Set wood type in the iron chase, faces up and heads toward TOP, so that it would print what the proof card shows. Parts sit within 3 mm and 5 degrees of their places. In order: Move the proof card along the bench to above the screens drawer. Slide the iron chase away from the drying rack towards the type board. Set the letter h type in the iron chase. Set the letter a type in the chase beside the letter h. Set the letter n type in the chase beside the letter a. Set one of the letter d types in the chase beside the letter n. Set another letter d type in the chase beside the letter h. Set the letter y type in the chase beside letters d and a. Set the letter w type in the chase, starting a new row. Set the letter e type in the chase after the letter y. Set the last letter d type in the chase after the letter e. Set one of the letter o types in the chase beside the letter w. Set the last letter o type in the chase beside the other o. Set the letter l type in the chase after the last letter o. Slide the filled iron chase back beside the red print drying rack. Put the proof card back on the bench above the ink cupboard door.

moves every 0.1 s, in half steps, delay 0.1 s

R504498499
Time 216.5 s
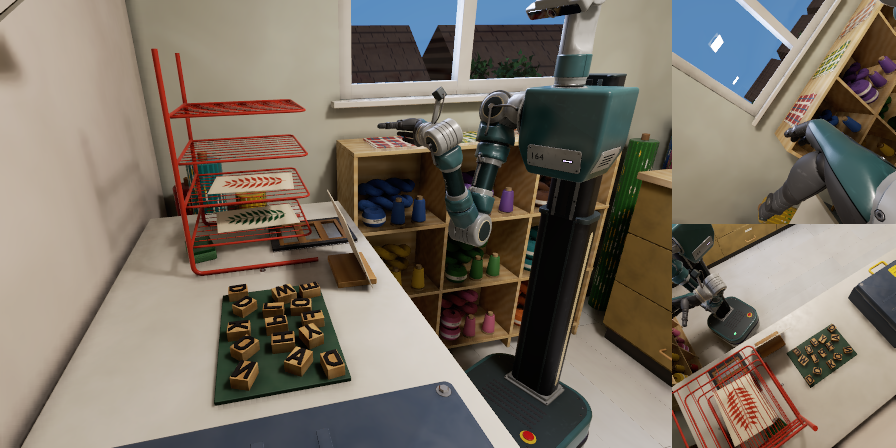C522 R538543546418501557557509582096t515488623i521606624m504606625r487607622l472604602e594614520

hold
R502494500503500505500
R499484504506500510500
R497474505511500517500
R495466503515498524500
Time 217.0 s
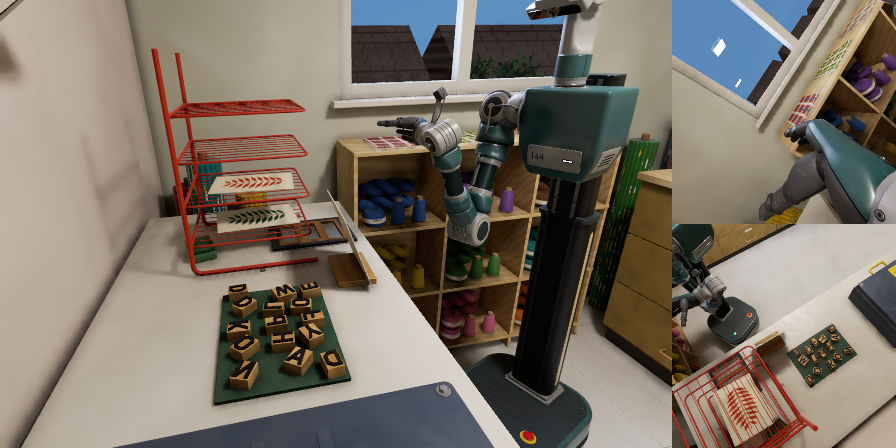C522 R538541547418496557557510582096t515488623i521606624m504606625r487607622l472604602e593614521

R493456503520496529500
R494446501525496534500e477502548
R495438497530494540500e473500555
R496432489533490544500e469498565
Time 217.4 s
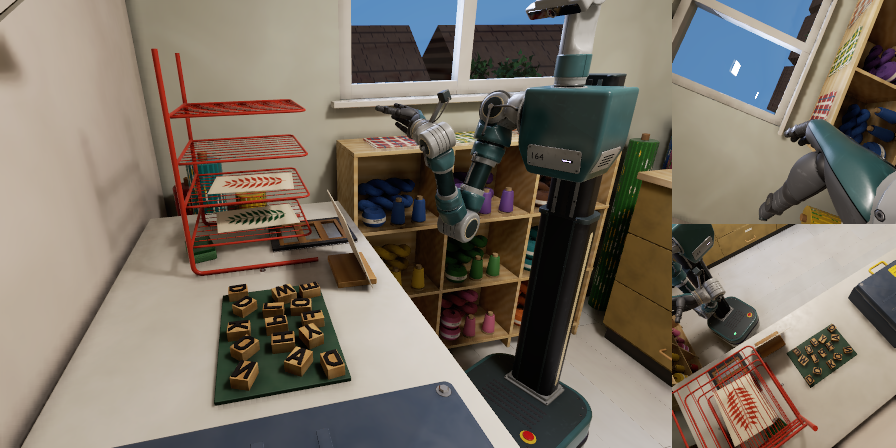C522 R536530547421468552553509585096t515488623i521606624m504606625r487607622l472604602e589615530

R498428481536484547500e467492574
R500426471542480549500e464486584
R503426462546476550500e463480590
R505430452548470548500e462474594
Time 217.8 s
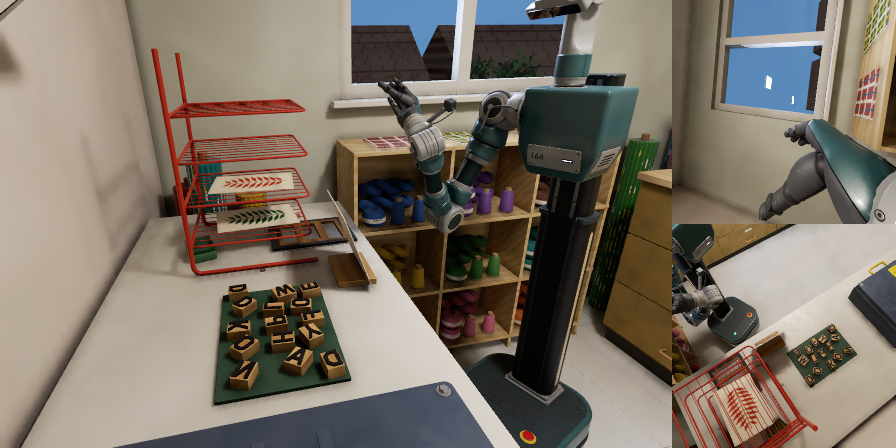C522 R535513541434430528540499592096t515488623i521606624m504606625r487607622l472604602e581613545

R508436440553464547500e461464598
R510444430556458542500e463456600
R510454422559454536500e467446601
R509468416563452529500e469438600
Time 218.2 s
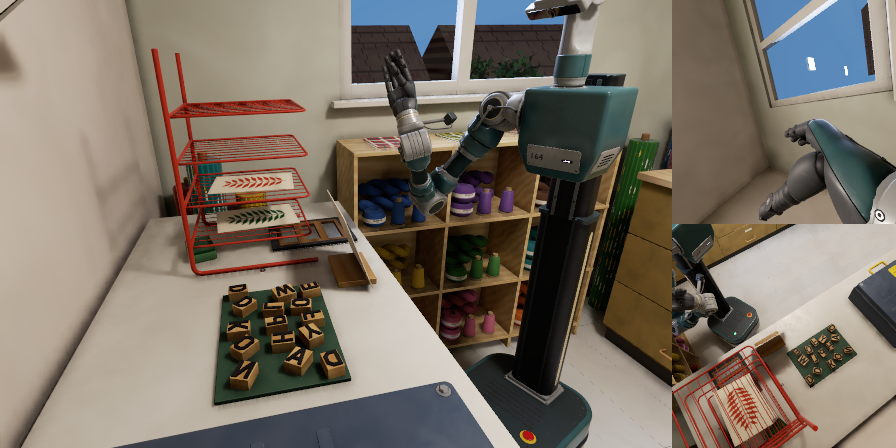C522 R537499526460411481518472594096t515488623i521606624m504606625r487607622l472604602e573606565

R508484412565450521500e471428598
R506498413567450513500e474420595
R503510415569452505500e479412590
R500522420569454495500e483406582
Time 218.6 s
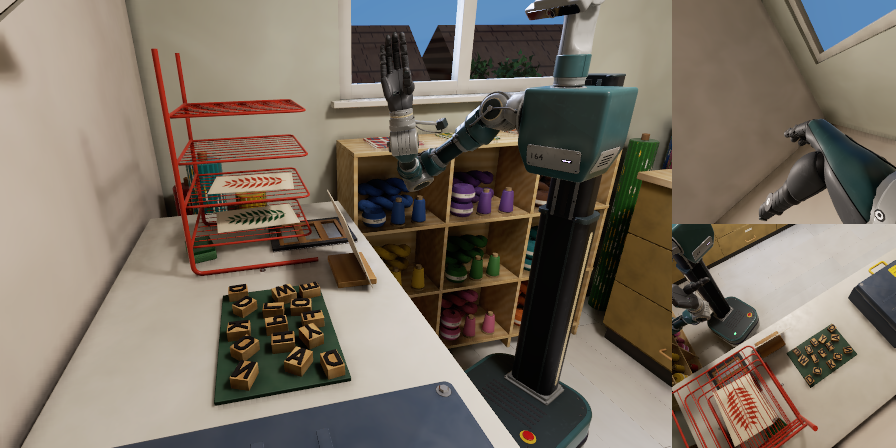C522 R539497506488429431493431572096t515488623i521606624m504606625r487607622l472604602e566591584

R495534425569458487500e487400575
R490544434566464482500e491396568
R486550445563470475500e495394558
R484552455562476471500e499394551
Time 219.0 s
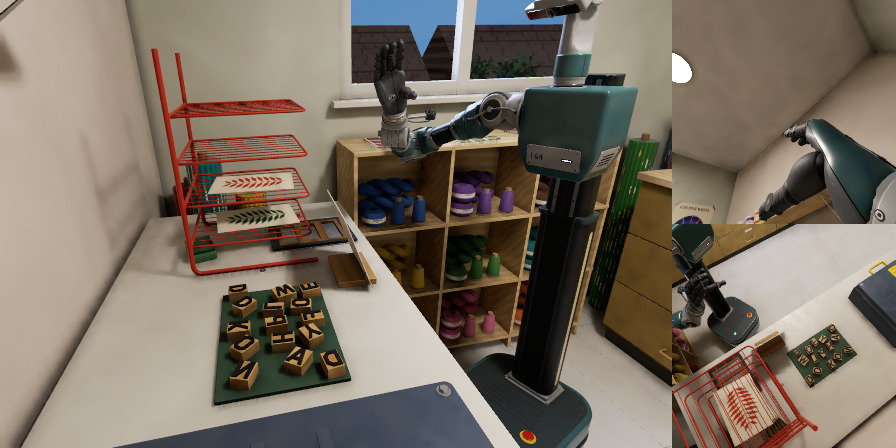C522 R537507489509471405470408525096t515488623i521606624m504606625r487607622l472604602e563571599

R481552465558482470500e499394539
R478554472554490469500e502400529
R476552480548496468500e503402521
R476546488544500469500e506406518
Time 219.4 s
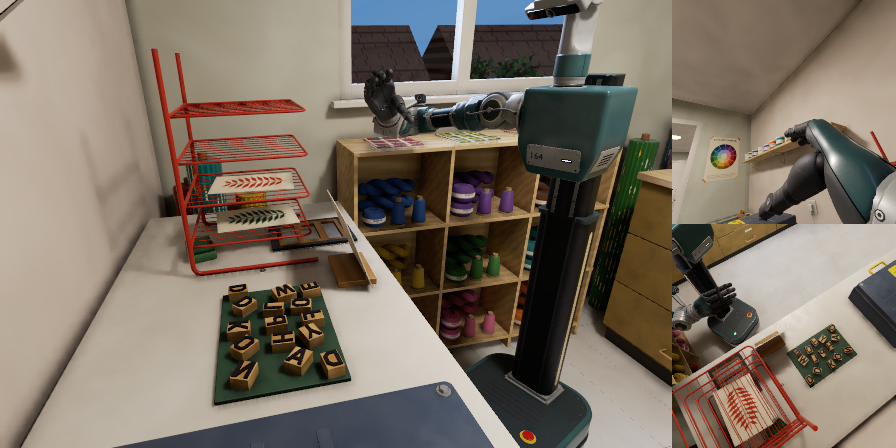C522 R532520482518509402448416483096t515488623i521606624m504606625r487607622l472604602e562550608

R477542495539504472500e506412512
R478538497534506475500
R480530499529508480500
R483526502524508483500
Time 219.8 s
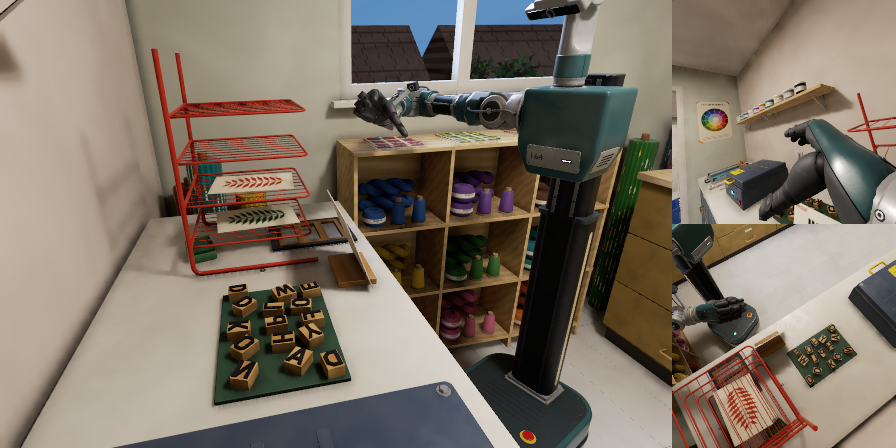C522 R527530482519532407432436464096t515488623i521606624m504606625r487607622l472604602e563533610

R487520503520508486500
R491516502515506489500e505462497
R494508501510504492500
R498504500
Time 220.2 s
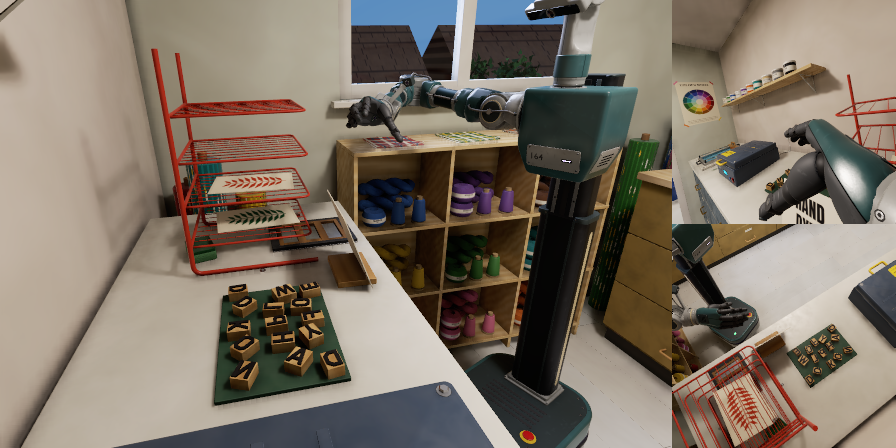C522 R524535483519542411424449460096t515488623i521606624m504606625r487607622l472604602e565524610

hold
hold
hold
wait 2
R507498495
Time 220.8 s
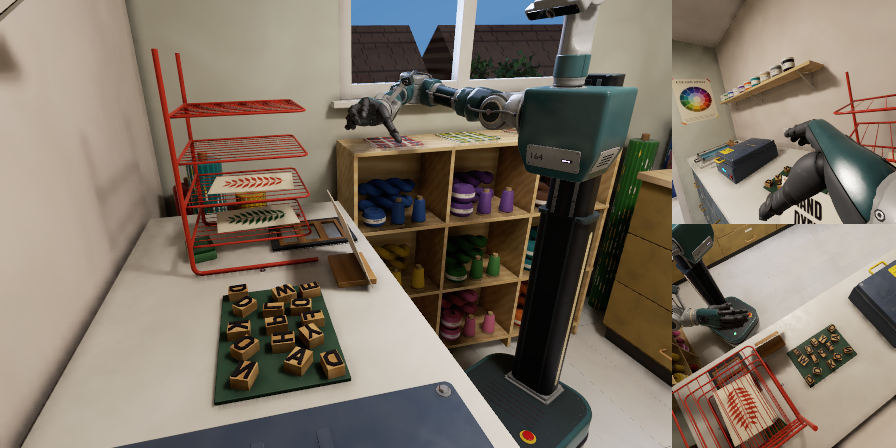C522 R523535483519543411423450460096t515488623i521606624m504606625r487607622l472604602e565522610

hold
hold
hold
R505496497
R505486497e502488502
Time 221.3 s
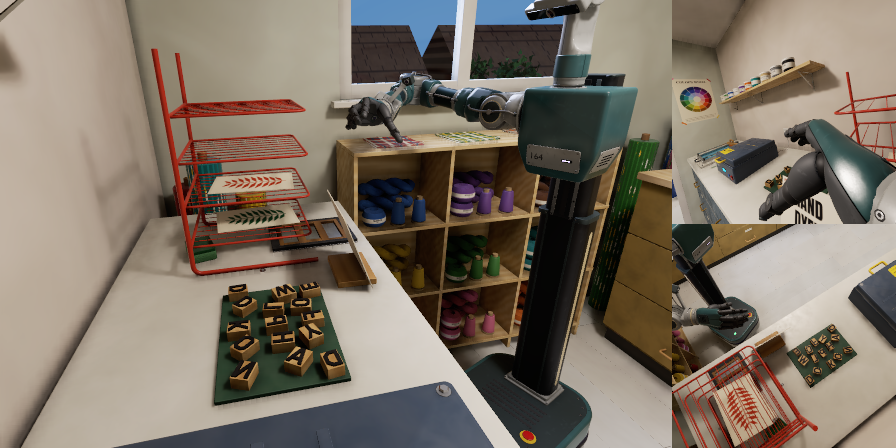C522 R524535483519543411423450460096t515488623i521606624m504606625r487607622l472604602e565523610

R505472497e502470502
R505458497e502452500
R505448497e504438499
R503452497e504440499
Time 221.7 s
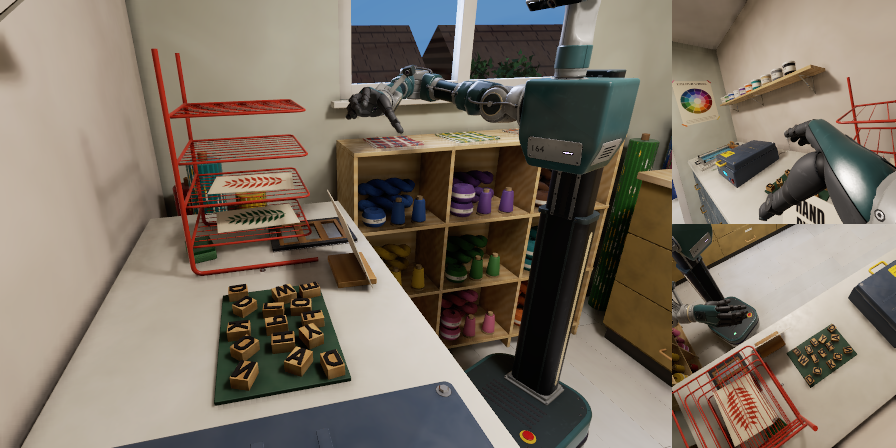C522 R524528483519543411423450460096t515488623i521606624m504606625r487607622l472604602e565518610

R502464498e502454498
R502470498e500462500
R502462498e500458500
R505456497e500450500
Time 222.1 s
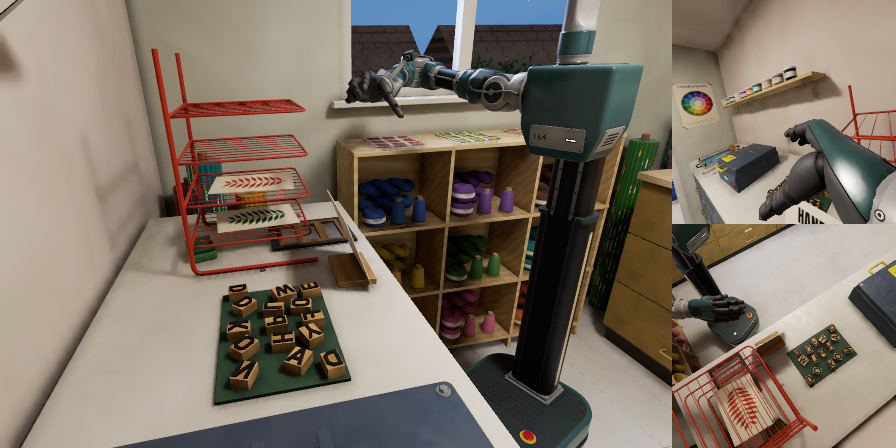C522 R524520483519543411423450460096t515488623i521606624m504606625r487607622l472604602e565509610

R505452497e502446500
R505452497e502446498
R503460497e502454500
R503466497e500460500
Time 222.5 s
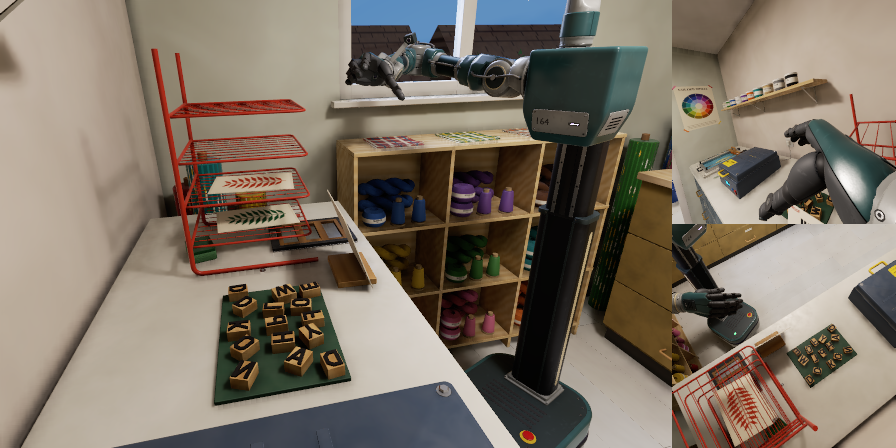C522 R524510483519543411424450460096t515488623i521606624m504606625r487607622l472604602e565499610

R503476497e498472502
R505488497e500484502
Re502494502
hold
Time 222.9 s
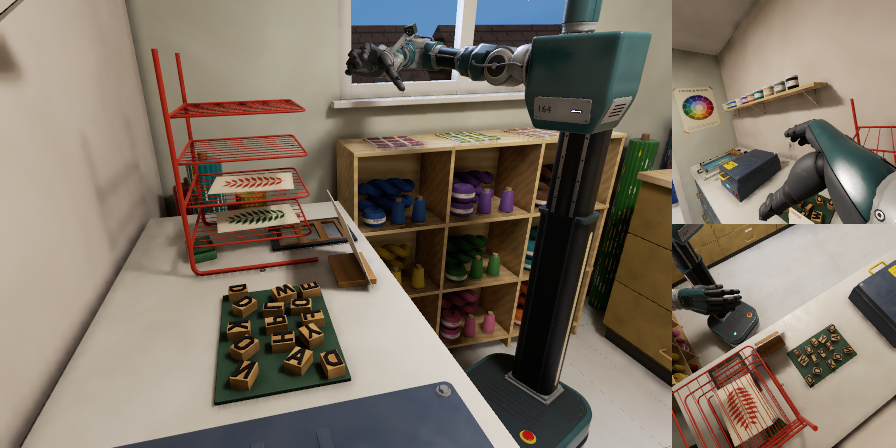C522 R524506483519543411423450460096t515488623i521606624m504606625r487607622l472604602e564495610

hold
hold
B502502499
B507507494
B515514487
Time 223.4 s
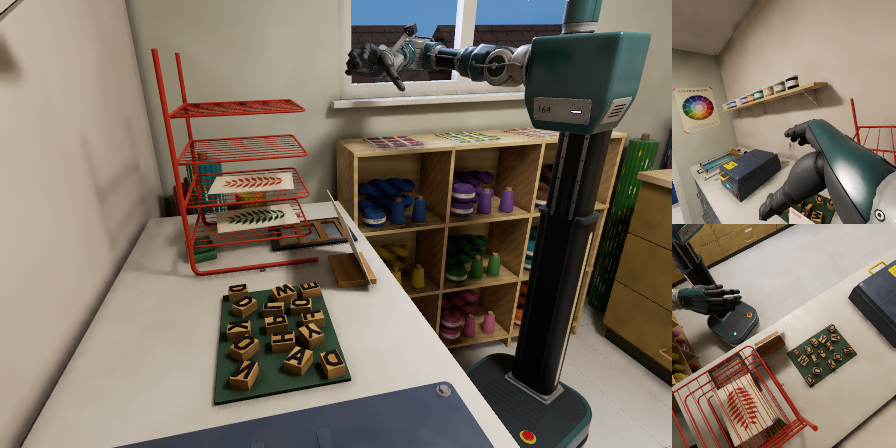C522 R524506483519542411423450460096t515488623i521606624m504606625r487607622l472604602e564495610

B523521480
B530528475
B536534470
B542539466
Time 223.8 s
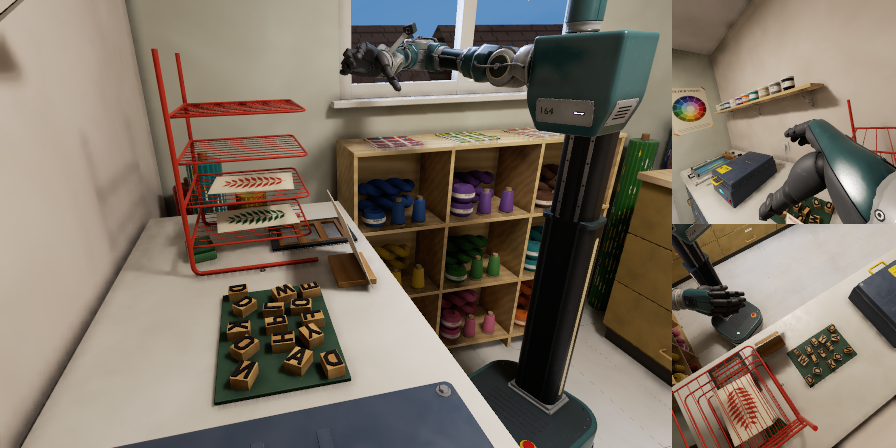C522 R520506479514543411421450464096t515488623i521606624m504606625r487607622l472604602e567496603

B546542462
B549544460
B550545458
R500500498 B551546458
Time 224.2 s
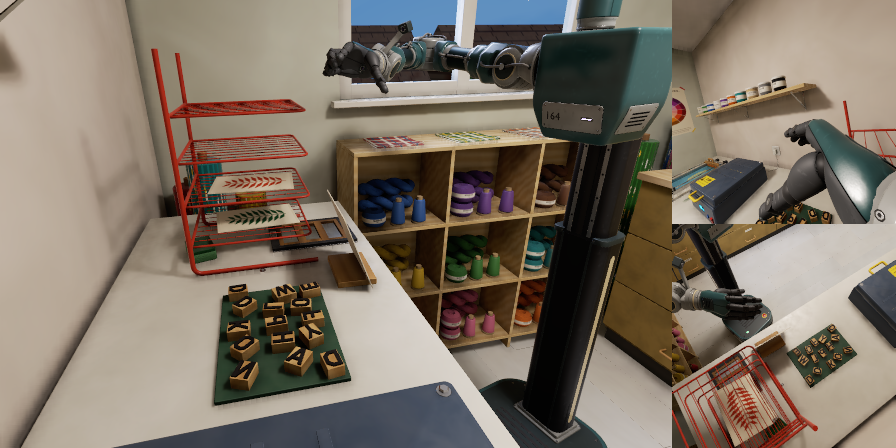C522 R510506467504543410418450473096t515488623i521606624m504606625r487607622l472604602e571495586

B550545458
B547543461
B543539464
B538535468
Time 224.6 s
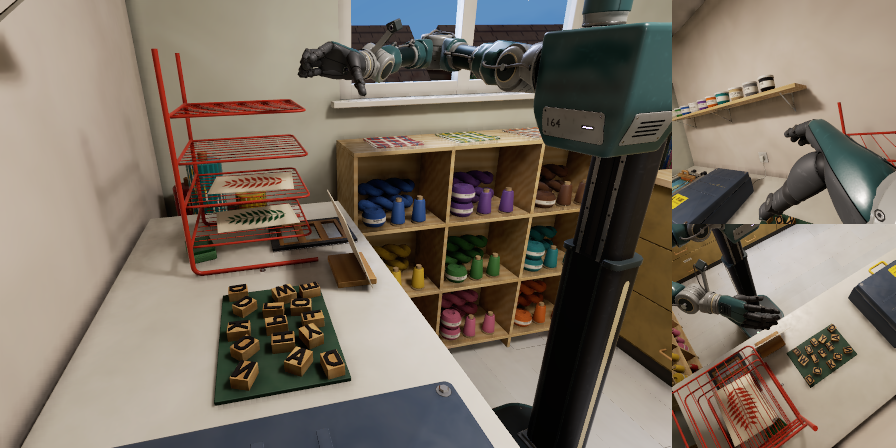C522 R497506457493543410415450483096t515488623i521606624m504606625r487607622l472604602e573495568

B533530472
B526524478
B518518484
B510511490
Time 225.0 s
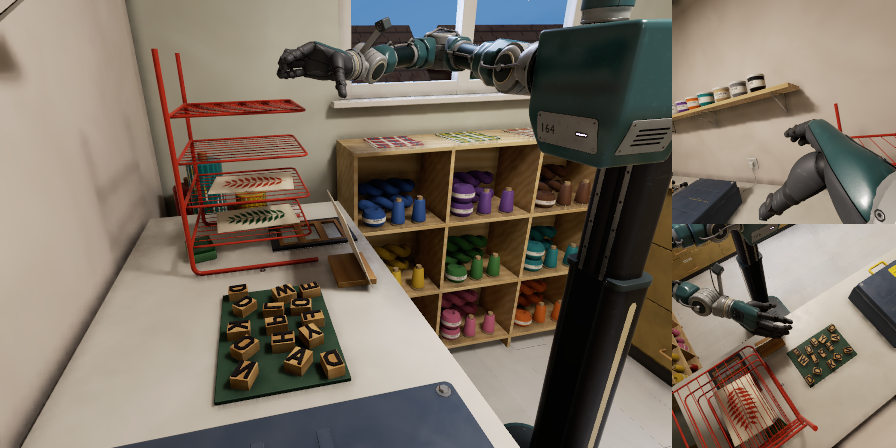C522 R488506451485543411414450490096t515488623i521606624m504606625r487607622l472604602e573494555

hold
hold
hold
hold
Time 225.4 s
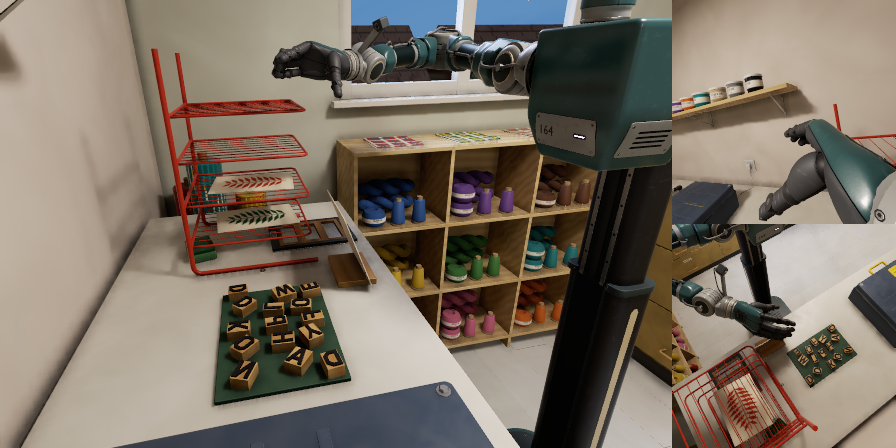C522 R487506451483542411414450492096t515488623i521606624m504606625r487607622l472604602e574494553

hold
R501502492502500500500t500501500i500499500m500499500r500499500l500499500
R503504493504502501500t500506501i500494501m500493500r500493500l500495503
R507514491511506502500t500511501i500489501m500488500r500488500l500492504
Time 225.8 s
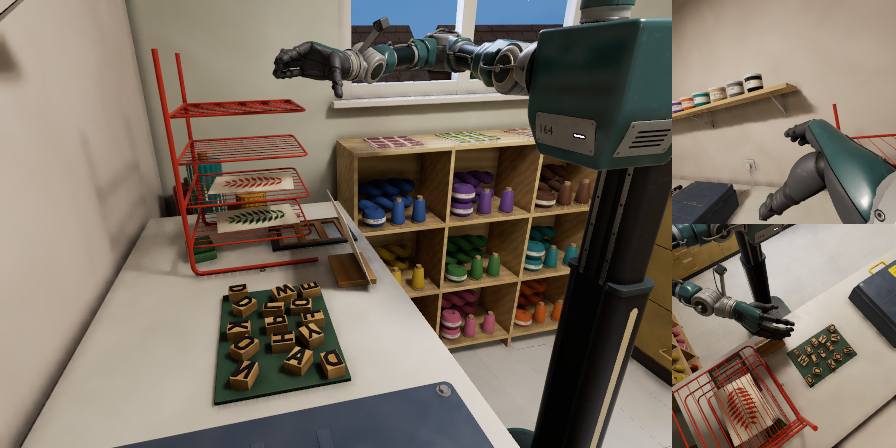C522 R487506451484543411414450492096t515488623i521605624m504606625r487607622l472604602e573495553

R511528484519508505500t500515501i500486501m500488500r500488500
R514546475529510505500t500513500i500488500m500488500r500488500l501493503
R515560471539514506500t500512500i500489500m500488500r500488500l501494503e476570490
R517570471548512498500t500513500i500489500m500488500r500488500l500490503
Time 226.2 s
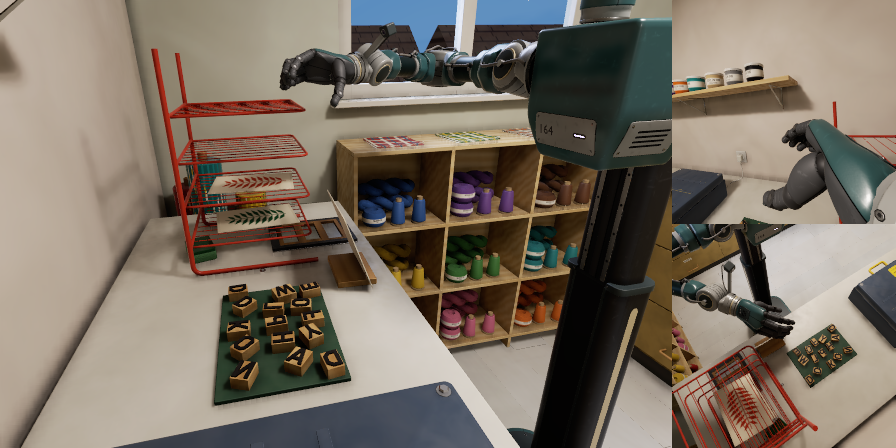C522 R488513449477554419415449490073t515503624i521590626m504593625r488593622l472596606e572508553

R520572472553508489500t500514500i500488500m500488500r500488500l500486502
R522568484553496475500t500512500i500488500m500488500r500488500
R518558497551488463500t500509500i500493500m500489500r500489500l500494499
R516554510555492462500t500505499i500496499m500498499r500494500l500493499
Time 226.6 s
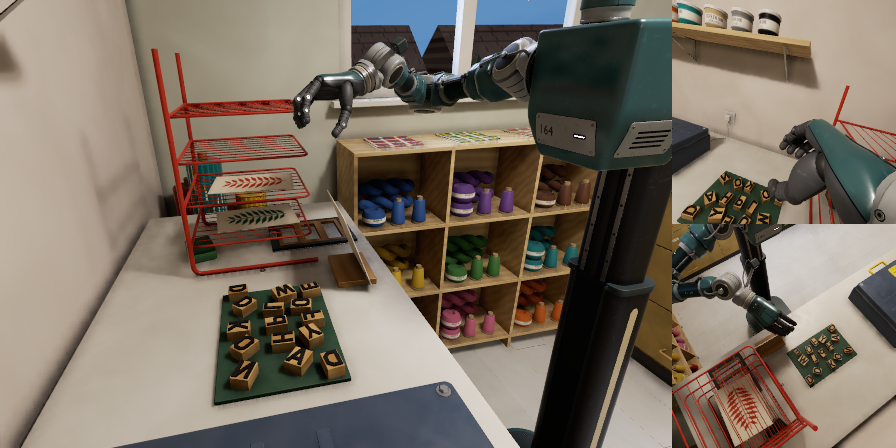C522 R491529445479581445411461477043t515518624i521576626m504577625r488577622l473580610e561524547

R513556516559502468500t500498500i500498500m500499500r500498500l500500499
R506558521565508475500t500499500i500499500m500499500r500499500l500496500
R502560524568512481500t501511498i500494499m500495499l500497500
R500568526568512484500t500501500i500498500m500498500l500497500
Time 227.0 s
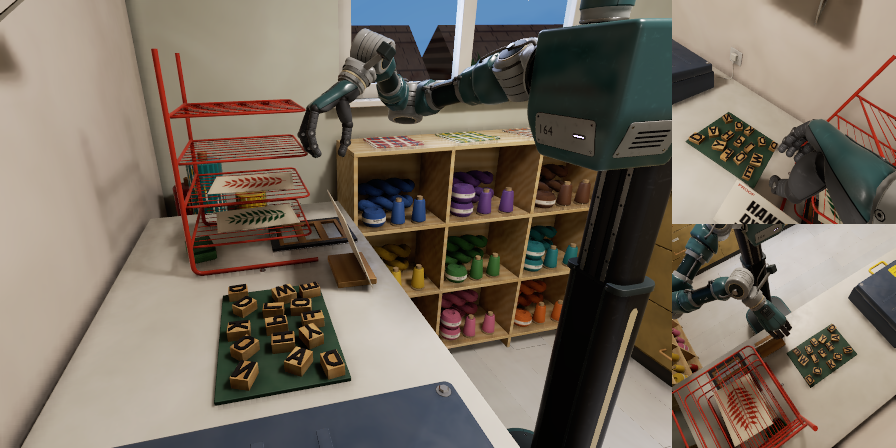C522 R494542450502599483405496468037t515521624i521572625m504573625r488571622l473577609e545528536

R498576527566510485500t500506499i500496500m500498500l500497500
R498584523555506487500t501513497i500492499m500496500
R499584516539502491500t500498500i500501500m500499500l500499500
R502570512523502494500t499494501m500501500
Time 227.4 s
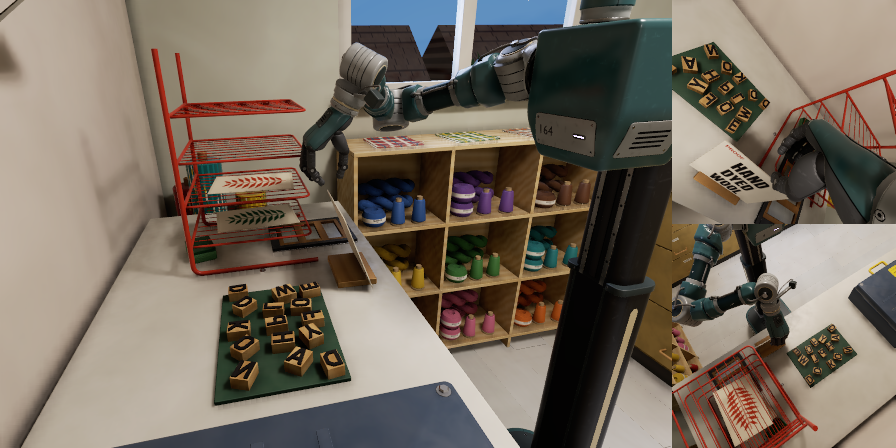C522 R494557456514595528405520478023t516529623i521567625m504569625r488571622l473573609e534532524

R503548506512502498500t499490502
R502528500
R504512497
hold
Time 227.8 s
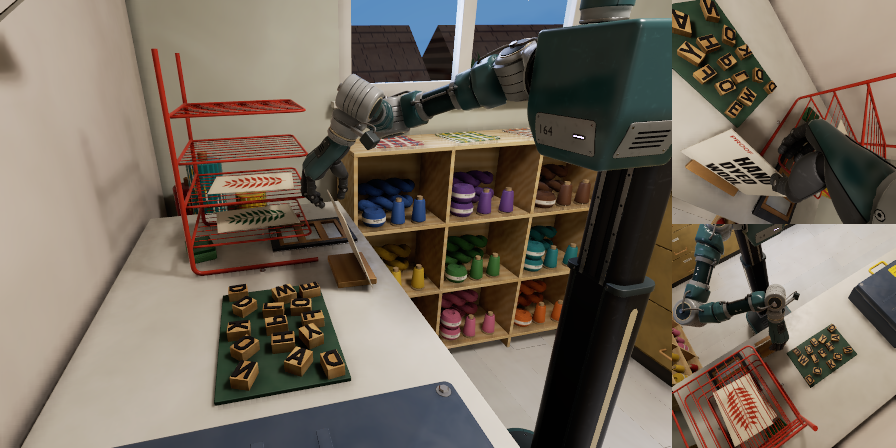C522 R494569459517591538405525482031t515524624i521570625m504570625r488571622l473572609e534536522

hold
R502500498
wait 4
R504498499
R504498501
hold
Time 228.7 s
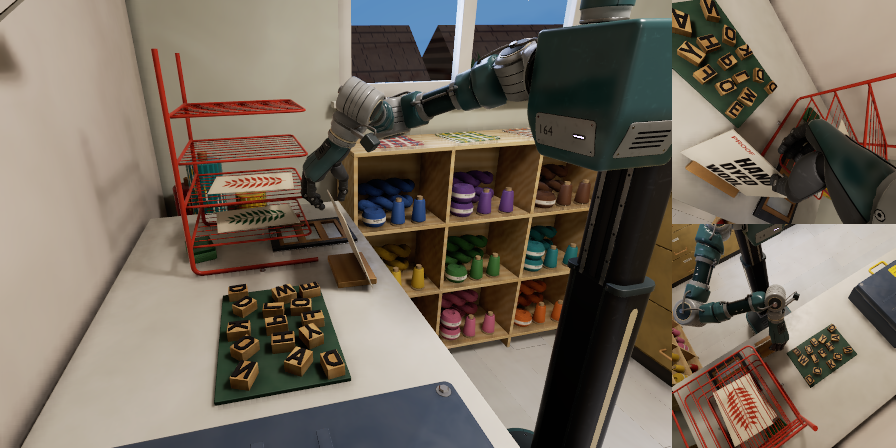C522 R494569459516591538405525481031t515524624i521570625m504570625r488571622l473572609e534536522

hold
hold
R504510501
R507522505
R513534508
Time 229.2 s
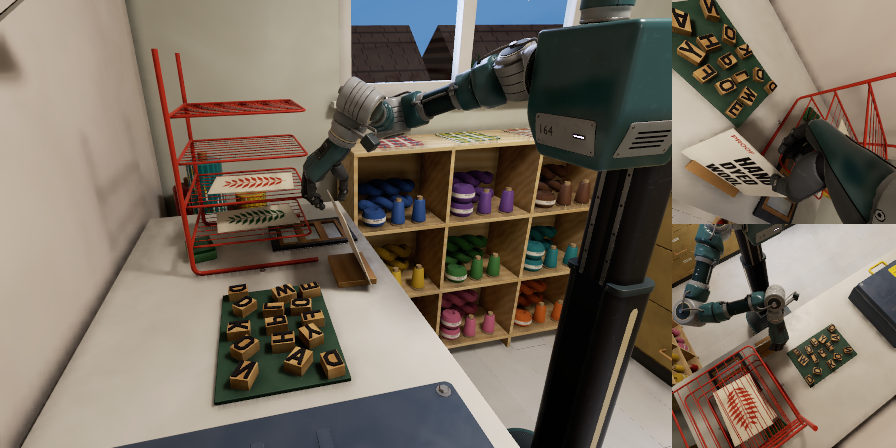C522 R494570459516591538405525481031t515524624i521570625m504570625r488571622l473572609e535536523

R519540507
R521538503e514504514
R516526501
R508512501
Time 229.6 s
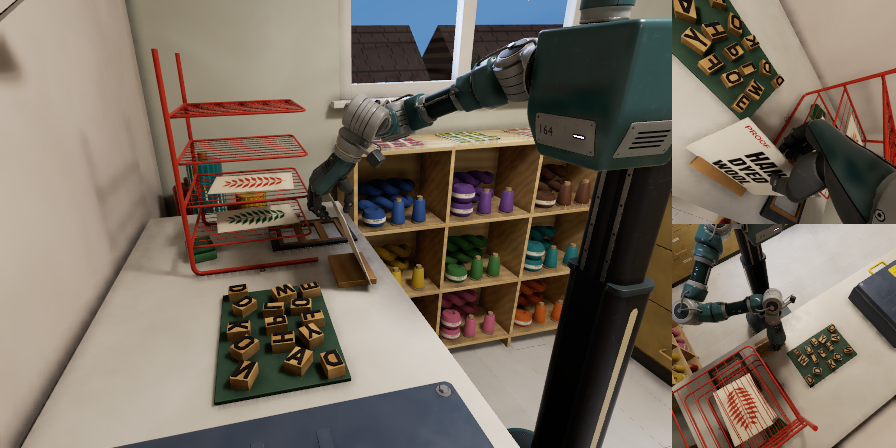C522 R497578461516591538405525481031t515524624i521570625m504570625r488571622l473572609e538538525

hold
hold
R504498497
Rt500502500i500498500m500498500r500497500l500497500
Rt500504500i500496500m500496500r500495500l500495500
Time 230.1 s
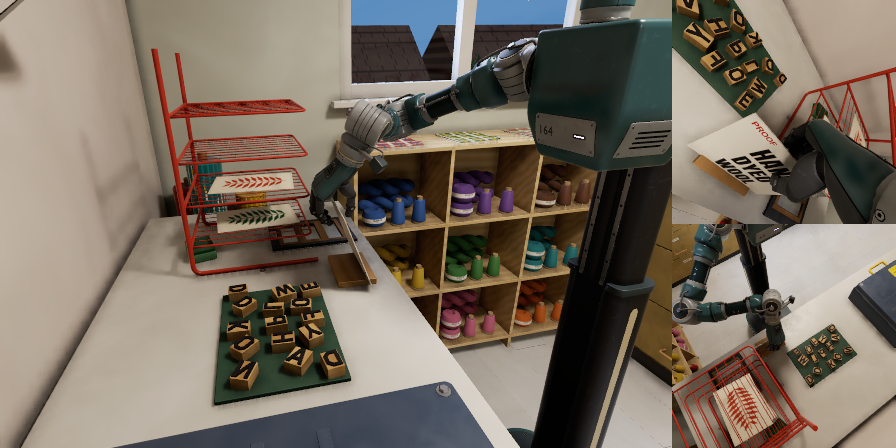C522 R498580461516591538405525481031t515524624i521570625m504570625r488571622l473572609e539538526

Rt500504500m500496500r500495500l500495500
Rt500504500i500496500m500496500r500495500l500495500
Rt500503500i500496500m500496500r500495500l500495500
Rt500503500i500496500m500496500r500495500l500495500
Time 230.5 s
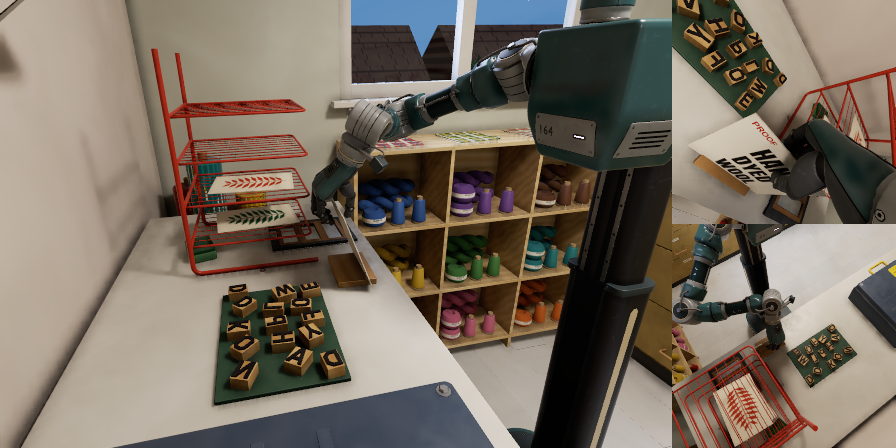C522 R498580461516591538405525481023t515528624i521566625m504566625r488565622l472567609e539538526

Rt500503500i500496500m500496500r500495500l500495500
Rt500503500i500496500m500496500r500495500l500495500
Rt500504500i500496500m500496500r500495500l500495500
Rt500504500i500496500m500496500r500495500l500495500
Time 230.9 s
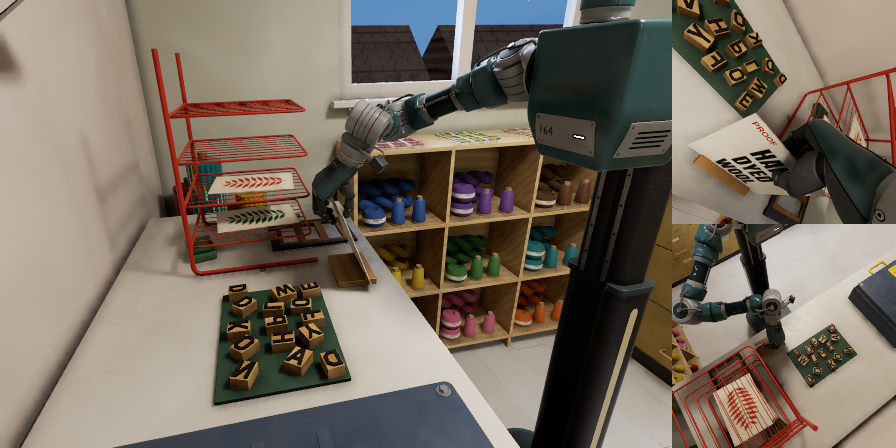C522 R498580461516591538405525481015t515531624i521561625m504561625r488559622l472561609e539538526

Rt500504500i500496500m500496500r500495500l500495500
Rt500504500i500496500m500496500r500495500l500495500
Rt500502500i500495500m500495500
Rt500499500i500495500m500495500
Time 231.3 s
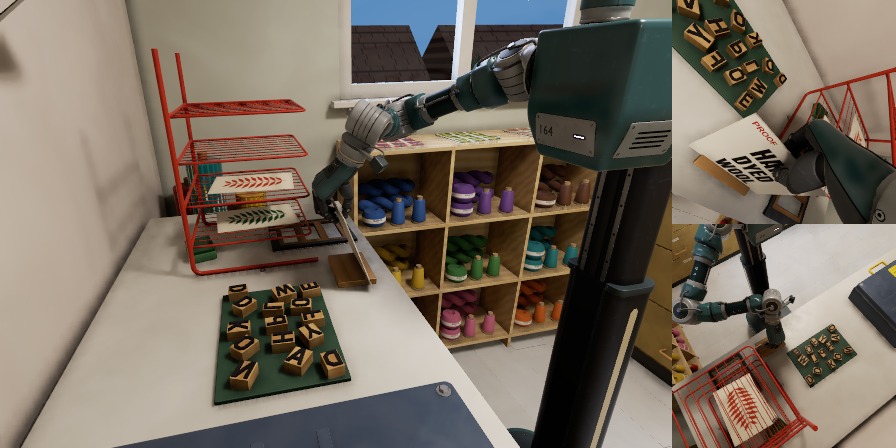C522 R498580461516591538405525481006t515535624i521556625m504556625r488553622l472555609e539538526

Rt500501500m500498500
Rt501509497i500497498m500500499r500498500l500499500
Rt502518494i499493497m500498498r500497500l500498500
Rt502523492i499491496m500496498r501496498
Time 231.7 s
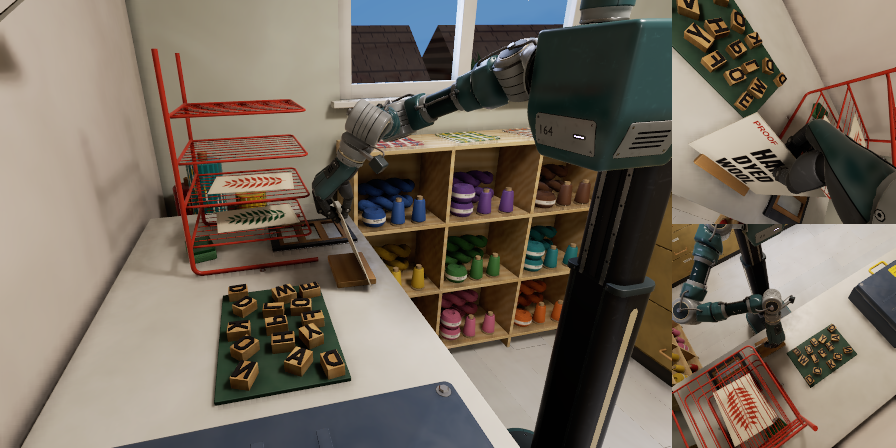C522 R498580461516591538405525481001t515536624i521551625m504552625r487551622l472553609e539538526

R502498498t502520492i499491496r501495497l501498499
R503490495i500490496r501494497l501498499
R505480493i500490495r501496498
R508466488t501518493i499489495
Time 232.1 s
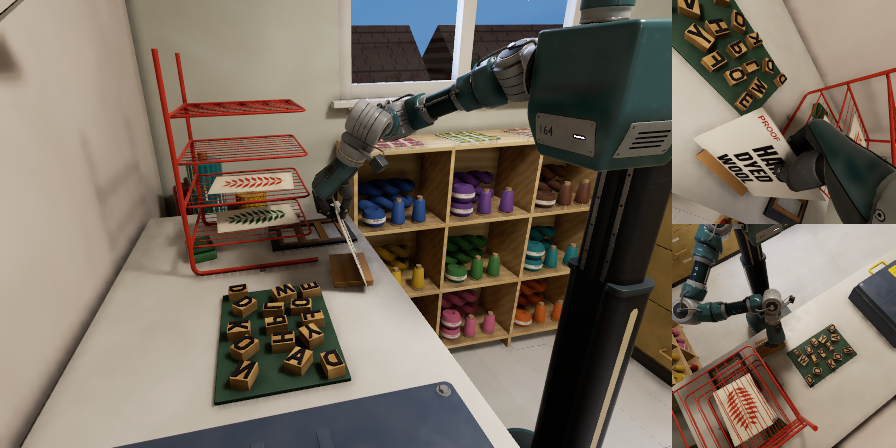C522 R498579461516591538405525481000t516540623i521552625m504551624r488550622l472551609e538538526

R510456486i498488494r500498499
R508458488
R507470491
R505484493
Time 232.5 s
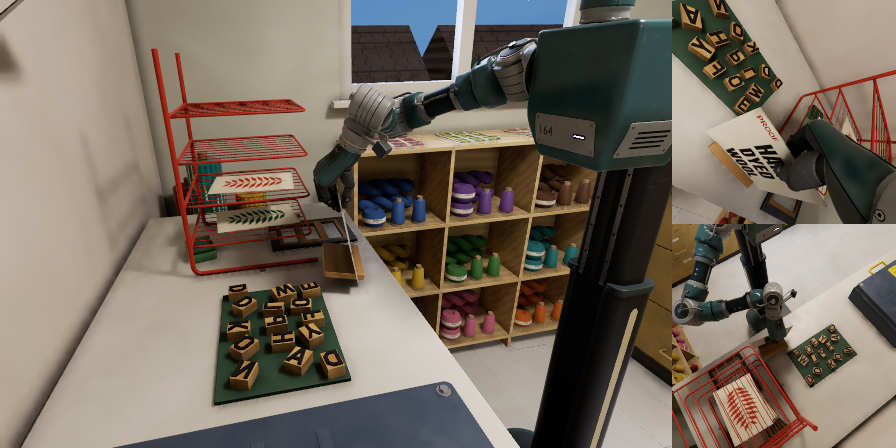C522 R499572459516591538405525481000t516540624i520552625m504551624r488549621l473550609e536536524

hold
hold
hold
hold
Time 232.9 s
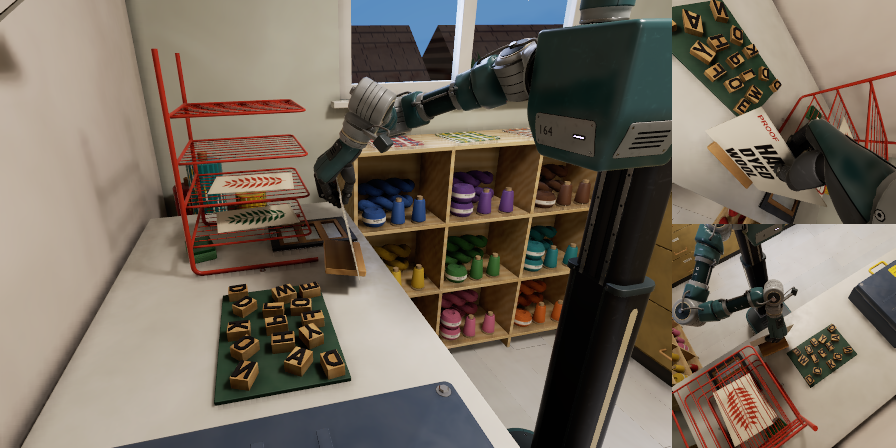C522 R499570458516591538405525481000t516540624i520553625m504551624r487549621l473550609e535536523

R504498497500498500500
R505496491500496500500
R513494480500490500500
R518492462500484498500e486492488
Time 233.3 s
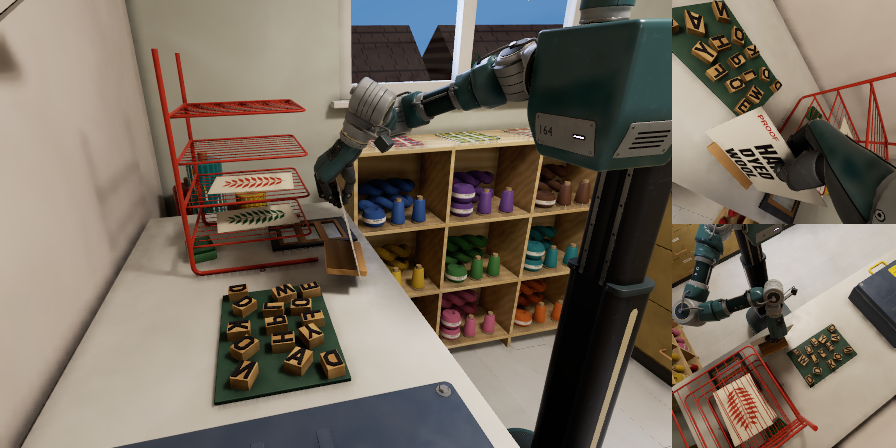C522 R499570458516591538405525480000t516540624i520553625m504551624r487549621l473550609e535536523

R527490443500472498500t500517493m501496498e476484476
R534486423500462498500e467490463
R538488411500452498500e467502449
R538490402499446496500e467508439
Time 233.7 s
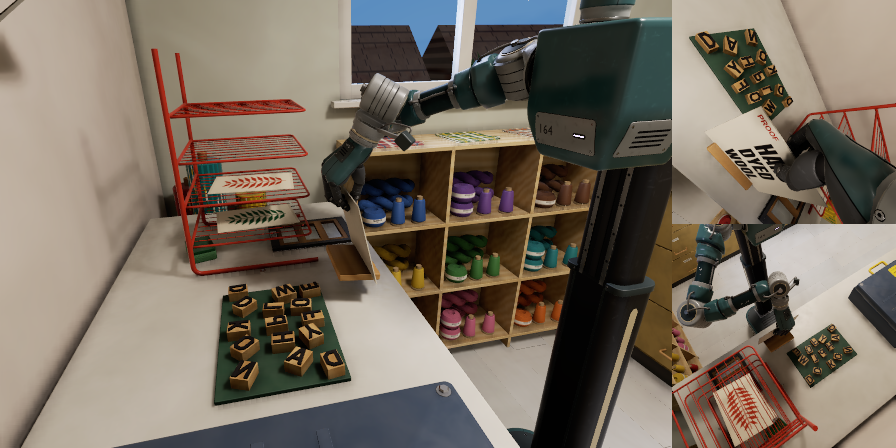C522 R504568447509591540411526462000t516540624i520552625m504551624r487549621l473550609e530534517

R538492398501444496500e465502435
R536492401501444496500e468502432
R534494403499444496500e475504433
R533496405499444496500e479504435
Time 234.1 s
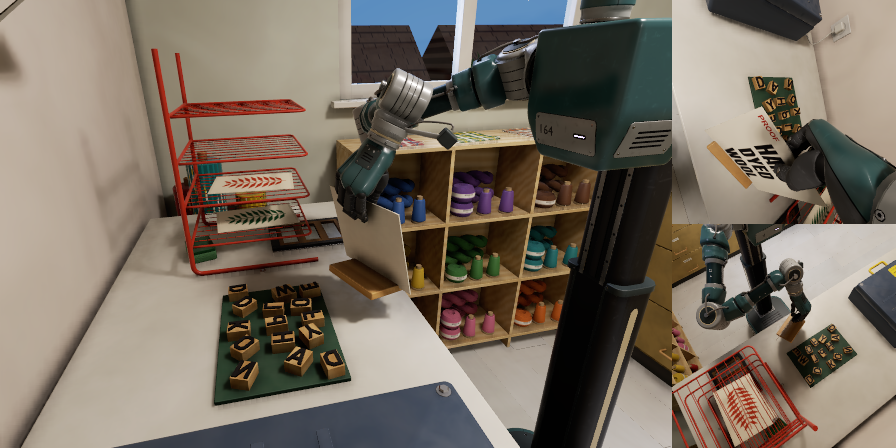C522 R511566426495590542435529430000t516540624i520552625m505551624r487549621l473550609e522535502

R531498406502442498500e479498435
R529498406502442498500
R529500406502444498500
R529500408502444498500t499517493r500499500
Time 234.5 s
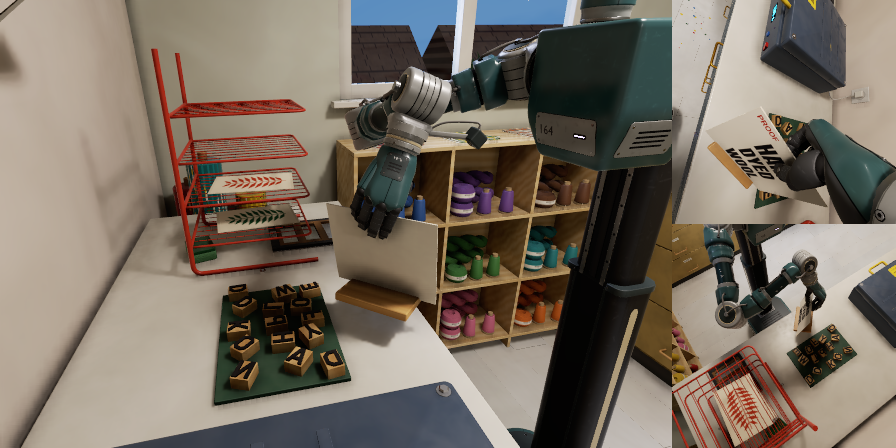C522 R517566405479590538470531410000t516540624i520552625m505551624r487549621l473550609e518535486

R529500408502444498500
R527502408502444498500
R527504408502442498500
R527506406502442498500
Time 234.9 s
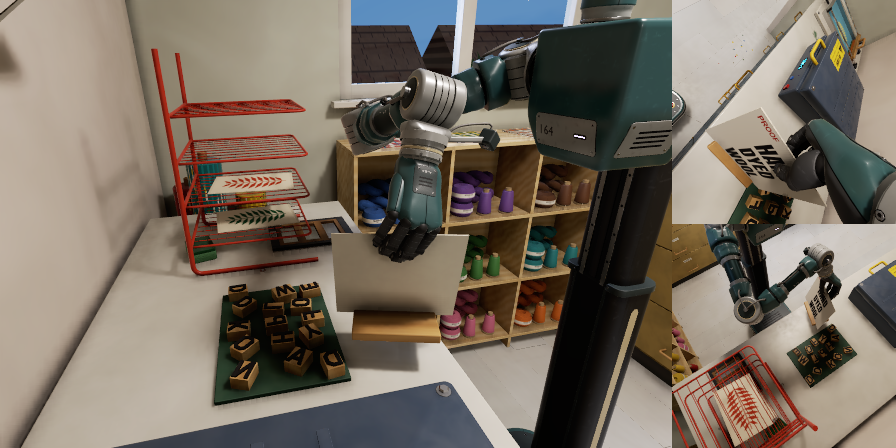C522 R522566385467590529510533406000t516540624i520552625m505551624r487549622l473550609e516534470

R529510406502444500500
R529516406502448500500
R525530419500460500500
R520544438500476500500
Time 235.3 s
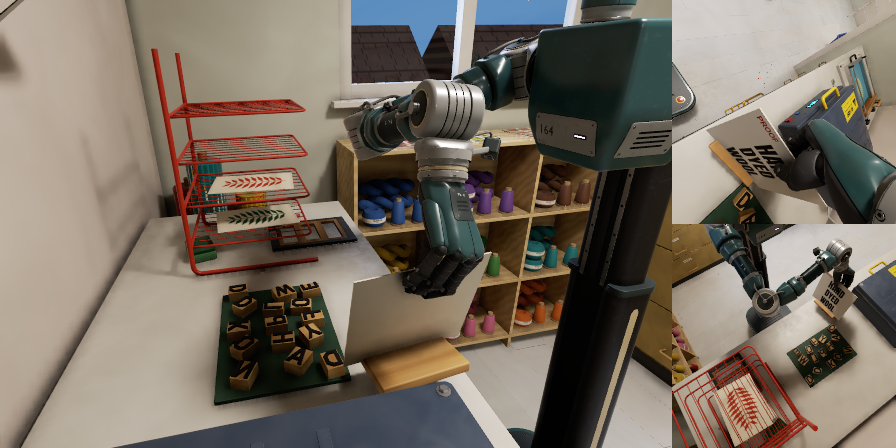C522 R527569365459590515547535419000t516540624i520552625m505551624r487549622l473550609e518533453

R512548463500488500500e508502476
R507540483498496500500e498488490
R503524495e498492498
R502510502
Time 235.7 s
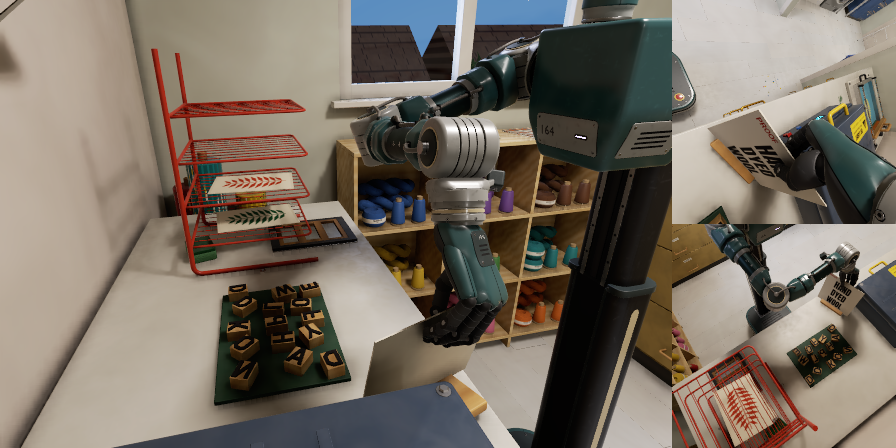C522 R529578355457590510556535425000t516540624i520552625m505551624r487549622l473550609e520533446

R502504502
hold
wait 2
Rt499509497i500494498m500498499
Rt500499500i500499500m500499500r500499500
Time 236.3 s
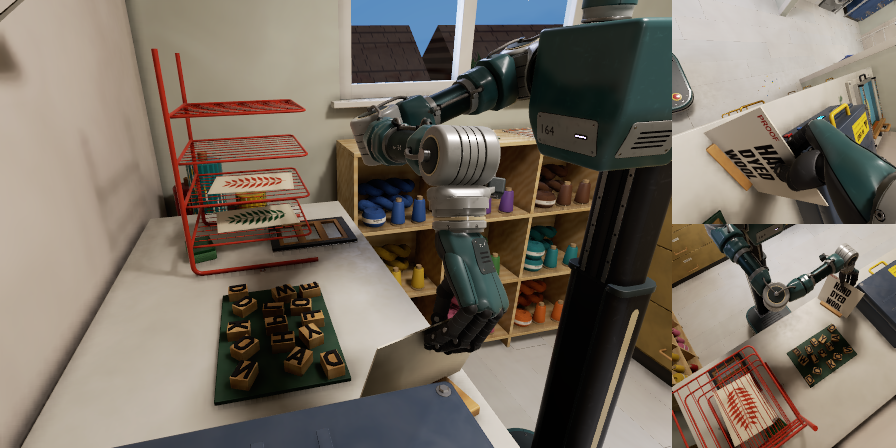C522 R530580354457590509556535425000t515540624i520552625m505551624r487549622l473550609e520533446

Ri500501500m500501500r500501500l500501500
Rt500499500i500502500m500502500r500502500l500502500
Rt500499500i500503500m500503500r500504500l500503500
R502496502t500498500i500503500m500503500l500504500
R505474495t500491500i500510500m500510501r500512500l499510500e491464493
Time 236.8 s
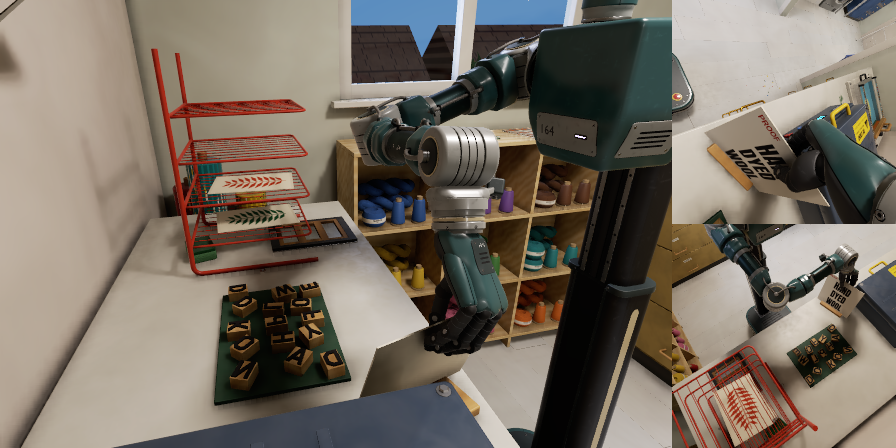C522 R530580355457590510556535425001t515538624i520555625m505553624r487551622l473552609e520533446

R507448493498500500500t500487500i500515500m500515501r500518501l500514501e481428495
R508416511491500493500i500512500r501515500l499513501e474424525
R506400534484500487500r501509500l500510501e473450557
R499420553481500485500m499503500l500507500
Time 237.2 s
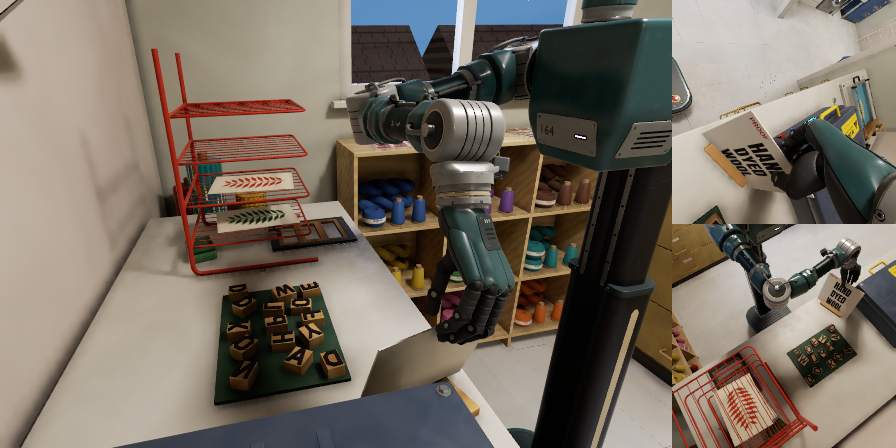C522 R531570354459591507557532424026t515527624i520569625m505567625r487567622l472565609e516522447

R493456556484502489500
R496484535490502491500
R500496510497500496500
hold
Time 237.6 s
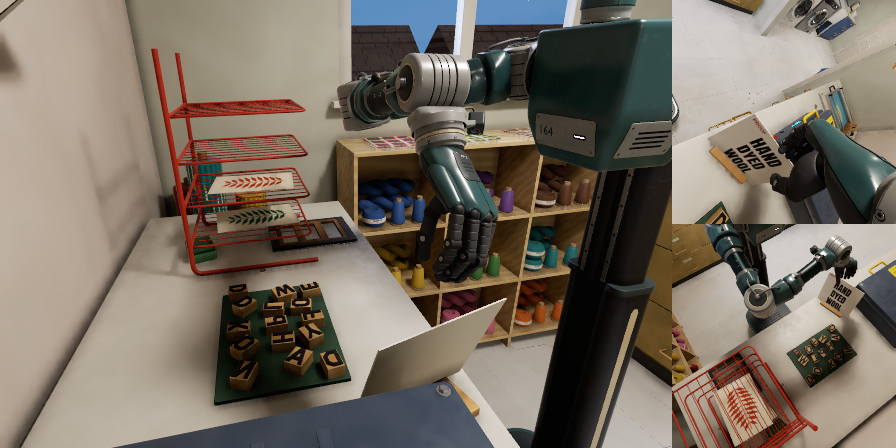C522 R530558364467594497558518421031t515524624i520570625m504570625r488570622l472572609e513521461

hold
hold
hold
R502500502
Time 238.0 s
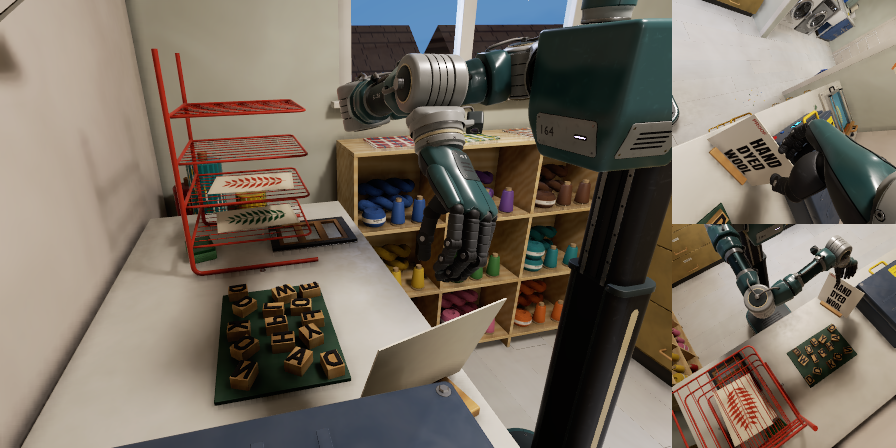C522 R530558364467594497559518421031t515524624i520570625m504570625r488570622l472572609e513521461

R502502502
hold
hold
hold
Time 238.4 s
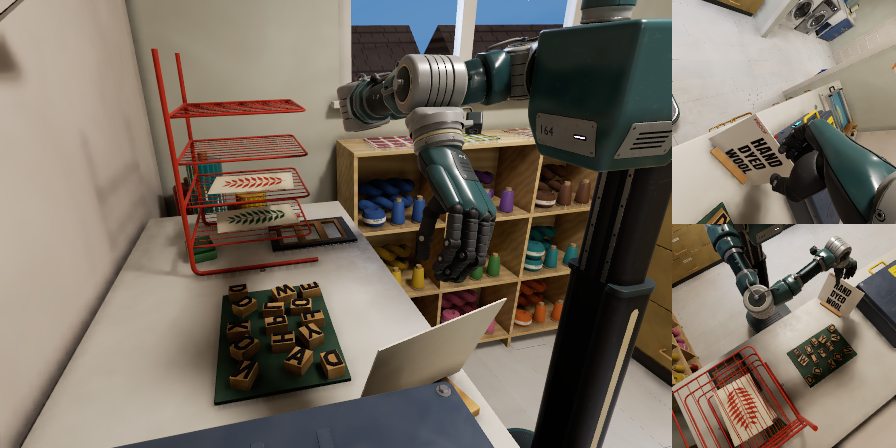C522 R530559364467594497559518421031t515524624i520570625m504570625r488570622l472572609e513521462

Rt500499501i500502501
Rt500491502i500510502m501491494r500495497l500499500
Rt500479502i498521502m501478478r501481485l503486495
Rt500471499i495530498m502477463r502470464l506471481
Rt500473497m503484459r502476455l506470463
Rt500482497i496515497m502496474r501489463l505482458
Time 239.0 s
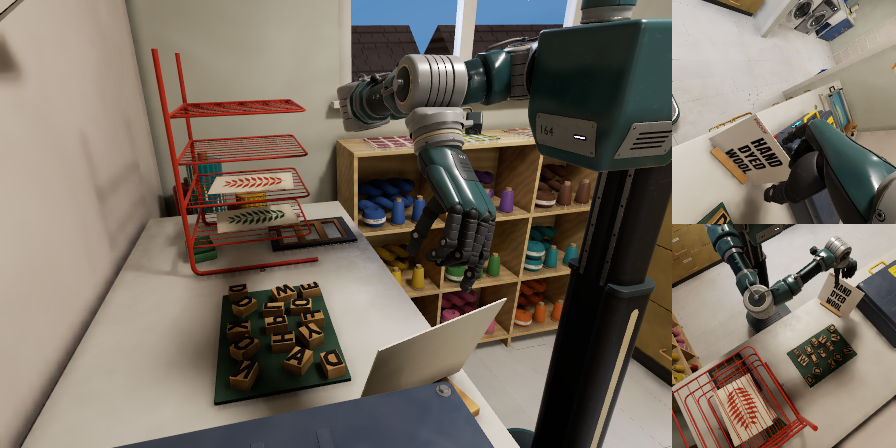C522 R530559364467594497559518421055t515501626i517596626m506546596r489544597l475549598e513521462

Ri499506498m500498489r501499479l501496472
Rm500499494r500501492l500499489
Rm500499496r500501496l500500498
R502500500t500505501i500497501l500500497
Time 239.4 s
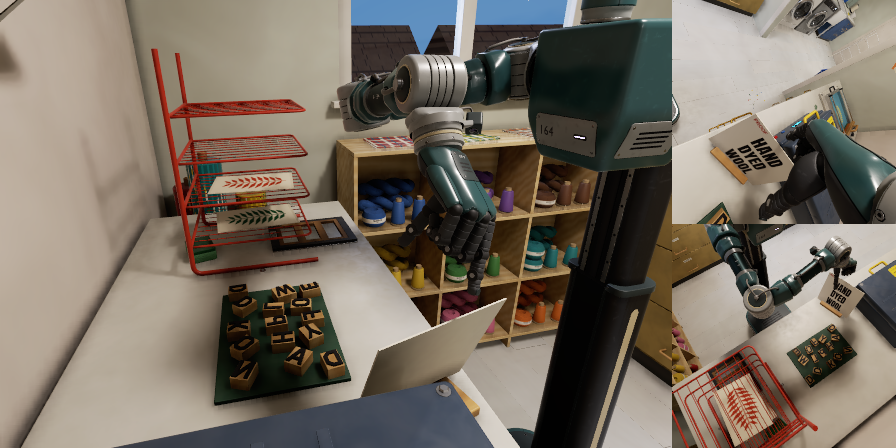C522 R530559364467594497559518421070t515488623i515602625m506543576r490540567l479539563e513521462

R501502504500502500500t500511501i499492500
R499504516498508500500t500515501i499489500
R493510534496516499500t500513500i500490499
R487518557496524499500t500512500i500490500
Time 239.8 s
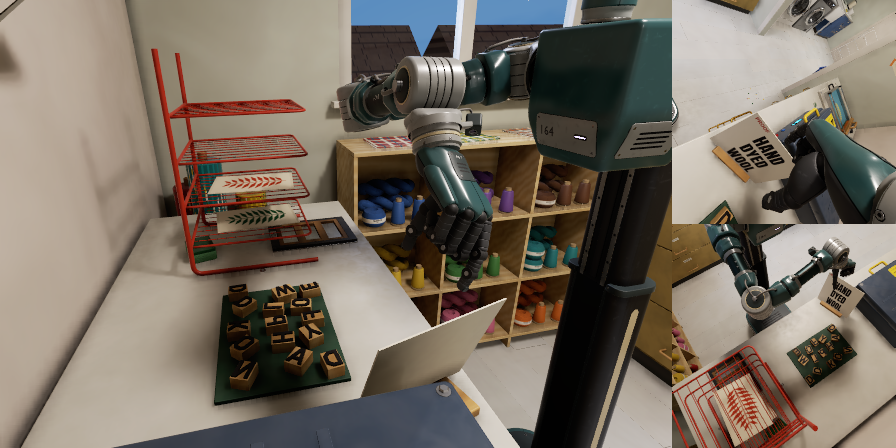C522 R529559367467594497556517419052t515500624i515592626m506543574r490540566l478539560e513521464

R479524583494536499500t500513500i500488500
R473530604492546499500t500505500i500496500
R470536621490554500500t501510500i501491500m500500498r500500498l501500498
R469540627492558499500t500502500i500497500m499500500r500500501l500500499
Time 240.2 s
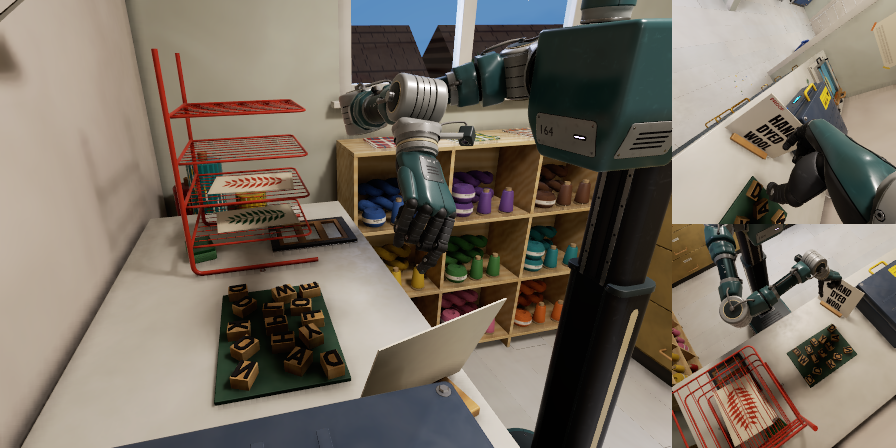C522 R523565386468595501530511405035t515512624i515582625m506543574r490540566l478539560e514526483

R469540629492558501500t500503500i500496500m500500501r500500501
R471540629494560501500t500502500i500496500m500500501r500500501
R471540629498562500500t500511498i501488498m500500498r500501498l501500499
R471540629502562500500t500501500i500498500m500501500r500501500l501500500e572492602
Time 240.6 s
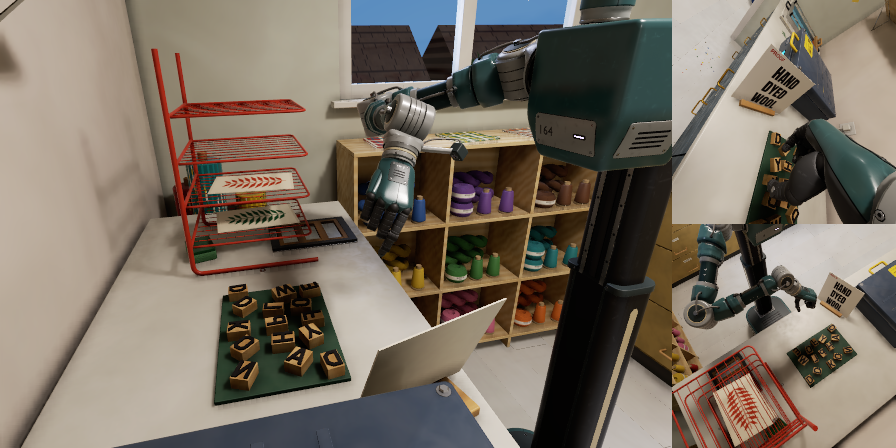C522 R516574415470595509486505401028t515516624i515576625m506543574r490540566l478539559e526532513

R471540629504562501500i500503500
R475538630504560501500i499507501m500500501r500500501l500500501
R479536631503556504500
R482536635503552508500
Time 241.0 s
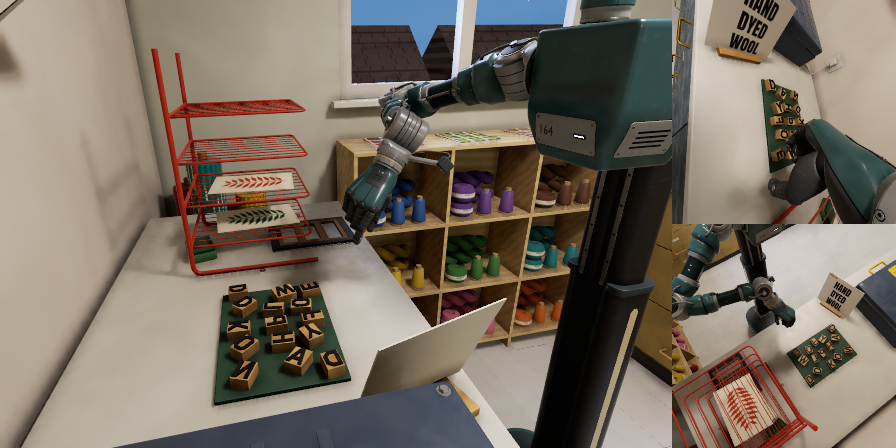C522 R510582444477595522444506417028t515517624i515576625m506544574r490541566l479539559e542530533

R486536634506548509500
R488536634506544511500
R490536634506542513500
R492538633506542513500
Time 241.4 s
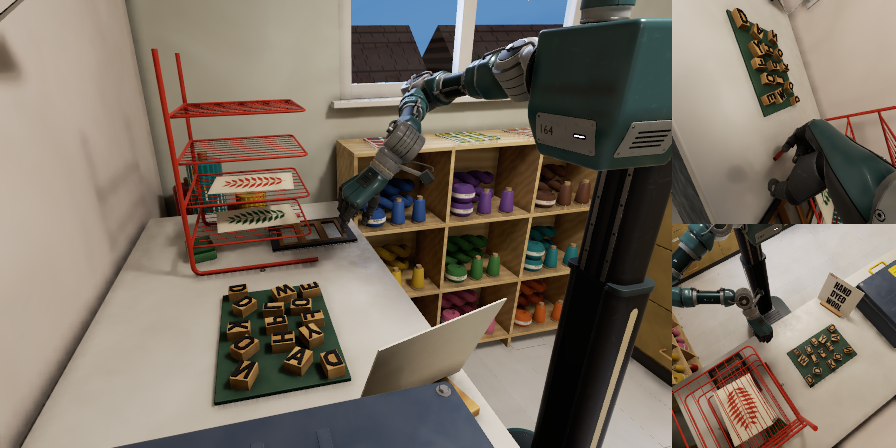C522 R507590474480593532419503442028t515517624i515577626m506543574r490541566l479539560e560522547

R494540633506540513500
R494546623506536513500
R493552605508532511500
R495552578507524507500
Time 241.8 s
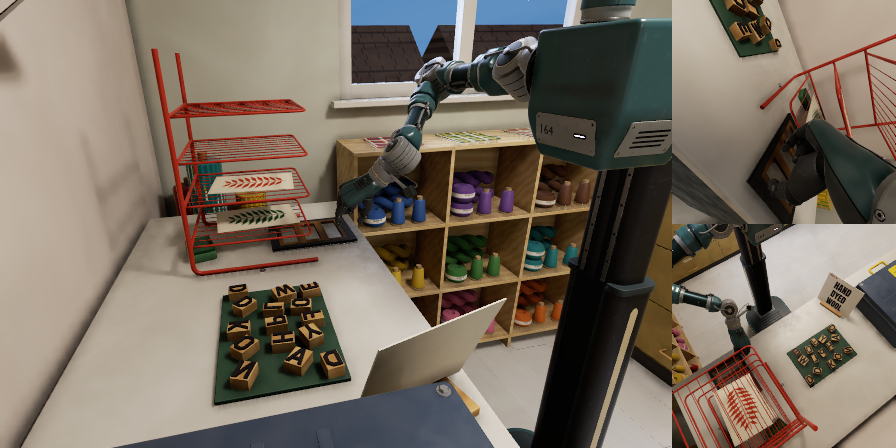C522 R505599501482589541406497467028t515517624i515577626m506543574r490541566l479539560e571514552

R498548549505516505500
R500536524503508504500
R503522506
R502508500
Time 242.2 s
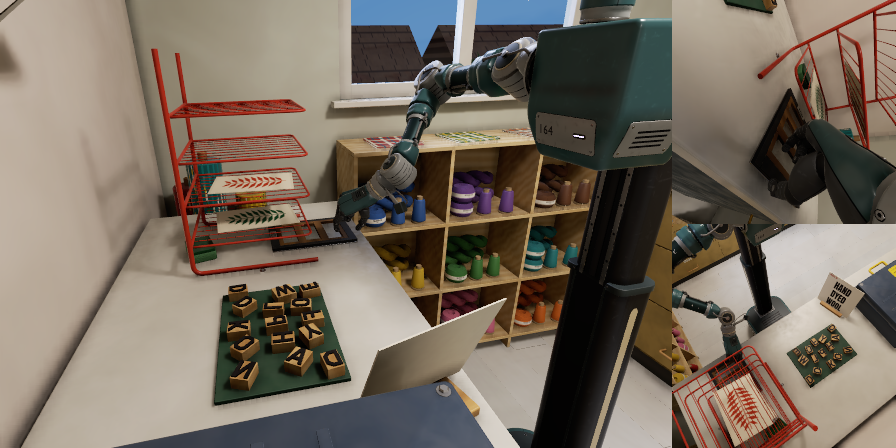C522 R504609511484588545403494477028t515517624i515577626m506543574r490541566l479539560e570516552

hold
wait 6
R503498495
hold
hold
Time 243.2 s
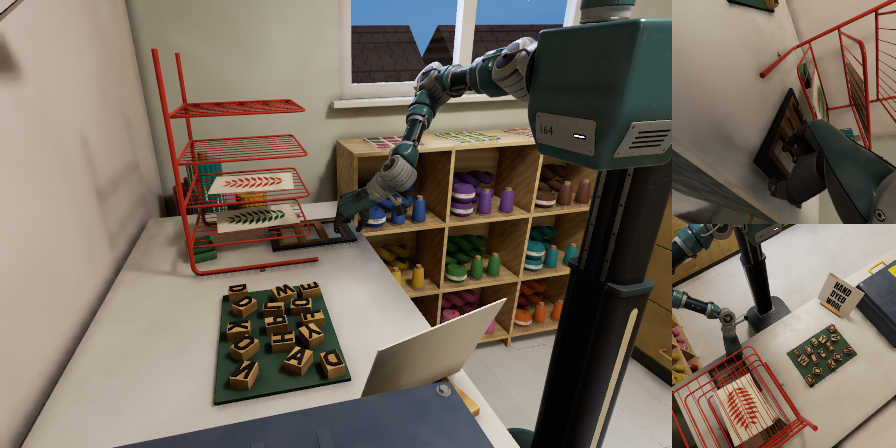C522 R504609511484588545403494476028t515517624i515577626m506543574r490541566l479539560e570517552

hold
R504506499
R504514501500502500500
R504518499
R504516499
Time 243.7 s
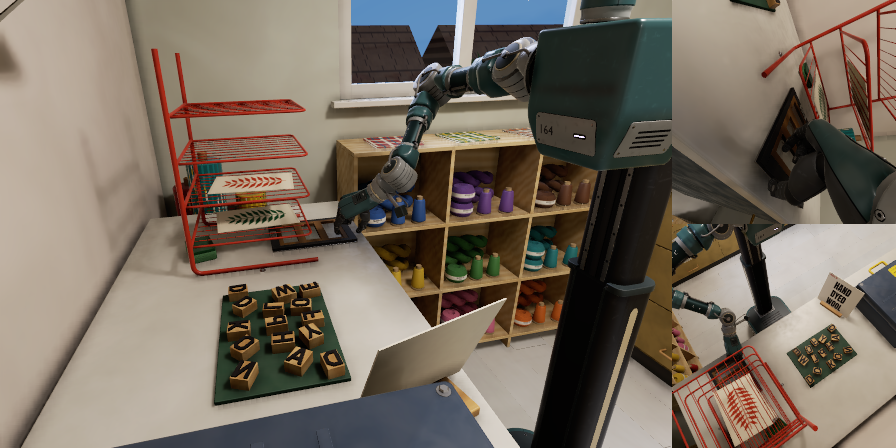C522 R504611511484588545403495477028t515517624i515577626m506543574r490541566l479539560e569518551

R502510500
hold
R502502500
hold
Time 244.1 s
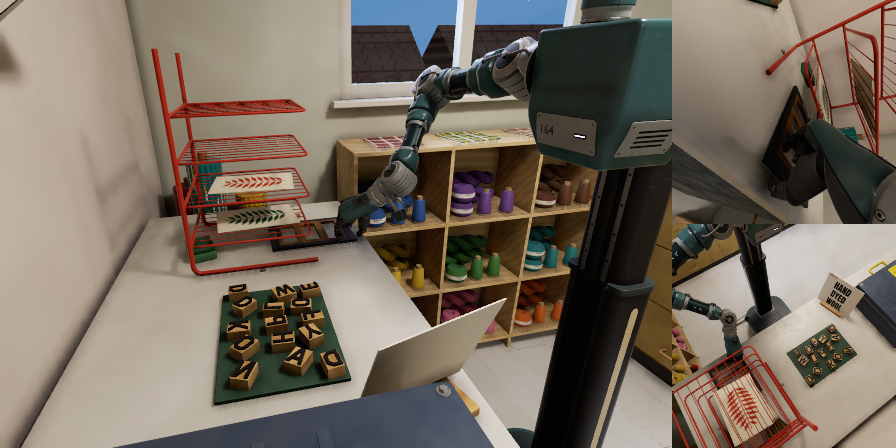C522 R505613511484588546403494477028t514517624i515577625m506543574r490541566l479539560e569519551

Rt501503500i501497500
Rt501509500i501491500
Rt501504500i501497500
Rt501513498i501486498m500500498r500500498l500500499
Rt502524494i503475493m500500497r500500497l500500497
Rt503532489i505467488m500500497l501500497
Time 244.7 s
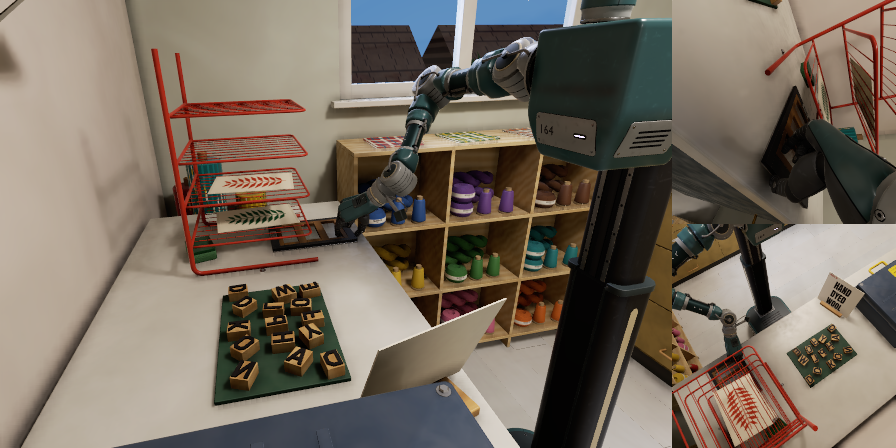C522 R504613511484588546403494477020t515523624i515573625m506543573r490541566l479539559e569519551

R502502498i505471489m500500497r500500497
R497502494500502498500t503531489i505470489m500500497r500500497l501501498
R490502488500506498500m500500497l501500498
R476504478500514500500m500500497r500500497l500500498e473524486
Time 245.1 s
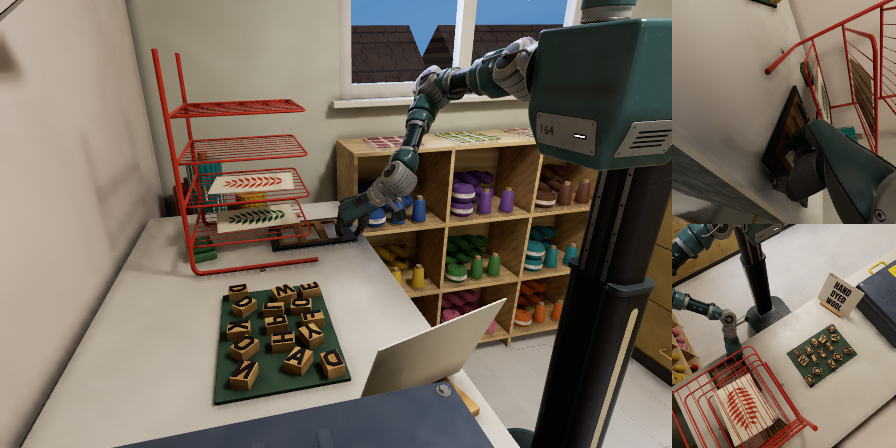C522 R504613511484587546403494478015t516526624i517569625m506543569r490540562l479539556e569519551

R462508470500518498500t501532488m500500497l500500498e460532478
R451508464500520498500e457540473
R447506462498518498500m500500497r500501497l500501498
R456506467498514498500
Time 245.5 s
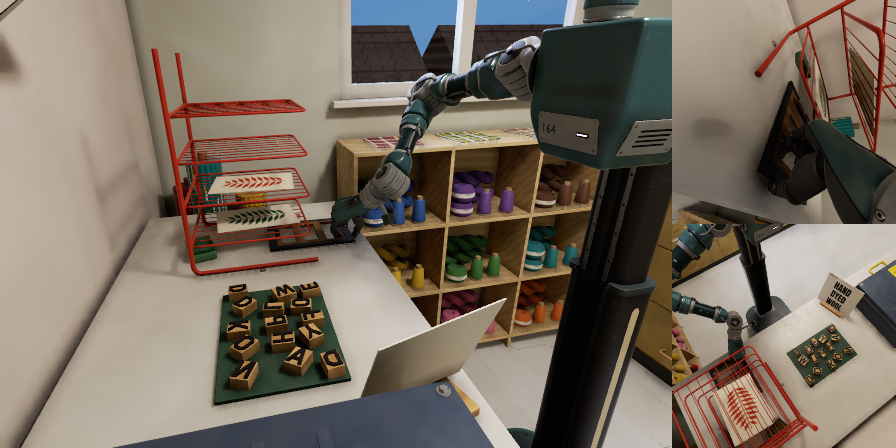C522 R500613509491587548401494492020t514515625i521558623m506543566r490540559l479540554e563525547

R467506475498508500500i499483492m500501498l500501498
R481506483
R486504490m500501499r499501499l500501499
hold
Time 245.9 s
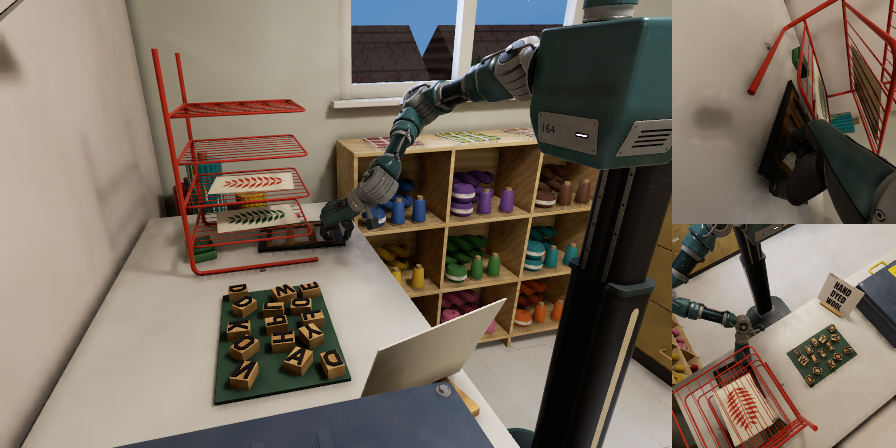C522 R494613504494588548400494499020t512516625i519559623m506544563r490541557l478541552e558530544

hold
Rt505538489i501481492r500501499
R498504498
Rt504527493i502485494
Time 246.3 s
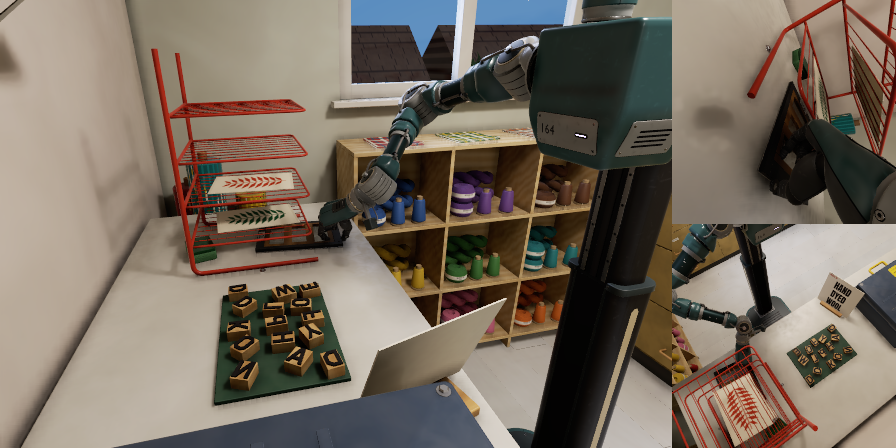C522 R493613504494588548400494499019t512518625i517561623m506545563r490542556l478542551e558530543

Rt503509499i502494498
Rt501499500i501499500r500499500
Rt500498500i501500500
R502502500t500498500i501501500
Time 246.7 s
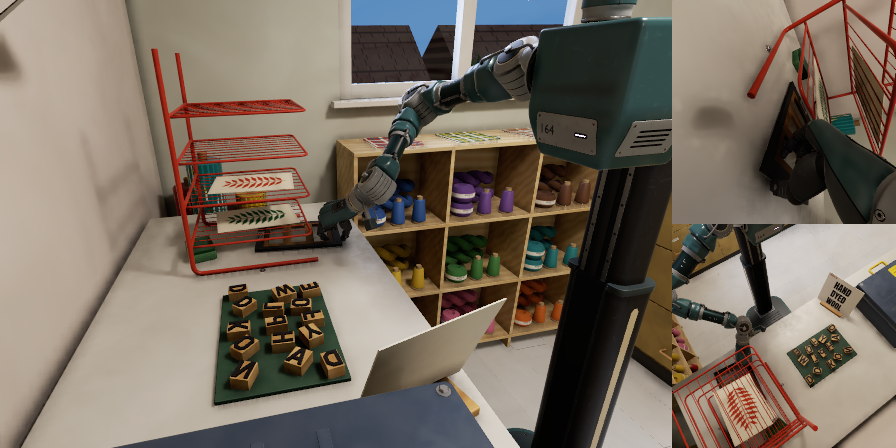C522 R493613504494588548400494499021t512517625i517562623m506545563r490542556l478542551e558530544

R505502503t501498500i501502500
R508502509t501496499i500508501m500500502r500500502l500499501
R511500527498496498500t502497499i499515502m500499506r500499504
R510500545494494499500t502500500i498518503r500501505l501498505
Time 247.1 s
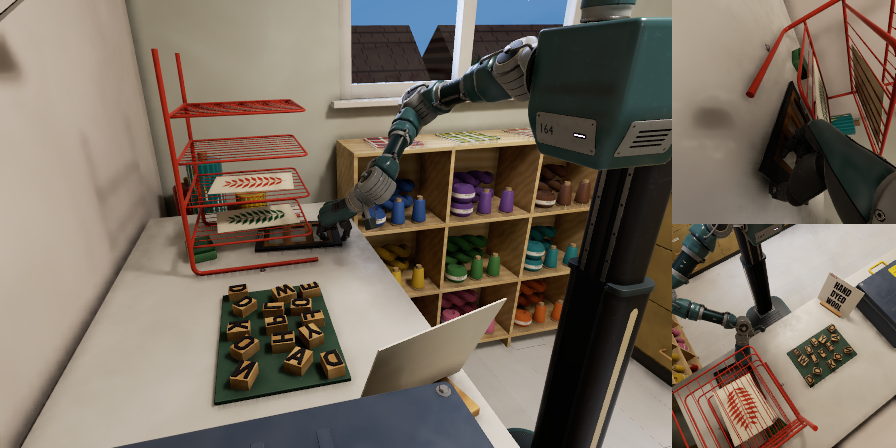C522 R493613505494588548400494499025t512514625i518564623m506545563r490542556l478541551e558529544

R508500560492492499500t502503501i498517502m500500506r500499506l501499503
R503500564492492499500i498512501m500500506l501498504
R499502565494492499500t501502500m500500505r500498503l500499504
R496502563494492499500t501502500i499497500r500500502
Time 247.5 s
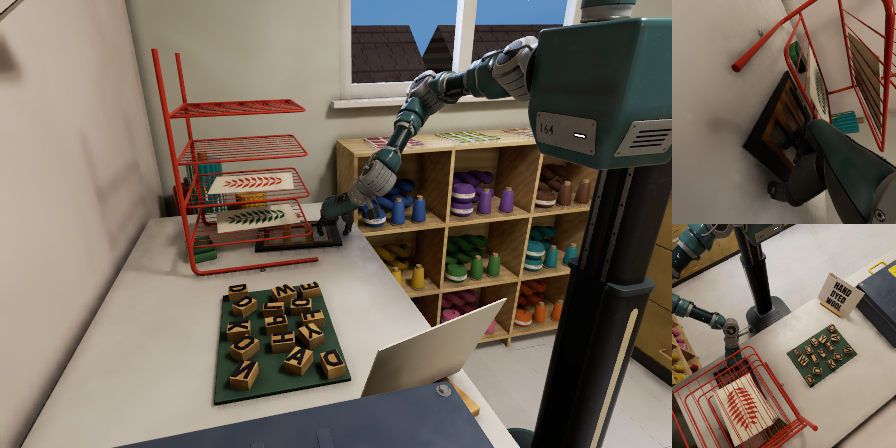C522 R494613516492590543400494494034t514514625i515584626m506544571r490541563l479539555e565521549

R498504559494494499500i500493500r500500502l500501503
R497506553496494501500t501501500i500492500m500500501
R498506537498496500500i501495500r500500501
R502508522
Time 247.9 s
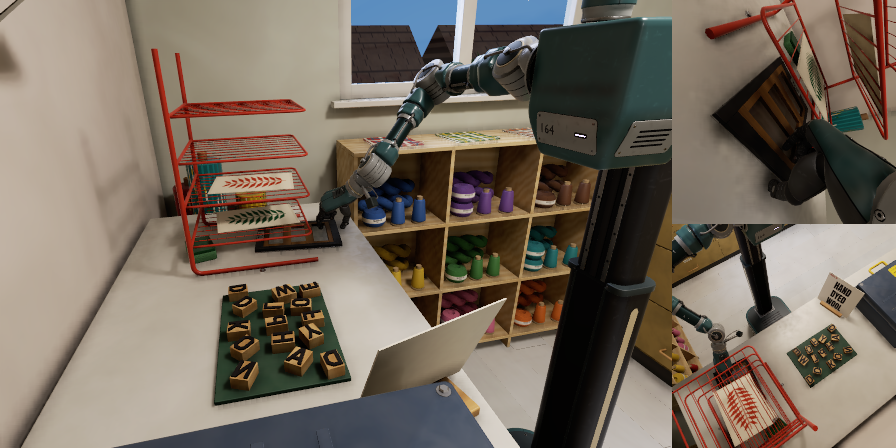C522 R492613528491592539401495489030t514516624i514580626m506544574r490540565l478539559e570515552

R502508512t501500500i501498500
hold
Ri500498499
hold
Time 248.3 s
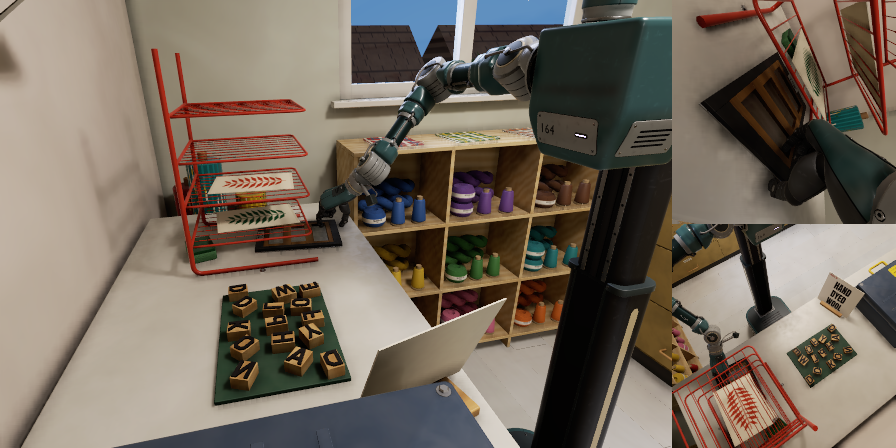C522 R492613530490592538401494488029t515517624i515578626m506544574r490540566l479539560e571514552

Rt501502500i500496500
Rt500507500i500492500
Rt500511500i500489500
Rt501507499i501493499m500500499l500500499
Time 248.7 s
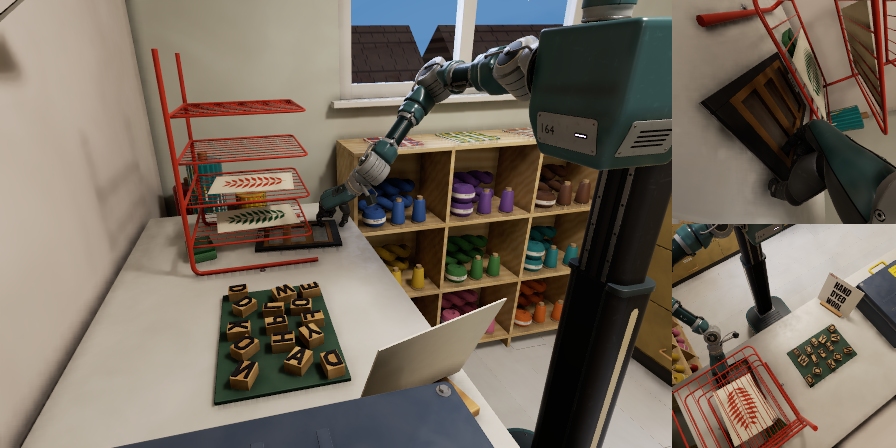C522 R492613530491592538401495488027t515518624i514576625m506544574r490540566l479539560e571514552

Rt502518496i503482496m500500497r500500497l500500498
Rt503527491i505471491l501500497
Rt503530490i505469489m500500497r500500497
R509506494500502498500m500500497r500500497l501501498
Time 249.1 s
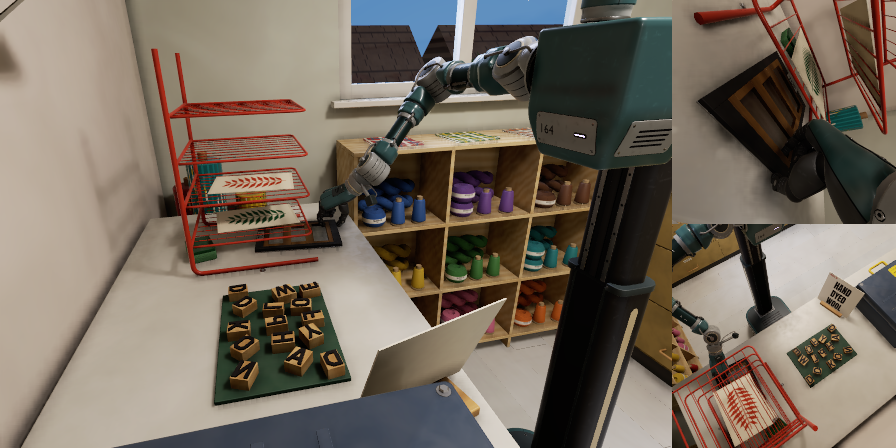C522 R492613531490592538401494488016t515526623i515570625m506544572r490540564l479540558e571514552

R517506493500506498500i505470489m500500497r500500497l501500498
R534506486500514498500m500500497l500500498
R555506477500522498500i506468489m500500497r500500497l500500498
R572506468499528496500t505524491m500500497l500500498
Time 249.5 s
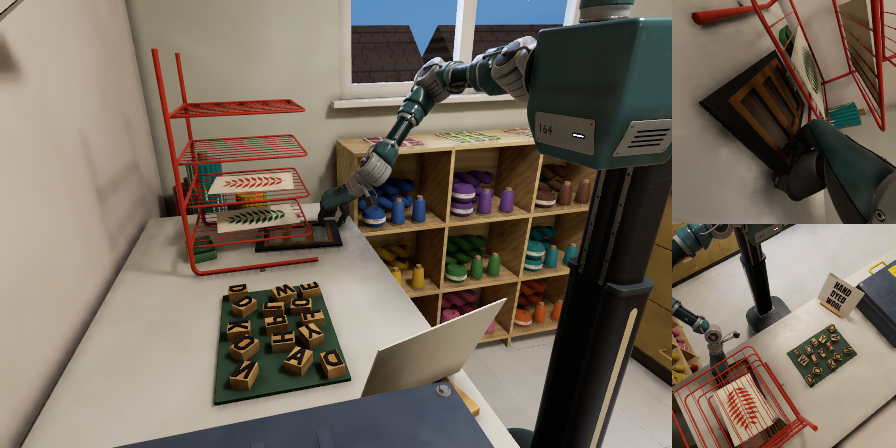C522 R493613530491592539400493493013t513530623i514573625m506544568r490540561l479540555e571514552

R579506463499532496500
R583514452499532494500t504519492i498462487m500500497r500501498l500501498
R577516451499532494500m500501498
R567516452499530492500t503516493m500501498
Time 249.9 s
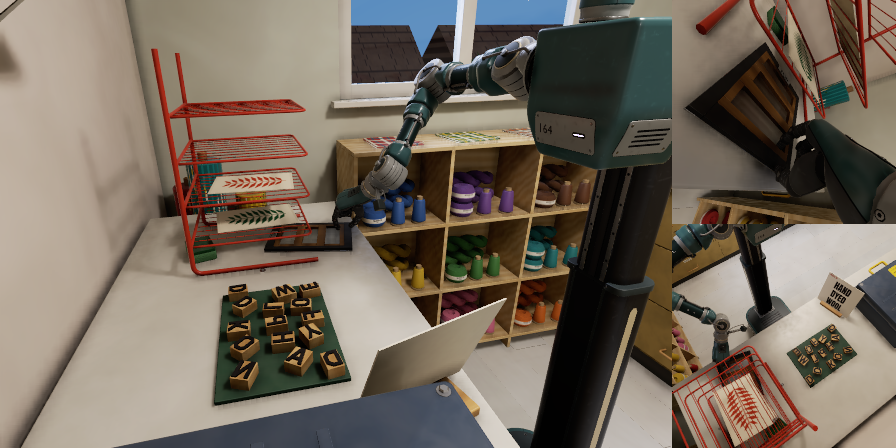C522 R506612524498592540402491516006t515538621i526574627m506544565r491540558l479540553e570516552

R557516456499524492500i493465487r499501499l500501499
R545516466499516492500i493466487m500501499l500501499
R536516476499508492500
R528514485499504492500i498464487r500502499
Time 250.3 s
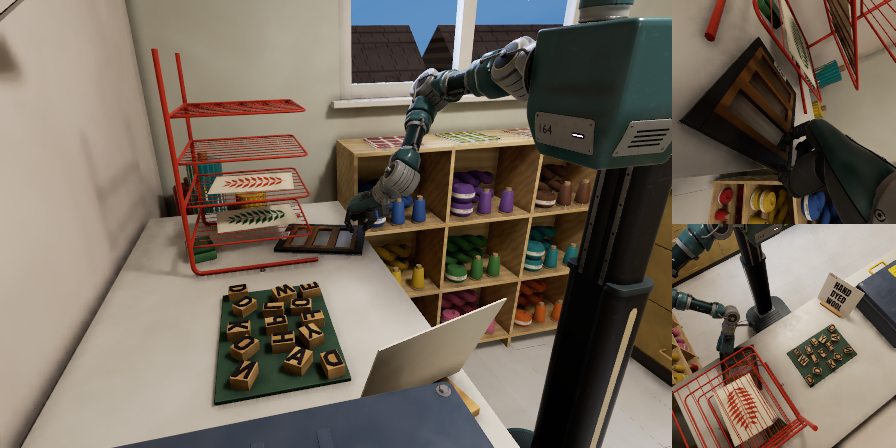C522 R515612517506592539406491534005t510540620i522575626m506545563r490541557l478542551e567521550

hold
hold
hold
hold
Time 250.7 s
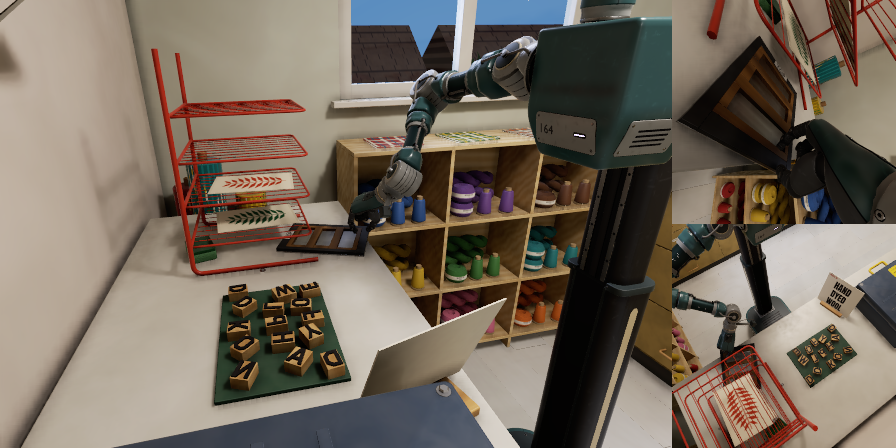C522 R517612517507592539407492536006t513538621i526574626m506545563r490543556l478542551e567522550

hold
R509506494497498496500t504512495i493472491
R504496499500500498500t501504499i496491499
R502494502t501500500i501501500
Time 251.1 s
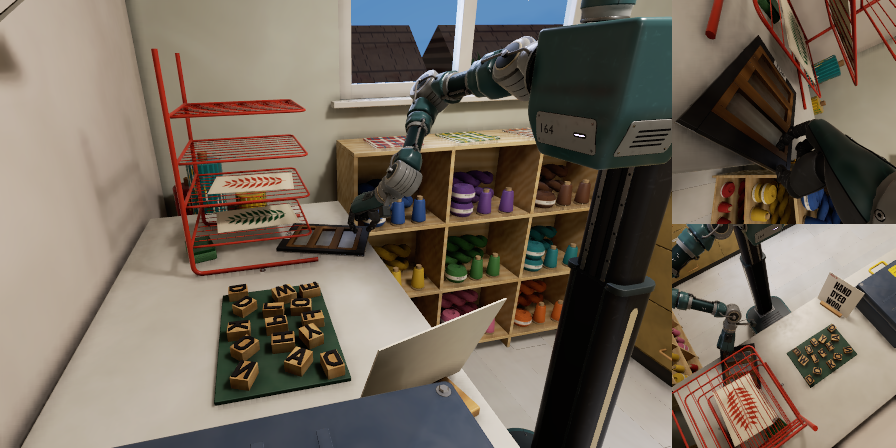C522 R517612516508592539407492537006t513538621i526573626m506545563r490543556l478542551e567522550

R504492501t501500499i503503500
R504484499500496500500t500500499i502504500
R499472496498492498500t500498500i502503500
R495460495495482495500t500489502i499507500m500499503r500498502l500499502
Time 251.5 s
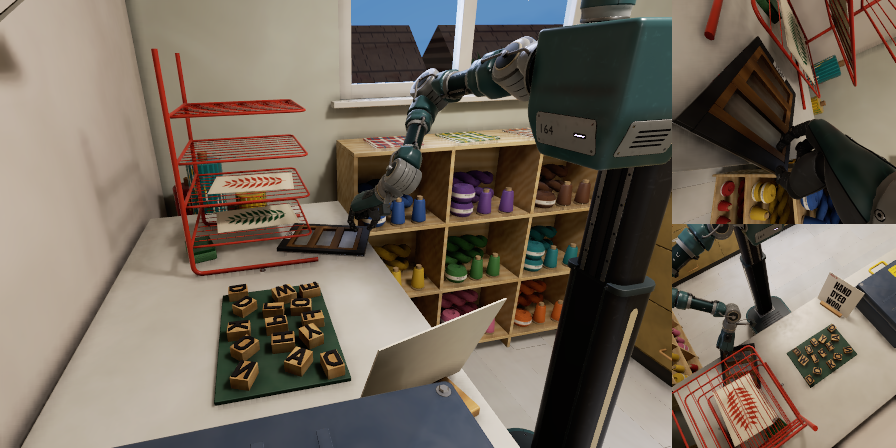C522 R517610517508592539407493536009t513536621i526575626m506545563r490543556l478542551e568521550

R491452495492472491500t501477503i496514500m500498507r500499504l501498503
R489458496490462488500t501472503i494518500m500498507r500498507l501498506
R488468492489456486500t502473502i495519500m500499507l500499504
R488476492491454485500t501479501i494513499m500500505r500500504
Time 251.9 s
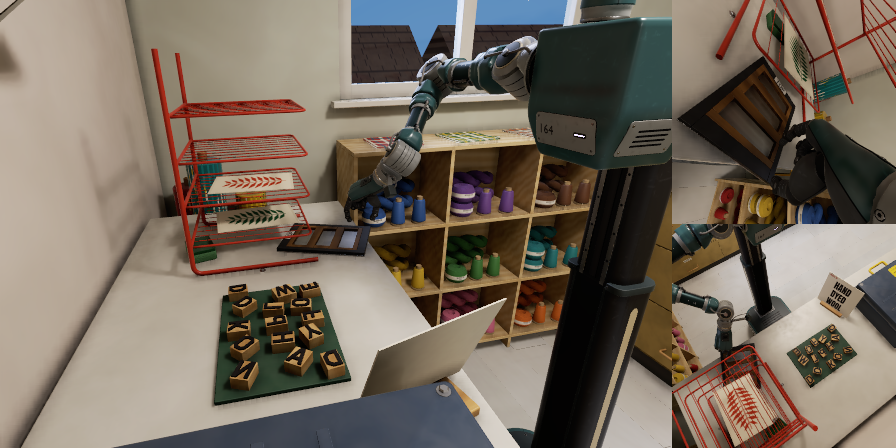C522 R515601516506593536402500517034t514517624i523589627m506543569r490541560l479540554e573510553

R487480492491456485500i495508498r500500502l500500502
R485484492489456486500i496502499r500500502
R486488490487454486500i498499500m500500501r500500502e523476504
R486490488486454490500i499497501r500500502l500500501e521486503
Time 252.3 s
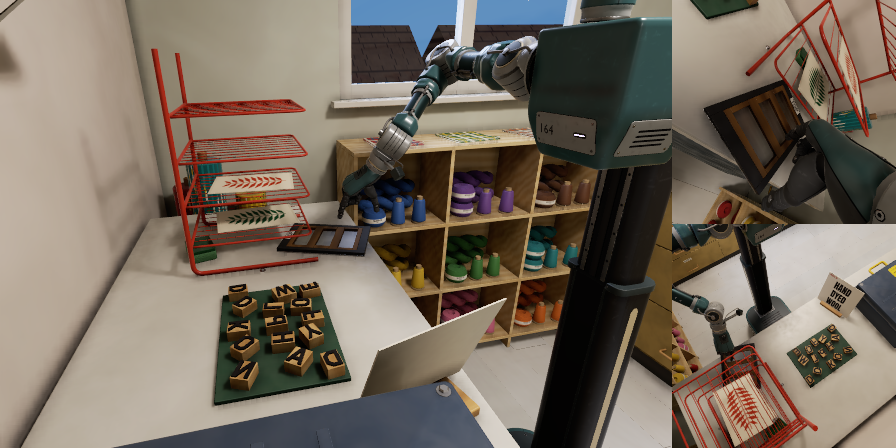C522 R511597514506595532402512484062t515496625i516602625m506543573r490541564l478540558e579502555

R484492489485456492500i499497501r500499501e510488500
R486496490483458493500r500499501
R486500488481458495500l501500501
R486504488481458497500
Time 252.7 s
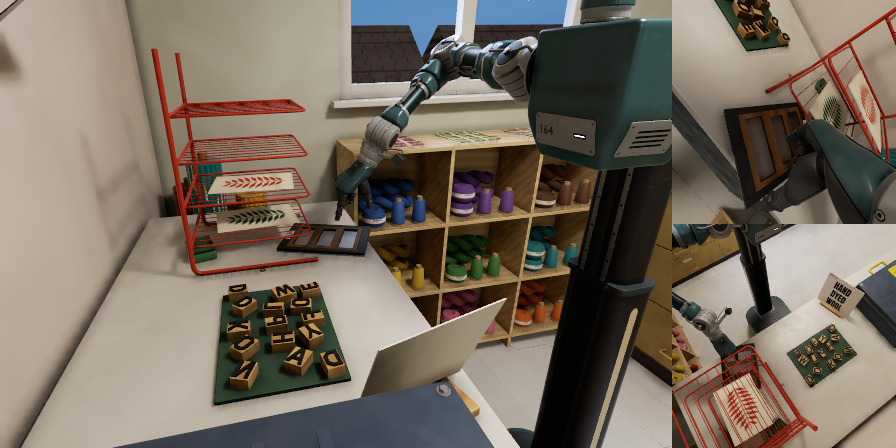C522 R508596512504597523414515451060t515495625i515599626m506543574r490540566l478540559e581499555

R488506488483460497500l501499501
R492510489484462499500
R494512489484460499500
R496516487484460501500
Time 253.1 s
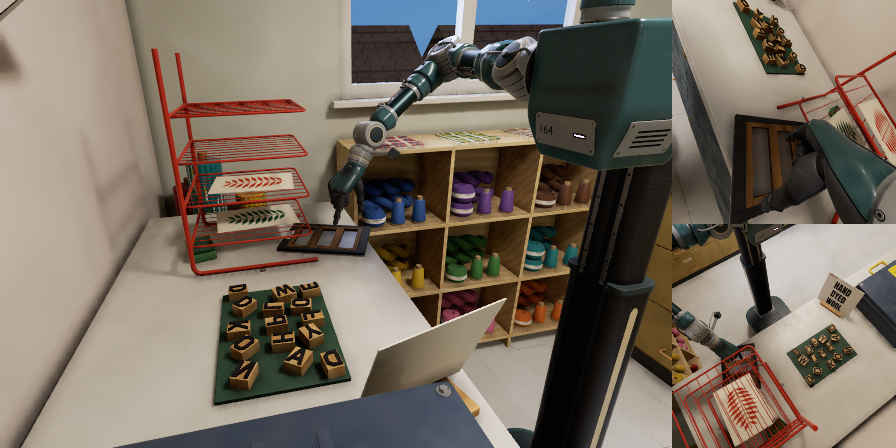C522 R505598510501599511432509427060t515495625i515599626m506543574r490540566l479539560e579501555

R495520485484460501500
R496526487488466500500
R496528490492478501500
R501524494496488501500
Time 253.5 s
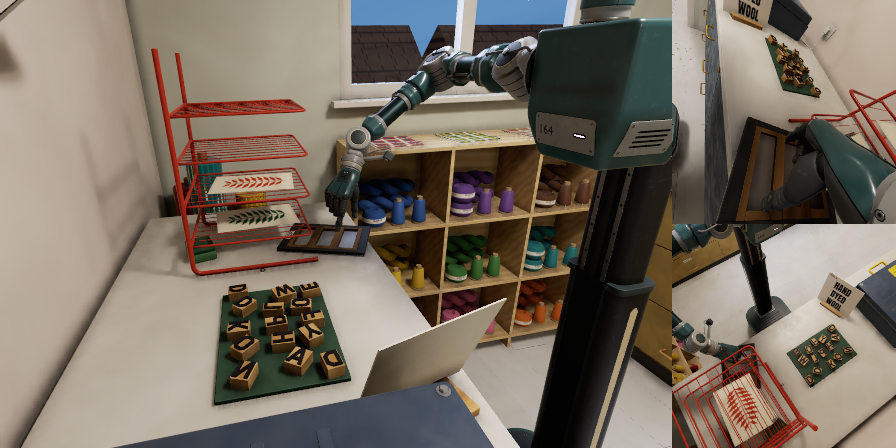C522 R503602507499600500455500411060t515495625i515599626m506543574r490540566l479539560e574507554

R504514497
hold
R504500497500500500500
hold
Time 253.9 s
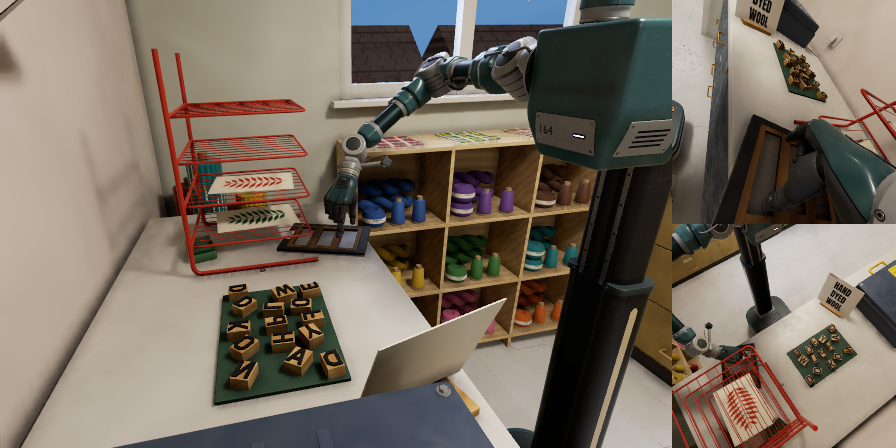C522 R503606507499600498460498409060t515495625i515599626m506543574r490540566l479539560e572510553

hold
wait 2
R508510497500496500500
R513522496502492500500
R512528496502490500500
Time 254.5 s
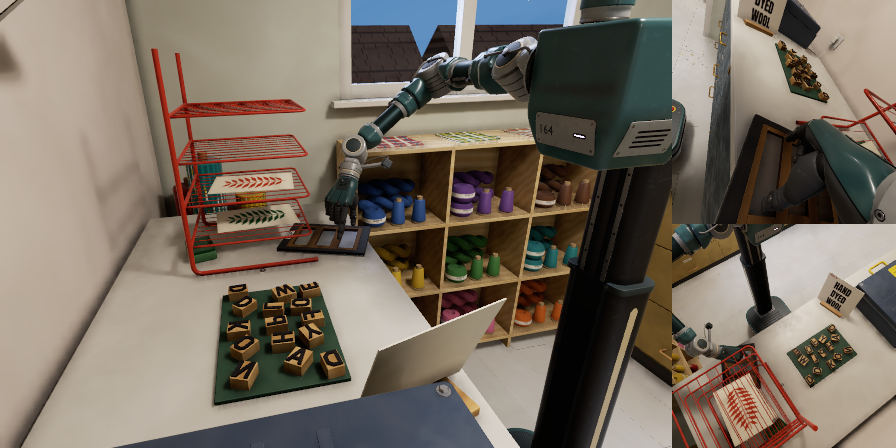C522 R504608506500600498461498408060t515495625i515599626m506543574r490540566l479539560e572511553

R506526497502492500500
R502520498
R502512498
hold
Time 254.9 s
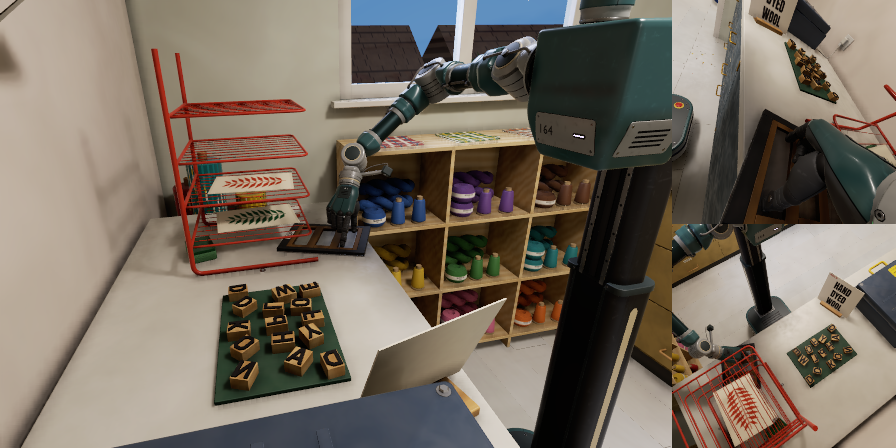C522 R504613506500600499466499406060t515495625i515599626m506543574r490540566l479539560e570514552

R504500497500502500500t500501500i500499500
R502500498500506500500t501511502i501489502m500500498r500501498l500501498
R502500498500512500500t501521502i501480503m500500497r500500497l500500497
R502500500500520500500t501523501i501478502m500500497l501500497
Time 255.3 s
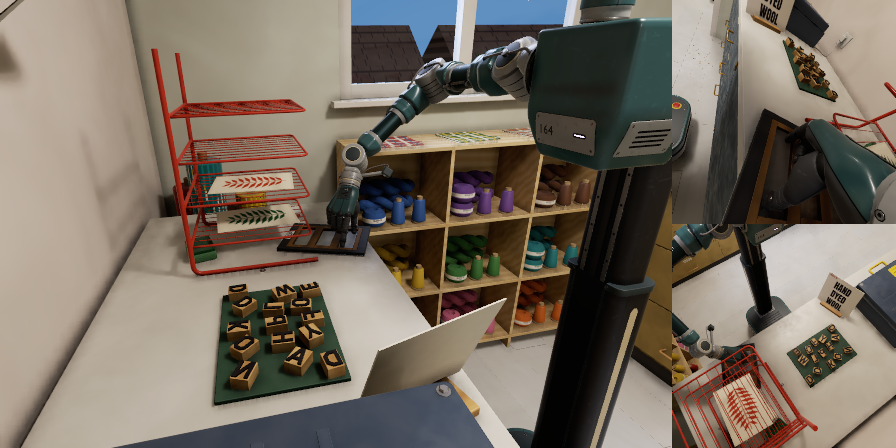C522 R504613506500600499463499407055t515499625i515594627m506543573r490540565l479539559e570514552

R504502499500526500500t501516500i501485501m500500497r500500497l501500497
R508506499500528500500t501508500i500493500m500500497r500500497
R512506498502530502500t501497500i500501499m500500497r500500497l500500498
R514506498504532501500t501491500i499506499m500500497r500500497l500500498
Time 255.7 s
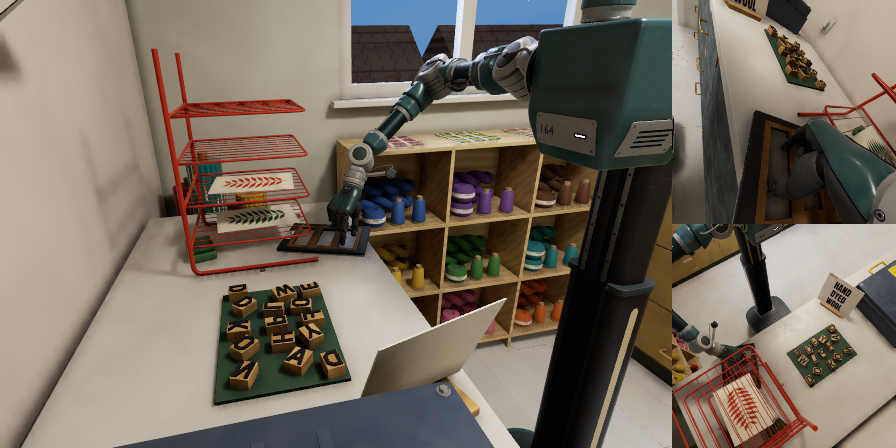C522 R504612506499600499446499416030t514516626i516580628m506543569r490540562l479539555e572512553

R516508497502530500500t502488500i499509499m500500497l500500498
R518506497502528500500t504485499i499510499m500500497r500501498l500501498
R517506495502524500500t507484500i499511499m500501498l500501499
R515506495502520500500t509482500i498512499m500501501r499502500l500501500
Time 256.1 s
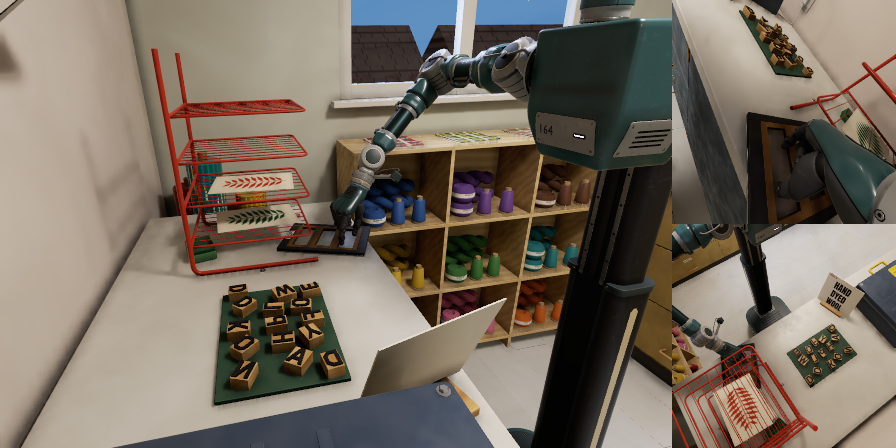C522 R505612506497600501431499428030t505518625i517583628m506543565r491540559l479540553e574509554

R514506498502518500500t511481500i498513498m500500503r499501502l500500502
R514506500504516497500t512480500m500500504r500500503l500500503
R512506500504516497500m500500504r500499503l500499503
R510506500504516497500t513478500i497513498m500500503r500499503
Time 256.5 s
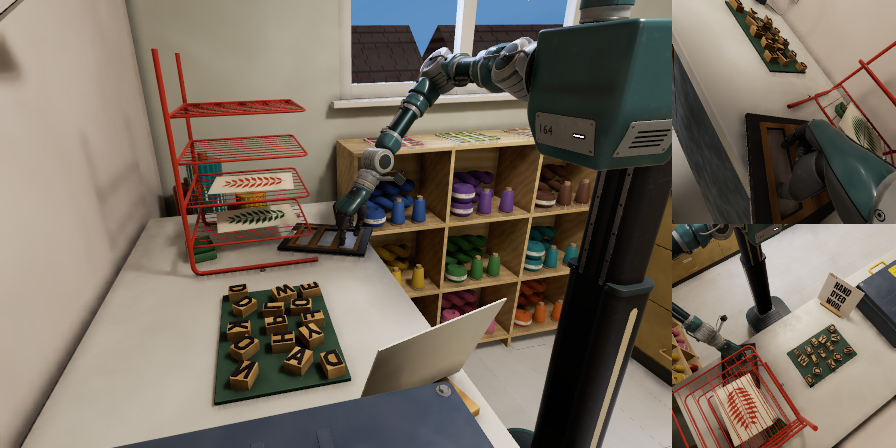C522 R507612505496600501424498434030t502519624i518584628m506544568r490541561l478540555e575508554

R511506502504518497500m500500503l501499502
R511506502504520497500r500500502
R509506503506522497500
R508506501506528497500i496513498m500500501l500500501
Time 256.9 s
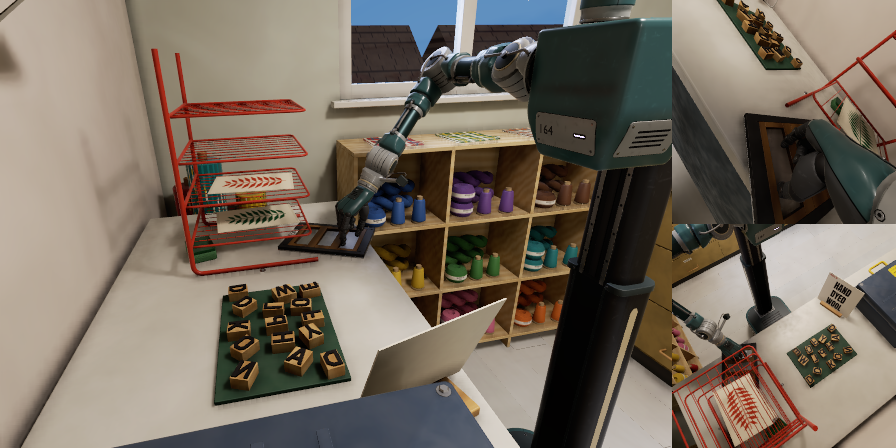C522 R507612504495600502419497441029t501520624i519584628m506544572r490540564l479539557e575507554

R506506501508532499500r500500501
R506506499510534500500
R506506499510536500500m500500501
R504508501506532499500
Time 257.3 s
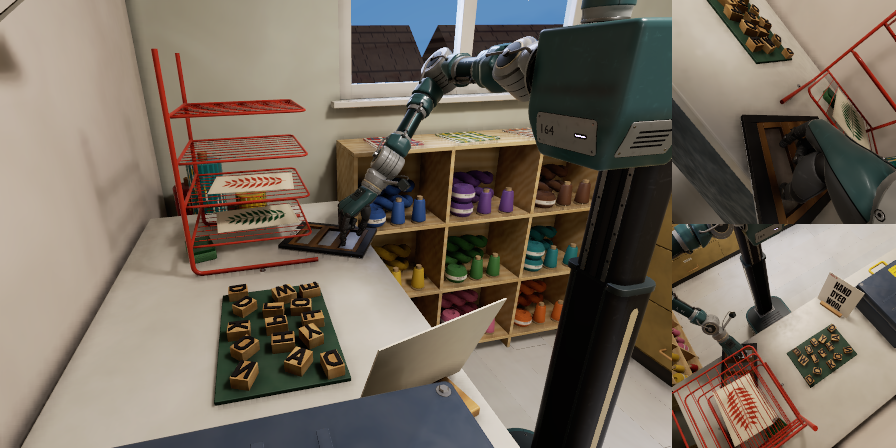C522 R508612503494600507411498454029t496519623i521584628m506544572r490540565l479539558e575508554

R502508502506528499500
R503508504504522499500
R503510506502518500500
hold
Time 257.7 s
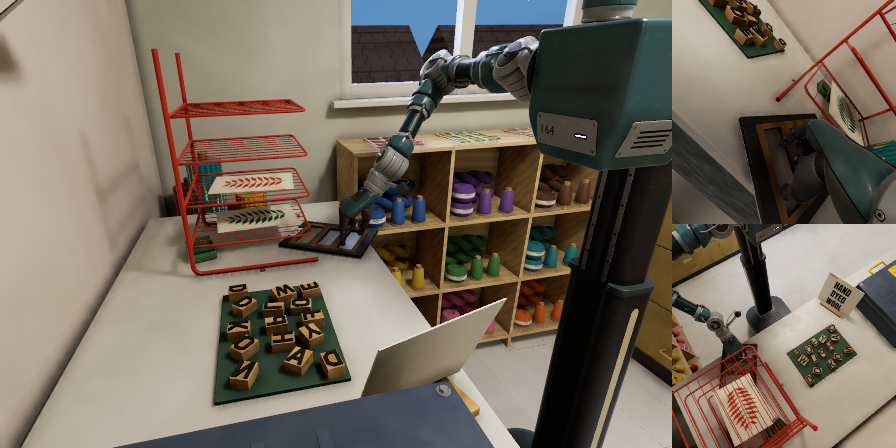C522 R508612502495599511407499462029t494519622i522583628m506544573r490540565l479539558e574509554

hold
hold
R503504508t520501502i494491497
R506498509500512500500t520512500i496479495m500500497r500500498l500501499
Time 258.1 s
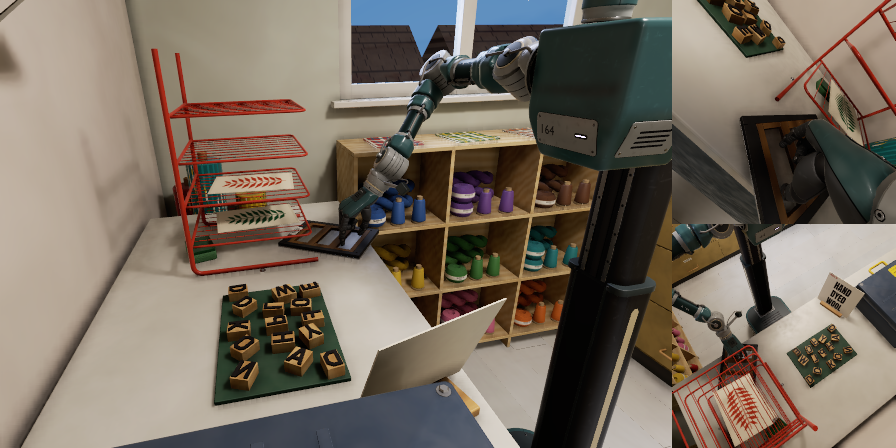C522 R508612502495599511407499464029t495519622i521583628m506544573r490540565l479539558e574510554

R510484511500516498500t519523495i498469491r500500497l501500497
R517470505502520498500t513522494i502475492m500500497l501501497
R527464514505530495500t505483503i498515502m500500503r500500502l500500502
R537474526507540493500m500499503r500500502
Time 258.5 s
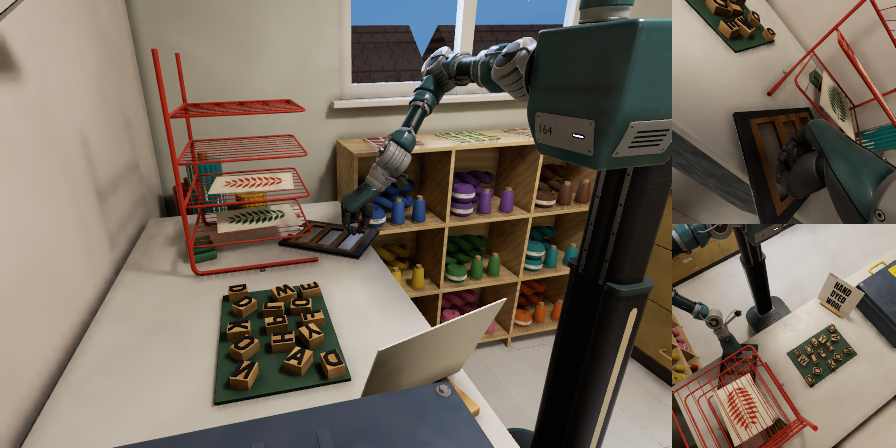C522 R510608505498599513403501474000t515541619i518553620m506544570r490540562l479540556e576507554

R533490529505536493500t500477505m500500504
R519498515503520495500r500500502
R507500503
hold
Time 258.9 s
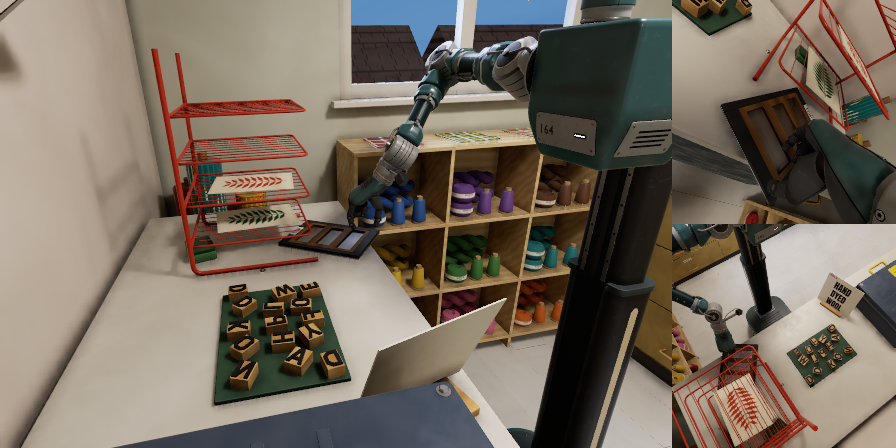C522 R516606510505599515400506495030t515515625i515578625m506544574r490540565l478540559e578504555

hold
R503498495
R503498491500502500500
R506496475498508500500
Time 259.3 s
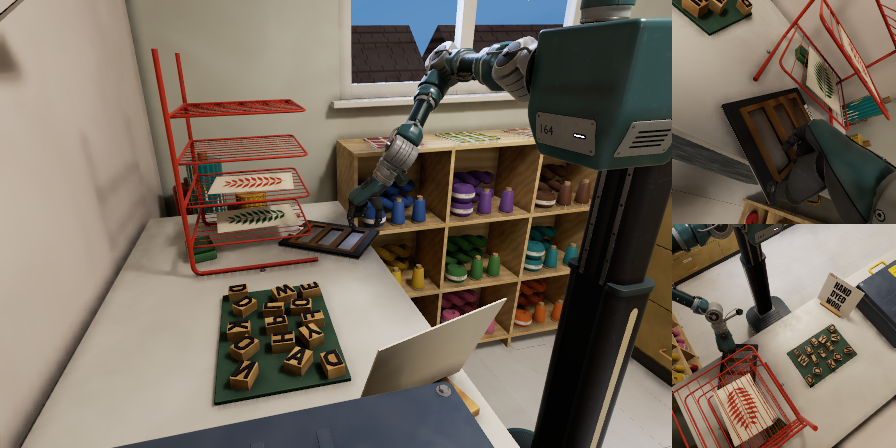C522 R516606510505599515400506495031t515515625i515578625m506544575r490540566l478540559e578504555

R509496458496512501500
R512494441496518501500
R516494428494522501500
R517494420494524501500
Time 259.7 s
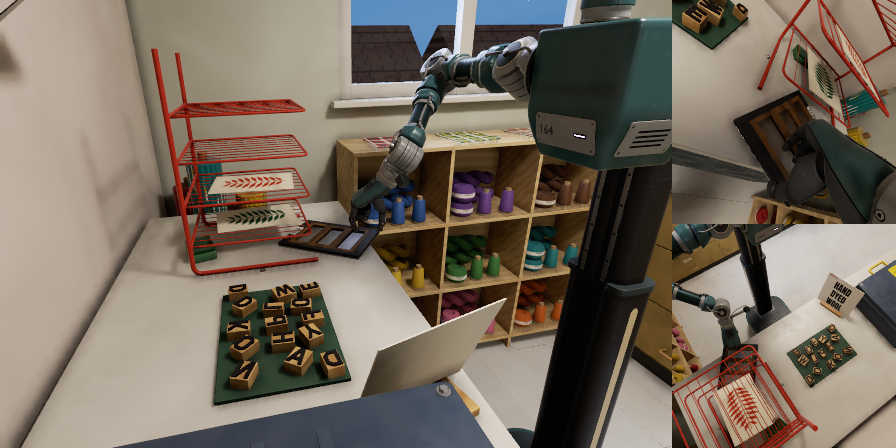C522 R518605500506599512400506506031t515515625i515578625m506544575r490540566l478540559e575508554

R519496418494524501500
R517502420494522501500
R516512426494520503500
R514526449496514503500
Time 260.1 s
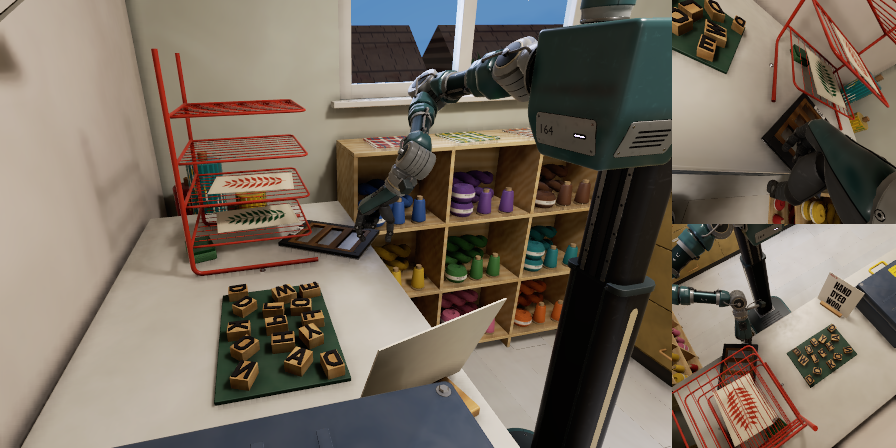C522 R521605483507600505403506522031t515515625i515578625m506544575r490540566l478540559e566522549

R509542478498506500500
R504540497
R502524500500500500500
R496508501
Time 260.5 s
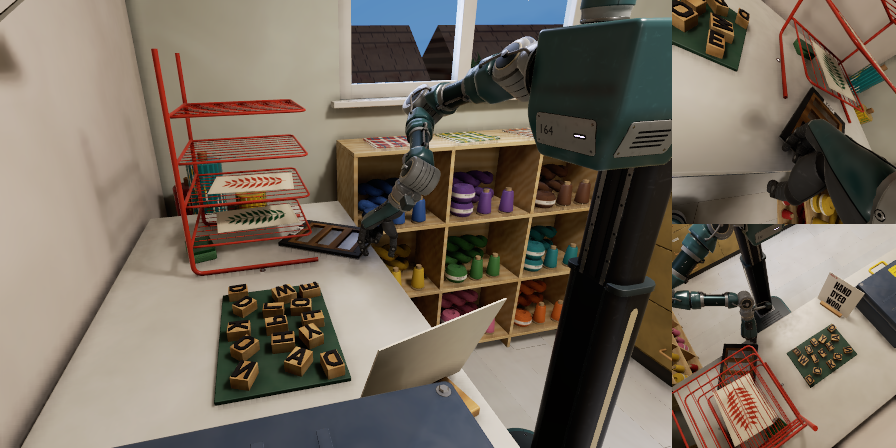C522 R522612478507600504404506527031t515515625i515578625m506544575r490540566l478540559e562531545

R490502504
R475498508498504500500
R457498511496508501500i500501500
R443500514494510503500i499507501
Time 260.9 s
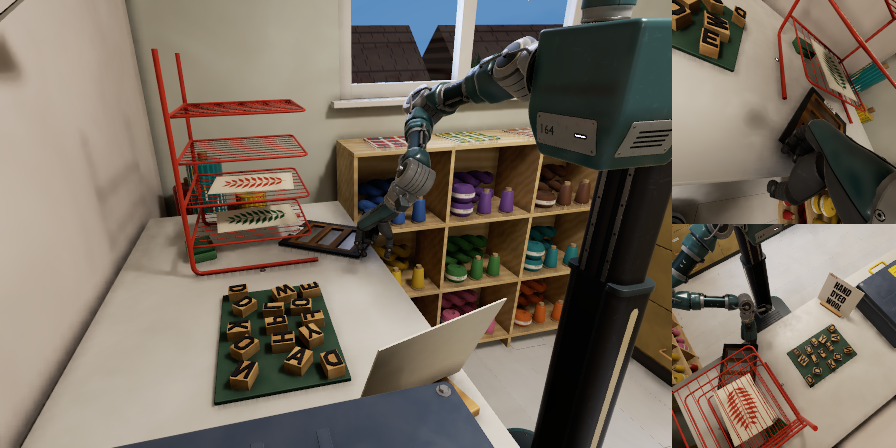C522 R519613479507600502404506528027t515515625i516570624m506544575r490540566l478540559e561531545

R438500517495510505500i499515502e489490498
R446502517496510503500i498521502
R465502512i498519501
R485504505500504500500i498518500
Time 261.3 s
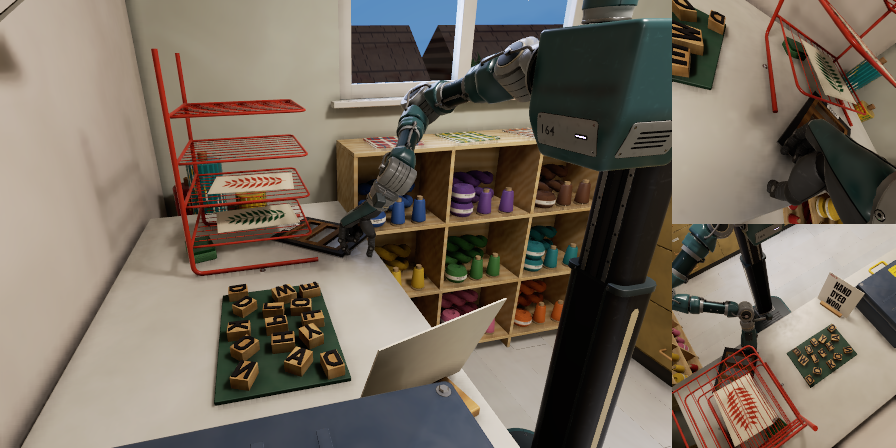C522 R508612482505600498406505534028t515515625i516572625m506544575r490540566l478540559e560530545

R498504500i498516500
Ri498515500
Ri499514500
hold
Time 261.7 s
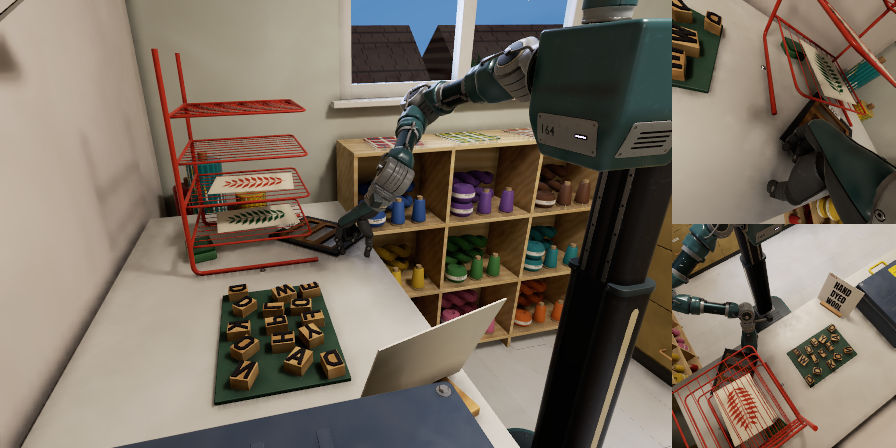C522 R507612481504600498406505535032t515515625i515580626m506544575r490540566l478540559e559530544

Ri499510499
R500502502
R500502502i499507499
hold
Ri499504500
Ri499503500
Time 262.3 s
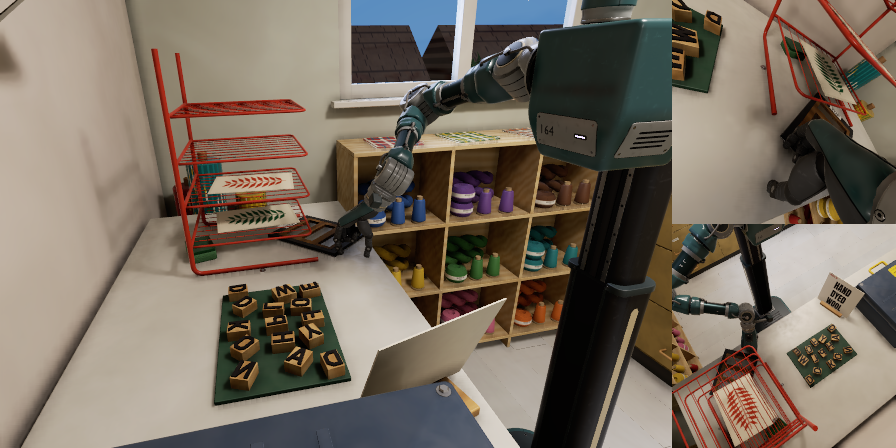C522 R507612482505600498406505535034t515515625i515584625m506544575r490540566l478540559e559530544

R502498502i499502500
R502494500i499501500
R506482501i499499500
R511468506i499498500
R514460524500500498500i500496500
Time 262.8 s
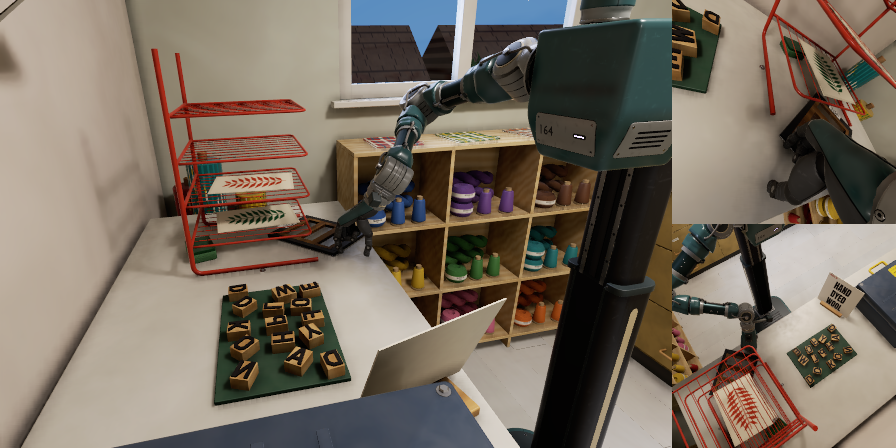C522 R507611482505600498407505535034t515515625i514585625m506544575r490540566l478540559e559529545

R516462546498502498500i501496500
R513472565498502498500i501496500
R513484575499502496500
R510494582499502496500
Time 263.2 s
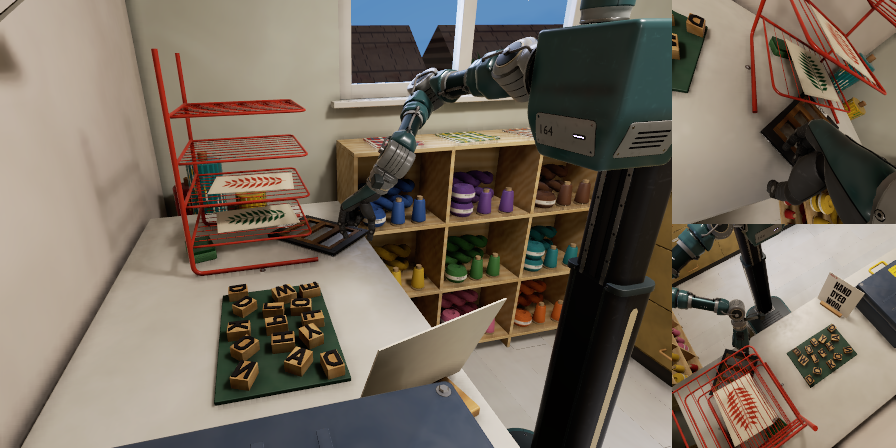C522 R510604491506600497407507536032t515515625i514580625m506544575r490540566l478540559e566519550

R510500582499504496500
R509508578
R508518570498502498500
R508530549
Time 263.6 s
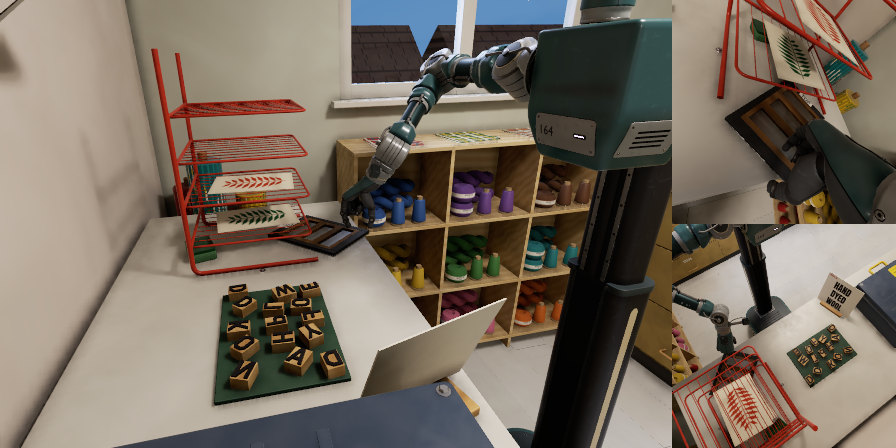C522 R512604509509600497408509538031t515515625i515579625m506544575r490540566l478540559e575507554

R506538521
R502534502
R501520496
R503508495
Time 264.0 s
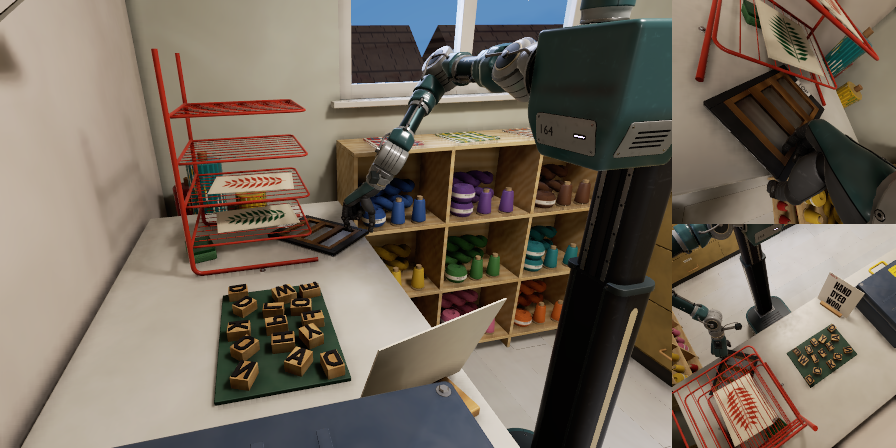C522 R512611515509599495408510538031t515515625i515579625m506544575r490540566l478540559e576507554

R507504495
R514504487
R525504478500502498500i501500500
R536504463500504498500i501499500
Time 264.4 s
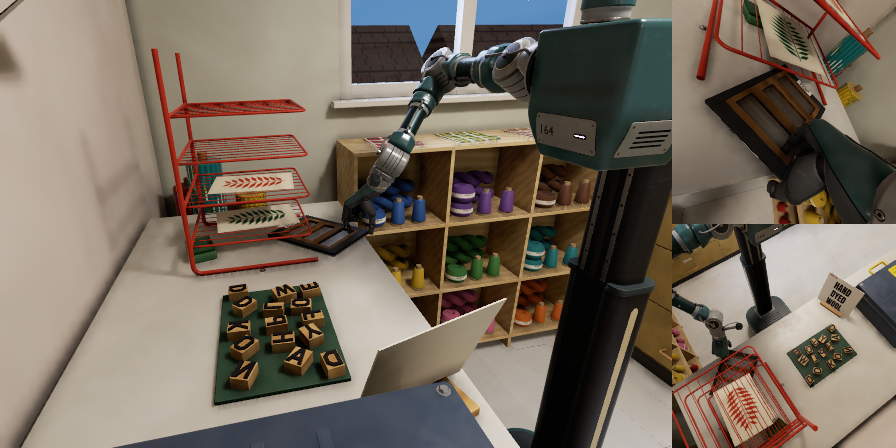C522 R513612515508600496408509538032t515515625i514580625m506544575r490540566l478540559e575508554

R544504448498506498500i502496500
R550504435496506499500i503488500
R553502426494504499500i504479501
R552502422496504499500i504475501
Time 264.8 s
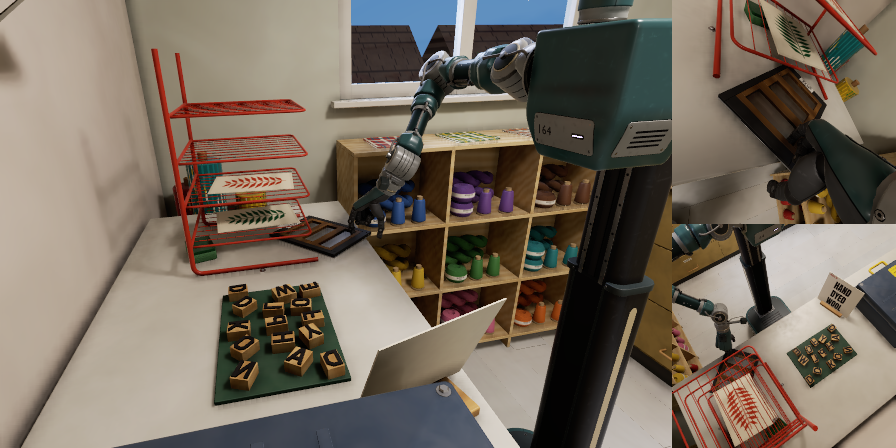C522 R519612507507600495410509543040t515515625i513596624m506544575r490540566l478540559e574510554

R550502423495506497500i504473500
R546504423495506497500i504472499
R542504426496504499500i504472498
R537504431496502499500i503473498
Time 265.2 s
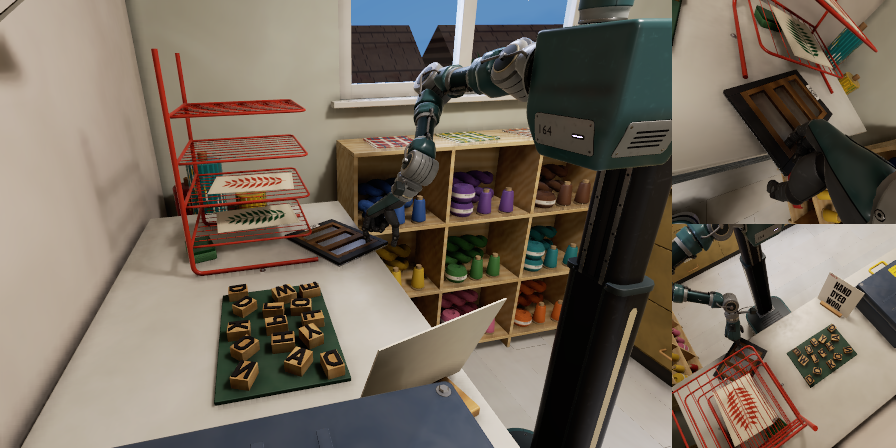C522 R527612493506600493412509547035t515515625i515587625m506544575r490540566l478540559e570518552

R531502440495502497500i503474497e477534484
R523502456495502497500
R517504469i503478497
R513502484
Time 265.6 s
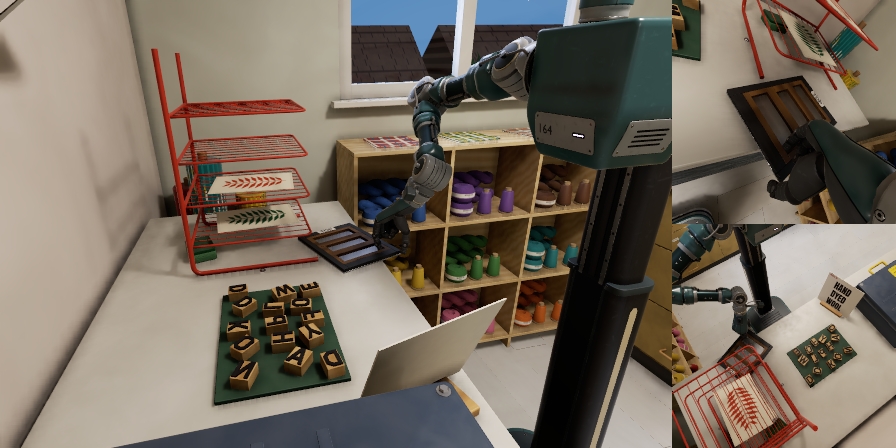C522 R531612483506599491414509550030t515515625i515577625m506544575r490540566l478540559e565526548

R509502492i502482497
hold
Ri501486497
Ri501489497
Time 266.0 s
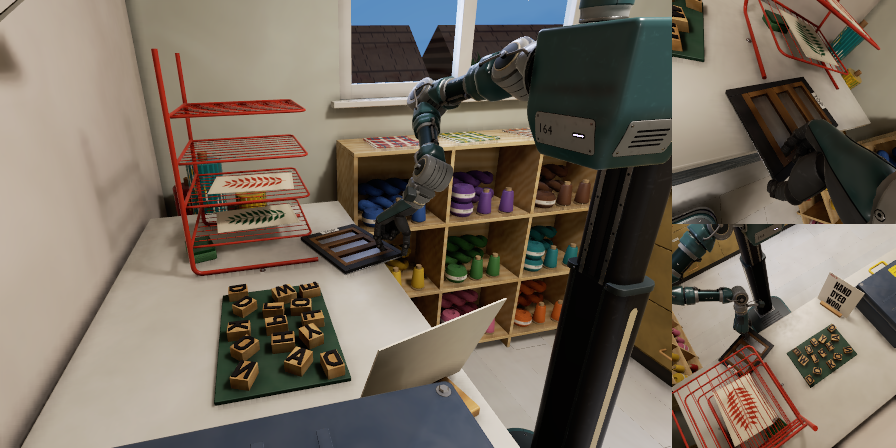C522 R532612483506599491414510550027t515515625i516572625m506544575r490540566l478540559e565527548

Ri501491498
Ri501494498
Ri500496499
Ri500498500
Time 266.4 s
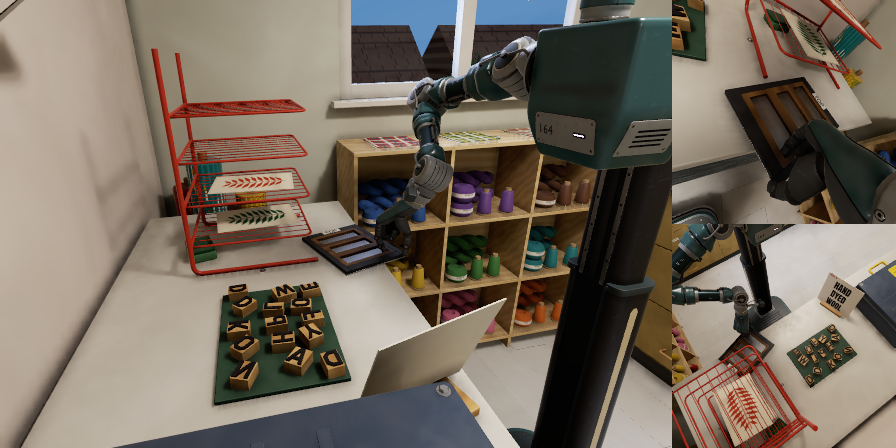C522 R532612482506599490414510549026t515515625i517569624m506544575r490540566l478540559e565527548

Ri499500500
Ri499501500
R509500490i499503500
R515500481i500504501
R519500466500502500500i500504501
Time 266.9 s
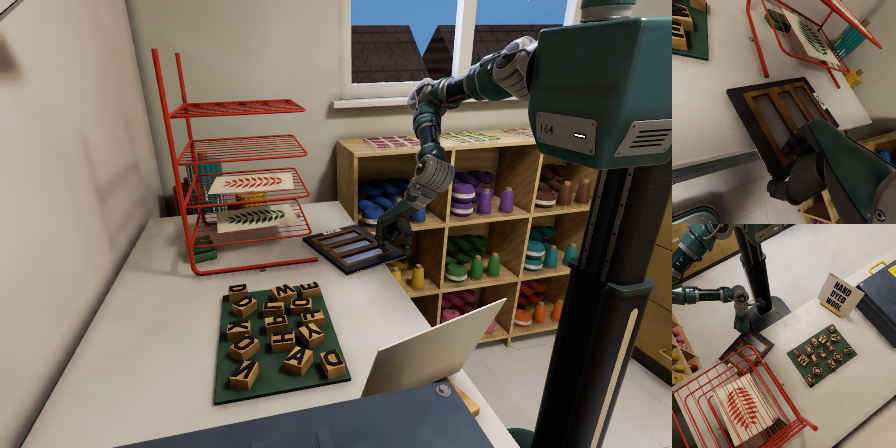C522 R533612481507599490414511549028t515515625i515574625m507544575r490540566l478540559e565527548

R518502448
R517504432498502500500
R515504418496500501500i503490500
R513504409494500499500i504484500
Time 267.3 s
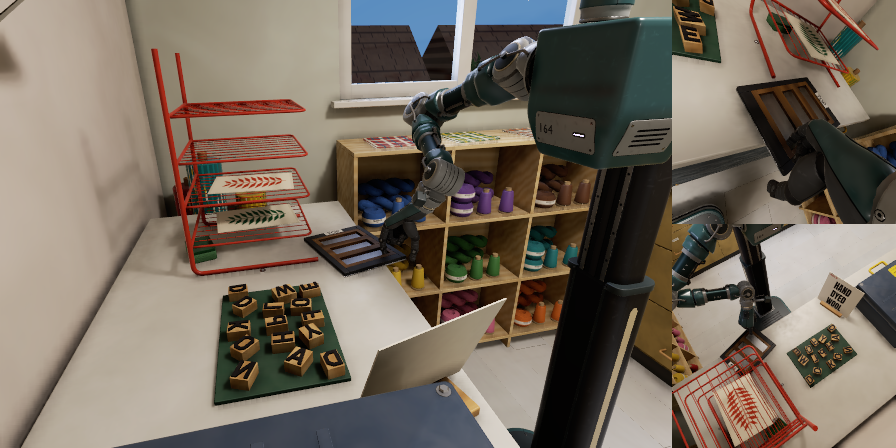C522 R536612473505599491415509552037t515515625i512591625m507544575r490540566l478540559e562536543

R509504409494500499500i505480500e464562443
R508504415494500499500i505478500
R505504424496500499500i506477500
R504502440496500499500i506475499
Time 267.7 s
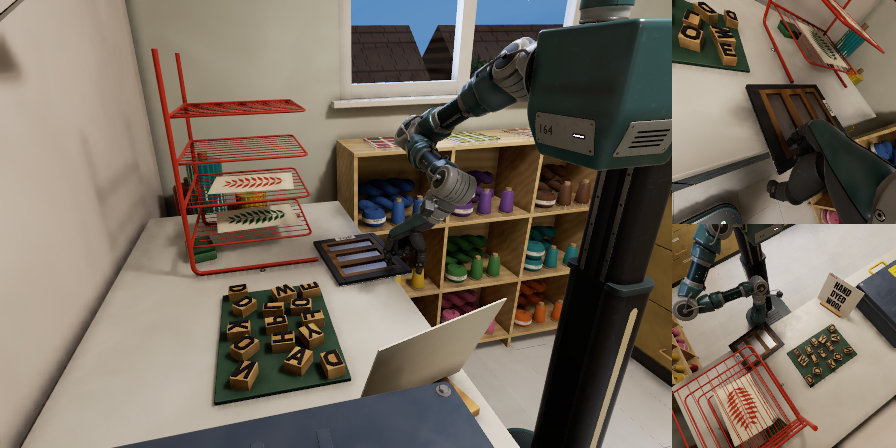C522 R536612457503599489416509554036t515515625i512589625m507544575r490540566l478540559e554550531

R505504459i506475499
R505504479i505477498
R505504493i505478498
R504504499i503480497
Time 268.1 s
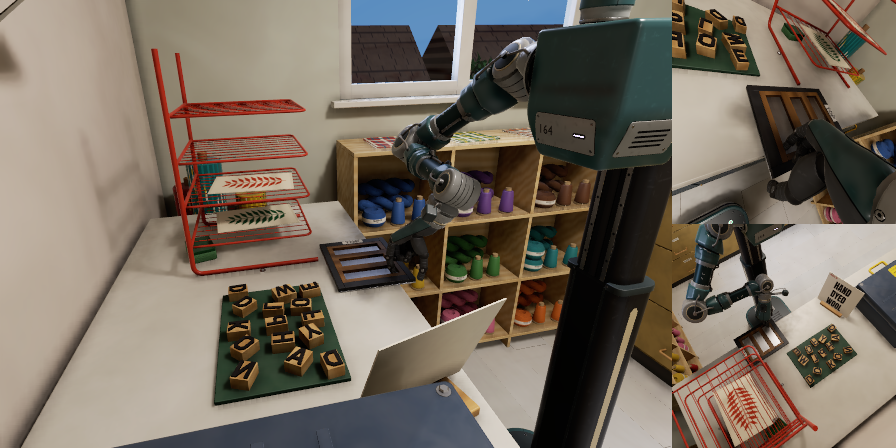C522 R536612452503599488417509555030t515515625i517577626m507544575r490540566l478540559e552556525

hold
Rt500501499i500492498
Ri500496499
Ri500499500
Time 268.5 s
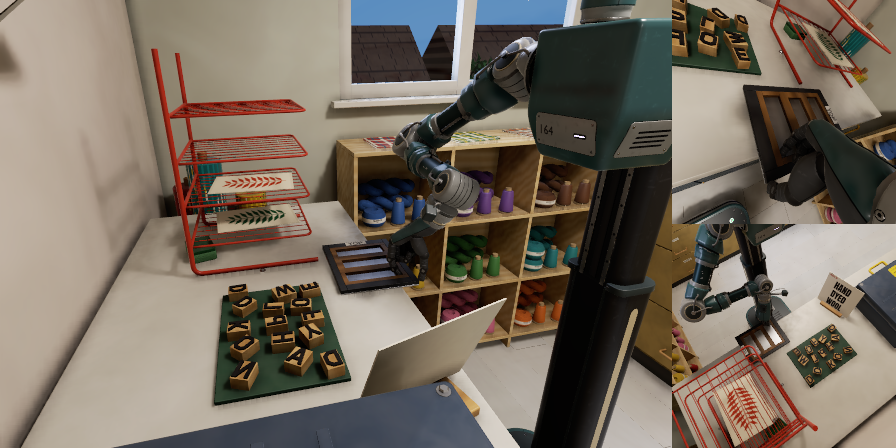C522 R536612452504599487416510554026t515514624i518567624m507544575r490540566l478540559e552555526

R504498497t500502500i500501500
R502496498i499503501
R498492500t500501500i499504500
R490484500500500498500i498505500
R482478499497500496500t500499500i498507500
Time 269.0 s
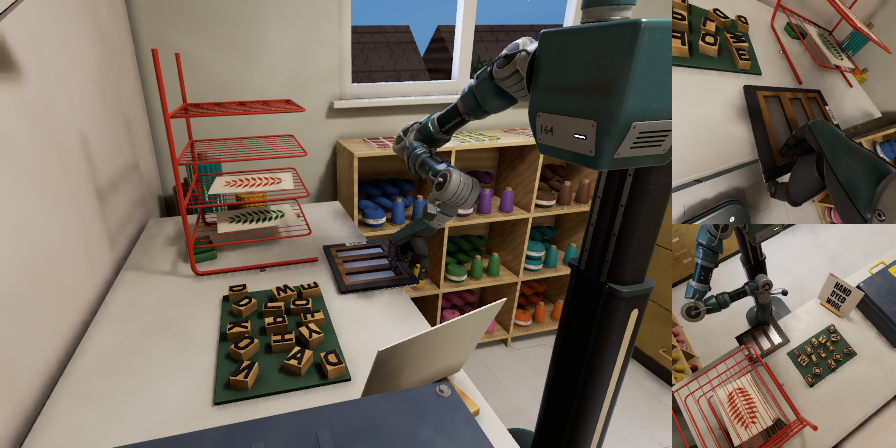C522 R536612452504599487416511554026t515516624i517570625m507544575r490540566l478540559e552554526

R471482495495500495500i499506501
R464488490495500495500i499505501
R459496487495500493500e484482499
R463502488497500492500
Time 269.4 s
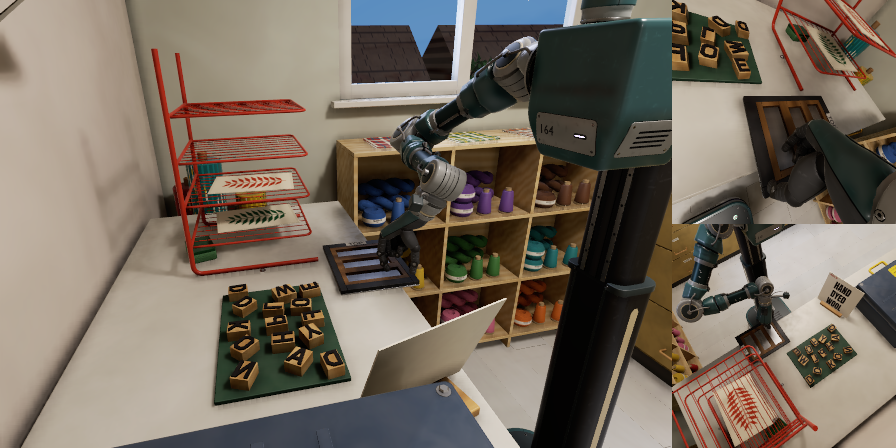C522 R530608451508598484417515553031t515515624i515578625m507544575r490540566l478540559e550551527

R468510491497500494500
R478518491497500496500
R491514495498500498500
R499508496
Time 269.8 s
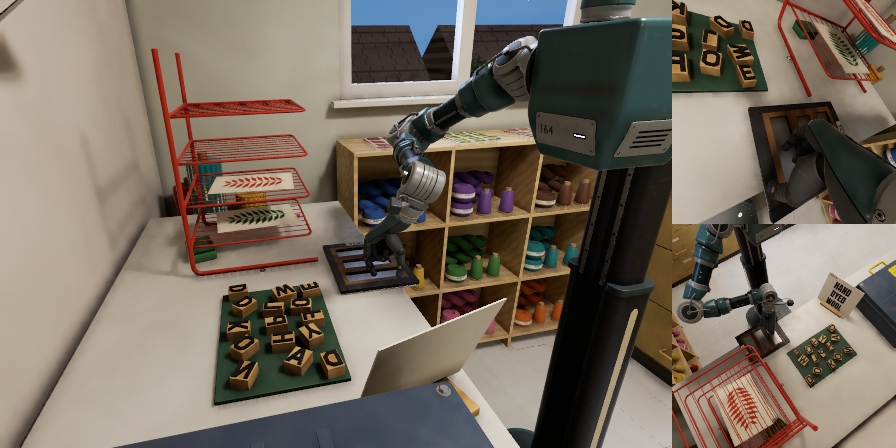C522 R523610449513598482418521553031t515515624i515579626m507544575r490540566l478540559e548550526

R505504491
R507504479
R509504458498500500500
R510504439496500503500i501500500
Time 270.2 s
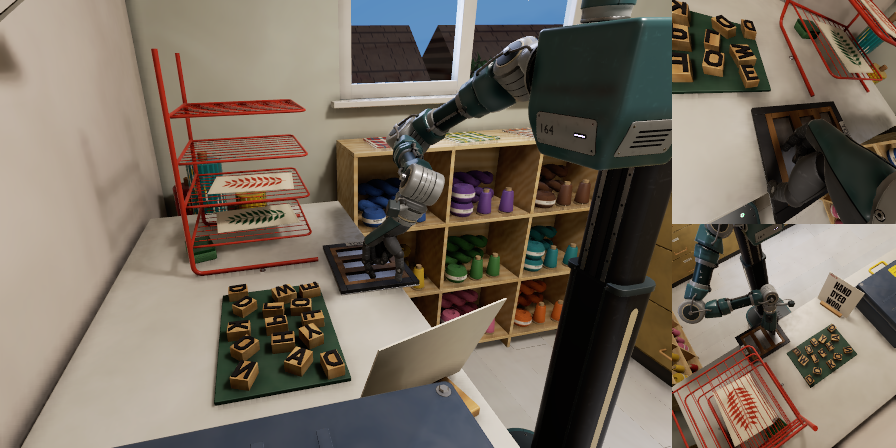C522 R523611447512597481418521553031t515515624i514579625m507544575r490540566l478540559e547551525

R511504423492500503500e481534446
R511506411490500504500i504491500e480534443
R511506409490498502500i505484501
R513506421490496502500i505481500
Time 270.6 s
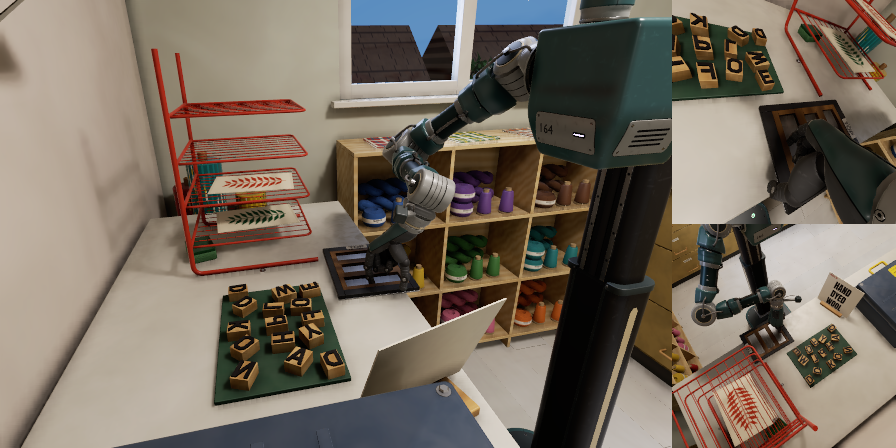C522 R524611436508597479419519555038t515515624i512592624m507544575r490540566l478540559e544558514

R510506441i506478500
R510506466494496499500i506477500
R509504482i506476500
R509504492i506475499
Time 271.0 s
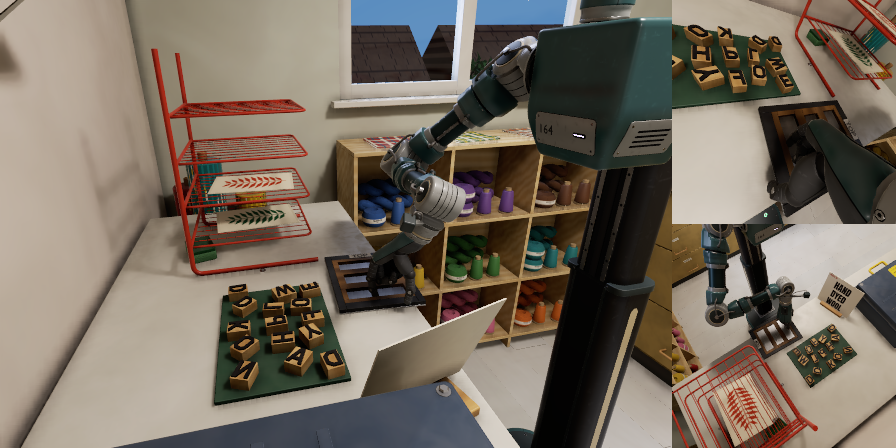C522 R524611426506597476418519555036t515515624i513588624m507544575r490540566l478540559e542563505

Ri505477498
Ri502485498
Ri501492499
Ri500495499
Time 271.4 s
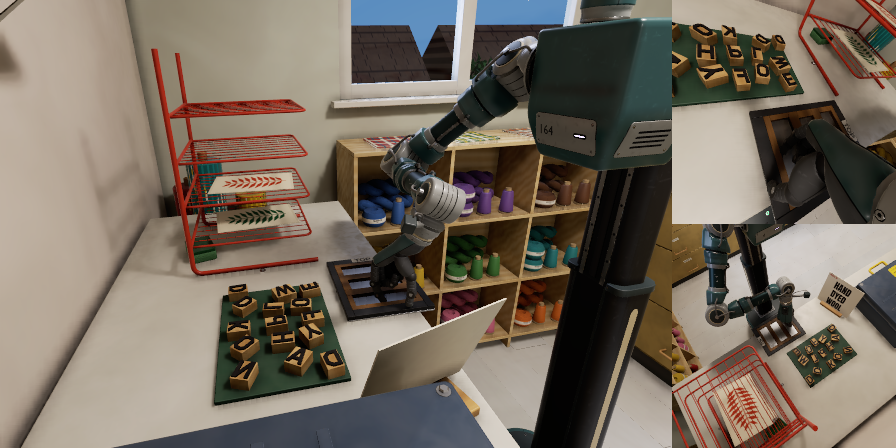C522 R525612425508597475418520553027t515515624i518569625m507544575r490540566l478540559e542563506

Ri499498499
Ri499501500
Ri499503500
Ri499505501
Ri498506501
Ri498507500
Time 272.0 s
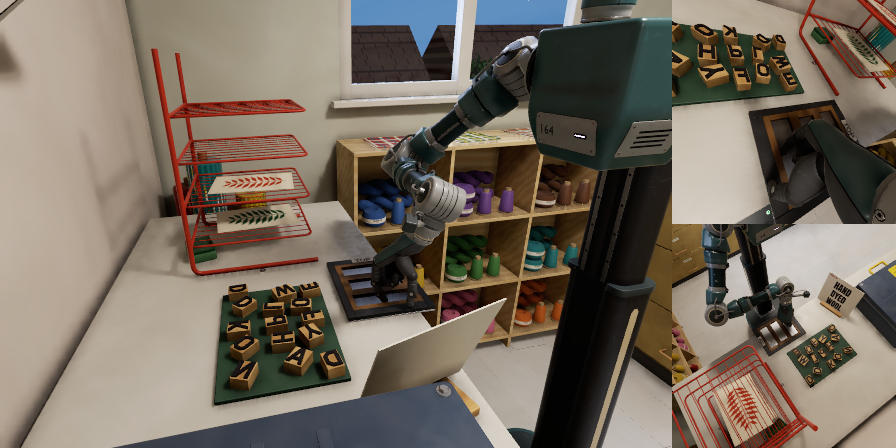C522 R525611425508596475418521553027t515515624i517571625m507544575r490540566l478540559e543563506

R502496500t500501500
R502478500i499506500
R500452498
R497420494502498500500i500501500e470476489
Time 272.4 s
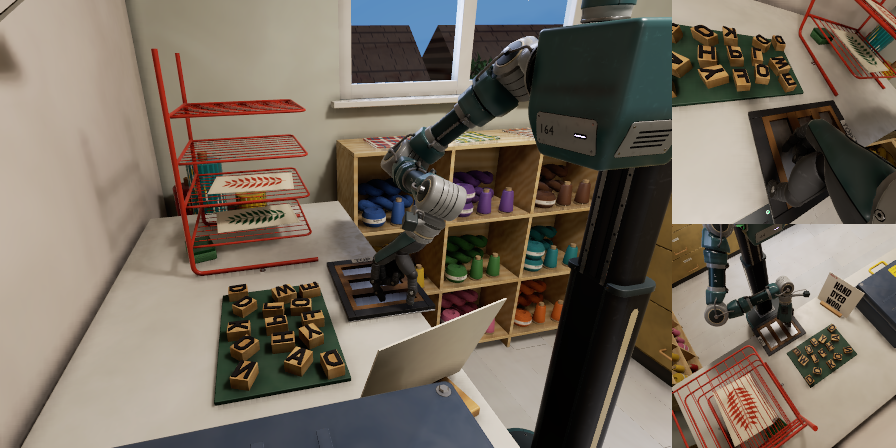C522 R525609425508596475418521553030t515515624i515577625m507544575r490540566l478540559e542562506

R487408486506492499500
R458436465514480498500i500499500
R428474443526466498500
R400494424538454498500e432450406
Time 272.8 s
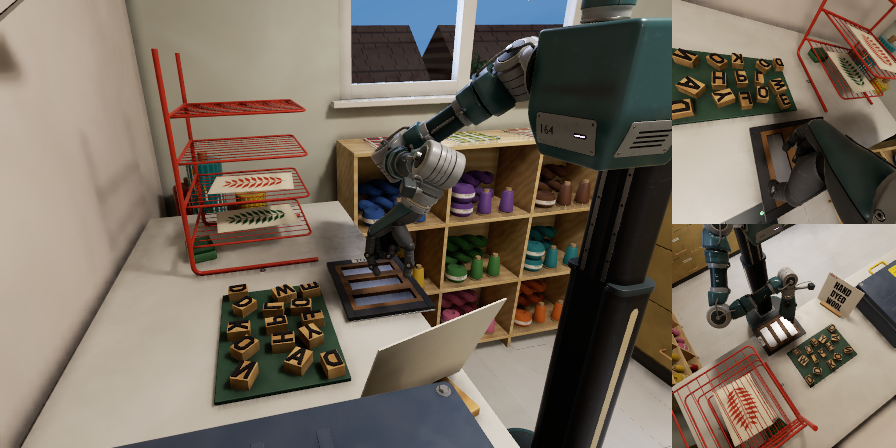C522 R521594422510597480414519548030t515516624i515578625m507544575r490540566l478540559e534557500

R386500412547446500500e432438386
R383502406551444504500e444436373
R387506407552446508500e462440369
R395510416549452512500e481448371
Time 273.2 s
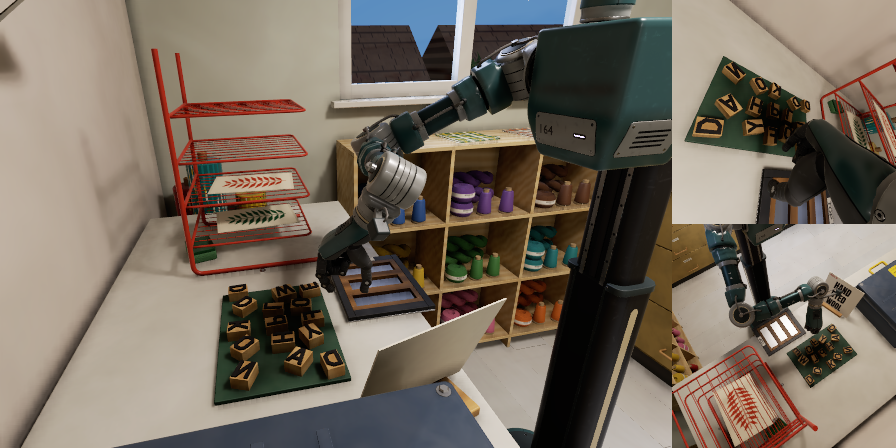C522 R498594405512598517402509518030t515516624i515578625m507544575r490540566l478540559e521545476

R409514428543458513500e499462385
R441512453528472510500e507480422
R472508476515484508500
R491506493
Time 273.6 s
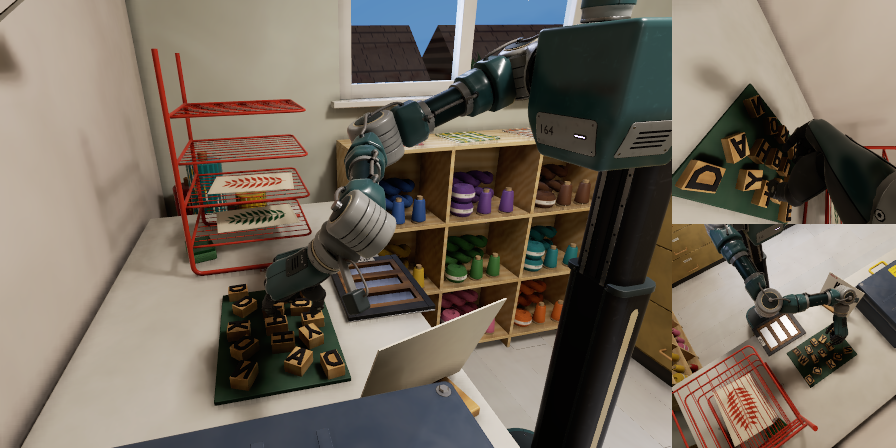C522 R478595391497588548401502490030t515516624i515578625m507544575r490540566l478540559e519537452

hold
R502502500
hold
hold
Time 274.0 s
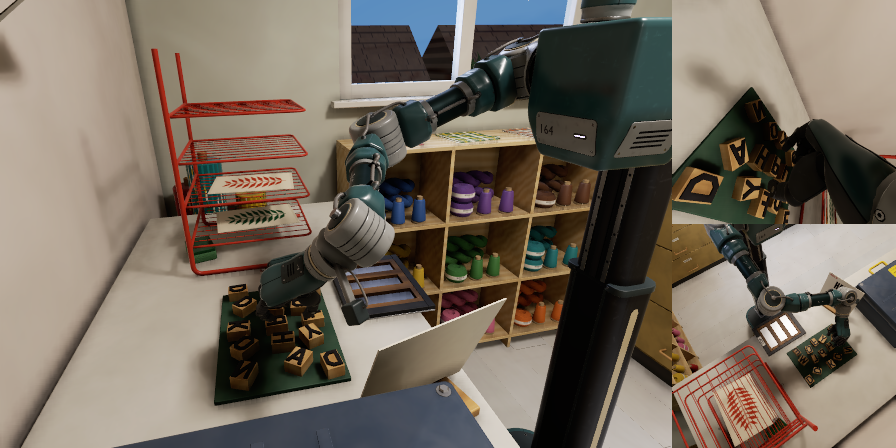C522 R476596391494587550401500487030t515516624i515578625m507544575r490540566l478540559e520537451

R502502500
R494516499500498500500
R486530498500496500500
R487540496
R491544497
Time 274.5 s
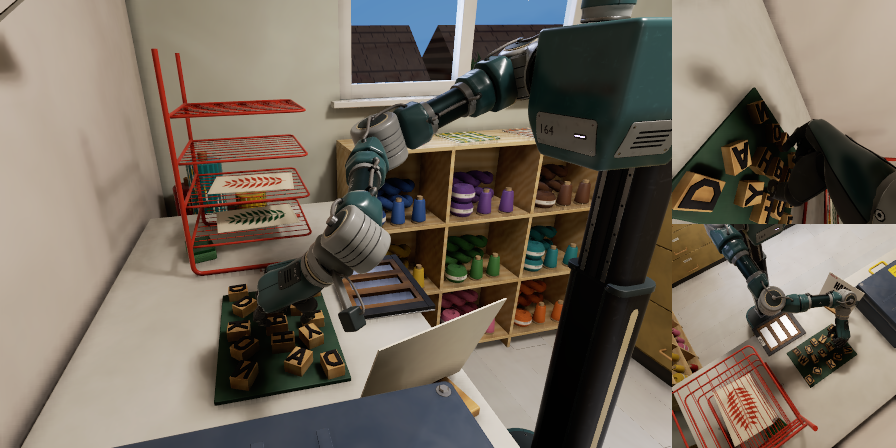C522 R475600390493587550401500486030t515516624i515578625m507544575r490540566l478540559e520538450

R496538499
R502530500
R502518500
R502510500
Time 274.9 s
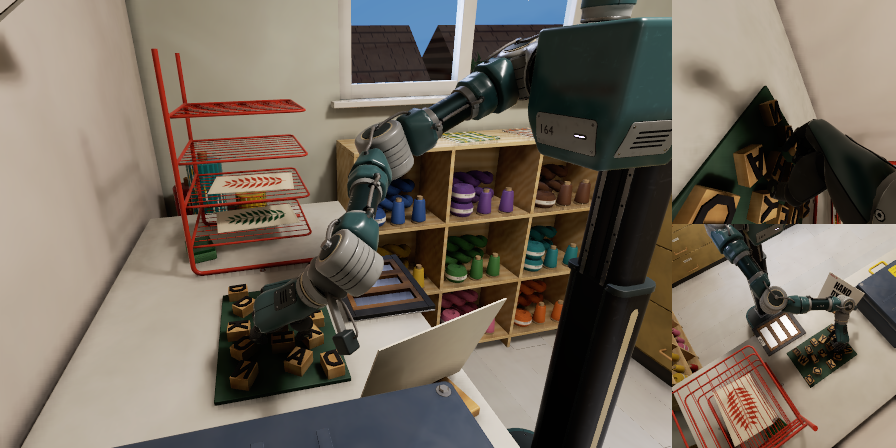C522 R473608390493587550401500485030t515516624i515578625m507544575r490540566l478540559e523542448

R502504500
hold
hold
Rt500502500i500498500
Rt500505500i500495500
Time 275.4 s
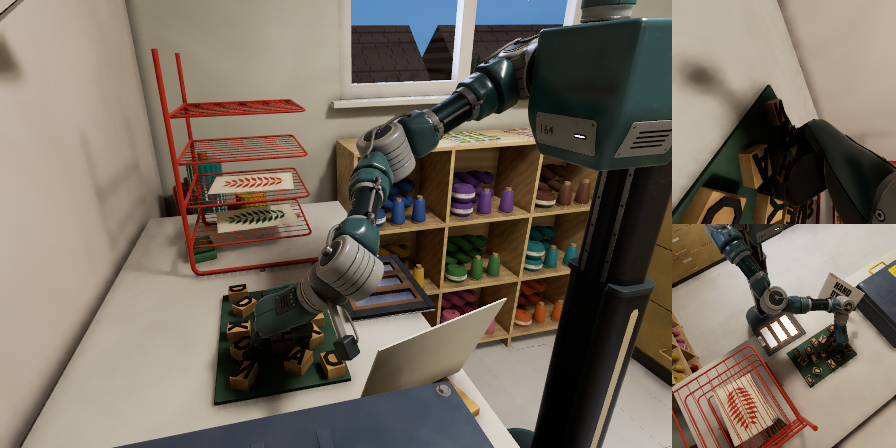C522 R473609390493587549401500485030t515516624i515578625m507544575r490540566l478540559e523543447

hold
Rt500504500i500495500
Rt500504500i500496500
Rt500499500i500501500
Rt500505499i501496499m500500499r500500499
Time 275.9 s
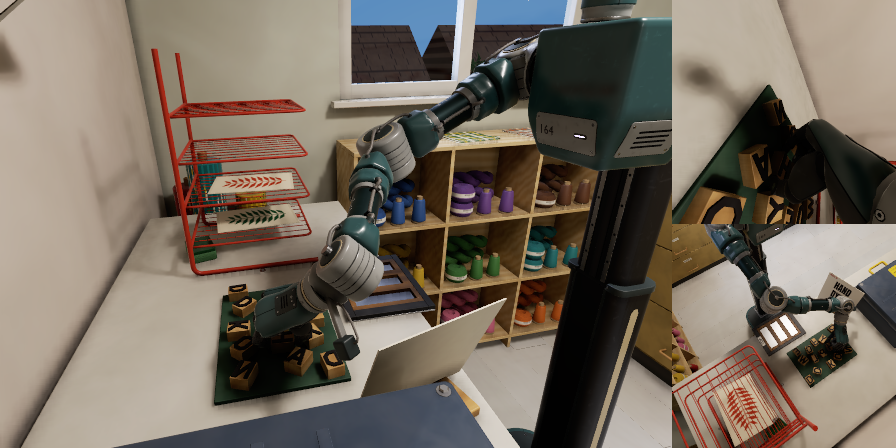C522 R473609390493587549401500485023t515520624i515573625m507544575r490540566l478540559e523543447

Rt500510498i501490498m500500497r500500497l501500498
R502498500t501514497i502486497
R502488500m500500497r500500497l501500497
R504476499t501514498i501487498m500500497r500500497
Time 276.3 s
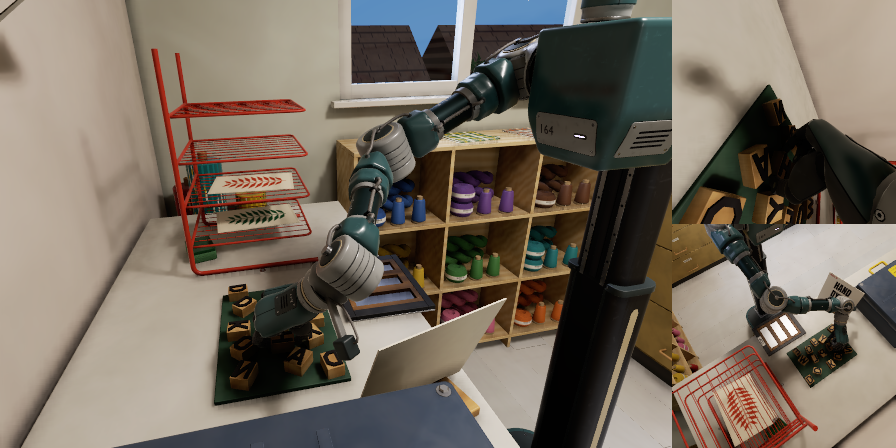C522 R473609390493587549401500485021t515522624i516572625m507544572r490540563l479540557e523543447

R504462501m500500497r500500497l500500498e487478508
R507454507500496500500m500500497r500500497l500500498
R517466519500486500500i502486497m500500497r500500497l500501498
R531486539500476500500
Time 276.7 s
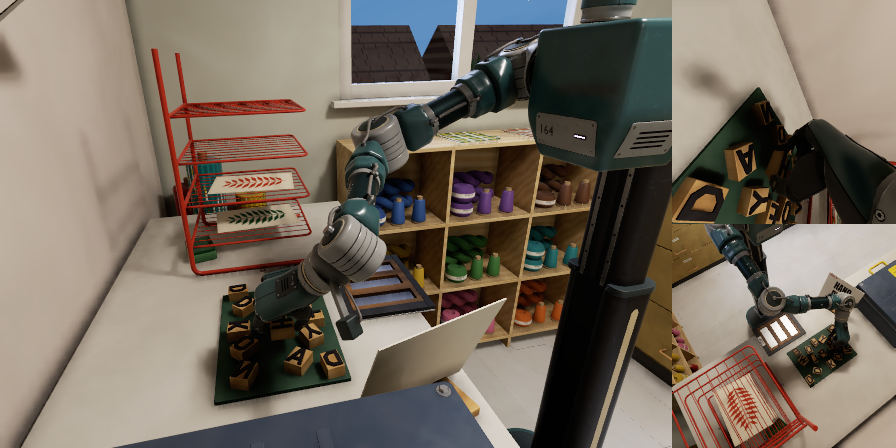C522 R474601391491587549402500483021t515522624i515572625m507544568r490540560l479540555e520539450

R549496565500462500500t501513497m500500497r500501497l500501498
R564498582502448500500
R580500602502436500500m500500497l500501498e496474661
R590502615500428498500e516464680
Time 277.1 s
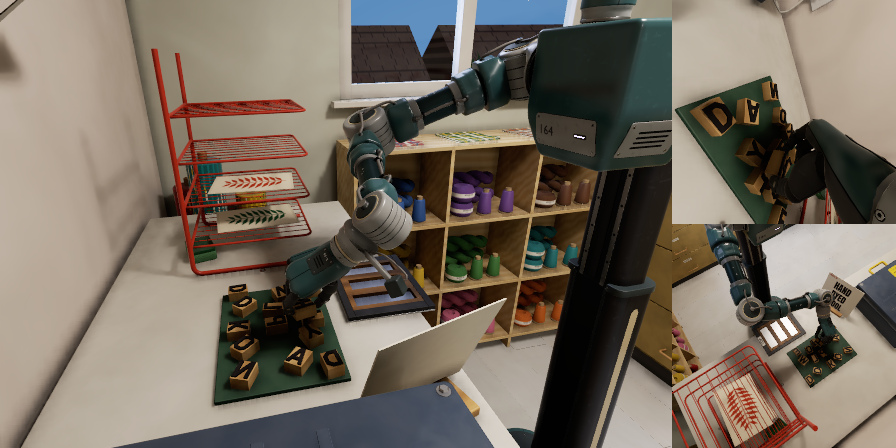C522 R484600405476586544412499453021t515522624i515572625m507544565r490541557l478541552e517537473

R596502624500424498500m500501498r499501499e540456690
R596500624500424498500e566448690
R596500624502424498500e594440685
R594500622502422498500r500502499e623432676
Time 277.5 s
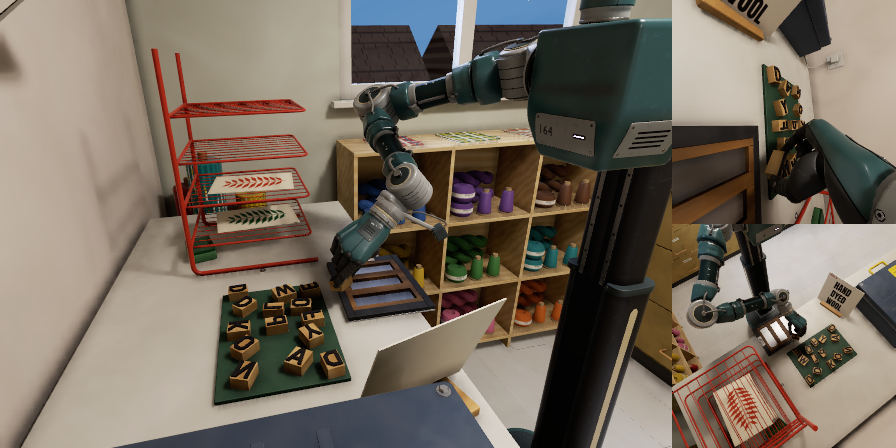C522 R503600431456586525450499413021t515522624i515572625m507545563r490542556l478542551e525528512

R591504621500424498500
R586506613500428498500
R566508588500444498500e625456580
R544510559498460498500e585474545
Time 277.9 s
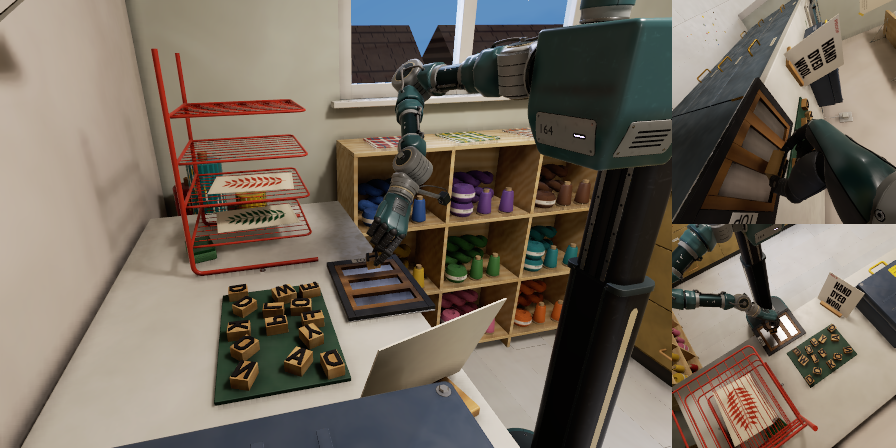C522 R521601455450586500501501400021t515522624i515572625m507545563r490543556l478542551e553515544

R529514542500472498500
R516510526500482500500
R508508513500490500500
R505506505
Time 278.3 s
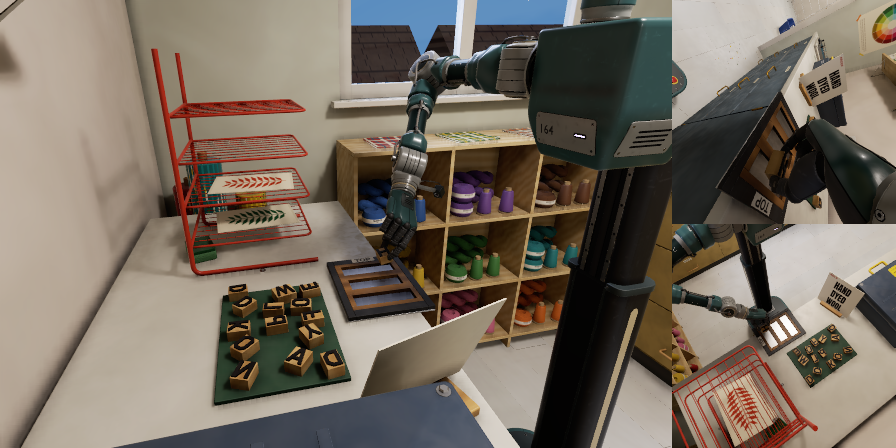C522 R527603463451587490520500402021t515522624i515572625m507545563r490543556l478542551e566510551

hold
hold
hold
hold
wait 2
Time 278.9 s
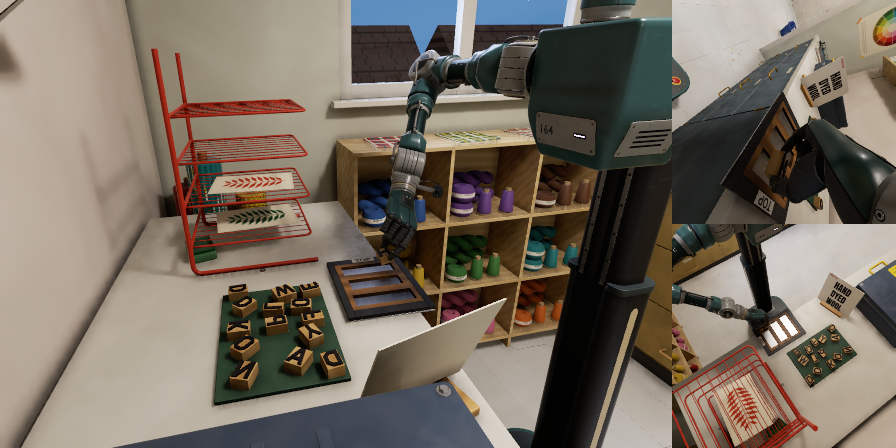C522 R527603464451587490520500402021t515522624i515572625m507545563r490543556l478542551e566509551

R503504495
R503504493
hold
hold
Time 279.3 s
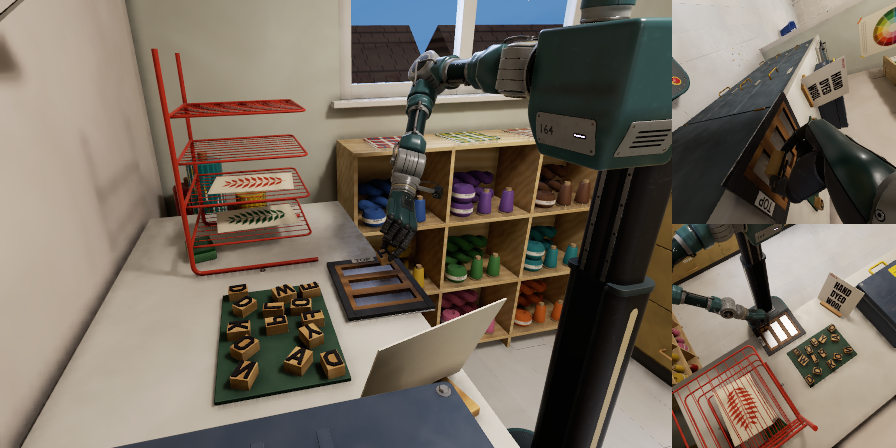C522 R527604463451587490520500402021t515522624i515572625m507545563r490543556l478542551e566510551

hold
R506506499507500507500
R508512499514498514500
R510512498516498513500t502513497
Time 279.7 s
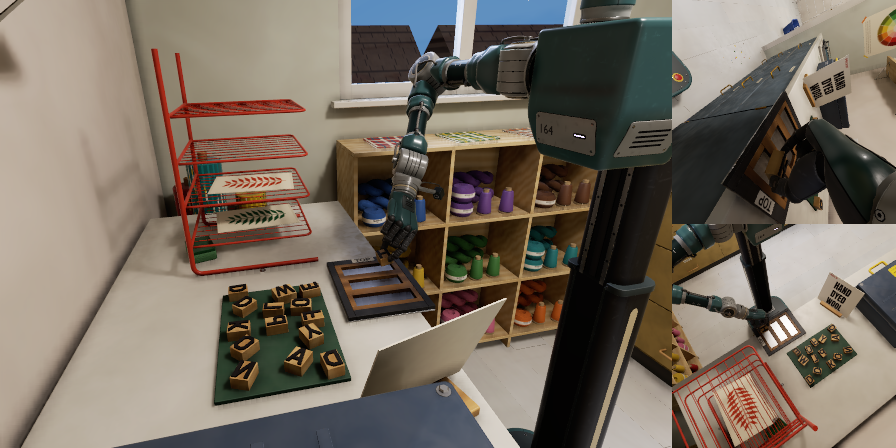C522 R527605464449586493521504402021t515522624i515572625m507545563r490543556l478542551e566510551

R507508495514500510500e498512498
R506510497508500509500e500512498
R506514499502498510500e504512499
R506512499500498510500
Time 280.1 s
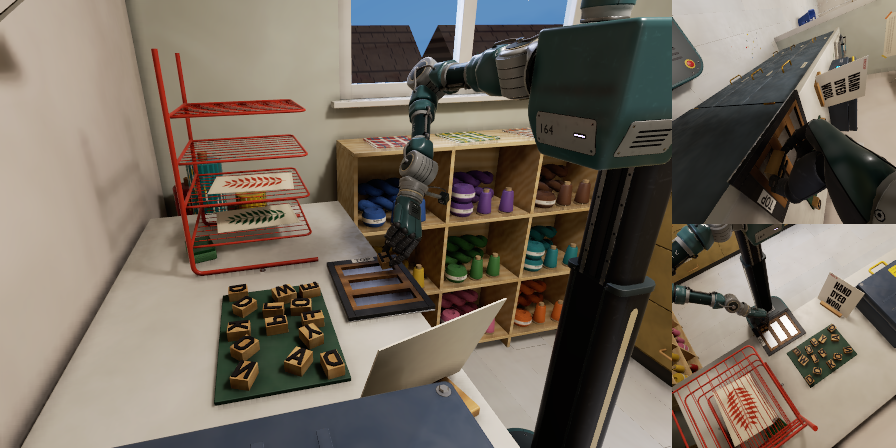C522 R528607464442582499520513403021t516522624i515572625m507545563r490543556l478542551e565514550

R508508497499498508500
R507502495499500508500
R505500493497500507500
R504502497490500504500
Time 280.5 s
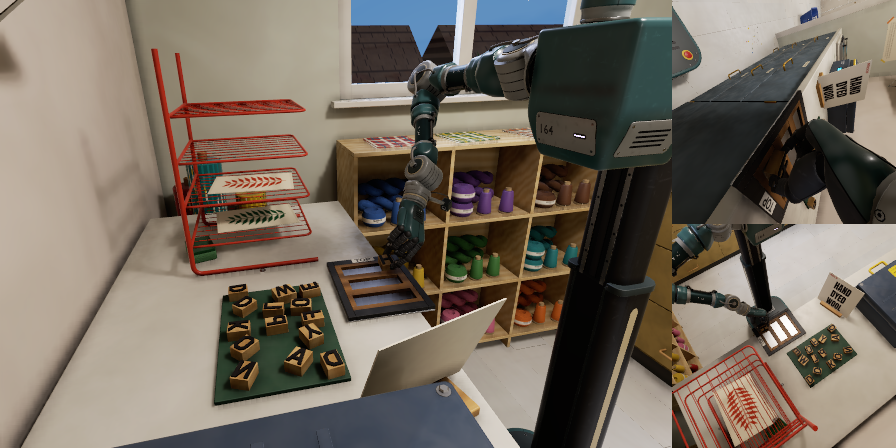C522 R528608463437578498520514403021t516522624i515572625m507545563r490543556l478542551e565516550

R502506502484500501500
R505508505482500501500
R505506505486498502500
R505506503490498504500
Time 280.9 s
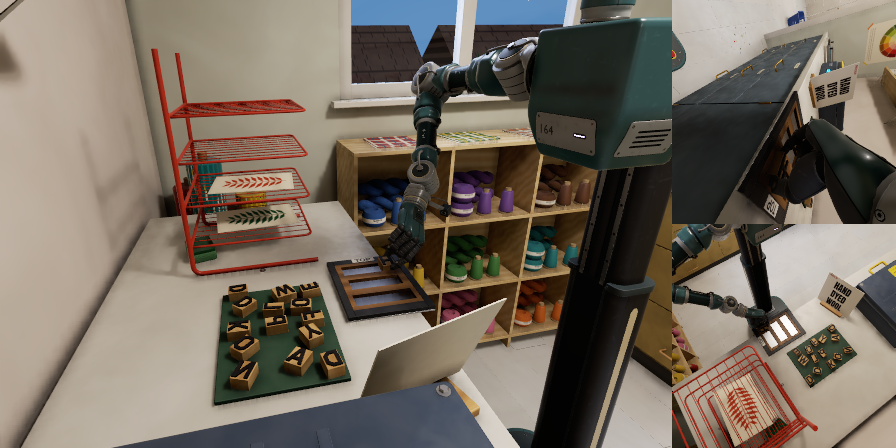C522 R529610464436576489520503402022t516521624i516571625m507545563r490543556l478542551e568516551

R504506501494500503500
hold
R504500499498500500500
hold
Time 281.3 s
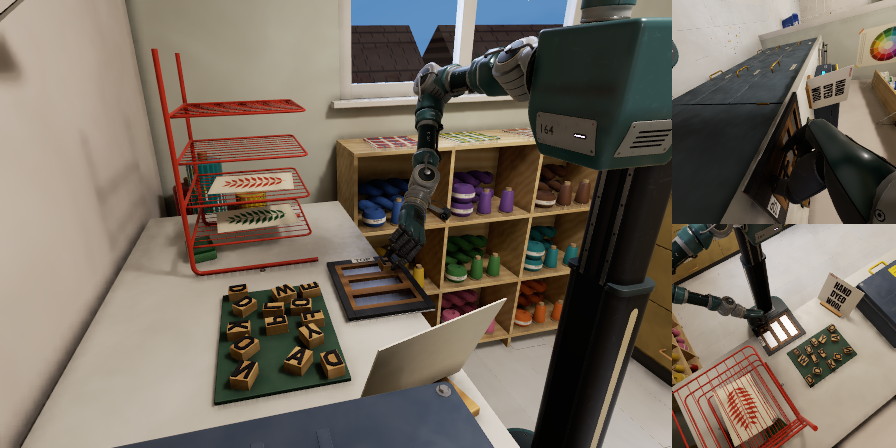C522 R529611464435575486521500402021t515522624i515571625m507545563r490543556l478542551e569517552

hold
R506500499
hold
hold
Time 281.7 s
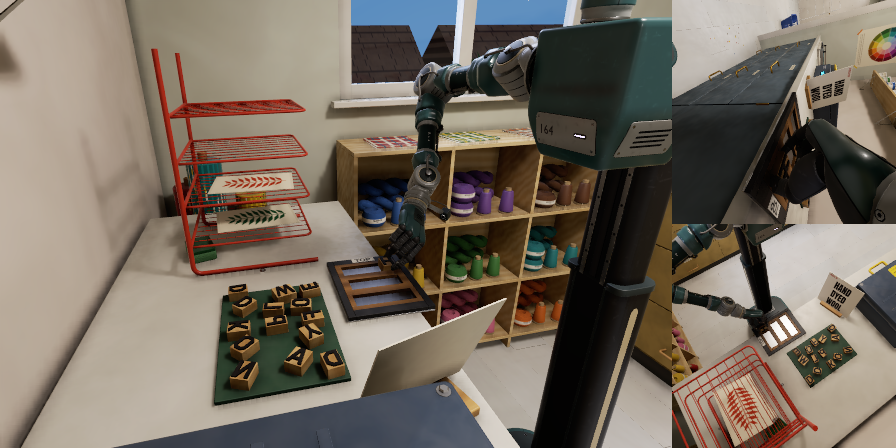C522 R529611464435574485521499402021t514522624i515572625m507545563r490543556l478542551e570517552

R506500499t503510498i501490498
R506500499502500500500t501503500i500496500
Rt500499500i500501500
R506498497t500498500
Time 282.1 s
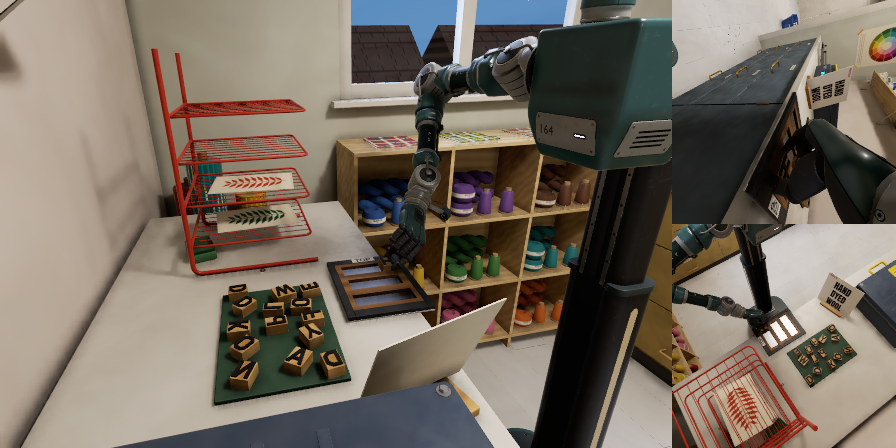C522 R529611464435575485521499402022t514522624i514573626m507545563r490543556l478542551e570517552

R504488497t501498500i501501500
R501474496t501497500i501501500
R501456494t500496500i500504500
R498448488500502500500m500500501
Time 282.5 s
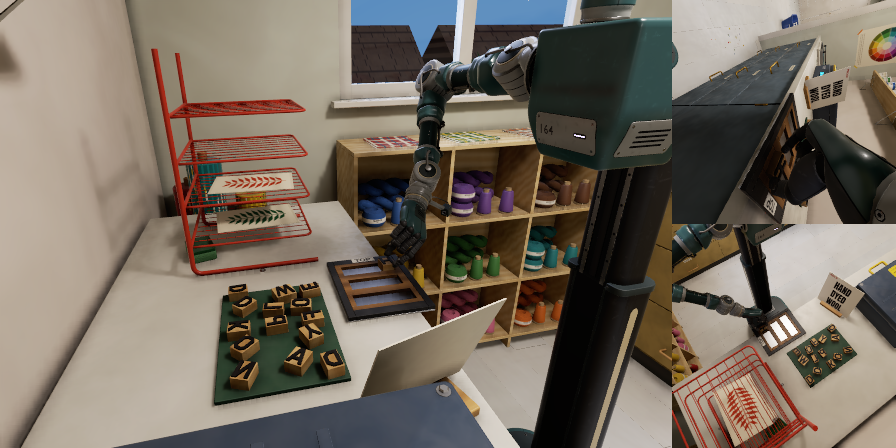C522 R530607465435575486521500402026t515519624i515575626m507545563r490543556l478542551e571515552

R490462475500504500500m500499505r500499502l500498504
R481482459500508498500t500499500m500498507r500498506l500499503
R465494435499514496500m500498508r500498504l501498506
R451498413501518494500m500500506r500498506l501499504
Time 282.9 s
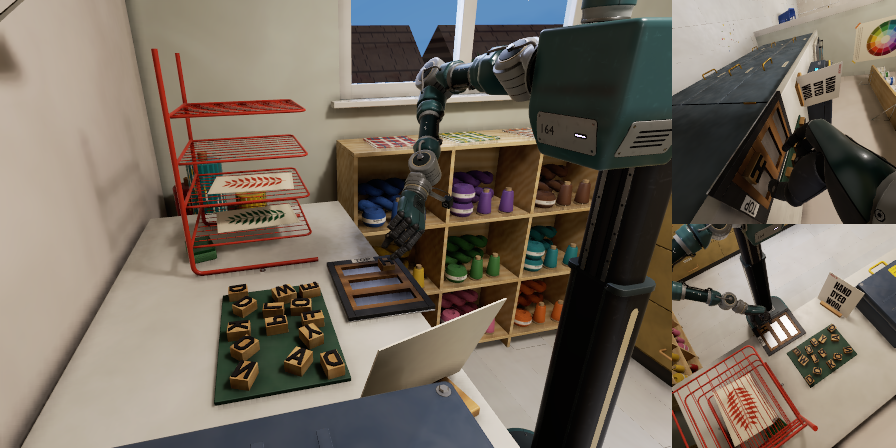C522 R527601459435575488517499401029t514516624i515578626m507543568r490542559l478540554e571514552

R441500392503522493500m500501504r500499505l501499504
R435498381503524491500
R434498375501526492500l500500502
R432498373501528492500m500500501r500500502e393554382
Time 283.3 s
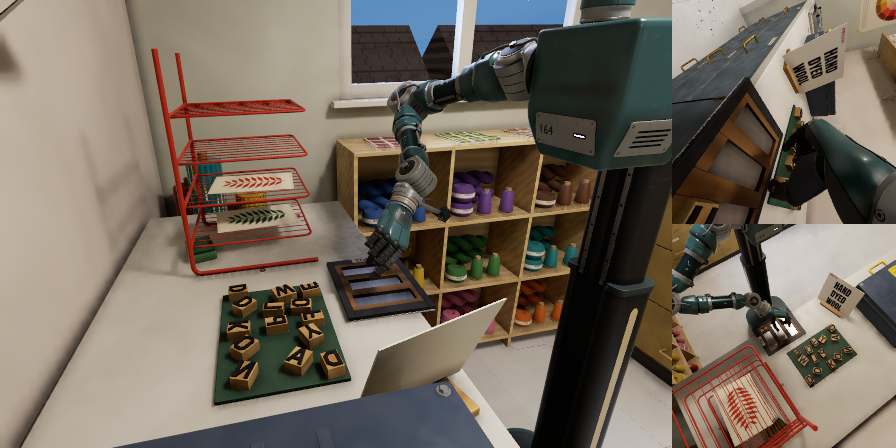C522 R513601436439579500501500400030t514516624i515578626m507544573r490540565l479539559e550528539

R432498373499528492500r500500501e403542370
R430496372499528494500
R432498373499528492500
R432496375497526492500
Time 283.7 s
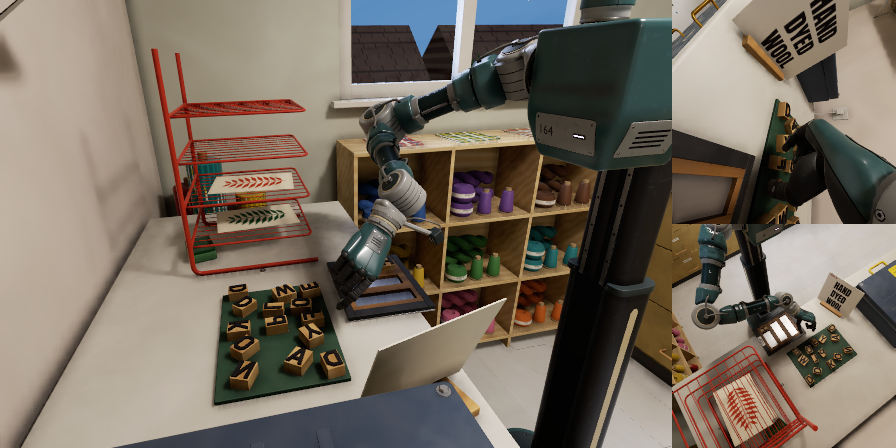C522 R498601410445583512480500402030t514516624i515578626m507544574r490540566l478539560e529539512

R438500385497524494500
R444504396497524494500e476512382
R454508418497518496500
R466510441498512498500
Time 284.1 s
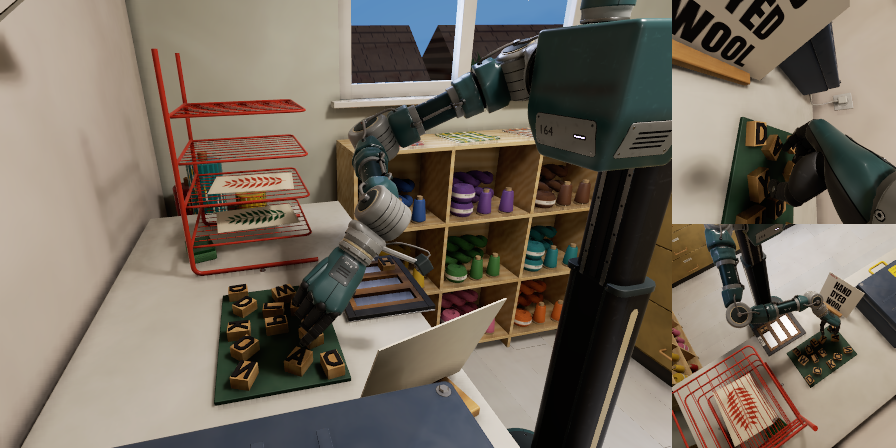C522 R485601386453586520462501407030t514516624i515578626m507544574r490540566l479539560e520543484

R483512468498508500500
R493508485
hold
hold
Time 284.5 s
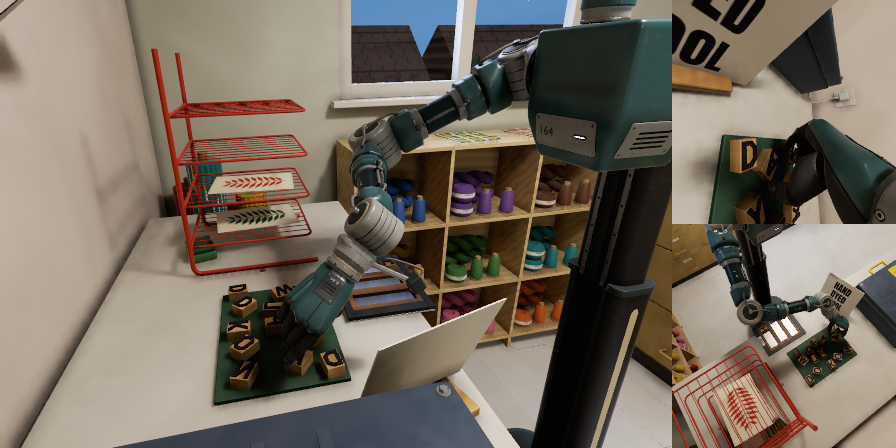C522 R482603380455586521458500409030t514516624i515578626m507544574r490540566l479539560e520545474

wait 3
R502500500
hold
R502500502
hold
hold
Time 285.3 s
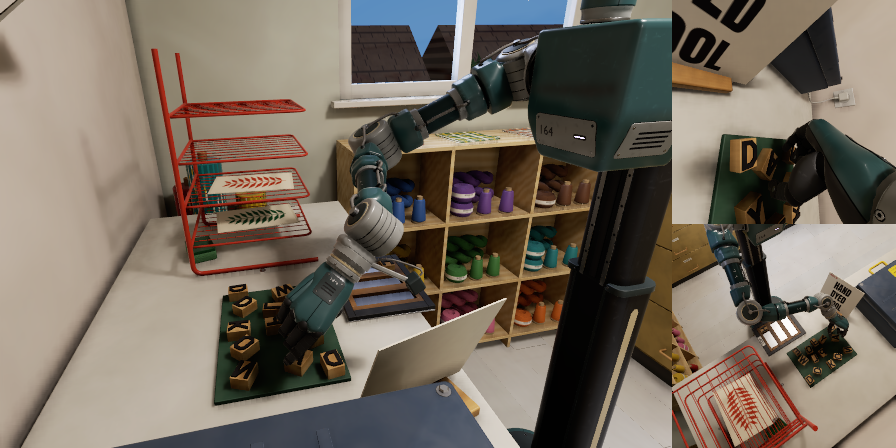C522 R482604381454586521458500409030t514516624i515578626m507544574r490540566l479539560e520545474

hold
R500504500
R500512502
R502520502
R502524502
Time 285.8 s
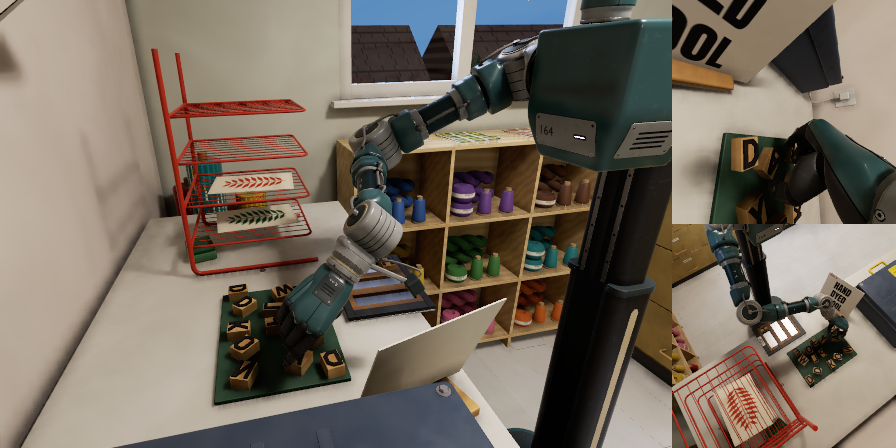C522 R481605381454586521458500409030t514516624i515578626m507544574r490540566l479539560e521545474

R502518500
R504510497
R504504497
hold
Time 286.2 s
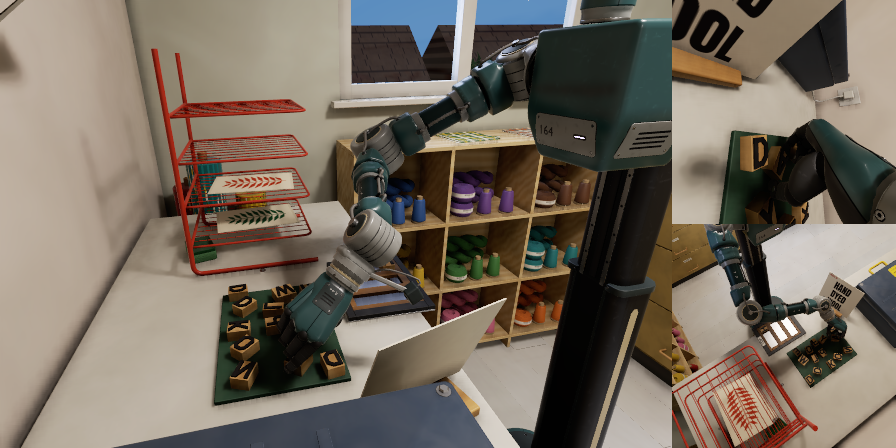C522 R481609381454586521458500409030t514516624i515578626m507544574r490540566l479539560e522547474

hold
hold
Rt500505500i500494500
hold
hold
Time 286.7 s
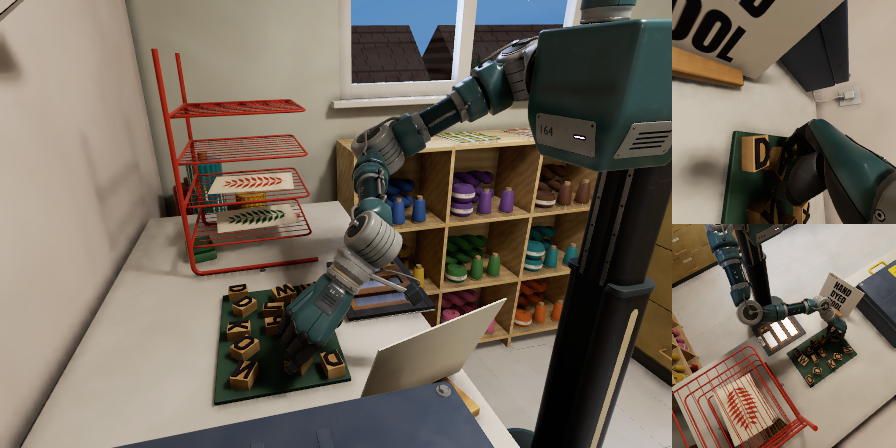C522 R481609381454586521458500409026t515518624i515576626m507544574r490540566l479539560e522548474

Rt500504500i500494500
Rt501501500i501496499
Rt501506499i501491498m500500498r500500499l500500498
Rt501512498i502487497m500500497r500500497l501500497
Rt501515497i501487497m500500497
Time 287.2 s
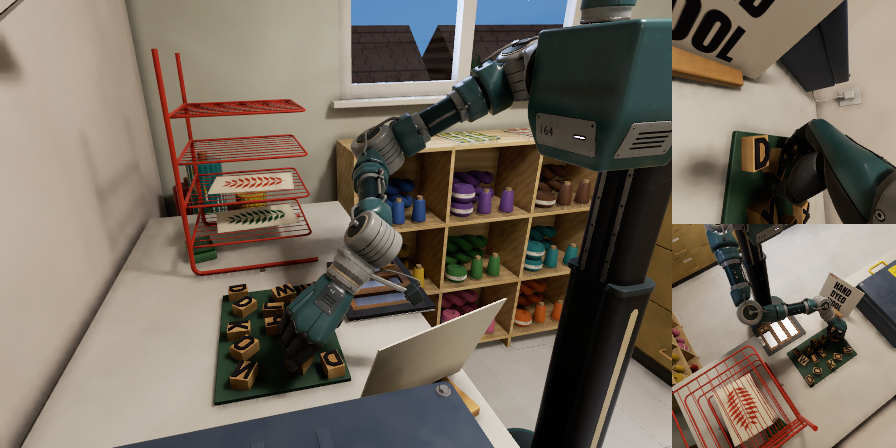C522 R481609381454586521458500409022t515520624i515571625m507544573r490540565l478539559e522547474

R502494498t501515497i501487497m500500497r500500497l501501497
R502484498t501515497m500500497r500500497
R502468500m500500497l500500498
R504456501m500500497r500500497l500500498
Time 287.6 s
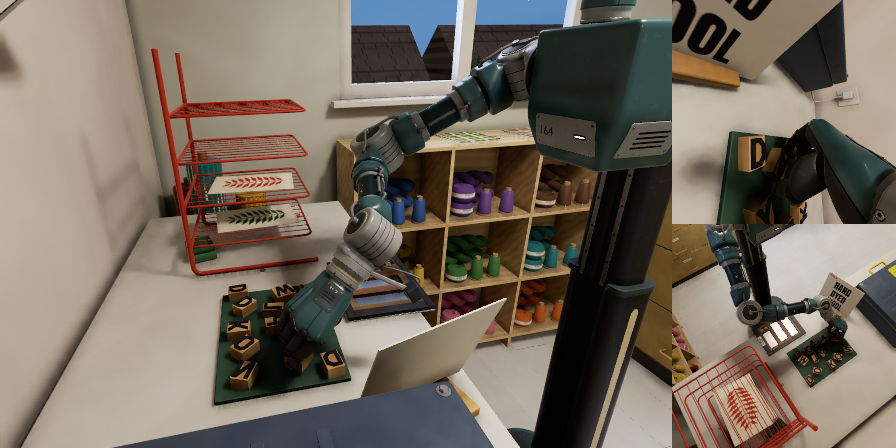C522 R481607381454586521458500409021t515521624i515571625m507544569r490540561l479540555e521547474

R509460515500498500500
R517476532500494500500m500500497r500501497l500501498e494480539
R530492558500486498500
R541498586500480498500m500500497r500501498l500501498
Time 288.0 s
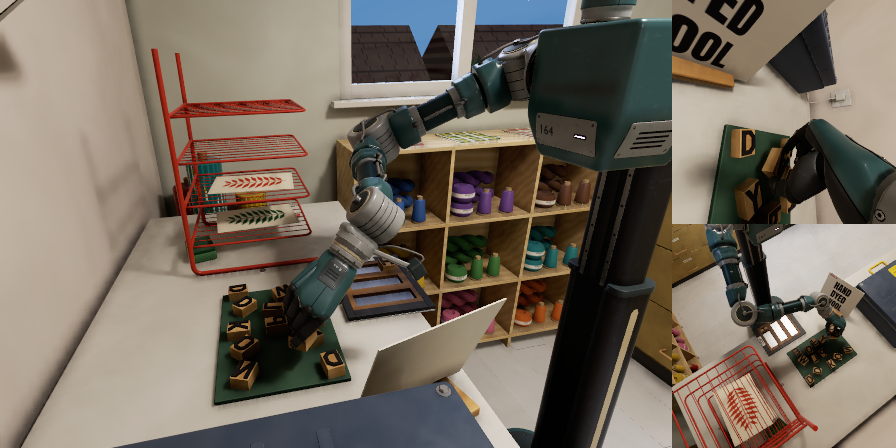C522 R484600386454586519461500408021t515521624i514571625m507544566r490540558l479540553e520543479

R551500611500476500500
R560500626502472500500
R563500631502470500500m500501499r499501499l500501499e550454644
R563500631500470500500e564444639
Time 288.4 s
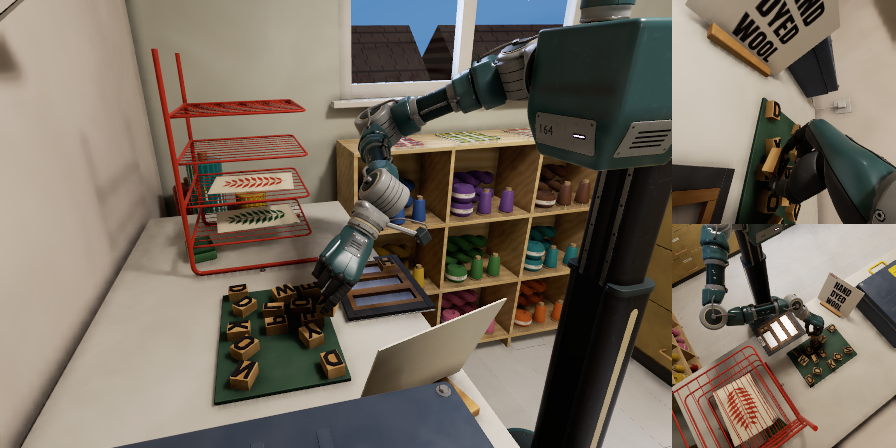C522 R494600410451586510479500402021t515521624i514571625m507544564r490541557l478541552e525539505

R563500631500470498500
R563500633500470498500t500515497i502487497r500502499
R560502630500470498500
R558504626502470500500
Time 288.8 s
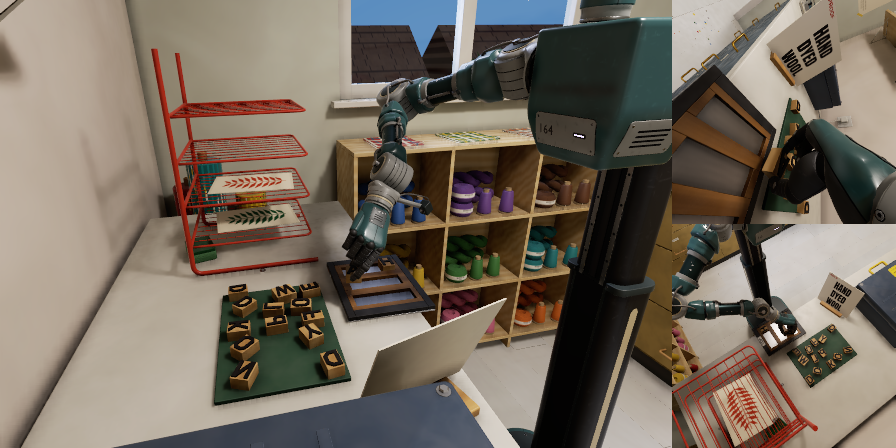C522 R507600438450586499502500400022t515521624i515571625m507545563r490543556l478542551e542526534

R548508607500476500500
R538514583500482500500
R523518555500488500500
R513514528500492500500e515486508
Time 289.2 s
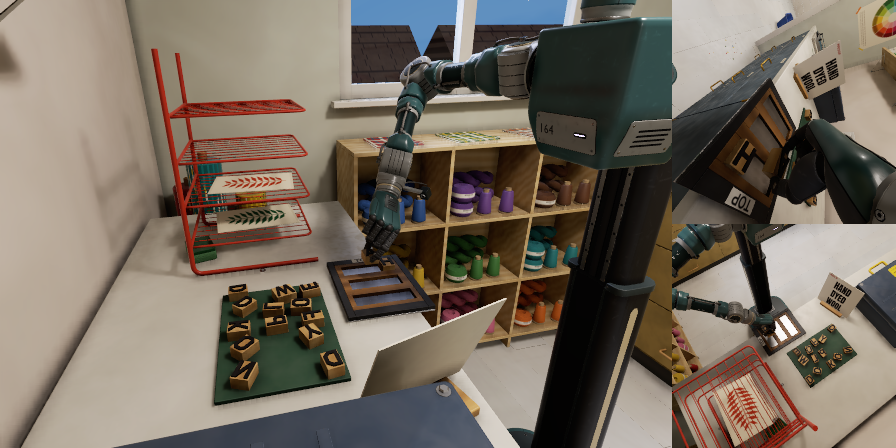C522 R517602460450586491518500402022t514521624i515571625m507545563r490543556l478542551e559513548

R506510511e507494505
Re504502501
R504502497502500500500
hold
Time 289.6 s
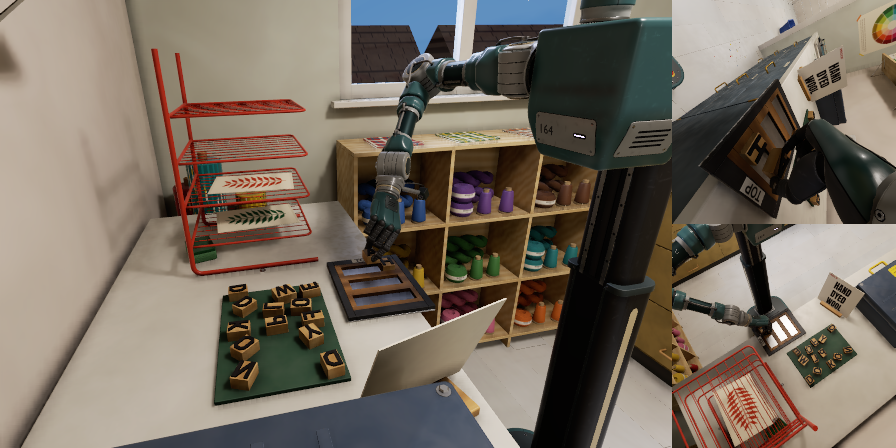C522 R517604462451586489521500402022t514521624i515571625m507545563r490543556l478542551e562511549

hold
hold
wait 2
R505500493
hold
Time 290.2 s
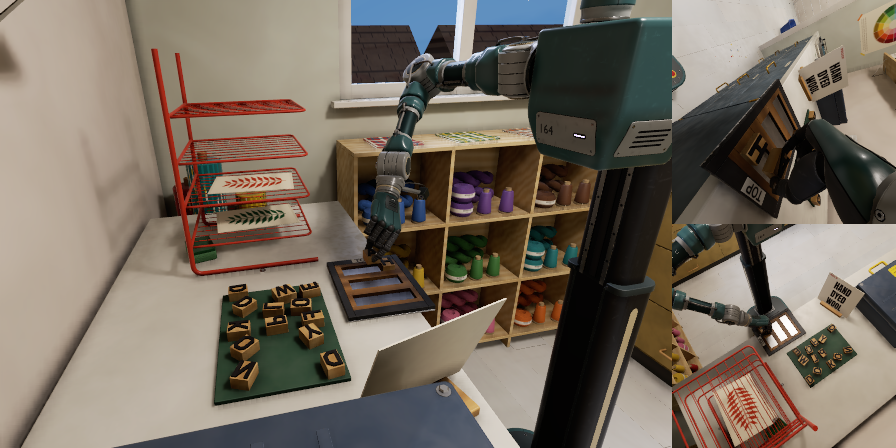C522 R517604462451587490521500402022t514521624i515571625m507545563r490543556l478542551e562512549

R505500493
hold
hold
R509508492509500503500
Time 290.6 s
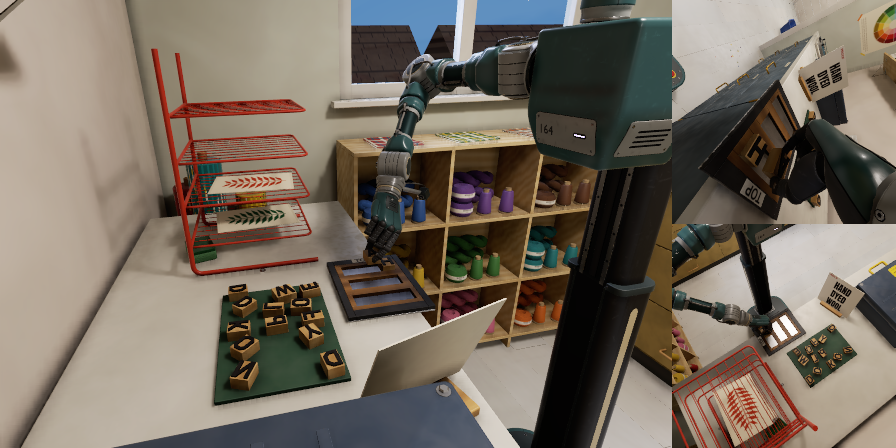C522 R518604462451587490521500402022t514521624i515571625m507545563r490543556l478542551e562512549

R511516490517502503500
R509516490521504505500
R505512493517502505500
R506512497
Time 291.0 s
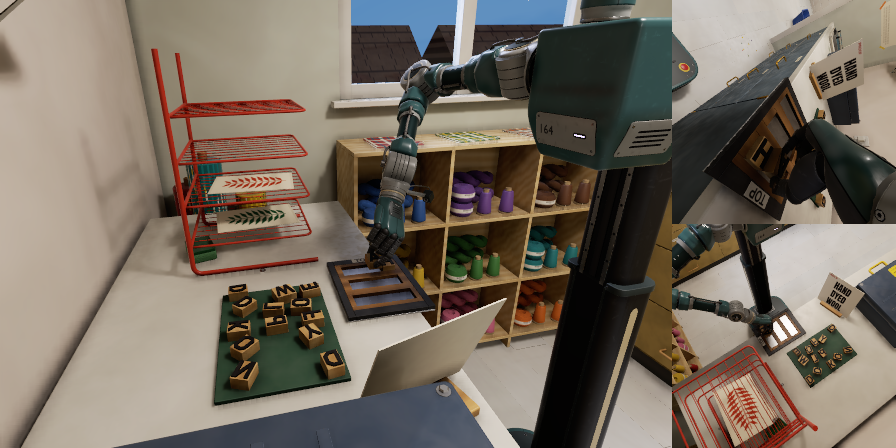C522 R519607461449586500519512403022t514521624i515571625m507545563r490543556l478542551e560515548

R506512499502500502500
R506508499
R506504497
R505500493t502515497
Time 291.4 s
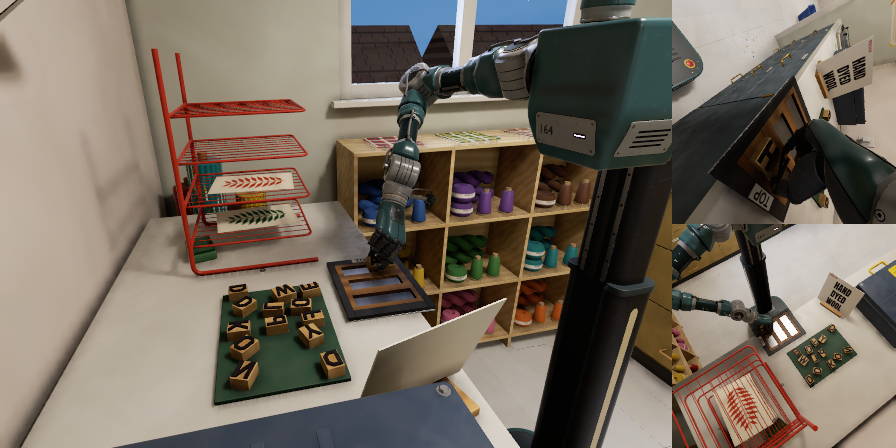C522 R519609461448585502519514403022t514521624i515571625m507545563r490543556l478542551e559517547

R505500493
R505502495491500497500
R506506499481500495500
R505508503481498495500
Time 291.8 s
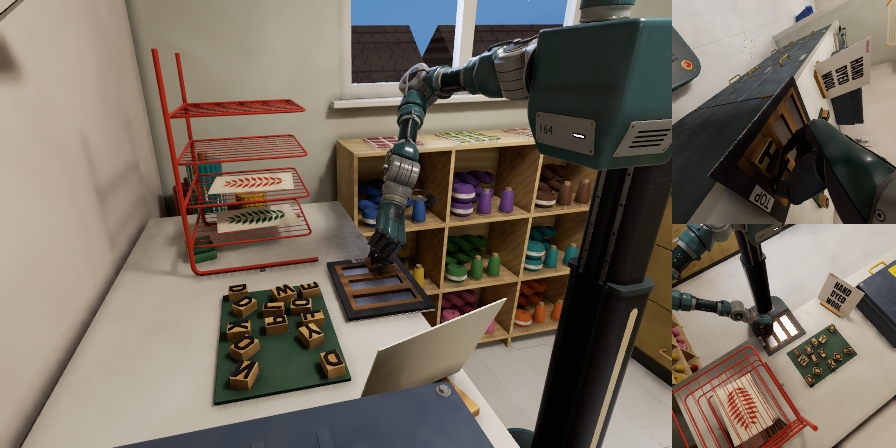C522 R519609461449586499519510402022t514520624i515569625m507545563r490543556l478542551e559517547

R505508503485498496500i502489498
R504506501489500498500
hold
R506504497500500500500
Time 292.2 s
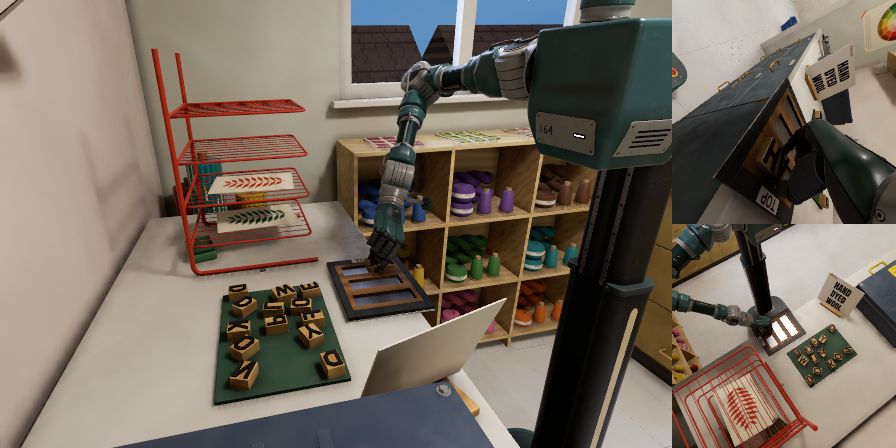C522 R519610462451586490519500402022t514520624i515570625m507545563r490543556l478542551e560516548

hold
hold
Rt502511498i501491498
Rt501504500i501497500
R504502497t500499500i500501500
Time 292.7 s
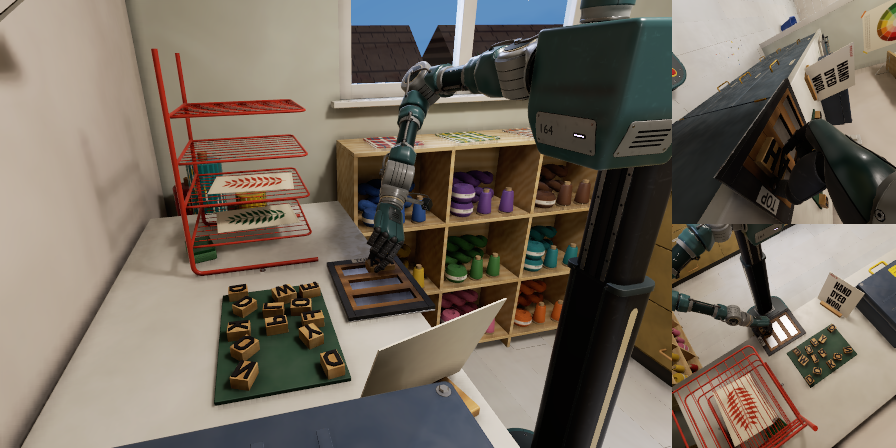C522 R519610462450586490519500402022t514520624i514570625m507545563r490543556l478542551e560516548

R504500497t500499500i500502500
R504490497t500499500i500502500
R504474497t500498500i500503500
R501454496t500496500i500505500m500500502r500499501l500499501e520480511
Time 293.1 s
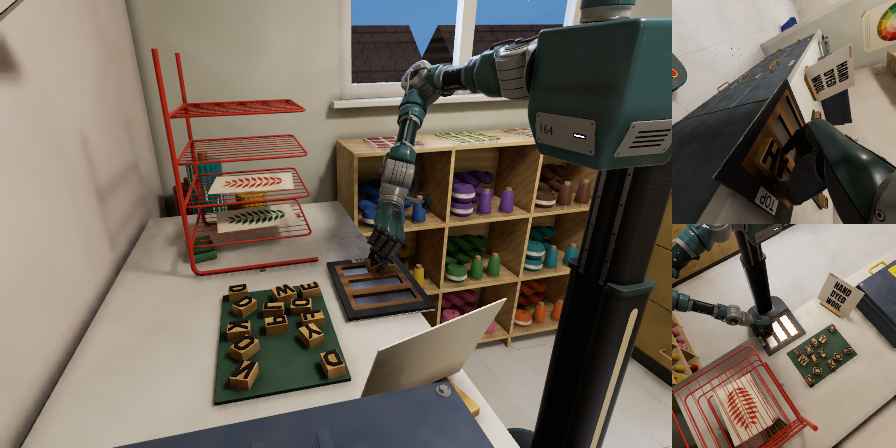C522 R519609461451587490520500402026t514518624i514572625m507545563r490543556l478542551e560516548

R501446494500502500500t501497500m500499506r500499502l500500503
R495462483t501499500i501504500r500498506l500499504
R485484468500504500500m500500506r500499504l501497504
R469496446500506500500m499500506r500498506l501498505
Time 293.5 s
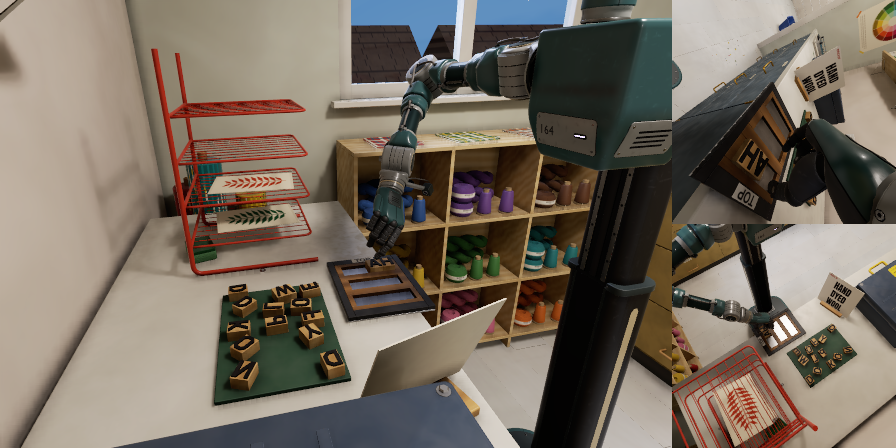C522 R518600460451586491519500402030t514515624i515577625m507544568r490542560l478541554e564512550

R455500426500510500500r500499505l500500503
R444500406500512500500l500500503
R433500394500514502500m500500501
R428500384500514502500r500500501
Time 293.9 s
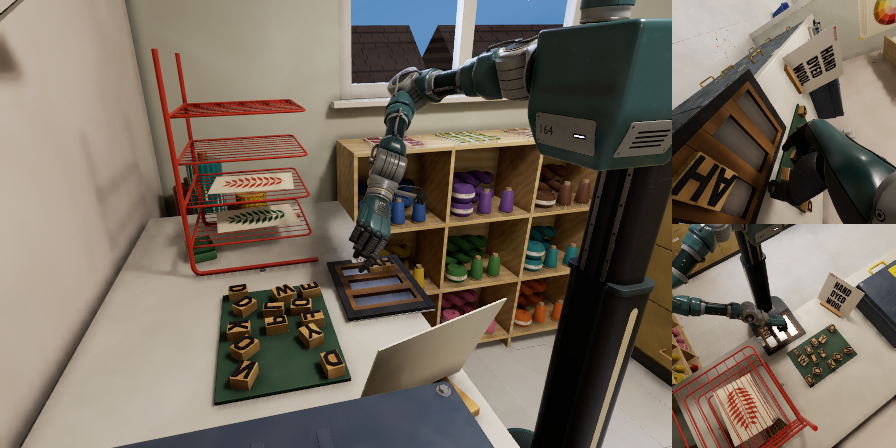C522 R507600443450587495511500401030t515515624i515578625m506544574r490540565l478540558e550520542

R426498383500514502500l501500501
R426498383500516502500
R426498383500516502500
R425498381500514500500
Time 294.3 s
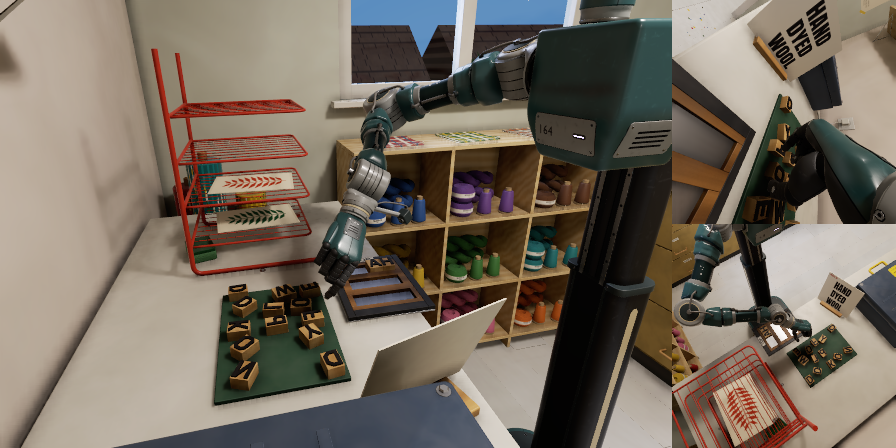C522 R491600418450587501499500400030t515515624i515578625m506544574r490540566l479539560e531530521

R423498381500514502500e445516379
R424500385500516502500e455510374
R426500387498516502500
R432500398498514502500
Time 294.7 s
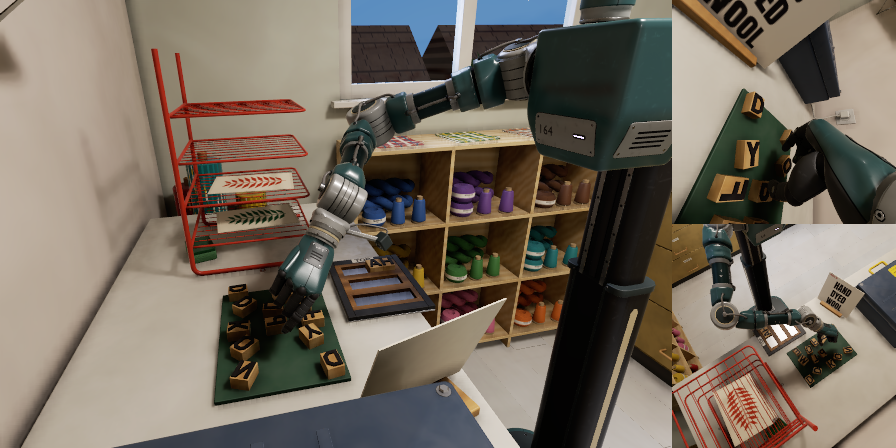C522 R474600393451587506488501401030t515515624i515578625m506544574r490540566l479539560e519535495

R442502410500510502500
R456508432500508502500
R468512453500506502500
R482510477
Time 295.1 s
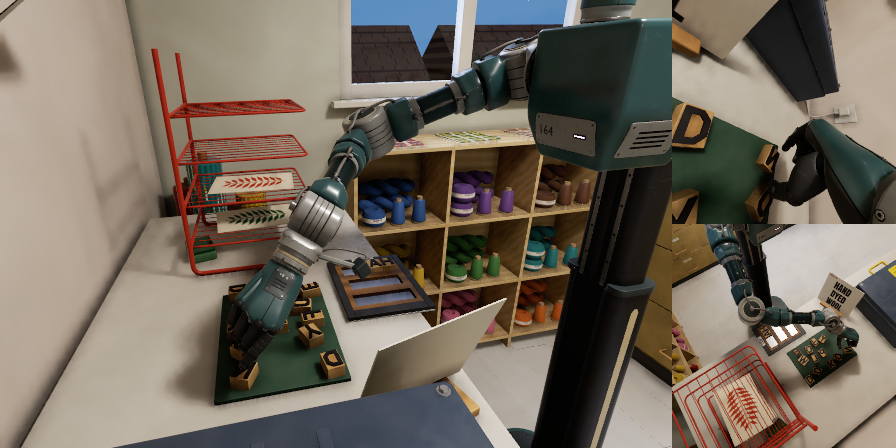C522 R463602376452587510480500402030t515515624i515578625m506544574r490540566l479539560e517537472

R492506489
hold
hold
hold
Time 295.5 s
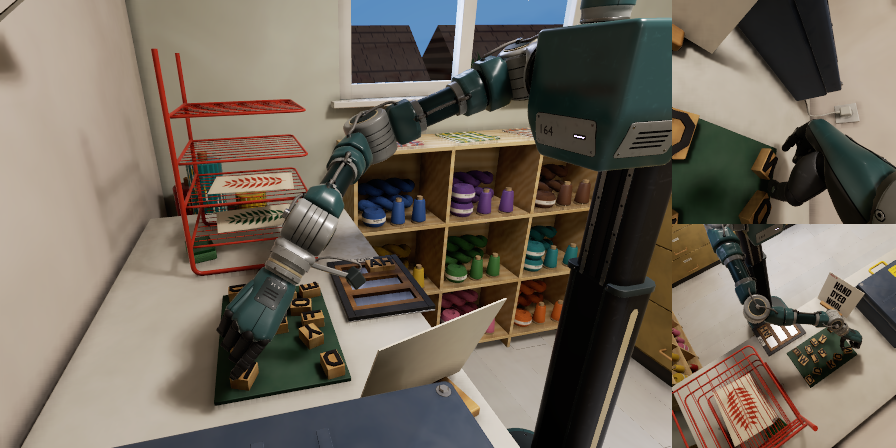C522 R461603374451587510480500402030t515515624i515578625m506544574r490540566l479539560e517537466

R502500500
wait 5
R502498502
hold
hold
hold
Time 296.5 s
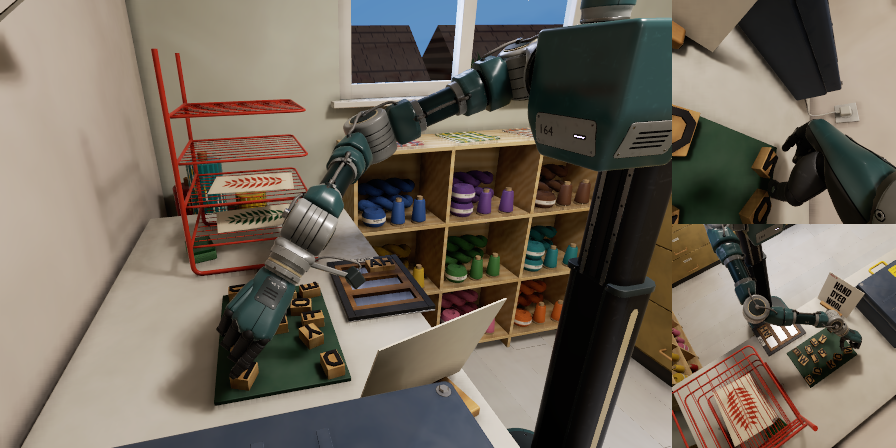C522 R461603374451587510480500402030t515515624i515578625m506544574r490540566l479539560e517537467

R502506498500502500500
R502514498500504500500
R502522500
R502524500
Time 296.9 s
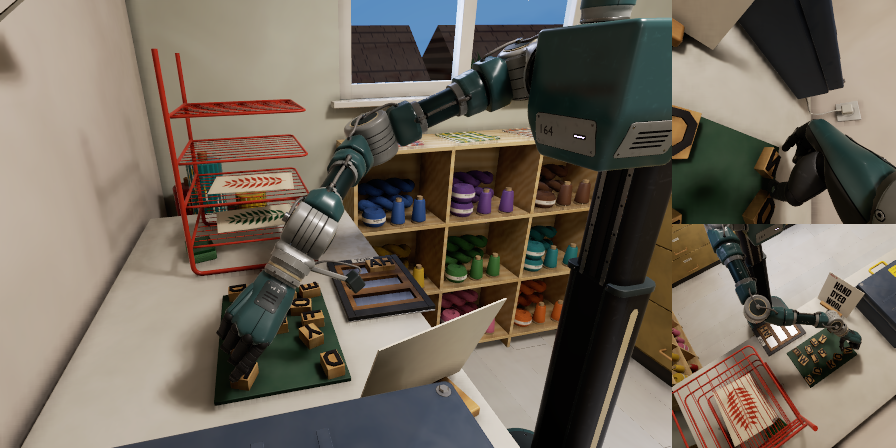C522 R461605374452587511478500402030t515515624i515578625m506544574r490540566l479539560e518538466

R502520500
R504512499
hold
hold
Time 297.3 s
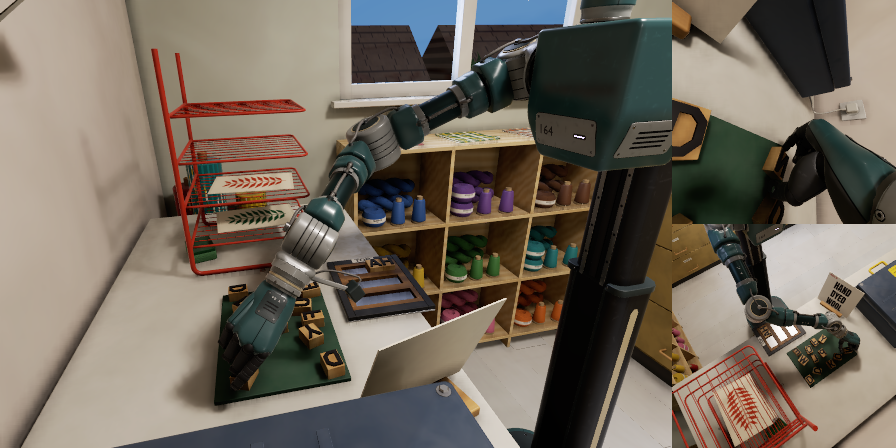C522 R461609374452587511478500402030t515515624i515578625m506544574r490540566l479539560e519541465

hold
Rt501505500i500495500
hold
Rt500505500
Rt500504500i500496500
Rt500504500i500496500
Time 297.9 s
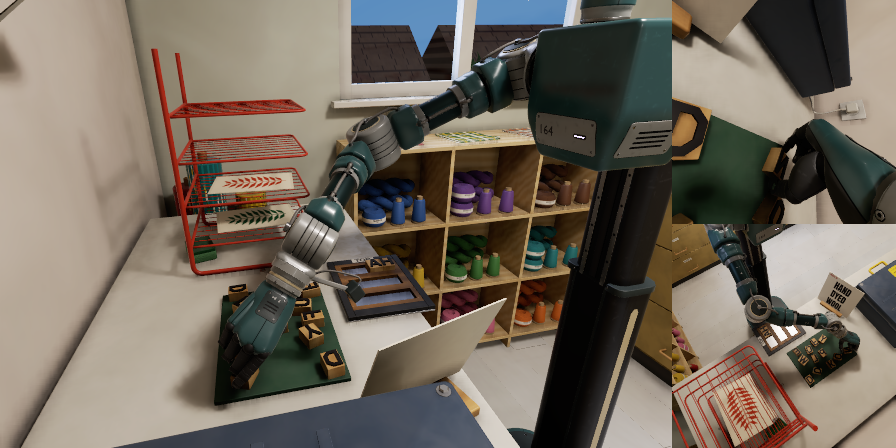C522 R461609374452587511478500402023t515520624i515574625m506544574r490540566l479539560e519541465

Rt500501500i500499500
Rt500506499i500494499m500500499r500500499l500500499
Rt501511498i501489498m500500497r500500497l500500497
Rt501514497i501486497
Rm500500497r500500497
R504494497t501515497i502485497m500500497r500500497l501501498
R504484497m500500497l501501498
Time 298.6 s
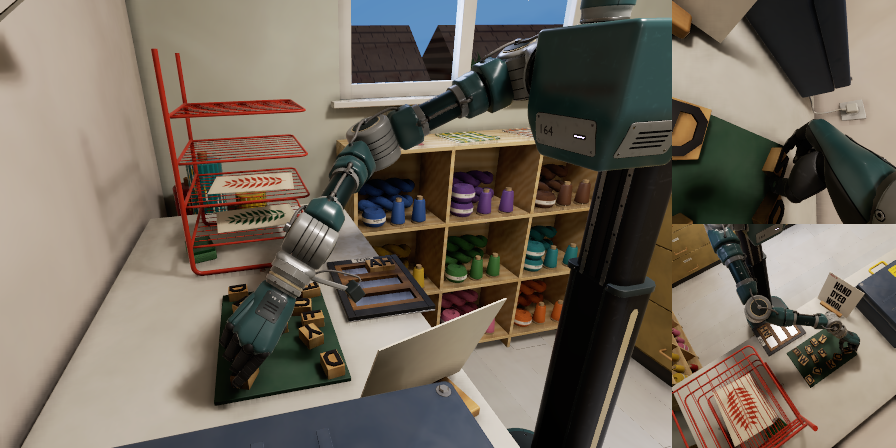C522 R461609374452587511478500402021t515522624i515572625m506544571r490540563l479539557e519541465

R502468500m500500497r500500497l501501498
R504456501m500500497r500500497l500500498
R510460511500498500500e489474522
R518476525500496500500i501486497m500500497r500501497l500500498
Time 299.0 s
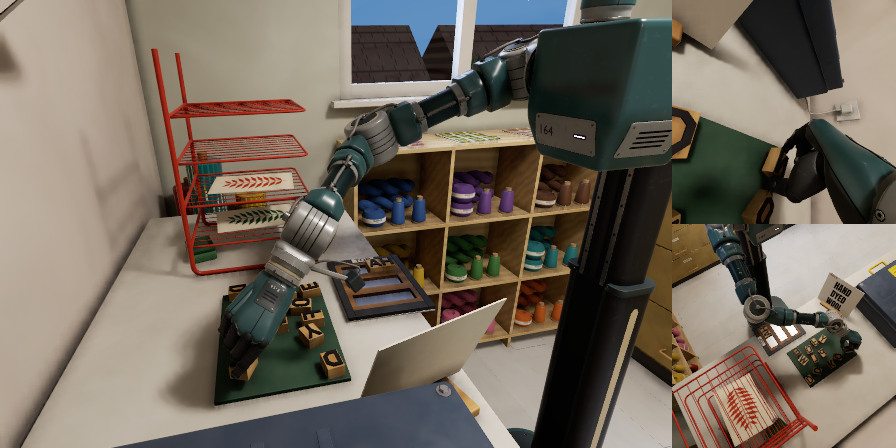C522 R461603374451587511478500402021t515522624i516572625m506544567r490540560l479540554e517538467

R530492548500494500500
R544498572500490500500
R557500596500486500500m500501498r499501499l500501499
R568500614500484500500
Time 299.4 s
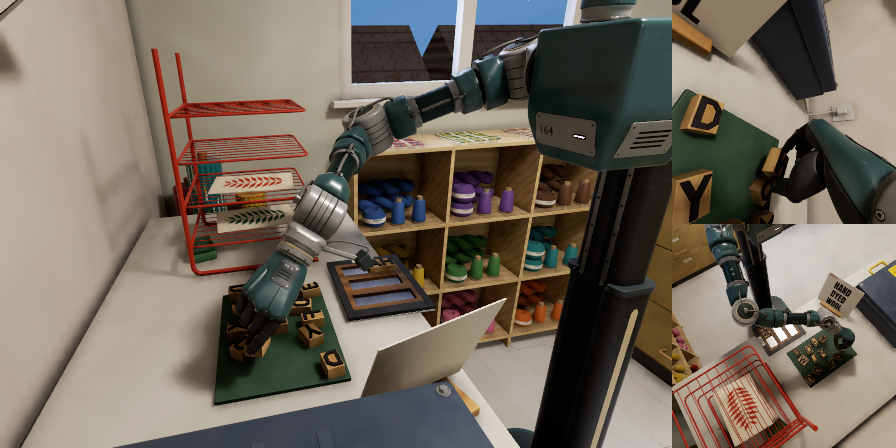C522 R466600384451587508483500401021t515522624i515572625m506544564r490541557l479540552e517536480

R573500624502482500500
R576500625502482498500r500502499l500501499e542468631
R578502625502482498500e551460623
R576500625500482498500
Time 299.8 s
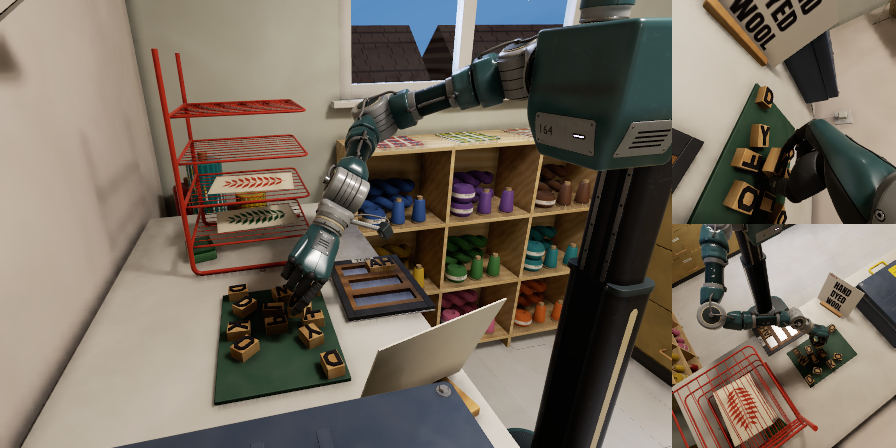C522 R481600410450586502495500400021t515522624i515572625m506545563r490542556l478542551e524533509

R576500627500482500500
R576500627500482500500
R573502622500482498500
R566504613500484498500
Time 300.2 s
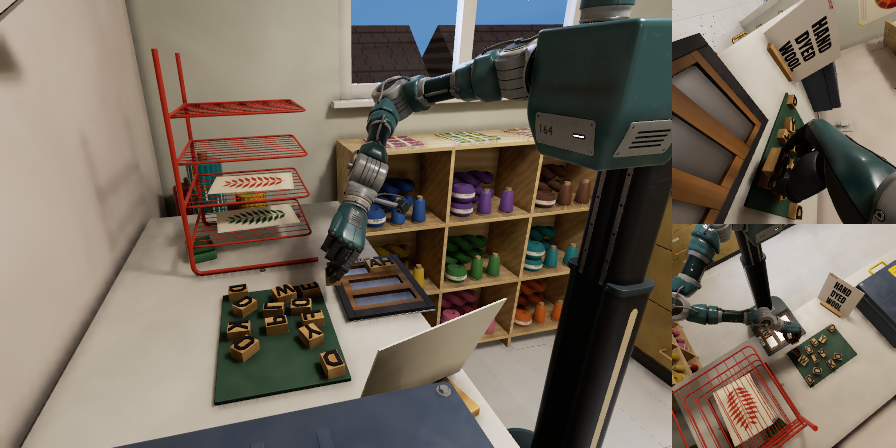C522 R497600437450586495509500400021t515522624i515572625m506545563r490543556l478542551e540523533

R554510592500486500500
R542516568502490500500e548466534
R528518544502494500500e534484523
R516514522e520496513
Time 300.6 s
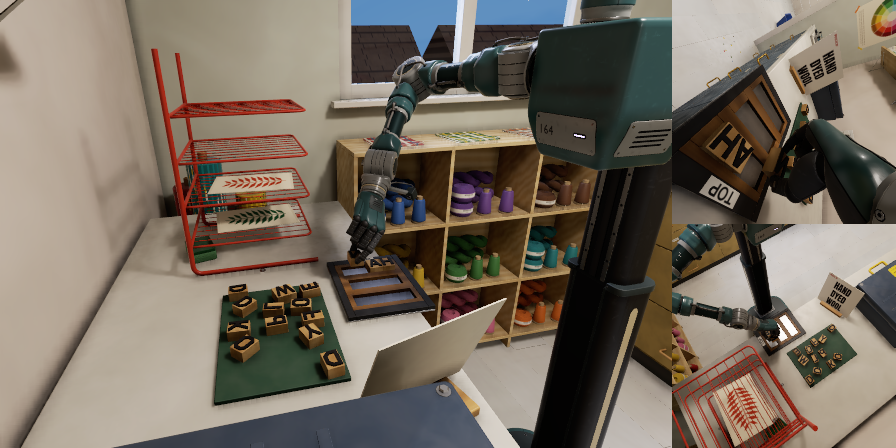C522 R508602457451586490519500402021t515522624i515572625m506545563r490543556l478542551e555513545

R507508507e507498505
R506502499e502502500
Re504504501
hold
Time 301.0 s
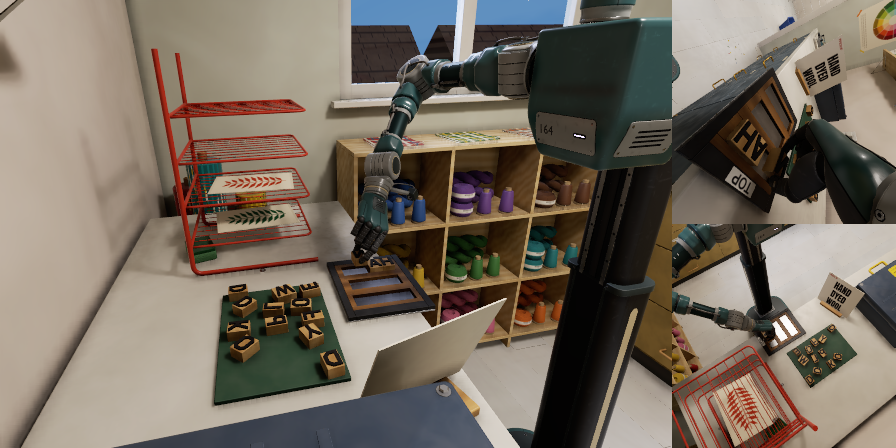C522 R510604461451586490520500402021t515522624i515572625m506545563r490543556l478542551e557512547

hold
hold
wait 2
R505500495
R505500493
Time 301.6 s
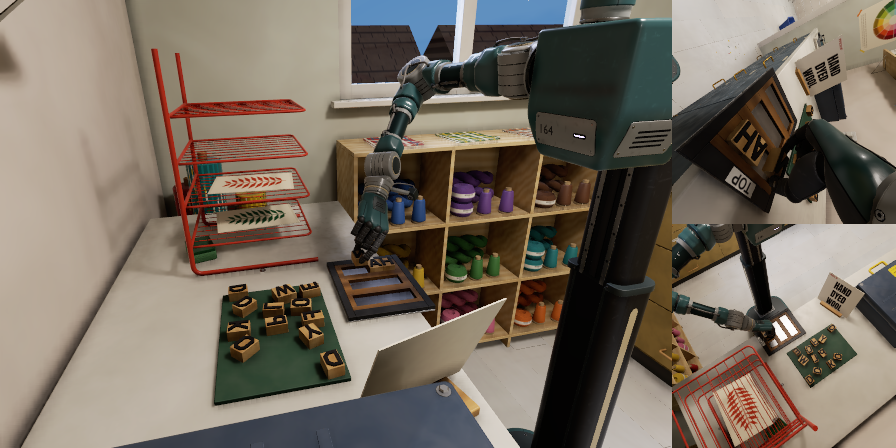C522 R510604461451587490520500402021t515522624i515572625m506545563r490543556l478542551e558513547

hold
hold
hold
R505510493509498503500
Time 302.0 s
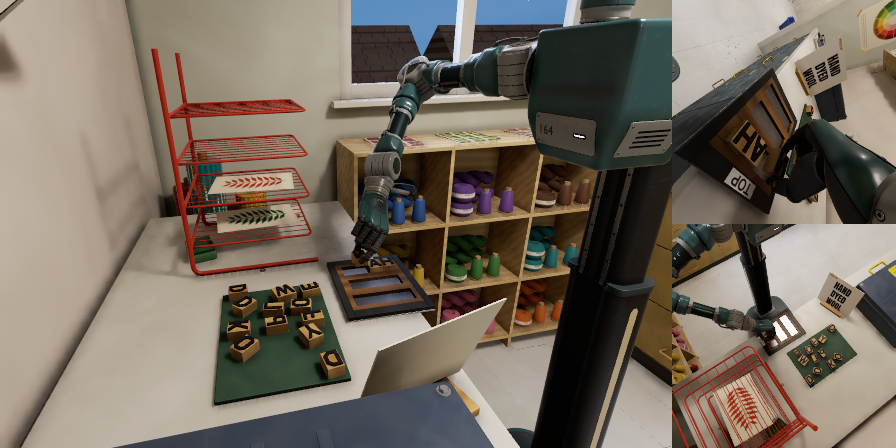C522 R510604460451587490520500402021t515522624i515572625m506545563r490543556l478542551e557513547

R504516489519498503500e493526493
R506516489521500505500
R507514493517500505500
R506510497
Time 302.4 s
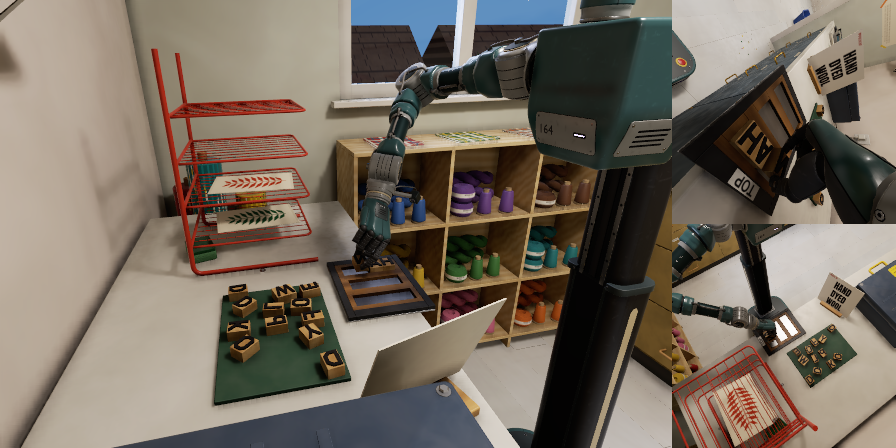C522 R511607460449586500521512403021t515522624i515572625m506545563r490543556l478542551e556517546

R506510497
R504508497
R503504495
R505502493
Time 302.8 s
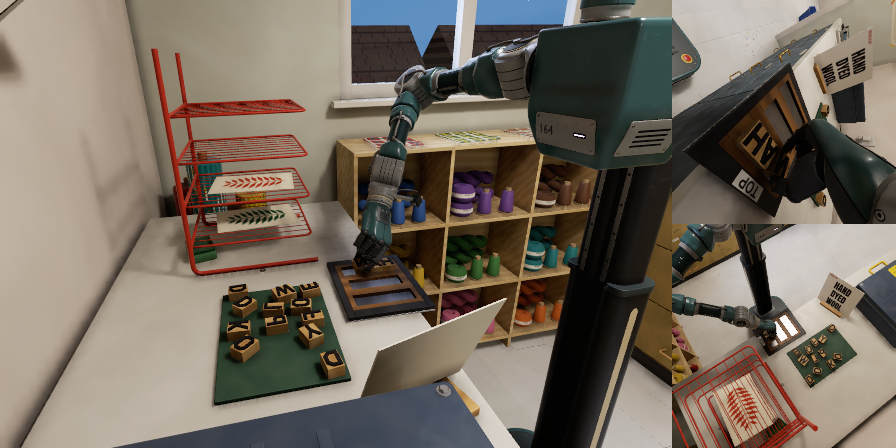C522 R511609460448585502521514403021t515522624i515571625m506545563r490543556l478542551e555519545

R507502491t500515497
R507502495491500497500
R506504499483500495500
R504508501481500495500
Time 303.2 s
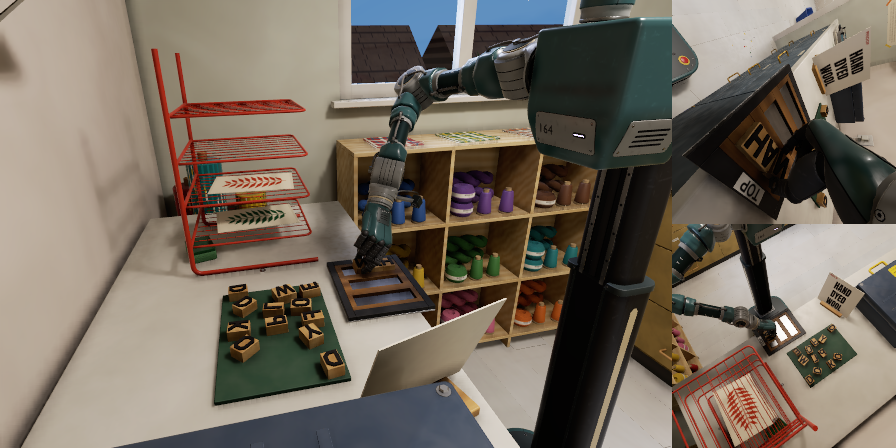C522 R511609459449586499520510403022t515520625i515570625m506545563r490543556l478542551e555519545

R503508504484500499500
hold
hold
hold
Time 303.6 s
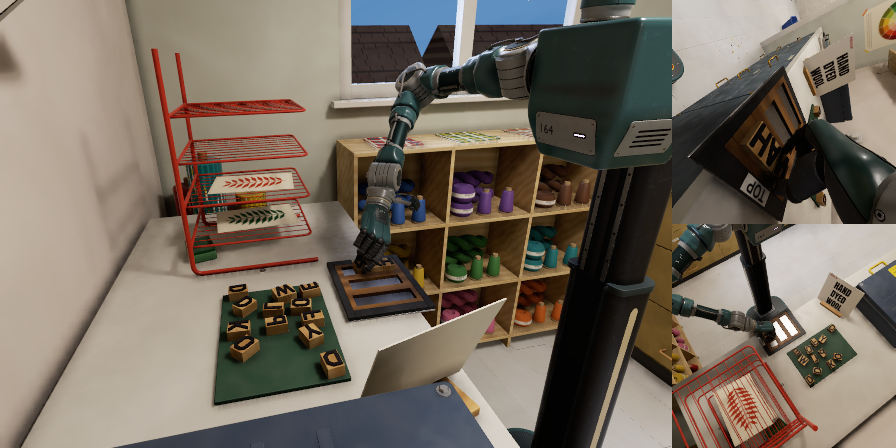C522 R511610460450586490521501402022t515520625i515570625m506545563r490543556l478542551e556517546

Rt500508499i501494499
Rt500501500i501500500
Rt500499500i500501500
R504500497500500500500t500499500i500502500
R504490497t500498500i500503500
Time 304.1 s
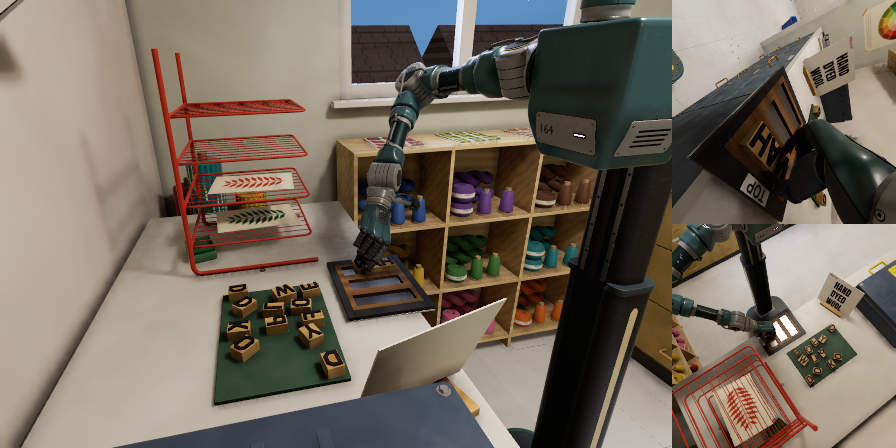C522 R511610460450586490521501402024t514519625i515571625m506545563r490543556l478542551e556517546

R501474496t500498500i500503500
R503456493t500496500i500505500m500499504r500498504l501498502
R502446488t500498499m500499506r500499503l500499503
R498460464500498500500m500500507r500498507l501498506
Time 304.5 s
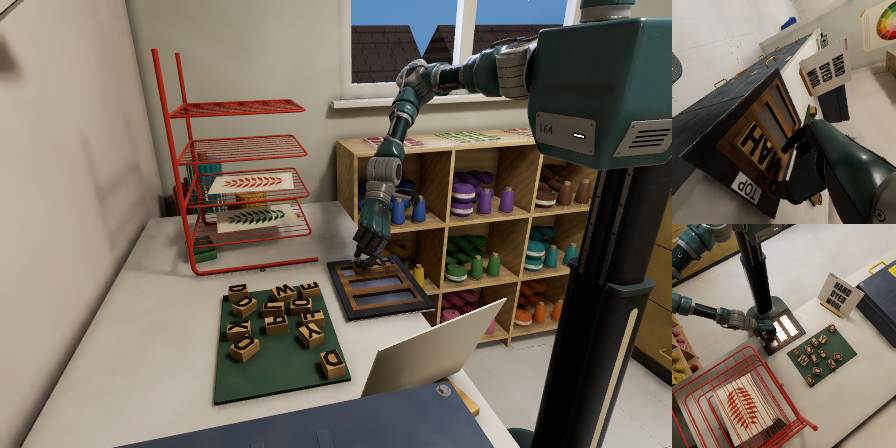C522 R511605460450586490521501402028t514516625i515575625m506545563r490543556l478542551e557514547

R492482439500496500500t501500500m500500506r500500504l500499503
R484498403500494500500m500500505r500500504
R477502376500494500500m500499504r500500502l501499503
R474500356500494500500r500500502l501499503
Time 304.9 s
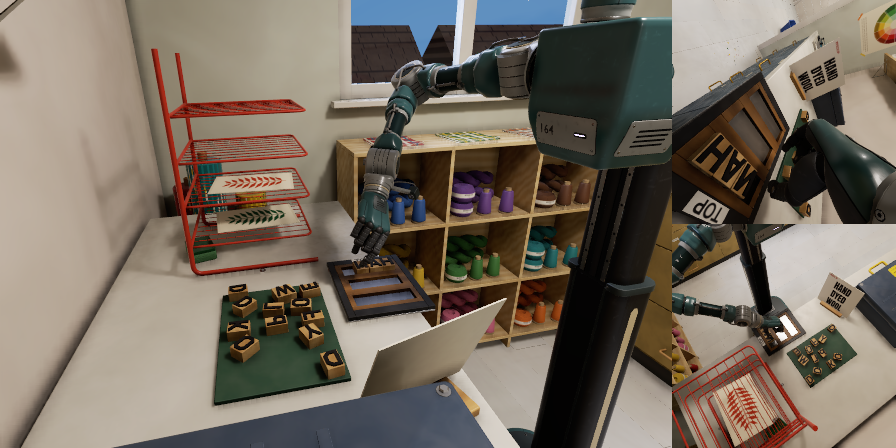C522 R509600448451586489523501403030t515515624i515577625m506544572r490541562l478540556e550517542

R473498352500494500500r500500502
R475498352500492500500r500500502l500500502
R475500352498492500500r500499501
R474500354498492500500r500499501
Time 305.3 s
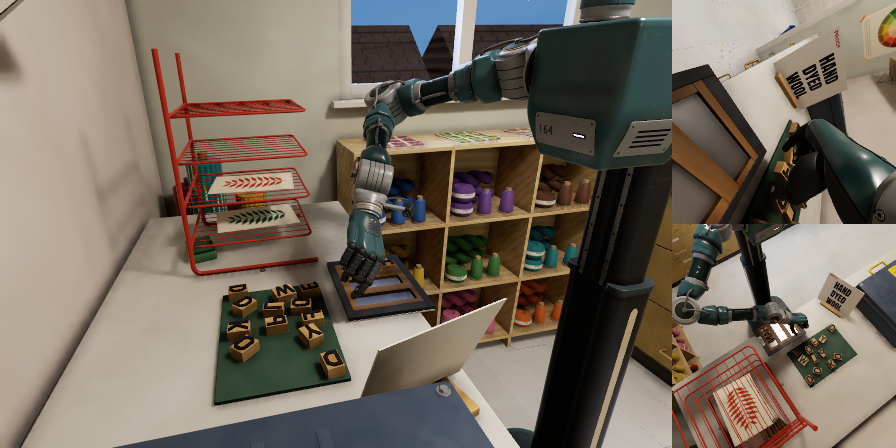C522 R503600417452587487528501404030t515515625i515577625m506543574r490541565l479539559e530528521

R475504360500492500500
R478508382498494502500e459506387
R484510407498496502500e475506411
R491510445
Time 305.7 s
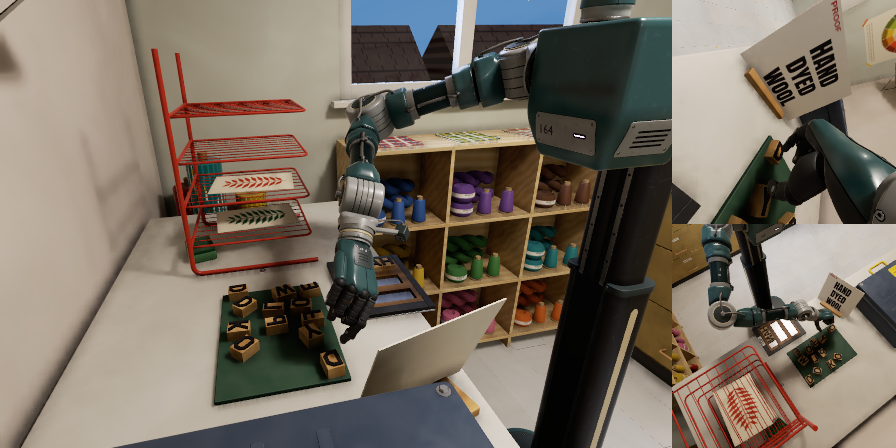C522 R497601387453587484533500406030t515515625i515577625m506543574r490540566l479539560e518532494

R498506474
R501504492
hold
R502500500500498500500
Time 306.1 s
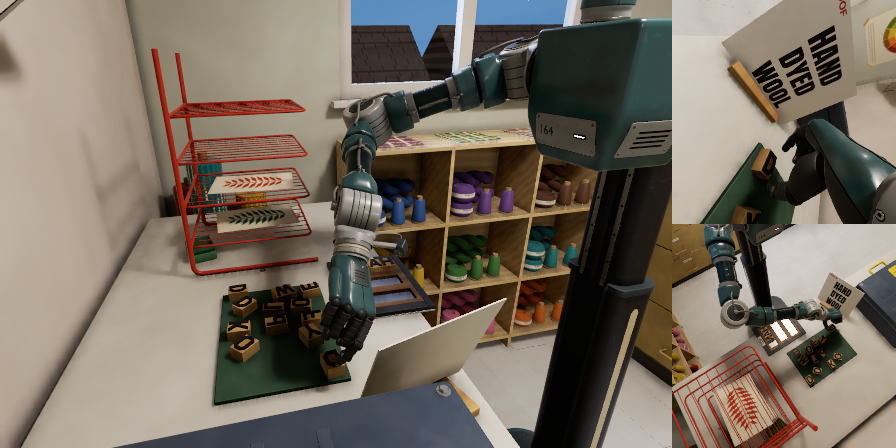C522 R495603379453587483534500406030t515515625i515577625m506543574r490540566l479539560e517533486

hold
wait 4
R502498500
hold
R502500500
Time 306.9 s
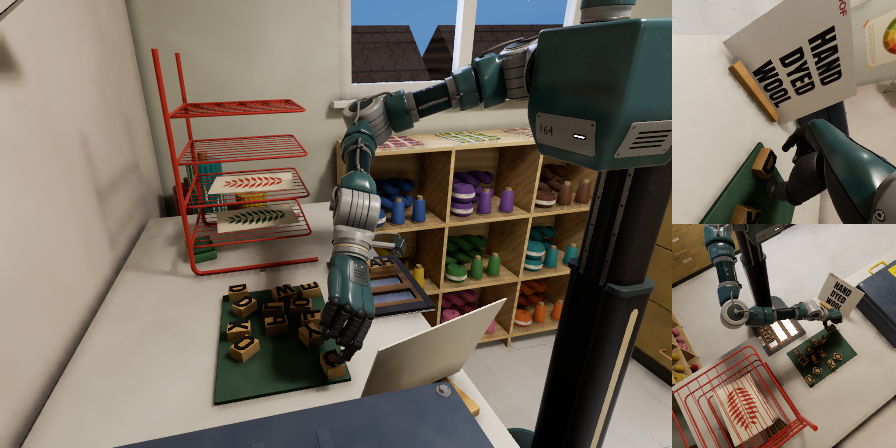C522 R495603380453587483534500406030t515515625i515577625m506543574r490540566l479539560e517533486

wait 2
R504508499
R504518499
R504524497
R504526497
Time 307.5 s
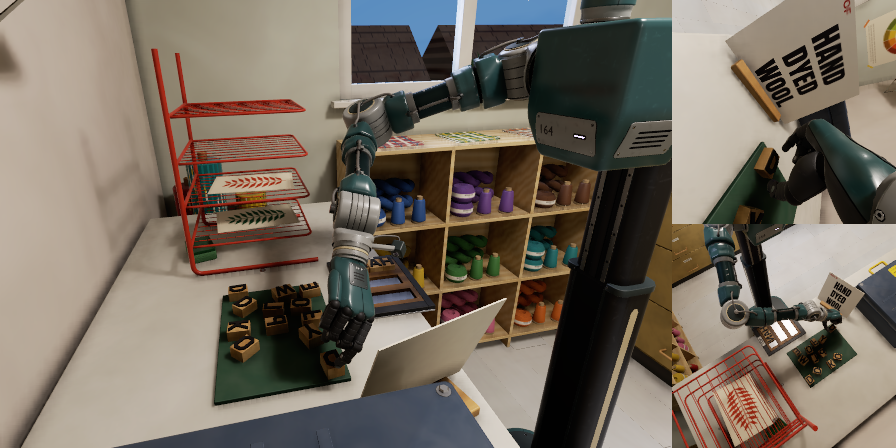C522 R495605380453587483535500406030t515515625i515577625m506543574r490540566l479539560e517534486

R504518497
R502510500
R502504500
hold
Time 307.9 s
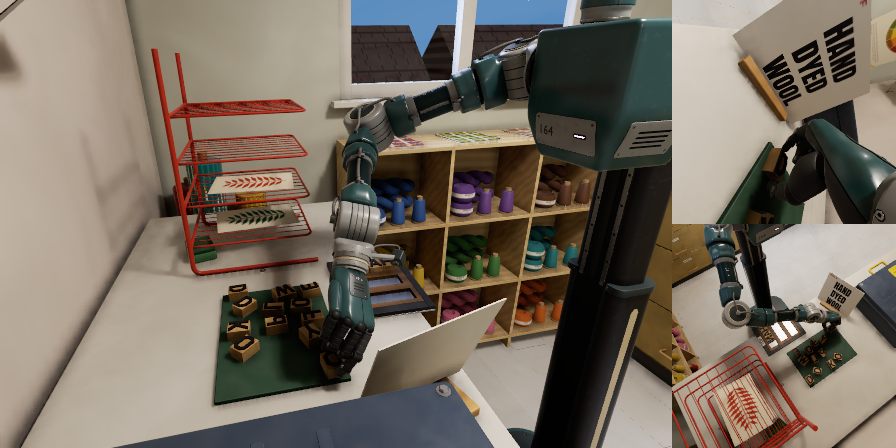C522 R495609380453587483535500406030t515515625i515577625m506543574r490540566l479539560e518536485

hold
Rt500503500i500498500
Rt500505500i500495500
Rt500505500
Rt500505500i500496500
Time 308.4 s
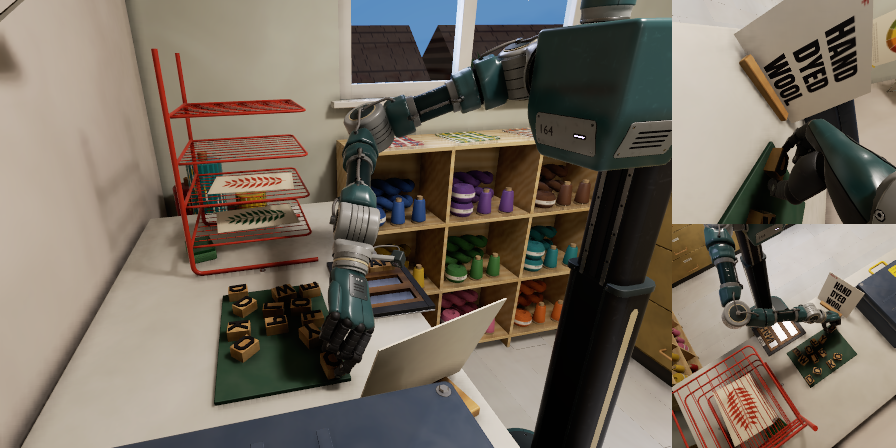C522 R495609380453587483534500406025t515518625i515575625m506543574r490540566l479539560e518536485

Rt500505500i500495500
Rt500501500i500499500
Rt500505499i501494499r500500499l500500499
Rt500511498i501489498m500500497r500500497l501500497
R504498497t501515497i502486497
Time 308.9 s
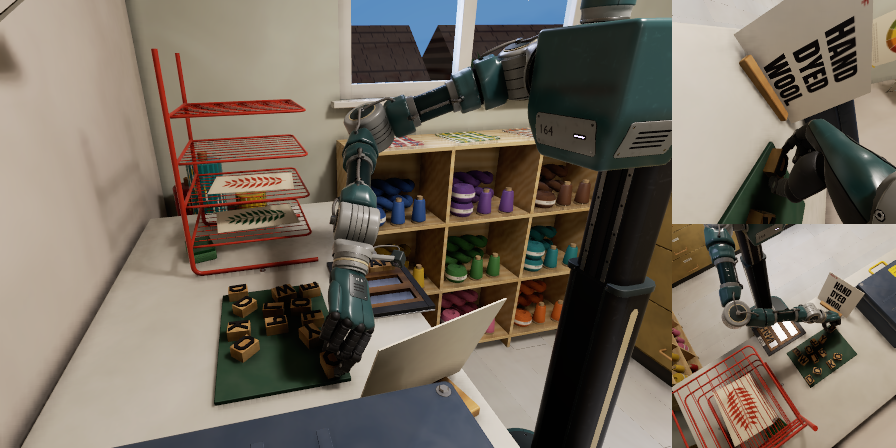C522 R495609380453587483535500406022t515521625i515573625m506543574r490540566l479539559e518536485

R504488497t501514497m500500497r500500497
R504476499t501515497i501485497m500500497r500500497l501500497
R502462502i501485497m500500497
R503456508m500500497r500500497
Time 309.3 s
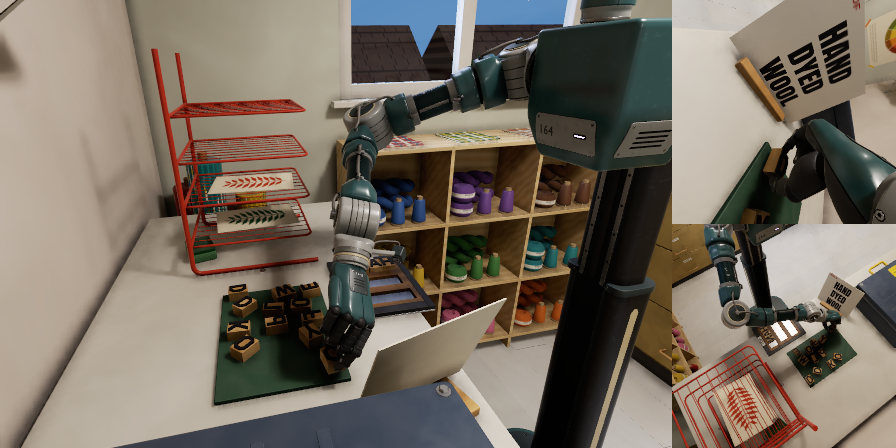C522 R495606380453587483535500406020t515522625i515572625m506543570r490540562l479539556e517535486

R505468530m500500497r500500497l500500498
R510486557500502500500
R511496591500506500500m500500497r500501497l500501498
R516498619500506500500
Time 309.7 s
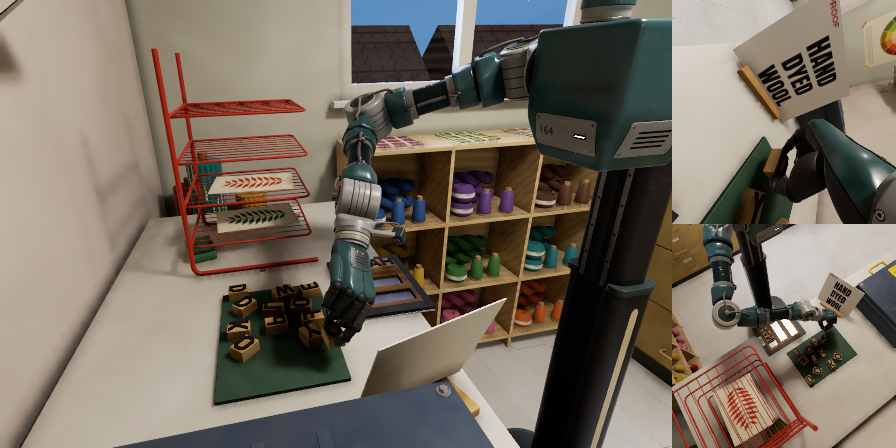C522 R496600389453587483534500406020t515522625i515572625m506543566r491540559l479539553e518531494

R517500635500506500500
R518500641500508500500m500501498r499501499l500501499e556462616
R518500643502508500500e565456611
R518500641502508500500e572452602
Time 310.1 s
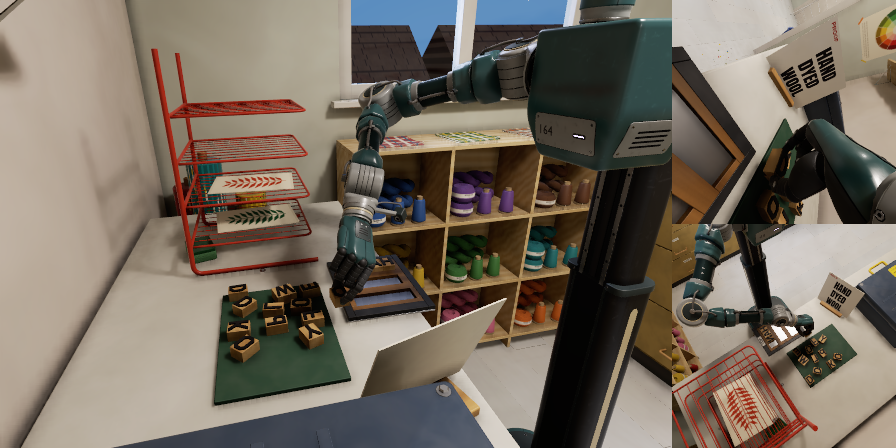C522 R499600419452586485528500404021t515522625i515571625m506544564r490541557l479540552e528527518

R517504639502508500500m500501499r500501499l500501499
R516506633500508500500
R515512613500506500500
R511516587500506500500e556478541
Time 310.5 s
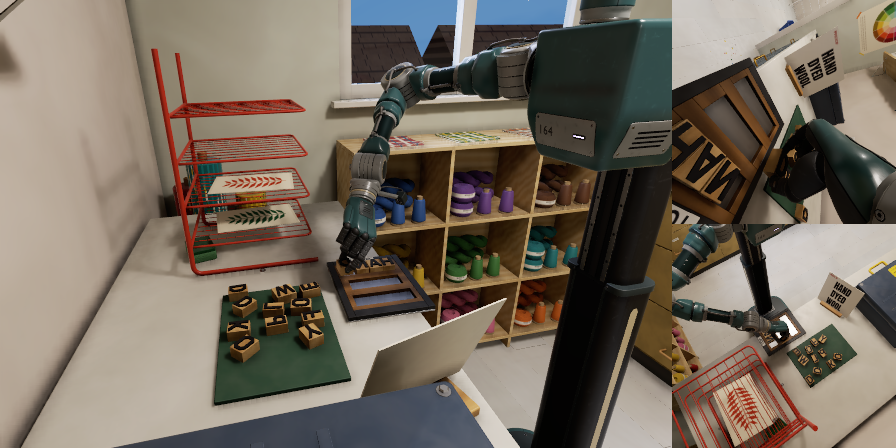C522 R502601448451586488523500403021t515522625i515571625m506545562r490542556l478542551e545517538

R507514552
R506508523
R503504506502500500500
hold
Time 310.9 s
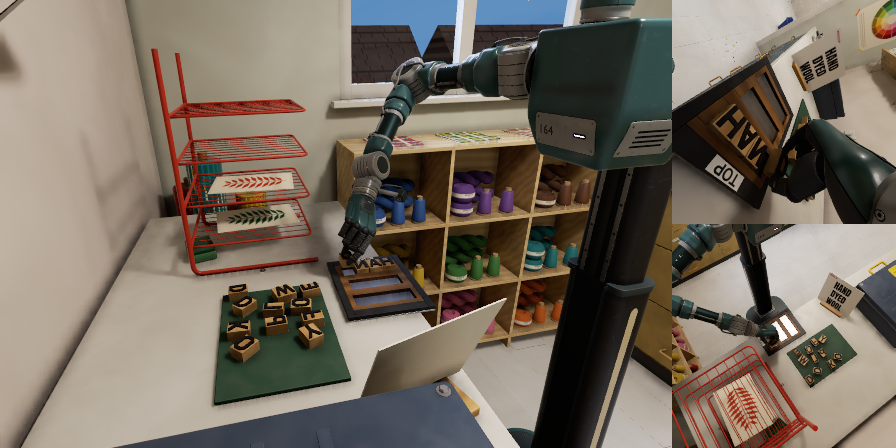C522 R503604459451586489521499402021t515522625i515571625m506545562r490542556l478542551e553514544

hold
hold
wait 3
R505498493
hold
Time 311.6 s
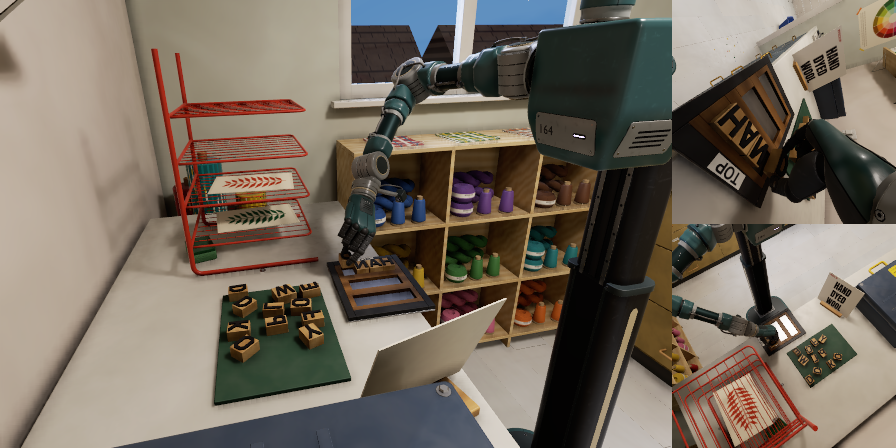C522 R503604459451587489521500402021t515522625i515571625m506545562r490542556l478542551e553514544

hold
hold
R509504492510502496500
R511510490521504494500e484510489
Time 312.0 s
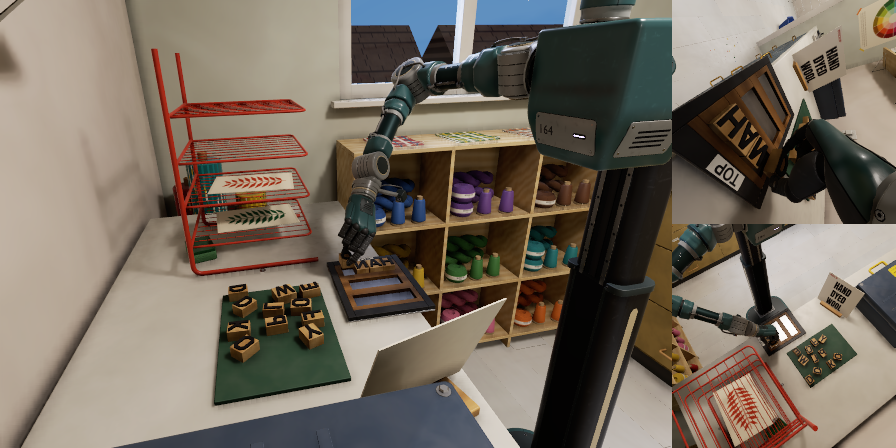C522 R503604459451587489521500402021t515522625i515571625m506545562r490542556l478542551e553514544

R509510490523504492500
R510510496521504490500
R508508499
R508512497504500501500
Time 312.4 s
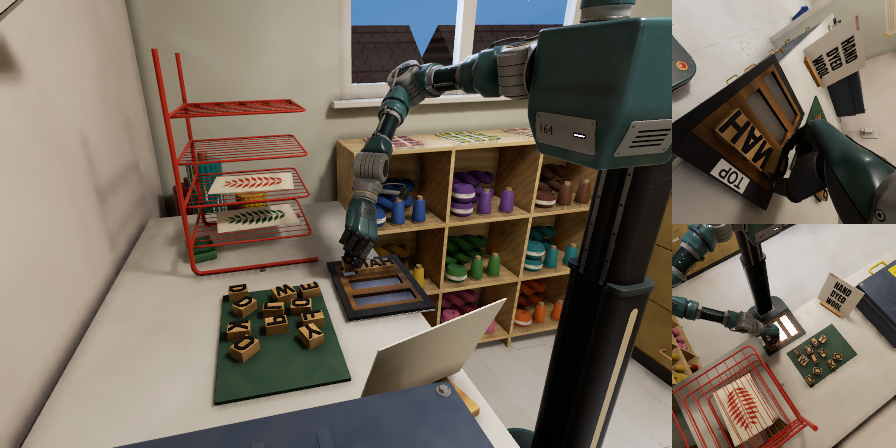C522 R504606458456590504519513403021t515522625i515571625m506545562r490542556l478542551e549515542

R508510497501498504500
R508506497499498506500
R507502495
R507502493499500504500
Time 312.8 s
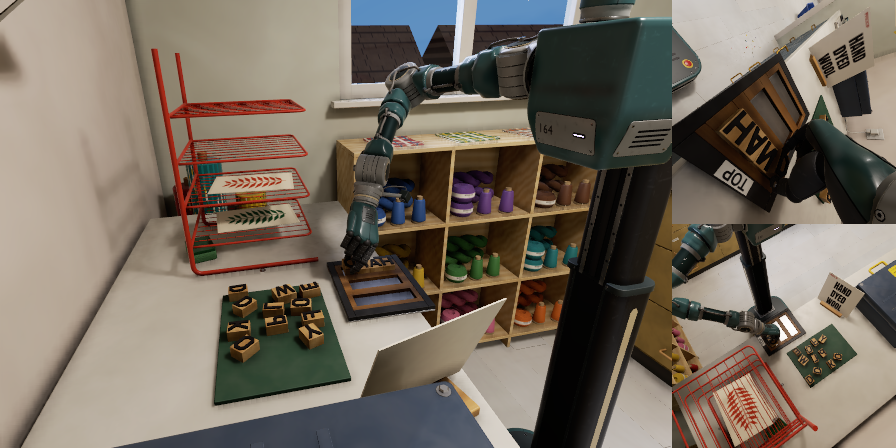C522 R505608458454589505519515403021t514522625i515571625m506545562r490542556l478542551e549517541

R507504495490500504500
R506506501480498503500t503516497i502487497r500501500
R505510503478498504500
R505512503482500503500
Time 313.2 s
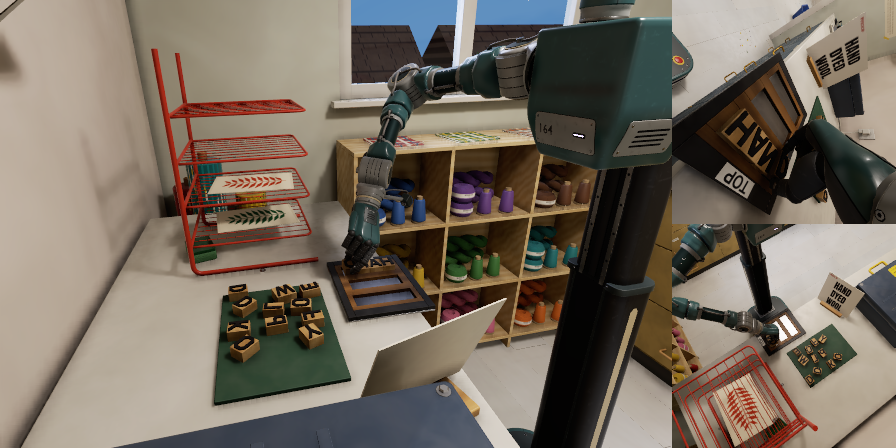C522 R505609458452587499519509402022t514520625i515570625m506545562r490542556l478542551e551517542

R504508501490500502500
hold
hold
Rt502513497i501489497
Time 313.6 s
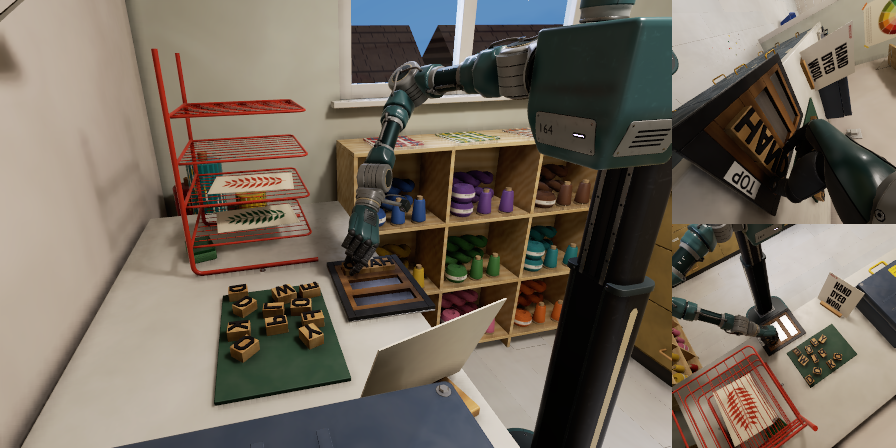C522 R505610459450586491519501402022t515521625i515571625m506545562r490543556l478542551e551516543

Rt501505499i501496499
Rt500499500i500501500
R506498497t500499500
R506488497t500498500i500502500
R503474495t500498500i500502500
R501456494500502502500t500495500i500505500m500500501r500500501l500500501
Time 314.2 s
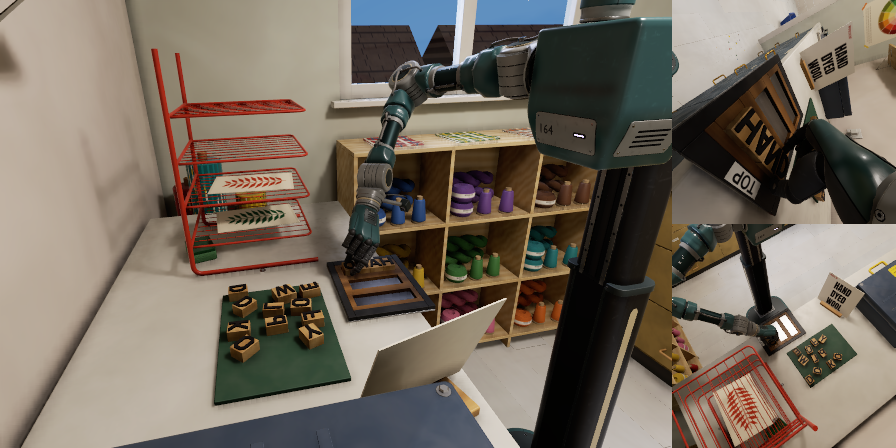C522 R505610459451587491519501402025t514519625i514573625m506545562r490543556l478542551e551515543

R494448489500504500500m500499505r500497503l500499504
R473462474500512500500t501498500m500499508r500498506l500499503
R448484456500522500500m500499508r500499504l501498505
R422498436500536500500m500500506r500500503l500499503
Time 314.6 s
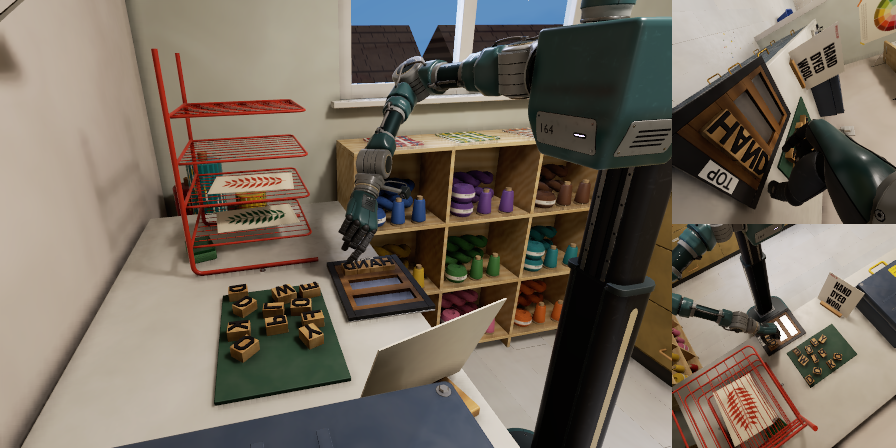C522 R502601457450586493515501401031t514515625i514577625m506544567r490541559l478541554e552514544

R400500422500546500500m500500504r500500502l500500503
R390498415500550502500m500500503r500500502l500500502
R386498414498550502500r500500502
R386500414498550502500r500500502l500500501
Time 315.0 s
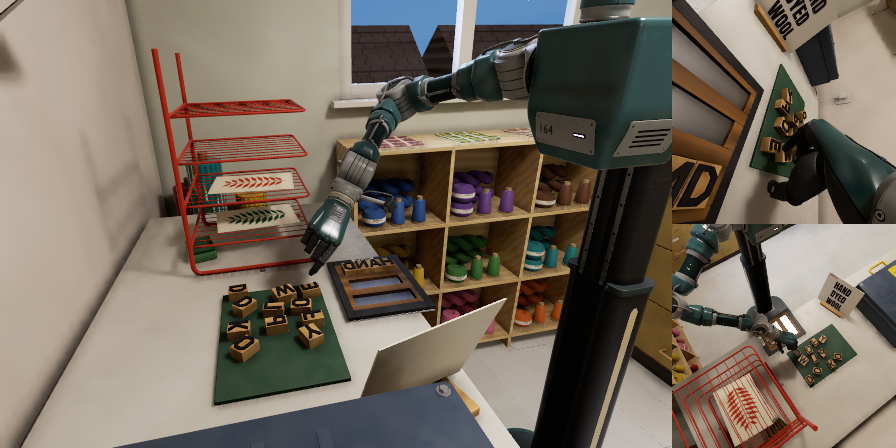C522 R482600442451587508485501401030t515515625i514578625m506544573r490541563l478540557e539527531

R389502417500550502500r500500502l501500501
R402508425500544502500
R421512438500536502500r500499501e458528395
R449510460500524502500l500499501
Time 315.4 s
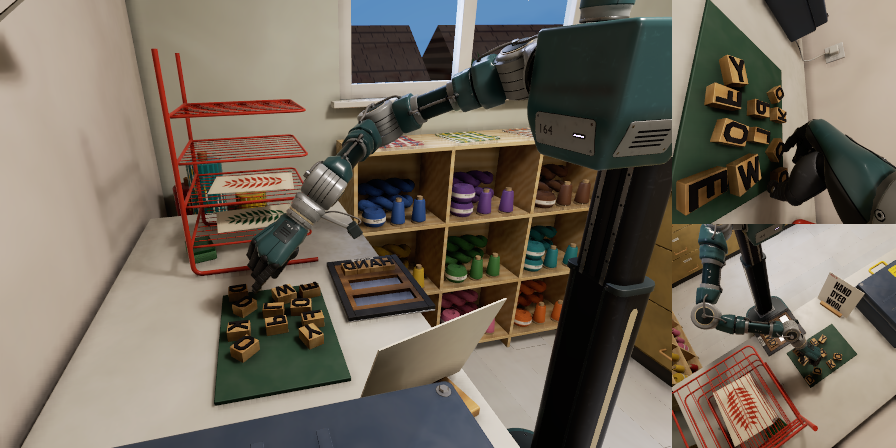C522 R458601426457587524451500413030t515515625i514578625m506544574r490541565l479540559e526538507

R474504480500512502500
R493502495
R500500498
R502500498
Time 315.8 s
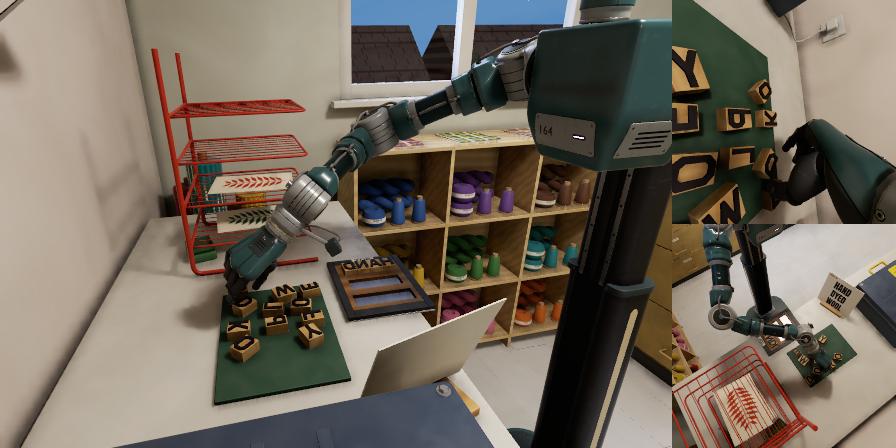C522 R451603420460587529441500419030t515515625i514578625m506544574r490540566l479539560e523540497

hold
hold
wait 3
R502498502
hold
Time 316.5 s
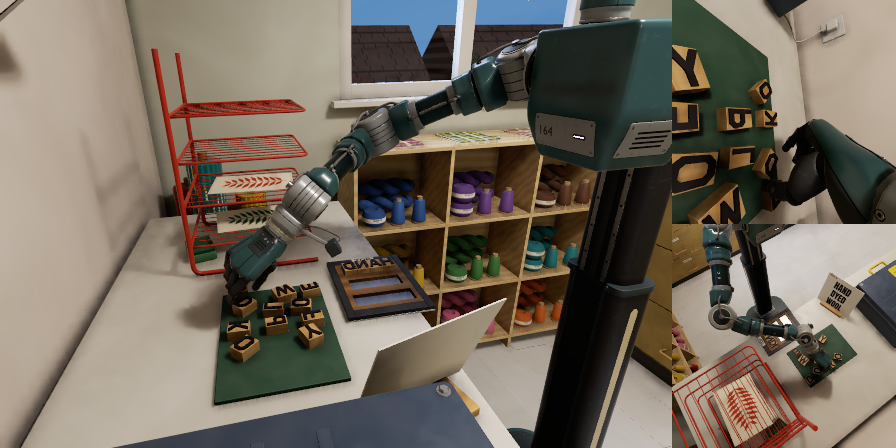C522 R451603420459587529442500419030t515515625i514578625m506544574r490540566l479539560e523541497

hold
hold
R500508500500502500500
R498516500
R500522500
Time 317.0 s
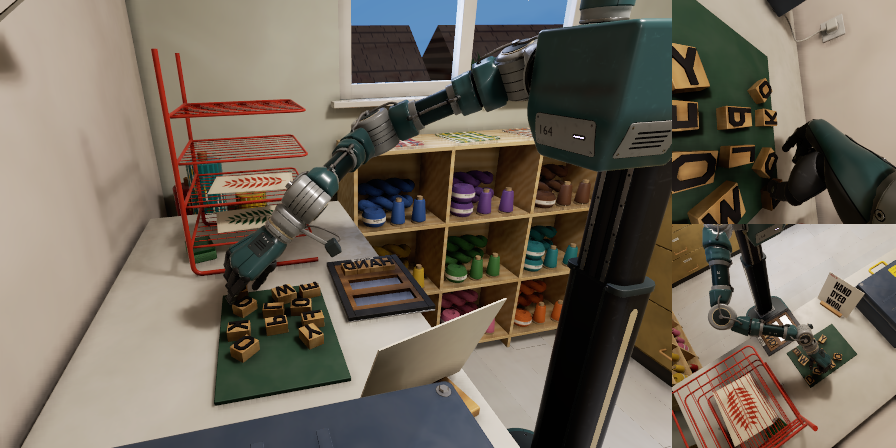C522 R451604421460587529441500419030t515515625i514578625m506544574r490540566l479539560e523541497

R504524499
R504520499
R502510498
R502502498
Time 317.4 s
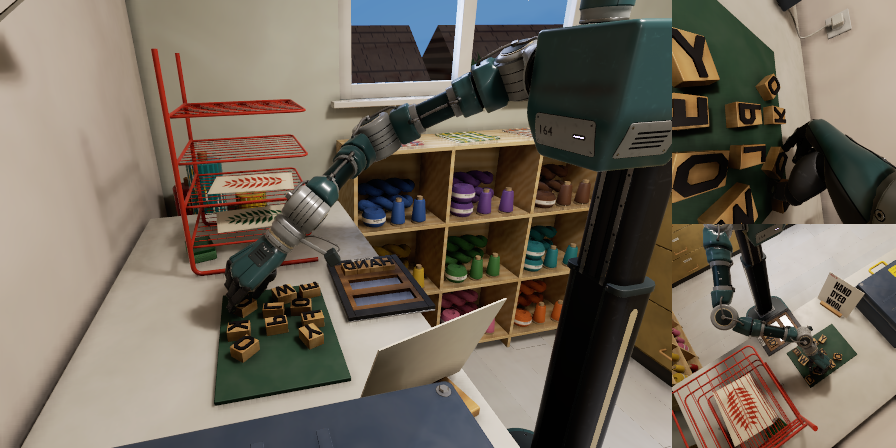C522 R450609421460587529441500419030t515515625i514578625m506544574r490540566l479539560e523543496

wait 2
Rt500503500i500497500
Rt500506500i500495500
hold
Rt500505500i500495500
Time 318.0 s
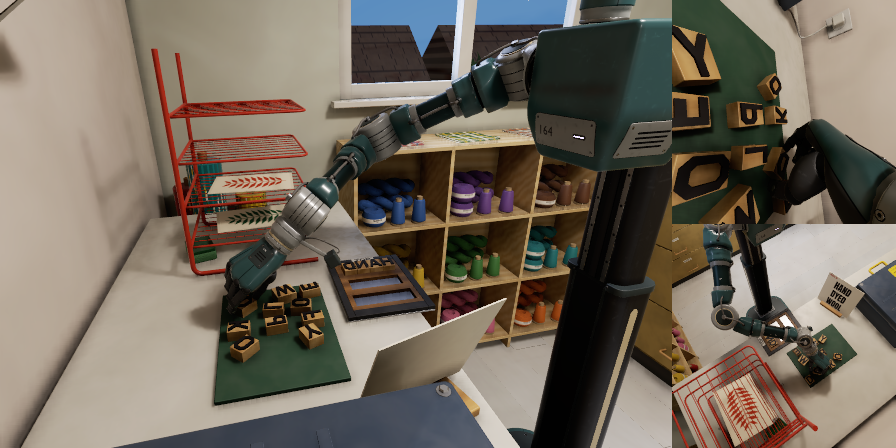C522 R450609421460587529441500419027t515517625i515575625m506544574r490540566l479539560e523543496

Rt500505500i500495500
Rt500501500i501499500
Rt500506499i501494499m500500499l500501499
Rt501512497i502488497m500500497r500500497l501500497
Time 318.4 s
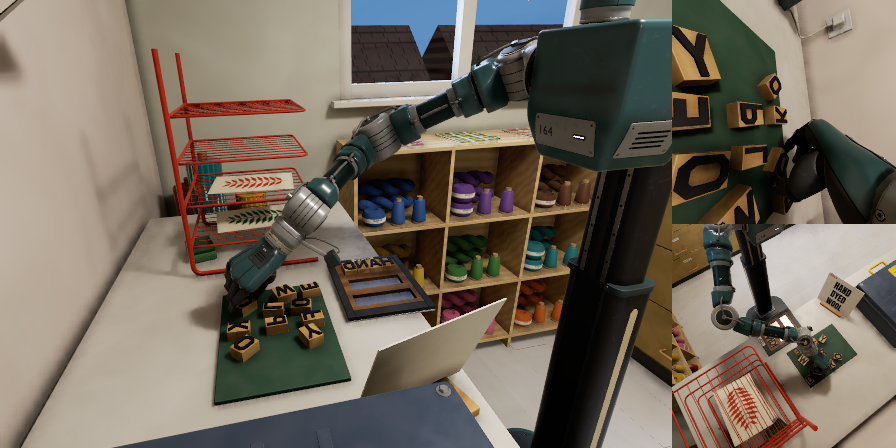C522 R450609421460587529441500419023t515521625i515573626m506544574r490540566l479539560e523543496

R502496500t501515497i501485497
R502488500t501514497m500500497r500500497l501501497
R504476499t501515497i502485497m500500497r500500497l501500497
R504462497500502500500m500500497r500500497
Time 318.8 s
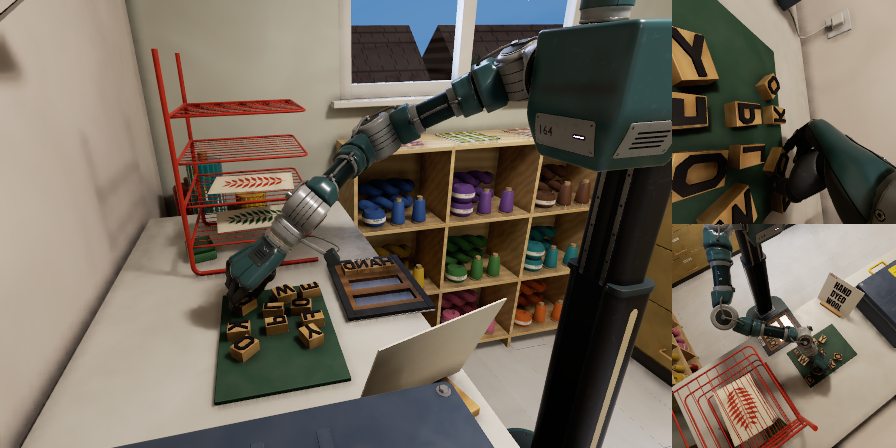C522 R450608421460587529441500419021t515522624i515572625m506544571r490540562l479540556e523543496

R506454499500504500500m500500497r500500497l500500498
R519466503502514500500
R534486507502528500500m500500497r500501497l500501498e502502498
R555496513502546500500e505516491
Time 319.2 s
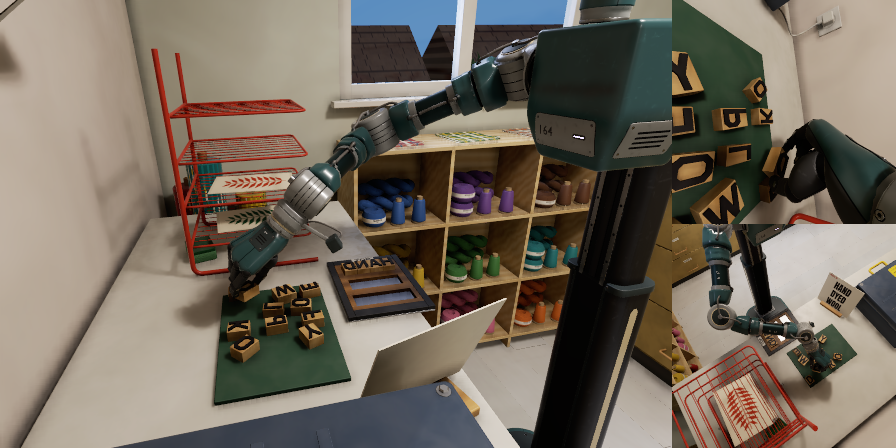C522 R453600422462587533435500424021t515522624i516572625m506544567r491540559l479540554e523541498

R572498520500564500500e509530482
R591500525500580502500i501486497m500501497r499501499l500501499e511540470
R600498530502590502500e511542458
R607498535502596500500e512544451
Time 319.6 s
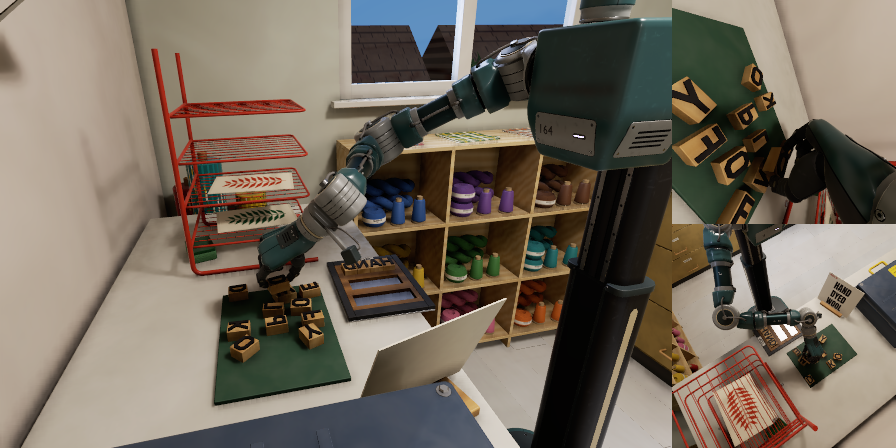C522 R469600428482587546407500464021t515522624i515572625m506544564r490541557l479541552e525546495

R603498535502596500500t502515497r500501499l500501499e511538456
R583500525502574500500e482484466
R560500518504552497500e451422476
R544498519504544497500r500502499e446400479
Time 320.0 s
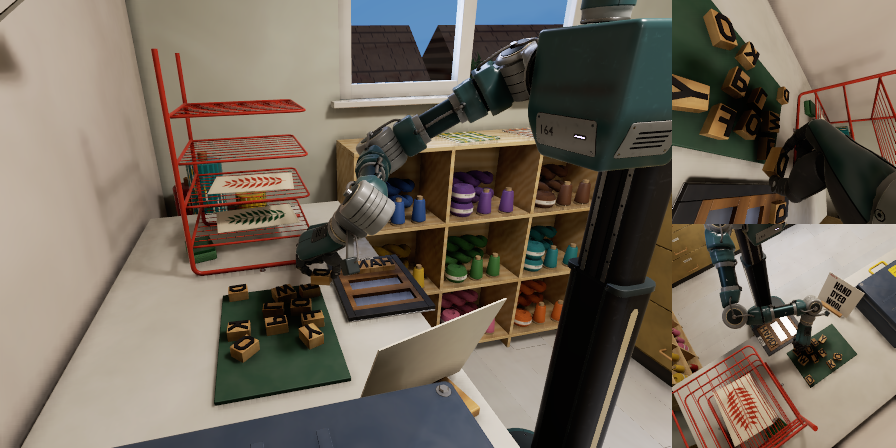C522 R490600434511587548403500523021t516522625i515572625m506545563r490542556l478542551e525551487

R542498521502542498500e460416478
R548498520502546500500e472434480
R572498529502566498500e477438484
R595498537500584498500e483446497
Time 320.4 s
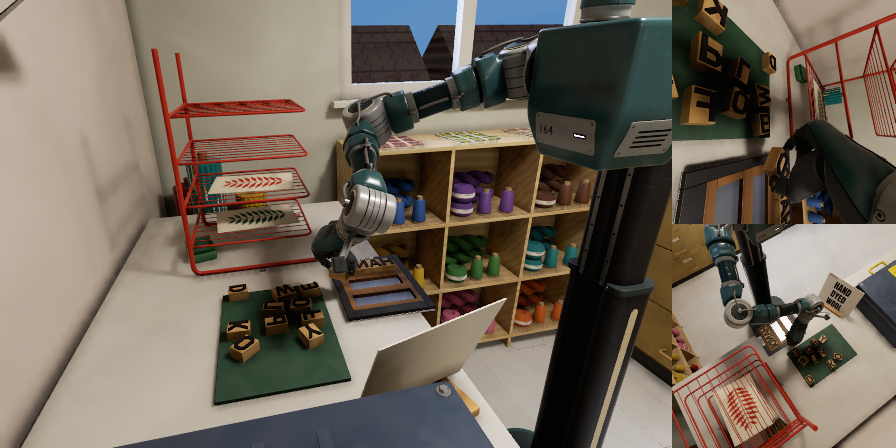C522 R500601438526587542415499553021t516522625i515572625m506545563r490543556l478542551e516533483

R600498540500590500500e490454514
R594504539502584498500e496462523
R576510532502568498500e497468521
R556514521500550498500e498476514
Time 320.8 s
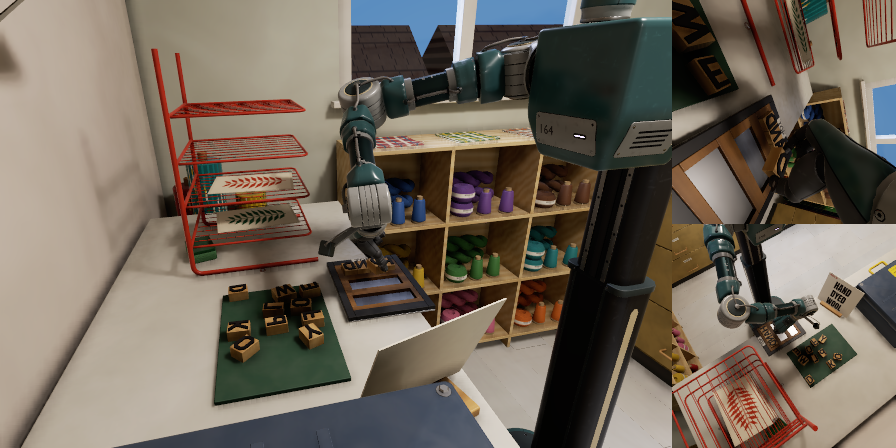C522 R520601446545587520461500592021t516522625i515572625m506545563r490543556l478542551e514523485

R534512510500530498500e500488510
R519508503500514498500e501500506
Re500502502
R504502499
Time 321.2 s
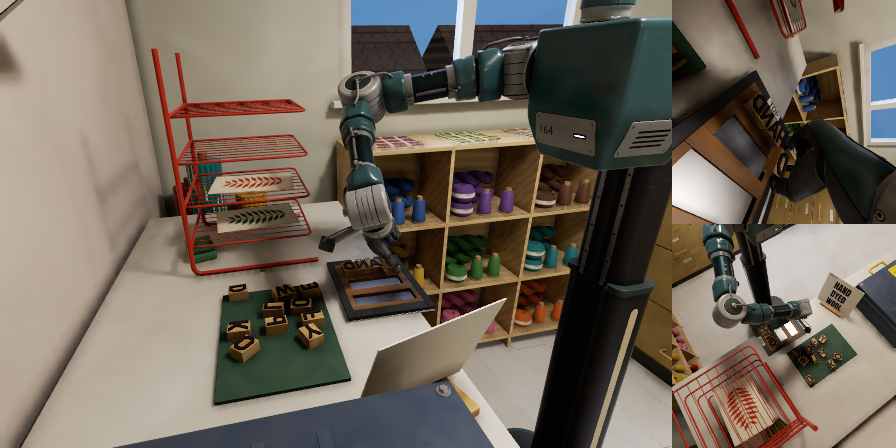C522 R527604448549587511479500598021t516522625i515572625m506545563r490543556l478542551e514520488

hold
R502500500500502500500
hold
hold
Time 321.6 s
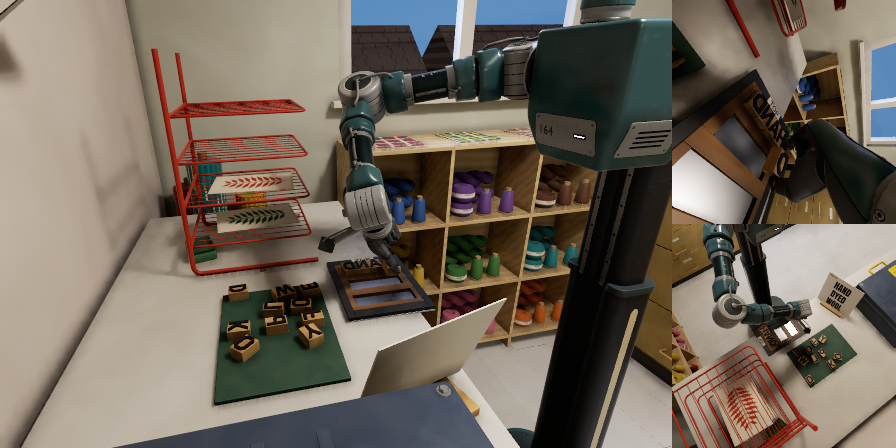C522 R527604448549587510479500598021t516522625i515572625m506545563r490543556l478542551e514520488

R505508495509498503500
R509516490517498503500e494508452
R509516490519498505500e493502444
R503512493515500506500e495498456
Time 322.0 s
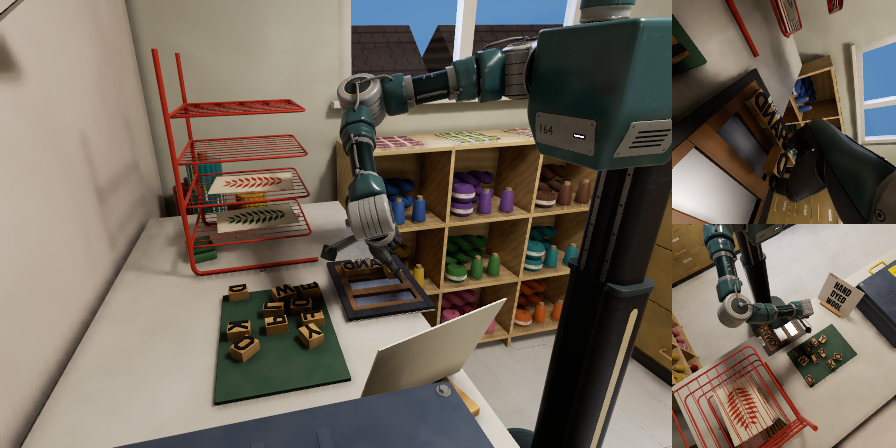C522 R527606448548586517479492597021t516522625i515572625m506545563r490543556l478542551e513521483

R502512498509500503500e498502474
R502512500t500515497
R504508499
R506504497
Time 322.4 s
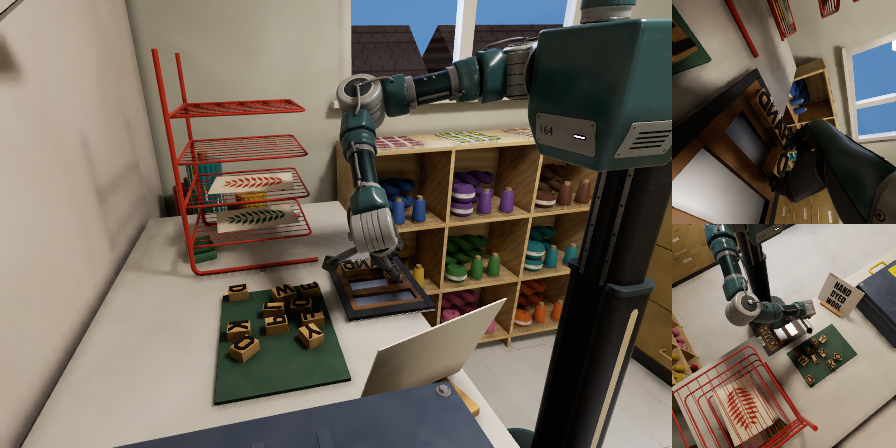C522 R527609447546586522479487597021t516522625i515572625m506545563r490543556l478542551e513522477

R505502493
R505500493498500500500
R504502497492500499500
R505504503483500497500
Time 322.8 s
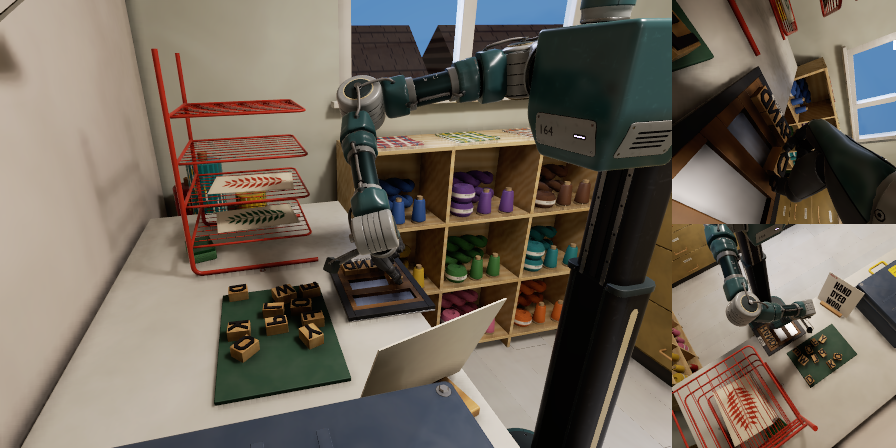C522 R528609447546586521479488597021t515523625i515573625m506545563r490543556l478542551e513522476

R505506505481500495500
R503508506483500497500
hold
hold
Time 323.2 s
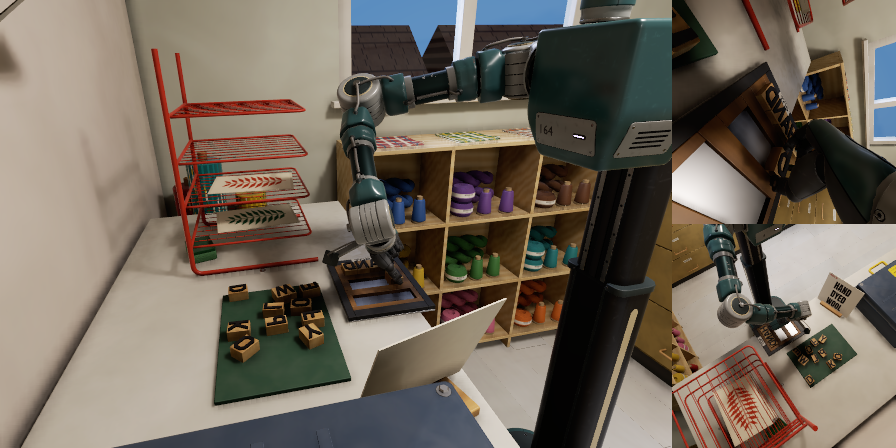C522 R528611448549587510479501598021t515523625i515572625m506545563r490543556l478542551e513521484

R504504499
hold
Rt502510498i502488498
Rt501503499i501496499
Rt500499500i500501500
Rt500499500i500502500
R504500499t500498500i500502500
R504490499t500497500i500503500
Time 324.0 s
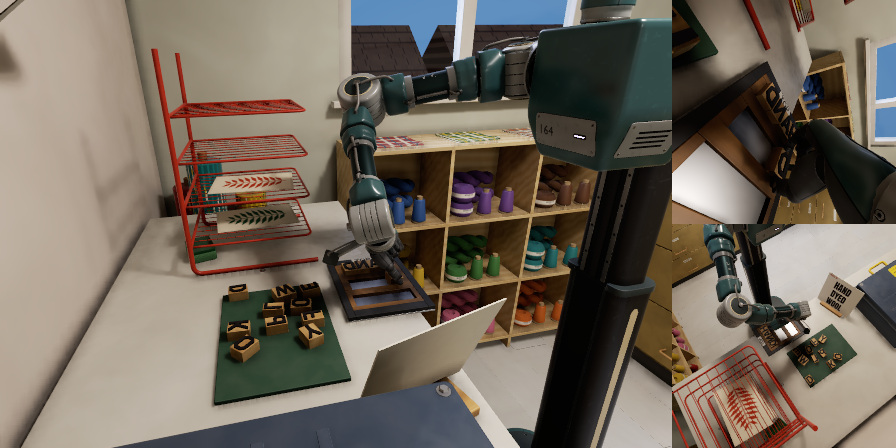C522 R528611448549587510479501598023t514521624i514574625m506545563r490543556l478542551e513521484

R502474500t500493500i500505500m500500502r500499501l500499501
R499454496t500495500i500504500m500499506r500499502
R496444490500498502500t501497500i501501500r500498506l501498505
R479458471497494509500m500500506r500499504l500499503
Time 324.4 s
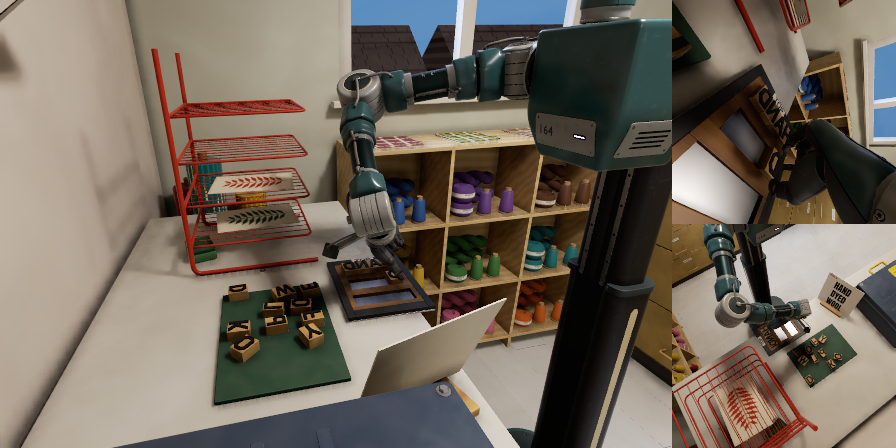C522 R528606448548587510479501598030t514516624i514579625m506544565r490542557l478541552e513518485

R459480446496490515500m500500506r500498507l501499506
R436494420495486521500l500499504e492488426
R419498402492482528500r500499504l501499504e494486414
R411498395491478530500m500500501l500500502e499492411
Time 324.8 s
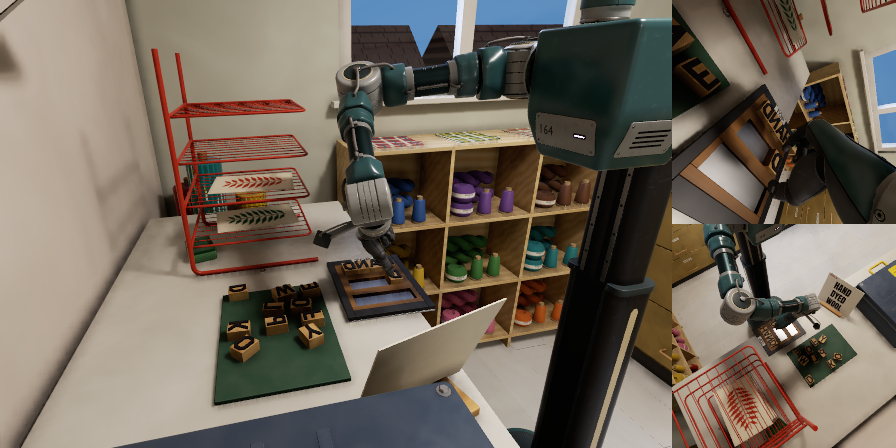C522 R519600437539591511472501596030t515516624i515578625m506544573r490540564l479539558e512514477

R411500395489478530500m500500501r500500501e504496414
R411502393487478531500e509500419
R412504397485478531500e512506425
R422508408486482527500e515512435
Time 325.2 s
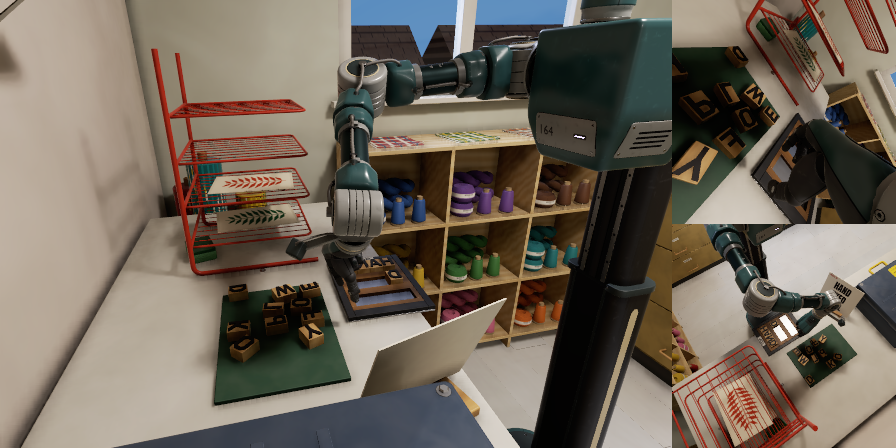C522 R499600415517598508457500590030t515515624i515578625m506544574r490540566l479539560e512513459

R435512424488484522500e515516445
R459512450492490515500e512520465
R480508475495494509500e507516483
R492504491e504516497
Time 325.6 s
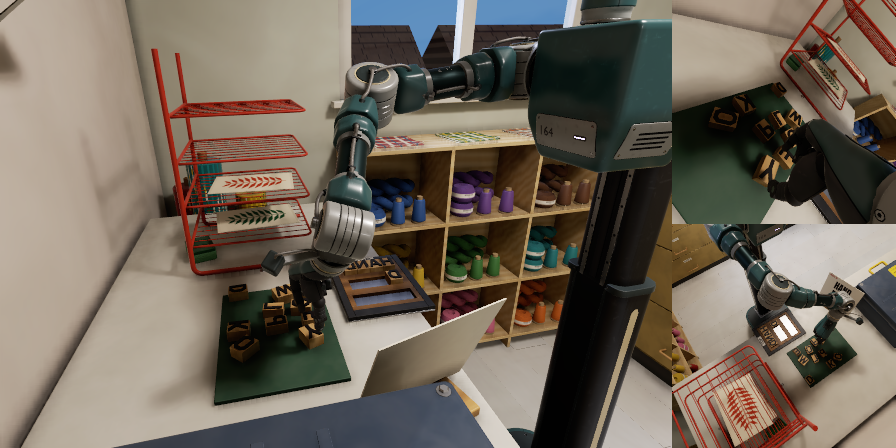C522 R484602398502600501447500585030t515515624i515578625m506544574r490540566l479539560e515516447

Re501516506
hold
hold
hold
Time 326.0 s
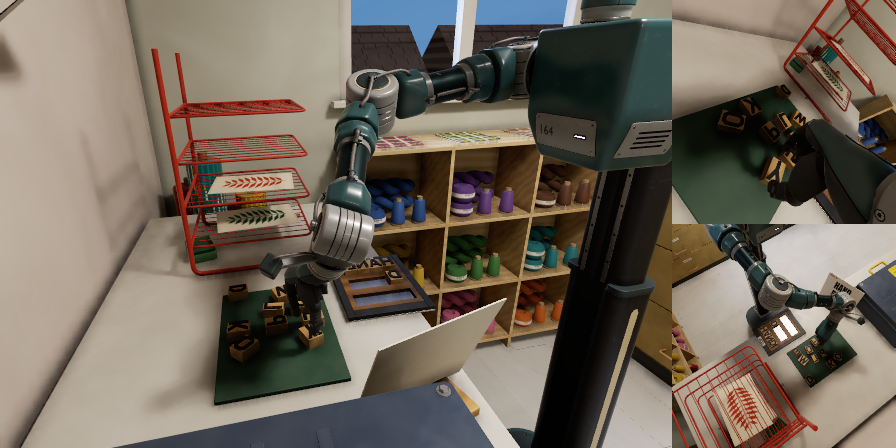C522 R483603397500600500446500584030t515515624i515578625m506544574r490540566l479539560e516518447

R505508495
R507518493e507526493
R507526493e509536492
R504526497e508532497
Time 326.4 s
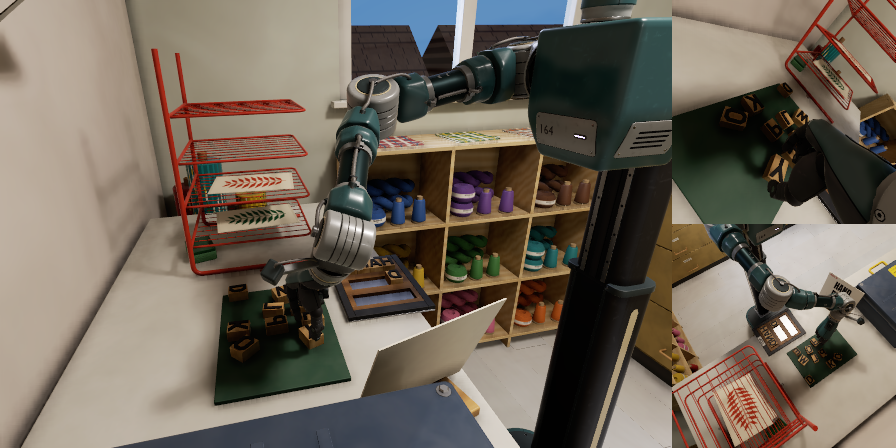C522 R483606396500600500446500584030t515515624i515578625m506544574r490540566l479539560e516520446

R502520500
R502510500
hold
R504500499
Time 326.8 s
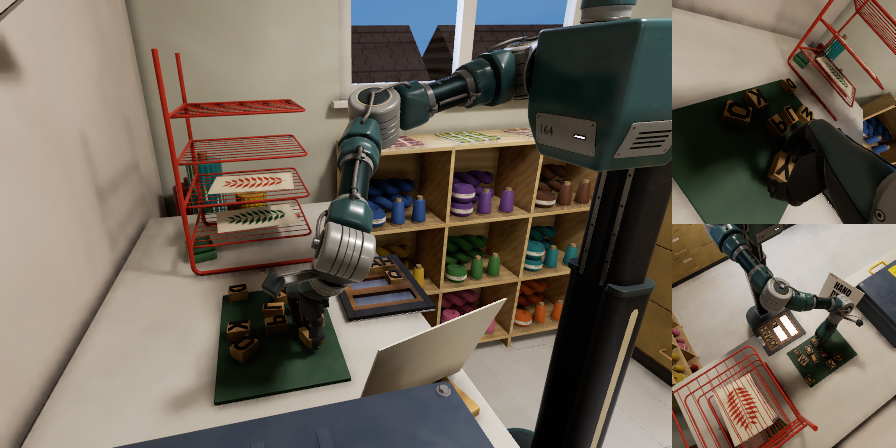C522 R483609396500600500446500584030t515515624i515578625m506544574r490540566l479539560e517525446

hold
hold
Rt500503500i500498500
Rt500505500i500495500
Rt500505500
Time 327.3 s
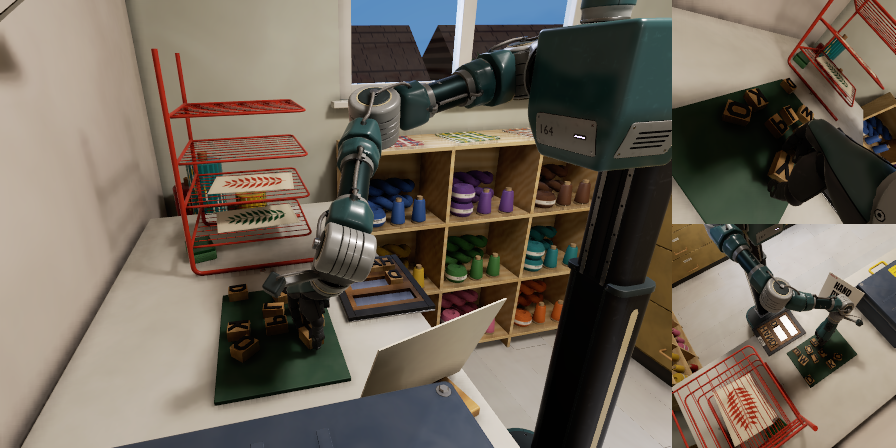C522 R483609396500600500446500584029t515517624i515577625m506544574r490540566l479539560e517525446

Rt500504500i500495500
Rt500504500i500495500
Rt500500499i500499500
Rt500505499i500495499m500500499r500500499l500500499
Rt501511498i501490498m500500497r500500497l500500497
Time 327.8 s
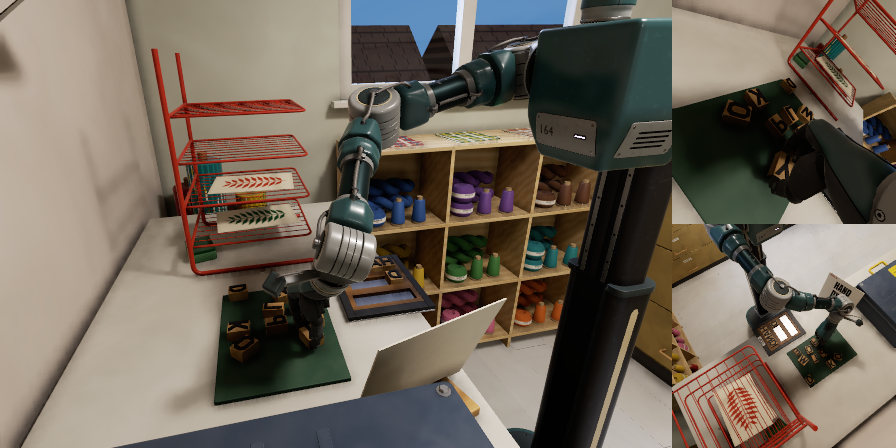C522 R483609396500600500446500584023t515520624i515573626m506544574r490540566l479539560e517525446

R502498500t501515497i501486497l501500497
R502488500m500500497r500500497
R502476500t501514497i502486497m500500497r500500497l501501498
R502462500m500500497l501500498
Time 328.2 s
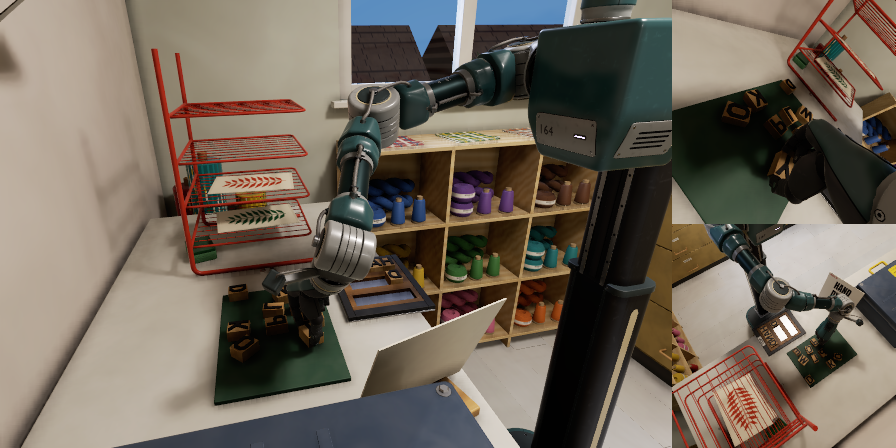C522 R483608396500600500446500584021t515522624i515572625m506544571r491540562l479539557e517525446

R504456501500498500500m500500497r500500497l500500498
R507468507500490500500m500500497r500500497l500500498
R514486514500478500500
R520496525500460500500m500500497r499501498l500501498
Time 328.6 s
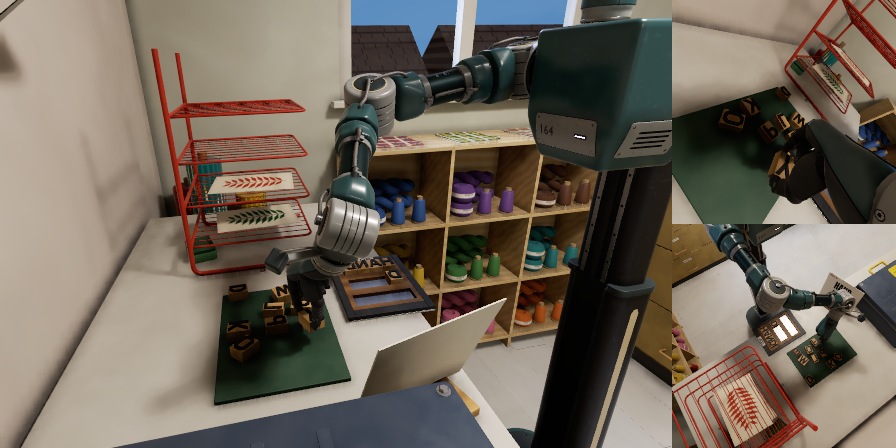C522 R484601397500600500442500582021t515522624i516572625m507544567r491540559l479540554e515520450

R528498536500444500500e484470561
R536500547500430500500m500500497l500501498e485476592
R541500552500418500500m500501498r500501499e490482609
R546500555500410498500e497474614
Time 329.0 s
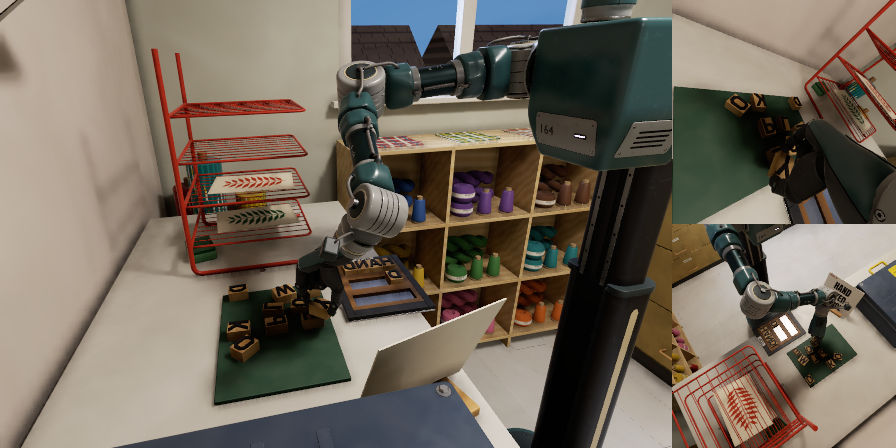C522 R490601405500600500412500548021t515522624i516572625m507544564r490541557l478541552e512515464

R548498557500408498500e505460615
R550500557500408498500r500501499l500501499e516472621
R552500554500408498500e534502640
R550500557500408498500e552522653
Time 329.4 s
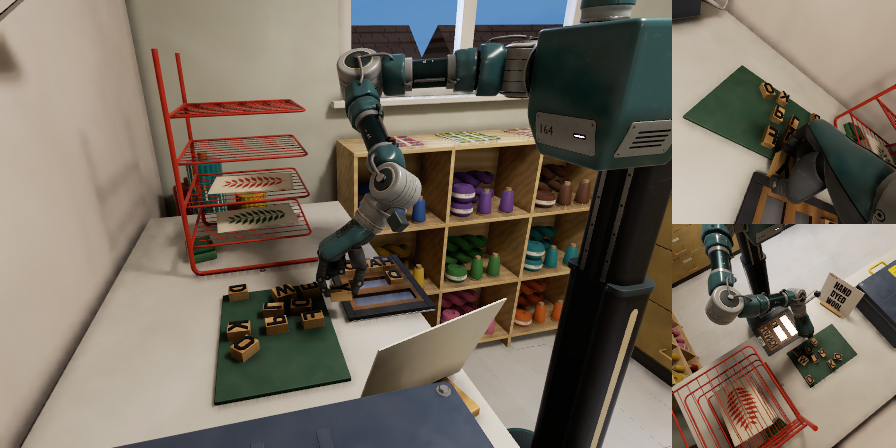C522 R500601418500600500402500482021t515522624i516572625m506545563r490542556l478542551e513508489

R546500559498408500500e565516645
R546500557498406498500e569504624
R543498554498410498500
R535498541498428500500
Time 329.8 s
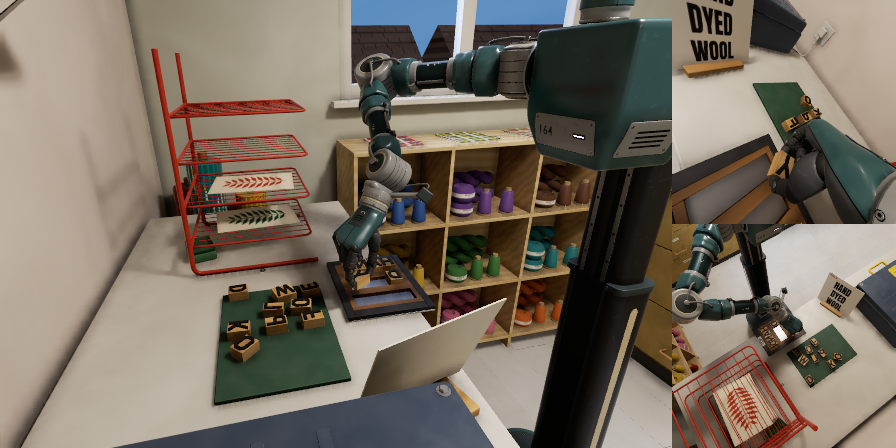C522 R510600430500600501436501423021t515522624i516572625m506545563r490542556l478542551e525511518

R525500528498448500500
R520502523500458498500e499448496
R518500525502460498500e496448490
R516498524502464500500e499462494
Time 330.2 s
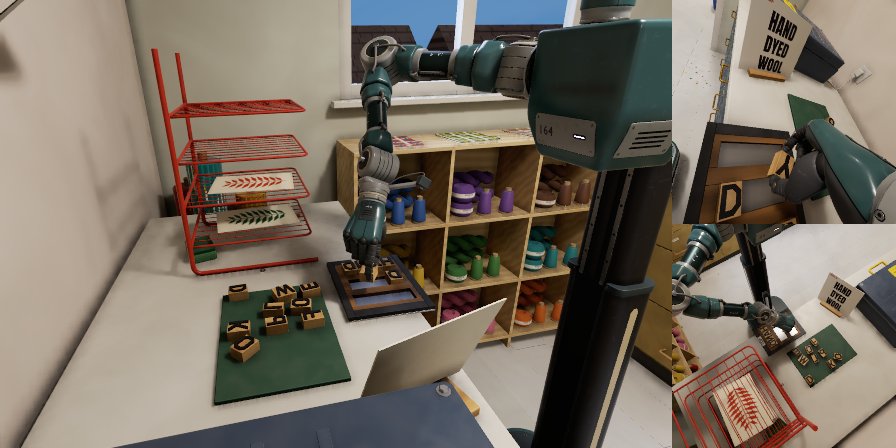C522 R515601437500600500471500404021t515522624i516572625m506545563r490542556l478542551e529501523

R513500518500470500500e502482500
R514502514500474500500e505496505
R514502514500476502500e508502509
R516502511500476500500e513516518
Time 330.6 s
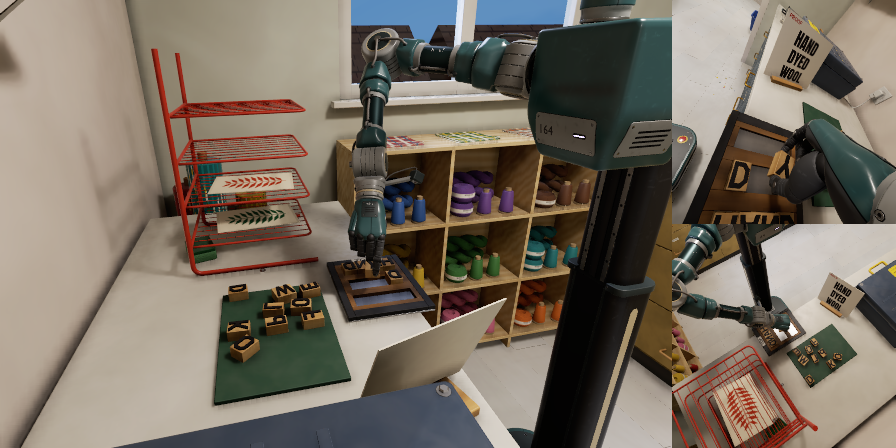C522 R518601442500600500492500400021t515522624i516572625m506545563r490542556l478542551e530497524

R518502509500474500500e521532531
R520508513500472500500e529552538
R519512517500470500500e528554536
R514512514500476500500
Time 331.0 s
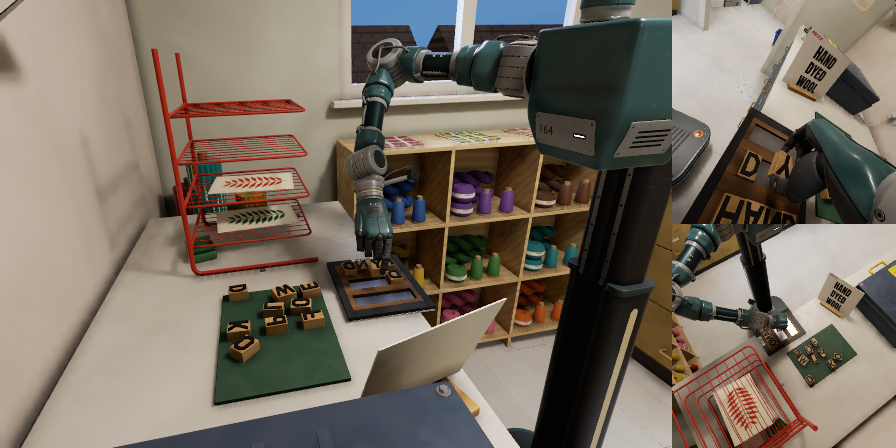C522 R521602445500600500511500401021t515522624i516572625m506545563r490542556l478542551e534502529

R511508506500486500500e514526514
Re512518512
hold
R502500498e507510507
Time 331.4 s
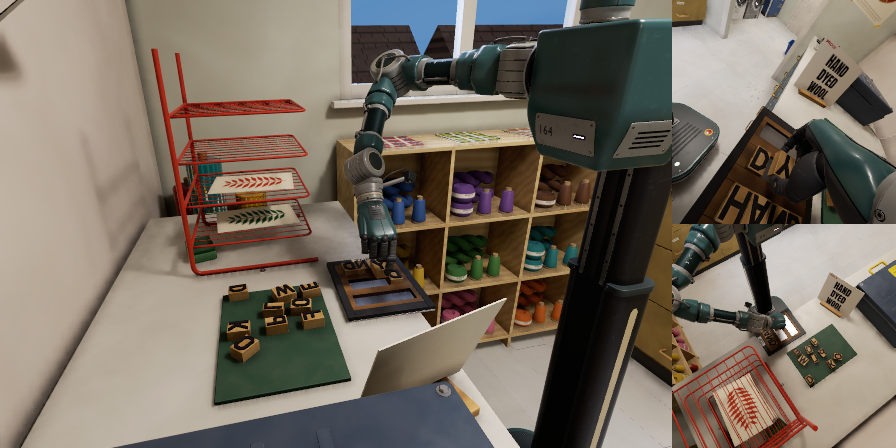C522 R522604447500600500520500402021t515522624i516572625m506545563r490542556l478542551e537509532

Re507512507
hold
hold
hold
R504506499509500503500e495502495
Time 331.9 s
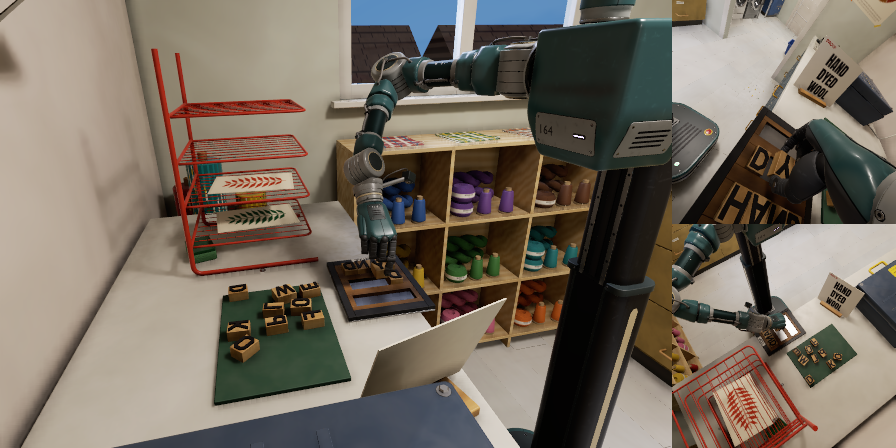C522 R522604446500600500520500402021t515522624i516572625m506545563r490542556l478542551e537510533

R504516499517500505500e488506488
R505516495519500507500e483508481
R507514495517500505500e486504486
R507510495e492508491
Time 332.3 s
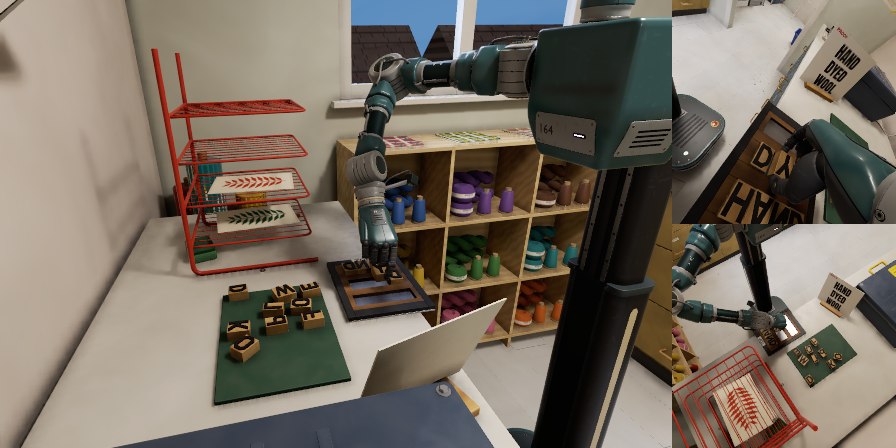C522 R522606447497600510520510402021t515522624i516572625m506545563r490542556l478542551e535511530

R506510497e500510500
R506508499e502508502
R504504497e502508502
R505502493e500504500
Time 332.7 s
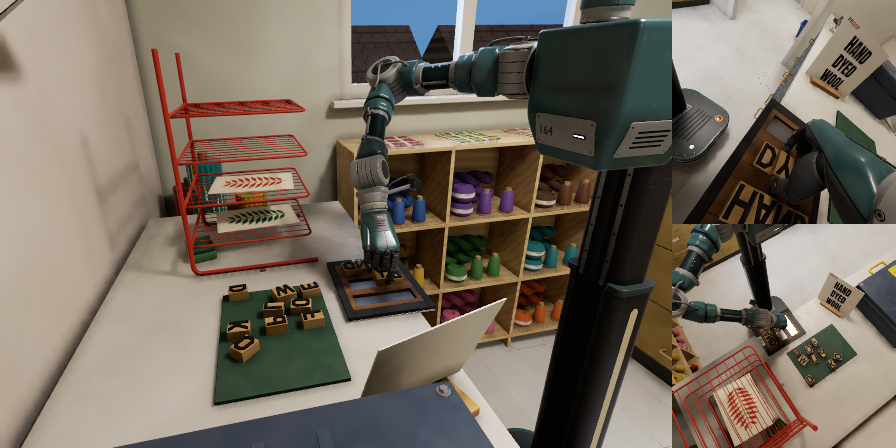C522 R523609447496599513519514403021t515522624i516572625m506545563r490542556l478542551e534513529

hold
R506502499492500499500
R505504503483500497500
R503508508481500495500
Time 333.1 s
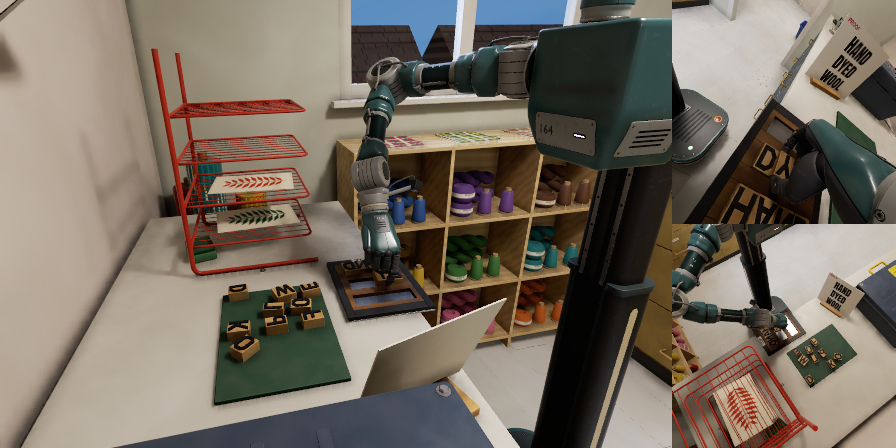C522 R523609446496599511520512403021t515522624i516571625m506545563r490542556l478542551e534514529

R501508506485500496500
R502506502492500499500
R502504502
hold
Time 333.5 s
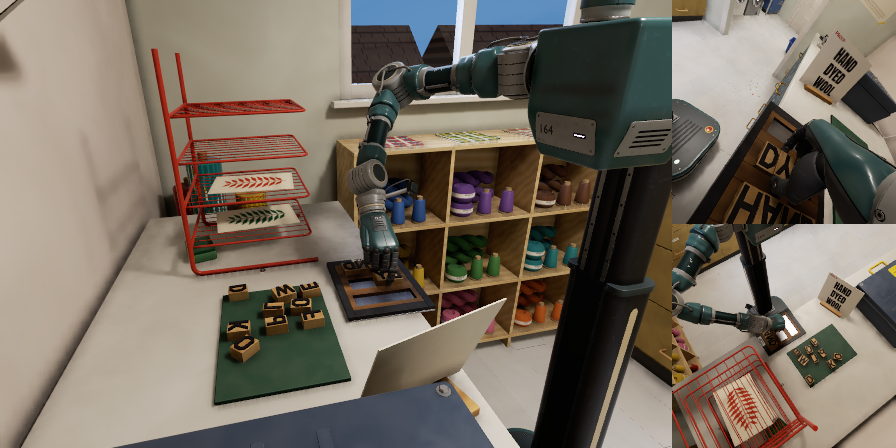C522 R523610447499600500520500402021t515522624i516571625m506545563r490542556l478542551e538516533

hold
Rt501507499i500493499r500501500
Rt500501500i499500500r500500499
Rt500499500i500501500r500499500
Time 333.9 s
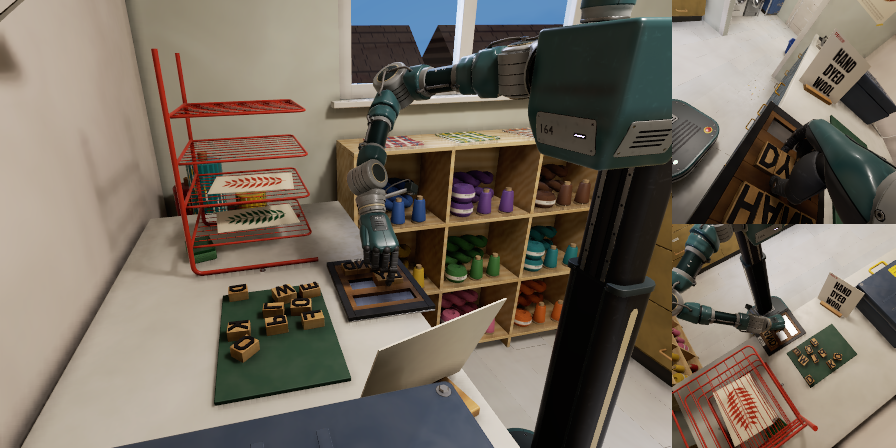C522 R523610447499600500520500402022t515521624i515572625m506545563r490542556l478542551e539516533

R502500500t500498500i500502500r500499500
R502490500t500498500i501502500
R504476497t500497500i500502500
R502456498t500497500i500503500r500501500
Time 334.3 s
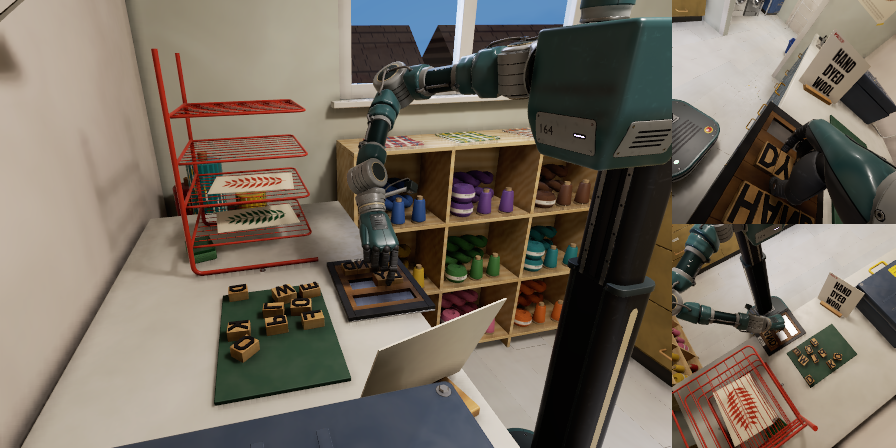C522 R523609447499600500520500402025t515519624i516574625m506545563r490541556l478542550e539516534

R501446496500504500500m500500502r500500501l500499501
R495462495500512500500t500498500m500499506r500501504l500499503
R487484494500524500500i500501500m500500506r500499505l501498506e502488502
R476496492500540502500m500500506l500499504
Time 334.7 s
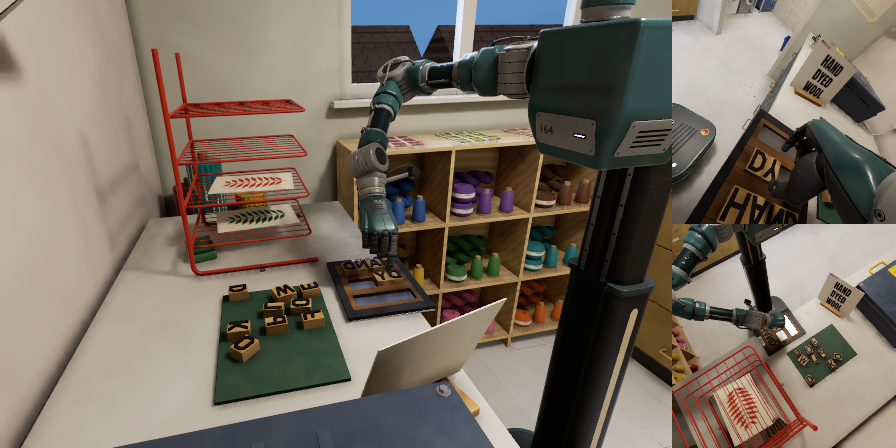C522 R522601447499600500514500401029t515517624i515577625m507544567r490542558l478541552e541513536

R469498487501550504500m500500505r500499506e505504503
R467500485501556504500m500499505l500500502e507516505
R467500487500558502500r500500504
R465500488501558504500
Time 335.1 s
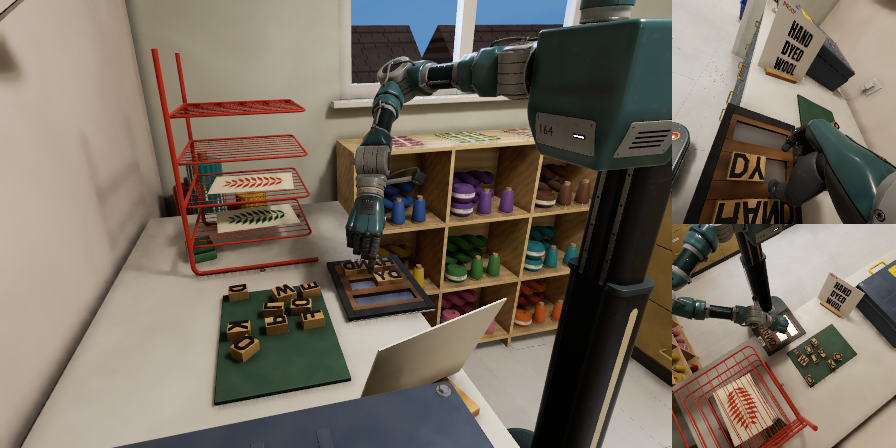C522 R515600445497600501477500403029t515516624i515577625m506544573r490541565l478540556e542513537

R459500485503564504500l500500502
R452500482503574504500
R446500481503582506500
R442498479503590506500l501499501e461546448
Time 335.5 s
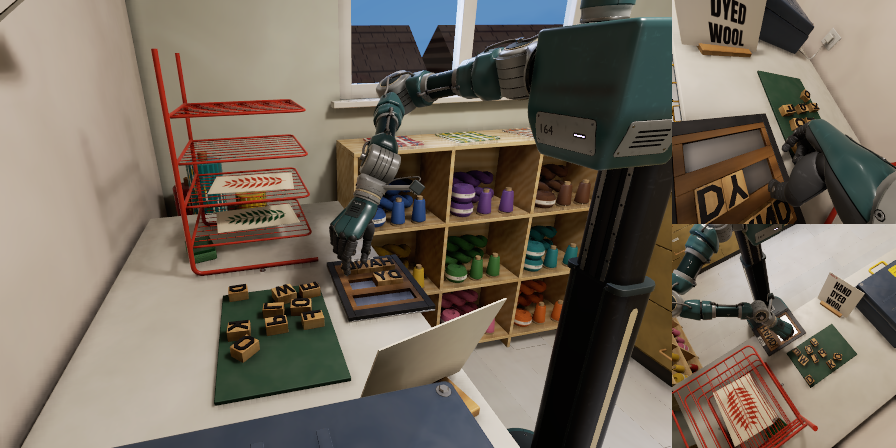C522 R505601442497600504433501426029t515516624i515577625m506543574r491541566l478540559e541521534

R438498478505594505500e447544428
R435500476507596503500e443544412
R438500478507596503500e445542400
R438498478508596501500e450540393
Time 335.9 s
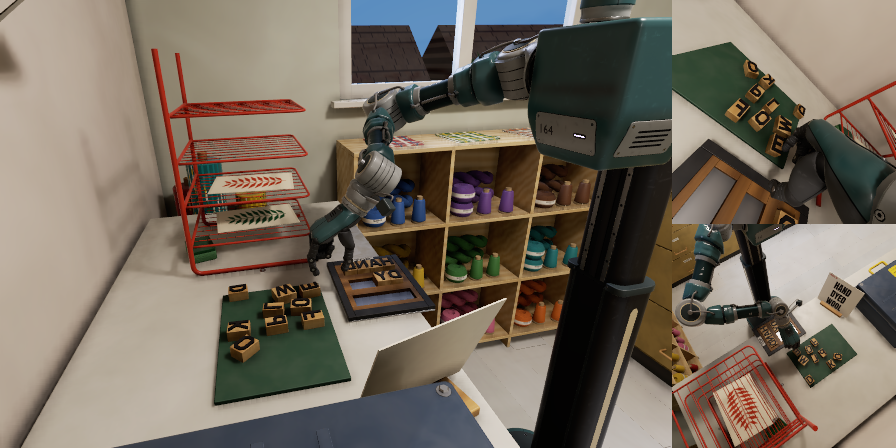C522 R491601438499600508401500486029t515516624i515577625m506543574r491541566l479539559e531531520

R438498480508594499500e455532388
R438498480508594499500e462526385
R440498480508592499500e473522387
R446502481506584497500e480516390
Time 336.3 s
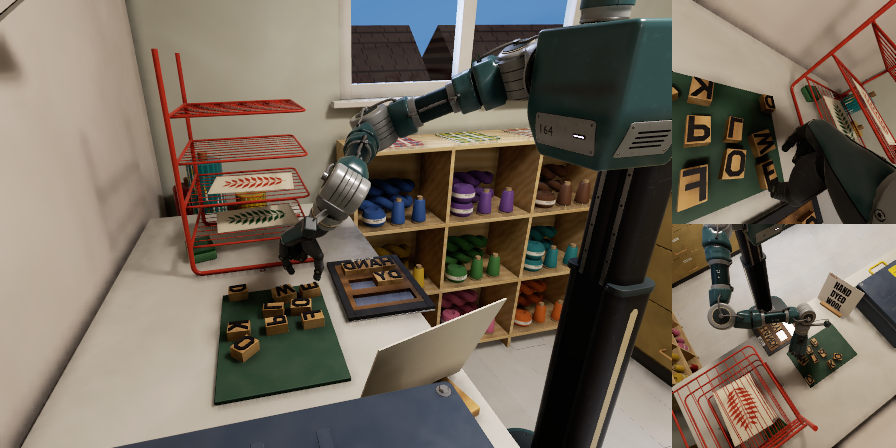C522 R477600434507599510415500553029t515516624i515577625m506543574r491541566l479539559e522538497

R455504485504570497500
R468508489504552499500
R481512493502534500500
R491510495500518500500
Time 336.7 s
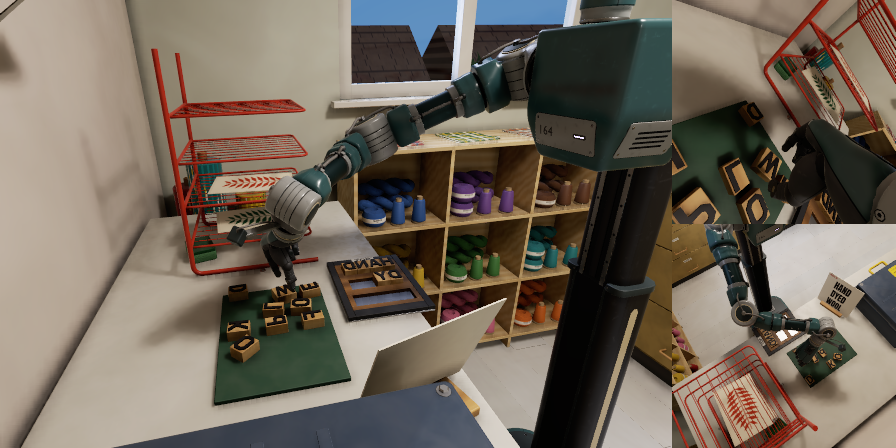C522 R469602431513599508449500586029t515516624i515577625m506543574r491541566l479539559e519541477

R498504498500508500500
hold
R502500498
hold
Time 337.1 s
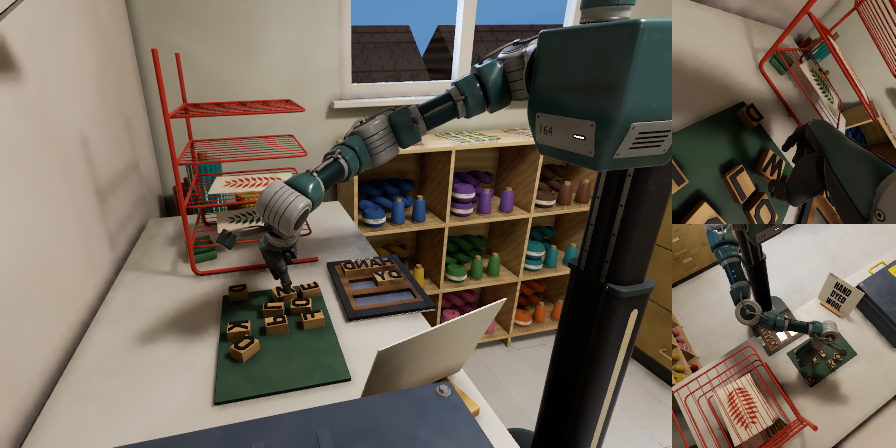C522 R467603431514599507454500589029t515516624i515577625m506543574r491541566l479539559e519542473

hold
hold
R500504500
R498512500
R500520500
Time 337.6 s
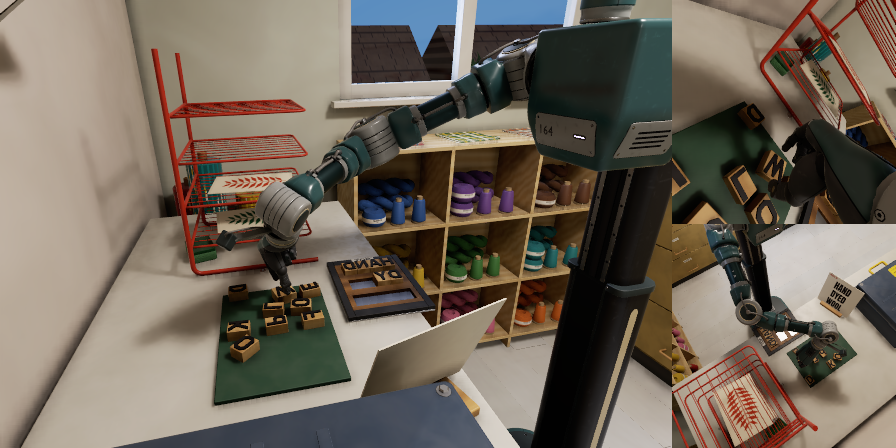C522 R467604431514599507454500589029t515516624i515577625m506543574r491541566l479539559e519542473

R502524500
R502518500
R502510500
hold
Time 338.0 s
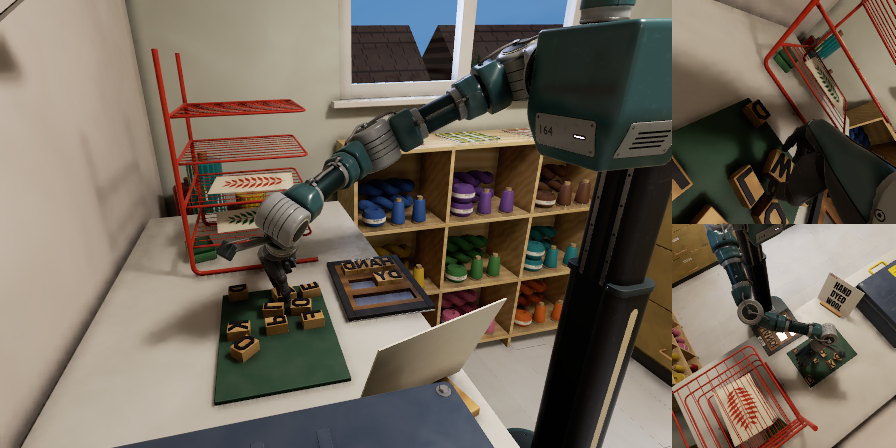C522 R467609431514599507454500589029t515516624i515577625m506543574r491541566l479539559e520544471

hold
hold
Rt501505500i500495500
hold
hold
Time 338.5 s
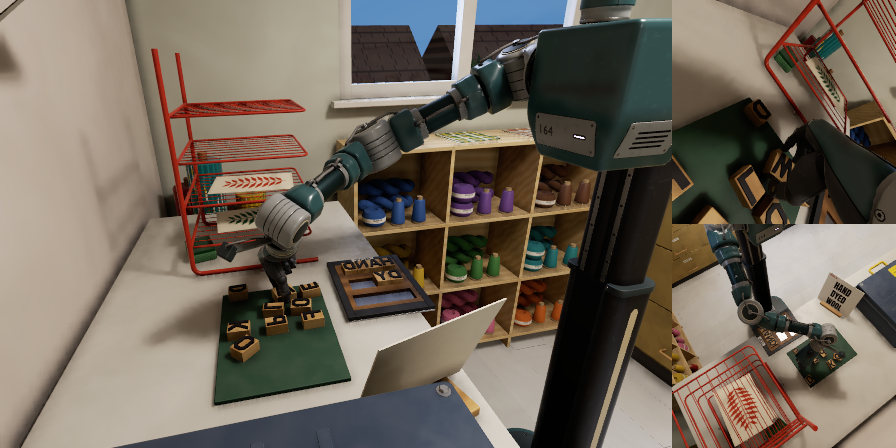C522 R467609431514599507454500589026t515518624i515575625m506543574r491541566l479539559e520544471

Rt500504500i500495500
Rt500501500i500498500
Rt500506499i500493499m500500499r499500499l500500499
Rt501512498i501488498m500500497r499500497l500500497
Rt501514497i502487497l501500497
R504494497t501515497i502485497m500500497r500500497
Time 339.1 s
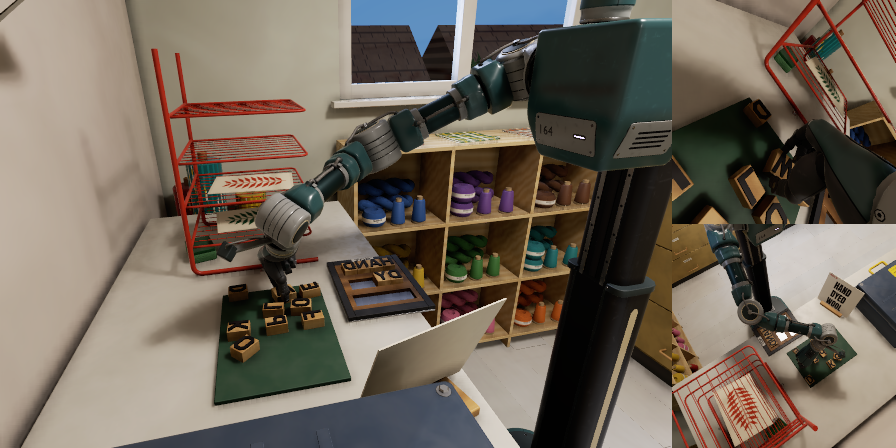C522 R467609431514599507454500589021t515521624i515571625m507543572r490541564l479539558e520544471

R504484497m500500497r500500497l501501498
R502470500m500500497l500500498
R504456499500498500500m500500497r500500497l500500498
R510458498500492500500m500500497r500501497l500500498
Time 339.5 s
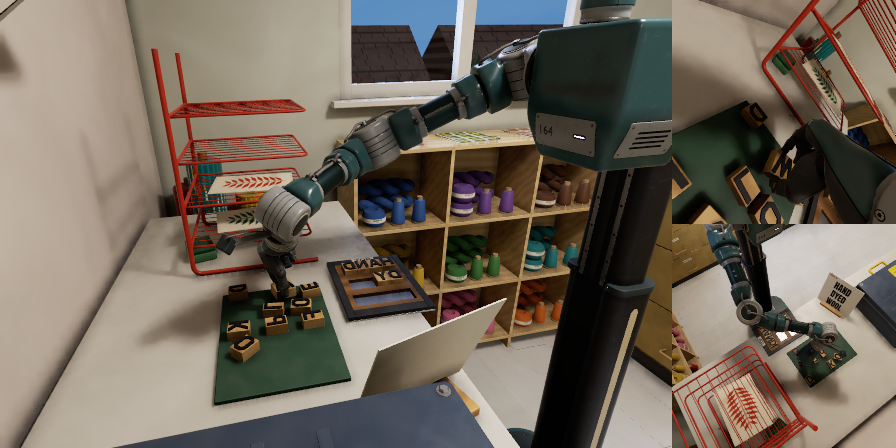C522 R467605431514599507454500589021t515521624i516571625m507543569r490540561l479539555e519543472

R516476499500484500500e496486523
R528492499500468500500m500500497r500501497l500501498e498490537
R542498499500450500500
R557500499500434500500
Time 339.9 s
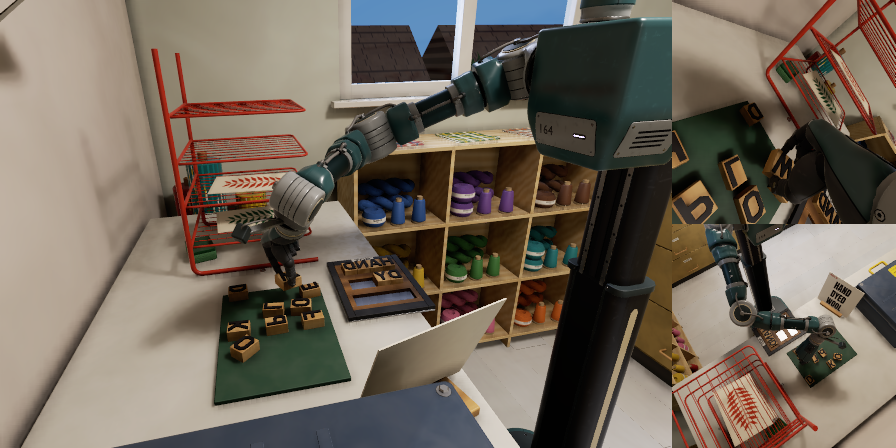C522 R471600431512599509438500579021t515521624i516571625m507543565r490541558l478540553e518540478

R567498499500420500500m500501498r500501499l500501499
R575498500500410498500e515482587
R579500499500406498500e517472588
R579500499500406500500
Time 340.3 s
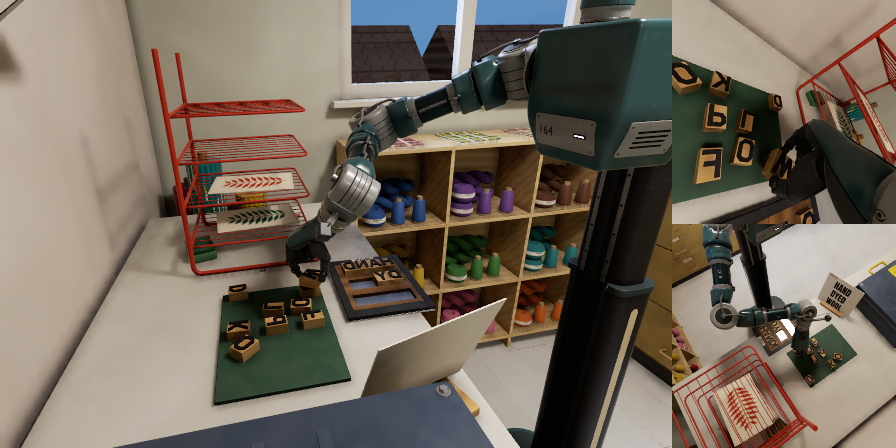C522 R485600431505599515404500529021t515521624i516571625m507544563r490542556l478541551e521538495

R581500499500406498500
R581498501498406498500e535468585
R579498501498406498500e536462583
R577498501498404498500e539460573
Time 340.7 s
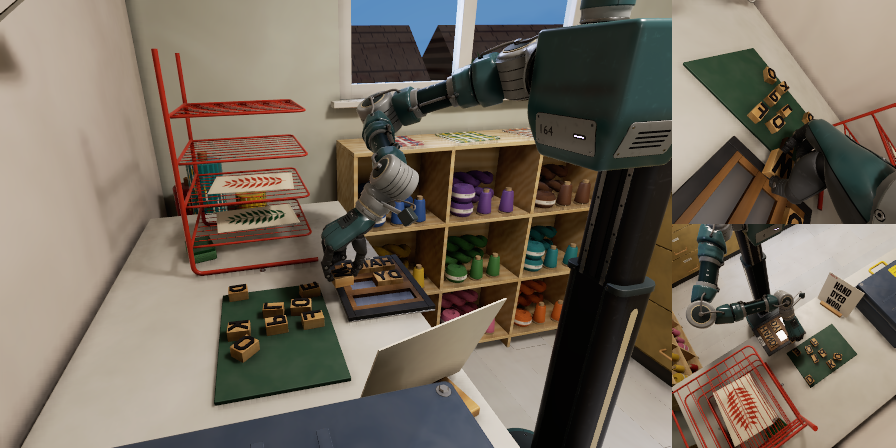C522 R501600432494599515408500460021t515521624i515571625m507544563r490542556l478541551e527532513

R577498501498404498500e539460564
R577498501498406498500e534456555
R575500502498406498500e521448539
R569500503498412498500
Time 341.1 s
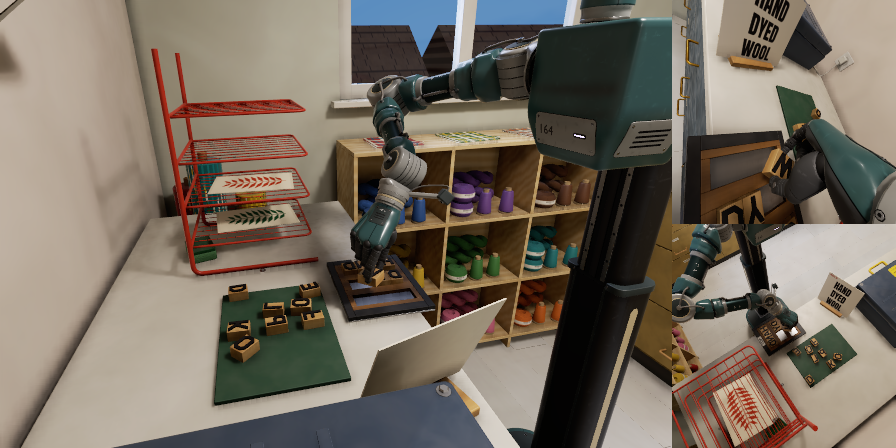C522 R517600432486599507456501410021t515521624i515571625m507544563r490542556l478541551e534524527

R563502502498420498500
R551508502500434500500e485454492
R536514500500450500500e483474483
R522516498500468498500e488488490
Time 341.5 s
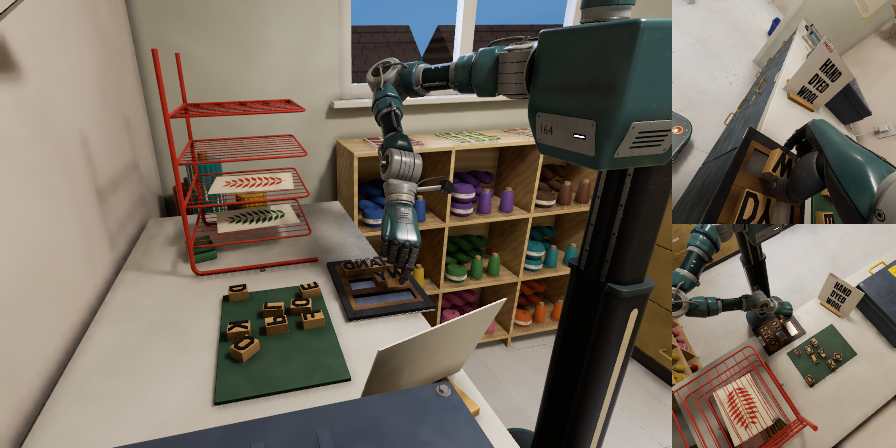C522 R530601433484599499510500400021t515521624i515571625m507544563r490542556l478541551e534514529

R512510498500484500500e494500491
R508506499500492500500e500502502
Re502504502
hold
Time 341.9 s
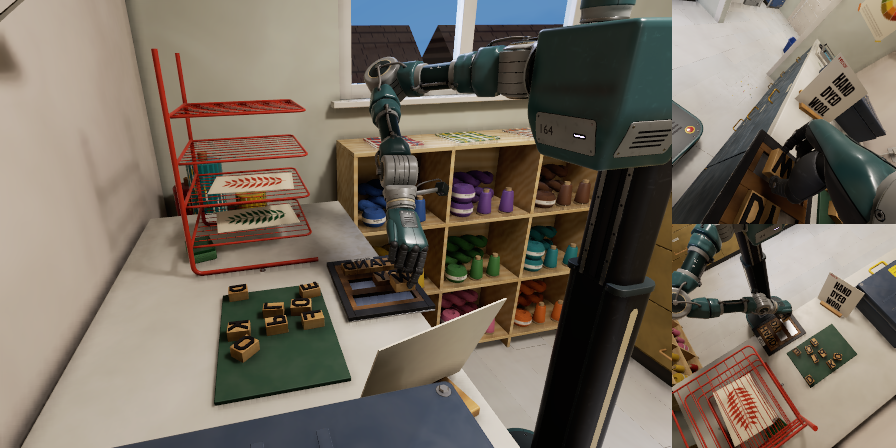C522 R532603433485599496522500402021t515521624i515571625m507544563r490542556l478541551e532513527

Re507510505
hold
hold
hold
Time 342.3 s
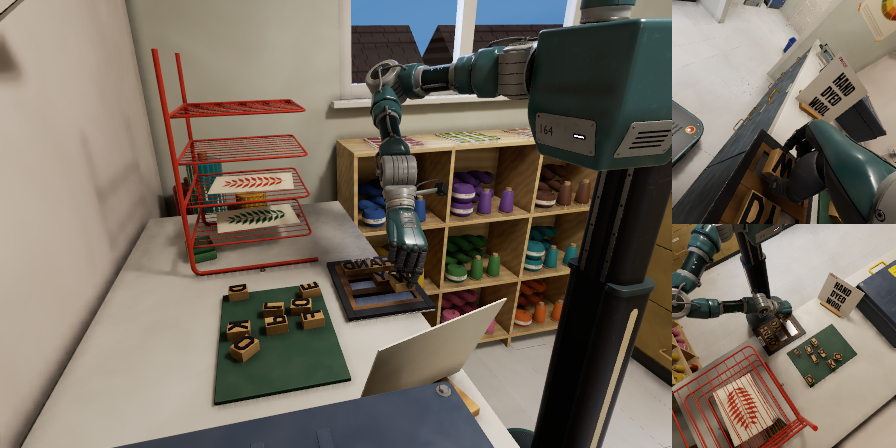C522 R532603433485599496522500402021t515521624i515571625m507544563r490542556l478541551e533515528

R506508497509502503500
R507516495517502507500
R507516493519502507500
R503512493517500505500
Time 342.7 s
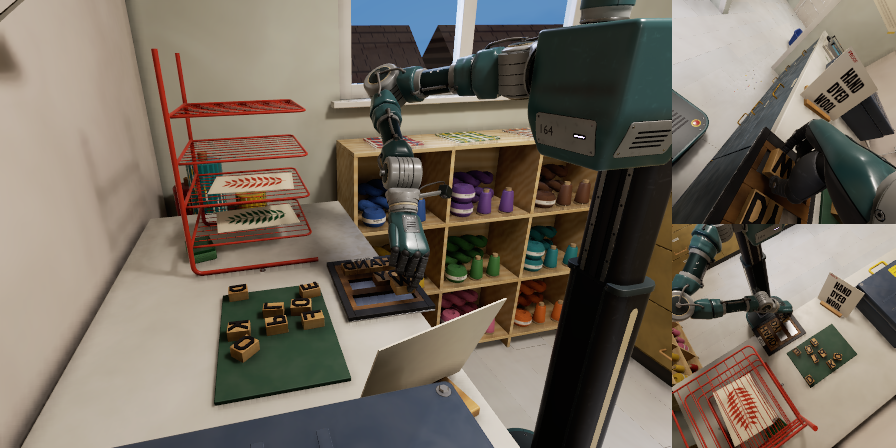C522 R532606433482598504520508402021t515521624i515571625m507544563r490542556l478541551e532517526

R502512498
R504512499
R506508499
R505504495
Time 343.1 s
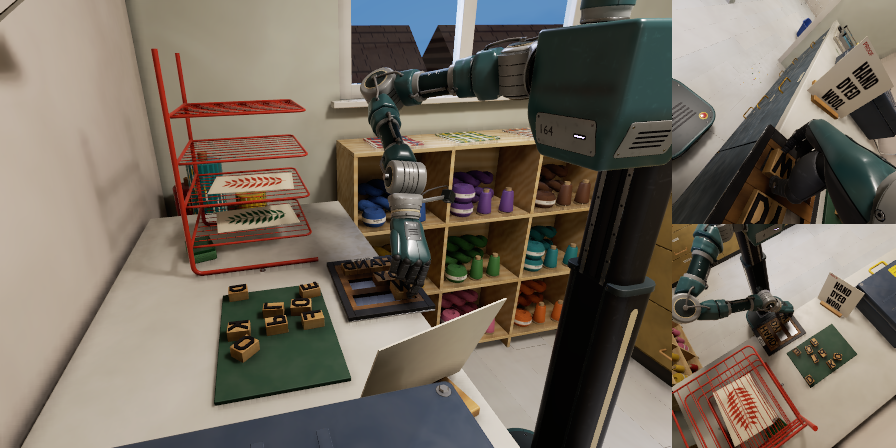C522 R532608432480598510520514403021t515521624i515571625m507544563r490542556l478541551e530519523

hold
R503500493
R504502499492500499500
R505504505483500497500
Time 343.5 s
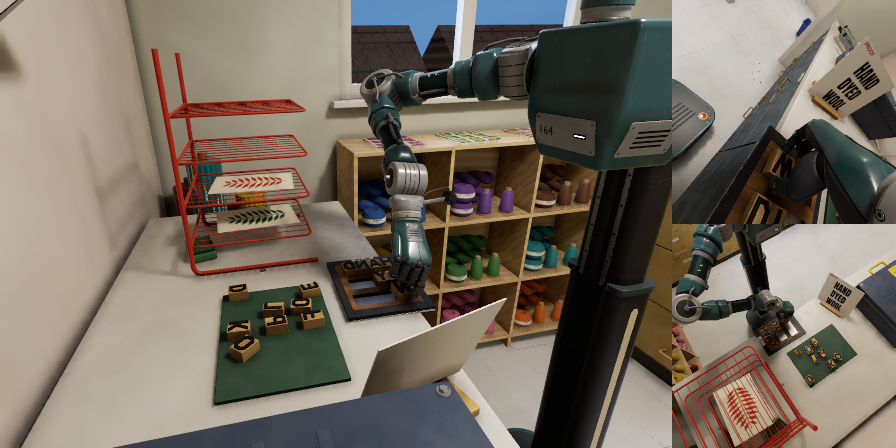C522 R533609432480598509520513403021t515521624i516571625m507544563r490542556l478541551e529520522

R505508507481500495500
R505508505485500496500
R503506504492500499500
hold
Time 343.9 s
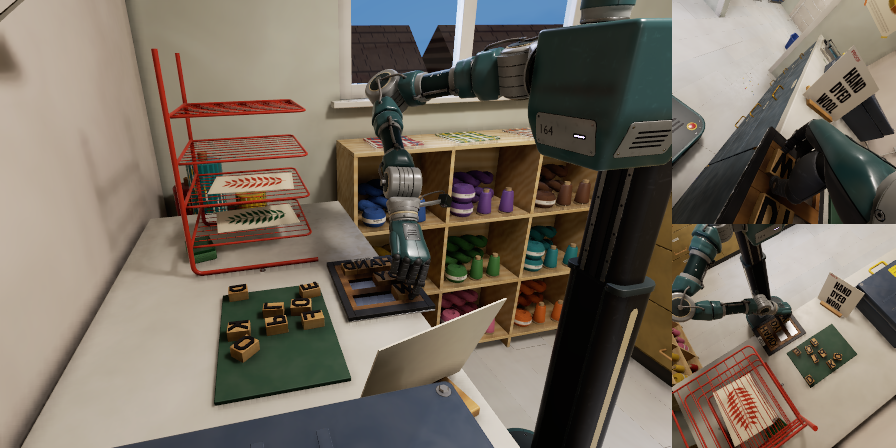C522 R533610433483599497521501402021t515521624i515571626m507544563r490542556l478541551e533521527

R502502500
hold
Rt502511498i501489498r500501499
Rt500504499i500496499r500501500
Rt500499500i500501500r500499500
Rt500499500i500501500r500499500
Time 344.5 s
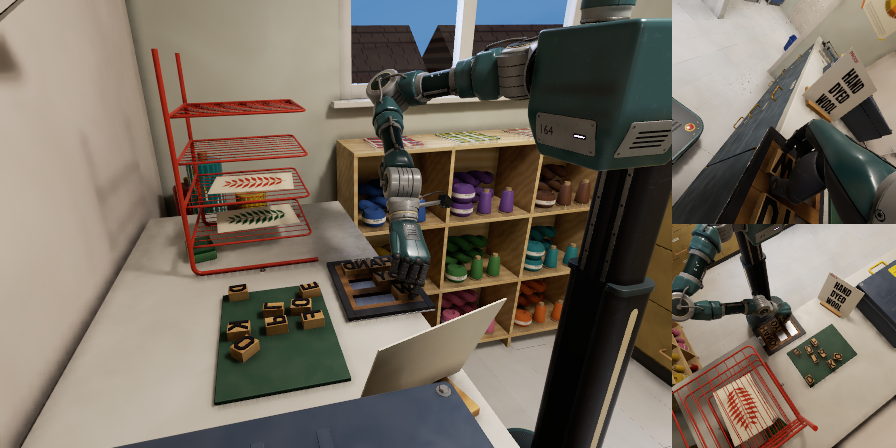C522 R533610433483598496521500402022t515521624i515571625m507544563r490543556l478541551e534521528

R502500500t500498500i500502500
R502490500t500498500i500503500
R502474498t500495500i500506500m500500502r500500502l500499501
R499456496500502500500t500497500m500499506r500499504l501498503
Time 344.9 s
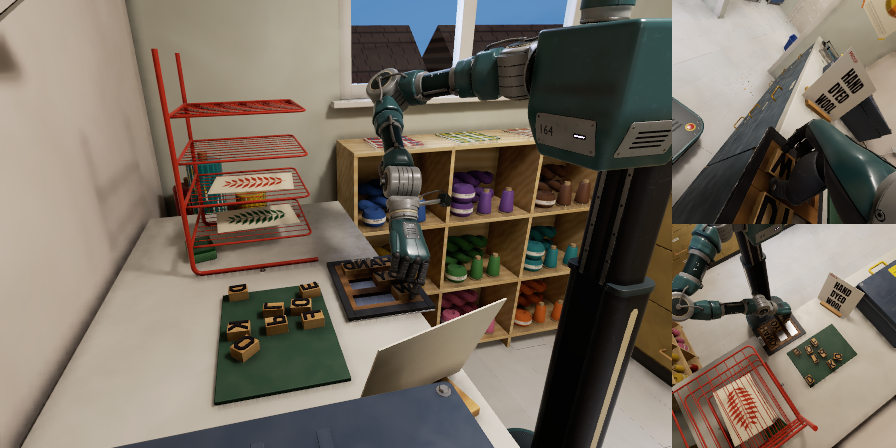C522 R533609433483598497521500402026t514518624i515575625m507544563r490542556l478541551e534520528

R495448497500508500500i500503500m500498507l501498505
R477462498499522504500m500499507r500499506
R453484498500540510500m500500505
R429498498503560516500m500501504r500500504l500500502
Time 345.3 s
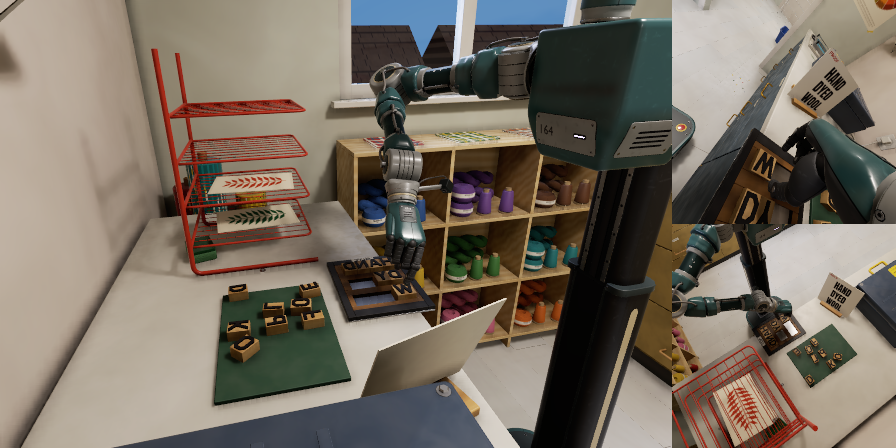C522 R529600433481598498509500400030t514516624i515578625m507543571r490540562l479539556e536517531

R408500497503576520500l500500502e504554489
R396500495506584521500r500500502e485552468
R391502494508586521500l500500502e468554444
R391504492512586520500e455552422
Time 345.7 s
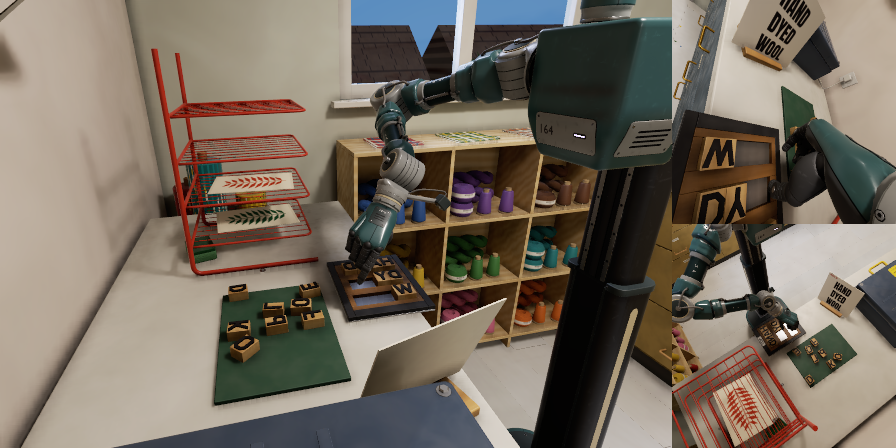C522 R509600433472595515455501411030t514516624i515578625m507544574r490540565l478539558e537527528

R393506494515584518500e450546405
R404508494517574515500e455538402
R420512495514562512500e465532411
R451512496509542507500
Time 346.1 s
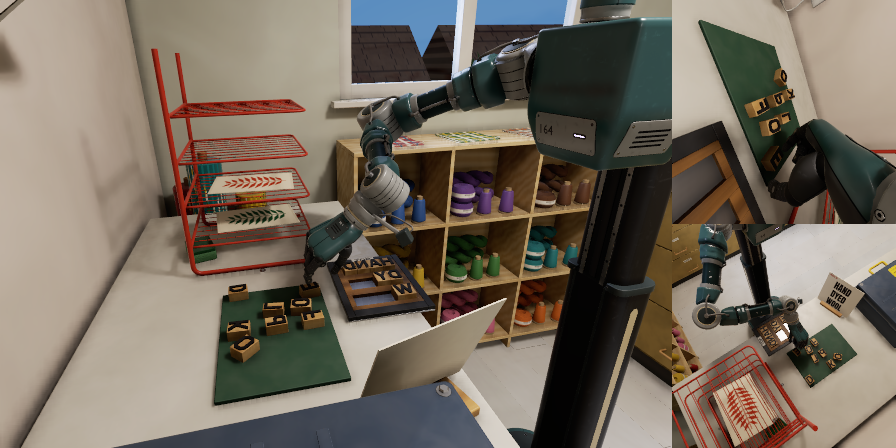C522 R487602433478589539414500450030t514516624i515578625m507544574r490540566l478539559e527537510

R475506498507522503500
R492502499
hold
hold
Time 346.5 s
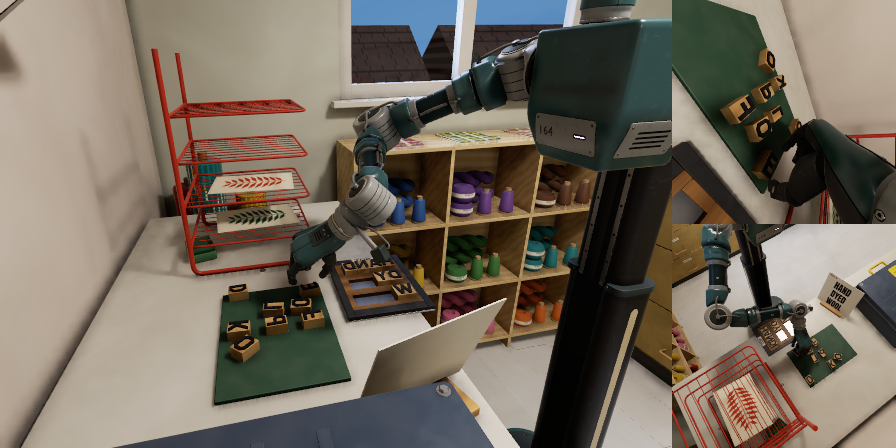C522 R481603434483588545407500463030t514516624i515578625m507544574r490540566l478539559e524540502

hold
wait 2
R506508499500502500500
R508516499
R506524499
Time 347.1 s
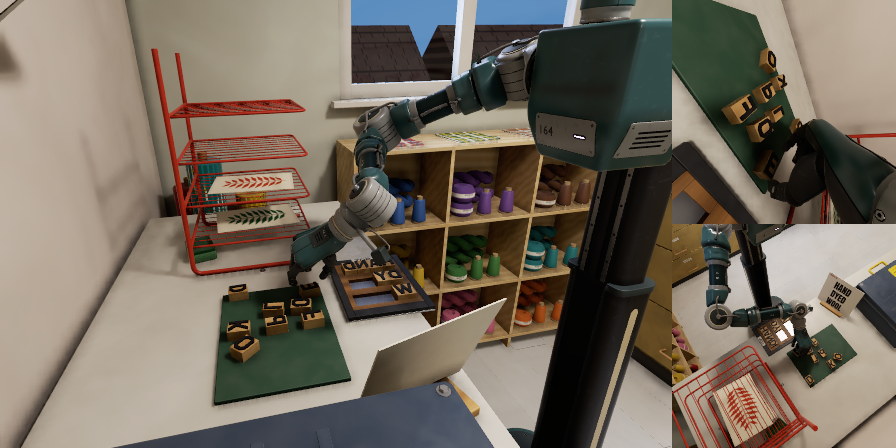C522 R482604434483588545407500464030t514516624i515578625m507544574r490540566l478539559e524540501

R504524499
R504520499
R502510500
hold
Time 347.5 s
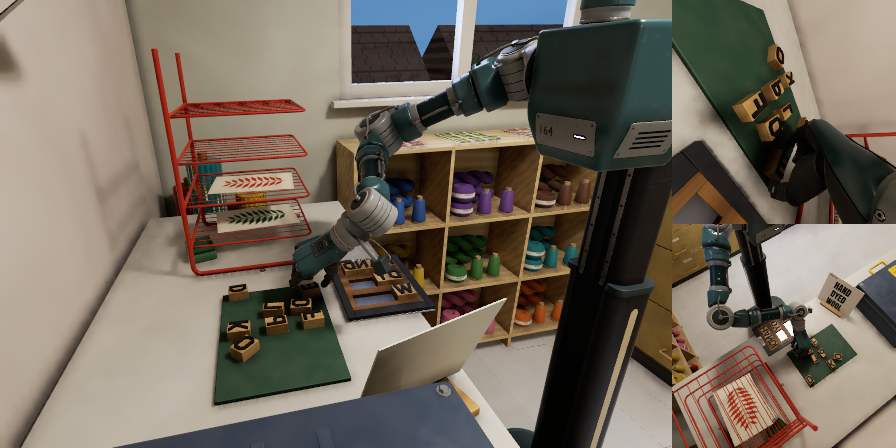C522 R482609434483588545407500464030t514516624i515578625m507544574r490540566l478539559e525543500

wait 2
Rt500505500i500495500
hold
Ri500495500
Rt500504500i500495500
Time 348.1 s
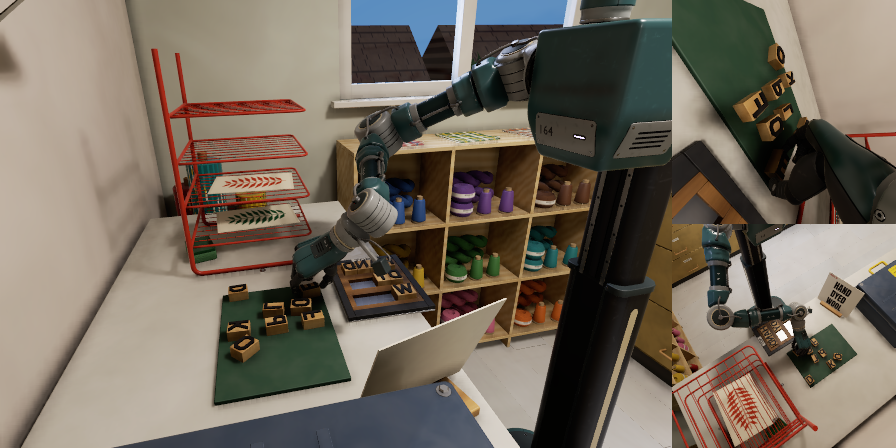C522 R482609434483588545407500464024t515520624i515574625m507544574r490540566l478539559e525543500

Ri500494500
Rt500501500i500497500
Rt501506499i501493498m500500499r500500499l501500499
Rt502512498i502488497m500500497r500500497l501500497
R502494498t502515497i502487497
R504484497t501515497i501486497m500500497r500500497
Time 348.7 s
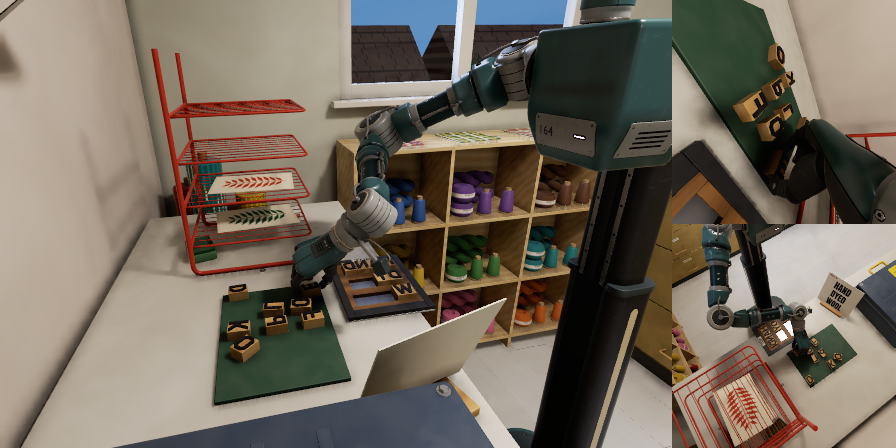C522 R482609434483588545407500464022t515520624i515571625m507544573r490540565l479539558e525543500

R504470499i501486497m500500497r500500497l501501498
R506456501500496502500m500500497l501501498
R519458505500480500500m500500497r500500497l500501498e502470534
R541476513500454500500e515462562
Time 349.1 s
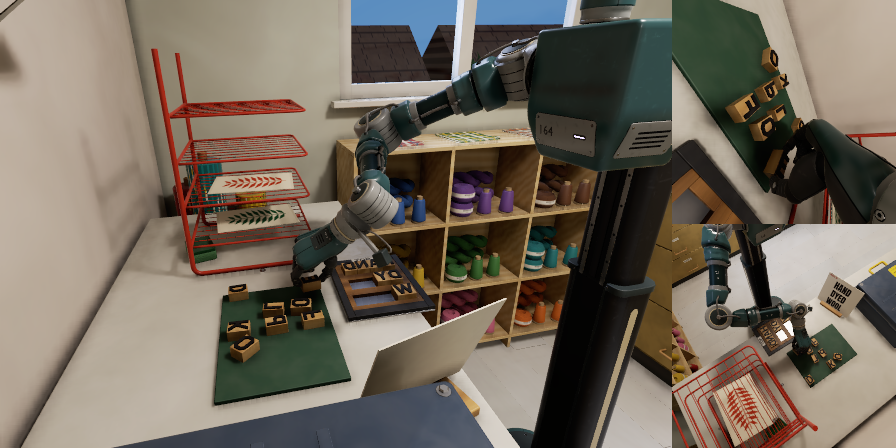C522 R482603434482587545407500463021t515521624i515571625m507544569r491540561l479540555e525541502

R561492522500430500500m500500497r499500497l500500498
R578498530500412500500
R585500532500402498500m500500497r500501498l500501498
R585504534500398498500
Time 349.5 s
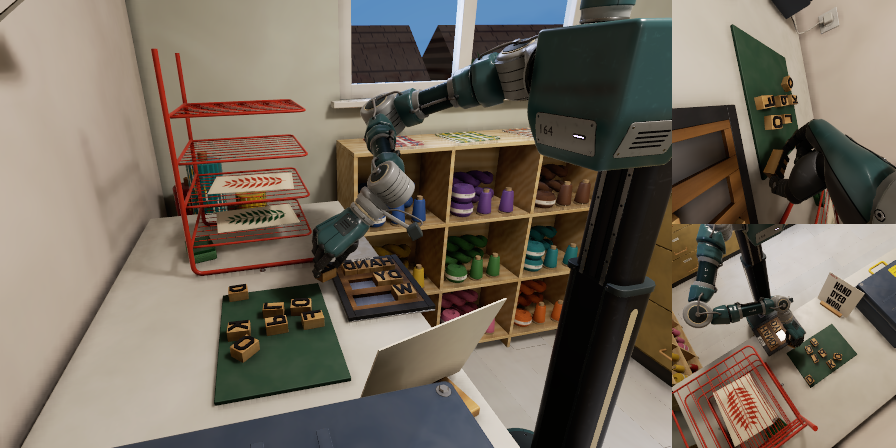C522 R493600438463587532434500425021t515521624i515571625m507544566r490540558l479540553e531533520

R581508533498402498500e569432588
R574514530498408498500m500501498r499501499l500501499e546430555
R554514521498428498500
R531510513498456498500
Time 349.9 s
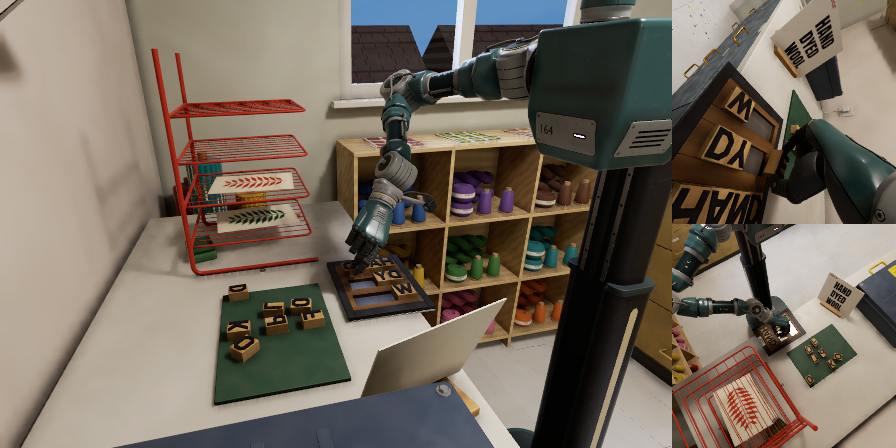C522 R510602444451587501500501400021t515521624i515571625m507544564r490541557l478541552e545519538

R515506506500480498500r500502499
hold
R504502499
R504500499500500500500
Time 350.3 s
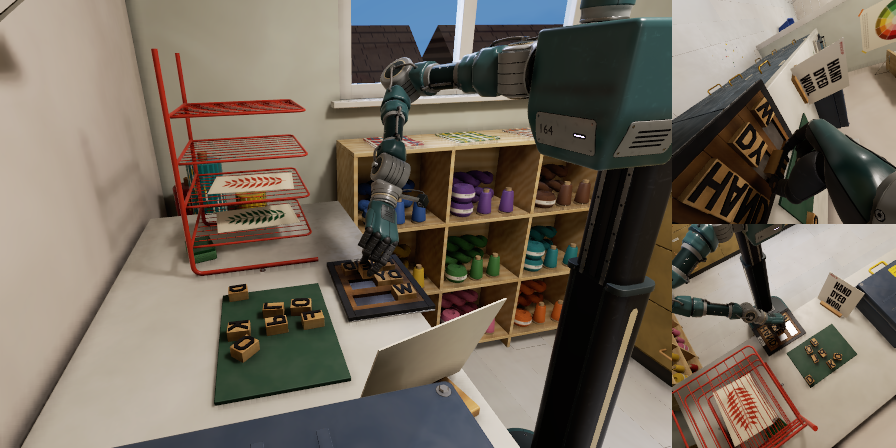C522 R514603445452587490520500402022t515521624i515571625m507545562r490543556l478542551e545514539

hold
hold
R502500498
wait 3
R503508493509498503500
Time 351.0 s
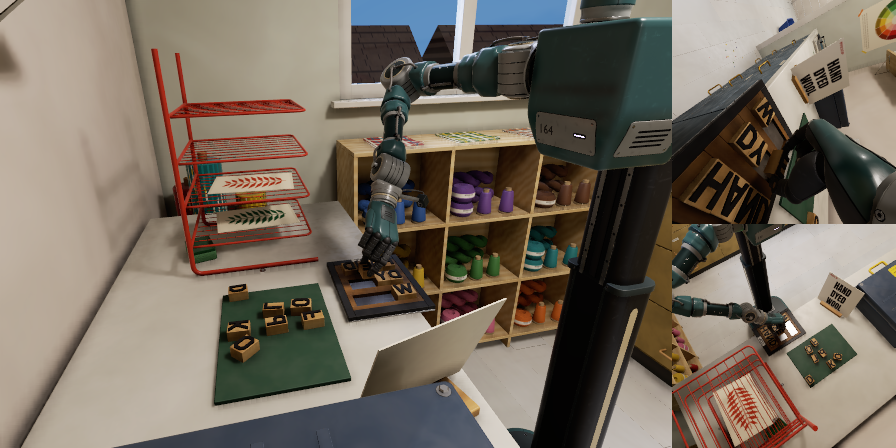C522 R514604446453587490520500402022t515521624i515571625m507545562r490543556l478542551e545514539

R503516491517496505500t499515497
R503516491521496507500
R505514493517498505500
R507512495511500502500
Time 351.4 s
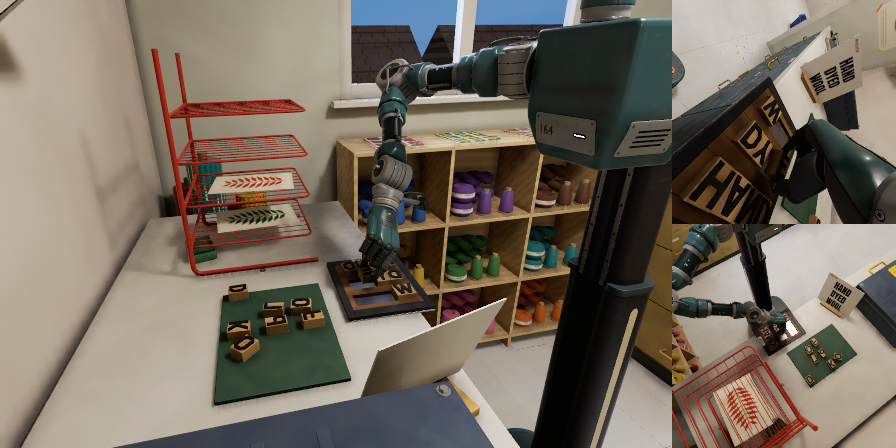C522 R514606445450587498522510403021t514521624i515571625m507545562r490543556l478542551e540515535

R506512499
R504508499t502514497
R504504497
R505500493
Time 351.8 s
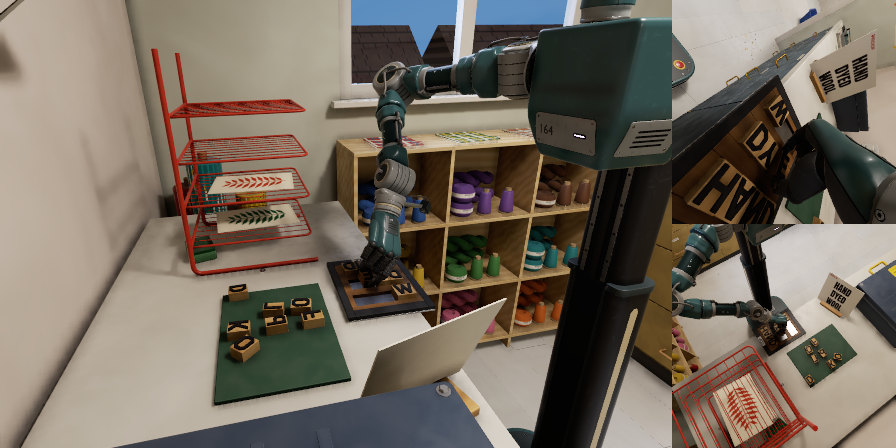C522 R514609445449586502522515404021t513521624i515571625m507545562r490543556l478542551e539516533

R505500493498500500500
R506502499490500500500
R505504503481498497500
R503508506481498495500
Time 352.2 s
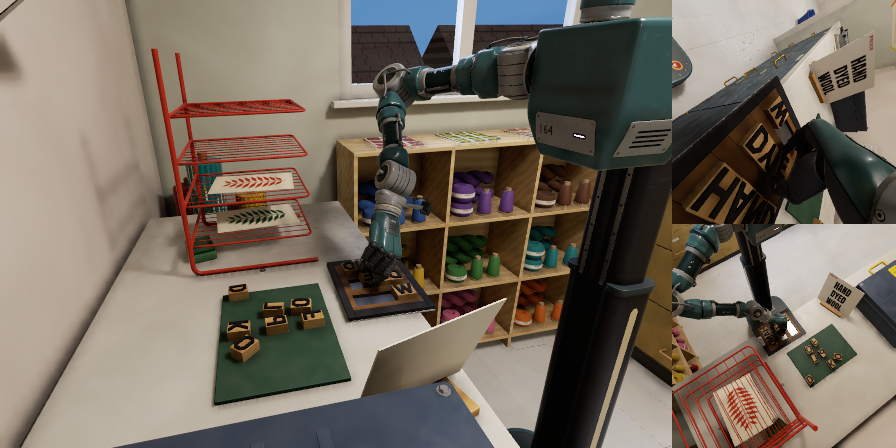C522 R514609444449586499522512403022t514520624i515570625m507545562r490543556l478542551e540518534

R503510506485500496500
hold
hold
R502502500500500500500
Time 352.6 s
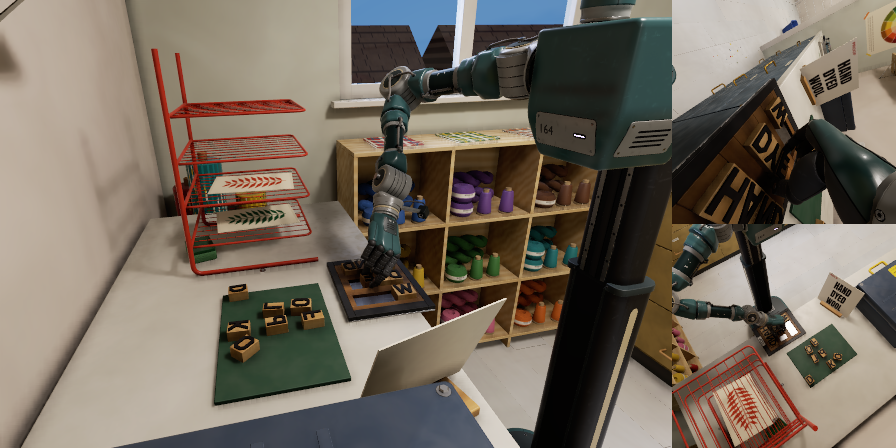C522 R515610445452587490523501403022t514521624i514570625m507545562r490543556l478542551e544519537

hold
hold
Rt501512498i502490498
Rt501504500i501497500
Rt500499500i500501500
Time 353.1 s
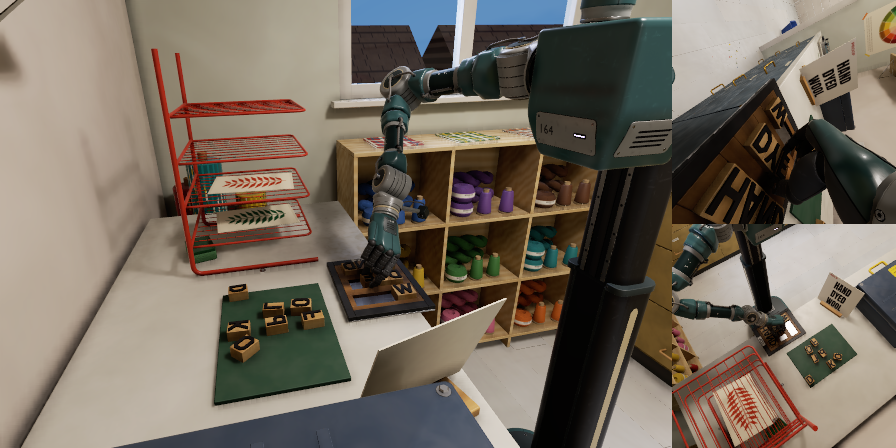C522 R515610445452587489523500403022t514521624i514570625m507545562r490543556l478542551e544519538

R502500500t500499500i500501500
R502490500t500498500i500502500
R500476498t500498500i500502500
R497456496500502500500t500495500i500505500m500500502r500499501l500499501
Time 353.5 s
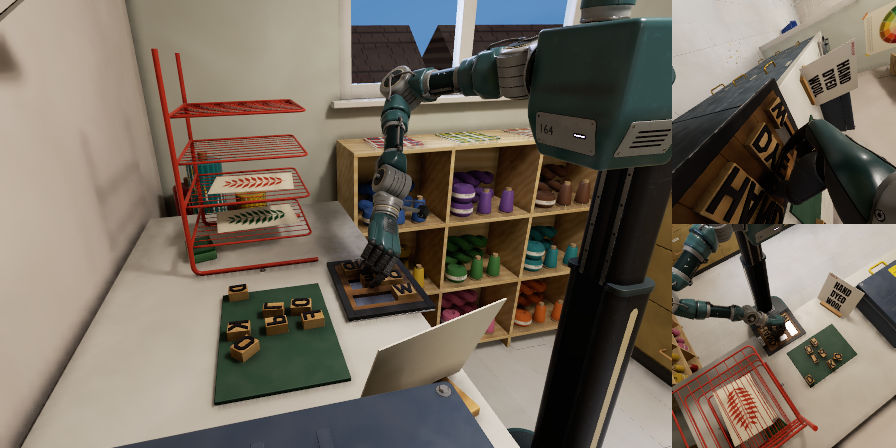C522 R515610445452587489523501403025t514519624i514573625m507545562r490543556l478542551e544518538

R491446495500508500500t500497500m500499506r500500503l500500503
R464460490502524498500t501499500m500498507r500499505l501498505
R432482483501544494500t501500500i501501500m500499508r500497505l500499503
R394496475501566492500m499500506r500498506l501498505e459534460
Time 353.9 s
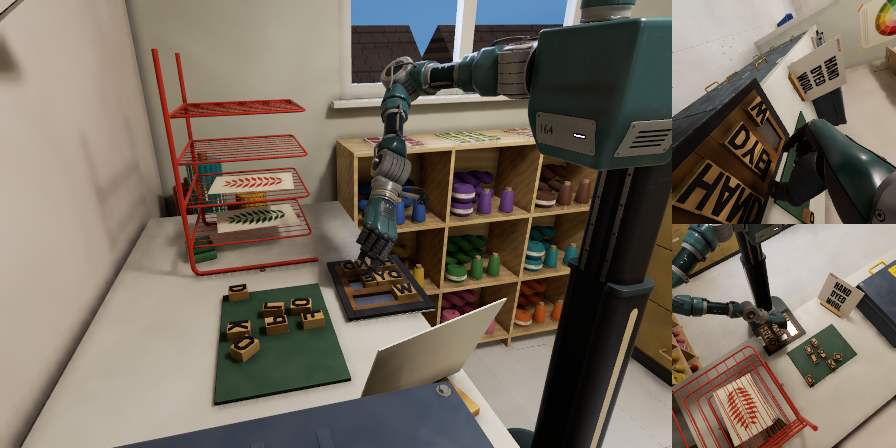C522 R511601444452587493515501401030t514515624i514577625m507544567r490543559l478541554e544514538

R367500470499582492500r500500503e441538439
R352498466496590490500m500500502r500501503l501499503
R348496467494594491500r500500502l500500502
R347498471493594493500m500500501
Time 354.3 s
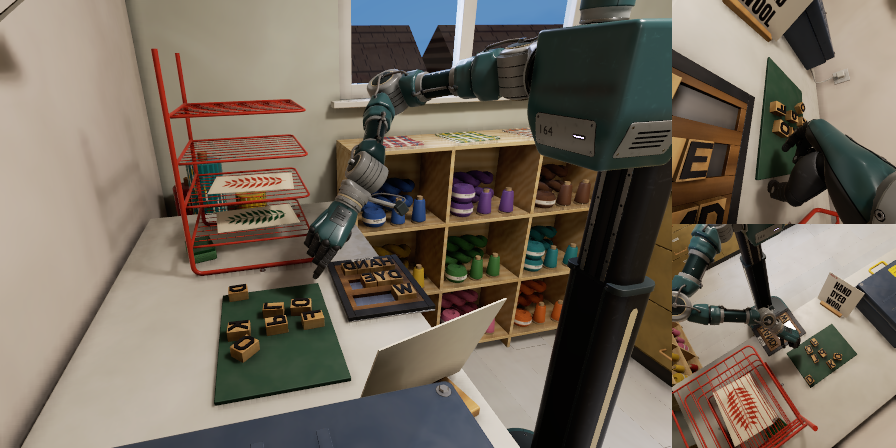C522 R484601440462591517460500408030t515515624i515578625m506543573r490541564l479539558e532521526

R351502472493592495500e440530382
R368508475493582497500e450524381
R389508480494568499500e460522385
R429508490496546501500
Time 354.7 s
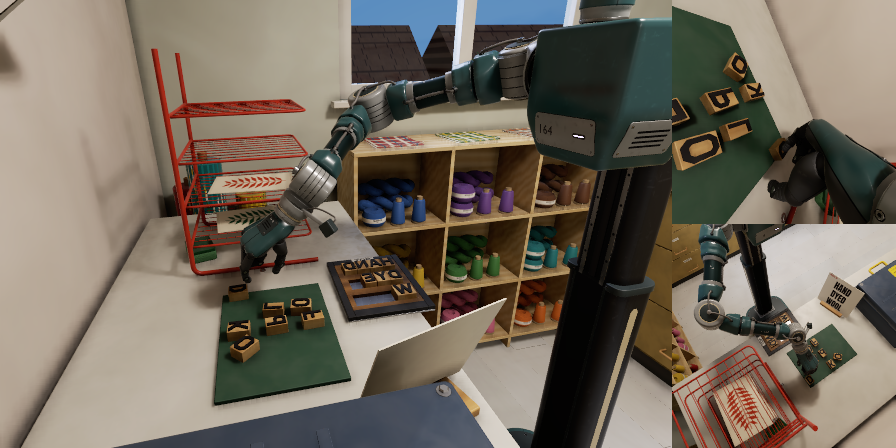C522 R454601434484594530412501452030t515515624i515578625m506543574r490541566l478539560e520527502

R467504495498524502500
R490502500
R498500500500502502500
hold
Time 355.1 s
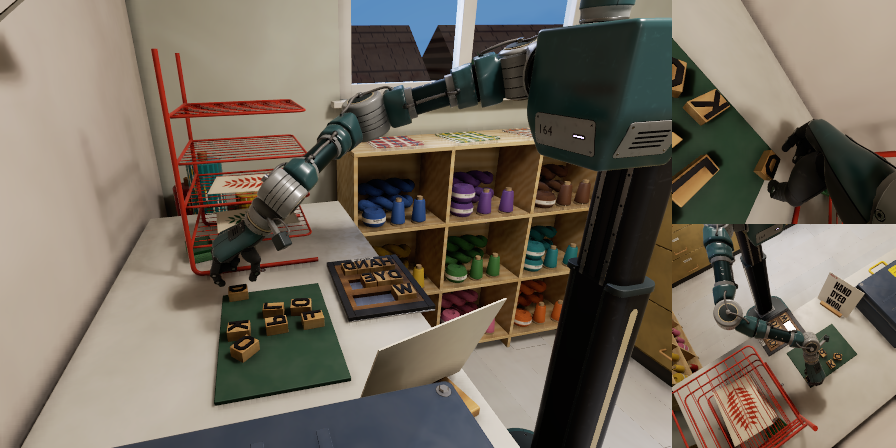C522 R444603433492595531404500473030t515515624i515578625m506543574r490541566l478539560e517530491

hold
hold
hold
R504506497
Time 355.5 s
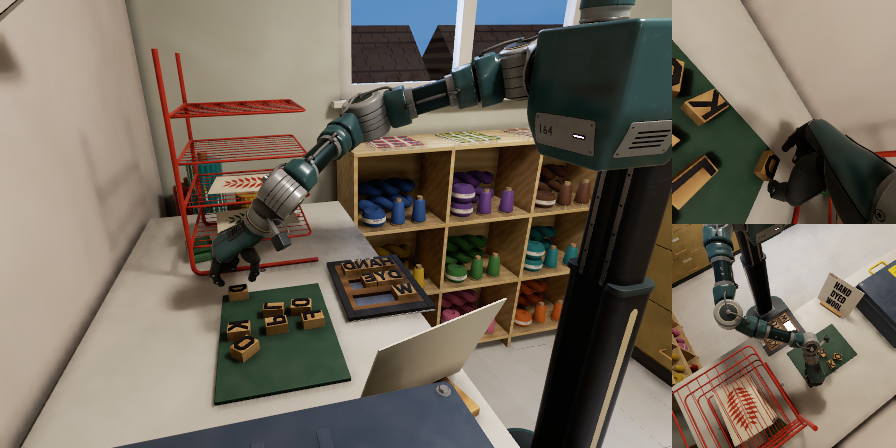C522 R444603433491595531404500473030t515515624i515578625m506543574r490541566l478539560e517530491

R504516497500502500500
R504522499
R502524500
R502518500
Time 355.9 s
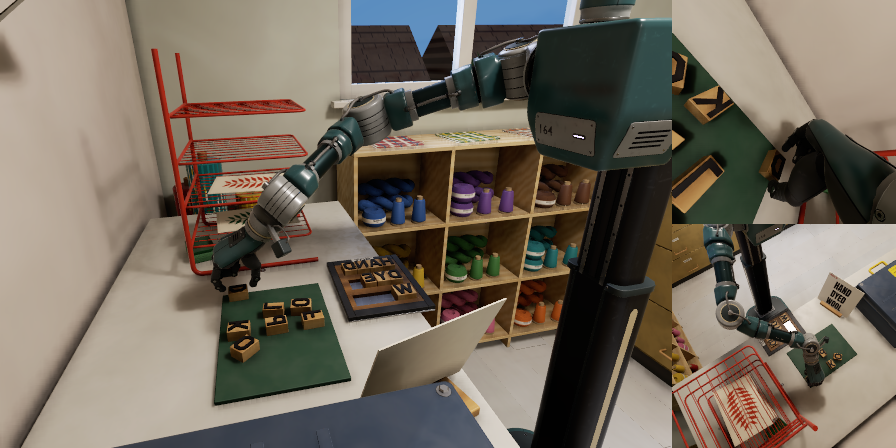C522 R444607433492595531403500474030t515515624i515578625m506543574r490541566l478539560e517532490

R504510499
hold
hold
hold
Rt500505500i500495500
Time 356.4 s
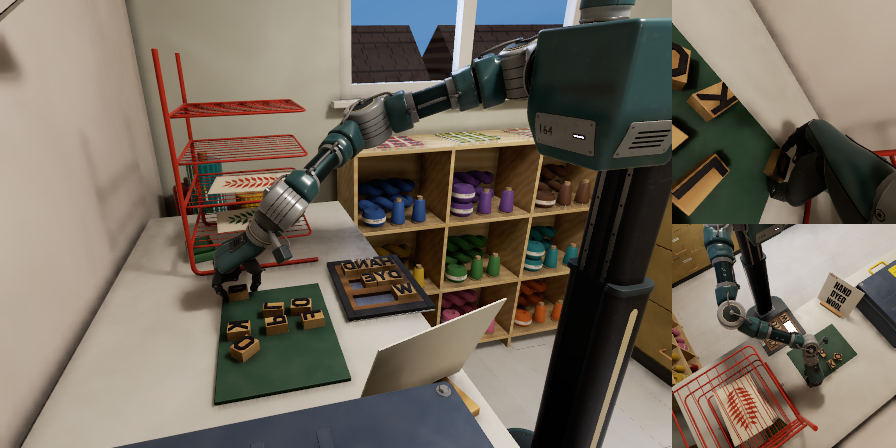C522 R444609433492595531403500474030t515515624i515578625m506543574r490541566l478539560e517533489

hold
Rt500505500i500495500
Rt500504500i500495500
Rt500504500i500495500
Rt500502499i500497499
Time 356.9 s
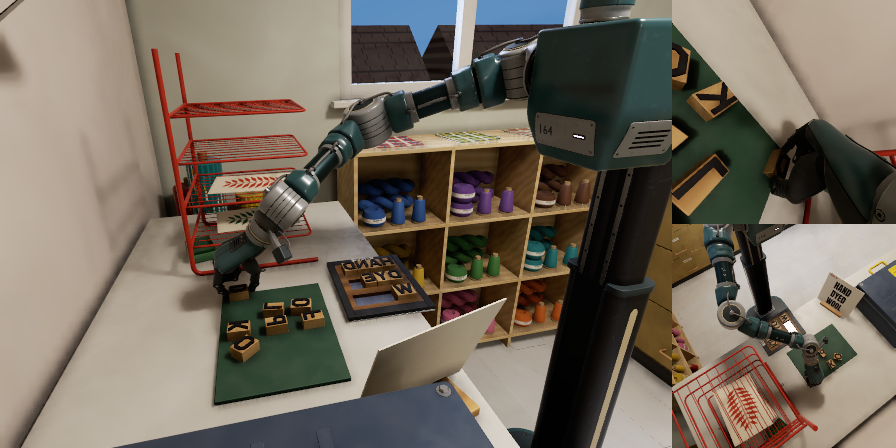C522 R444609433492595531403500474023t515520624i515573626m506543574r490541566l478539560e517533489

Rt501508498i501492498m500500498r500500498l501500498
Rt501513497i501487497m500500497r500500497
R502494498t501514497i501487497m500500497l501500497
R502482498t501514498i501486497m500500497r500500497l501500497
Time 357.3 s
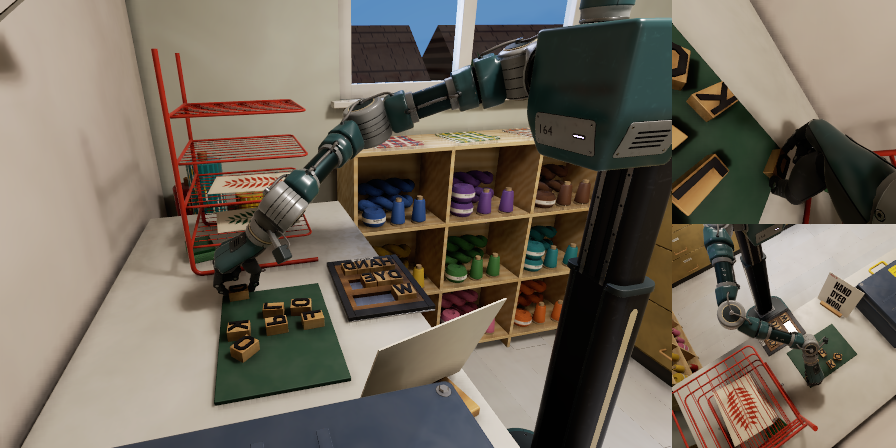C522 R444609433492595531403500474021t515521624i515571625m506543572r490541564l479539558e517533489

R504468499500502500500m500500497r500500497
R508456501500504500500m500500497l500500498
R523458502500516500500m500500497r500500497l500500498
R547474504502536500500e498492498
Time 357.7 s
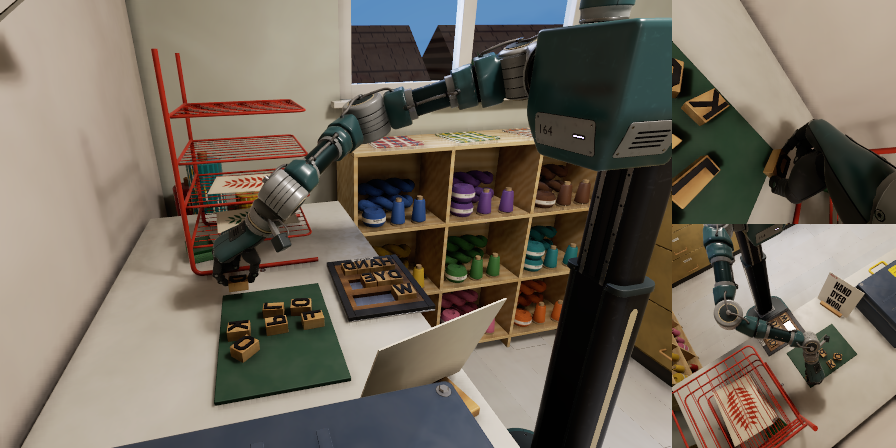C522 R445602433493595531403500477021t515521624i515571625m506543568r490541561l479539555e517531491

R577492509502558500500m500500497r500501497l500501498e498504490
R604498515502580500500e501516484
R623500520502594500500t500514497m500500497l500501498
R630498523502598500500m500501498r499501498
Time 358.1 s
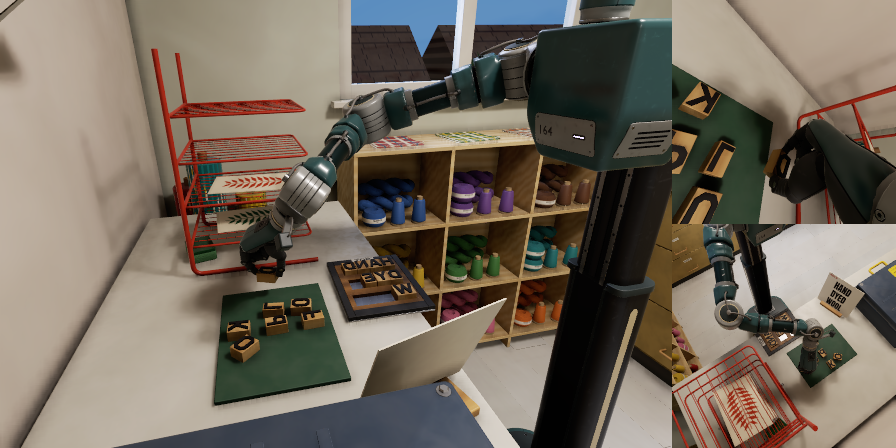C522 R463600436508595530403500524021t515521624i515571625m506543565r490541558l479540553e517531490

R632500525502600498500e508528487
R632504525502602498500e496496490
R621508522502594500500m500501499r500501499l500501499e489474496
R607512521504582499500e490472504
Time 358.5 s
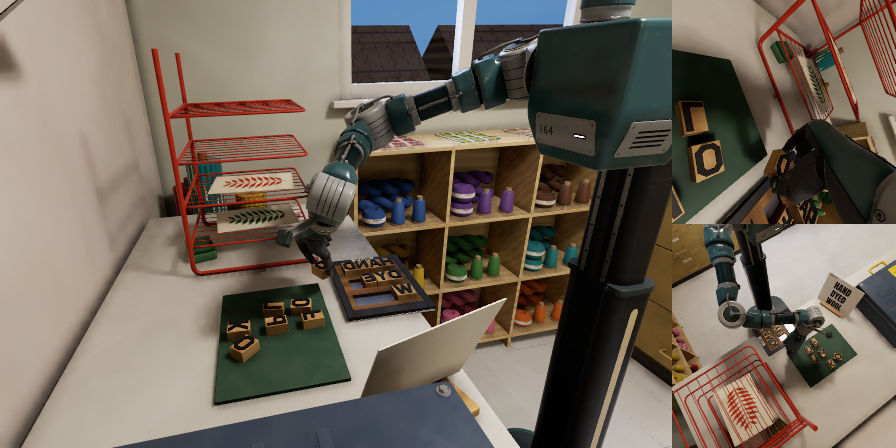C522 R491601441526595517443501582021t514521624i515571625m506544563r490542556l478541551e518536488

R582512517504562497500e497486509
R548510510501538496500e499492506
R523506504500518498500e498492502
R510502498e496488499
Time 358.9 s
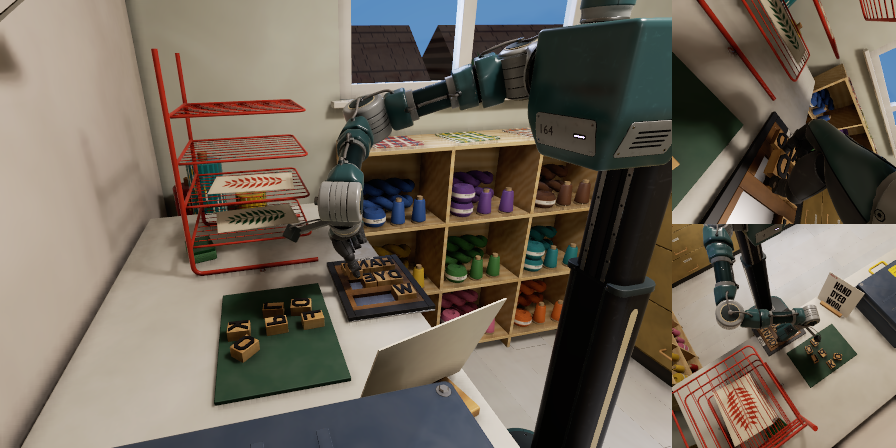C522 R505603444531595507478500598022t514521624i515571625m506545563r490543556l478541551e517532490

Re495488495
R504500497500500498500
R502500500e495488497
hold
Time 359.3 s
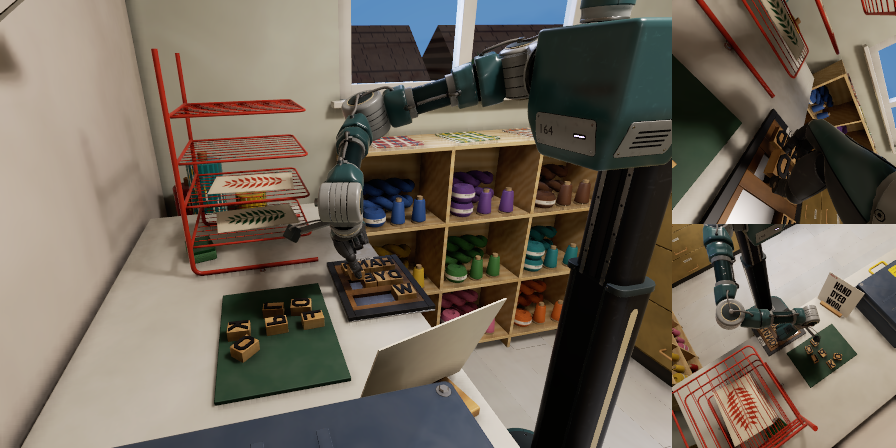C522 R506604444532595507479500598022t514521624i515571625m506545563r490543556l478541551e516530490

hold
hold
R501508496510498496500e493496471
R501516492517498493500e489494447
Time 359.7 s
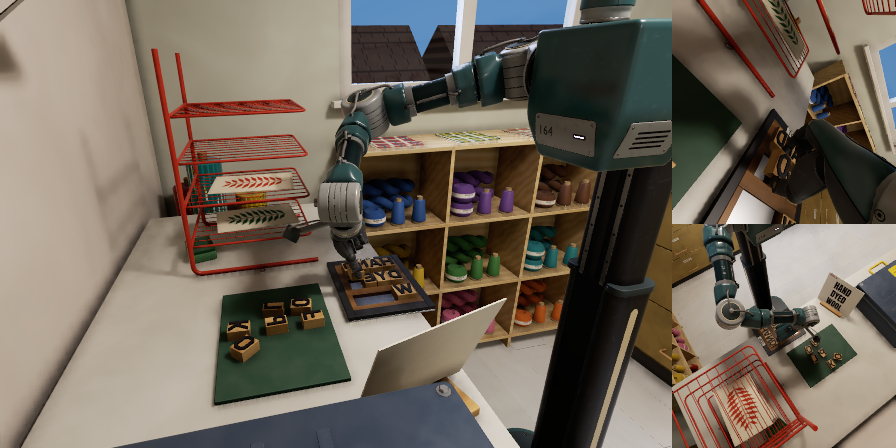C522 R506604444532594507479500598022t514521624i515571625m506545563r490543556l478541551e516528489

R503516491521498492500e490494443
R507512495519500493500e491490447
R508512499512500496500e494490464
R504512499e497492480
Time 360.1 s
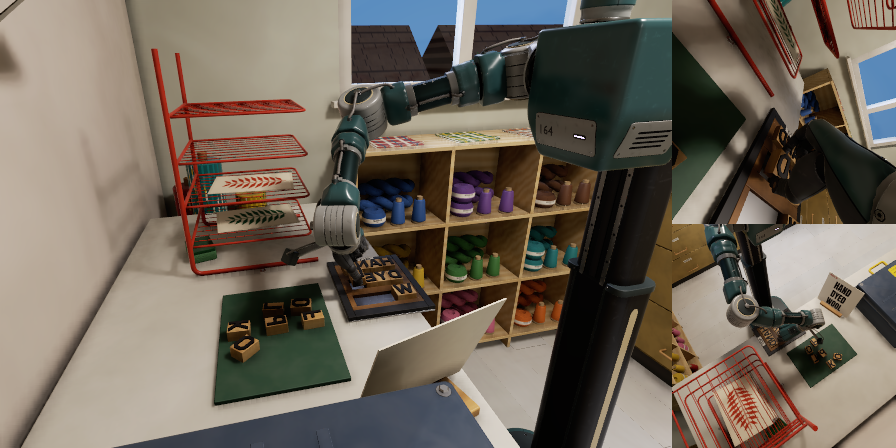C522 R506607443537591520478487597022t514522624i515571625m506545563r490543556l478541551e514527478

R506508499499500504500e499496494
R506504497499500506500e497488492
R505500495499500506500e496488490
R505500493497498505500e497486492
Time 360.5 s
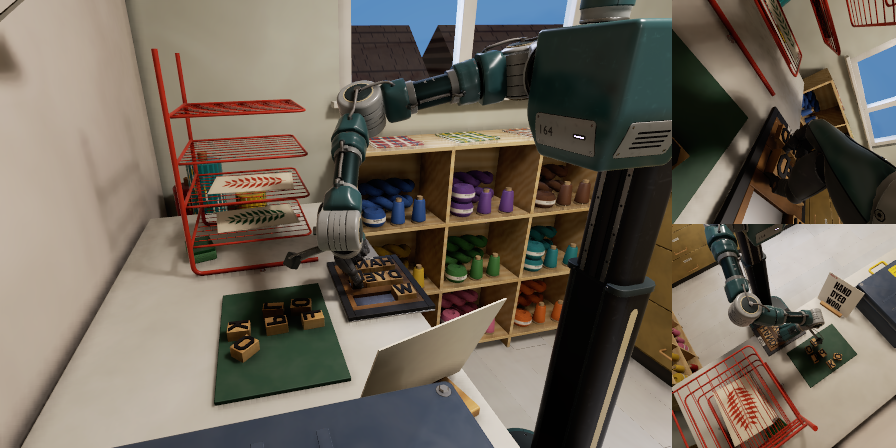C522 R507609443535592521478487597022t515522624i515571625m506545563r490543556l478541551e513525476

R504502497488498504500e497482509
R503504504482500503500
R501506506480500503500
R501508506482500503500
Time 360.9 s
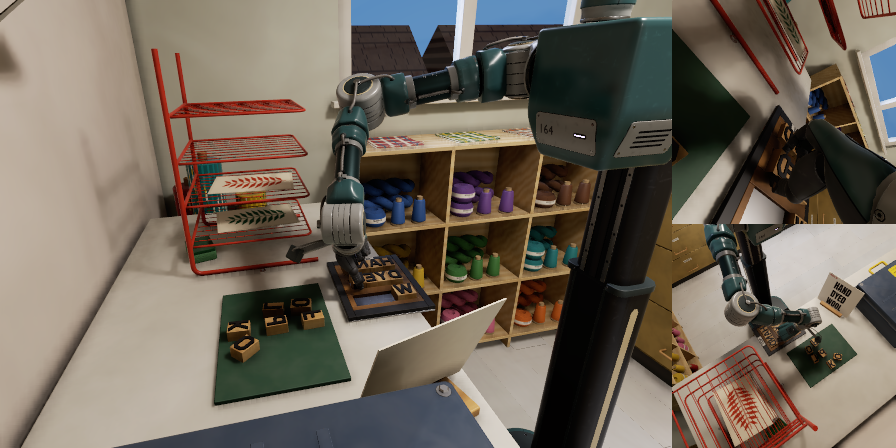C522 R507610443532594512478495597021t515522624i514572625m506545563r490543556l478541551e513521478

hold
hold
hold
Rt500507499i501493499
Rt500499500i500499500
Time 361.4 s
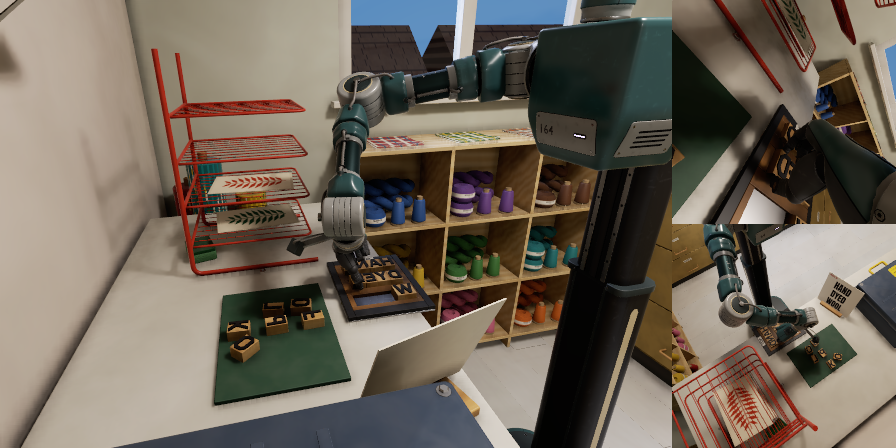C522 R506610443531595506478501597022t514522624i514571625m506545563r490543556l478541551e513521483

Ri500501500
Rt500499500i500502500
R504490499t500499500i500503500
R504474499t500498500i500503500
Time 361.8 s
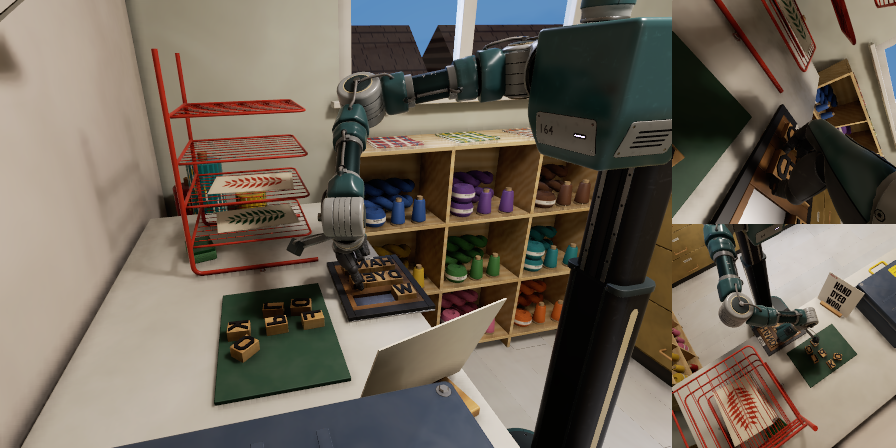C522 R506610443531595507478501597024t514519624i514572625m506545563r490543556l478541551e513521483

R502454498t500496500i500504500e497470509
R499444494500496500500m500499504r500498502l500499501e494460503
R491460485500486500500t501498500i501502500m500499506r500498506l501498505e494470491
R482482475502472498500i501501500r500499505l500499504e496490474
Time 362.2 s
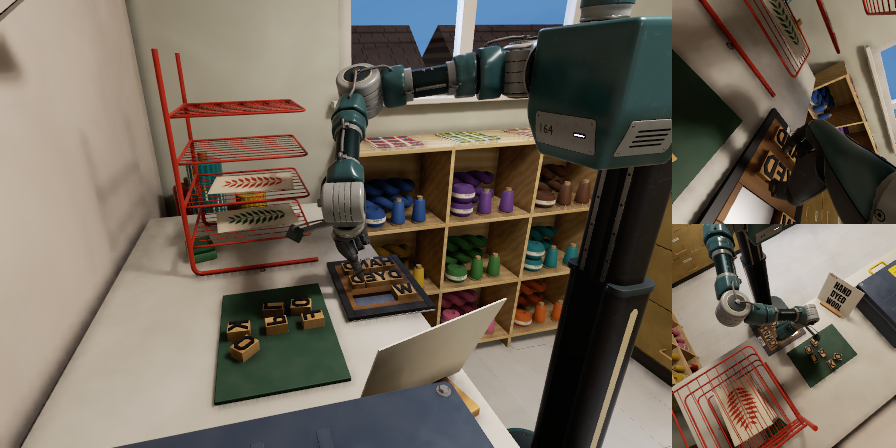C522 R506602443531595507477501597029t514516624i514577625m506545563r490542556l478541551e512515484

R466494457503454495500m500500506r500499503l501498504e496496452
R456500441503436495500m500500505r500500505l501499504e495494434
R445502428503420495500m500499505l501499504e496488430
R438500419505410495500r500500504l500501503e499492435
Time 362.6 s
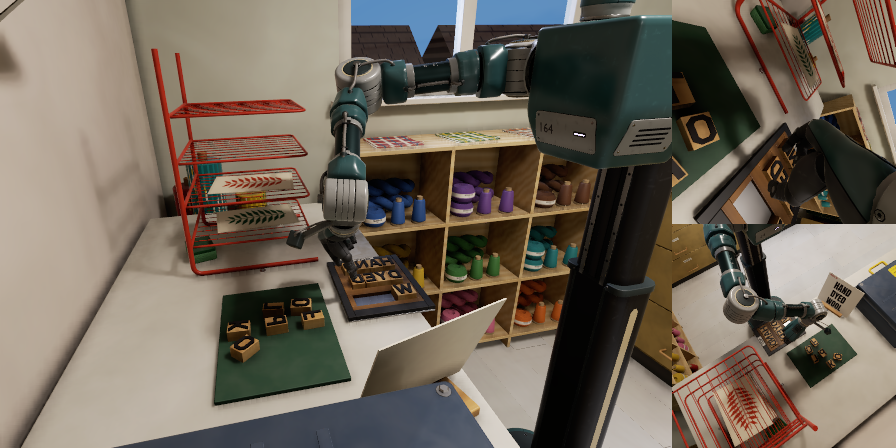C522 R499600435530594518447500585030t515516624i515578625m506544571r490540562l479539556e511513475

R433498416506404497500l500500501e502508453
R435500416508402497500l500500501e504524475
R435500416508400499500e504526487
R435502416506400501500e503524493
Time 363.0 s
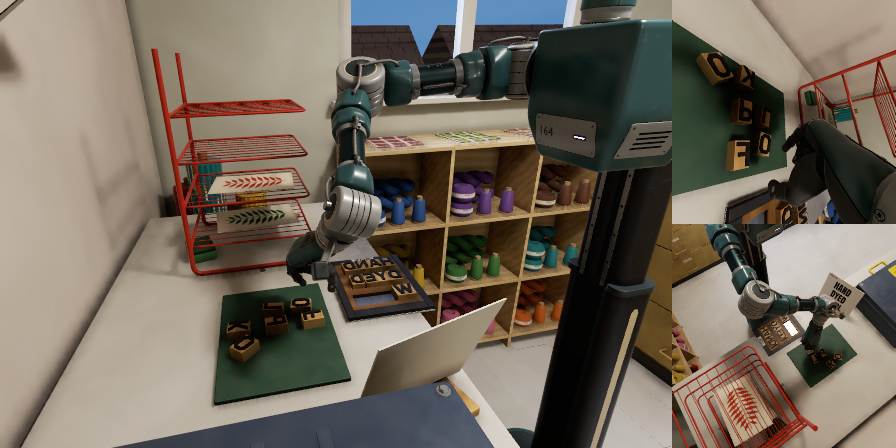C522 R485600419514591538405501532029t515516624i515578625m506543574r490540566l479539559e512514464

R437500417507402503500e502512500
R438502421507404503500e501514508
R441504429505408503500e500516514
R447506438503416506500
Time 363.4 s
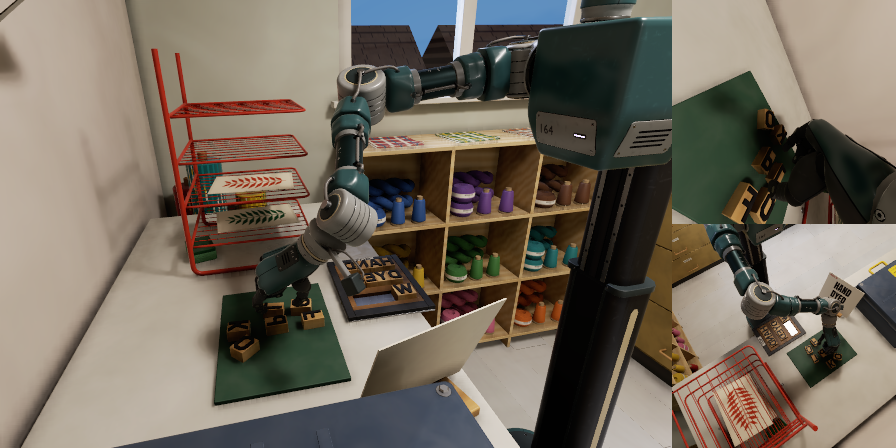C522 R469600401483589543408501462029t515516624i515578625m506543574r490540566l479539560e512517463

R459508450501434506500
R472512464501452504500
R484512478500472502500
R494508489498486500500
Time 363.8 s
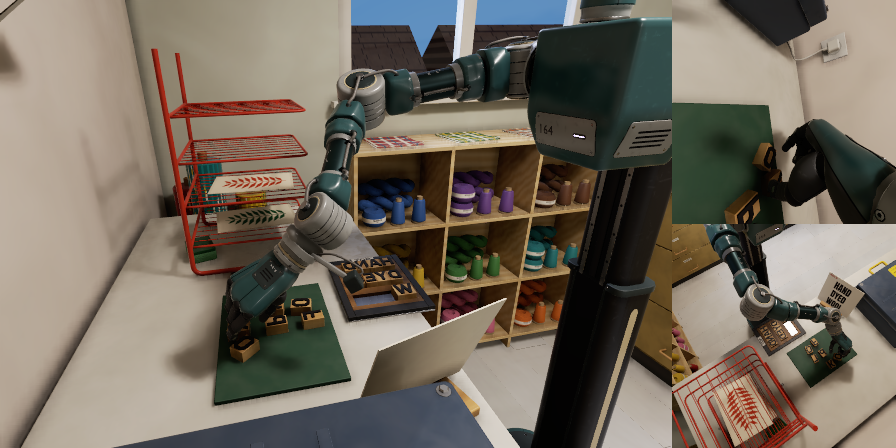C522 R459602390461587532437501422029t515516624i515578625m506543574r490540566l479539560e512519464

hold
R502500500
hold
hold
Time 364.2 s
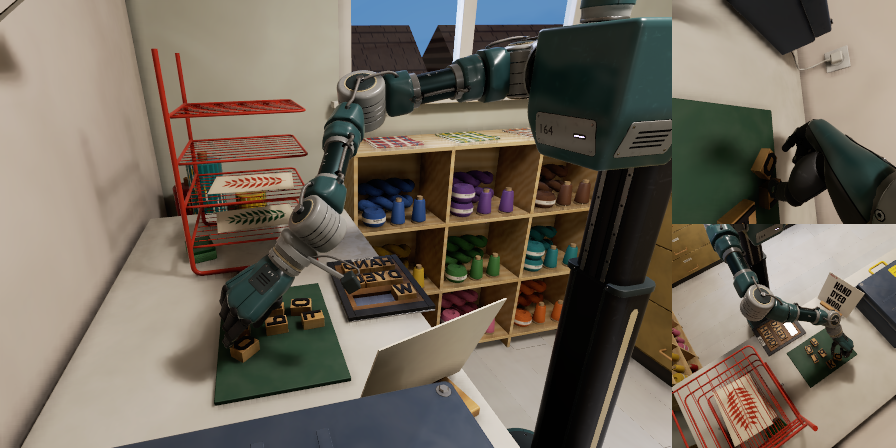C522 R458603389459587529442500418029t515516624i515578625m506543574r490540566l479539560e512519464

hold
R502508500
R502518502502498500500
R502524502e507530503
R502524500
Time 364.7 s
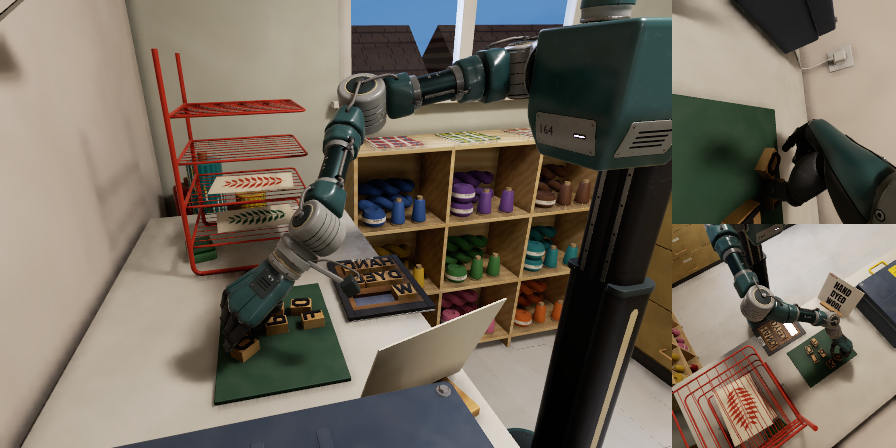C522 R458606389459587529443501418029t515516624i515578625m506543574r490540566l479539560e513521464

R502520502
R504510497
hold
hold
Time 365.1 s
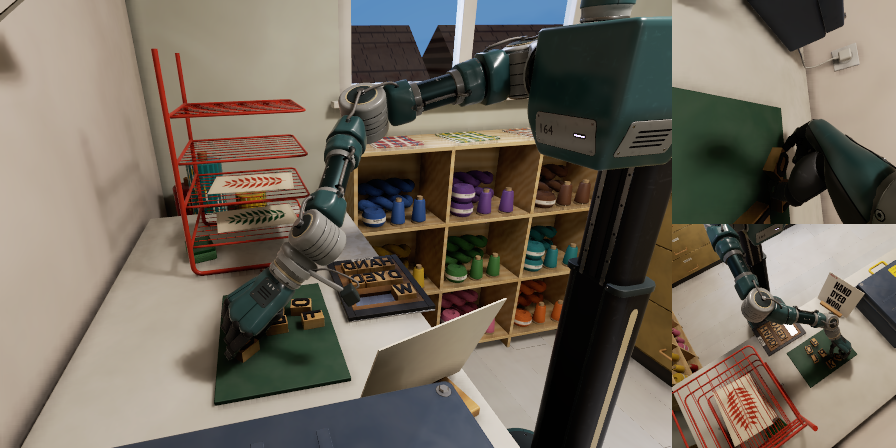C522 R458609389459587529443501418029t515516624i515578625m506543574r490540566l479539560e514525464

R502500500
hold
Rt500503500i500498500
Rt500505500i500496500
hold
Rt500504500i500496500
Rt500504500i500496500
Ri500496500
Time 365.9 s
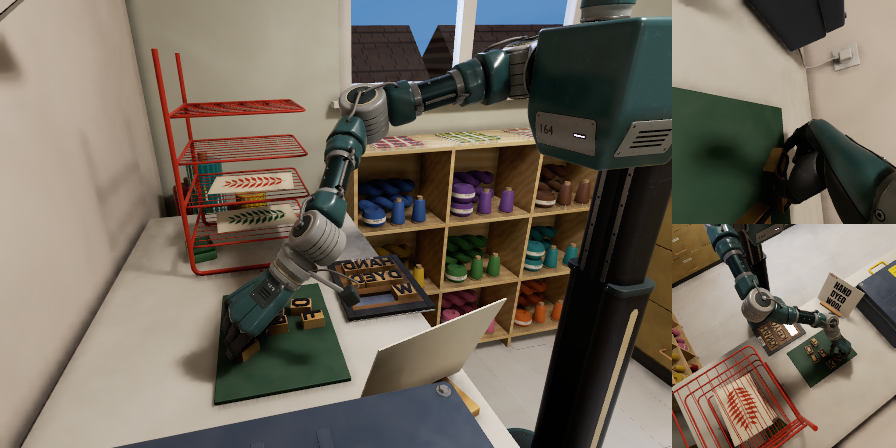C522 R458609389459587529443501418022t515521624i515573625m506543574r490540566l479539560e514525464

Ri500497500
Rt501508499i501492499m500500498r500500498l500501498
Rt501513497i501487497m500500497r500500497l501500497
Rt501513497m500500497l501501497
R502496500t501515497i502485497m500500497r500500497l501501497
R502488500m500500497r500500497
R504476499m500500497l500500498
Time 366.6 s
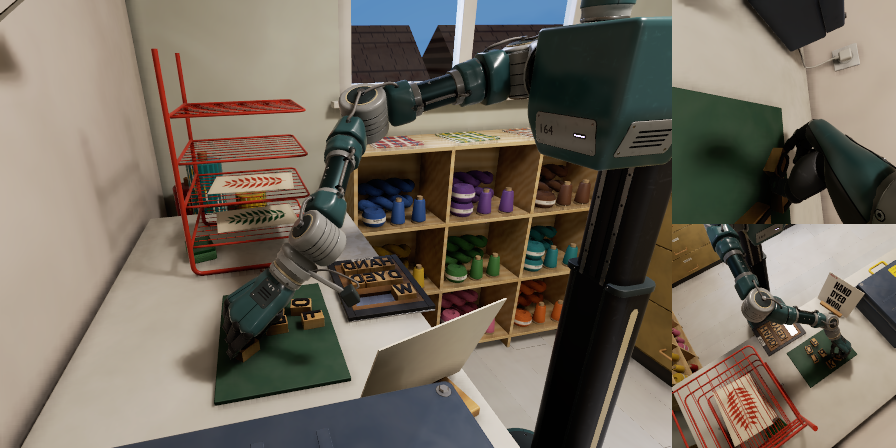C522 R458609389459587529443501418020t515522624i515572625m506543570r490540563l479540556e514525464

R506462499m500500497r500500497l500500498
R511454502500498500500
R527466516500490500500m500500497r500501497l500501498
R550484530500482500500
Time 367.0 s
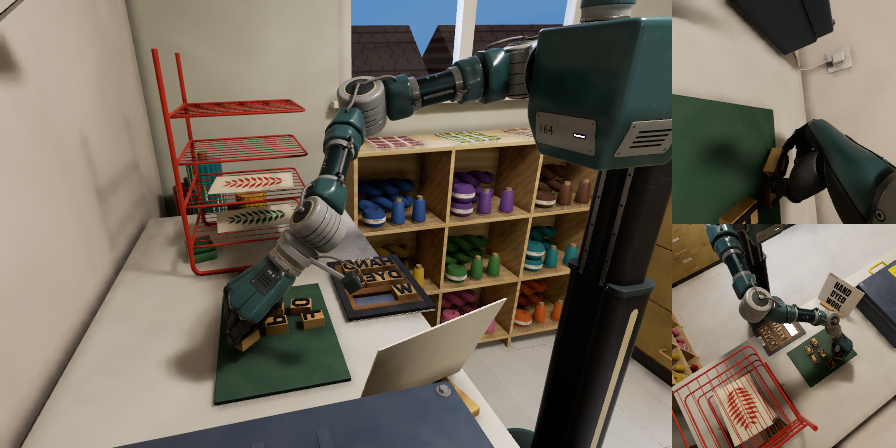C522 R458602389459587529443500418020t515522624i516572625m506543567r490540559l479540554e513521467

R579498550500472500500e499482581
R602500564500466500500m500501498r500501499l500501498e506482598
R616500574500460500500e517488613
R622498577500456500500e527492615
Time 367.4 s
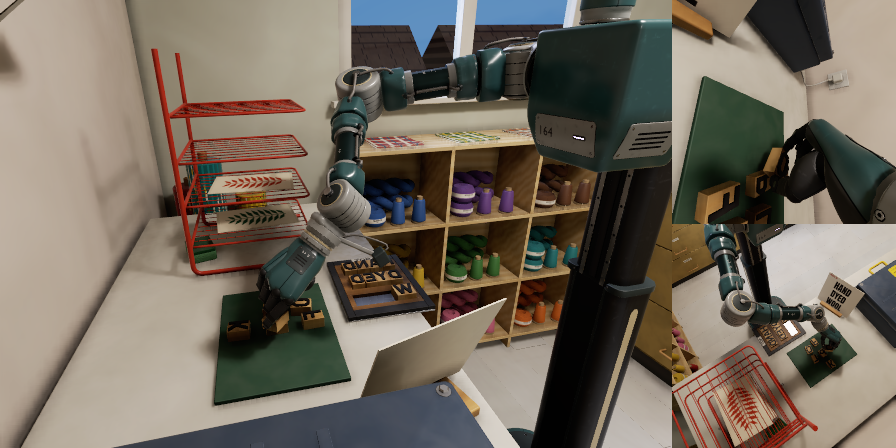C522 R473601399454586520460500408020t515522624i516572625m506543564r490541557l478541552e513517484

R625502578500456498500m500501499r499501499e535490614
R622502577502456498500e542492606
R620504575502456498500e547488602
R616506574500458498500e554490594
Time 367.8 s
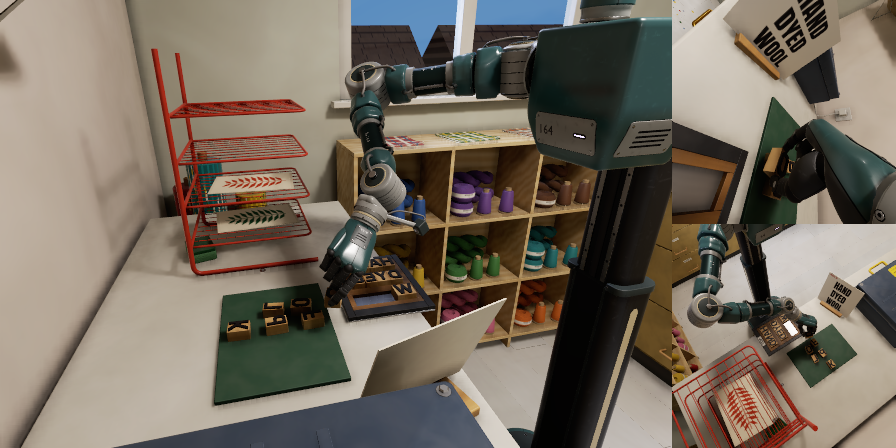C522 R499600415450586504491500400021t515522624i516572625m506545563r490542556l478542551e520516508

R600512562500464498500e554502578
R579518548502472500500e549514565
R549516528502482500500e533512537
R525510514e515502518
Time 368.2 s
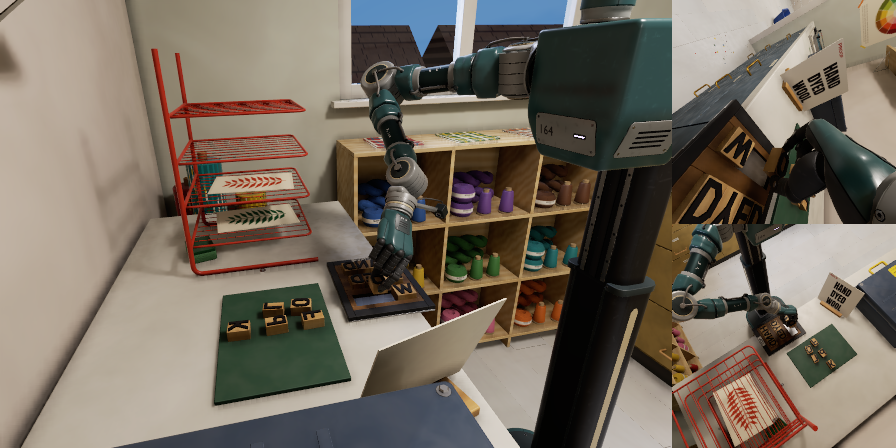C522 R519602429450586491517500401021t515522624i516572625m506545563r490542556l478542551e531516525

R509506505
hold
hold
R504500499500498500500
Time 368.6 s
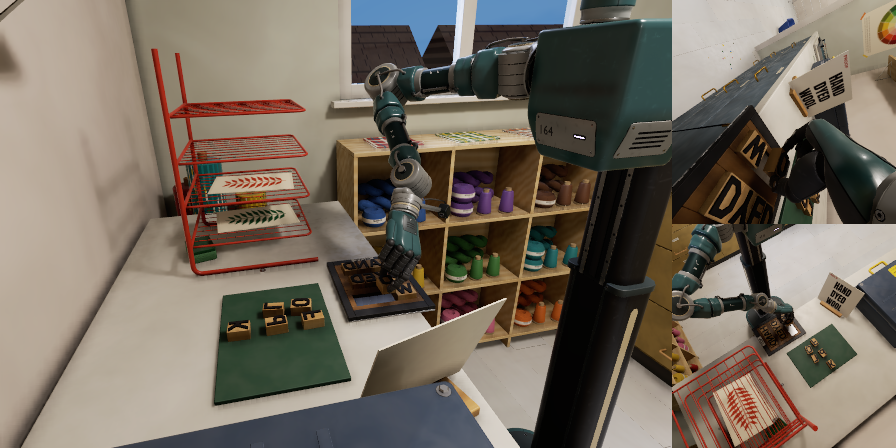C522 R522604430451586490520500402021t515522624i516572625m506545563r490542556l478542551e533517527

hold
R502500498500500500500
hold
hold
R502506500509504503500e495504495
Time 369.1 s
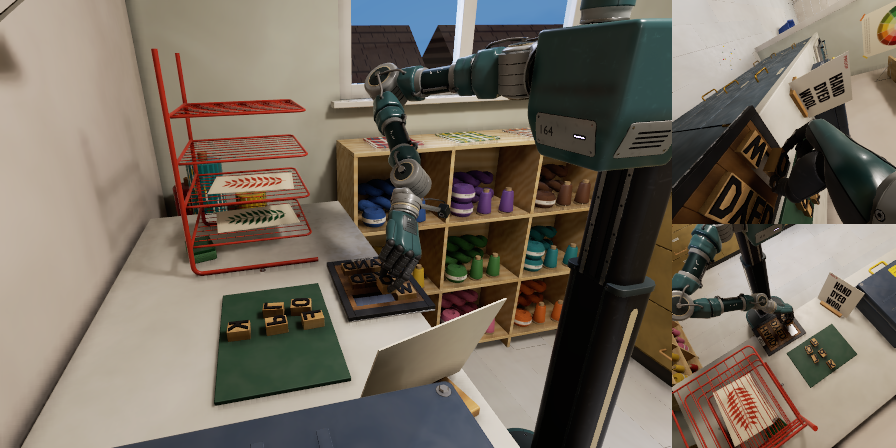C522 R522604430451587489521500402021t515522624i516572625m506545563r490542556l478542551e533517527

R502514500517506505500e489516484
R505516495519504507500e484518478
R507514495517502505500e484514476
R506512497511500502500e491510485
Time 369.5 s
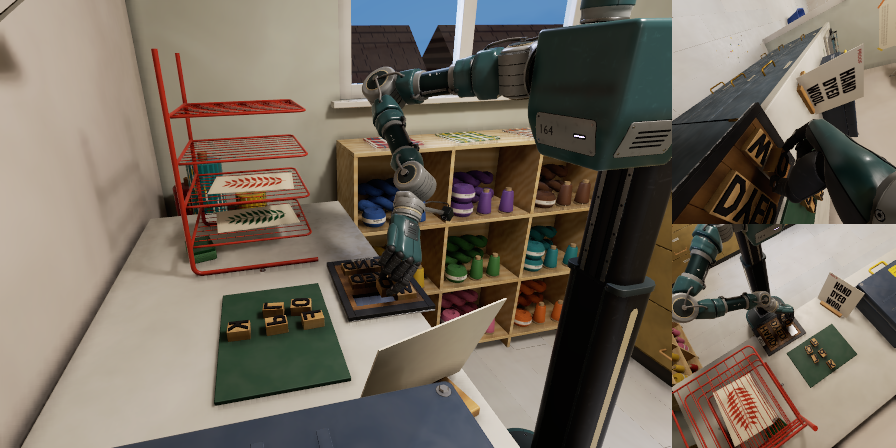C522 R522606431448586499518510402021t515522624i516572625m506545563r490542556l478542551e530519524

R506512499e502512500
R504508499e507512505
R504504497e505508503
R503500493e498500498
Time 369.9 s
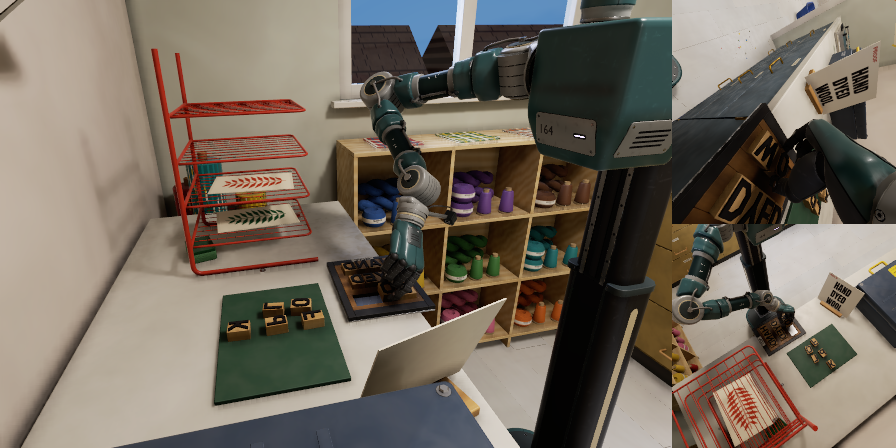C522 R523609431448585503518514403021t515522624i516572625m506545563r490542556l478542551e530522522

R505500493498500500500t502515497e500502500
R504502497490500500500
R503504504483500497500
R503508506481500495500
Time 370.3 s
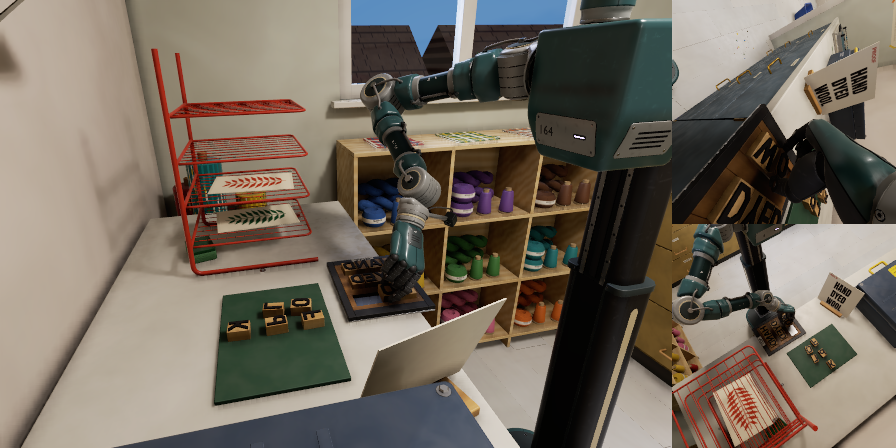C522 R523609430448585500518511402021t515522624i516571625m506545563r490542556l478542551e531523523

R503508506485500496500
R503506504492500499500
hold
hold
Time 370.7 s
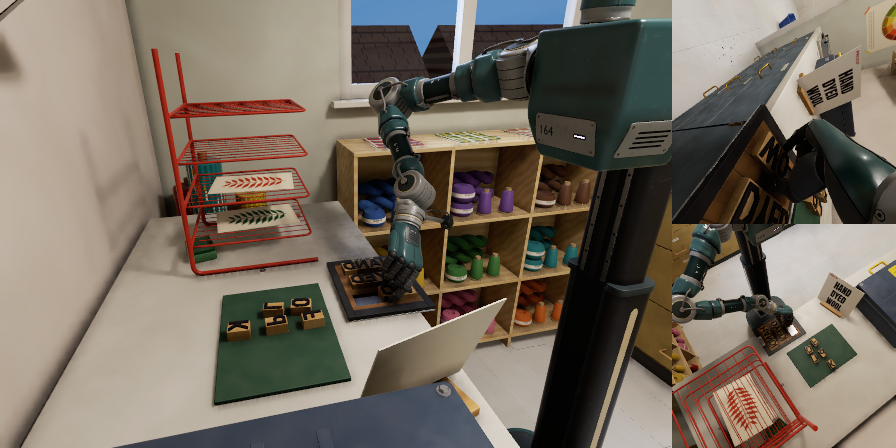C522 R523610431450586491518500402021t515522624i515572625m506545563r490542556l478542551e536526529

Rt502512498i501489498
Rt501504499i500496499
Rt500499500i500501500
R502502500t500499500i500501500
R502490500t500498500i500502500
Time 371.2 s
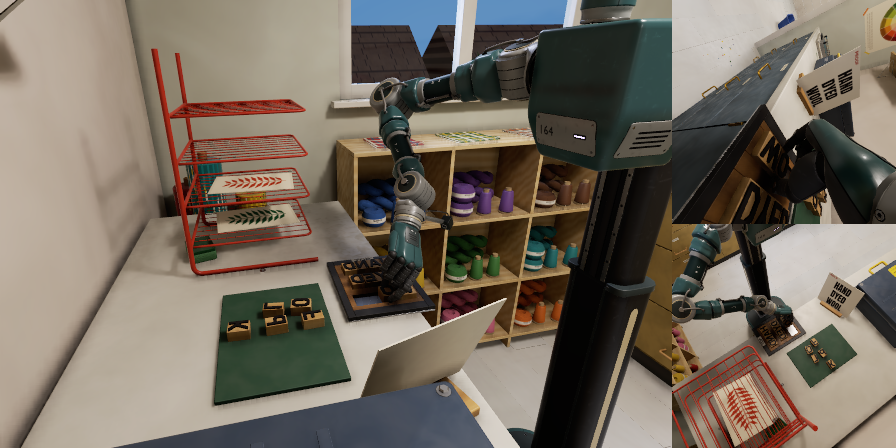C522 R523610431450586491518500402023t514521624i515572625m506545563r490542556l478542551e537526529

R502476500t500498500i500503500
R502458498500502500500t500494500i500505500m500499502r500499501l500499501
R497448496500506500500t500496500i500504500m500499506r500497503
R485462492500520500500t501497500m500498507r500498506l501498505
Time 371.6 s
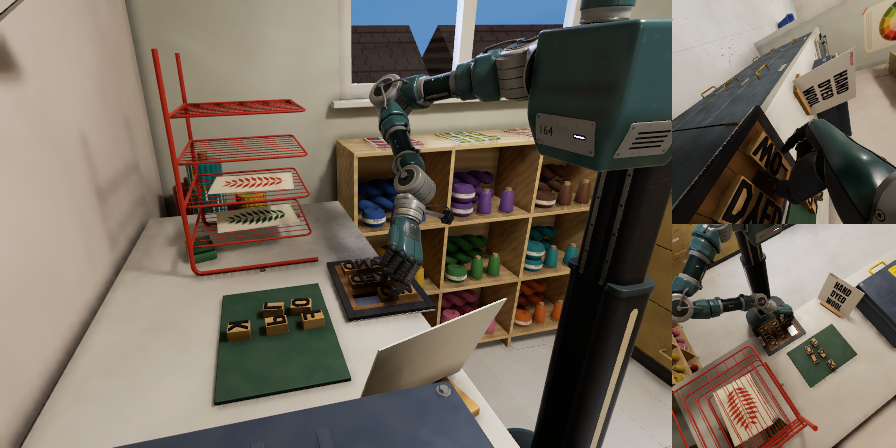C522 R523606431450586491518500402027t514518624i515576625m506545563r490542556l478542551e537523530

R469482487500536500500m500499507l501499504
R452496482502556500500m500500506l501498504e473530462
R435500476502574500500r500500502l500499504e461542438
R424500472500586502500r500500502l500499504e456552420
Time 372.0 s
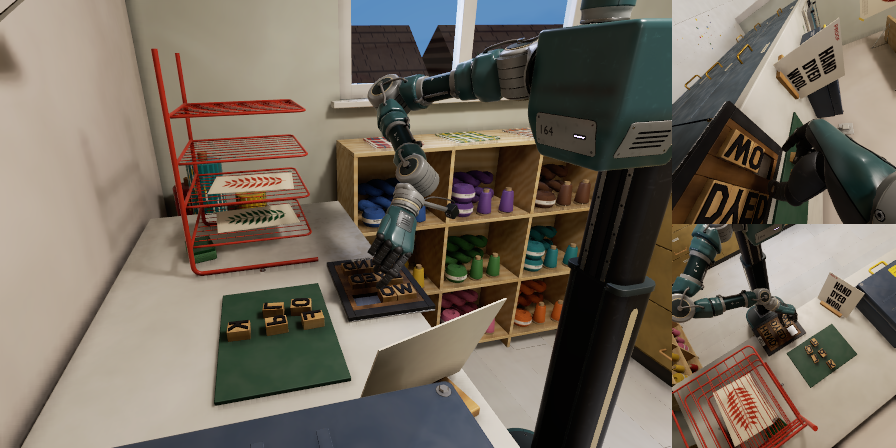C522 R517600430450586504492500400030t515515624i515578625m506543572r490540562l479540555e534524526

R418500473500592502500m500500501r500500502l500500503e456552406
R414498474500594502500r500500502e458546395
R414498474500594502500r500500502e463540391
R417500475500592502500
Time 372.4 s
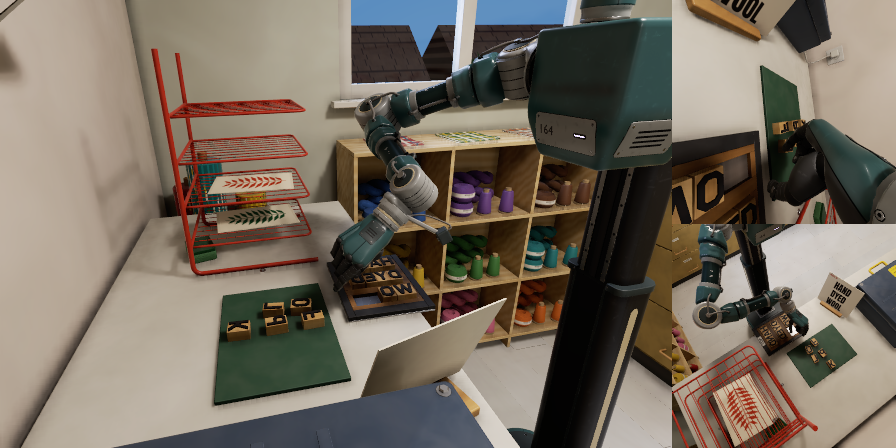C522 R499601425463587534433500426030t515515624i515578625m506543574r490540564l478539559e524535507

R419502477502588502500
R432508483502574502500
R447512487500558502500
R468510493500536502500e498508450
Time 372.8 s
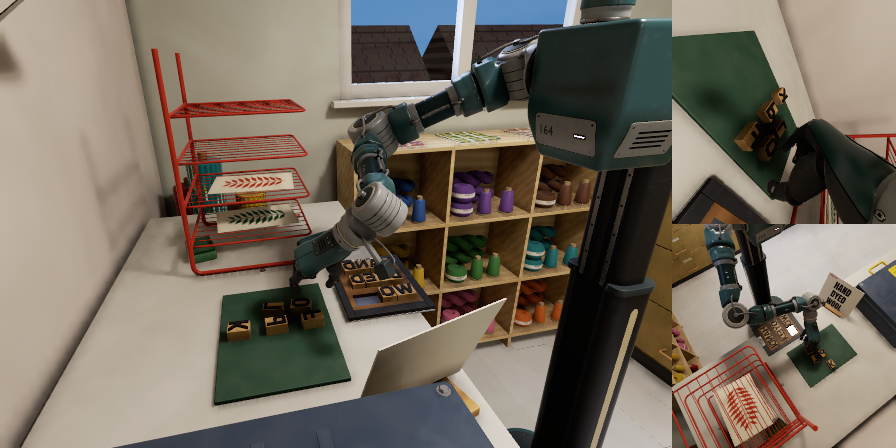C522 R483602421490587549402500480030t515515624i515578625m506543574r490540566l478539559e520542485

R485506496500518500500
R496502499
R500502498500502502500
R502500498
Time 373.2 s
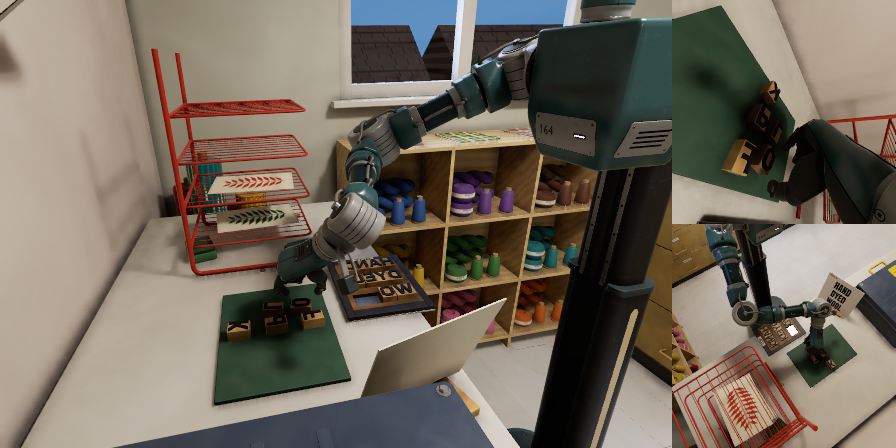C522 R479603421500587550400501498030t515515624i515578625m506543574r490540566l478539559e520543478

hold
hold
hold
R504506499500498500500
R506512501
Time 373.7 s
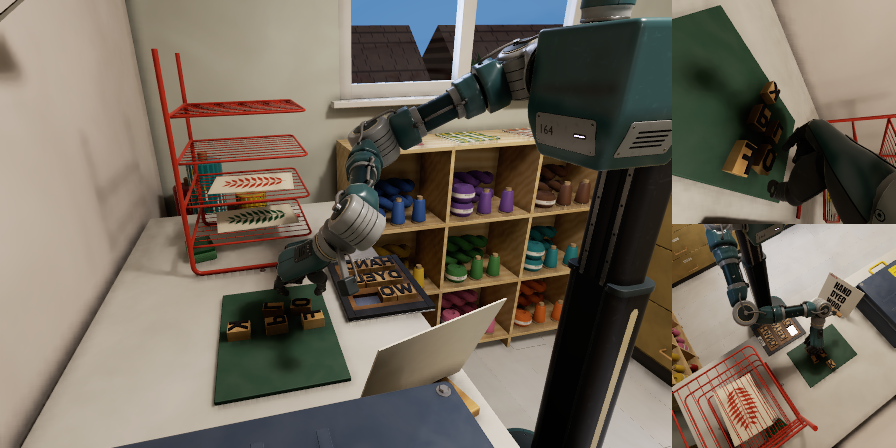C522 R479603421499587550400500498030t515515624i515578625m506543574r490540566l478539559e520544477

R506516501
R502514500
R500510498
R500508498
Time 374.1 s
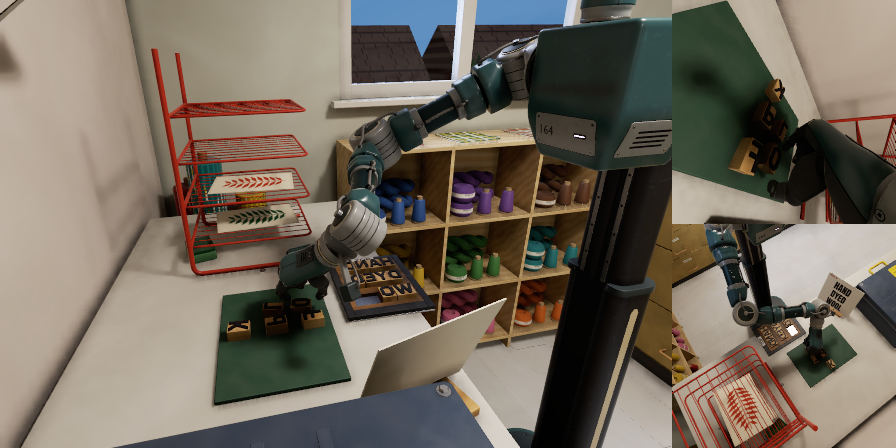C522 R479607421499587550400500497030t515515624i515578625m506543574r490540566l478539559e521545478

R500506498
R502506500
R502506500
R502506500
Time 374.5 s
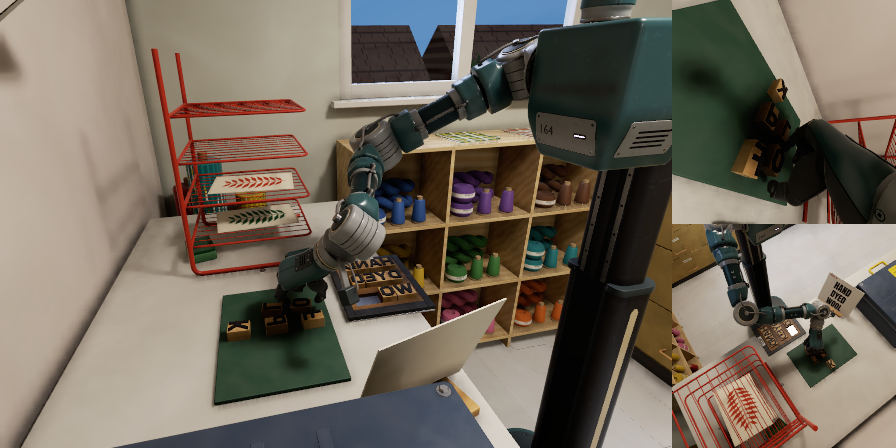C522 R479608421499587550400500497030t515515624i515578625m506543574r490540566l478539559e521546477

R502504498
hold
hold
hold
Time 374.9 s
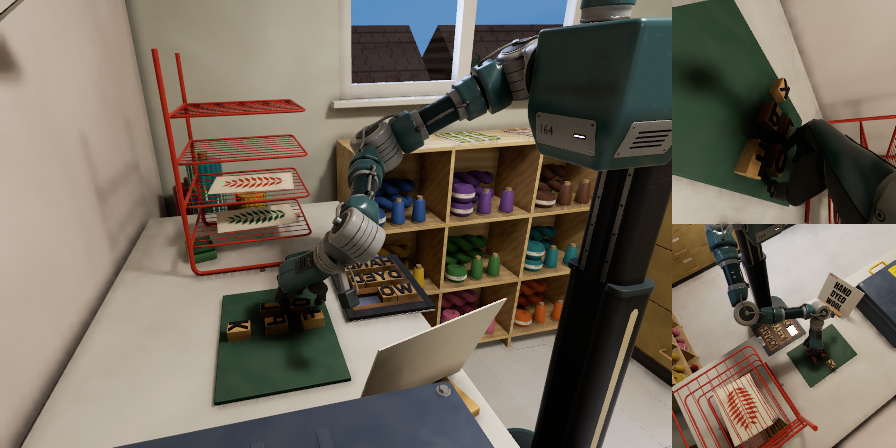C522 R479609421499587550400500497030t515515624i515578625m506543574r490540566l478539559e521546477

Rt500503500i500497500
Rt500505500i500495500
Rt500505500
Rt500505500i500495500
Rt500504500i500495500
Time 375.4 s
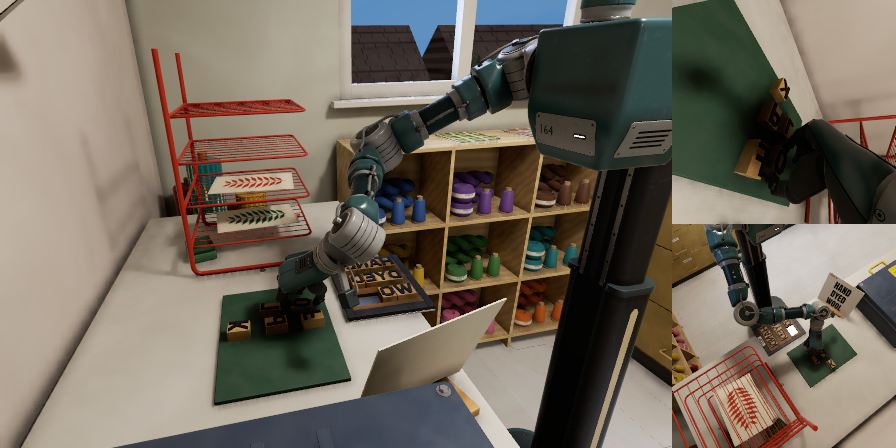C522 R479609421499587550400500497024t515520625i515574625m506543574r490540566l478539559e521546477

Rt500504500i500495500
Rt500504499i501495499
Rt500510498i501490498m500500497r500501498l501501498
R504498499t501514497i502486497r500500497
R504488499t501514497m500500497l501501497
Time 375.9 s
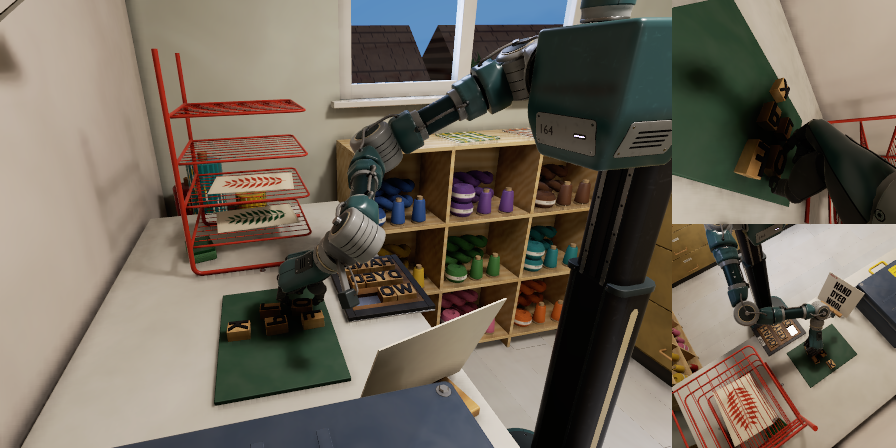C522 R479609421499587550400500497021t515521624i515572625m506543572r490540565l479539559e521546477

R504476499t501515497i502485497m500500497r500500497
R502462498500498500500m500500497r500500497l501500498
R506456499500494500500m500500497l500500498
R516466501500480500500m500500497r500500497l500500498e490476528
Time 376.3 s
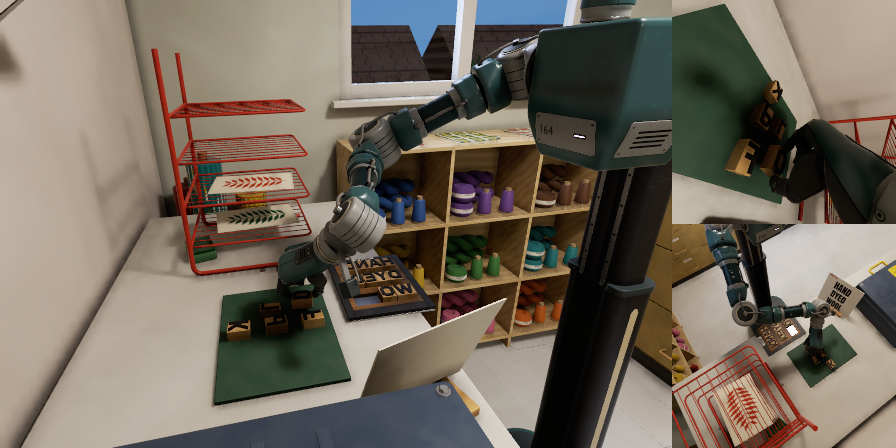C522 R479604421498587550400500496021t515522624i515571625m506543569r490540561l479540556e521545478

R529484505500464500500
R546496510502442500500m500500497r500501497l500501498
R559500512500424500500
R566500517500414498500e519468604
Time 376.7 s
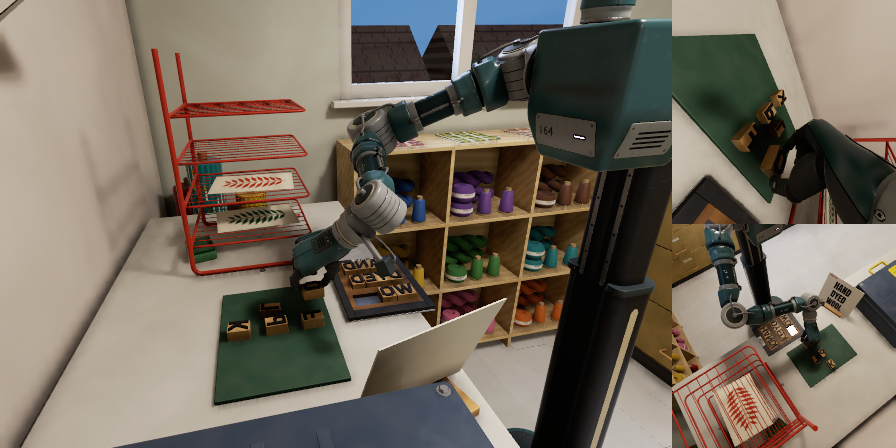C522 R485600422481586547407500463021t515522624i515571625m506543565r490541558l478540553e520540488

R568500519500410498500t502515497m500501498r500501498l500501498e526460609
R570500519500408498500e533452610
R568500519498406498500e540446603
R566502519498408498500m500501499r500502499
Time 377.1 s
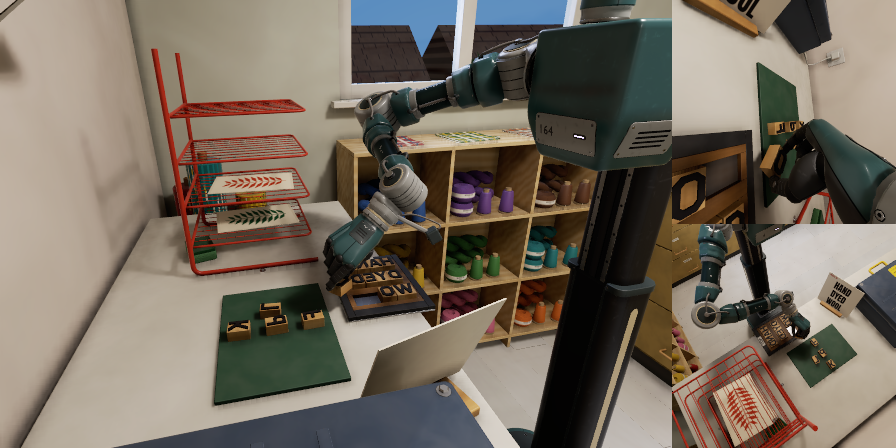C522 R499600426457586526449501414021t516522624i515571625m506544563r490542556l478542551e525533510

R562506520498412498500
R552510518498424498500
R537514514498440498500
R521512507500462500500
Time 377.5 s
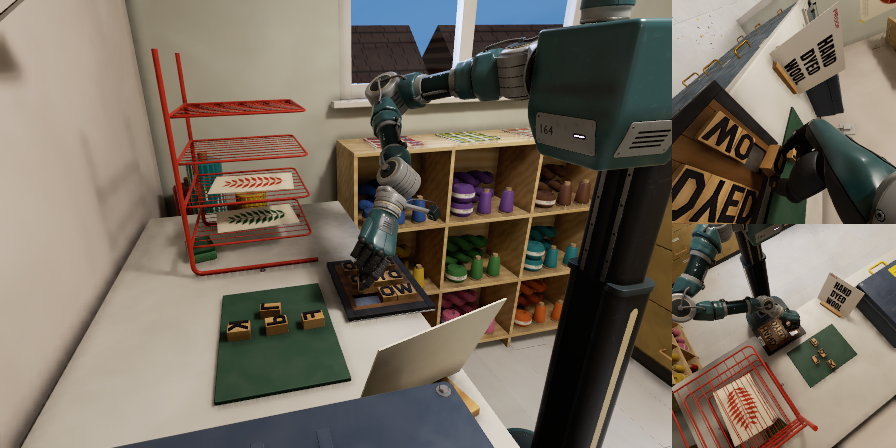C522 R510602429450587496507500400021t516522624i515571625m506545562r490543556l478542551e533522526

R511508502500482500500
hold
R502502500
R502500500502500500500
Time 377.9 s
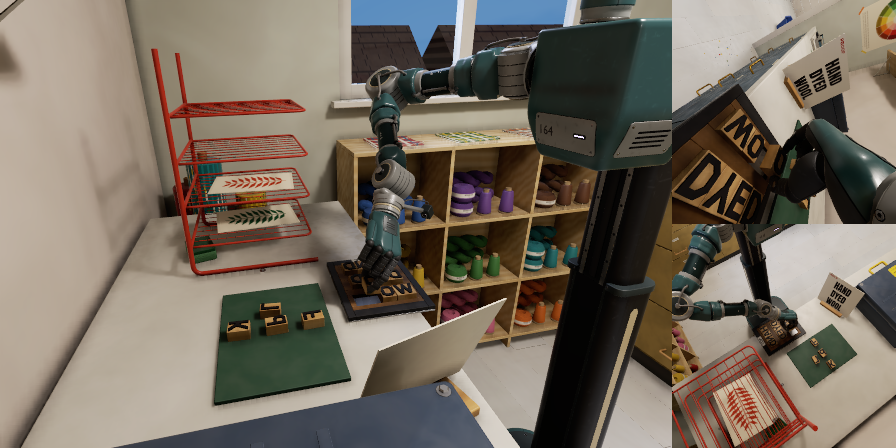C522 R512603429451587490520500402021t516522624i515571625m506545562r490543556l478542551e533519528

hold
hold
R502500498500500500500
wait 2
R503508495509502503500
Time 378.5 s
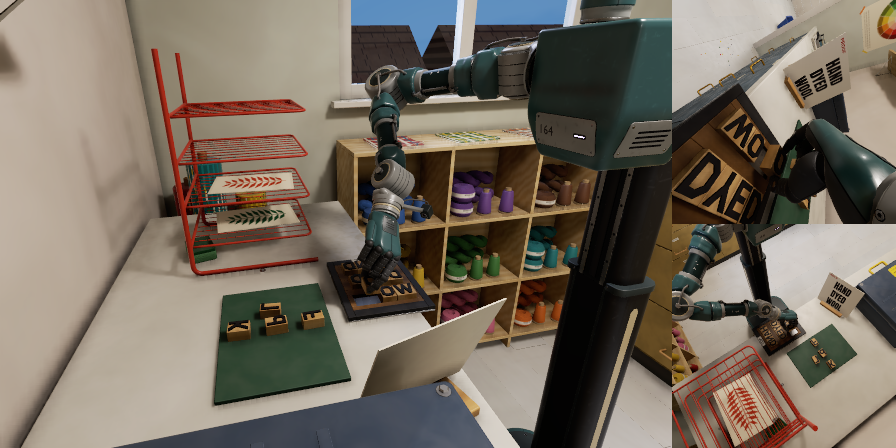C522 R512604429451587490520500402021t516522624i515571625m506545562r490543556l478542551e533518527

R505518491517502505500
R506518489519502505500
R507514493517500505500e474494468
R508512497511500502500e485496482
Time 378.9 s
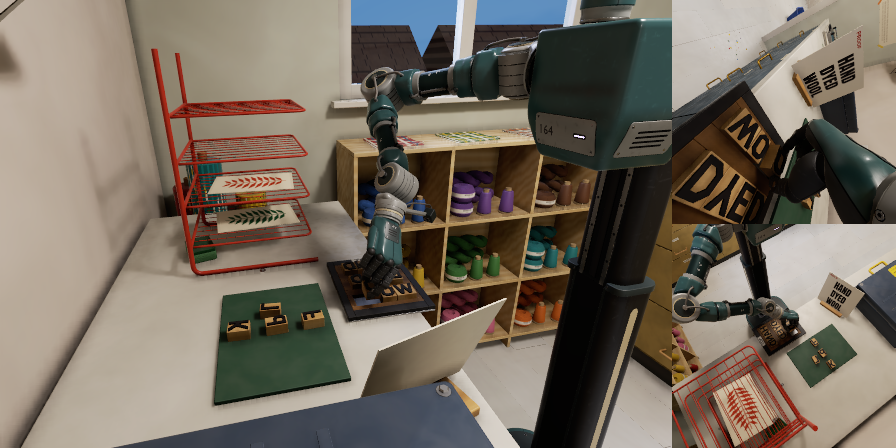C522 R512606428449586499519510402021t516522624i515571625m506545562r490543556l478542551e529519522

R506510499
R504508499
R504504497
R505502493
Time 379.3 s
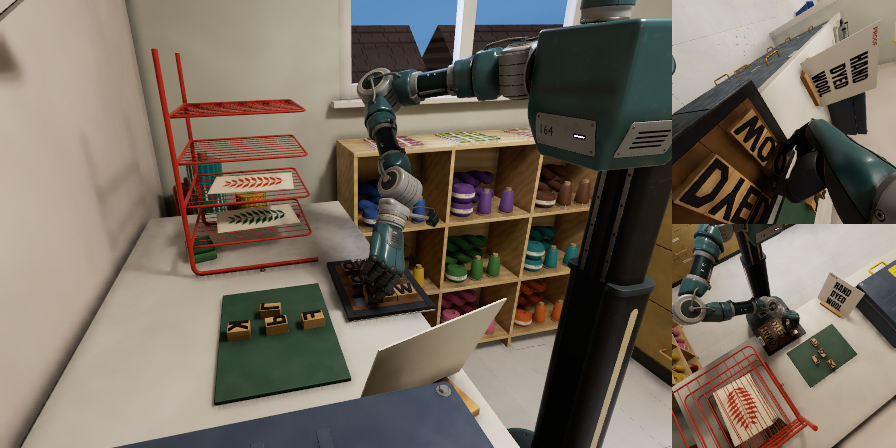C522 R513609428448585503518514403021t516522624i515571625m506545562r490543556l478542551e527520520

R505500493498500500500
R504502497490500500500
R505504503483500497500
R505506505481500495500
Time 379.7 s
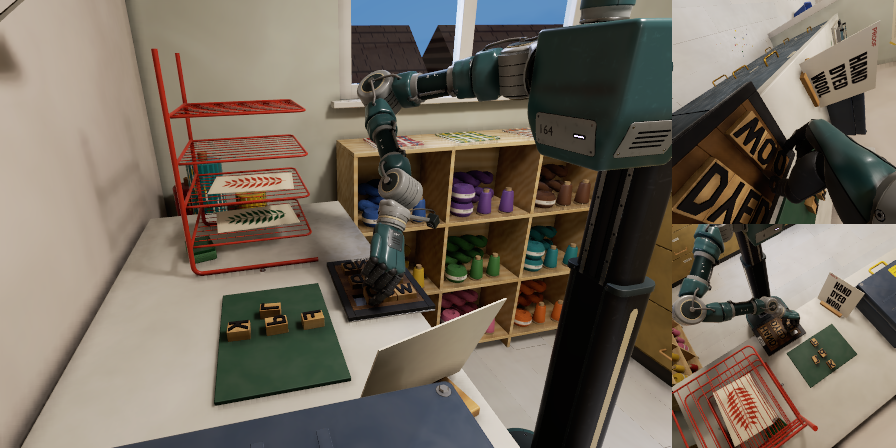C522 R513609428448586500518511402022t515521624i516571625m506545562r490543556l478542551e528521521

R503508506485500496500
R500506502492500499500
hold
R500504500
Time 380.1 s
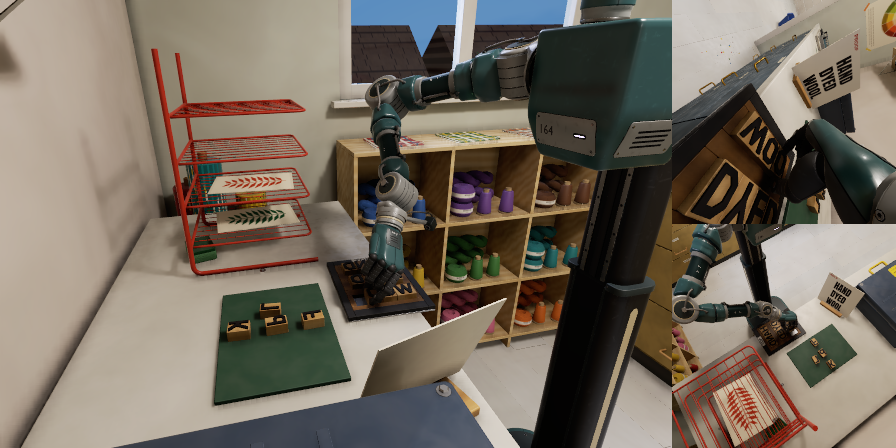C522 R514610428450586491519500402022t515521624i515571625m506545562r490543556l478542551e533524526

hold
Rt502512498i501490498
Rt500504499i500497499
Rt500499500i500501500
Rt500498500i500501500
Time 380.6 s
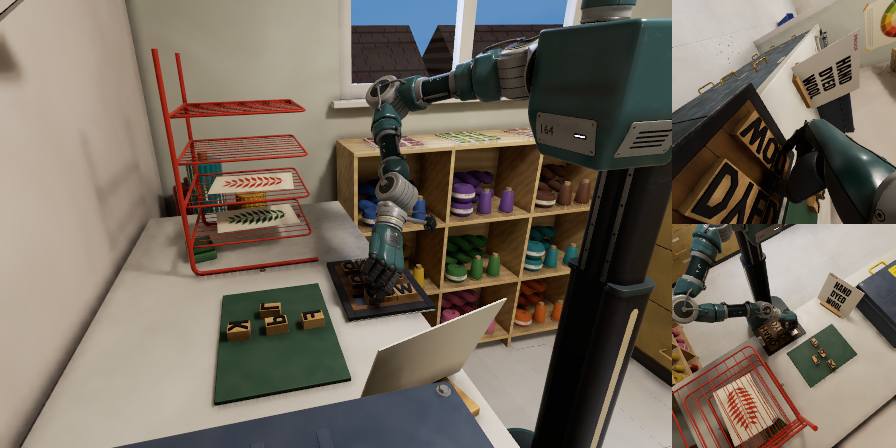C522 R514610429450586491519500402022t515521624i515572625m506545562r490543556l478542551e533524526

R502502500t501498500i501502500
R502492500t501498500i501503500
R502476500t501495500i501506500m500499502r500499501l500499501
R502456498500502500500t500496500i500505500m500499506r500499502l500500503
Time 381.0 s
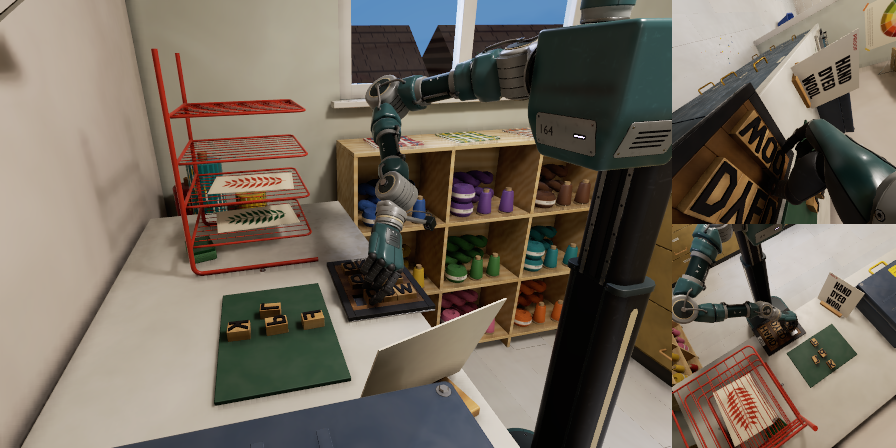C522 R514609429450586491519500402026t515518624i516574625m506545562r490543556l478542551e533524526

R497446496500506500500t500498500r500498506l500499503
R484460490500518500500m500500506r500499504l501498506
R467484485502534500500m500500506r500498506e489512486
R446498479502556500500r500499505l500500503e480538465
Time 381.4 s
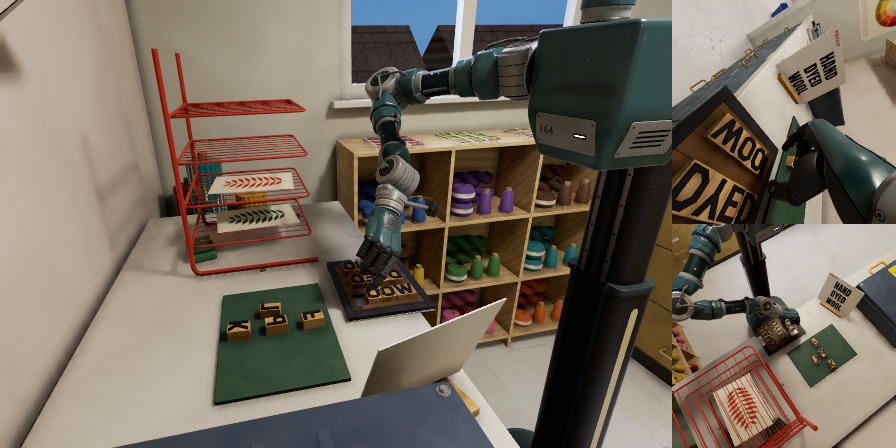C522 R511600428450586495509500400031t515515624i516578625m506544569r490541561l478540556e533519527

R429500473500574502500i500499500m500500504l500500502e468546444
R418498469500584502500
R412498468500588502500r500500501
R408500469500590502500l501500501
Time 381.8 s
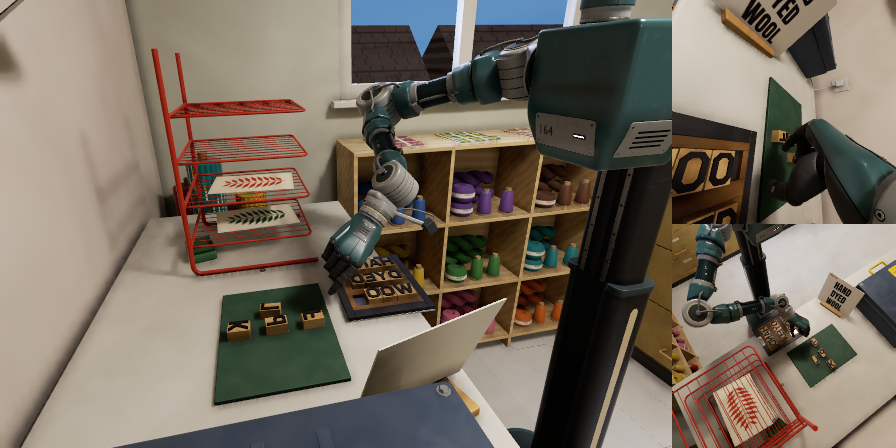C522 R495600424456587522456500410030t515515624i516578625m506544574r490540565l478539559e526528515

R408500471500590502500e464536384
R408500473502590502500e469526377
R413500474502586502500e479524376
R425506478502574502500e489522388
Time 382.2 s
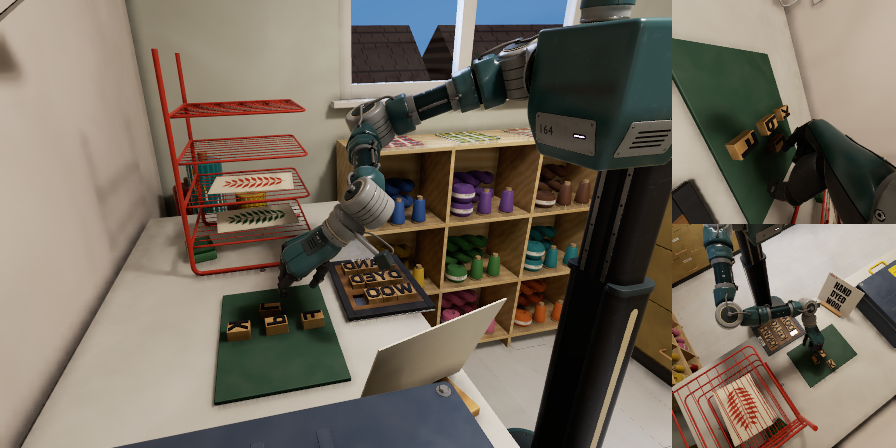C522 R476601419479587545410501456030t515515624i516578625m506544574r490540566l479539559e519536492

R442512483500558502500e497516407
R466510491500536502500
R485506496500516502500
R496502499500506502500
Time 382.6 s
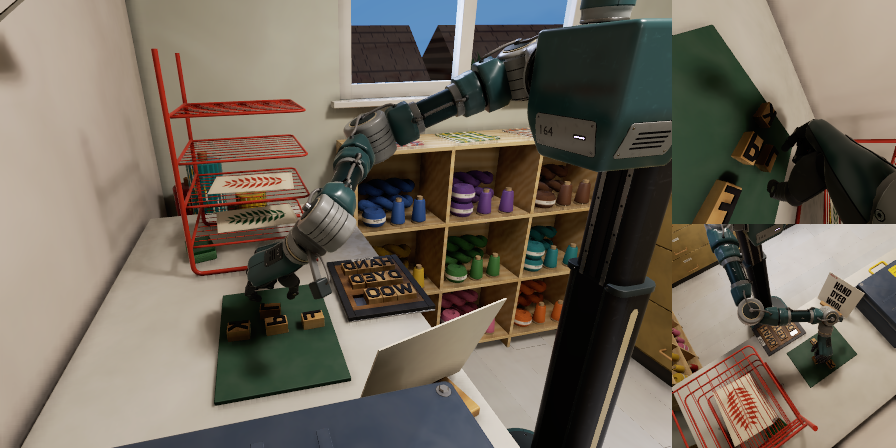C522 R466603416497587550400501492030t515515624i516578625m506544574r490540566l479539559e518539472

hold
hold
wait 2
R496508499502496500500
R489516498502494500500
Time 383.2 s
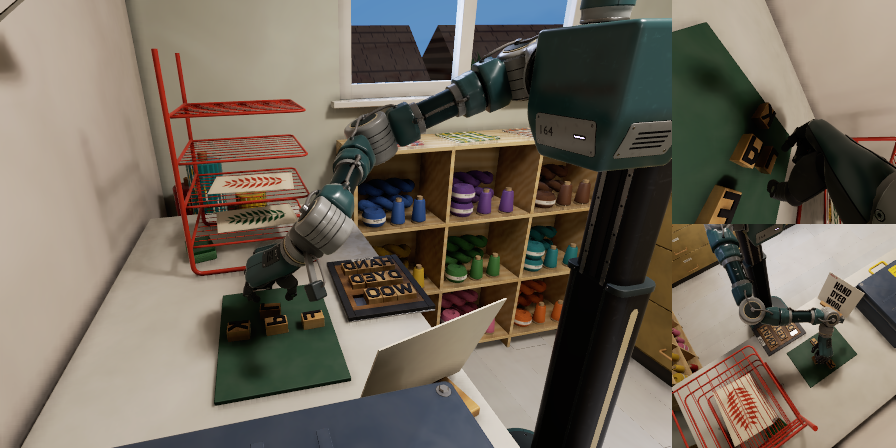C522 R465603416497587550400500493030t515515624i516578625m506544574r490540566l479539559e518540471

R494522499
R500524498498498502500
R502518498
R502510500
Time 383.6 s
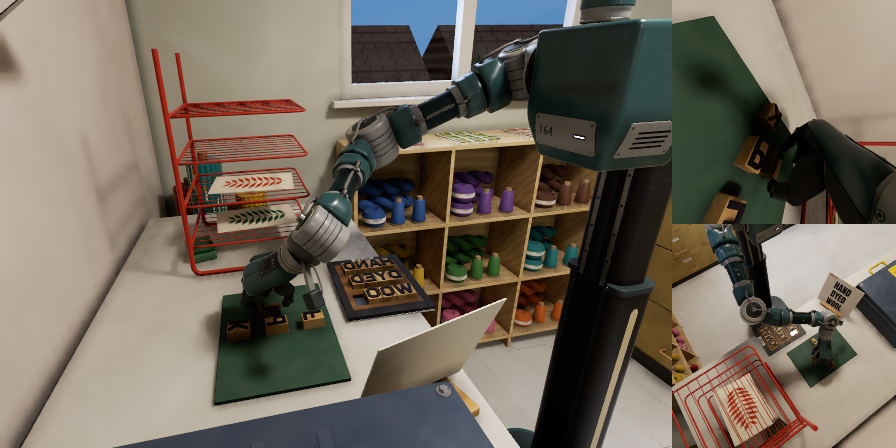C522 R463608416495587550400500490030t515515624i516578625m506544574r490540566l479539559e519541470

hold
hold
hold
Rt500505500i500496500
hold
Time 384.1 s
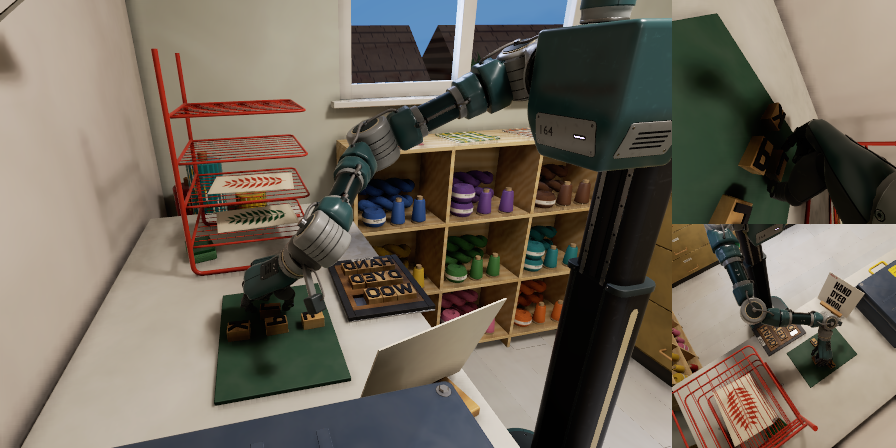C522 R463609416495587550401500490030t515515624i516578625m506544574r490540566l479539559e519542470

Rt500505500i500496500
Rt500504500i500496500
Rt500504500i500496500
Rt500501500i500499500
Rt500506499i500495499m500500499r500500499l500500499
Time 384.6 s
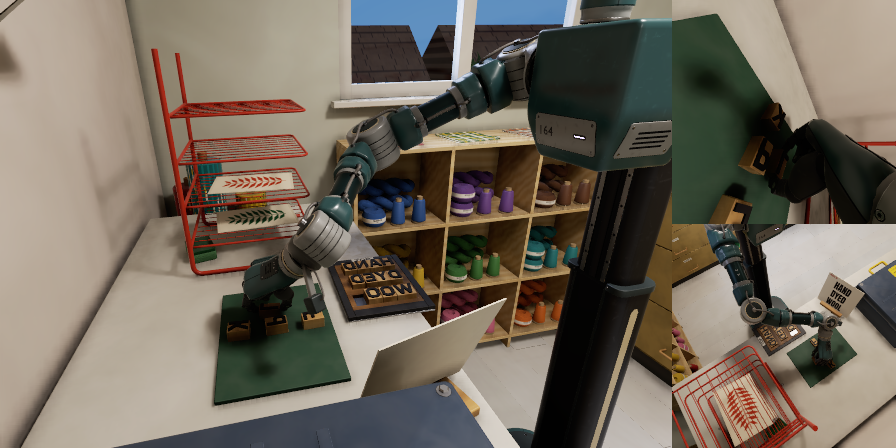C522 R463609416495587550401500490022t515521625i515573625m506544574r490540565l479539559e519542470

Rt501511498i501489498m500500497r500500497l500500497
Rt500514497i501486497
Rm500500497r500500497
R504494497t501515497i502485497m500500497r500500497l501501498
R504484497m500500497l501501498
R504468499m500500497r500500497l500501498
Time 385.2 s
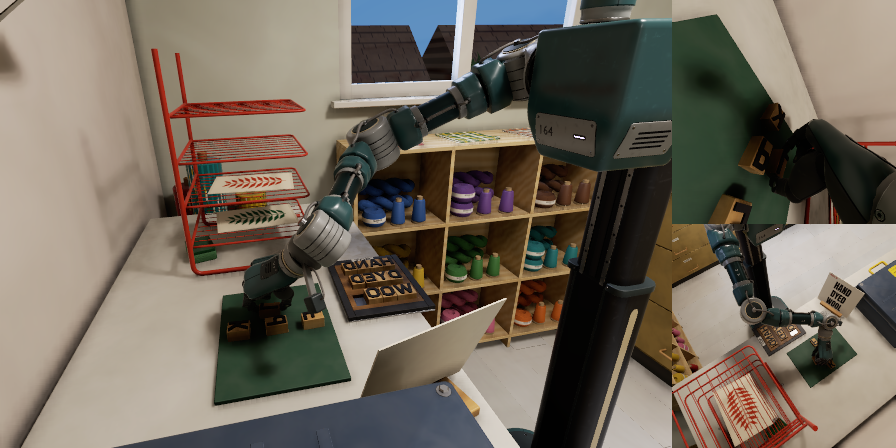C522 R463609416495587549401500490021t515522624i516572625m506544570r491540562l479540556e519542470

R506456501502496500500
R517458503500482500500i501486497m500500497r500500497l500500498
R538476508500464500500e496480561
R563492516500440500500m500500497r499501498l500501498e503480593
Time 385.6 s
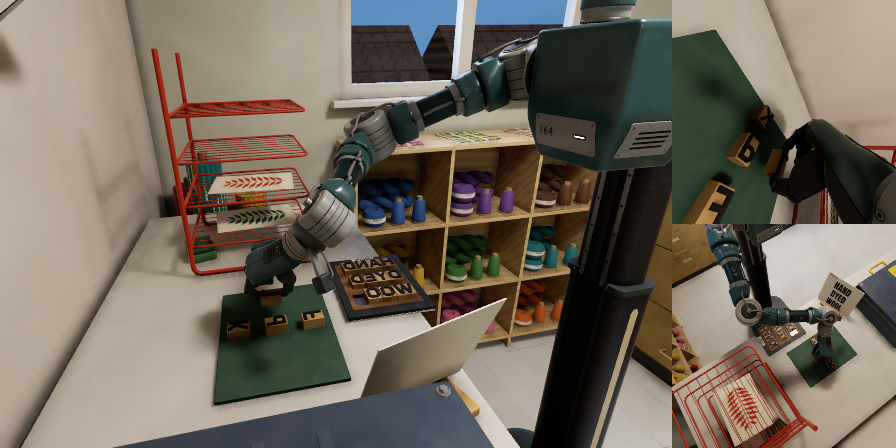C522 R465601416490587549402500481021t515522624i516572625m506544566r491540559l479541553e518539474

R585498522500418498500e514478619
R600500528500404498500m500501498l500501498e524470634
R604500529500398498500m500501498r500501499e537466634
R602502529500398498500e546458626
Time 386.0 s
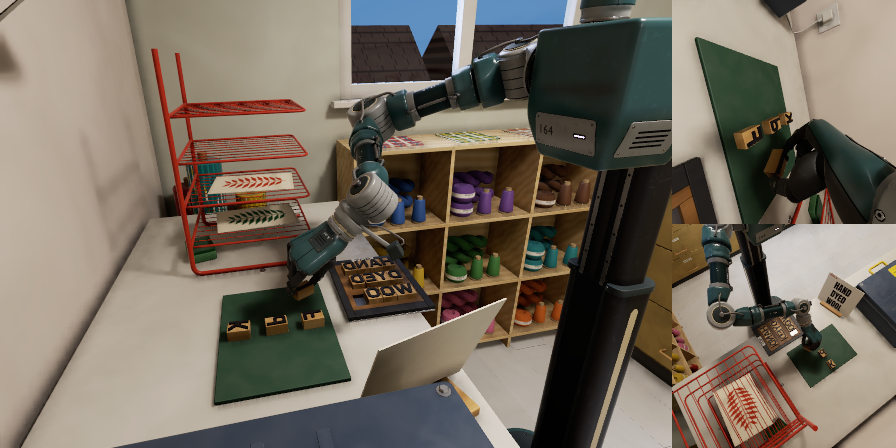C522 R482600421463586535431500427021t515522624i515572625m506545564r490541557l478542552e520534498

R600504530500398498500e547446612
R592508527498404498500r500502499
R579514523498416498500
R556514519498438498500
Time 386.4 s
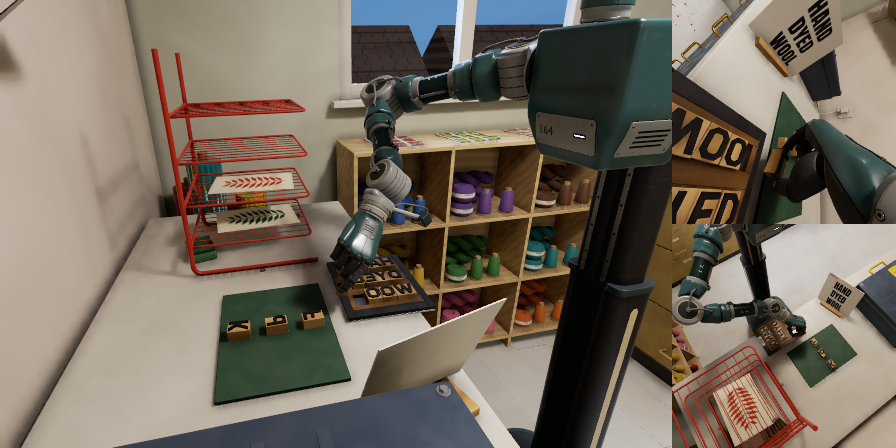C522 R502602426450586502496500400021t515522624i515572625m506545563r490542556l478542551e529524521

R532510511500462498500
R515506504500482500500
R506502499500494500500
hold
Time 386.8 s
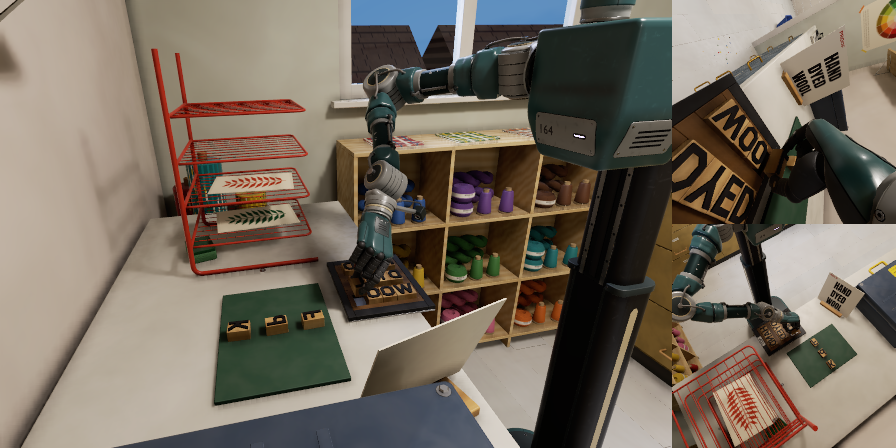C522 R508604428451586489521500402021t515522624i515572625m506545563r490543556l478542551e532518526

hold
R502500498
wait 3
R501506496512506496500
R501512492521510494500
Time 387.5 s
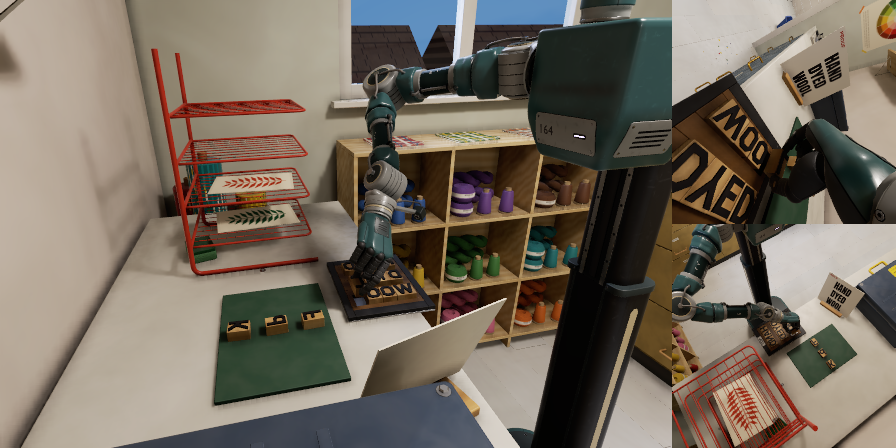C522 R508604428451587489521500402021t515522624i515572625m506545563r490543556l478542551e531518525

R505512491523508492500
R509510494519504493500
R508510501512500496500
R506512501
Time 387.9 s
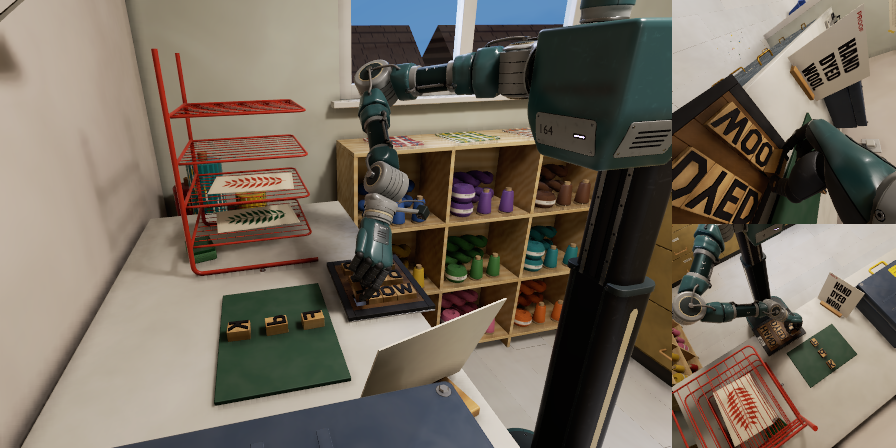C522 R509606427455589505516513402021t515522624i515572625m506545563r490543556l478542551e525514517

R506510499501500504500
R505506495499500506500
R507502495499500506500
R505500493497500505500
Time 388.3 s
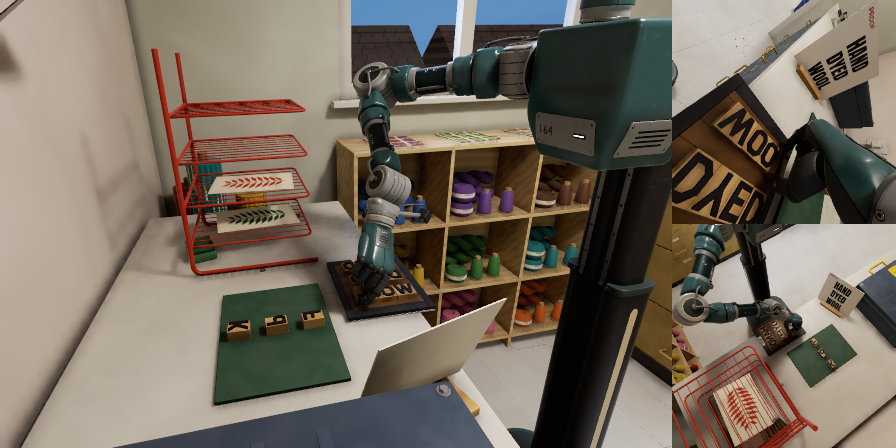C522 R509608427454588506516515402021t514522624i515572625m506545563r490543556l478542551e525516516

R504504497488498504500
R503506504482498503500
R503508506480500503500t504515497
R501510506484500503500
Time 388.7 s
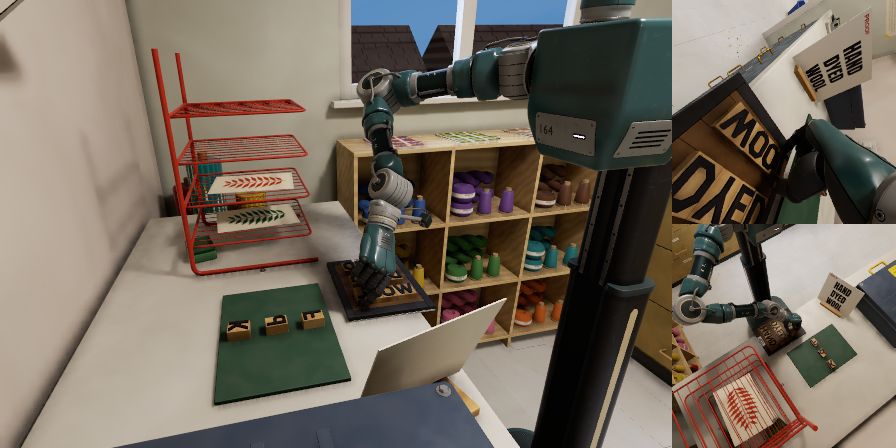C522 R509609427451587499516508402021t514521624i515571625m506545563r490543556l478542551e528521520

R503508504490500502500
hold
hold
Rt502512498i501490498
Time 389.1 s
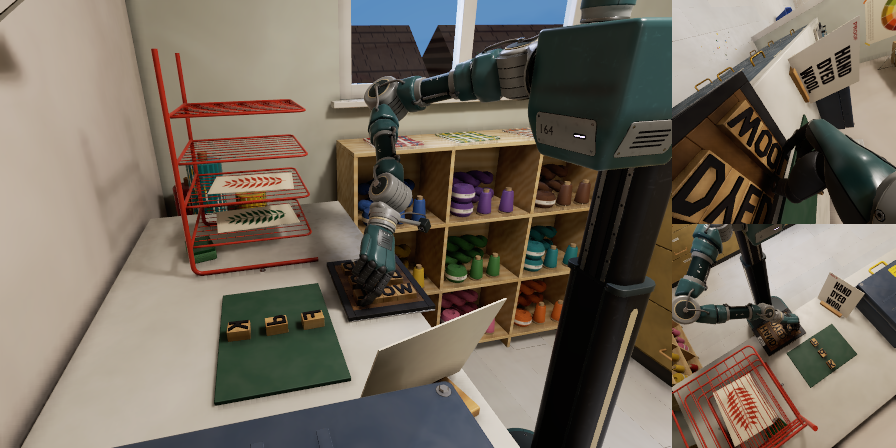C522 R509610428450586492516500401022t515521624i515571625m506545563r490543556l478542551e532525525

Rt500504499i500497499
Rt500499500i500501500
R502498500t500498500i500501500
R502480502t501498500i501502500
R500458502502500498500t500498500i500502500
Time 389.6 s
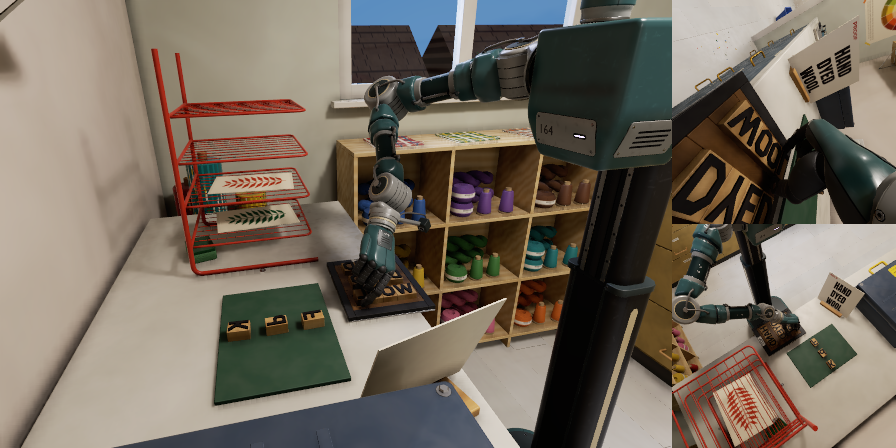C522 R509610428450586492516500401024t514520624i515573625m506545563r490543556l478542551e532525525

R496432511502502488500t500495500i500505500m500499502r500499501l500499501
R491416520503504479500t500496500i500504500m500499506r500499502e498404514
R492424524504504473500m500498507r500498506l500499504
R496444525503504471500m500499507r500499504l500499504e491386485
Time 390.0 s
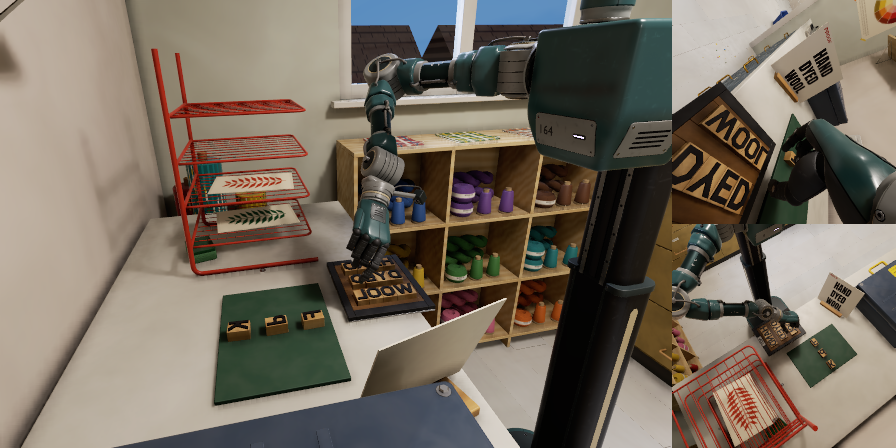C522 R508596431460591494515500401030t515516624i515578625m506544566r490542557l478541552e532511527

R491464518503504479500m500500506r500499507l501499506e493418481
R493484507e499466492
Rr500499504l501499504e500496498
R504502499t500501500m500500501l500500502
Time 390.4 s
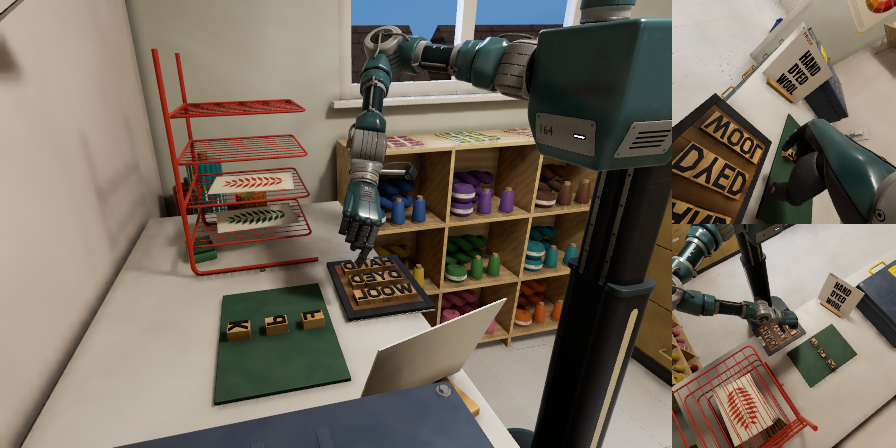C522 R507590435471596496513500401031t515515624i515578625m506543573r490541565l479540558e531495525

Rr500500501l500500501e503510506
hold
hold
hold
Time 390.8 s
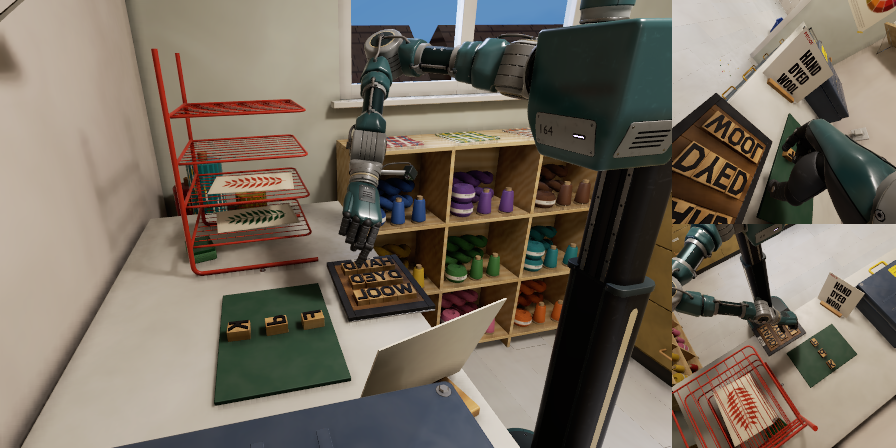C522 R507590435471596496513500401030t515516624i515578625m506543574r490540566l479539559e531497526

hold
hold
hold
R506500497
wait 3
R503500495502502500500
R507500491502506498500
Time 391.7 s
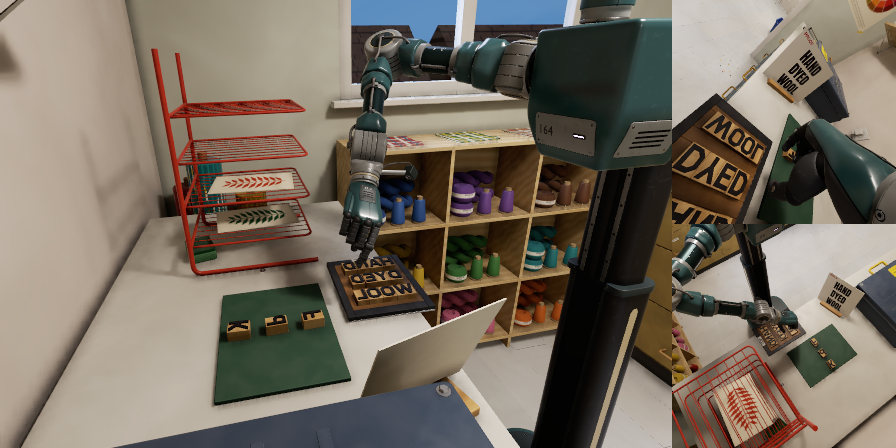C522 R508590435471596496513500401030t515516624i515578625m506543574r490540566l479539559e532497526

R513500482505514493500e498530502
R520500472510524486500
R528502459513540480500
R534502448514554475500
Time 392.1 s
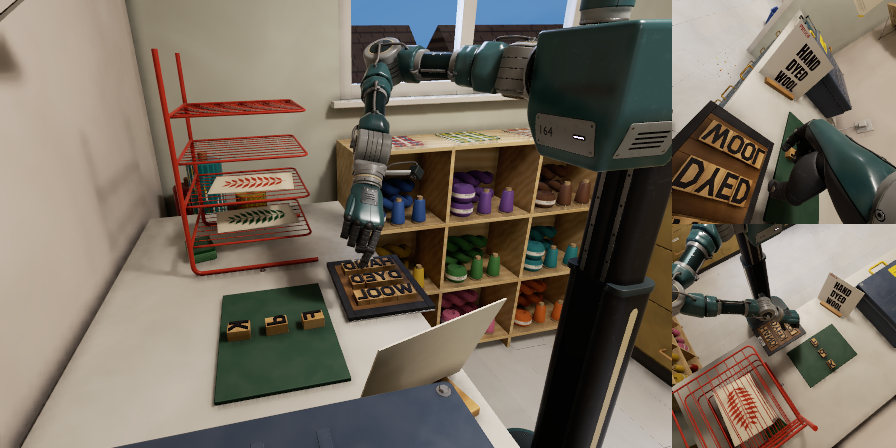C522 R510590432476597503503503400030t515516624i515578625m506543574r490540566l479539559e530502525

R541504440516570473500
R542506438518582473500
R541510444516588477500e456538408
R539514453511590480500e468538416
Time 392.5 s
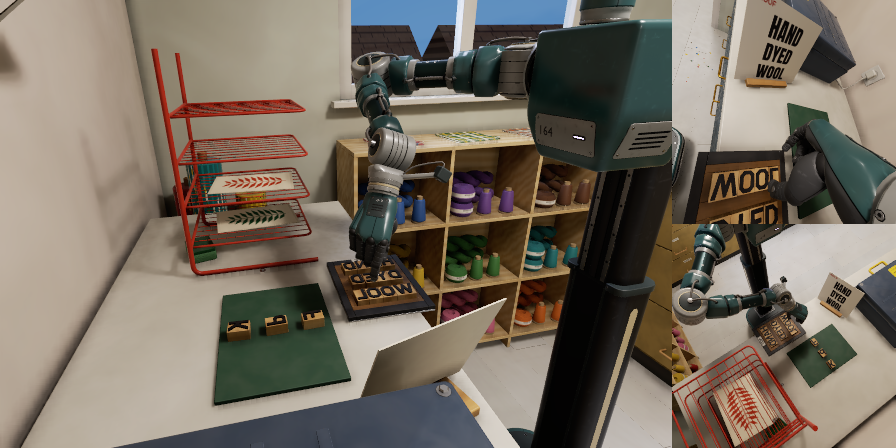C522 R518591421502598519458518411030t515516624i515578625m506543574r490540566l479539559e521511511

R535516466502592486500e482542440
R529518477492594491500e494550464
R524516486484596499500e505558479
R525518490479594508500e509566480
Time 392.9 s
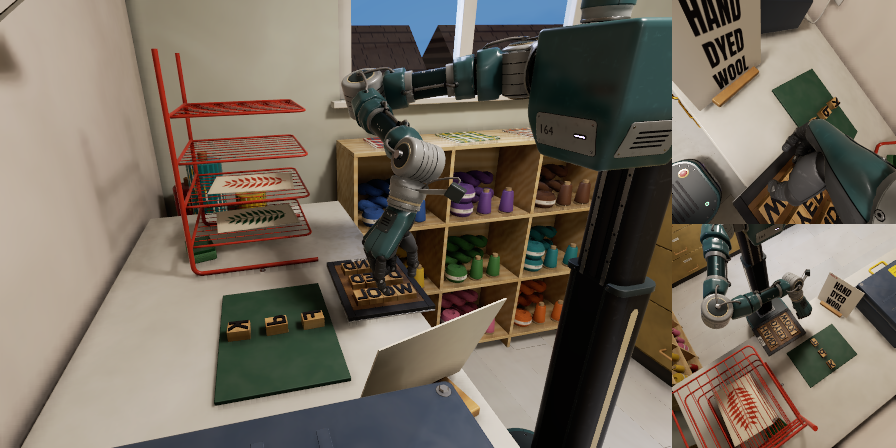C522 R526595413525596511414527457030t515516624i515578625m506543574r490540566l479539559e516520497

R523520492478592516500e511574472
R523522490481588519500e513580459
R519524491486578523500e518578448
R517528493490568522500e521574446
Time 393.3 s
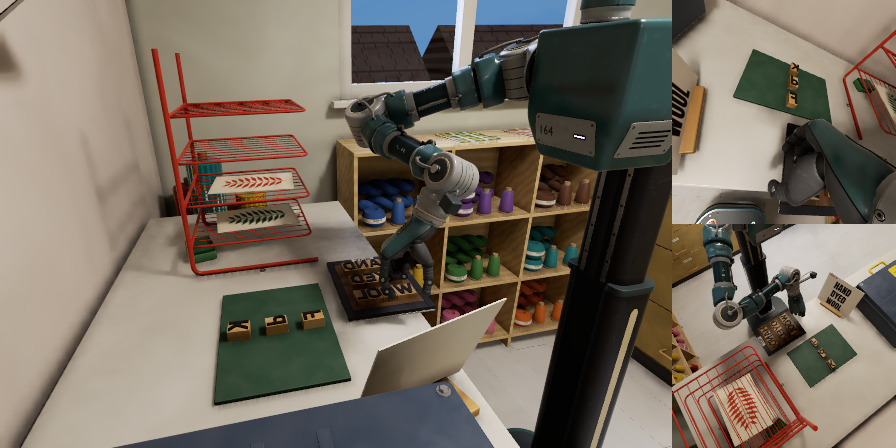C522 R530599410514597481403517517030t515516624i515578625m506543574r490540566l479539559e519535491

R515532495493552517500e521560456
R512530496496534513500
R506522497499518506500
R504512497
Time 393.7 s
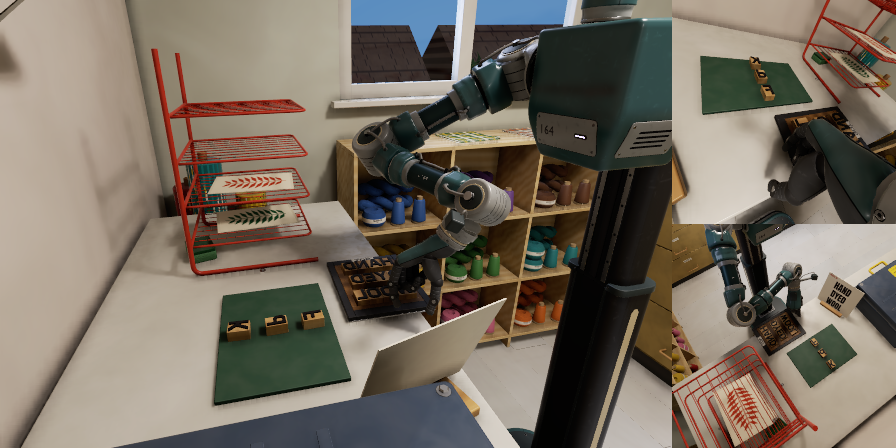C522 R532605409492596473415508553030t515516624i515578625m506543574r490540566l479539559e523548481

R502504500
R502502500
hold
hold
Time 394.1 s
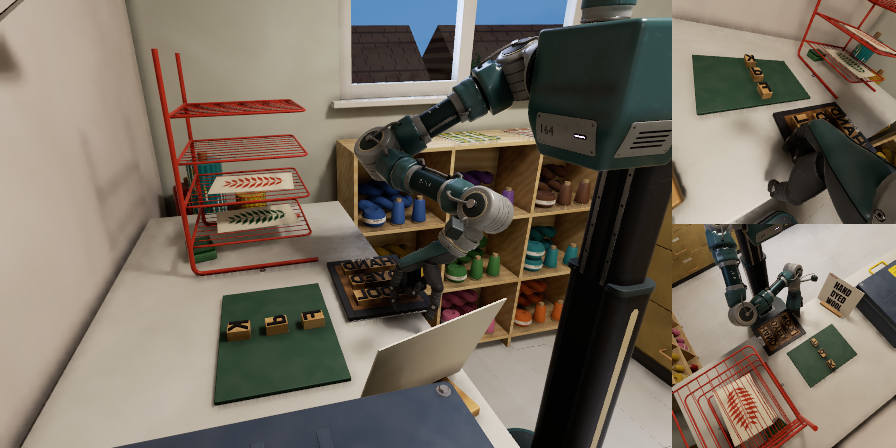C522 R532607409491596473417507555030t515516624i515578625m506543574r490540566l479539559e524550480

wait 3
R500498498
hold
hold
R502500500
hold
hold
R504510501
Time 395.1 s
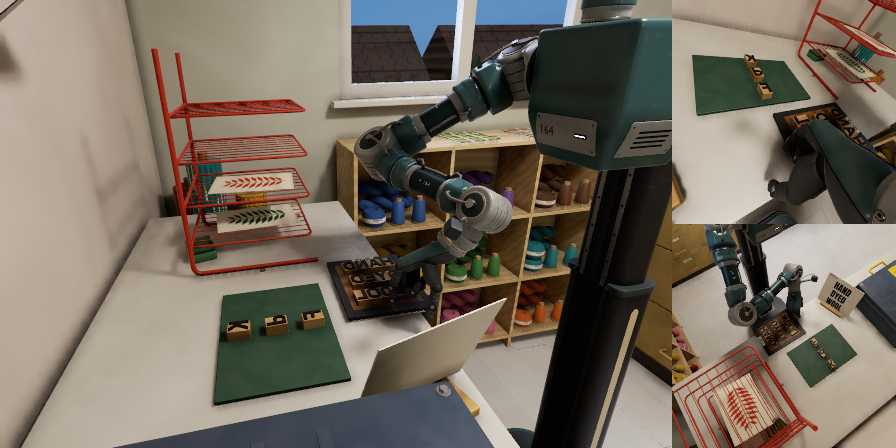C522 R531607409491596473417507555030t515516624i515578625m506543574r490540566l479539559e524550481

R505520503
R503526506
R503524506
R501516508
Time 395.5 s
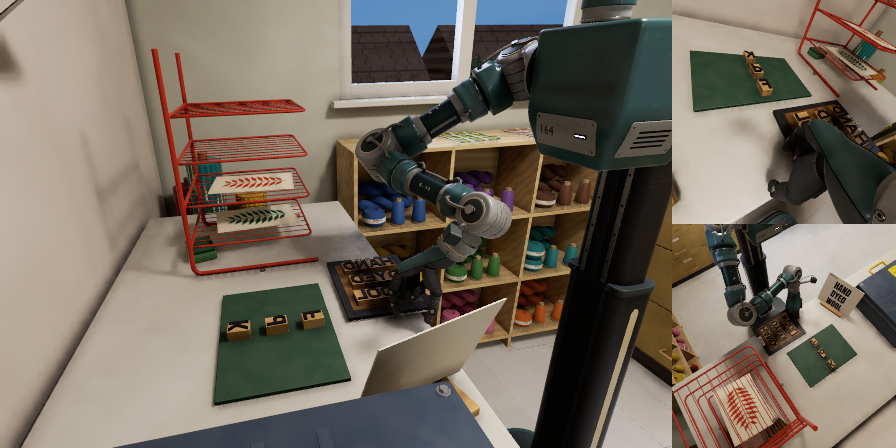C522 R532610410491596473417507555030t515516624i515578625m506543574r490540566l479539559e525551482

R500504514
R495500531e497486531
R491500552502502500500e496478549
R488502573506504497500i498506501e501474567
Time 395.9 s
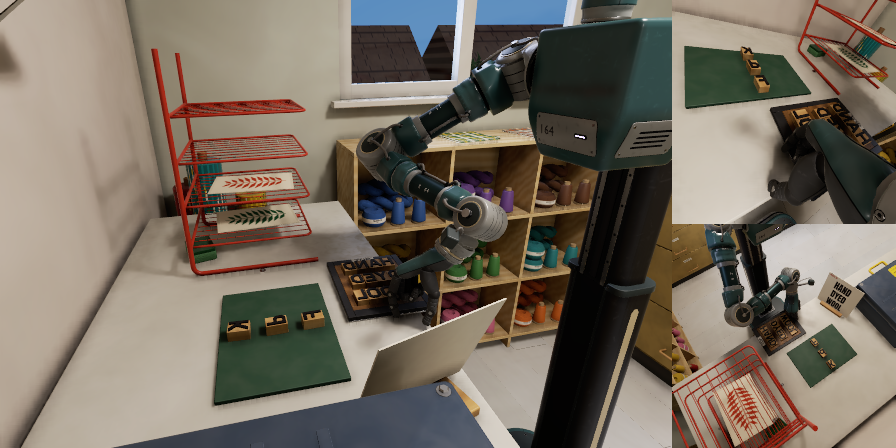C522 R531612413491596473417507555027t515516624i517573625m506543574r490540566l479539559e525551485

R486500585506504497500i497512501e507472578
R484500588506504497500i496513501e511468581
R484502584506504497500i496514501e515466579
R485502578506504497500i496514501e518468570
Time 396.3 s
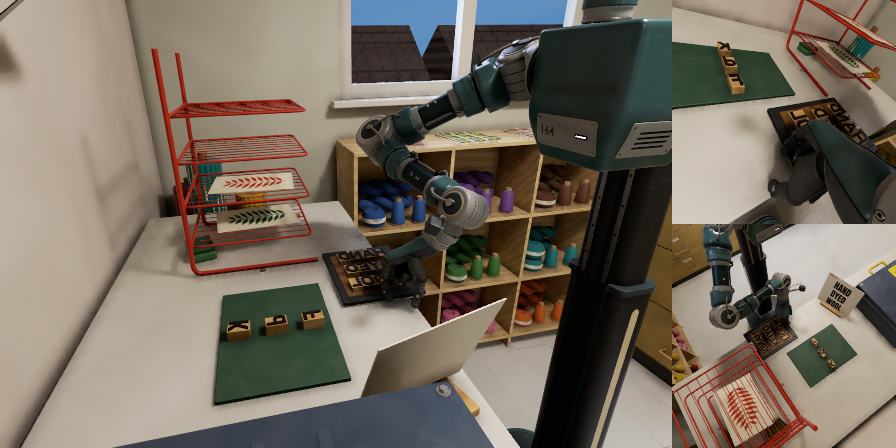C522 R528612428492597475418507556026t515516624i516571625m506543574r490540566l479539559e526545500

R489502567506504497500i497514500e517472562
R492502546i497514500
R496502525i497513500
R501502504i498511500
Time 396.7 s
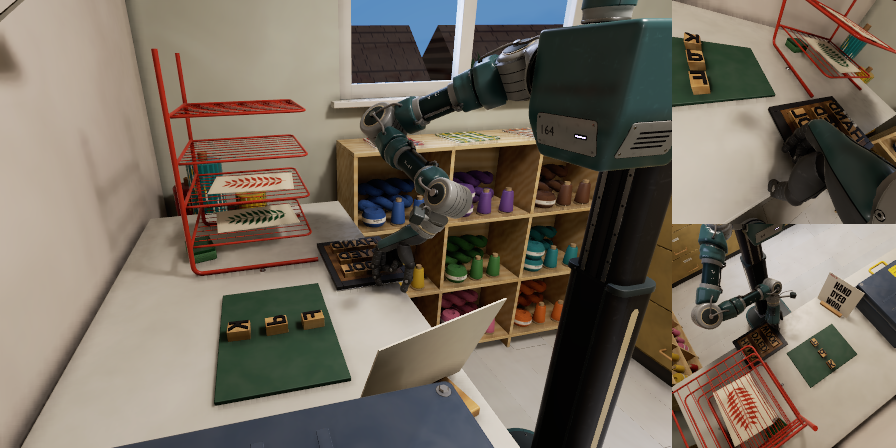C522 R525612441493597478419507558029t515516624i515577625m506543574r490540566l479539559e529539512

R505502491i498510499
R502500489
Ri499505499
Ri500502500
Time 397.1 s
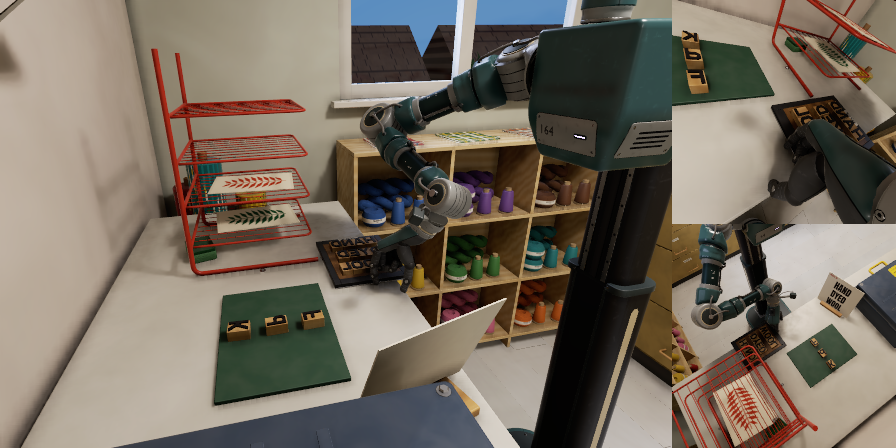C522 R525612441493597479419507558033t515516624i513585625m506543574r490540566l479539559e529540511

R504500499i501500500
Ri501498500
Ri501497500
Ri501494500
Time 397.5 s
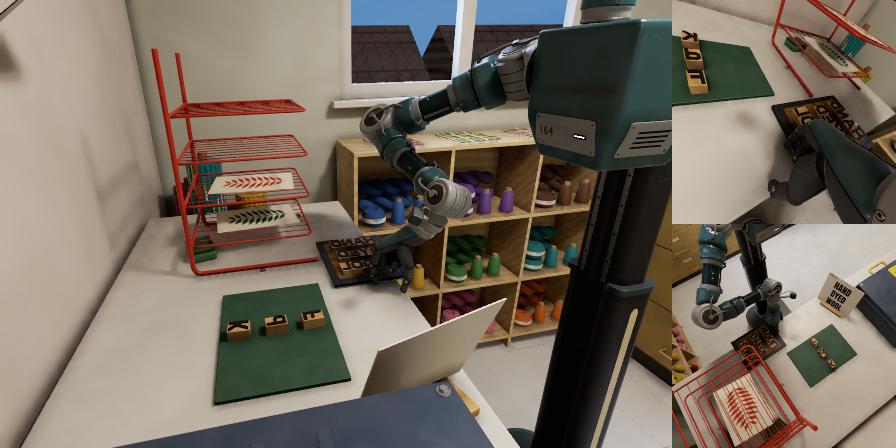C522 R525612441493597479419507558033t515516624i514584625m506543574r490540566l479539559e529540511

Ri501494500
R502498498
R503496495
R509492492502500500500
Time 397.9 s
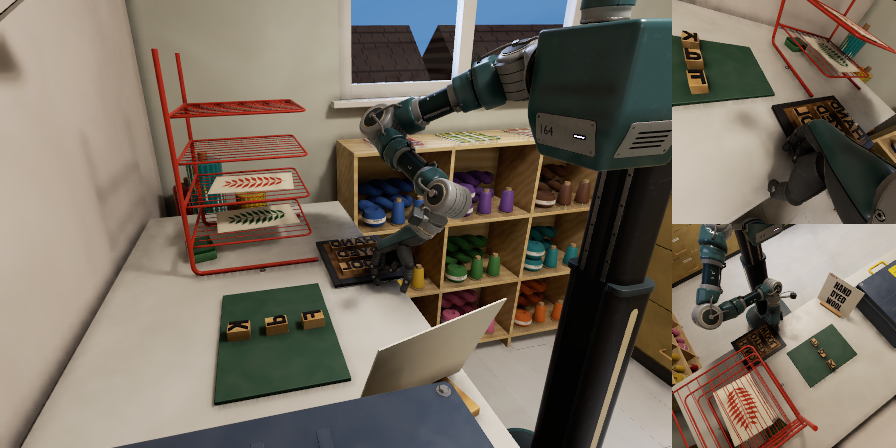C522 R525612441493597479419507558030t515516624i515578625m506543574r490540566l479539559e529540511

R519488491504502497500
R531486493505502495500
R538490500507504495500
R544496507507506495500e500512486
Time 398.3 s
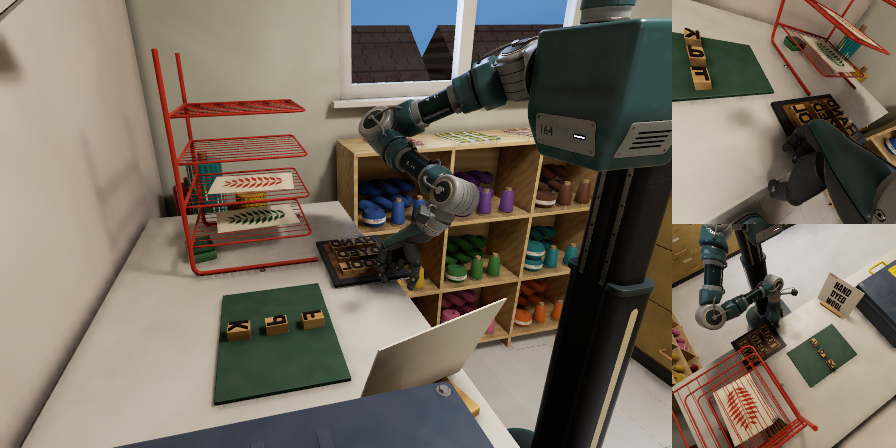C522 R530610439495598482420507559030t515516624i515578625m506543574r490540566l479539559e528541509

R544502511507504495500
R542506511507504495500
R538508510507504495500
R530508507506504497500
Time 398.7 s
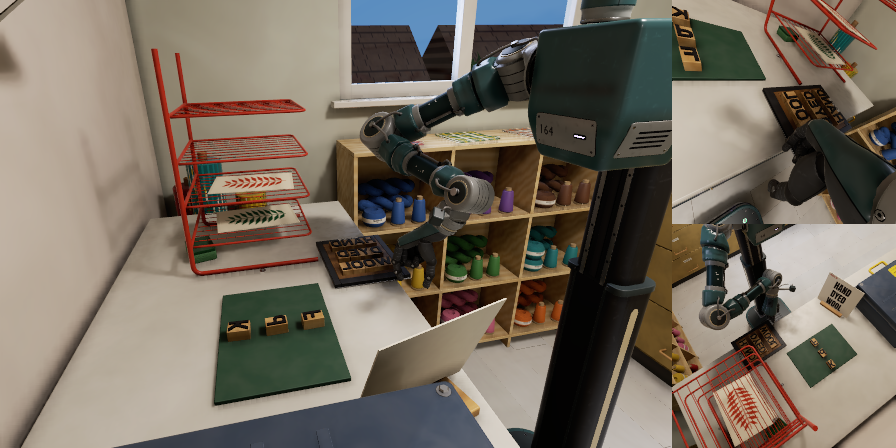C522 R539611442499599487422507563030t515516624i515578625m506543574r490540566l479539559e529545506

R517508503
R506506501502500500500
R502504502
R502500510
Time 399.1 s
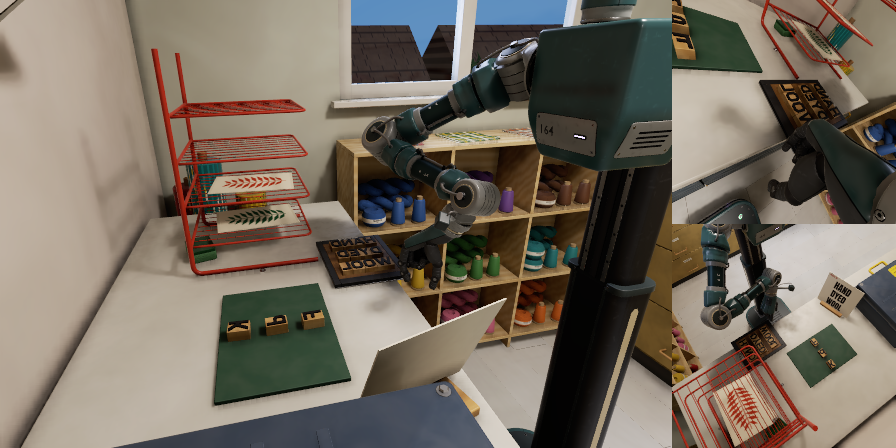C522 R541612443500599489423507564030t515516624i515578625m506543574r490540566l479539559e530548505

R502498524
R506498537504498497500e506476537
R515500552507496495500e510472547
R522500569509496492500e520468560
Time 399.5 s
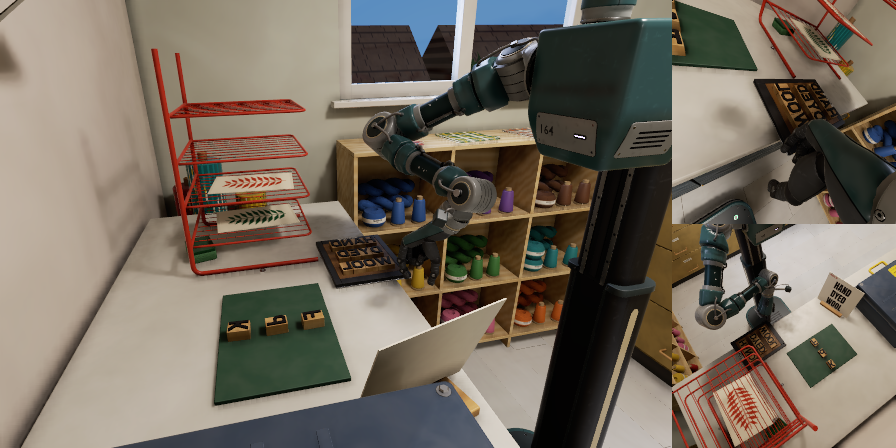C522 R542612448501599490422507562027t515516624i517573625m506543574r490540566l479539559e531545509

R521500580511496492500i497507501e526464569
R516500583511494492500i497508501e532458570
R510500582511494492500i497510501e536452569
R506500582513494492500i498510501e547454573
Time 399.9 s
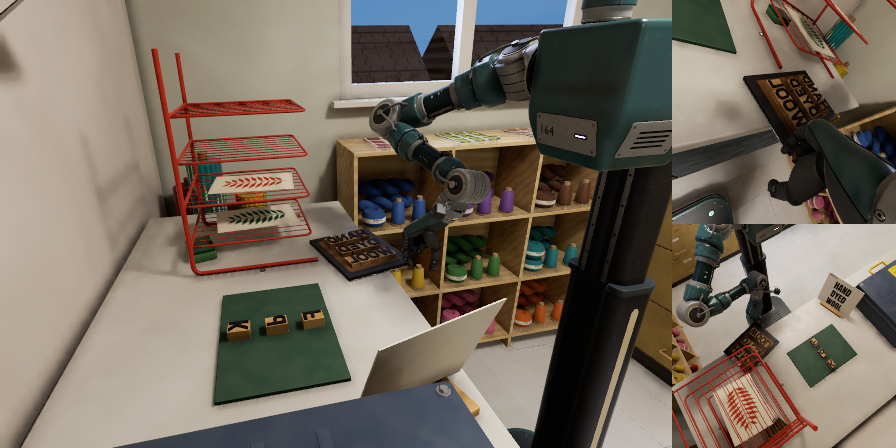C522 R546612465507600497420508559027t515516624i515573625m506543574r490540566l479539559e536538522

R501500581513494492500i498511500e562458577
R497500580511494494500i498511500
R493500576511494494500
R489500569509496494500i498510500
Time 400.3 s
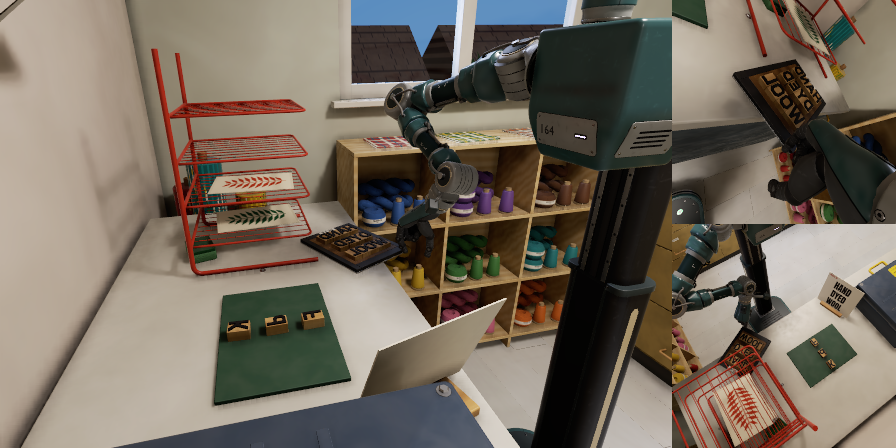C522 R546612482512599505417507556029t515516624i515576625m506543574r490540566l479539559e547529537

R489500555508496497500
R490500536506498497500i499509500
R493500519
R495500509504500499500
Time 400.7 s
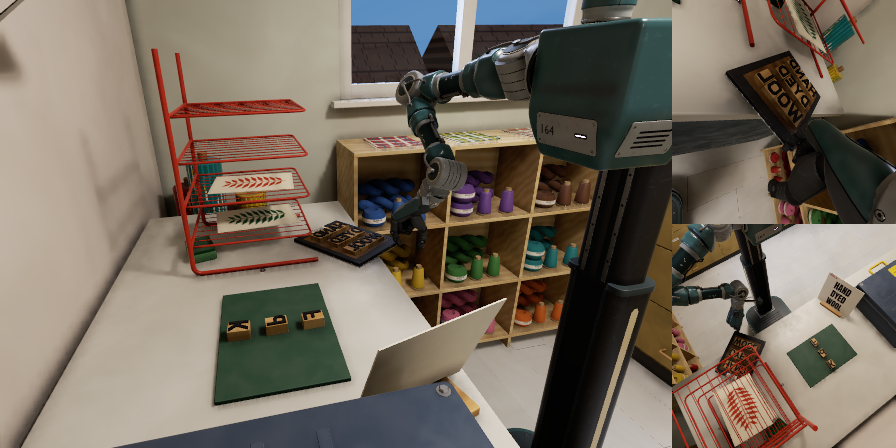C522 R544612492516598510416508554029t515516624i514578626m506543574r490540566l479539559e556522545

Ri499508499
R498500502
hold
Ri500508500
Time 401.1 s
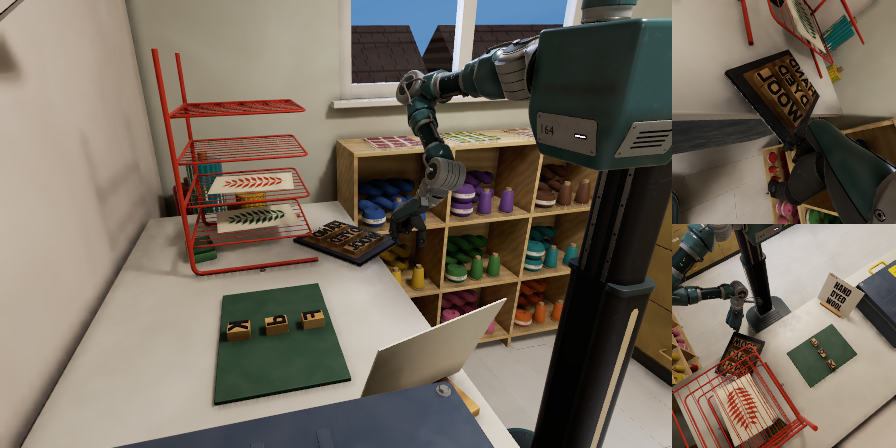C522 R544612493516598511416508554030t515516624i514579625m506543574r490540566l479539559e556522545

Ri500507500
hold
R498500500i500505500
R495500507
R493500517500498500500
R490500528500494500500i500505501
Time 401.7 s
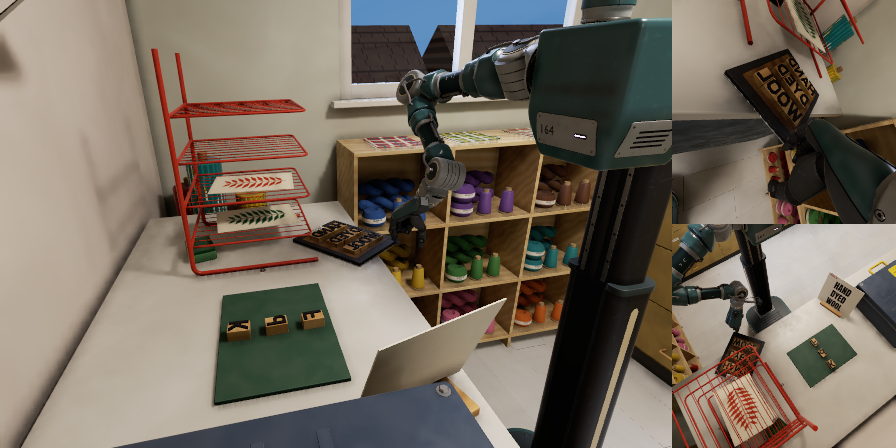C522 R544612493516598511416508554030t515516624i515579625m506543574r490540566l479539559e557521545

R489500540502490500500
R481500556504486499500
R473502569504484499500i498514501
R467502572504482499500i498514500
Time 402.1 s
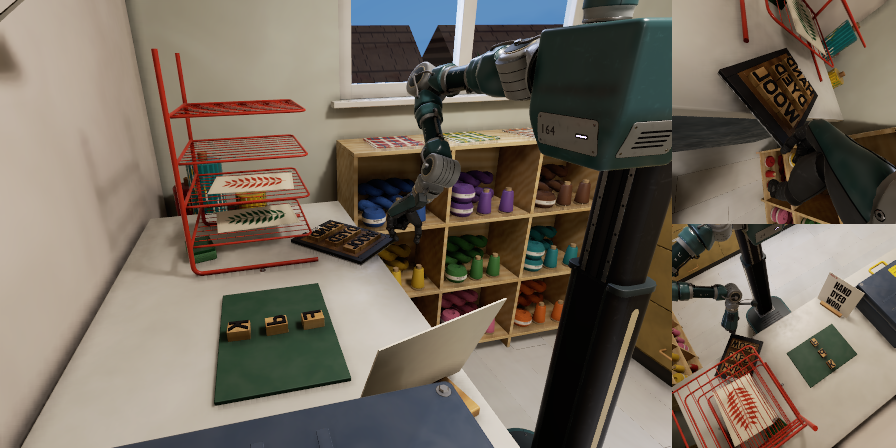C522 R542612501516598513412508547027t515516624i516573625m506543574r490540566l479539559e566516550

R464502573504482499500i498513500
R459502570504480499500i498513500
R455502568504480499500
R450502565504480499500i499511499
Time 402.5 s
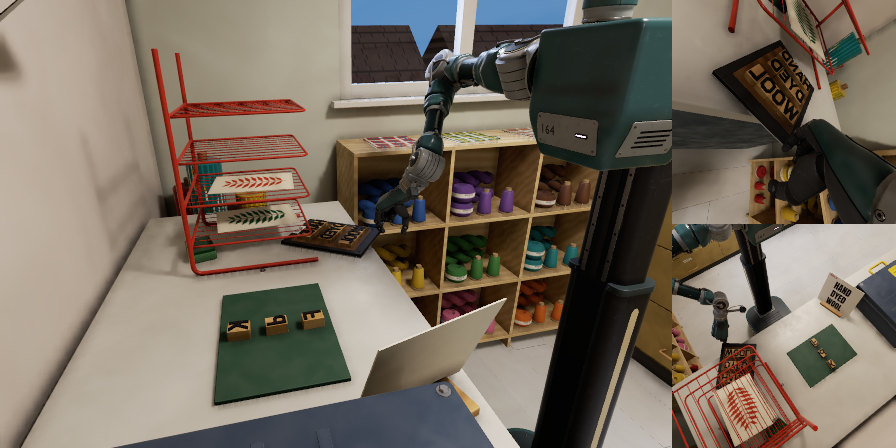C522 R535612516514597518406508534029t515516624i515577626m506543574r490540566l479539559e579508555

R445500562504480499500
R445500558504482499500
R449500547504484501500
R459500535504486501500
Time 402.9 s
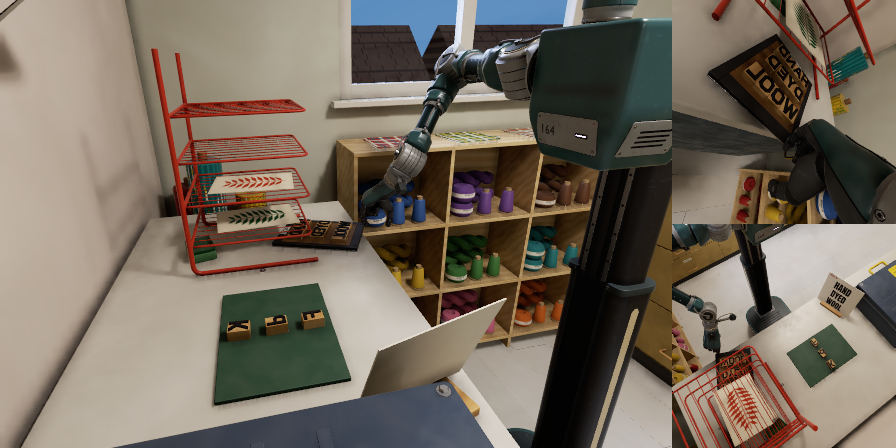C522 R525612529512597522402508521030t515516624i515579625m506543574r490540566l479539559e585505556

R469500523502490500500i500508500
R480500514
R492500503i500507500
R502500498
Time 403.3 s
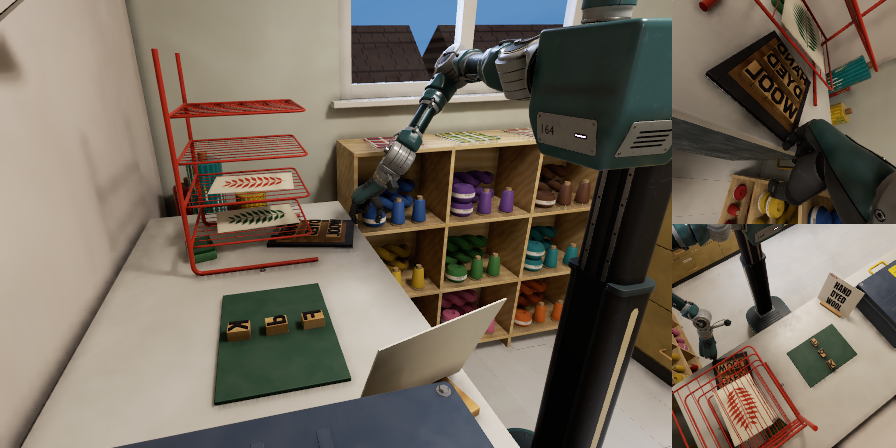C522 R519612535511596524401508514031t515516624i515581625m506543574r490540566l479539559e585505556

R508500497i500503500
Ri500501500
R501500496500498500500i500498501
Ri500494500
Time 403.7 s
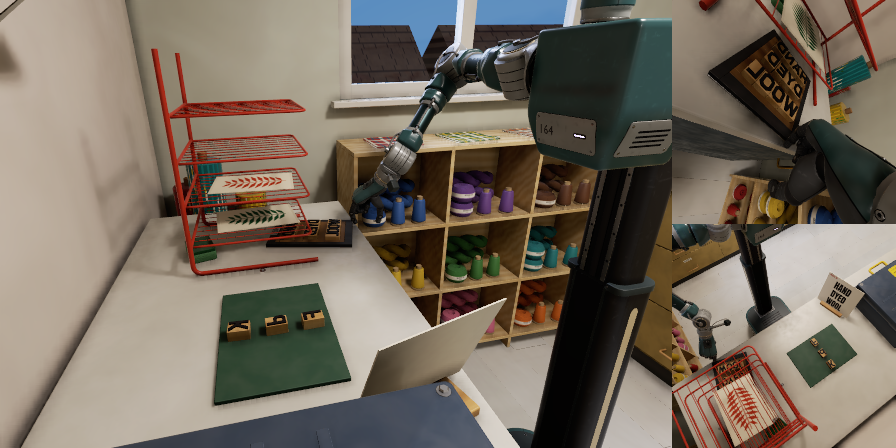C522 R519612534511596524401507514033t515516624i514585625m506543574r490540566l479539559e585505556

R502498498i500494500
hold
hold
R504496497
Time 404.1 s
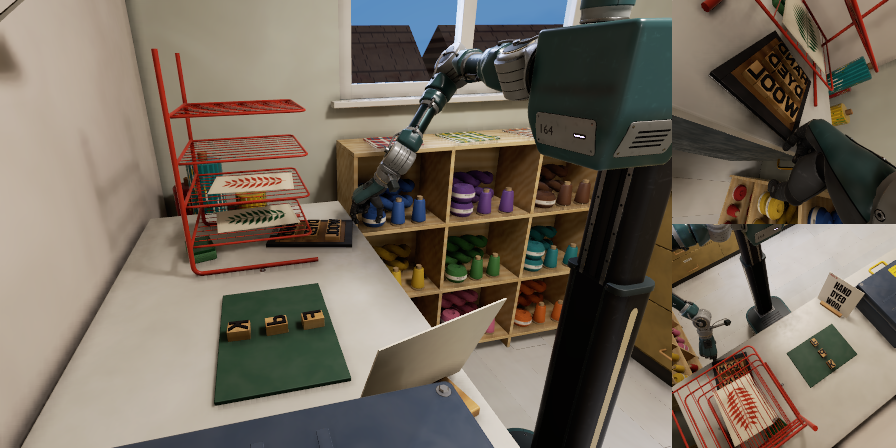C522 R519612534510596524401507513030t515516624i514579625m506543574r490540566l479539559e585504556

R506488497i500499500
R508474488502498500500
R508460476502494500500
R502456463502490502500
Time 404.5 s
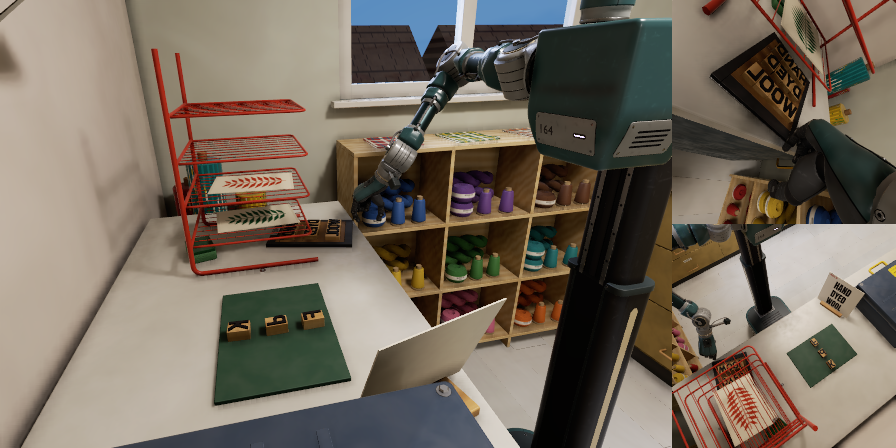C522 R520610533510596525401508512030t515516624i514578625m506543574r490540566l479539559e587503556

R492458451502486500500
R484464444502484500500
R480470442502484500500
R479474447502486500500
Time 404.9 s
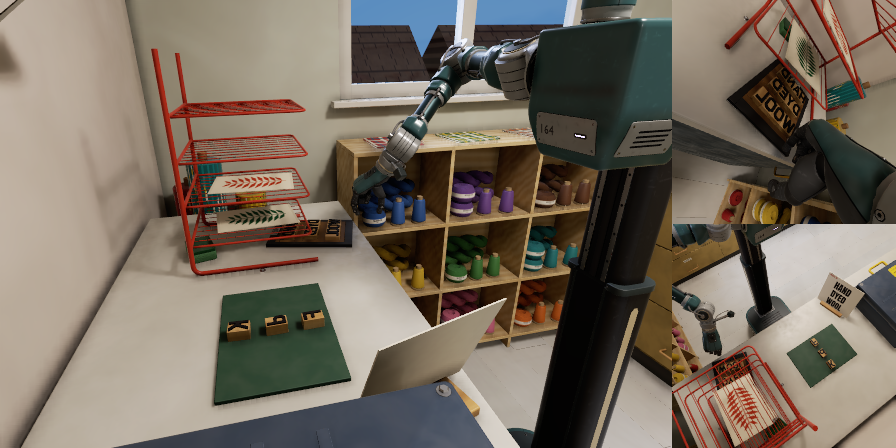C522 R519601524508596527400507503030t515516624i514578625m506543574r490540566l479539559e588502556

R482480450502488500500
R488488465502492500500
R493492481500494502500
hold
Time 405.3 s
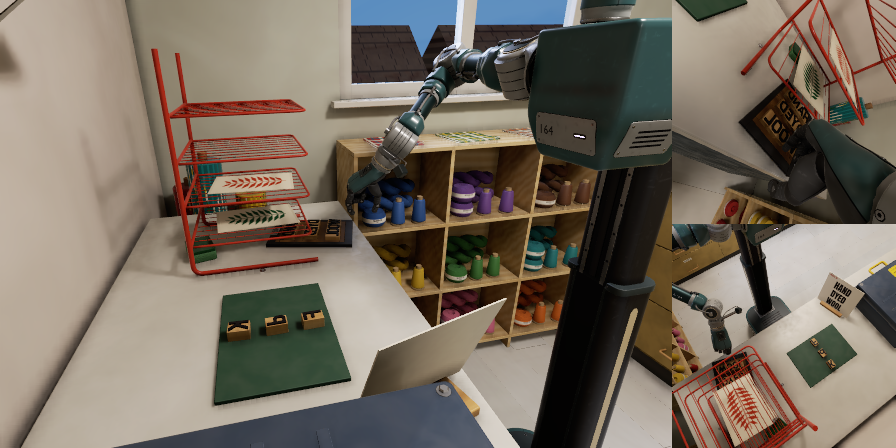C522 R515597515506595529400508494030t515516624i514578625m506543574r490540566l479539559e583505556

hold
hold
Rt500499500i501501500m500500501
Rt500493501i502508501m499501512r499500503l500499501
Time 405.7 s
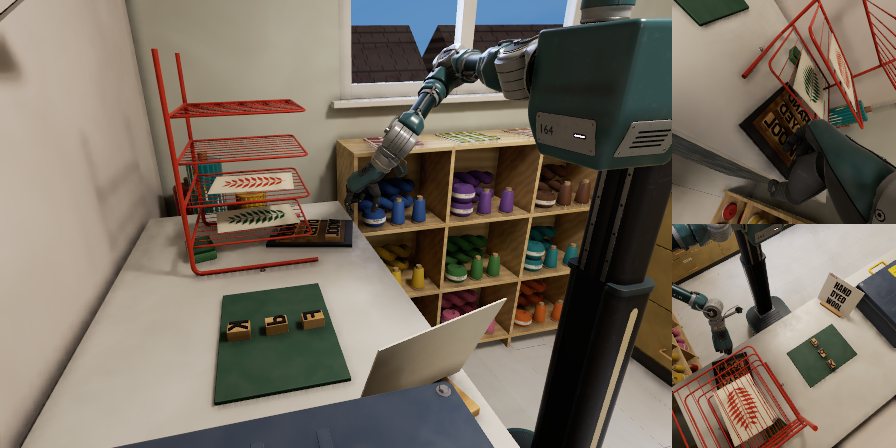C522 R514596514504596529400507493030t515516624i514578625m506543574r490540566l479539559e583505556

Rt500483501i503515501m498511532r499501525l501497515
Rt501478500i505523500m498540547r497526551l499509538
Rt501479498i505520498m498559538r496553552l495542547
Rm499552519r498564530l491561530
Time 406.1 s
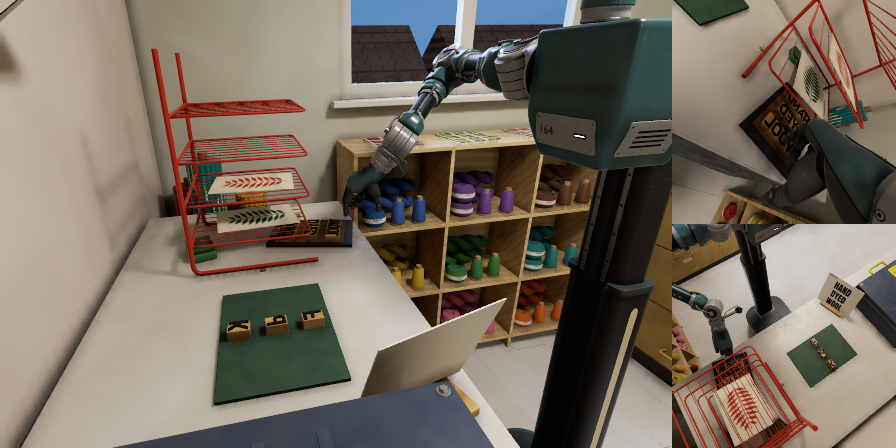C522 R514596514504596529400507493069t515497625i519598626m504565616r489549605l479539587e583505556

Rt500494498m500524503l494552507
Rm500510499l499526495
Rr501507498l501510496
Rl500506497
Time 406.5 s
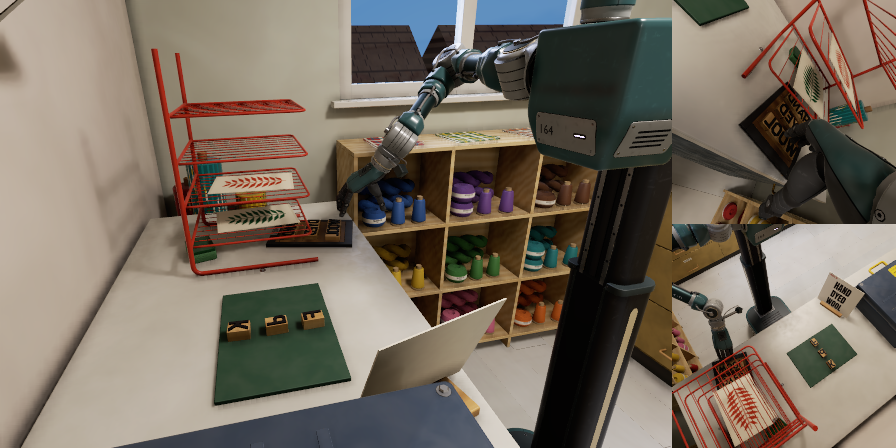C522 R514596514504596529400507493096t515488623i521606624m504604625r487605622l472599605e583505556

R501500496t500510501i500495501m500493500r500496499l500494503
R501498492500498500500t500516501i500490501m500488500r500489500l500491504
R499498480502494498500t500516501i500487501m500488500r500488500l500490504
R493496461502488498500t499514500i500488500m500488500r500488500l500490503
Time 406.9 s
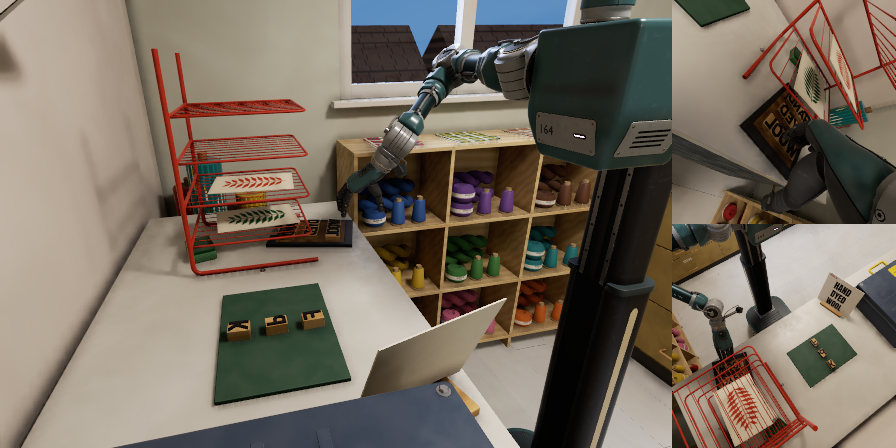C522 R514596513504595529401507492082t516500624i521598625m504597625r488599621l472594607e583505556

R485494436504480499500t499514500i500488500m500488500r500488500l500489501
R480490406504472499500t500514500i500489500m500488500r500488500l500486501
R480486382504462497500t500513500i500488500m500488500r500488500l500489500
R479480366505456495500t500509500i500488500m500488500r500488500l500495500
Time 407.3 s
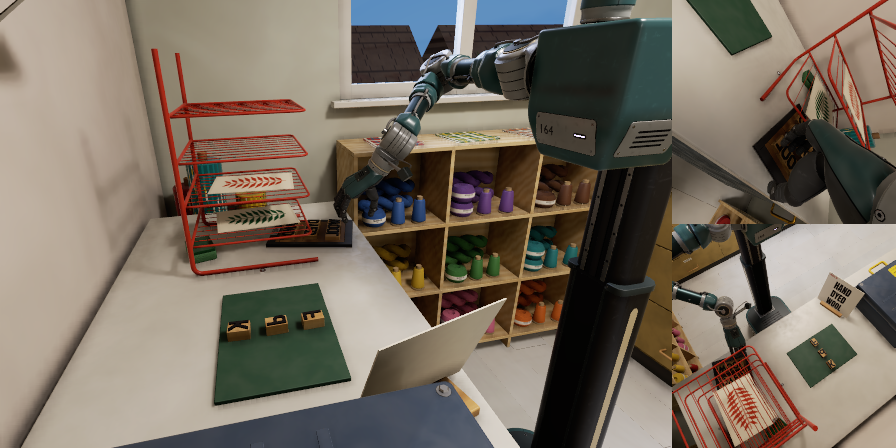C522 R510595498500595532403509476052t515516624i521583625m504583625r488584621l472579609e574509554

R484476357505454495500t500502500i500489500m500489500r500488500l500496500e397528454
R489472352503452495500t500501500i500495500m500495500r500495500l500496500e395524443
R496466353503450495500t500498500i500499500m501500500r500496500l500497500e400518436
R504464355503450495500t500504500i500498500m500500499e405514427
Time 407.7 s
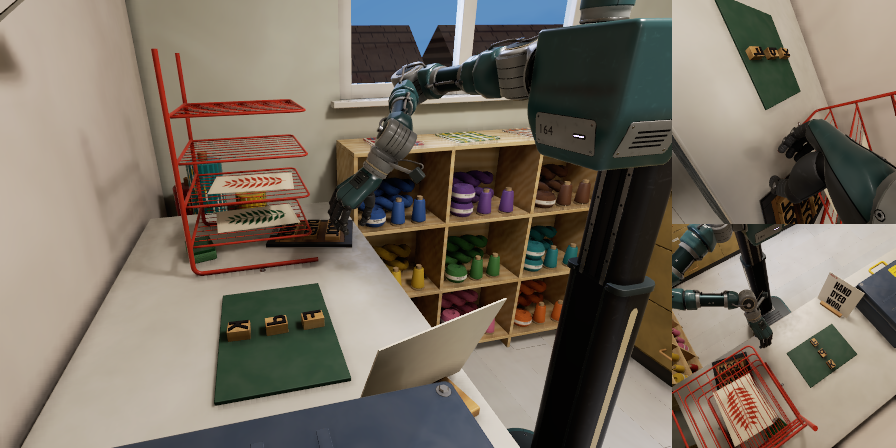C522 R507589467492594534418514444035t515521624i521572626m504572625r488572622l472573609e552516544

R508460357503450495500t500501500m500498500e407504416
R513458358505450493500t500502500m500499500e410494408
R517456359505450493500t501507499i500495499m500497500
R521452361505448495500t500501500i500499500m500501500
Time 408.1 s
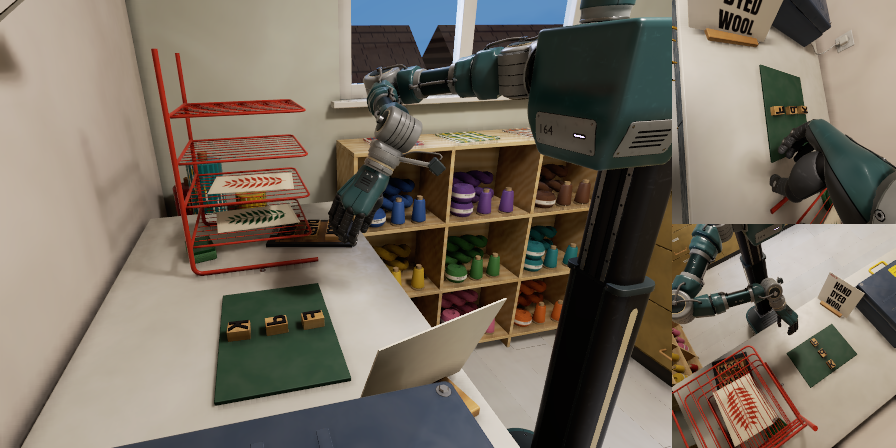C522 R508581437484593534445519419032t515523624i521570625m504571625r488571622l472573609e531517525

R527448362503446495500i500501500m500499500
R532444365505446495500e446468385
R535442368506446497500e456458384
R539436370506444497500
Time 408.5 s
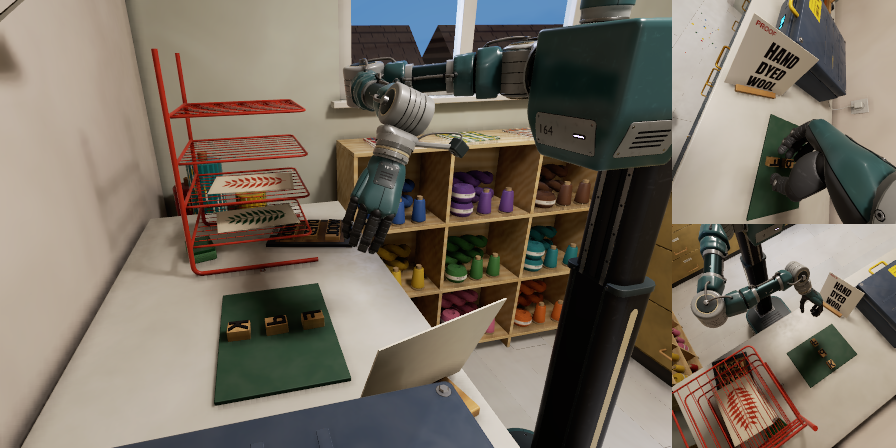C522 R513569407474592529481525405030t515524624i521570625m504570625r488571622l472573609e516513500

R544436373506442497500
R548438374506442499500
R550446374506442501500
R549460370506442501500
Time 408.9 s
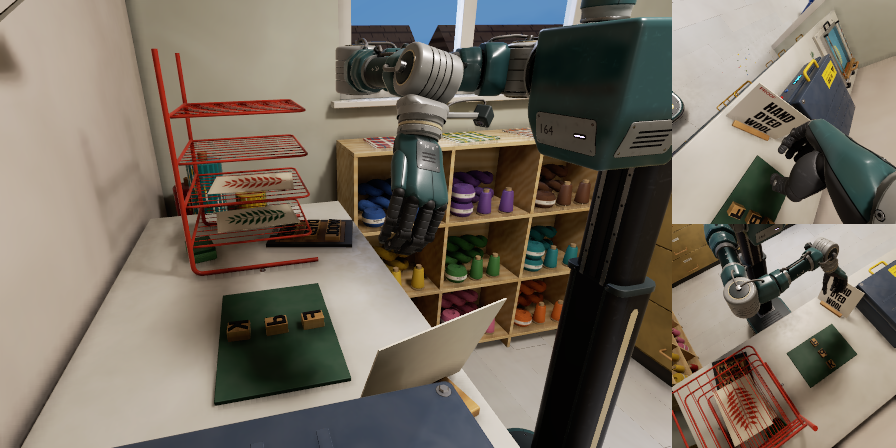C522 R522556380464591521523530407031t515524624i521570625m504570625r488571622l472573609e511504474

R546488375506448501500e520492375
R538526390505460503500
R529552418503472504500
R517558455500484502500
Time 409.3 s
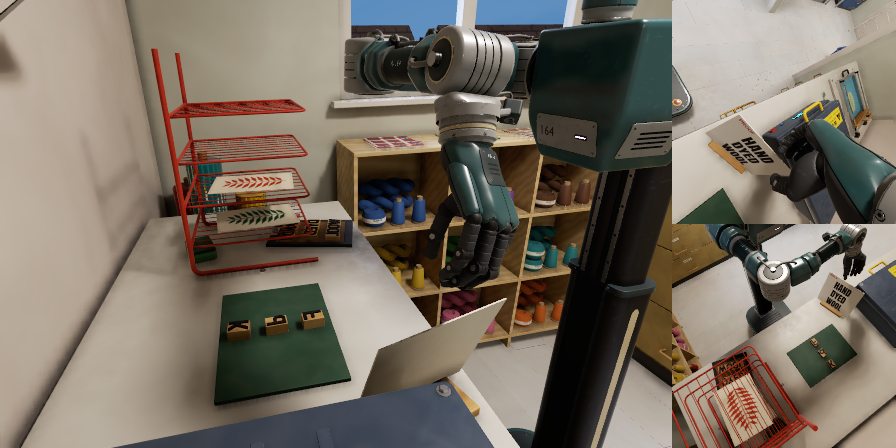C522 R531557354458590512552535422031t515524624i521570625m504570625r488571622l472573609e515503447

R507548483
R502530498498498500500
R500512502
hold
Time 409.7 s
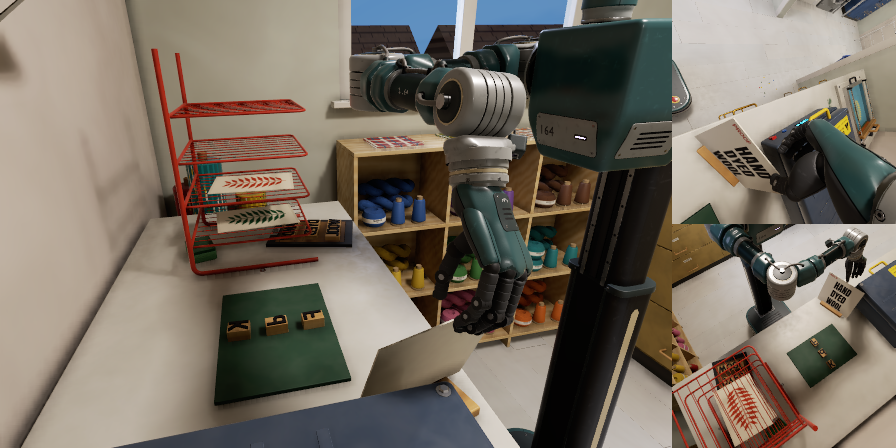C522 R532565350457590510556535425031t515524624i521570625m504570625r488571622l472573609e517509440

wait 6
R502500502
hold
hold
R504500501
hold
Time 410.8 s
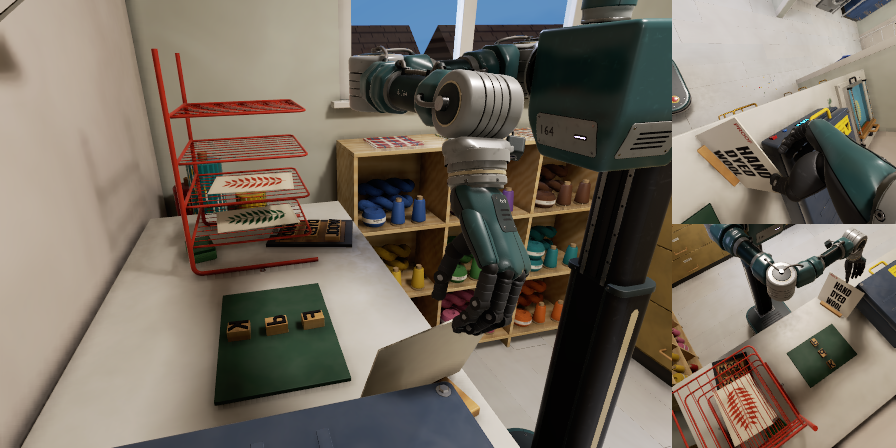C522 R532565350457590510556535425031t515524624i521570625m504570625r488571622l472573609e517509441

hold
R500506502
R499514504
R498528511
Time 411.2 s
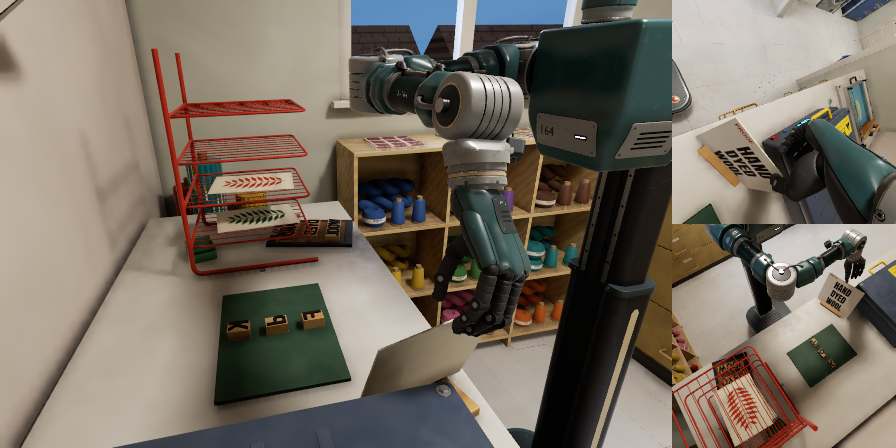C522 R532566351457590510556535425031t515524624i521570625m504570625r488571622l472573609e517509441

R496540515e497536517
R495548517e499550516
R495548517e499546518
R496536513
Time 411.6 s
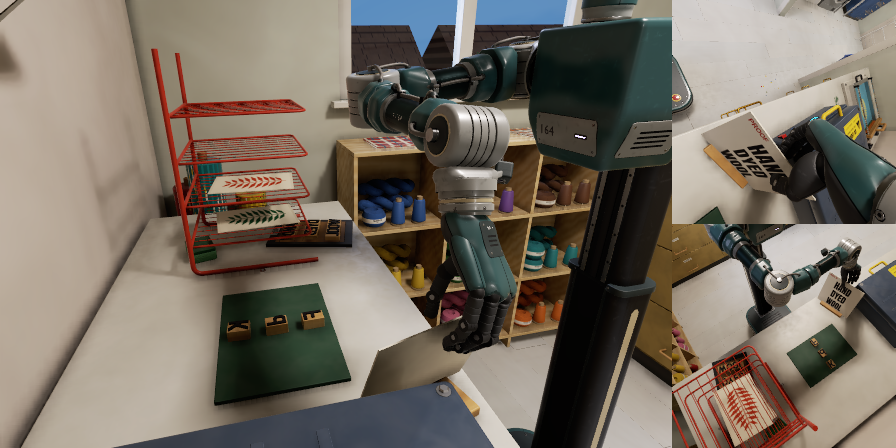C522 R530575354457590510556535425031t515524624i521570625m504570625r488571622l472573609e516516444

R497522509
R501510504
hold
hold
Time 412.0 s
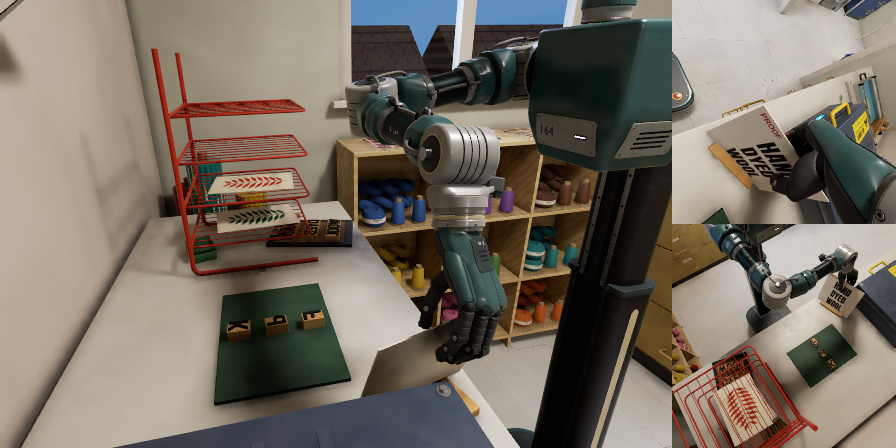C522 R530580355457590510556535425031t515524624i521570625m504570625r488571622l472573609e516520446

Rt500502500i500498500m500498500r500498500l500498500
Rt500504500i500495500m500496500r500495500l500495500
Rt500504500m500496500
Rt500504500i500495500m500496500r500495500l500495500
Rt500504500i500495500m500496500r500495500l500494500
Rt500504500i500495500m500496500r500495500l500494500
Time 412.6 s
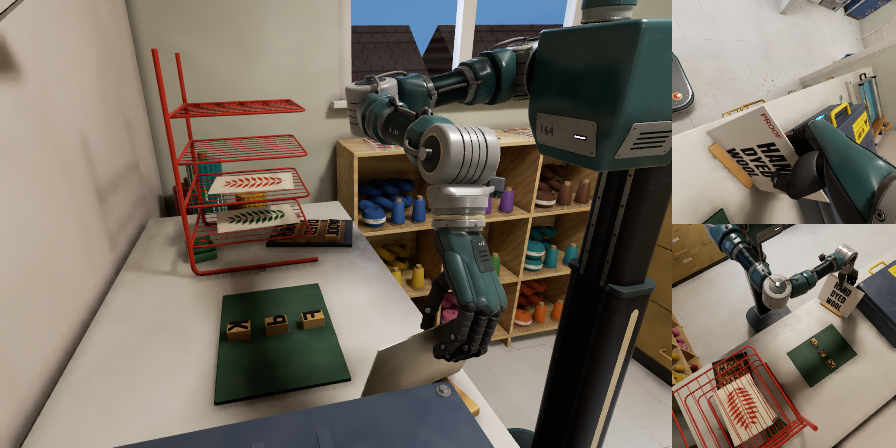C522 R530579355457590510556535425022t515528624i521565625m504566625r488566622l472568609e516520446

Rt500504500i500495500m500495500r500495500l501494500
Rt500504500i500495500m500495500r500495500l501494500
Rt500504500i500495500m500495500r500495500l500494500
Rt500504500i500499500m500495500r500495500l500494500
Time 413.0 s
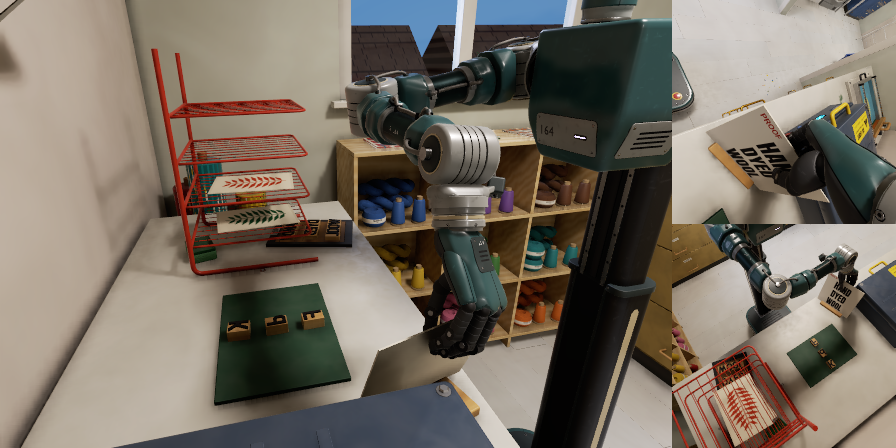C522 R530579355457590510556535425012t515533624i521559626m504560625r488559622l473560609e516520446

Rt500504500m500495500r500495500l500495500
Rt500504500m500495500r500495500
Rt500504500m500495500r500496500
Rt500504500m500501500
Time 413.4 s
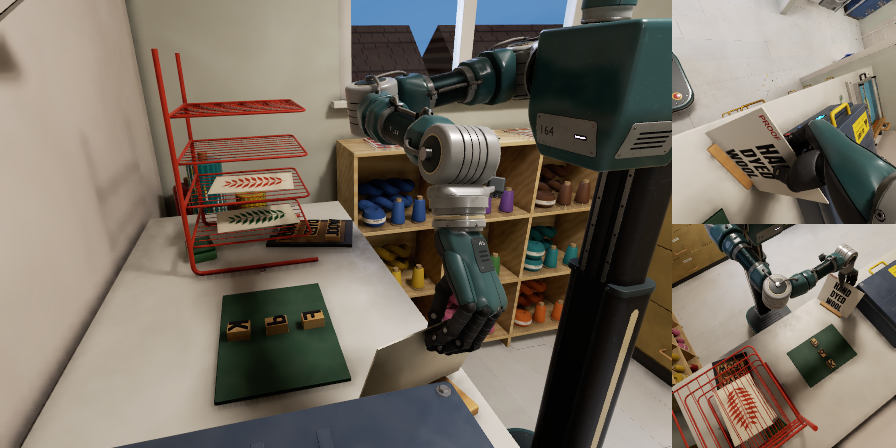C522 R530579355457590510556535425004t515538624i521558626m504555625r488553622l472554610e516520446

Rt500505500
R502490502t500506498i500495499m500497499r500498500l500498500
R501476506t501513494i500491497m500494498
R500460512t502519491i499488496m500492497r500496498
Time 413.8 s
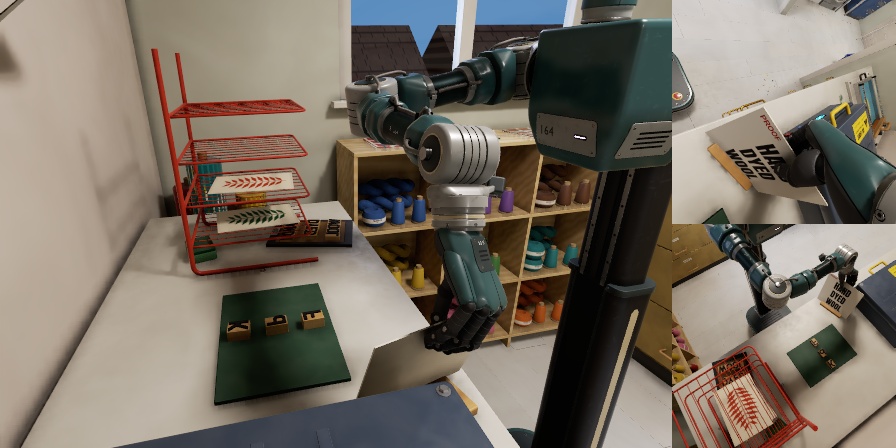C522 R530579355457590510556535425000t515541625i521558626m504555626r488552622l472553609e516520446

R499452518r500497498
R497456521i499489496m501493497l500499500
R499468518m501494497r500499500
R500482510t501518492
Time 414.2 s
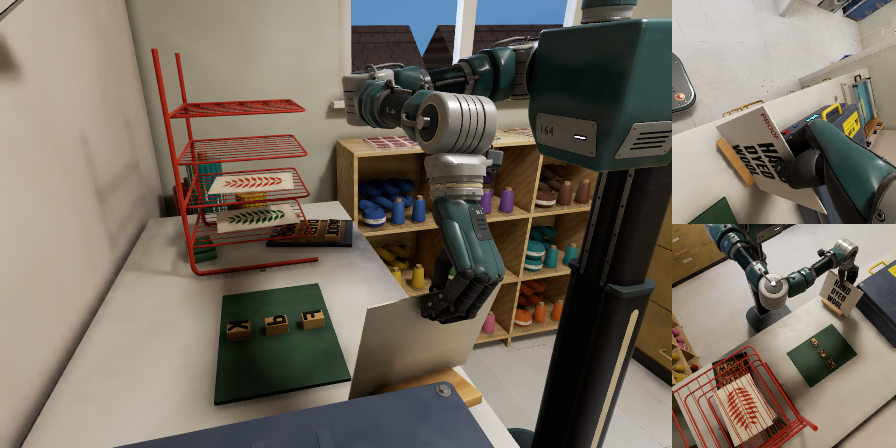C522 R529570359457590510556535425000t516543623i521556625m504552625r487548621l472551609e515516449

R502494502
hold
hold
hold
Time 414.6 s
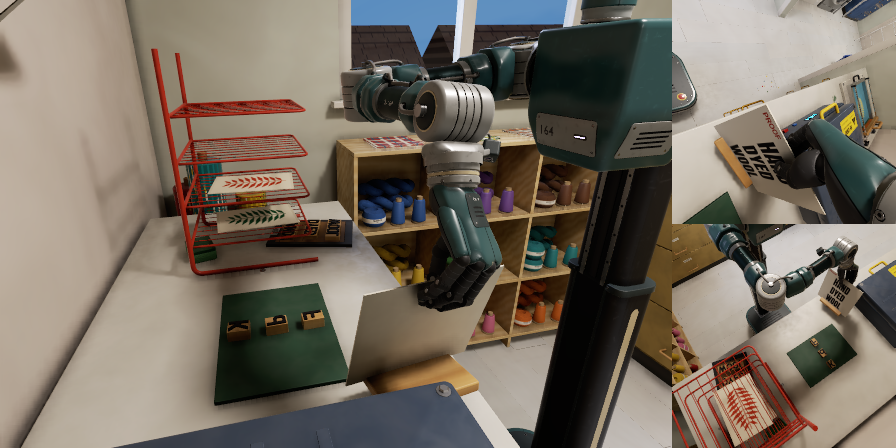C522 R528568360457590510556535425000t516543623i521556625m504552625r487548621l472551609e514514451

R503498504
R501498508500502500500
R498496523502508500500
R495496541502516500500
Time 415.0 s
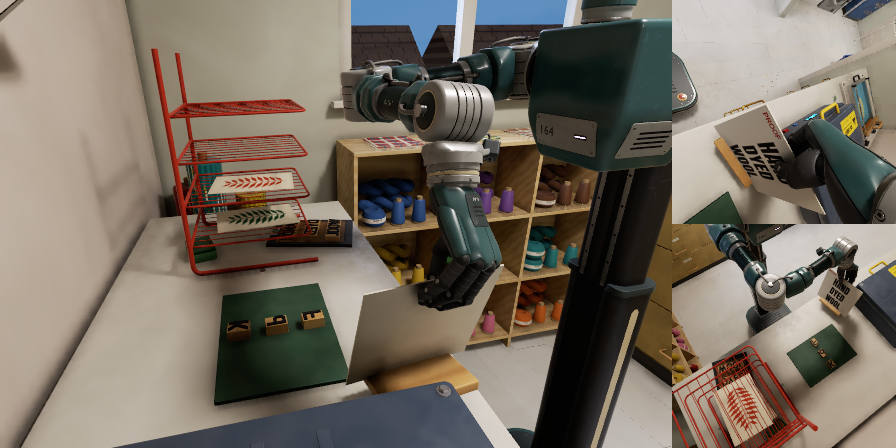C522 R528568361457590510555535424000t516543623i521556625m504552625r487548621l472551609e514514451

R489492565502526500500
R484492584502536502500e488484573
R478492601502548502500t500517492r501499500
R476492611502556500500
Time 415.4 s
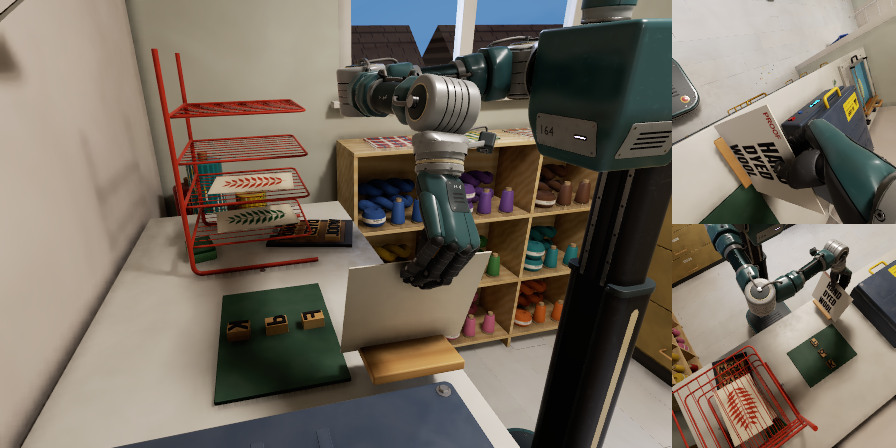C522 R526567374460590519541536416000t516543623i521556625m504552625r487548621l472550609e512513462

R474492612504560497500
R472494610504562499500
R471496606504564499500
R471498606504564497500
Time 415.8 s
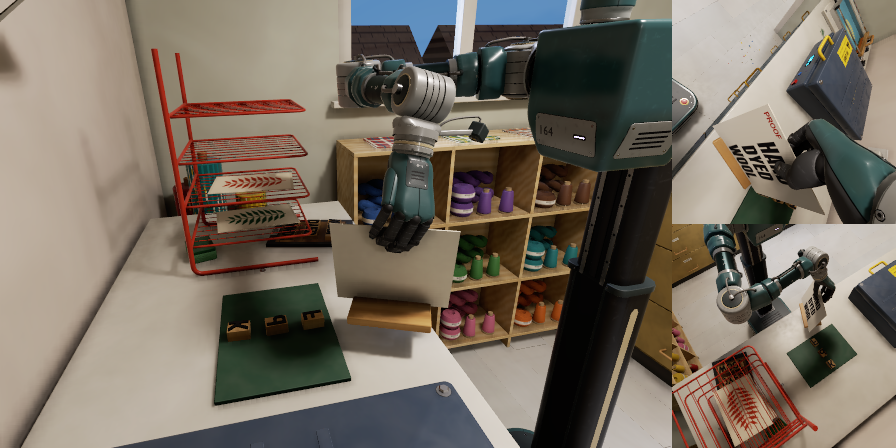C522 R520566399472590535502537407000t516543623i521556625m504552625r488548622l472550609e512511484

R469498607504564497500e525490589
R468498609504564497500
R464498611504564497500t499517493i499488495m501494497
R462500612504564497500
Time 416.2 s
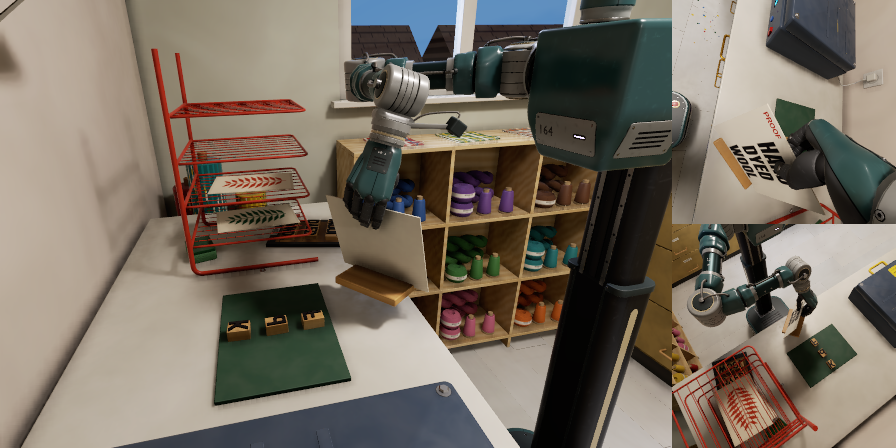C522 R513566423493589544460538417000t516543623i521556625m504552625r488548622l472550609e518510504

R460504614504562497500
R460510612502558498500
R462524598502550500500e550502569
R465536579502538500500e538504544
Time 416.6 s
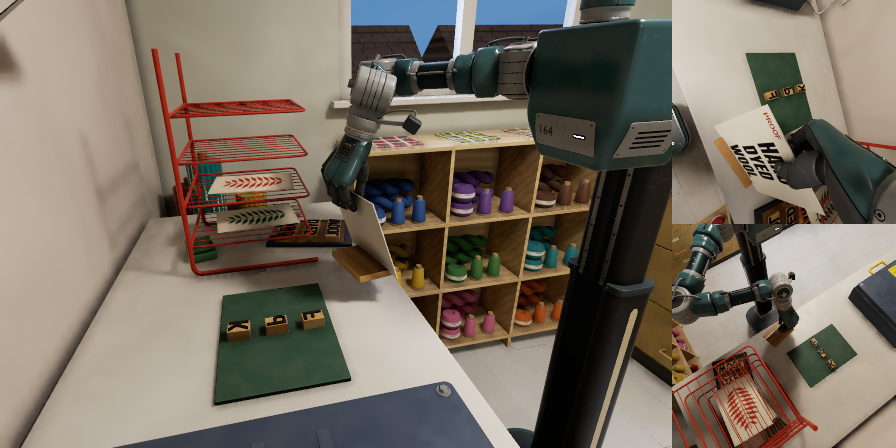C522 R505567448516589543428540444000t516542623i520556625m505552625r488548621l472550609e528511523

R472540551502522500500
R481536530502510500500
R492524512
R498512502
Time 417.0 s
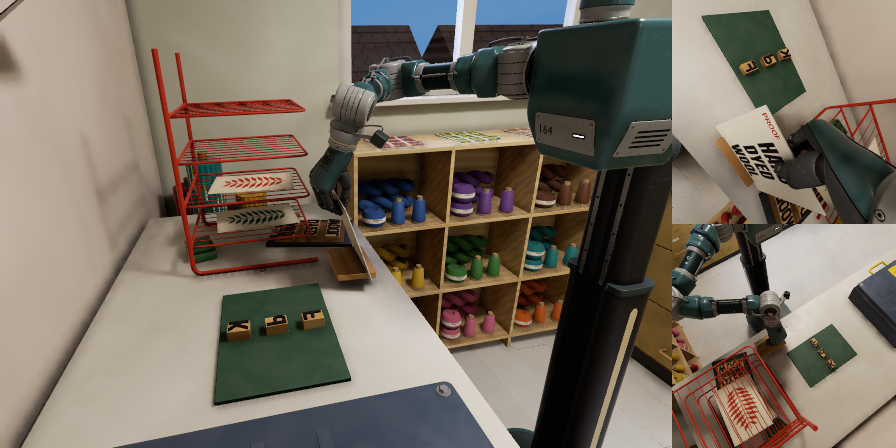C522 R499575461525588539418541459000t516542623i520556625m505552625r488548621l472550609e534512529

R502508500
R502510500
R502510498
R504508497
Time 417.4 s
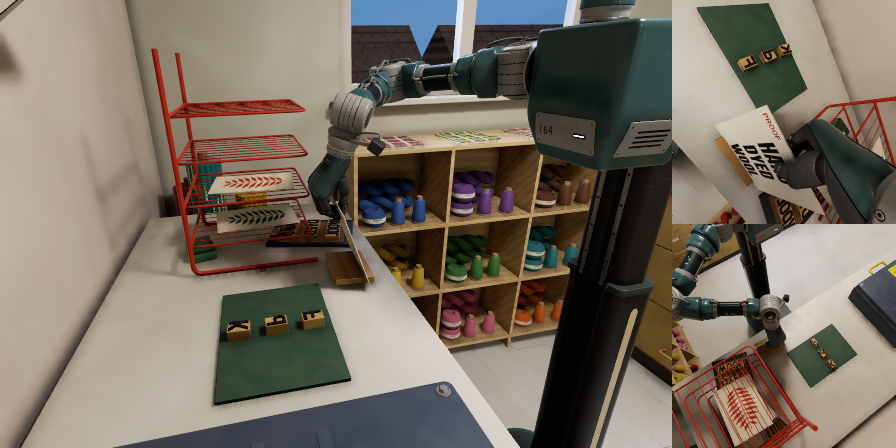C522 R498578461525588540418541459000t516542623i520556625m505552625r488548621l472550609e534514530

R504506497
hold
hold
Rt500509497i500495498m500497499
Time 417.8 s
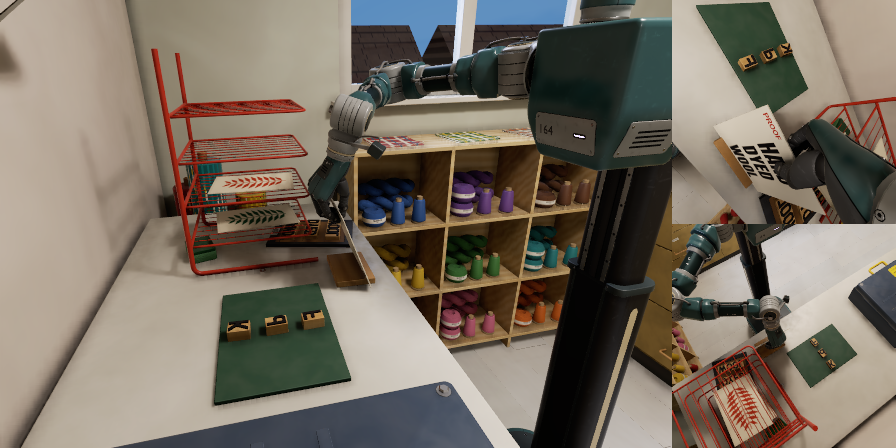C522 R498579461525588540418541459000t516542624i520555625m505552625r488548621l472550609e534514529

Rt501500500i500500501m500499500
Rt500499500i500501500m500501500r500501500l500501500
Rt500499500i500502500m500502500r500502500l500502500
Rt500499499i500502499m500503499r500503500l500503500
Rt500498500i500503500m500503500r500504500l500504500
Rt499490500i500509500m500511500r500514501l500512500
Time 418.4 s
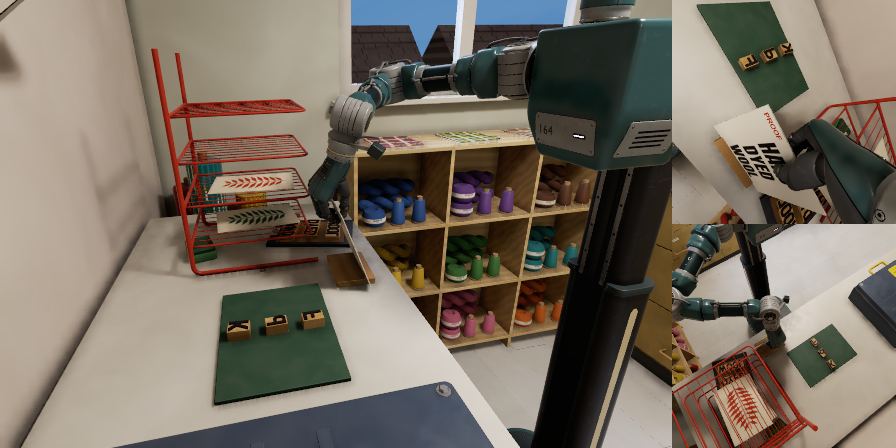C522 R498580461525588540418541459001t516539624i520558625m505554625r488550621l472553609e534514529

Rt499485500i500514500m500515500r500518501l500516500
R500494498t499484500i500513500m500512500r500514500l500517500
R497484496i501507500m499510500r500508499l501510500
R489462494r499507499l500507500
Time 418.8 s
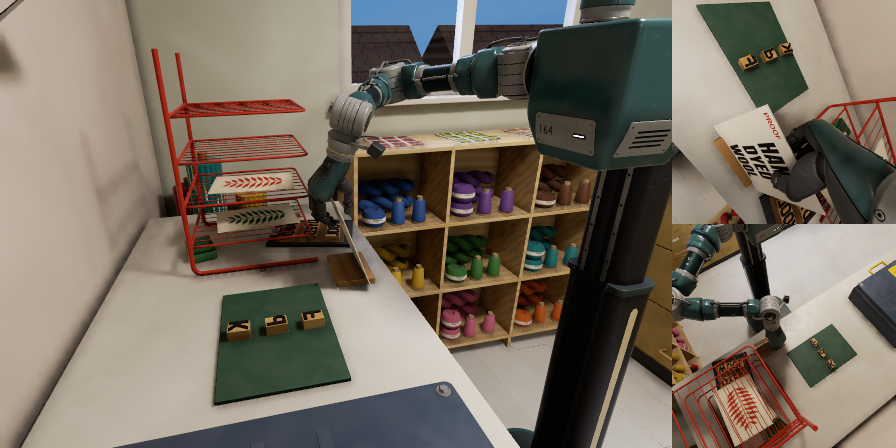C522 R498579461525588540418541459030t515524624i520572625m505568625r488567622l472570610e534514529

R481438493498500502500
R477414494
R484402490497500505500e496460499
R527412479495500509500
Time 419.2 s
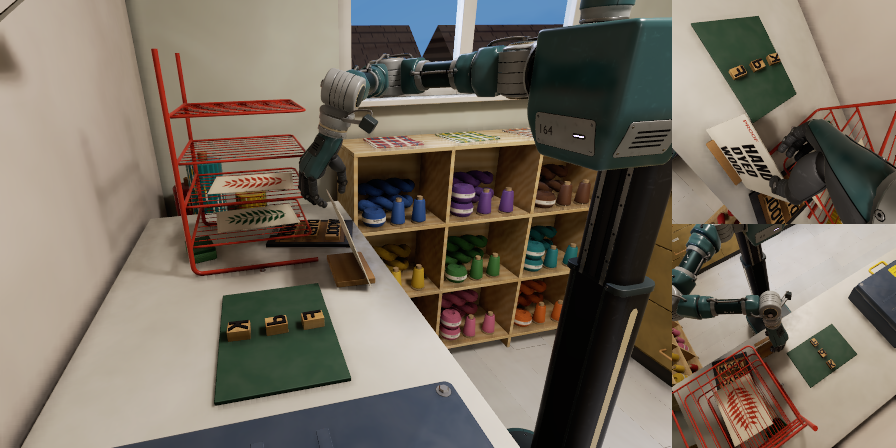C522 R494565460524589539418540459036t515521624i521572625m504573625r487573621l472575610e533510529

R572432470496500513500
R600450465496500515500
R604462464496500513500
R592474468498500511500
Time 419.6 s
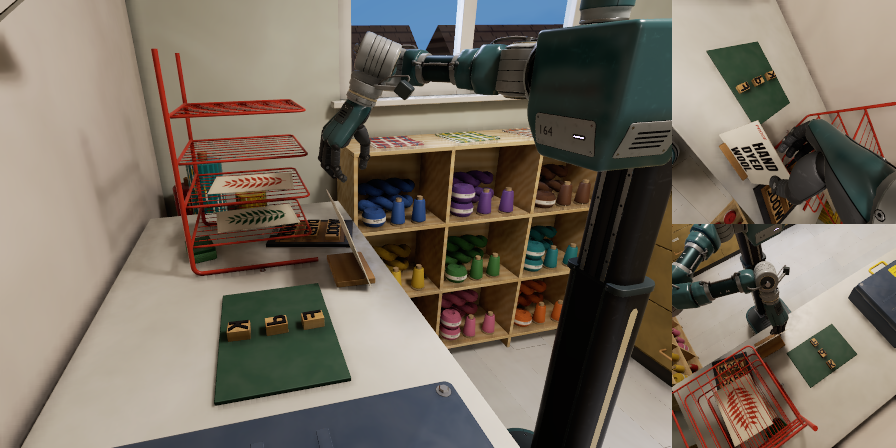C522 R508551454515592535414530458036t515521624i521572625m504573625r487573621l472575610e534504530

R575482473497500509500
R548490482
R527494489
R511496494500500500500
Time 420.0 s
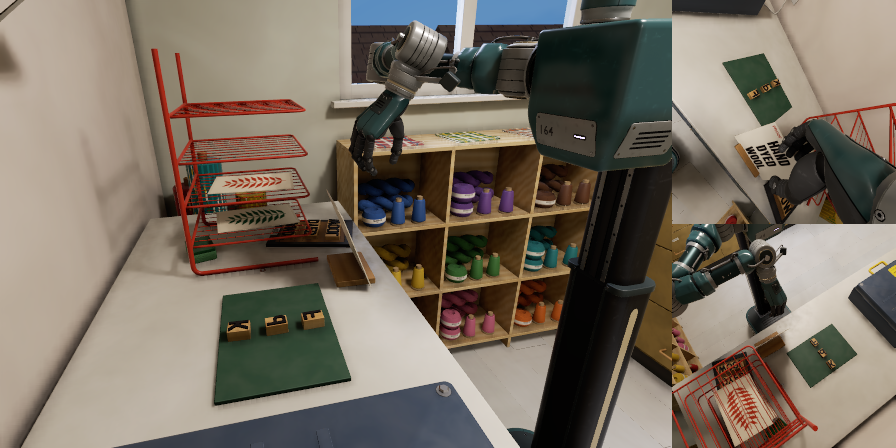C522 R521548450510594534413524457036t515521624i521572625m504573625r487573621l472575610e532502527

R506498497
hold
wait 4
R503500495
hold
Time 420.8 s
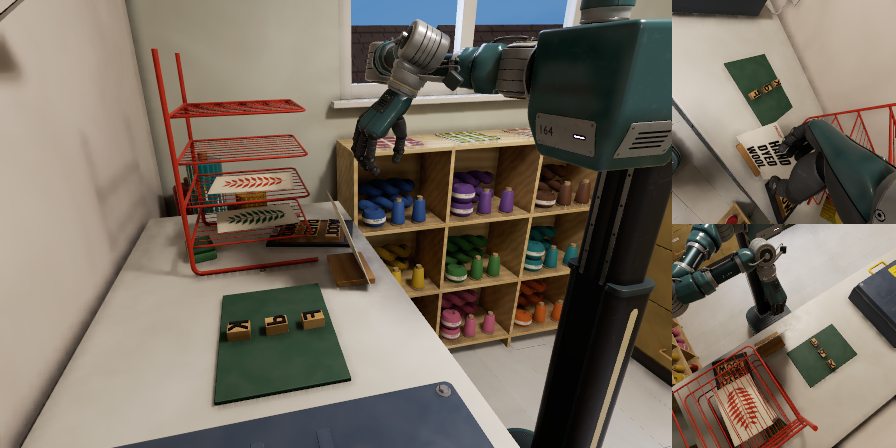C522 R522547449510594534413524457036t515521624i521572625m504573625r487573621l472575610e531502526

hold
hold
hold
hold
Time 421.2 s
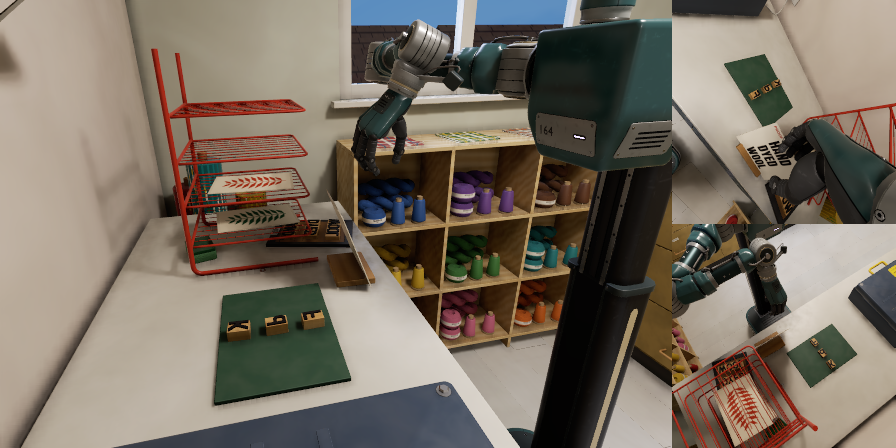C522 R522548449510594534413524457036t515521624i521572625m504573625r487573621l472575610e531502526

hold
hold
hold
hold
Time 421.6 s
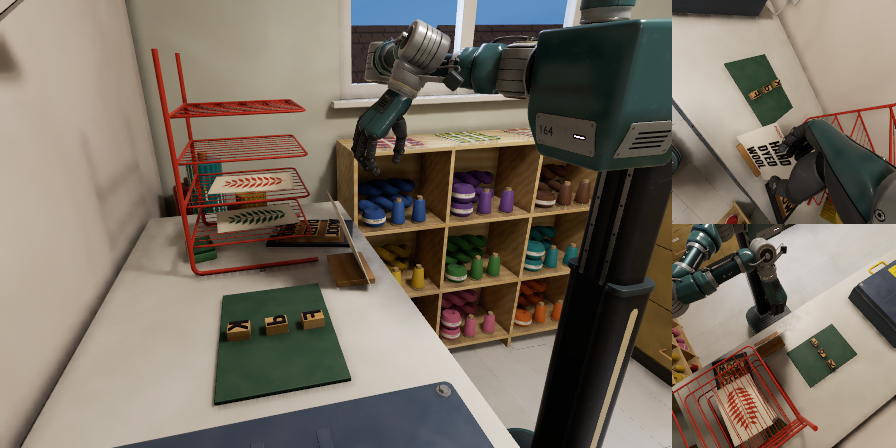C522 R522548449510594534413524457036t515521624i521572625m504573625r487573621l472575610e531502526

hold
hold
hold
hold
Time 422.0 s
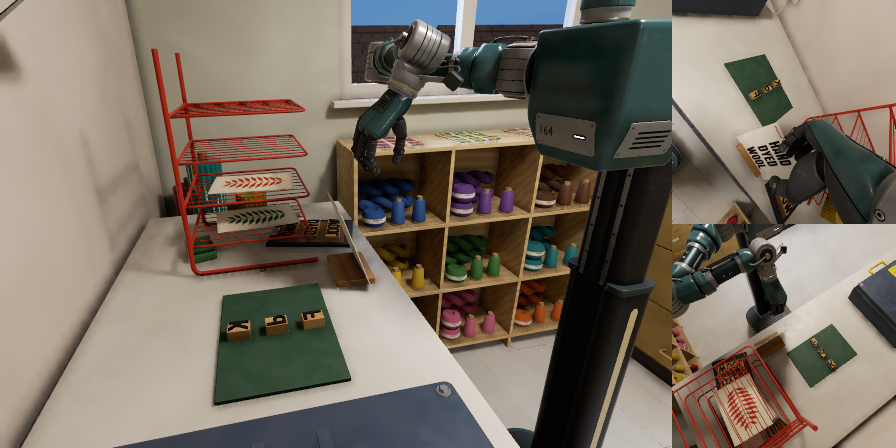C522 R522548449510594534413524457036t515521624i521572625m504573625r487573621l472575610e531502526

done
